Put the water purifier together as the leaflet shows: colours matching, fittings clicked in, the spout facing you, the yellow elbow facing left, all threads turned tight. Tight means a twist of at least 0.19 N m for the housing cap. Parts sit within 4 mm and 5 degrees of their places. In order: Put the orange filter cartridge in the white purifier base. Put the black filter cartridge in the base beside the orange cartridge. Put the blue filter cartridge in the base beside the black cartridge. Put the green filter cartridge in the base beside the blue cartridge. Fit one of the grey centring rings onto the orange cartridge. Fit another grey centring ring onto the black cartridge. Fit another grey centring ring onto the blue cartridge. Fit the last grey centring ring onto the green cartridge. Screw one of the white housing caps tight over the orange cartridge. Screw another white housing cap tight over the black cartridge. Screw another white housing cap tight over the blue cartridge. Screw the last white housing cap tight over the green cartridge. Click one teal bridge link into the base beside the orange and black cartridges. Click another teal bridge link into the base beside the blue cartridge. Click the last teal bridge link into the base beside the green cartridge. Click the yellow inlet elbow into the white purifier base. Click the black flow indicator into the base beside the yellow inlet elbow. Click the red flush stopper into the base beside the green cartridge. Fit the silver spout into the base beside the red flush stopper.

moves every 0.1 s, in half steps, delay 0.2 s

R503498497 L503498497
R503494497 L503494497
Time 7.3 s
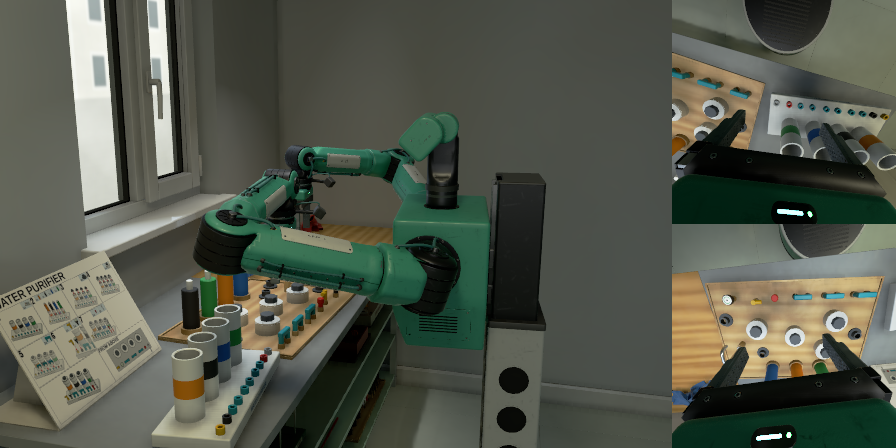C513 R470619722500600500481500402110e545578776 L464622624501600501481501402110e448578533

R501484498e496486499 L501484498e500488500
R501470498e496470499 L501472498e500474500
R503458497e496460499 L503460497e500464500
R503450497e496458499 L503450497e500460500
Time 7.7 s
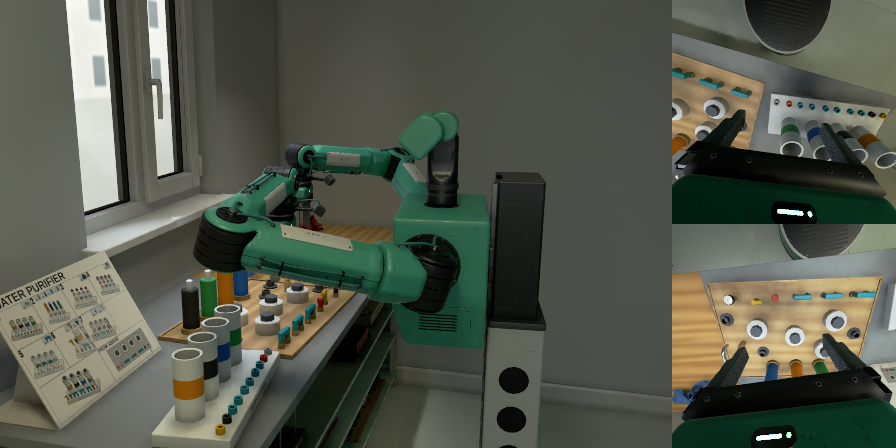C513 R470616722500600500481500402110e545575776 L464619625501600501481501402110e448575533

R503450497e496458499 L503450497e500460500
R501456498e496458499 L501456498e500462500
R501458498e496460499 L501460498e500464500
R501460496e496462499 L501462498e500464500
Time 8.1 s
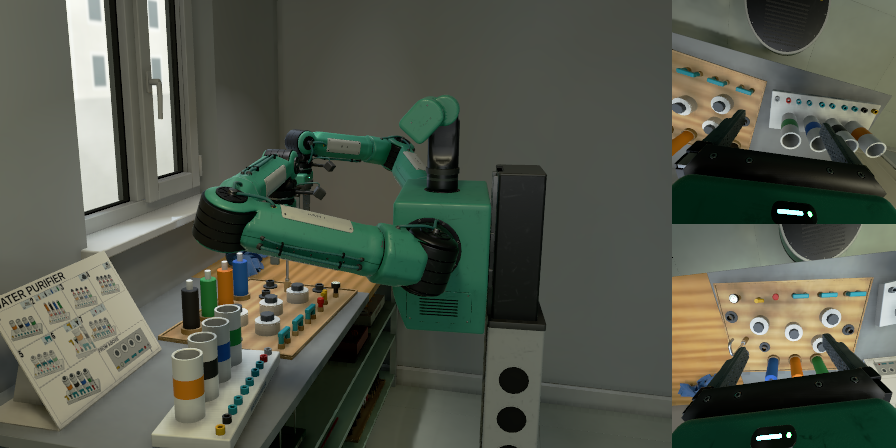C513 R470606722500600500481500402110e545566776 L465608624501600501481501402110e448566533

R503464497e496464499 L503466497e498468499
R503462497e496462499 L501464496e498466499
R503460497e496460499 L501460496e498464499
R503458497e496458499 L501458498e500462500
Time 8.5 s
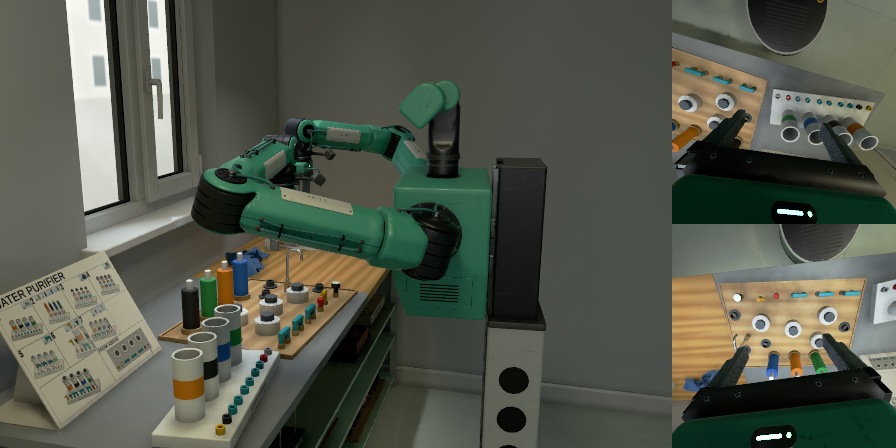C513 R470599722500600500481500402110e545559776 L465602624501600501481501402110e448560533

R501458498e496460499 L501460498e499462502
R501458498e496460499 L503458497e500462500
R503460497e496460499 L503460497e500464500
R503466497e496464499 L503468497e497468500
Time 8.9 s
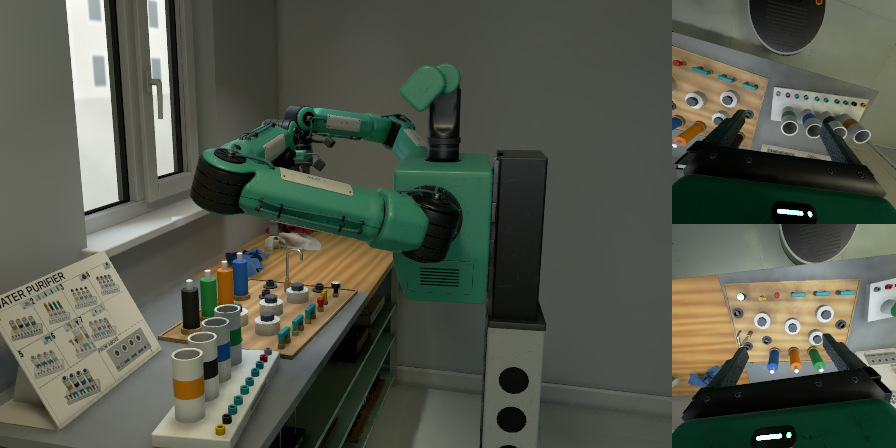C513 R470590722500600500481500402110e545551776 L464593624501600500481501402110e448551533

R503478497e497470500 L503480497e497476500
hold
hold
hold
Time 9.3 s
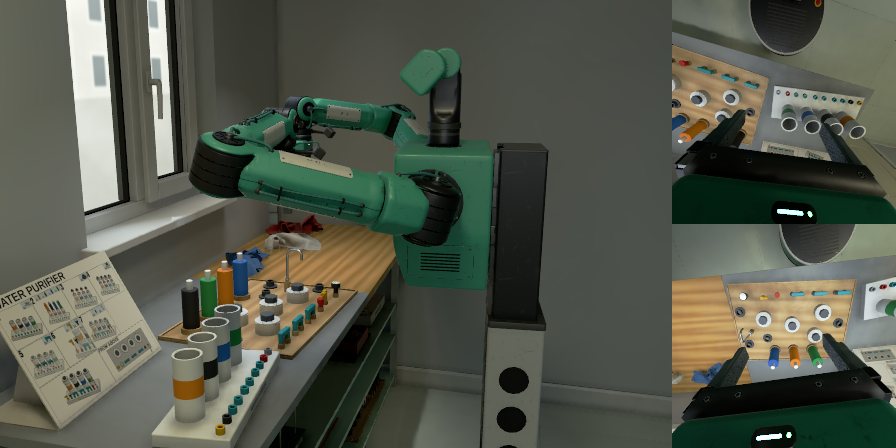C513 R470584722500600500481500402110e545543776 L465587624501600500481501402110e448543533

L501496498
hold
L503496497 B500499499
B500493496
B499484489
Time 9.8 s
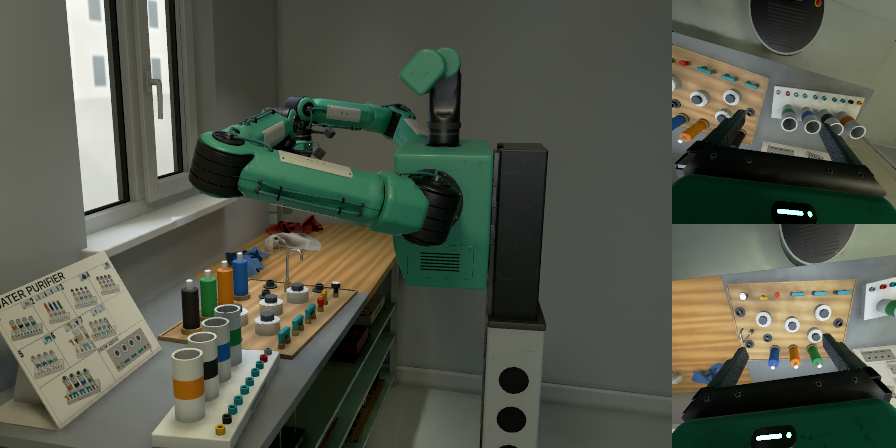C513 R470584722500600500481500402110e545543776 L464587625501600500481501402110e448543533

B498473482
R505500510 B498464476
B497455471
B496448466
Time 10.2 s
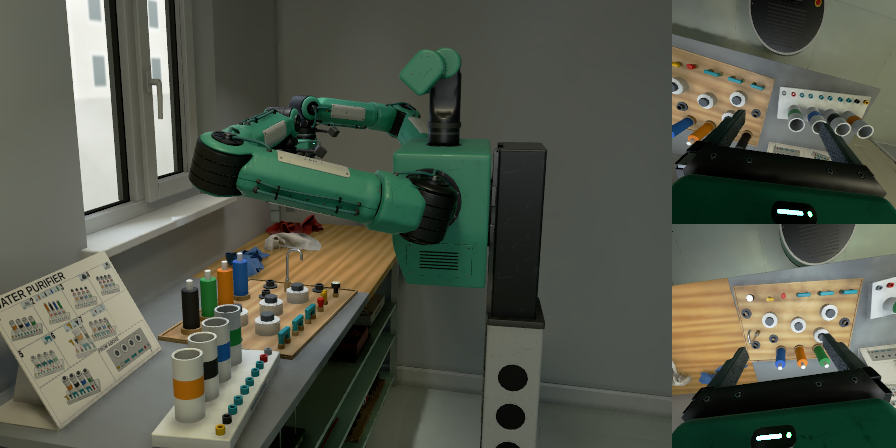C513 R475584730500600501478501402110e552543783 L466587633501600501478501402110e447543544

B496443462
B495438459
B495435457
B495434456
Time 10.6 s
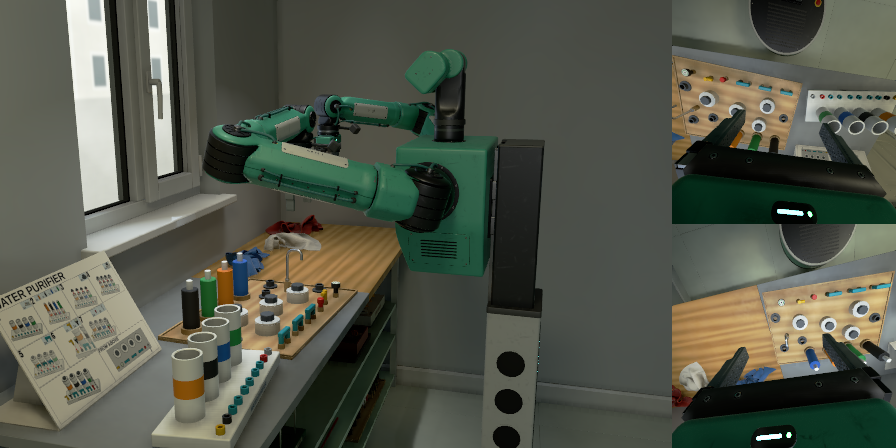C513 R493584761500600500469500405110e575543805 L475587665501600501468501405110e446543578

B494435456
B494437458
B496442461
B496447464
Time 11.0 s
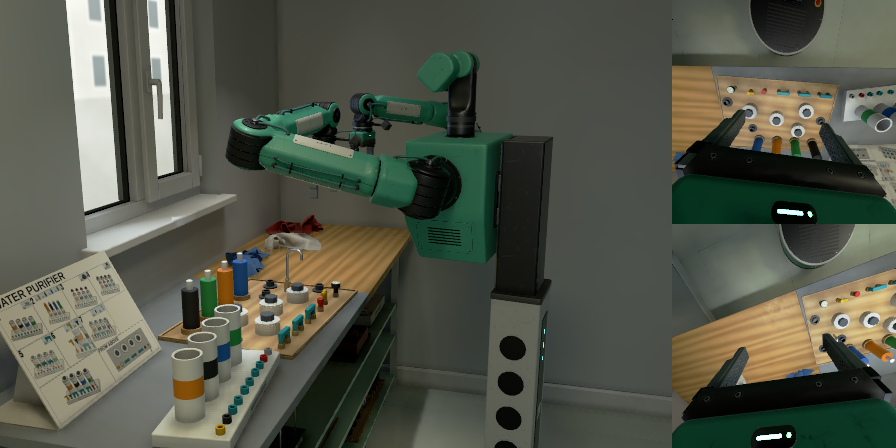C513 R525584802500600500455500411110e617543835 L493587710501600500455500411110e452543632

B497454469
B498462475
B498471481
B499481487
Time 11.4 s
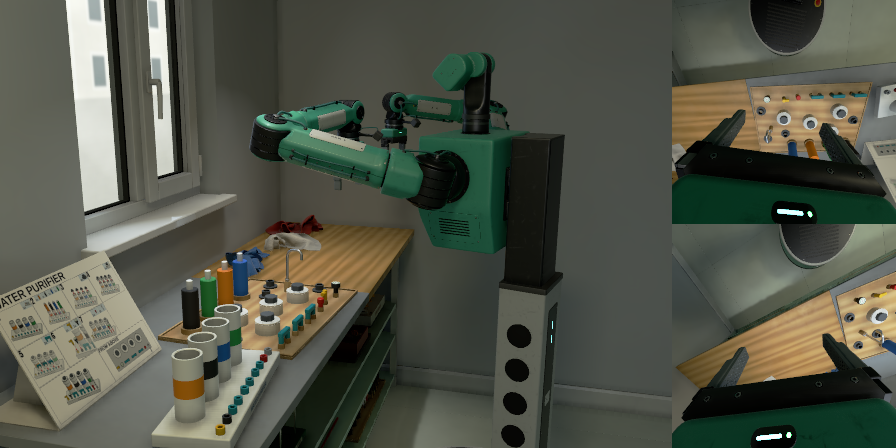C513 R548584825500600500447500415110e638542847 L508587736501600500447500415110e458543657

B500492494
hold
hold
hold
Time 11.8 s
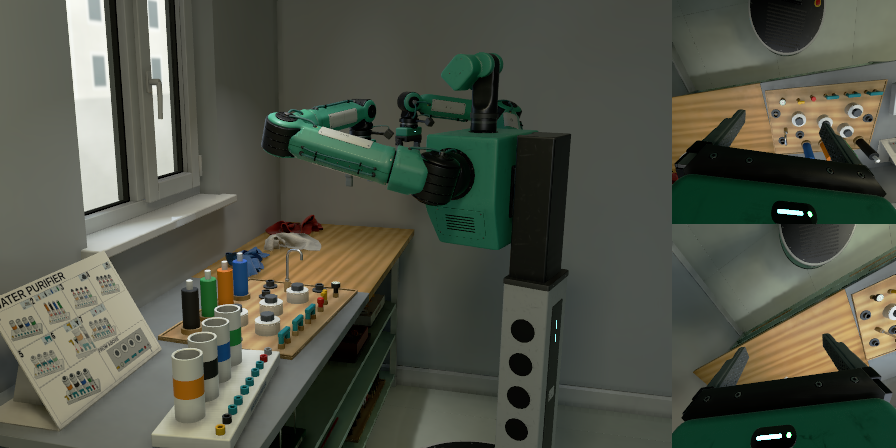C513 R559584834500600500443500418110e649542853 L515587748501600500443500418110e462544670

hold
R504500501 L477500496500498500500
L442506487500496500460
L412522480500492500460
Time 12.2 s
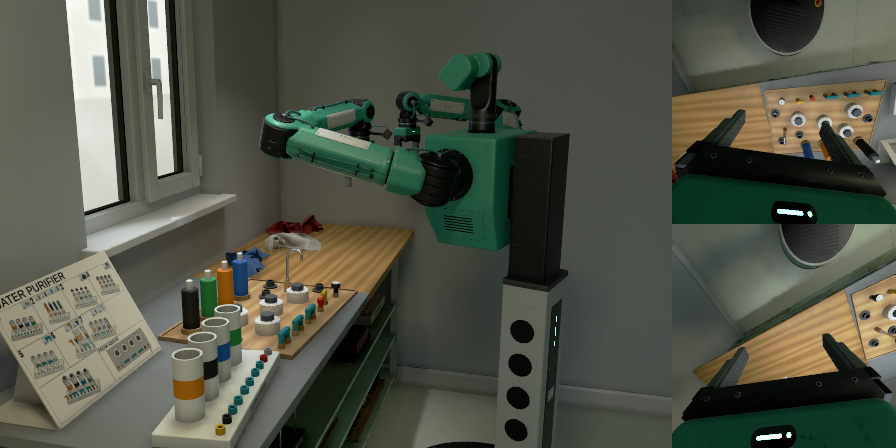C513 R559584834500600500443500418110e649543853 L514587747501600500443501418110e462544669

R498496493 L393538477500488500460
L389548478500486500462
L391550480500484503500
L392550481500482503500
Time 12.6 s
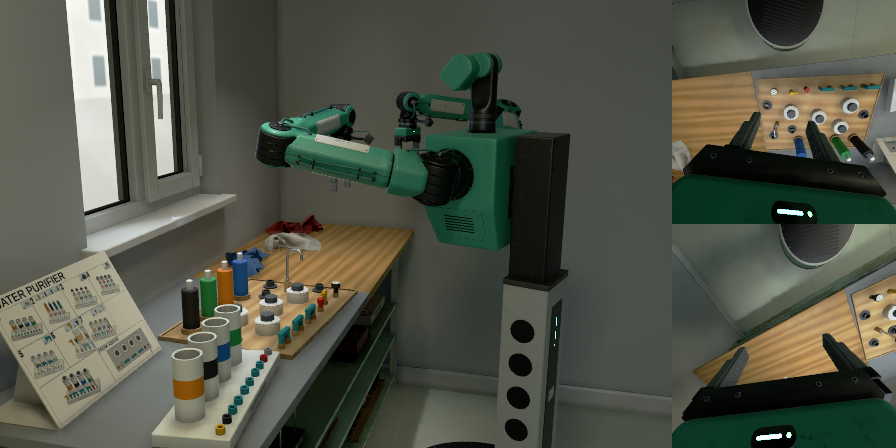C513 R558584833500600500443500418110e649543853 L493593744501600500449501414050e459552656

L391552480502482501500e498530459
L389554478502482501500e500524466
L391554480500482503500
L391554480499480502500
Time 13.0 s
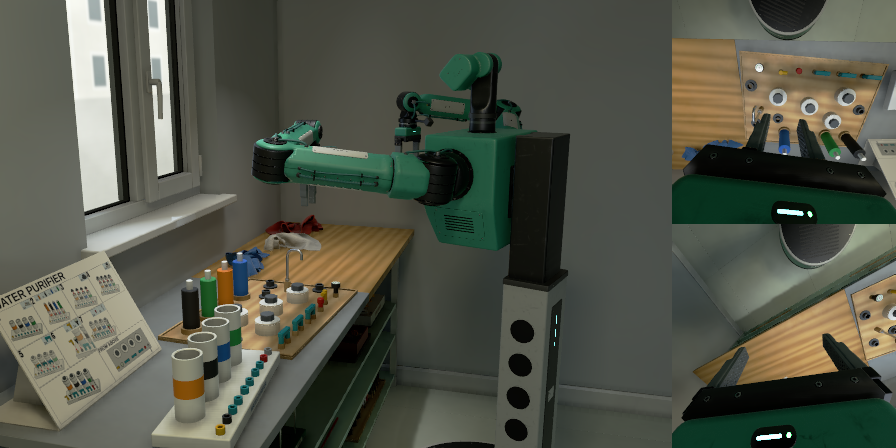C513 R558584834500600500443500418110e649543853 L472603740501600500460501409040e459558648

L392556481499480502500
R501498498 L392556481500482503500
L392556481500482503500
L394558482502482501500e497526516
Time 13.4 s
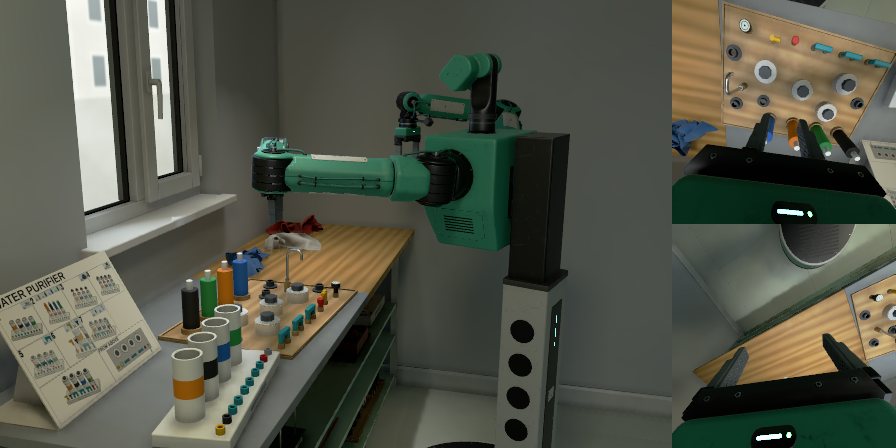C513 R558584833500600500443500418110e649543853 L445618736501600499475500403040e458565644

L397558482502484501500e497522521
L408554484500488503500
L425550489500492503500
L448540493500494503500
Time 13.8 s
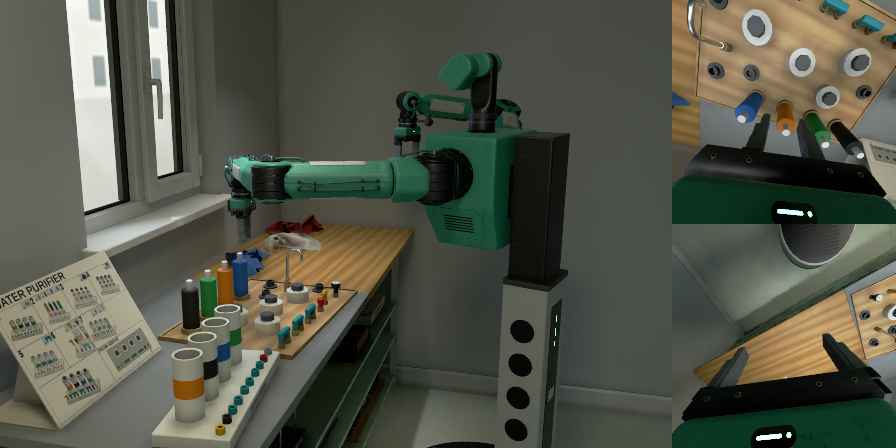C513 R558584833500600500443500418110e649543853 L421631732501600500487500401040e458571647

L470530498
L487514500
hold
L501498498
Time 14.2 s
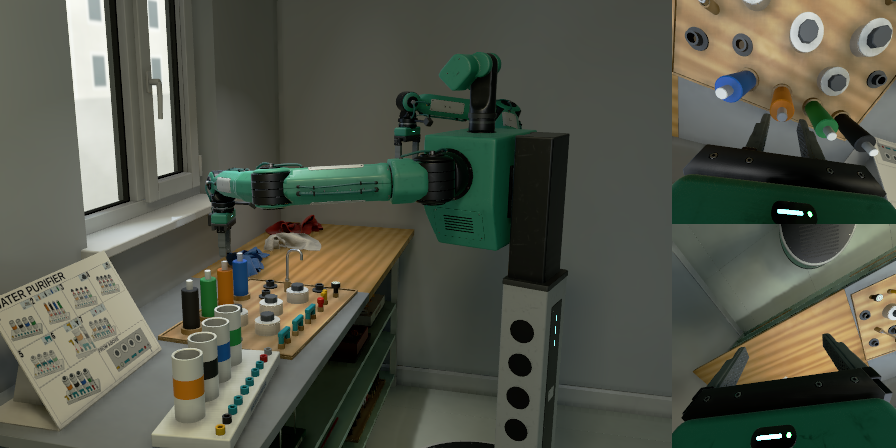C513 R558584833500600500443500418110e649543853 L411639731500600499491499400040e458574650

hold
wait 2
L503498500
L504496498
hold
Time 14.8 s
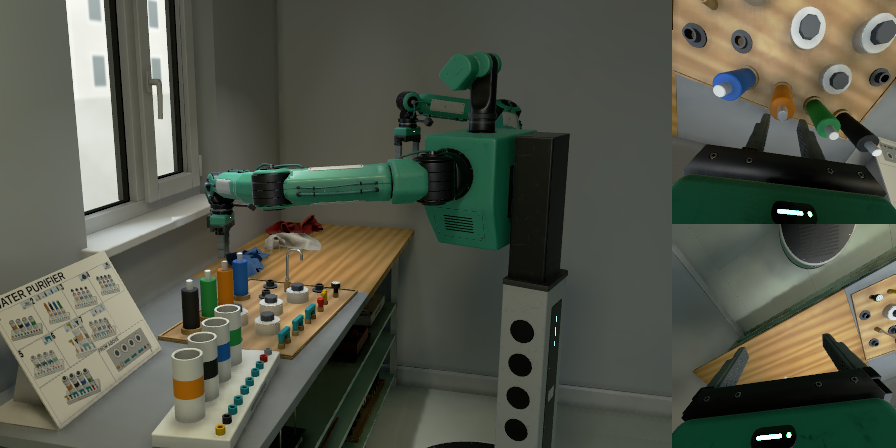C513 R558584833500600500443500418110e649543853 L411639731500600499491499400040e458574650

hold
hold
L502518501
L500538503503500500500
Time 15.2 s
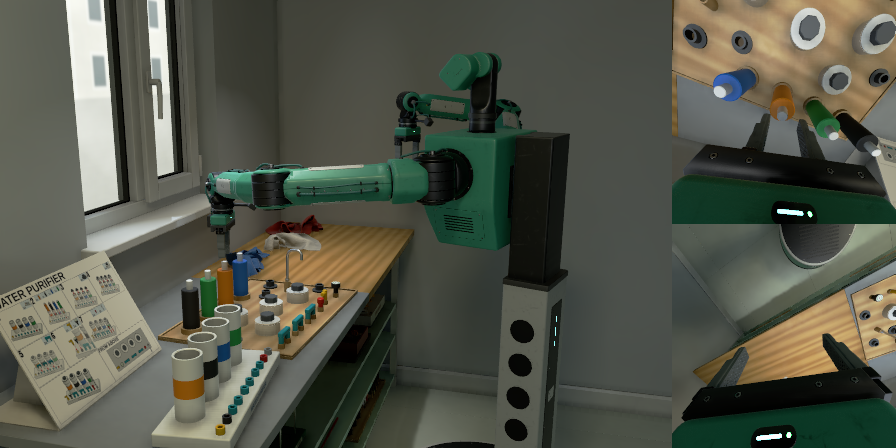C513 R558584833500600500443500418110e649543853 L411639731500600499491499400040e458574650

L502540501
L502528501
L503516500
hold
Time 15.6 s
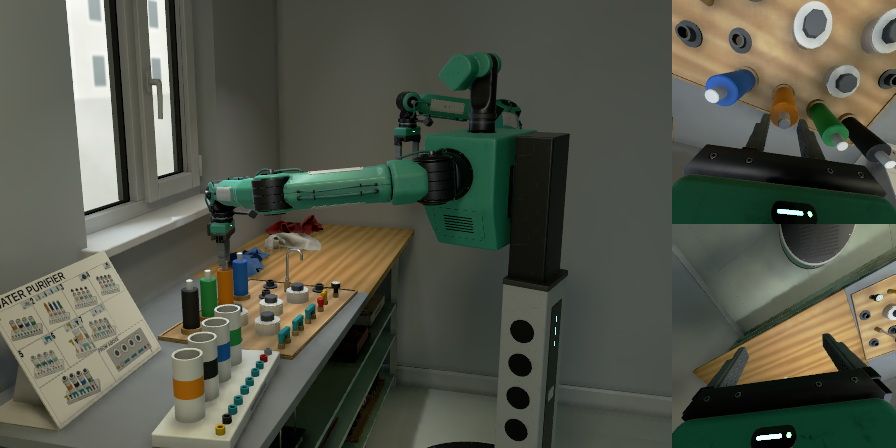C513 R558584833500600500443500418110e649543853 L411647731500600501491501400040e458578651

hold
L501498498500500500460
hold
L501498498
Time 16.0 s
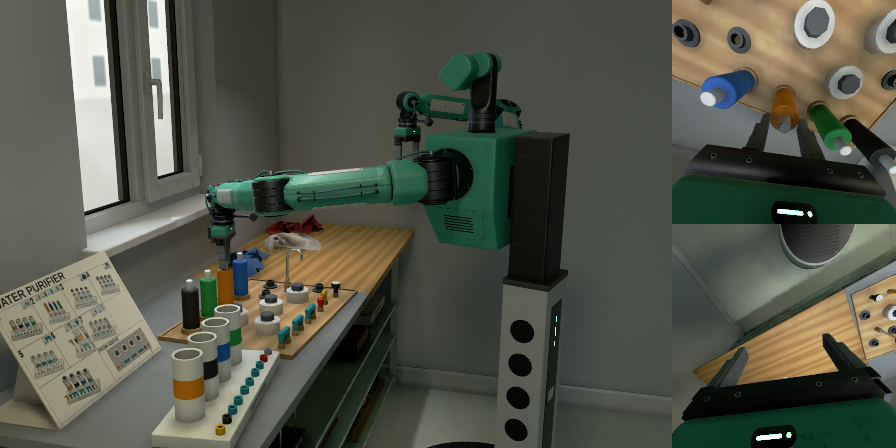C513 R558584833500600500443500418110e649543853 L411648731500600501491501400028e458578651

hold
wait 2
L501464498e498482506
L501428496e497466500
L503398490500496500500e499454489
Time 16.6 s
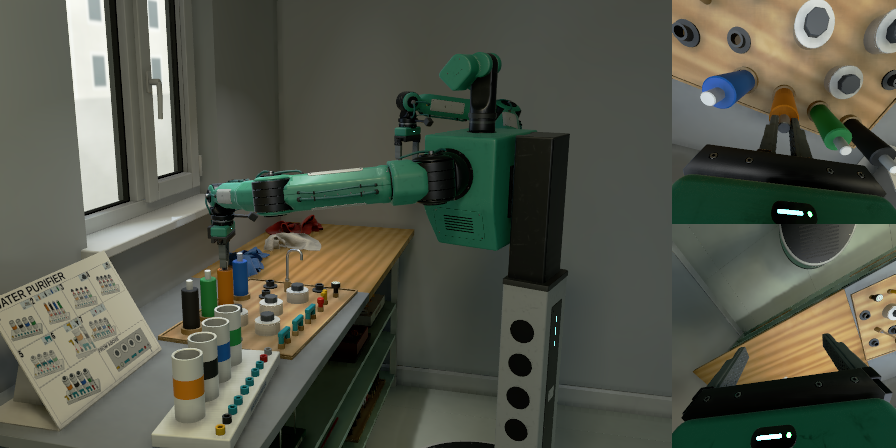C513 R558584833500600500443500418110e649543853 L411648732500600501491501400017e458578651

L508382478500492500500e500448482
L513378461500490500500
L518388442500490500500
L526414414498488499500
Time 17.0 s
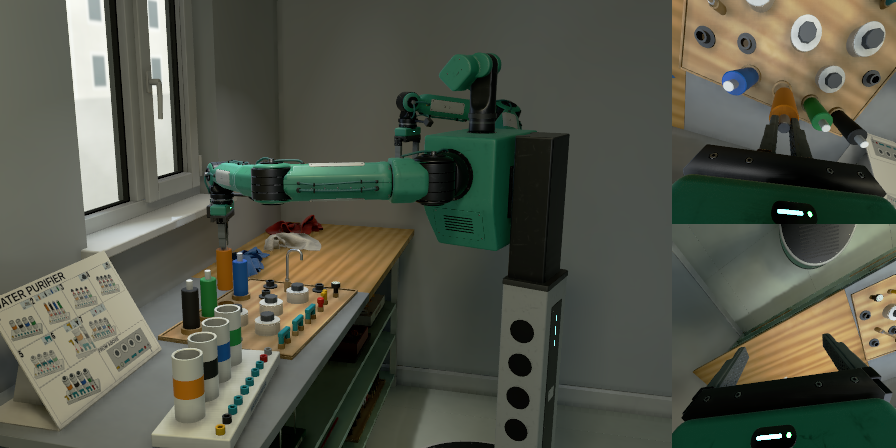C513 R558584833500600500443500418110e649543853 L412624728500600501495501400017e458566645

L532440393498486499500
L532464377501486498500e530490394
L529482372501486498500
L523488369498486499500
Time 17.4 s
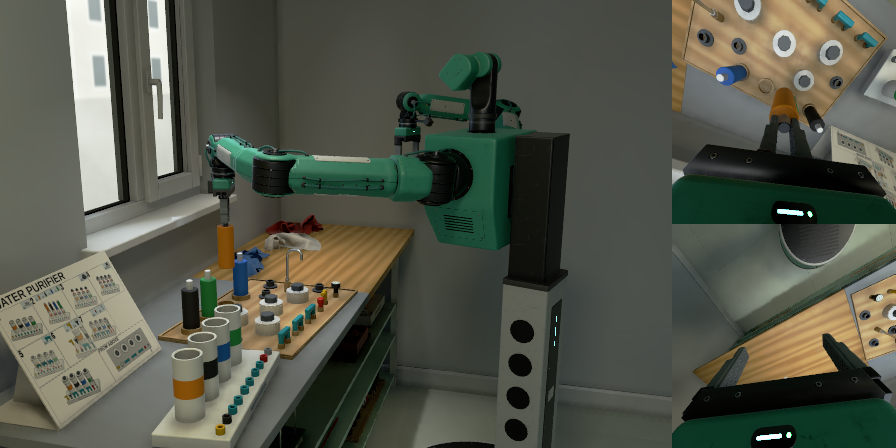C513 R558584833500600500443500418110e649543853 L417609712499600500503500400017e461562630

L519490368498486499500
L516490368498484499500
L511490367498484499500
L509488367498484499500
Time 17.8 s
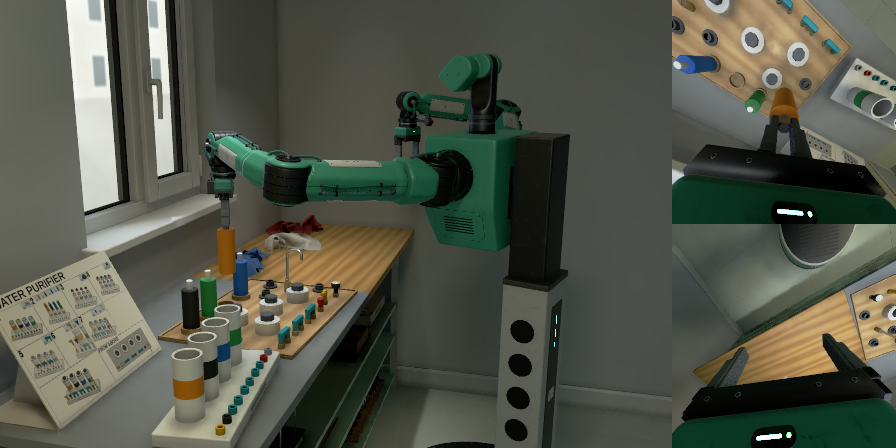C513 R558584833500600500443500418110e649543853 L421605681500600500514500401017e474564601

L507488369500484500500
L506488371500484500500
L506488371498484499500
L503488371498486499500
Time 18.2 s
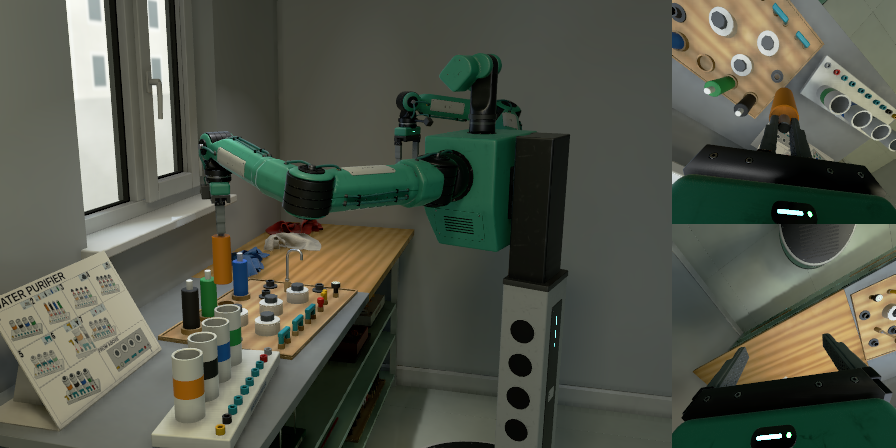C513 R558584833500600500443500418110e649543853 L422603652500600500526500404017e488567584

L503488371500486500500
L503488371500484500500
L503488371497484500500
L503488371497486500500
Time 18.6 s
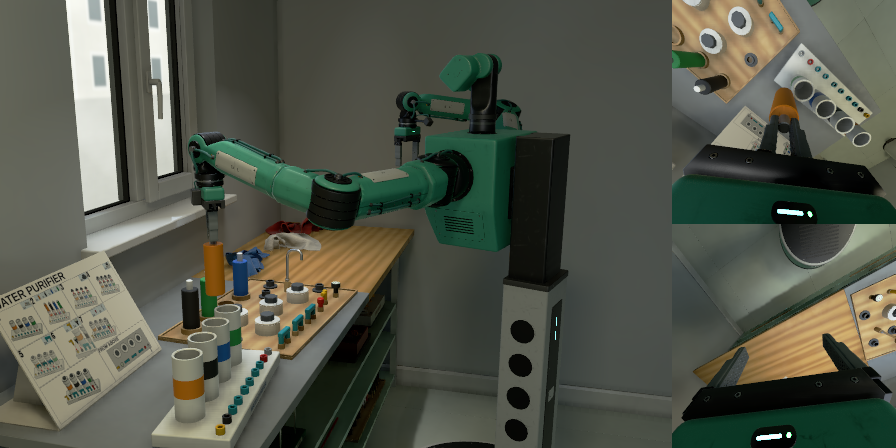C513 R558584833500600500443500418110e649543853 L423601623500600501537501407017e500569574

L500490371499486502500
Re496500502 L500492371500486500500e526510485
L500494371498488499500e519510490
L502498372497490500500e514506493
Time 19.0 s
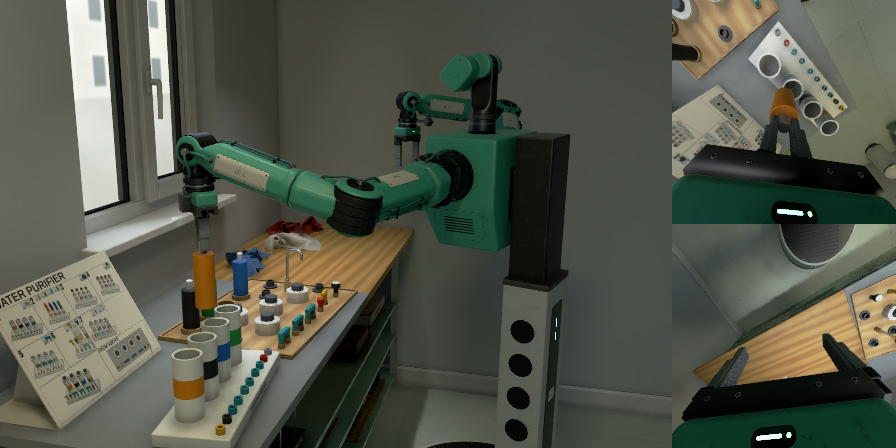C513 R558584833500600500443500418110e649543853 L422599594500600500547500412017e508571569

L502502372497490500500
L501508385499490502500
L502516406499492502500
L501522435
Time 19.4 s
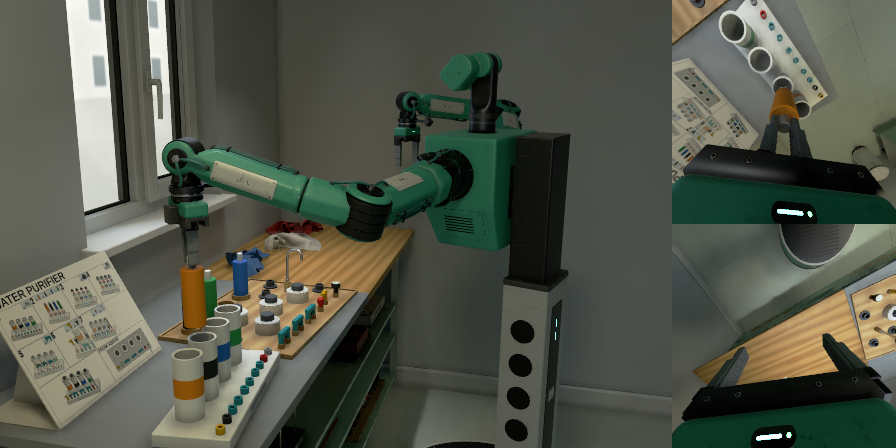C513 R558584833500600500443500418110e649543853 L422600566501600500554500416017e511572567

L500524463
L502514486
hold
hold
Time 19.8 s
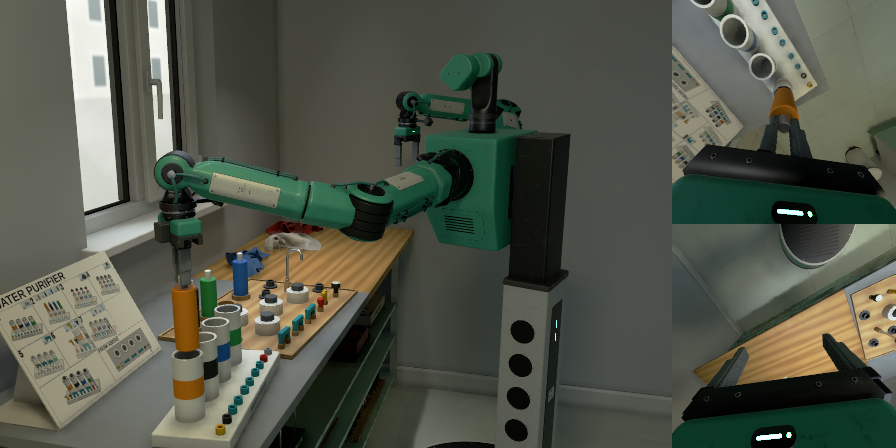C513 R558584833500600500443500418110e649543853 L422605553501600500557500418017e511572567

L502496501500498500500
hold
L500500503
L502504507500500503500
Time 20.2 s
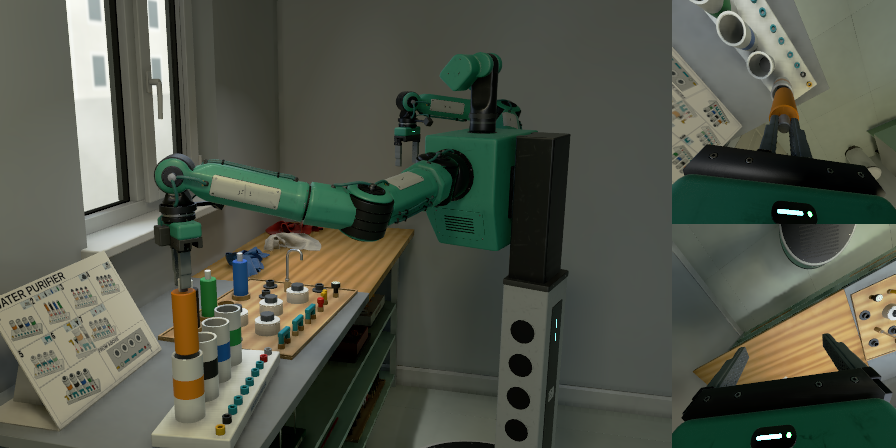C513 R558584833500600500443500418110e649543853 L422605553501600500557499418017e511572567

L502514507
L505528504502500501500
L503552503
L503578500
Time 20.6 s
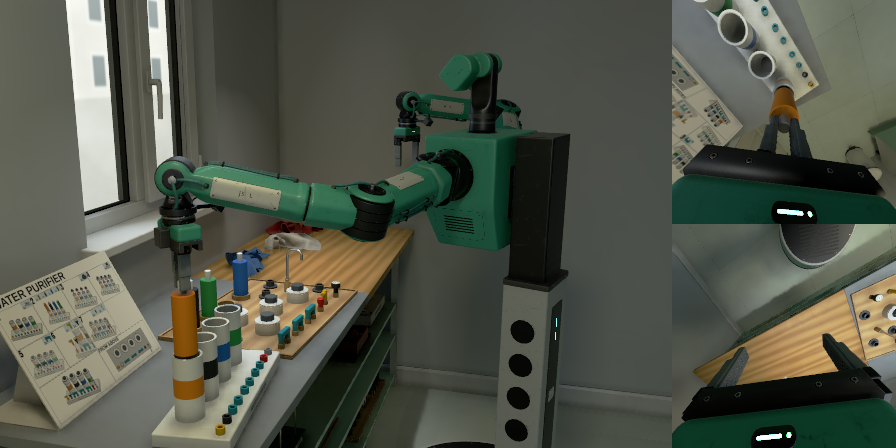C513 R558584833500600500443500418110e649543853 L421608554500600500557500418017e512572566

L503594500e507508498
L504598501e501508498
L504586501e499506502
L504566501
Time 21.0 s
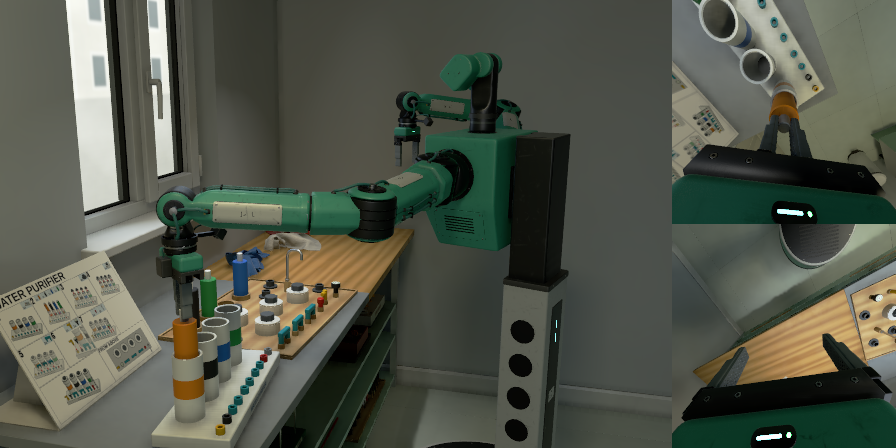C513 R558584833500600500443500418110e649543853 L421627554500600500557500418017e514573566

L504544501
L503526500
L503510500
hold
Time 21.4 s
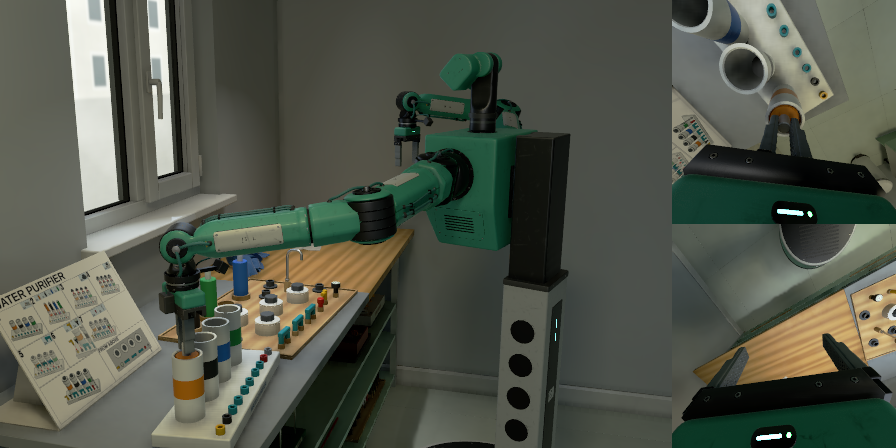C513 R558584833500600500443500418110e649543853 L421641554500600500557500418017e513573566

hold
hold
L502502501500502500510
L502502501500502500507
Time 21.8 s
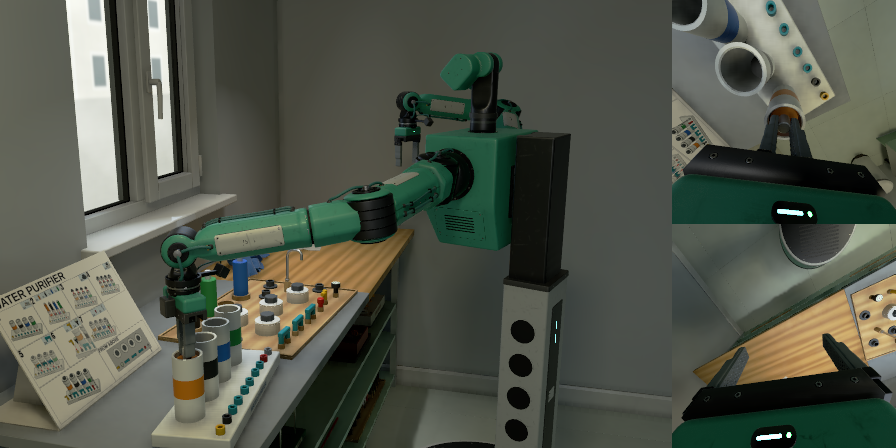C513 R558584833500600500443500418110e649543853 L421641554499600500557501418017e513573566

hold
hold
hold
hold
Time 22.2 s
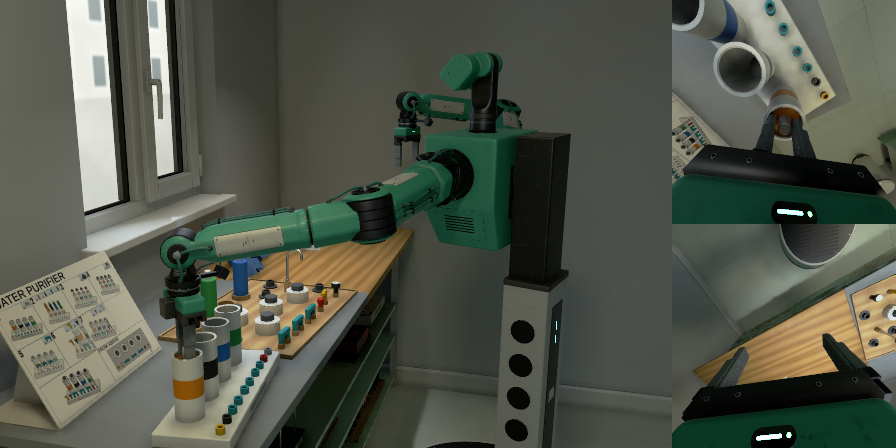C513 R558584833500600500443500418110e649543853 L421642554499600500557501418024e513573566

L502480501
L502448501
L495438533500504500516
L485458588500514500500
L475480627500522500500
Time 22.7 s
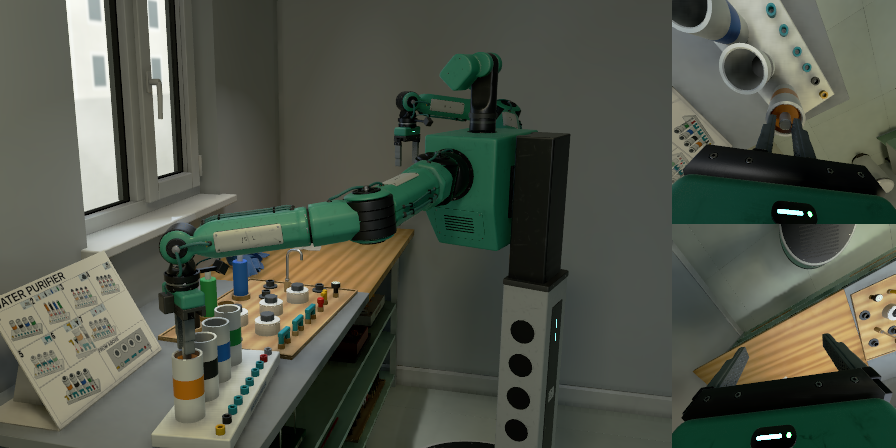C513 R558584833500600500443500418110e649543853 L421635555499600500557501418028e514573566

L472494634500526500500
L473500632501530498500
L474500631501532498500
L476500629500532500500
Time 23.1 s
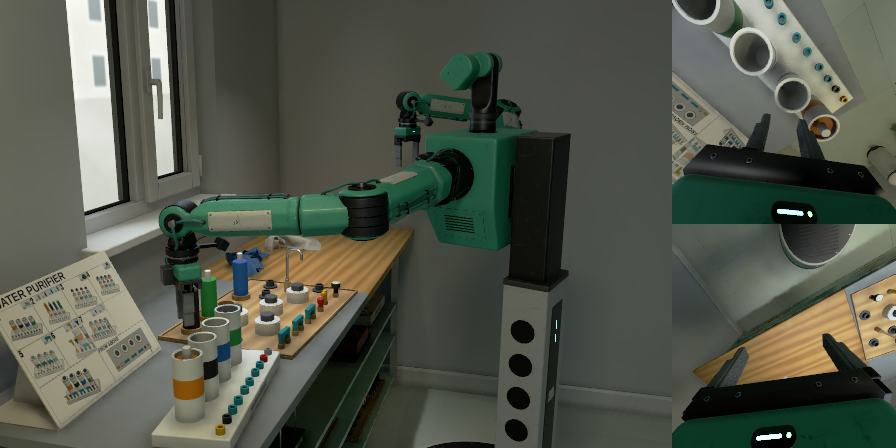C513 R558584833500600500443500418110e649543853 L415632582499600500542500409040e507571570

L474500631502534501500
L474500631502536501500
L474500631500536500500
L474500631500536500500
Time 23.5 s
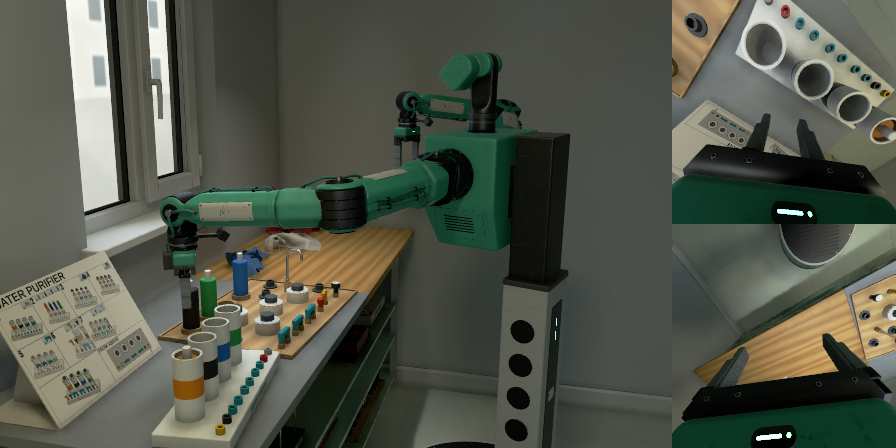C513 R558584833500600500443500418110e649543853 L409633610500600500517500402040e495569578

Re497500500 L473500630500536500500e431486568
L473500630500534500500e433484574
L473496630502534501500e434490580
L474502628500532500500e437494588
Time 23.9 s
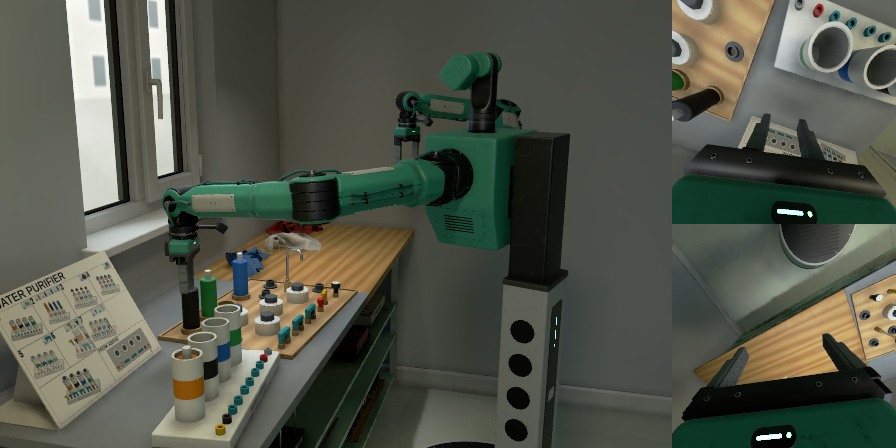C513 R558584833500600500443500418110e649543853 L403633639500600500490500401040e480567592

L474502628500530500500e438496597
L476502622500526500500e446498596
L478506611502520501500e456498591
L484516583502514501500e467506575
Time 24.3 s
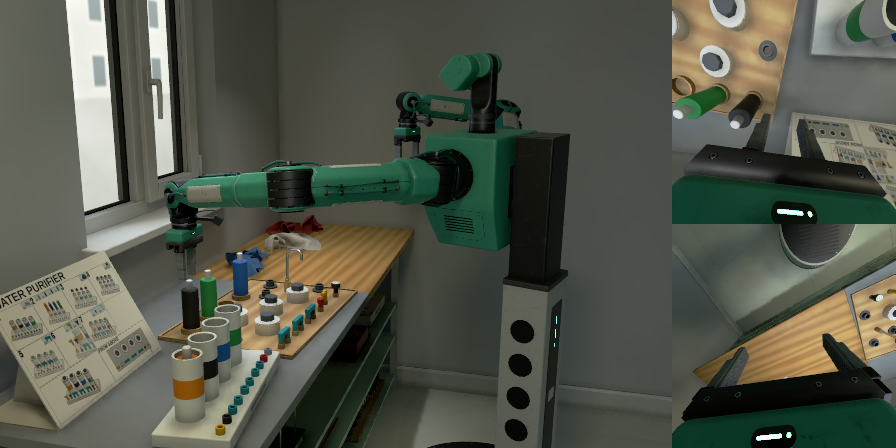C513 R558584833500600500443500418110e649543853 L397634668501600500467500406040e468566612

L491524550502508501500
L498522524502504501500
hold
hold
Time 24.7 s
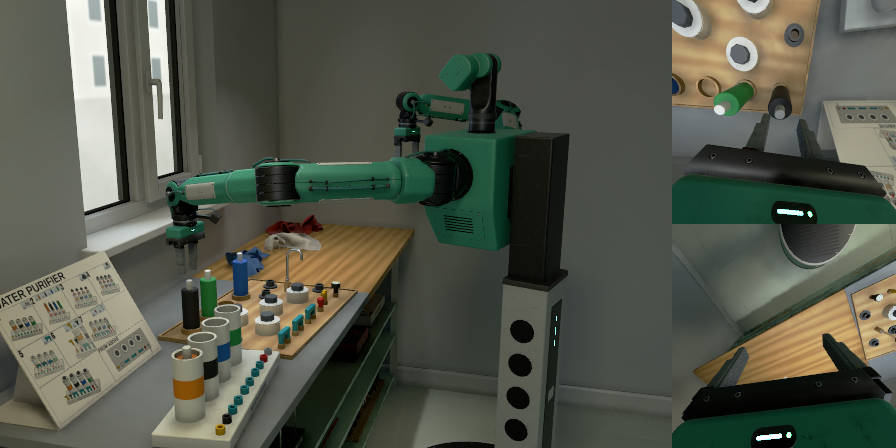C513 R558584833500600500443500418110e649543853 L394639684500600500458500409040e463568623

hold
hold
L503518500
L504536498
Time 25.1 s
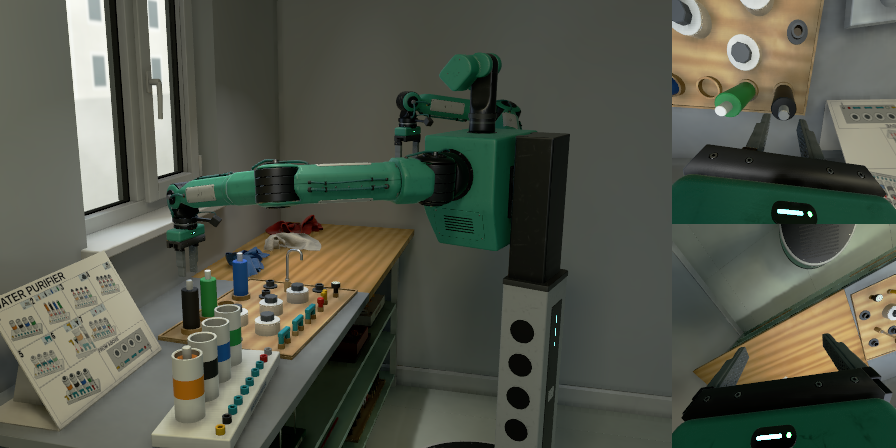C513 R558584833500600500443500418110e649543853 L394639684500600500458500409040e463568623

L504538498
L504528498
L503516500
hold
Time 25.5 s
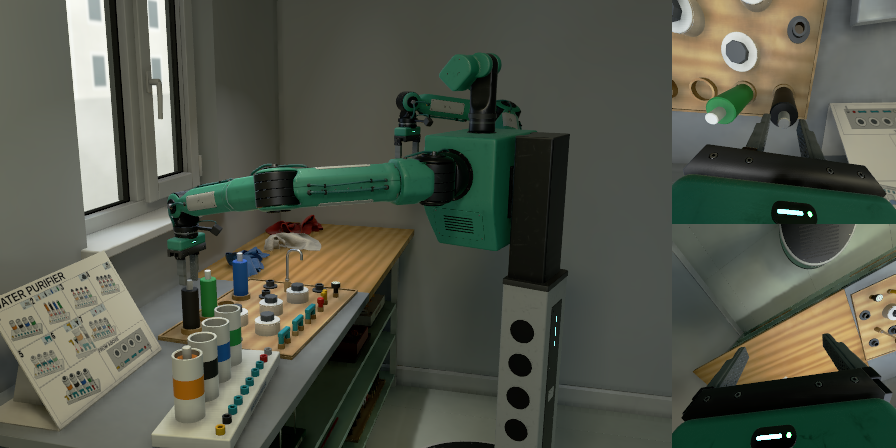C513 R558584833500600500443500418110e649543853 L394647684500600500458500409040e463571624

hold
L503496500500500500460
hold
hold
hold
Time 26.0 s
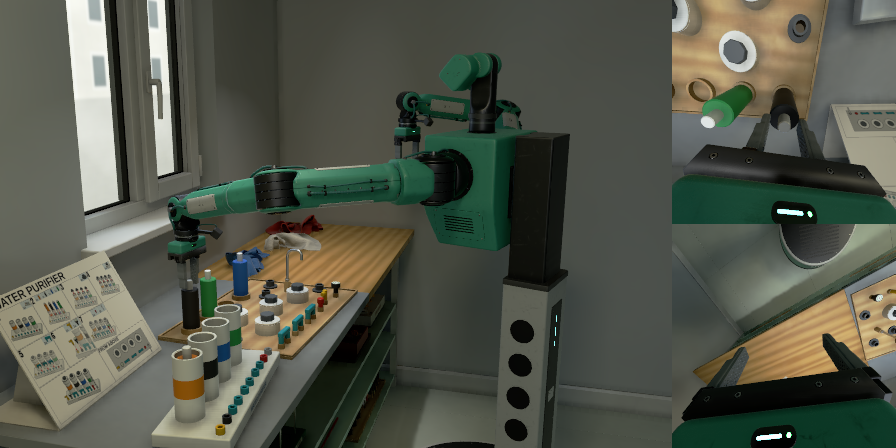C513 R558584833500600500443500418110e649543853 L394648684500600500458500409030e463571624

hold
hold
L503468500
L502438491
L509424453500498500500
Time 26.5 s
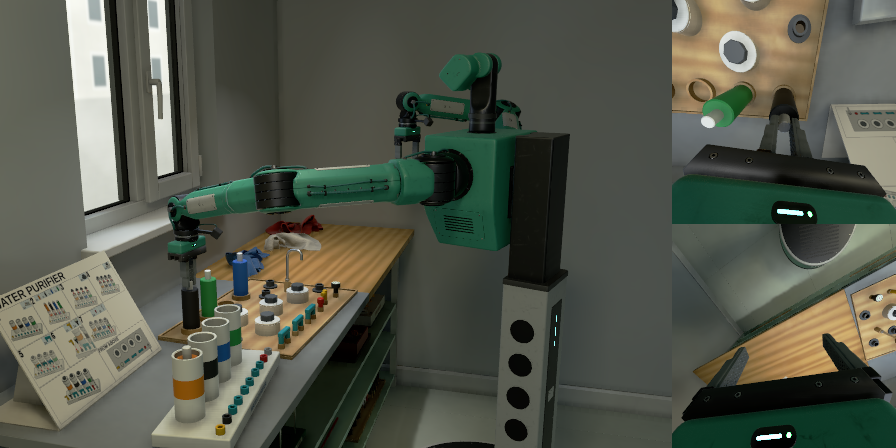C513 R558584833500600500443500418110e649543853 L394648684500600500458500409017e463571624

L517426409500494500500e532470430
Re496494499 L521434386500490500500
L521442384498490499500
L520448385498490499500
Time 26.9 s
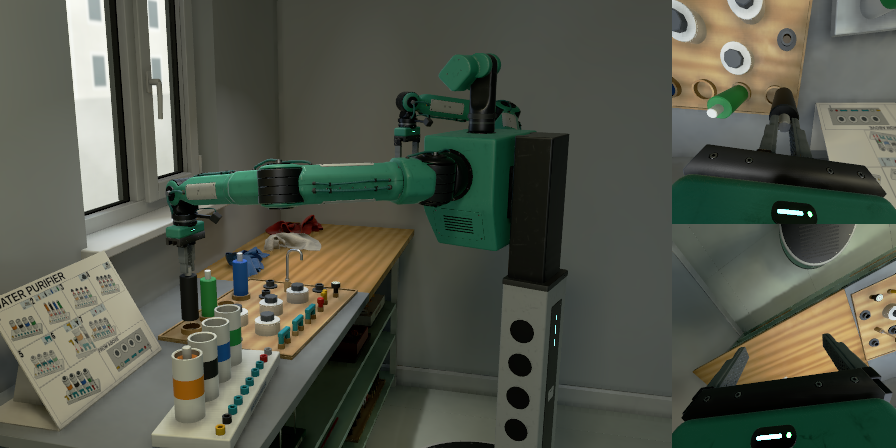C513 R558584833500600500443500418110e649543853 L396632671500600500461500408017e469565609

L520454385500490500500
L521452384500488500500
L524454383498488499500
L524454383498488499500
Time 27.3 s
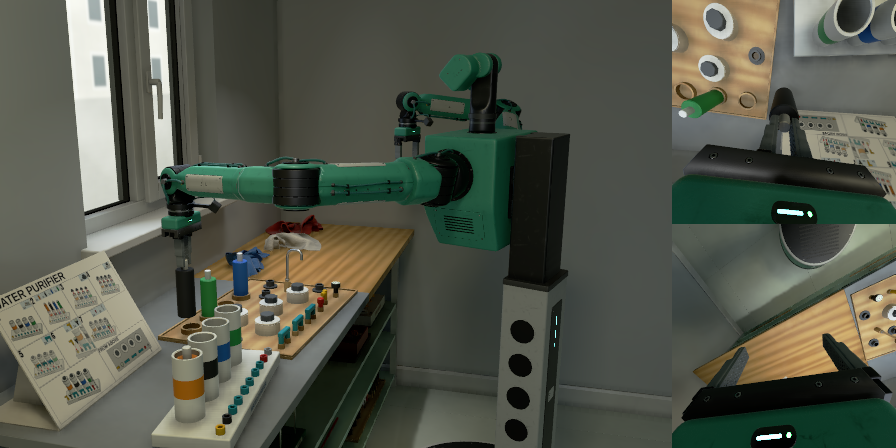C513 R558584833500600500443500418110e649543853 L400621646500600500468500405017e480564593

L525456385500488500500
L527454383499488502500
L531454384499488502500
L534454387500488500500
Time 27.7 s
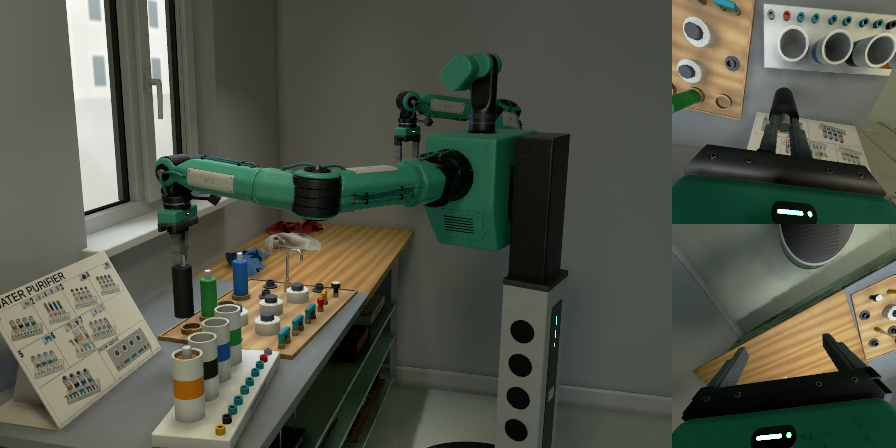C513 R558584833500600500443500418110e649543853 L405612620500600500477500403017e491567581

L540454389498488499500
L549454394498490499500
L558460399498492499500
L559482413500492500500
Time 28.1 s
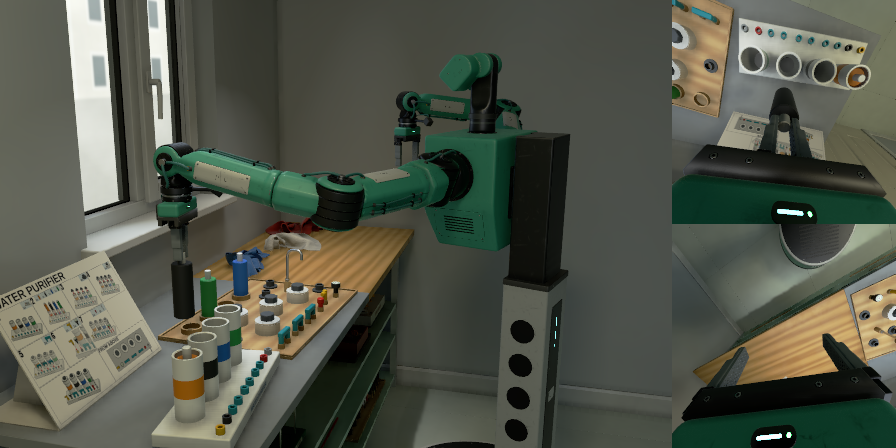C513 R558584833500600500443500418110e649543853 L411604598500600500484500401017e499569575

L553504429499494502500e545526475
L535522456e533524483
L517530483500498500500
L505520497
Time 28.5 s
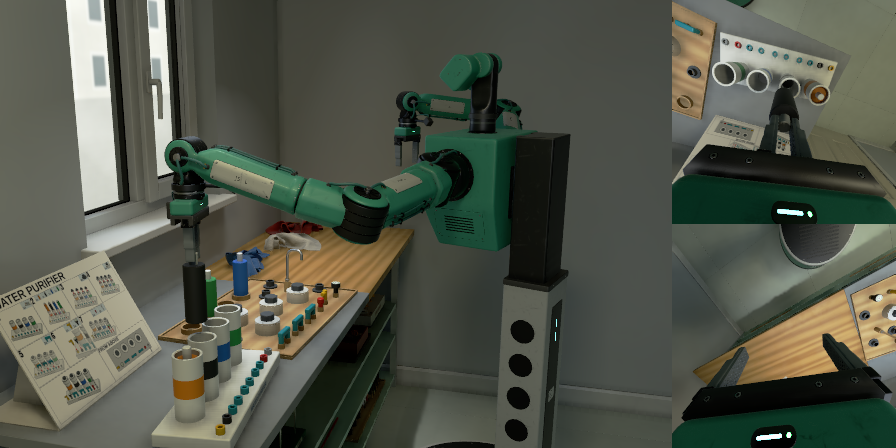C513 R558584833500600500443500418110e649542853 L423601577500600499490499400017e512576567

hold
hold
hold
hold
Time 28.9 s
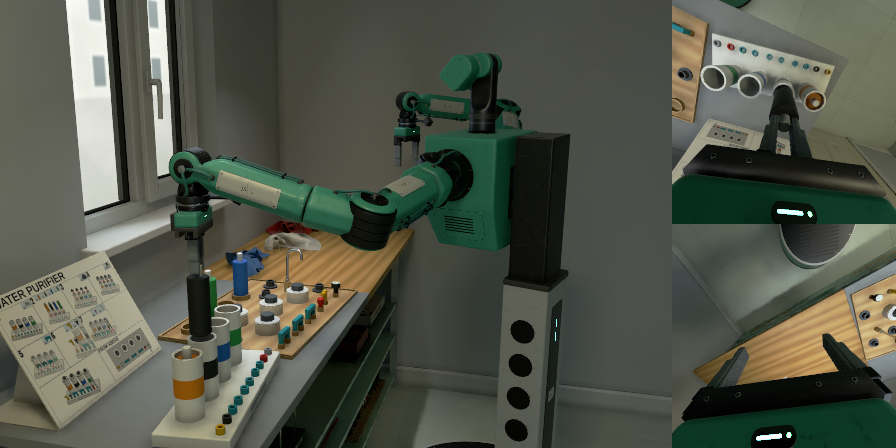C513 R558584833500600500443500418110e649543853 L424605576501600499491499400017e513576566

L504496501
L504500501
L506504502502500501500
L506516502
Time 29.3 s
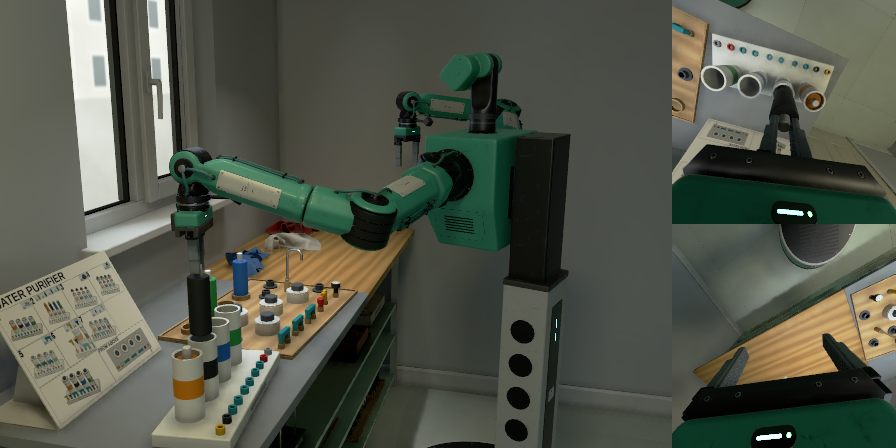C513 R558584833500600500443500418110e649542853 L424605576500600499491499400017e513576566

L506528500
L504550501
L504578501
L504594501e508508497
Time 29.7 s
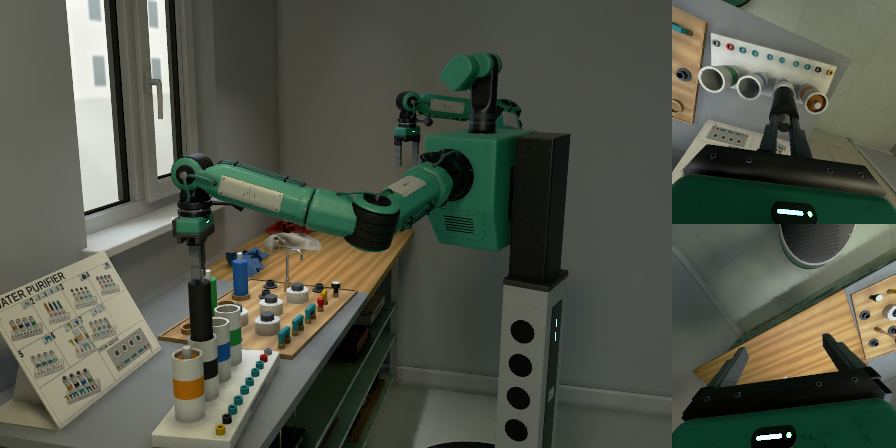C513 R558584833500600500443500418110e649542853 L425610576500600500491500400017e515577565

L504598501e504508498
L504586501e504500498
L506568500e497500500
L504544501
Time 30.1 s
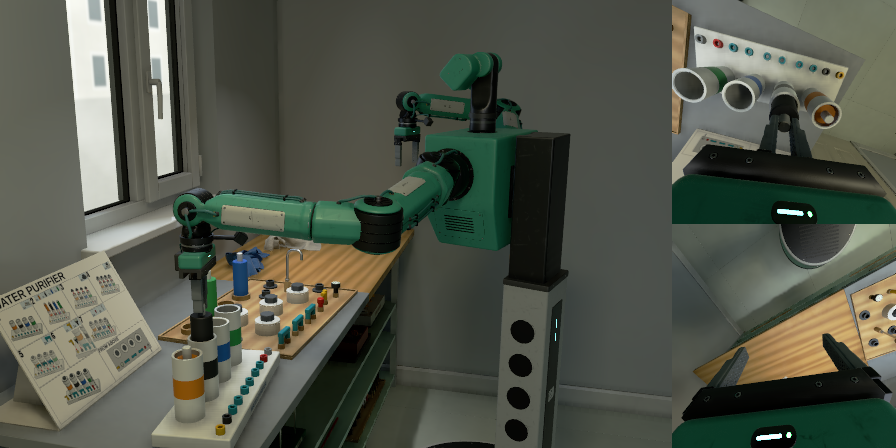C513 R558584833500600500443500418110e649542853 L425632576500600500491500400017e517578564

L503524500
L503510500
hold
hold
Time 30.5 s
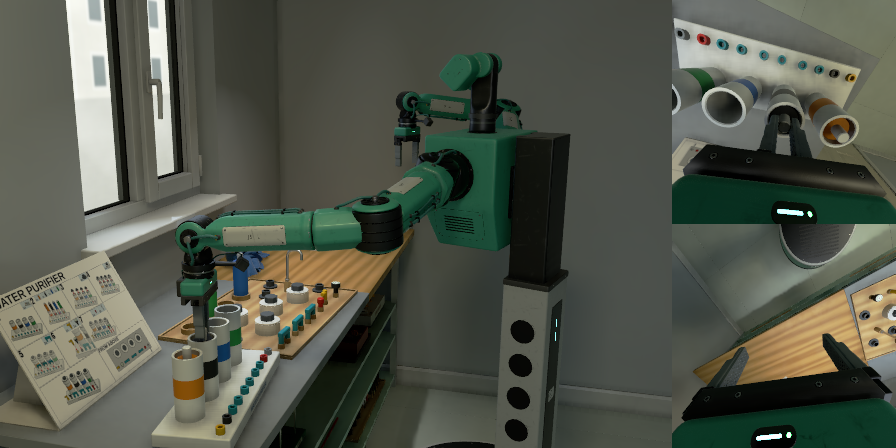C513 R558584833500600500443500418110e649542853 L425641576500600500491500400017e517578564

L503498500501500498510
L503498500501500498507
hold
hold
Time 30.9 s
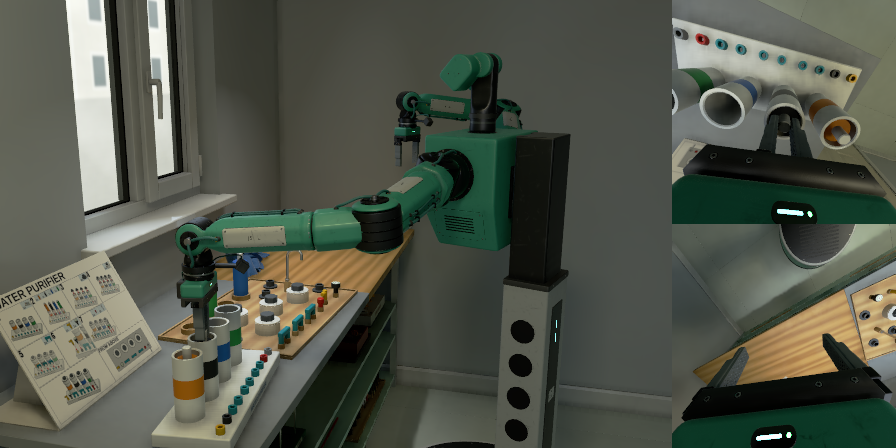C513 R558584833500600500443500418110e649542853 L425641576501600500491500400027e517578565

L503482503
L502452501
L508442533499502502516
L520458594499508502500e503504500
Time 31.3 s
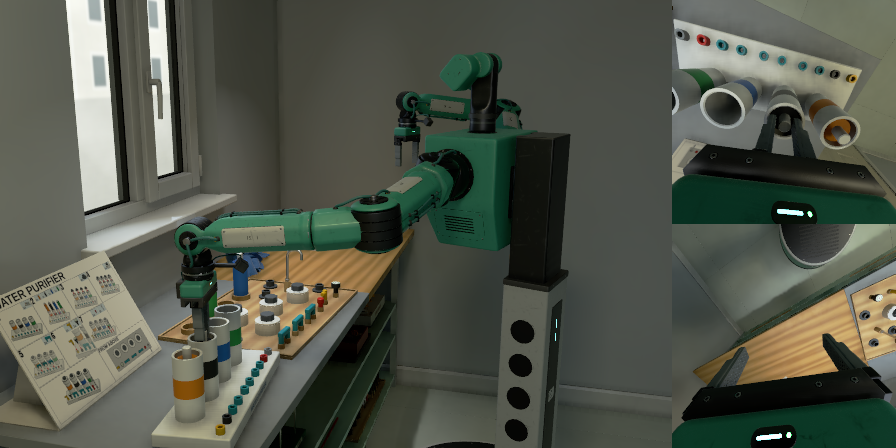C513 R558584833500600500443500418110e649542853 L425639576501600500491500400024e517577565

L525478633500512500500e490504505
L525490640500512500500
L519498638500514500500
L513502635501514498500
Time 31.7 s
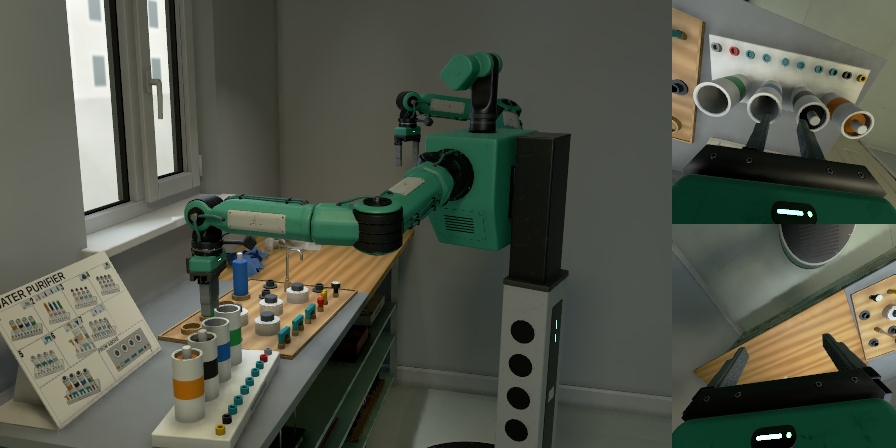C513 R558584833500600500443500418110e649542853 L428631593500600500486500401040e517578565

L507502636501516498500
L502502636503516500500
L499502636503518500500
L494500635502518501500
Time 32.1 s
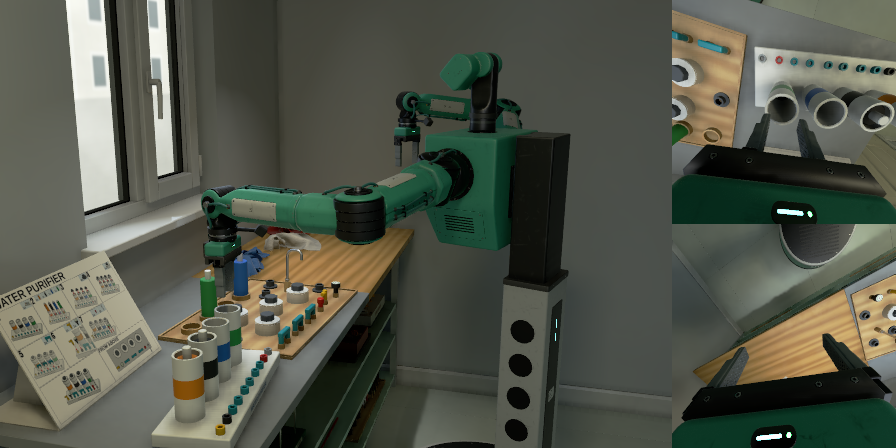C513 R558584833500600500443500418110e649542853 L431632626500600499474499403040e503572572

L494500635500518500500
L493500634501518498500e417466581
L490502634503518500500
L489498633502518501500
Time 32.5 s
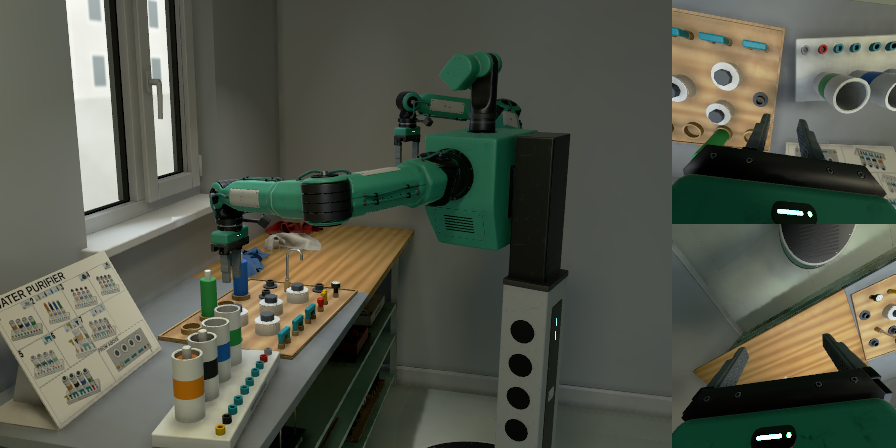C513 R558584833500600500443500418110e649542853 L430632652500600499463499407040e490567582

L489500633500518500500
L486500633502518501500
L486500633502518501500
L487502631502518501500e448486622
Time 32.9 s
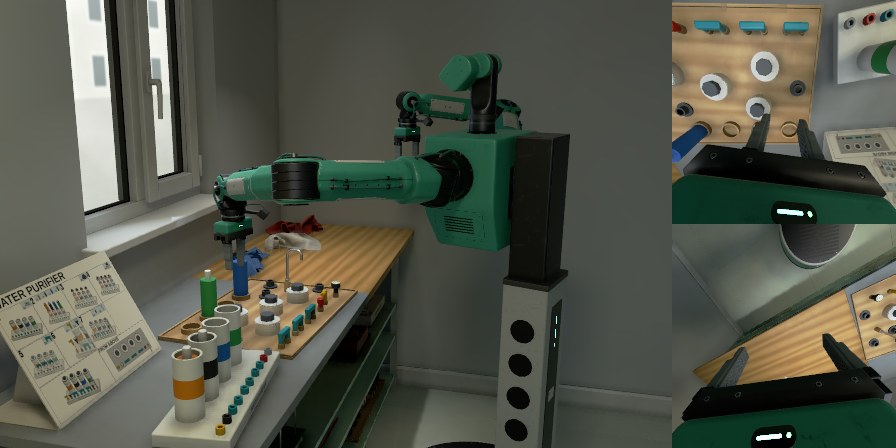C513 R558584833500600500443500418110e649543853 L427633682501600499451500413040e473561603

L489502633502516501500
L487502631502514501500
L486506633502514501500
L484508632502514501500e481510639
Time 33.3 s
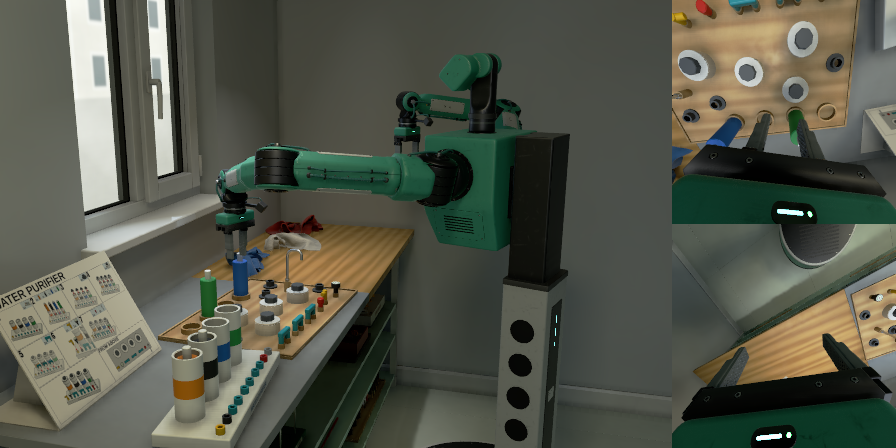C513 R558584833500600500443500418110e649543853 L424634715501600500439500421040e460559636

L485508624502512501500
L488510611502510501500
L492514586500508503500
L493516557
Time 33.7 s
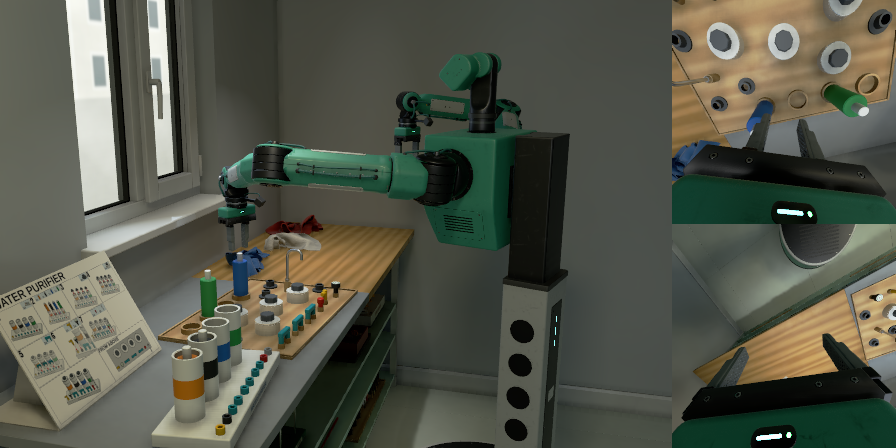C513 R558584834500600500443500418110e649542853 L421636744501600500431501427040e458562663

L494514529502502501500
hold
L500500497
hold
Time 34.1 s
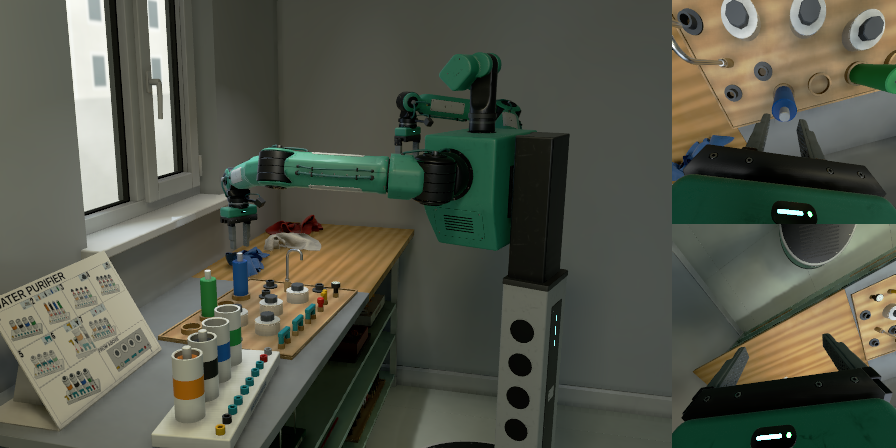C513 R558584834500600500443500418110e649542853 L420639756500600500429500430040e459565673

hold
hold
L500498497
L498498496
hold
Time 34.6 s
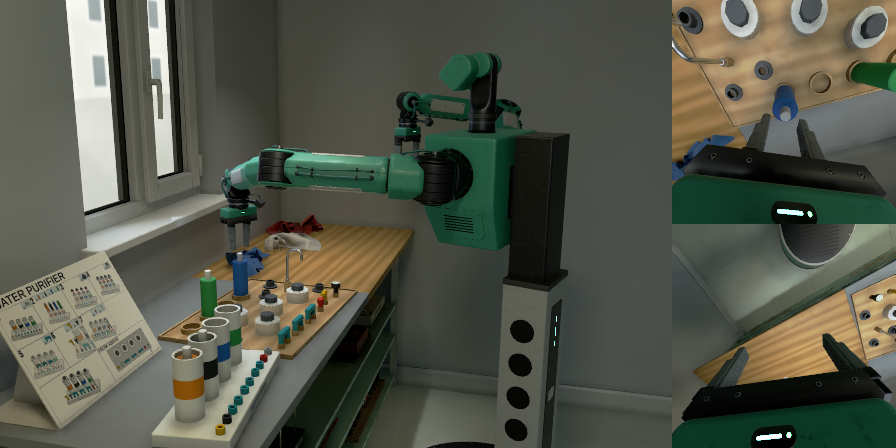C513 R558584834500600500443500418110e649542853 L420640756500600500429500430040e459565673

hold
hold
L502516494
L502534494e501514511
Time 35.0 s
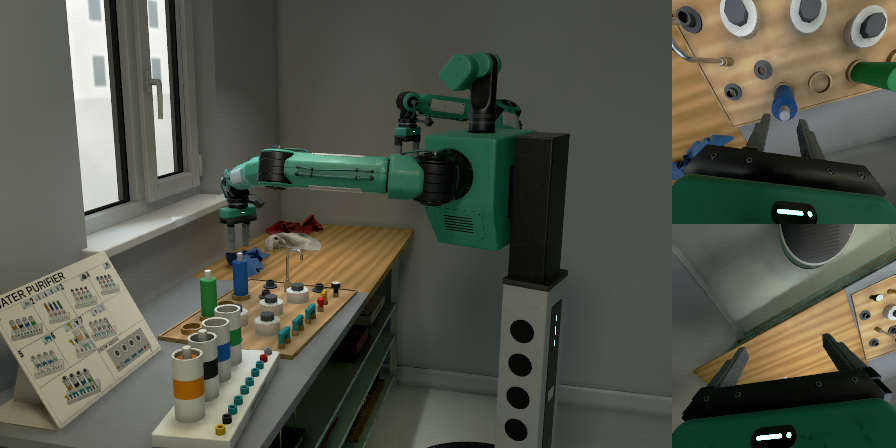C513 R558584833500600500443500418110e649542853 L419640755500600500429500430040e459565673

L501538496
L503528497
L503516497
hold
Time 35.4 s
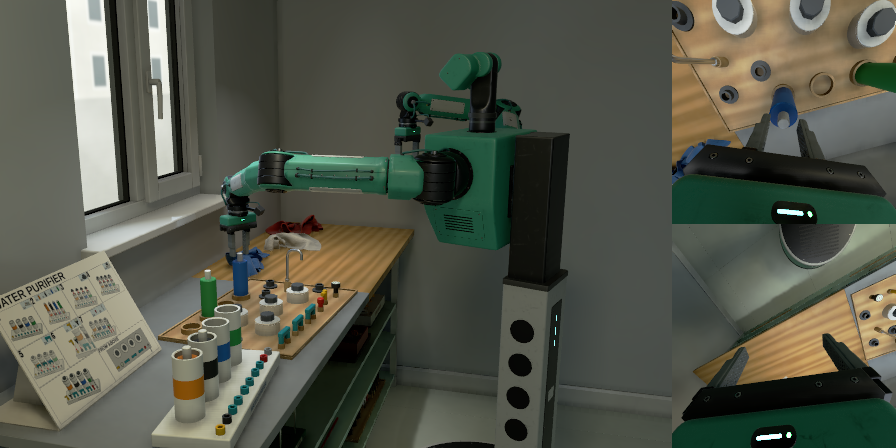C513 R558584834500600500443500418110e649542853 L419647755500600500429500430040e459568673

hold
L503498497500500500460
L501498498
L501498498
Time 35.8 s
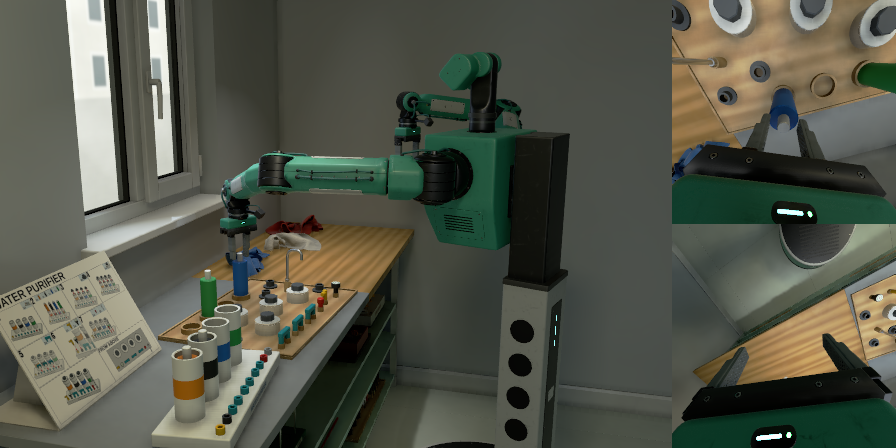C513 R558584833500600500443500418110e649542853 L419648755500600500429500430039e459568673

hold
hold
hold
L503466497
L502436489
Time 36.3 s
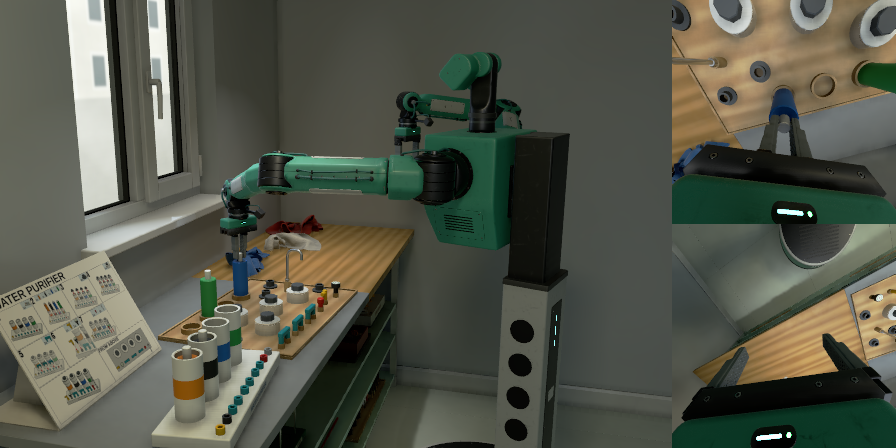C513 R558584834500600500443500418110e649542853 L419648755500600500429500430017e459568673

L504426440500494500500
L507434385500488500500e494456387
L508442362500486500500e502460369
L511448364500486497500e509472379
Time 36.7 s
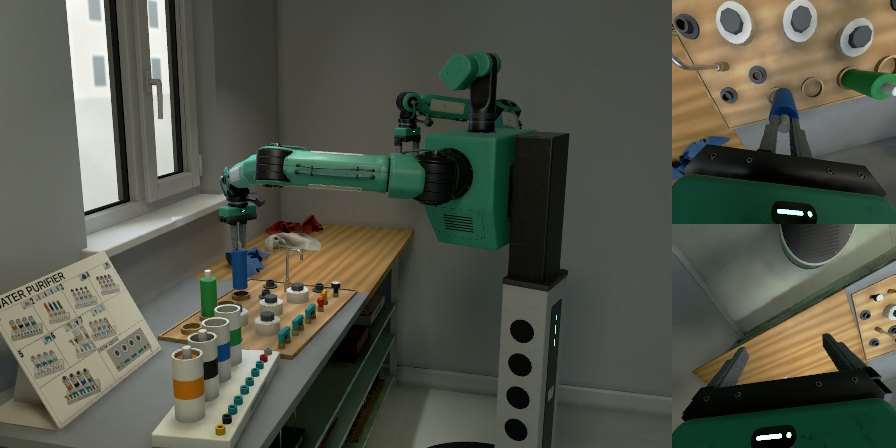C513 R558584834500600500443500418110e649543853 L420634743499600500432500427017e458560659

L510454369498484499500e518480381
L509456370498482499500e525486385
L509456370498482499500e533494386
L510456369500482500500e537498392
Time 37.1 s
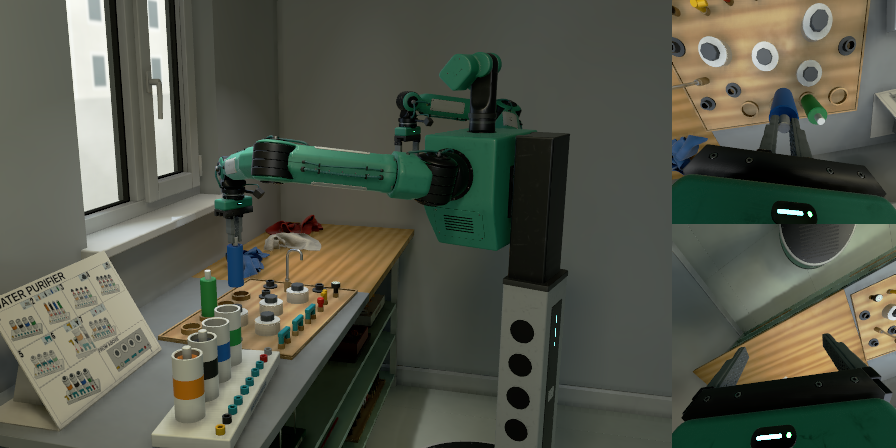C513 R558584833500600500443500418110e649542853 L421624714500600500441500419017e462555631

L511458367500480500500e543498397
L511460367498480499500
L510462369498480499500
L510462369498480499500
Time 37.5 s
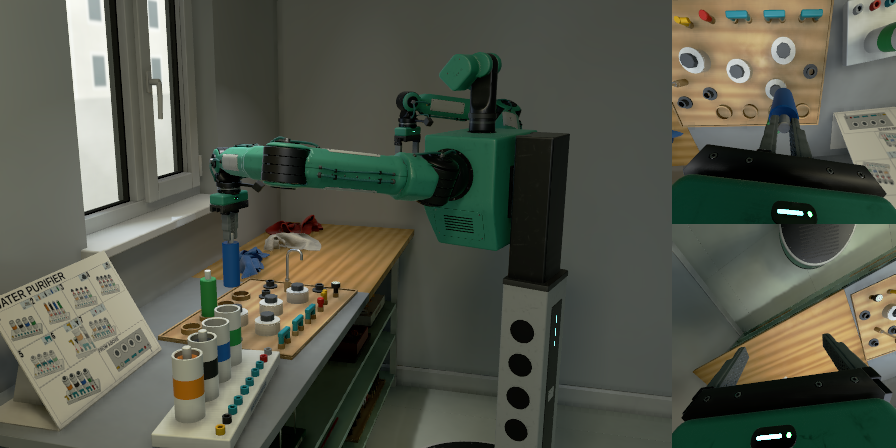C513 R558584833500600500443500418110e649542853 L423616690499600500451500413017e469554612

L510460369498480499500
L510460369500480500500
L511464367500480500500
L510466366498480499500
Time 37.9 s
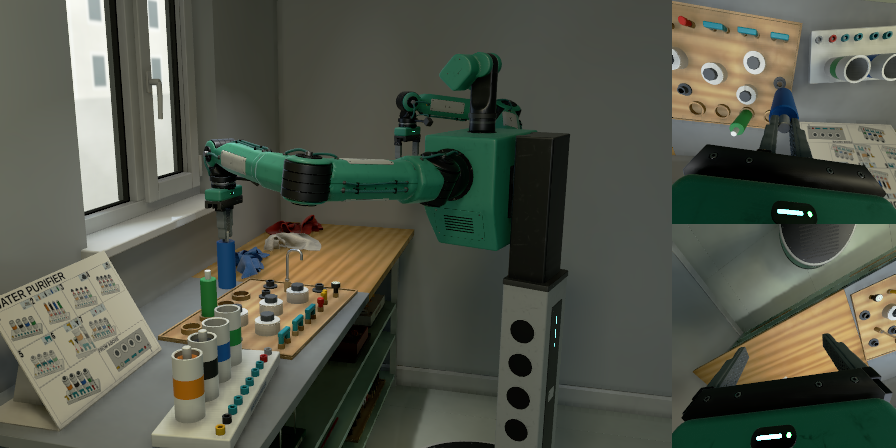C513 R558584833500600500443500418110e649542853 L425607658500600500466500406017e485561587

L510468366498482499500
L510470366498482499500
L510476366498482499500
L510482366499484502500e548538472
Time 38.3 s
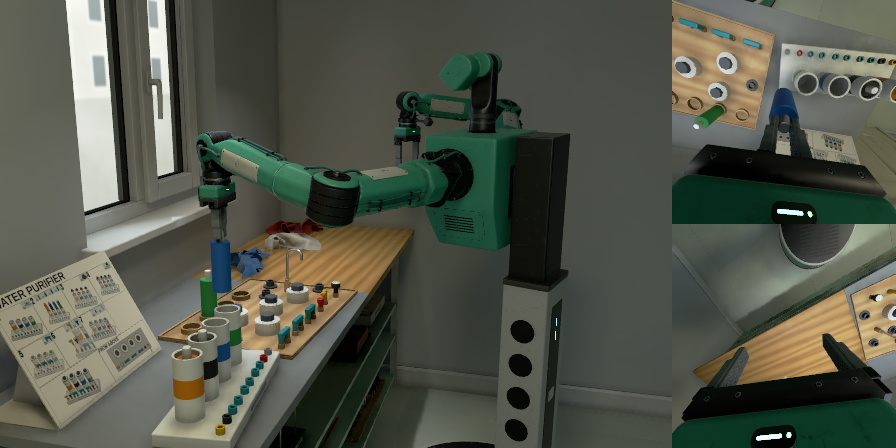C513 R558584833500600500443500418110e649542853 L426600629500600500480500402017e498569575

L511496377499488502500
L511510396498490499500
L508526430
L504530464
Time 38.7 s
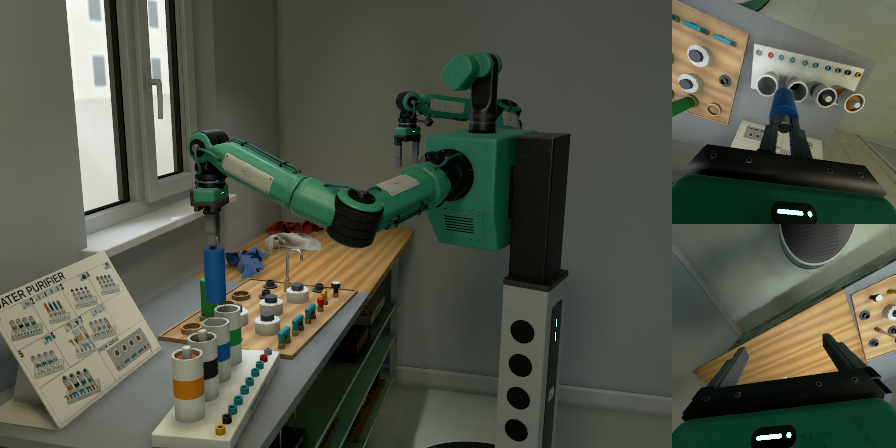C513 R558584833500600500443500418110e649542853 L427599605500600500488500401017e506575570

L503520487499498502500
L504504495
hold
hold
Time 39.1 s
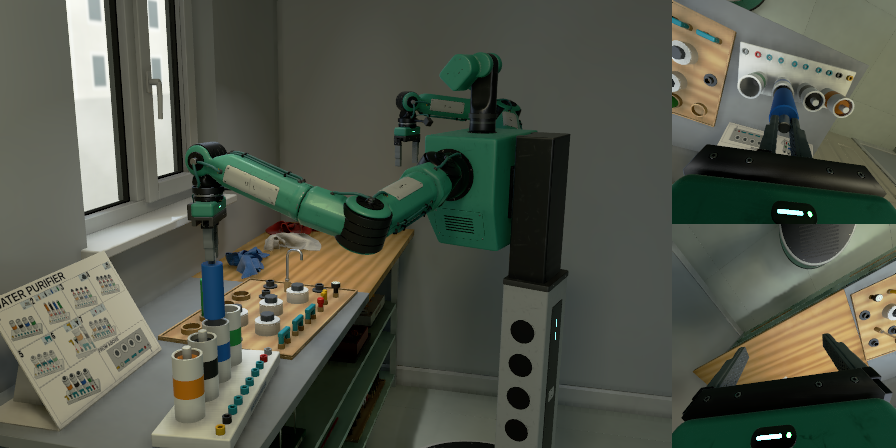C513 R558584833500600500443500418110e649542853 L428604598500600499491499400017e511578568

hold
hold
L503496503
L505496504
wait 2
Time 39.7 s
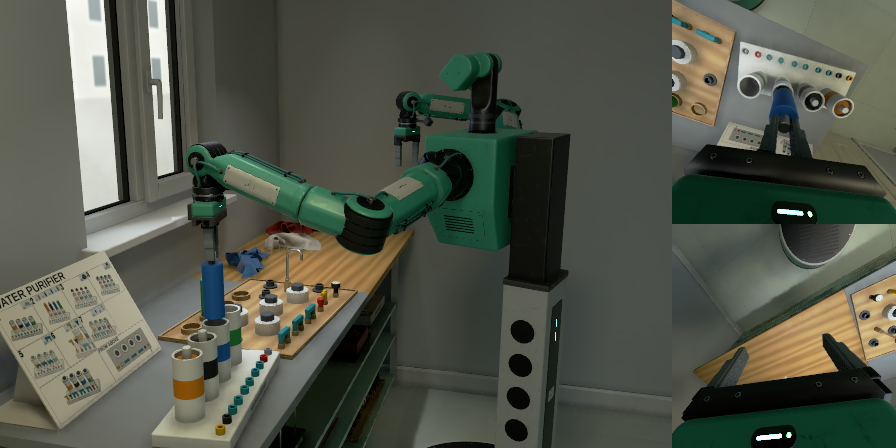C513 R558584833500600500443500418110e649542853 L428604598500600499491499400017e511578568

hold
L503506503
L503516503
L504528501
L503540500503500500500
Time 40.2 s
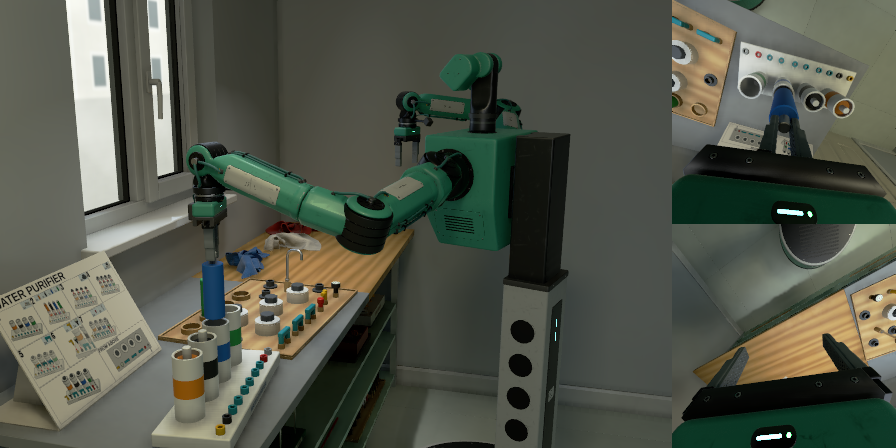C513 R558584833500600500443500418110e649542853 L428605598500600499491499400017e511578567

L503564500e511514496
L503586500
L504598501
L506596500
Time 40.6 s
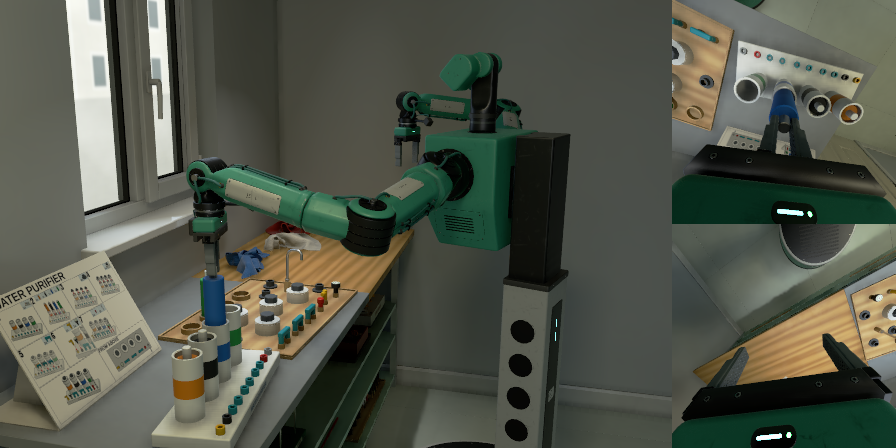C513 R558584833500600500443500418110e649542853 L428615598501600500491500400017e513580567

L506578500
L504556501e500502500
L504534501e496502502
L503516500e496500502
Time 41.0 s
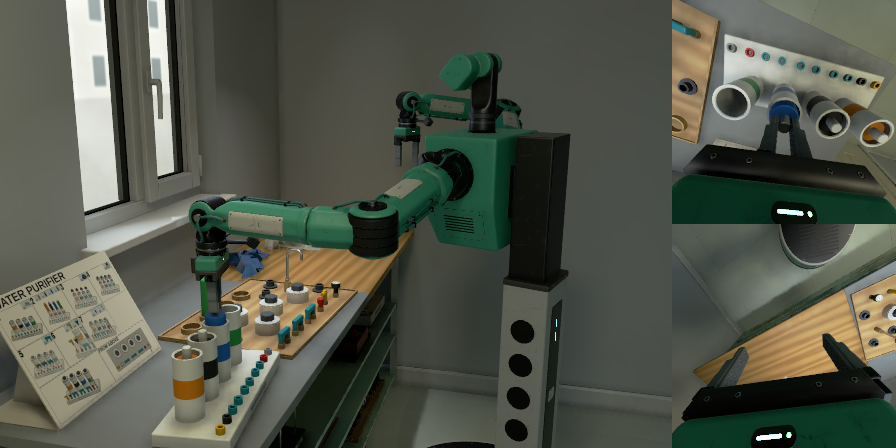C513 R558584833500600500443500418110e649542853 L428637598500600500491500400017e516581566

L503506500e496498502
Le496498502
hold
hold
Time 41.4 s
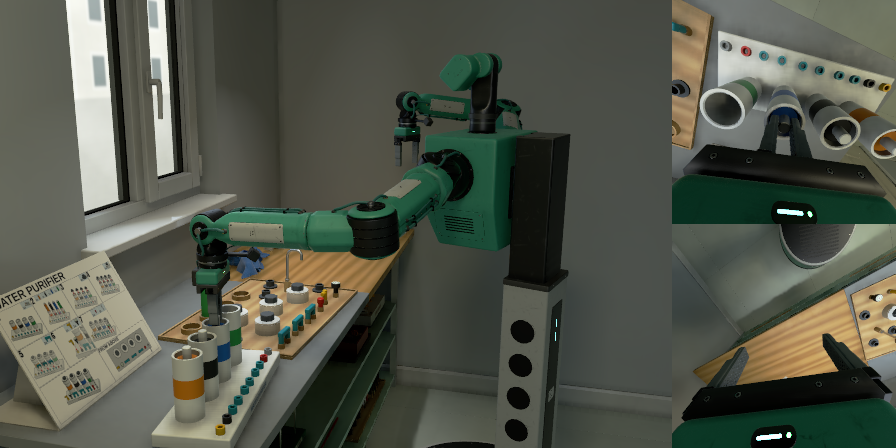C513 R558584833500600500443500418110e649542853 L428641598500600500491500400017e515581566

L503498500500500500510
L503498500500500500507
hold
L503500503
L503482503
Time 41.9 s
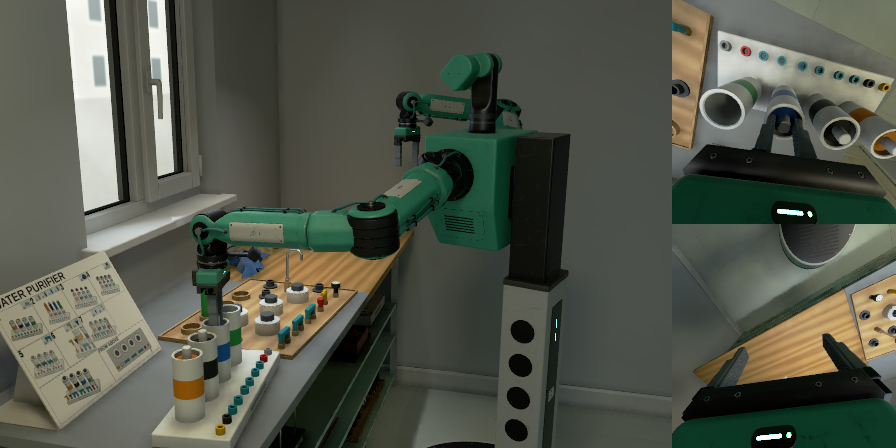C513 R558584833500600500443500418110e649542853 L428641598500600500491500400025e516581566

L502452501
L495440530500502500516
L485458582500506500500
L475480618500508500500
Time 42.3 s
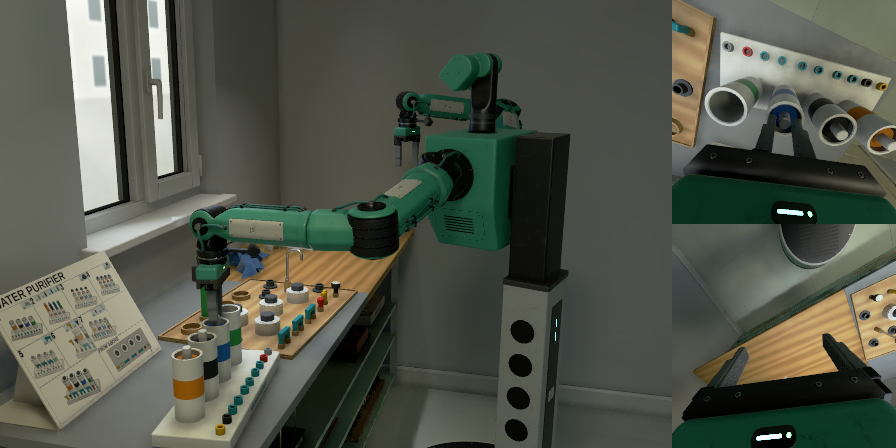C513 R558584833500600500443500418110e649542853 L428635599500600500491500400026e514580566

L471494628500510500500
L470500627500512500500
L474502625500514500500
L475500624502514501500e422452570
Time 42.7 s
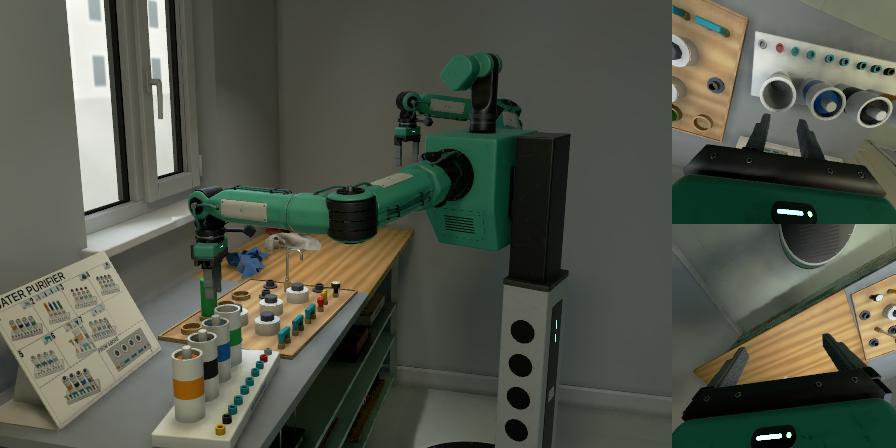C513 R558584833500600500443500418110e649542853 L422632624501600500484500401040e498571575

L474500625502512501500
L472498624502512501500
L474504625502514501500
L472502624502514501500
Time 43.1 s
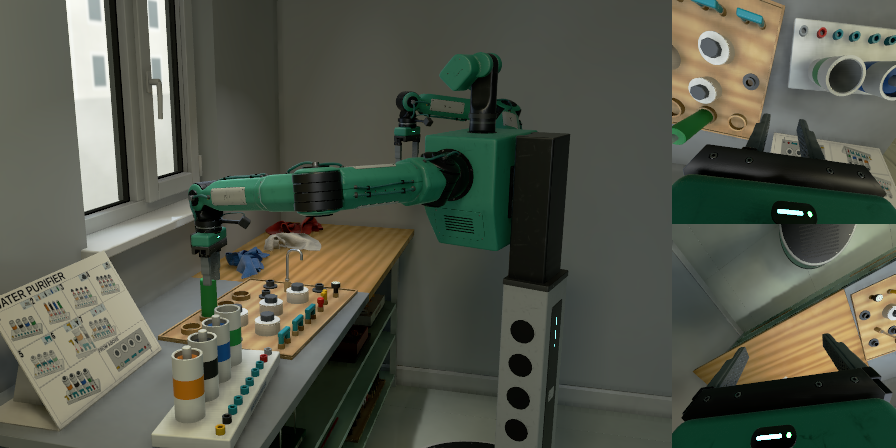C513 R558584833500600500443500418110e649542853 L417632648501600500476500403040e485563587

L472502624502514501500e436476605
L472502624502512501500e440482612
L472500624502512501500e449488614
L473504617502510501500
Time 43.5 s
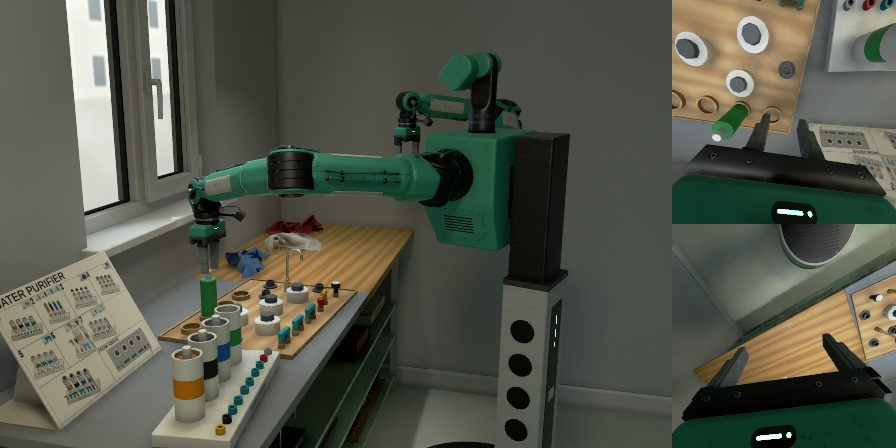C513 R558584833500600500443500418110e649542853 L410634679501600500465500406040e468556614

L477508604502508501500
L484516576500506500500
L491524545
L496522520
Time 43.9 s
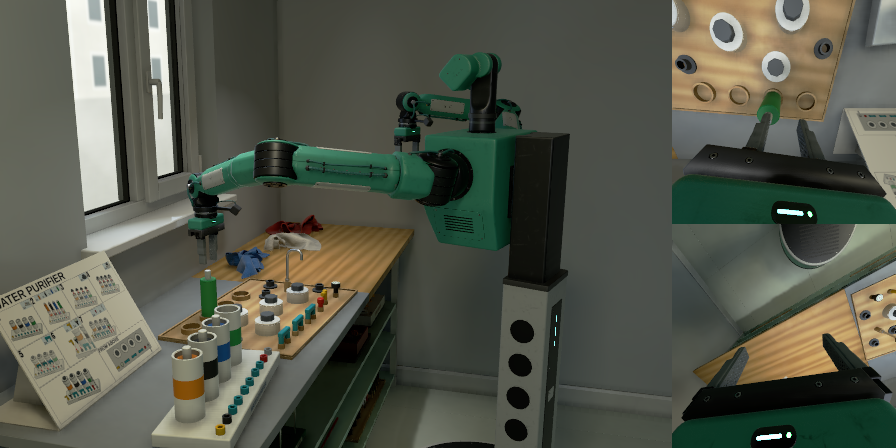C513 R558584834500600500443500418110e649542853 L404636704501600500458500409040e461557635

hold
L503500500
hold
L501498498
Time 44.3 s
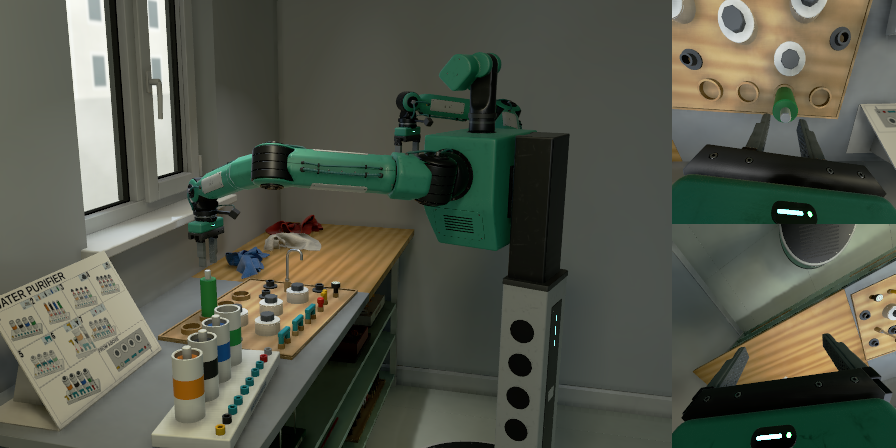C513 R558584833500600500443500418110e649542853 L403640708501600500458500409040e460559638

hold
hold
L501498496
hold
hold
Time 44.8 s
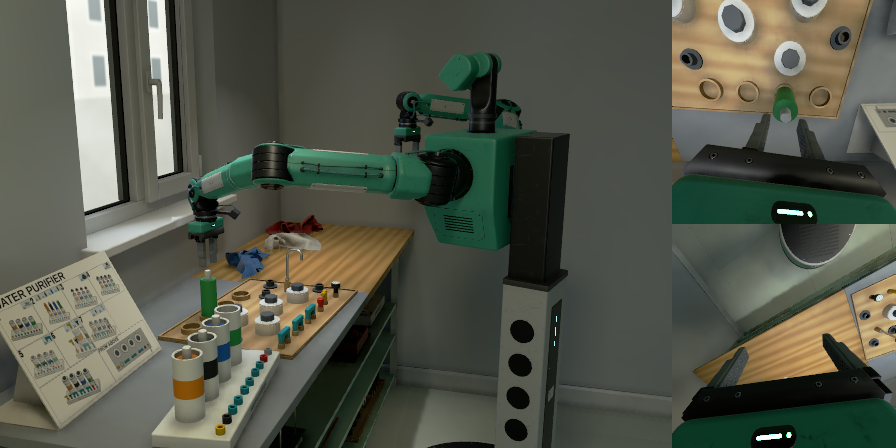C513 R558584833500600500443500418110e649542853 L403640708501600500458500409040e460559638

hold
L500518497500502503500
L498536496e495512515
L500538497
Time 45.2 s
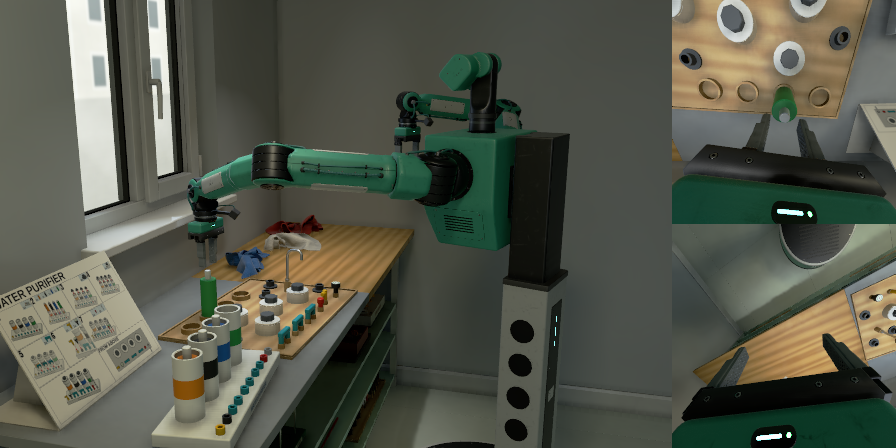C513 R558584833500600500443500418110e649542853 L403639708501600500458500409040e460559638

L500528500
L501516498
hold
hold
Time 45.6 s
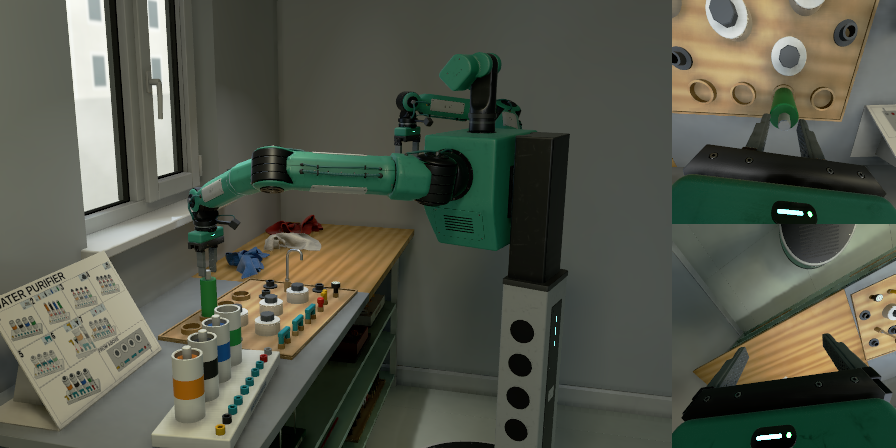C513 R558584833500600500443500418110e649542853 L403648708500600500457500410040e459562640

L503496497500500500460
hold
hold
hold
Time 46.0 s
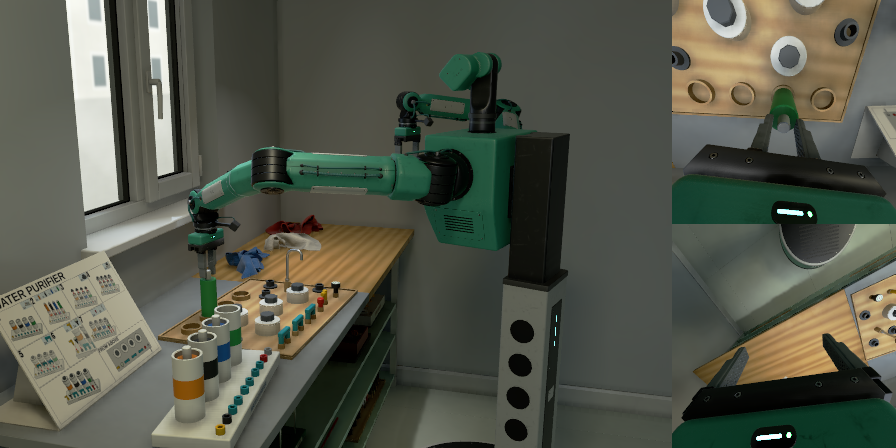C513 R558584833500600500443500418110e649542853 L403648708500600500457500410017e459561639

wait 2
L501466498
L504434493500498500500
L518416455
L533418412500496500500e529464409
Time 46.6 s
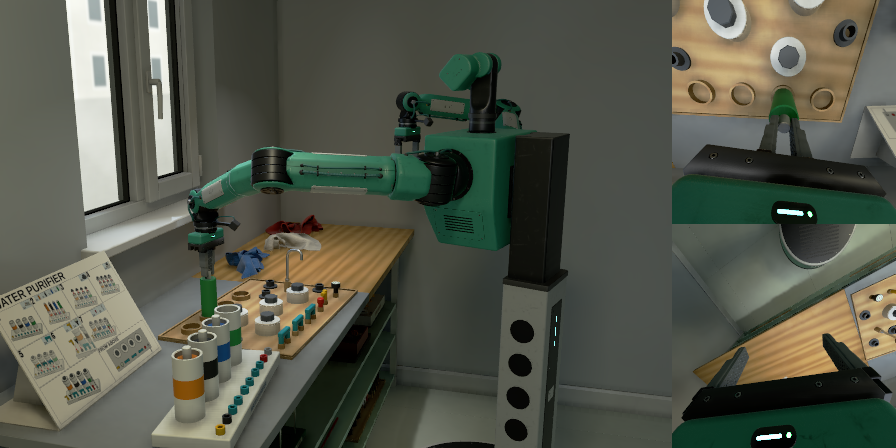C513 R558584833500600500443500418110e649542853 L402643708500600500457500410017e460559637

L538424388500494500500e539468394
L540434384500494500500
L540442384498492499500
L538444385500492497500
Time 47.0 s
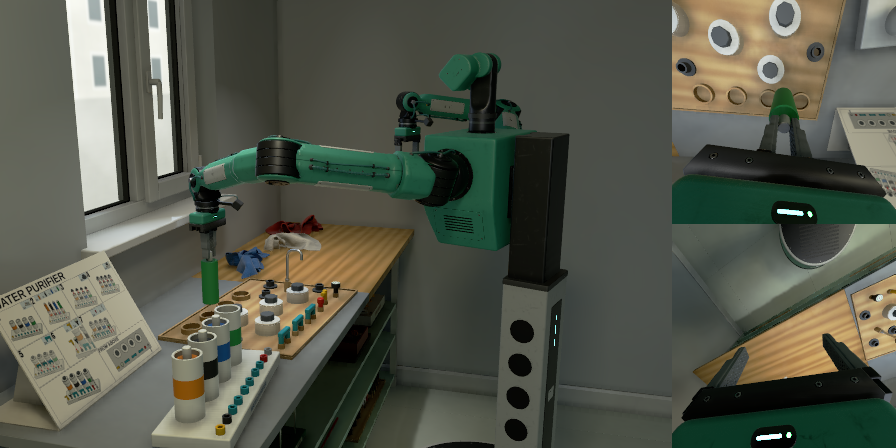C513 R558584833500600500443500418110e649542853 L408628692499600500460500408017e466553620

L540444384500492497500
L542446383500492500500
L542444383500492500500
L540444384498494499500
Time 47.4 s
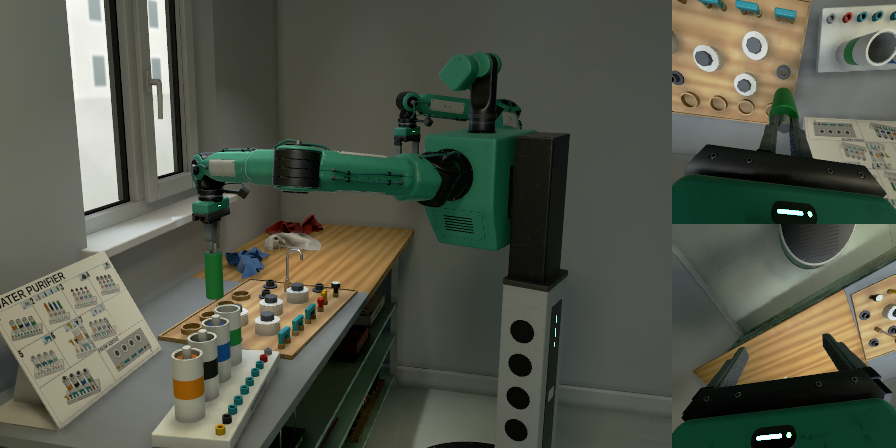C513 R558584833500600500443500418110e649542853 L417615663500600500466500406017e482557591

L540448384498494499500
L540454384498494499500
L539468391498494499500
L534486405498496499500
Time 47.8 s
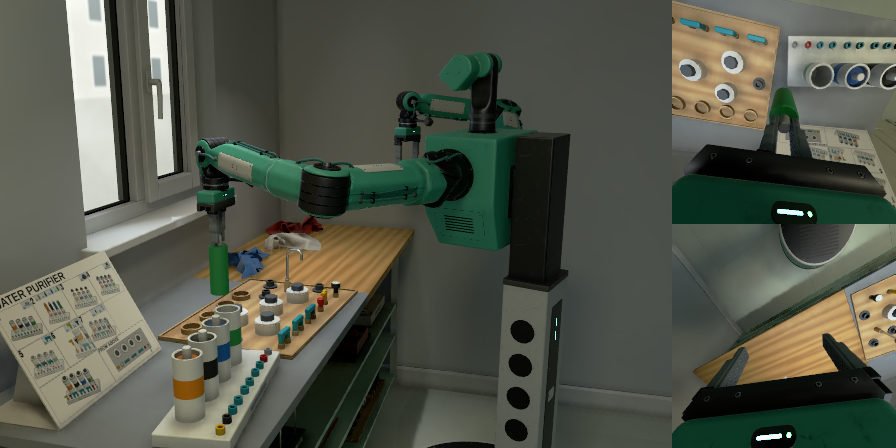C513 R558584833500600500443500418110e649542853 L425604638499600500470500404017e496568577

L524508436e537538479
L514522465500498500500e520528489
L506518487
hold
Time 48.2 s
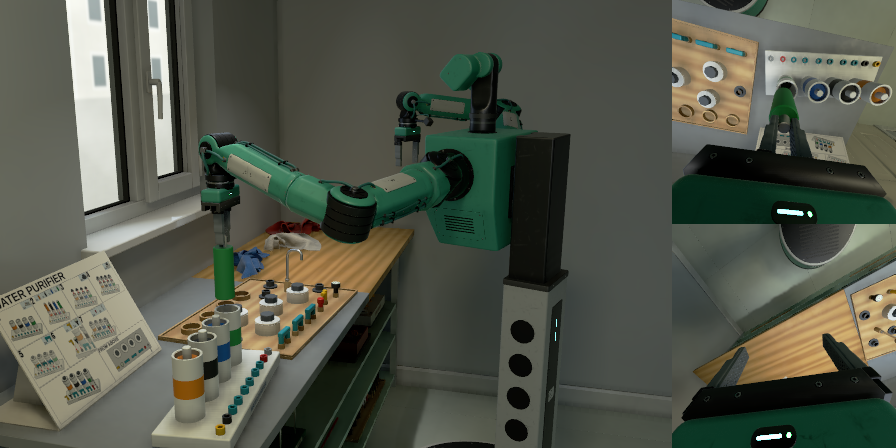C513 R558584833500600500443500418110e649542853 L430602621500600500473500404017e504575571

hold
hold
hold
hold
L506496502
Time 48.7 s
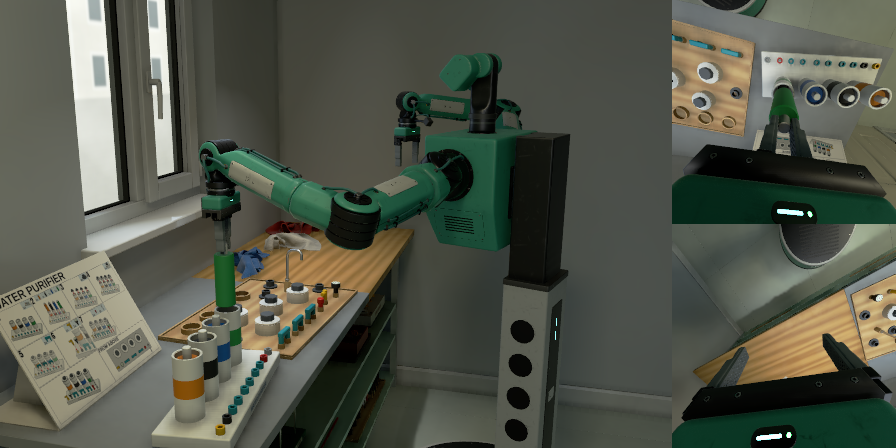C513 R558584833500600500443500418110e649543853 L431605619500600500473500404017e505577571

hold
hold
hold
L504504501
L504512501
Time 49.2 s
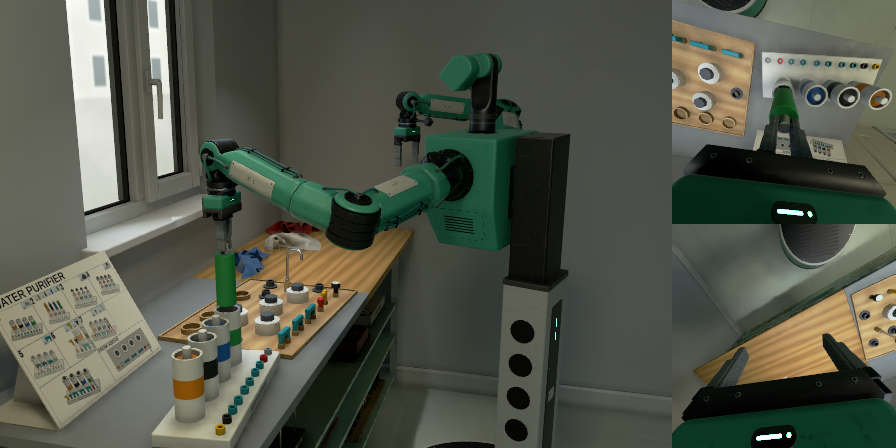C513 R558584833500600500443500418110e649543853 L431605620500600500473500404017e506577571

L504524501
L504538501
L503564500
L503588500e512512495
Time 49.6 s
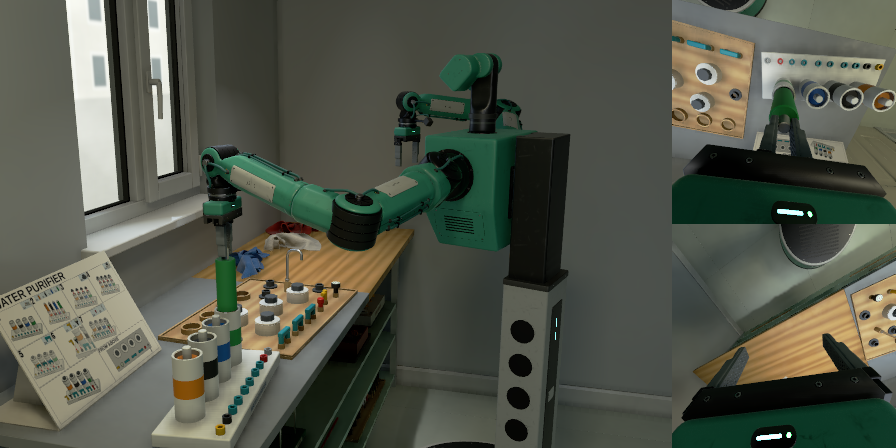C513 R558584833500600500443500418110e649543853 L431609620500600500473500404017e506577570

L503598500e510506495
L503594500e507494495
L506578500
L504556501
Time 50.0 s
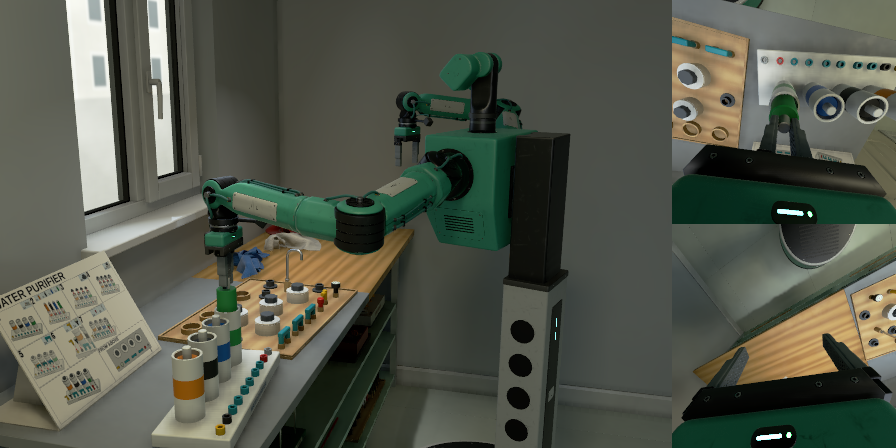C513 R558584833500600500443500418110e649543853 L431632620500600499473500404017e509579569

L503534500
L503518500
L503506500
hold
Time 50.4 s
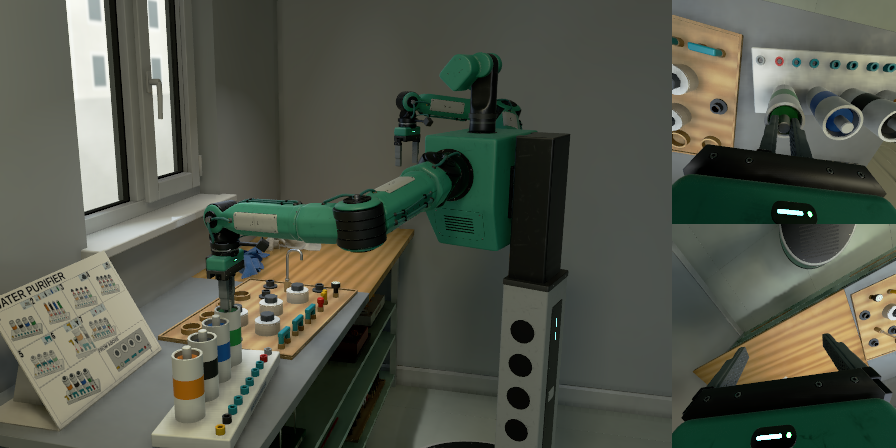C513 R558584833500600500443500418110e649542853 L431641620500600500474500404017e509578569

hold
L503498500500500500510
L503498500500500500507
hold
hold
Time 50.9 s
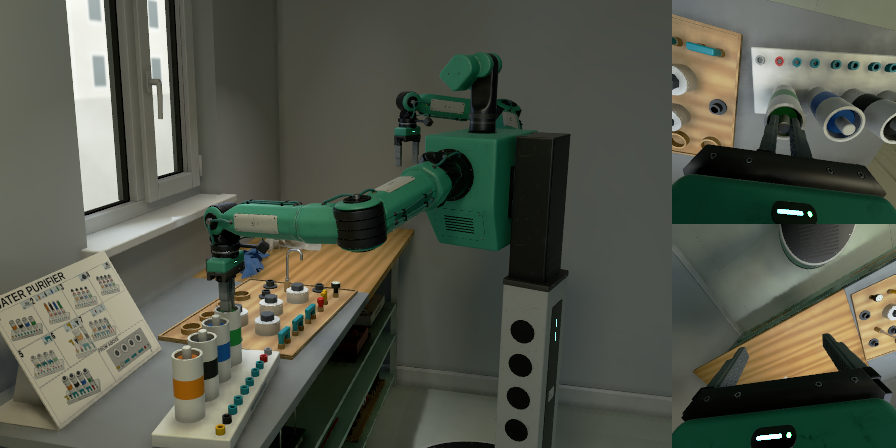C513 R558584833500600500443500418110e649542853 L431641620500600500474500404026e509578569

L503480500
L503450500
L485450524500504500522
L452480565500510500500
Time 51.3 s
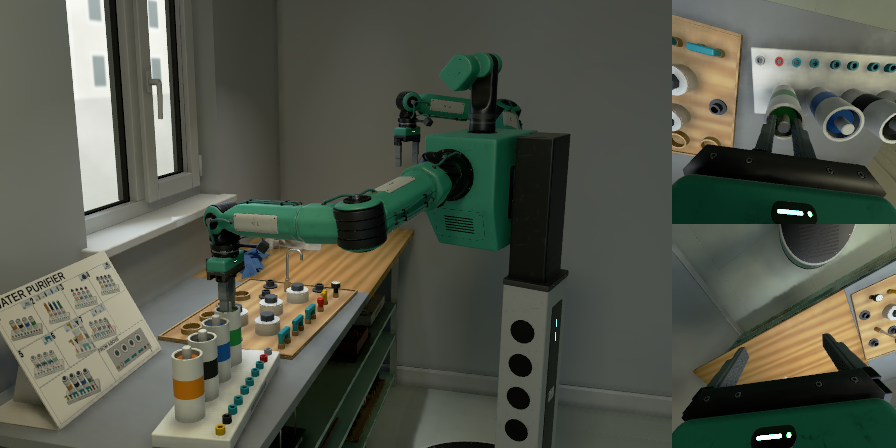C513 R558584833500600500443500418110e649542853 L431638620500600500473500404024e509578568

L445510601498516499500
L469528619500518500500
L499538621500520500500
L519542619502522501500
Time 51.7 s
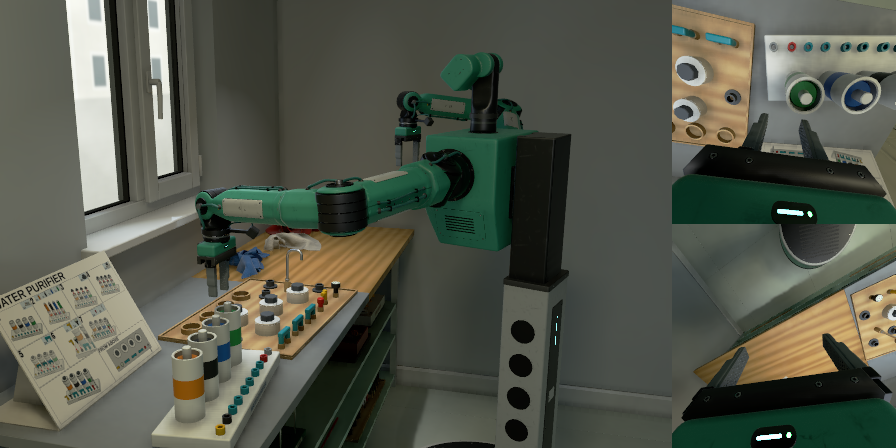C513 R558584833500600500443500418110e649542853 L423635632500600499467499406046e497570576

L522558606502522501500
L518584589502520501500e444506562
L513600564502518501500
L510600538503516500500
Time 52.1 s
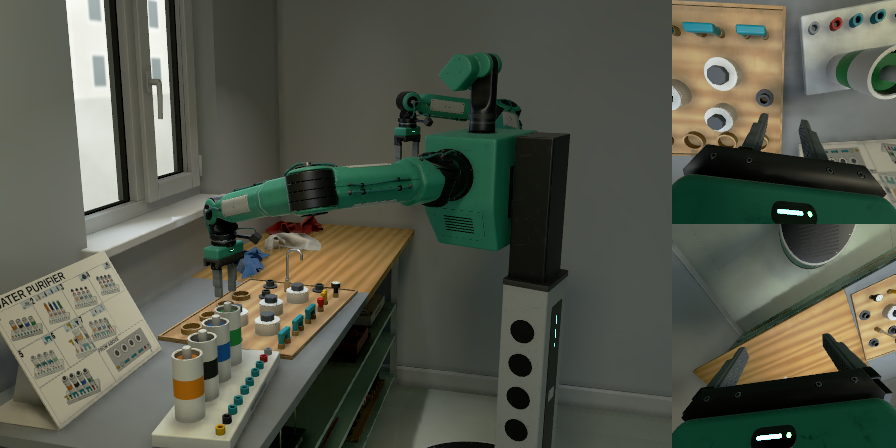C513 R558584833500600500443500418110e649542853 L425648660500600499451499413046e480565593

L507584517503510500500
L505562504502506501500
L503534500
L503512500
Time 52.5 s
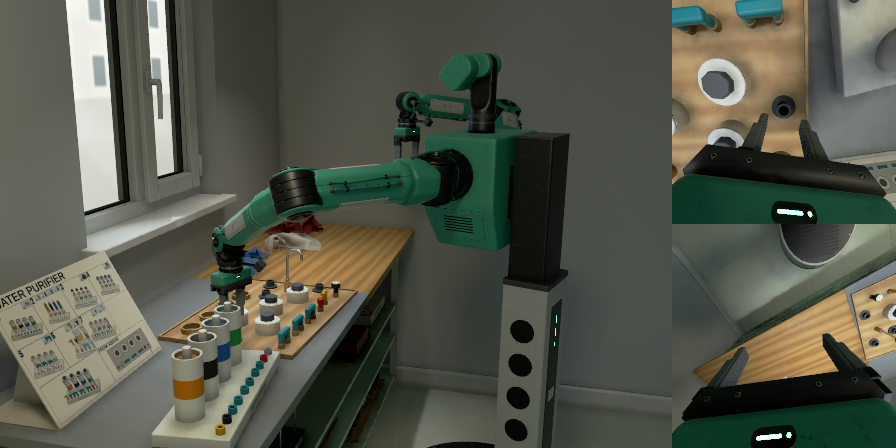C513 R558584833500600500443500418110e649542853 L427668668501600500443500418046e474570601

hold
hold
L501514498
L500530497
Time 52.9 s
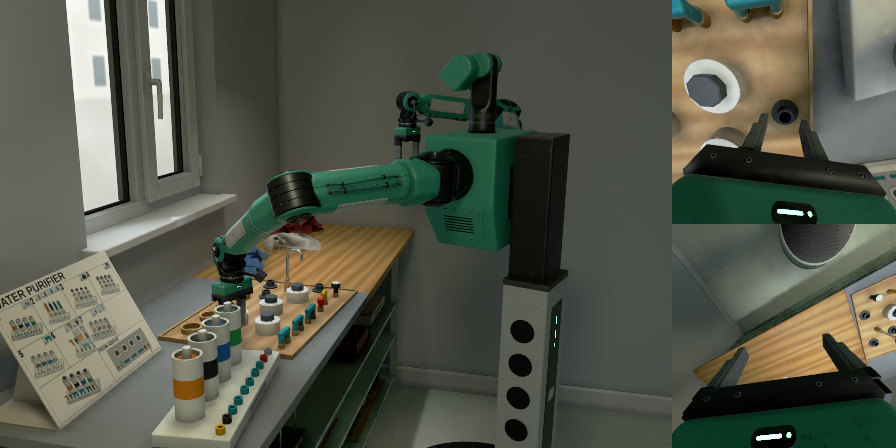C513 R558584833500600500443500418110e649542853 L427672668500600500442500419046e474570601

L500532497
L498524499
L503512500
L503502500
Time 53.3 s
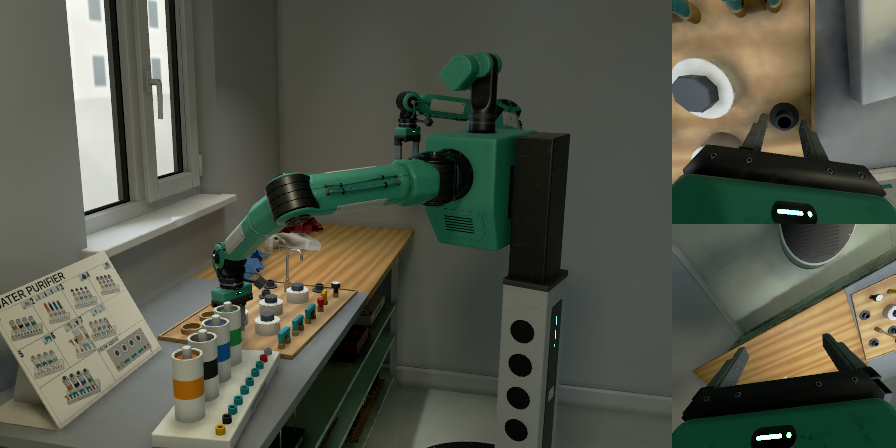C513 R558584833500600500443500418110e649542853 L426677668500600500442500418046e472573604

hold
L501498498500500500460
L501498498500500500460
L503498500500500500460
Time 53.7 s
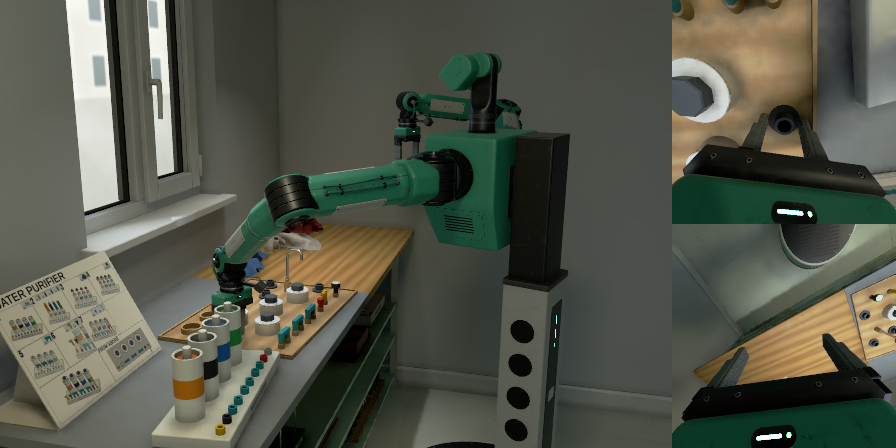C513 R558584833500600500443500418110e649542853 L426679668500600500442500418046e472573604

L503498500500500500473
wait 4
L500498500
hold
hold
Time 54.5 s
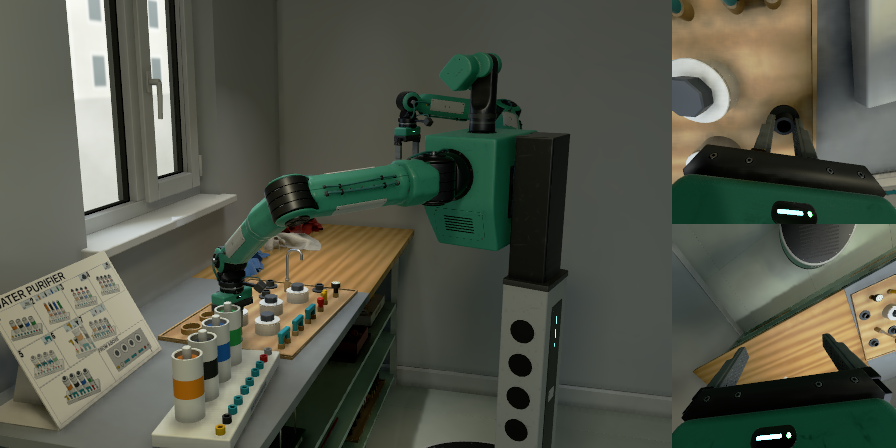C513 R558584833500600500443500418110e649542853 L426679667500600500442500418027e472573604

hold
L501466498
L501430498500498500500e510476482
Re497498500 L500398494500492500500e518468473
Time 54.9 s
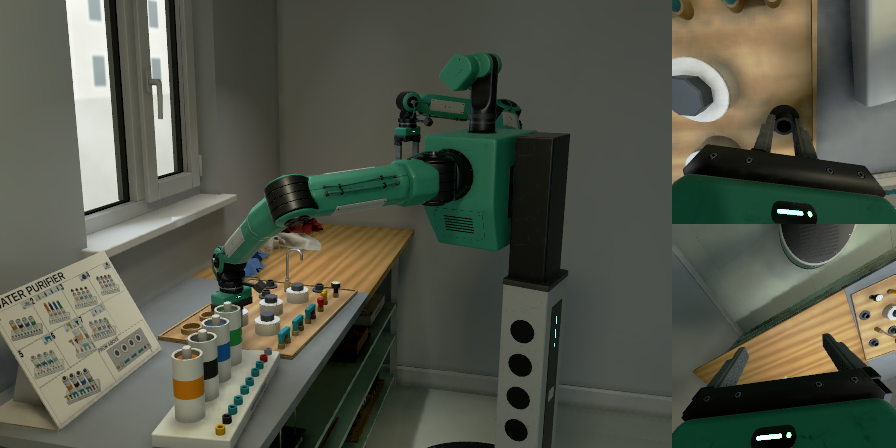C513 R558584833500600500443500418110e649542853 L426676667500600500442500418027e473572603

L496380489500486500500e524472466
L493374478500484500500e527476465
L488378465498482499500
L478398439498482499500
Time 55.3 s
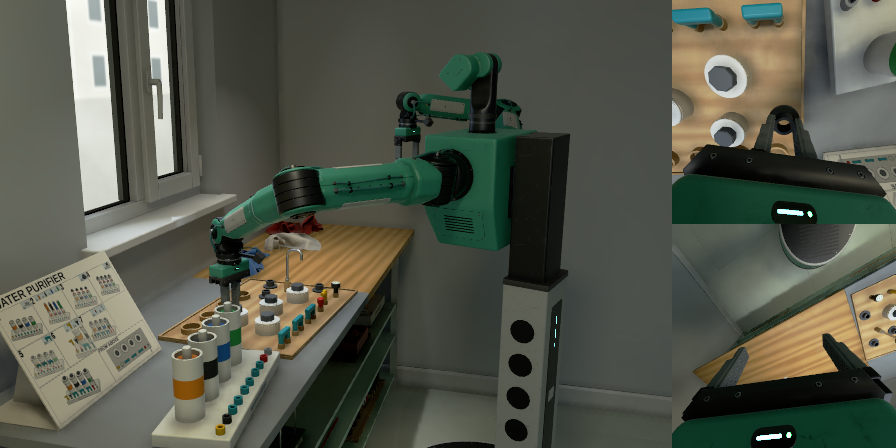C513 R558584833500600500443500418110e649542853 L425652665500600500449500414027e479566594

L471422414498480499500
L472450391498480499500
L479472377500480500500
L488482370500478500500
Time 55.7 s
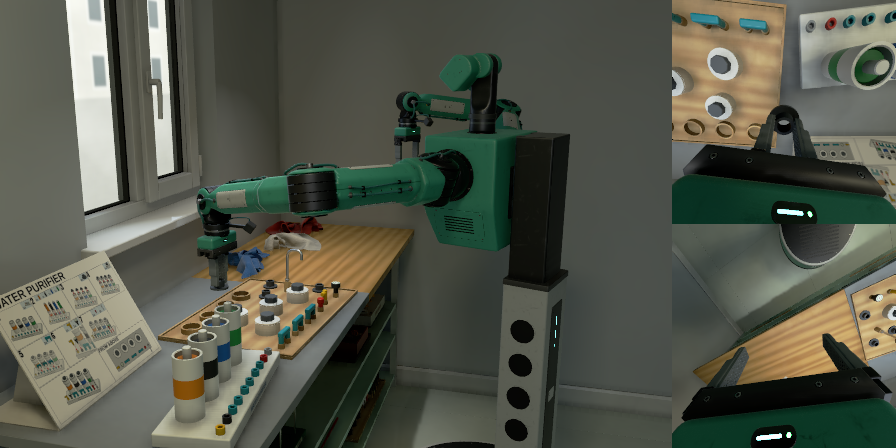C513 R558584833500600500443500418110e649542853 L420635651500600500461500408027e485565587

L496482370500478500500
L502482372497478500500
L506482373497480500500
L509480373497480500500
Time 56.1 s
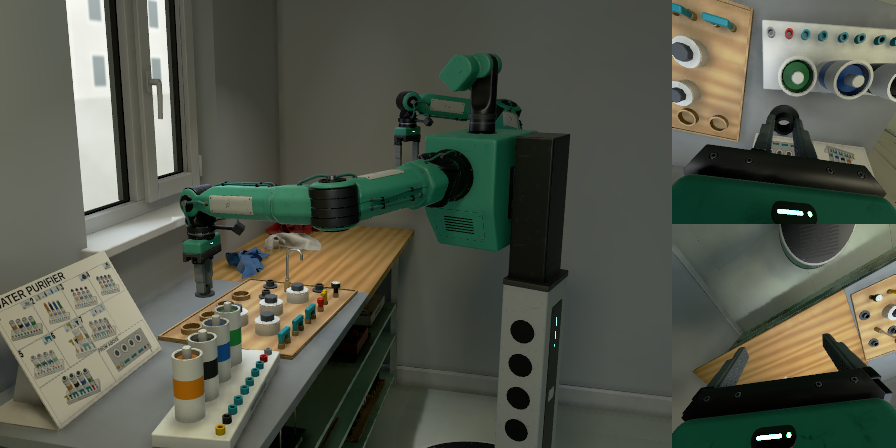C513 R558584833500600500443500418110e649542853 L417631619501600500478501402027e499571575

L512480370500480500500
L513482371500480500500e538522480
L513486371497480500500
L513490374497482500500
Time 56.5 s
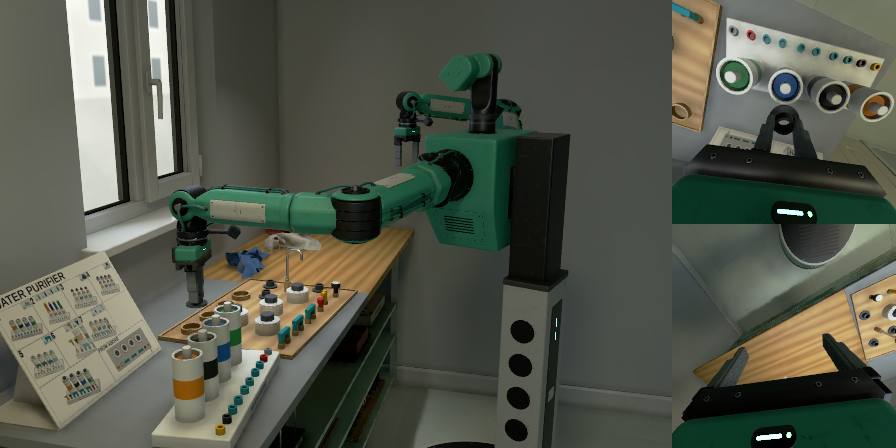C513 R558584833500600500443500418110e649542853 L419627590501600501493501400027e509575568

L513496374497484500500
L513504387498488499500
L510514406498490499500
L507524437499494502500e502508501
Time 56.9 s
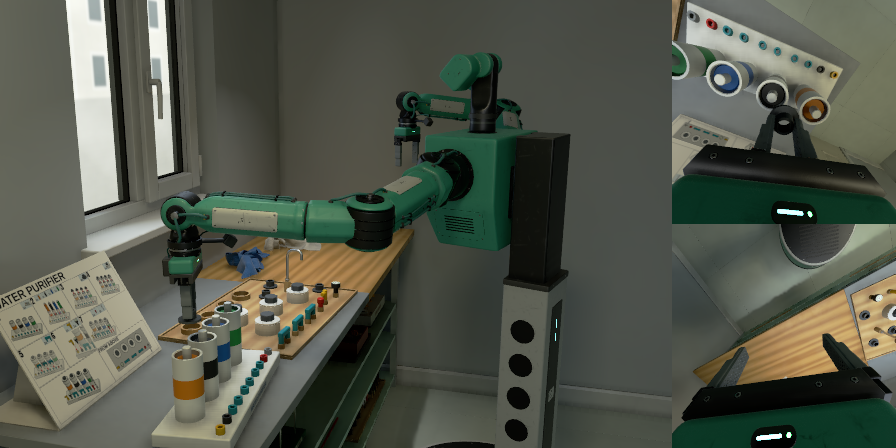C513 R558584833500600500443500418110e649542853 L421627564501600501505501400027e513577566

L505528467
L502516489
hold
hold
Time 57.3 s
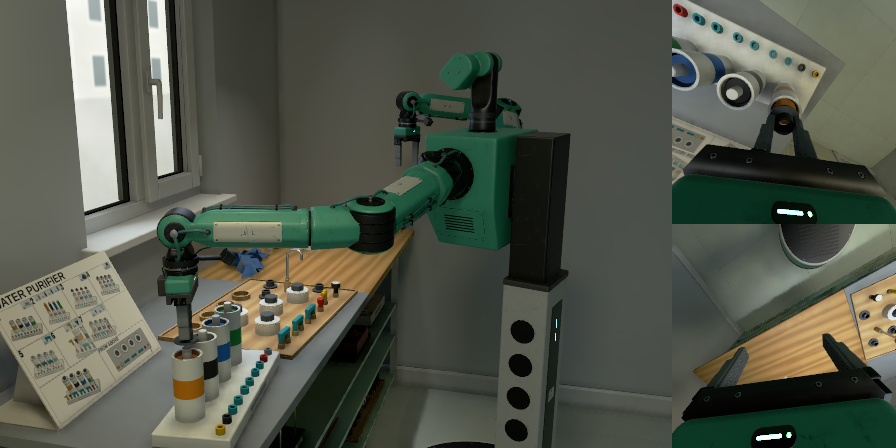C513 R558584833500600500443500418110e649542853 L422632554501600500508500400027e514578566

hold
L503498500500498500500
hold
L504502501
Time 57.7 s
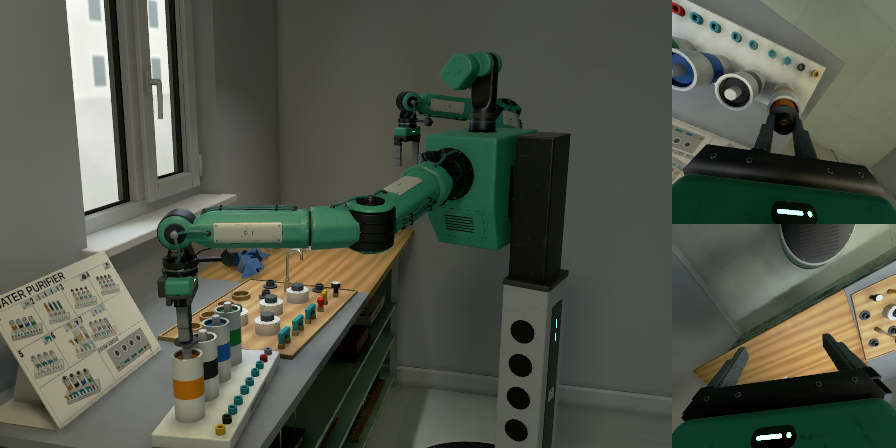C513 R558584833500600500443500418110e649542853 L421632554501600500508500400027e514578566

L503506503
L503510503
L503512500
L503516500
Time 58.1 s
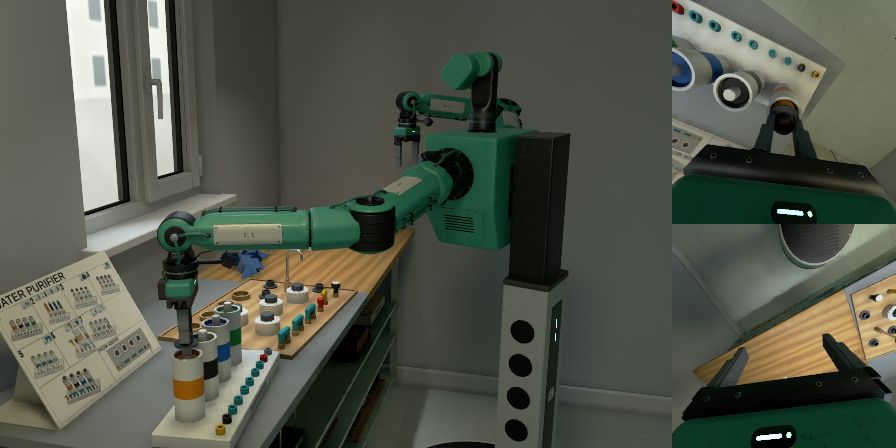C513 R558584833500600500443500418110e649542853 L422634554501600500509500400027e514578566

L503520500
L504522501
L503520500
L503514500
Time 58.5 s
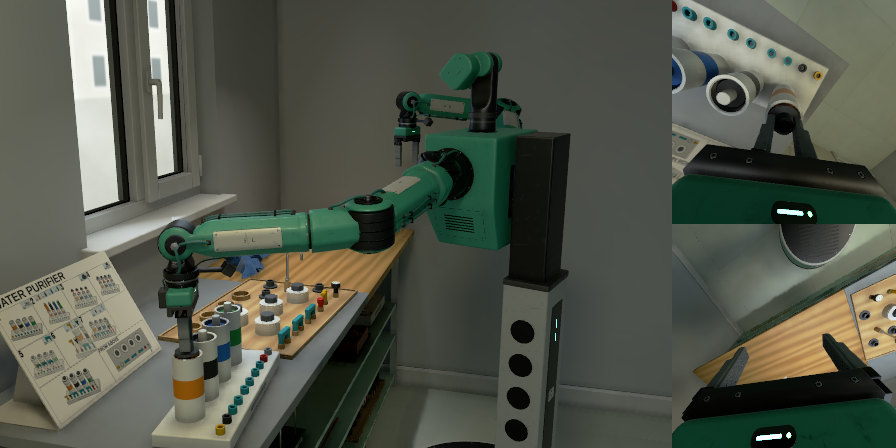C513 R558584833500600500443500418110e649542853 L422638554501600500509500400027e513578566

hold
L504500501
hold
hold
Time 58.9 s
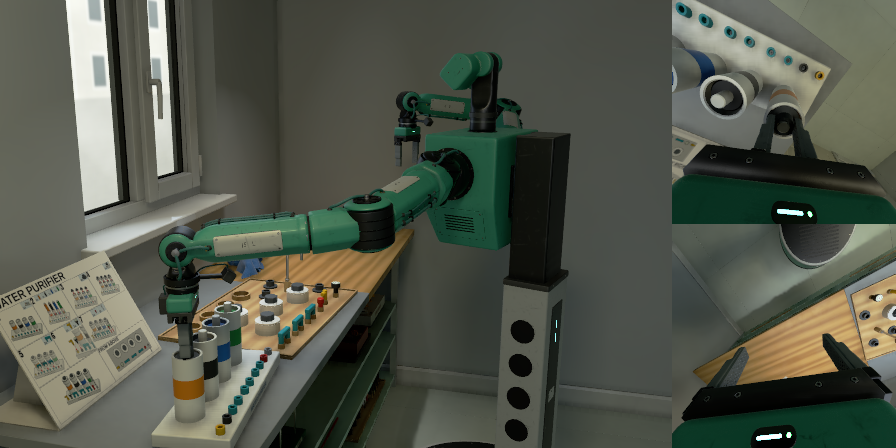C513 R558584833500600500443500418110e649542853 L422641554501600500509500400027e513578566

L504500501500500500510
hold
hold
hold
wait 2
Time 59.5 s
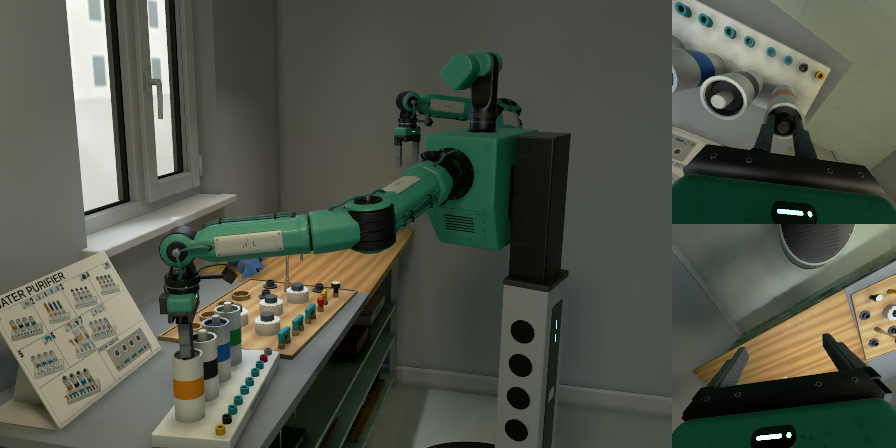C513 R558584833500600500443500418110e649542853 L422641554500600500509500400036e514578566

L502484501
L502452501
L493440533500504500510
L475456590500508500500
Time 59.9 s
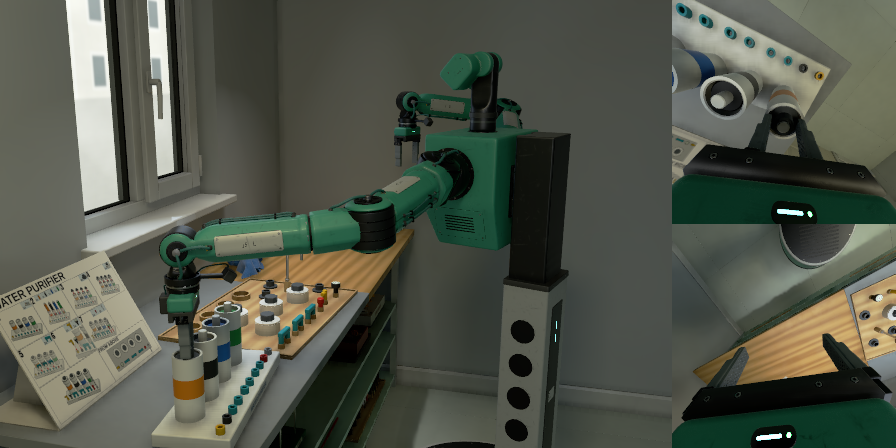C513 R558584833500600500443500418110e649542853 L421639554501600500509500400037e514578566

L463482629500512500500
L462502636500514500500
L469516631500514500500
L477522631500514500500
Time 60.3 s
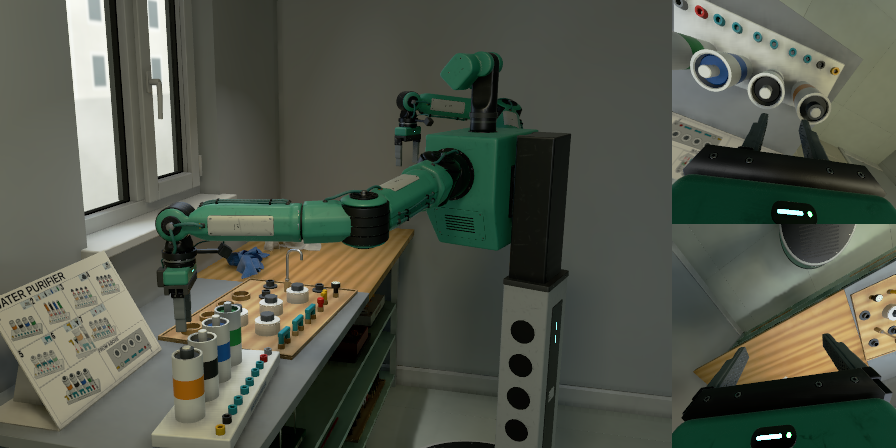C513 R558584833500600500443500418110e649542853 L417631571501600500503500400047e509575568

L490522631500516500500
L499522633502518501500
L504522633502518501500
L509522634503518500500
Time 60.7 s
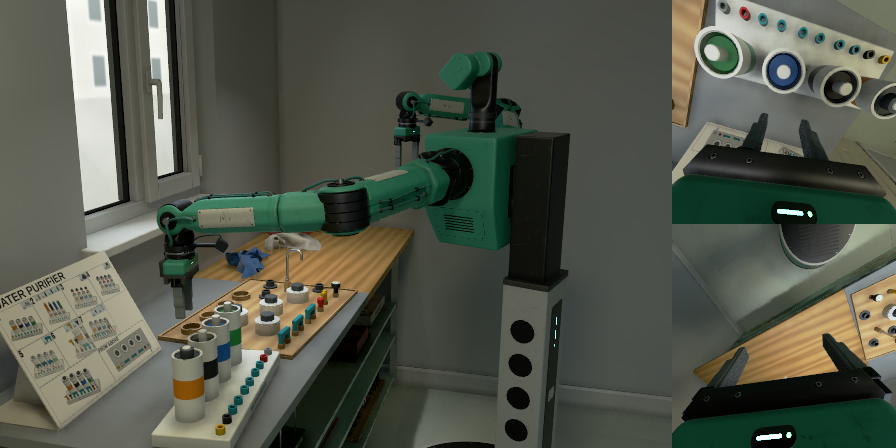C513 R558584833500600500443500418110e649542853 L411636600501600499492499400047e500571574

L513524635503518500500
Re497502500 L516524632502518501500e448482548
L520522630502518501500
L521518632502520501500
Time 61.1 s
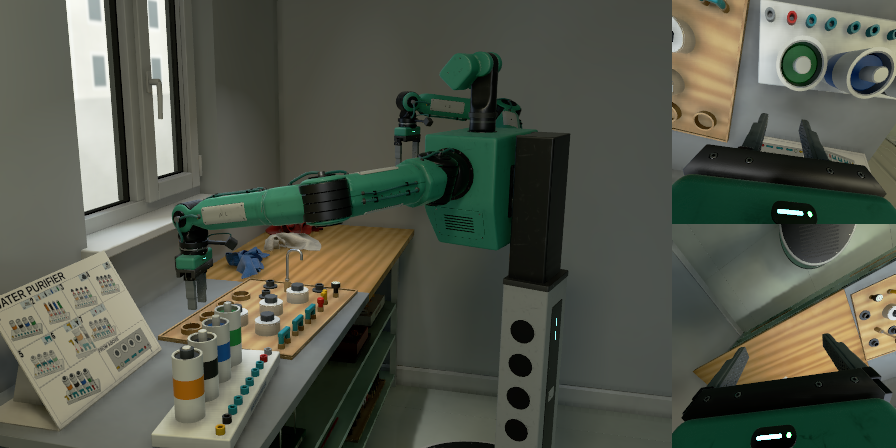C513 R558584833500600500443500418110e649542853 L413643633501600499477500403047e488567584

L525524630500520500500
L525524630500520500500e442486577
L525524630503518500500e443484585
L527522631503518500500e447494586
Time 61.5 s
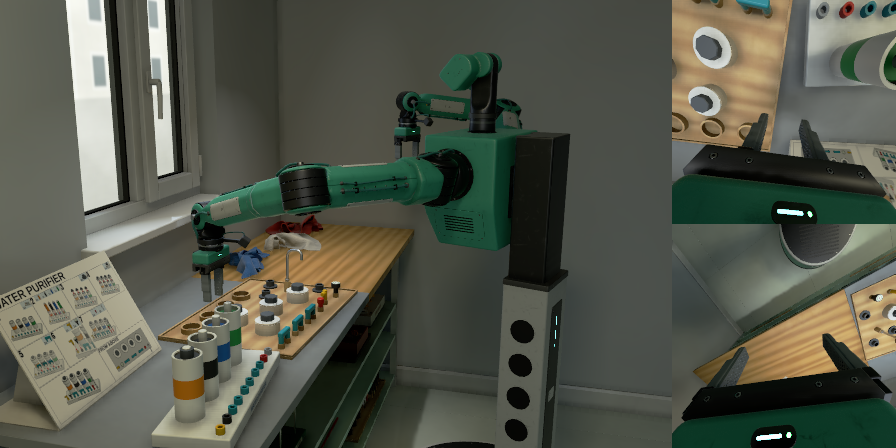C513 R558584833500600500443500418110e649542853 L418648662500600499463499407047e476564598

L528522630500520500500e450502592
L529524628500518500500e452502601
L528524630502518501500e457506608
L528524630502518501500e464508609
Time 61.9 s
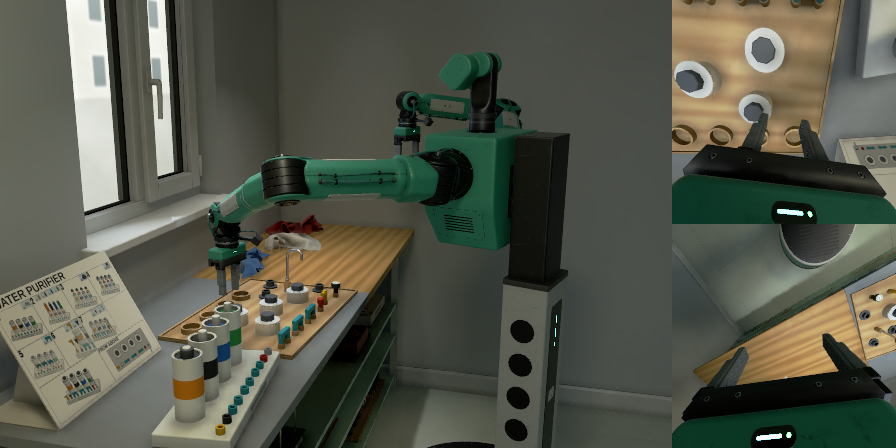C513 R558584833500600500443500418110e649542853 L423654690501600499450499414047e465563619

L528524630502516501500e469518616
L528526627502516501500e476518619
L528528627502516501500
L528530627502514501500
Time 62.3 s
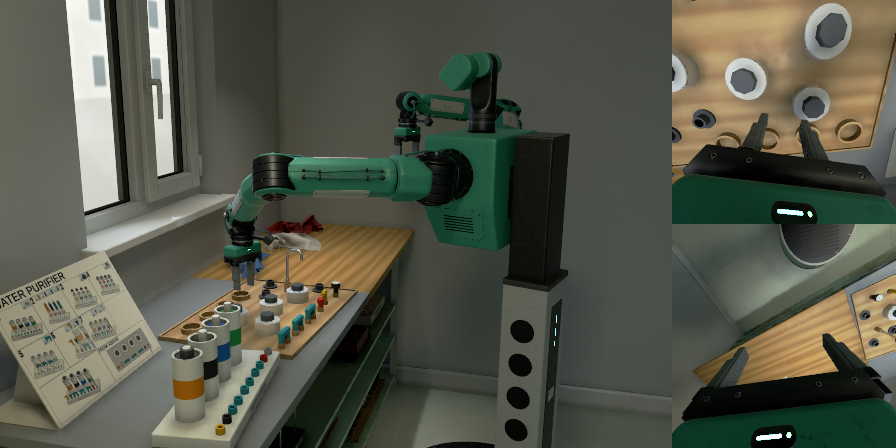C513 R558584833500600500443500418110e649542853 L429659716500600499440499420047e460565637

L527530621501512498500e500534619
L522530609501510498500e508530613
L516528585502508501500
L513526556
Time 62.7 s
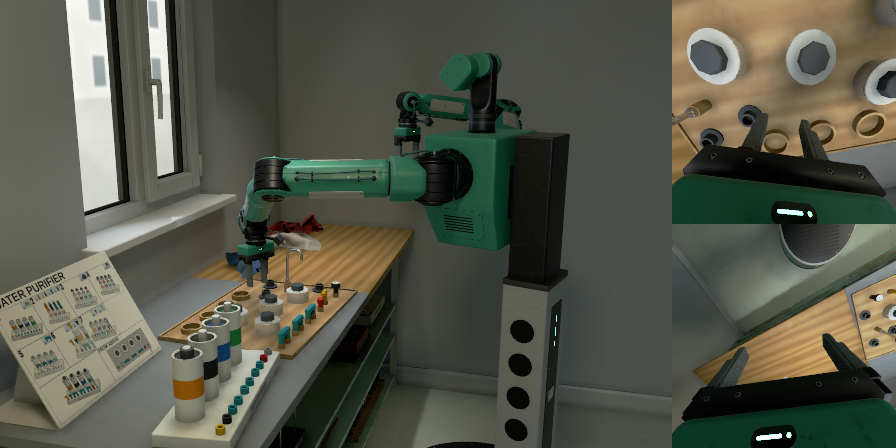C513 R558584833500600500443500418110e649542853 L435666744501600499432500427047e458571663

L508518528
L502506510
hold
hold
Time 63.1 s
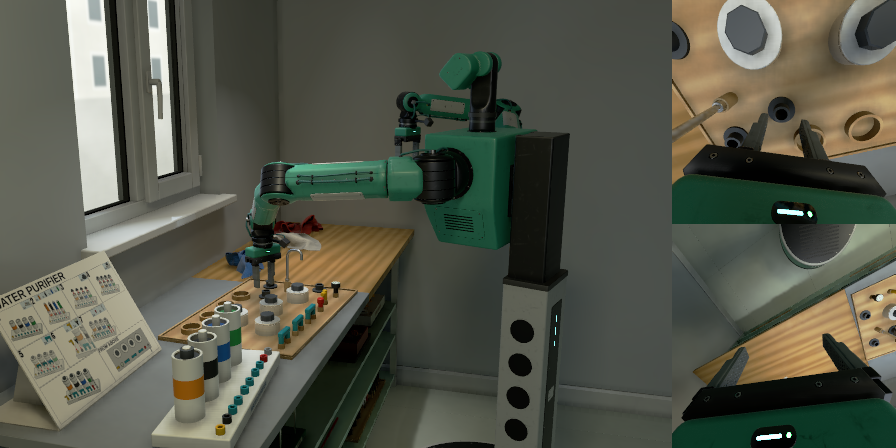C513 R558584834500600500443500418110e649542853 L438672758501600499430500429047e460576677

hold
hold
hold
L500498494
hold
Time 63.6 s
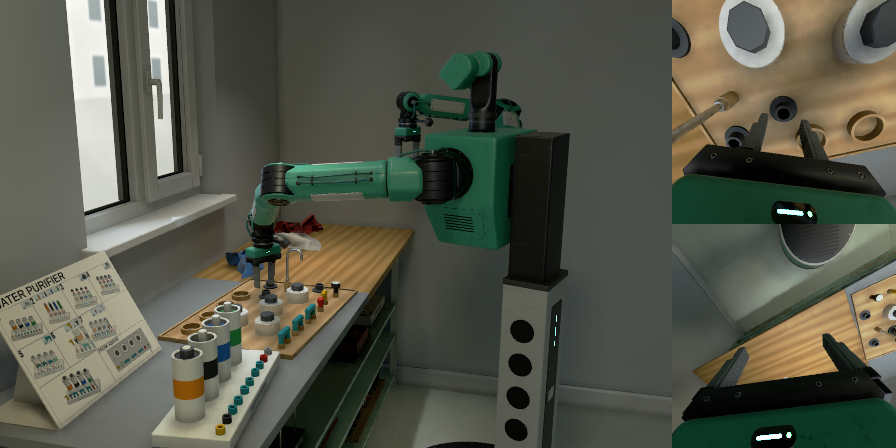C513 R558584834500600500443500418110e649542853 L438672758500600500430500429047e460576677

hold
hold
L508512497
L511526496
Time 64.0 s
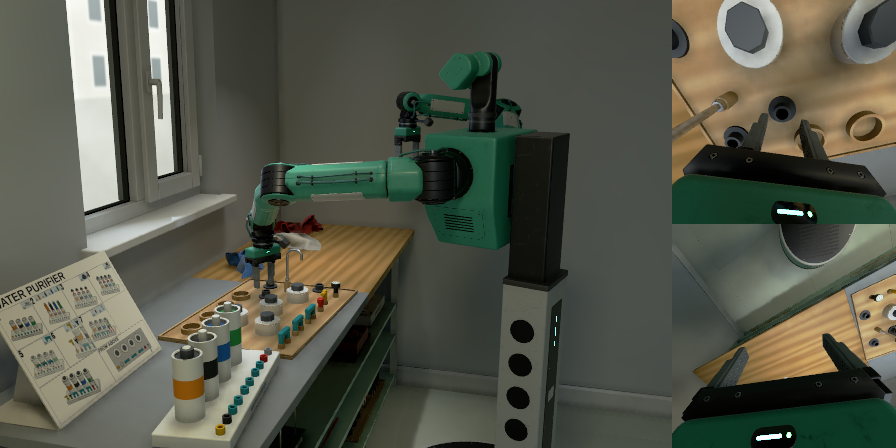C513 R558584834500600500443500418110e649542853 L438672758500600500430500429047e460576676

L508530497
L503522497502500501500
L503512497
hold
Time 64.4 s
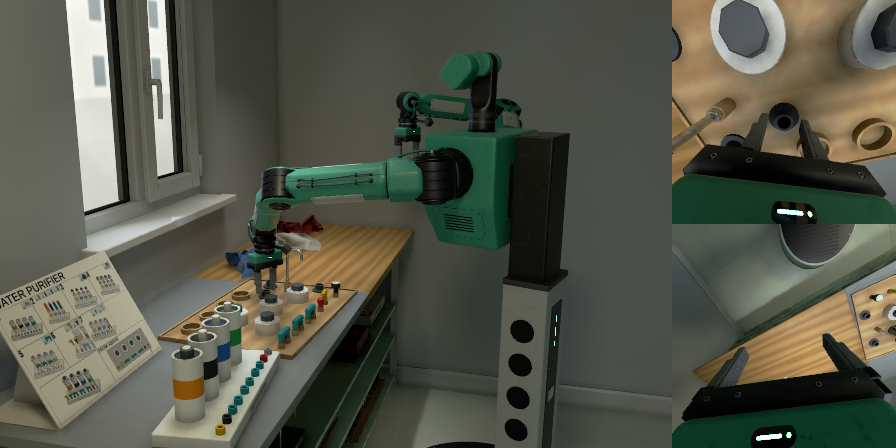C513 R558584834500600500443500418110e649542853 L439678757500600500430500429047e460579677

hold
L500498497500500500460
L500498497500500500460
L501498498500500500468
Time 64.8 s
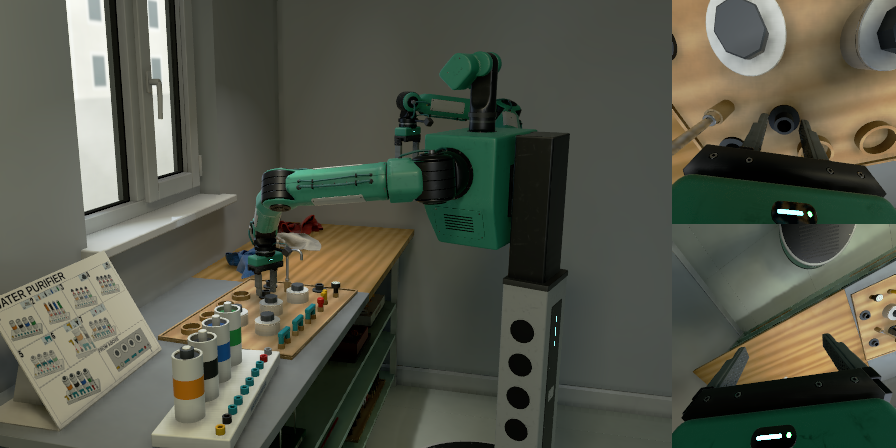C513 R558584834500600500443500418110e649542853 L439678757500600500430500429032e461580677

hold
hold
hold
L500476497
L497452485e493472486
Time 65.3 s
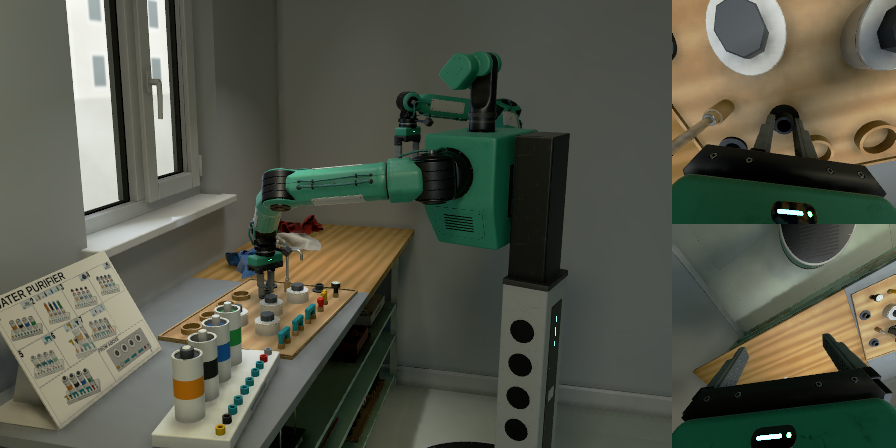C513 R558584834500600500443500418110e649542853 L439678757500600500430500429027e461580677

L486444427500494500500e486454430
L473446369500488500500e484454381
Re494498500 L468450351501484498500e493462364
L471456362500484497500e504474376
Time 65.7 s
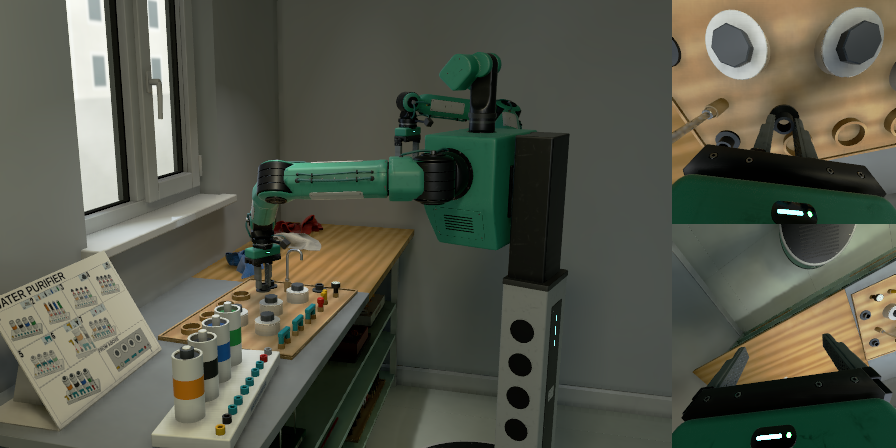C513 R558584834500600500443500418110e649542853 L437669747499600500432499427027e459573670

L473460372498484499500e512474389
L474462374497482500500e518480394
L474462374498482499500e523486396
L475464373500482500500e531486397
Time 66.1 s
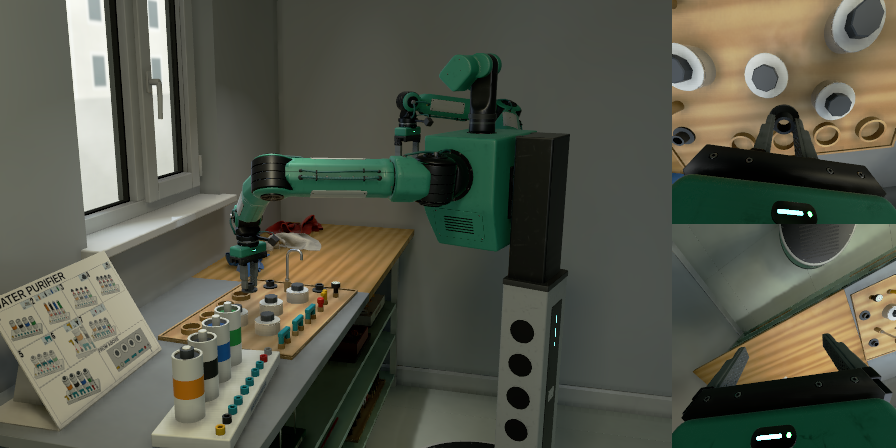C513 R558584833500600500443500418110e649542853 L429659715500600500443500418027e460565635

L475466373500480500500e534490405
L475466373498480499500e540496408
L474466374498480499500e543502413
L475466376499480502500e546504419
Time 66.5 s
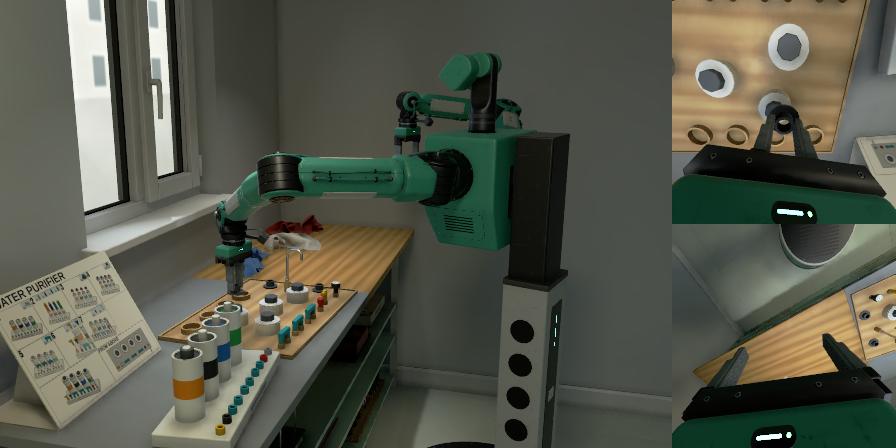C513 R558584833500600500443500418110e649542853 L423651687500600500455500411027e468562612

L478464375499480502500e547502427
L479464374498480499500
L482464374498480499500
L485466373500480500500
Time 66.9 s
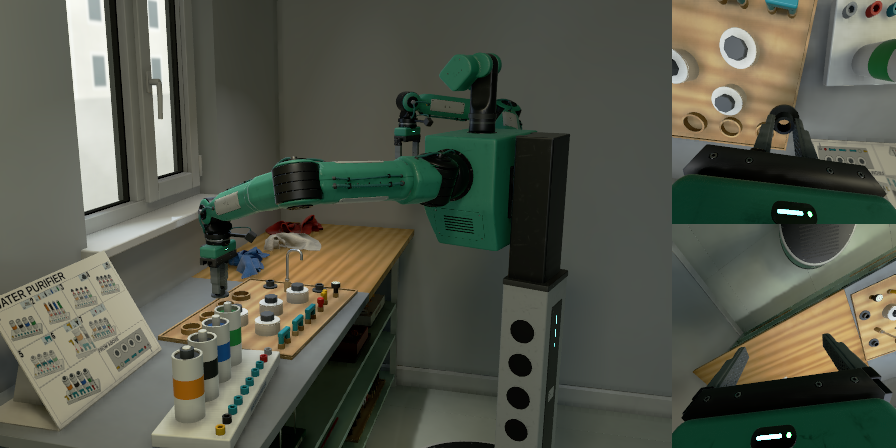C513 R558584833500600500443500418110e649542853 L417644659500600500469500405027e479564594

L486466375499480502500
L491466373497480500500
L493464373498480499500
L501464374500482500500
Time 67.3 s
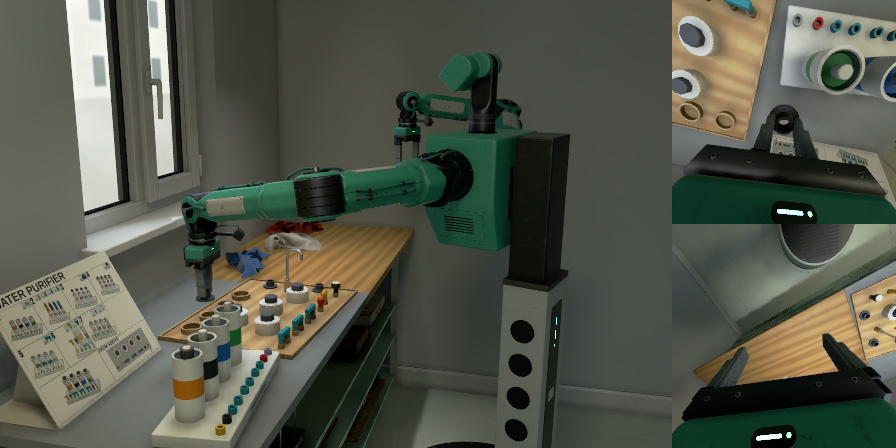C513 R558584833500600500443500418110e649542853 L414637631500600500484500401027e491568581

L510466374499484502500
L520466375497484500500
L530468376497484500500
L539474381500486500500e555534470
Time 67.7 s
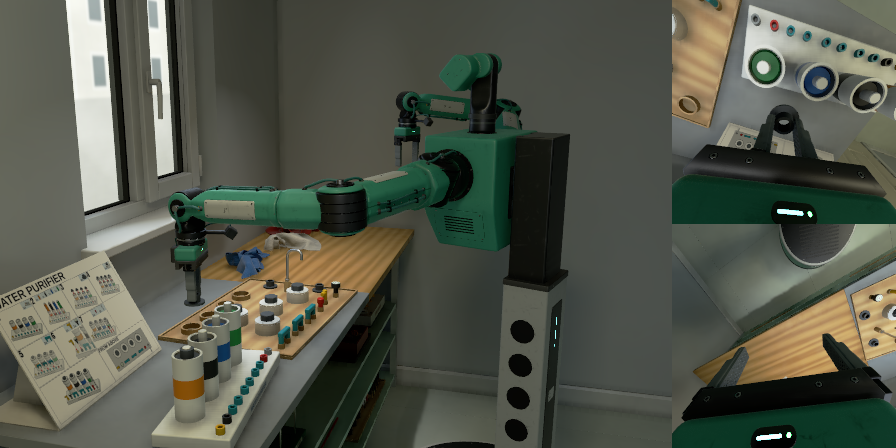C513 R558584833500600500443500418110e649542853 L415630603500600500497500400027e503573572

L540490392500488500500e551534475
L534508411498490499500e538522483
L524524439e528514489
L512530471499498502500
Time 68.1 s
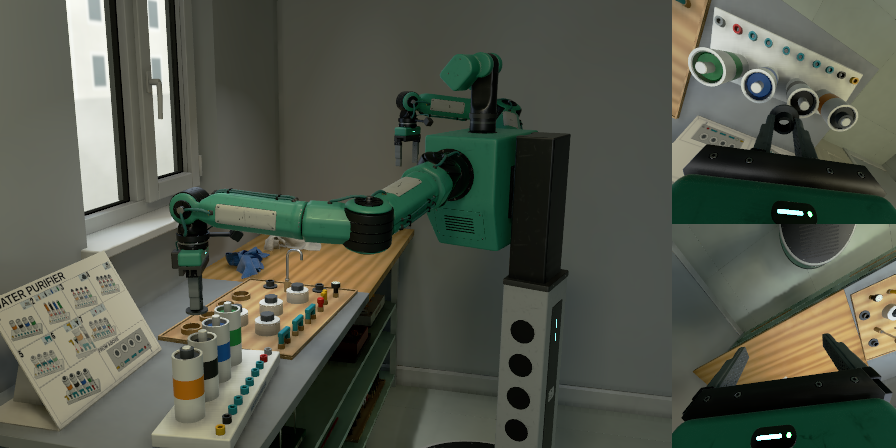C513 R558584833500600500443500418110e649542853 L423628579501600500507500400027e514579566

L506520490499498502500
L503504500
hold
hold
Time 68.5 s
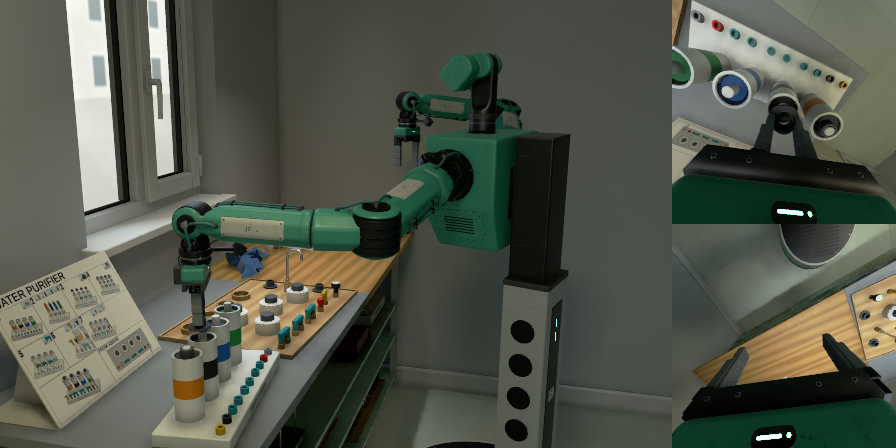C513 R558584833500600500443500418110e649542853 L424632575500600500508500400027e517581565

hold
hold
L503496503
L505496504
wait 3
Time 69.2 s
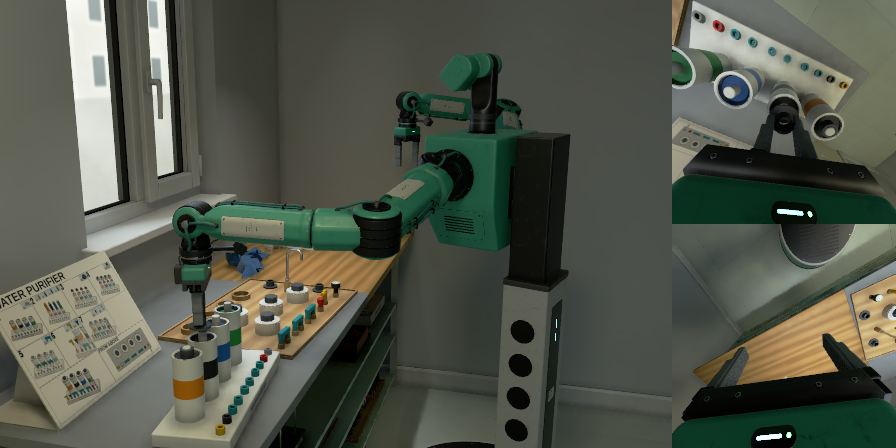C513 R558584833500600500443500418110e649542853 L424632576500600500508500400027e517581565

L506502502
L509506502
L510510501
L506514500
L503518500
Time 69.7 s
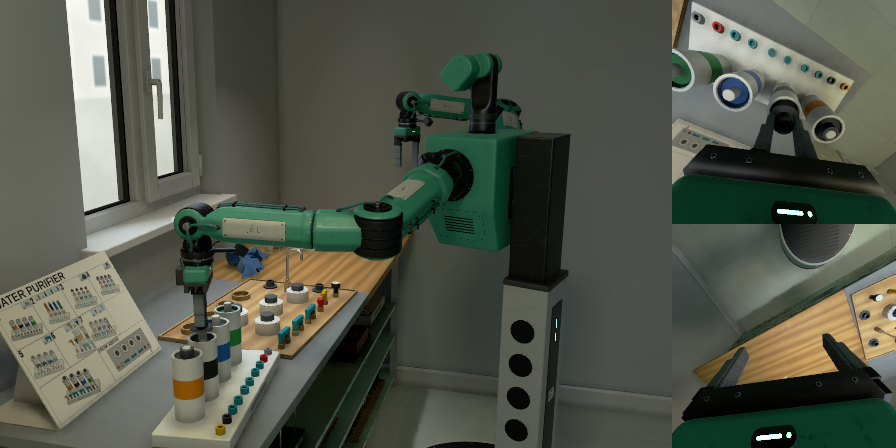C513 R558584833500600500443500418110e649542853 L425634576500600500508500400027e518581565

L502522501
L502522501
L503518500
L503510500
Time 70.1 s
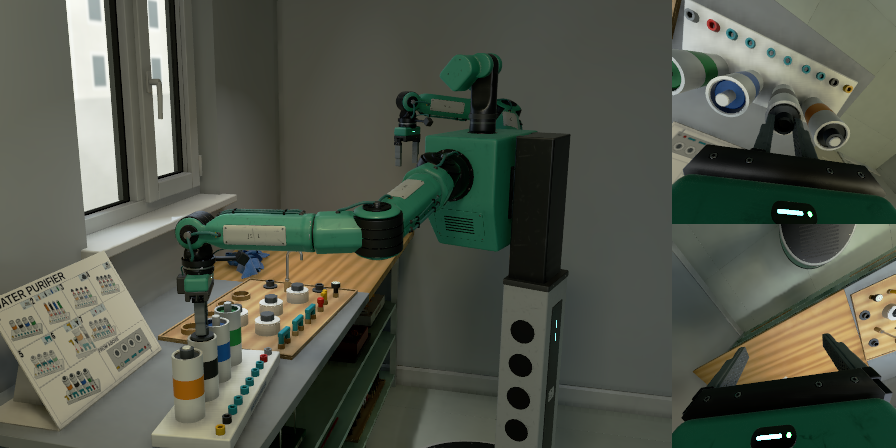C513 R558584833500600500443500418110e649542853 L425639576500600499508499400027e517581565

hold
hold
L503500500501500498500
hold
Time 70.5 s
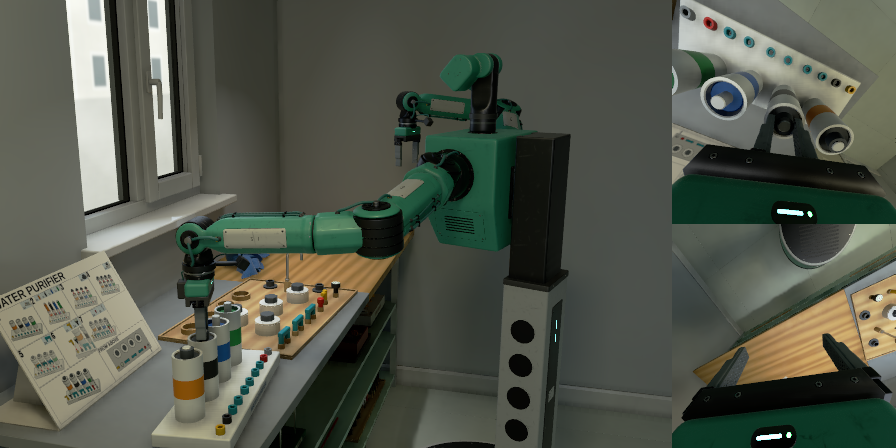C513 R558584833500600500443500418110e649542853 L425641576500600500508500400027e517580565

hold
L504500501500500500510
L503500500500500500509
L503498500
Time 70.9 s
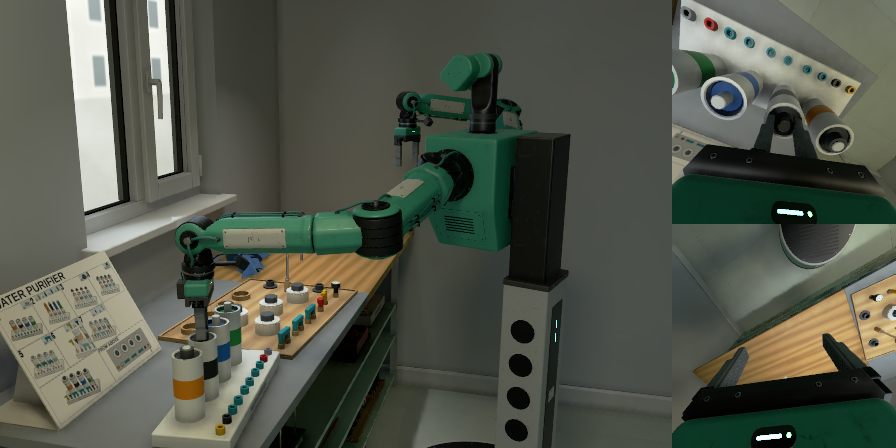C513 R558584833500600500443500418110e649542853 L425641576500600500508500400033e517580565

hold
L503492500
L503466500
L505438510500500500510
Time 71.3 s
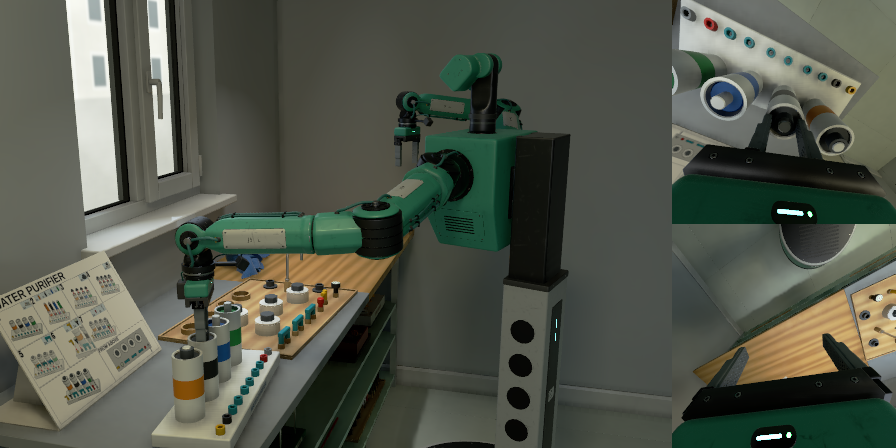C513 R558584833500600500443500418110e649542853 L425641576500600500508500400036e517580565

L515436550500502500500e503504500
L528450593500504500500e499508502
L534474617500504500500e499504502
L538498625500504500500e492498503
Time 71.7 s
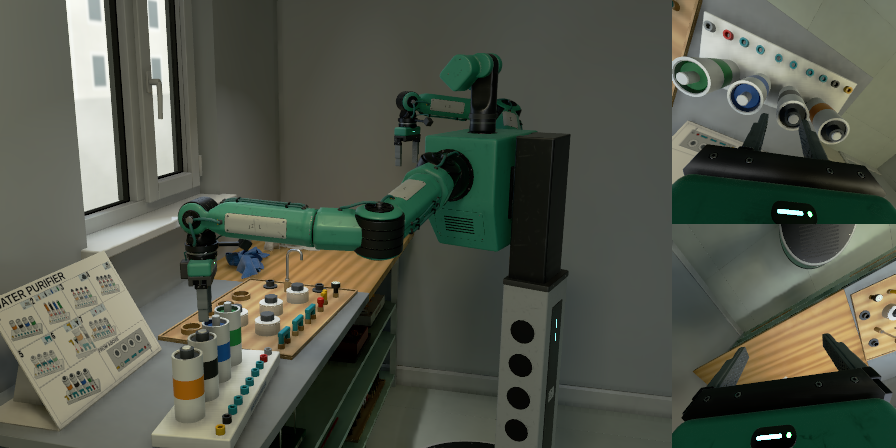C513 R558584833500600500443500418110e649542853 L428629586500600500506500400046e518581565

L538508628500504500500e485492505
L538508628501506498500e472486511
L539508629503506500500e467482514
L538508628503506500500e456478520
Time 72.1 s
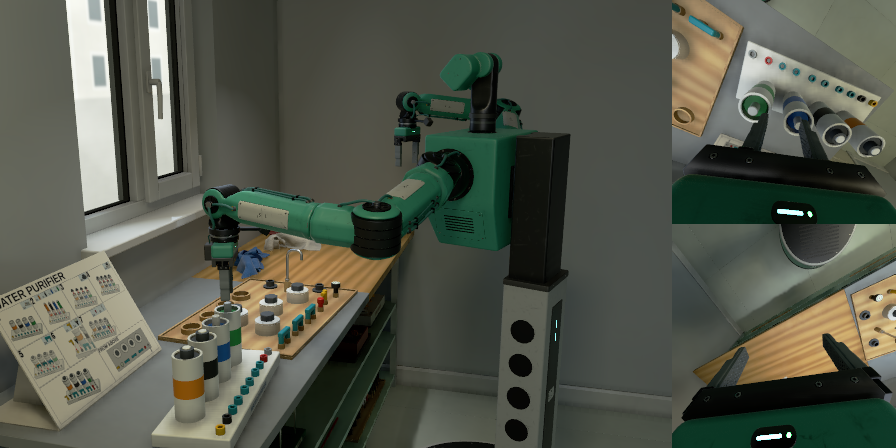C513 R558584833500600500443500418110e649542853 L436629613500600499503499400046e515580566

L538508628503506500500
L539508629501506498500
L539508629500506500500
L538508628502506501500
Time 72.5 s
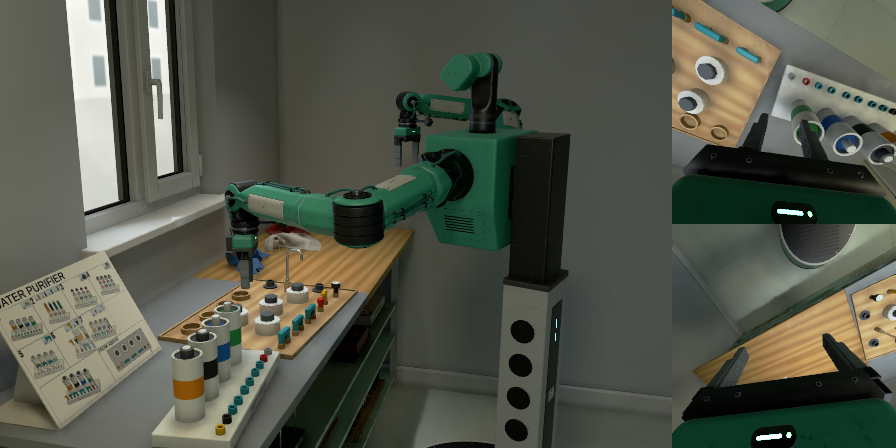C513 R558584833500600500443500418110e649542853 L443631641500600499499499400046e505574571

L539508626503508500500
L539508626503508500500e419458573
L538508628501506498500e414450587
L538508628501506498500
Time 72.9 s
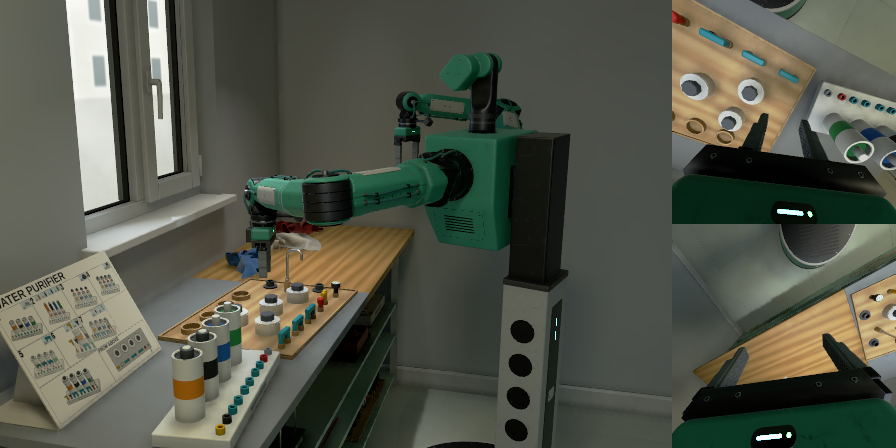C513 R558584833500600500443500418110e649542853 L451633668500600499493499400046e488566584

L538508628503506500500
L538508628503508500500
L539510626502508501500e434472623
L539508626502506501500e442476635
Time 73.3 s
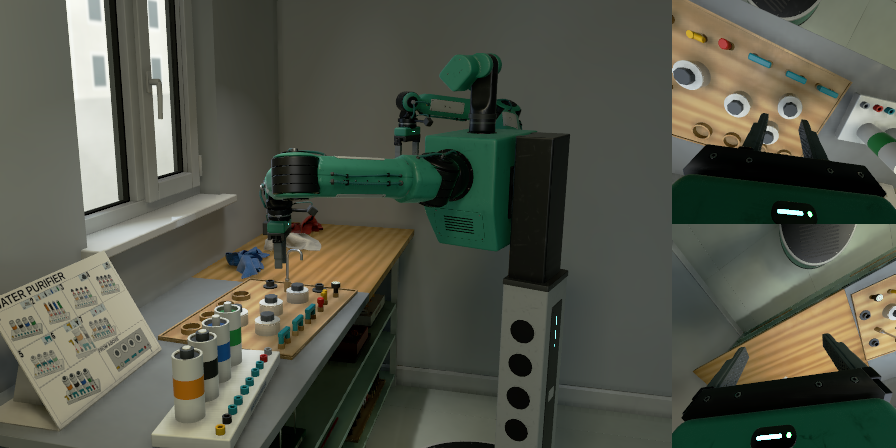C513 R558584833500600500443500418110e649542853 L459635696500600500488500401046e471558607

L538508628501506498500e452484633
L536510626501506498500e462492636
L536510626503506500500e472500637
L536508626503506500500e483500639
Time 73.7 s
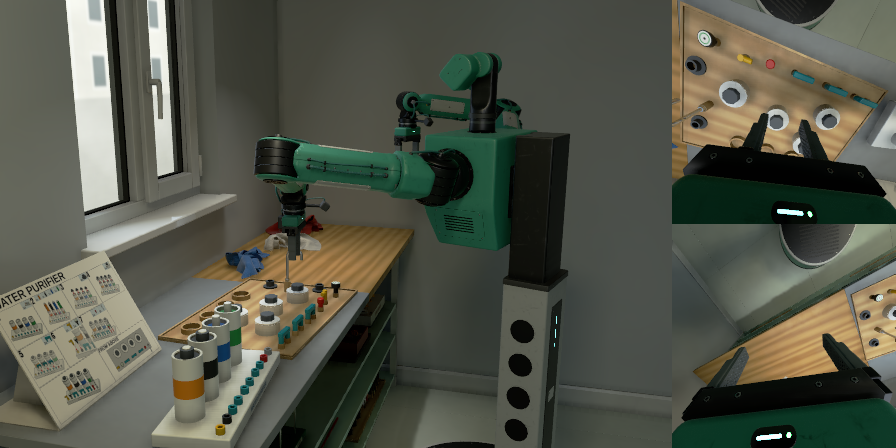C513 R558584833500600500443500418110e649542853 L467637723501600499484499401046e461553635

L536508626502506501500
L536510626502506501500
L536516624503506500500
L534528617503506500500e516524622
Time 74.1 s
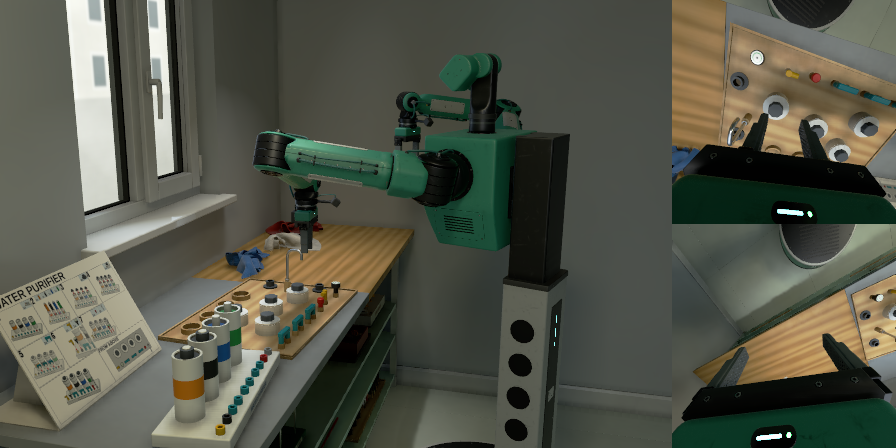C513 R558584834500600500443500418110e649542853 L475640751500600499479499402046e459554665

L528562590502506501500e518540602
L519596561e516562577
L509608532501504498500e512570553
L505598512e511560533
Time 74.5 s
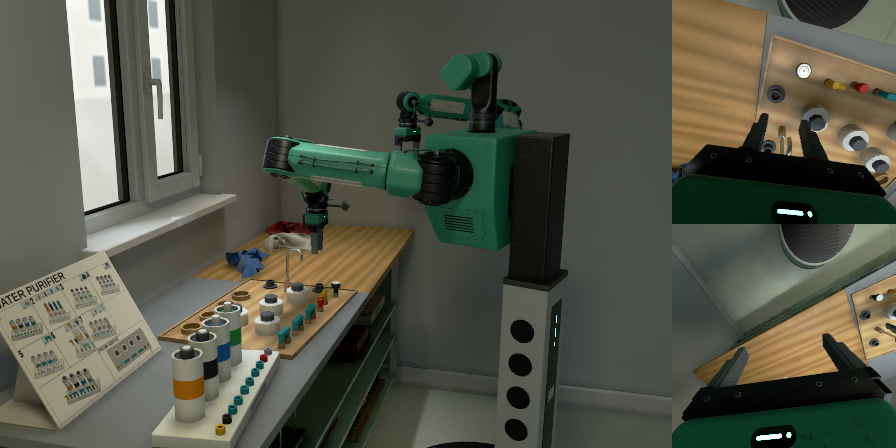C513 R559584834500600500443500418110e649542853 L482653772500600499476499403046e463563687

L503576503502502501500
L501552498
L501524498
L500506497
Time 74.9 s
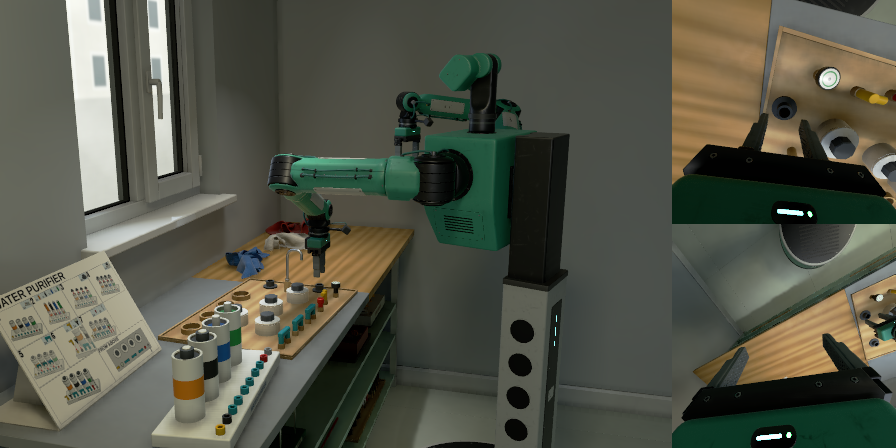C513 R558584834500600500443500418110e649542853 L482670774500600499474499403046e465573692

hold
hold
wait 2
L500500494
hold
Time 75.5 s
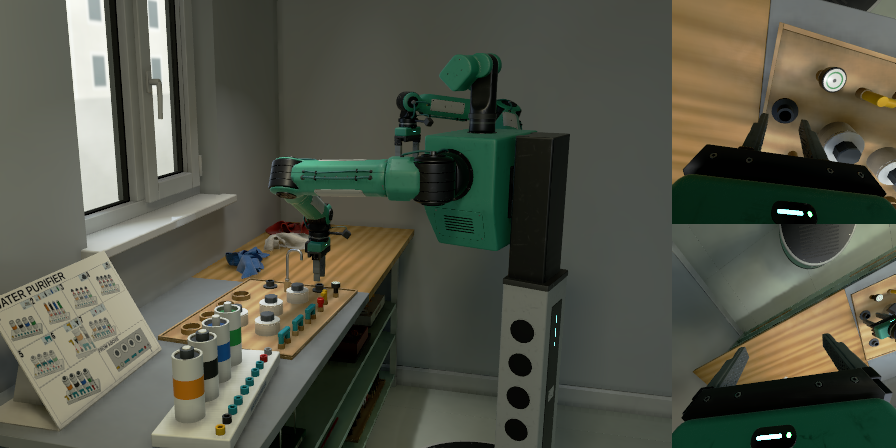C513 R558584834500600500443500418110e649542853 L482671774500600500474500403046e465574692

hold
hold
L501516496
L503532497503500500500
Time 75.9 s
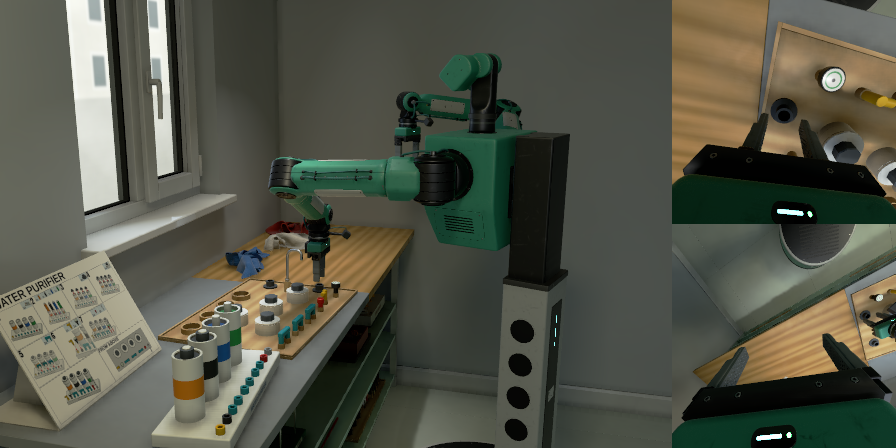C513 R558584834500600500443500418110e649542853 L482671774500600500474500403046e465574692

L503534497
L500524497
L501512496
hold
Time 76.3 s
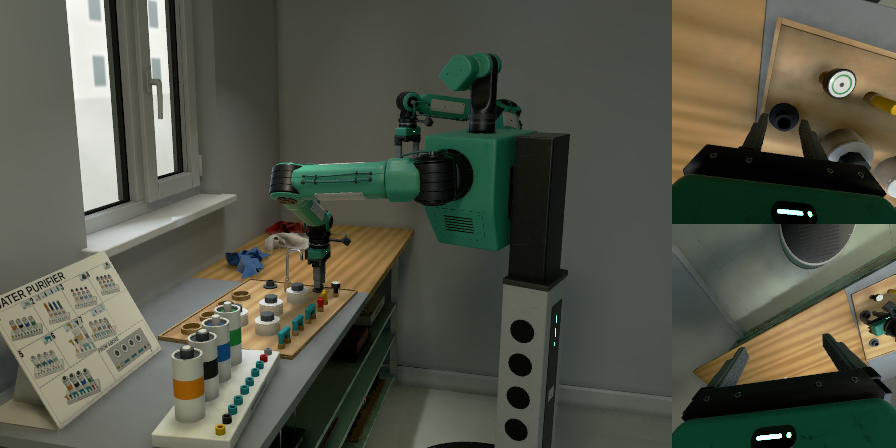C513 R558584834500600500443500418110e649542853 L482678773501600501474501403046e465579692

hold
L500498497500500500460
L500498497500500500460
L501498498500500500460
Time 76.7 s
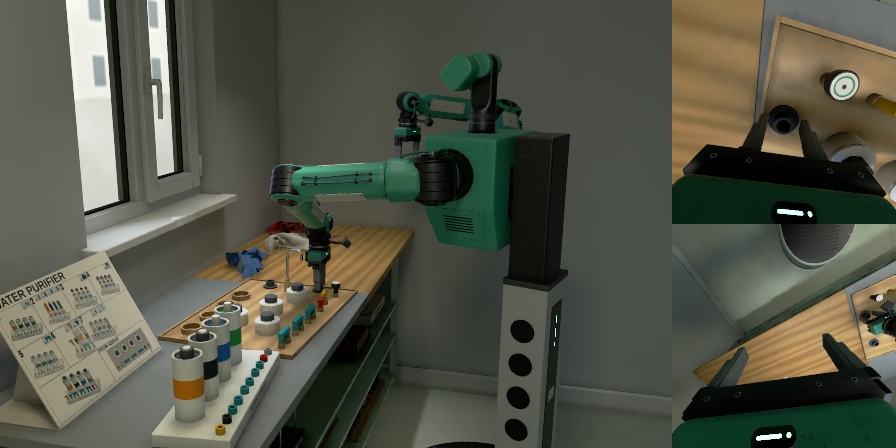C513 R558584834500600500443500418110e649542853 L482678773500600501474501403046e465579692

L501500498500500500473
hold
hold
L500464497e497478497
L500426497e494450492
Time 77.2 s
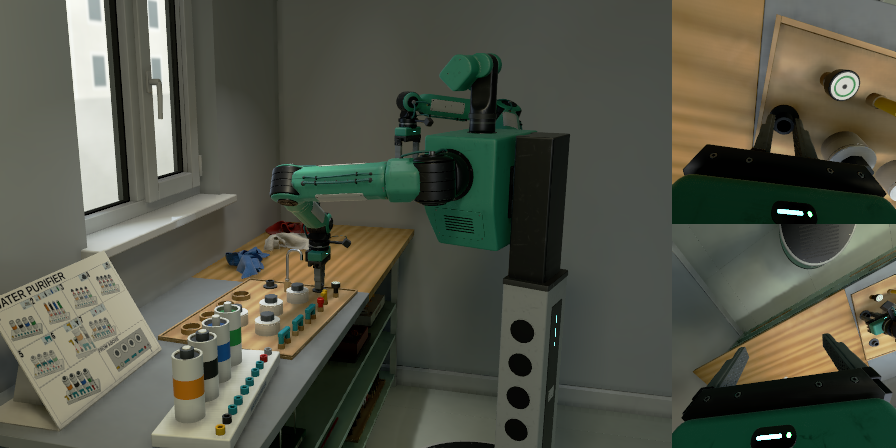C513 R558584834500600500443500418110e649542853 L482678773500600500474500403027e465579693

L500390497500496500500
L501372496500492500500
L501364496500492500500e495430478
L501362496500492500500e500424479
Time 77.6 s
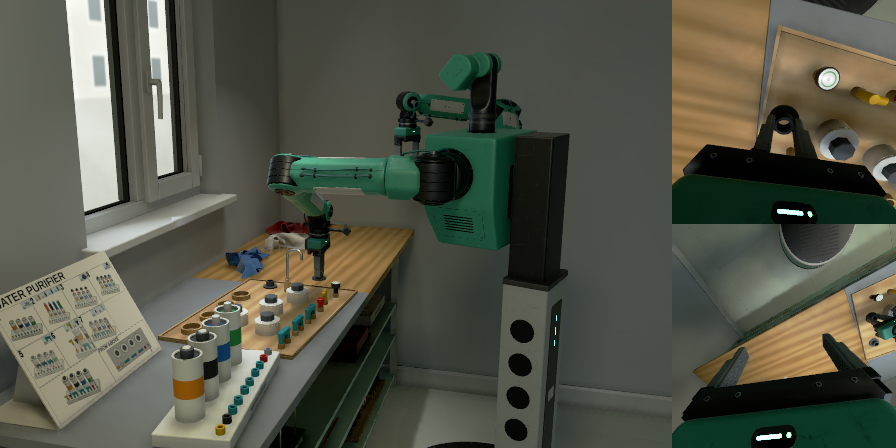C513 R558584834500600500443500418110e649542853 L482661773500600501476501403027e463566688

L502362494498492499500e504426483
L501360493498490499500e505432478
L502362491500490500500e509436481
L502362489500490500500e511434481
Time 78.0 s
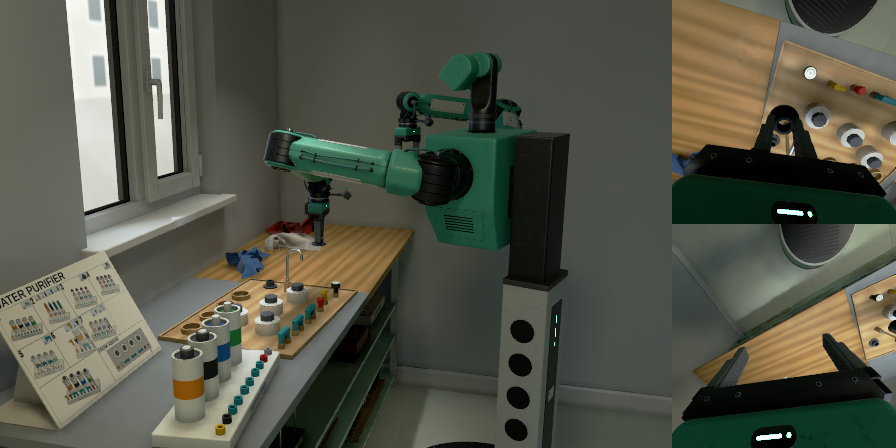C513 R558584834500600500443500418110e649542853 L482631772500600501482501402027e464549683

L502362489500490500500e516434482
L503364487500490500500e519436484
L504364483498490499500e520440486
L507364477498488499500e521442481
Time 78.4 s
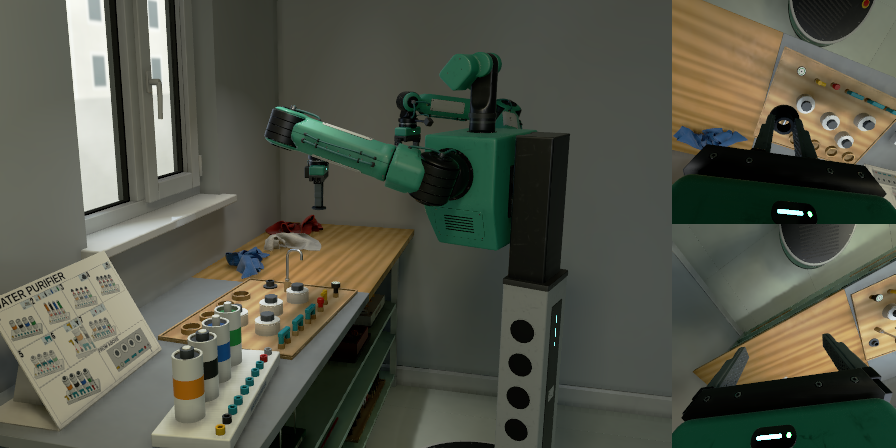C513 R558584834500600500443500418110e649542853 L483601771500600501489501401027e467534678

L512370465500488500500e521446473
L516382448500488500500e517450459
L528430413500490500500e506468429
L537480381500490500500
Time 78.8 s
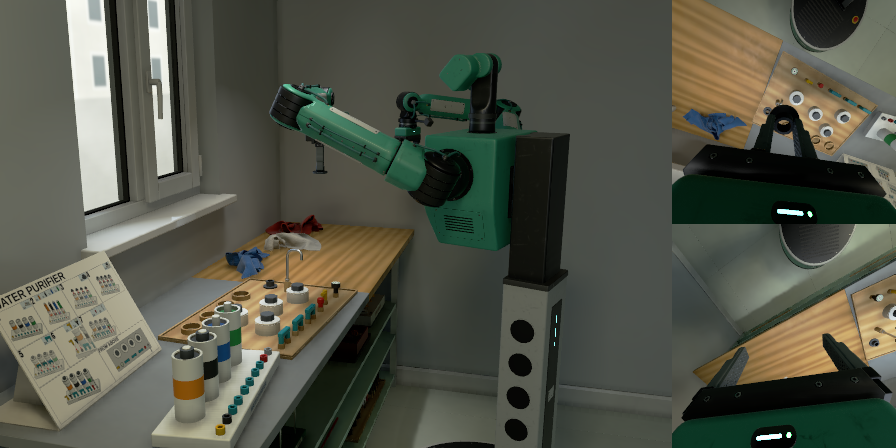C513 R558584834500600500443500418110e649542853 L485572765500600501498501400027e471522670

L532506364498488499500
L524510362498486499500
L507512363498488499500e505524372
L491512363498488499500e511536367
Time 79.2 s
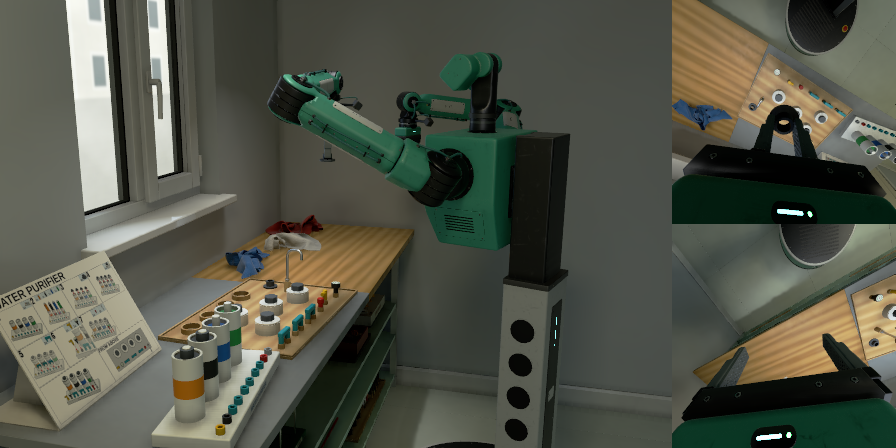C513 R558584833500600500443500418110e649542853 L491567740500600501507501400027e470522645

L477512361498488499500e517550367
L466514365498488499500e524558371
L456514367498488499500
L452514369497488500500
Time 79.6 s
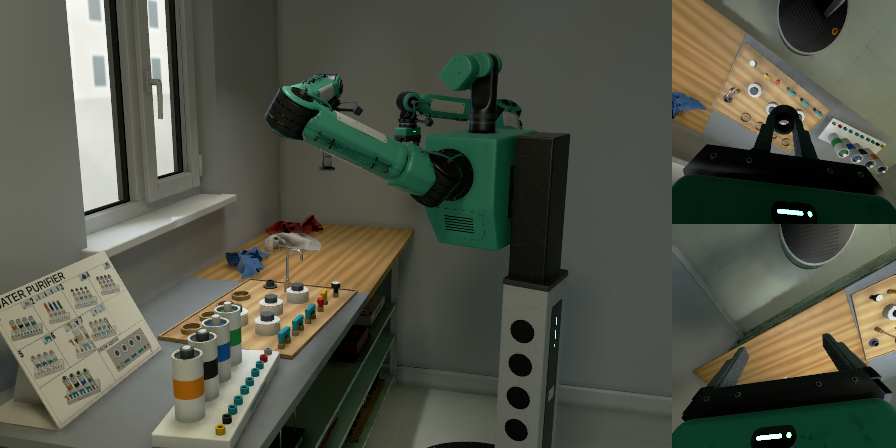C513 R558584833500600500443500418110e649542853 L488569710500600501516501401027e474532615

L447512372497488500500
L442512374499488502500
L440514377499488502500
L442512384497488500500
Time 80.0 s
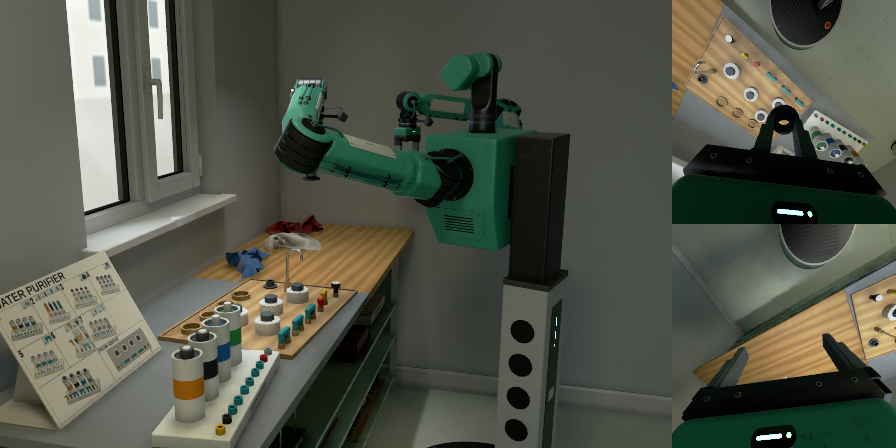C513 R558584833500600500443500418110e649542853 L476572682501600501525501403027e484549591

L458508417497492500500
L475506455497496500500
L485504474497496500500
L487502478
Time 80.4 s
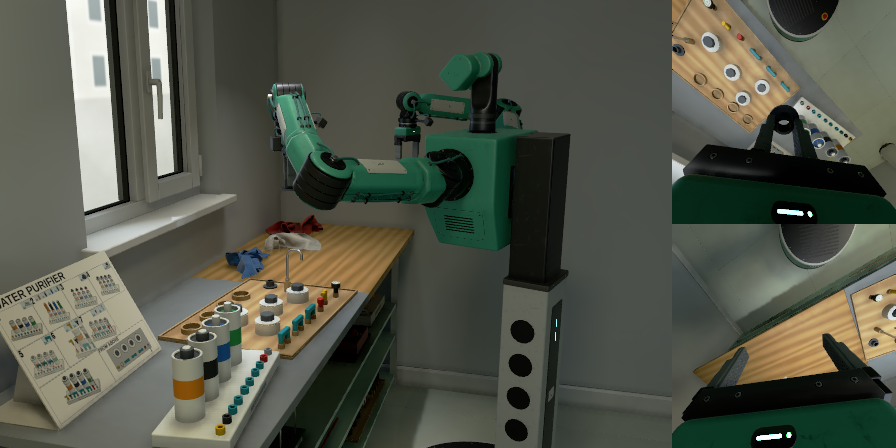C513 R558584833500600500443500418110e649542853 L466574661500600501531501405027e491560581

L490500475e515502489
L489500472500498500500e517496486
Re496504502 L487500473502496501500e516498487
L487502475e512502492
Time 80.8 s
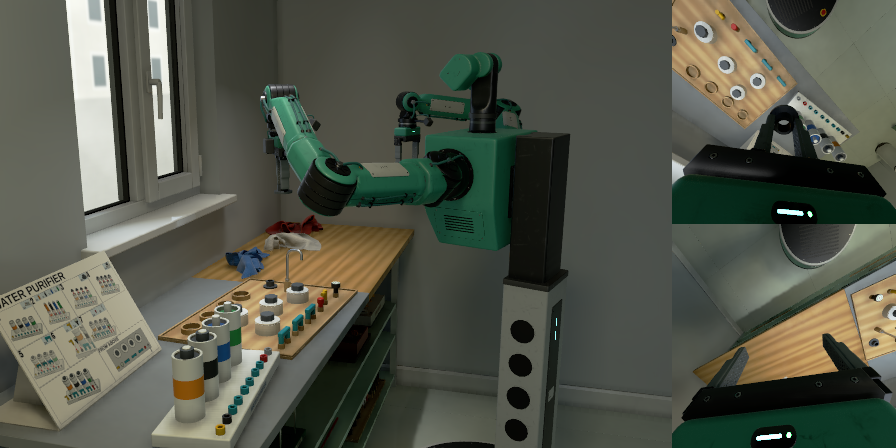C513 R558584833500600500443500418110e649542853 L462575656501600500533500406027e494561579

L486500477499498502500e512500492
L490500484e507496495
L497500492500498500500e505496497
Le501496498
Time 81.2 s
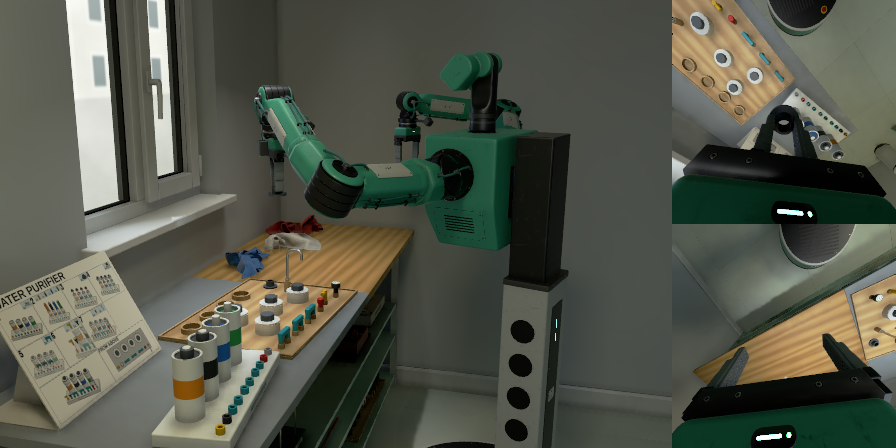C513 R558584833500600500443500418110e649543853 L459576651500600500535500406027e497562577

hold
hold
hold
hold
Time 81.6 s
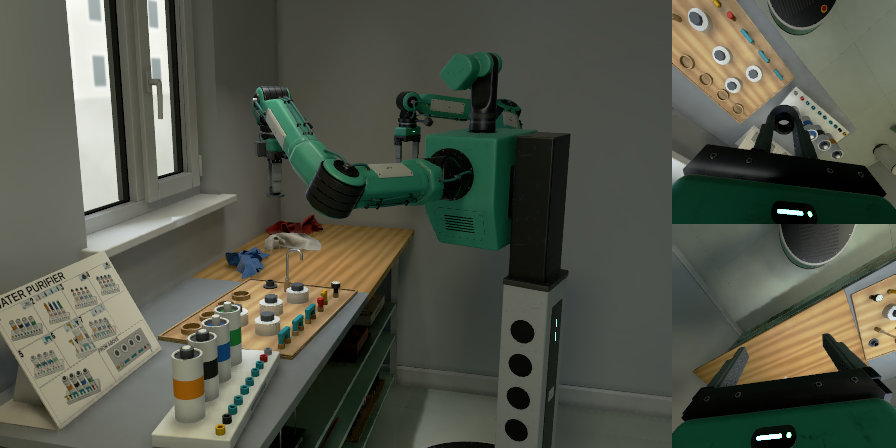C513 R558584833500600500443500418110e649543853 L458576651500600500535500407027e497562577

hold
L504498501
hold
L504496501
hold
L503498500
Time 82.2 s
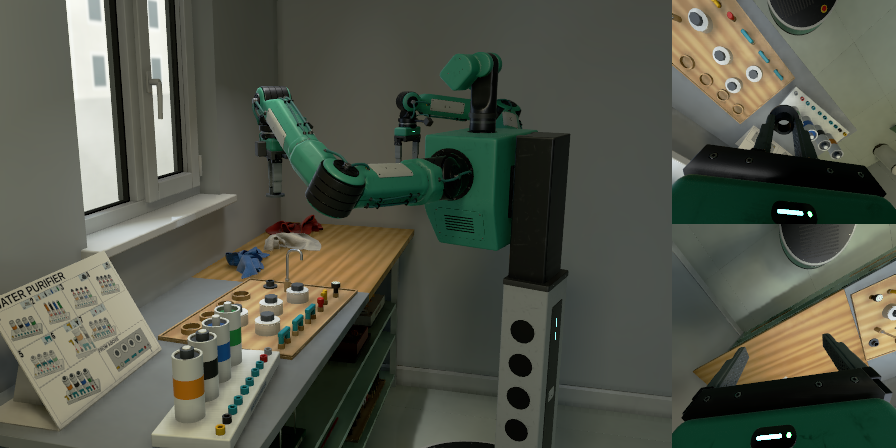C513 R558584833500600500443500418110e649543853 L459576651500600500535500406027e497561577

L501504498
L500530497
L495560496500498500500
L492586493500496500500
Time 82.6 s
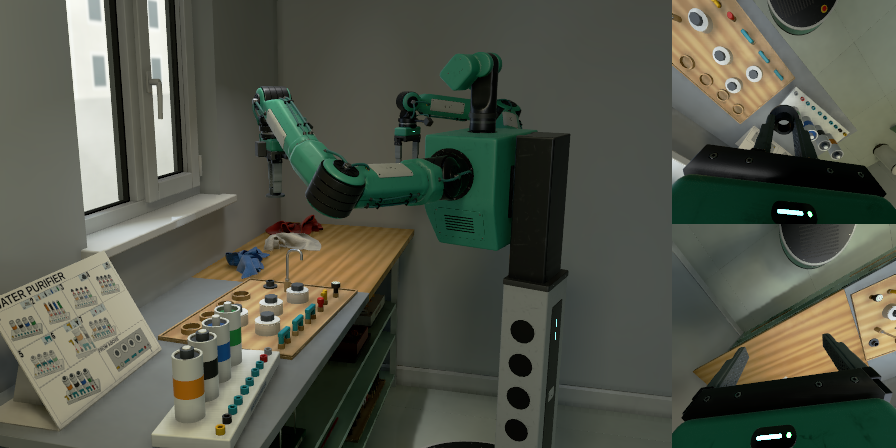C513 R558584833500600500443500418110e649543853 L458578651500600500536500407027e497563576

Re497500500 L489600491500494500500e516550487
L484602481502492501500e527540481
L479606469499490502500e533538481
L469600447499490502500e539532476
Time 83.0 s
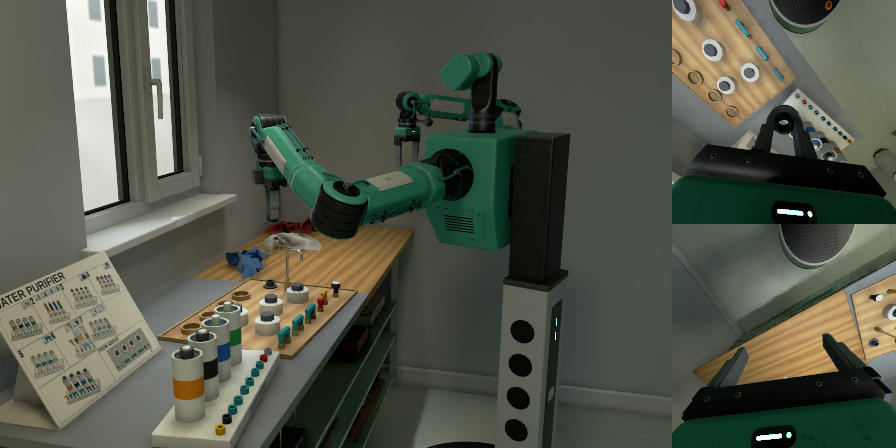C513 R558584833500600500443500418110e649543853 L456595650501600500538500408027e499572575

L464576432502490501500e541518477
L460552418500490500500e541514477
L456534410499490502500e530516486
L456526407499490502500e525518490
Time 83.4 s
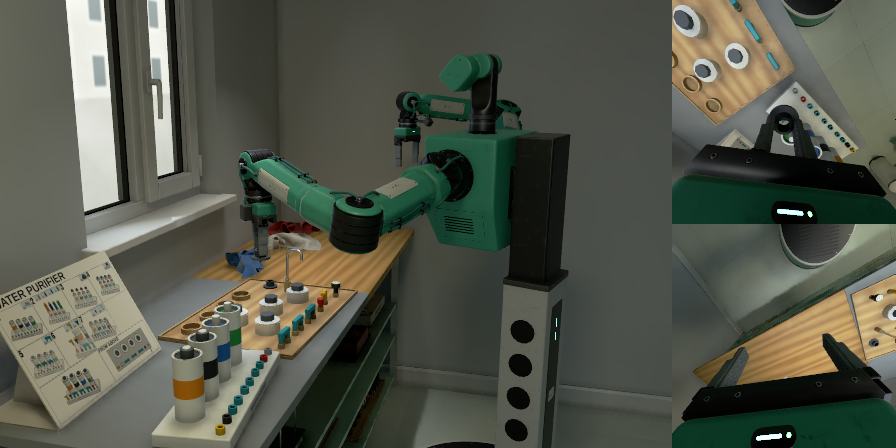C513 R558584833500600500443500418110e649543853 L447615635501600501546500411027e509580569

L455522406499490502500e519516493
L455520406499492502500e511508496
L456522407499492502500e508502497
L459530412499492502500e504502498
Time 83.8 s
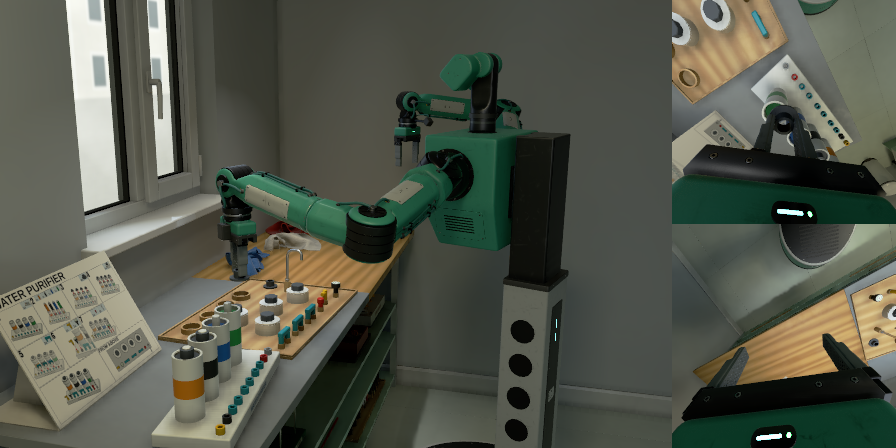C513 R558584833500600500443500418110e649542853 L437621615500600500552500415027e514583566

L463538423499494502500e500500500
L475542449e496500502
L488538474497498500500e496500502
L497522492
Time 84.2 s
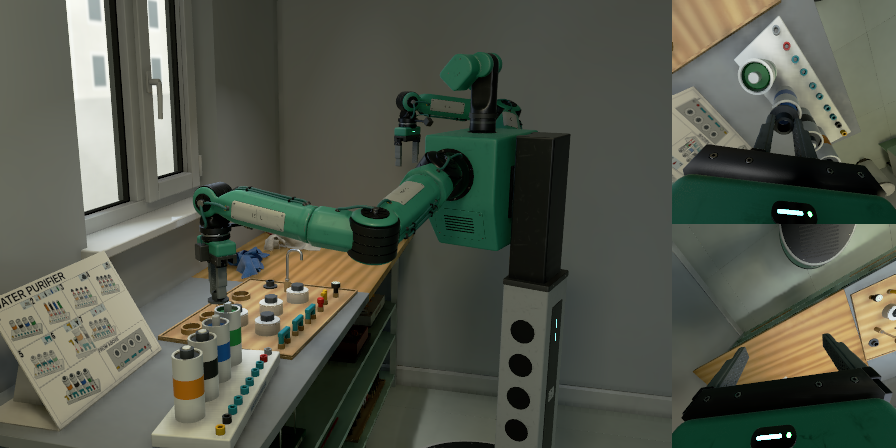C513 R558584833500600500443500418110e649543853 L429628599500600500556500417027e515584566

hold
hold
hold
hold
hold
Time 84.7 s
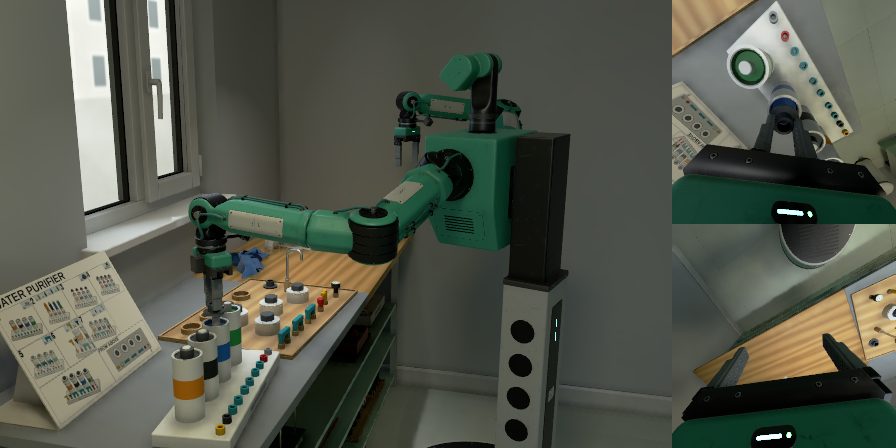C513 R558584833500600500443500418110e649543853 L428632598500600499557499418027e515584566

L506502502503500500500
L507506504
L507510501
L504514501502500501500
L503520500
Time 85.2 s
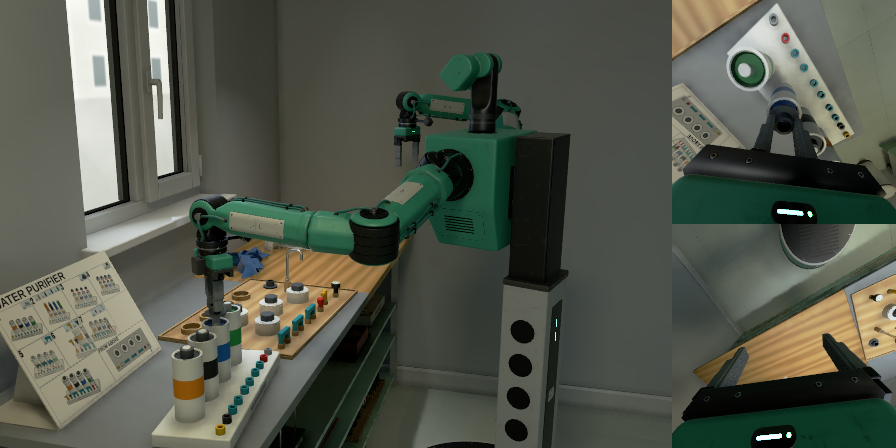C513 R558584833500600500443500418110e649543853 L428634598500600500557500418027e516584566

L503522500
L503522500
L503518500
L503514500
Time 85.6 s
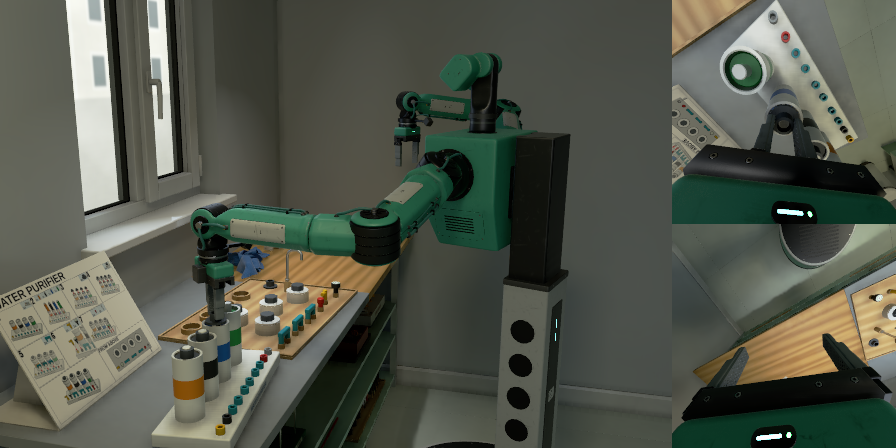C513 R558584833500600500443500418110e649543853 L428639598499600501557501418027e516584566

hold
hold
hold
L503500500501500498510
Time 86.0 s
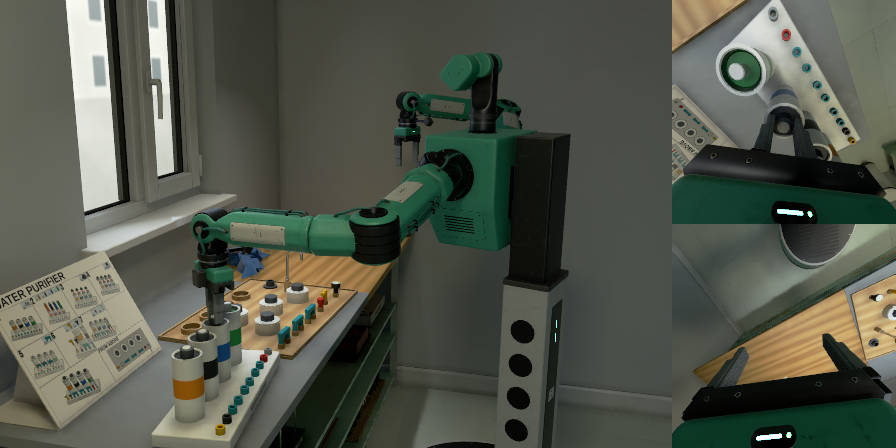C513 R558584833500600500443500418110e649543853 L428640598499600501557501418027e516584566

hold
L503500500500500500500
L503498500
L504492501
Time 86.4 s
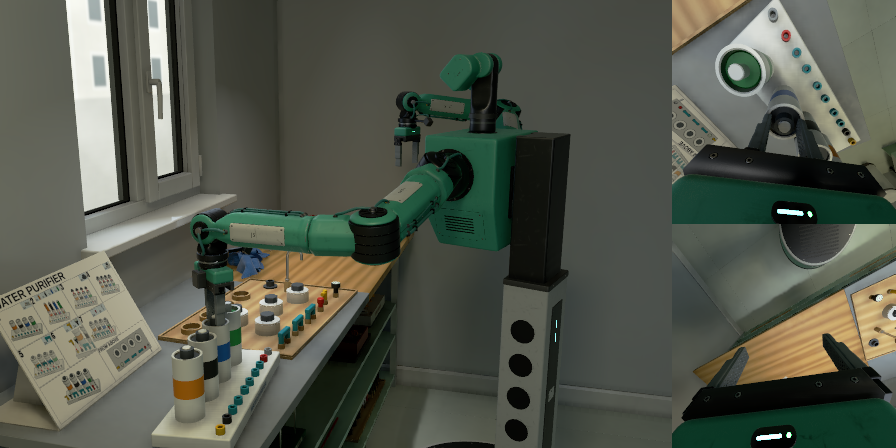C513 R558584833500600500443500418110e649543853 L428641598500600501557501418037e516584566

L503464500
L505440510500500500510e495504503
L519446558500506500500e486502507
L531470608500512500500
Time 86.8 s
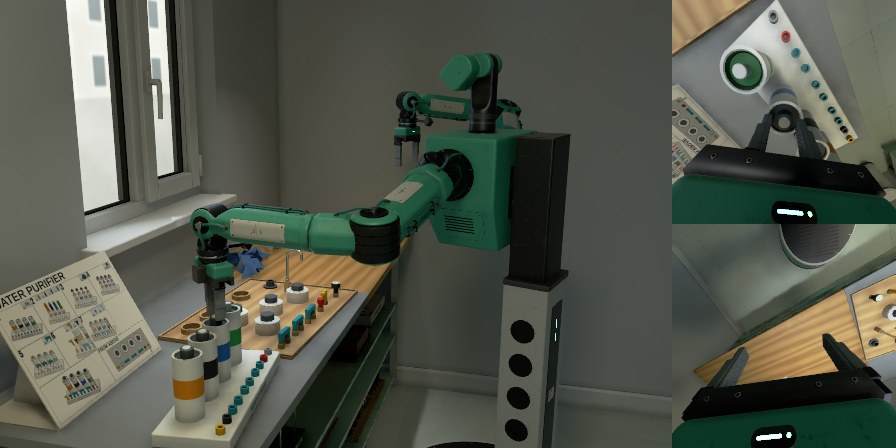C513 R558584833500600500443500418110e649543853 L428634599500600501557501418045e516584566

L537494629500514500500
L535512631500514500500
L531522630500516500500
L524526629501518498500
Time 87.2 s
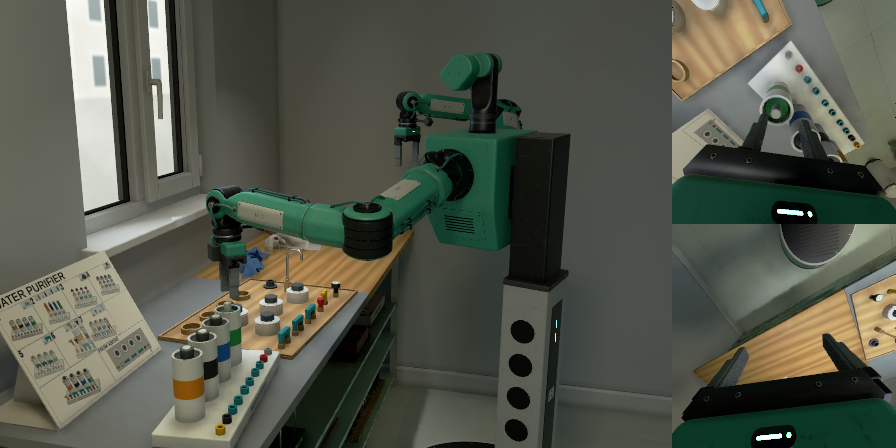C513 R558584833500600500443500418110e649543853 L435632624500600500549500413047e510580568

L518526632503518500500
L514526631502518501500
L511526631503520500500
L510526633501522498500
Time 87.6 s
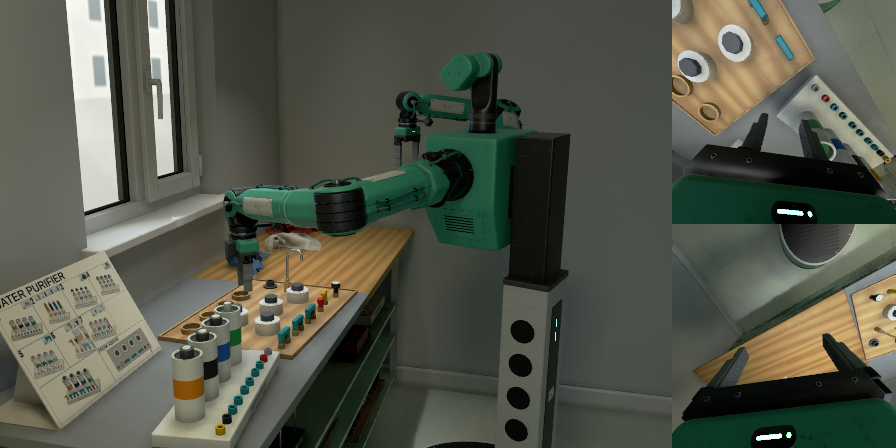C513 R558584833500600500443500418110e649543853 L439638652499600500537500407047e494569578

L507526633500520500500
L506526631502520501500
L503524632503522500500
L503524632503522500500
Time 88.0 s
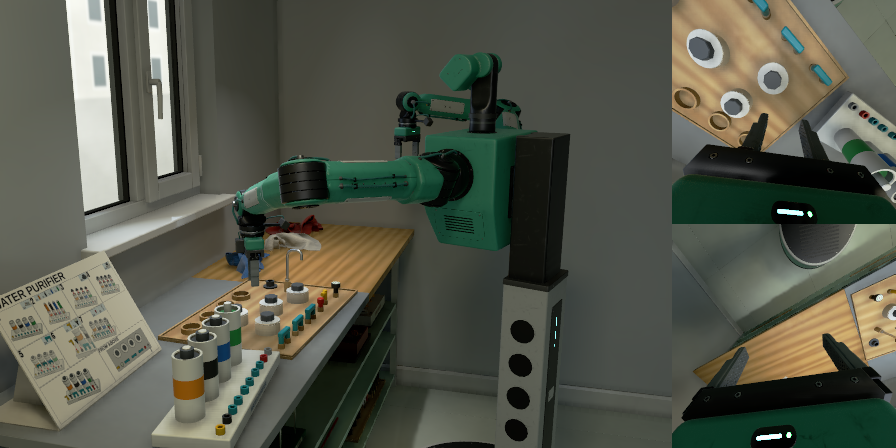C513 R558584833500600500443500418110e649543853 L440643677500600499524499403047e480562593

L503526632502520501500
L500526632502520501500e449500630
L500526632503522500500e459504631
L498526631502520501500e469512631
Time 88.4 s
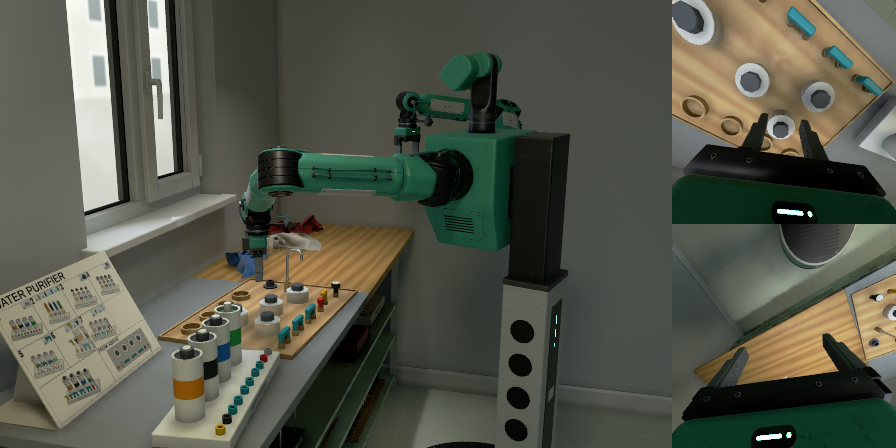C513 R558584833500600500443500418110e649543853 L441649706500600500508500400047e465559619

L498528631502520501500e477522634
L500528632502520501500e487526634
L498528631502518501500e497534632
L500528629502516501500e507538630
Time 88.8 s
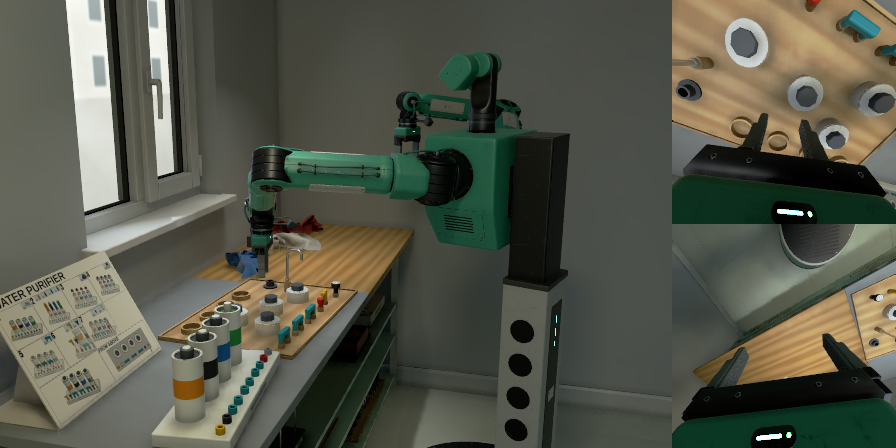C513 R558584833500600500443500418110e649542853 L441656738500600500491500400047e458563654

L500530629502516501500e516542632
L499532626502516501500e528548630
L499532615502512501500e536552621
L497532598502510501500e542550607
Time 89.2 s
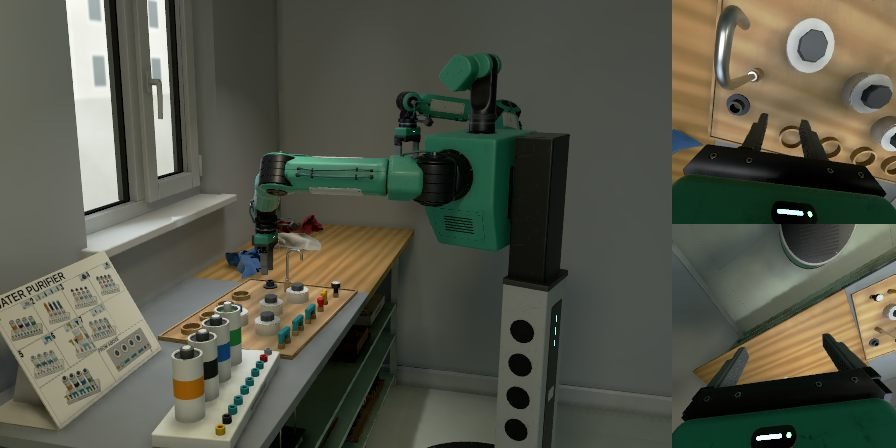C513 R558584834500600500443500418110e649543853 L441663767501600500479500402047e461572683

L498530570e538546585
L499524544502502501500e531532556
L500514518e518520531
L500504503
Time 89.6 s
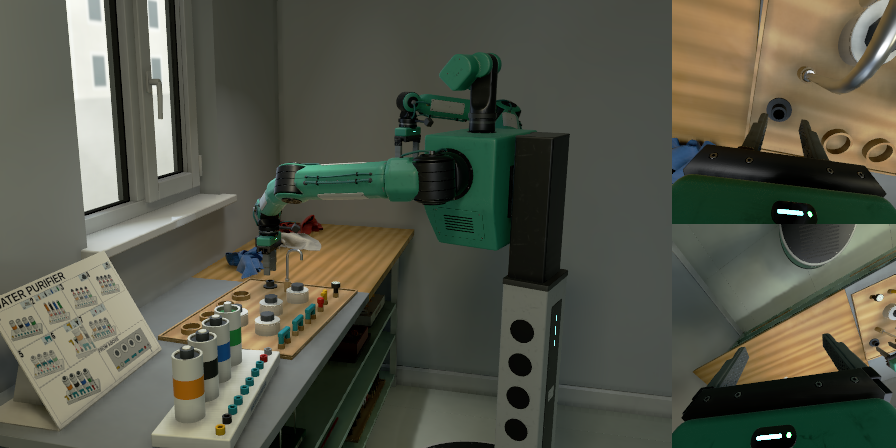C513 R558584834500600500443500418110e649543853 L441669782501600500474500403047e468579698

hold
hold
hold
hold
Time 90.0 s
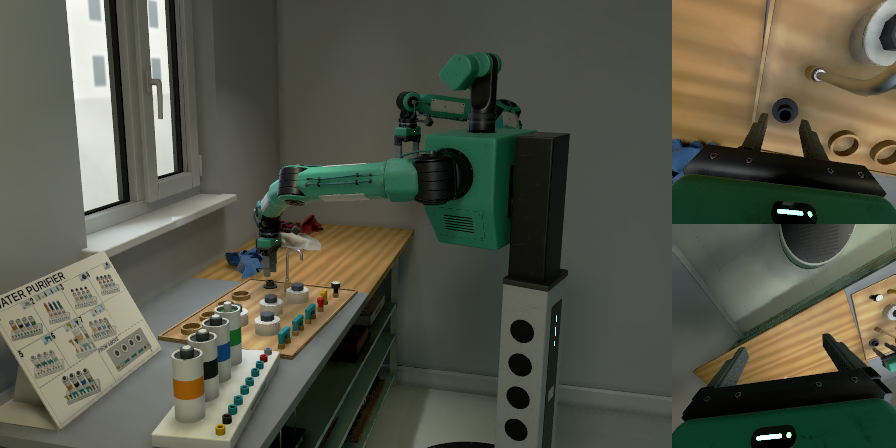C513 R558584833500600500443500418110e649543853 L440670784500600500474500403047e469581701

L500498497
L498498496
hold
hold
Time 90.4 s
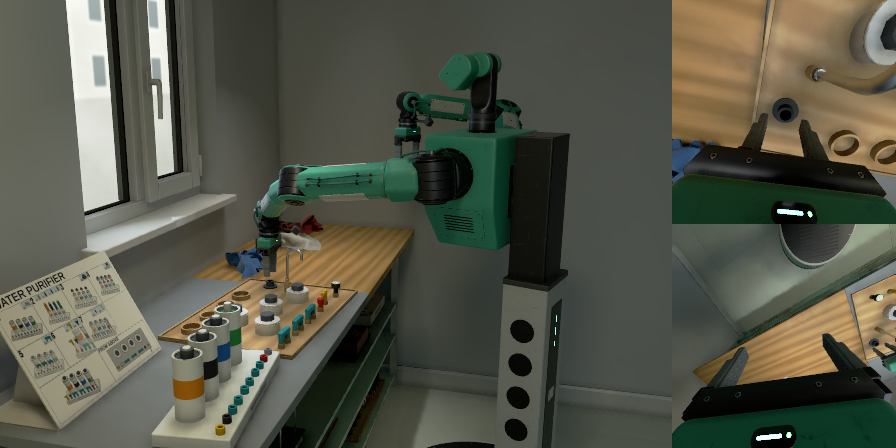C513 R558584834500600500443500418110e649543853 L440670784500600500474500403047e469581701

hold
L502516494
L501536493
L501538493
L503528497
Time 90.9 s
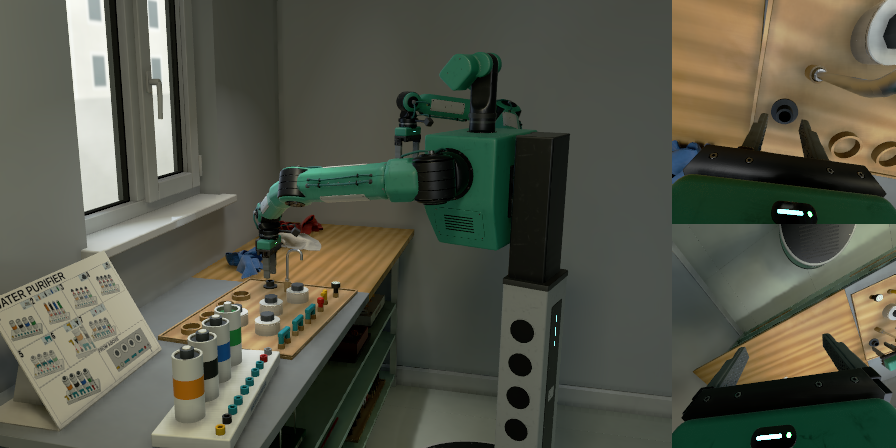C513 R558584834500600500443500418110e649543853 L440674783500600500474500403047e470583702

L501514498
L501504498
hold
L503498497500502500460
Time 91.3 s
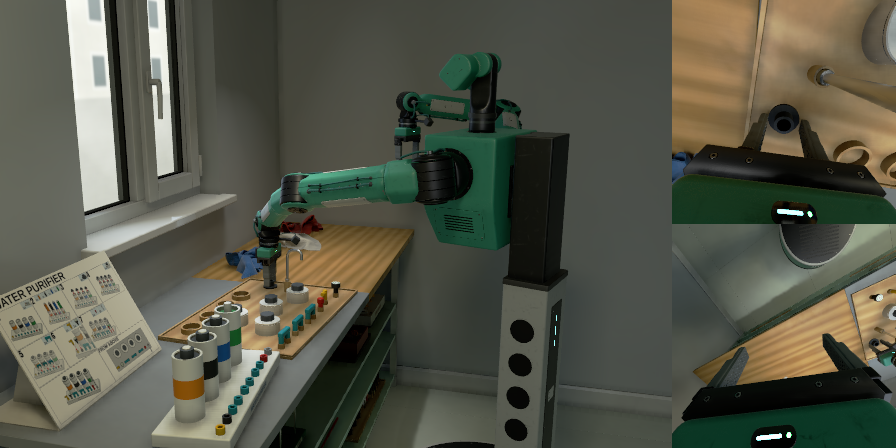C513 R558584834500600500443500418110e649543853 L440678783500600500474500403047e471586703

L501498496500502500460
L501498496500500500460
L501498496500500500473
hold
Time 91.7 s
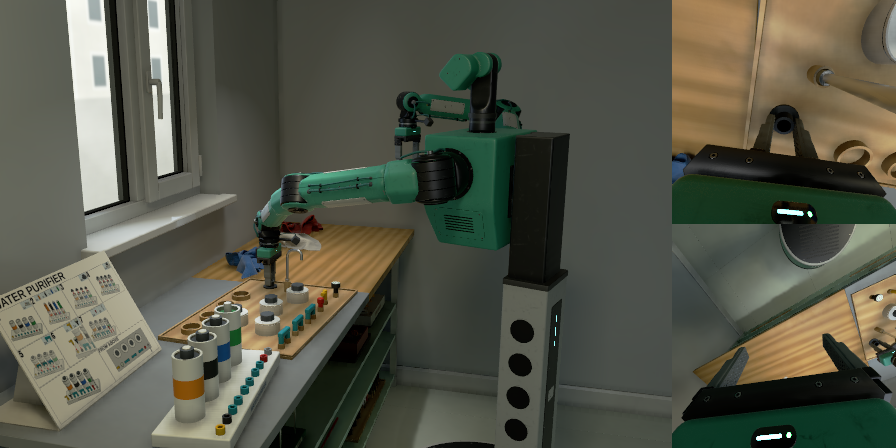C513 R558584834500600500443500418110e649543853 L440678783500600500473500404027e471586703

hold
L501472498
L500446487500498500500
L496438434500496500500e461446429
L494442379500494500500e447432378
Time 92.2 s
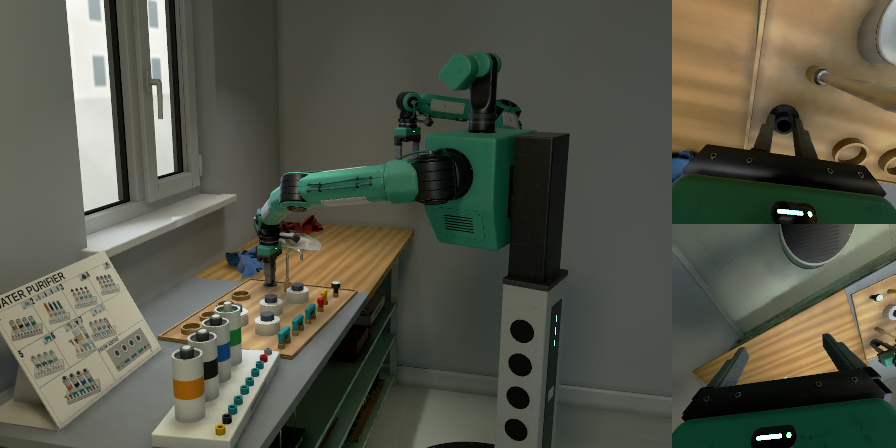C513 R558584834500600500443500418110e649543853 L440673783500600500474500403027e469583700

Re494500500 L492448359501494498500e455440366
L494456366500492497500e469456373
Re496502502 L496462373498492499500e483464382
L496462375498492499500e491464384
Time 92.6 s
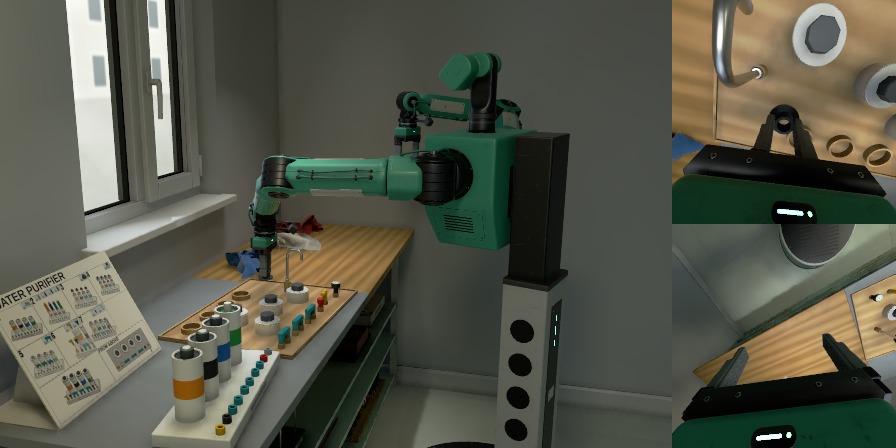C513 R558584833500600500443500418110e649542853 L439663759499600501477501403027e460571679

L496464373498492499500e500472381
L495464371498492499500e507476385
L495464371498492499500e515480384
L493464373498492499500e524482383
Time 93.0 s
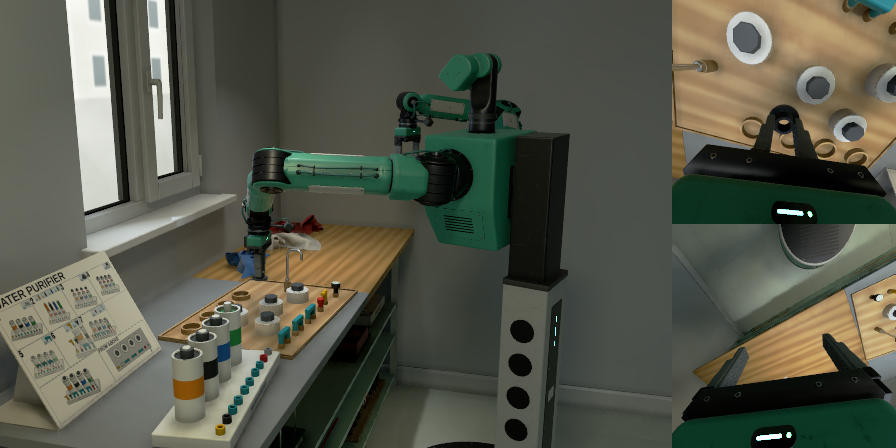C513 R558584834500600500443500418110e649543853 L437655732499600501483501401027e458563652

L495462374498490499500e530488389
L495464374498490499500e538492388
L495464374498492499500e546500389
L495464374498492499500e552506394
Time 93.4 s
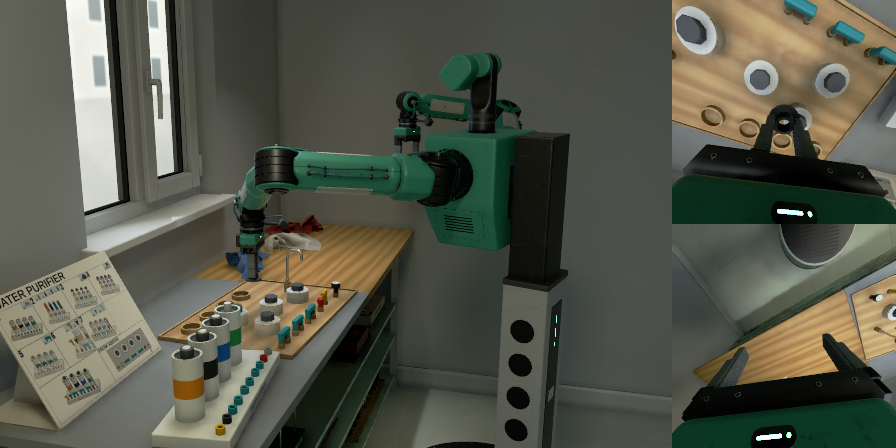C513 R558584833500600500443500418110e649543853 L435646702500600500491500400027e465559619

L495464374498490499500e558508399
L495464374498490499500e562516406
L495462374498492499500e568522408
L496462375500492500500e570528418
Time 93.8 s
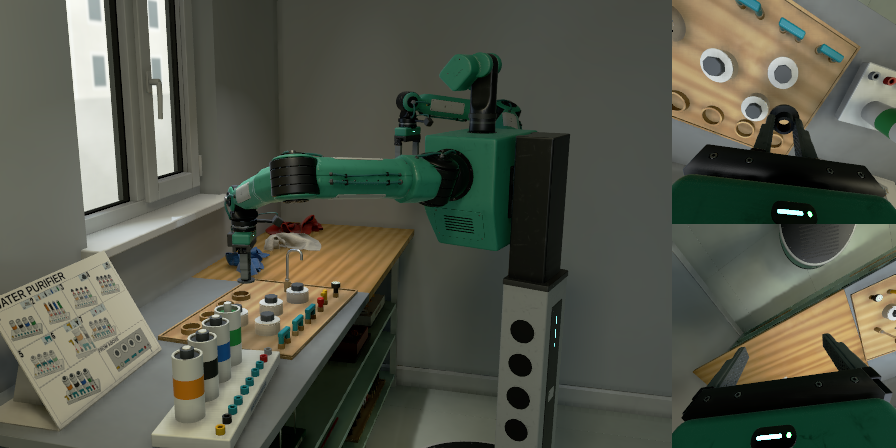C513 R558584833500600500443500418110e649543853 L434639675500600500498500400027e478561595

L495464374499492502500
L495466374497492500500
L493466373498492499500
L494474376498494499500
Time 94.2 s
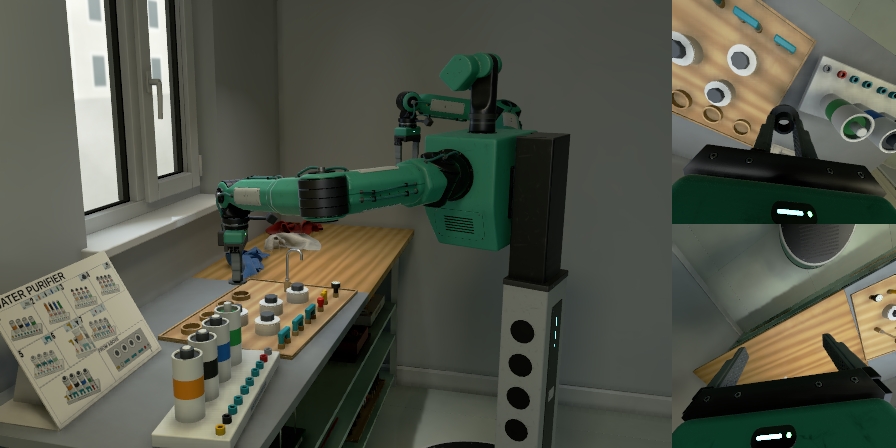C513 R558584833500600500443500418110e649543853 L432631648500600501503501400027e495569578

L496488385498496499500
L497504402497496500500
L498520435
L501528469
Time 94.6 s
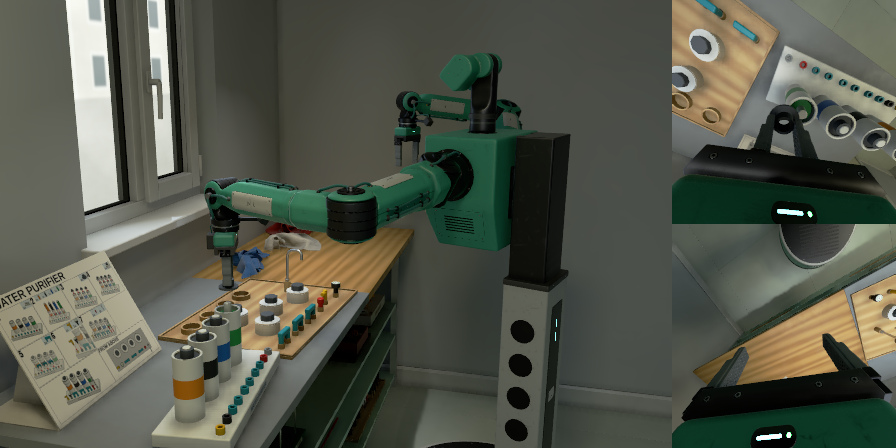C513 R558584833500600500443500418110e649543853 L431629623500600500507500400027e507576570

L500518487
hold
L503498500
hold
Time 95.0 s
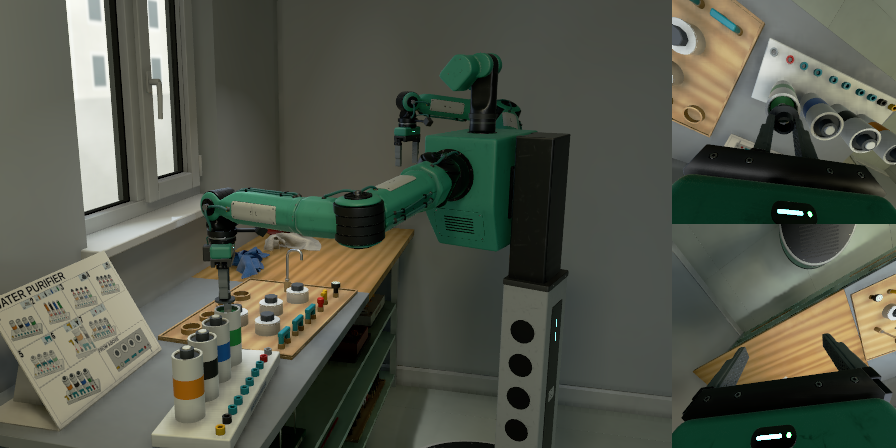C513 R558584833500600500443500418110e649543853 L430633619500600499507499400027e509576569

hold
hold
L503498503
L505496504
hold
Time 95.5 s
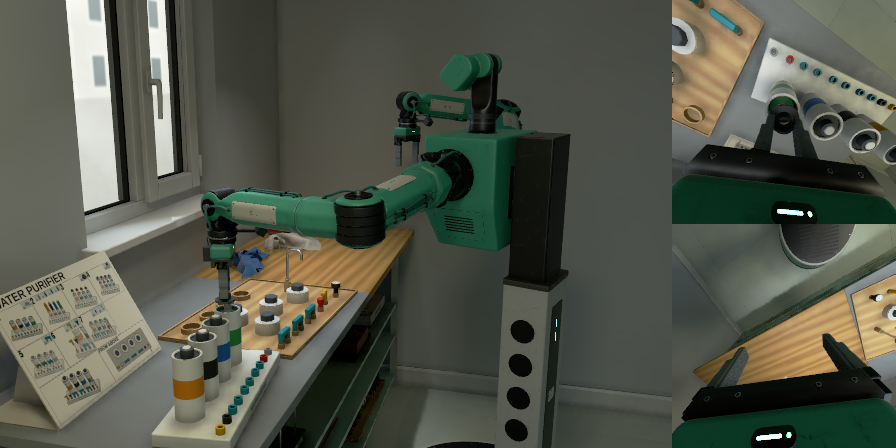C513 R558584833500600500443500418110e649543853 L430633619500600499507499400027e509576569

hold
hold
L506502502
L507506504503498500500
L507510504
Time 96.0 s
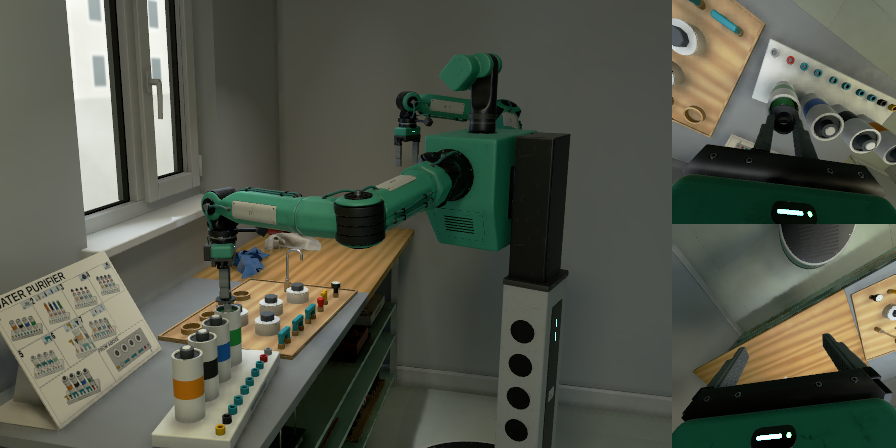C513 R558584833500600500443500418110e649543853 L430633619500600499507499400027e509576569

L506512500500500500500
L503518500
L501522498e499504502
L501522498
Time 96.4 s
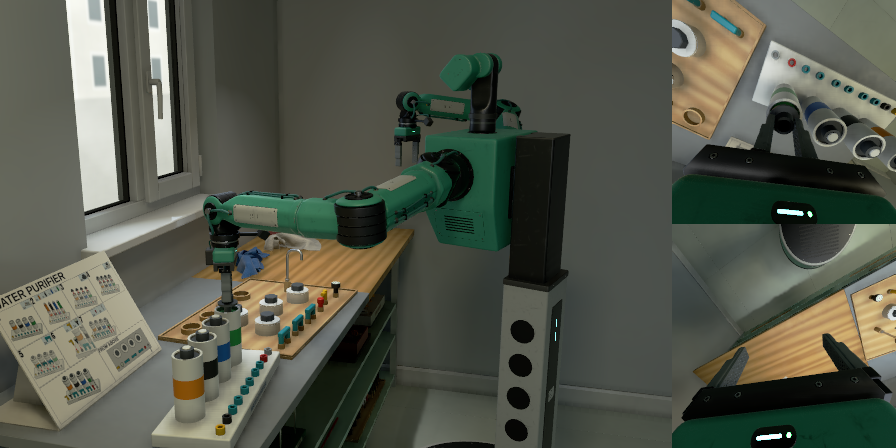C513 R558584833500600500443500418110e649543853 L431636620500600500508500400027e509576568

L503518500
L504512501
hold
hold
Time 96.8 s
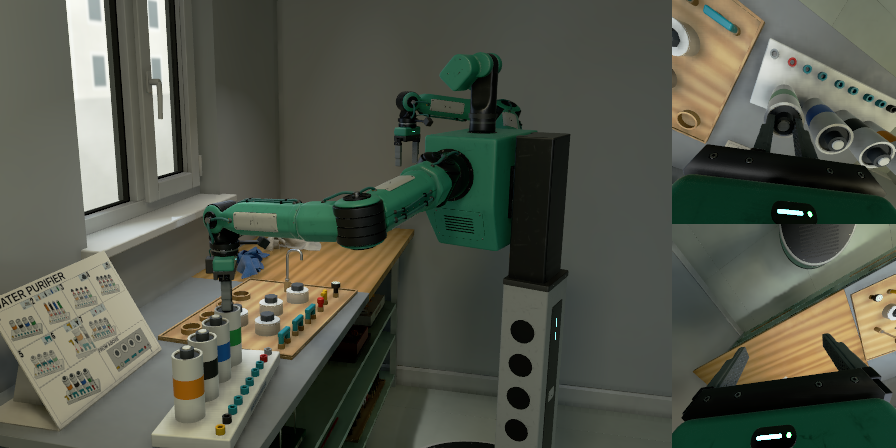C513 R558584833500600500443500418110e649543853 L431641620500600500508500400027e509577569

hold
L503500500500500500510
L503500500500500500509
hold
hold
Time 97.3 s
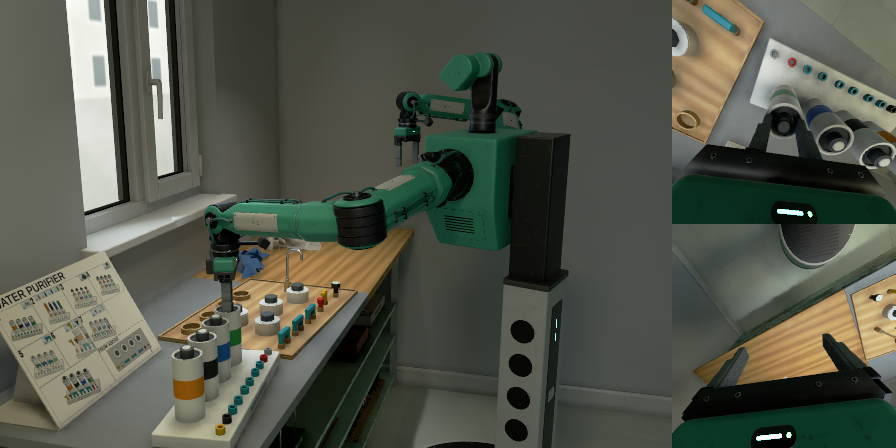C513 R558584833500600500443500418110e649543853 L431641620500600500508500400036e509577569

L500478500
L500446500
L523442522500498500522
L560474562500494500500
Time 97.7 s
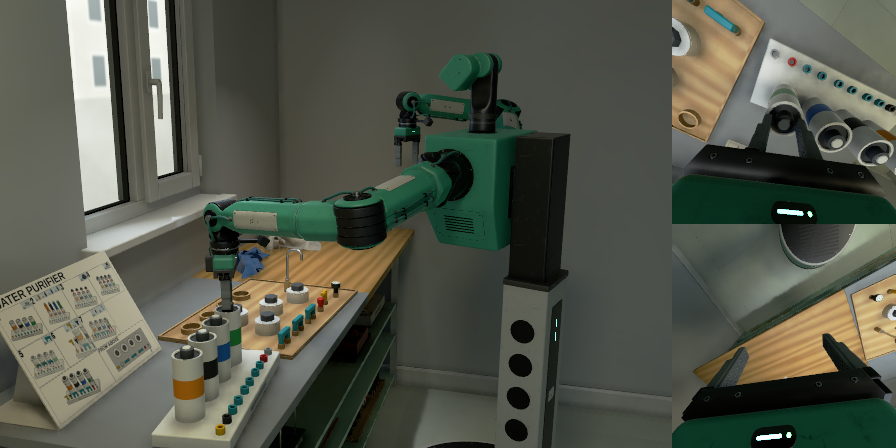C513 R558584833500600500443500418110e649543853 L431636620500600500508500400036e509577568

L572512597500492500500e489496506
L557538612500490500500e460484521
L536552621500490500500
L523558623501490498500
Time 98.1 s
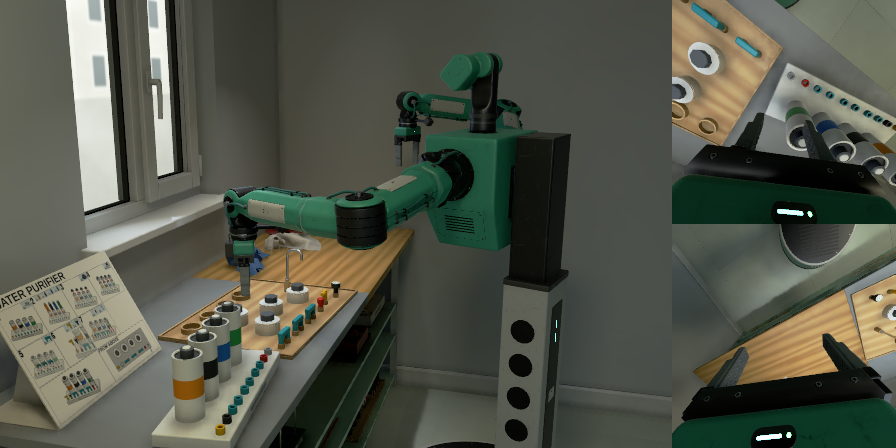C513 R558584833500600500443500418110e649543853 L443636638500600500514500401058e506575570

L515558627503490500500
L511560625503488500500
L510560617502490501500
L508558604502492501500e419498594
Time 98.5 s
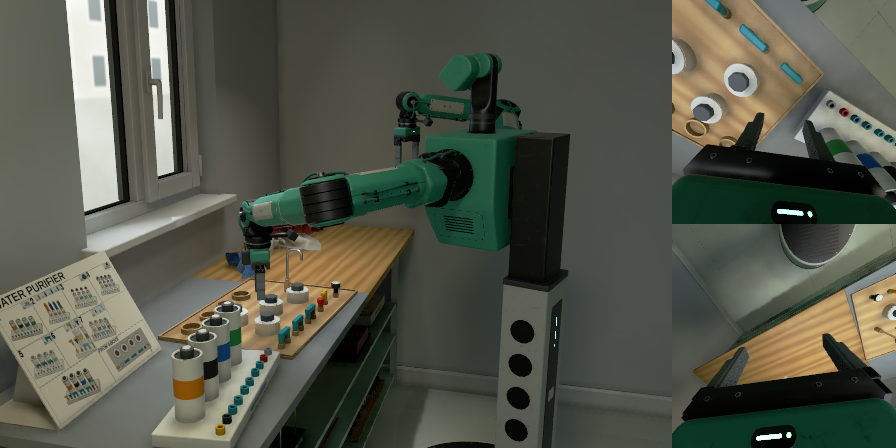C513 R558584833500600500443500418110e649543853 L446648662500600500520500402058e492569580

L506554582e439512577
L505546552503498500500e461514554
L503530527e477510536
L501514508e489504519
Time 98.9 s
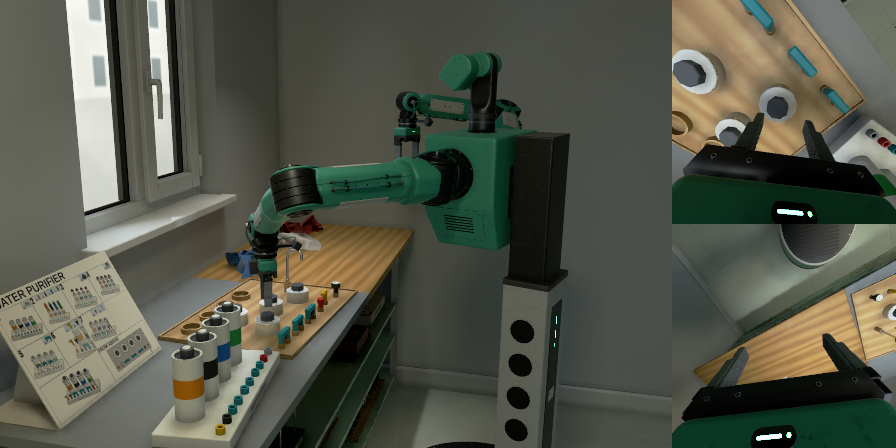C513 R558584833500600500443500418110e649542853 L448661683500600500526500403058e474568602

Le496500507
hold
L503498500500500500500
L501508498
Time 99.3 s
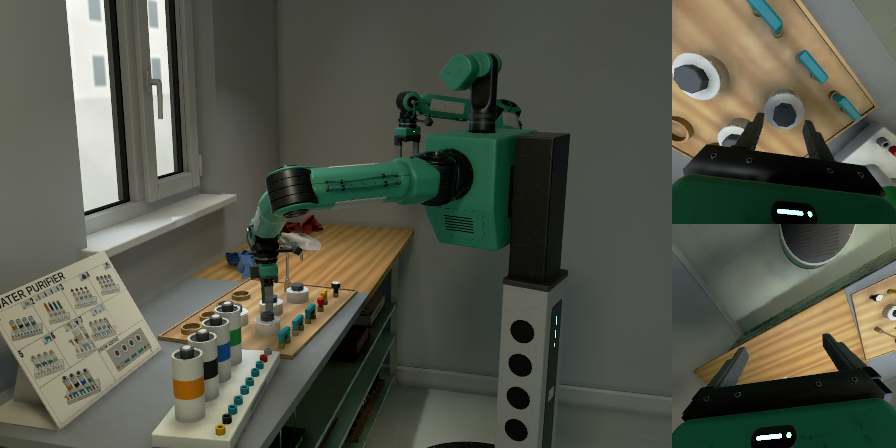C513 R558584833500600500443500418110e649543853 L448663684500600501526501403058e473568603

L500526497
L500536497
L500532497499500502500
L501522498
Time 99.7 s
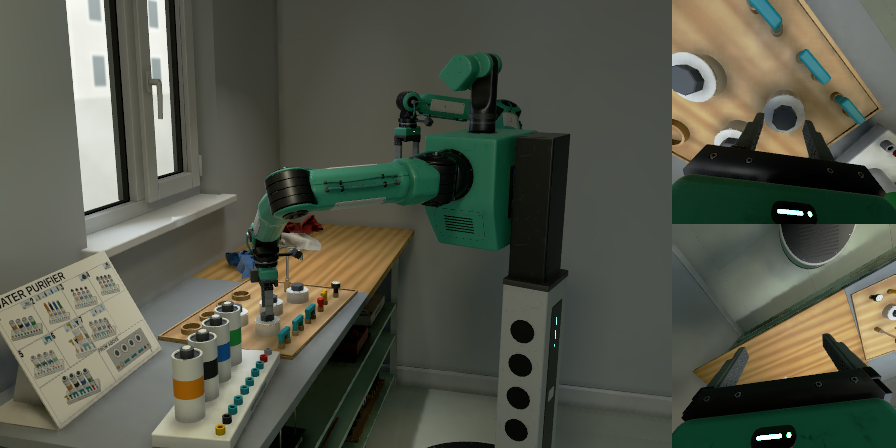C513 R558584833500600500443500418110e649543853 L448667684501600500526500403058e472569604

hold
hold
L501498498500500500460
L501500498500500500460
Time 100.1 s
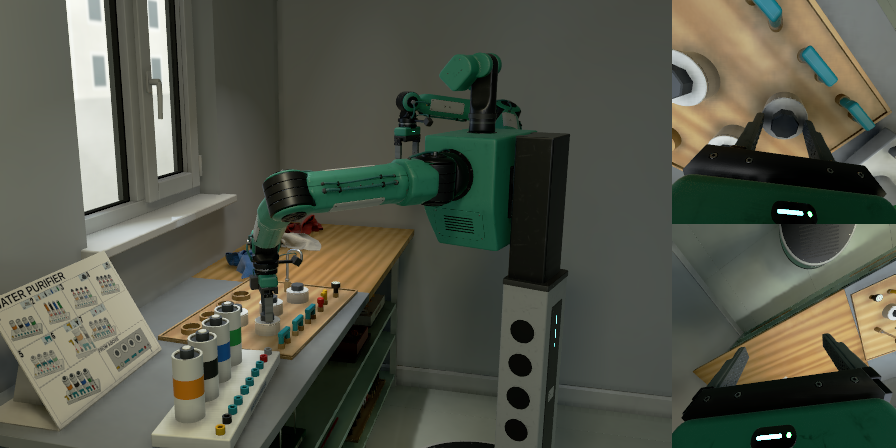C513 R558584833500600500443500418110e649543853 L448671684500600500526500403058e471571606

L501500498500500500460
L503498500500500500490
L503498500500500500490
L501498498500502500490
hold
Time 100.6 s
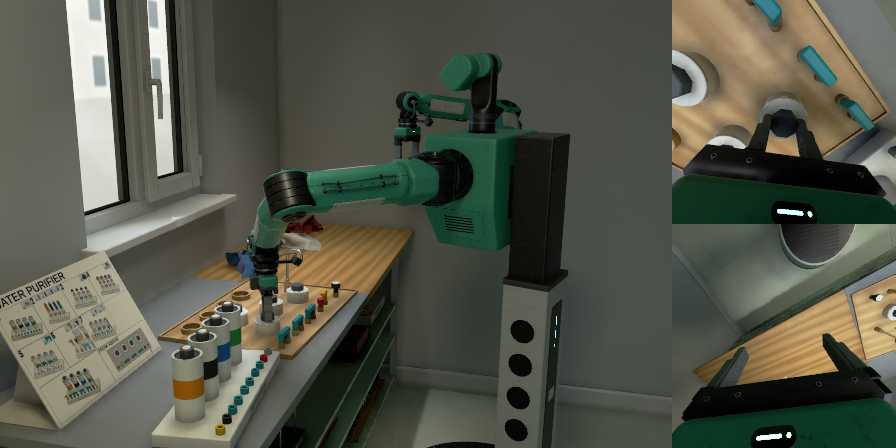C513 R558584833500600500443500418110e649543853 L448671684500600500526500403036e471571606

hold
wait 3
L503468500
L500432497502494501500
L499402483502474501500e525474461
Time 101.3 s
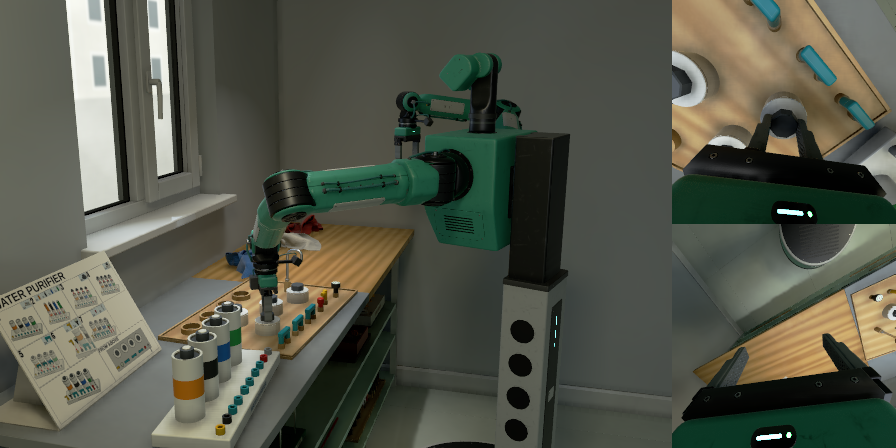C513 R558584833500600500443500418110e649543853 L448671684500600500525500403036e471571606

L496388465500452500500e536474449
L490386447498442499500e543482444
L489396430498440499500e553494435
L485408413500438500500
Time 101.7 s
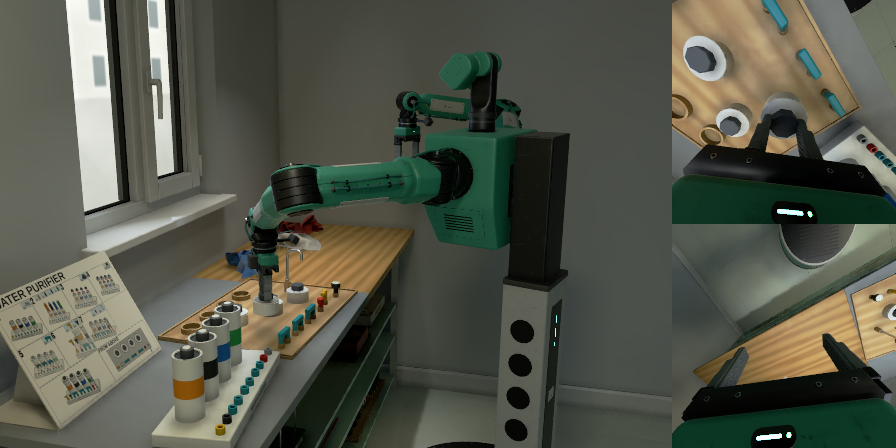C513 R558584833500600500443500418110e649543853 L447649679500600500548500412036e480565593

L483422401500434500500
L481434391498430499500
L480444385498428499500
L478456381497426500500
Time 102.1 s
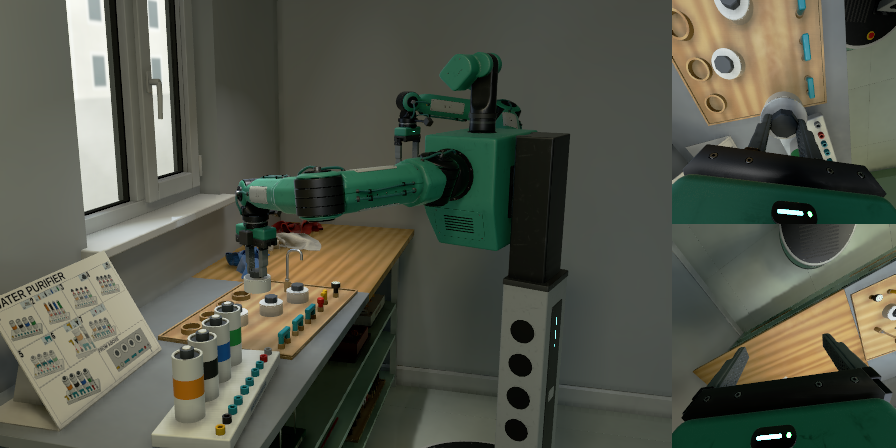C513 R558584833500600500443500418110e649543853 L443630659500600501583500445036e494568578

L478464378497424500500
L478472375497422500500e552530471
L478478373499422502500
L478482373499424502500
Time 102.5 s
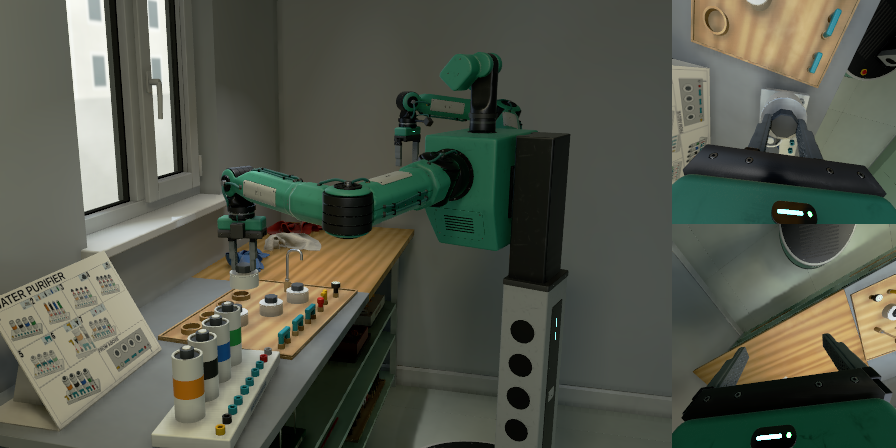C513 R558584833500600500443500418110e649543853 L438621633501600500600499498036e507575569

L478484373498424499500
L476486374498426499500
L478488373497430500500e517510493
L478492373496438502500e511512496
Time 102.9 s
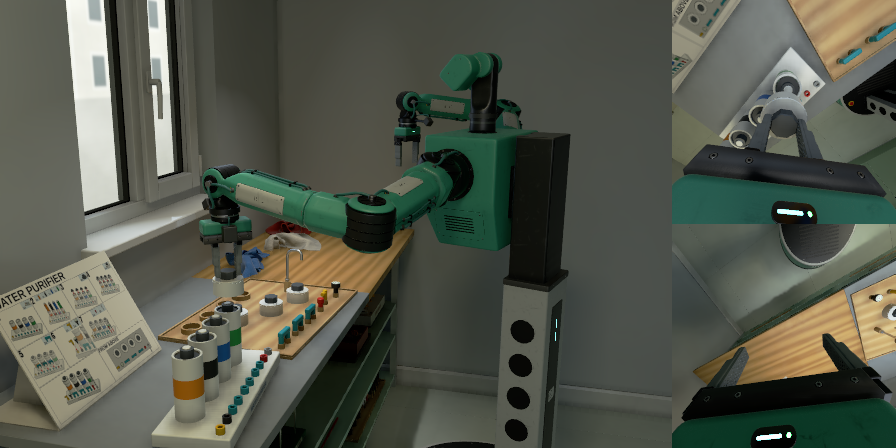C513 R558584833500600500443500418110e649543853 L432618606501600501585498553036e515578565

L478496373499442502500e503508500
L478502373499444502500
L478510375497444500500
L482522389497450500500
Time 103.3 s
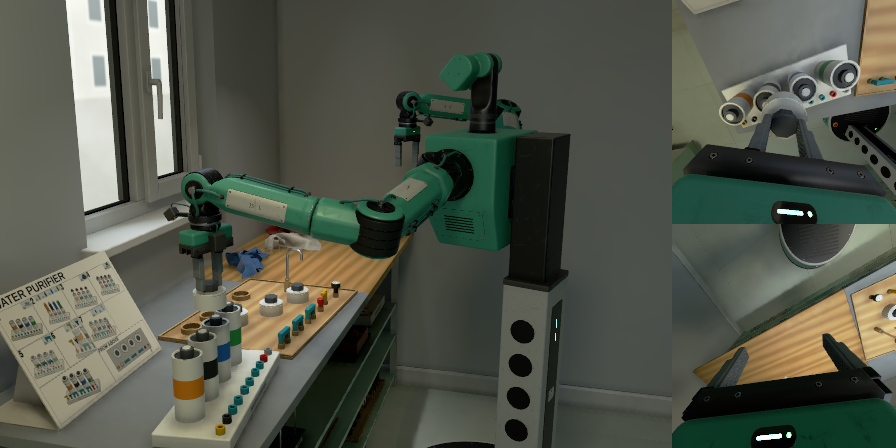C513 R558584833500600500443500418110e649543853 L427617578501600502552498585036e517580565

L485530410496458502500
L491534442496472502500
L496532470499484502500
L499520489
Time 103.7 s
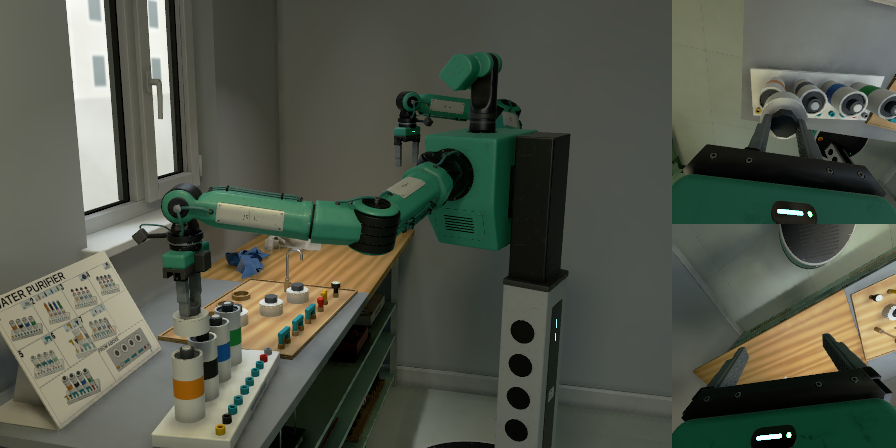C513 R558584833500600500443500418110e649543853 L422623556501600501520498598036e514578566

L501504498499498502500
L503498500
hold
L503498500
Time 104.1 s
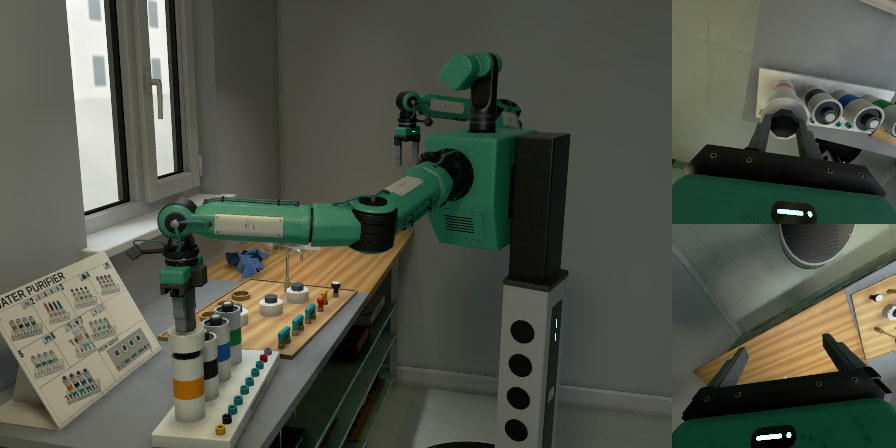C513 R558584833500600500443500418110e649543853 L422627554500600501515499599036e514578566

L502508501
L502518501502500501500e499508502
L502518501
L503512500
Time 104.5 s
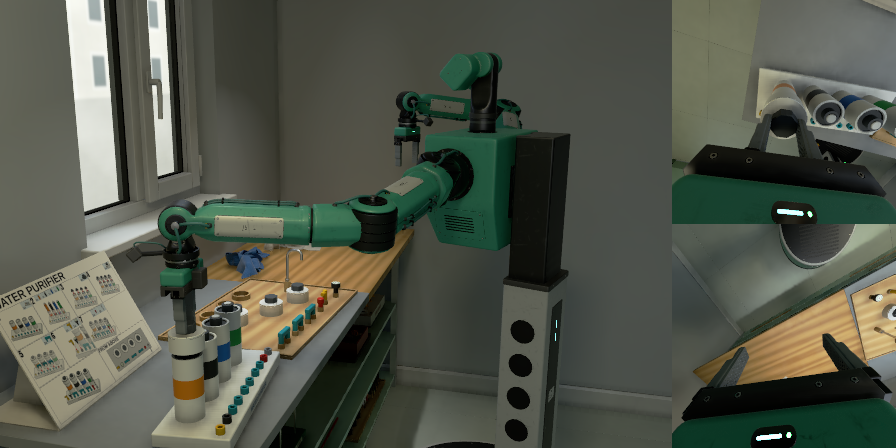C513 R558584833500600500443500418110e649543853 L422629554500600501515499599036e514578566

L503510500
L503508500
L502504501
hold
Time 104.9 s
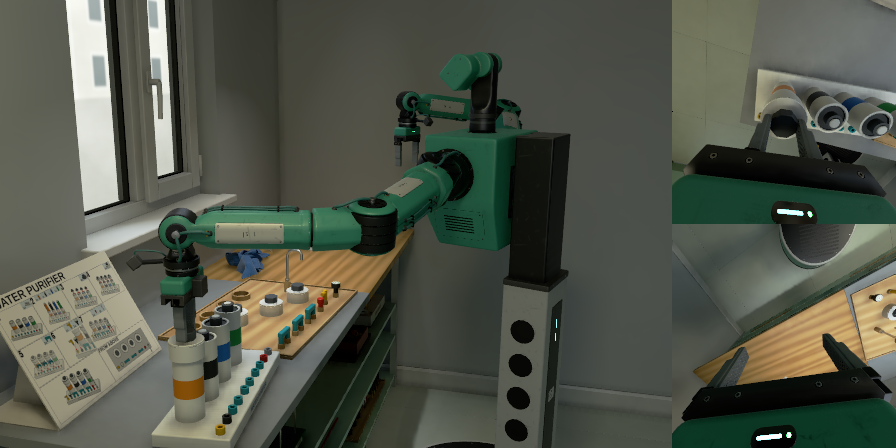C513 R558584833500600500443500418110e649543853 L422632554500600502515498599036e514579566

hold
L503500500500546500500
L503500500500592500500
L503500500501610498500
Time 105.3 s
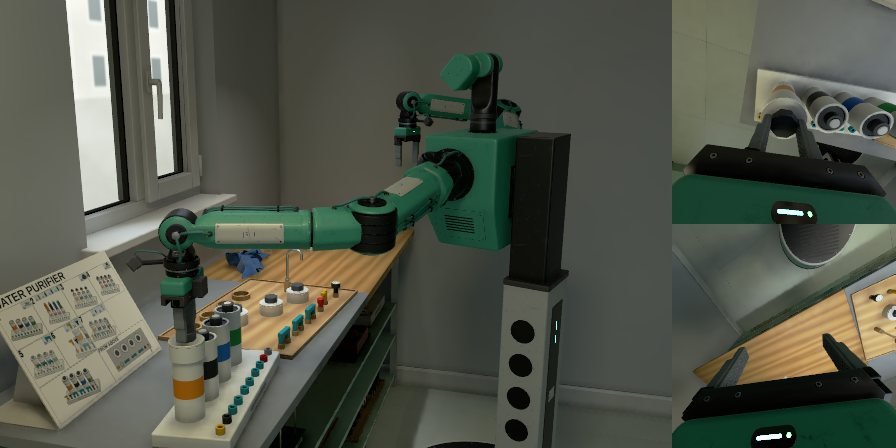C513 R558584833500600500443500418110e649543853 L422632554500600502528498596036e514578566

L503500500501610498500e492500503
L502500501501610498500
L502500501501610498500
L502500501503612497500
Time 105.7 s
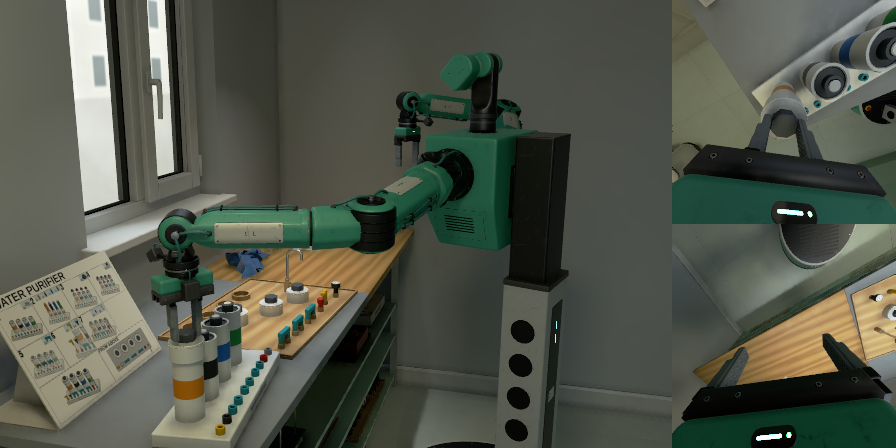C513 R558584833500600500443500418110e649543853 L422632554500600501590499544036e514578566

L502500501503612497500e493500505
L502498501501610496500
L502498501501610496500
L502498501501610496500
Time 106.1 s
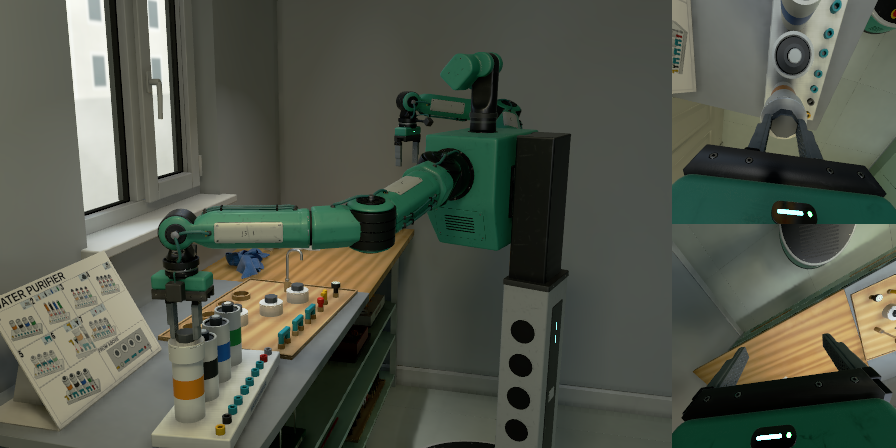C513 R558584833500600500443500418110e649543853 L422632554500600500593500463036e514578566

L502498501501610496500e492496503
L502498501500610497500
L502498501500610497500
L502498501500610497500e497500503
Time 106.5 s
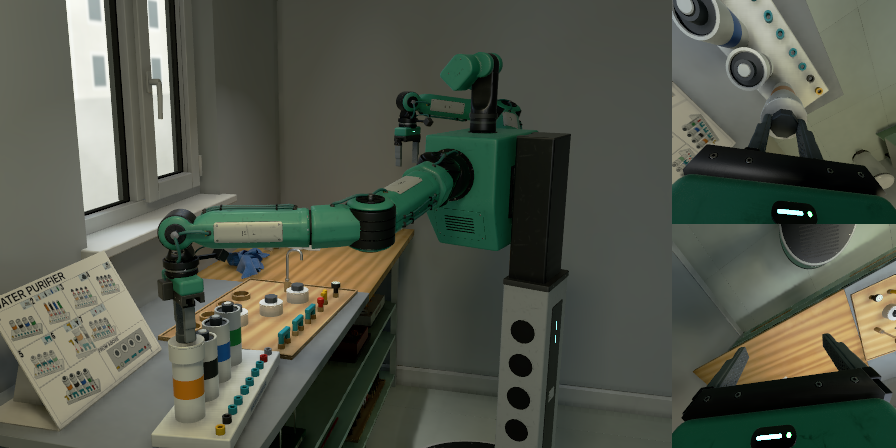C513 R558584833500600500443500418110e649543853 L422632554500600500536499407036e514577566

L502498501500610497500
L502498501500610497500
L502498501500612497500
L502498501500612497500e502502501
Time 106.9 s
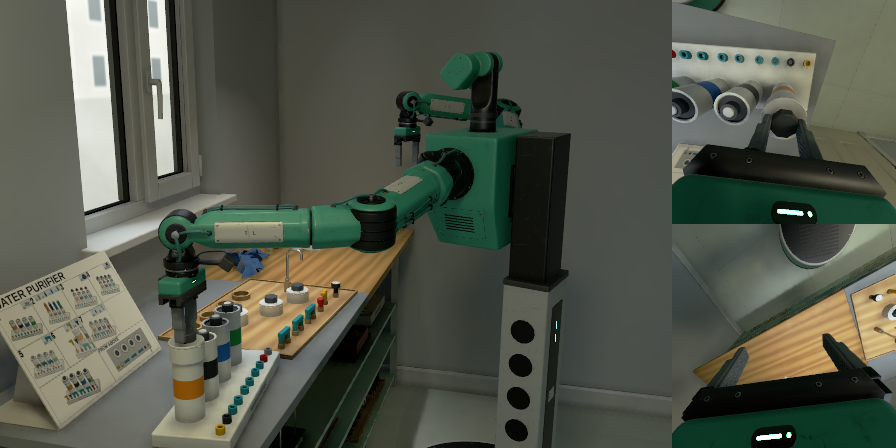C513 R558584833500600500443500418110e649542853 L422632554500600499455499411036e514577566

L502498501501610498500
L503498503501608498500
L503498503501610498500
L503498503501610498500e499504502
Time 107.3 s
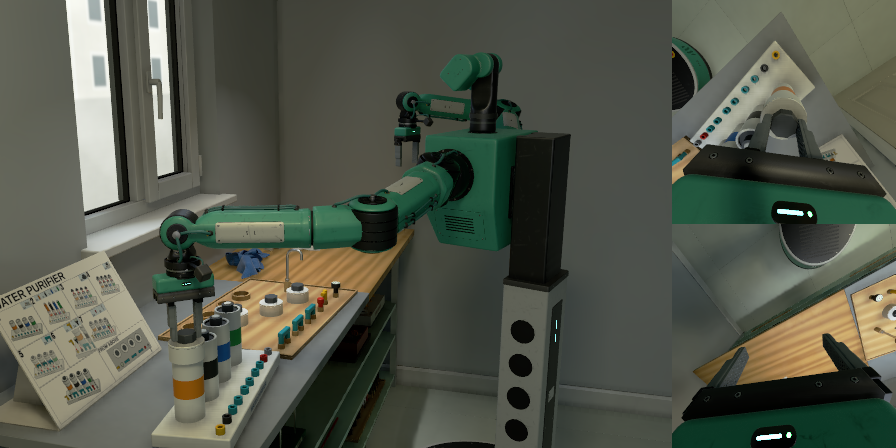C513 R558584833500600500443500418110e649543853 L422633554499600499404498473036e515577565

L503498503501610498500
L503498500503610497500
L503498500501610496500
L503498500500610497500
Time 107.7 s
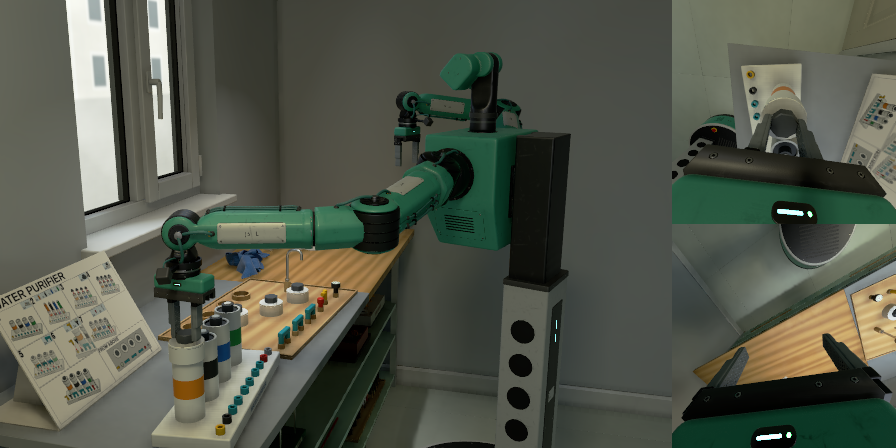C513 R558584833500600500443500418110e649543853 L422633554498600500416498554036e515577565

L503498500501602498500e495504503
L503498500500562497500
L503498500500522497500
hold
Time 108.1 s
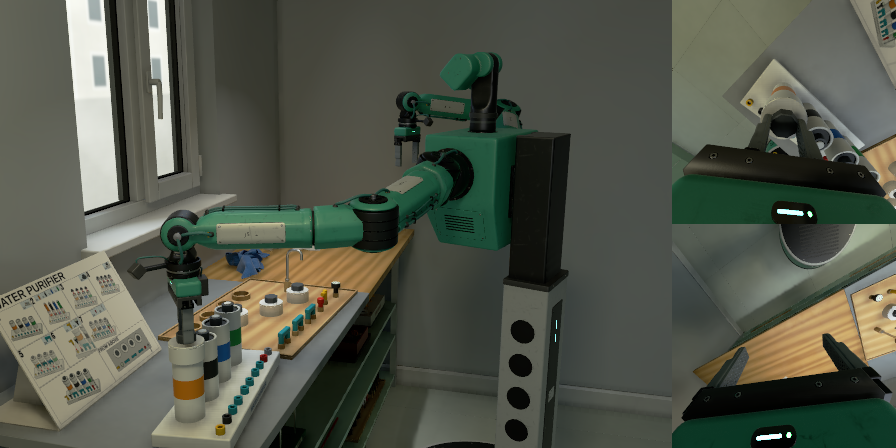C513 R558584833500600500443500418110e649543853 L422633554499600501468498595036e515578566

L502498501500500500500
hold
hold
L503498500500500500515
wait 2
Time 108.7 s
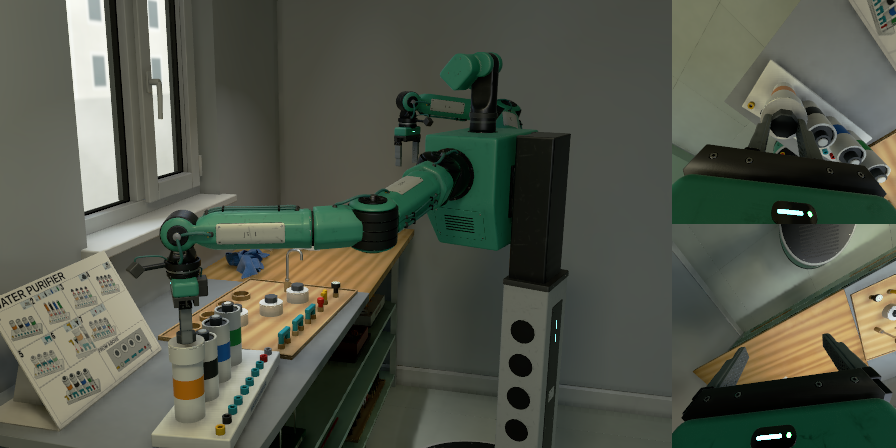C513 R558584833500600500443500418110e649543853 L422633554499600501470498595040e515577566

hold
L504496501500492500500
L503496503500452500500
L502496501499410502500
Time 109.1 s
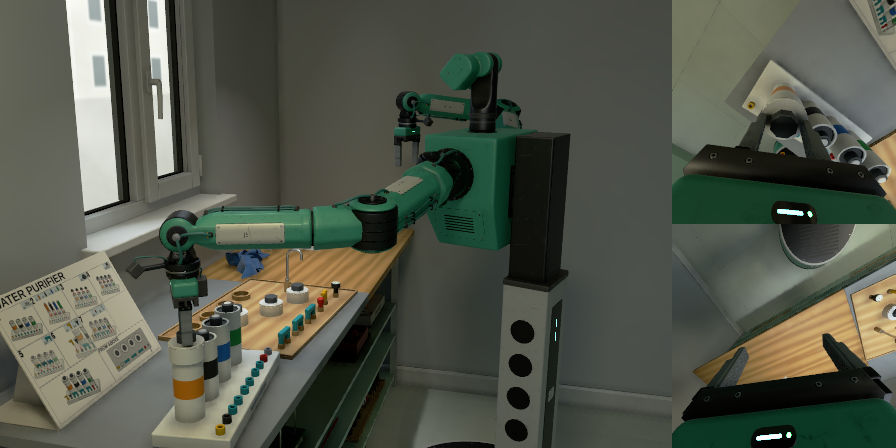C513 R558584833500600500443500418110e649543853 L422633554499600501468499595051e515577566

L502498501499390502500
L504498501500386500500e497500500
L504496501498388499500
L502496501497388500500
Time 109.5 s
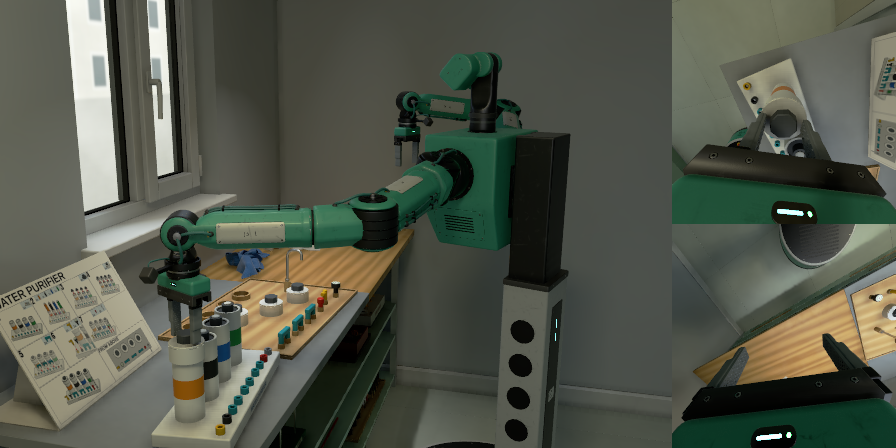C513 R558584833500600500443500418110e649543853 L422633554499600500411499546051e515577565

L502496501499386502500e497506503
L503498500499386502500
L501498498499388502500
L503498500499388502500
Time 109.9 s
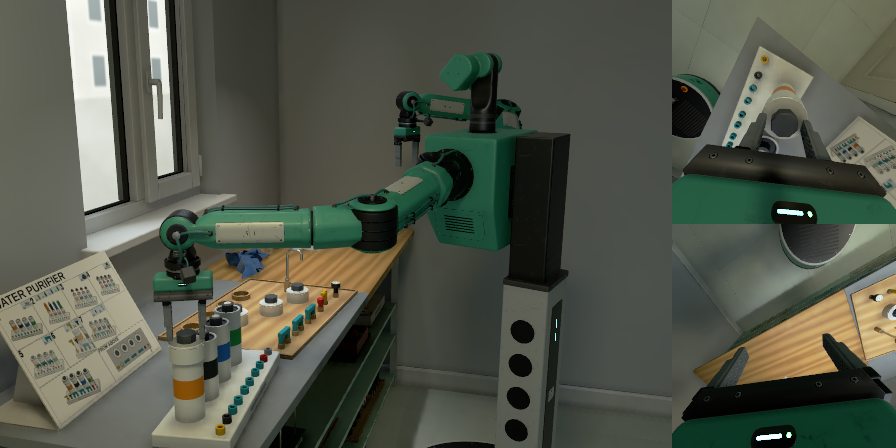C513 R558584833500600500443500418110e649542853 L421633554499600499407499463051e515578566

L502496501499386502500
L502496501500386500500e493504505
L503496500500388500500
L503498500499386502500
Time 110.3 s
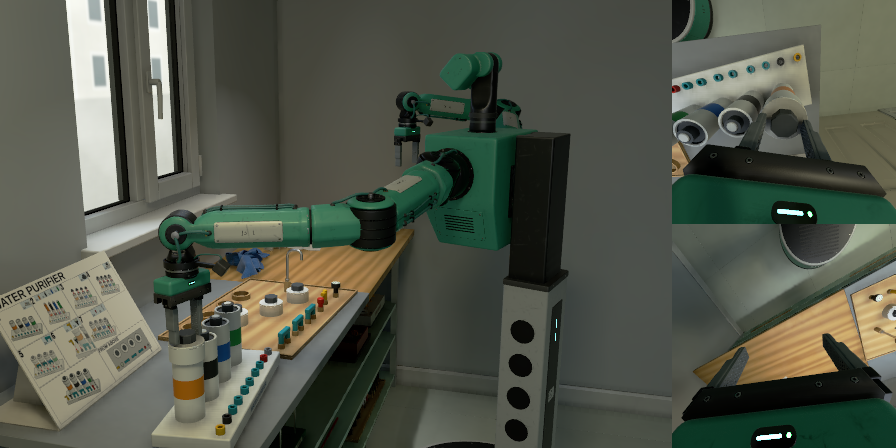C513 R558584833500600500443500418110e649543853 L421633554501600499467499406051e514577566

L503498500497386500500
L506496500499388502500
L504496501499388502500e496504502
L503498500499388502500
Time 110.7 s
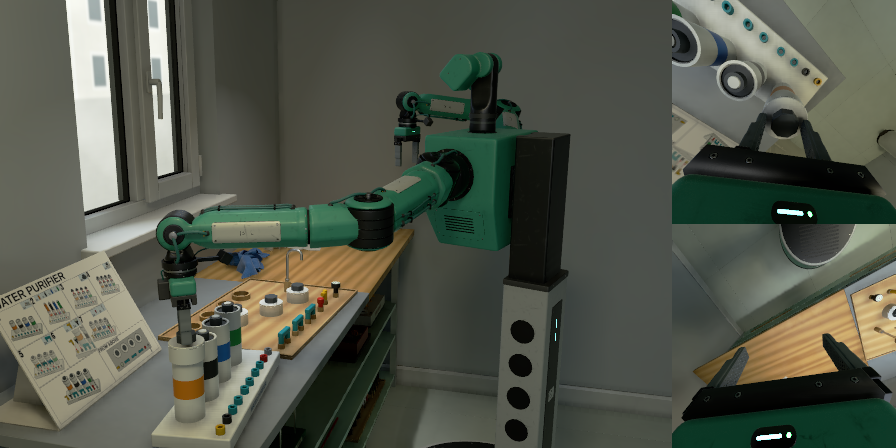C513 R558584833500600500443500418110e649543853 L421633554502600499550498413051e513576566

L503498500499386502500
L503498500499386502500
L504496501499388502500e497504500
L504496501499396502460
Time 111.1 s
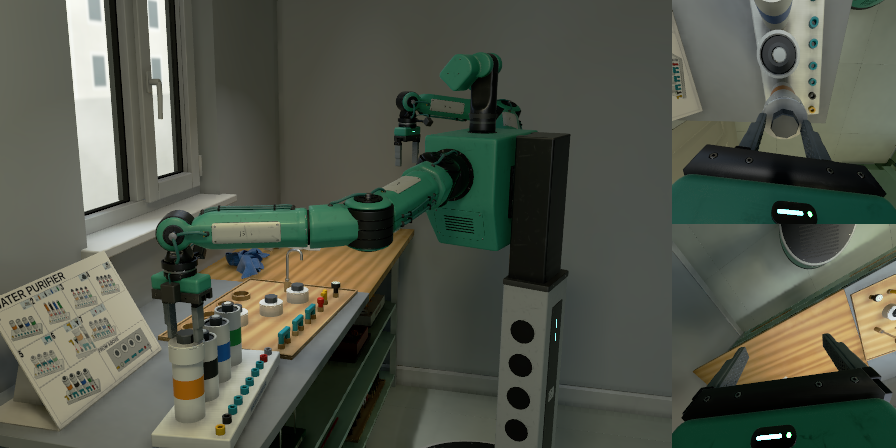C513 R558584833500600500443500418110e649543853 L421633554502600500598498481051e513577566

L503496500502434501460
L503498500502476501460
L502498501500496500490
L502498501500510500490
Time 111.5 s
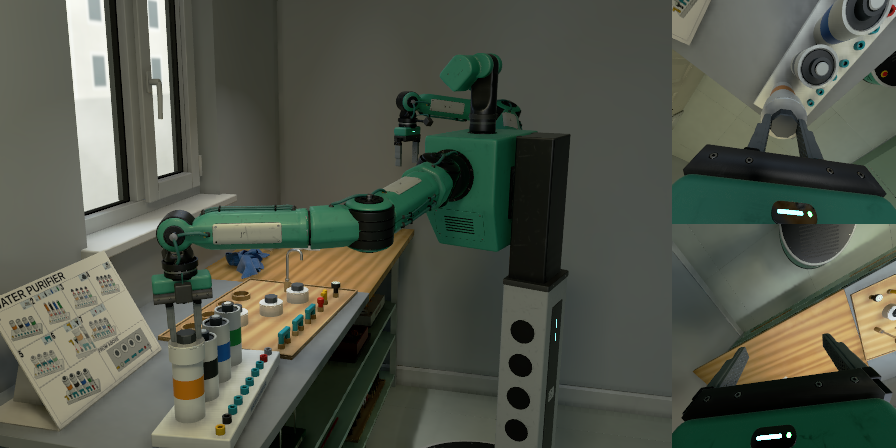C513 R558584833500600500443500418110e649543853 L422633554502600502595498532037e513577566

L502498501500550500490
L502498501500590500500e496500502
L502498501500610500500
L502498501501614498500
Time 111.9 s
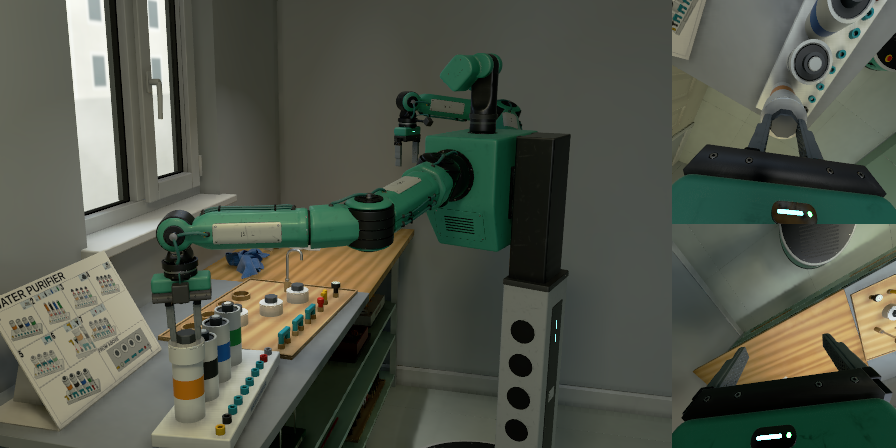C513 R558584833500600500443500418110e649543853 L422633554502600501600498497036e513577566

L502498501501614498500e497502503
L502498501501614498500
L502498501501614498500
L502498501503612497500
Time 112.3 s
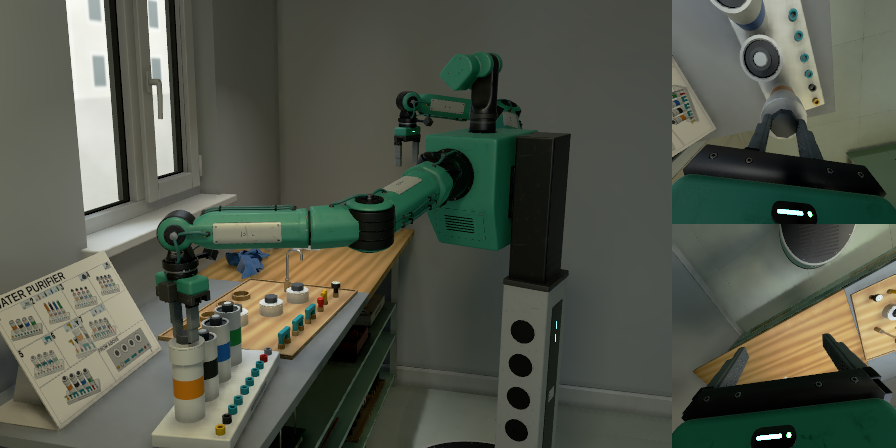C513 R558584833500600500443500418110e649542853 L422633554501600499562498422036e513577566

L502498501503612497500e496498502
L502498501501614498500
L502498501501614498500
L502498501501614498500e497502500
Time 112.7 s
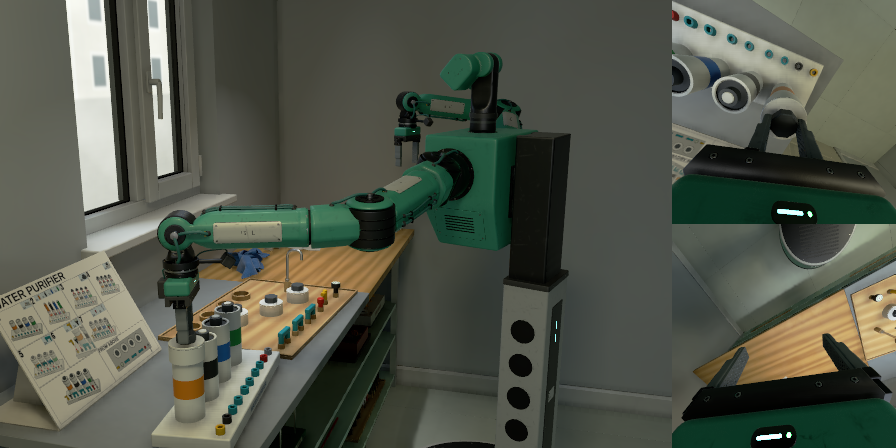C513 R558584833500600500443500418110e649543853 L422633554501600498493498400036e513577566

L503498503503614497500
L503498503503612497500
L503498503503612497500
L503498503503614497500e499500502
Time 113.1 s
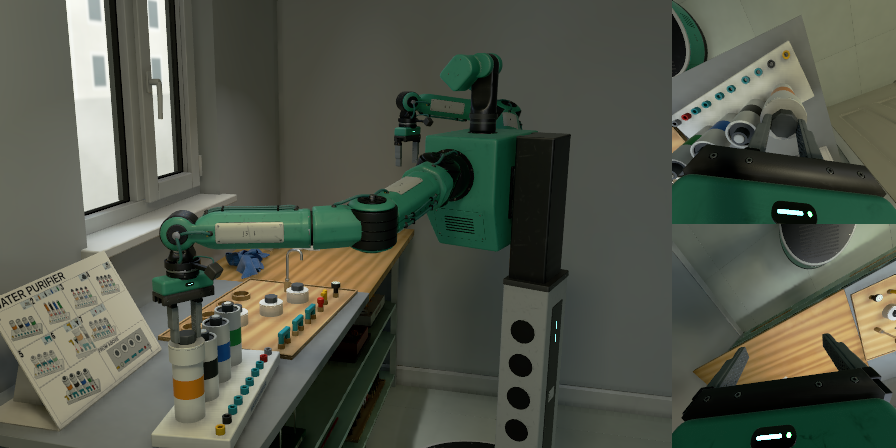C513 R558584833500600500443500418110e649543853 L422633554499600498414498450036e515577565

L504498501503614497500
L504498501503614497500
L504498501501612496500e495498503
L503498500500612497500
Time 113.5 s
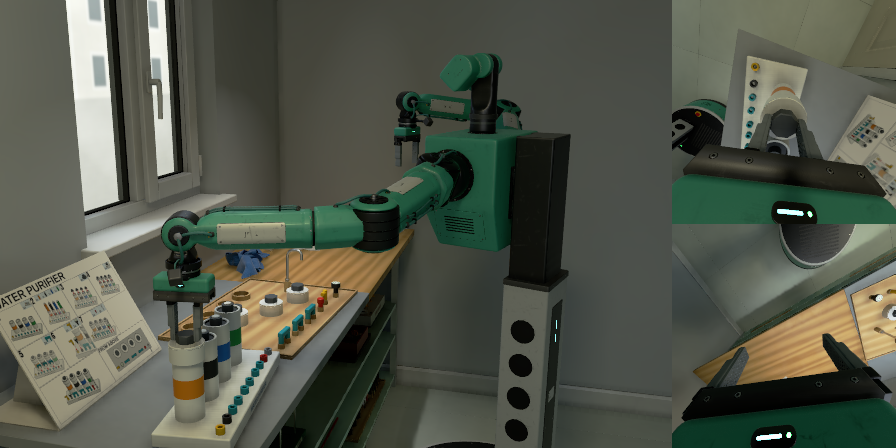C513 R558584833500600500443500418110e649543853 L422633554498600500406498533036e516577565

L503498500501614498500
L503498500500606497500e492498503
L503498500500566497500
hold
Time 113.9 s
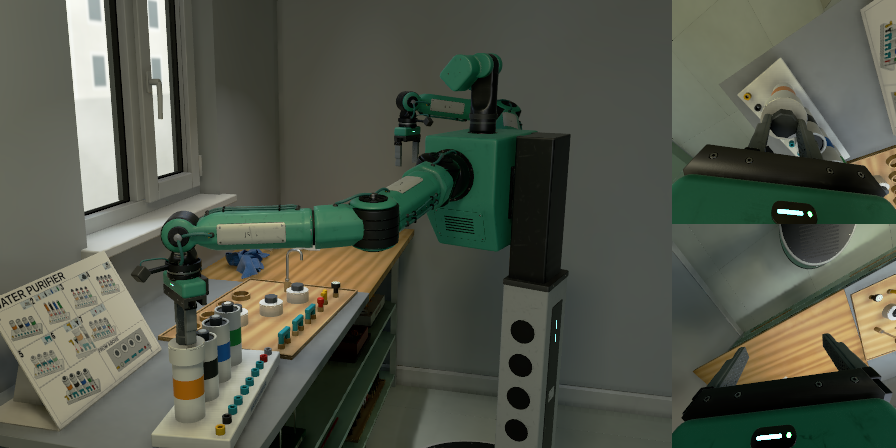C513 R558584833500600500443500418110e649543853 L422633554498600501453498588036e515577565

hold
hold
L502498501500500500515
hold
hold
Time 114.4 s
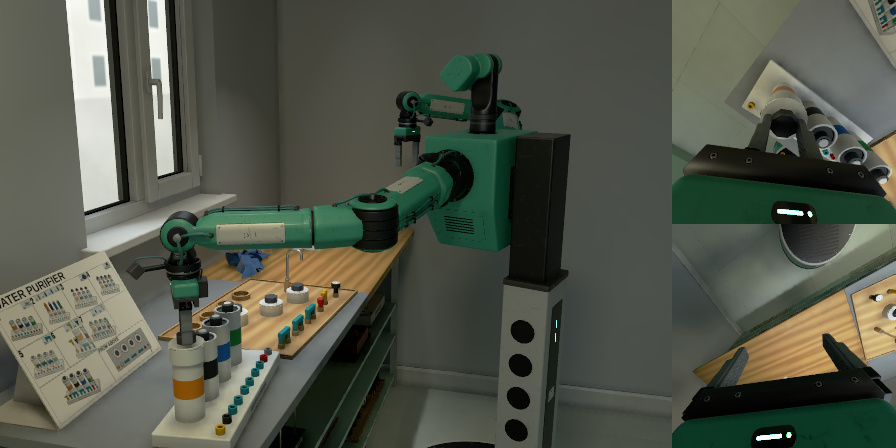C513 R558584833500600500443500418110e649543853 L422633554499600501470499595036e515577565

hold
L504496501500474500500
L504496501500428500500
L504496501500398500500e499504502
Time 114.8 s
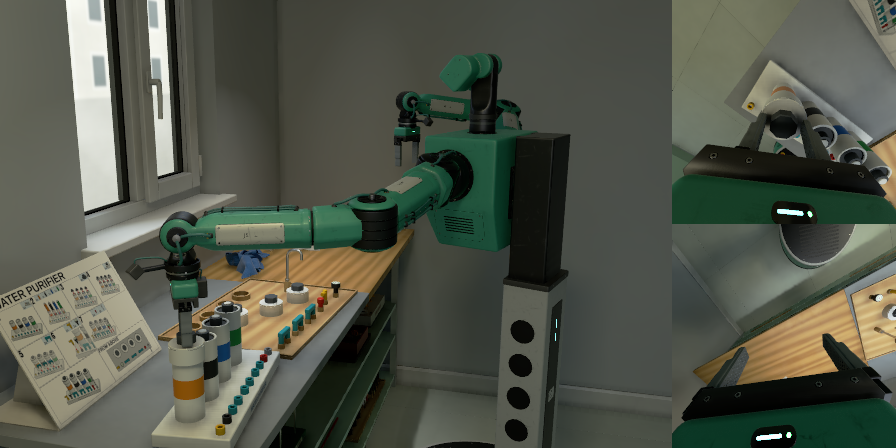C513 R558584833500600500443500418110e649543853 L421633554499600501468499595051e515577565

L503498500497388500500
L502498501497388500500
L502498501499388502500
L502496501499386502500e496502502
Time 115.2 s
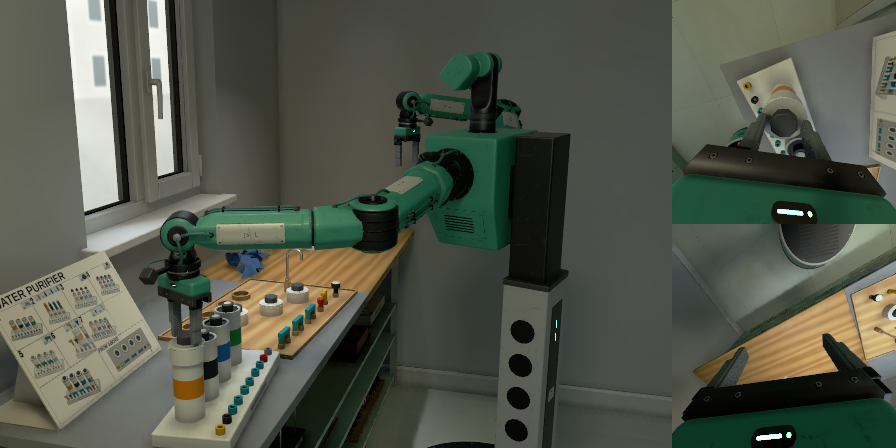C513 R558584833500600500443500418110e649543853 L422633554499600500417499556051e515577566

L503496500499386502500
L503496500499388502500
L503496500499388502500e495502503
L503498500500386500500
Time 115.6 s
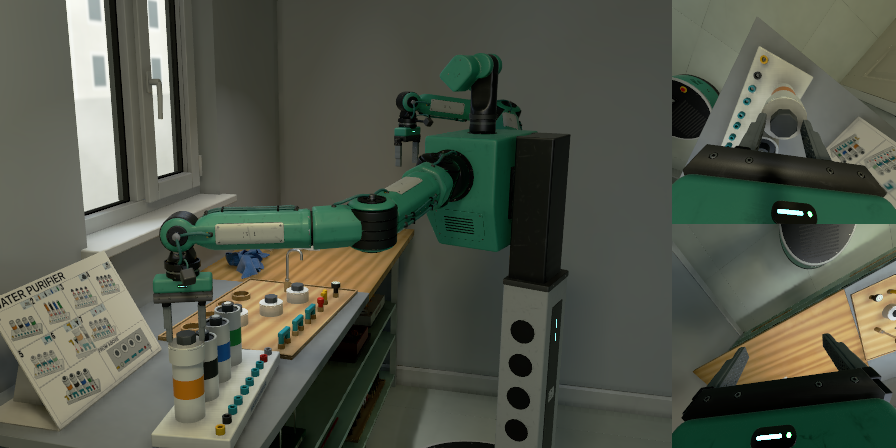C513 R558584833500600500443500418110e649543853 L421633554499600498407499464051e515577566

L502498501500386500500
L503498500499388502500
L503496500499388502500e497506503
L504496501499386502500
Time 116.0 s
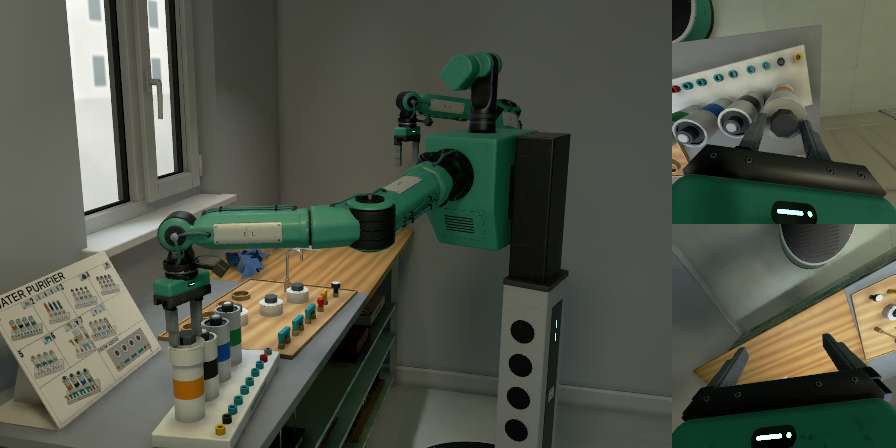C513 R558584833500600500443500418110e649543853 L421633554501600499467499406051e514577566

L503496500499386502500
L503498500500386500500
L503498500500388500500
L503496500499388502500e499506502
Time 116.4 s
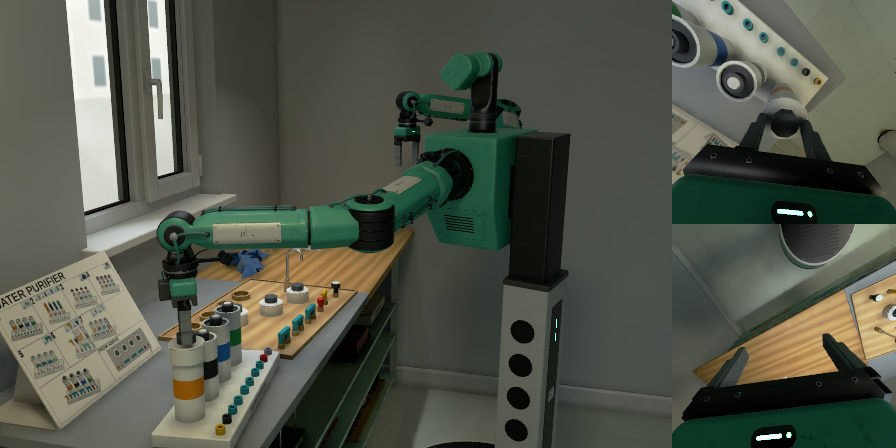C513 R558584833500600500443500418110e649543853 L421633554501600499540499408051e513577566

L504496501499386502500
L504498501499386502500
L504498501497388500500
L503496500499412502460
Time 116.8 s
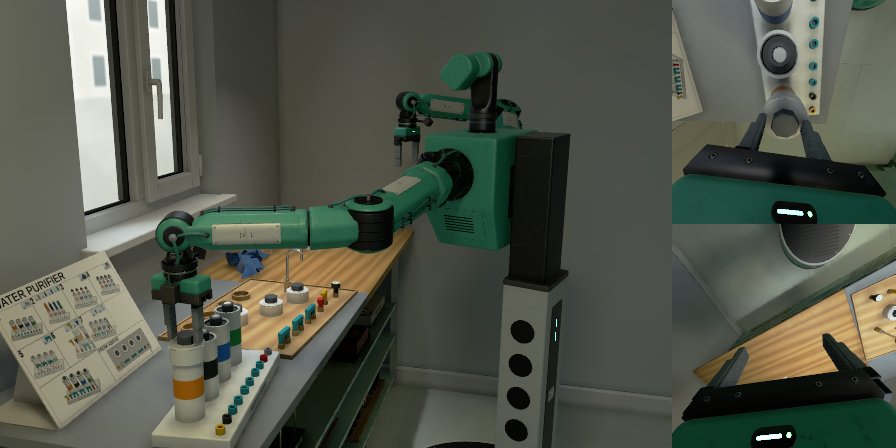C513 R558584833500600500443500418110e649543853 L421633554502600501598498481051e513577566

L503496500500458500460
L503498500500490500460
L502498501500500500490
L502498501500526500490e499504502
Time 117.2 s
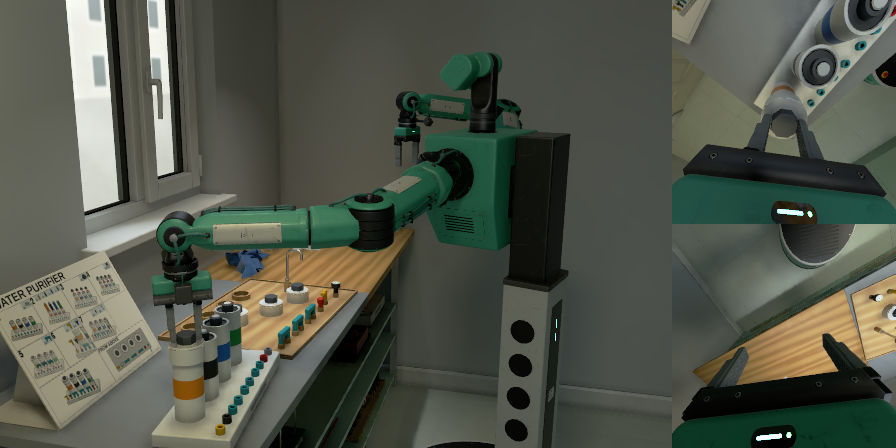C513 R558584833500600500443500418110e649543853 L422633554502600501595498531037e513577566

L502498501500572500490
L502498501501604498500
L502498501503614500500e496498502
L502498501501614498500
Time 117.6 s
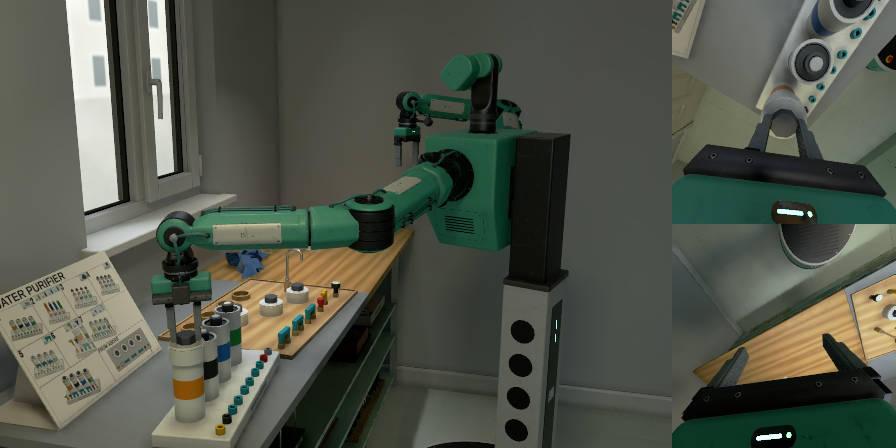C513 R558584833500600500443500418110e649543853 L422633554502600500600498497036e513577566

L502498501501612498500
L502498501503614497500e495498503
L502498501503614497500
L502498501503614497500
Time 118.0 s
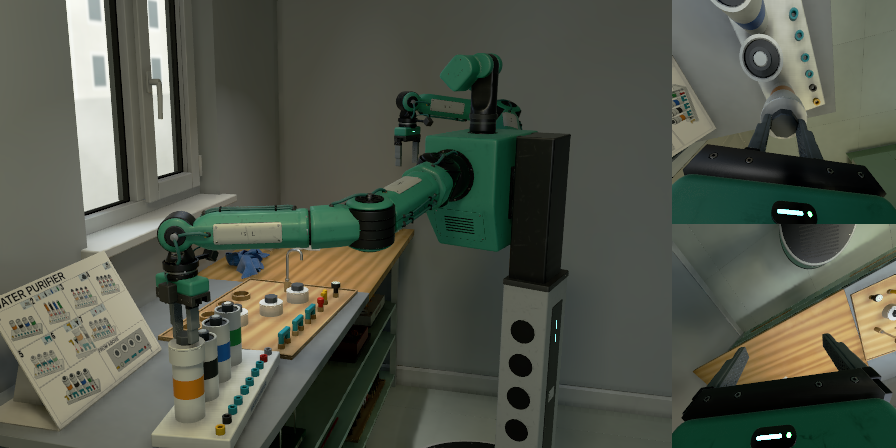C513 R558584833500600500443500418110e649543853 L421633554501600499563499422036e513577566

L502498501501614498500e499502502
L503498503501614498500
L503498503501612498500
L503498503501612498500
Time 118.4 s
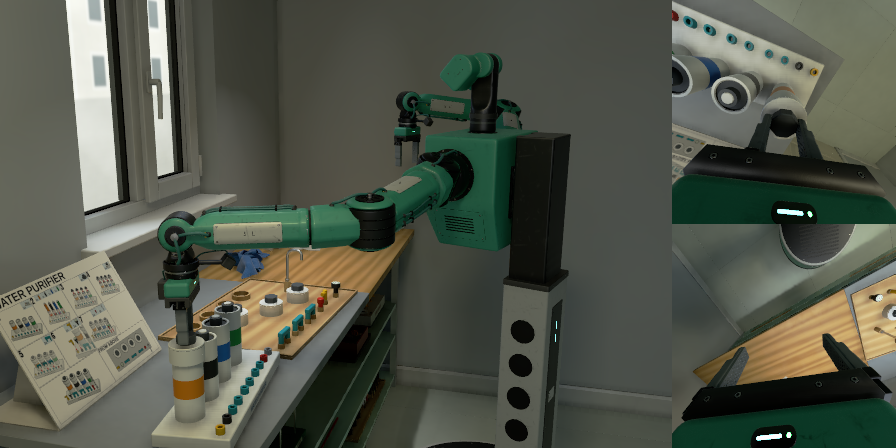C513 R558584833500600500443500418110e649543853 L421634554500600499481499402036e514577566

L503498503501614498500e497502500
L503498503500614497500
L504498501501614496500
L504498501501614496500e496498502
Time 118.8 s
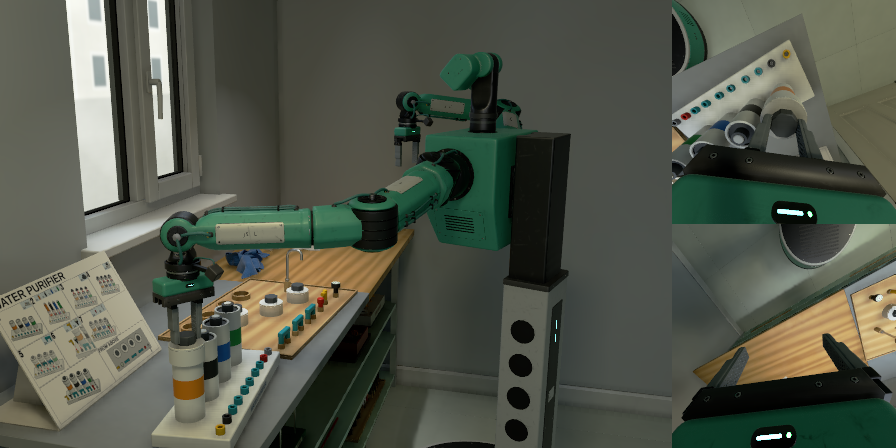C513 R558584833500600500443500418110e649543853 L421634554499600498419498441036e515577566

L504498501503612497500
L503498500503612497500
L503498500500614497500e495498503
L503498500500614497500
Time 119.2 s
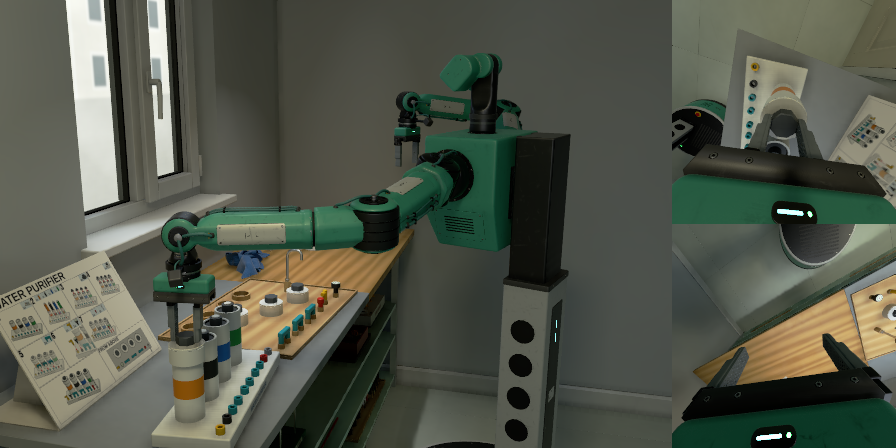C513 R558584833500600500443500418110e649543853 L422634554498600500405498533036e515577565

L503498500500614497500
L503498500500588497500
L503498500500542497500
hold
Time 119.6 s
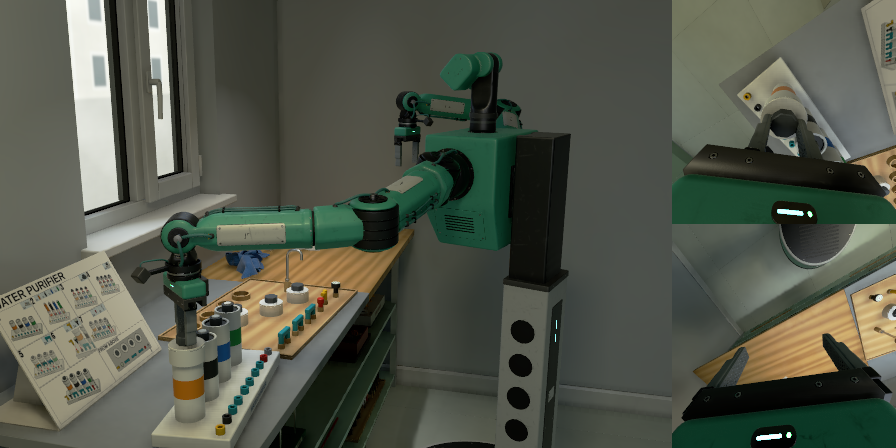C513 R558584833500600500443500418110e649543853 L422634554498600501453498588036e515577565

hold
L502498501500500500515
hold
hold
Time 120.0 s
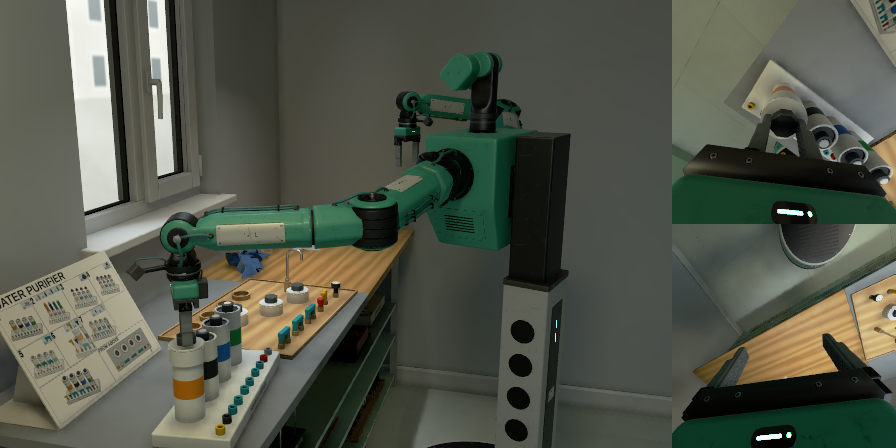C513 R558584833500600500443500418110e649543853 L422634554499600501471499596036e515576565

hold
L504496501500492500500
L504496501500452500500e499508502
L503498500498410499500
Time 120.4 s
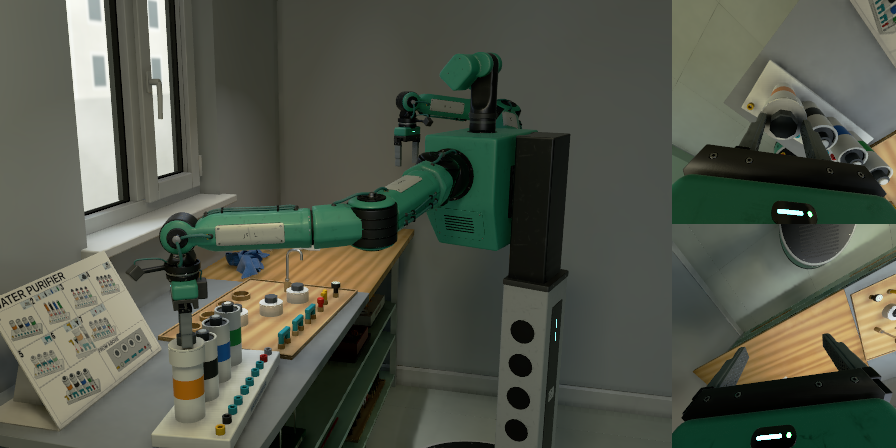C513 R558584833500600500443500418110e649543853 L421634554499600501470498595051e515576565

L503498500497392500500
L503498500499388502500
L502496501499386502500e499504502
L502496501499386502500
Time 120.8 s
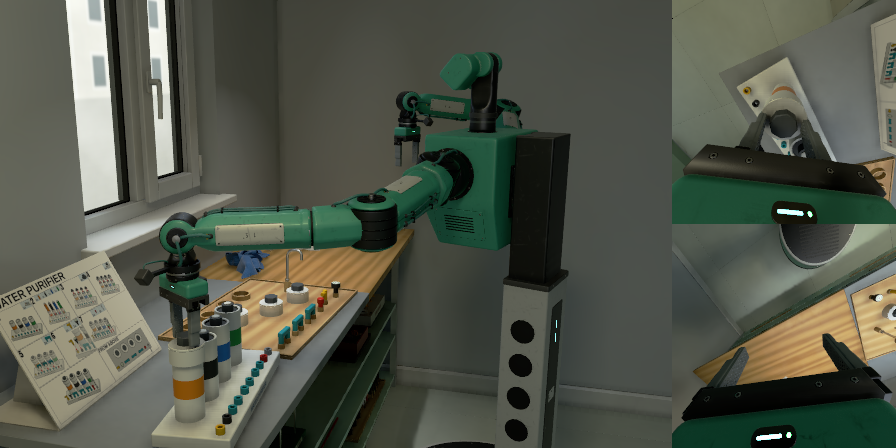C513 R558584833500600500443500418110e649543853 L422634554499600500418499557051e515577565

L502496501499388502500
L503496500499388502500
L504496501499386502500e496502502
L503498503500386500500
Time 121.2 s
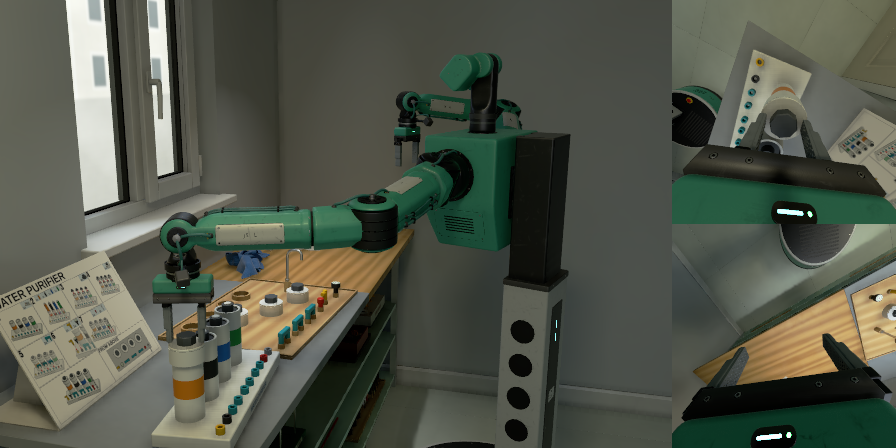C513 R558584833500600500443500418110e649543853 L421634554499600499403499475051e515577566

L503498500500388500500
L503498500497388500500e492498503
L503496500499386502500
L503496500499388502500
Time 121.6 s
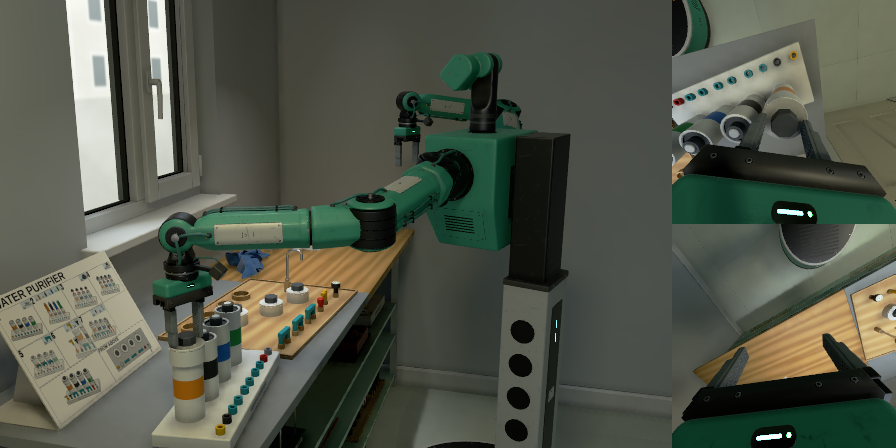C513 R558584833500600500443500418110e649543853 L421634554500600499446499416051e514577566

L503496500499388502500e495504503
L503498500499386502500
L503498500499386502500
L503496500499388502500
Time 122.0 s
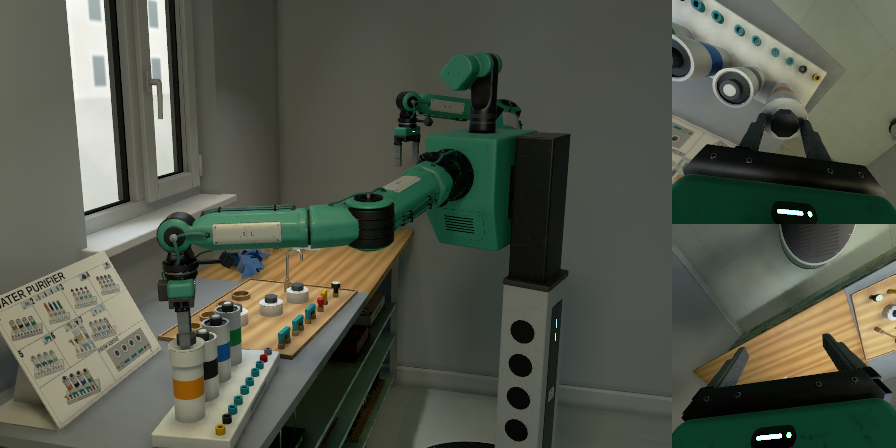C513 R558584833500600500443500418110e649543853 L421634554501600499539498408051e513577566

L503496500499388502500e499502502
L504498501499388502500
L504498501499386502500
L503496500499394502481
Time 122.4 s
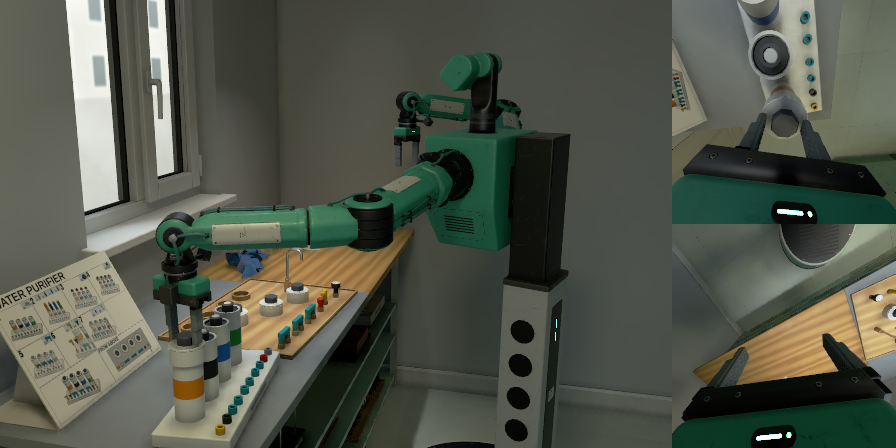C513 R558584833500600500443500418110e649543853 L421634554502600500595498469051e513577566

L503496500502436501500e499506502
L503498500502478501500
L502498501
L502498501499508502500
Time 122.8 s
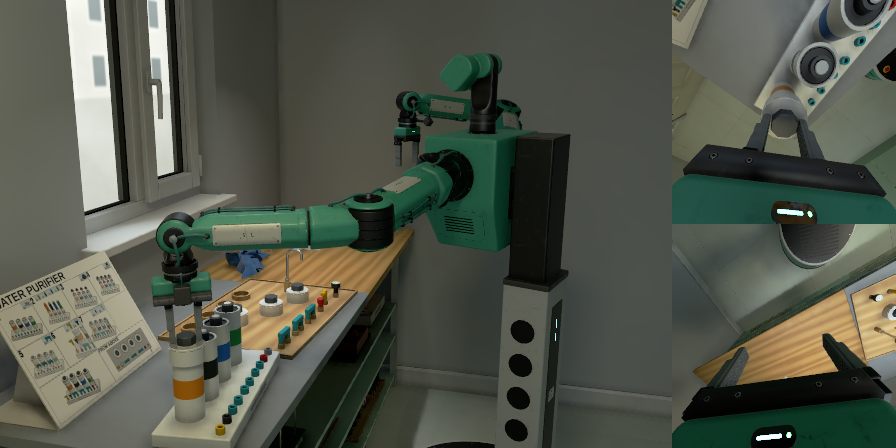C513 R558584833500600500443500418110e649543853 L422634554502600502596498529037e513578566

L502498501500548500494
L502498501500592500500
L502498501501612498500
L502498501501614498500e497502503
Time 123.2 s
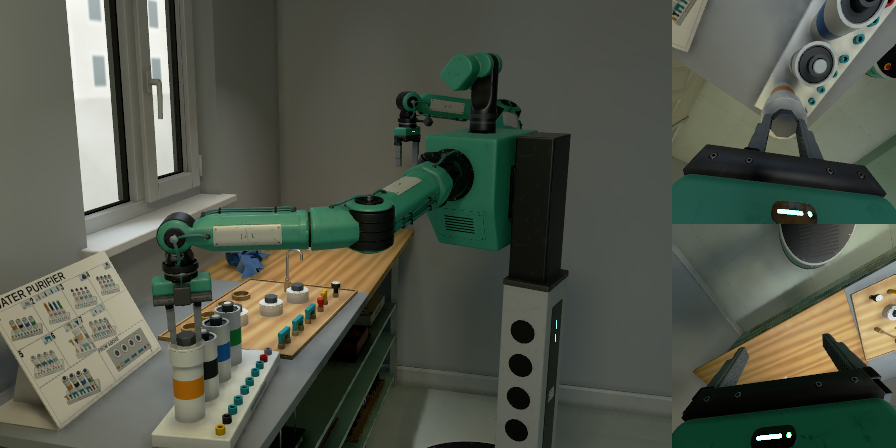C513 R558584833500600500443500418110e649543853 L422634554501600501600498506037e513577566

L502498501501614498500
L502498501501614498500
L502498501501614498500
L502498501501614498500e499504502
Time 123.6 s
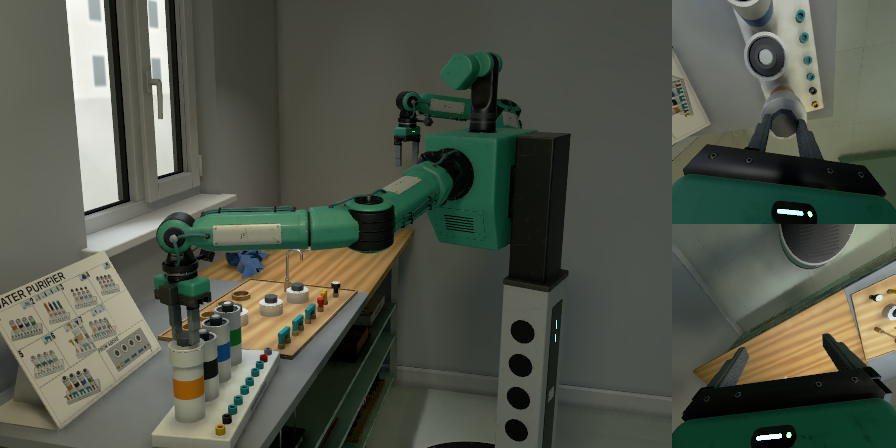C513 R558584833500600500443500418110e649543853 L422634554502600500576499436037e513577566

L502498501501616498500
L502498501501616498500
L503498503501614498500
L503498503503614500500
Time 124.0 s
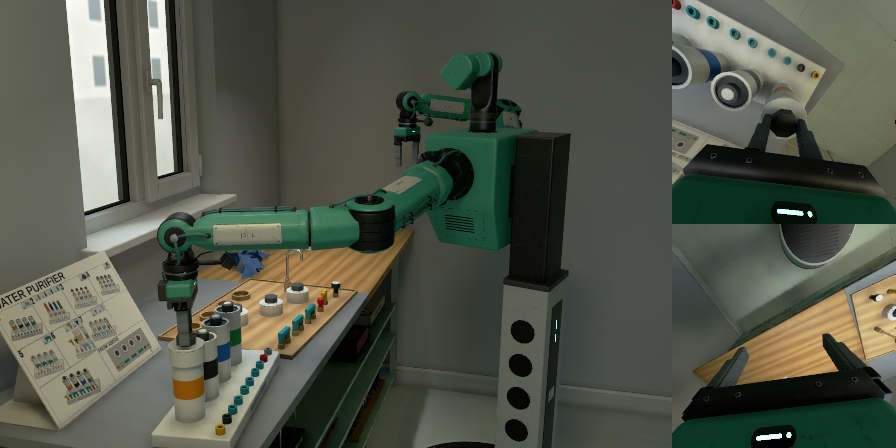C513 R558584833500600500443500418110e649543853 L421634554501600498489498401037e514577566

L503498503503614497500e502506501
L503498503503614497500
L503498503501614498500
L504498501501612498500
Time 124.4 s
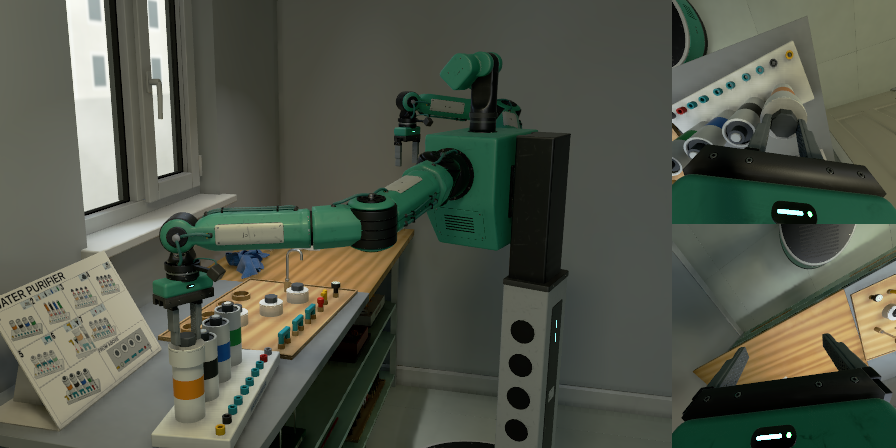C513 R558584833500600500443500418110e649543853 L421634554500600498424498435037e514578566

L503498500501600498500
L503498500501582498500e496504502
L502498501501548498500
hold
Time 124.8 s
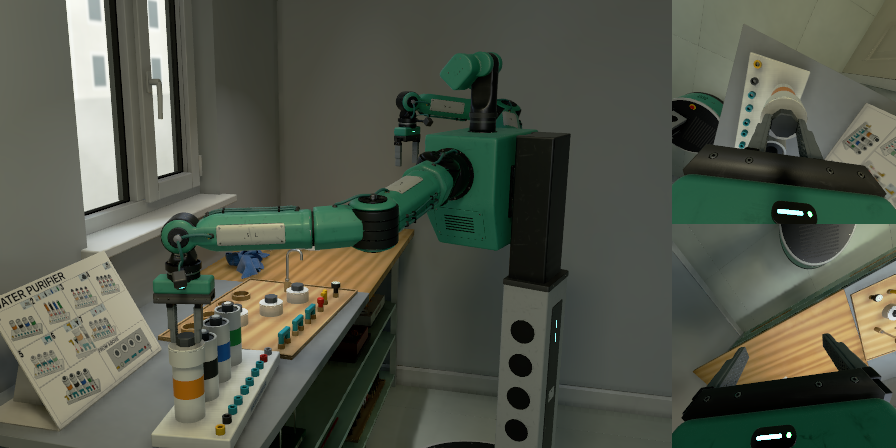C513 R558584833500600500443500418110e649543853 L422634554498600499401498511037e515577565

hold
L503498500499506502492
hold
L503498500500504500500
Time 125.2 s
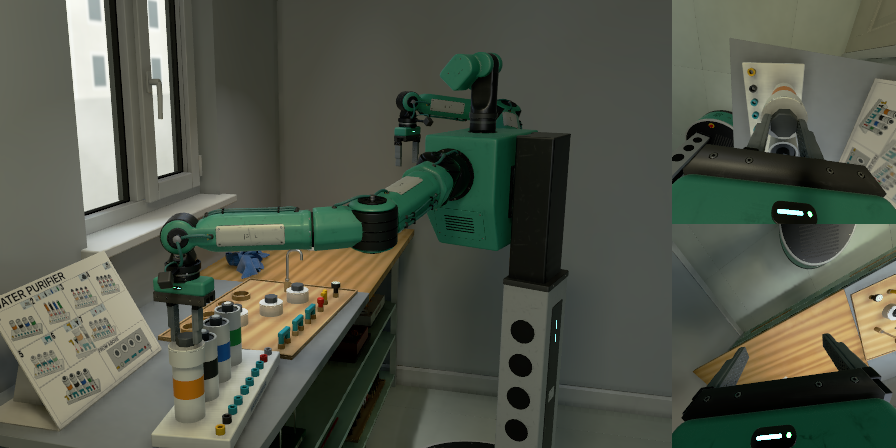C513 R558584833500600500443500418110e649543853 L422634554499600500405499530038e515578566

hold
hold
L503498500500504500513
hold
hold
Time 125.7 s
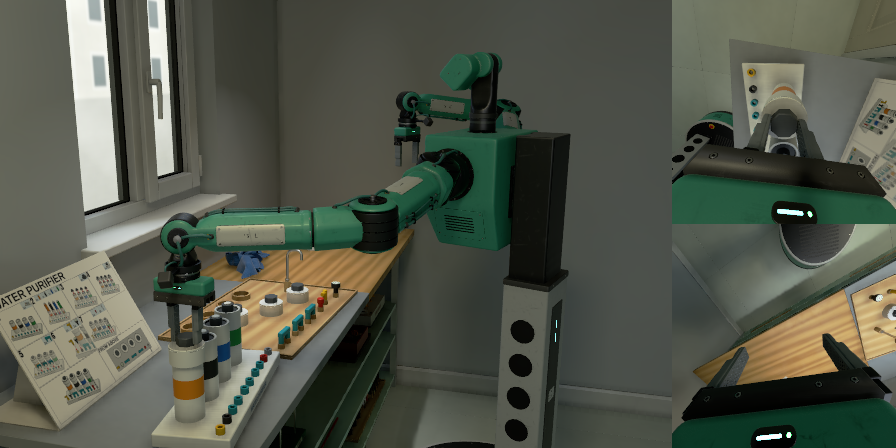C513 R558584833500600500443500418110e649543853 L422634554499600500405499530042e515578566

hold
L503492503
L502468501
L505448510500498500507
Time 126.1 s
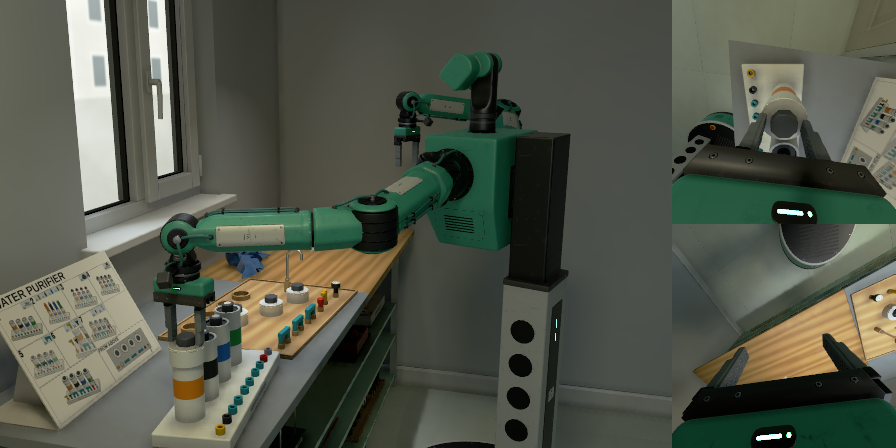C513 R558584833500600500443500418110e649543853 L422634554499600500405499532051e515578566

L519458561500492500500
L534480614500484500500
L537498632500480500500e523512491
L530506631500476500500e507510498
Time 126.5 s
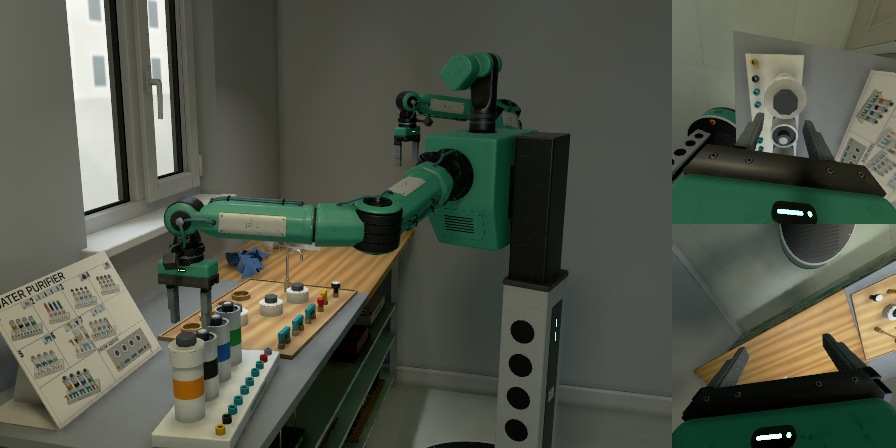C513 R558584833500600500443500418110e649543853 L424627563499600500404499528058e517578565

L520512630500474500500e492500503
L512514630501474498500e472490511
L507512630503472500500e460482516
L501510630503470500500e449478522
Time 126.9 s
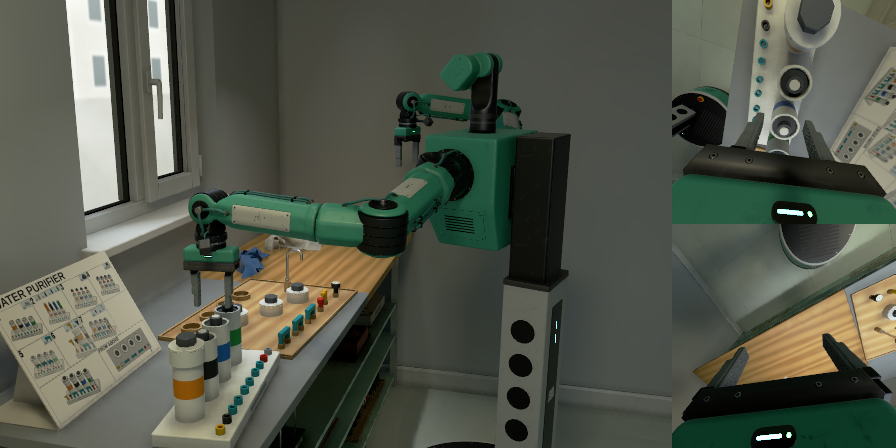C513 R558584833500600500443500418110e649543853 L429629591499600498401499510058e519579564

L500512632503468500500e441478528
L497512632502468501500
L494512629500468500500
L494512629501470498500
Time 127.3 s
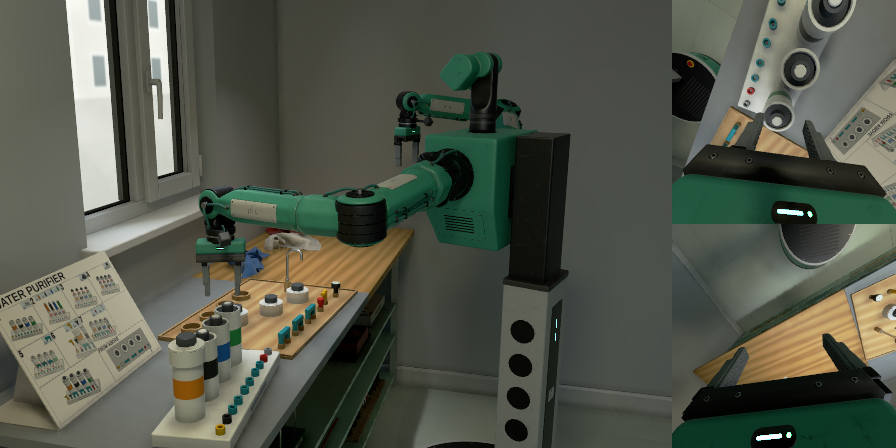C513 R558584833500600500443500418110e649543853 L429632620499600499401499487058e509575568

L494512629503470500500
L494512627502468501500
L492516625502470501500
L490520626502472501500e421472588
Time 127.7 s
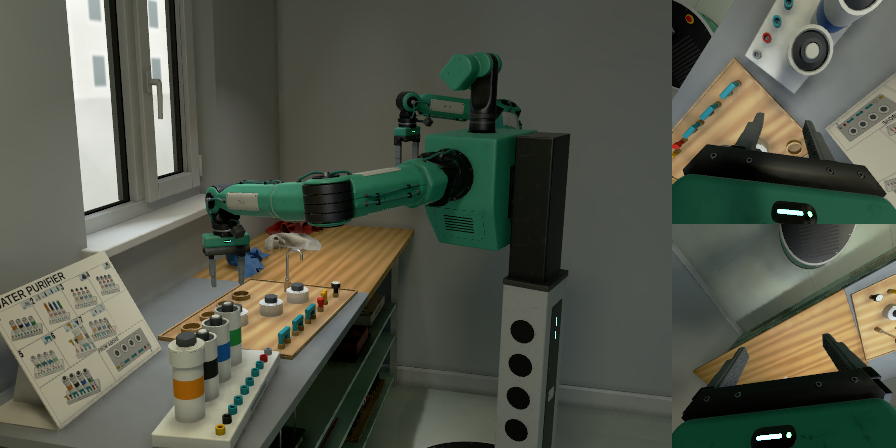C513 R558584833500600500443500418110e649543853 L427635651500600499408500461058e489567583

L491528624502472501500
L491532621502472501500
L493550615503476500500
L494562605502478501500
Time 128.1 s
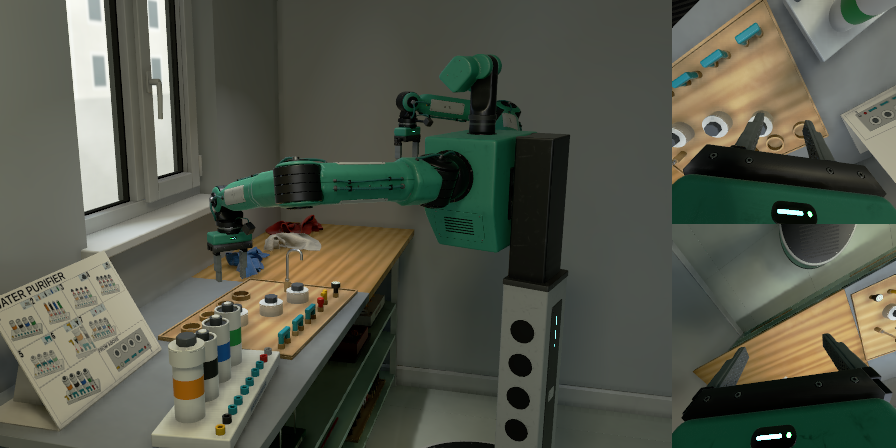C513 R558584833500600500443500418110e649543853 L425642679500600499418500442058e473563603

L495572583502480501500
L497574556502486501500e470522569
L499564528502492501500
L499544510502496501500
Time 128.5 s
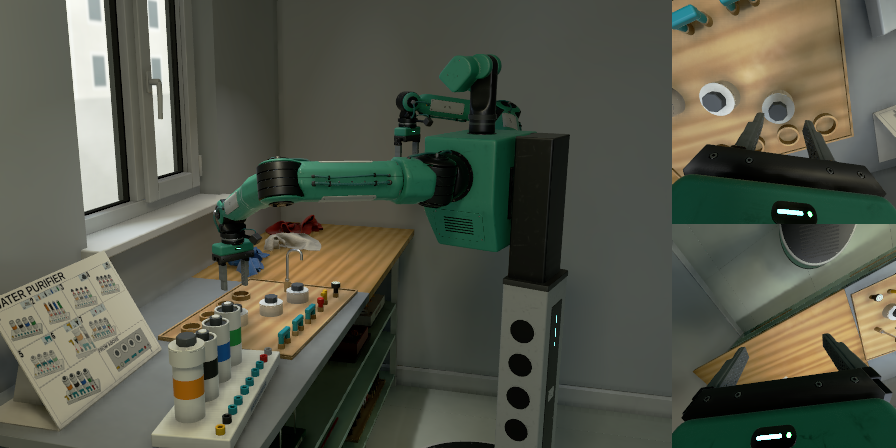C513 R558584833500600500443500418110e649543853 L424657698501600499427500431058e464566621

L500524500
hold
L501498498
hold
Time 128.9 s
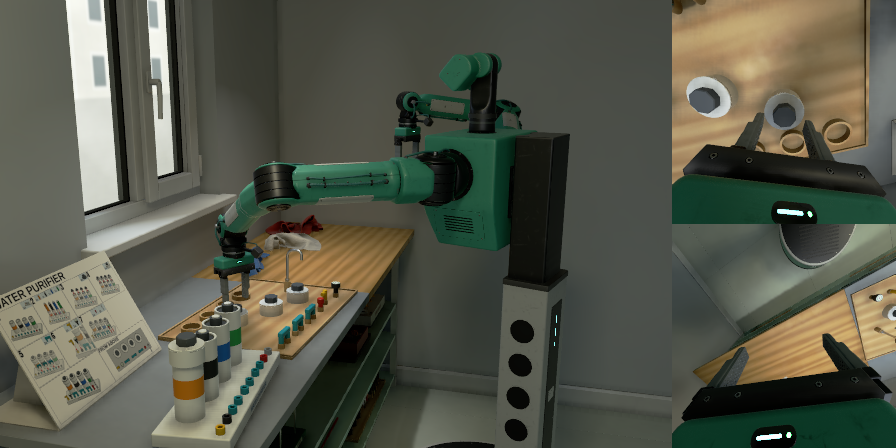C513 R558584833500600500443500418110e649543853 L424663699500600500429500430058e463569624

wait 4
L503498497
hold
L501498498
hold
L500502500500492500500
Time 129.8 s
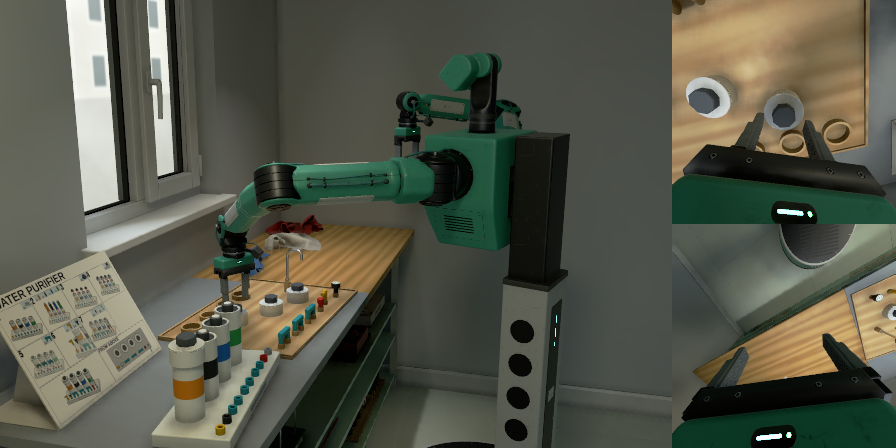C513 R558584833500600500443500418110e649543853 L424663699500600500429500430058e463569624

L500510500500478500500
L500516500500468500500
L500518500502466501500
L501522498502472501500
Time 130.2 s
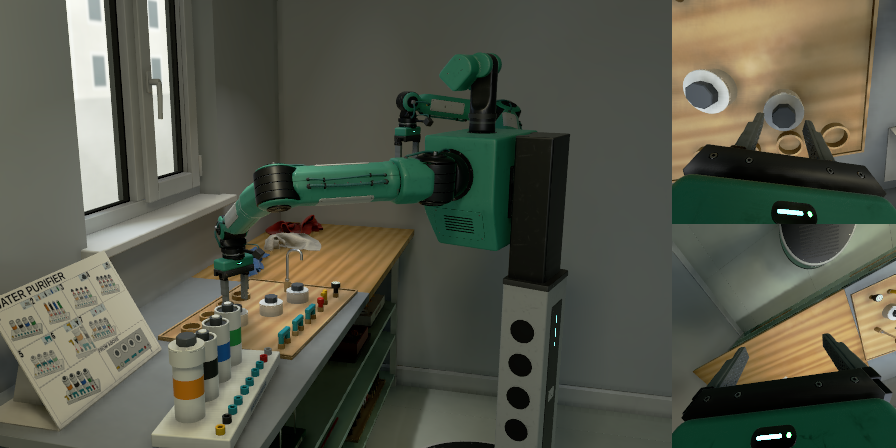C513 R558584833500600500443500418110e649543853 L423666699500600500439500420058e463570625

L503526497500484500500
L501522498e495508515
Le495498515
hold
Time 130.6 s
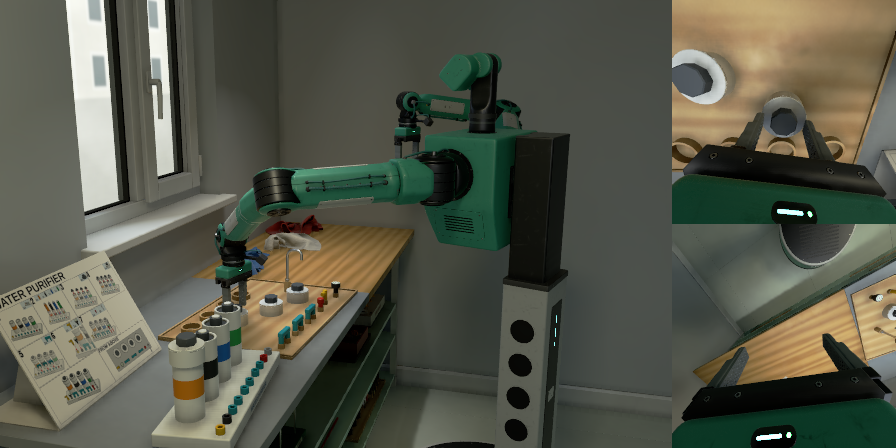C513 R558584833500600500443500418110e649543853 L423671699500600500451500413058e462572626

hold
L504500498500500500460
L503498500500500500460
L501498498500500500460
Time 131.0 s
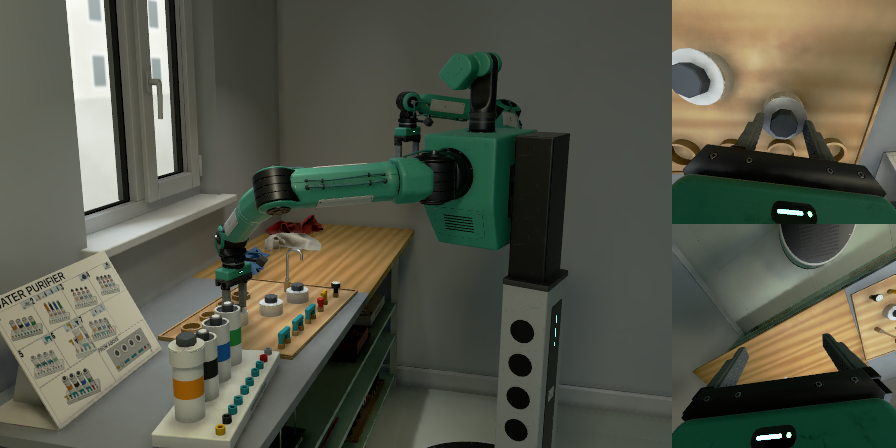C513 R558584833500600500443500418110e649543853 L423671699500600500451500413046e462571627

L501498498500500500490
L501498498500500500490
L501498498500500500490
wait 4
L503470500
L501444490500494500500
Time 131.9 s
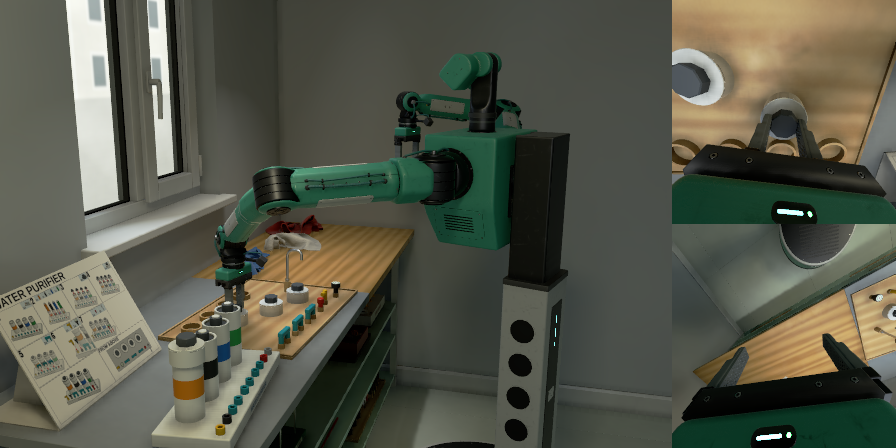C513 R558584833500600500443500418110e649543853 L423671699501600500451500413036e462571627

L490432438500466500500
L480432385500436500500
L477436367500420500500e547482403
L478442375500418500500e544482422
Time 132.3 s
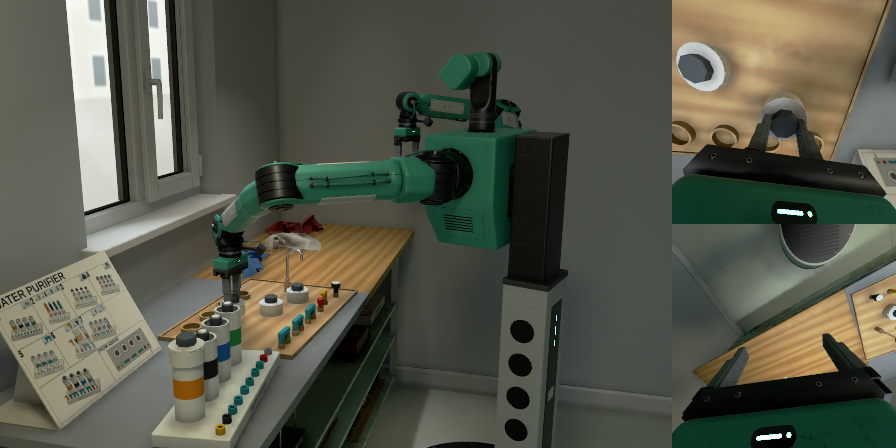C513 R558584834500600500443500418110e649543853 L421658687500600500474500403036e467567613

L479446384499414502500
L480448385497410500500
L480450385498408499500
L480450385500408500500
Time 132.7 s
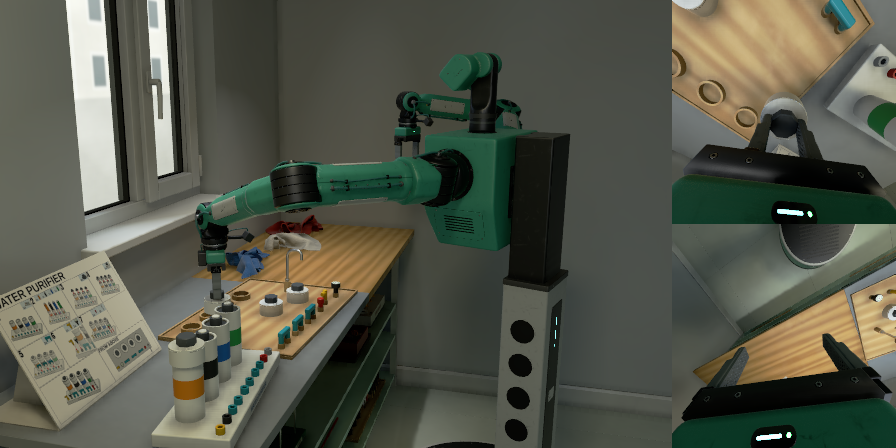C513 R558584833500600500443500418110e649543853 L415646660500600500539500408036e478565596

L482452387499406502500
L486452388497404500500
L490452389497406500500
L493452388499406502500
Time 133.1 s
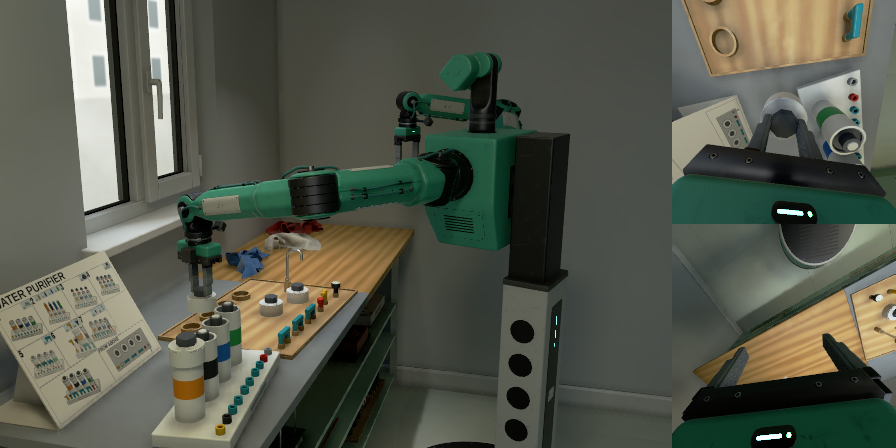C513 R558584833500600500443500418110e649543853 L411636635501600501590500456036e488567584

L497450387499406502500
L504450385500406500500
L517450382500408500500
L528450384497412500500e546520471
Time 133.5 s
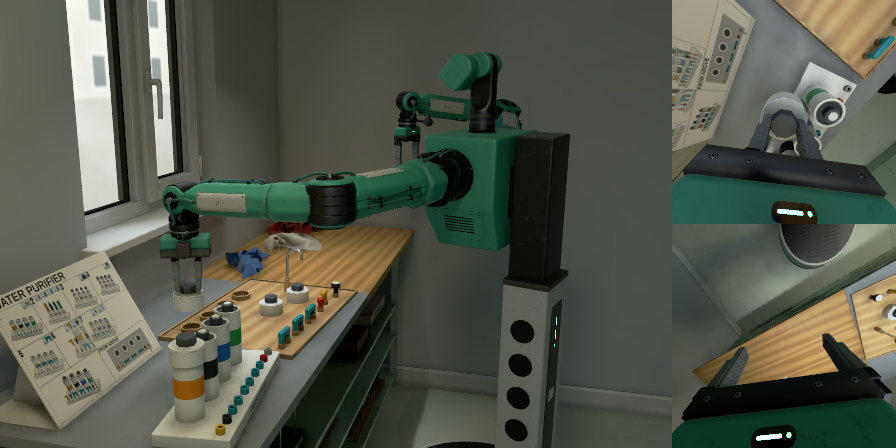C513 R558584833500600500443500418110e649543853 L410626610500600501597499526036e497570576

L546456389497418500500e553532469
L559468398500424500500e557538467
L559502416500438500500
L549534437497452500500
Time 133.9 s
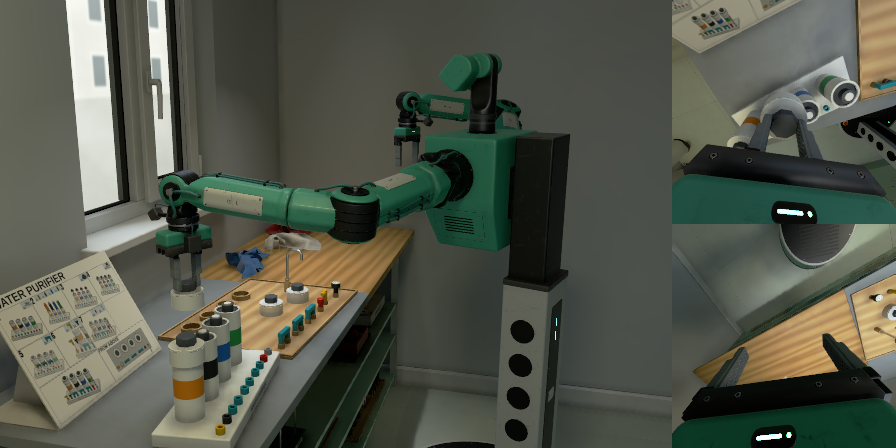C513 R558584833500600500443500418110e649543853 L417618588500600501567499574036e506574570

L529546464498470499500
L512540486500486500500
L504522498
L504504501500498500500
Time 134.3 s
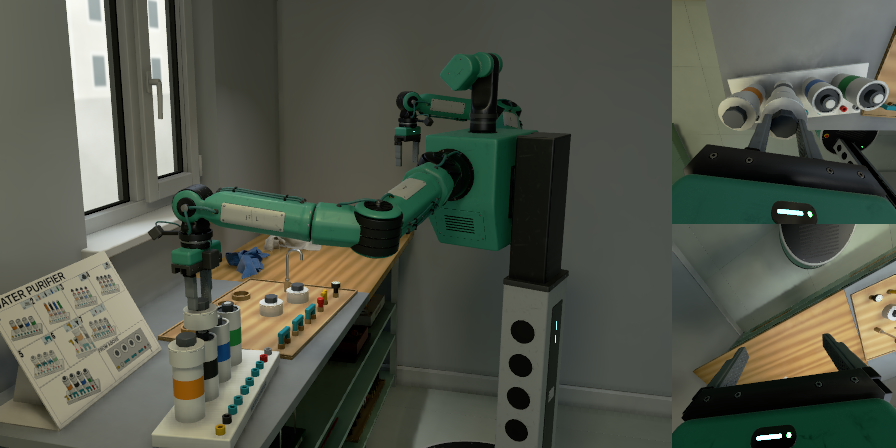C513 R558584833500600500443500418110e649543853 L425626576500600501540499591036e517580565

hold
hold
hold
hold
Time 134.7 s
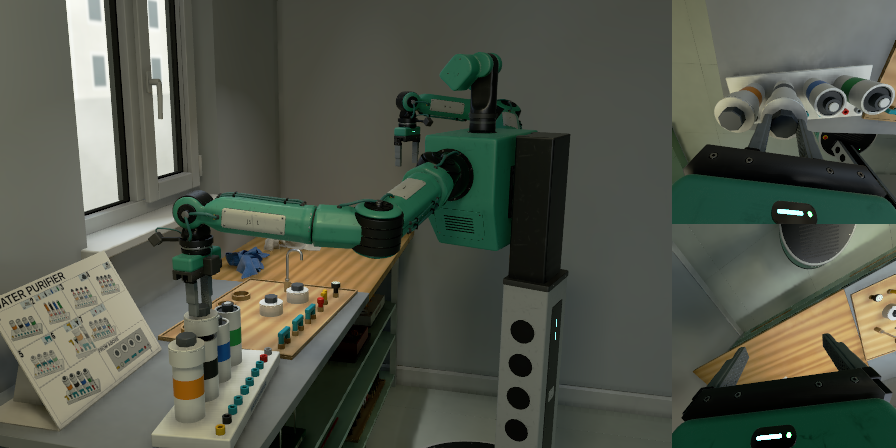C513 R558584833500600500443500418110e649543853 L425627576500600501539499592036e517580565

L503496503
L502496504
hold
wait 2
L504508501499500502500
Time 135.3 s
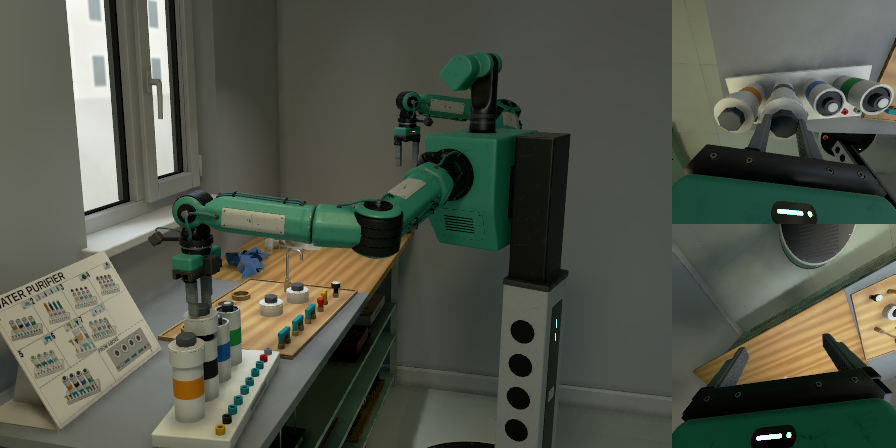C513 R558584833500600500443500418110e649543853 L425627576500600501540499592036e517580565

L506518500499500504500
L506520500
L503514500
L502510501
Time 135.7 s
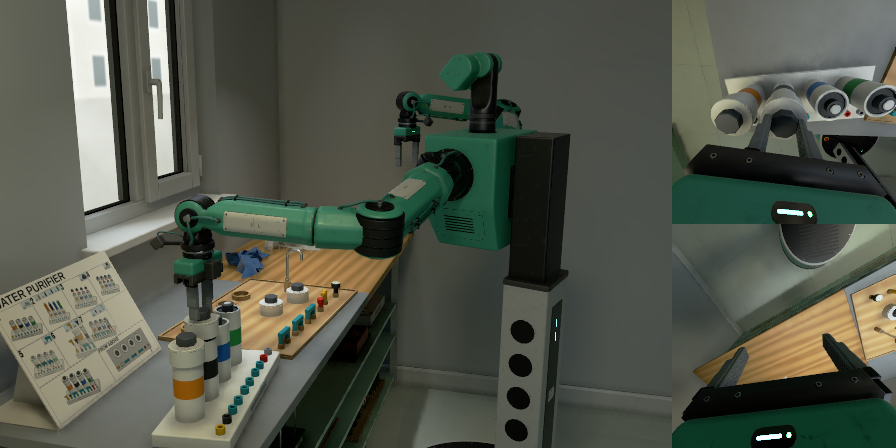C513 R558584833500600500443500418110e649543853 L425630576499600501540500592036e518580564

L502508501
hold
L504502501
Le503508500
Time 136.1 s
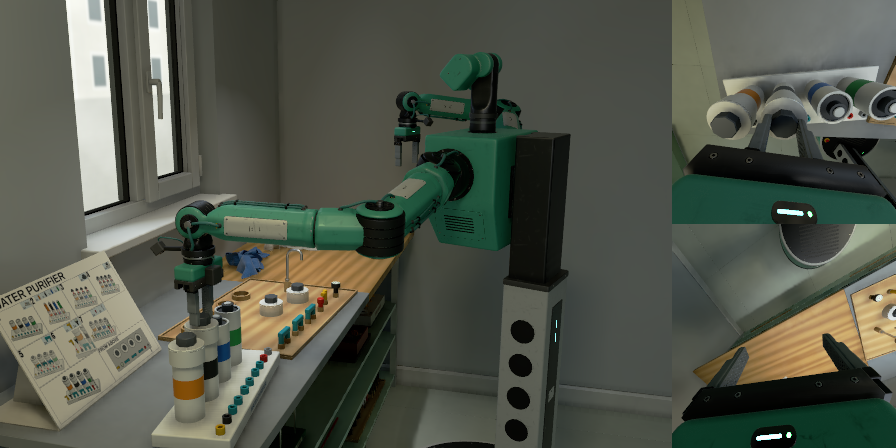C513 R558584833500600500443500418110e649543853 L425632576499600501539500592036e518580564

hold
hold
L503502503500546500500
L503502503500594500500
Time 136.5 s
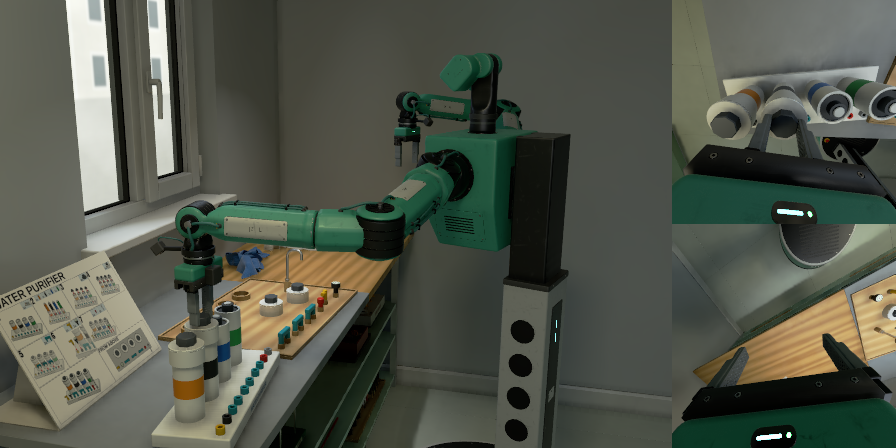C513 R558584833500600500443500418110e649543853 L425632576499600501539500592036e518581564

L503502503501610498500e499498502
L503500503501610498500
L503500503501610498500
L503500503500612497500e492500503
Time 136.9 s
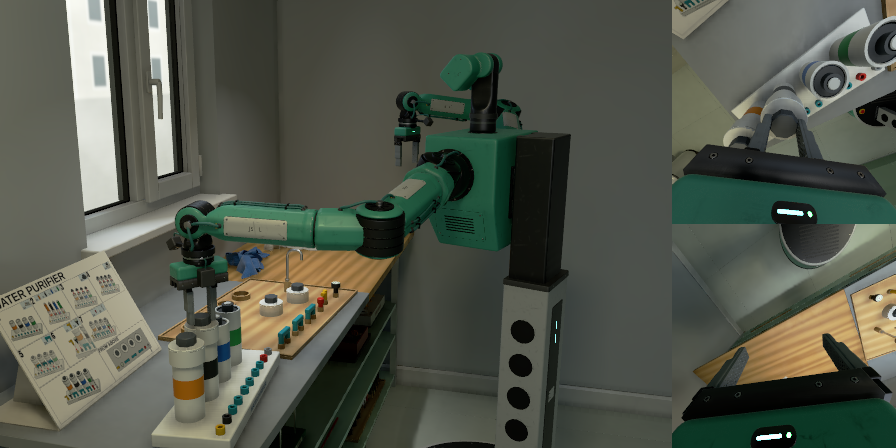C513 R558584833500600500443500418110e649543853 L425632576499600501592500540036e518580564

L503500503500612497500
L503500503500610497500
L503500503500610497500
L503500503498612496500e492496503
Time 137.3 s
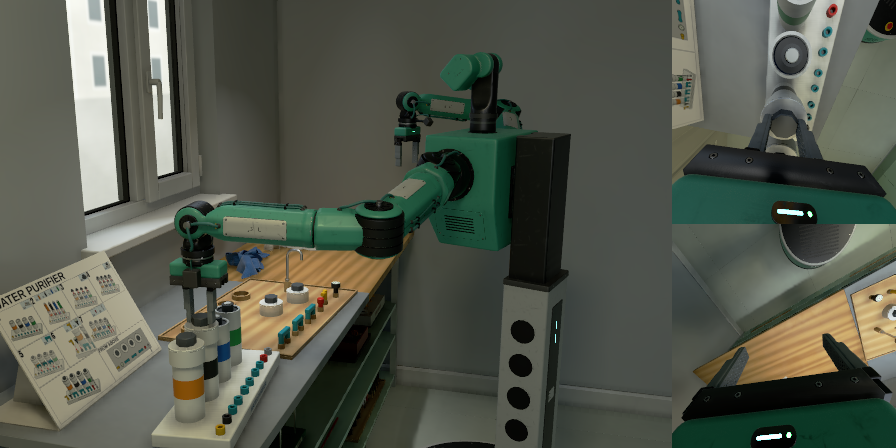C513 R558584833500600500443500418110e649543853 L425632576500600501591501460036e518580565

L503500503498612496500
L503498503498612496500
L503498503498612496500e492496503
L503498503498612496500
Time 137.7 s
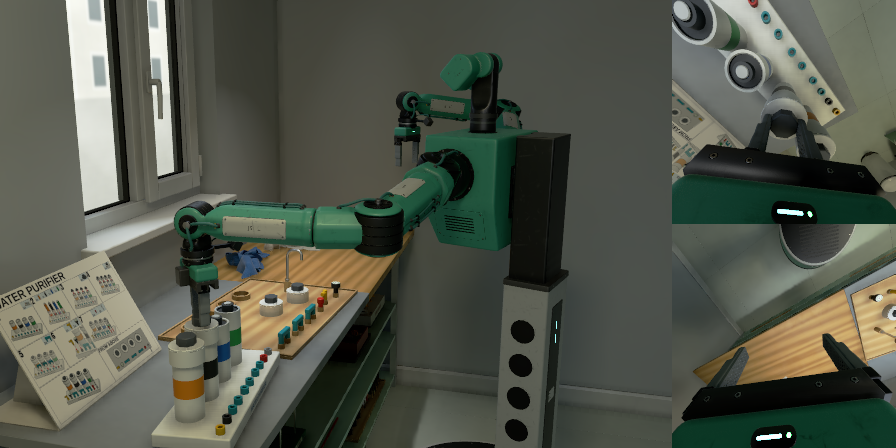C513 R558584833500600500443500418110e649543853 L425632576500600501531501405036e517579565

L503498503497612497500
L503498503497612497500e496498502
L503498503497612497500
L503498503498610499500
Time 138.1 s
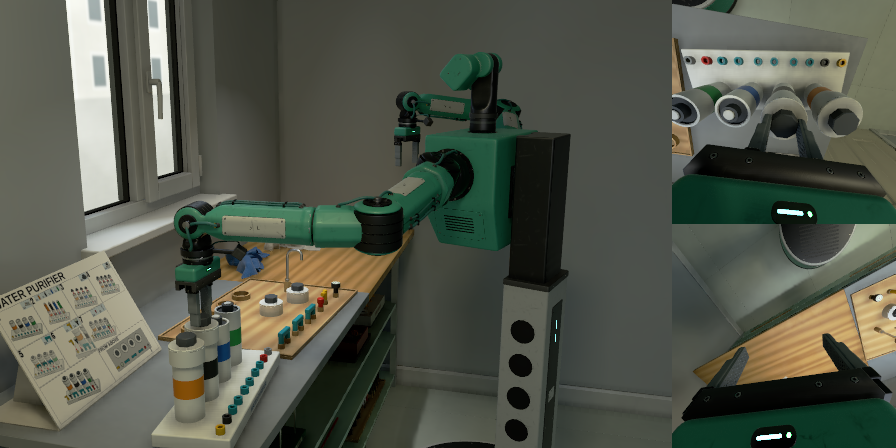C513 R558584833500600500443500418110e649543853 L425633576500600500460500408036e517578565

L503498503498612499500e500498500
L503498503498612499500
L503498503498612499500
L503498503498610499500e503500500
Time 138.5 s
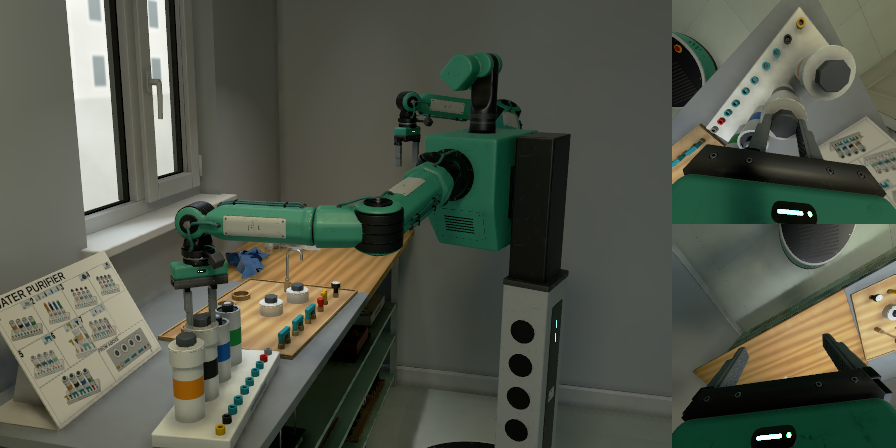C513 R558584833500600500443500418110e649543853 L425633576499600499402499478036e518578564

L503498503498610499500
L503498503498612499500
L504498501498612499500e500498500
L504498501498612499500
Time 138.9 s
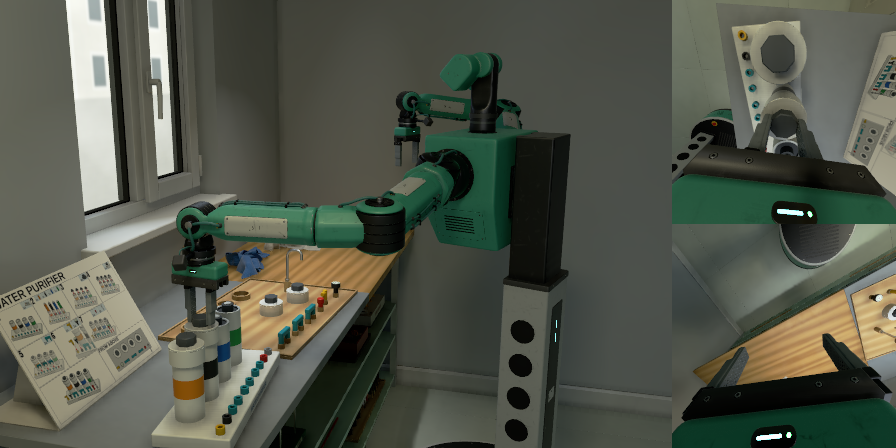C513 R558584833500600500443500418110e649543853 L425633576498600500418498557036e519578564

L504498501498612499500e496504502
L504498501498604499500
L503498503498564499500
L503498503498524499500
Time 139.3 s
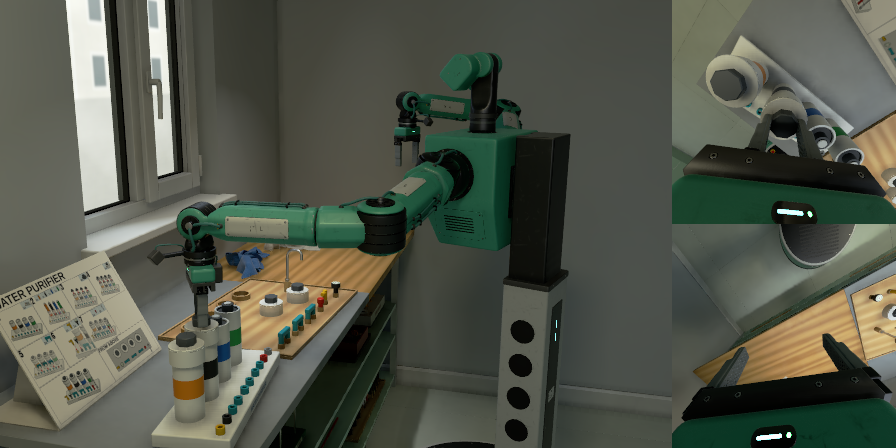C513 R558584833500600500443500418110e649543853 L425633576498600501476499597036e519578564

hold
hold
L504498501498500499515
hold
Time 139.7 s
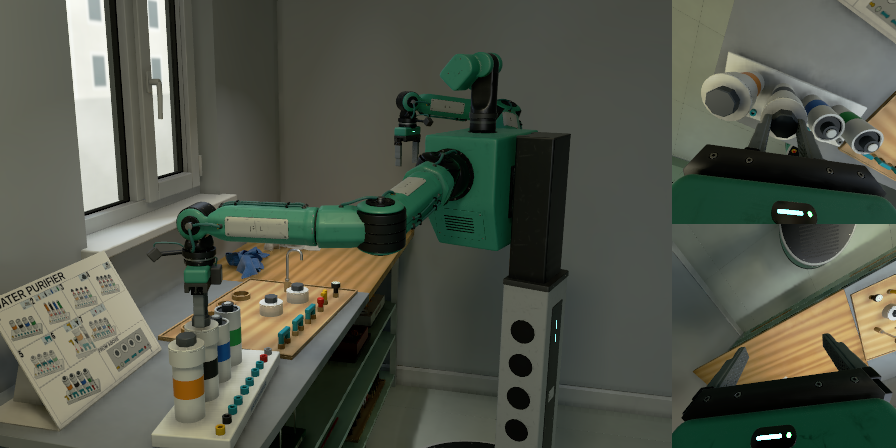C513 R558584833500600500443500418110e649543853 L425633576498600501495499600036e519578564

hold
hold
L503498500500492500500
L503498500499452502500
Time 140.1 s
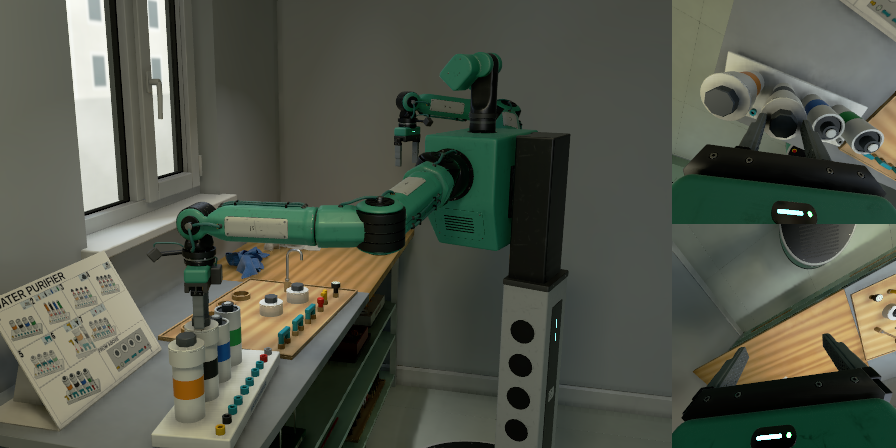C513 R558584833500600500443500418110e649543853 L425633576498600501495499600051e519578564

L502496501499410502500e496504502
L502496501499392502500
L503496500499388502500
L503498500499386502500
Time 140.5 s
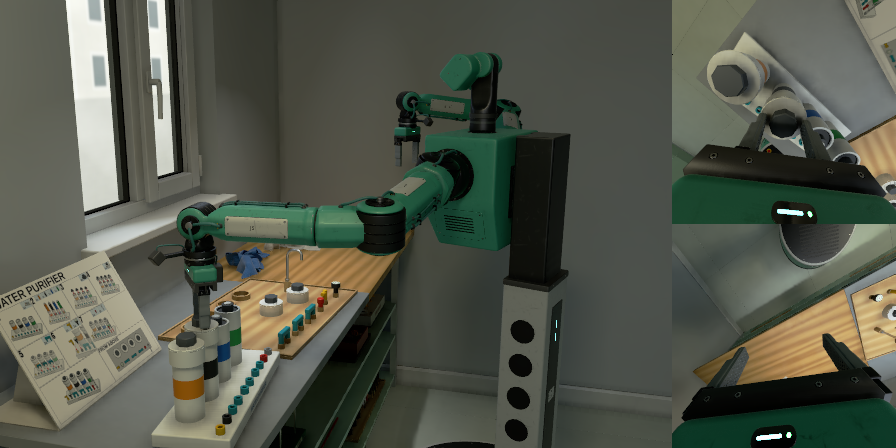C513 R558584833500600500443500418110e649543853 L425633576498600500452499588051e519578564

L503498500500386503500e496502502
L503496500500386503500
L503496503500388500500e495504503
L503498503500388500500
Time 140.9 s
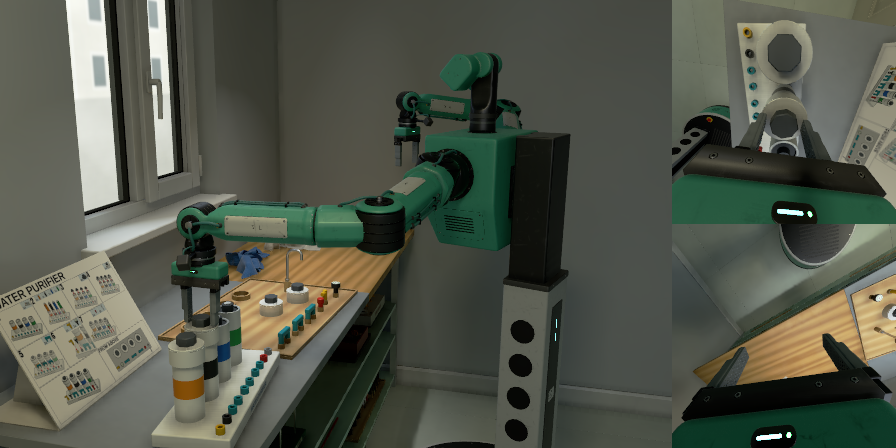C513 R558584833500600500443500418110e649543853 L425633576498600498401498510051e518578564

L502498501499388502500
L503496500499388502500e492500503
L503496500502386501500
L503498500500386503500
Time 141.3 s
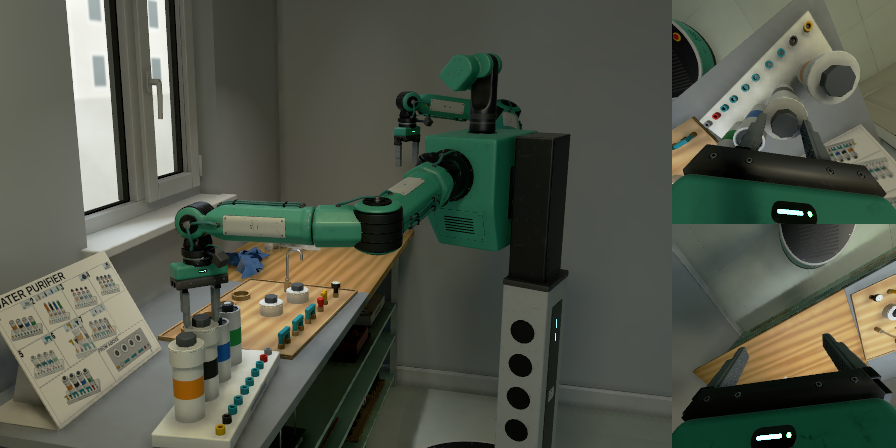C513 R558584833500600500443500418110e649543853 L425633576500600497427499432051e517578565

L503498500499388502500e496500502
L502496501499388502500
L502496501502388501500e499504502
L503498500502388501500
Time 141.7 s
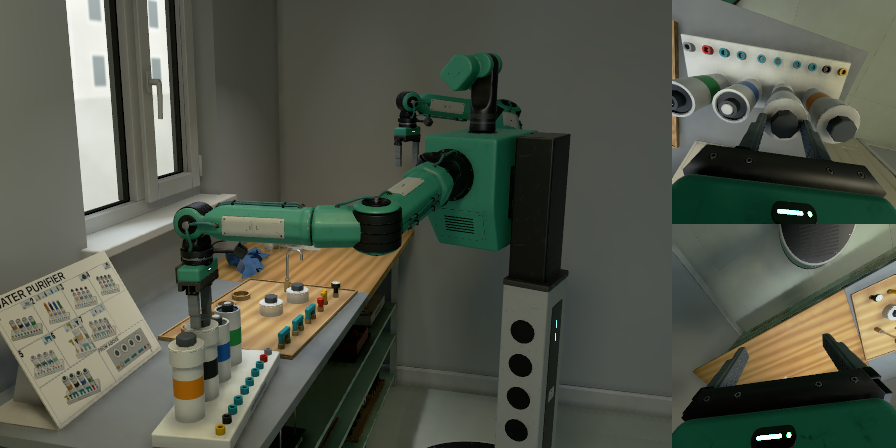C513 R558584833500600500443500418110e649543853 L425633576501600499504499400051e517578565

L503498500499386502500
L503498500499386502500e496504502
L503496500500388503500
L503498500500388503500
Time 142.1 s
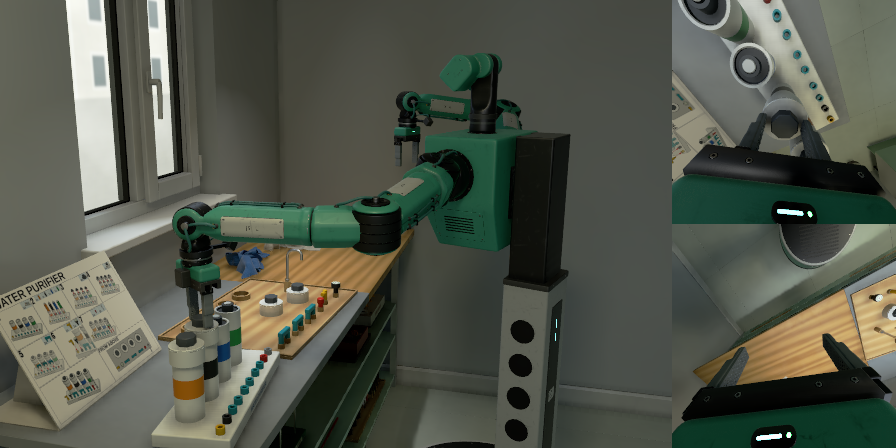C513 R558584833500600500443500418110e649543853 L425633576502600500571499430051e517578565

L504498501500396500460e503504500
L504496501500434500460
L502496501500476500460
L503496500500496500490
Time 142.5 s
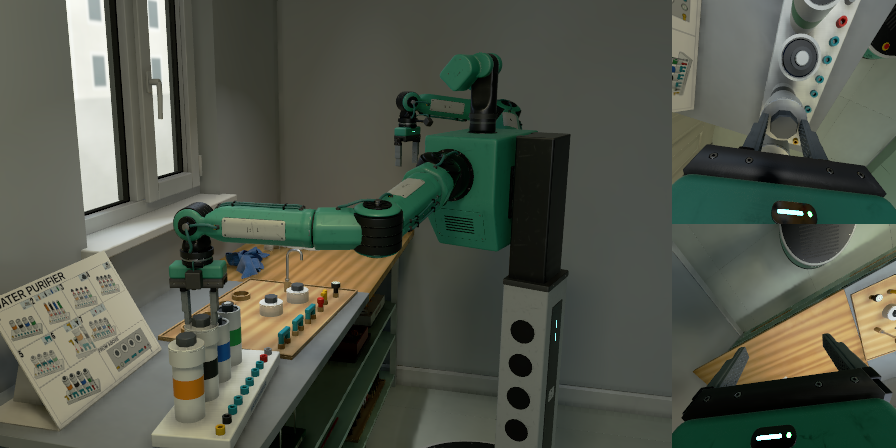C513 R558584833500600500443500418110e649543853 L425633576501600502600499503037e517580565

L503496500499508502490
L503496500500548500490
L503496500500592500500
L502498501500610500500e496496502
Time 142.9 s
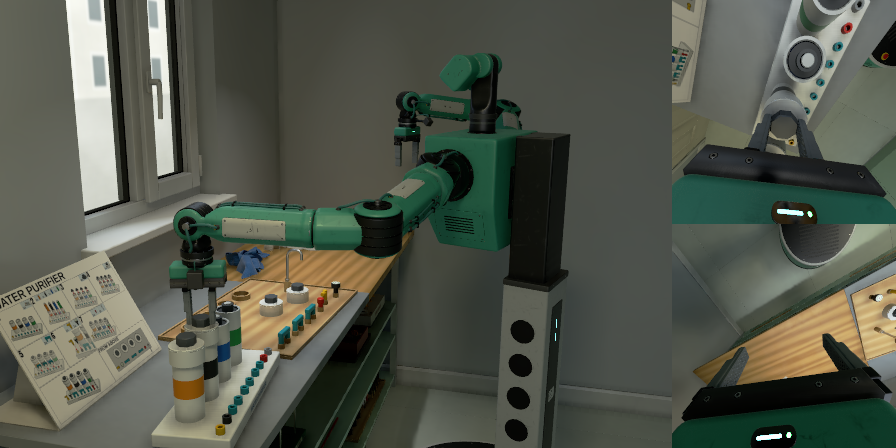C513 R558584833500600500443500418110e649543853 L425633576501600501600499498037e517580565

L502498501501612498500
L502496501500614497500e495500503
L502496501498614499500
L502496501500612500500
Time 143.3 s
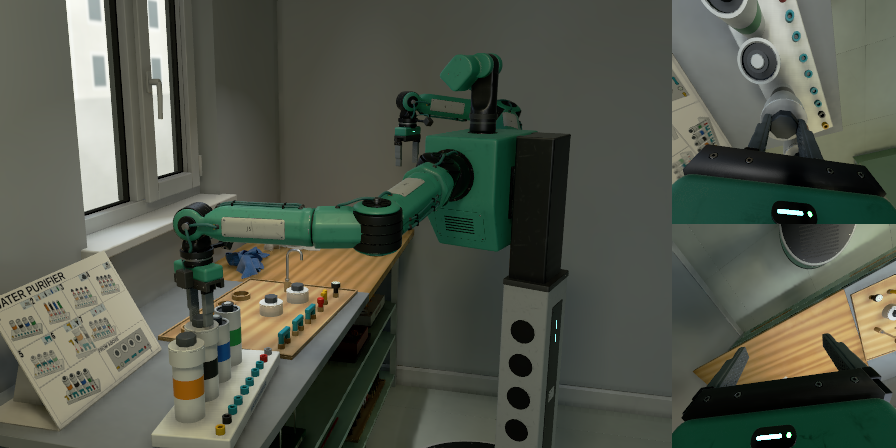C513 R558584833500600500443500418110e649543853 L425633576502600500558499419037e517579565

L502496501500612500500e493498502
L502498501500614497500
L500498503500614497500
L502498504501612498500e500500500
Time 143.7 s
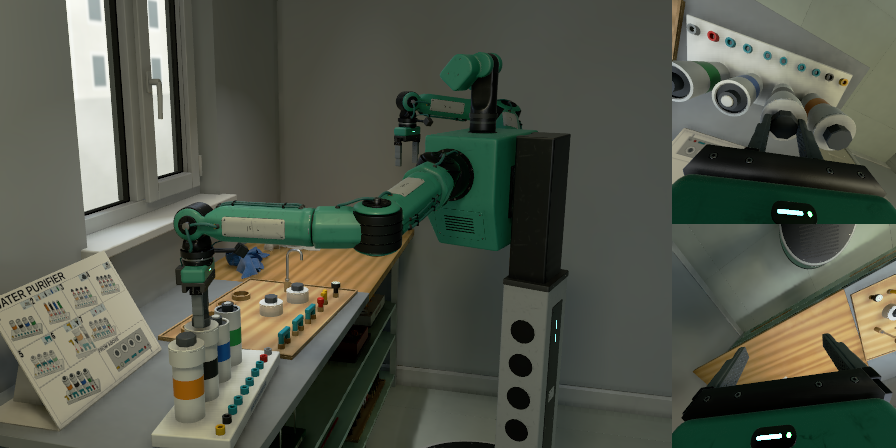C513 R558584833500600500443500418110e649543853 L425633576501600498477499403037e517578565

L502498504501614498500
L502498504501614498500
L503498503501612498500e497500500
L503498503503614497500
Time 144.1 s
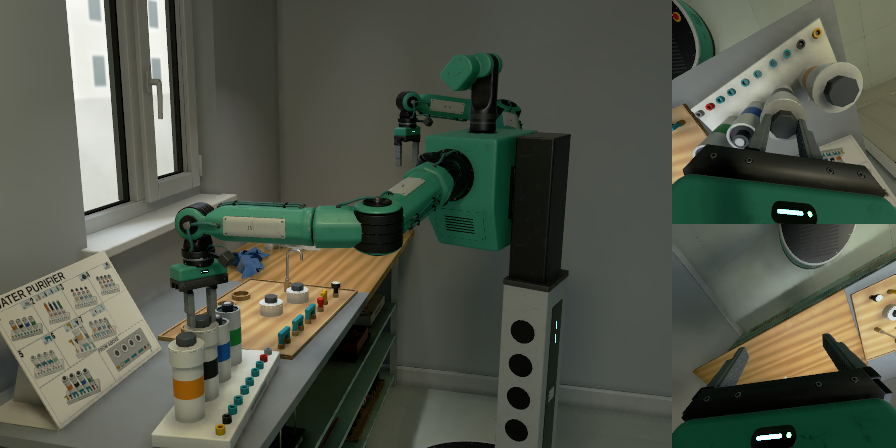C513 R558584833500600500443500418110e649543853 L425633576499600497411498453037e518578564

L505498504501614496500
L505498504500614497500e500500500
L505498504500612497500
L505498504500612497500e496504502
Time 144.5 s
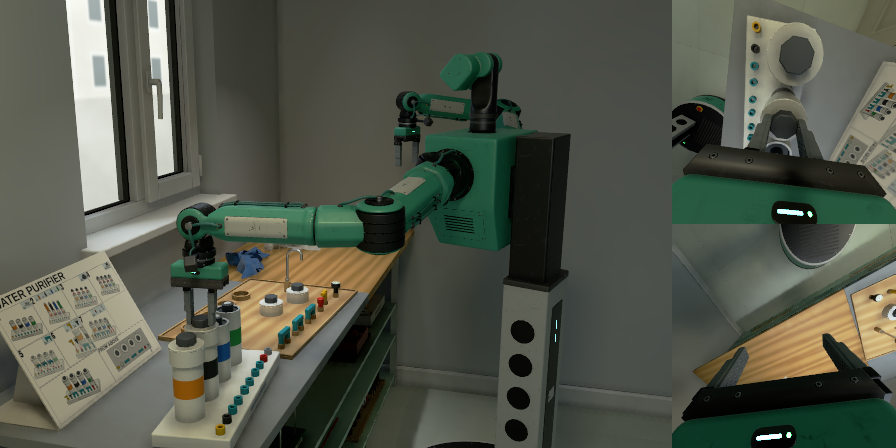C513 R558584833500600500443500418110e649543853 L425633576498600499407498537037e519578564

L505498504500614497500
L505498504500614497500
L506498502500606497500
L506498502498566499500
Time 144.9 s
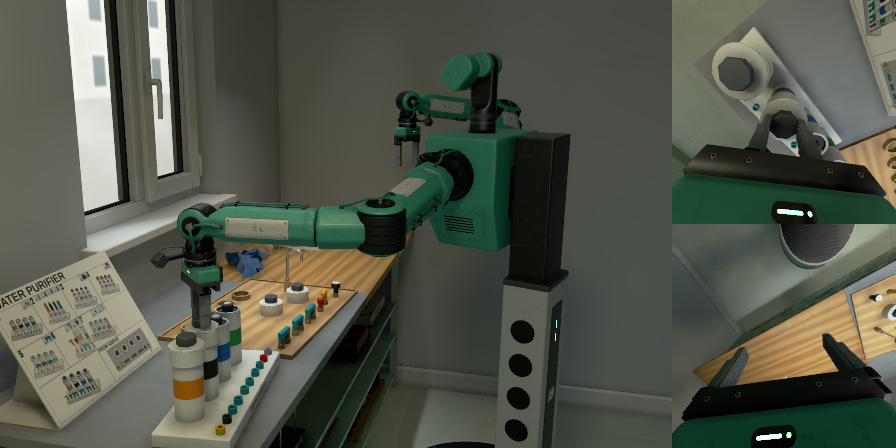C513 R558584833500600500443500418110e649543853 L425634576497600500457499590037e519579564

hold
L506498502498504499500
L506498502498500499500
L506496502498498499515e499506502
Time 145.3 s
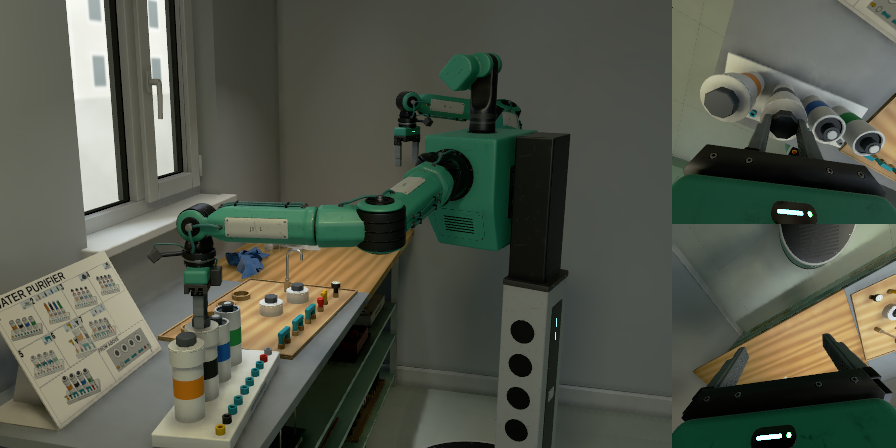C513 R558584833500600500443500418110e649543853 L425634576497600501496499600036e519577564

hold
L504498501
hold
L503498500500492500500
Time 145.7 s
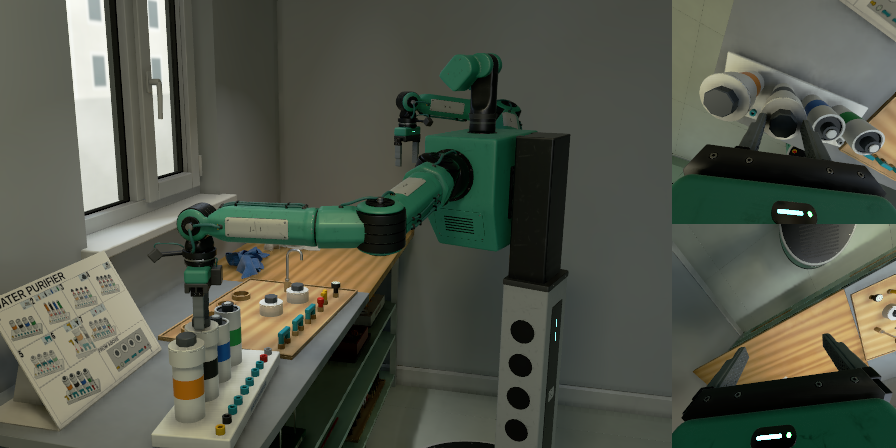C513 R558584833500600500443500418110e649543853 L425633576498600500496499600051e519578564

L503498500500452500500
L503496500500410500500
L502496501499390502500e499504502
L503496503499386502500
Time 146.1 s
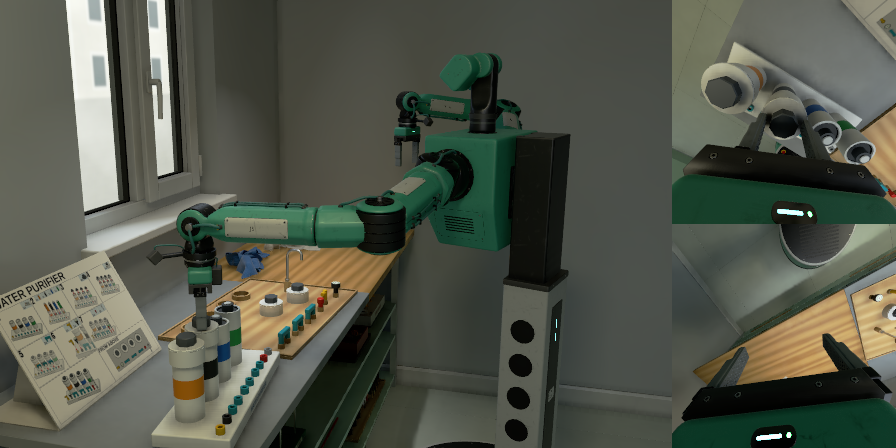C513 R558584833500600500443500418110e649543853 L425634576498600500461499592052e518578564

L503498500499386502500
L503498500499386502500e499500502
L502498501499386502500
L502496501500386503500
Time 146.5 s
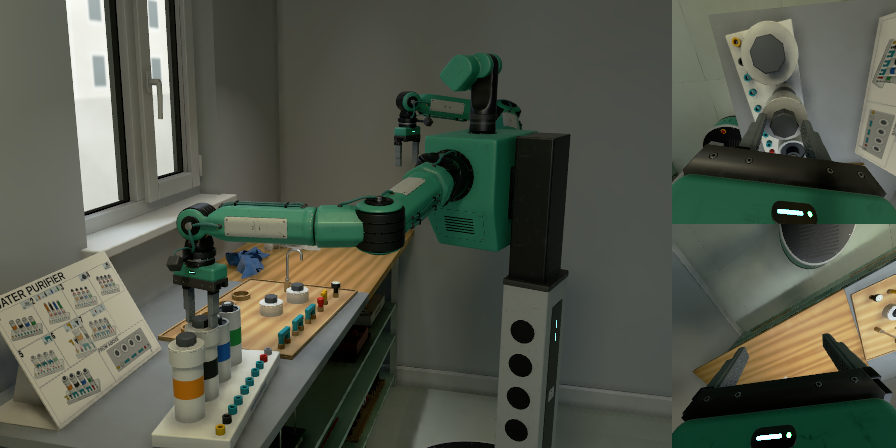C513 R558584833500600500443500418110e649543853 L425634576499600498405499530052e518578564

L503496500500386503500e496500502
L503498500500388500500
L502498501500388500500e490504505
L502498501499386502500
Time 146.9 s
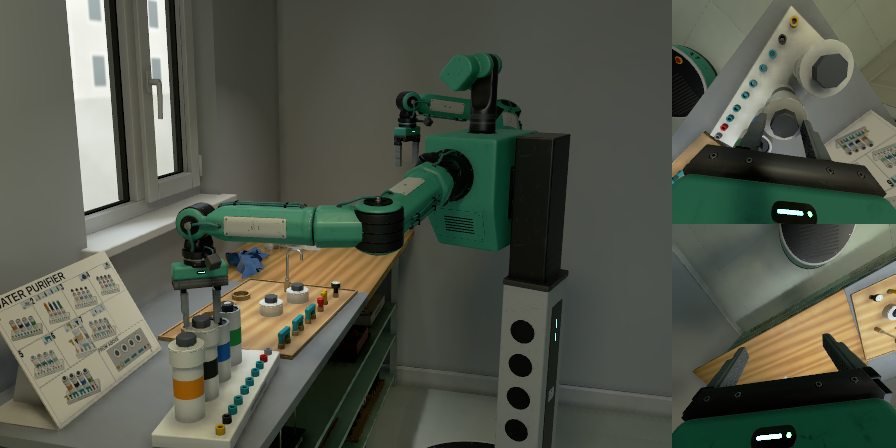C513 R558584833500600500443500418110e649543853 L425634576500600498415499448052e517578564

L503496500499386502500
L504496501499386502500e499502502
L504496501500386503500
L503498500500386503500
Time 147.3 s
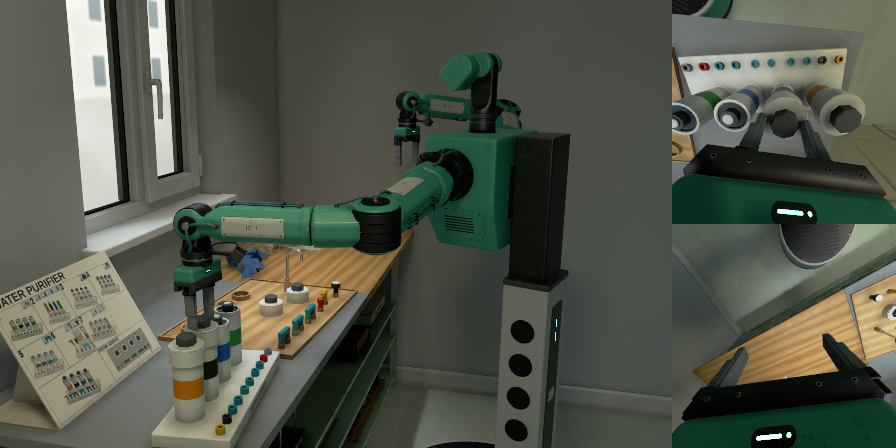C513 R558584833500600500443500418110e649543853 L425634576501600498474499403052e517578565

L503498500502386501500e496502502
L503498500500386500500
L503496500499388502500
L502496501499388502500e499506502
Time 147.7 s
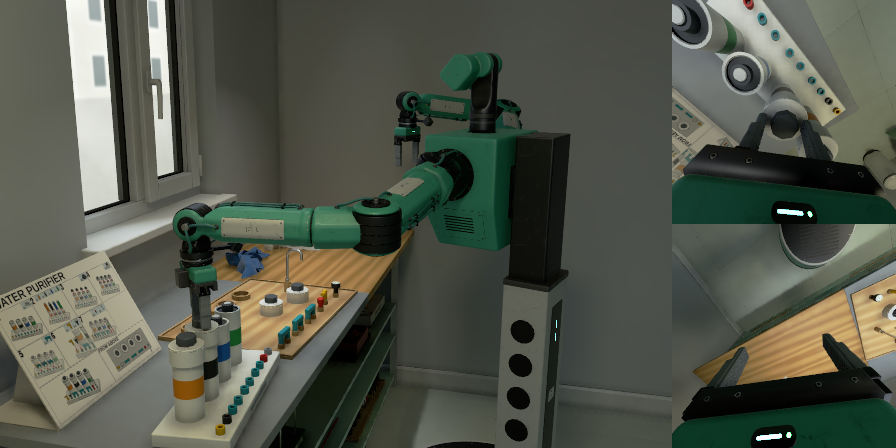C513 R558584833500600500443500418110e649543853 L425634576502600500565499424052e517579565

L503496500500386503500
L503498500500394503460
L503498500500434500460
L502498501500476500460
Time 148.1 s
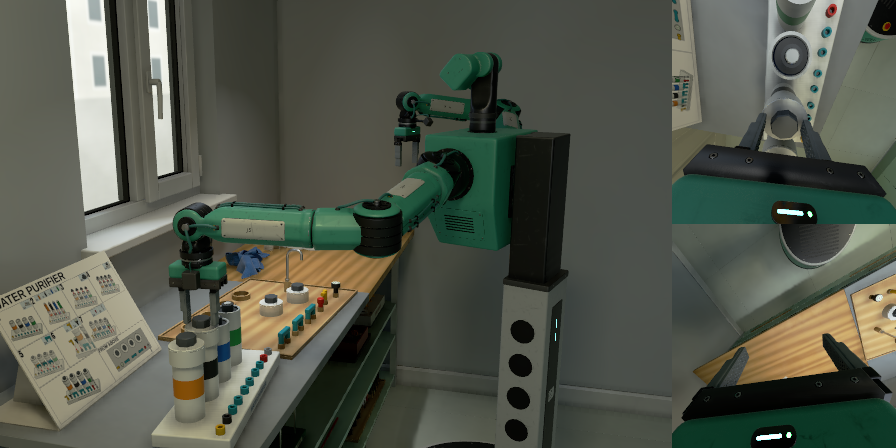C513 R558584833500600500443500418110e649543853 L425634576501600501600500498048e517580565

L502496501500496500490
L503496500500508500490
L503496500500550500490
L502498501500592500500e496500502
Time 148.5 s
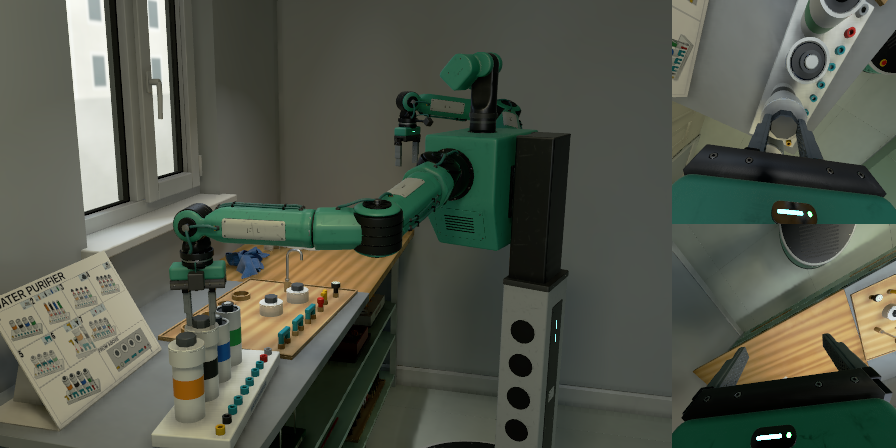C513 R558584833500600500443500418110e649543853 L425634576501600502600499506037e517579565

L502498501500610500500
L502498501501614498500
L502498501500614497500e495498503
L502498501500614497500
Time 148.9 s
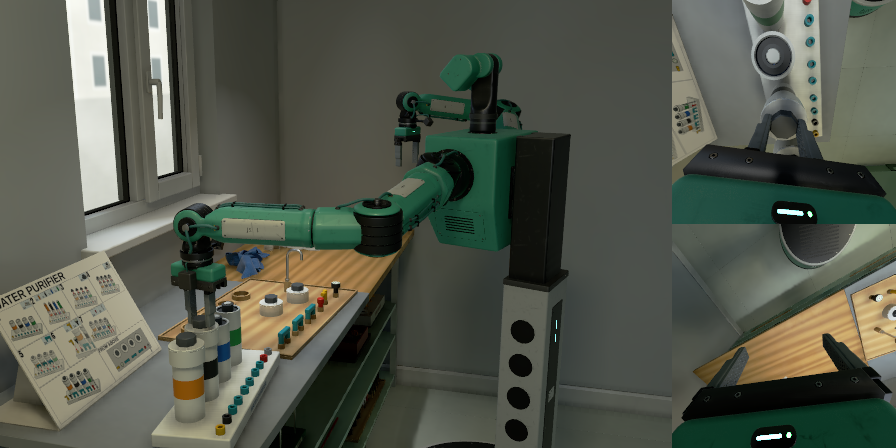C513 R558584833500600500443500418110e649543853 L425634576501600501576500435037e517579565

L502498501500614497500
L502498501500614500500e497498500
L502498501500614500500
L503498503501614498500
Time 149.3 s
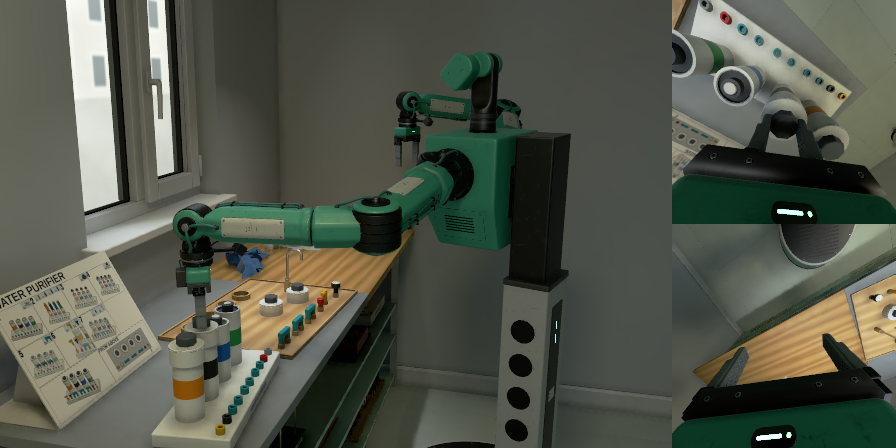C513 R558584833500600500443500418110e649543853 L425634576501600499501499400036e517579565

L503498503501614498500e500498500
L503498503500614497500
L503498503500614497500e496502502
L503498503500616497500
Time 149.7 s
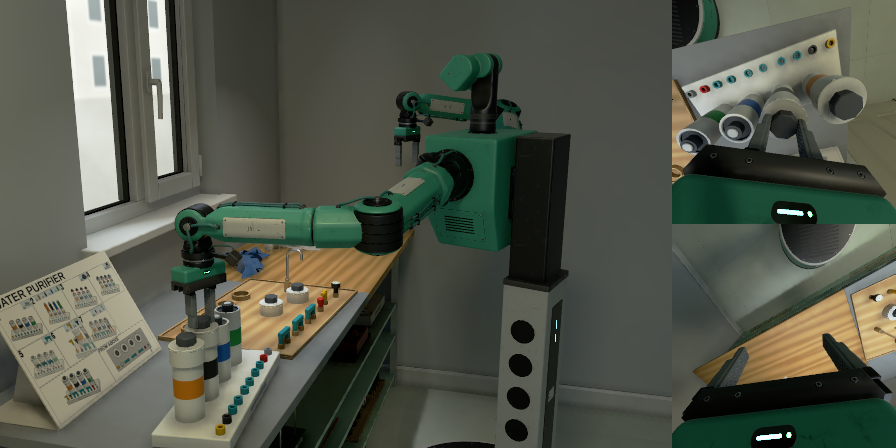C513 R558584833500600500443500418110e649543853 L425634576500600498432498427036e517578564

L503498503500614497500
L505498504500614497500e500500500
L505498504500614497500
L505498504501614496500
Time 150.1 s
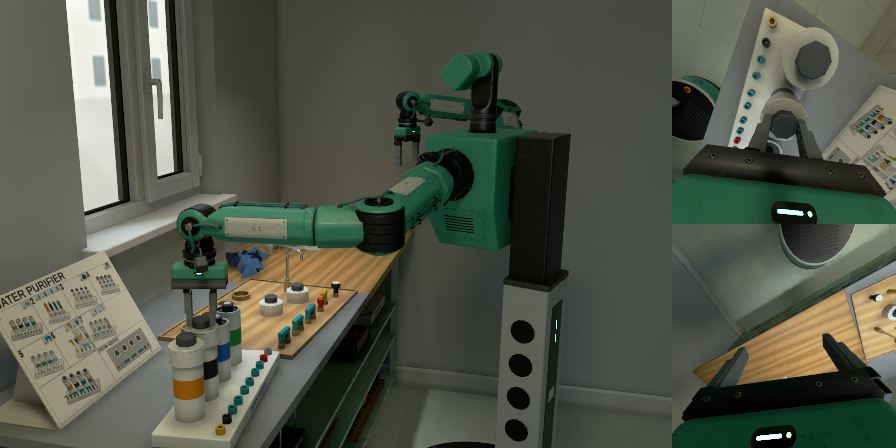C513 R558584833500600500443500418110e649543853 L425634576498600498401498515036e519578564

L505498504500614494500e499498502
L505498504498614496500
L504498501500614497500
L504498501500606497500e499498502
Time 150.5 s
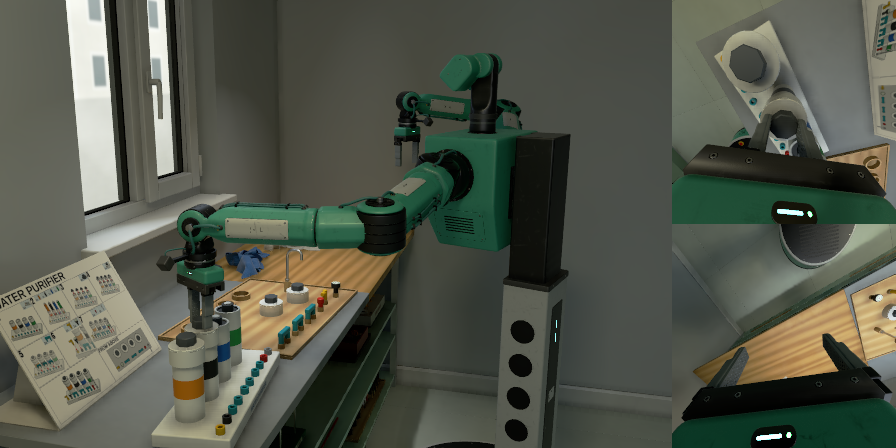C513 R558584833500600500443500418110e649543853 L425634576497600500447499585036e519578564

L504498501498566499500
L504496501498524499500
hold
hold
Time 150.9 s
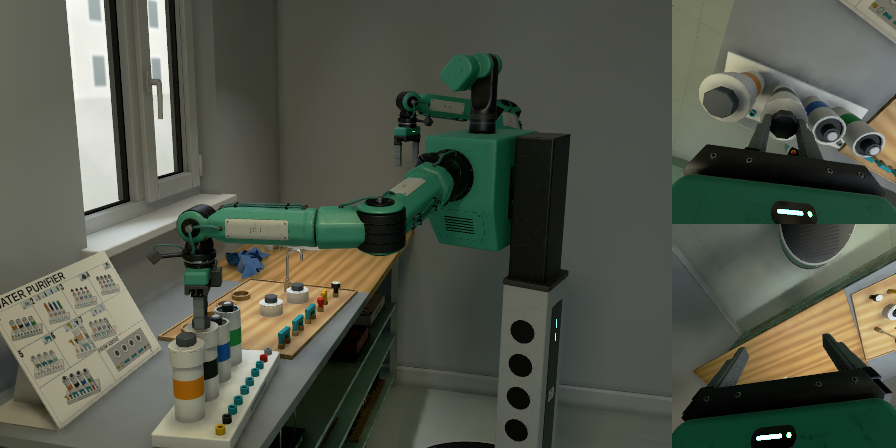C513 R558584833500600500443500418110e649543853 L425634576497600501496499600036e519578564

L504496501498498499515
hold
L504496501498500499500
hold
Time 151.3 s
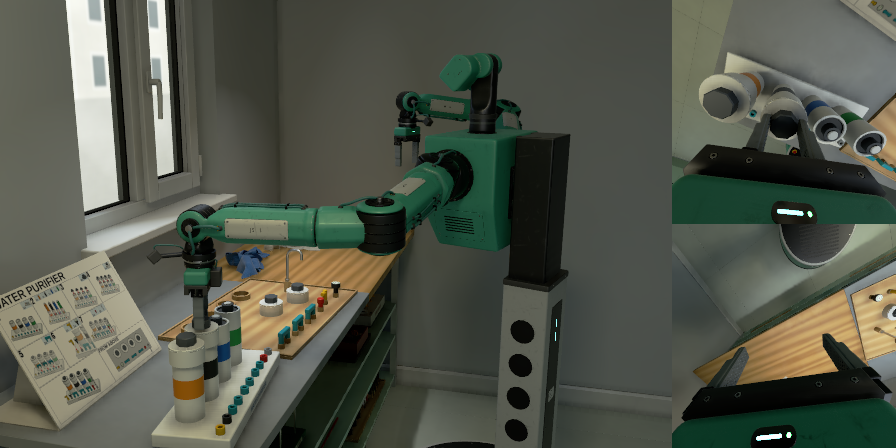C513 R558584833500600500443500418110e649543853 L425634576498600501496499600050e519578564

L503498500500492500500
L503498500500452500500
L502498501499410502500e499502502
L503498503499390502500
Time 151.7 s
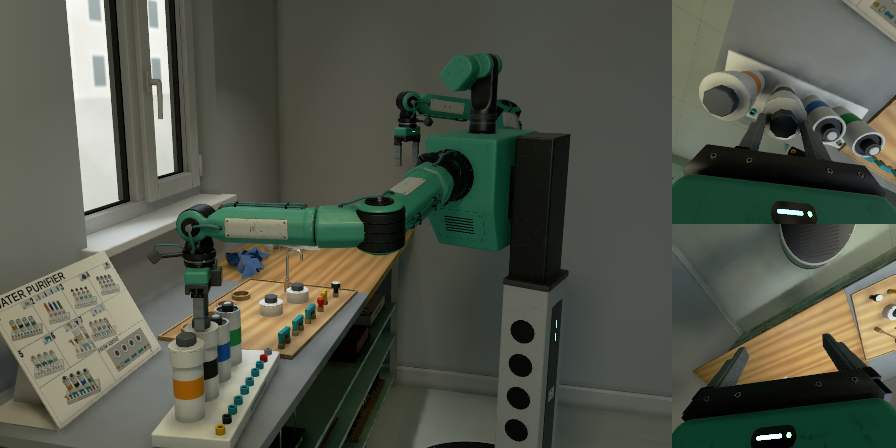C513 R558584833500600500443500418110e649543853 L425634576498600500481499598051e519578564

L504498501499386502500
L503498500499386502500e499502502
L502496501500386503500
L502496501500386503500
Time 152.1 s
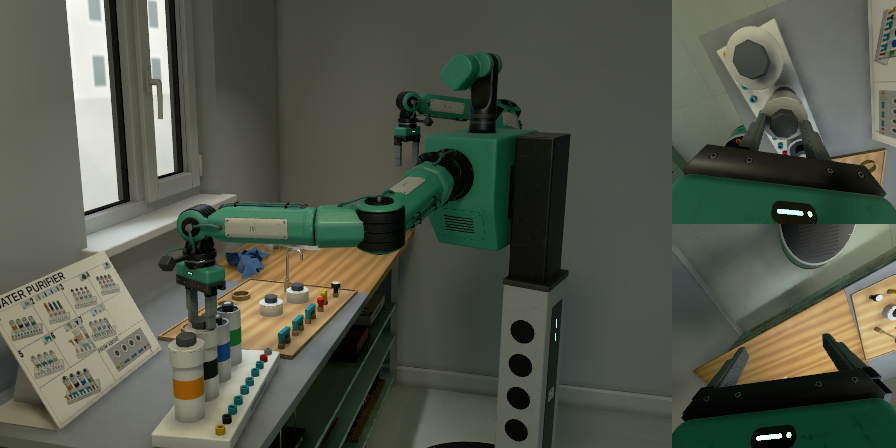C513 R558584833500600500443500418110e649543853 L425634576498600498414499551051e518578564

L503496500500388500500e495502503
L503496500500388500500
L502498501499386502500
L502498501499386502500e492500503
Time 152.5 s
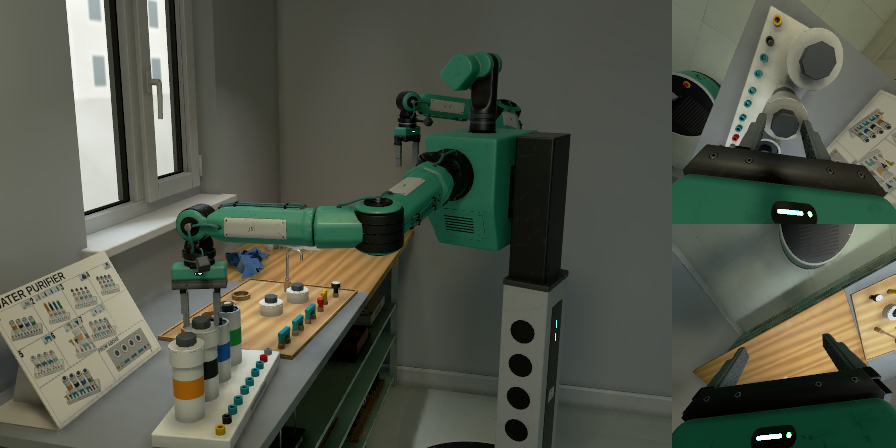C513 R558584833500600500443500418110e649543853 L425634576499600498402499478051e518578564

L503496500500386503500
L503496500500386503500
L504498501500388500500e492502503
L502498501500388500500
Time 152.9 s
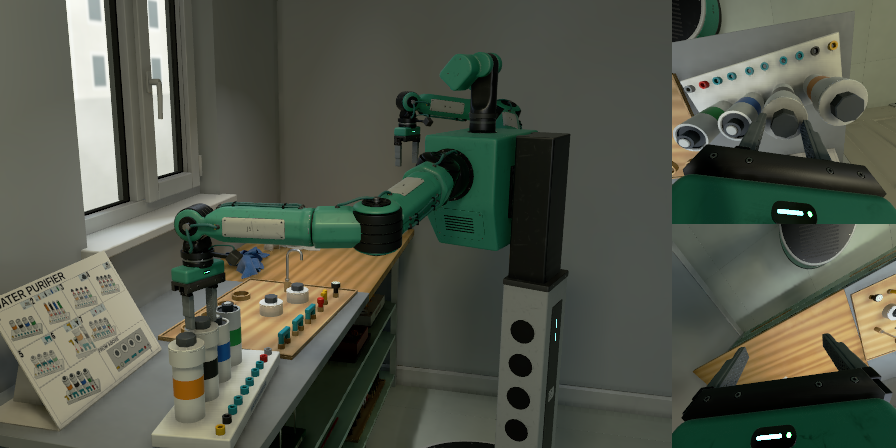C513 R558584833500600500443500418110e649543853 L425634576500600498454499411051e517579565

L503498500499386502500
L503498500499386502500e499504502
L503496500500386503500
L503496500500386503500
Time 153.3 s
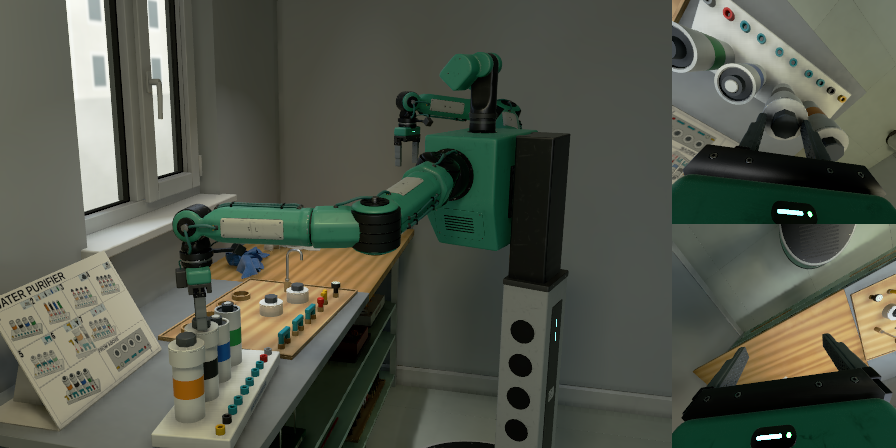C513 R558584833500600500443500418110e649543853 L425634576502600499546499411051e516579565

L503498500499388502500
L503498500499388502500e503506500
L504496501500394503481
L504496501502434501500
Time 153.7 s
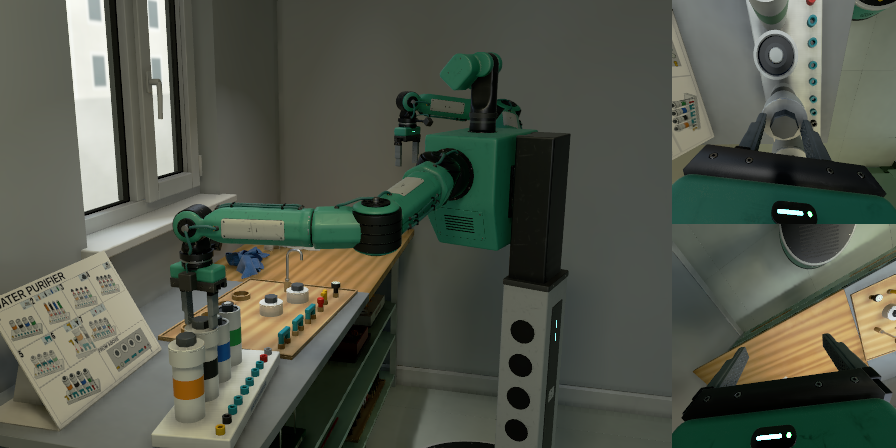C513 R558584833500600500443500418110e649543853 L425634576501600501597499477051e517579565

L503498500500478500500
hold
L503498500500508500500
L503498500500548500494
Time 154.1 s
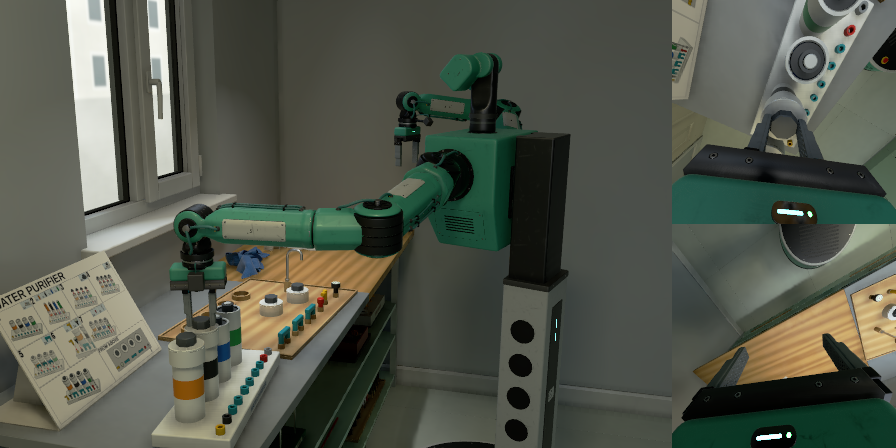C513 R558584833500600500443500418110e649543853 L425634576500600501600500506037e517580565

L503498500500592500500e496500502
L502498501501612498500
L502498501500614497500
L502498501498614499500e496498502
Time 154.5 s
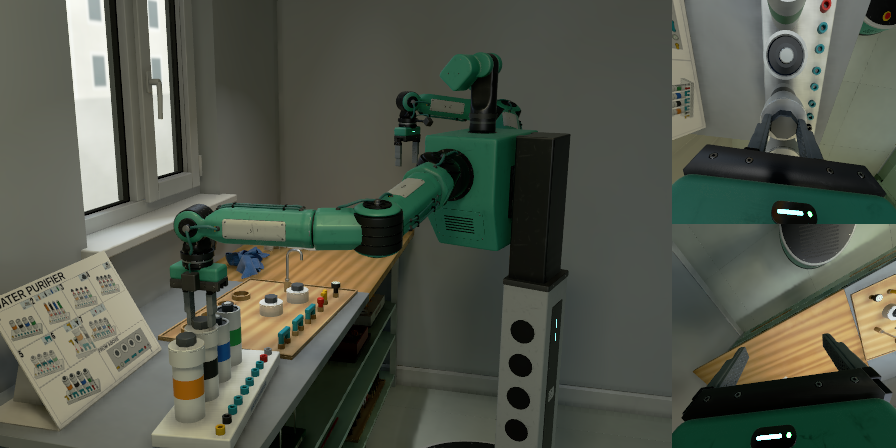C513 R558584833500600500443500418110e649543853 L425634576501600501587500451037e517579565

L502498501498616499500
L502498501498616499500
L502498501498614499500e496498502
L502498501498614499500
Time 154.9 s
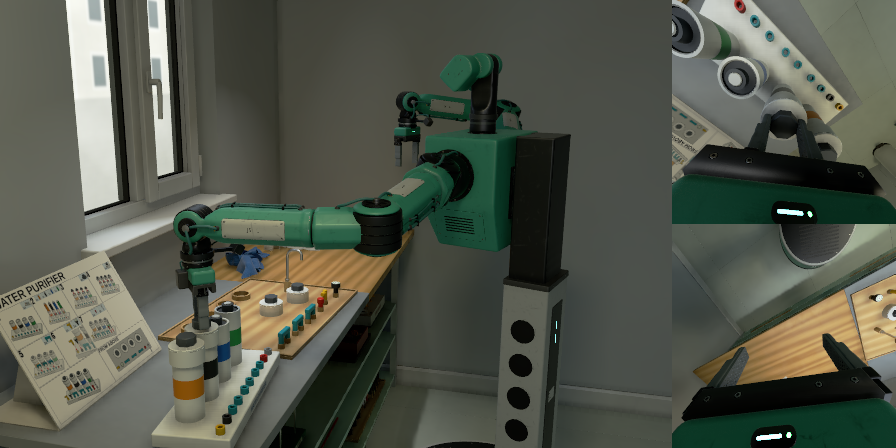C513 R558584833500600500443500418110e649543853 L425634576501600500519499402037e517578565

L502498501500616500500
L502498504501616498500e503500500
L502498504501614498500
L502498504501616498500
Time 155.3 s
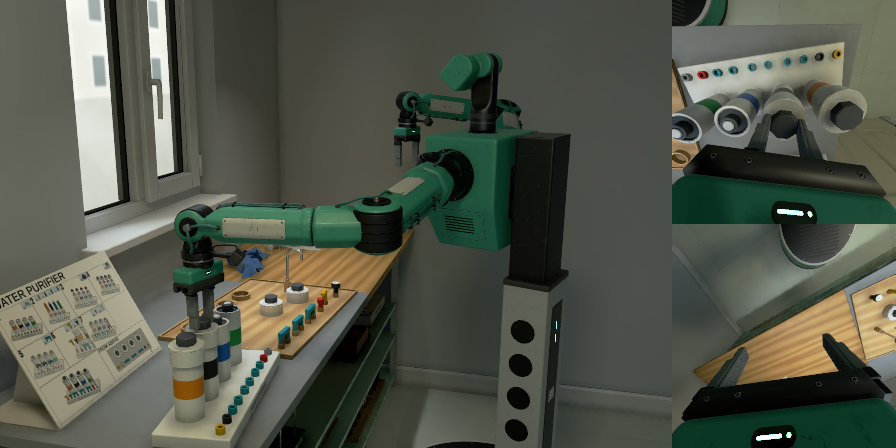C513 R558584833500600500443500418110e649543853 L425634576500600498437498422037e517579565

L502498504501616498500e500498500
L502498504500616497500
L505498504500612497500e503502500
L505498504501600498500
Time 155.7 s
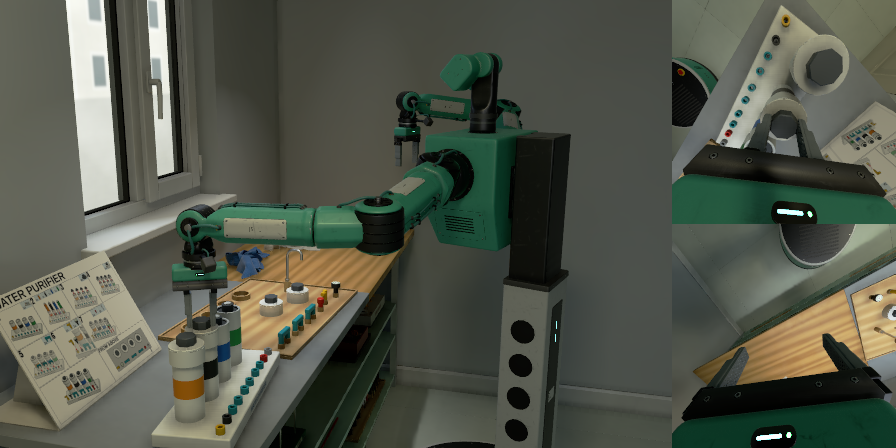C513 R558584833500600500443500418110e649543853 L425634576499600498400499498037e518578564

L505498504501582498500
L505498504500548497500
hold
L503498503500506500500
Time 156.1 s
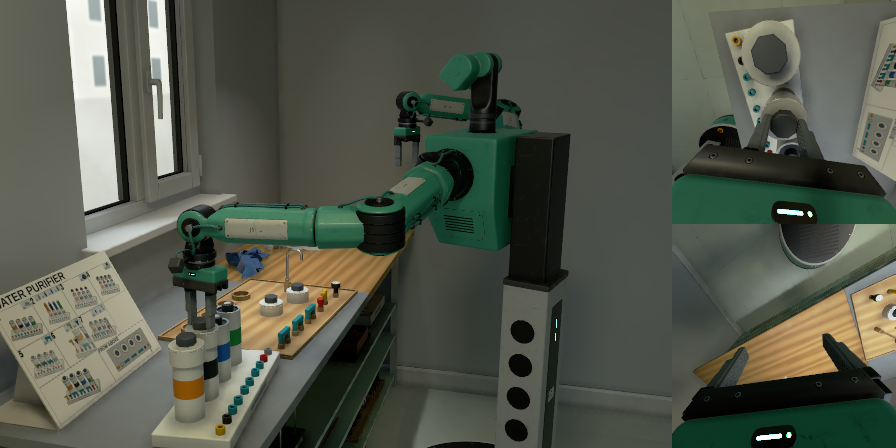C513 R558584833500600500443500418110e649543853 L425634576498600499414499551039e519578564

L502498501500506500492
hold
hold
L502498501500504500513
hold
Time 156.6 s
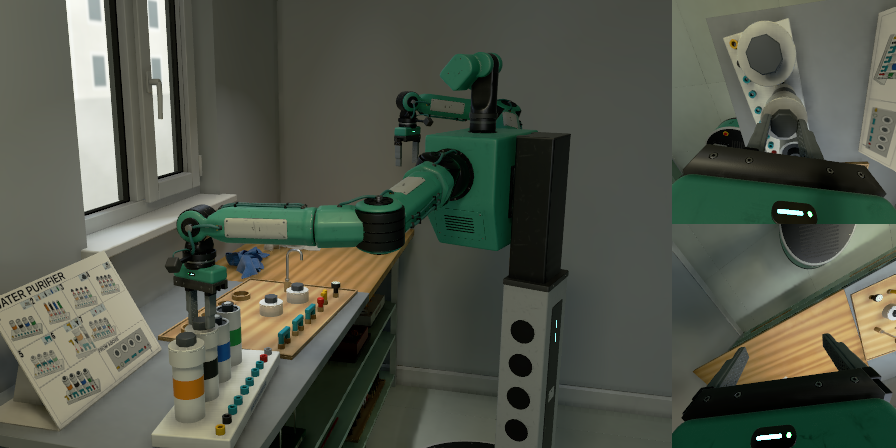C513 R558584833500600500443500418110e649543853 L425634576498600498415500553038e518578564

hold
hold
L506490500
L504464501
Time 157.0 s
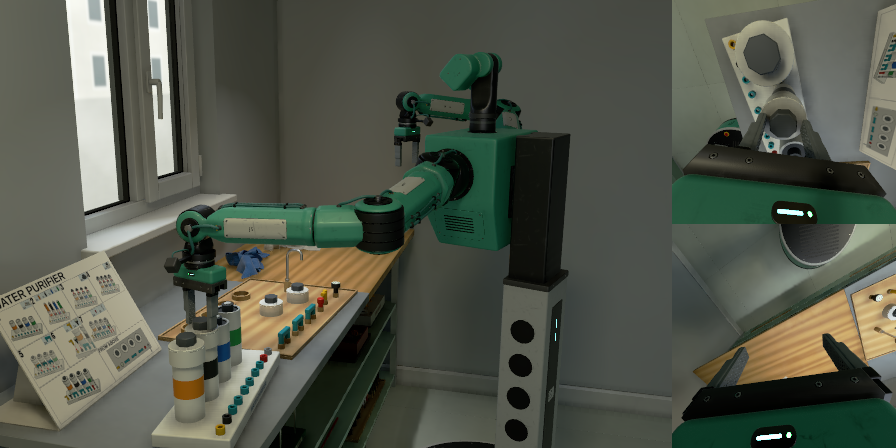C513 R558584833500600500443500418110e649543853 L425635576499600498416500554051e518578564

L504440511500498500507e499504502
L512450563502488501500e492504503
L520476618500478500500e488498505
L523502639500472500500e479492509
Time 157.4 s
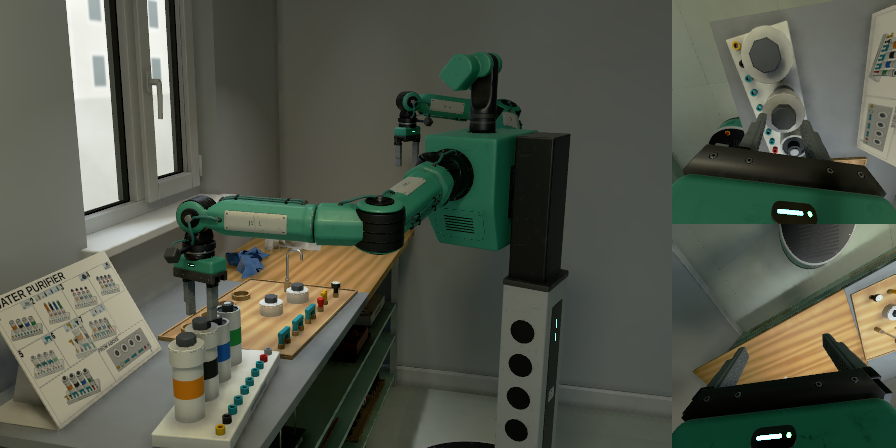C513 R558584833500600500443500418110e649543853 L425627579498600499415499553058e518579564

L522522637500470500500e471490512
L521530635500466500500
L524534632503464500500
L524534632503462500500
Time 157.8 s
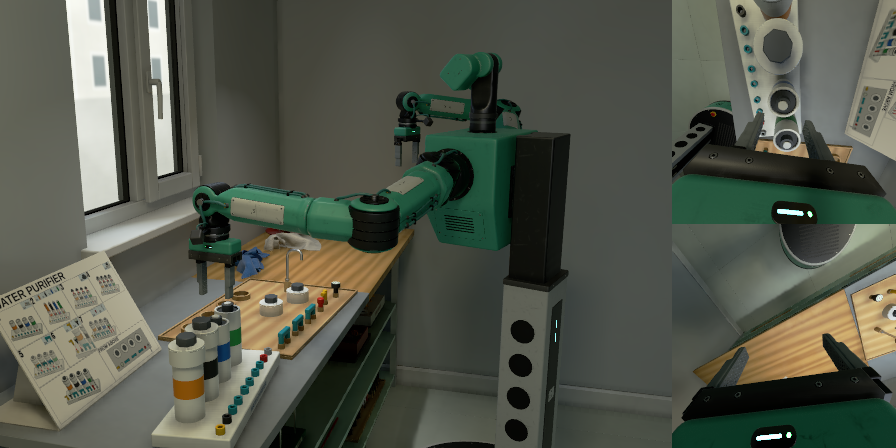C513 R558584833500600500443500418110e649543853 L429628608498600498406499534058e512576567

L523534633503460500500
L523536633503460500500
L521536632502460501500
L521534632502460501500e421474567
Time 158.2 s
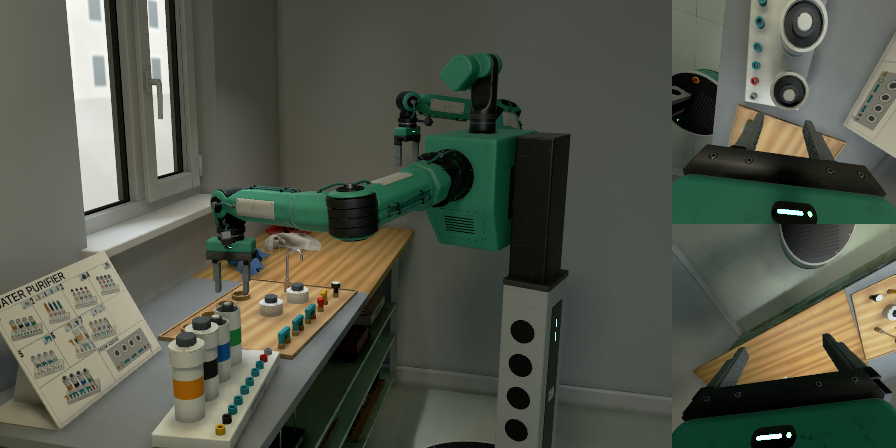C513 R558584833500600500443500418110e649543853 L433635633499600498400499509058e503572572

L521534632503460500500e418474577
L521534632503460500500e417478584
L522534630502462501500e418482598
L522534630502464501500
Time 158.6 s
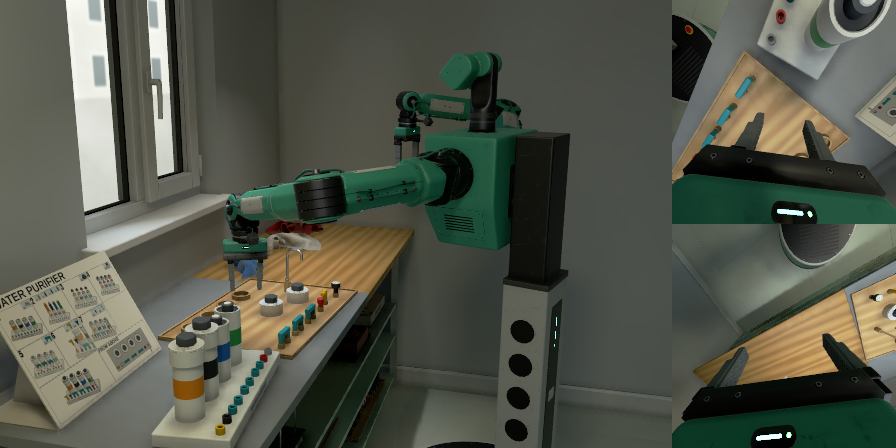C513 R558584833500600500443500418110e649543853 L438643662499600499402499479058e487567585

L520532630503464500500
L522534630503466500500
L519536628502470501500e443506625
L517538615502474501500e455508617
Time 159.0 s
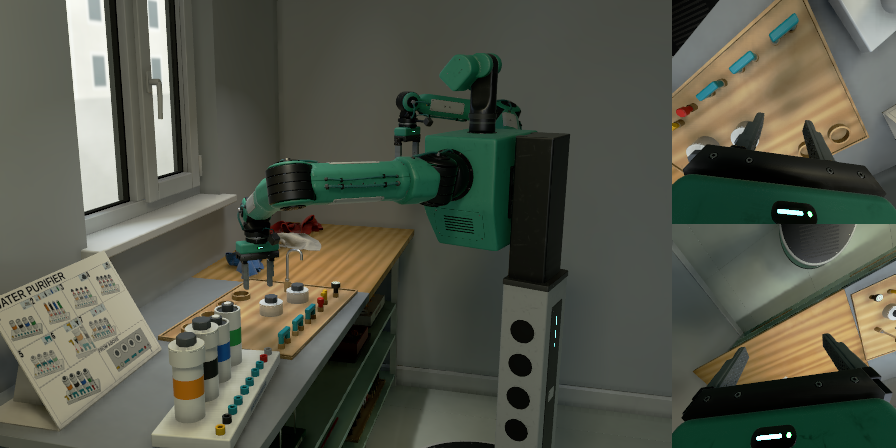C513 R558584833500600500443500418110e649543853 L443652694500600499414499449058e467565614

L516540598502480501500e468514602
L512538569502488501500
L507530541502494501500
L503518515
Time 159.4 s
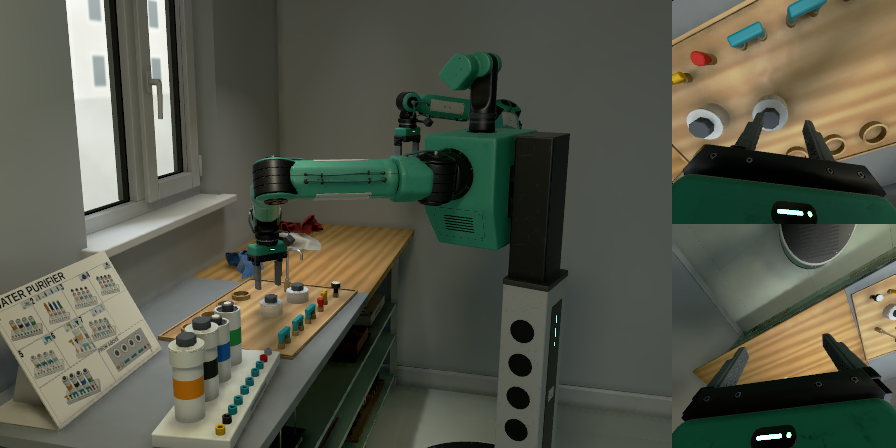C513 R558584834500600500443500418110e649543853 L447660718500600499424499435058e460568635

hold
hold
hold
hold
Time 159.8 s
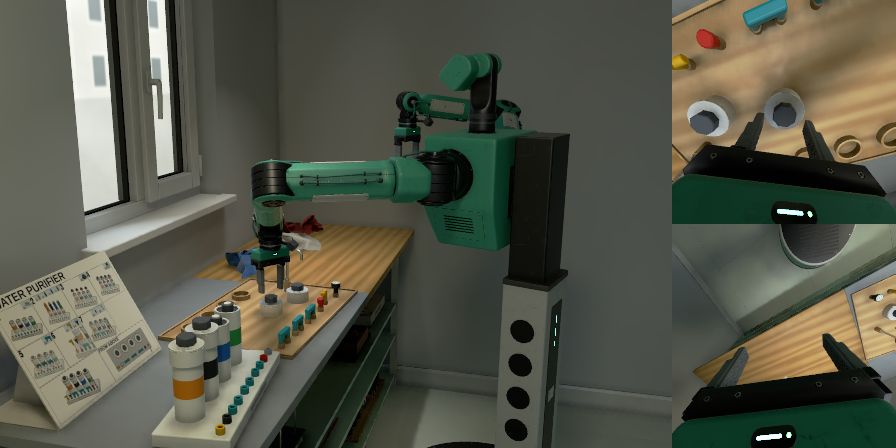C513 R558584833500600500443500418110e649543853 L447664721500600499425499434058e459569638

hold
L501500496
hold
L501500496
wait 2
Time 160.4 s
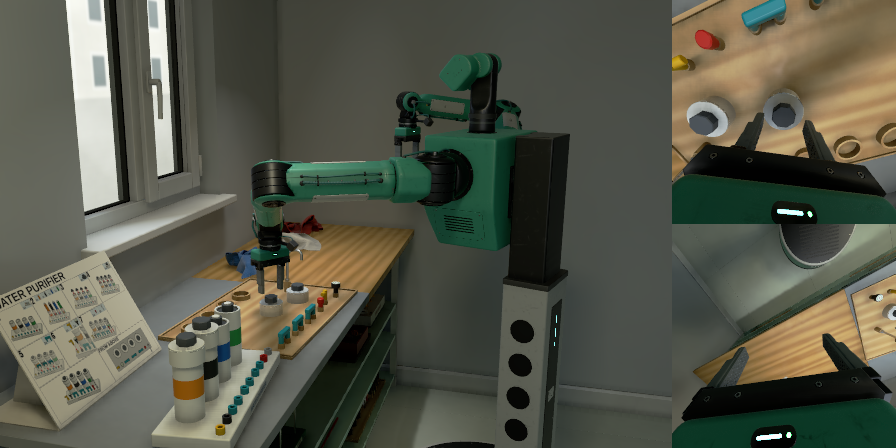C513 R558584833500600500443500418110e649543853 L447664721500600499425499434058e459569638

hold
L500514500501496498500
L502530501501492498500
L503534500
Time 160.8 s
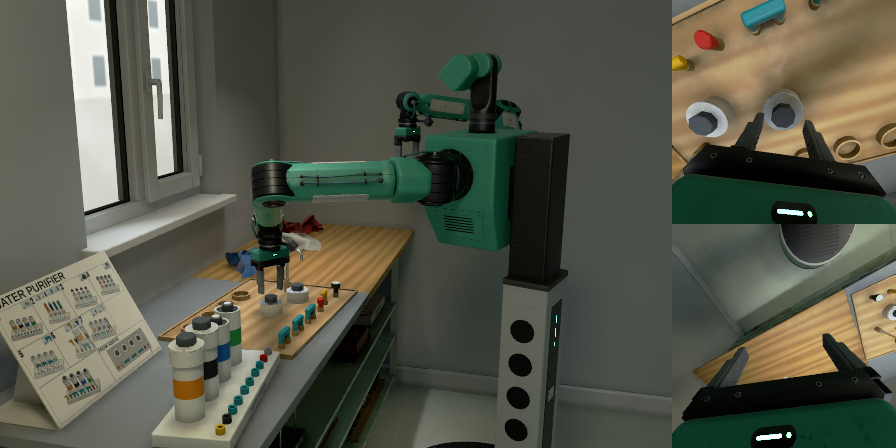C513 R558584833500600500443500418110e649543853 L447665721500600500426500433058e459570638

L501526498
L501514498
hold
hold
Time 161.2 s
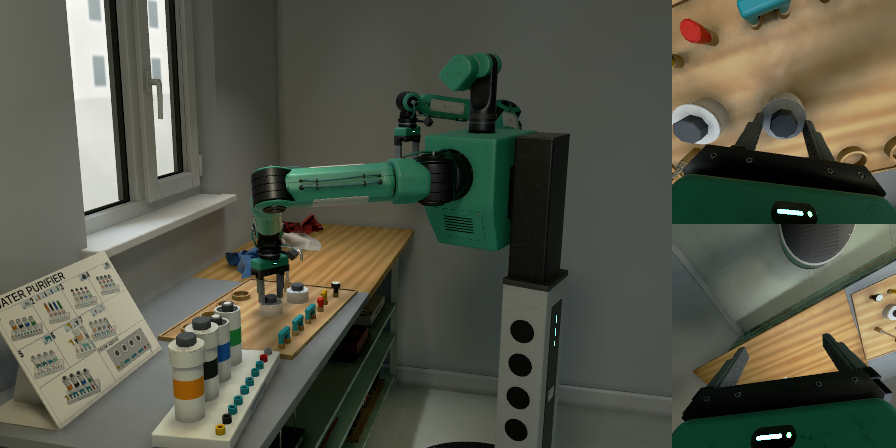C513 R558584833500600500443500418110e649543853 L447671721500600500427500431058e459573639

L501498498502500501460
L501498498502500501460
L501498498500500500460
L501498498500500500463
hold
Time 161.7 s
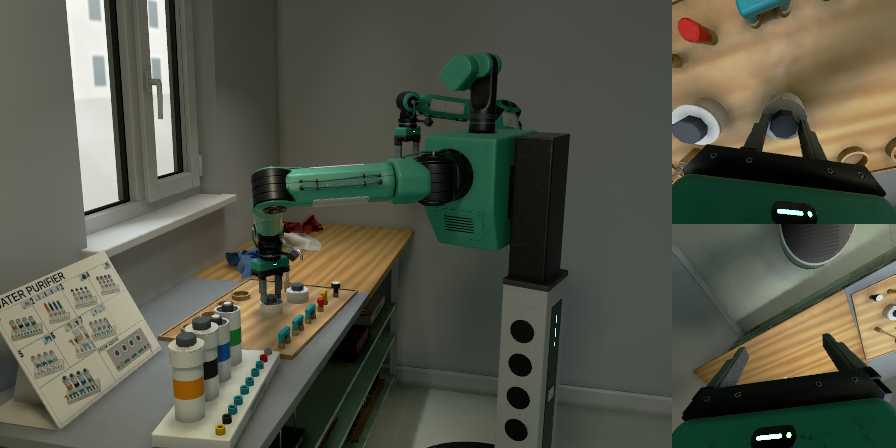C513 R558584833500600500443500418110e649543853 L447671721500600500427500431037e459573639

hold
L501472498
L499444489500494500500e502472483
L493432438500464500500e515464436
L486432385500432500500e533472386
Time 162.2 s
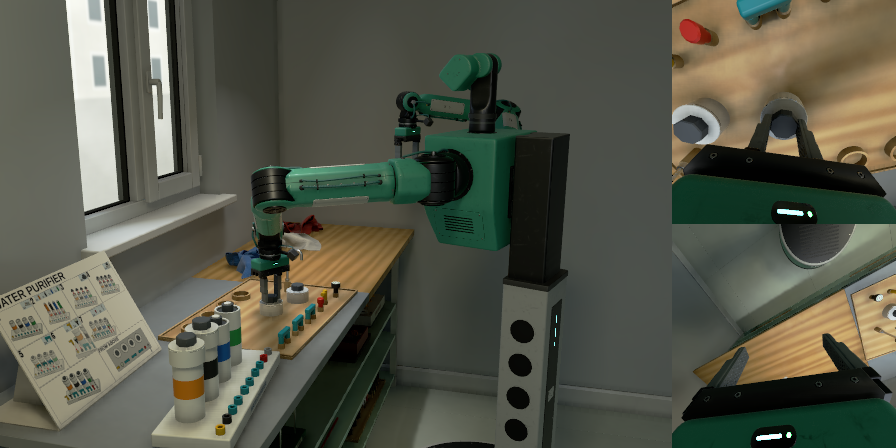C513 R558584833500600500443500418110e649543853 L447668721500600500428500431036e459570637

L485434371501416498500e543478376
L485436379501414498500
L486440385498410499500
L485442389498408499500
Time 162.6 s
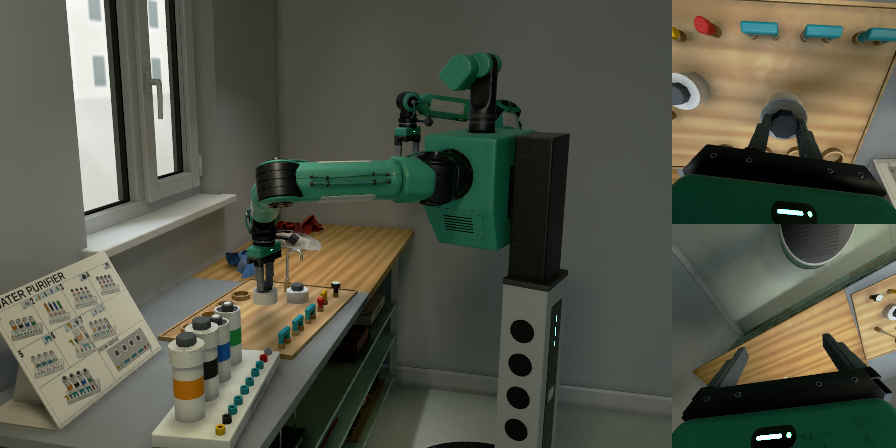C513 R558584833500600500443500418110e649542853 L443653698500600501470501405036e468565611

L485446392498406499500
L486448393498406499500
L488450395497406500500
L487450396497406500500
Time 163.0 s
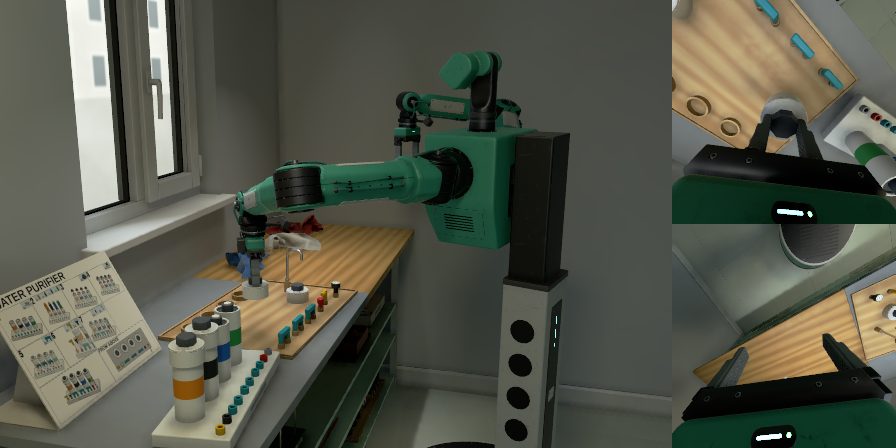C513 R558584833500600500443500418110e649542853 L440641674501600501539501408036e482566590

L488452397500406500500
L487452396500406500500
L486454393497406500500e554522459
L486456390497406500500e553526466
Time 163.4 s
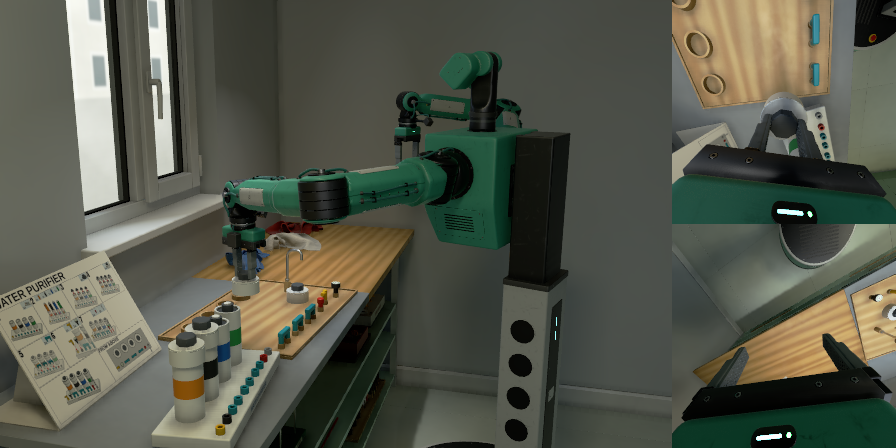C513 R558584833500600500443500418110e649542853 L436631651501600501590500456036e496569577

L484458386499408502500e550526469
L484460381499408502500e546522474
L484470378498414499500e540520479
L485482379498422499500e531520485
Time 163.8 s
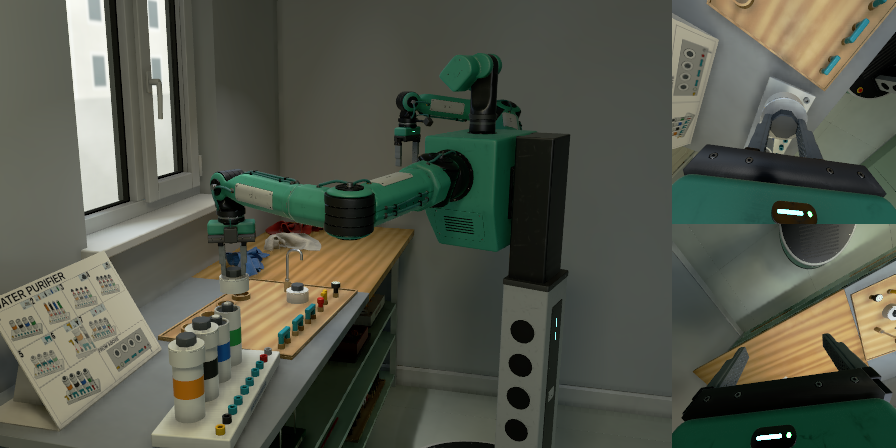C513 R558584833500600500443500418110e649543853 L433621627500600501597499526036e508575569

L486506393497434500500
L488528416497448500500
L493538449499468502500
L498536477499486502500
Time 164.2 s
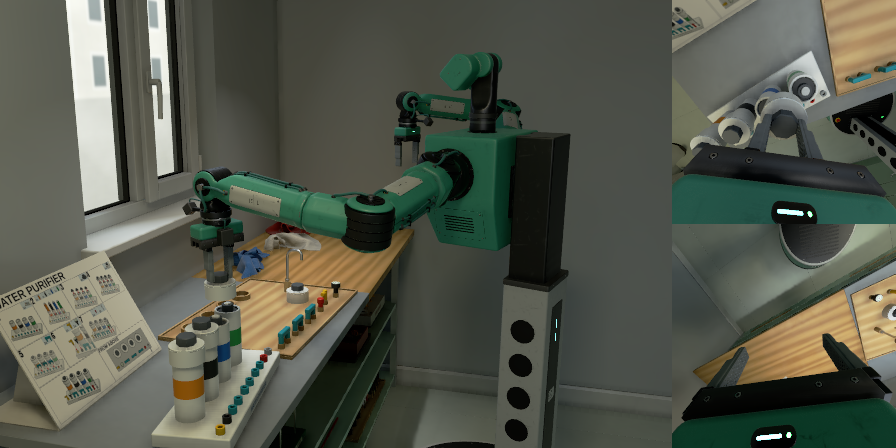C513 R558584833500600500443500418110e649543853 L429621602501600502568498573036e514578566

L502520494
L503504500499498502500
hold
hold
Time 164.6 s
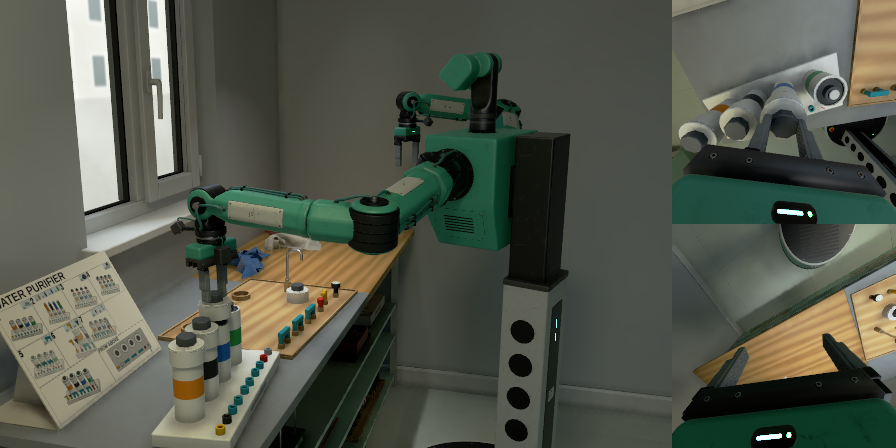C513 R558584833500600500443500418110e649543853 L428627597501600501560499580036e516578565

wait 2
L503496503
hold
L503496503
hold
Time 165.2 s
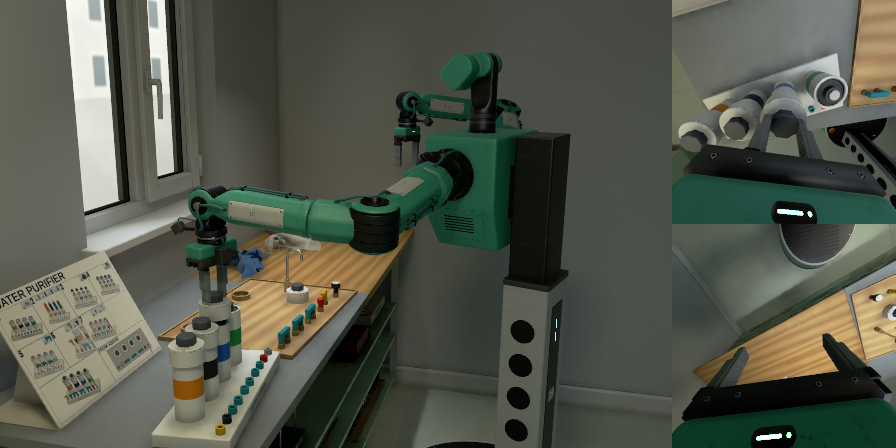C513 R558584833500600500443500418110e649543853 L428627597500600501560499580036e516578565

hold
hold
L503508500
L502518501503500500500
L502518501
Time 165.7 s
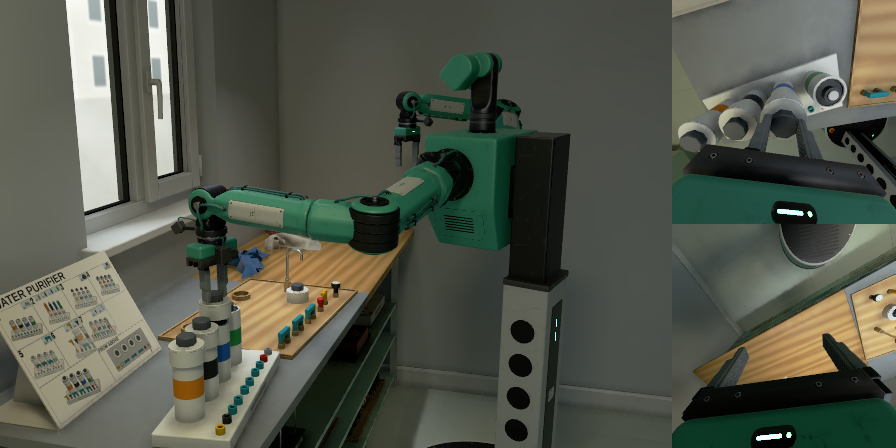C513 R558584833500600500443500418110e649543853 L428627598500600501560499580036e516578565

L503514500
L503512500
L503510500
hold
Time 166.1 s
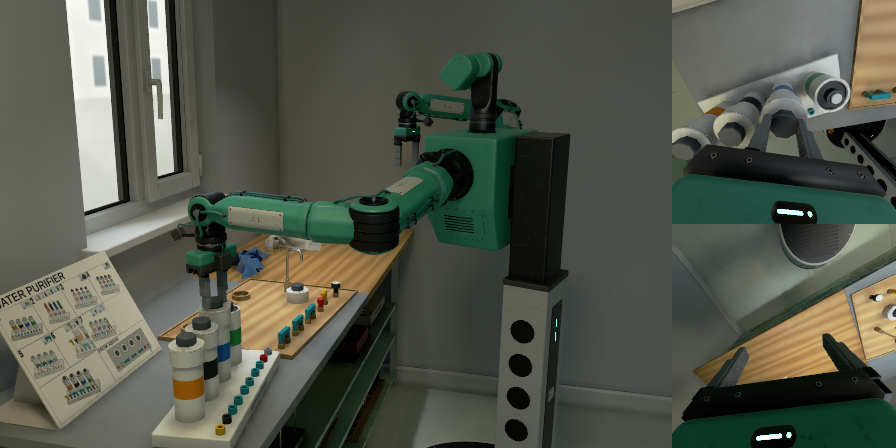C513 R558584833500600500443500418110e649543853 L428631598500600502560498580036e516578565

hold
hold
L504502501500546500500
L504502501500594500500e496500502
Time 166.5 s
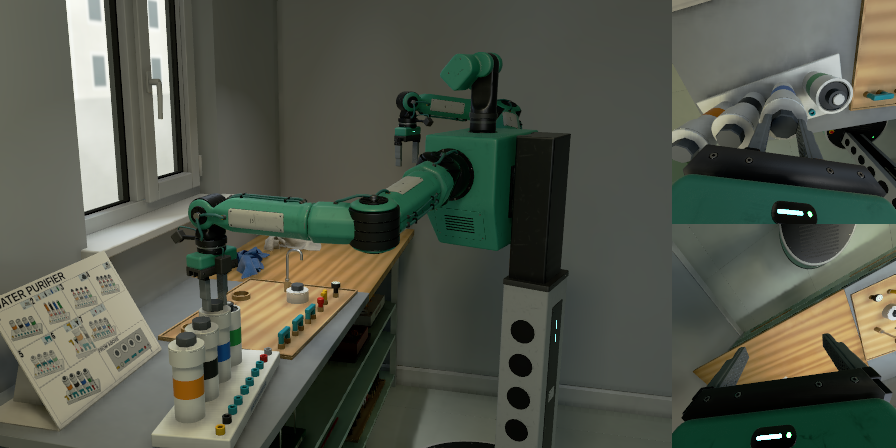C513 R558584833500600500443500418110e649543853 L428632598500600502560498580036e516578565

L503502503500610500500
L503502503500610500500e496500502
L502500501501610498500
L502500501501612498500
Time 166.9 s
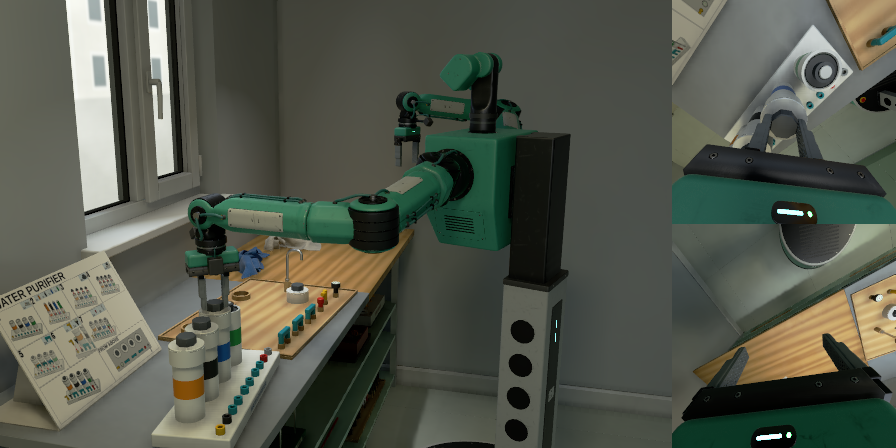C513 R558584833500600500443500418110e649543853 L428632598501600501598499518036e515578565

L503500503501612498500e495502503
L503500503501612498500
L503500503501610498500
L503500503503610497500
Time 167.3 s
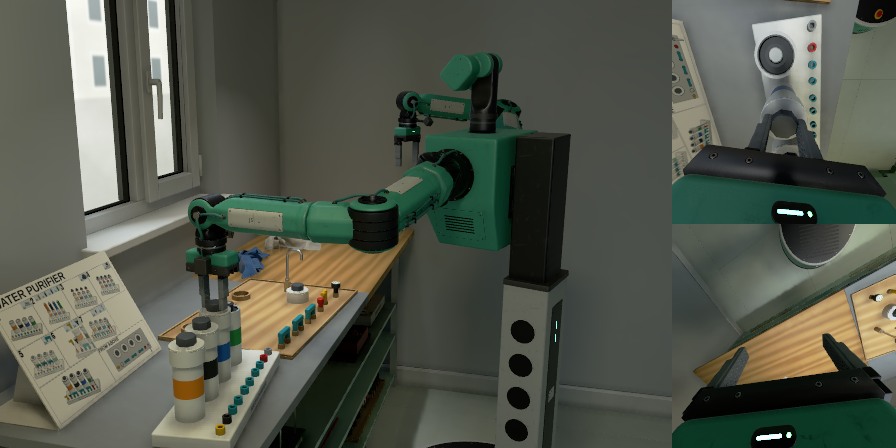C513 R558584833500600500443500418110e649543853 L428632598501600500579499439036e515578565

L503500503501612496500e495502503
L503498503500612497500
L503498503500612497500
L503498503500612497500
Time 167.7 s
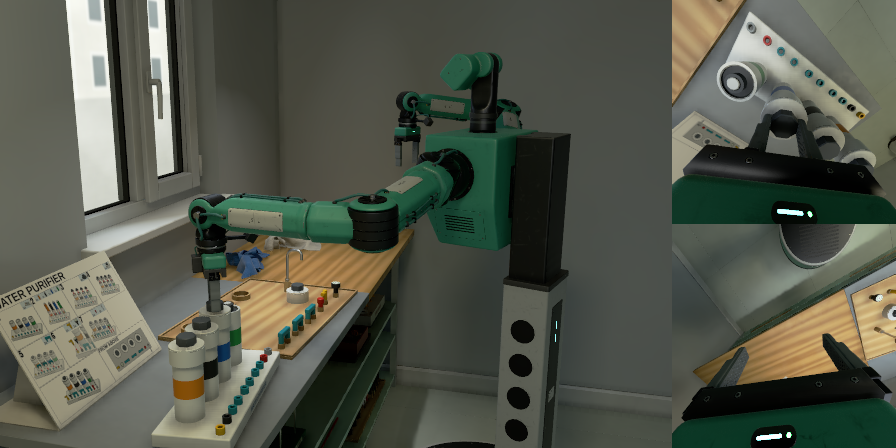C513 R558584833500600500443500418110e649543853 L428633598500600499509499400036e515578565

L503498503500610497500e496498502
L503498503500610497500
L503498503500610497500
L503498503500610497500e496498502
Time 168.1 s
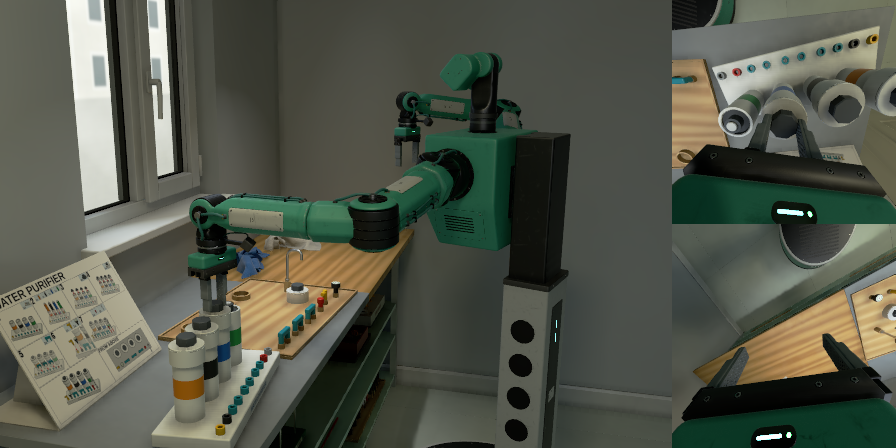C513 R558584833500600500443500418110e649543853 L428633598500600499432499427036e516577565

L503498503501610498500
L503498503501610498500
L503498503501610498500e499504502
L503498503500610497500
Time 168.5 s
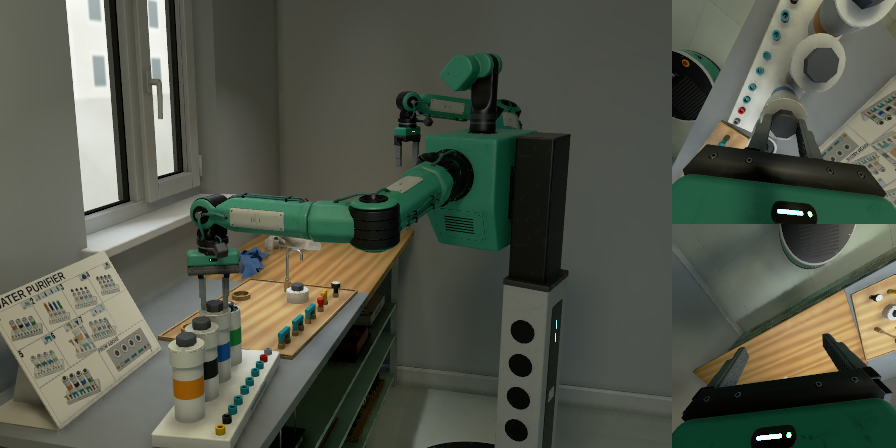C513 R558584833500600500443500418110e649543853 L428633598499600499400499490036e516577565

L503498503500610497500
L504498501500610497500
L504498501500610497500e496500502
L504498501500610497500
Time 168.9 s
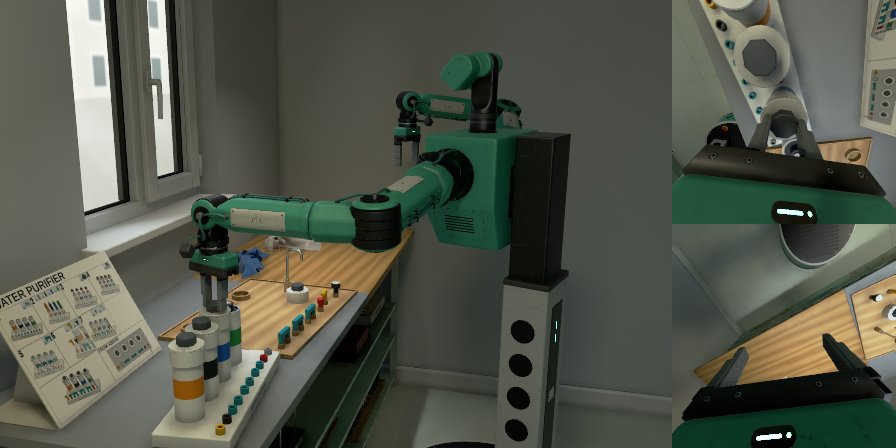C513 R558584833500600500443500418110e649543853 L428633598498600500433498575036e517577565

L504498501500610497500
L504498501500602497500e492498503
L504498501500564497500
hold
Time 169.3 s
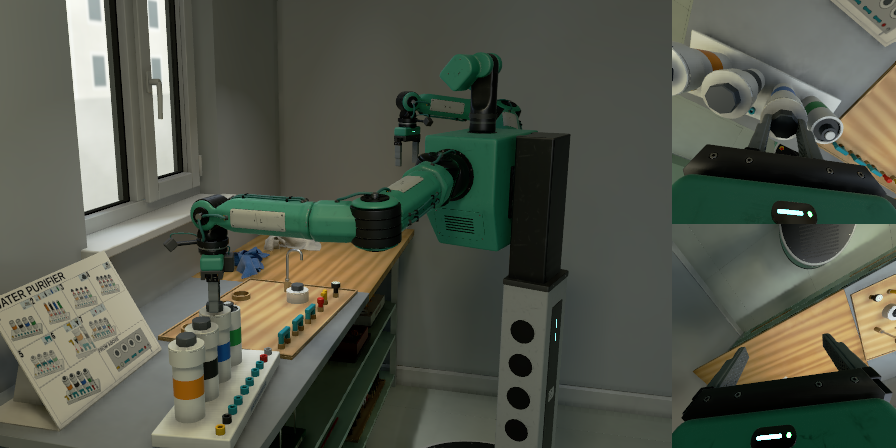C513 R558584833500600500443500418110e649543853 L428633598498600502508499600036e517577565

hold
hold
L503498503500500497515
hold
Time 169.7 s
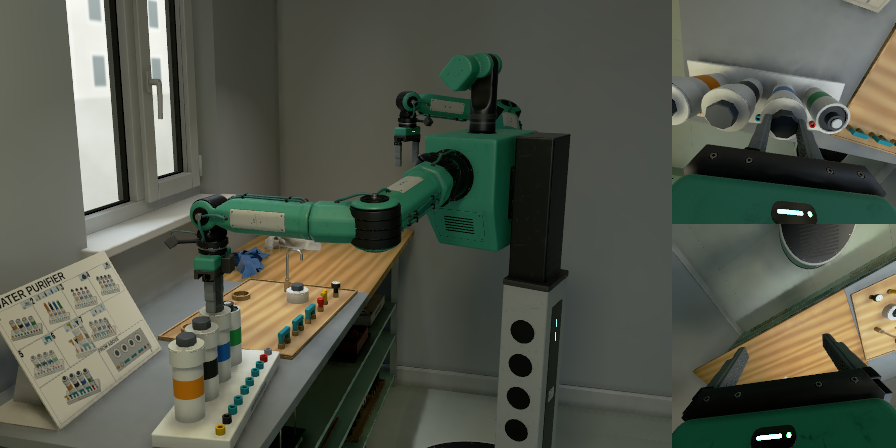C513 R558584833500600500443500418110e649543853 L428633598499600502518499598036e516577565

L503498500
hold
L503498500500474500500
L503496500499430502500
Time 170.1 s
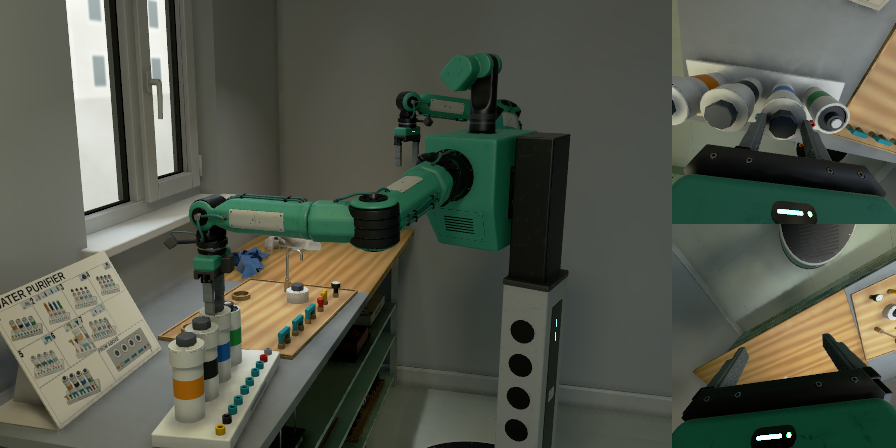C513 R558584833500600500443500418110e649543853 L428633598500600502518498598051e516577565

L503496500499398502500e499506502
L503498500499388502500
L503498500499386502500
L504498501500386500500
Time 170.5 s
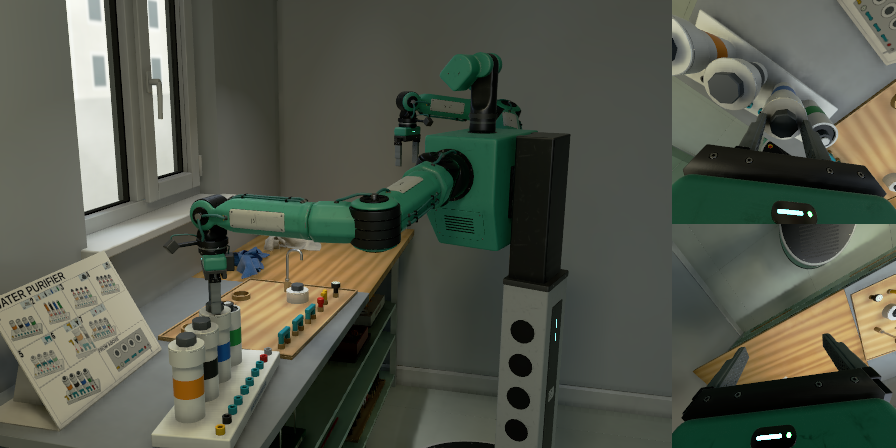C513 R558584833500600500443500418110e649543853 L428633598499600501453499588051e516577565

L503496503500388500500e496500502
L502498501497388500500
L502498501497388500500e495504503
L503498500500388500500
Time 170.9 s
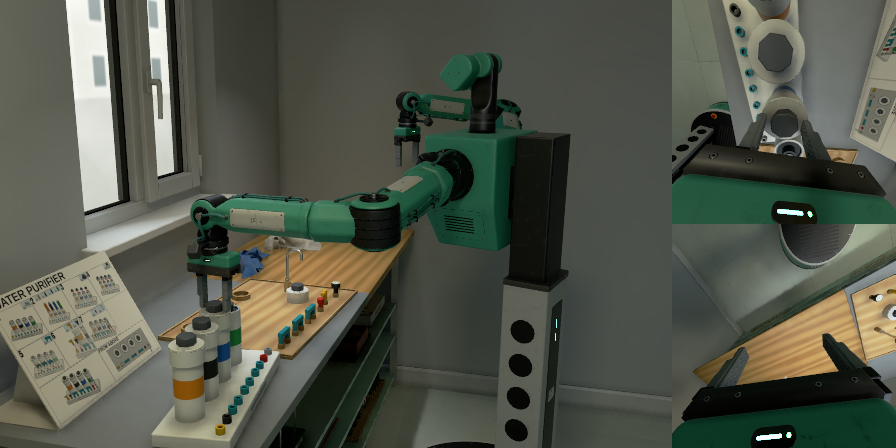C513 R558584833500600500443500418110e649543853 L428633598499600500405499532051e516577565

L503496500500388500500
L503498500499386502500
L502498501499386502500e495504503
L502498501499388502500
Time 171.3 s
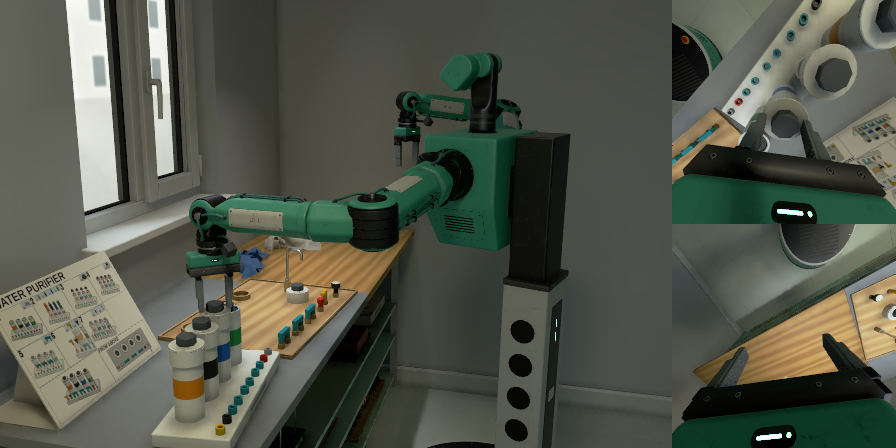C513 R558584833500600500443500418110e649543853 L428633598500600499420499441051e515576565

L502496501499388502500
L503498500500386500500
L503498500500386500500e495506503
L503496500499388502500
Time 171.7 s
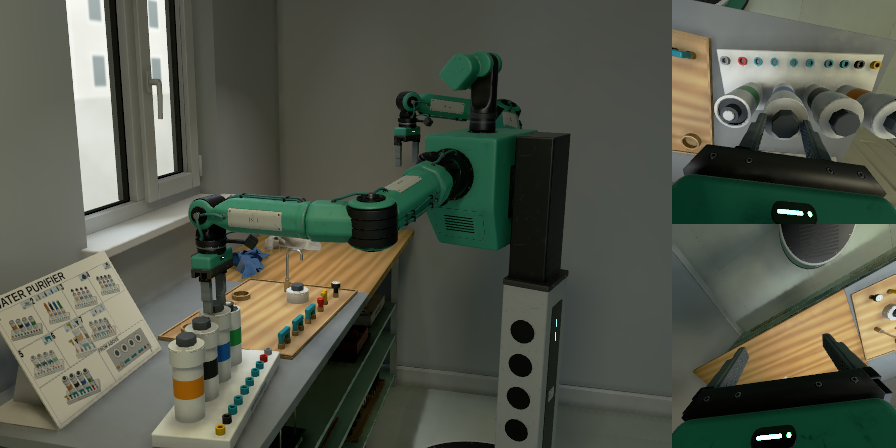C513 R558584833500600500443500418110e649543853 L428633598501600499492499400051e515576566

L503496500499388502500
L504498498500388500500
L503498500499388502500e500500500
L503498500499388502500
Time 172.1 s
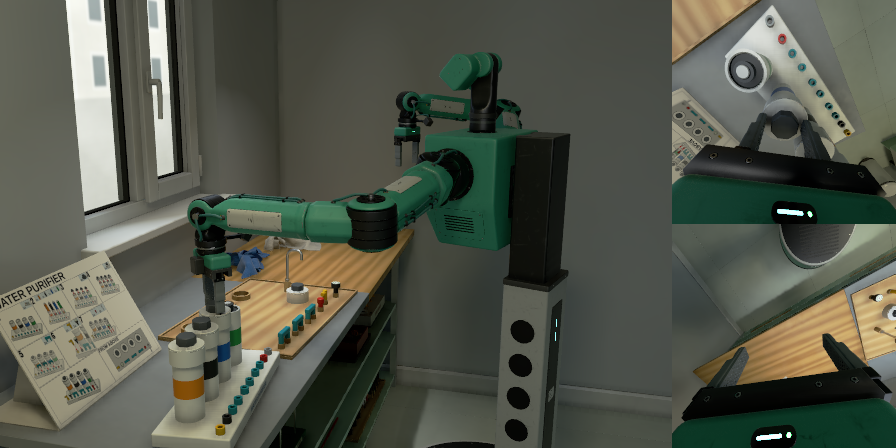C513 R558584833500600500443500418110e649543853 L428633598502600500570499429051e515577566

L503498500500412500460
L503498500500458500460
L502496501500490500461
hold
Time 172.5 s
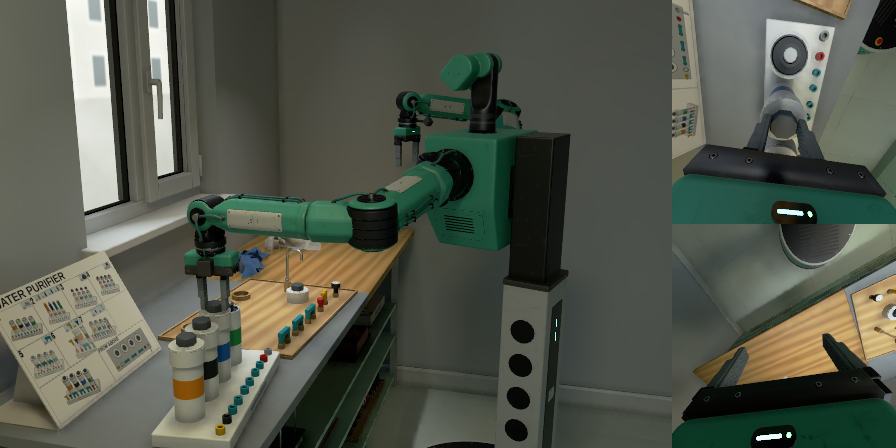C513 R558584833500600500443500418110e649543853 L428633598502600501598498481037e515577565

L502496501500526500500e499506502
L502498501500572500500
L502498501502602501500
L502498501502612501500
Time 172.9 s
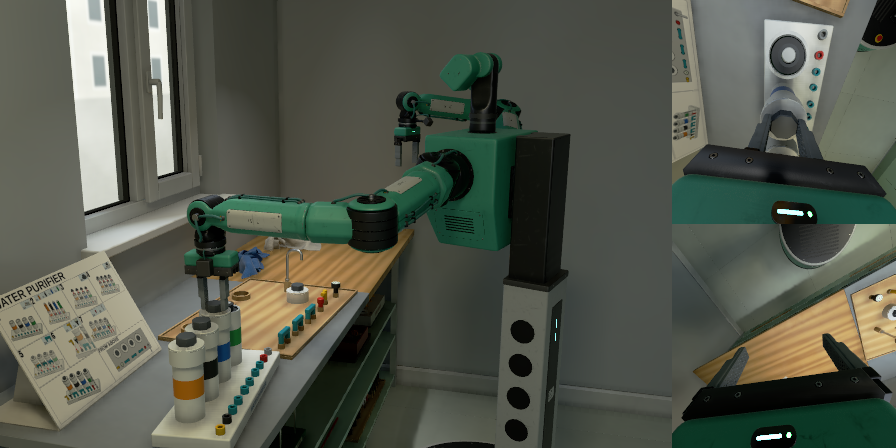C513 R558584833500600500443500418110e649543853 L428633598502600501591499459037e515577566

L502498501503614500500e499504502
L502498501501614498500
L503498503501612498500
L503498503503612500500
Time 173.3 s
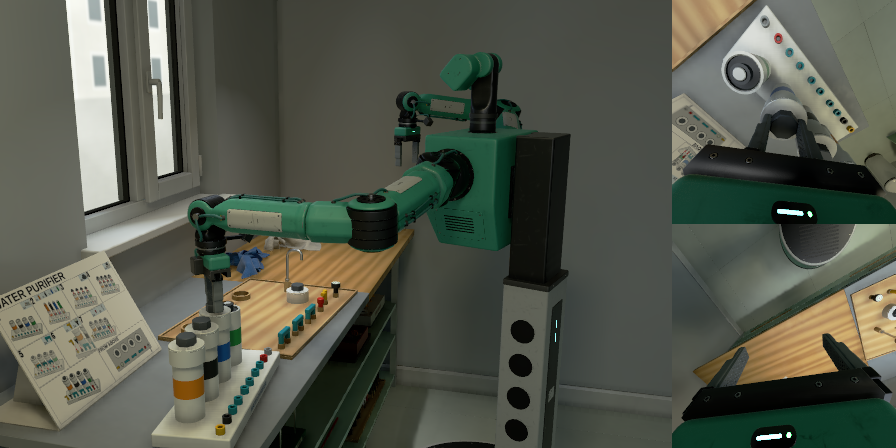C513 R558584833500600500443500418110e649543853 L428633598502600499529499404037e515577566

L503498503501614498500e500500500
L503498503501614498500
L503498503503612497500
L503498503503614497500e499504502
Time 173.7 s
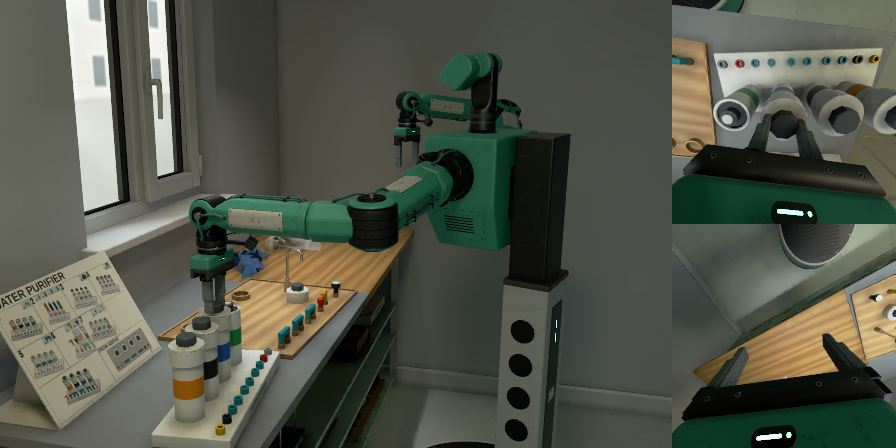C513 R558584833500600500443500418110e649543853 L428633598500600498456498410037e515577565

L503498503503614497500
L503498503503612497500
L503498503501612498500
L503498503501614498500e500500500
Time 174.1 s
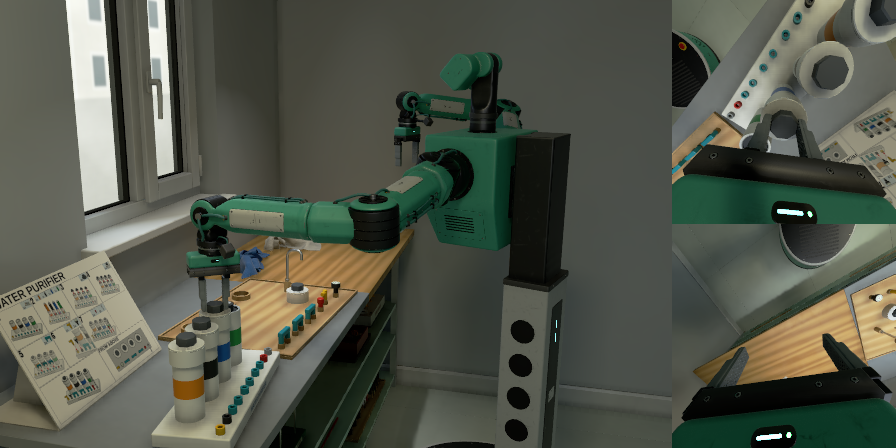C513 R558584833500600500443500418110e649543853 L428633598499600499403499475036e516577565

L503498503501614496500
L503498503500612497500e496500502
L504498501501612498500
L504498501501614498500e496500502
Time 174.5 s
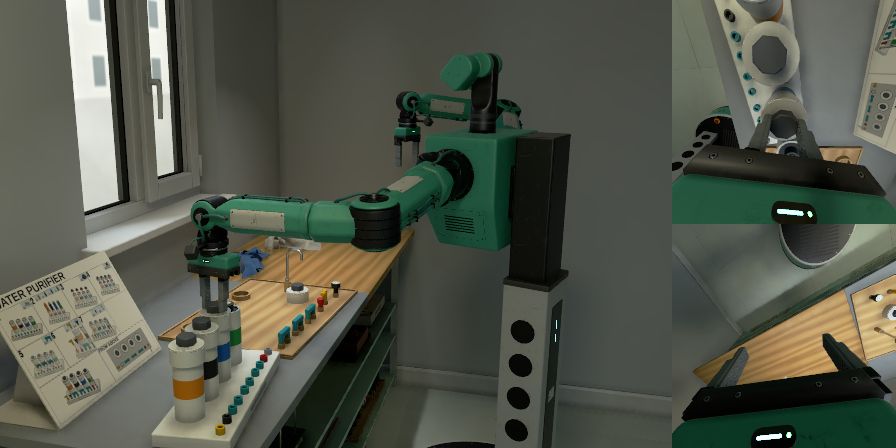C513 R558584833500600500443500418110e649543853 L428634598498600500424499565036e516577565

L504498501500614497500
L504498501500612497500e495502503
L504498501501588498500
L504498501501542498500
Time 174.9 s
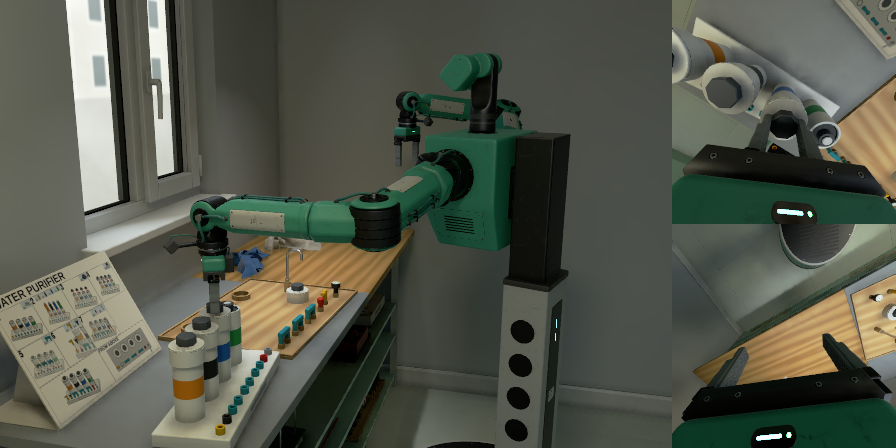C513 R558584833500600500443500418110e649543853 L428634598499600501500499600036e516577565

hold
hold
L504498501501500498515
hold
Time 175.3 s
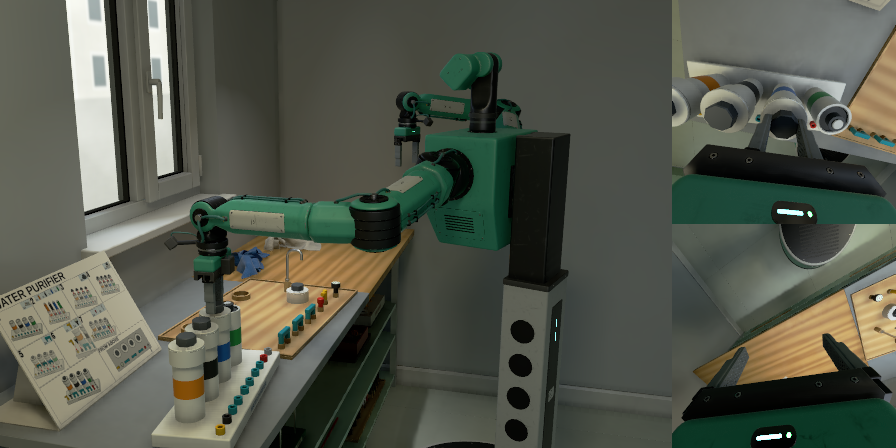C513 R558584833500600500443500418110e649543853 L428634598499600501519499598036e516577565

hold
hold
L502496501500492500500
L502496501500452500500
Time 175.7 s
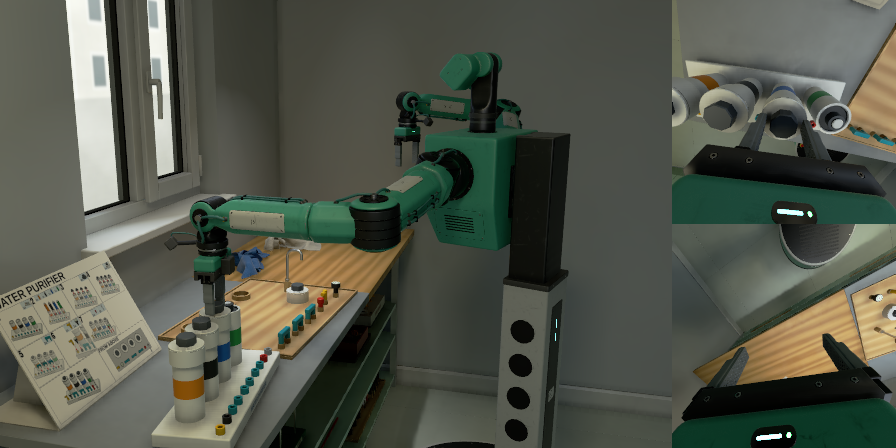C513 R558584833500600500443500418110e649543853 L428634598500600502519498598051e516577565

L503498500499410502500
L503498500499390502500e496502502
L503496500499386502500
L503496500500386500500
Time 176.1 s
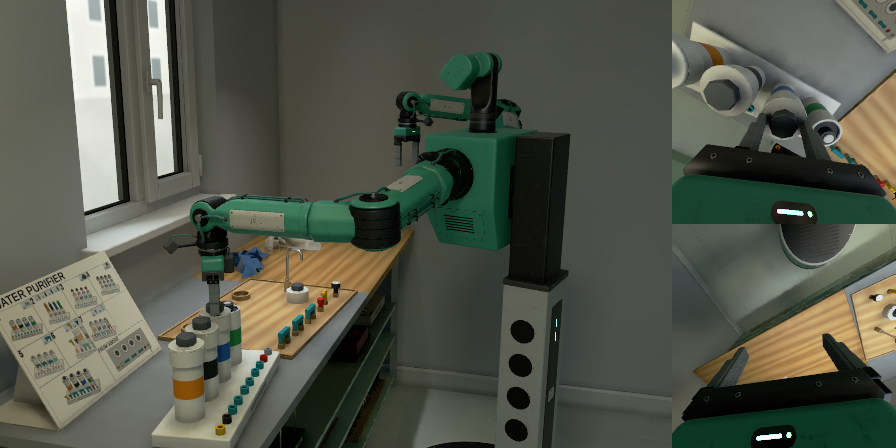C513 R558584833500600500443500418110e649543853 L428634598499600501463499593051e516577565

L503498500500386500500e496500502
L502498501499386502500
L503498503497388500500
L504498501500388500500e495502503
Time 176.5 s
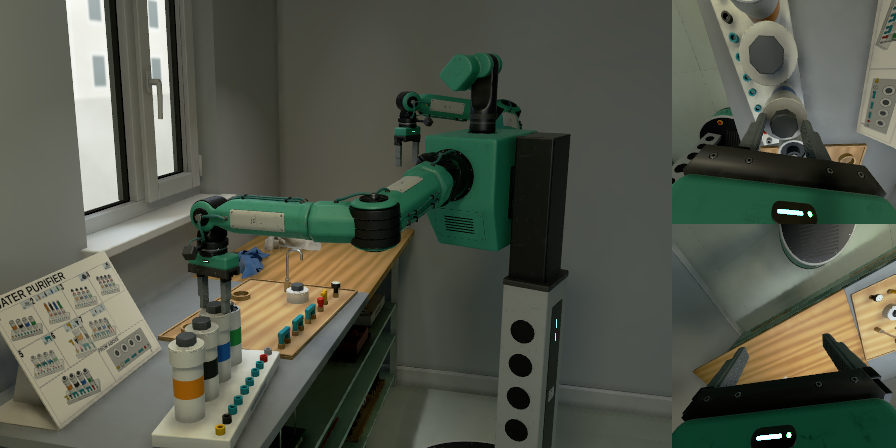C513 R558584833500600500443500418110e649543853 L428634598499600500409499542051e516577565

L503498500500386500500
L503496500500386500500
L503498500499388502500e492502503
L502498501499388502500
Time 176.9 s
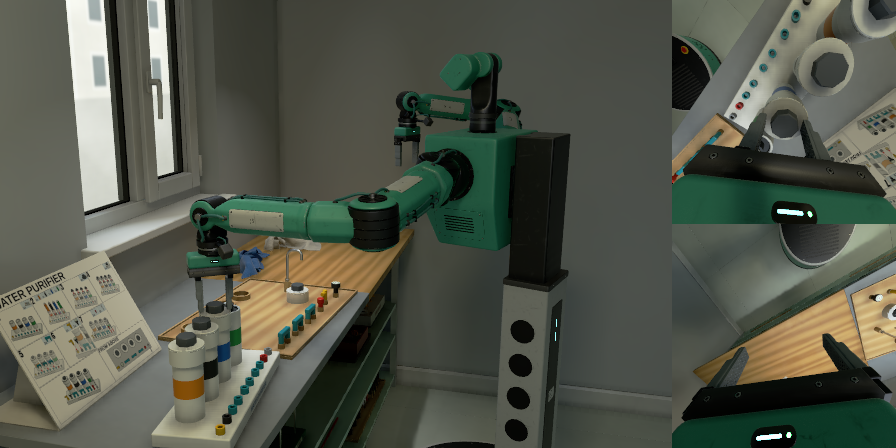C513 R558584833500600500443500418110e649543853 L428634598500600499414500449051e515577565

L502496501500386500500
L503496500500386500500e495502503
L503498500499386502500
L503498500499388502500
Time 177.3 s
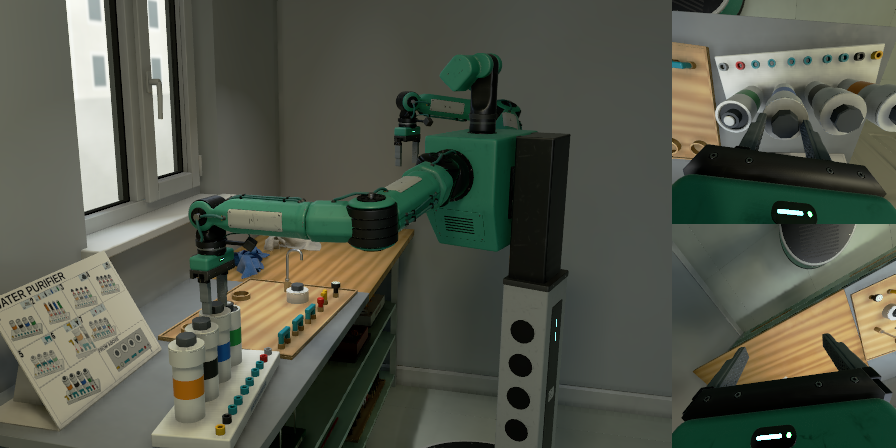C513 R558584833500600500443500418110e649543853 L428634598501600499483500402051e515577566

L503498500500388500500
L502496501500386500500e495506503
L502498501499386502500
L503498500499388502500
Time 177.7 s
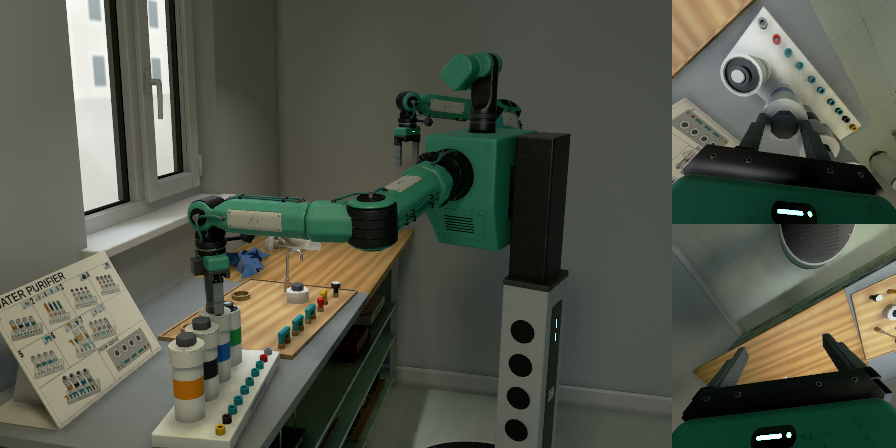C513 R558584833500600500443500418110e649543853 L428634598502600500554499416051e515577566

L504498498500396500460
L503496500500434500460
L503498500500476500462
hold
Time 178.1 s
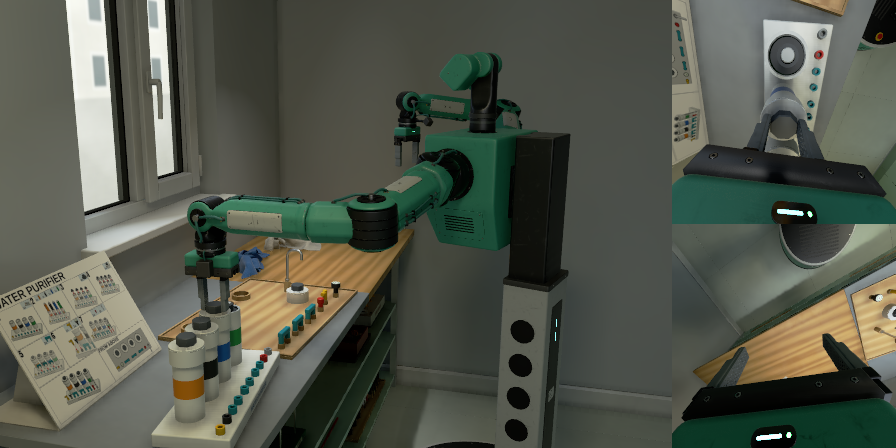C513 R558584833500600500443500418110e649543853 L428634598502600501598499479038e515577565

L503498500500508500500
L503498500500548500500e496502502
L502498501500592500500
L502498501500610500500e495504503
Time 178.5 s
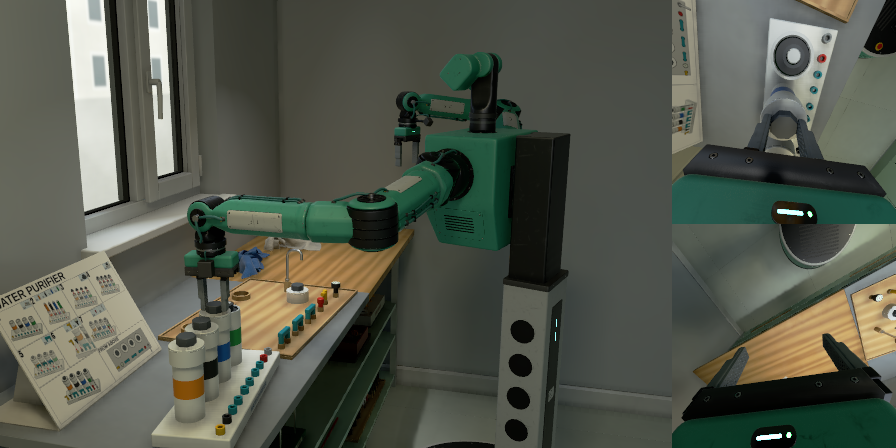C513 R558584833500600500443500418110e649543853 L428634598502600501595499469038e515577565

L502498501500612500500
L502498501501614498500
L502498501501614498500
L502498501501614498500e500498500
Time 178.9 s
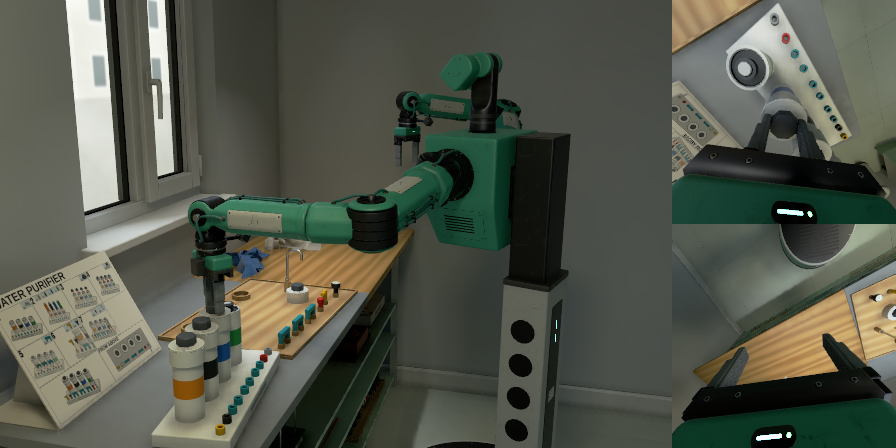C513 R558584833500600500443500418110e649543853 L428634598502600499540499408038e515577566

L502498501503614500500
L503498503503614500500e500500500
L503498503501612498500
L503498503503612497500e499504502
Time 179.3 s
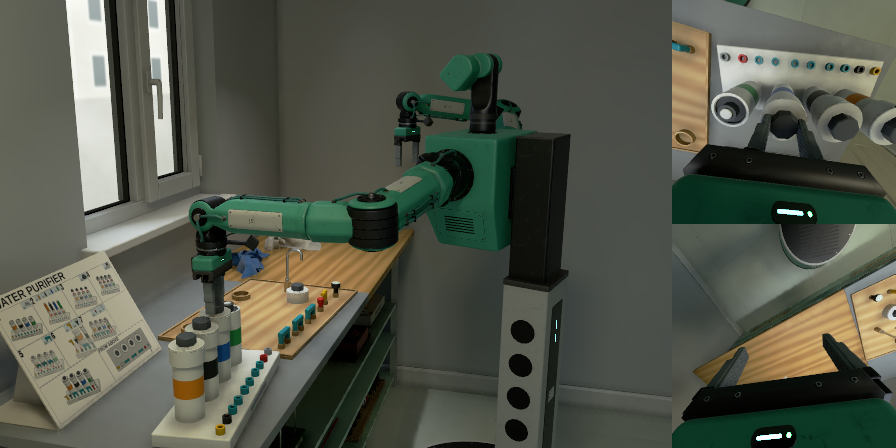C513 R558584833500600500443500418110e649543853 L428634598500600498466499406037e515577565

L503498503503614497500
L503498503503614497500
L503498503503614497500
L505498504503614497500e496500502
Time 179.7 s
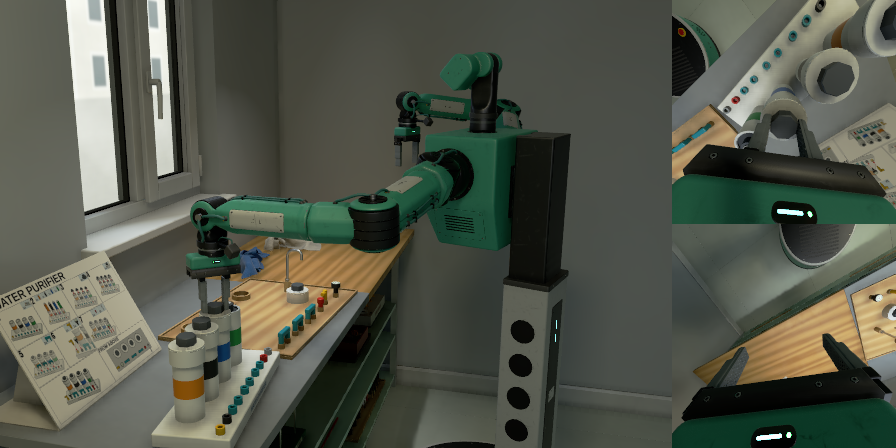C513 R558584833500600500443500418110e649543853 L428634598499600499403498474037e516577565

L505498504500614497500
L505498504500614497500e496500502
L505498504500614497500
L506498502500614497500
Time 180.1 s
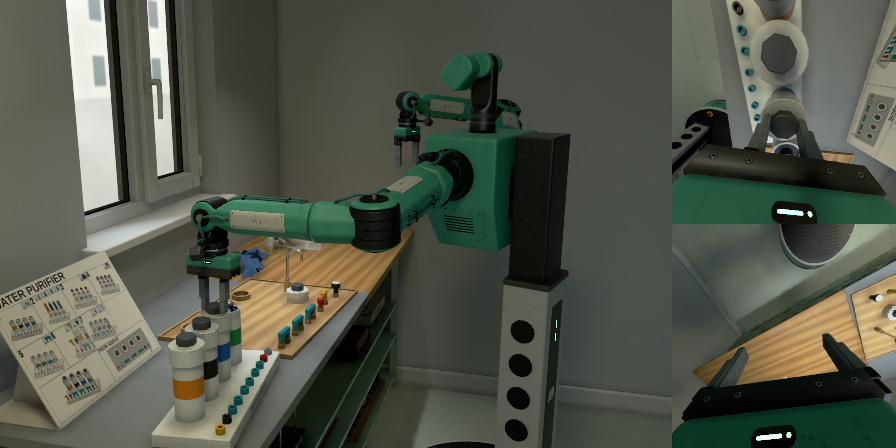C513 R558584833500600500443500418110e649543853 L428634598498600500417498556037e516577565

L506498502500614497500e495502503
L504498501500612497500
L504498501501604498500
L504498501501566498500
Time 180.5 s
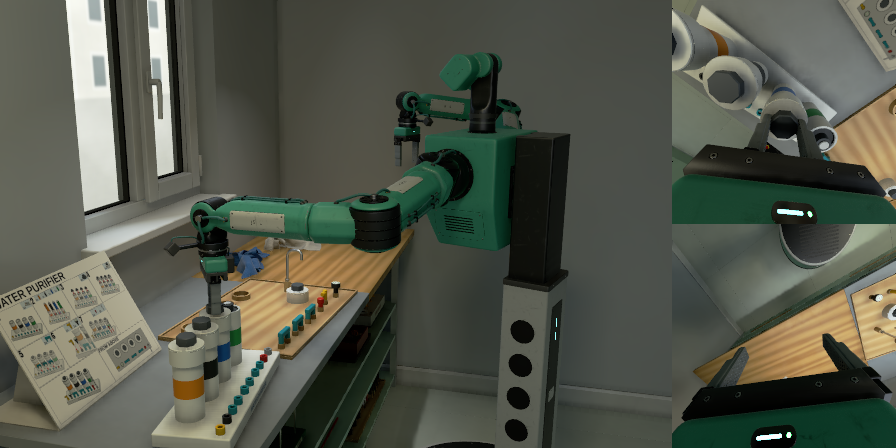C513 R558584833500600500443500418110e649543853 L428634598499600501489499599037e516577565

L504498501501524498500
hold
hold
L504498501500500500514
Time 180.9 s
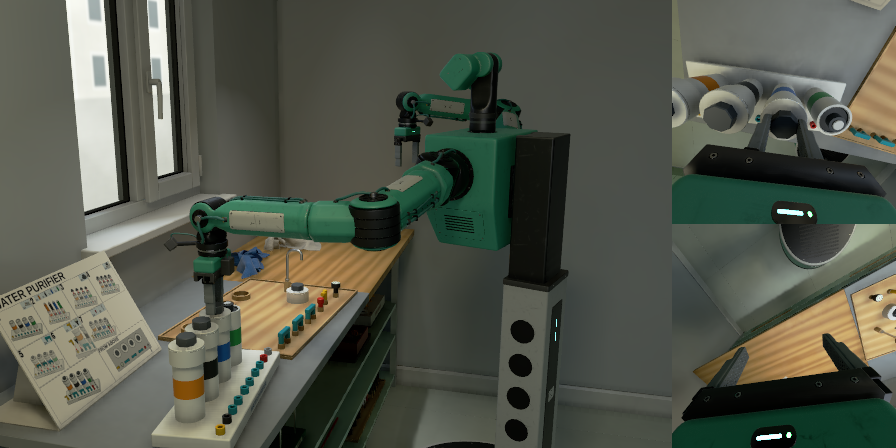C513 R558584833500600500443500418110e649543853 L428634598499600501519499598037e516576565

hold
hold
L503496500501498498500
L502496501501490498500
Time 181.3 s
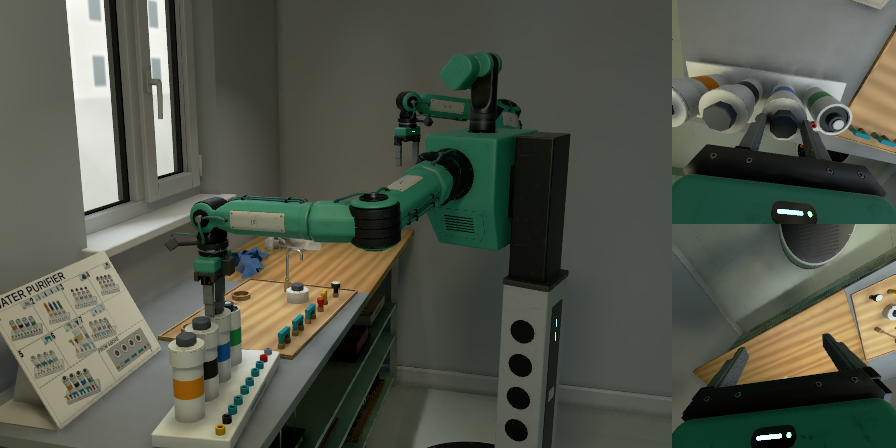C513 R558584833500600500443500418110e649543853 L428634598499600501519499598051e516576565

L502498501500452500500e496502502
L503498500499408502500
L503496500499388502500e500502500
L504496501499386502500
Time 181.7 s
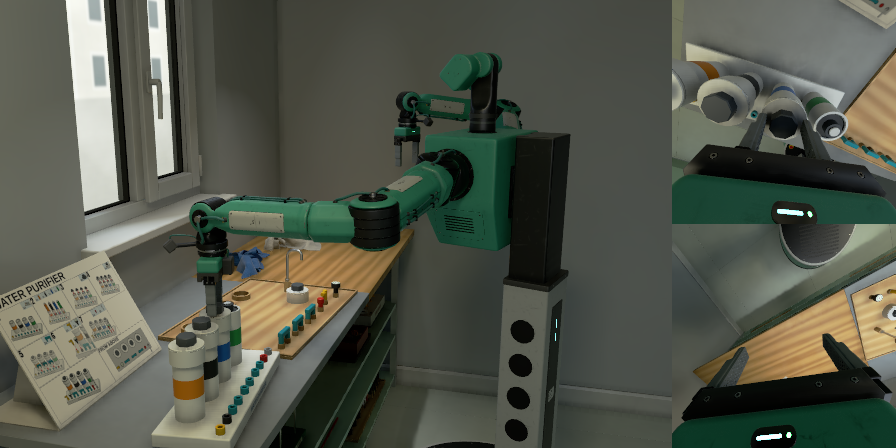C513 R558584833500600500443500418110e649543853 L428634598499600501482499598051e516577565

L504498501500386500500e495504503
L503498500500384500500
L500498500499384502500
L503498500497386500500e492500503
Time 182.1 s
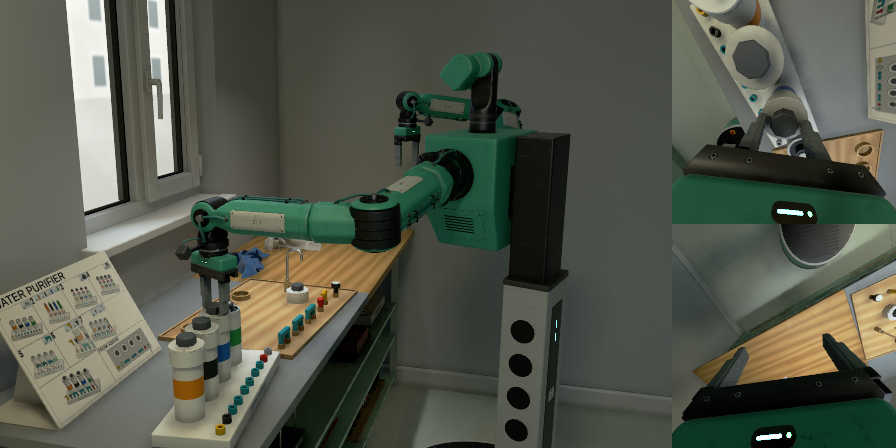C513 R558584833500600500443500418110e649543853 L428634598499600501419499559051e516577565

L503498503500386500500
L502498501500384500500
L503498500500386500500e496498502
L503496500499386502500
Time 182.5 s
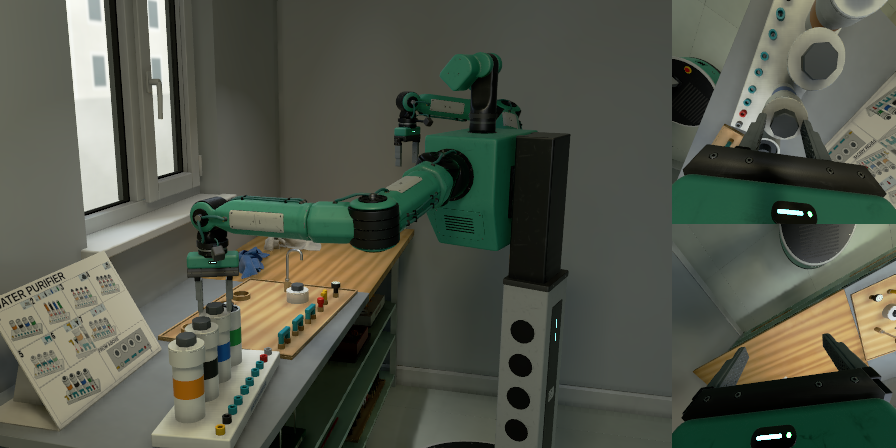C513 R558584833500600500443500418110e649543853 L428634598500600499406500465051e515577565

L503496500497384500500e495504503
L503496500498384499500
L502498501500386500500
L503498500499386502500
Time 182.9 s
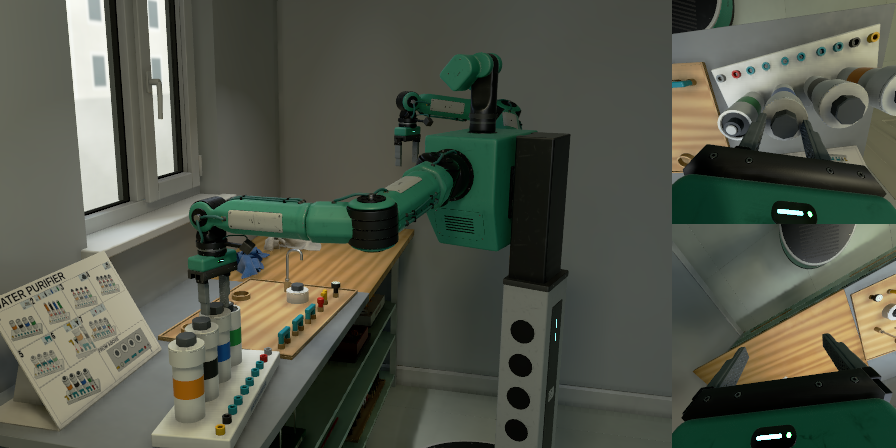C513 R558584833500600500443500418110e649543853 L428634598501600499466499406051e515577566

L503498500499386502500e499506502
L503498500499386502500
L502498501499384502500
L503498500499384502500
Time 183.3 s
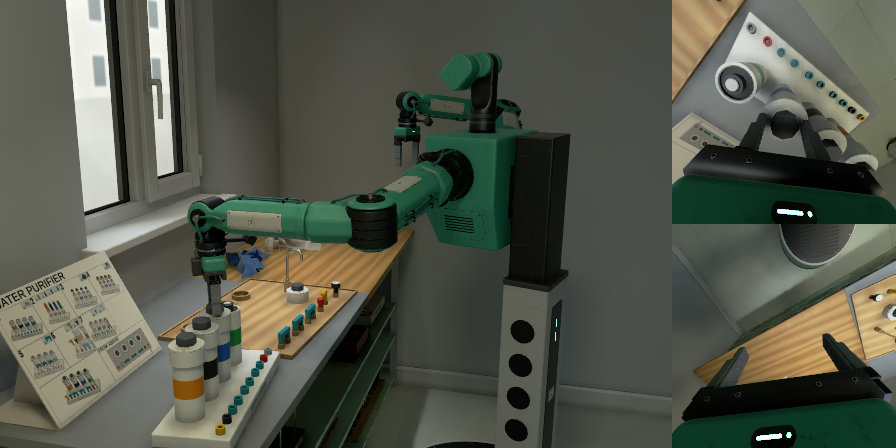C513 R558584833500600500443500418110e649543853 L428634598502600500550499413051e515577566

L503496500499386502500e500502500
L503496500500394500481
L503498500500434500500
L502498501500476500500
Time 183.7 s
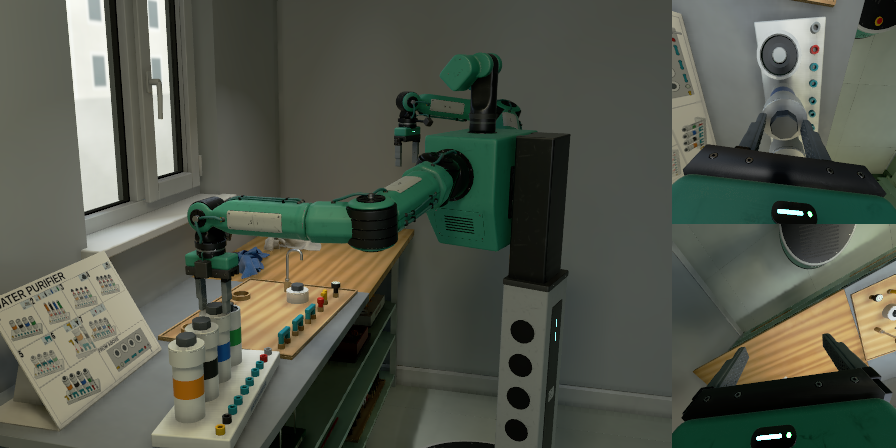C513 R558584833500600500443500418110e649543853 L428634598502600501598498481039e515577566

hold
L503498500499508502492
L503498500500550500500e499504502
L502498501502594501500
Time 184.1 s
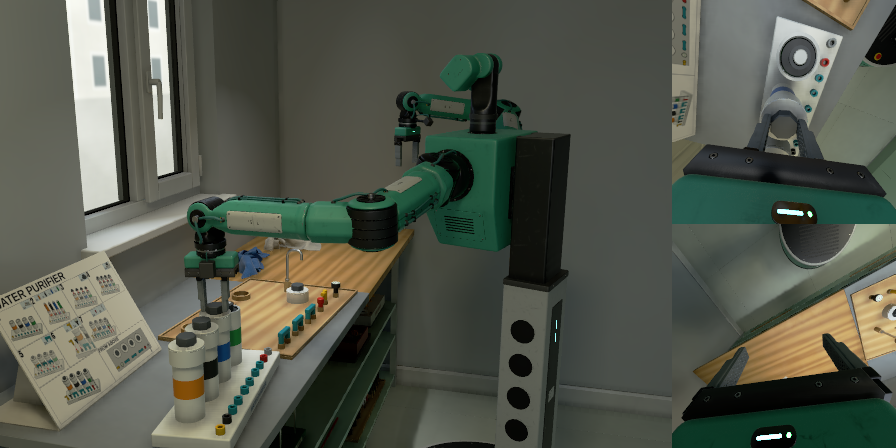C513 R558584833500600500443500418110e649543853 L428634598502600501599498489038e515577565

L502498501503614500500
L502498501503618500500e496498502
L502498501503618500500
L502498501503618500504
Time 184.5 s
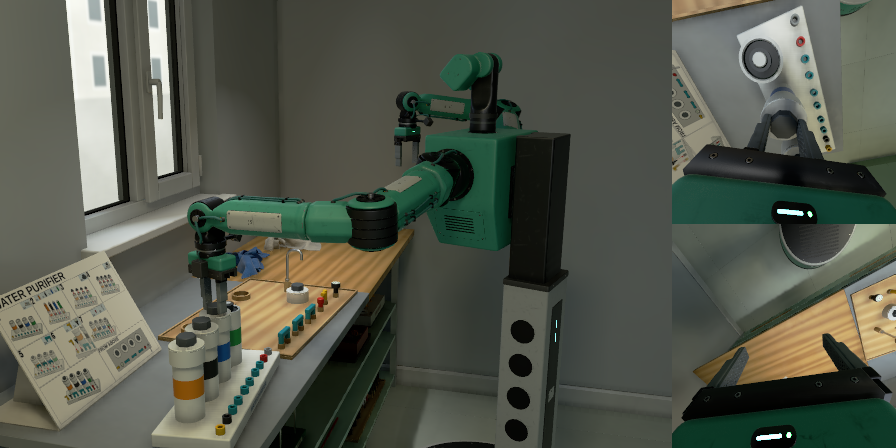C513 R558584833500600500443500418110e649543853 L428634598502600500562499422038e515577566

L502498501503618500500e499504502
L502498501503618500500
L503498503503618500500
L503498503503616500500
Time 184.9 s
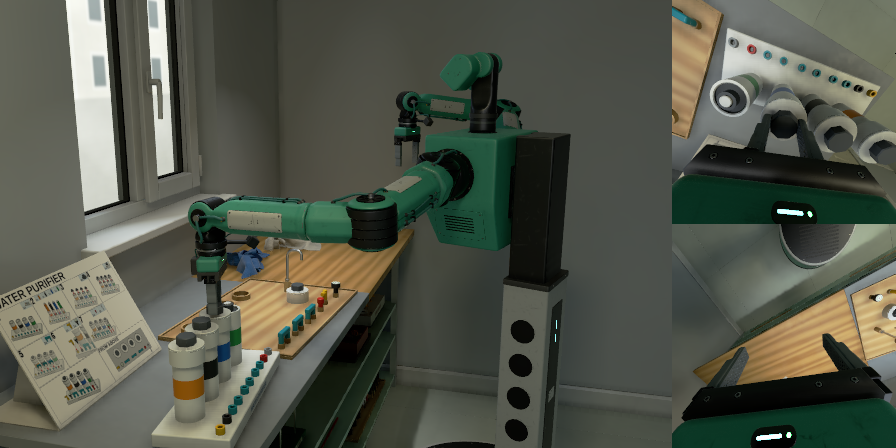C513 R558584833500600500443500418110e649543853 L428634598501600499478499402038e515577566

L503498503501616498500e500502500
L503498503501618498500
L503498503503618497500
L503498503503618497500e499502502
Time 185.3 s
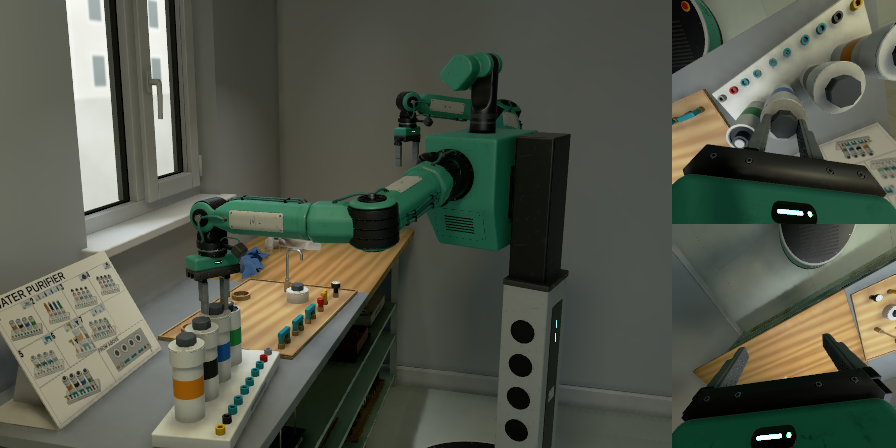C513 R558584833500600500443500418110e649543853 L428634598499600498410499456038e516577565

L503498503501618498500
L503498503501614498500
L505498504501602498500
L505498504501582498500e500500500
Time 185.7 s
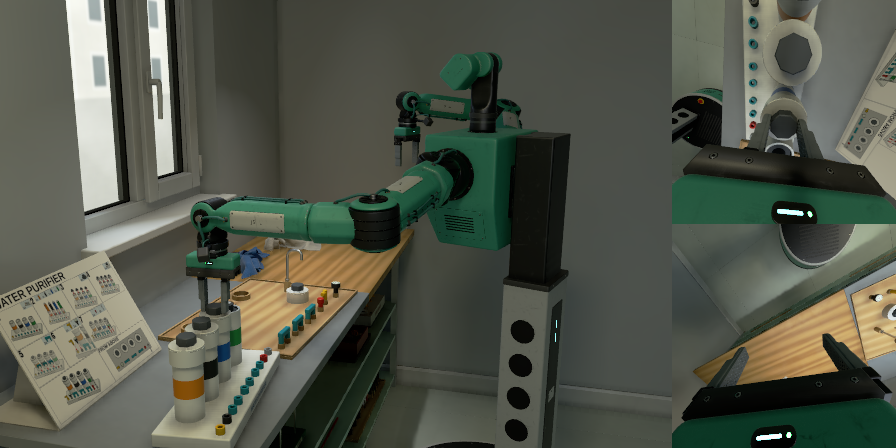C513 R558584833500600500443500418110e649543853 L428634598499600500409499541038e516577565

L505498504501548498500
L505498504500518500500
L504498501500506500500
hold
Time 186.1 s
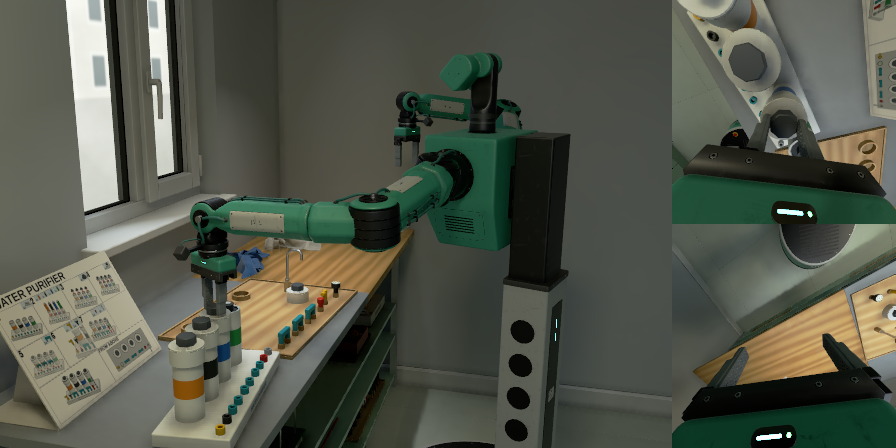C513 R558584833500600500443500418110e649543853 L428635598499600500430499572038e516577565

L503498503500504500513
hold
L503498500
hold
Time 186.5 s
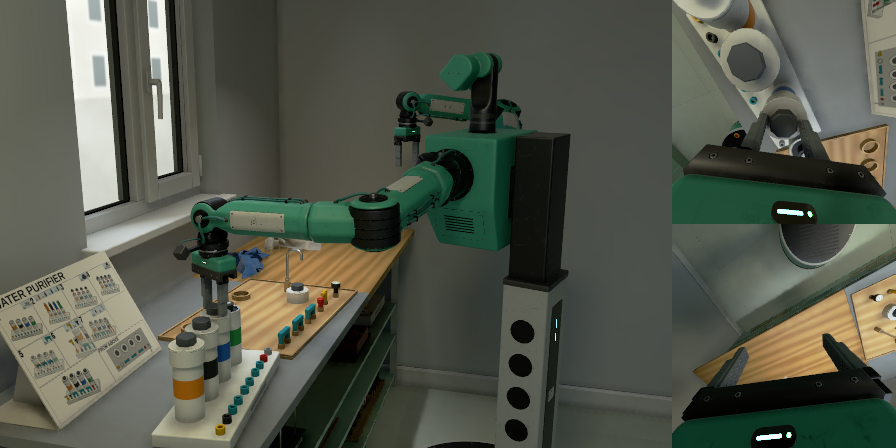C513 R558584833500600500443500418110e649543853 L428635598499600500431499572051e516577565

L503492500
L503468500
L508448509500498500507
L533464557500488500500e499508502
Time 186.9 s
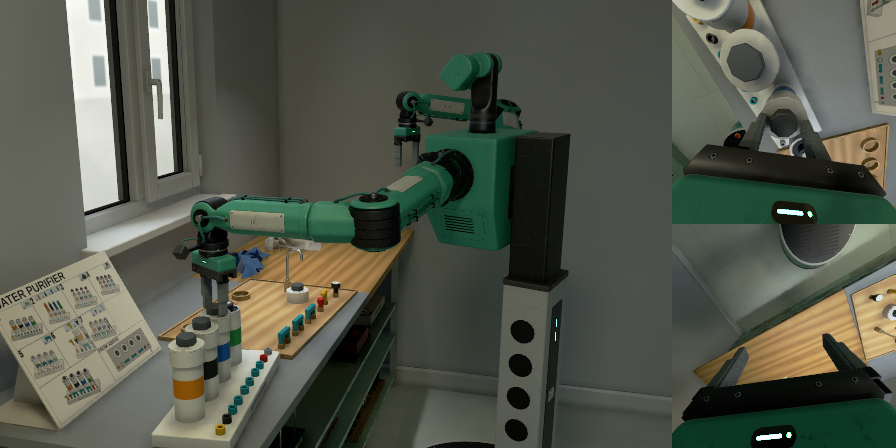C513 R558584833500600500443500418110e649543853 L428632598499600500432499573051e516577565

L556494606500478500500
L563514623500472500500
L560524623500470500500
L550526622501468498500
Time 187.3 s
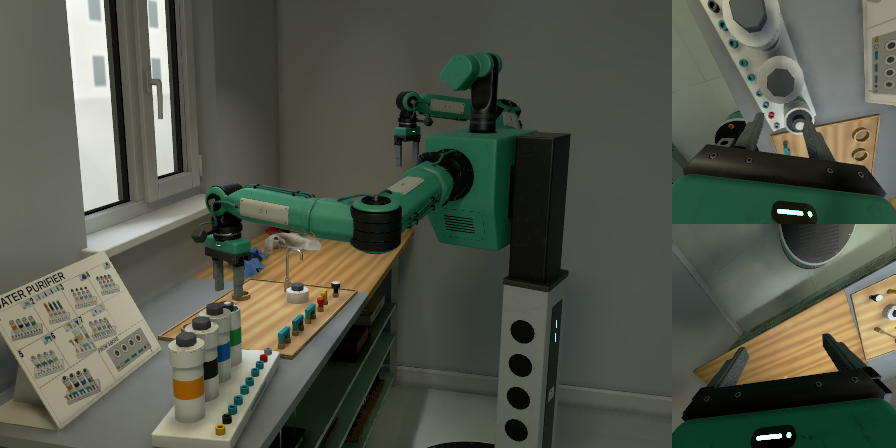C513 R558584833500600500443500418110e649543853 L437629616499600500422499563058e516577565

L543526624501464498500
L536526626501462498500
L532526628501462498500
L531526627501462498500
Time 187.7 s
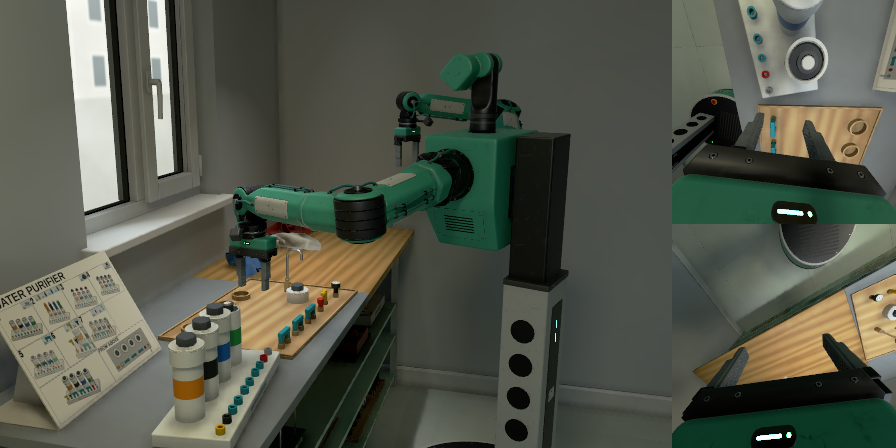C513 R558584833500600500443500418110e649543853 L446634640499600499410499543058e509574568

L529528628502460501500e410476573
L527526628502460501500e407472586
L525526627503460500500e408472600
L524526629503458500500
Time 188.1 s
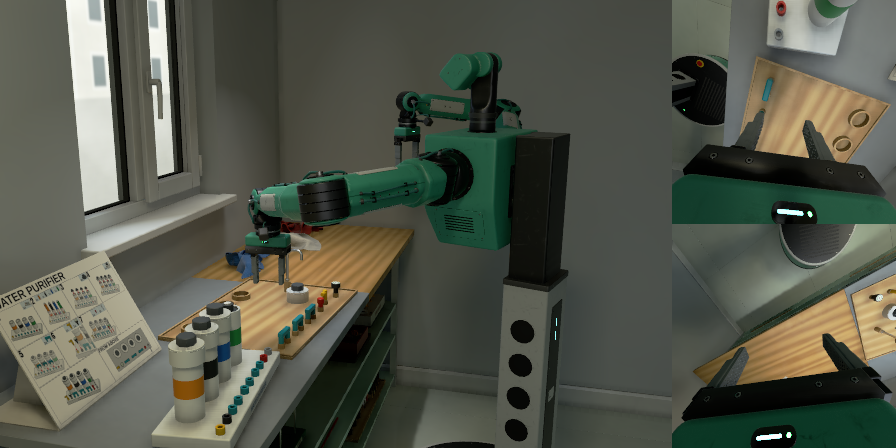C513 R558584833500600500443500418110e649542853 L453641671499600499401500511058e486567586

L522524627500460500500
L522524627500462500500
L521526629502462501500e437500625
L519526628503464500500e448502634
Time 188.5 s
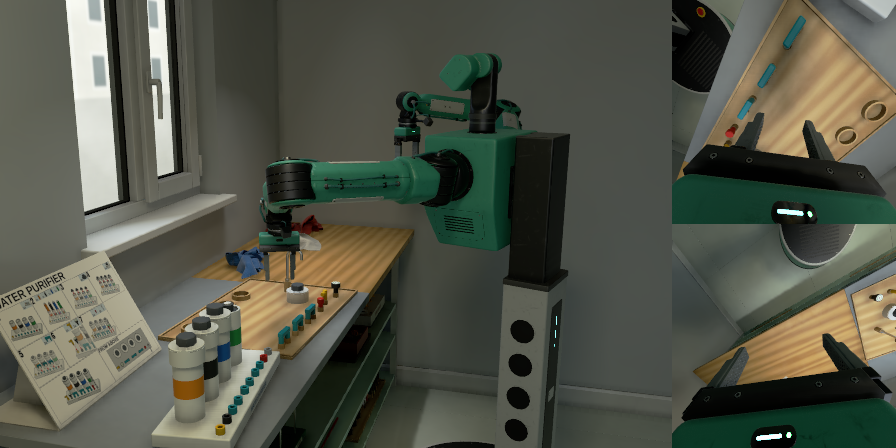C513 R558584833500600500443500418110e649543853 L457646696500600499401500485058e472564605

L519526628503466500500
L519526628502466501500
L519526625502470501500e479520635
L518528613502476501500e489520620
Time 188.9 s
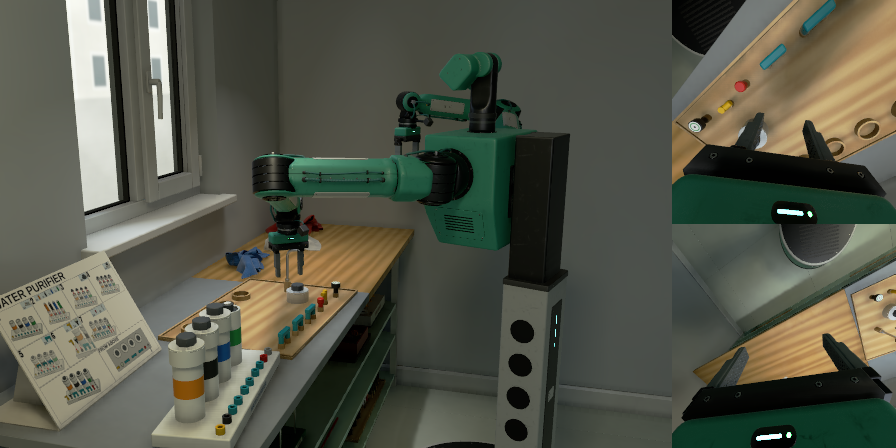C513 R558584833500600500443500418110e649543853 L462652724501600499409500459058e460565633

L516530595502480501500e496522602
L510534562503488500500
L504530532503494500500
L499520510
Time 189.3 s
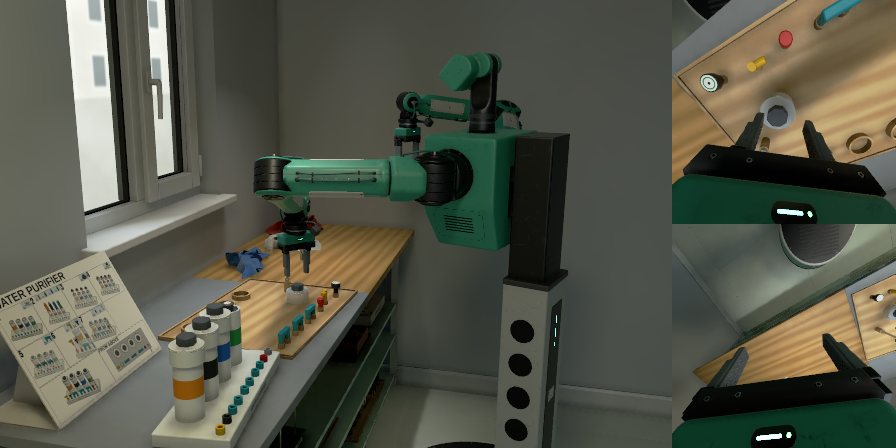C513 R558584834500600500443500418110e649543853 L466660748501600499418500443058e458570662

L500506500502500501500
hold
hold
hold
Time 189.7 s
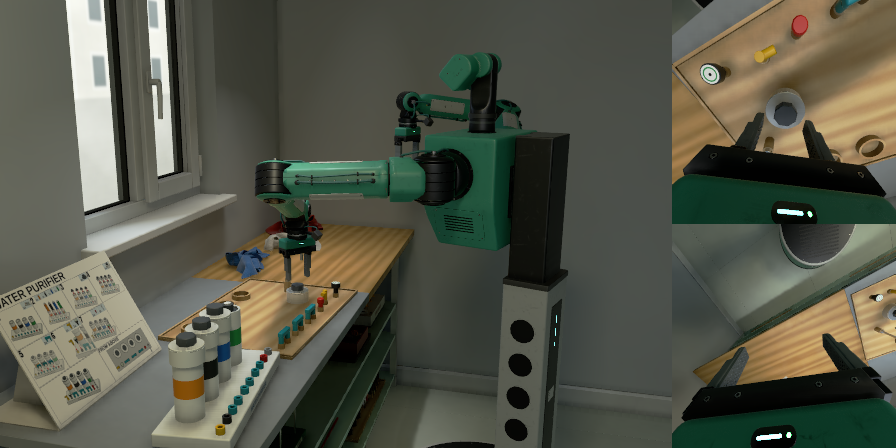C513 R558584833500600500443500418110e649543853 L466663750500600500419500442058e458572664

hold
L498498496
hold
hold
hold
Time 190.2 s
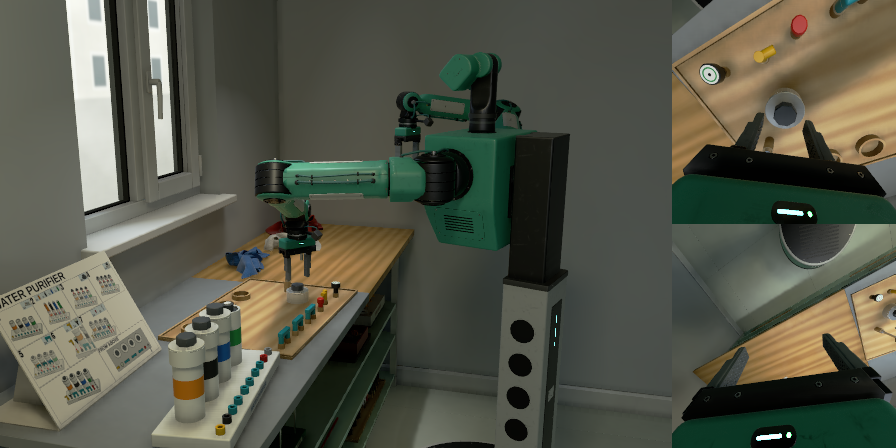C513 R558584834500600500443500418110e649543853 L466663750500600500419500442058e458572664

L501518496
L500538494
L498540496
L500530497
L501516498
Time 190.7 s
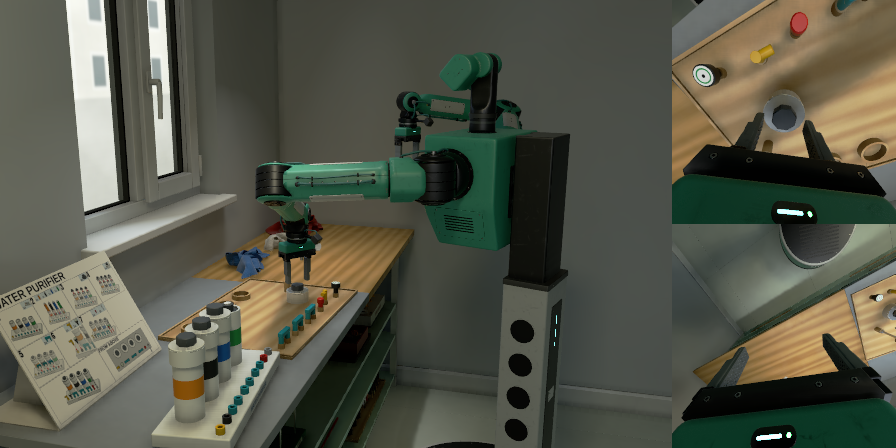C513 R558584834500600500443500418110e649543853 L465668749501600500419500442058e458576664

hold
hold
L500498497500502500460
L500498497500502500460
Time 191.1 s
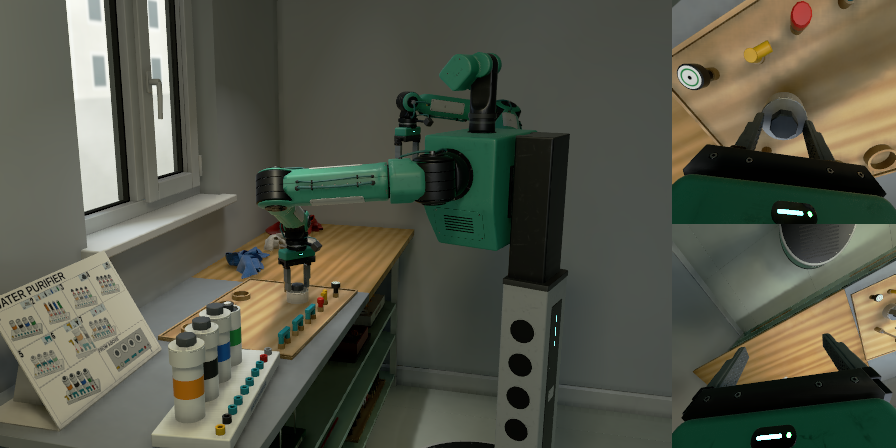C513 R558584834500600500443500418110e649543853 L465671749500600500419500442058e458577665

L500498497500500500460
L503498497502498501464
hold
L501498498500500500500
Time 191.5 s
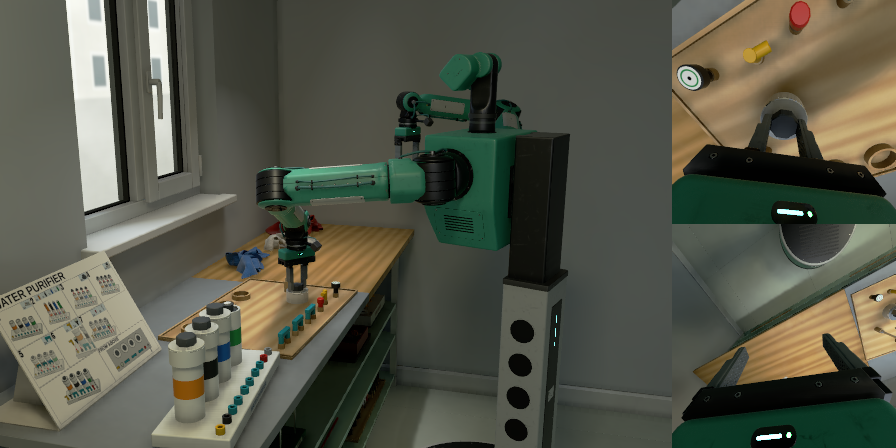C513 R558584834500600500443500418110e649543853 L465671749500600500418500442036e458577664

hold
hold
hold
L500470497e498482499
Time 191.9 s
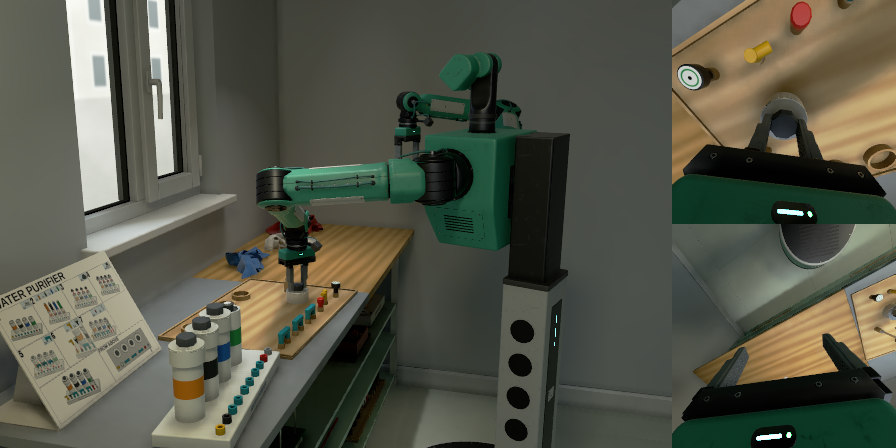C513 R558584834500600500443500418110e649543853 L465671749500600500419500442036e458577665

L498444487500496500500e497468485
Re497492500 L487434439500466500500e496460434
Re498496499 L473438387500436500500e500462384
L469444368500422500500e510470363
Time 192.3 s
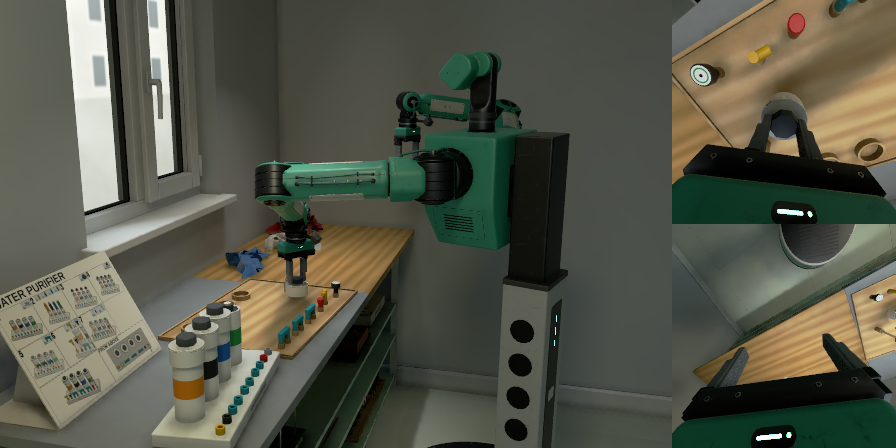C513 R558584834500600500443500418110e649542853 L464662744500600500425500434036e458571658

L471450372500418500500e519476374
L471454377498414499500e528482376
L471456380498410499500e535484383
L471458380500406500500
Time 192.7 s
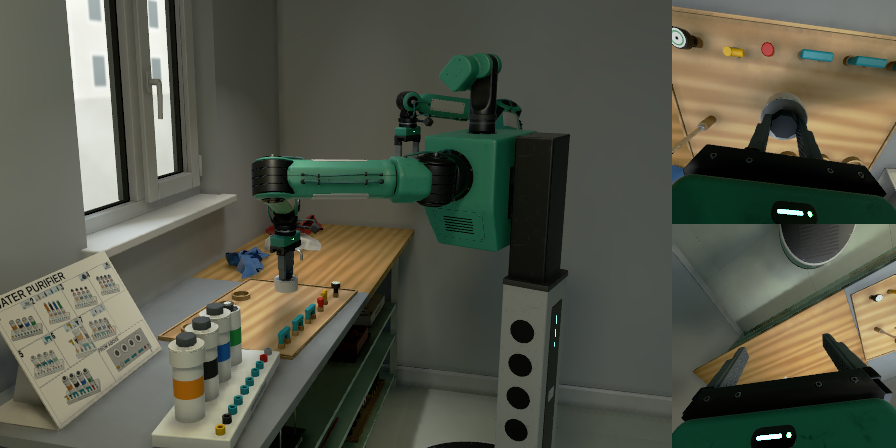C513 R558584833500600500443500418110e649542853 L457651717500600501477501403036e461565629

L473460381500406500500
L474460383498406499500
L473458384497404500500
L473460387499406502500
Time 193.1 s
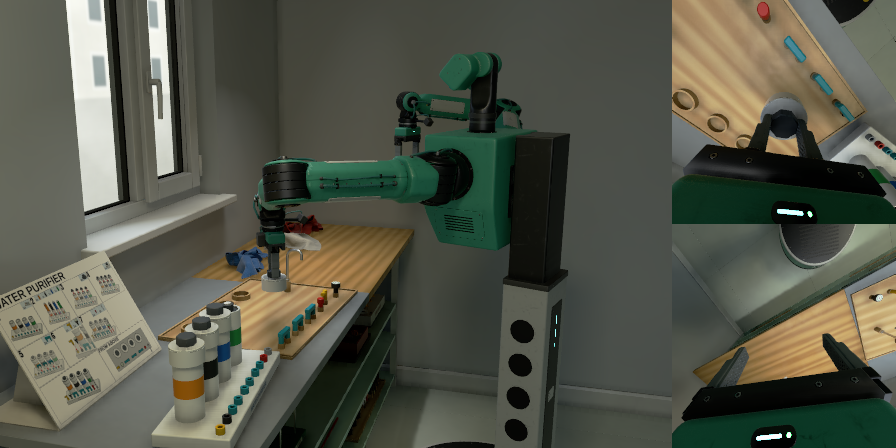C513 R558584833500600500443500418110e649542853 L450642691500600501546500411036e473564603

L472460389500406500500
L472458386500406500500
L473458384498406499500
L473458381497408500500
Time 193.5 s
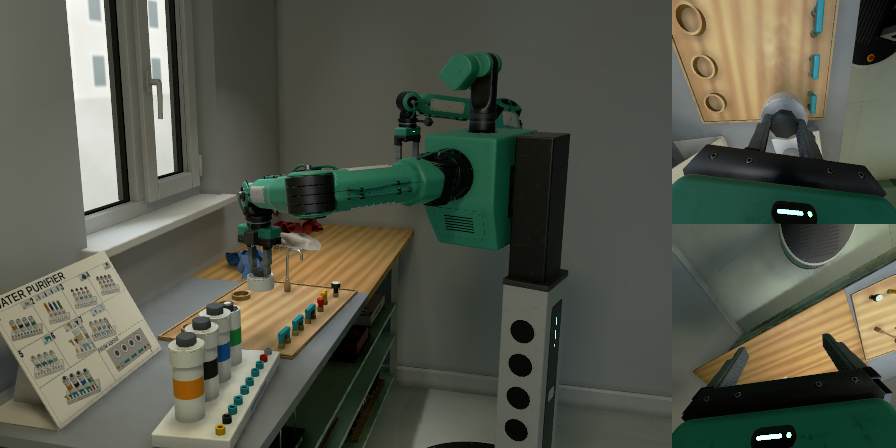C513 R558584833500600500443500418110e649542853 L443633666500600501593500464036e488567584

L471458380499412502500
L471460380499420502500
L471466383500426500500e547522470
Re494506500 L474482393498438499500e538524477
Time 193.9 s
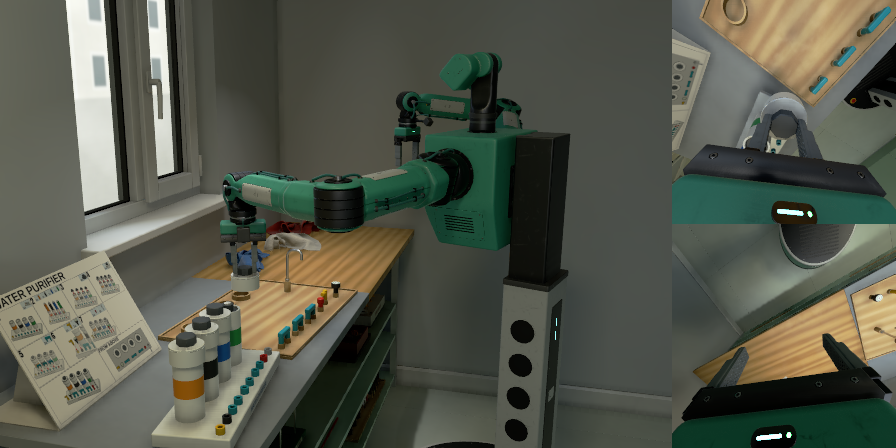C513 R558584833500600500443500418110e649542853 L437625640500600501596499529036e502571573

L477498407497454500500
L484514439499470502500
L493526468499484502500
L499518489
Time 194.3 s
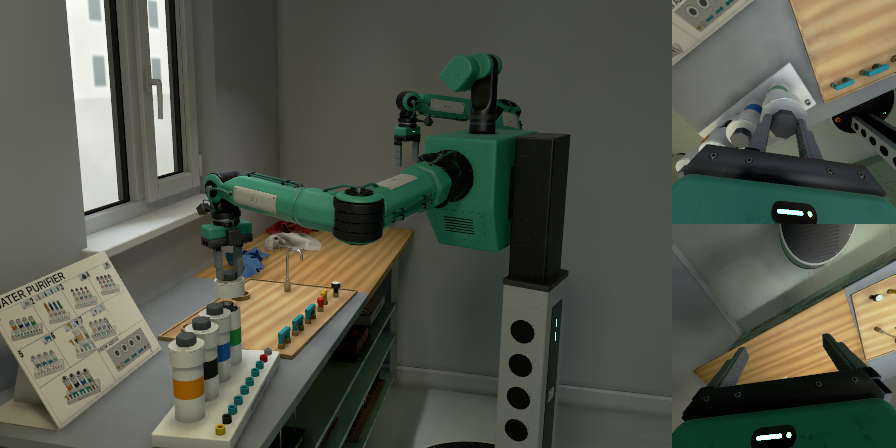C513 R558584833500600500443500418110e649543853 L432624620501600501578499562036e509575568

L501504498
L502498501500500500500
hold
L502498501
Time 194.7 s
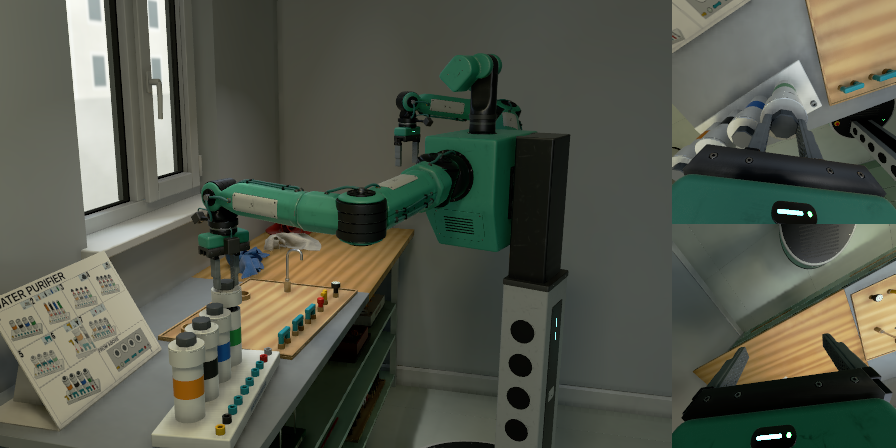C513 R558584833500600500443500418110e649543853 L431627619500600501577499564036e510575568

L502508504
L503518505502500501500
L505518504
L504514501
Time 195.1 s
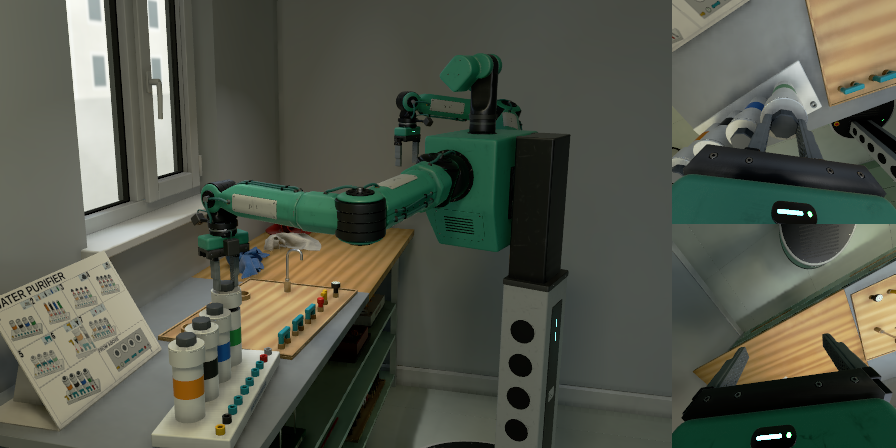C513 R558584833500600500443500418110e649543853 L431629620500600501577499564036e509574568

L503510500
L500508500
L502504501
hold
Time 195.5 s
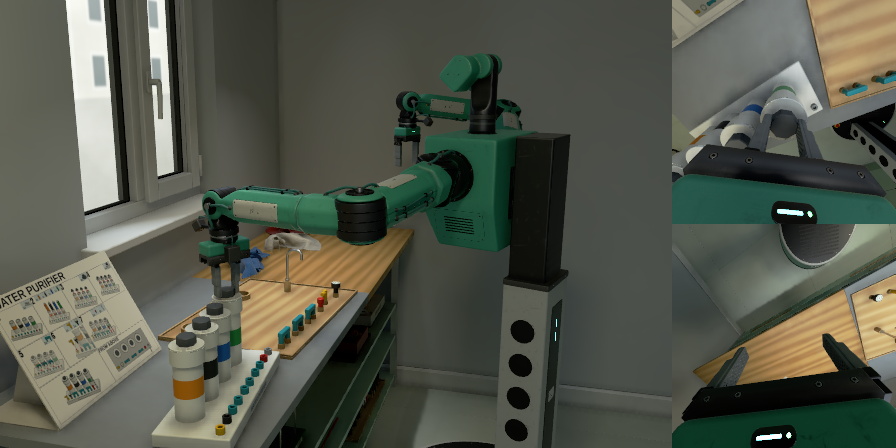C513 R558584833500600500443500418110e649543853 L431632620500600501576499564036e509574568

hold
L502502501500546500500
L502502501500592500500
L502502501500610500500
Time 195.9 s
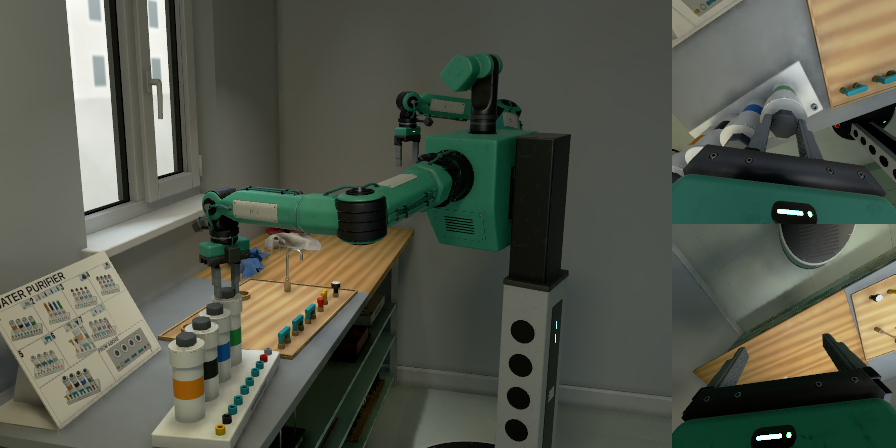C513 R558584833500600500443500418110e649543853 L431632620500600501584499553036e509574568

L500500503500612500500e496502505
L500500503501610498500
L500500503501610498500
L500500503501612498500
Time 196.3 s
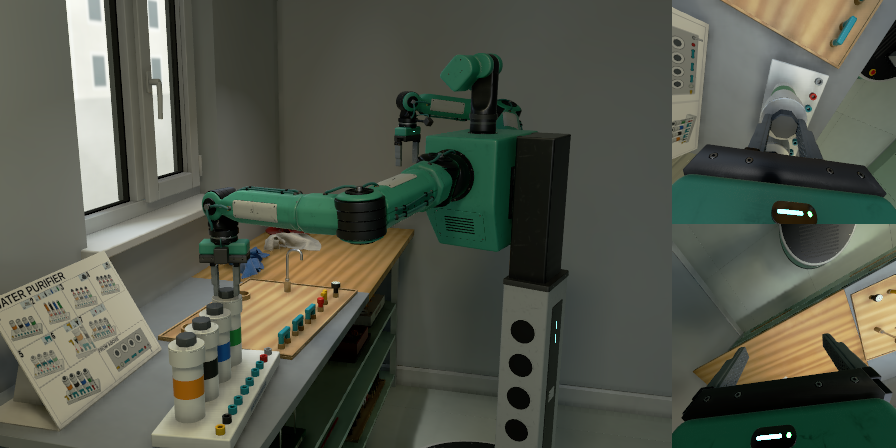C513 R558584833500600500443500418110e649543853 L431632620500600501599500484036e509574568

L500500503501612498500e496502505
L500500503500610497500
L500500503500610497500
L500498503500612497500
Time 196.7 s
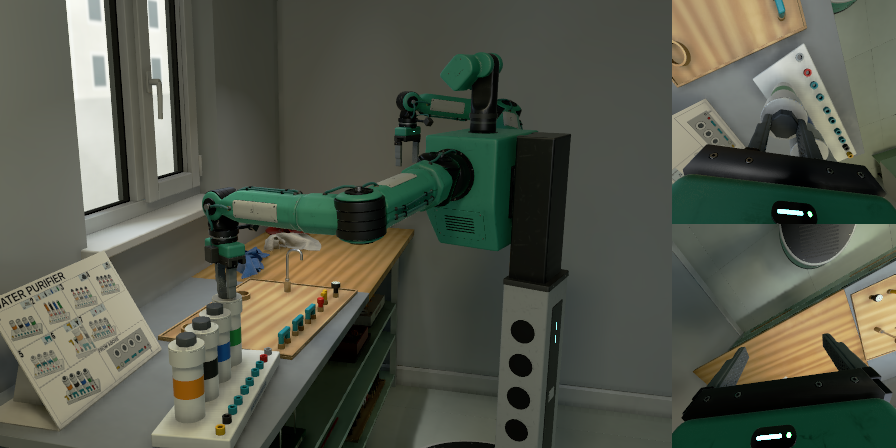C513 R558584833500600500443500418110e649542853 L431632620500600500546500411036e509574568

L500498503500612497500
L500498503500612497500e496506505
L500498503500610497500
L500498503500610500500
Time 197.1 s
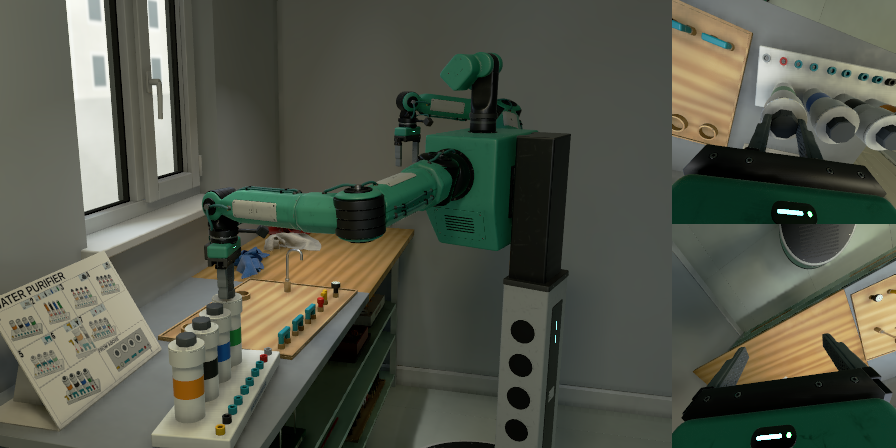C513 R558584833500600500443500418110e649542853 L431633620501600500465500406036e509574569

L500498503500612500500
L500498503500612500500
L500498503501610498500
L500498503501610498500
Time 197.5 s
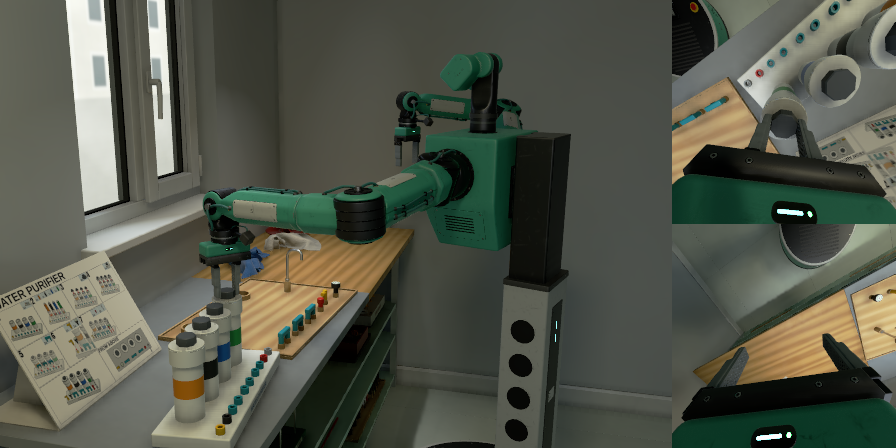C513 R558584833500600500443500418110e649542853 L431633620500600499407499462036e509574568

L500498503501612498500e497502503
L502498501500612497500
L502498501500610497500
L502498501500610497500e499502502
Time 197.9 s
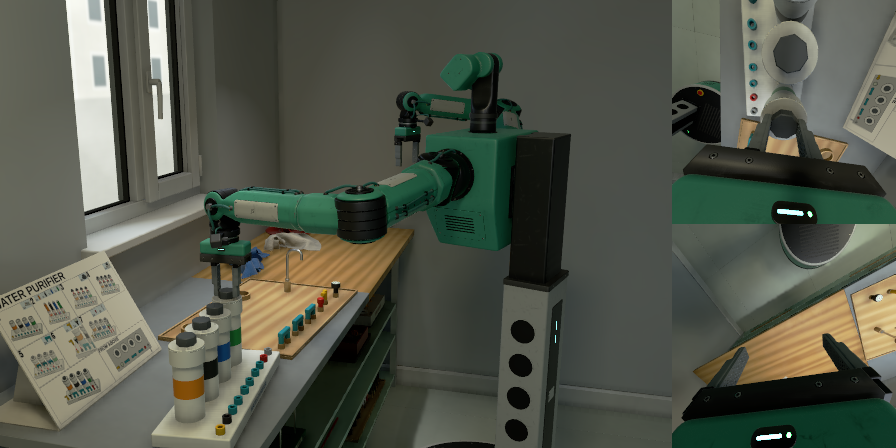C513 R558584833500600500443500418110e649542853 L431633620498600499410499543036e509574568

L502498501500612497500
L500498503500612497500
L500498503500610497500
L500498503498612499500
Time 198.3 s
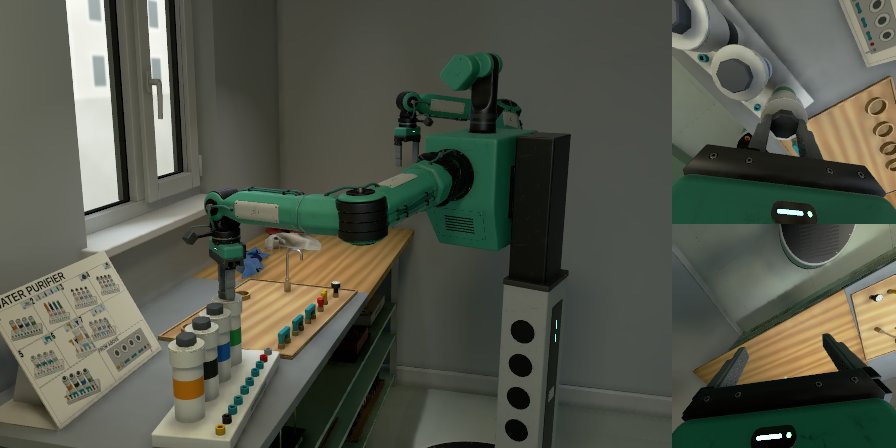C513 R558584833500600500443500418110e649542853 L431633620498600501471499596036e510574568

L500498503500604500500e497504503
L500498503500564500500
L502498501500524500500
hold
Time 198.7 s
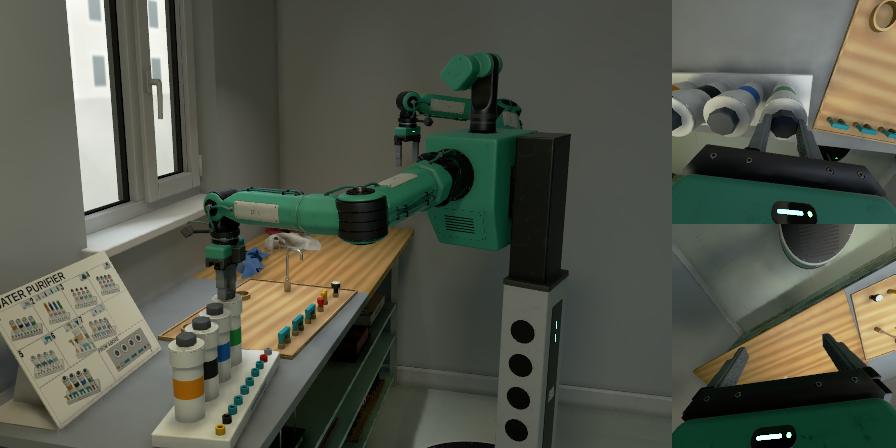C513 R558584833500600500443500418110e649542853 L431633620499600501536499593036e510574568

hold
L500498503498500499515
hold
hold
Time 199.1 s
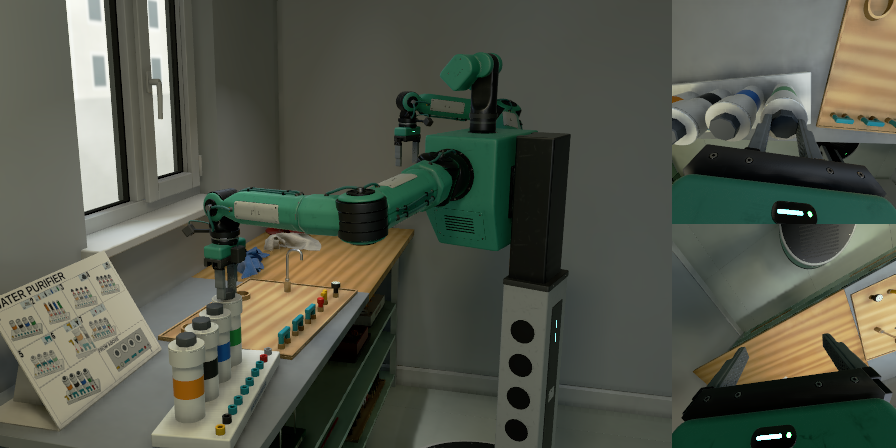C513 R558584833500600500443500418110e649542853 L431633620499600501540499592049e509574568

hold
L504496498502492501500
L504496498502452501500
L503498500500410500500
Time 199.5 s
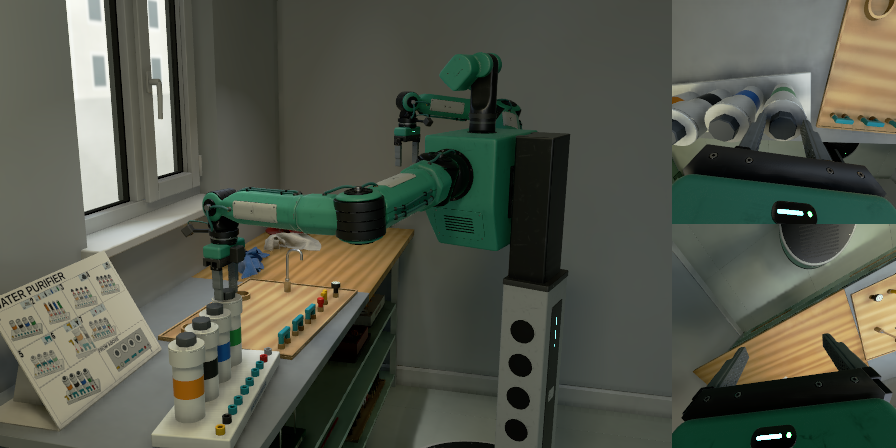C513 R558584833500600500443500418110e649542853 L431633620499600501538499593051e509574568

L502498501499392502500
L502498501499388502500e497504503
L503498500500386500500
L503498500500386500500
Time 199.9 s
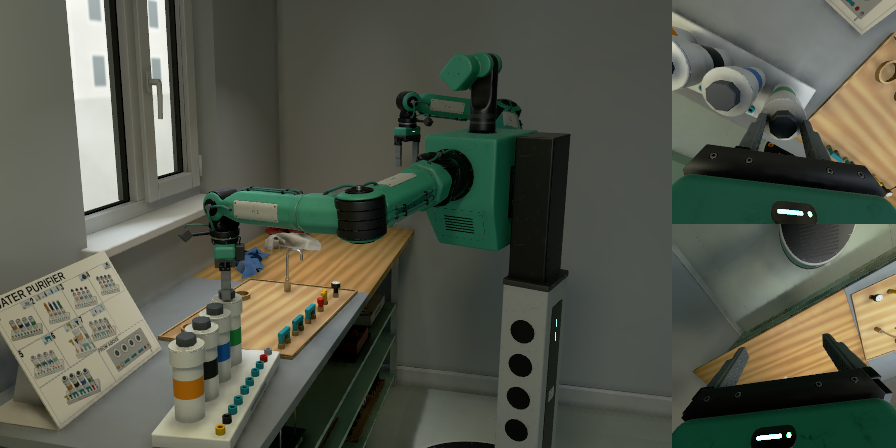C513 R558584833500600500443500418110e649542853 L431633620499600500464499593051e509574568

L503498500499388502500
L503496500499388502500
L503498500500388500500e493500505
L503498500500388500500
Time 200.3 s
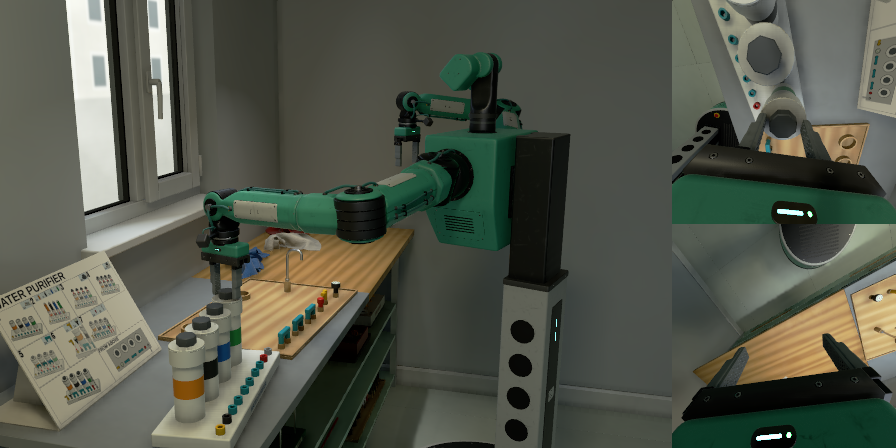C513 R558584833500600500443500418110e649542853 L431633620499600499406499534051e509573568

L502498501499386502500
L503498500499386502500e493500505
L503498500500388500500
L503498500500388500500
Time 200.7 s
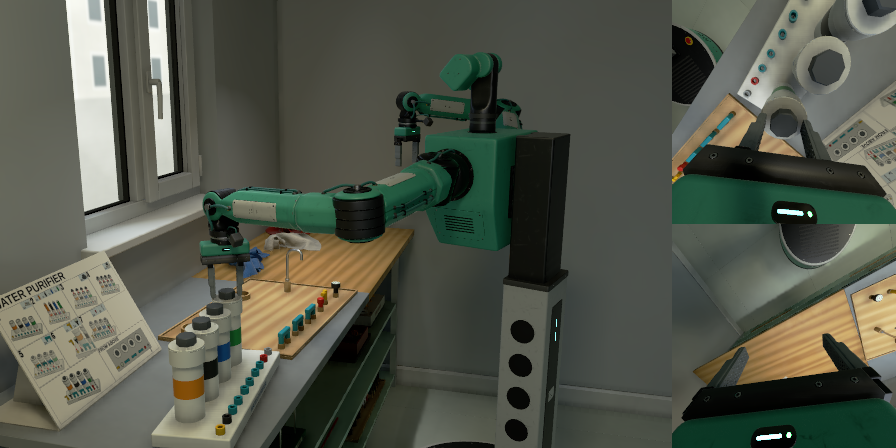C513 R558584833500600500443500418110e649542853 L431633620500600499413499451051e508574569

L503498500499388502500
L503498500499388502500e497502503
L502496501500388503500
L502496501500386503500
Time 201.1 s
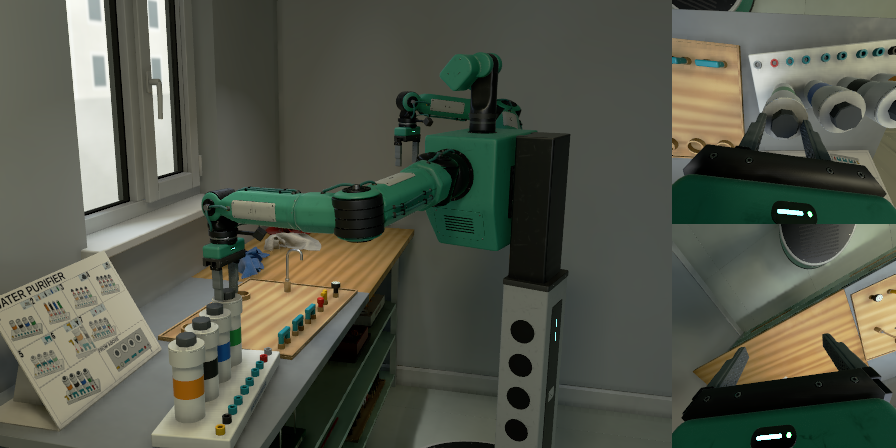C513 R558584833500600500443500418110e649542853 L431633620501600499480499402051e508574569

L503498500500386500500
L503498500500388500500e502506501
L503498500499388502500
L503498500499394502460
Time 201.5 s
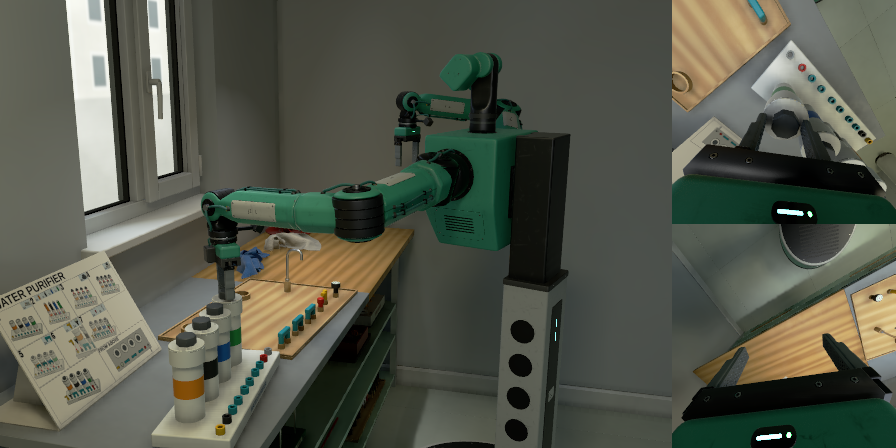C513 R558584833500600500443500418110e649542853 L431633620502600500552499415051e508573569

L503498500500434500460
L503498500502478501460
hold
L500498503502508501500
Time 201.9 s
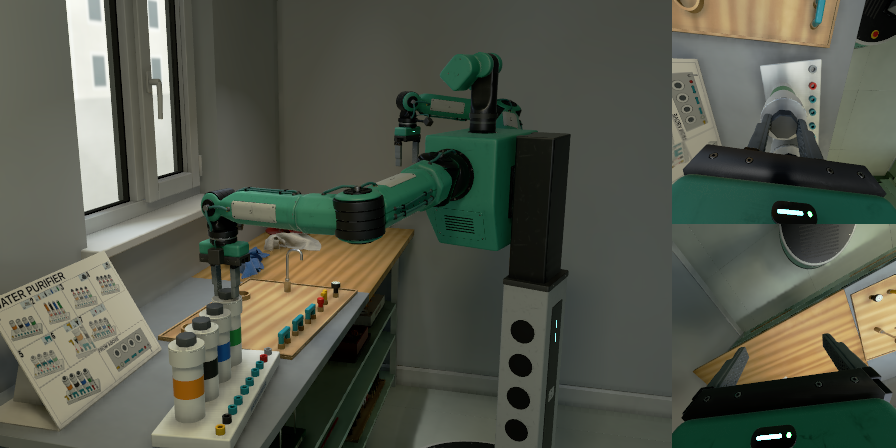C513 R558584833500600500443500418110e649542853 L431633620501600501592499460037e509574569

L500498503502548501500
L500498503502592501500
L500498503503612500500e497502503
L500498503501614498500
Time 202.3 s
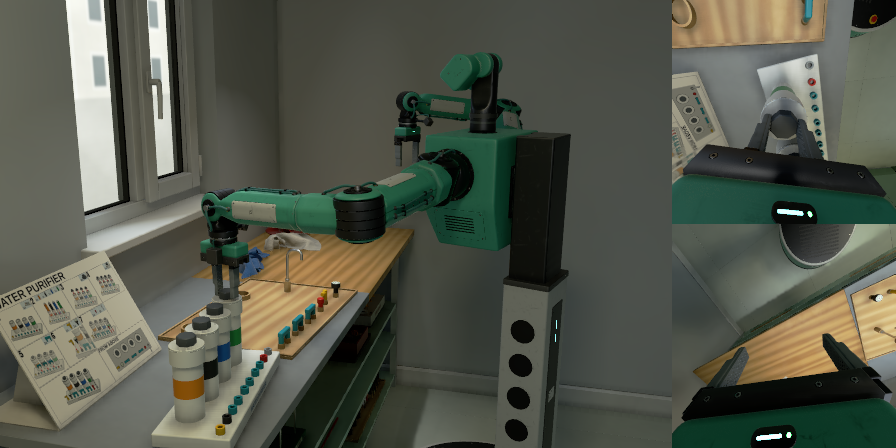C513 R558584833500600500443500418110e649542853 L431633620501600500573499432037e508573569

L500498503503614500500
L500498503503616500500
L500498503503616500500e499502502
L500498503503616500500
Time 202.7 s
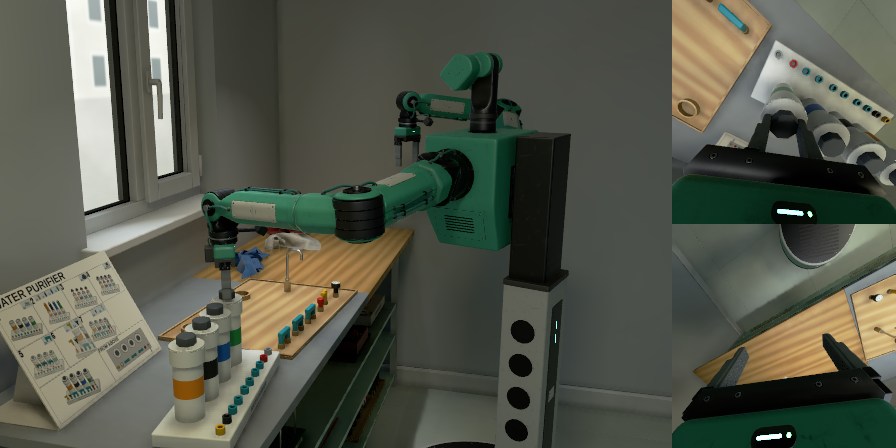C513 R558584833500600500443500418110e649542853 L431633620501600499507499400037e508574569

L500498503501616498500
L500498503501614498500
L500498503501614498500e502504501
L500498503501616498500
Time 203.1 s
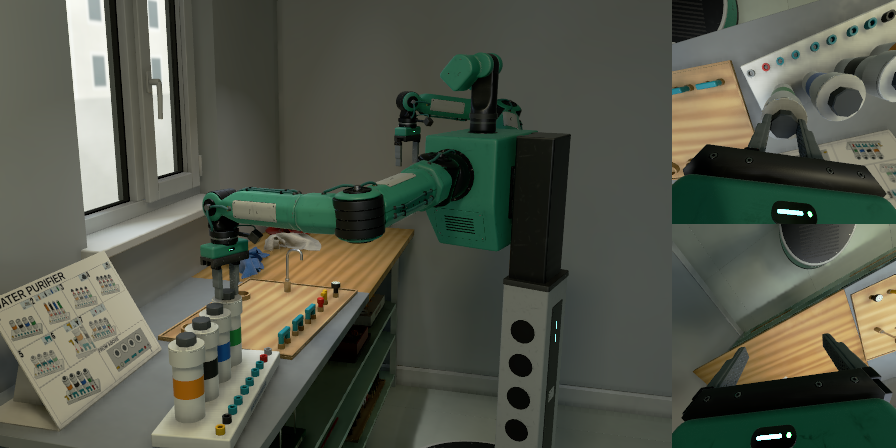C513 R558584833500600500443500418110e649542853 L431633620500600498429499430037e508574569

L500498503503616497500
L502498501501616498500
L502498501501616498500
L502498501501614498500e497504503
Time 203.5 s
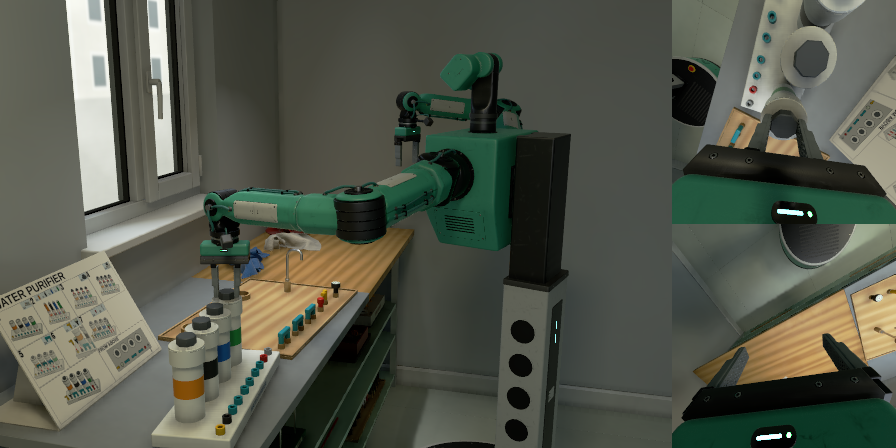C513 R558584833500600500443500418110e649542853 L431633620499600499402499518037e509574568

L502498501501614498500
L500498503500614500500
L500498503500616500500
L500498503500616500500
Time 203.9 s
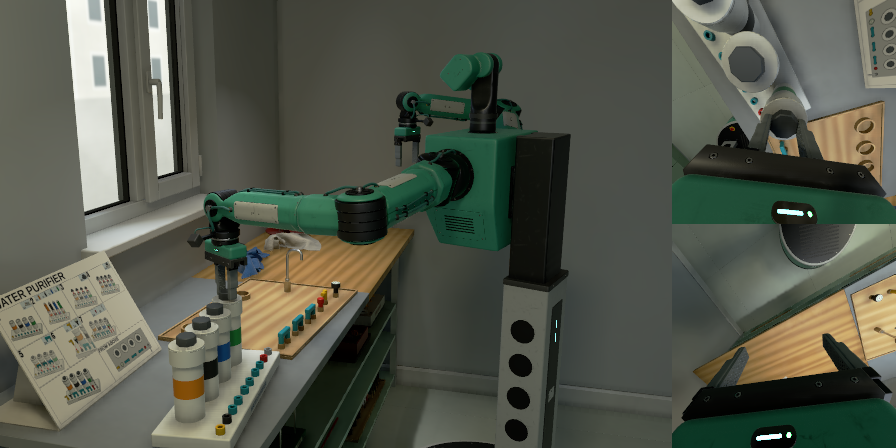C513 R558584833500600500443500418110e649542853 L431633620499600500449499586037e510574568

L500498503500616500500e497504503
L500498503500606500500
L500498503500566500500
L500498503500526500500
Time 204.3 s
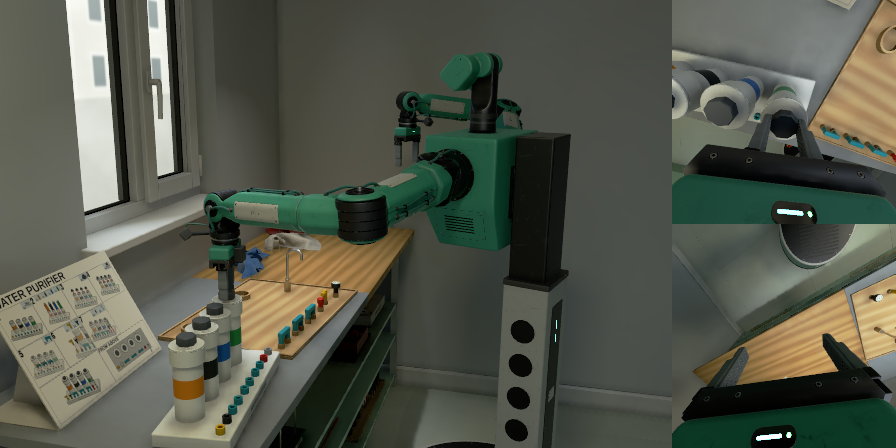C513 R558584833500600500443500418110e649542853 L431634620499600501530499595037e510574568

hold
hold
L500498503500500500515
hold
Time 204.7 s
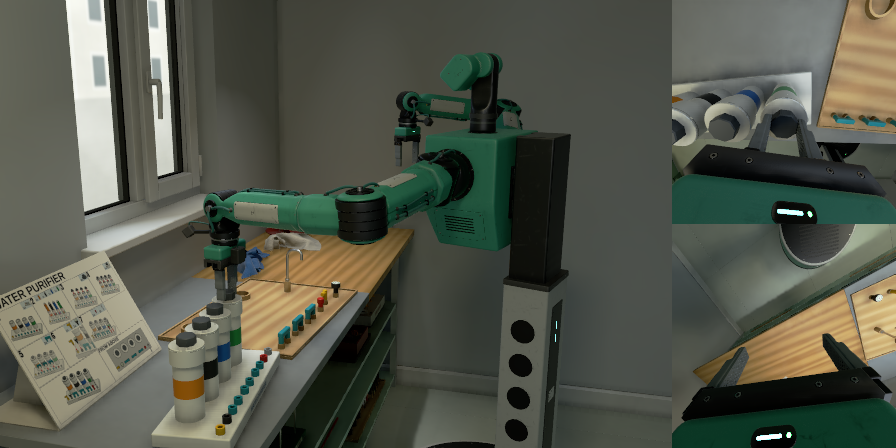C513 R558584833500600500443500418110e649542853 L431634620499600501540500592037e510574568

L502498501
hold
L504496498500492500500
L504498498500452500500
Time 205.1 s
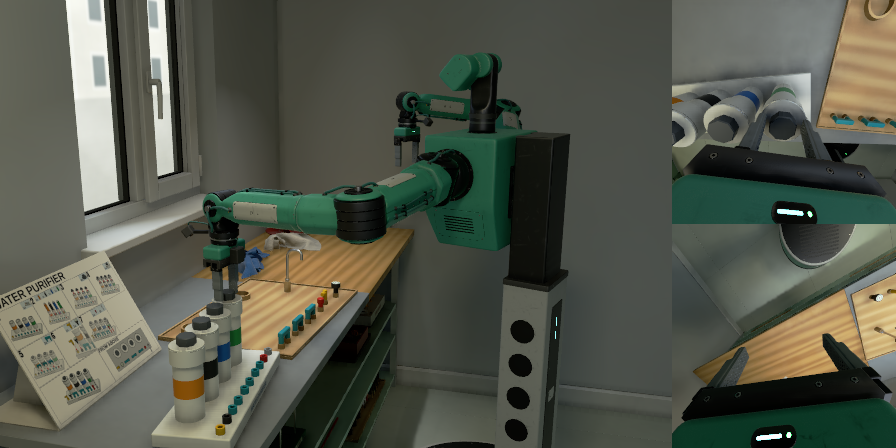C513 R558584833500600500443500418110e649542853 L431634620499600501540500592052e509574568

L503498500500410500500
L502498501499392502500
L502498501499388502500e497502503
L503498500499386502500
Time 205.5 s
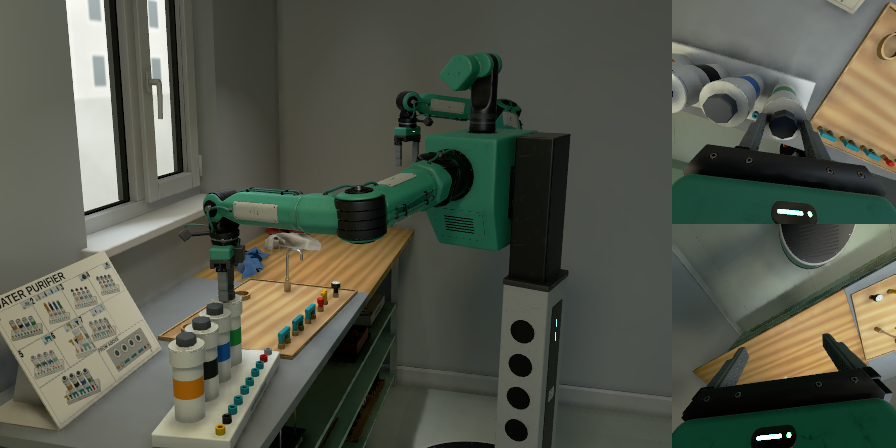C513 R558584833500600500443500418110e649542853 L431634620499600500485500599052e509573568

L503496500499386502500
L503498500500386500500e499502502
L503498500502386501500
L503496500499386502500
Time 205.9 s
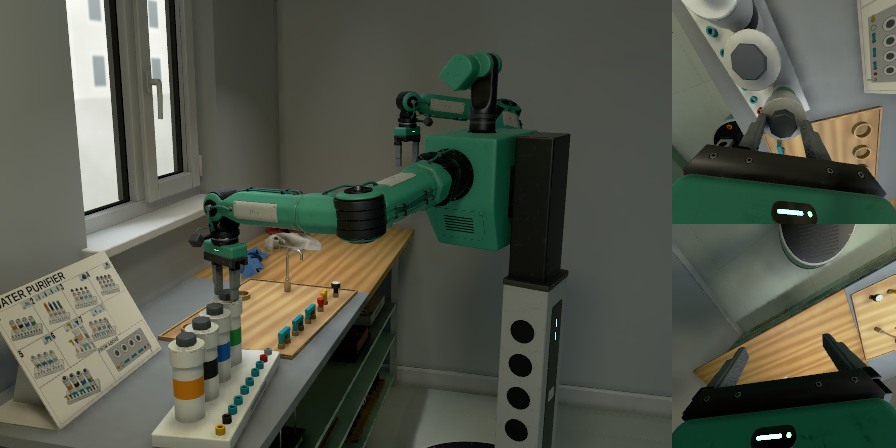C513 R558584833500600500443500418110e649542853 L431634620499600499421500562052e509573568

L503498500499386502500
L502498501499386502500
L503498500500386500500e496504505
L503498500500386500500
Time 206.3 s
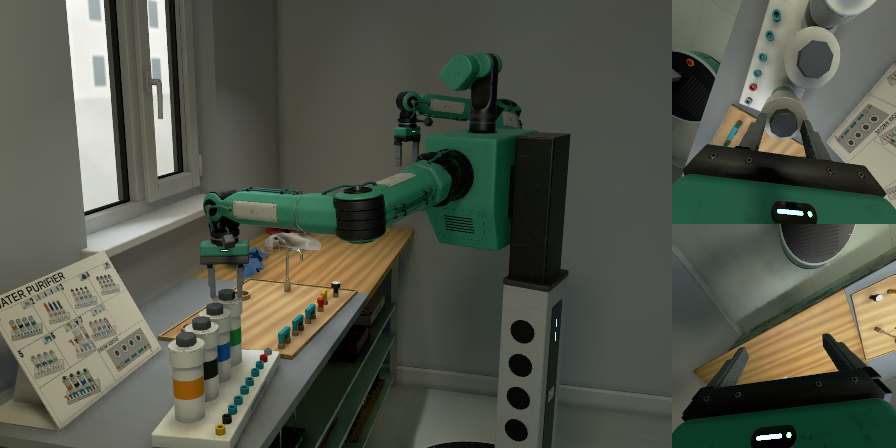C513 R558584833500600500443500418110e649542853 L431634620500600499405499470052e509573569

L503498500500386500500
L503498500499386502500
L502496501499386502500
L502496501500386503500e497504503
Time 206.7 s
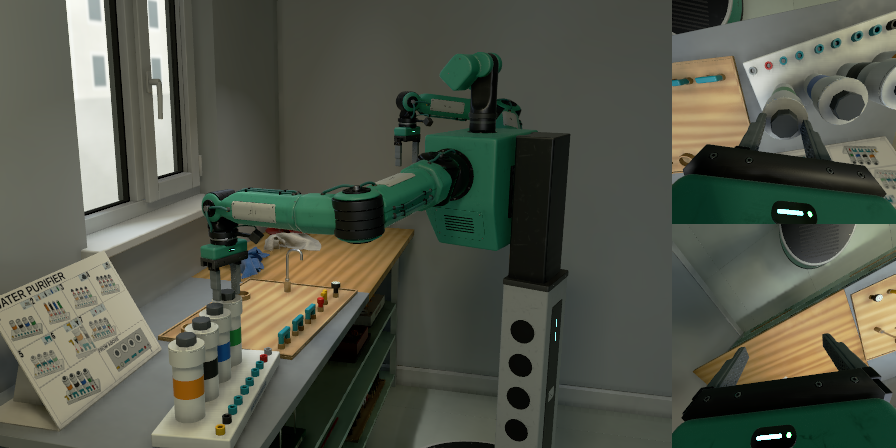C513 R558584833500600500443500418110e649542853 L431634620501600499452500413052e508574569

L503498500502388501500
L503498500500388500500
L503498500500386500500
L503498500499386502500
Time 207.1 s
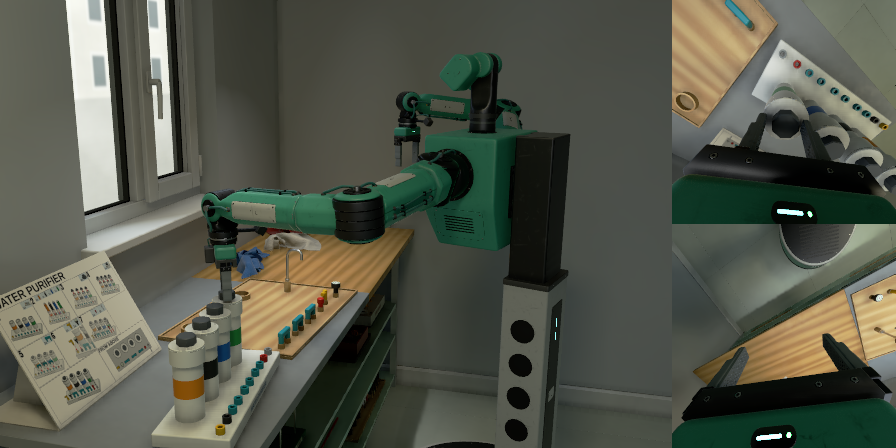C513 R558584833500600500443500418110e649542853 L431634620502600500544500410052e508574569

L503498500499394502460e502506501
L503498500500434500460
L501496498500478500460
L500498500499496502463
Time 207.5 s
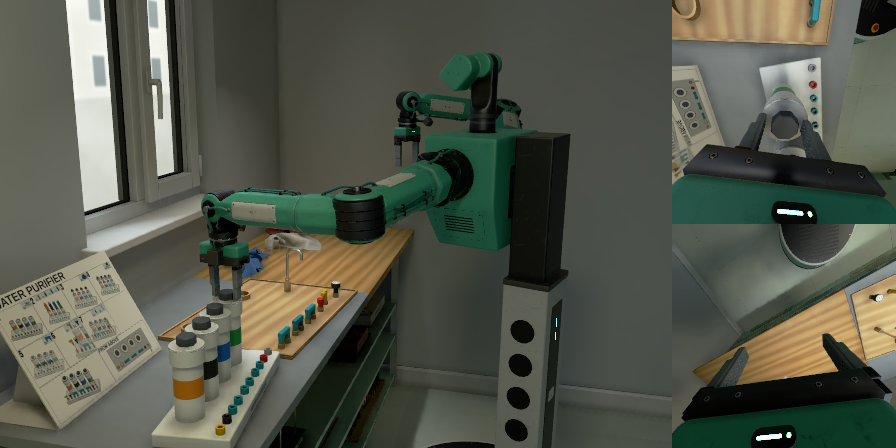C513 R558584833500600500443500418110e649542853 L431634620501600501591499459042e509574569

L500498500500508503500
L500498500500550500500
L500498500500592500500
L499498502500610500500
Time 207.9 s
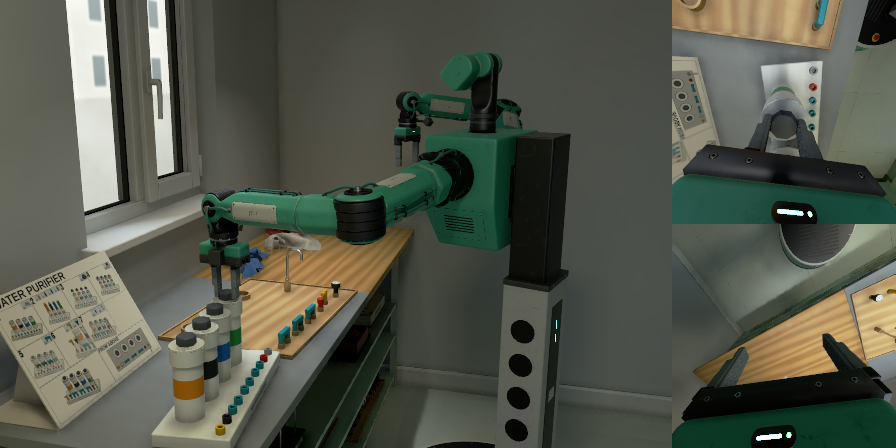C513 R558584833500600500443500418110e649542853 L431634620501600501590499457036e509574568

L499498502501616498500
L499498502501616498500e496504505
L499498502501616498500
L499498502501616498500
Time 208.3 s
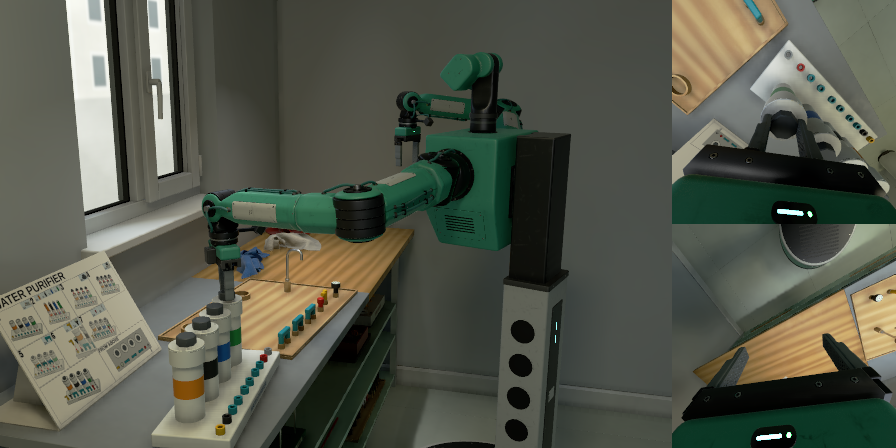C513 R558584833500600500443500418110e649542853 L431634620501600499520499402036e508574569

L500498503501616498500
L500498503501616498500
L500498503501616498500
L500498503501618498500e497504503
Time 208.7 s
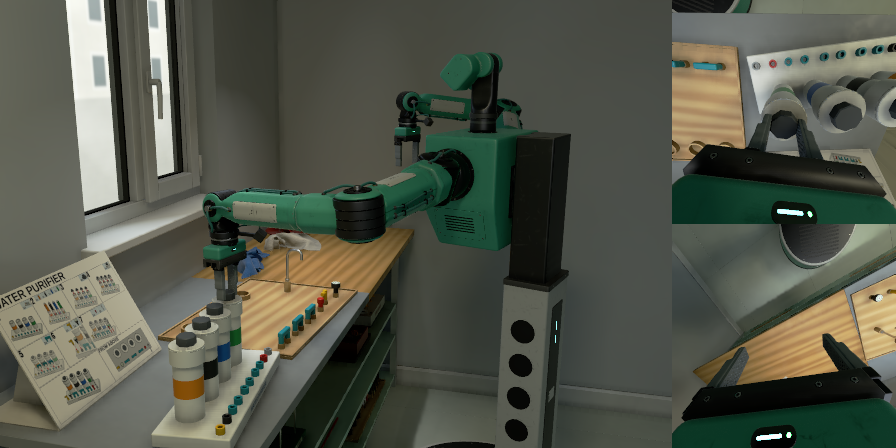C513 R558584833500600500443500418110e649542853 L431634619500600498439499421036e508573569

L500498503503618497500
L502498504503616497500
L502498504501616498500
L502498504500616497500e497502503
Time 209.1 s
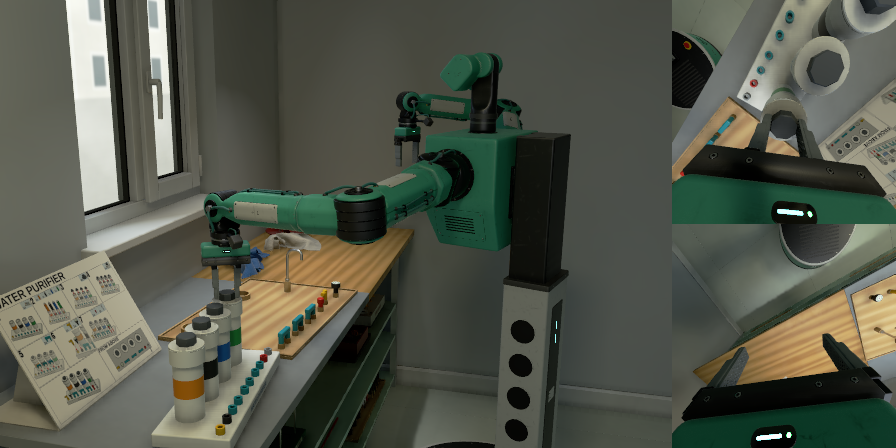C513 R558584833500600500443500418110e649542853 L431634619499600499400499496036e509574568

L502498504500616497500
L502498504500616497500
L502498504500618497500
L502498504500616497500e493500505
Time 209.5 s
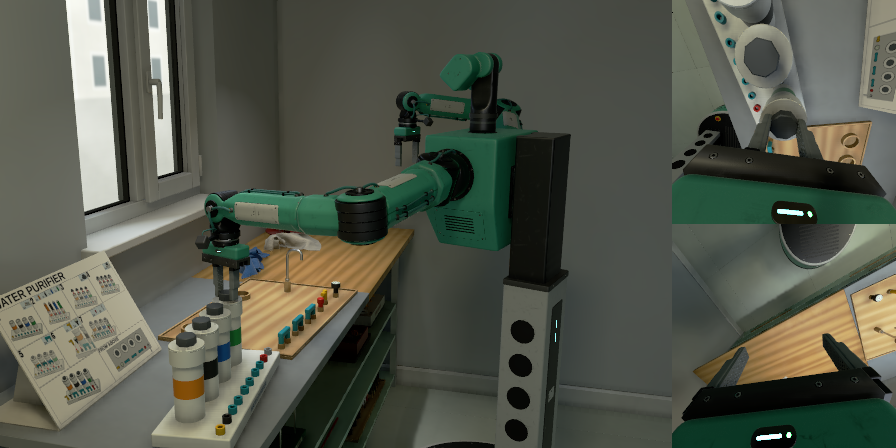C513 R558584833500600500443500418110e649542853 L431634619498600500431499573036e510574568

L503498503500616497500
L503498503500616497500
L503498503500610497500
L503498503498568499500
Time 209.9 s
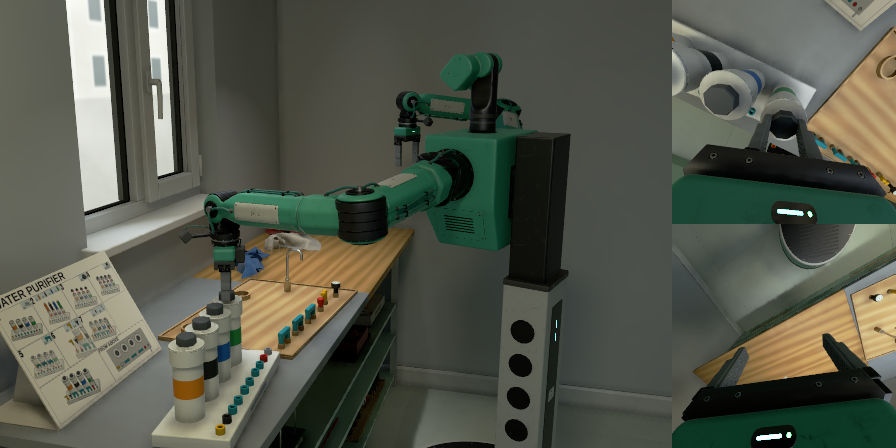C513 R558584833500600500443500418110e649542853 L431634620498600501500499600036e510574568

L503498503498524499500
hold
hold
L502498501500500500515
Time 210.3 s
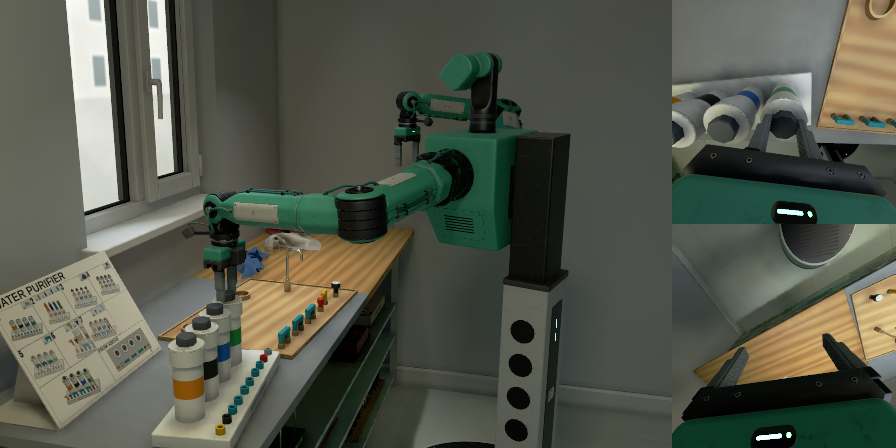C513 R558584833500600500443500418110e649542853 L431634620499600501540499592036e510573568

hold
hold
hold
L503498500500492500500
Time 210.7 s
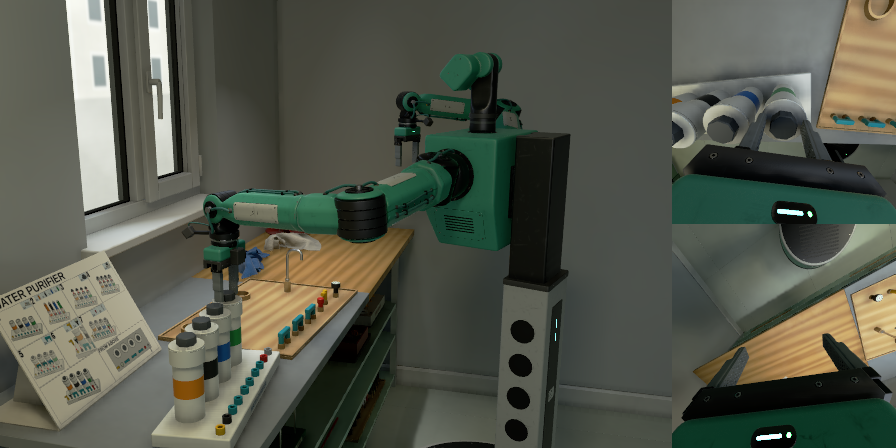C513 R558584833500600500443500418110e649542853 L431634620499600501540499592051e509573568

L503496500500454500500e497506503
L503496500500410500500
L503498500499390502500
L504500501499388502500
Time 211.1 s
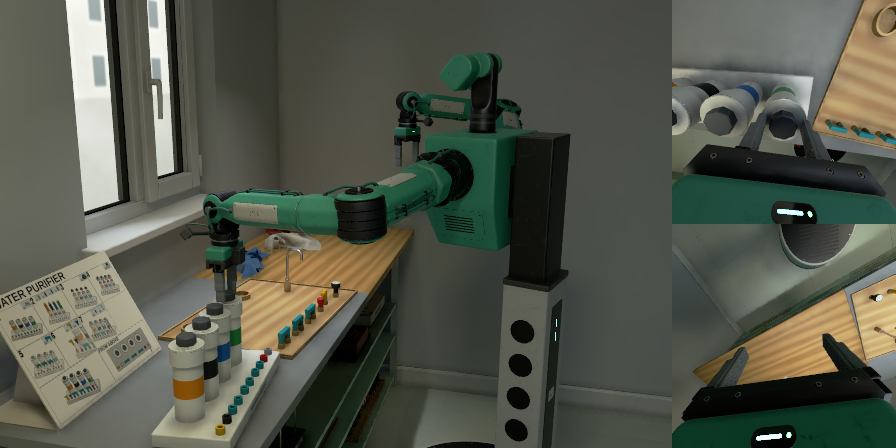C513 R558584833500600500443500418110e649542853 L431634620499600501506499600051e509574568

L504498501500388500500e497504503
L503496500500386500500
L500496500499386502500
L503498500499386502500
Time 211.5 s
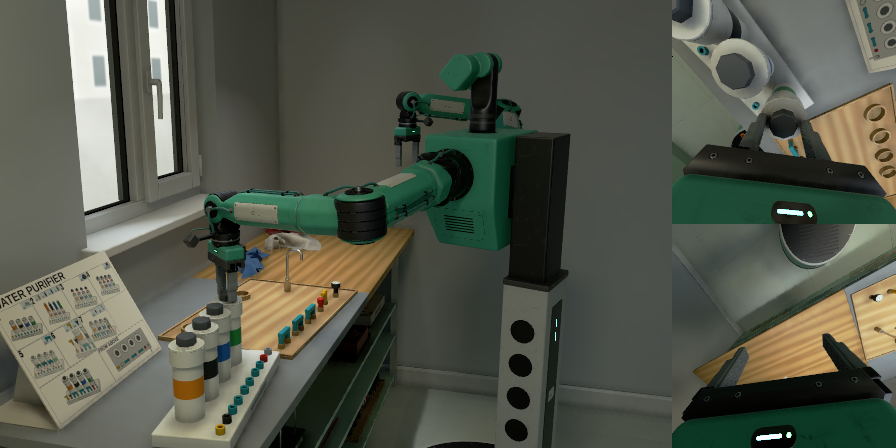C513 R558584833500600500443500418110e649542853 L431634620499600500429499570051e509574568

L503498500500386500500
L503498500500388500500e493500505
L503498500499388502500
L503498500499386502500
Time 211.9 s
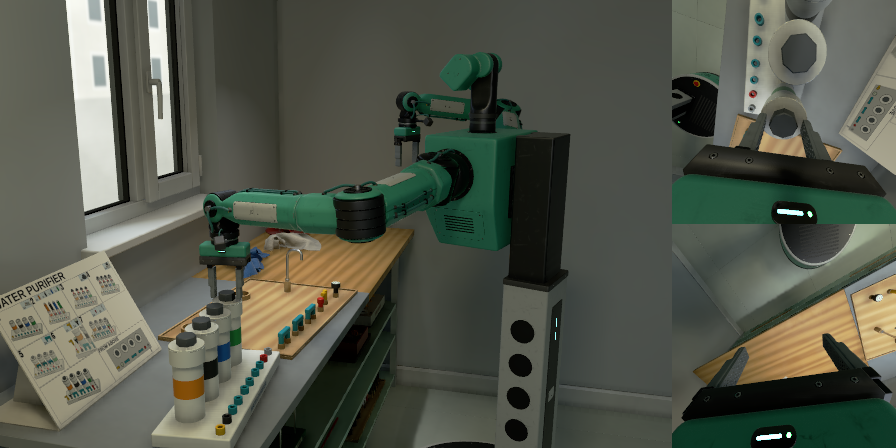C513 R558584833500600500443500418110e649542853 L431634620500600499400500492051e509574569

L503498500500386500500
L503498500500388500500e496504505
L502498501499388502500
L502496501499386502500
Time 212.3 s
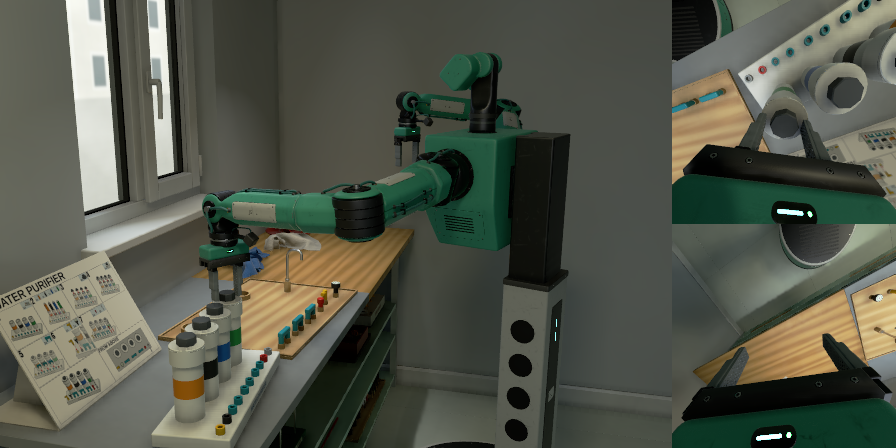C513 R558584833500600500443500418110e649542853 L431634620501600499433500426051e508573569

L503498500500386500500
L503498500502386501500
L503498500500388503500e502506501
L503498500499388502500
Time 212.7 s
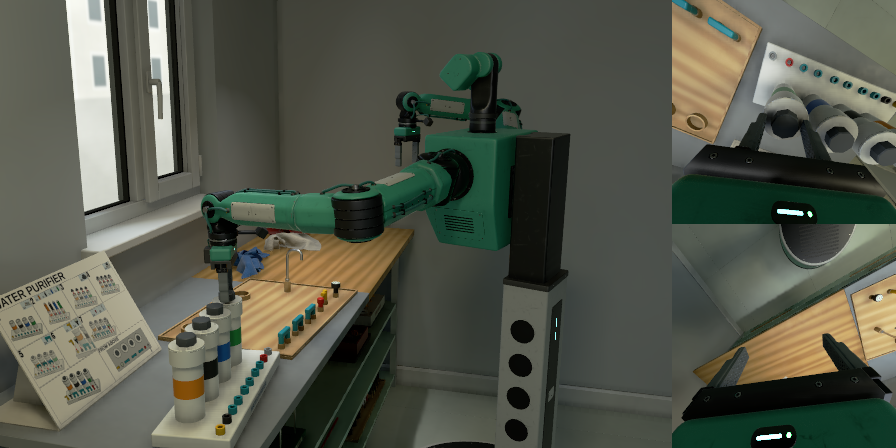C513 R558584833500600500443500418110e649542853 L431634620502600500513500401051e508573569

L503496500499388502500
L503498500500394500481
L503498500500434500500
L503498500500478500500
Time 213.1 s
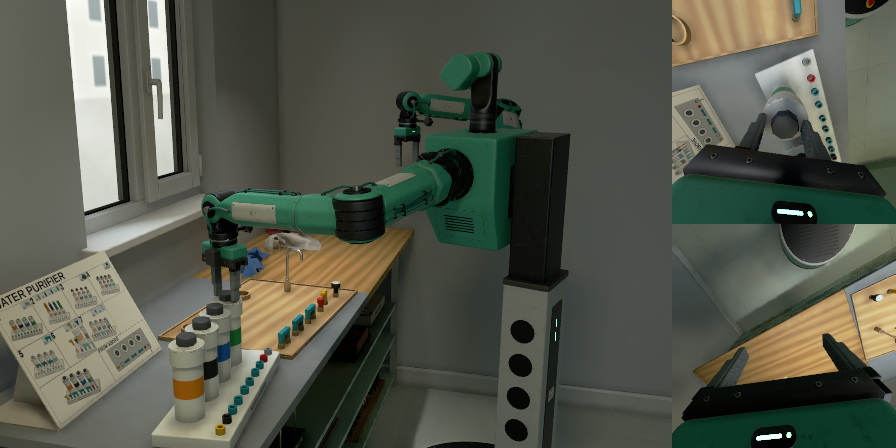C513 R558584833500600500443500418110e649542853 L431634620501600501588499452048e509574569

hold
L502498501500508500500
L502498501502548501494
L500498503502592501500e497504503
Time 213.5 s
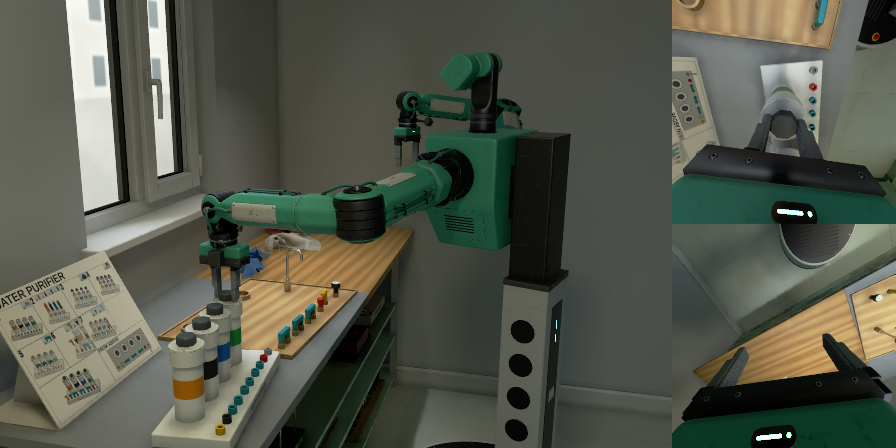C513 R558584833500600500443500418110e649542853 L431634620502600501591499459037e509573569

L500498503500612500500
L500498503501616498500
L500498503501616498500
L500498503501616498500e497502503
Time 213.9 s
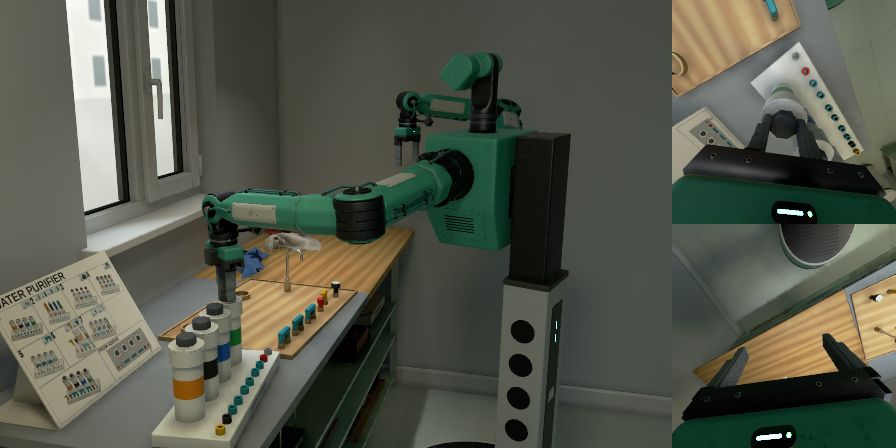C513 R558584833500600500443500418110e649542853 L431634620501600500547499412037e508574569

L500498503503616500500
L500498503503618500500
L500498503503616500500
L500498503501616498500
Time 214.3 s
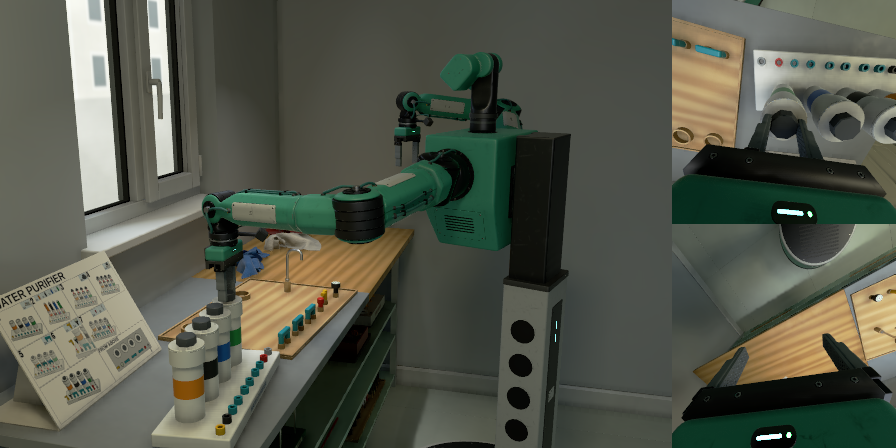C513 R558584833500600500443500418110e649542853 L431634619501600499453499412037e508574569

L500498503501616498500e497504503
L500498503501616498500
L500498503501616498500
L502498504501616498500
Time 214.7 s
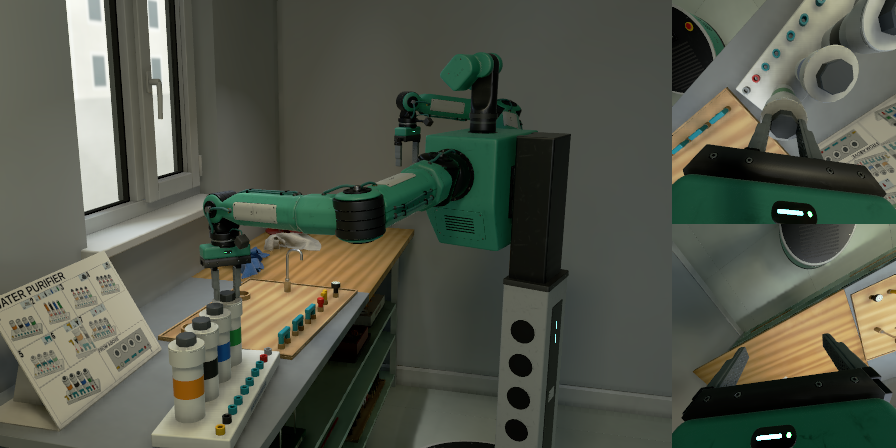C513 R558584833500600500443500418110e649542853 L431634619500600498405499468037e508574569

L502498504501616498500
L502498504503614497500e497502503
L502498504501602498500
L502498504501584498500
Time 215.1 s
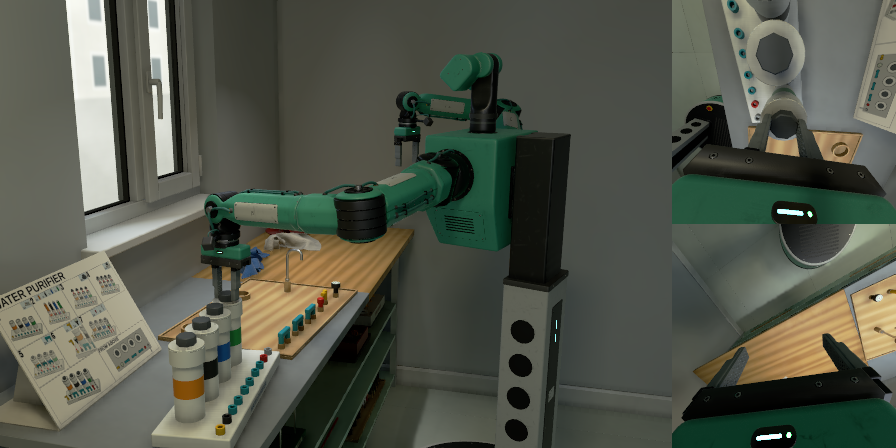C513 R558584833500600500443500418110e649542853 L431635619499600499414499551037e509573568

L502498504500552500500
hold
hold
L499498502503506500492
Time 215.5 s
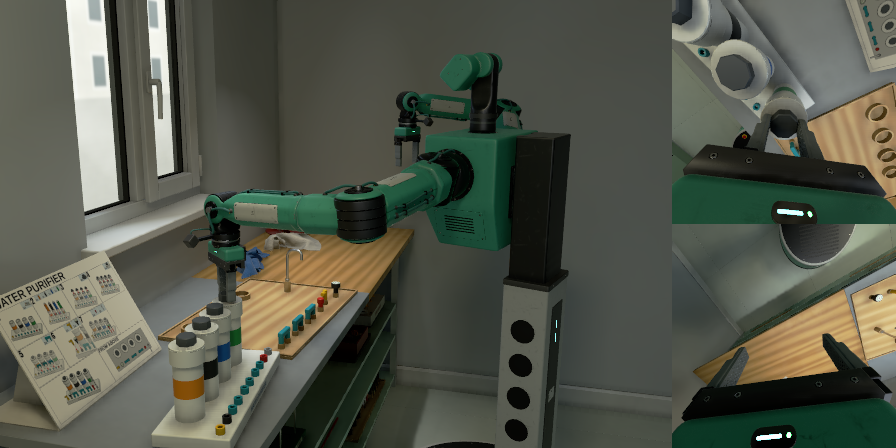C513 R558584833500600500443500418110e649542853 L431635620499600499448500585038e509574568

hold
hold
L500498503502504501513
hold
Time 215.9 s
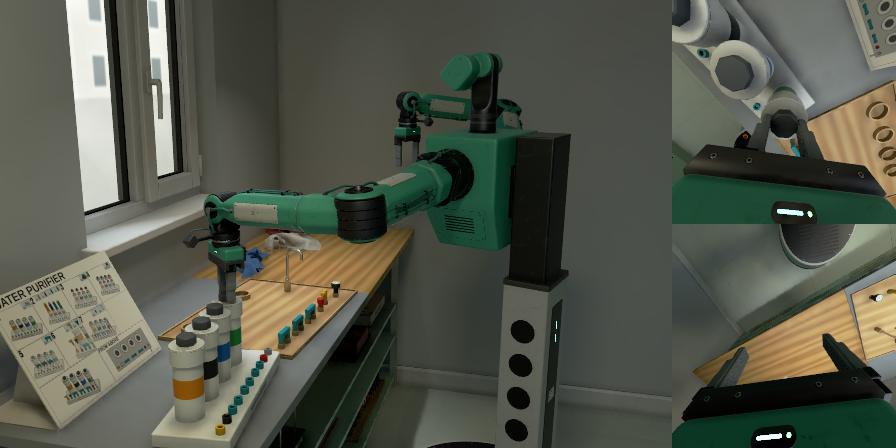C513 R558584833500600500443500418110e649542853 L431635620499600500448500585038e509574568

hold
hold
L504492498
L504466498
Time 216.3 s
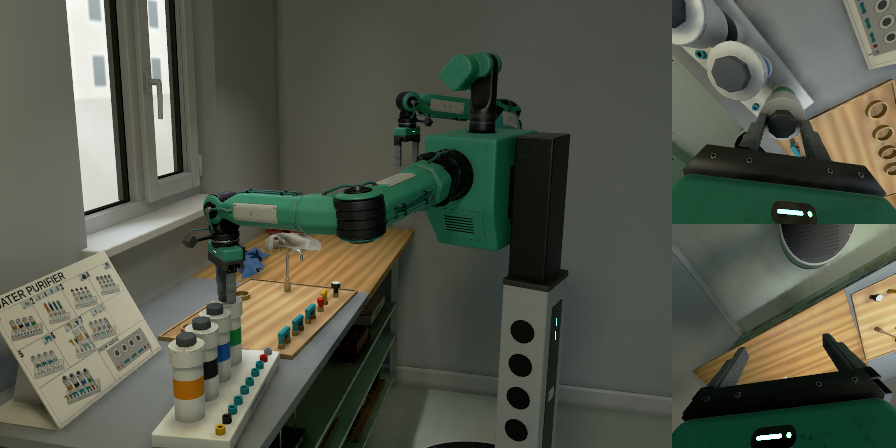C513 R558584833500600500443500418110e649542853 L431635620499600500449499586051e509574568

L506448505500494500518
L530472536503462497500e497506503
L555510565505428494500
L558532568505416494500
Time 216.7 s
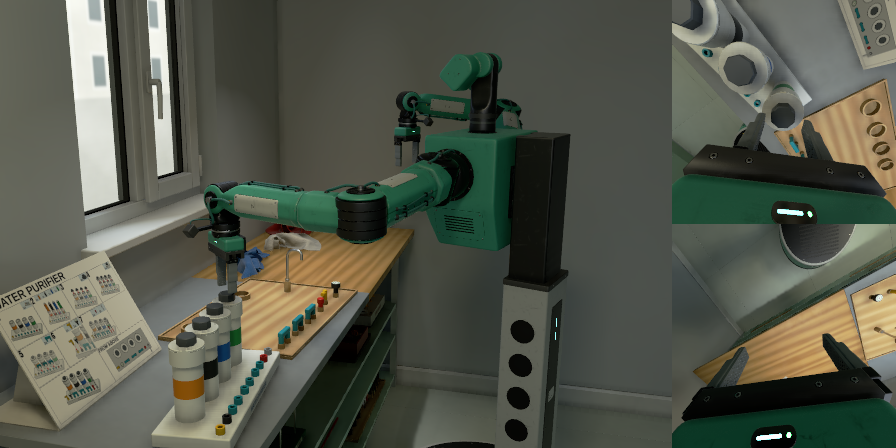C513 R558584833500600500443500418110e649542853 L434628623500600501439499580069e510574568

L550540559508414494500
L541542551510416495500
L537540545510416498500e507508498
L536540544511416499500
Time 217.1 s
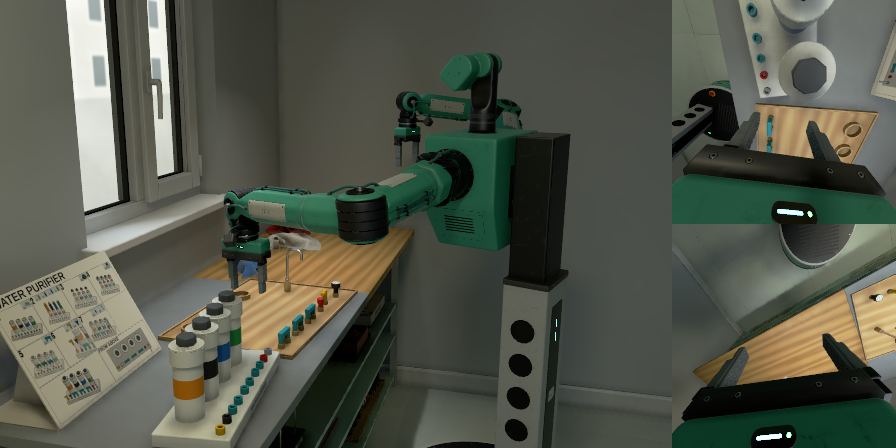C513 R558584833500600500443500418110e649542853 L444637636502600507404500527069e510574568

L533538544511416502500
L533540542510416503500
L530542542510416503500
L530544542510416506500
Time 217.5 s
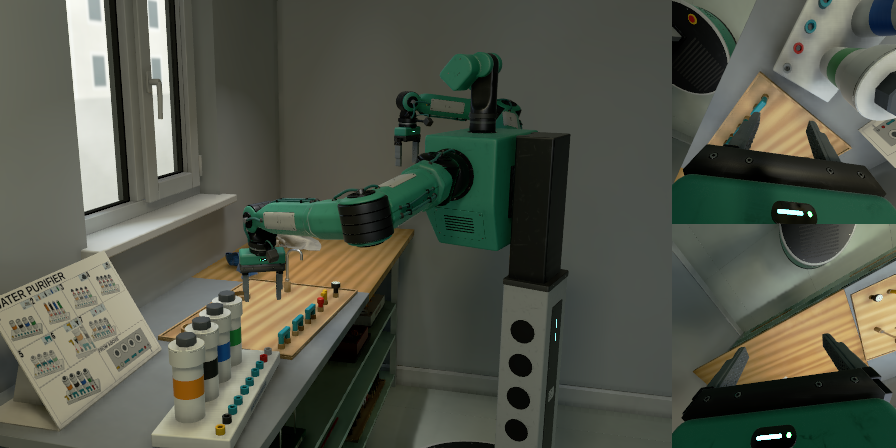C513 R558584833500600500443500418110e649542853 L451646646494599514406499465069e512575567

L533546542509416508500e481500513
L534550543508418507500e460494521
L533554542506428508500e443486533
L528550529503452505500
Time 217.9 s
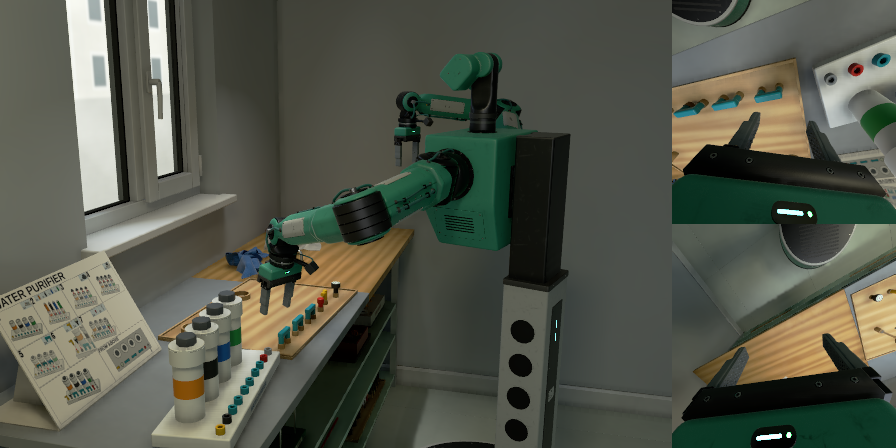C513 R558584833500600500443500418110e649542853 L458657655481597512445500416069e507574569

L518536518503474503500
L509520508
hold
hold
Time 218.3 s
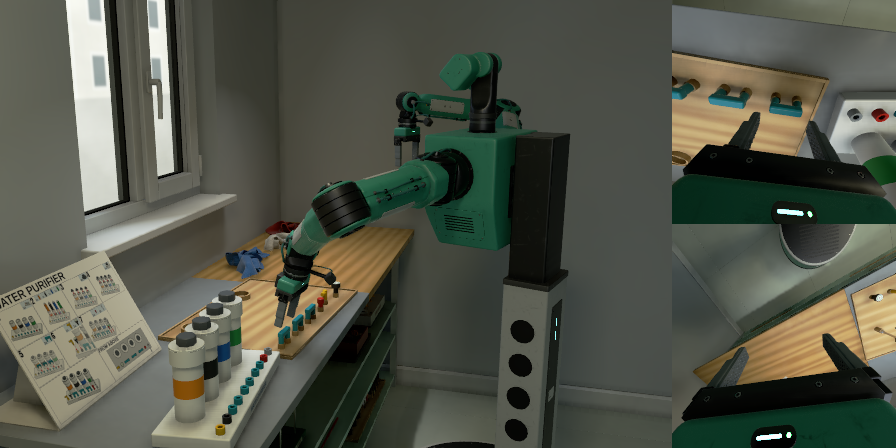C513 R558584833500600500443500418110e649542853 L462665660476597509467500406069e500572574

hold
hold
hold
L502498501
hold
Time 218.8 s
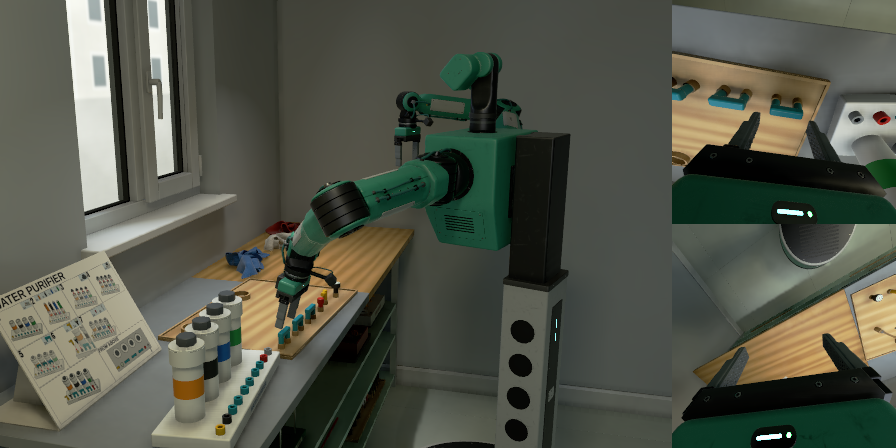C513 R558584833500600500443500418110e649542853 L462665660476597509467500406069e499572575

hold
hold
L500518497500498500500
L498538493
L500542494
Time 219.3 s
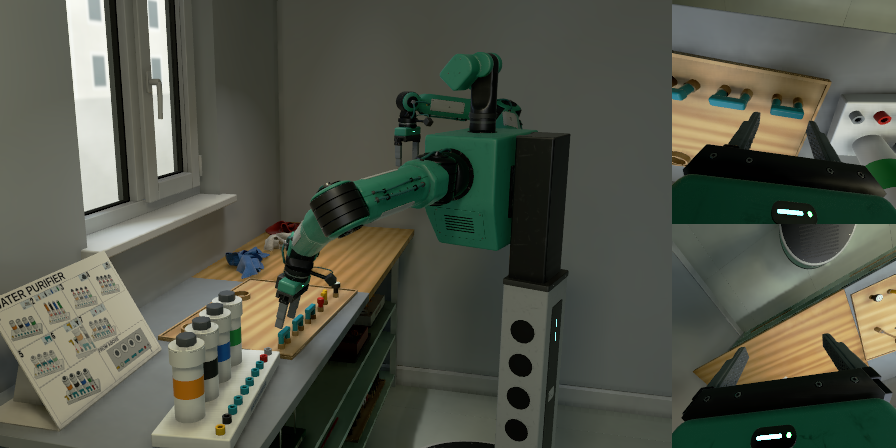C513 R558584833500600500443500418110e649542853 L462665660476597509467500406069e499572575

L501534498
L503518500
hold
hold
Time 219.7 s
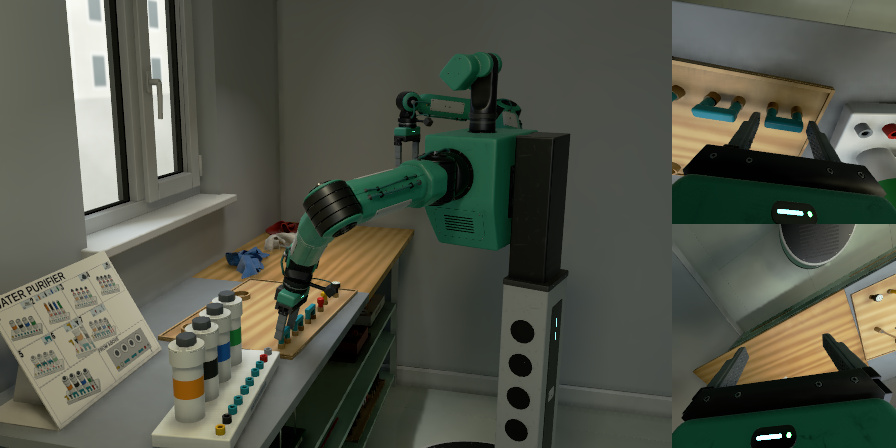C513 R558584833500600500443500418110e649542853 L461674660476597509468500405069e495572578

L503498500500498500460
L501498498500500500460
L501498498500500500460
L501498498499500502490
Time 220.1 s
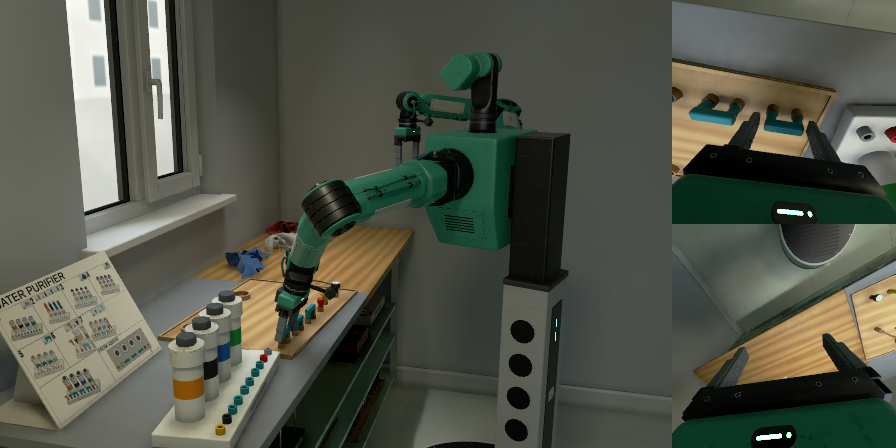C513 R558584833500600500443500418110e649542853 L461675659476597508468500405055e495572578

L503498500499500502490
L503498500500500500490
hold
hold
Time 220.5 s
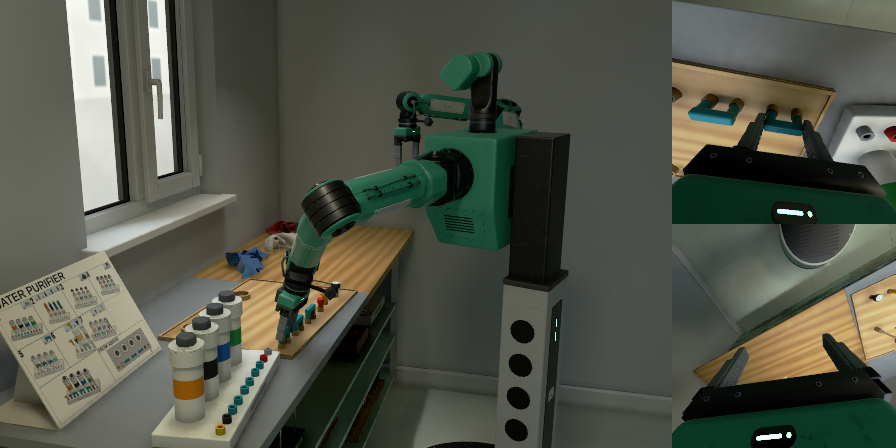C513 R558584833500600500443500418110e649542853 L461674659475597508468500405054e494572578

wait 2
L500468500
L502440491
L514438446500498500500
L525456397500494500500e625498425
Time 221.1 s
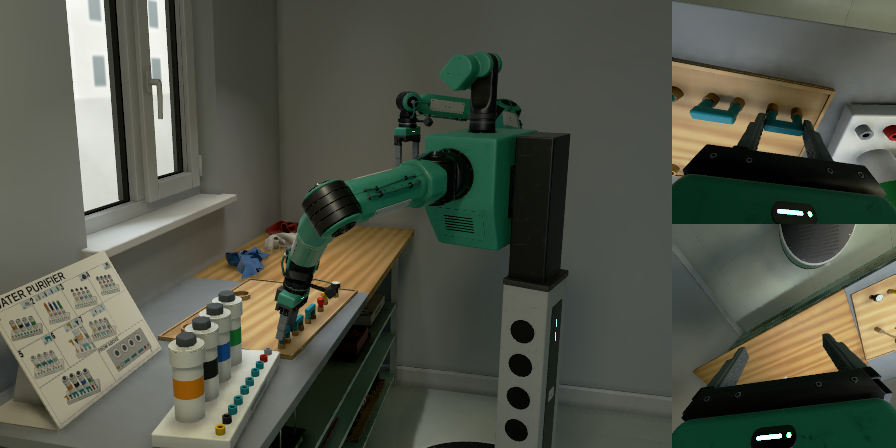C513 R558584833500600500443500418110e649542853 L461672659476597508468500405054e496572577

L519474374502494501500e640496433
L504486369500494500500
L489490372500492500500
L481492372498492499500e589490476
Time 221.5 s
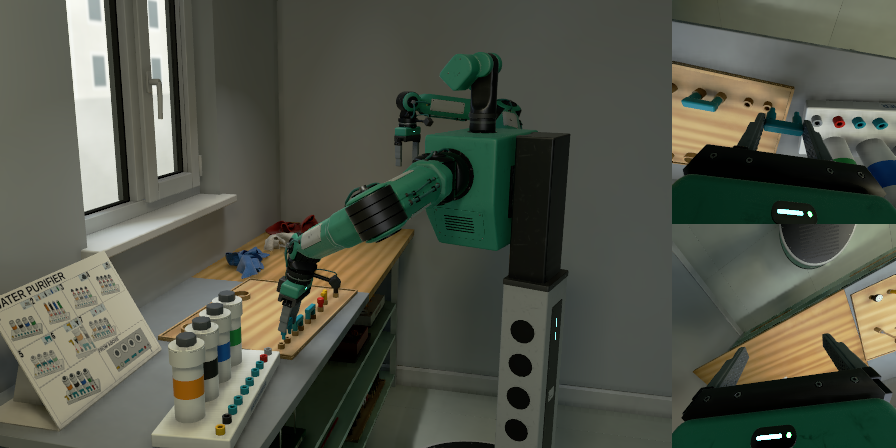C513 R559584833500600500443500418110e649542853 L464662637475597508471501404054e527571560

L475492373498492499500e568494485
L469490373499490502500e553496490
L468490375499490502500e536498494
L467490376499492502500e525500495
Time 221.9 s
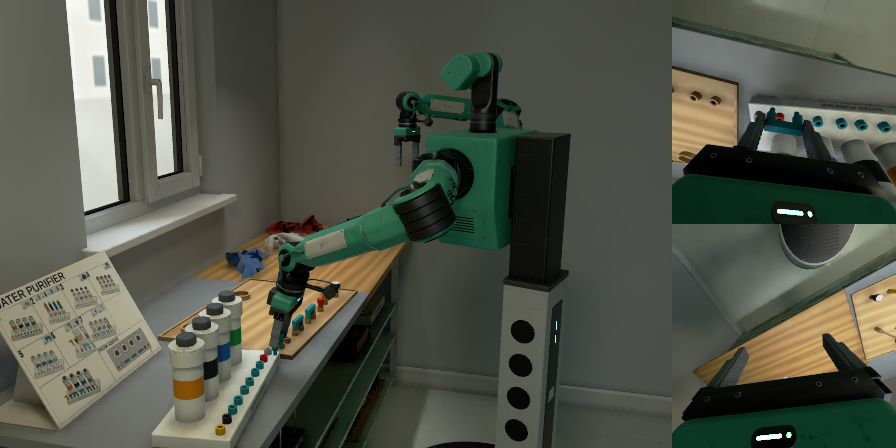C513 R558584833500600500443500418110e649542853 L459660609476597506477501403054e544569557

L465492375500492500500e513500498
L464494376500494500500e500504500
L469500389497494500500e492506501
L473506406e485510503
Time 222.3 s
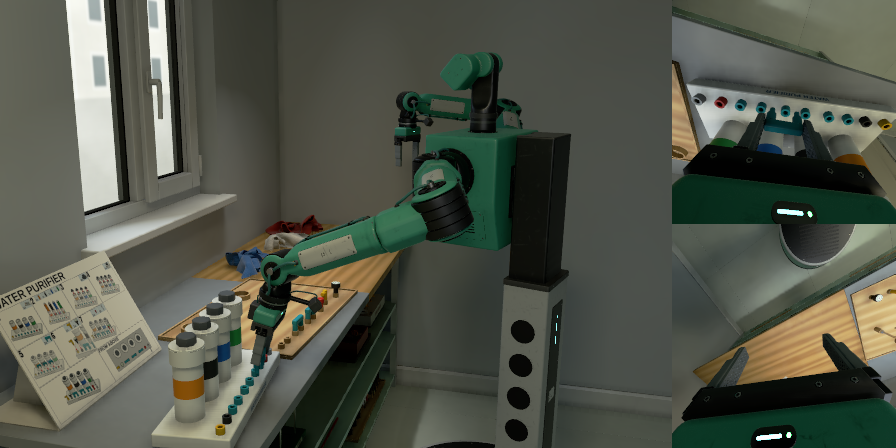C513 R558584833500600500443500418110e649542853 L452658585475597505483501401054e548569556

L481512433499496502500e483510501
L490516460e487506502
L499510480e492506501
L500500494e492500501
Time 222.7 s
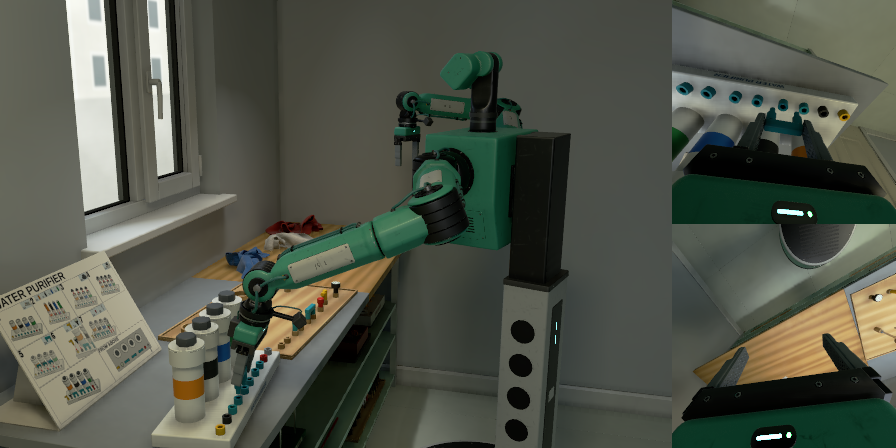C513 R558584833500600500443500418110e649543853 L445661564475597504486500401054e545572556

Le497502500
L503496503
hold
L497502500
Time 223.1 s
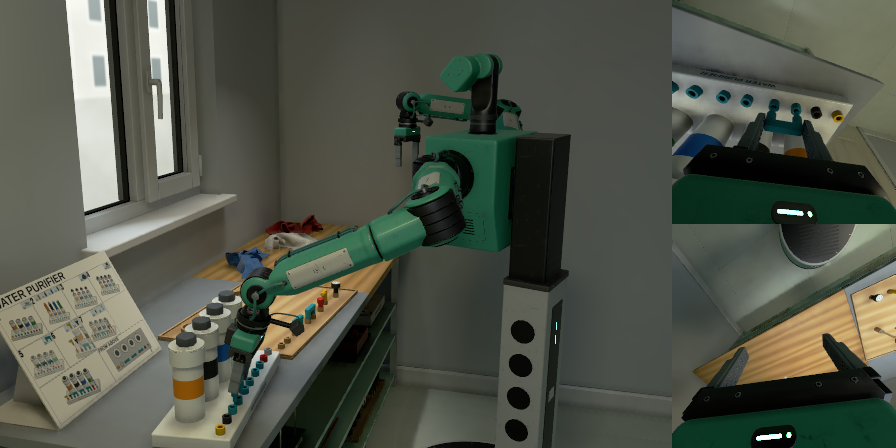C513 R558584833500600500443500418110e649543853 L445662562474597503487500401054e544572556

L492504501501500498500
L493506502
L497506500
L501510498
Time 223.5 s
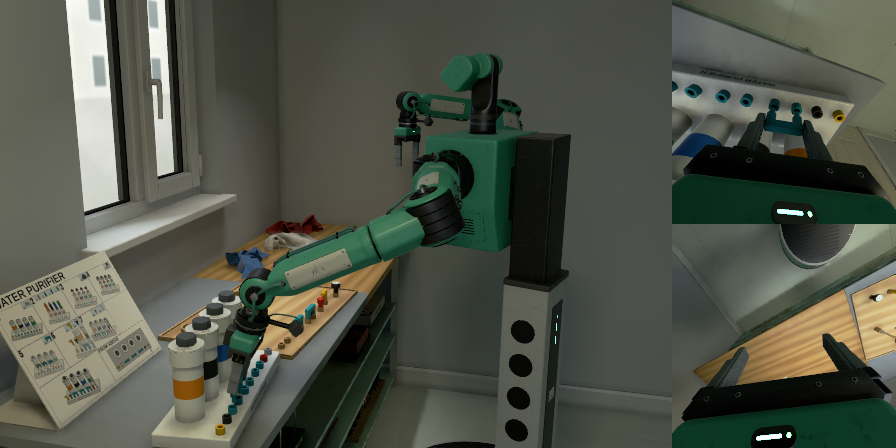C513 R558584833500600500443500418110e649543853 L443663562475597504487501401054e542572557

L503514500
L504516501
L504520501
L504530501
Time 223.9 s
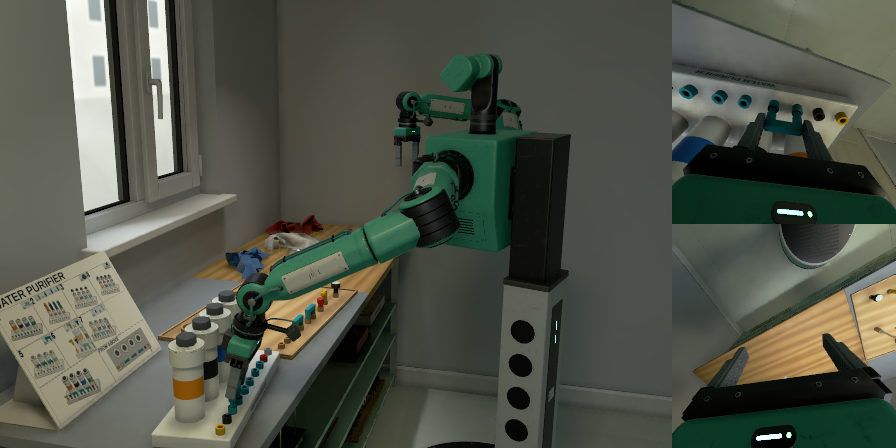C513 R558584833500600500443500418110e649543853 L443665562475597504487500401054e541572557

L504536501
L503538500
L502536501
L500506503
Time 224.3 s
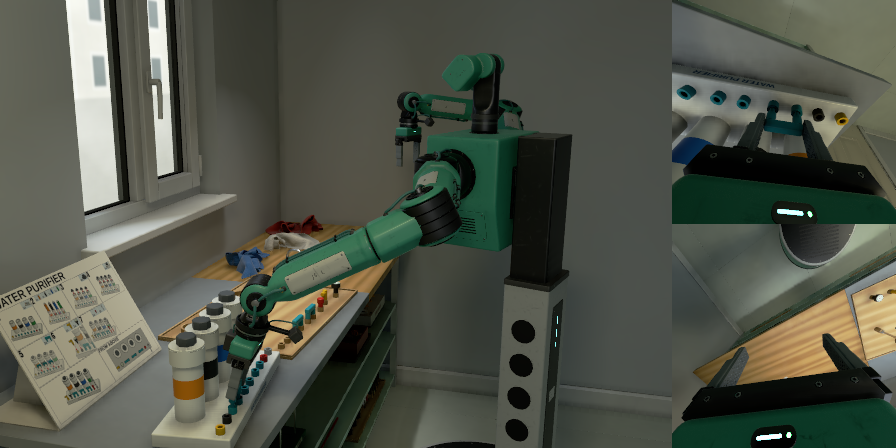C513 R559584834500600500443500418110e649543853 L443665562472596503487500401055e541572557

L502496501
L500492503
L502488504
hold
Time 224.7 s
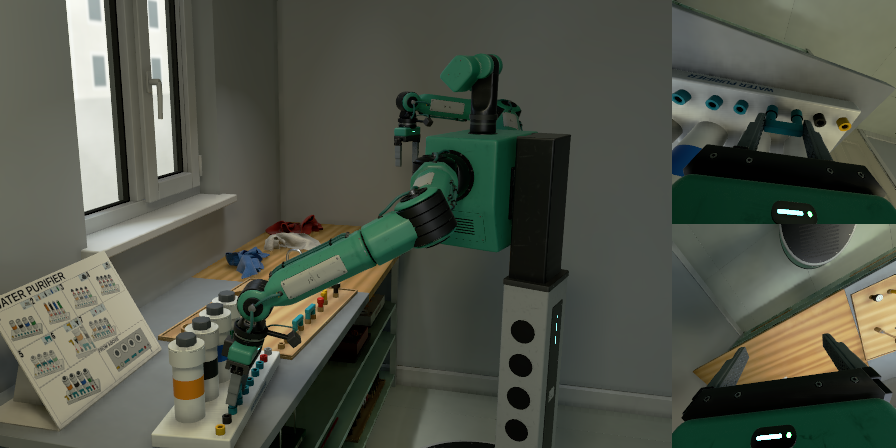C513 R558584833500600500443500418110e649543853 L443668562476597503487500401054e540573557

hold
hold
L502488504500500503510
L502488504500500503508
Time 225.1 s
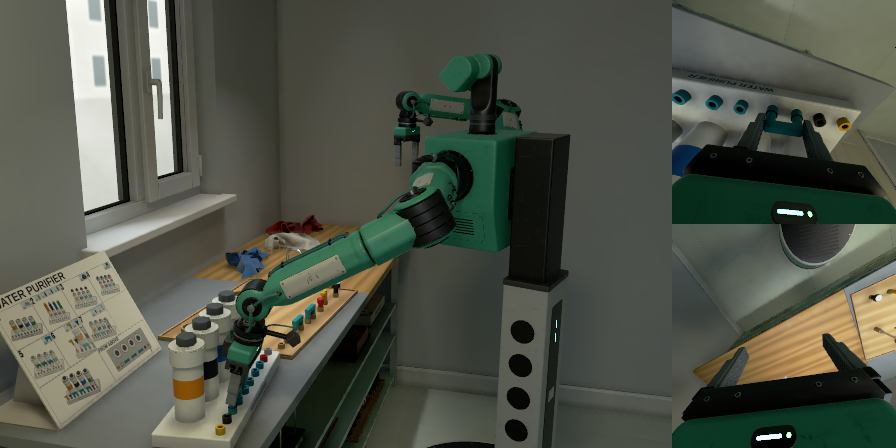C513 R558584833500600500443501418110e649543853 L443668562476597503486500401054e540572557

hold
L501498498502500501500
L501482498e511506499
L501454498e524500497
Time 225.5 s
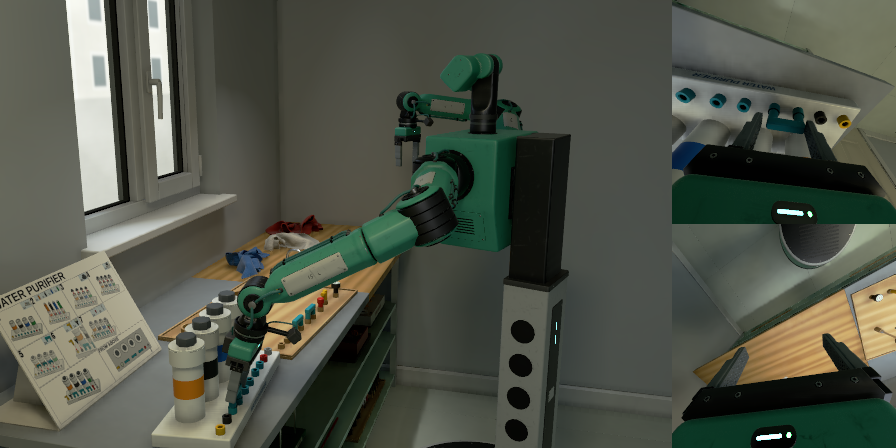C513 R558584833500600500443500418110e649543853 L443667562475597504486500401062e540572557

L509444526500500500507
L520456575500502500500
L524474610500504500500
L527492621500506500500e497492500
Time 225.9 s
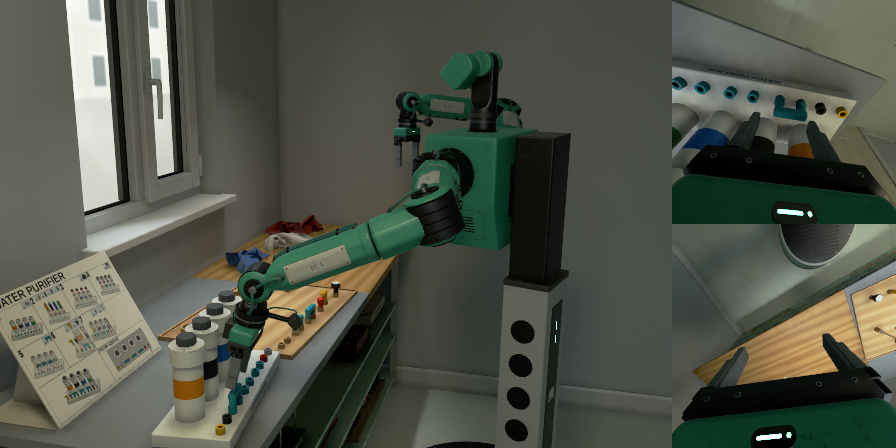C513 R558584833500600500443500418110e649542853 L445657570475597504486501401069e545570556

L528500624500506500500e489500501
L529504623500506500500e480498501
L529504623500506500500e465500504
L528504624502508501500e457502507
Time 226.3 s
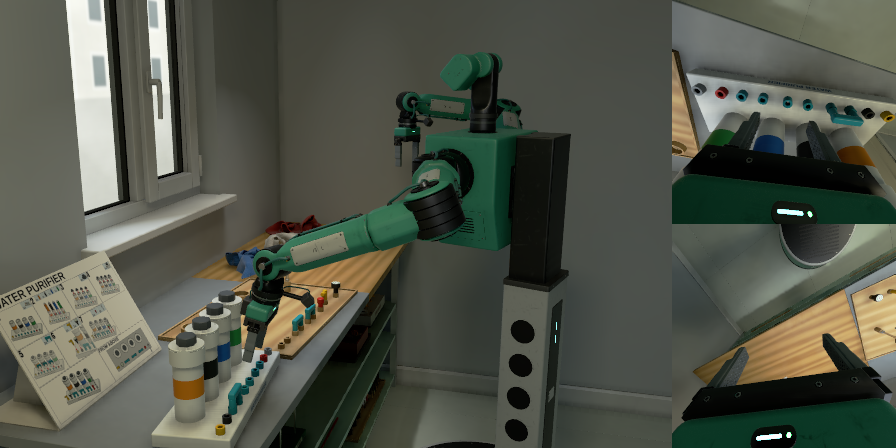C513 R558584833500600500443500418110e649542853 L451657596475597504482500402069e542569557

L528502624503508500500e444504510
L529504623501508498500e433504514
L527504621500506500500e422506523
L527504621500506500500e413508531
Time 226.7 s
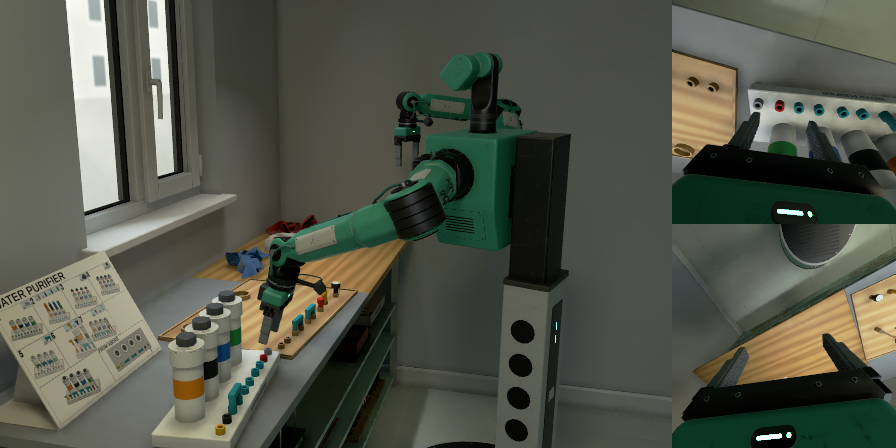C513 R558584833500600500443500418110e649542853 L457658624475597506476500403069e531569559

L528502624500508500500e405508540
L528502624502508501500e394508549
L526502623502506501500
L527504621500506500500
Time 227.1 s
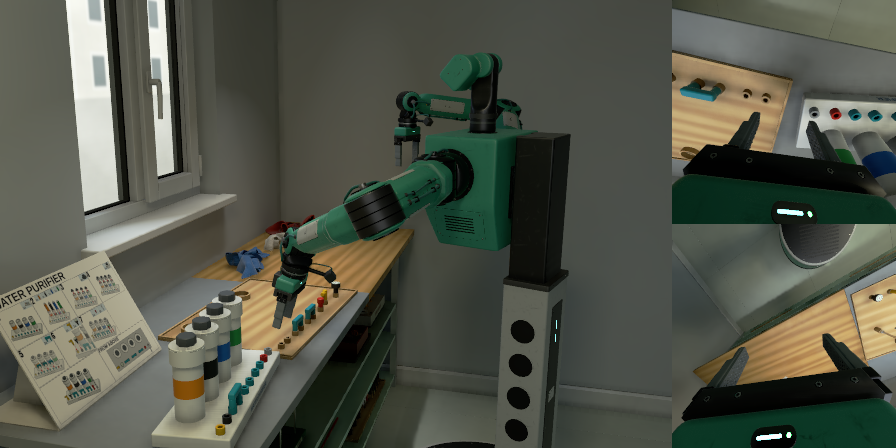C513 R558584833500600500443500418110e649542853 L462659651475597507471500404069e510571568

L527504613501506498500
L524512600501504498500e401504584
L518518574
L512524544502502501500
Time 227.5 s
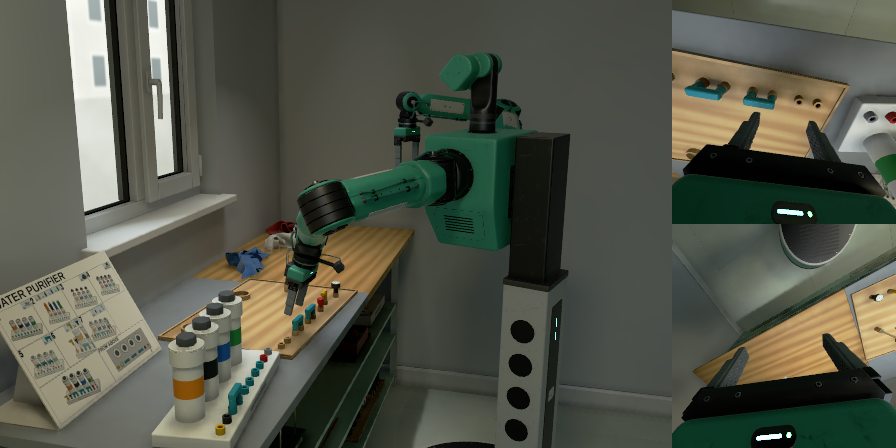C513 R558584833500600500443500418110e649542853 L468661676476597508468500405069e487573585

L507522519
L503510505
hold
hold
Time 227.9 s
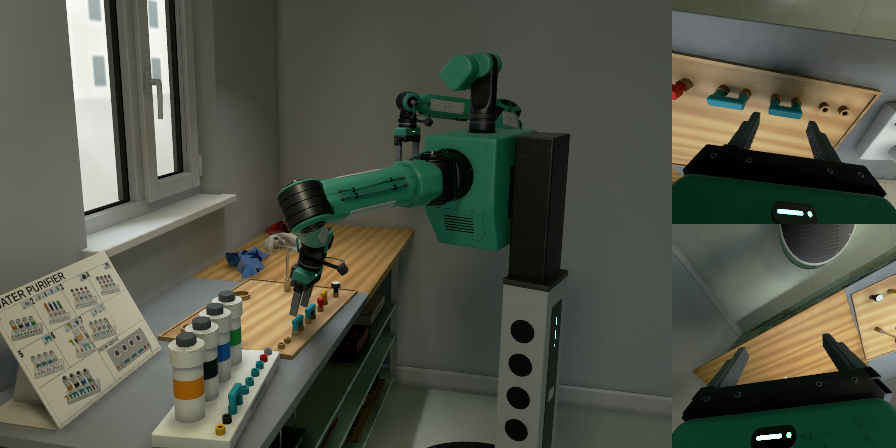C513 R558584833500600500443500418110e649542853 L470666682476597509467500405069e480574592

hold
L498520499
L497540497
L500542497
L501532498
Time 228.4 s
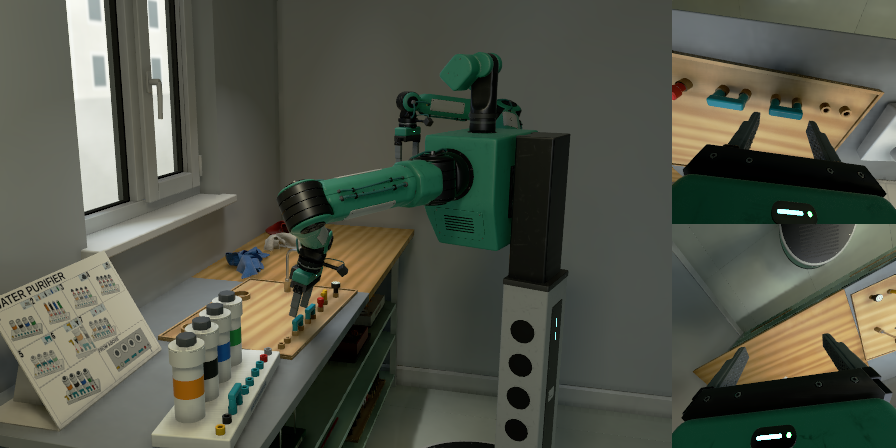C513 R558584833500600500443500418110e649542853 L469669682476597509467500406069e479575594

L501516498
hold
hold
L503498500500500500460
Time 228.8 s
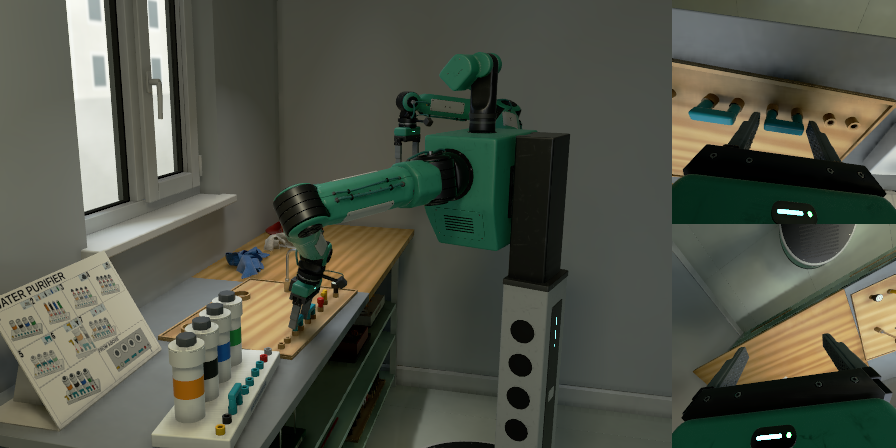C513 R558584833500600500443500418110e649542853 L469675682476597509467500406069e478577595

L503498500500500500460
L501498498500500500460
L501498498500500500490
L501498498500500500490
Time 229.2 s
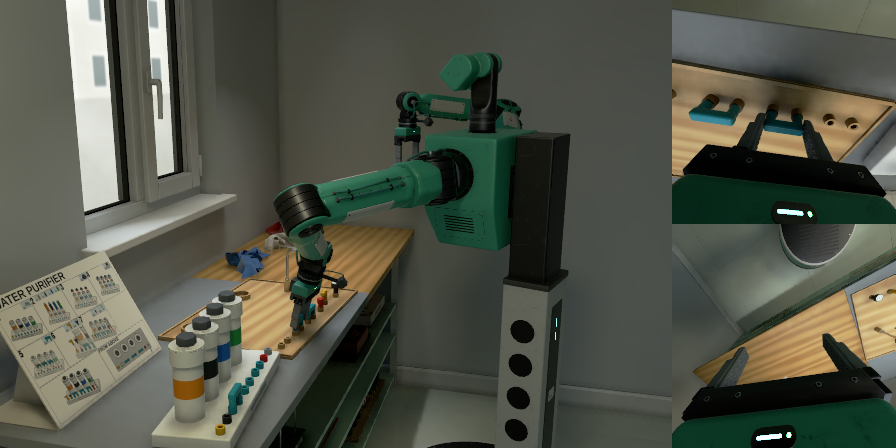C513 R558584833500600500443500418110e649542853 L469675682476597509467500406054e478577595

L503498500500500500490
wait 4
L500468500
L502438491
L510438443500496500500
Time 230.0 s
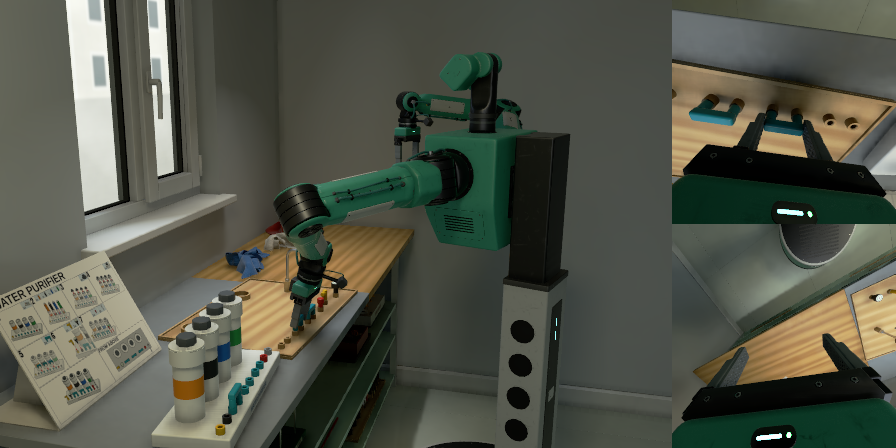C513 R558584833500600500443500418110e649542853 L469672682476597509467500406054e479576594

L516456392500494500500
L510474369500494500500
L499484367499492502500
L483490369499492502500e632488426
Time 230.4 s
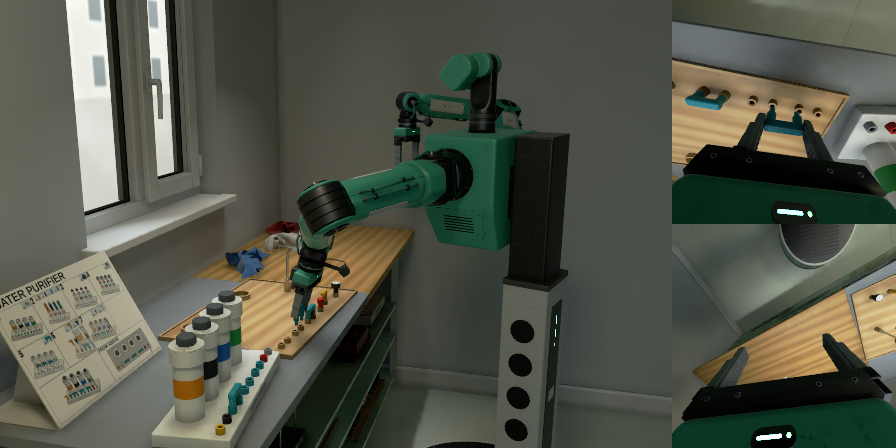C513 R558584833500600500443500418110e649542853 L471662663476597508470500405054e500572574

L472492373498492499500e623494443
L465490375498492499500e606494457
L461490374500492500500e590492469
L459492373499492502500e572490480
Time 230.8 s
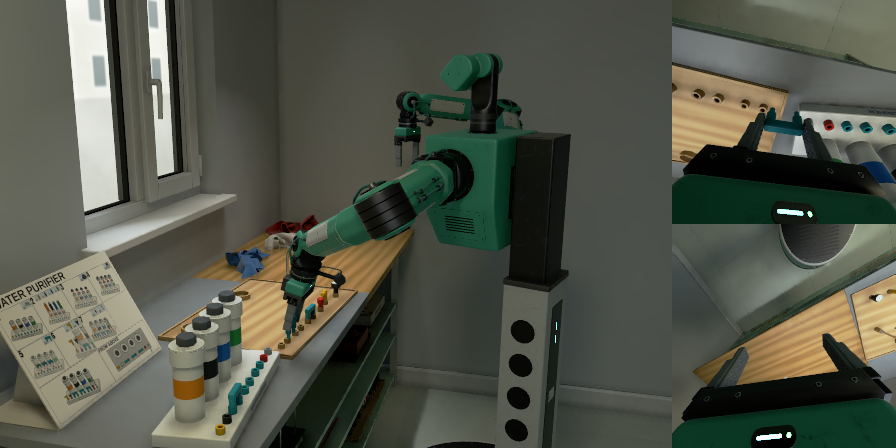C513 R558584833500600500443500418110e649542853 L465660635476597506476500403054e527570561

Re500496500 L458492374499490502500e554490489
L457492376499492502500e539494494
L457494378498494499500e528500495
L461498389500494500500
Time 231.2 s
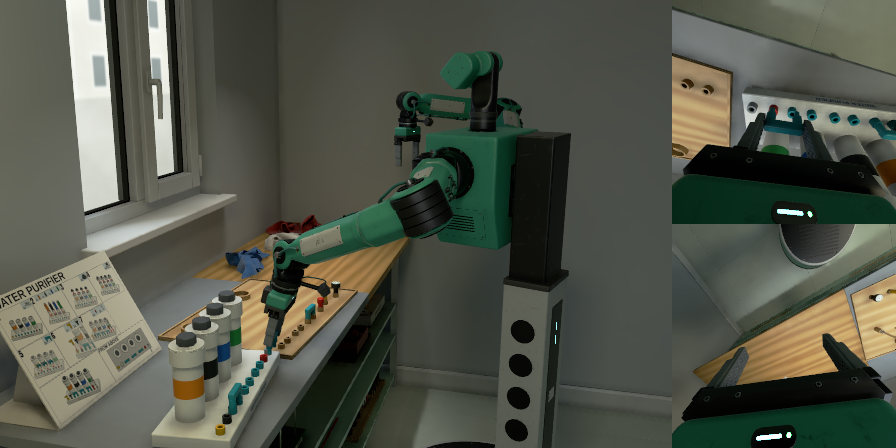C513 R558584833500600500443500418110e649542853 L455658607475597505482500402054e540568557

L467504403499494502500
L478512431
L487516457
L494510479
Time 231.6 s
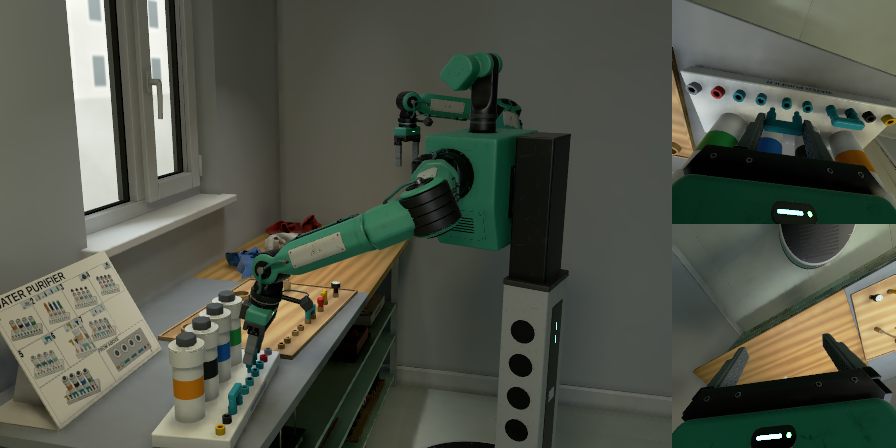C513 R558584833500600500443500418110e649542853 L448659587475597504486500401054e542568557

hold
hold
L504498501
hold
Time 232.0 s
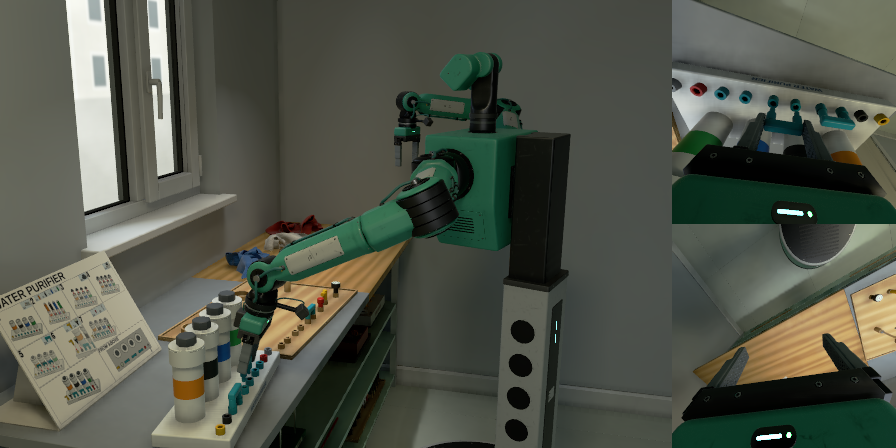C513 R558584833500600500443500418110e649542853 L446661584475597503486500401054e541568557

hold
hold
L503498503
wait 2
L503498500
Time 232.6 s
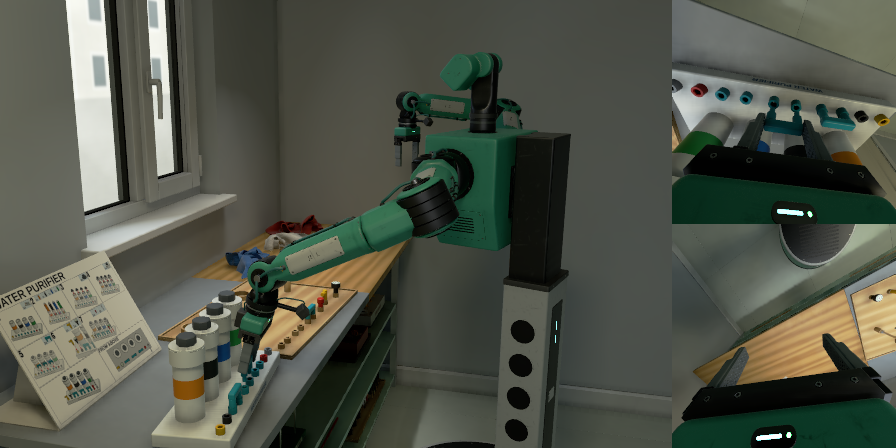C513 R558584833500600500443500418110e649542853 L446661584475597503486499401054e541568557

hold
L503504500e501510498
L501512498501500498500e494510500
L501516498
L503518500
L503518500
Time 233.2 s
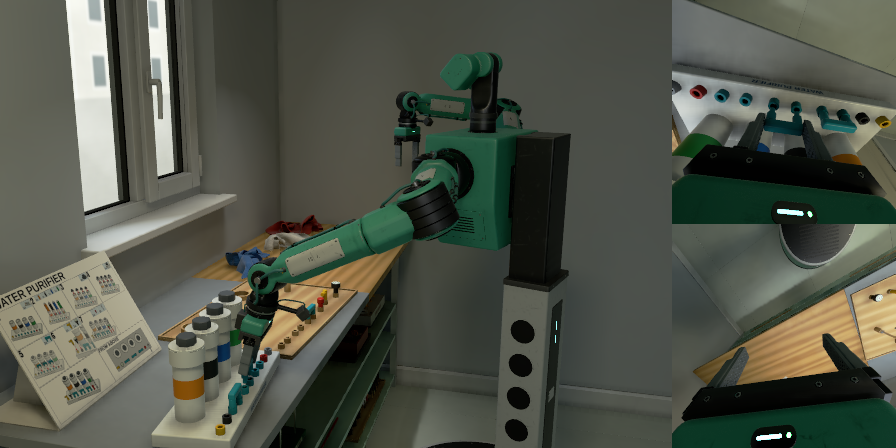C513 R558584833500600500443500418110e649542853 L446663584475597504486500401054e540569557

L503518500
L503520500
L503518500
L503522500
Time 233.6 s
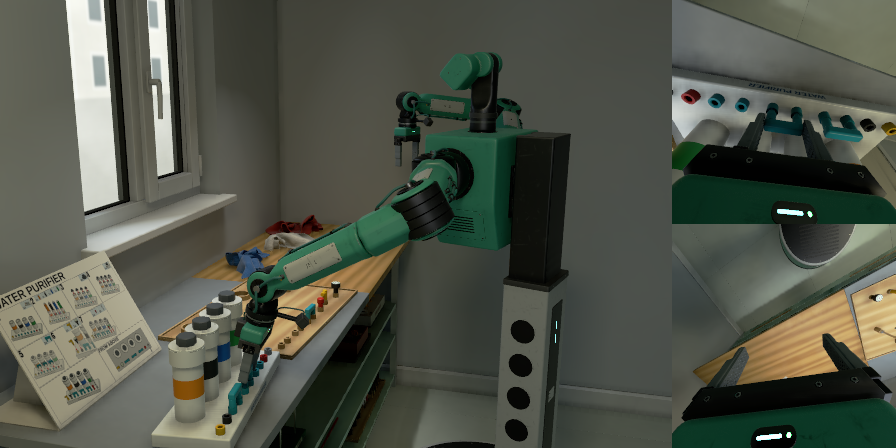C513 R558584833500600500443500418110e649542853 L446668584475597504486500401054e538569558

hold
L503516500
L503508500
L503500500
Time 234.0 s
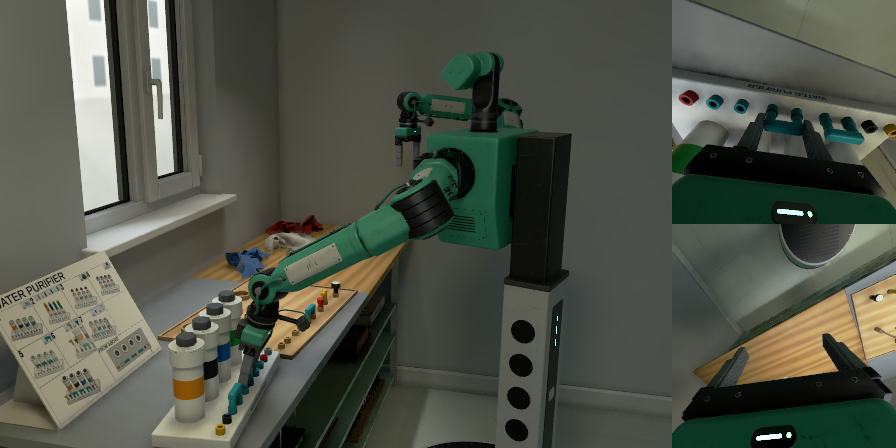C513 R559584834500600500443500418110e649542853 L446668584474596504486500401054e537569558

L503496500
L503494500
hold
hold
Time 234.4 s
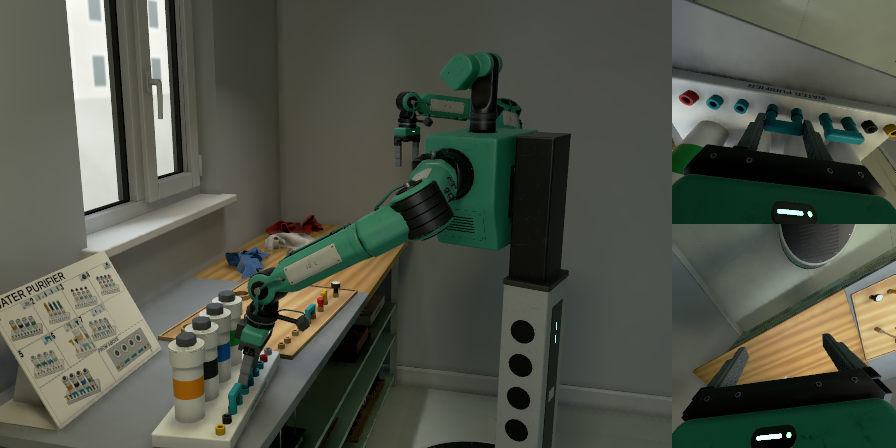C513 R558584833500600500443500418110e649542853 L446668584475597504486500401054e538569558

L503494500500500500510
L503494500500500500508
hold
hold
L502482501
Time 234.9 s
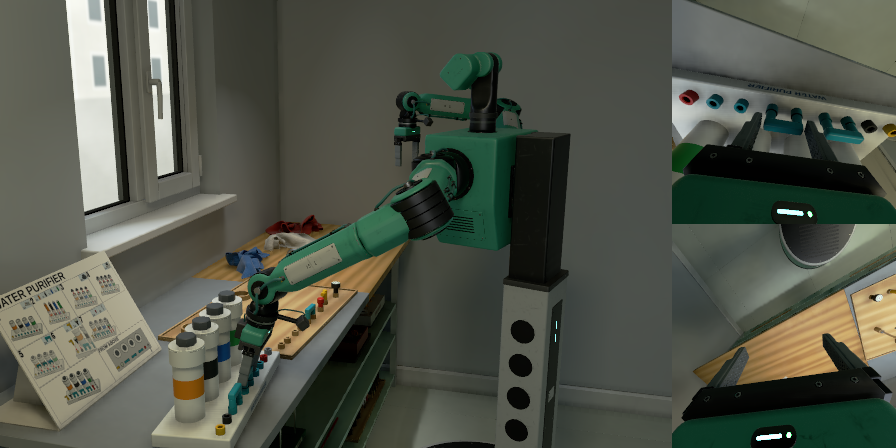C513 R558584833500600500443500418110e649542853 L446667584474597504486500401063e538569558

L500452500e521500497
L509442526500500500507e524498497
L523456575500502500500e506496500
L529476610500504500500e487494502
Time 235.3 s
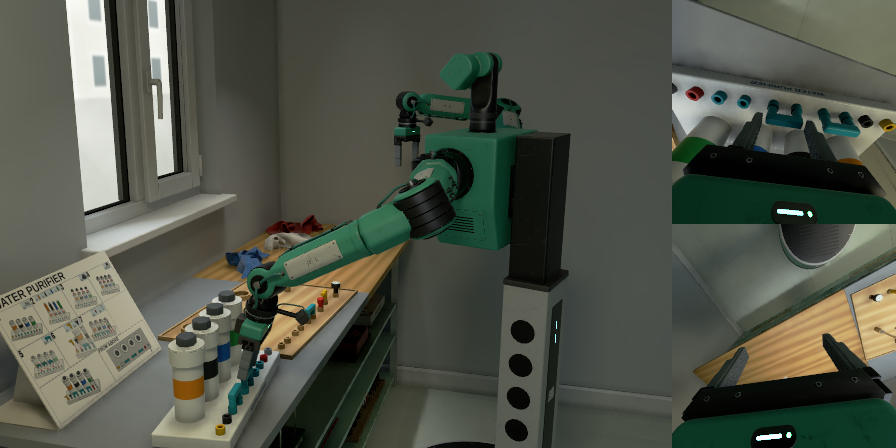C513 R558584833500600500443500418110e649542853 L446663584475597504486500401062e540568557

L529492623500504500500e469498505
L529502625500506500500e457506507
L532504625500506500500e444508513
L533502624500506500500e434508515
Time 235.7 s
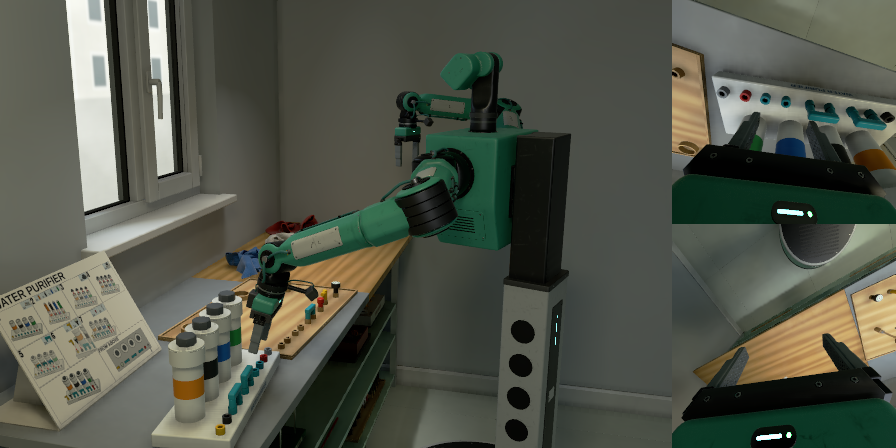C513 R558584833500600500443500418110e649542853 L452657608475597504483500401069e536568558

L533502624503506500500e425508523
L532502622503508500500e416506530
L532502622500508500500e404508541
L532502622500506500500e395510552
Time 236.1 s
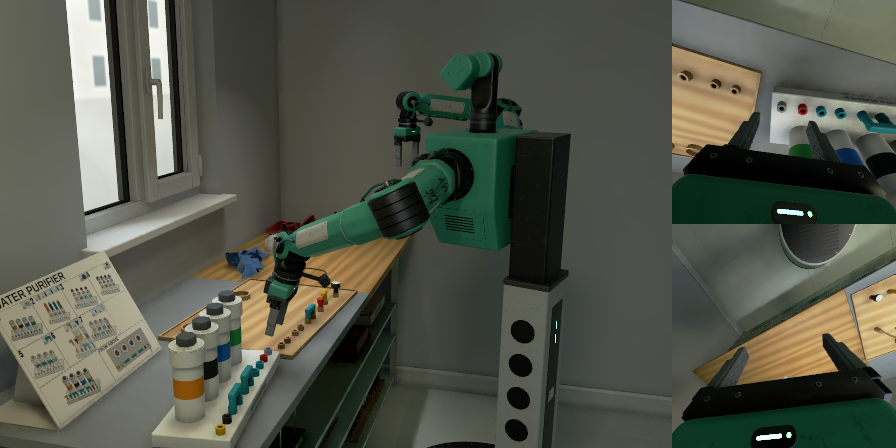C513 R558584833500600500443500418110e649542853 L459658635475597506479500402069e520570563

L531502624500506500500
L531502624500508500500
L532502622502508501500
L532502622503506500500
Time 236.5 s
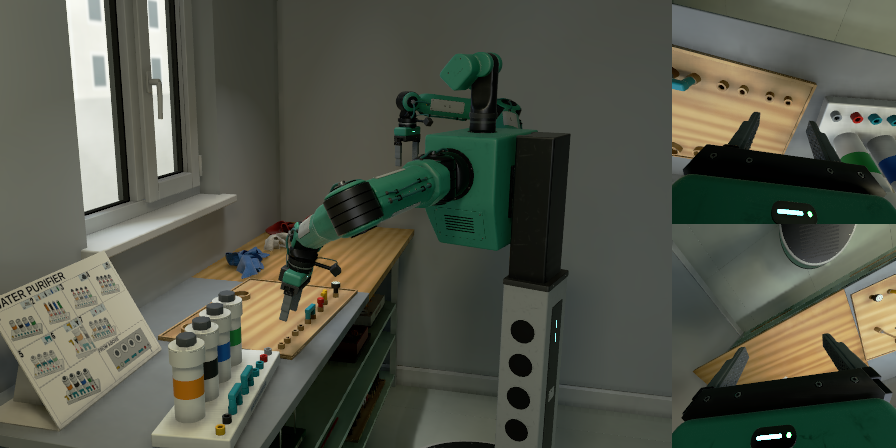C513 R558584833500600500443500418110e649542853 L466659663475597506473500404069e496572577

L532504622501504498500e393510619
L531506614500504500500
L526510602502504501500
L521518576502504501500
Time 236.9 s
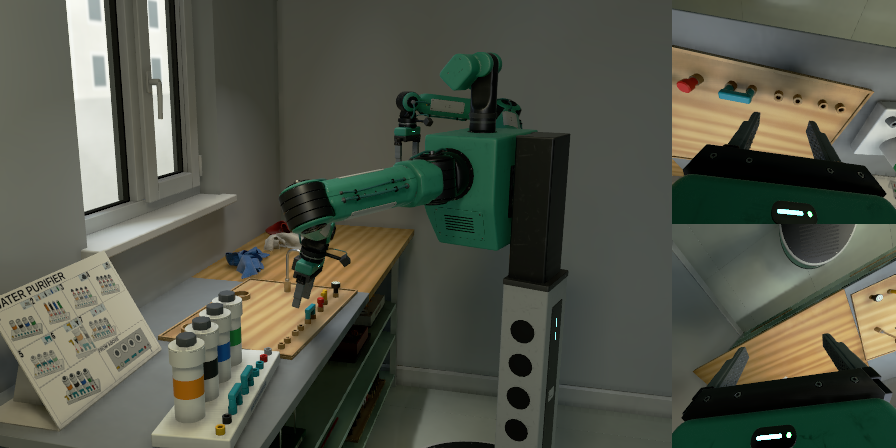C513 R558584833500600500443500418110e649542853 L473660690476597508470500405069e473575602

L515524544
L509522521
L503510505501500498500
hold
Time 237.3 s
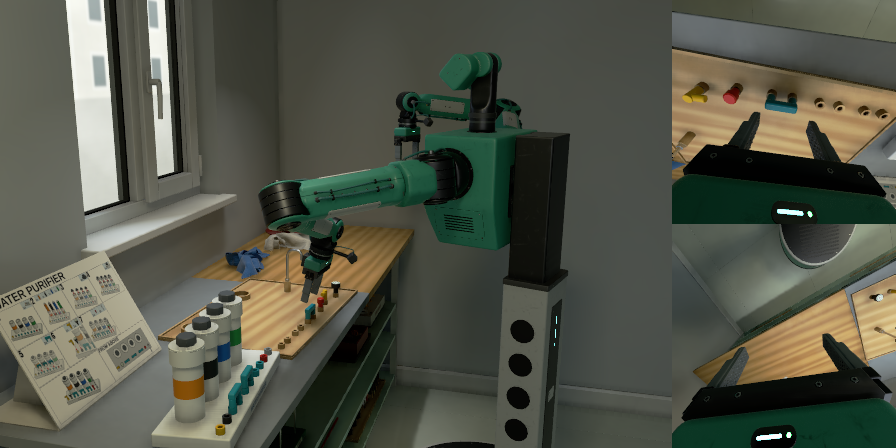C513 R558584834500600500443500418110e649542853 L477665704475597508468500405069e466579616

hold
hold
hold
hold
L500498497
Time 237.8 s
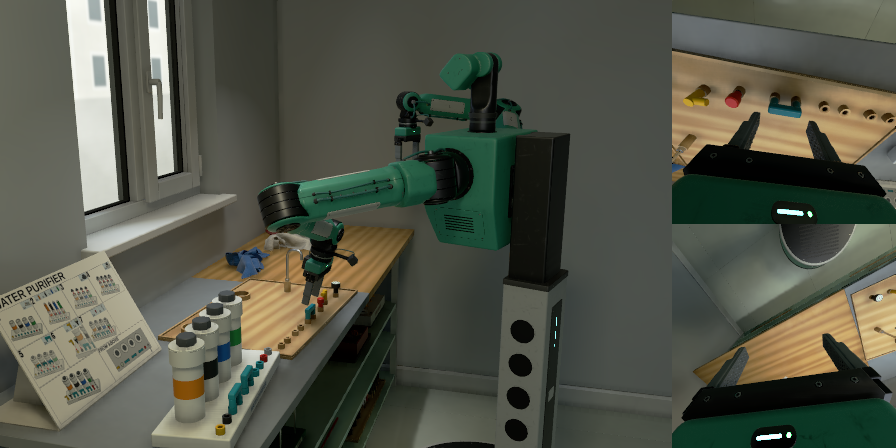C513 R558584833500600500443500418110e649542853 L477665704476597509468500405069e466579616

hold
L500500497
hold
hold
L504520498e495504515
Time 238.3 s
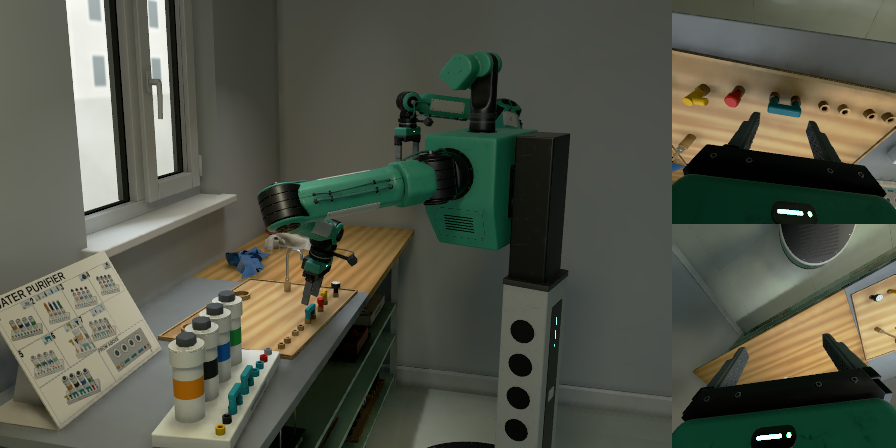C513 R558584833500600500443500418110e649542853 L476665704476597509468500405069e467579615

L506540500
L503542500
L501534498
L501518498
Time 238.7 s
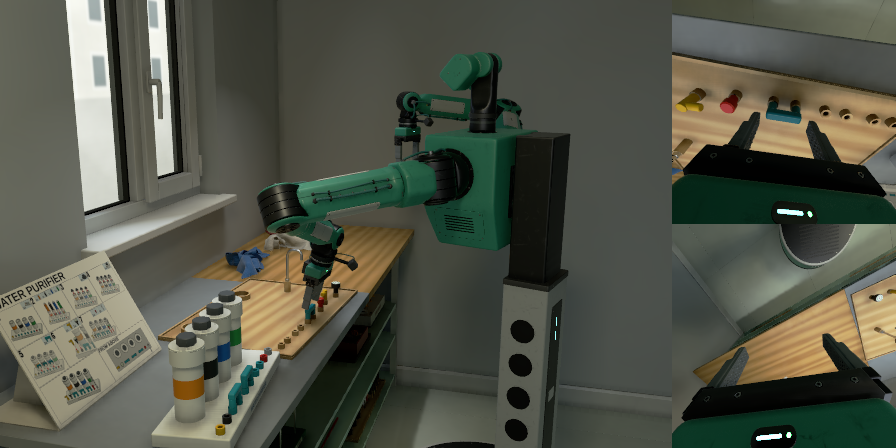C513 R558584833500600500443500418110e649542853 L477671704476597508468500405069e466582618

L501504498
hold
L501498498499500502460
L501498498499500502460
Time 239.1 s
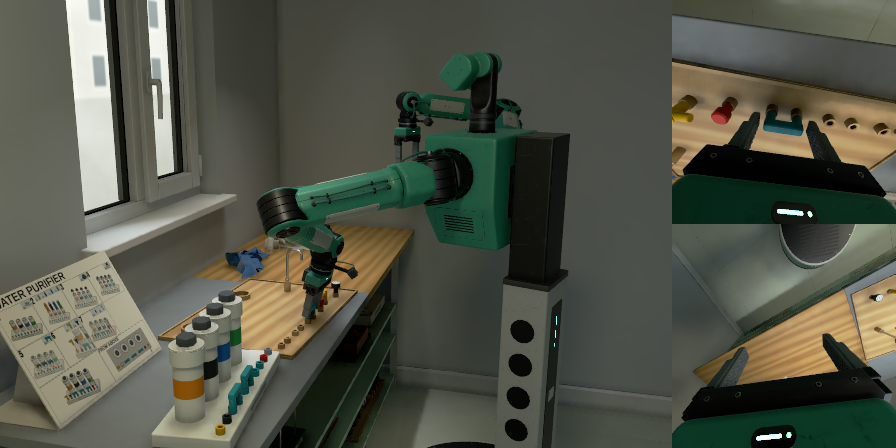C513 R558584833500600500443500418110e649542853 L477675704476597509468500405069e466583618

L501498498500500500460
L501500498500500500490
L501500498500500500490
L501498498500500500490
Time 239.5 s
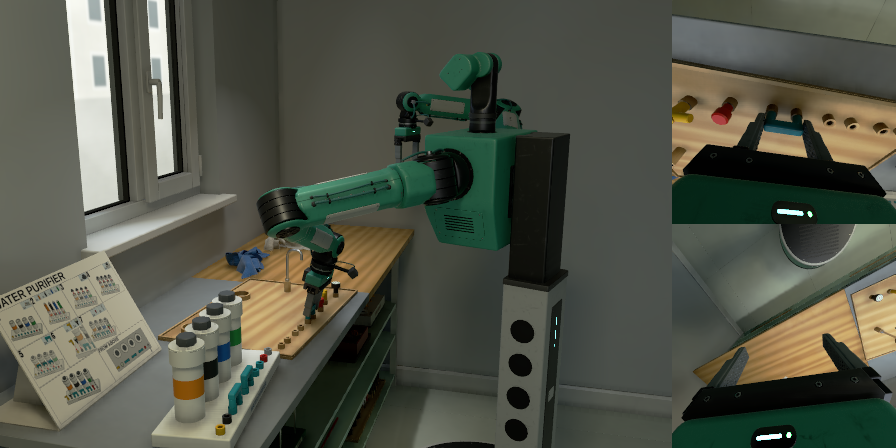C513 R558584833500600500443500418110e649542853 L477675704476597508468500405054e466583619

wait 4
L501470498
L499444489
L486444440500498500500
L472458389500496500500e566458372
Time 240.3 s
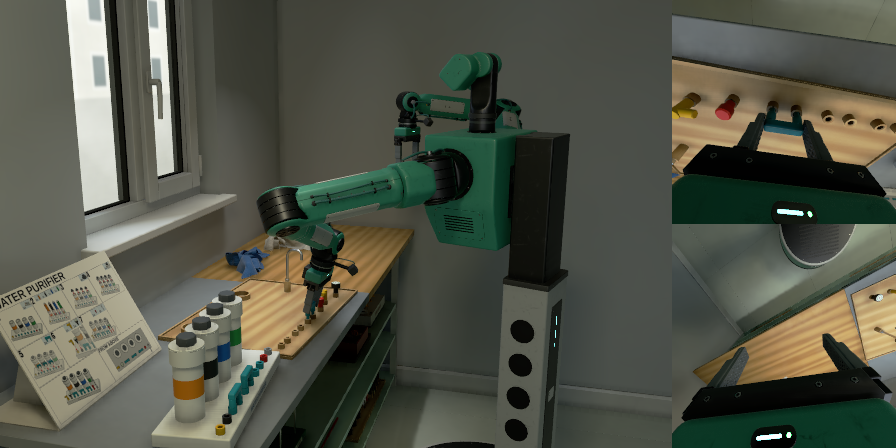C513 R558584834500600500443500418110e649542853 L477669703476597508468500405054e467580616

L467470366502494501500
L468478369500492500500
L469486373498492499500
L468488378500492500500
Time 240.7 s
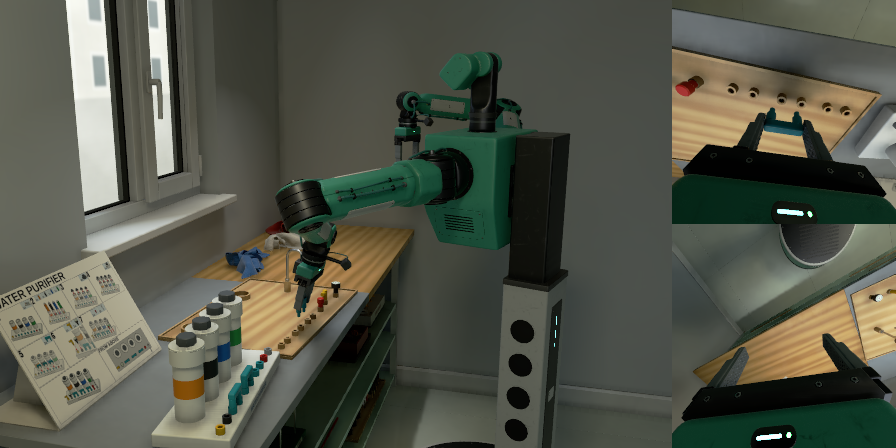C513 R558584833500600500443500418110e649542853 L470662677475597508472500404054e485573587

L468488375499492502500
L468490372499490502500e614492432
L468492372500490500500e606496444
L468494375500492500500e595496457
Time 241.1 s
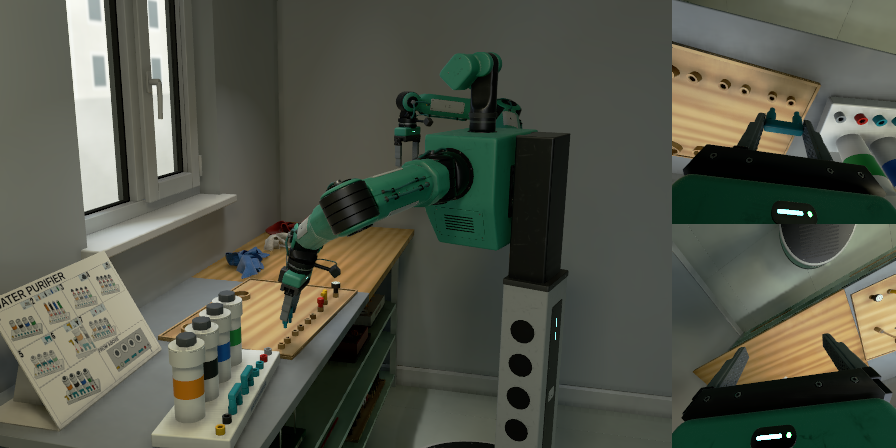C513 R558584833500600500443500418110e649542853 L462659650475597506478500403054e510570568

L468496375500492500500e583494468
L469498376499492502500e571496476
L472502386499494502500e554496483
L476506403498496499500
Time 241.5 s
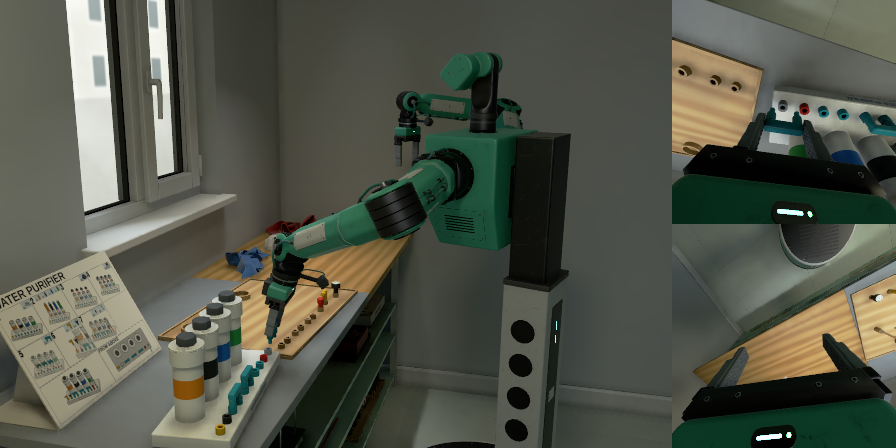C513 R558584833500600500443500418110e649542853 L454659622474597505484501401054e530569560

L482510429
L490514457
L497510479
hold
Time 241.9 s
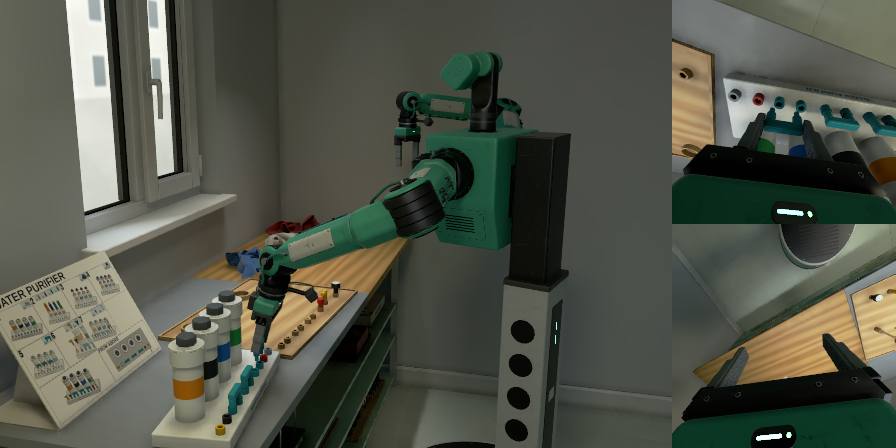C513 R558584833500600500443500418110e649542853 L450661606475597504485500401054e534568558

hold
hold
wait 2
L503498503
hold
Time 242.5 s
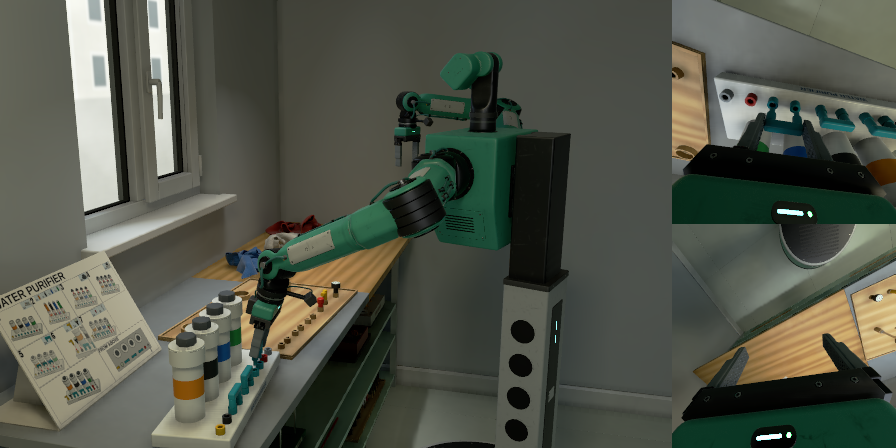C513 R558584833500600500443500418110e649542853 L450662605475597504486500401054e535568558

L502496501
hold
hold
L502508501500498503500
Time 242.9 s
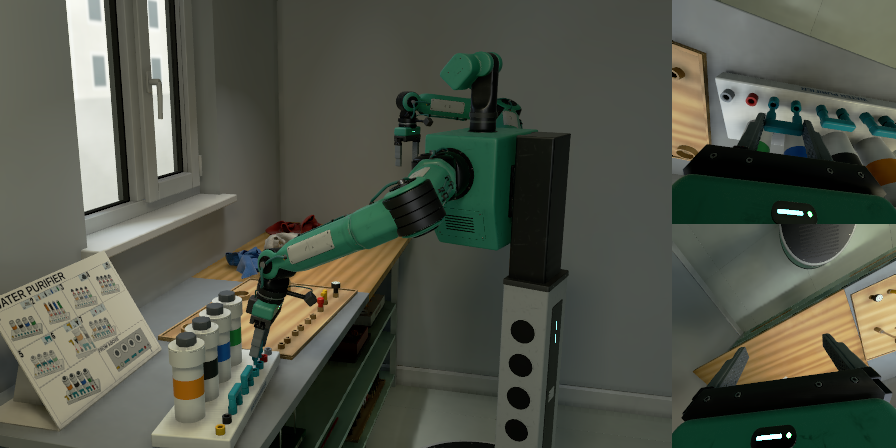C513 R558584833500600500443500418110e649542853 L450662606475597504485500401054e534568558

L500516500
L500518500
L503516500
L503518500
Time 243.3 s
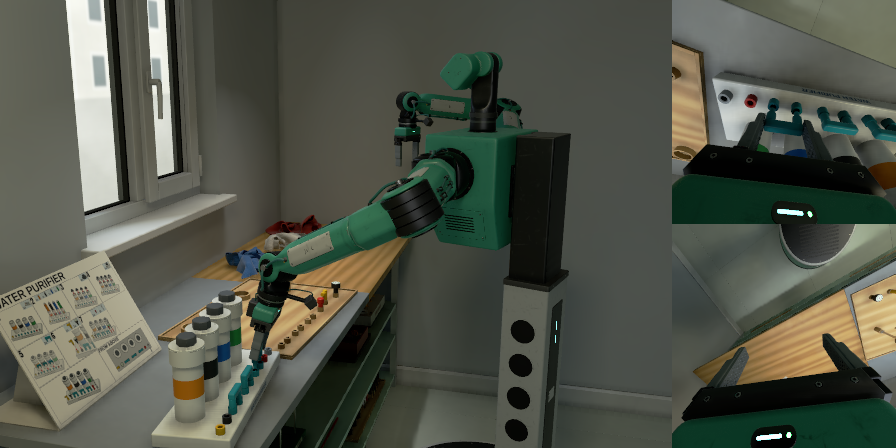C513 R558584833500600500443500418110e649542853 L449665606474596504486500401054e533568559

L503524500e487508502
L501532498
L501540498
hold
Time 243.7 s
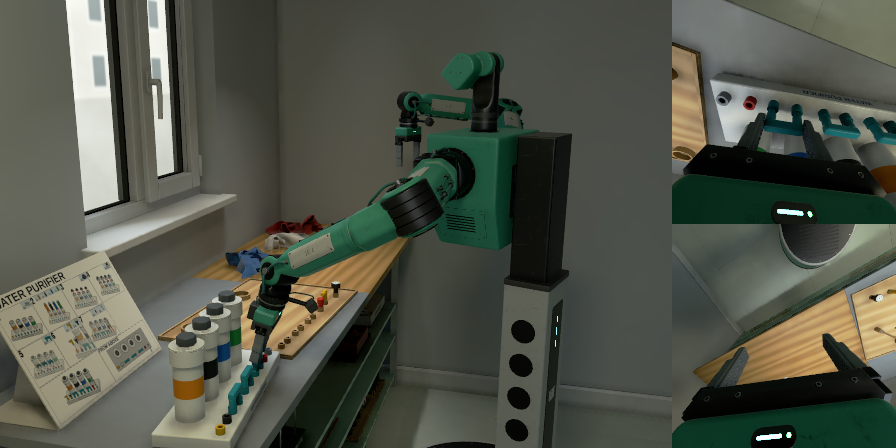C513 R559584834500600500443500418110e649542853 L450665606472596503487500401055e533569559

hold
L502506501
L503498500
L502492501
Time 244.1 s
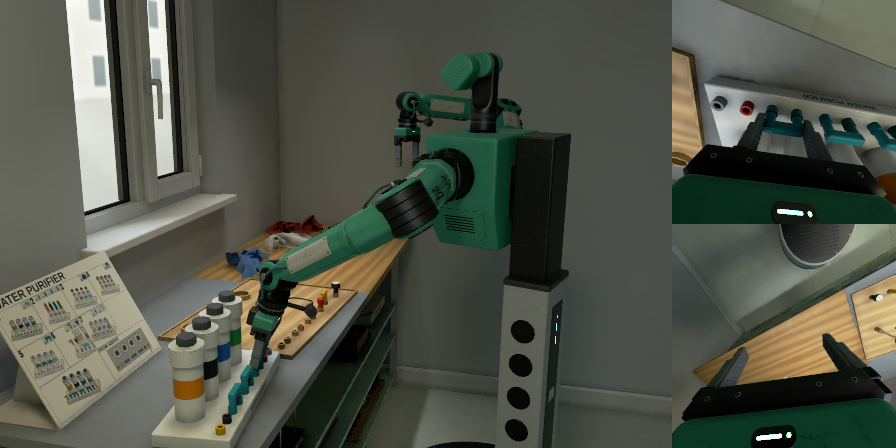C513 R558584833500600500443500418110e649542853 L449669606474596503486500401054e531569559

L502490501
L502488501
hold
hold
L502488501500500500510
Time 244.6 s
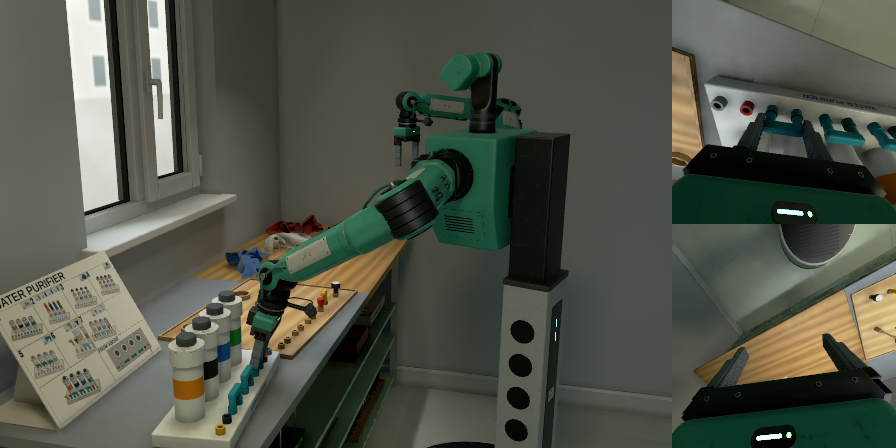C513 R558584833500600500443500418110e649542853 L449669606474596503486500401054e531569559

L502488501500500500508
hold
hold
L503484500
L503454500
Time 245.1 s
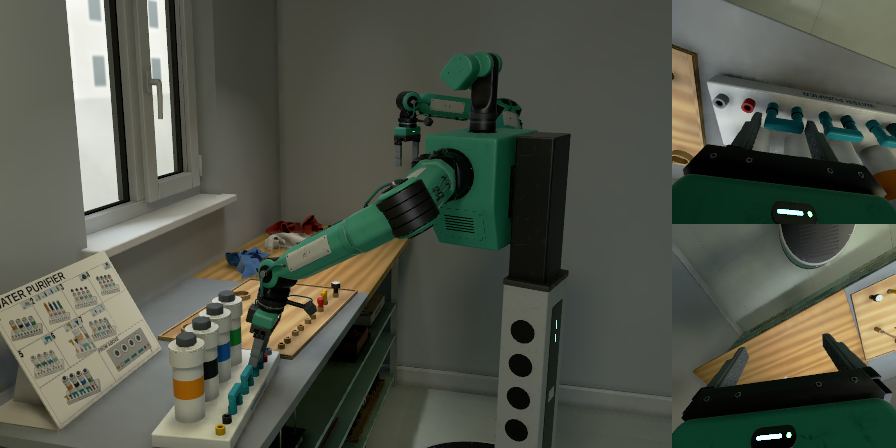C513 R558584833500600500443500418110e649542853 L449667606474596503486500401064e532568559

L509442526500500500482e517502496
L523454575500502500500e494508500
L531476608500504500500e462506510
L532492622500504497500e435504518
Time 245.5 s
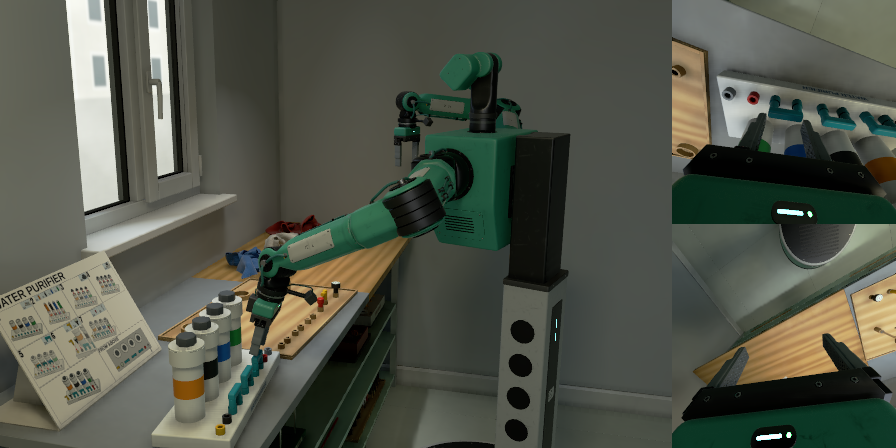C513 R558584833500600500443500418110e649542853 L450659608474596504486500401046e535568558

L533502624500504497500e418506525
L535504622500506497500e412508535
L535502622500506497500e404510544
L535502622500506497500
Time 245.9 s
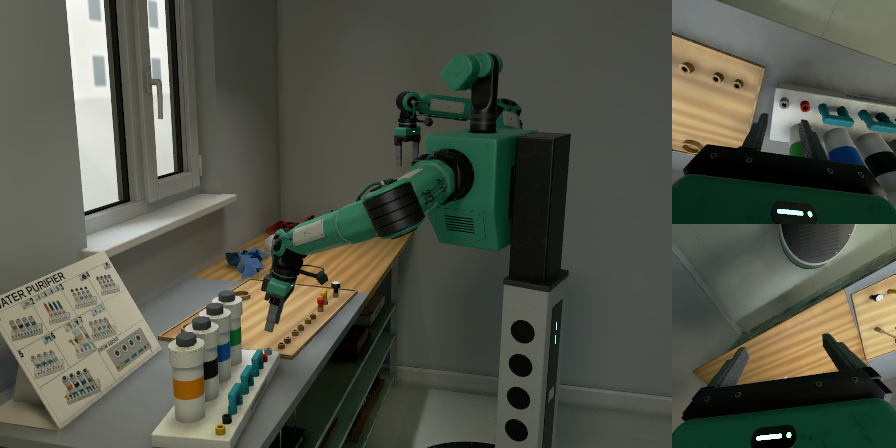C513 R558584833500600500443500418110e649542853 L458657637475597504483500401046e518570564

L533502621501506498500
L533504621500506497500
L535502622500506497500
L535502622500506497500
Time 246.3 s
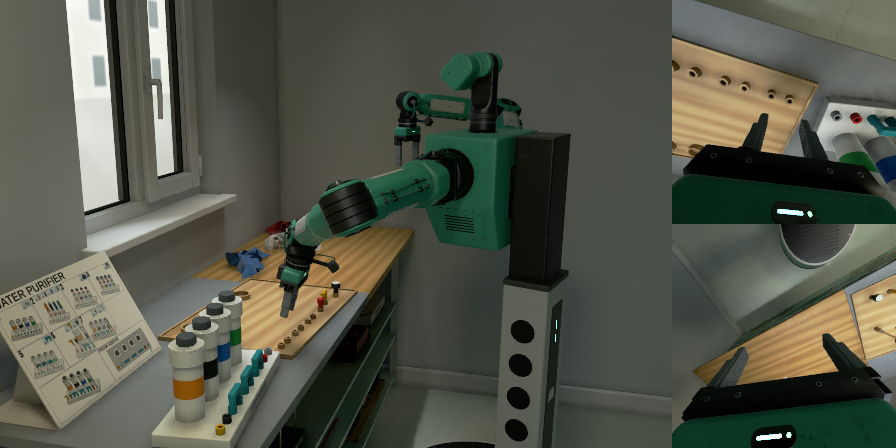C513 R558584833500600500443500418110e649542853 L465658663477597505479500402046e494572579

L535502622500506497500e398510618
L533502621501506498500e409506627
L532502622501506498500e421508635
L535502622501506496500
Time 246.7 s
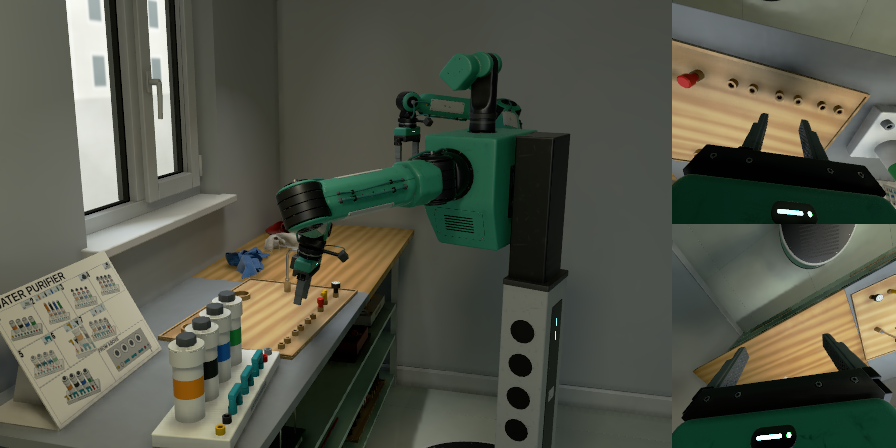C513 R558584833500600500443500418110e649542853 L472659691480598505474499403046e472574604

L533502621500506497500
L533502621500506497500e459514639
L532506612
L527510600501504498500
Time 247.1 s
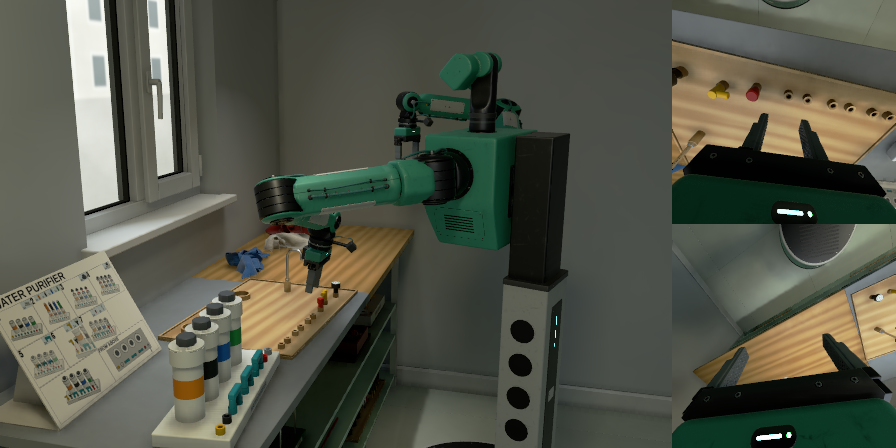C513 R558584833500600500443500418110e649542853 L480660718482598505470500405046e460578635

L521516574
L513524543
L506522518
L502510504
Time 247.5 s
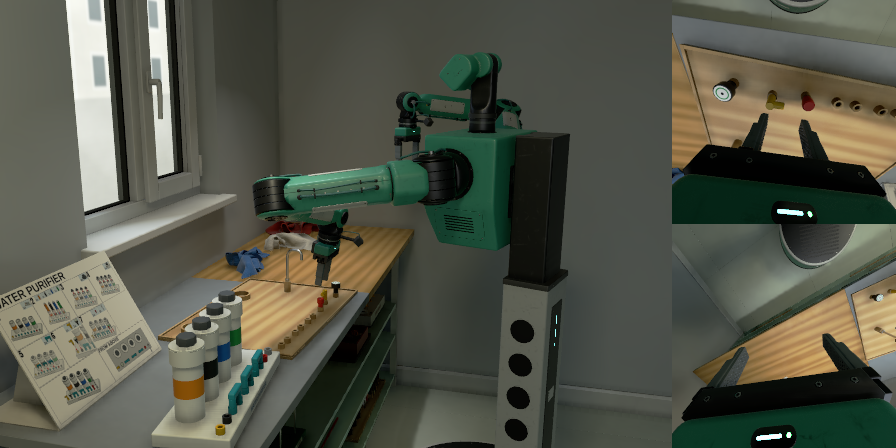C513 R558584834500600500443500418110e649542853 L485663737483598505468500405046e459582654

L501502498
hold
hold
hold
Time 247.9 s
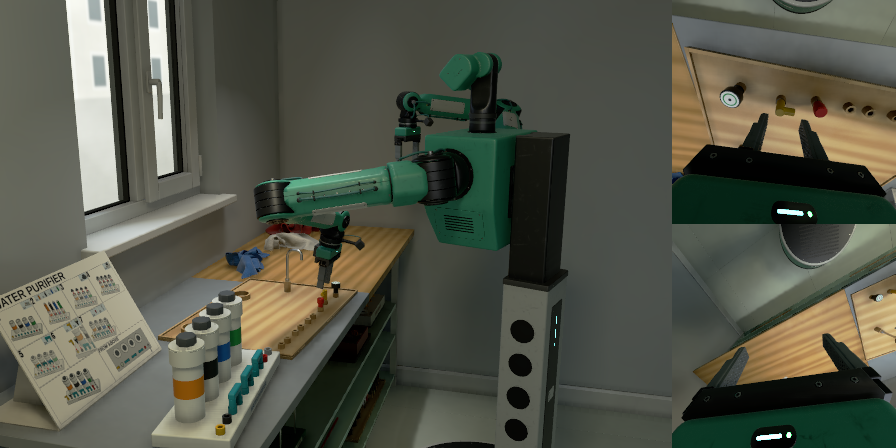C513 R558584834500600500443500418110e649542853 L486666739483598506468500405046e459584655

hold
L500498494
hold
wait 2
L504520498e501506508
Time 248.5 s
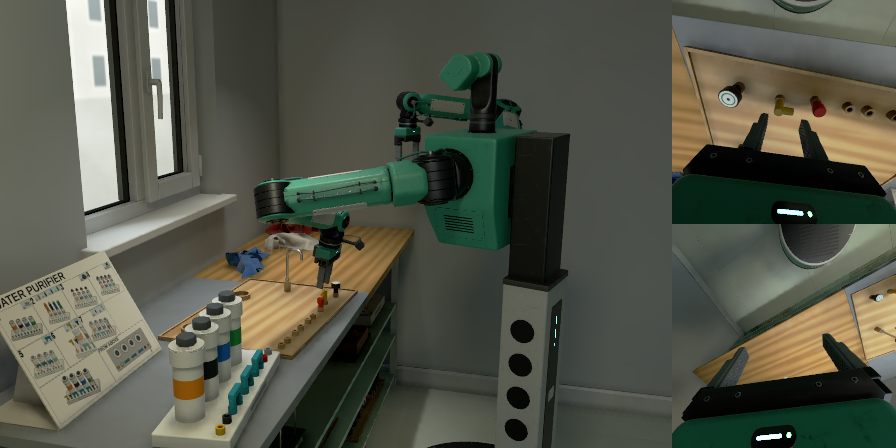C513 R558584833500600500443500418110e649542853 L486666739483598506468500405046e459583654

L507540498e502516513
L505544497
L501534498
L503518497
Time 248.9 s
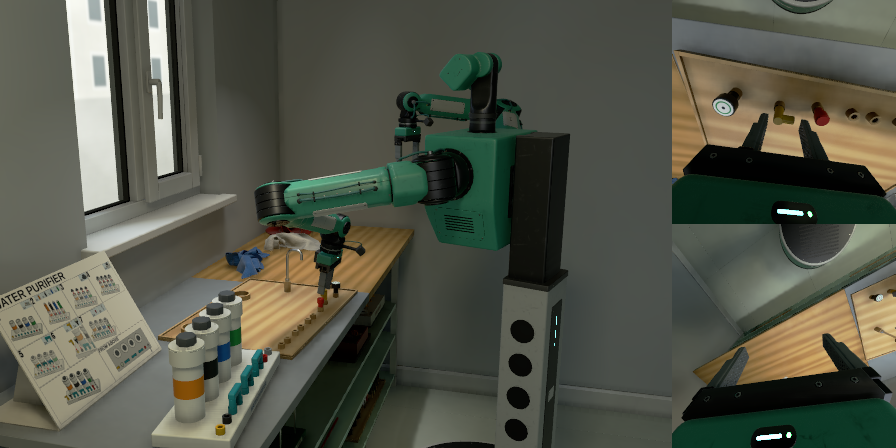C513 R558584834500600500443500418110e649542853 L486672739483598506468500405046e459586656

L500504497
hold
L501498498500500500460
L501498498500500500460
L501498498500500500462
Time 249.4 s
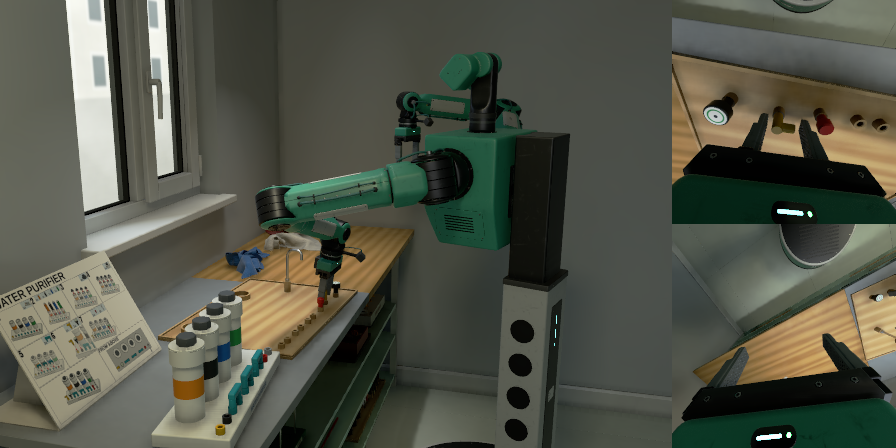C513 R558584833500600500443500418110e649542853 L486675739483598506468500405046e459588656

hold
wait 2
L500468497
L501436490
L499424452e494452445
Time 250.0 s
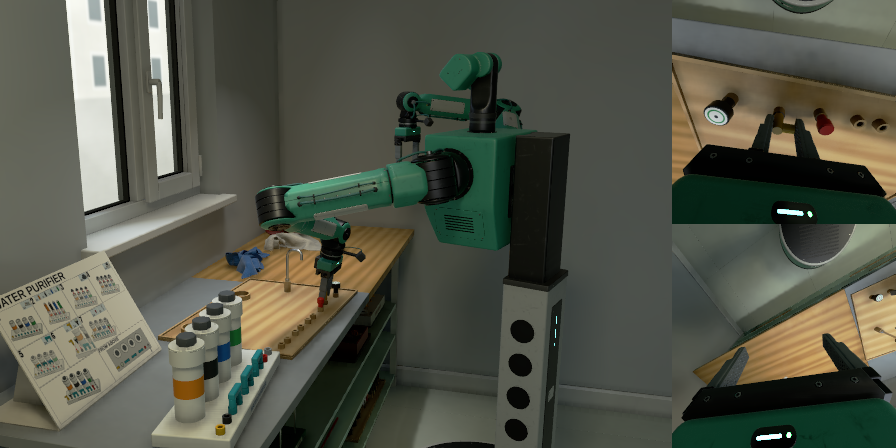C513 R558584834500600500443500418110e649542853 L486674739484598506468500405030e459587656

L499432406500498500500e501450403
L498452380
L496474370498498499500
L493486367498496499500
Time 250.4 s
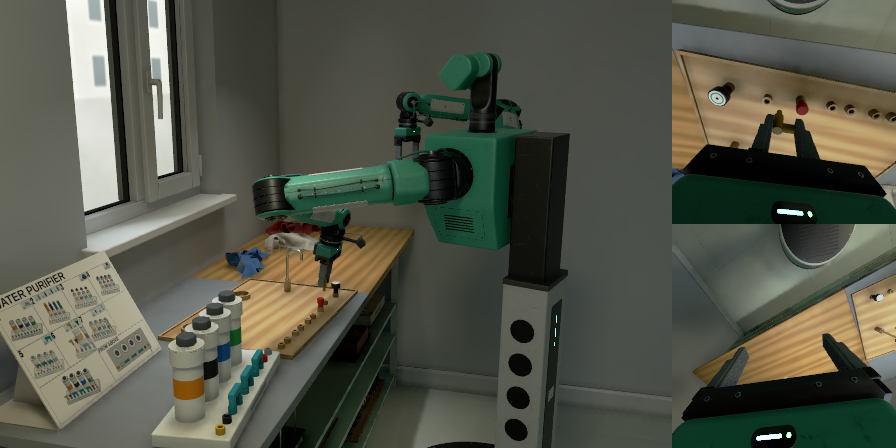C513 R558584834500600500443500418110e649542853 L486659725483598506468501405030e460578636

L490490367
L486492369500496500500e574482355
L482492371e590482361
L478492373498496499500e604486367
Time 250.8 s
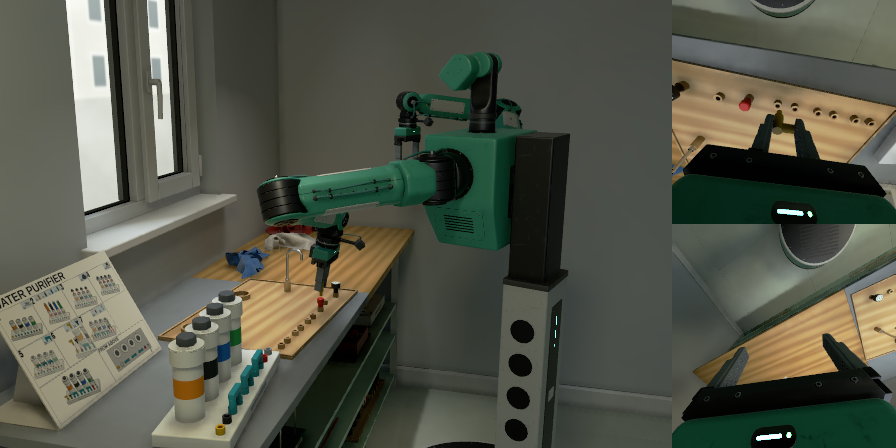C513 R558584833500600500443500418110e649542853 L483656697484598506470501405030e472574603

L476492371497496500500
L475492373499496502500
L472492373500496500500
L471492375500496500500
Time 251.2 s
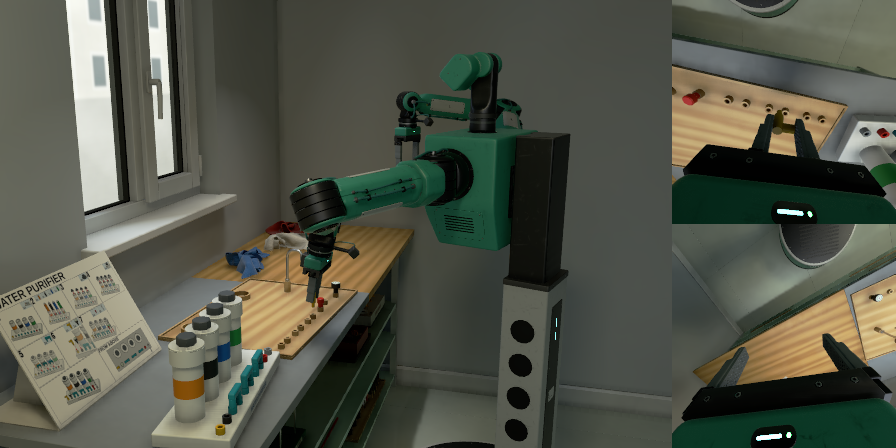C513 R558584833500600500443500418110e649542853 L479655672484599505473500404030e491572581

L468492375499496502500e622494444
L468492375497496500500e610500458
L467492376498496499500e598496466
L465492375500496500500e583494477
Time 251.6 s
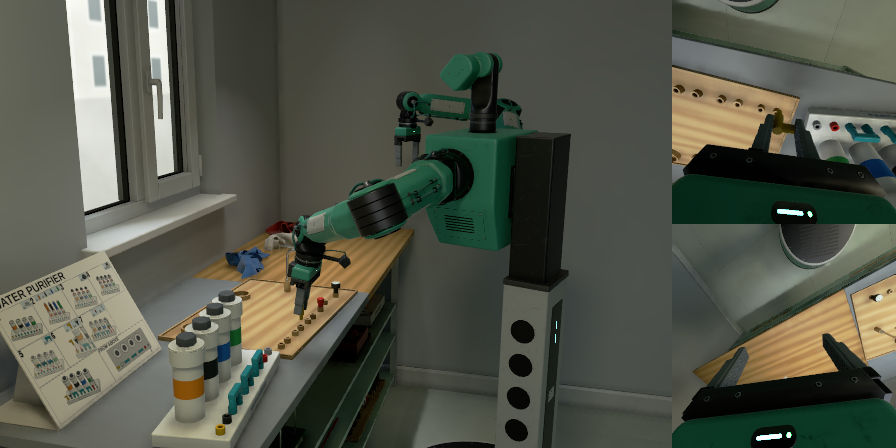C513 R558584833500600500443500418110e649542853 L472653644483598505475500403030e521570563

L466492373499496502500e572496483
L465492375499496502500e557496489
L465492375500496500500e543498493
L467494376500496500500e531500495
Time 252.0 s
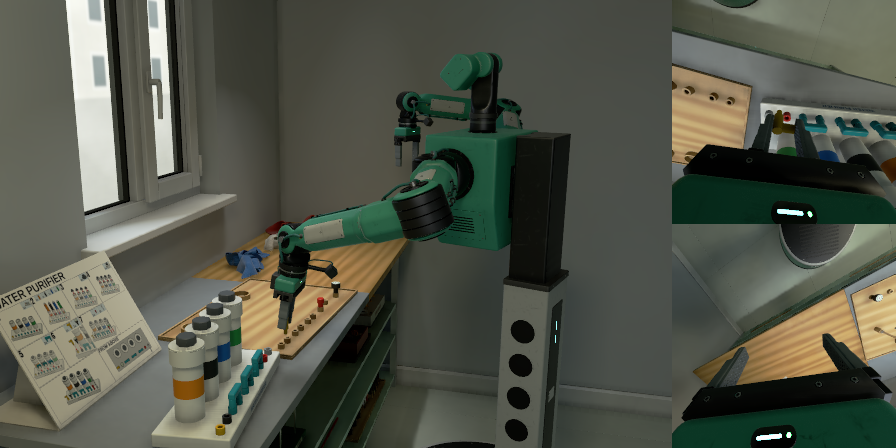C513 R558584833500600500443500418110e649542853 L463652613483598504479500402030e543569557

L465494375499496502500e521502497
L465496375497496500500e507502498
L465498375497496500500e497504500
L467500376e489506501
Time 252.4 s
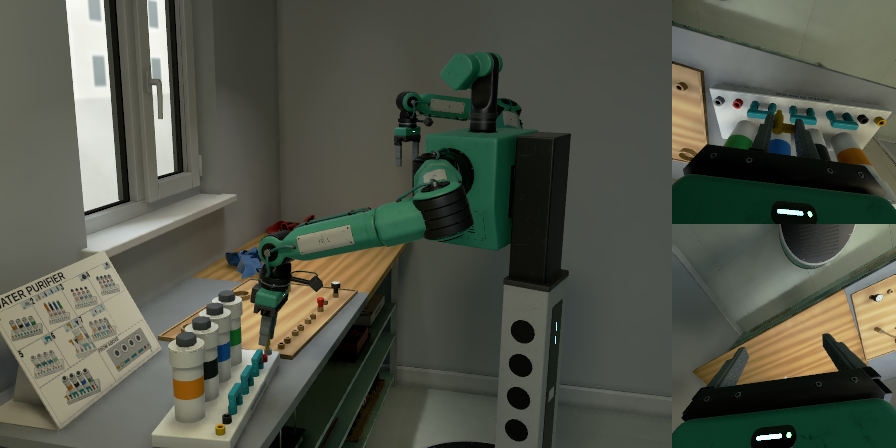C513 R558584833500600500443500418110e649542853 L454650586483598504481501402030e548569556

L467504376499496502500e479510503
L467510376e468514504
L466518381e455516506
L469528394498498499500
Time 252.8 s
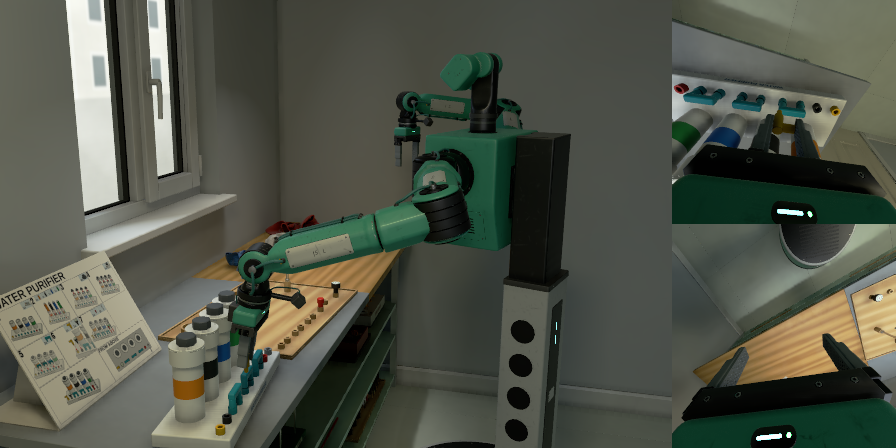C513 R558584833500600500443500418110e649542853 L447651562483598503484501401030e546571556

L474534414
L485536444497498500500
L495534472
L499520492
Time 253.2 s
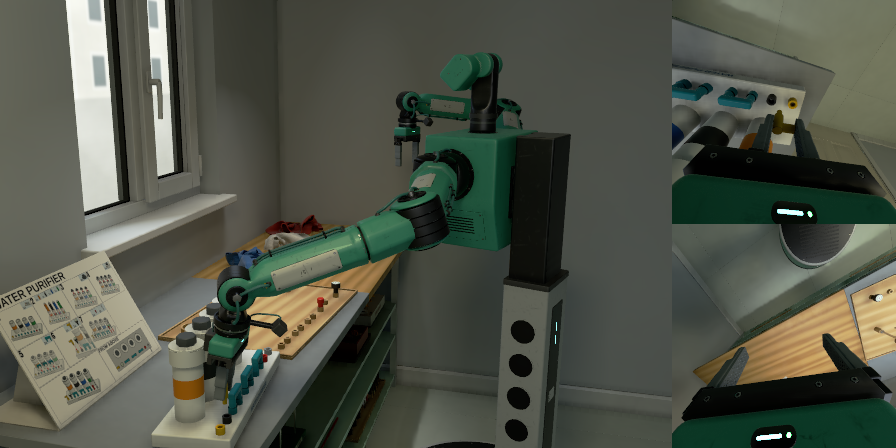C513 R558584833500600500443500418110e649542853 L440658537483599503485501401030e534575559

hold
hold
hold
hold
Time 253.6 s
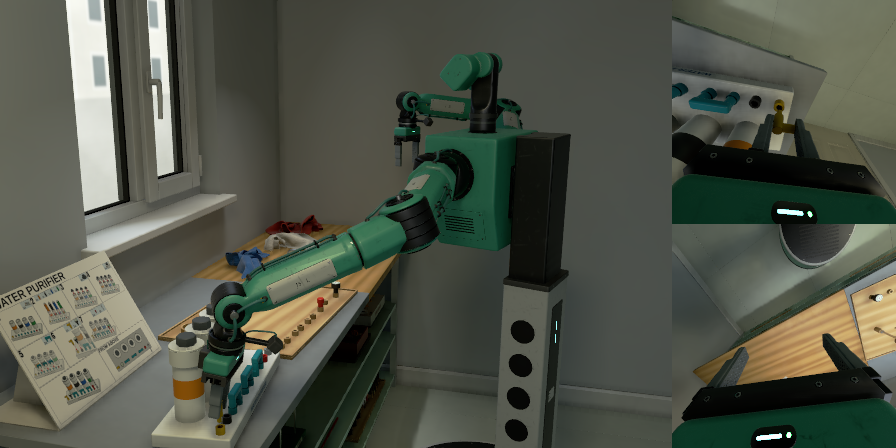C513 R558584833500600500443500418110e649542853 L439662535483599502486500401030e532576559

hold
L503496503
L505496504
hold
L503498503
L502498501
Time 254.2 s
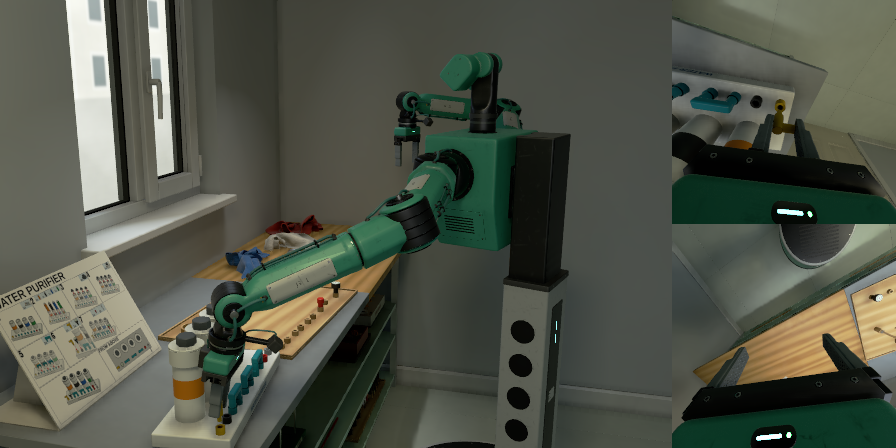C513 R558584833500600500443500418110e649542853 L439662535483599502486500401030e532576559

hold
L503500500502500501500
L504508498500498503500
L504514498500498503500
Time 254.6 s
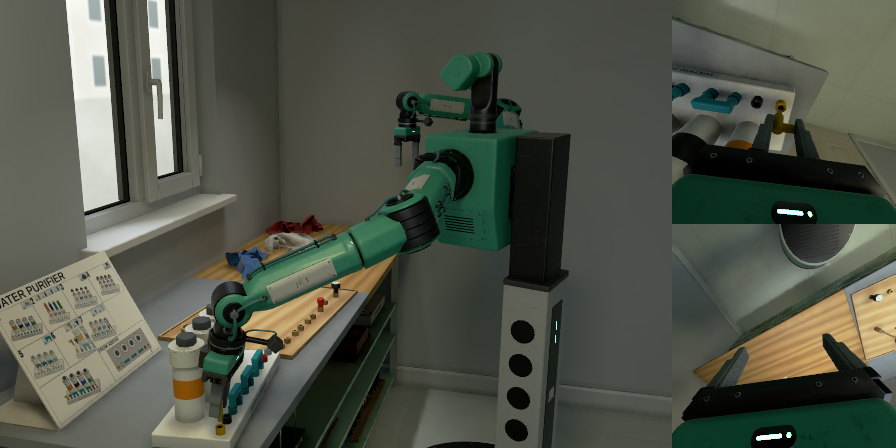C513 R558584833500600500443500418110e649542853 L439662536483598503486500401030e532576559

L503516500
L503516500
L503518500
L502524501
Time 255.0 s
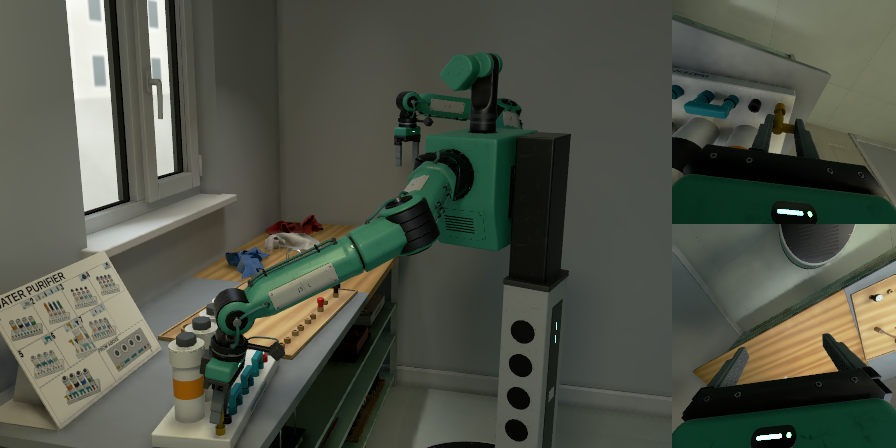C513 R558584833500600500443500418110e649542853 L439666535482598503486500401030e532577559

L502520501
L502518501
hold
L503514500
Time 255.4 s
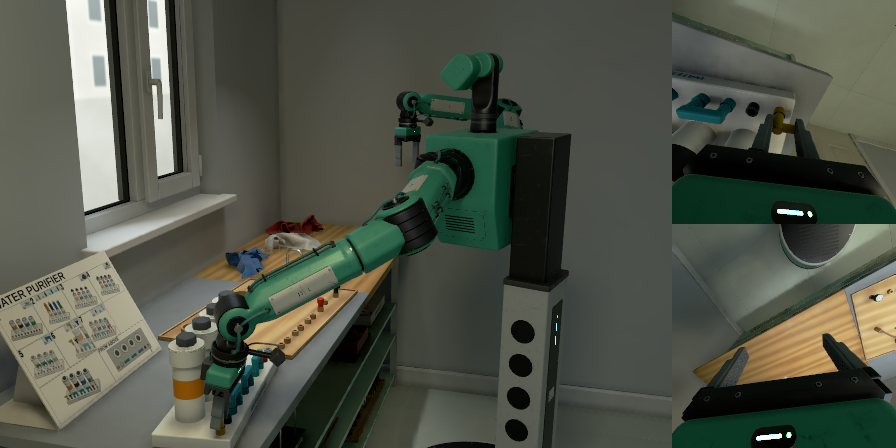C513 R559584834500600500443500418110e649542853 L439668535481598502487500401030e530577560

L503506500
L503500500
L502496501
L503494503
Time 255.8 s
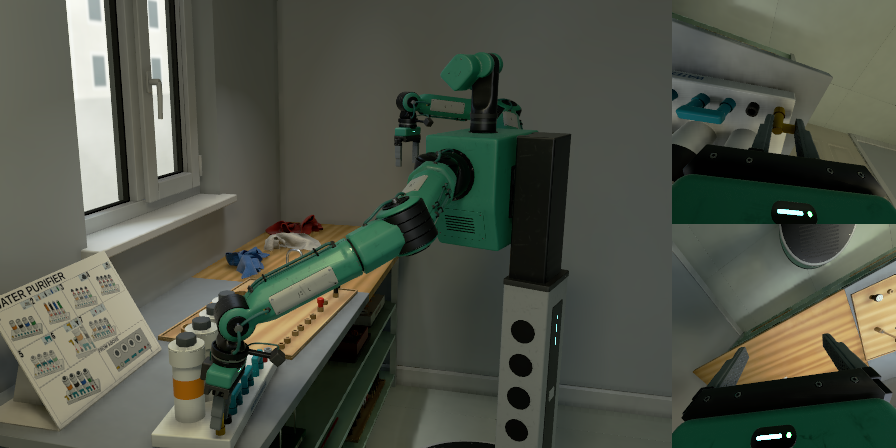C513 R558584833500600500443500418110e649542853 L439668535481598503487500401030e531577559

hold
hold
hold
L502494501500500500510
hold
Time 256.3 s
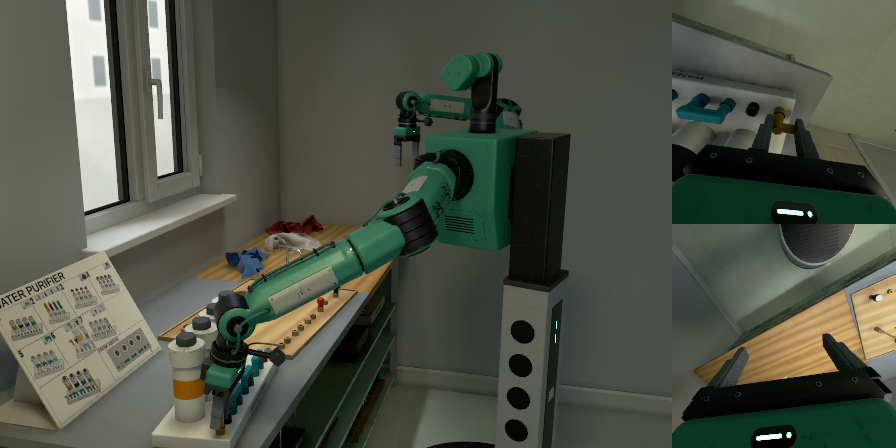C513 R558584833500600500443500418110e649542853 L439668535481598502487500401030e532577559

hold
hold
L503480500
L503450500
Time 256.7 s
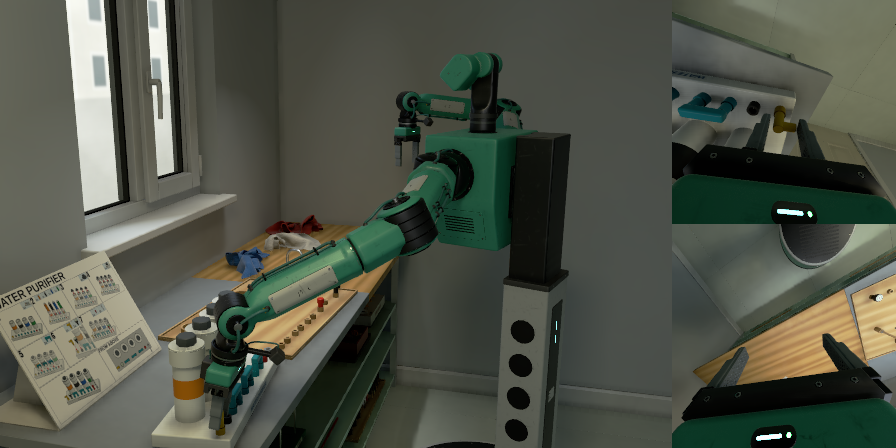C513 R558584833500600500443500418110e649542853 L439668535481598502487500401040e531577559

L518440531500502500506e543488490
L542456586500508500500
L557474623502512501500
L560488633502514501500e560482491
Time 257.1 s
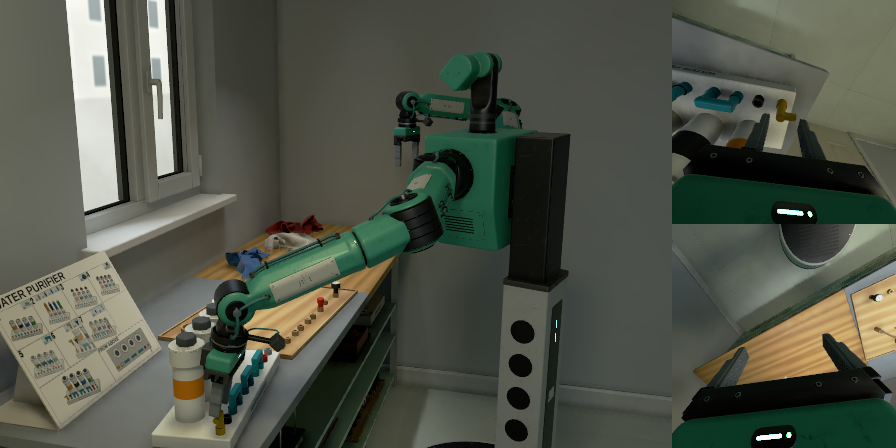C513 R558584833500600500443501418110e649542853 L441659540481598503485500401046e540574557

L555498632502514501500e546486495
L551502631502516501500e534488497
L547502633502518501500e520490499
L544502633503518500500e506494500
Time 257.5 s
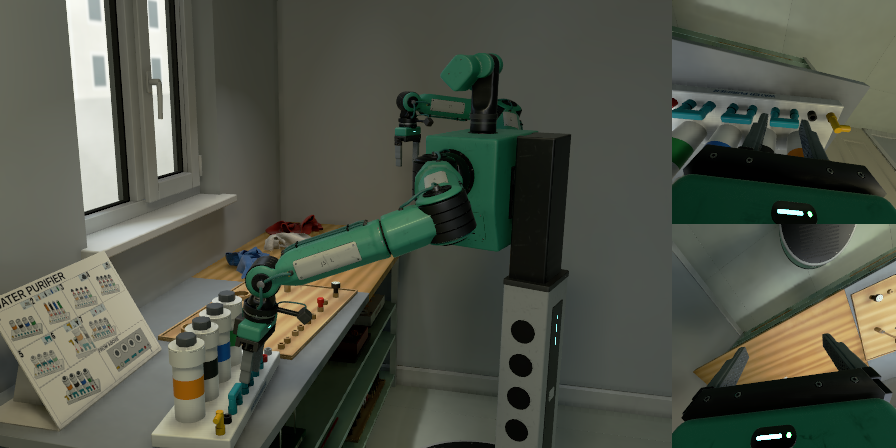C513 R558584833500600500443500418110e649542853 L454657568481598504475499403046e552570556

L541500636503518500500e493496499
L537500638502518501500e476500500
L534502638502520501500e462500501
L534502635503520503500e448502505
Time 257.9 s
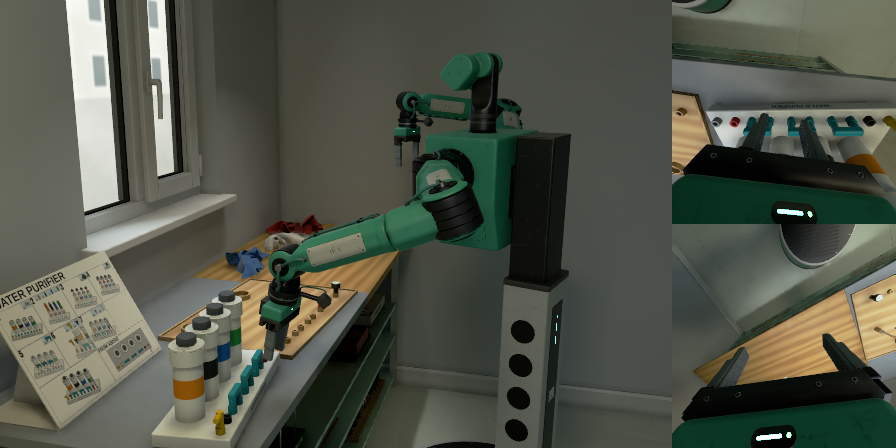C513 R558584833500600500443500418110e649542853 L462657594481598507464500407046e552569556

L533500634503520503500e433504508
L530500634503520500500e418510516
L530500634503522500500e403512524
L529500635502522501500e386510534
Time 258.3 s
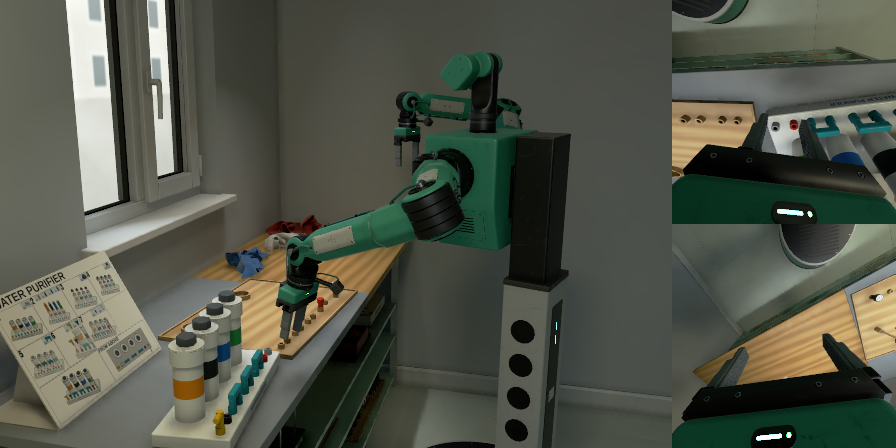C513 R558584833500600500443500418110e649542853 L470658627481598511449499414046e536570558

L529500635502520501500e370508549
L527500634502520501500e360506564
L527500634502520501500
L527500634503520500500
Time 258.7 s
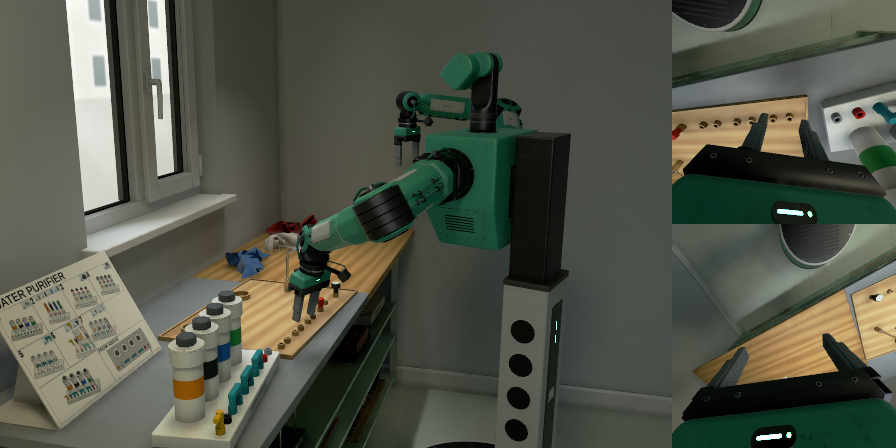C513 R558584833500600500443500418110e649542853 L476658657482597514436500423046e508572569

L526498636503520500500
L527500634502520501500e373504636
L527500634502520501500e386500647
L527502634502518501500e405508653
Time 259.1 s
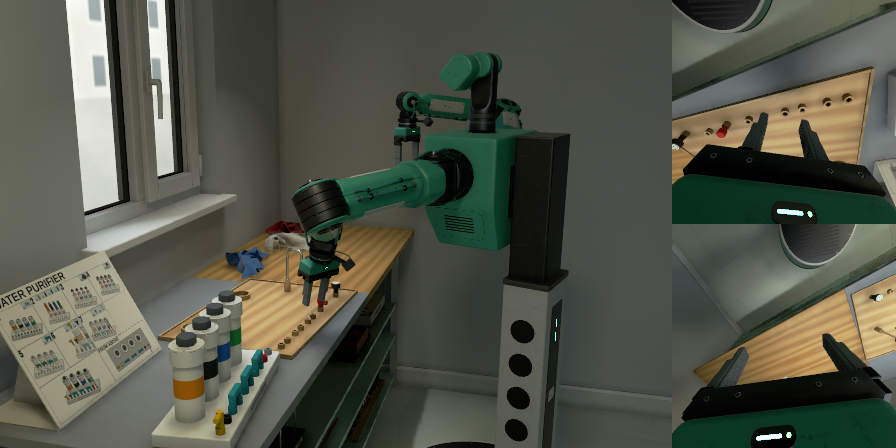C513 R558584833500600500443500418110e649542853 L482658687484597518425500433046e479573594

L527502634502518501500e425512657
L527502634504518501500e443510655
L527504634504516501500e459510652
L527506634502514501500e471514650
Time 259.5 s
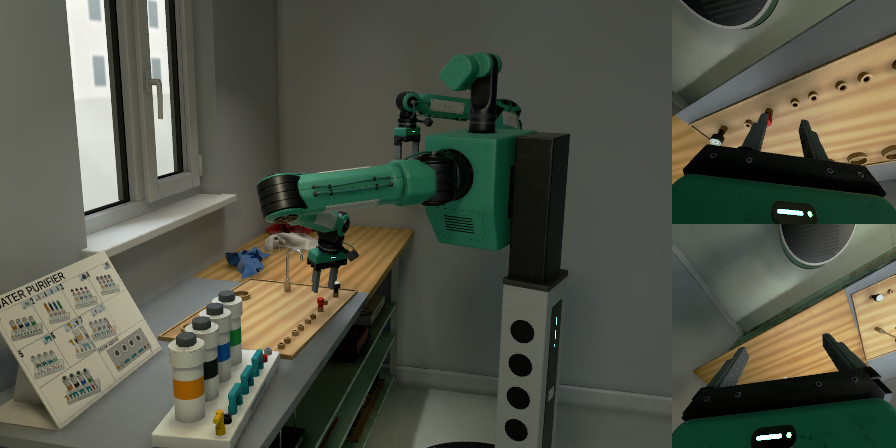C513 R558584833500600500443500418110e649542853 L487659713486597519418499443046e464574620

L525508627502514501500e486518639
L524512613503512500500e498516619
L518512589503508500500
L512516560
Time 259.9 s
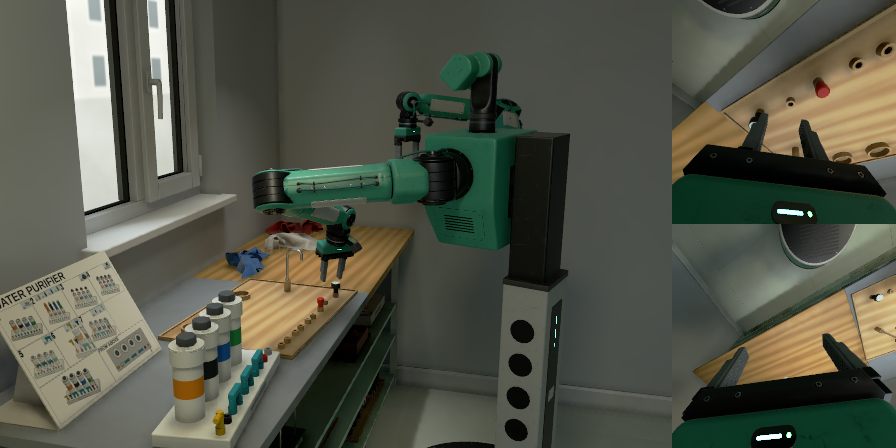C513 R558584834500600500443500418110e649542853 L493661746488597522411500454046e458577659

L504514532502502501500
L499506510
hold
hold
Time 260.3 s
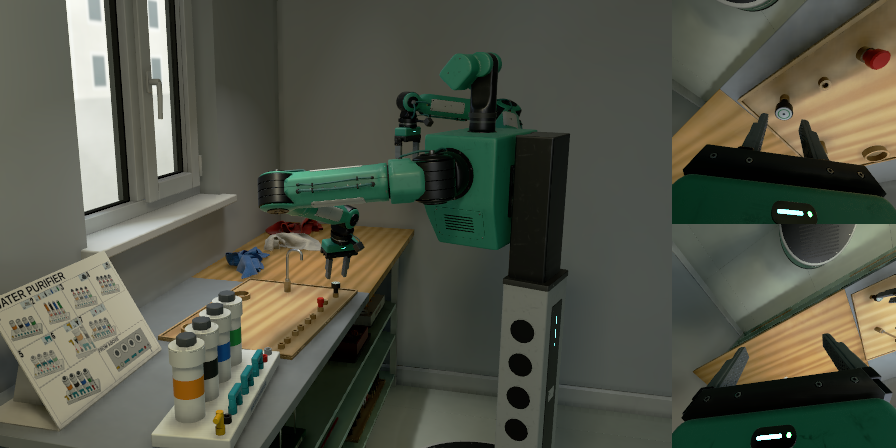C513 R558584834500600500443500418110e649542853 L496664758488597523410500456046e459580669

hold
hold
hold
L500498494
hold
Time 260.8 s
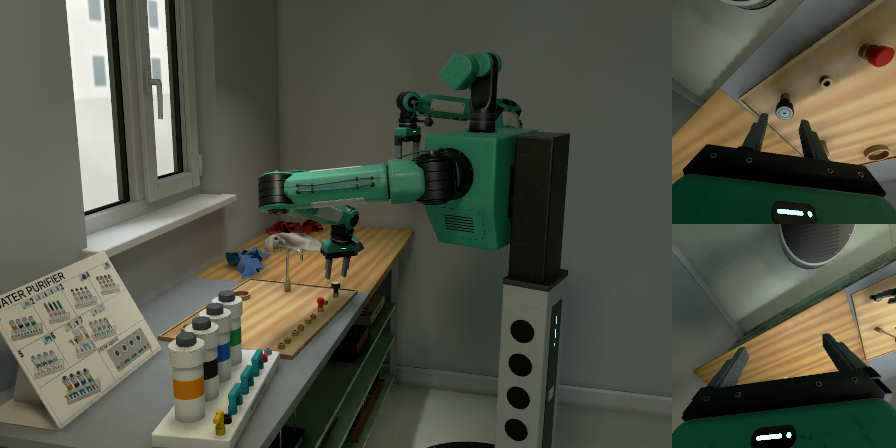C513 R558584834500600500443500418110e649542853 L496664758488596524410500456046e459580668

hold
L500498497
hold
L500500497
L503516497
L504536498500500497500
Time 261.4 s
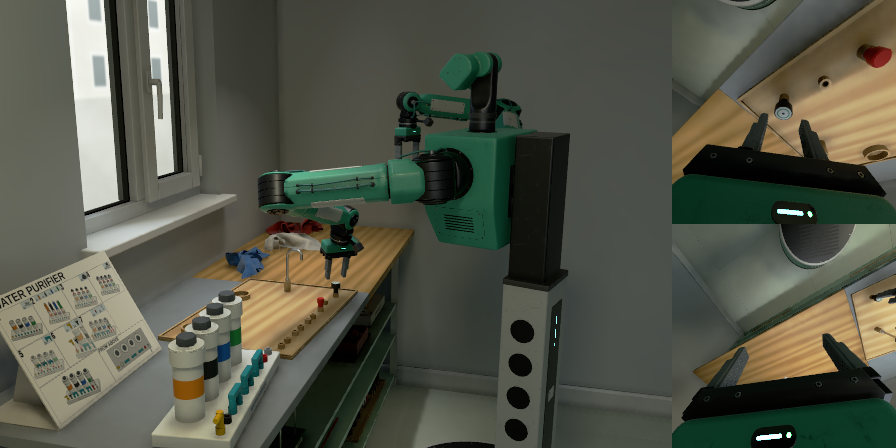C513 R558584834500600500443500418110e649542853 L495664757488596524410500456046e459580668

L503542500
L501536498
L501522496e502508507
Le500498506
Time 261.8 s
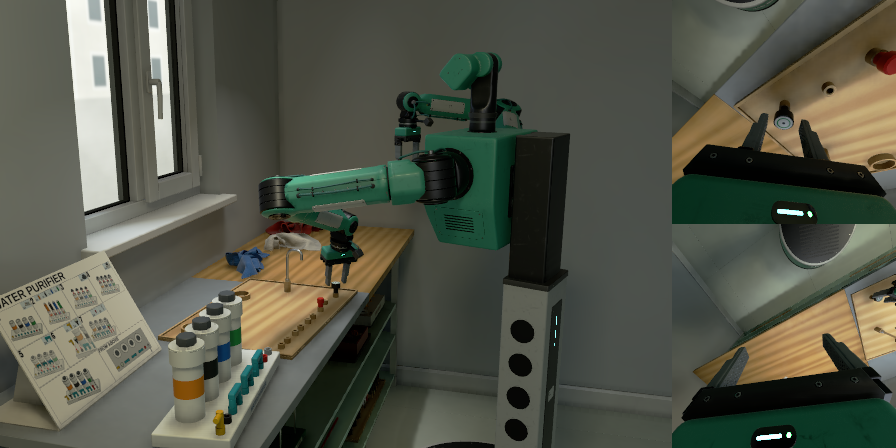C513 R558584834500600500443500418110e649542853 L496672758489597523410501456046e460585669

hold
L501498498500500500460
L501498498500500500460
L501498498500500500460
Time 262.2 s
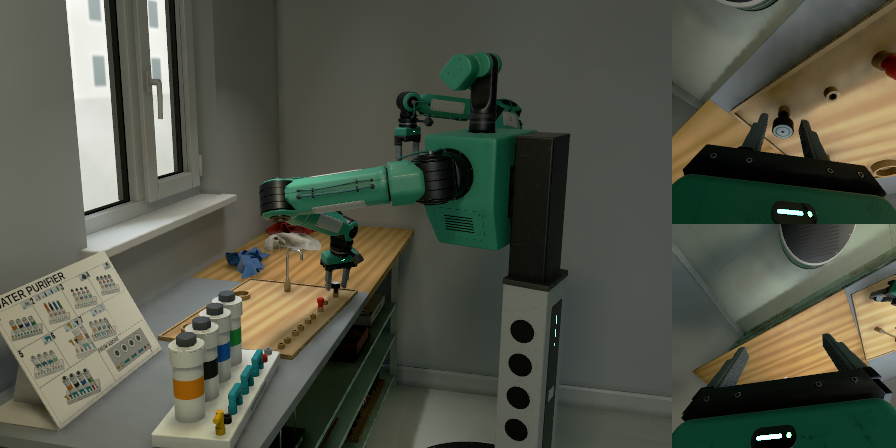C513 R558584834500600500443500418110e649542853 L496674757489597523410501456046e460585669

L500498497500500500490
L500498497500500500490
L501498498502500501490
hold
hold
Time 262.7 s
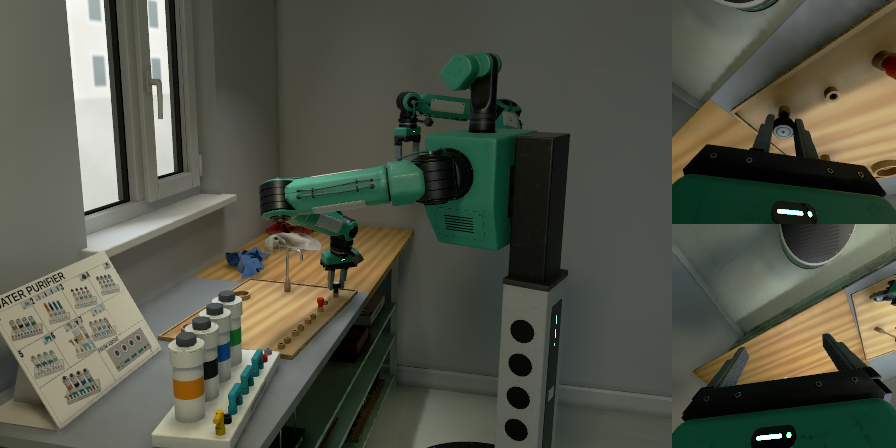C513 R558584834500600500443500418110e649542853 L496674757489597523410501456029e460585669

hold
hold
L500466497
L499436489
L496434444500496500500
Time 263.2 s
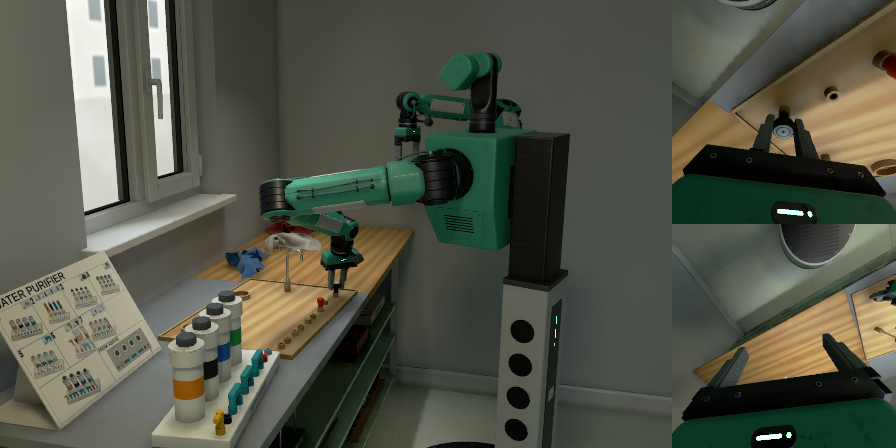C513 R558584834500600500443500418110e649542853 L496674758489597523410500456029e460585669

L494448397500490500500e491462403
L492466372500488500500
L493480364498486499500
L490486365498486499500
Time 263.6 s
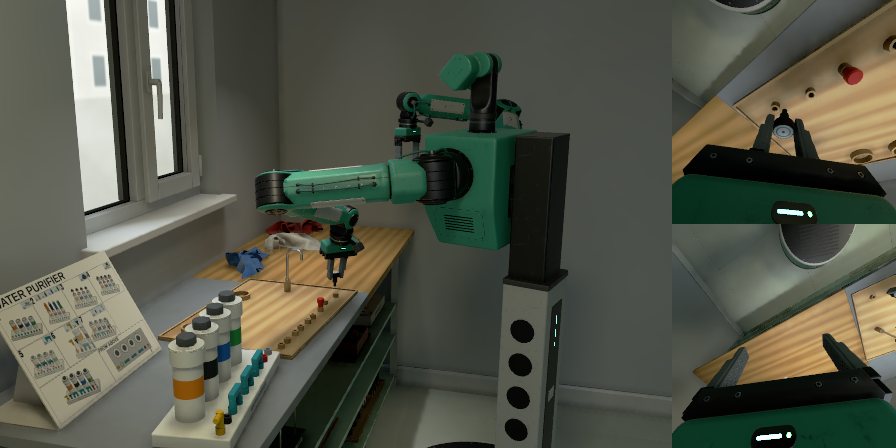C513 R558584834500600500443500418110e649542853 L495661746488596523412500453029e458577657

L484486368498484499500e535484358
L480488370500484500500e550482353
L476488368500484500500e569488346
L473486369499482502500e585486343
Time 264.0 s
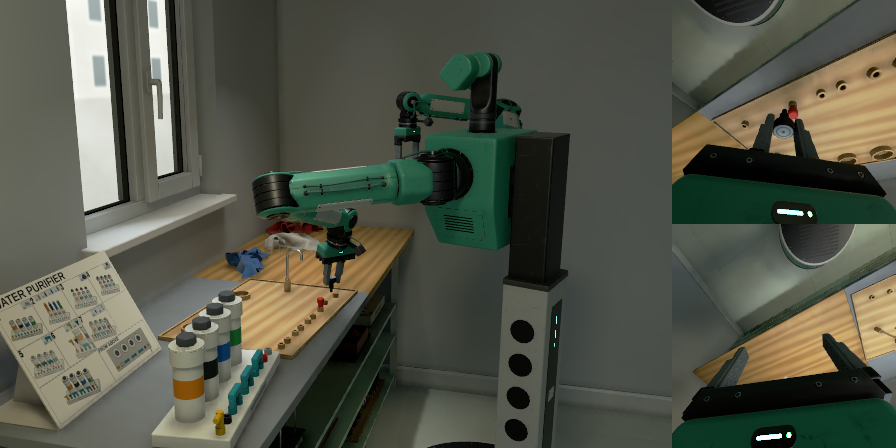C513 R558584833500600500443500418110e649542853 L491657714486597522418501443029e465573617

L473486369497482500500
L469486370498482499500
L468488372498482499500
L466486373499482502500
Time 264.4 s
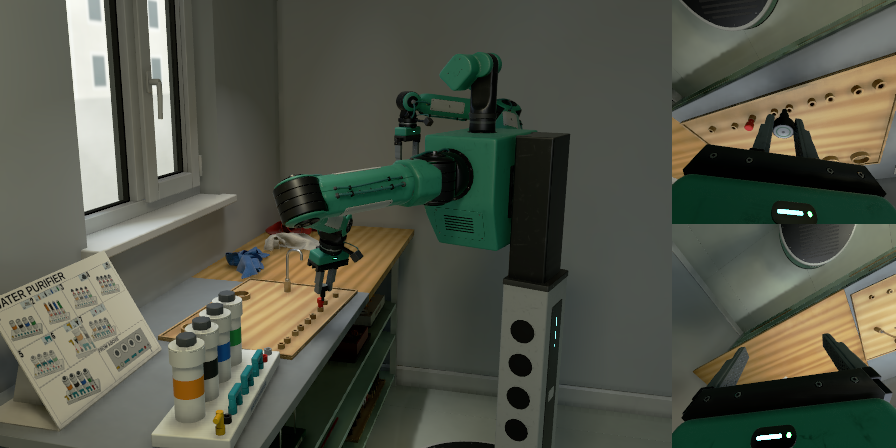C513 R558584833500600500443500418110e649542853 L486655689483597520425500434029e481572591

L464486374499480502500
L464486374500480500500e642508433
L464486374500480500500e630506451
L464488374499480502500e612502468
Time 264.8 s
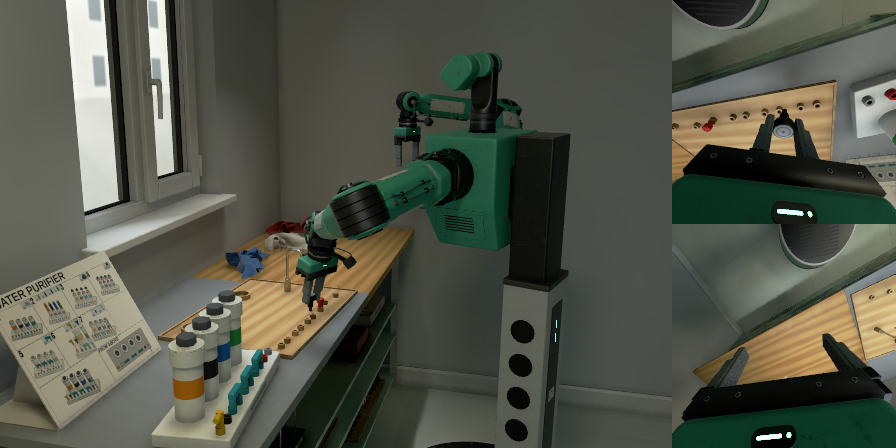C513 R558584833500600500443500418110e649542853 L477652661481597517435500424029e513572566

L464488374497482500500e600504476
L462486375500482500500e580498487
L462486375500480500500e565498492
L461486374497480500500e553500493
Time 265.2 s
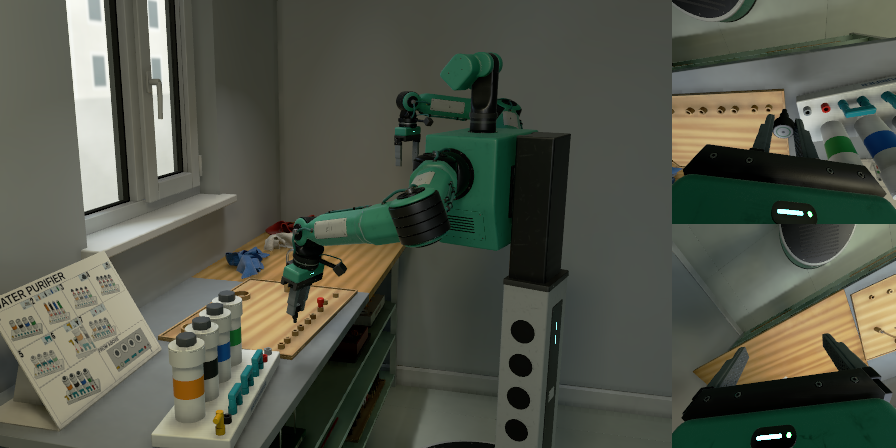C513 R558584833500600500443500418110e649542853 L469649634479597514446500416029e540573557

L461486374497482500500e541500496
L462486375499482502500e527502499
L462486375499482502500e520500499
L464486374499482502500e504506501
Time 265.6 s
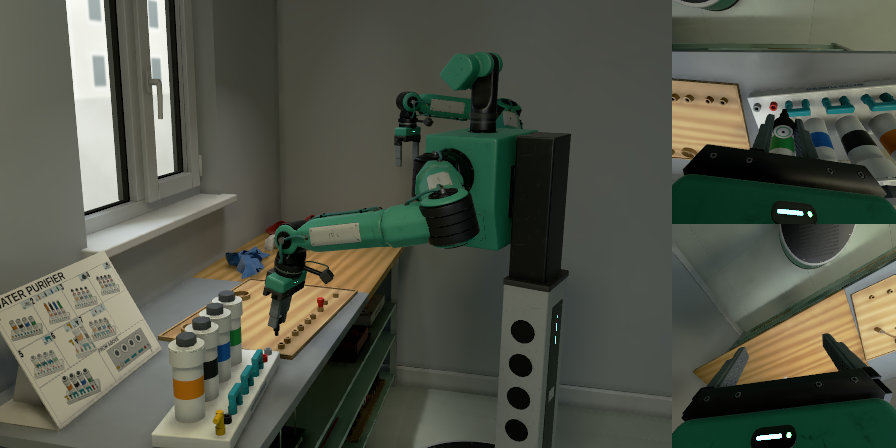C513 R558584833500600500443500418110e649542853 L459646602477597510460501408029e554573556

L462486375498484499500e494506500
L462486375498484499500e483502501
L462488375499484502500e477506502
Re497506500 L463506381499486502500e470508501
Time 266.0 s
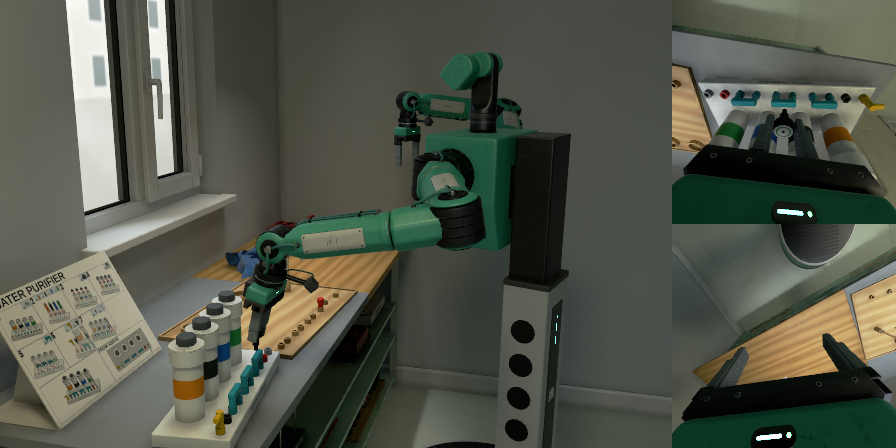C513 R558584833500600500443500418110e649541853 L450643575476597508472501404029e553574556

L467532395499488502500e461510503
L478560428497490500500e462514504
L490578462497492500500e469518505
L497572485499494502500
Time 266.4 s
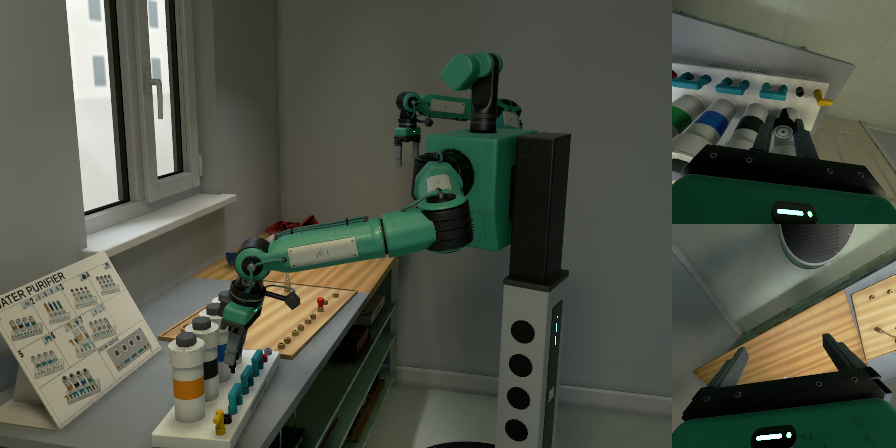C513 R558584833500600500443500418110e649542853 L442647550475597506482501402029e546576556

L501550496499496502500
L503522503
L503504503
hold
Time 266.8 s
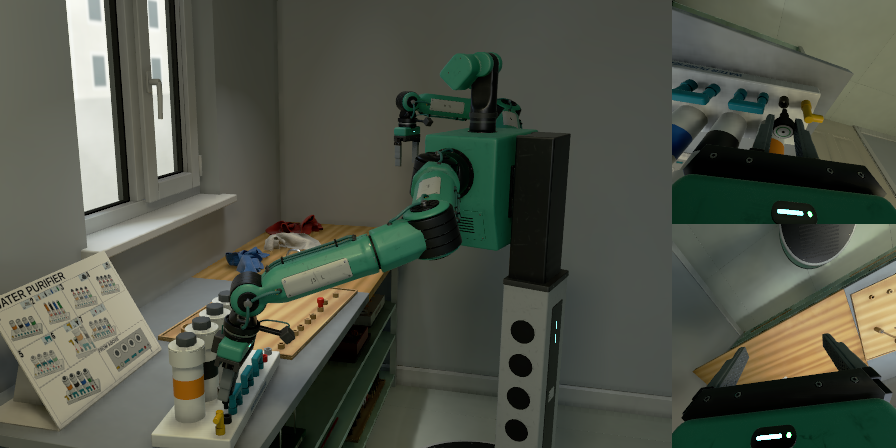C513 R558584833500600500443500418110e649542853 L441661547475597504486500401029e543579557

L502498501
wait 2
L503496503
L505496504
hold
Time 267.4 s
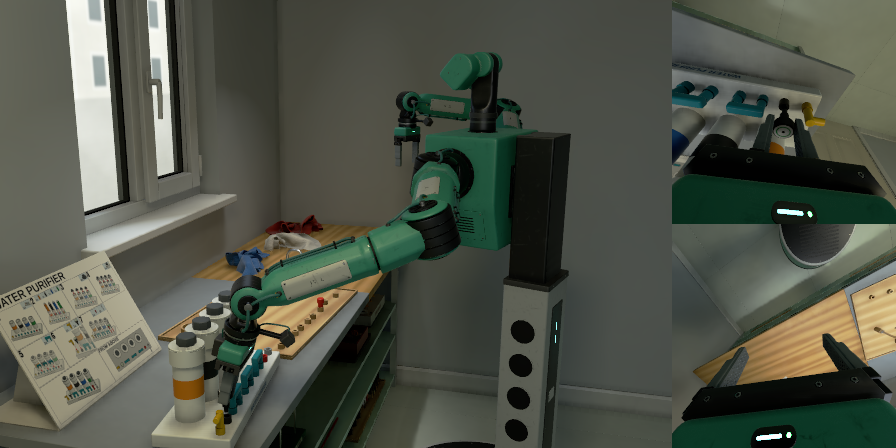C513 R558584833500600500443500418110e649542853 L441662547475597503486500401029e543579557

hold
hold
L502504501
L502510501
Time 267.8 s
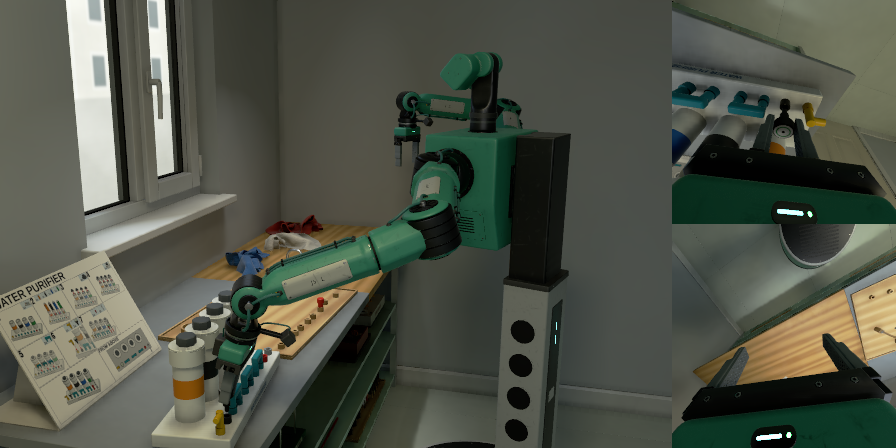C513 R558584833500600500443500418110e649542853 L441661547475597503486500401029e543578557

L502514501
L502516501
L503516500
L503520500
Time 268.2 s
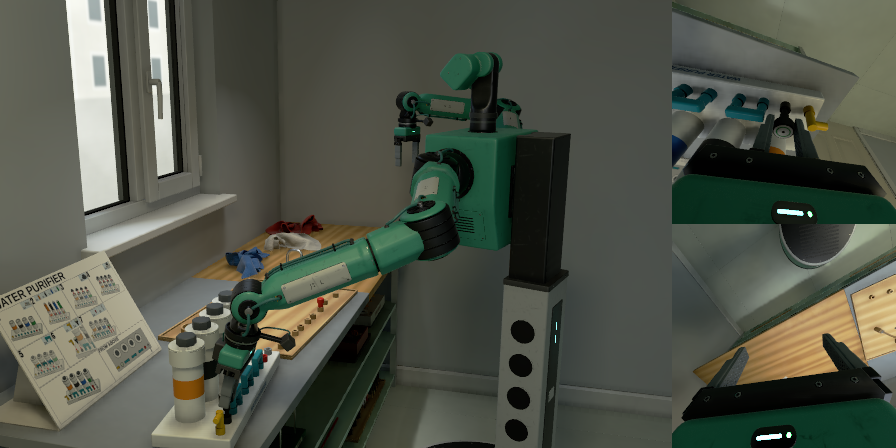C513 R558584833500600500443500418110e649542853 L441665548475597503486500401029e542579557

L502520501
L502518501
L502520501
L502518501
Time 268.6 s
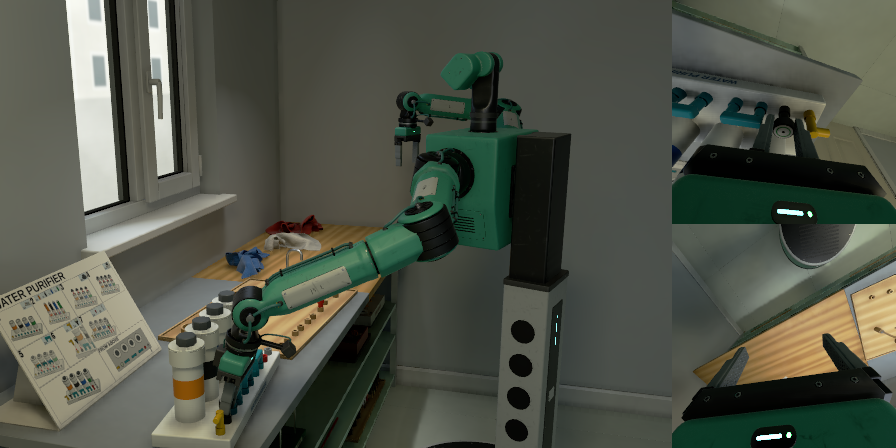C513 R559584833500600500443500418110e649542853 L441667547474596503486500401029e541580558

L502510501
L502502501
L502498501
L502496501
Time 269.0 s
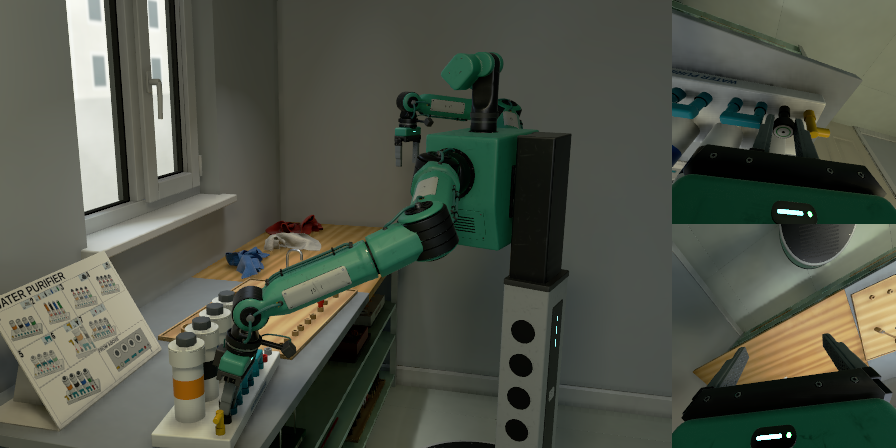C513 R558584833500600500443500418110e649542853 L441667547474597503486500401029e541579557

L502494501
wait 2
L500494503500500500510
L500494503500500500505
hold
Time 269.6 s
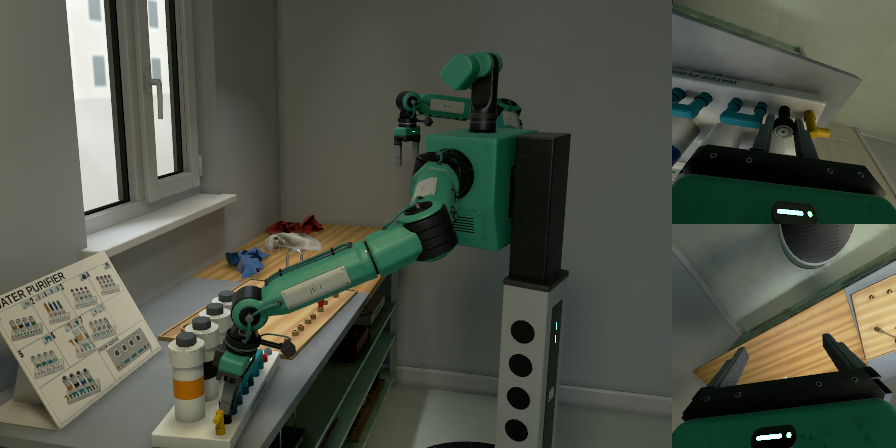C513 R558584833500600500443500418110e649542853 L441667547475597503486500401030e541579557

hold
hold
hold
hold
hold
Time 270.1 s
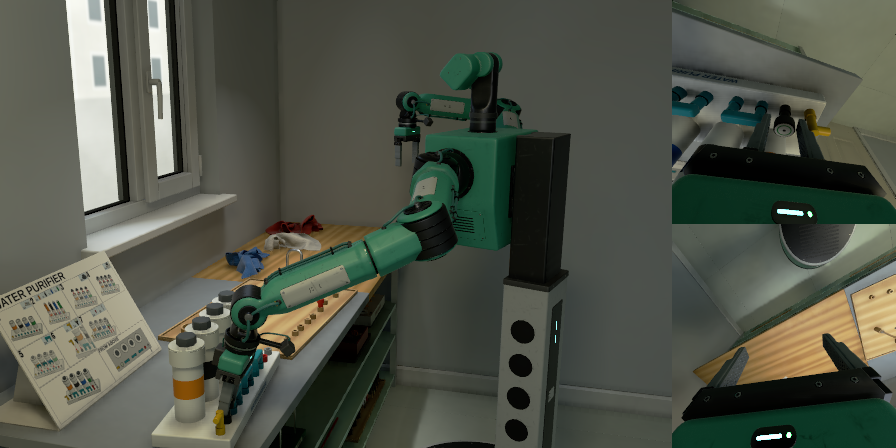C513 R558584833500600500443500418110e649542853 L441667548475597503486500401039e541579558

L503480500
L503450500e518496497
L519440530500502500506
L544456583
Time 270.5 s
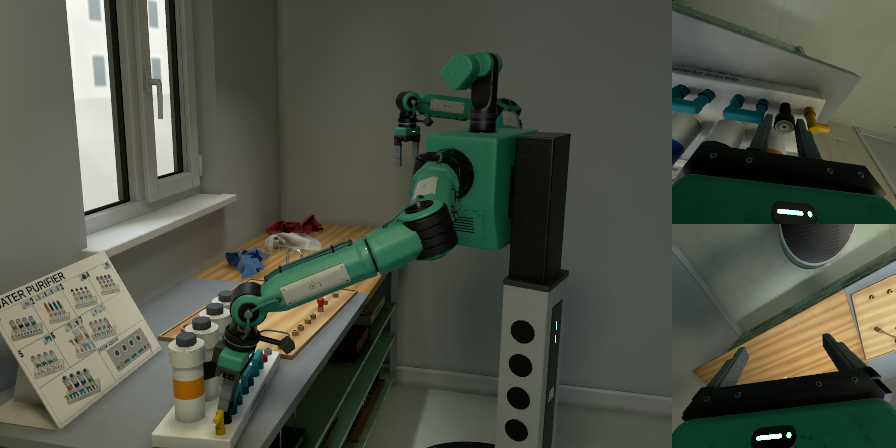C513 R558584833500600500443500418110e649542853 L441662548475597503486500401034e543579557

L560478620500502500500e558482494
L561492629502504501500e545486497
L554500631e528488498
L548504631501504498500e508492499
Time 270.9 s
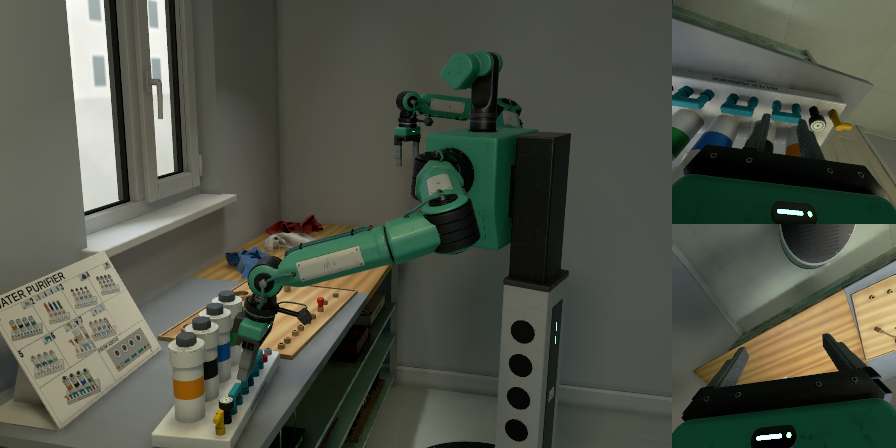C513 R558584833500600500443500418110e649542853 L452656570474597504484499401040e554574556

L543504634501506498500e496494499
L539504636e479500500
L536504636502504501500e465502501
L533504634502506501500e449506504
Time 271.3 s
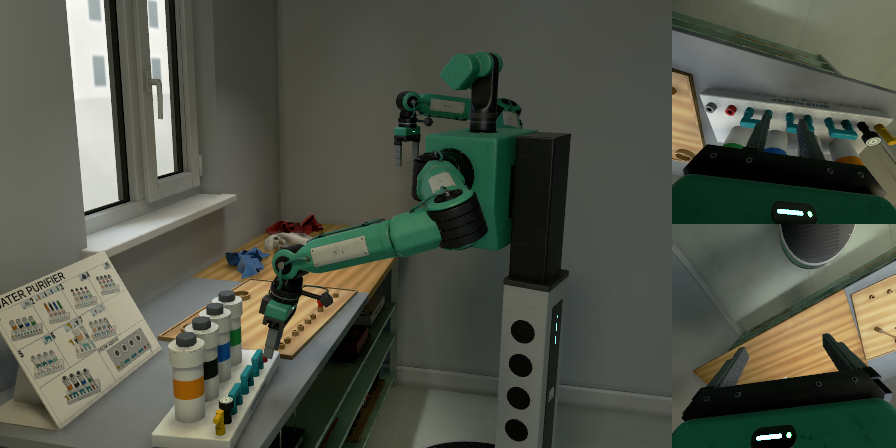C513 R558584833500600500443500418110e649542853 L461657599475597504481499402040e553573556

L530502634501506498500e428506507
L527502634501506498500e408510515
L527502634e391504522
L526502636502506501500e371496537
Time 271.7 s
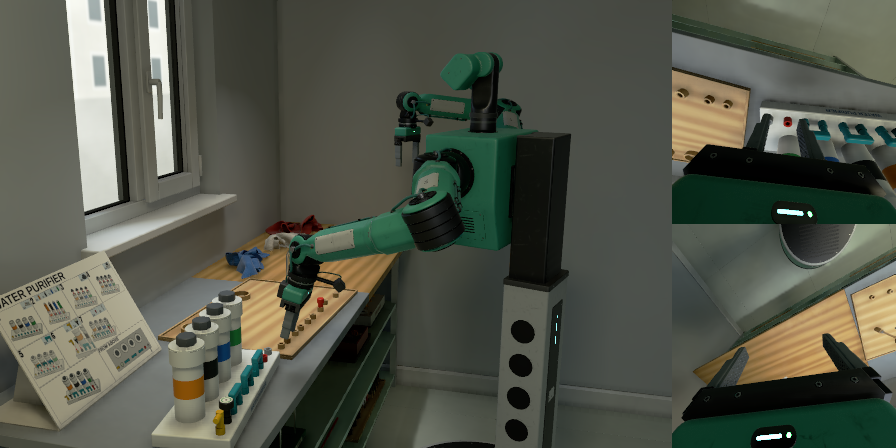C513 R558584833500600500443500418110e649542853 L468658628475597505477499403040e538575558

L524502634502506501500e350484555
L524502634501506498500
L524504634501504498500
L523502633502504501500
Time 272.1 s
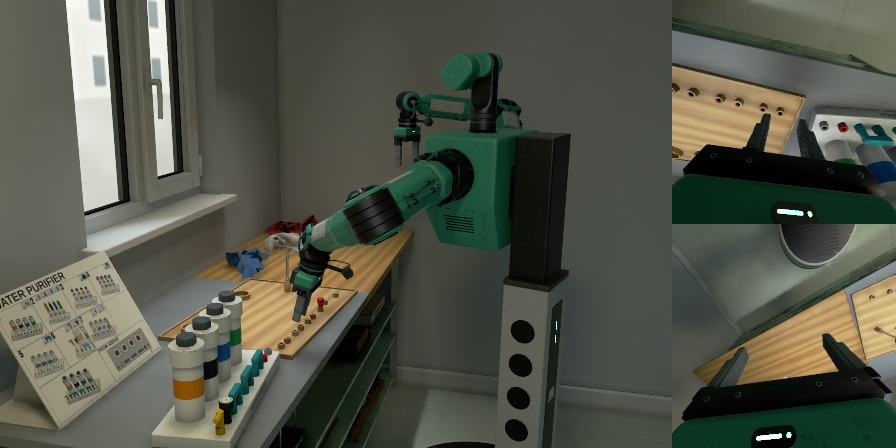C513 R558584833500600500443500418110e649542853 L473659658475597506473500404040e506572570

L524504634502504501500
L524504634500506500500e370498654
L524506634e389500660
L521508635503504500500e414506661
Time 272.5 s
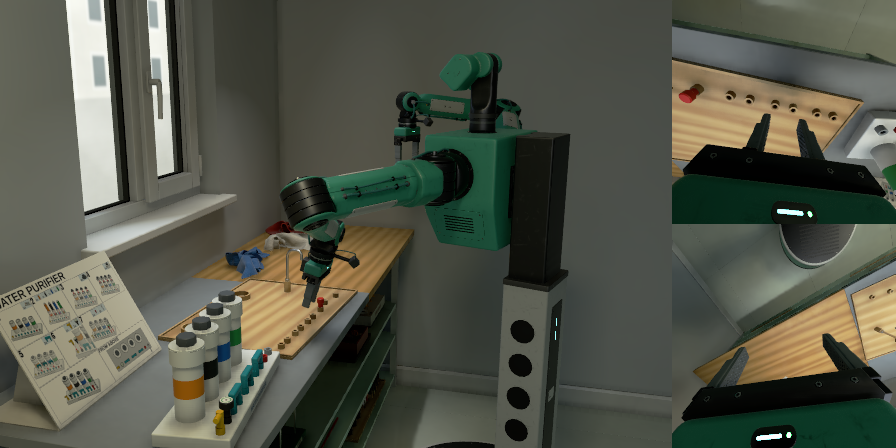C513 R558584833500600500443500418110e649542853 L478660688475597507470499404040e475572599

L522512627503504500500e436512654
L520512615
L517514591500502500500
L513518561
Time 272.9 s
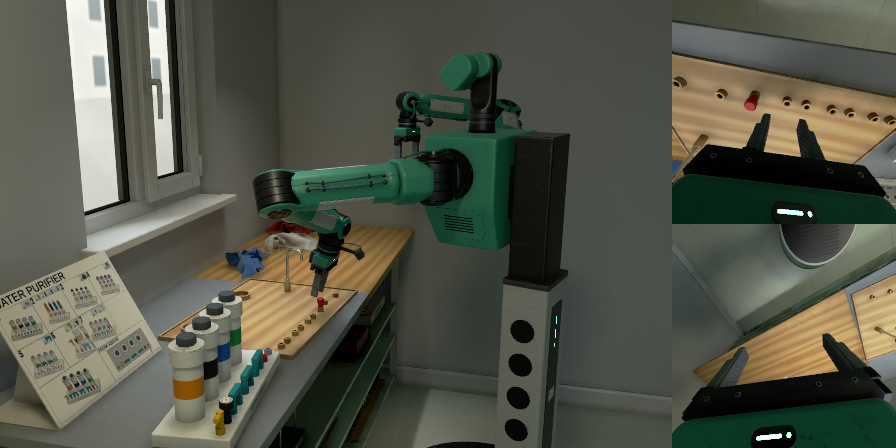C513 R558584834500600500443500418110e649542853 L482663713475597508468500405040e462573626

L507514532
L502506510
L500500500
hold
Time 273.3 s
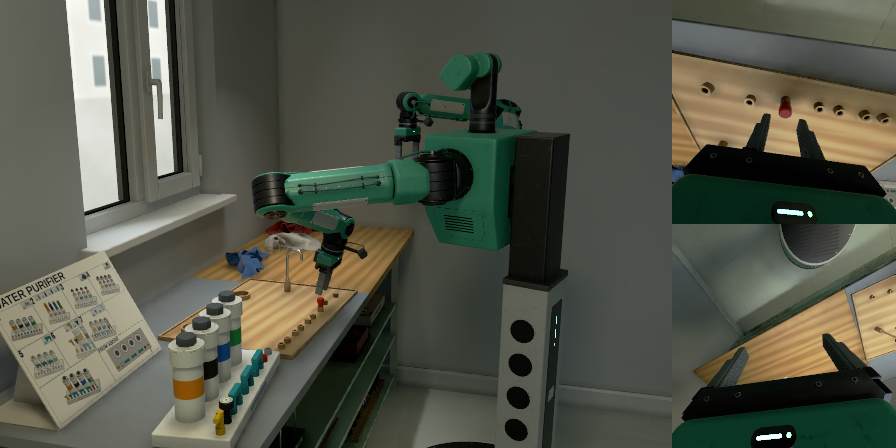C513 R558584834500600500443500418110e649542853 L485666725476597508468500405040e459578644

hold
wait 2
L500500494
hold
hold
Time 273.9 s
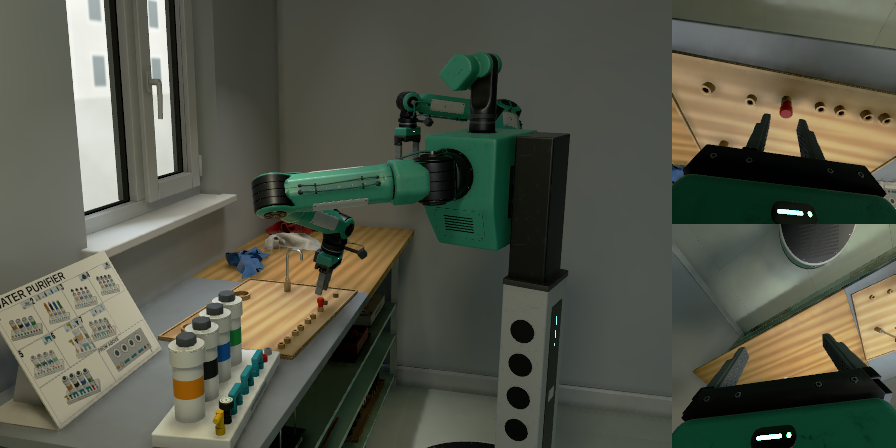C513 R558584834500600500443500418110e649542853 L484666725476597508468500405040e459578643

hold
L500520497
L500540497e501520508
L500542497e501520511
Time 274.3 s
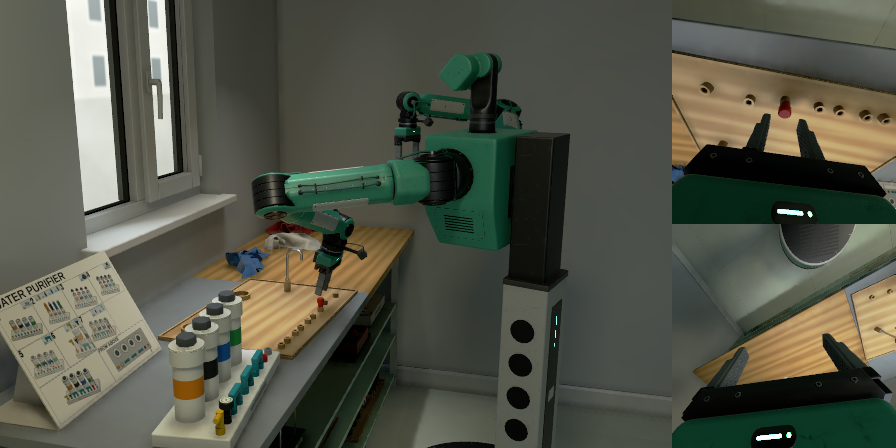C513 R558584833500600500443500418110e649542853 L484667725476597508468500405040e459579643

L500532500502502501500e501516508
L501518498e500510503
hold
hold
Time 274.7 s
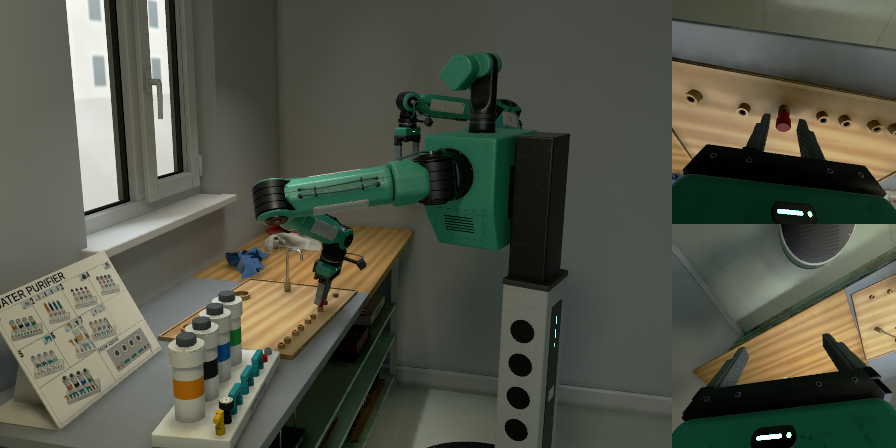C513 R558584833500600500443500418110e649542853 L484675724475597509467500406040e459582645

L501498498500500500460
L501498498
hold
hold
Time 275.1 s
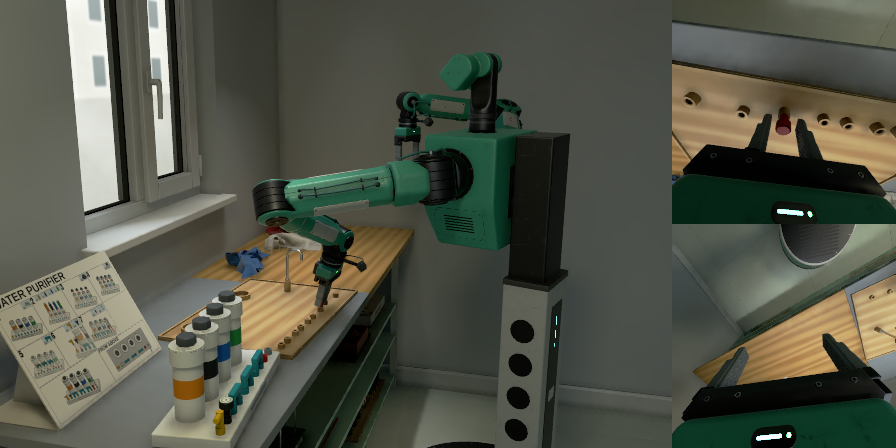C513 R558584833500600500443500418110e649542853 L484675724475597509467500406021e459582645

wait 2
L501470498
L498442487
L481444433500496500500e511460417
L465460375500494500500e532458353
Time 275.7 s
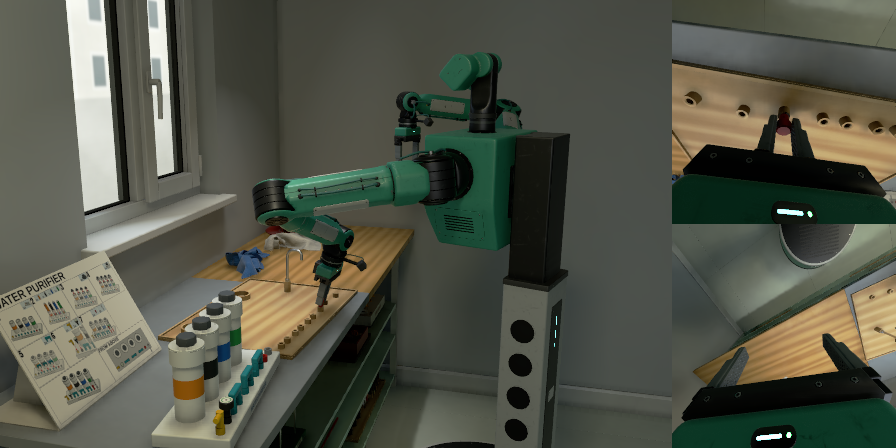C513 R558584834500600500443500418110e649542853 L484671724475596509467500406021e459579642

L459474354501494498500e554468333
L460482360500492500500
L462486367498492499500
L462486370498492499500
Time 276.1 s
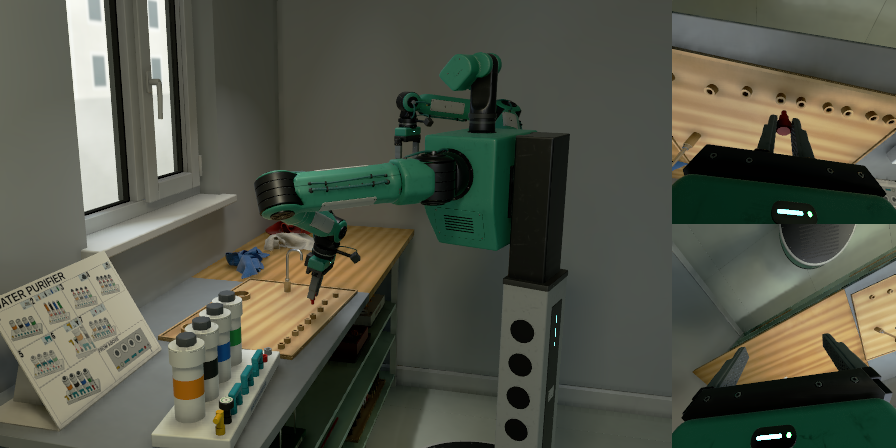C513 R558584833500600500443500418110e649543853 L477663703475596509470501405021e466573617

L462488370499492502500
L462492370499492502500
L463494368500492500500
L460494368500492500500
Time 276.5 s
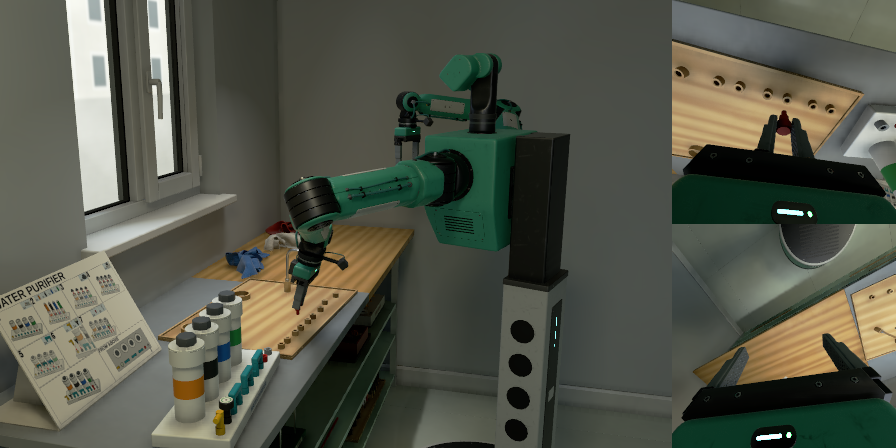C513 R558584833500600500443500418110e649543853 L467660670475597507476501403021e495572578

L460494368497492500500e612506438
L461496371497492500500e599508453
L466502381499494502500e581504467
L471506396499494502500e561504478
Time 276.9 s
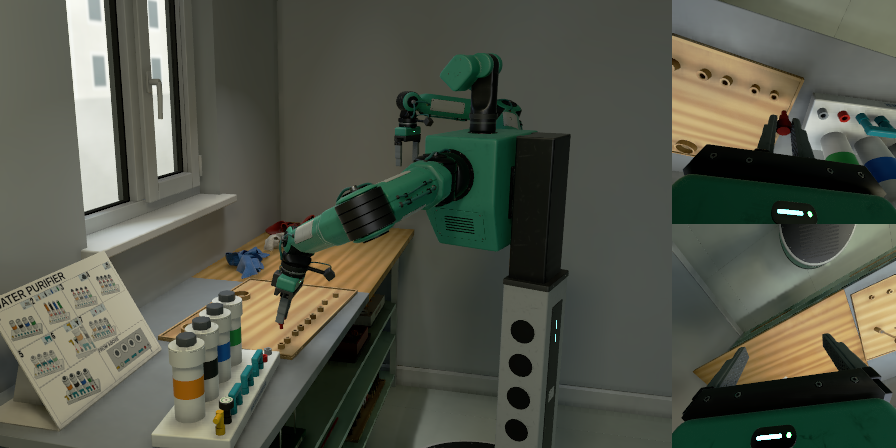C513 R558584833500600500443500418110e649542853 L458659641475597505482501402021e520574563

L479510424
L486514451
L494510476
hold
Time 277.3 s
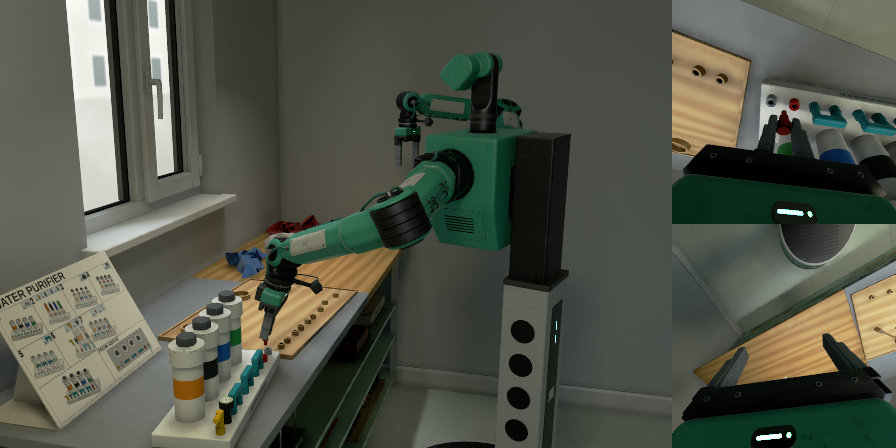C513 R558584833500600500443500418110e649542853 L452661621474597504485500401021e529574560

L503498500
hold
hold
hold
L503498503
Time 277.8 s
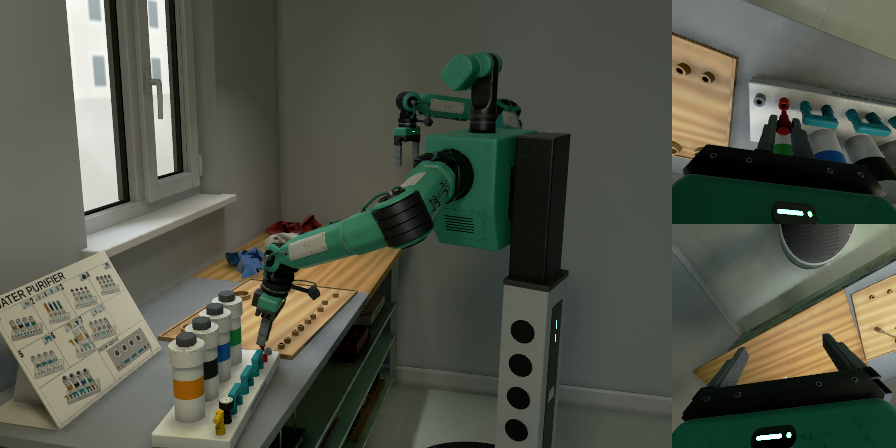C513 R558584833500600500443500418110e649542853 L451662619474596504485500401021e529574560

hold
hold
hold
L504506501497500500500
L507514501494500500500
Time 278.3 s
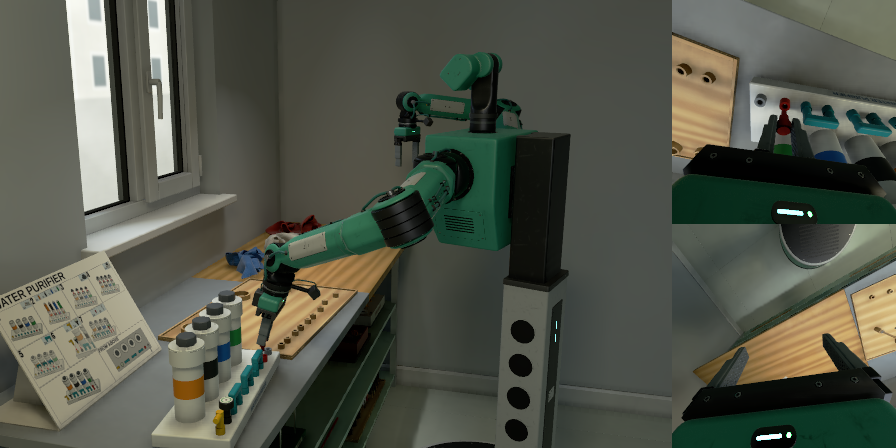C513 R558584833500600500443500418110e649542853 L451662620474597504485500401021e529574560

L504516501
L503516500
L503518500
L504522498
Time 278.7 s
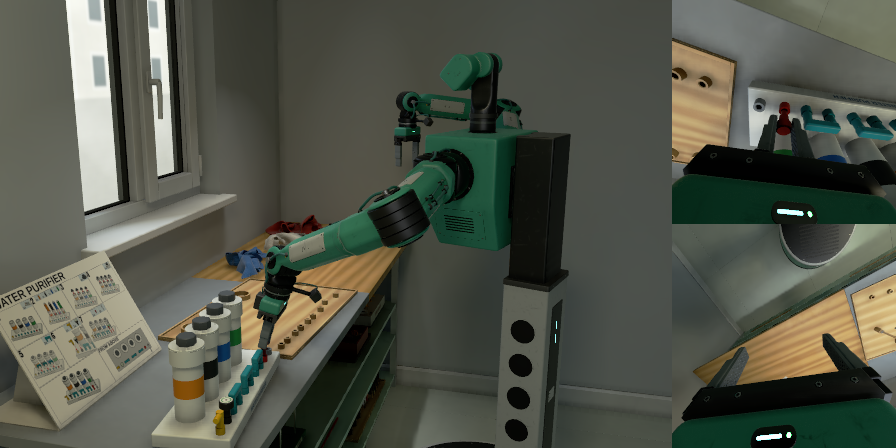C513 R558584833500600500443500418110e649542853 L452666620474597501485497401021e527573561

L504530498
L504538498
L500520500
hold
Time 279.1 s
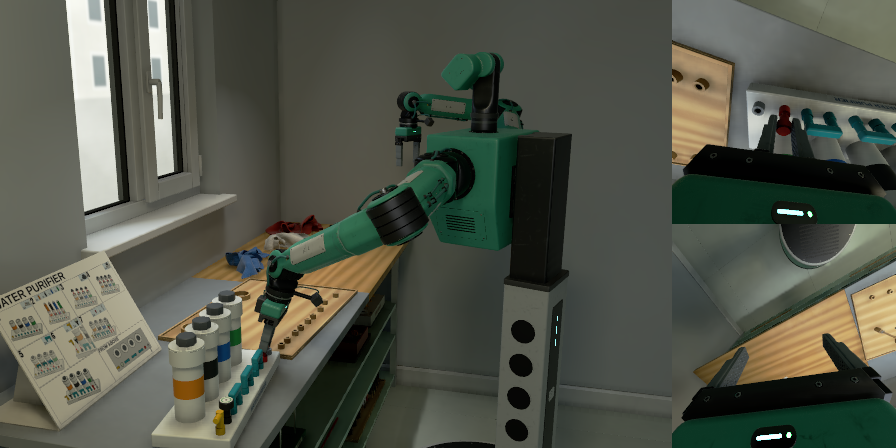C513 R559584833500600500443500418110e649542853 L452669620473596501486497401021e525573561

L503506500e500506500
L503498500
L503494500
L503490500
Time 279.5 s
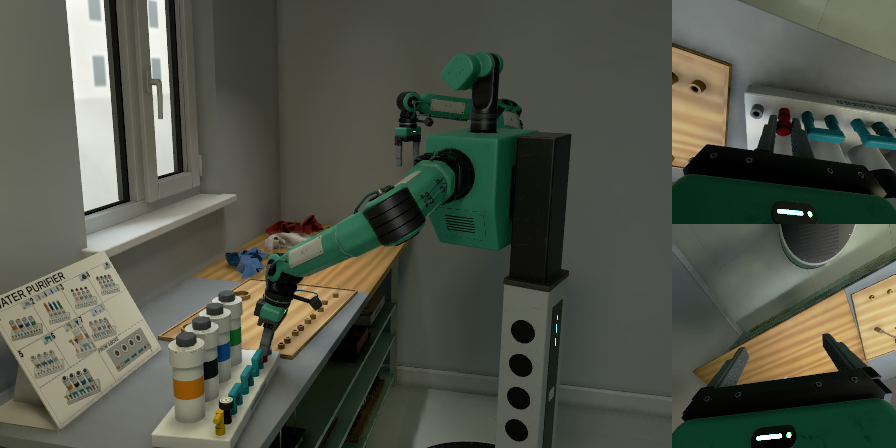C513 R558584833500600500443500418110e649542853 L452669620474596501486497401021e525574561

hold
hold
L503490503499500502510
L503490503499500502508
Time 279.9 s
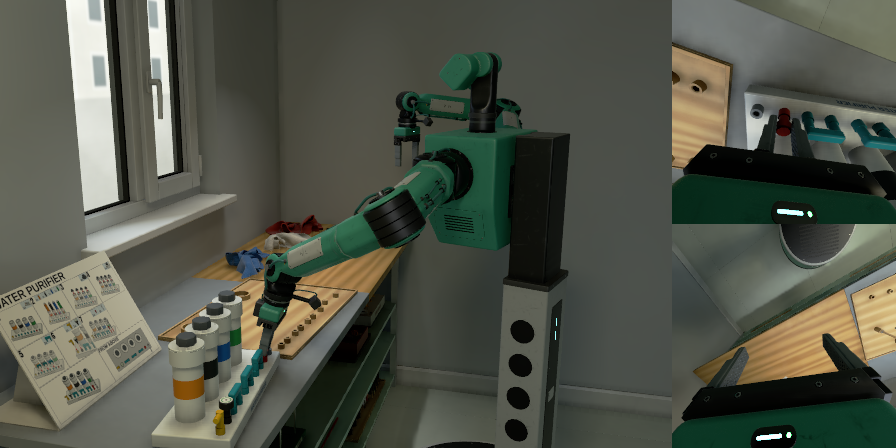C513 R558584833500600500443500418110e649542853 L452669620475597502485498401021e526574561

L503492500
hold
L501482498
L501450498
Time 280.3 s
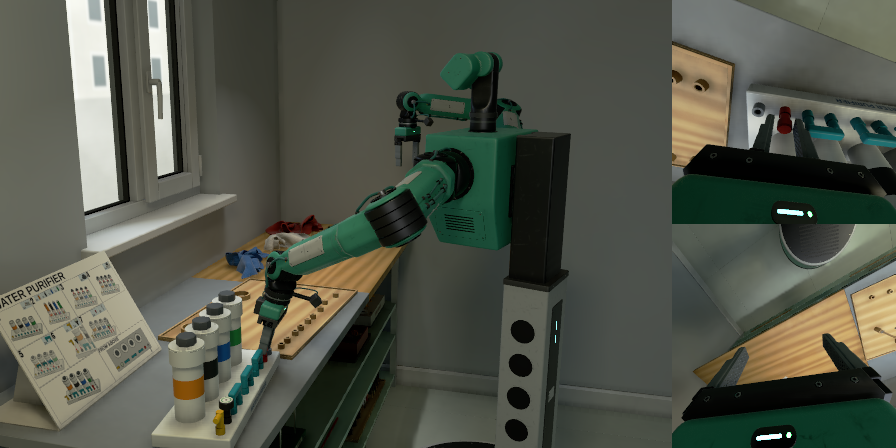C513 R558584833500600500443500418110e649542853 L452668620474597502485498401029e526573561

L504436530
L505442589500502500500e452502516
L503454629500504500500e410502534
L500464638500504500500e393500548
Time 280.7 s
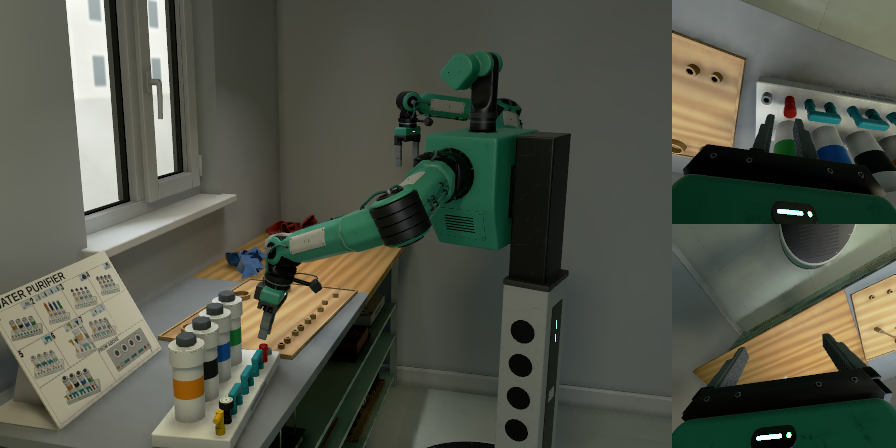C513 R559584833500600500443500418110e649542853 L452656629474596502485498401029e524573561

L503470635500504500500
L504472633500506500500
L507474633
L506476634503506500500
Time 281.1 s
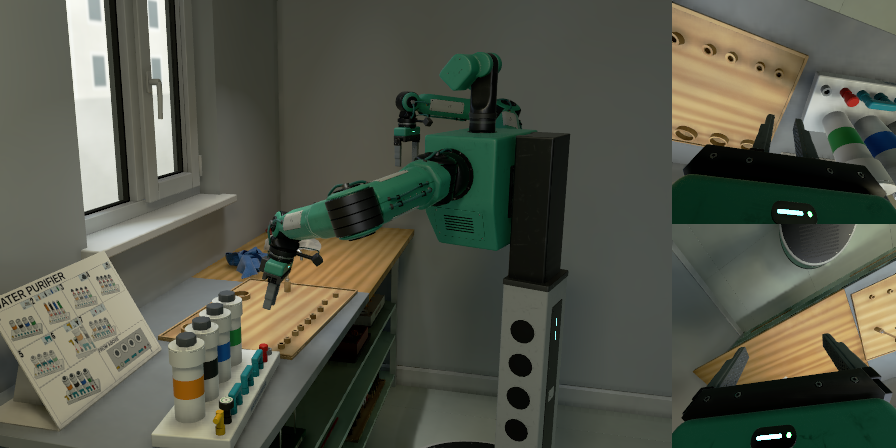C513 R558584833500600500443500418110e649542853 L452650659474597502481497402029e500571574

L504478636503506500500
L503480635503506500500e402476616
L503480635503506500500
L503478635502506501500
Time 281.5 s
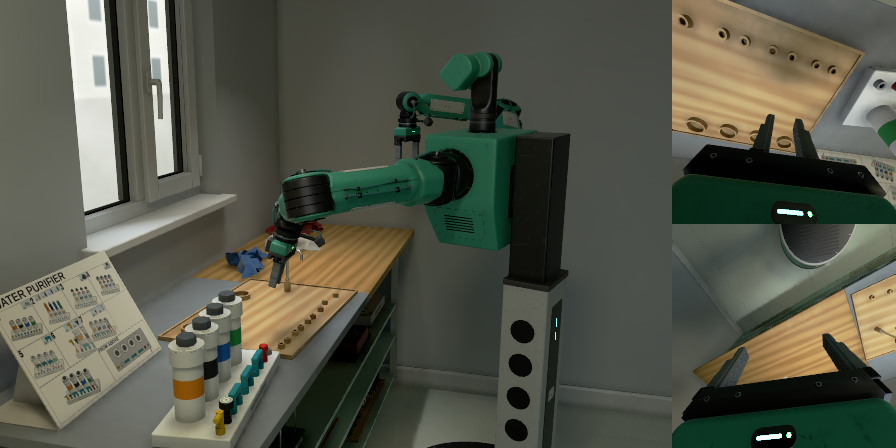C513 R558584833500600500443500418110e649542853 L454645689475597504478499403029e477567597

L506480634500506500500
L506482634501506498500e446484636
L503484635503506500500e459484634
L503484635502506501500
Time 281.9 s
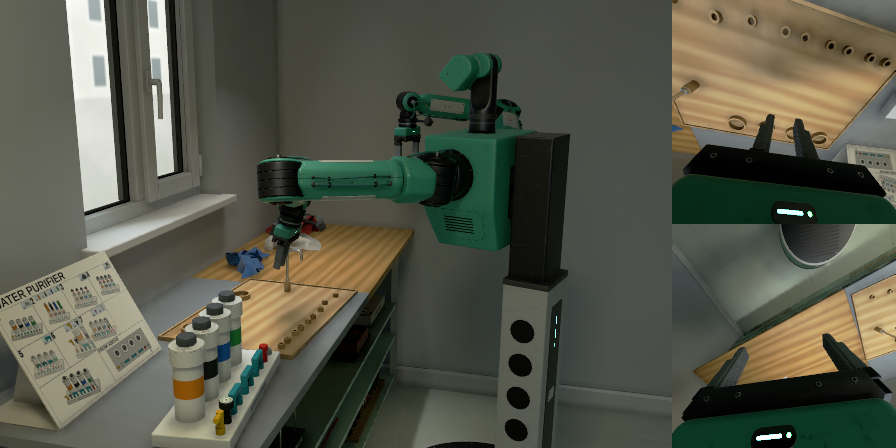C513 R558584833500600500443500418110e649542853 L454641719476597506473499404029e462563626

L503484635502506501500
L503484635503506500500
L504488627e499498623
L503494613502504501500
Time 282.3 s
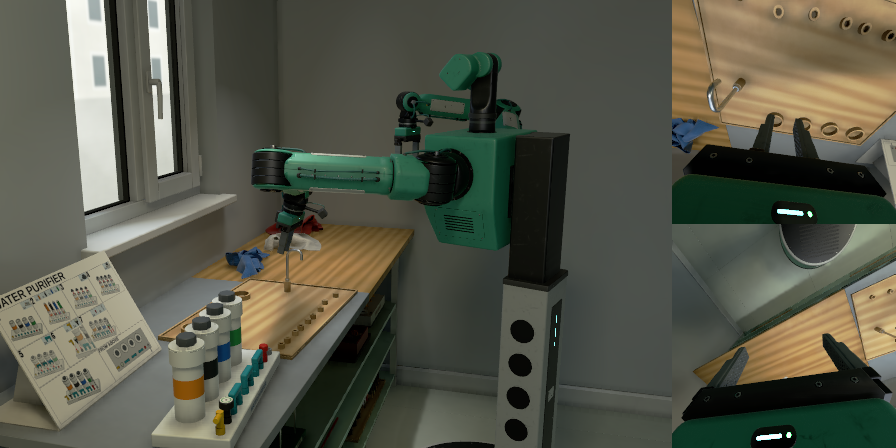C513 R558584834500600500443500418110e649542853 L455639745476597507470499405029e458562648

L501500591
L500506564
L498508533
L498502509
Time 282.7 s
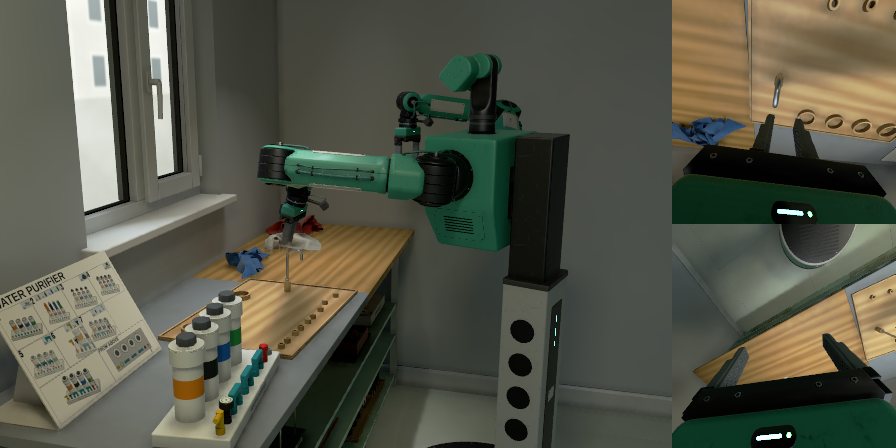C513 R558584834500600500443500418110e649543853 L456638769476597508468500405029e459563672

hold
hold
hold
hold
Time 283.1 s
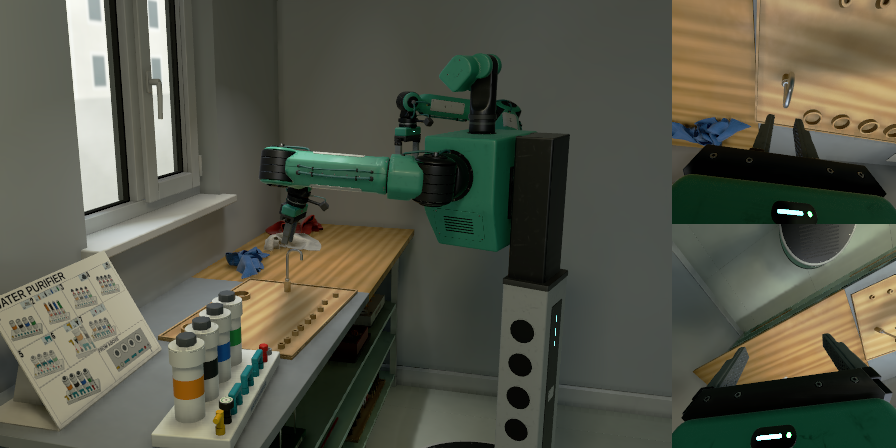C513 R558584833500600500443500418110e649543853 L456639771476597508468500405029e460564676

hold
L500500494
hold
hold
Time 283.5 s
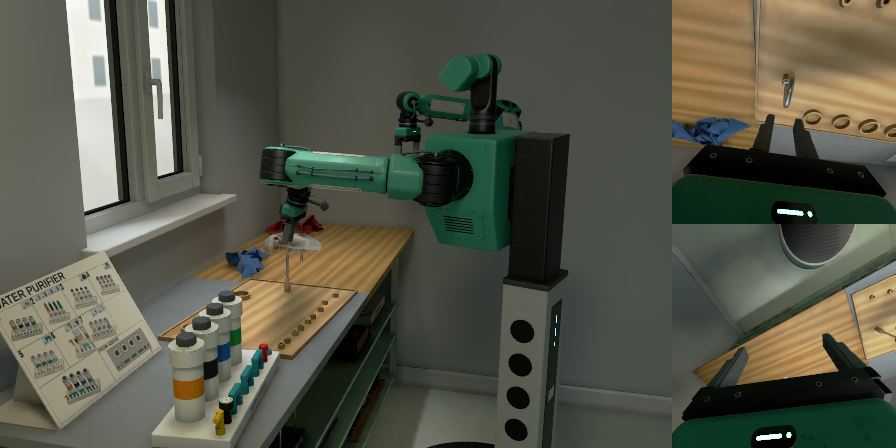C513 R558584834500600500443500418110e649543853 L456639771476597508468500405029e460564676

hold
L503516497
L504534498501502498500
L503546497e501522508
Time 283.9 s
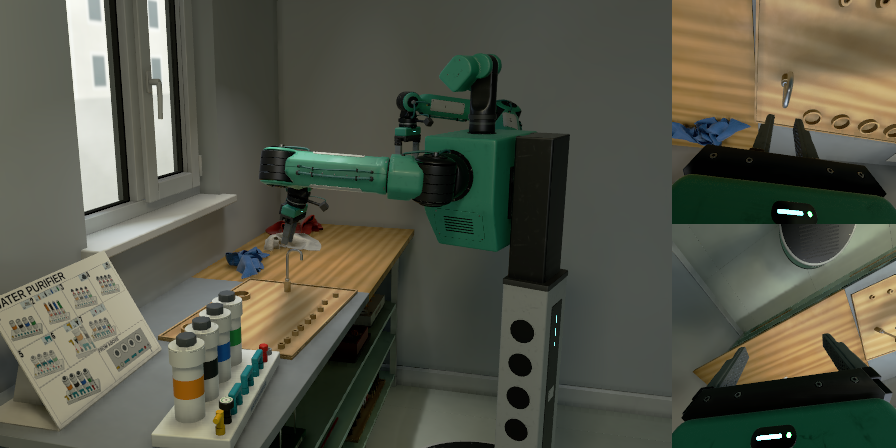C513 R558584834500600500443500418110e649543853 L456641771476597508468500405029e460565676

L500546497
L501538498
L503528497
L501512496
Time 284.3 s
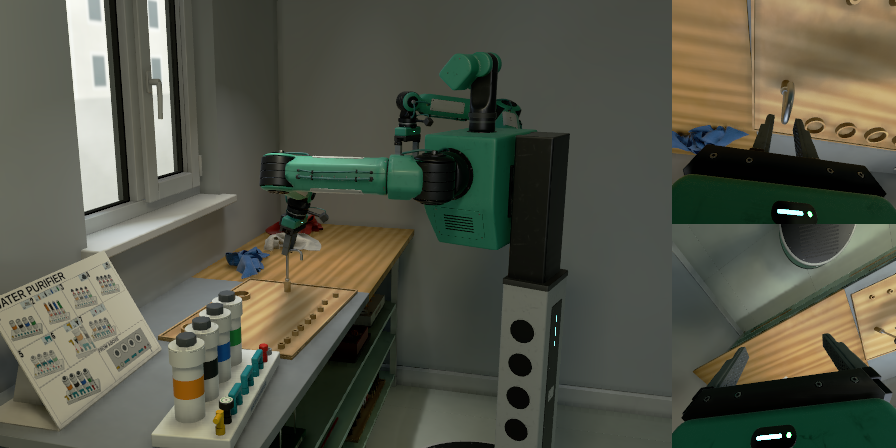C513 R558584834500600500443500418110e649542853 L456651771477597509467500406029e460570678

L501504496
L500498497
L500498497500500500471
hold
L501498498
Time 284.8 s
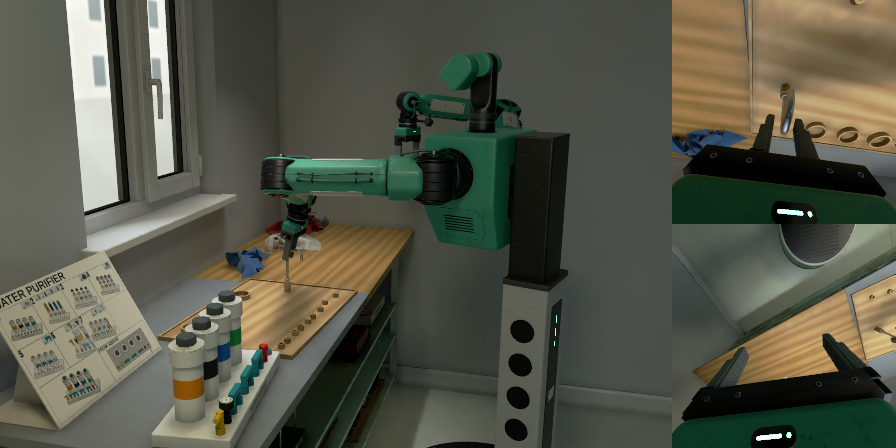C513 R558584834500600500443500418110e649542853 L456653771476597509467500406029e460571678

hold
hold
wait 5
L501454498
L502418489e497454485
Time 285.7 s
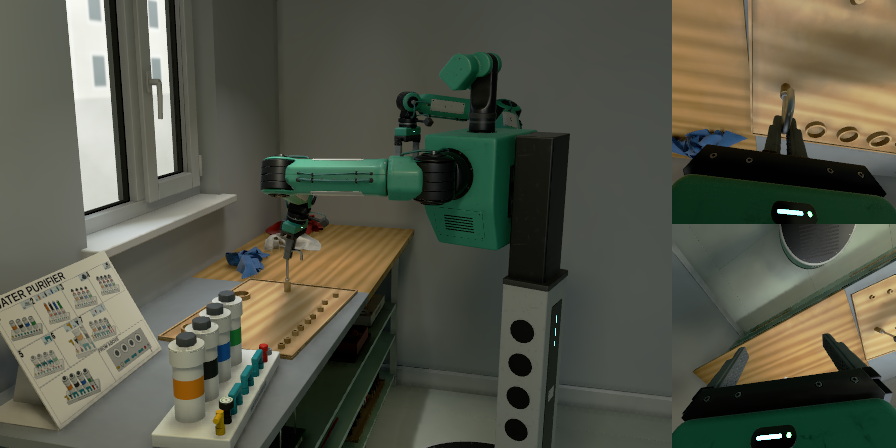C513 R558584834500600500443500418110e649542853 L456653771476597508467500406009e460571678

L500428442502498501500
L499464391
L499482367500496497500
L498488364500494497500e501488379
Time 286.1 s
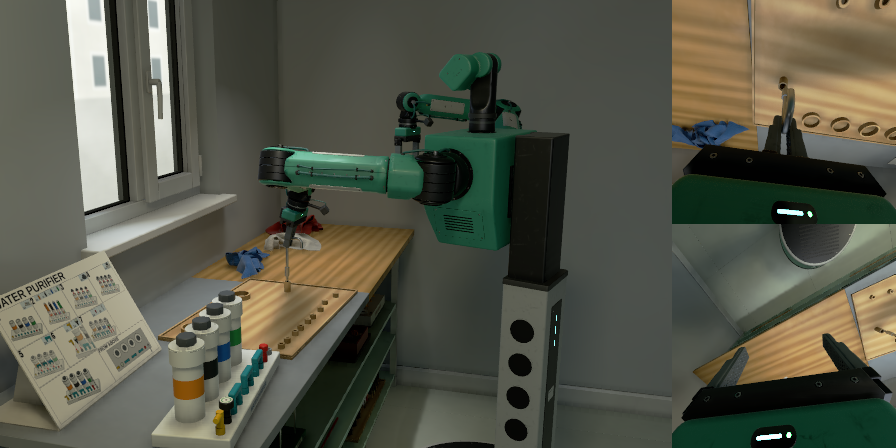C513 R559584834500600500443500418110e649542853 L456640763475597509468500405009e458563665

L499492370498494499500
L500494371498494499500
L500494371498494499500
L500494368498494499500e535502380
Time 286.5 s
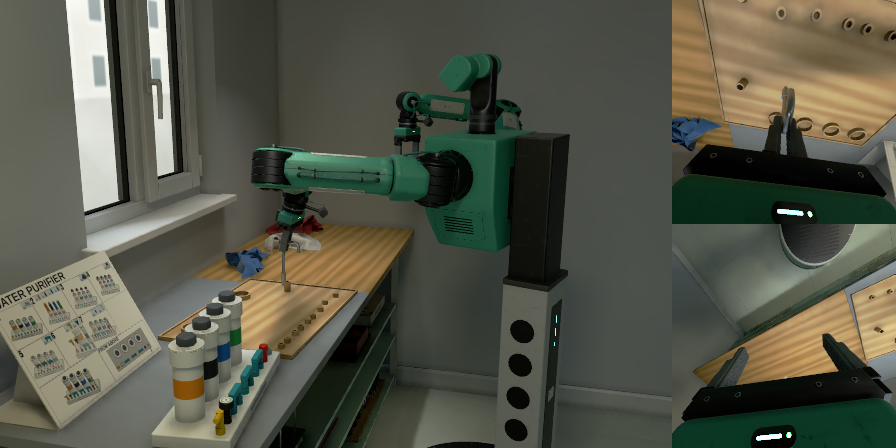C513 R558584833500600500443500418110e649543853 L455638735476597508471501404009e460562637

L500494368498494499500e545500378
L500496368498494499500
L500498371498494499500
L500498371498494499500
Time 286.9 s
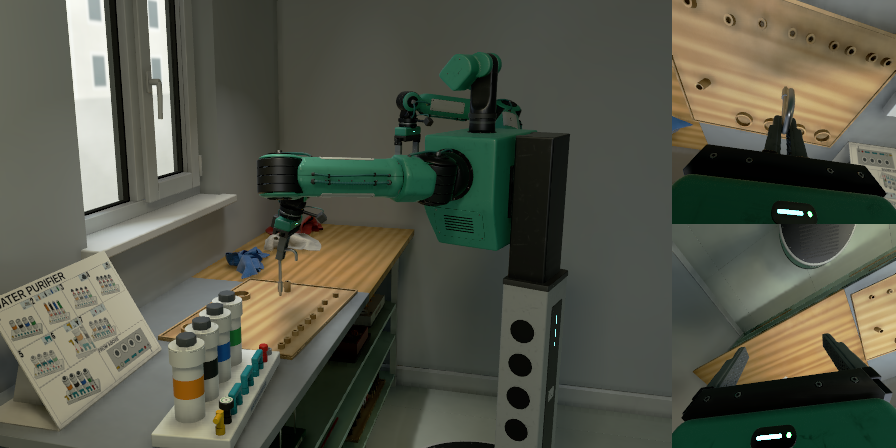C513 R558584833500600500443500418110e649542853 L455637707476597507475501403009e470563608

L500496371498494499500
L502496372498494499500
L501498374498494499500
L499500372498494499500
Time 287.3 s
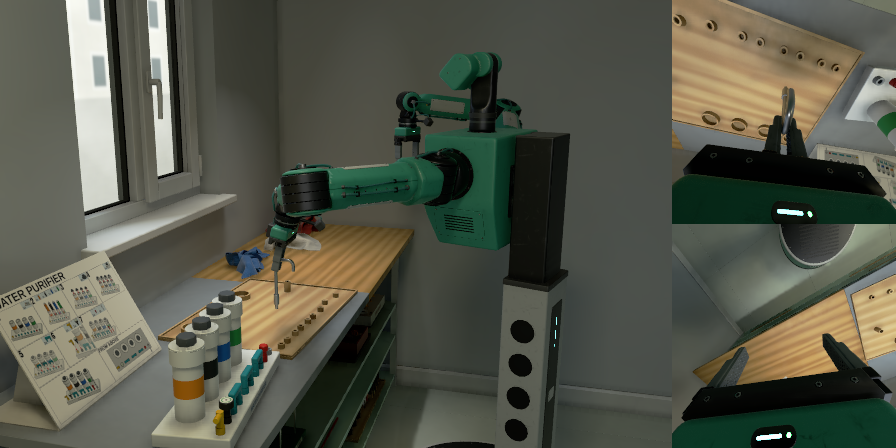C513 R558584833500600500443500418110e649542853 L454637682477597506479501402009e484567588

L500502371498494499500e614534429
L502504375498494499500e610532439
L500506389e596526456
L500508405497496500500
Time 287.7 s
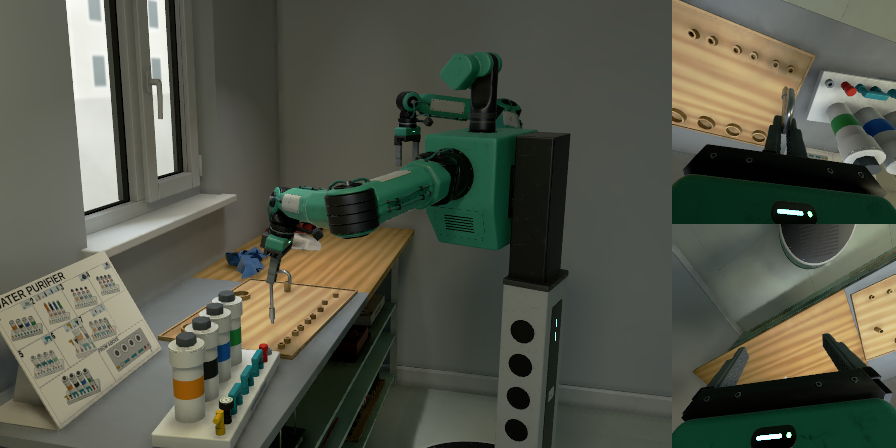C513 R558584833500600500443500418110e649542853 L454637653478597504483500401009e508573569

L501512432
L501514456
L501508477500500500500
hold
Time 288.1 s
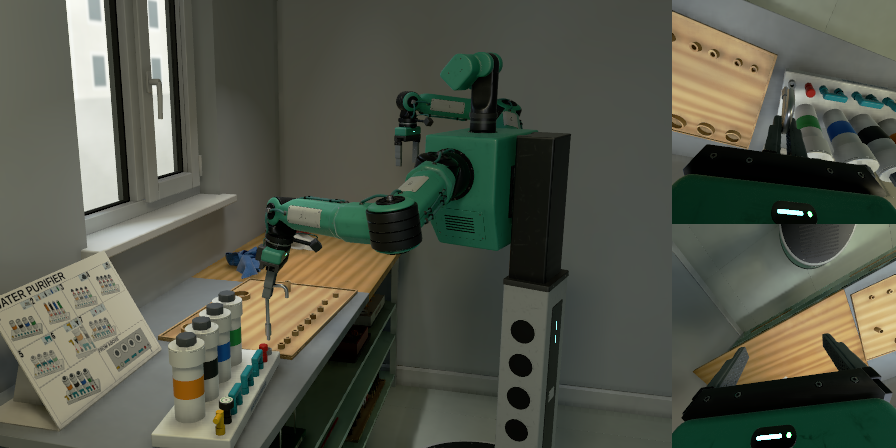C513 R558584833500600500443500418110e649542853 L453640632478597503486500401009e528577561

hold
hold
hold
hold
L503498503
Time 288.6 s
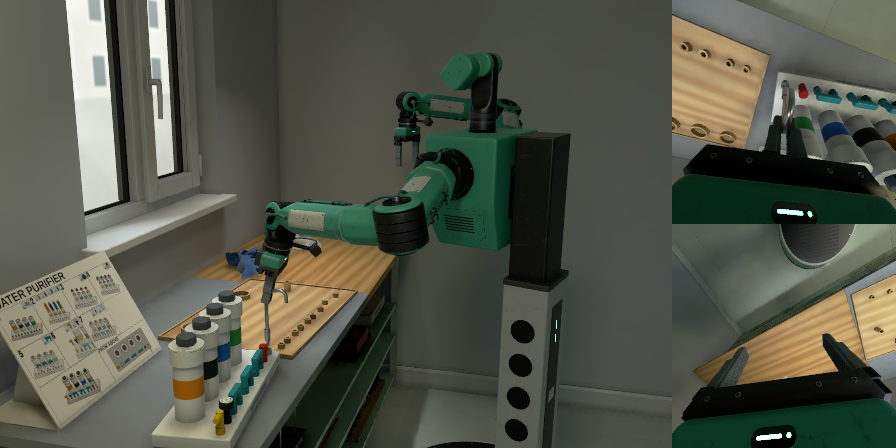C513 R558584833500600500443500418110e649542853 L453640630478597503486500401009e529577560

hold
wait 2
L503504500
L504510501500502503500
L504514501
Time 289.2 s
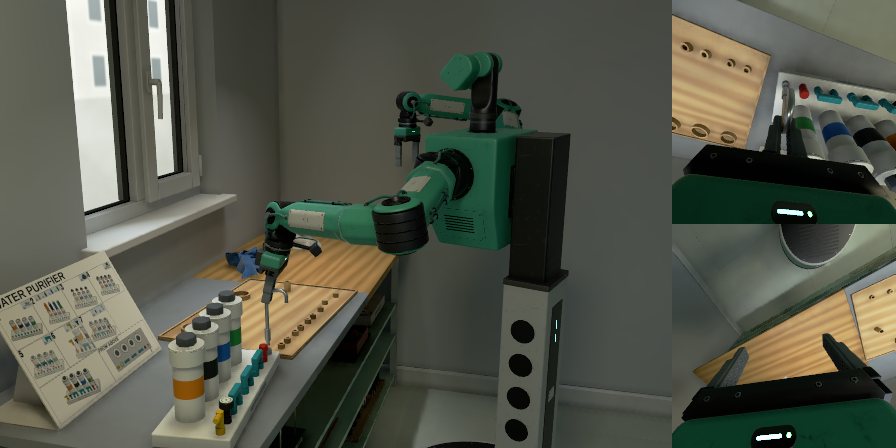C513 R558584833500600500443500418110e649542853 L453640630478597503486500401009e528577560

L503516500
L503518500
L503520500
L502518501
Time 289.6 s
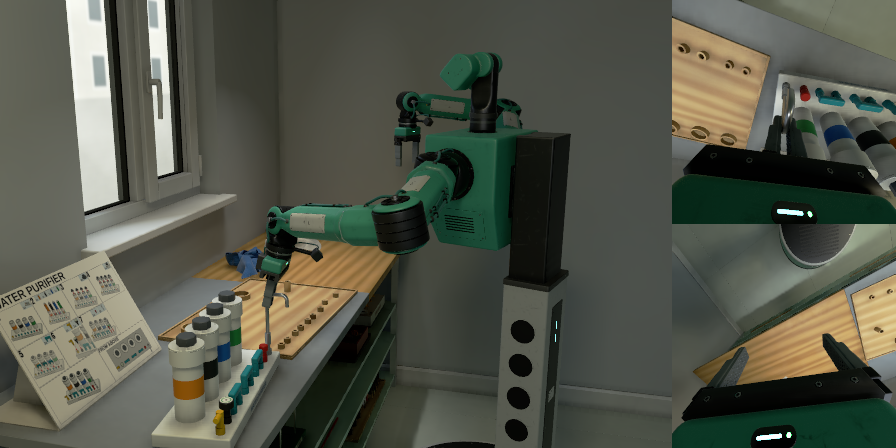C513 R558584833500600500443500418110e649542853 L453644630477597503485500401009e528577560

L503518500e492502503
L503518500e495508503
Le495504503
L503510500
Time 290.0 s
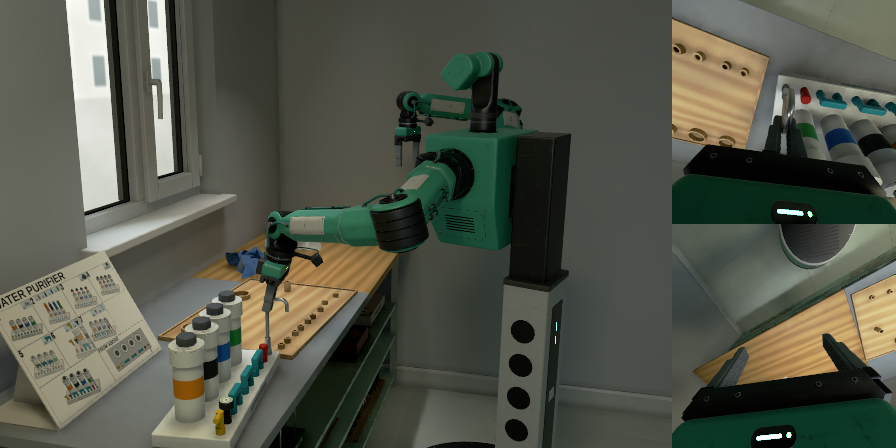C513 R559584833500600500443500418110e649542853 L453646630476597503485500401009e528577561

L503502500
L503498500
L503494500
hold
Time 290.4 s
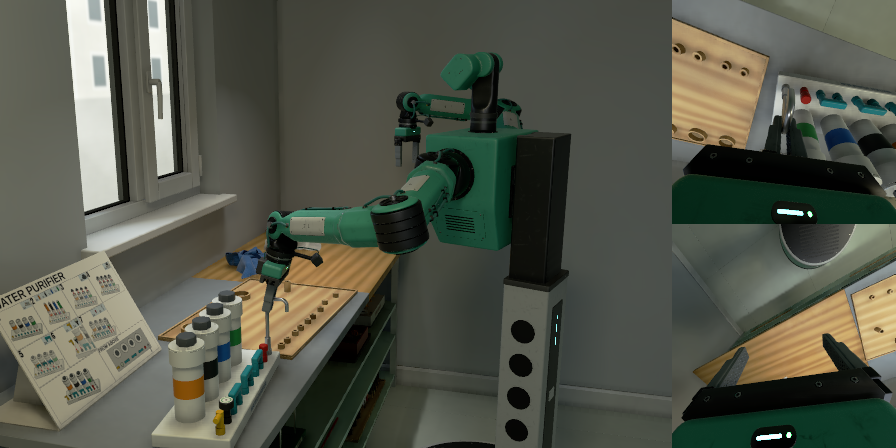C513 R558584833500600500443500418110e649542853 L453646630476597503485500401009e528577560

hold
hold
L503494503500500500516
hold
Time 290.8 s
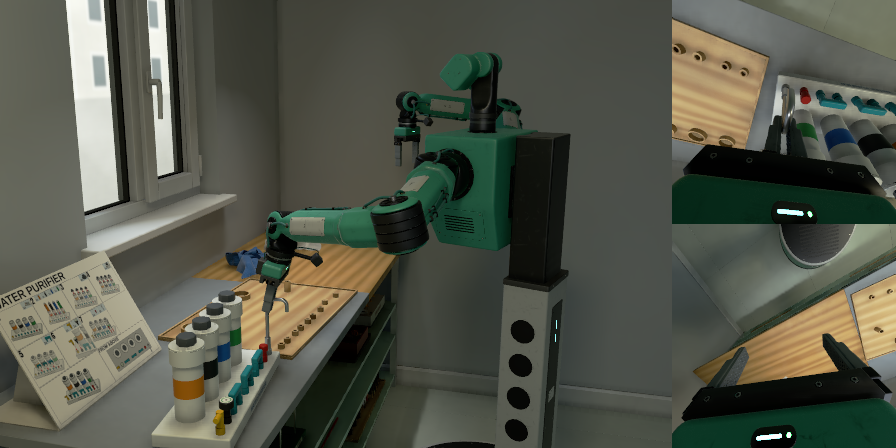C513 R558584833500600500443500418110e649542853 L453646630476597503485500401009e528577560

hold
L501498498
L501484498
L501456498
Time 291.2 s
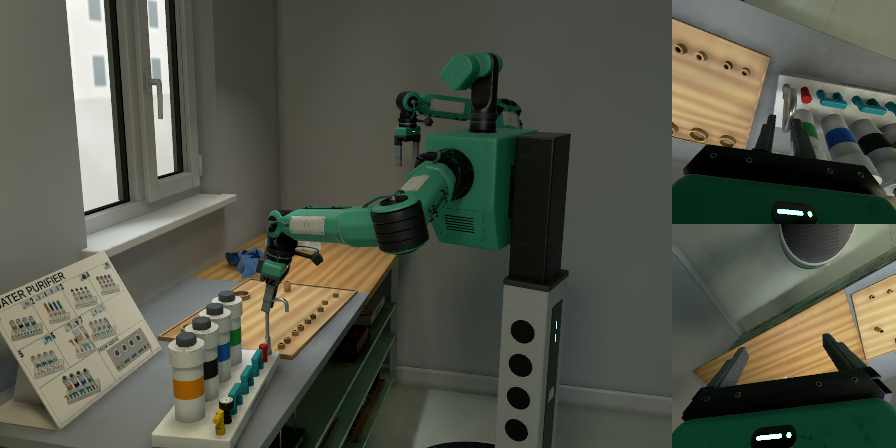C513 R558584833500600500443500418110e649542853 L453645631476597503485500401025e528577560

L504430495e508508499
L509414489e515512497
L519418472e531514495
L533434446e560520488
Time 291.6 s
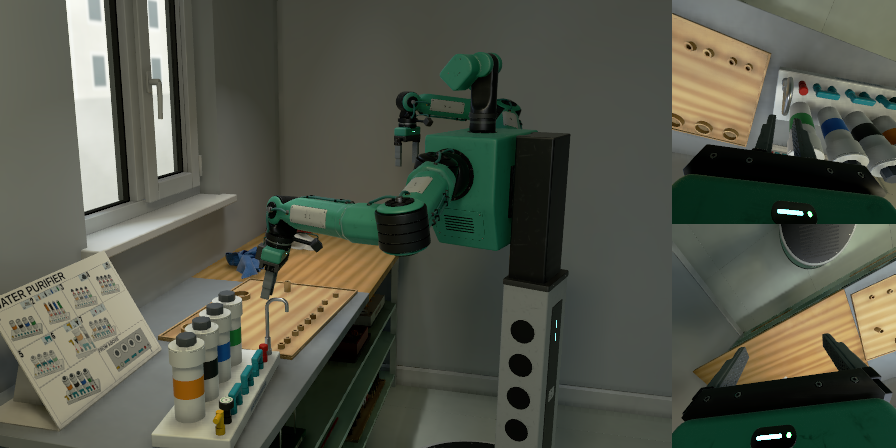C513 R558584833500600500443500418110e649542853 L454632630476597503485500401025e531578560

L544454427e583522487
L549472421e591516489
L546486426e583516495
L538494438e569516499
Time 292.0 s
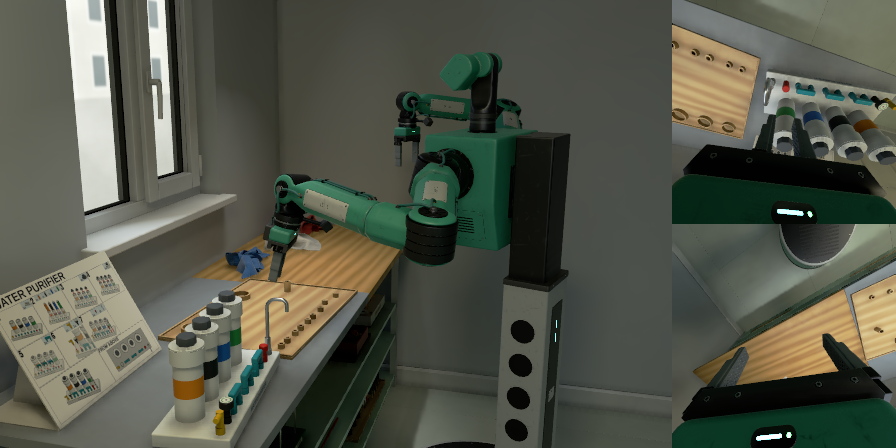C513 R558584833500600500443500418110e649542853 L462621615476597504485500401025e548583557

L525496458
L511498481
hold
hold
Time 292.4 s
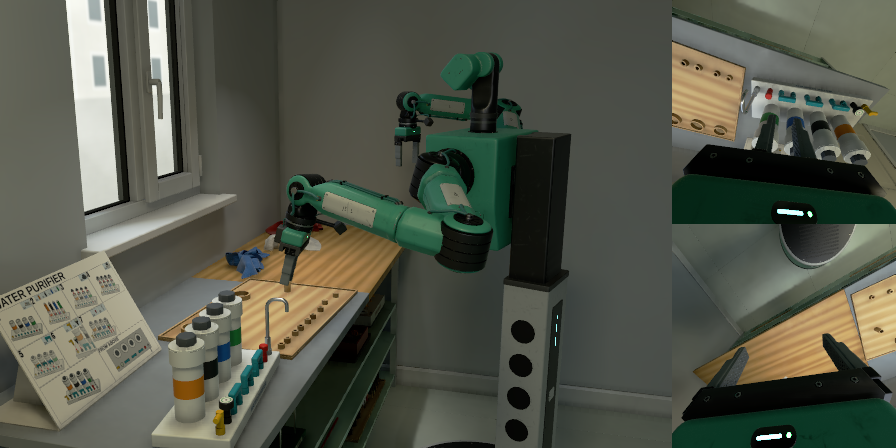C513 R558584833500600500443500418110e649542853 L467620606476597504485500401025e559585557

L503500500
hold
hold
hold
hold
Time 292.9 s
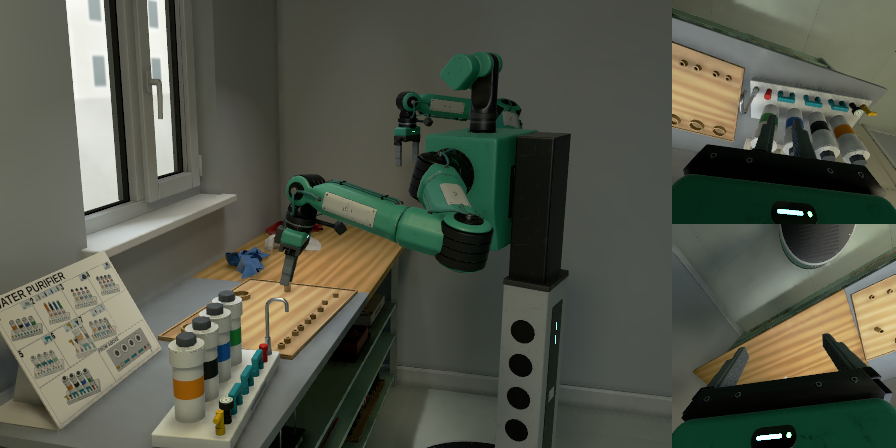C513 R558584833500600500443500418110e649542853 L467620606476597503485500401025e559585557

hold
hold
hold
hold
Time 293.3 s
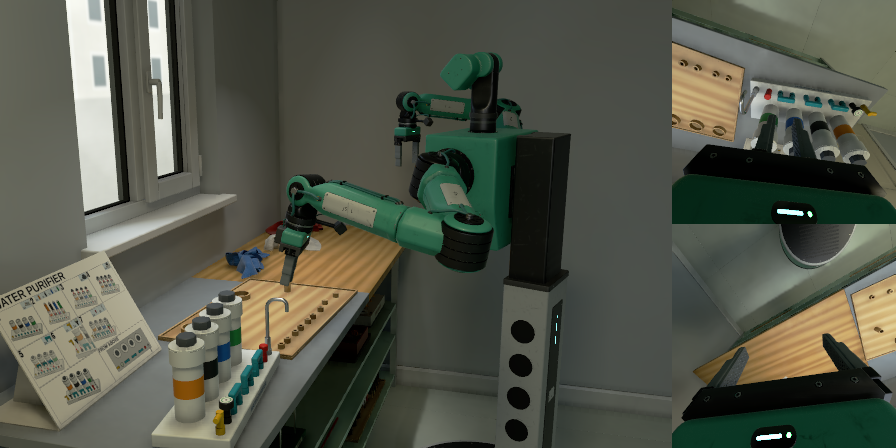C513 R558584833500600500443500418110e649542853 L467621606476597503485500401025e559585557

hold
hold
hold
hold
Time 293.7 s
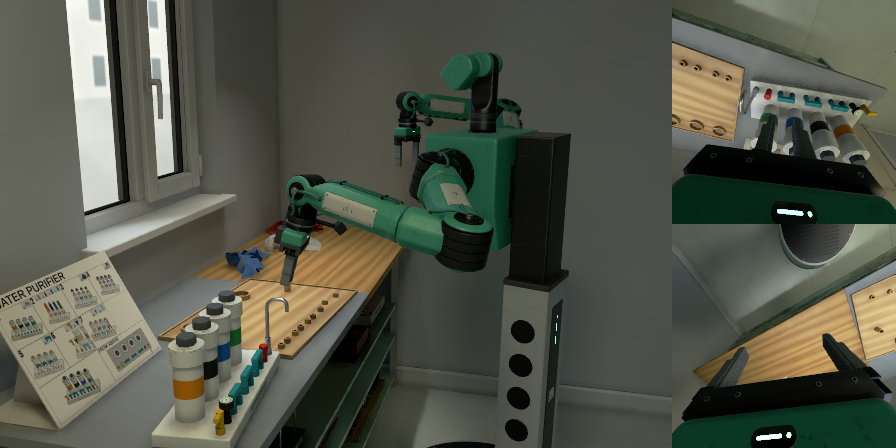C513 R558584833500600500443500418110e649542853 L467621606476597503485500401025e559585557

done
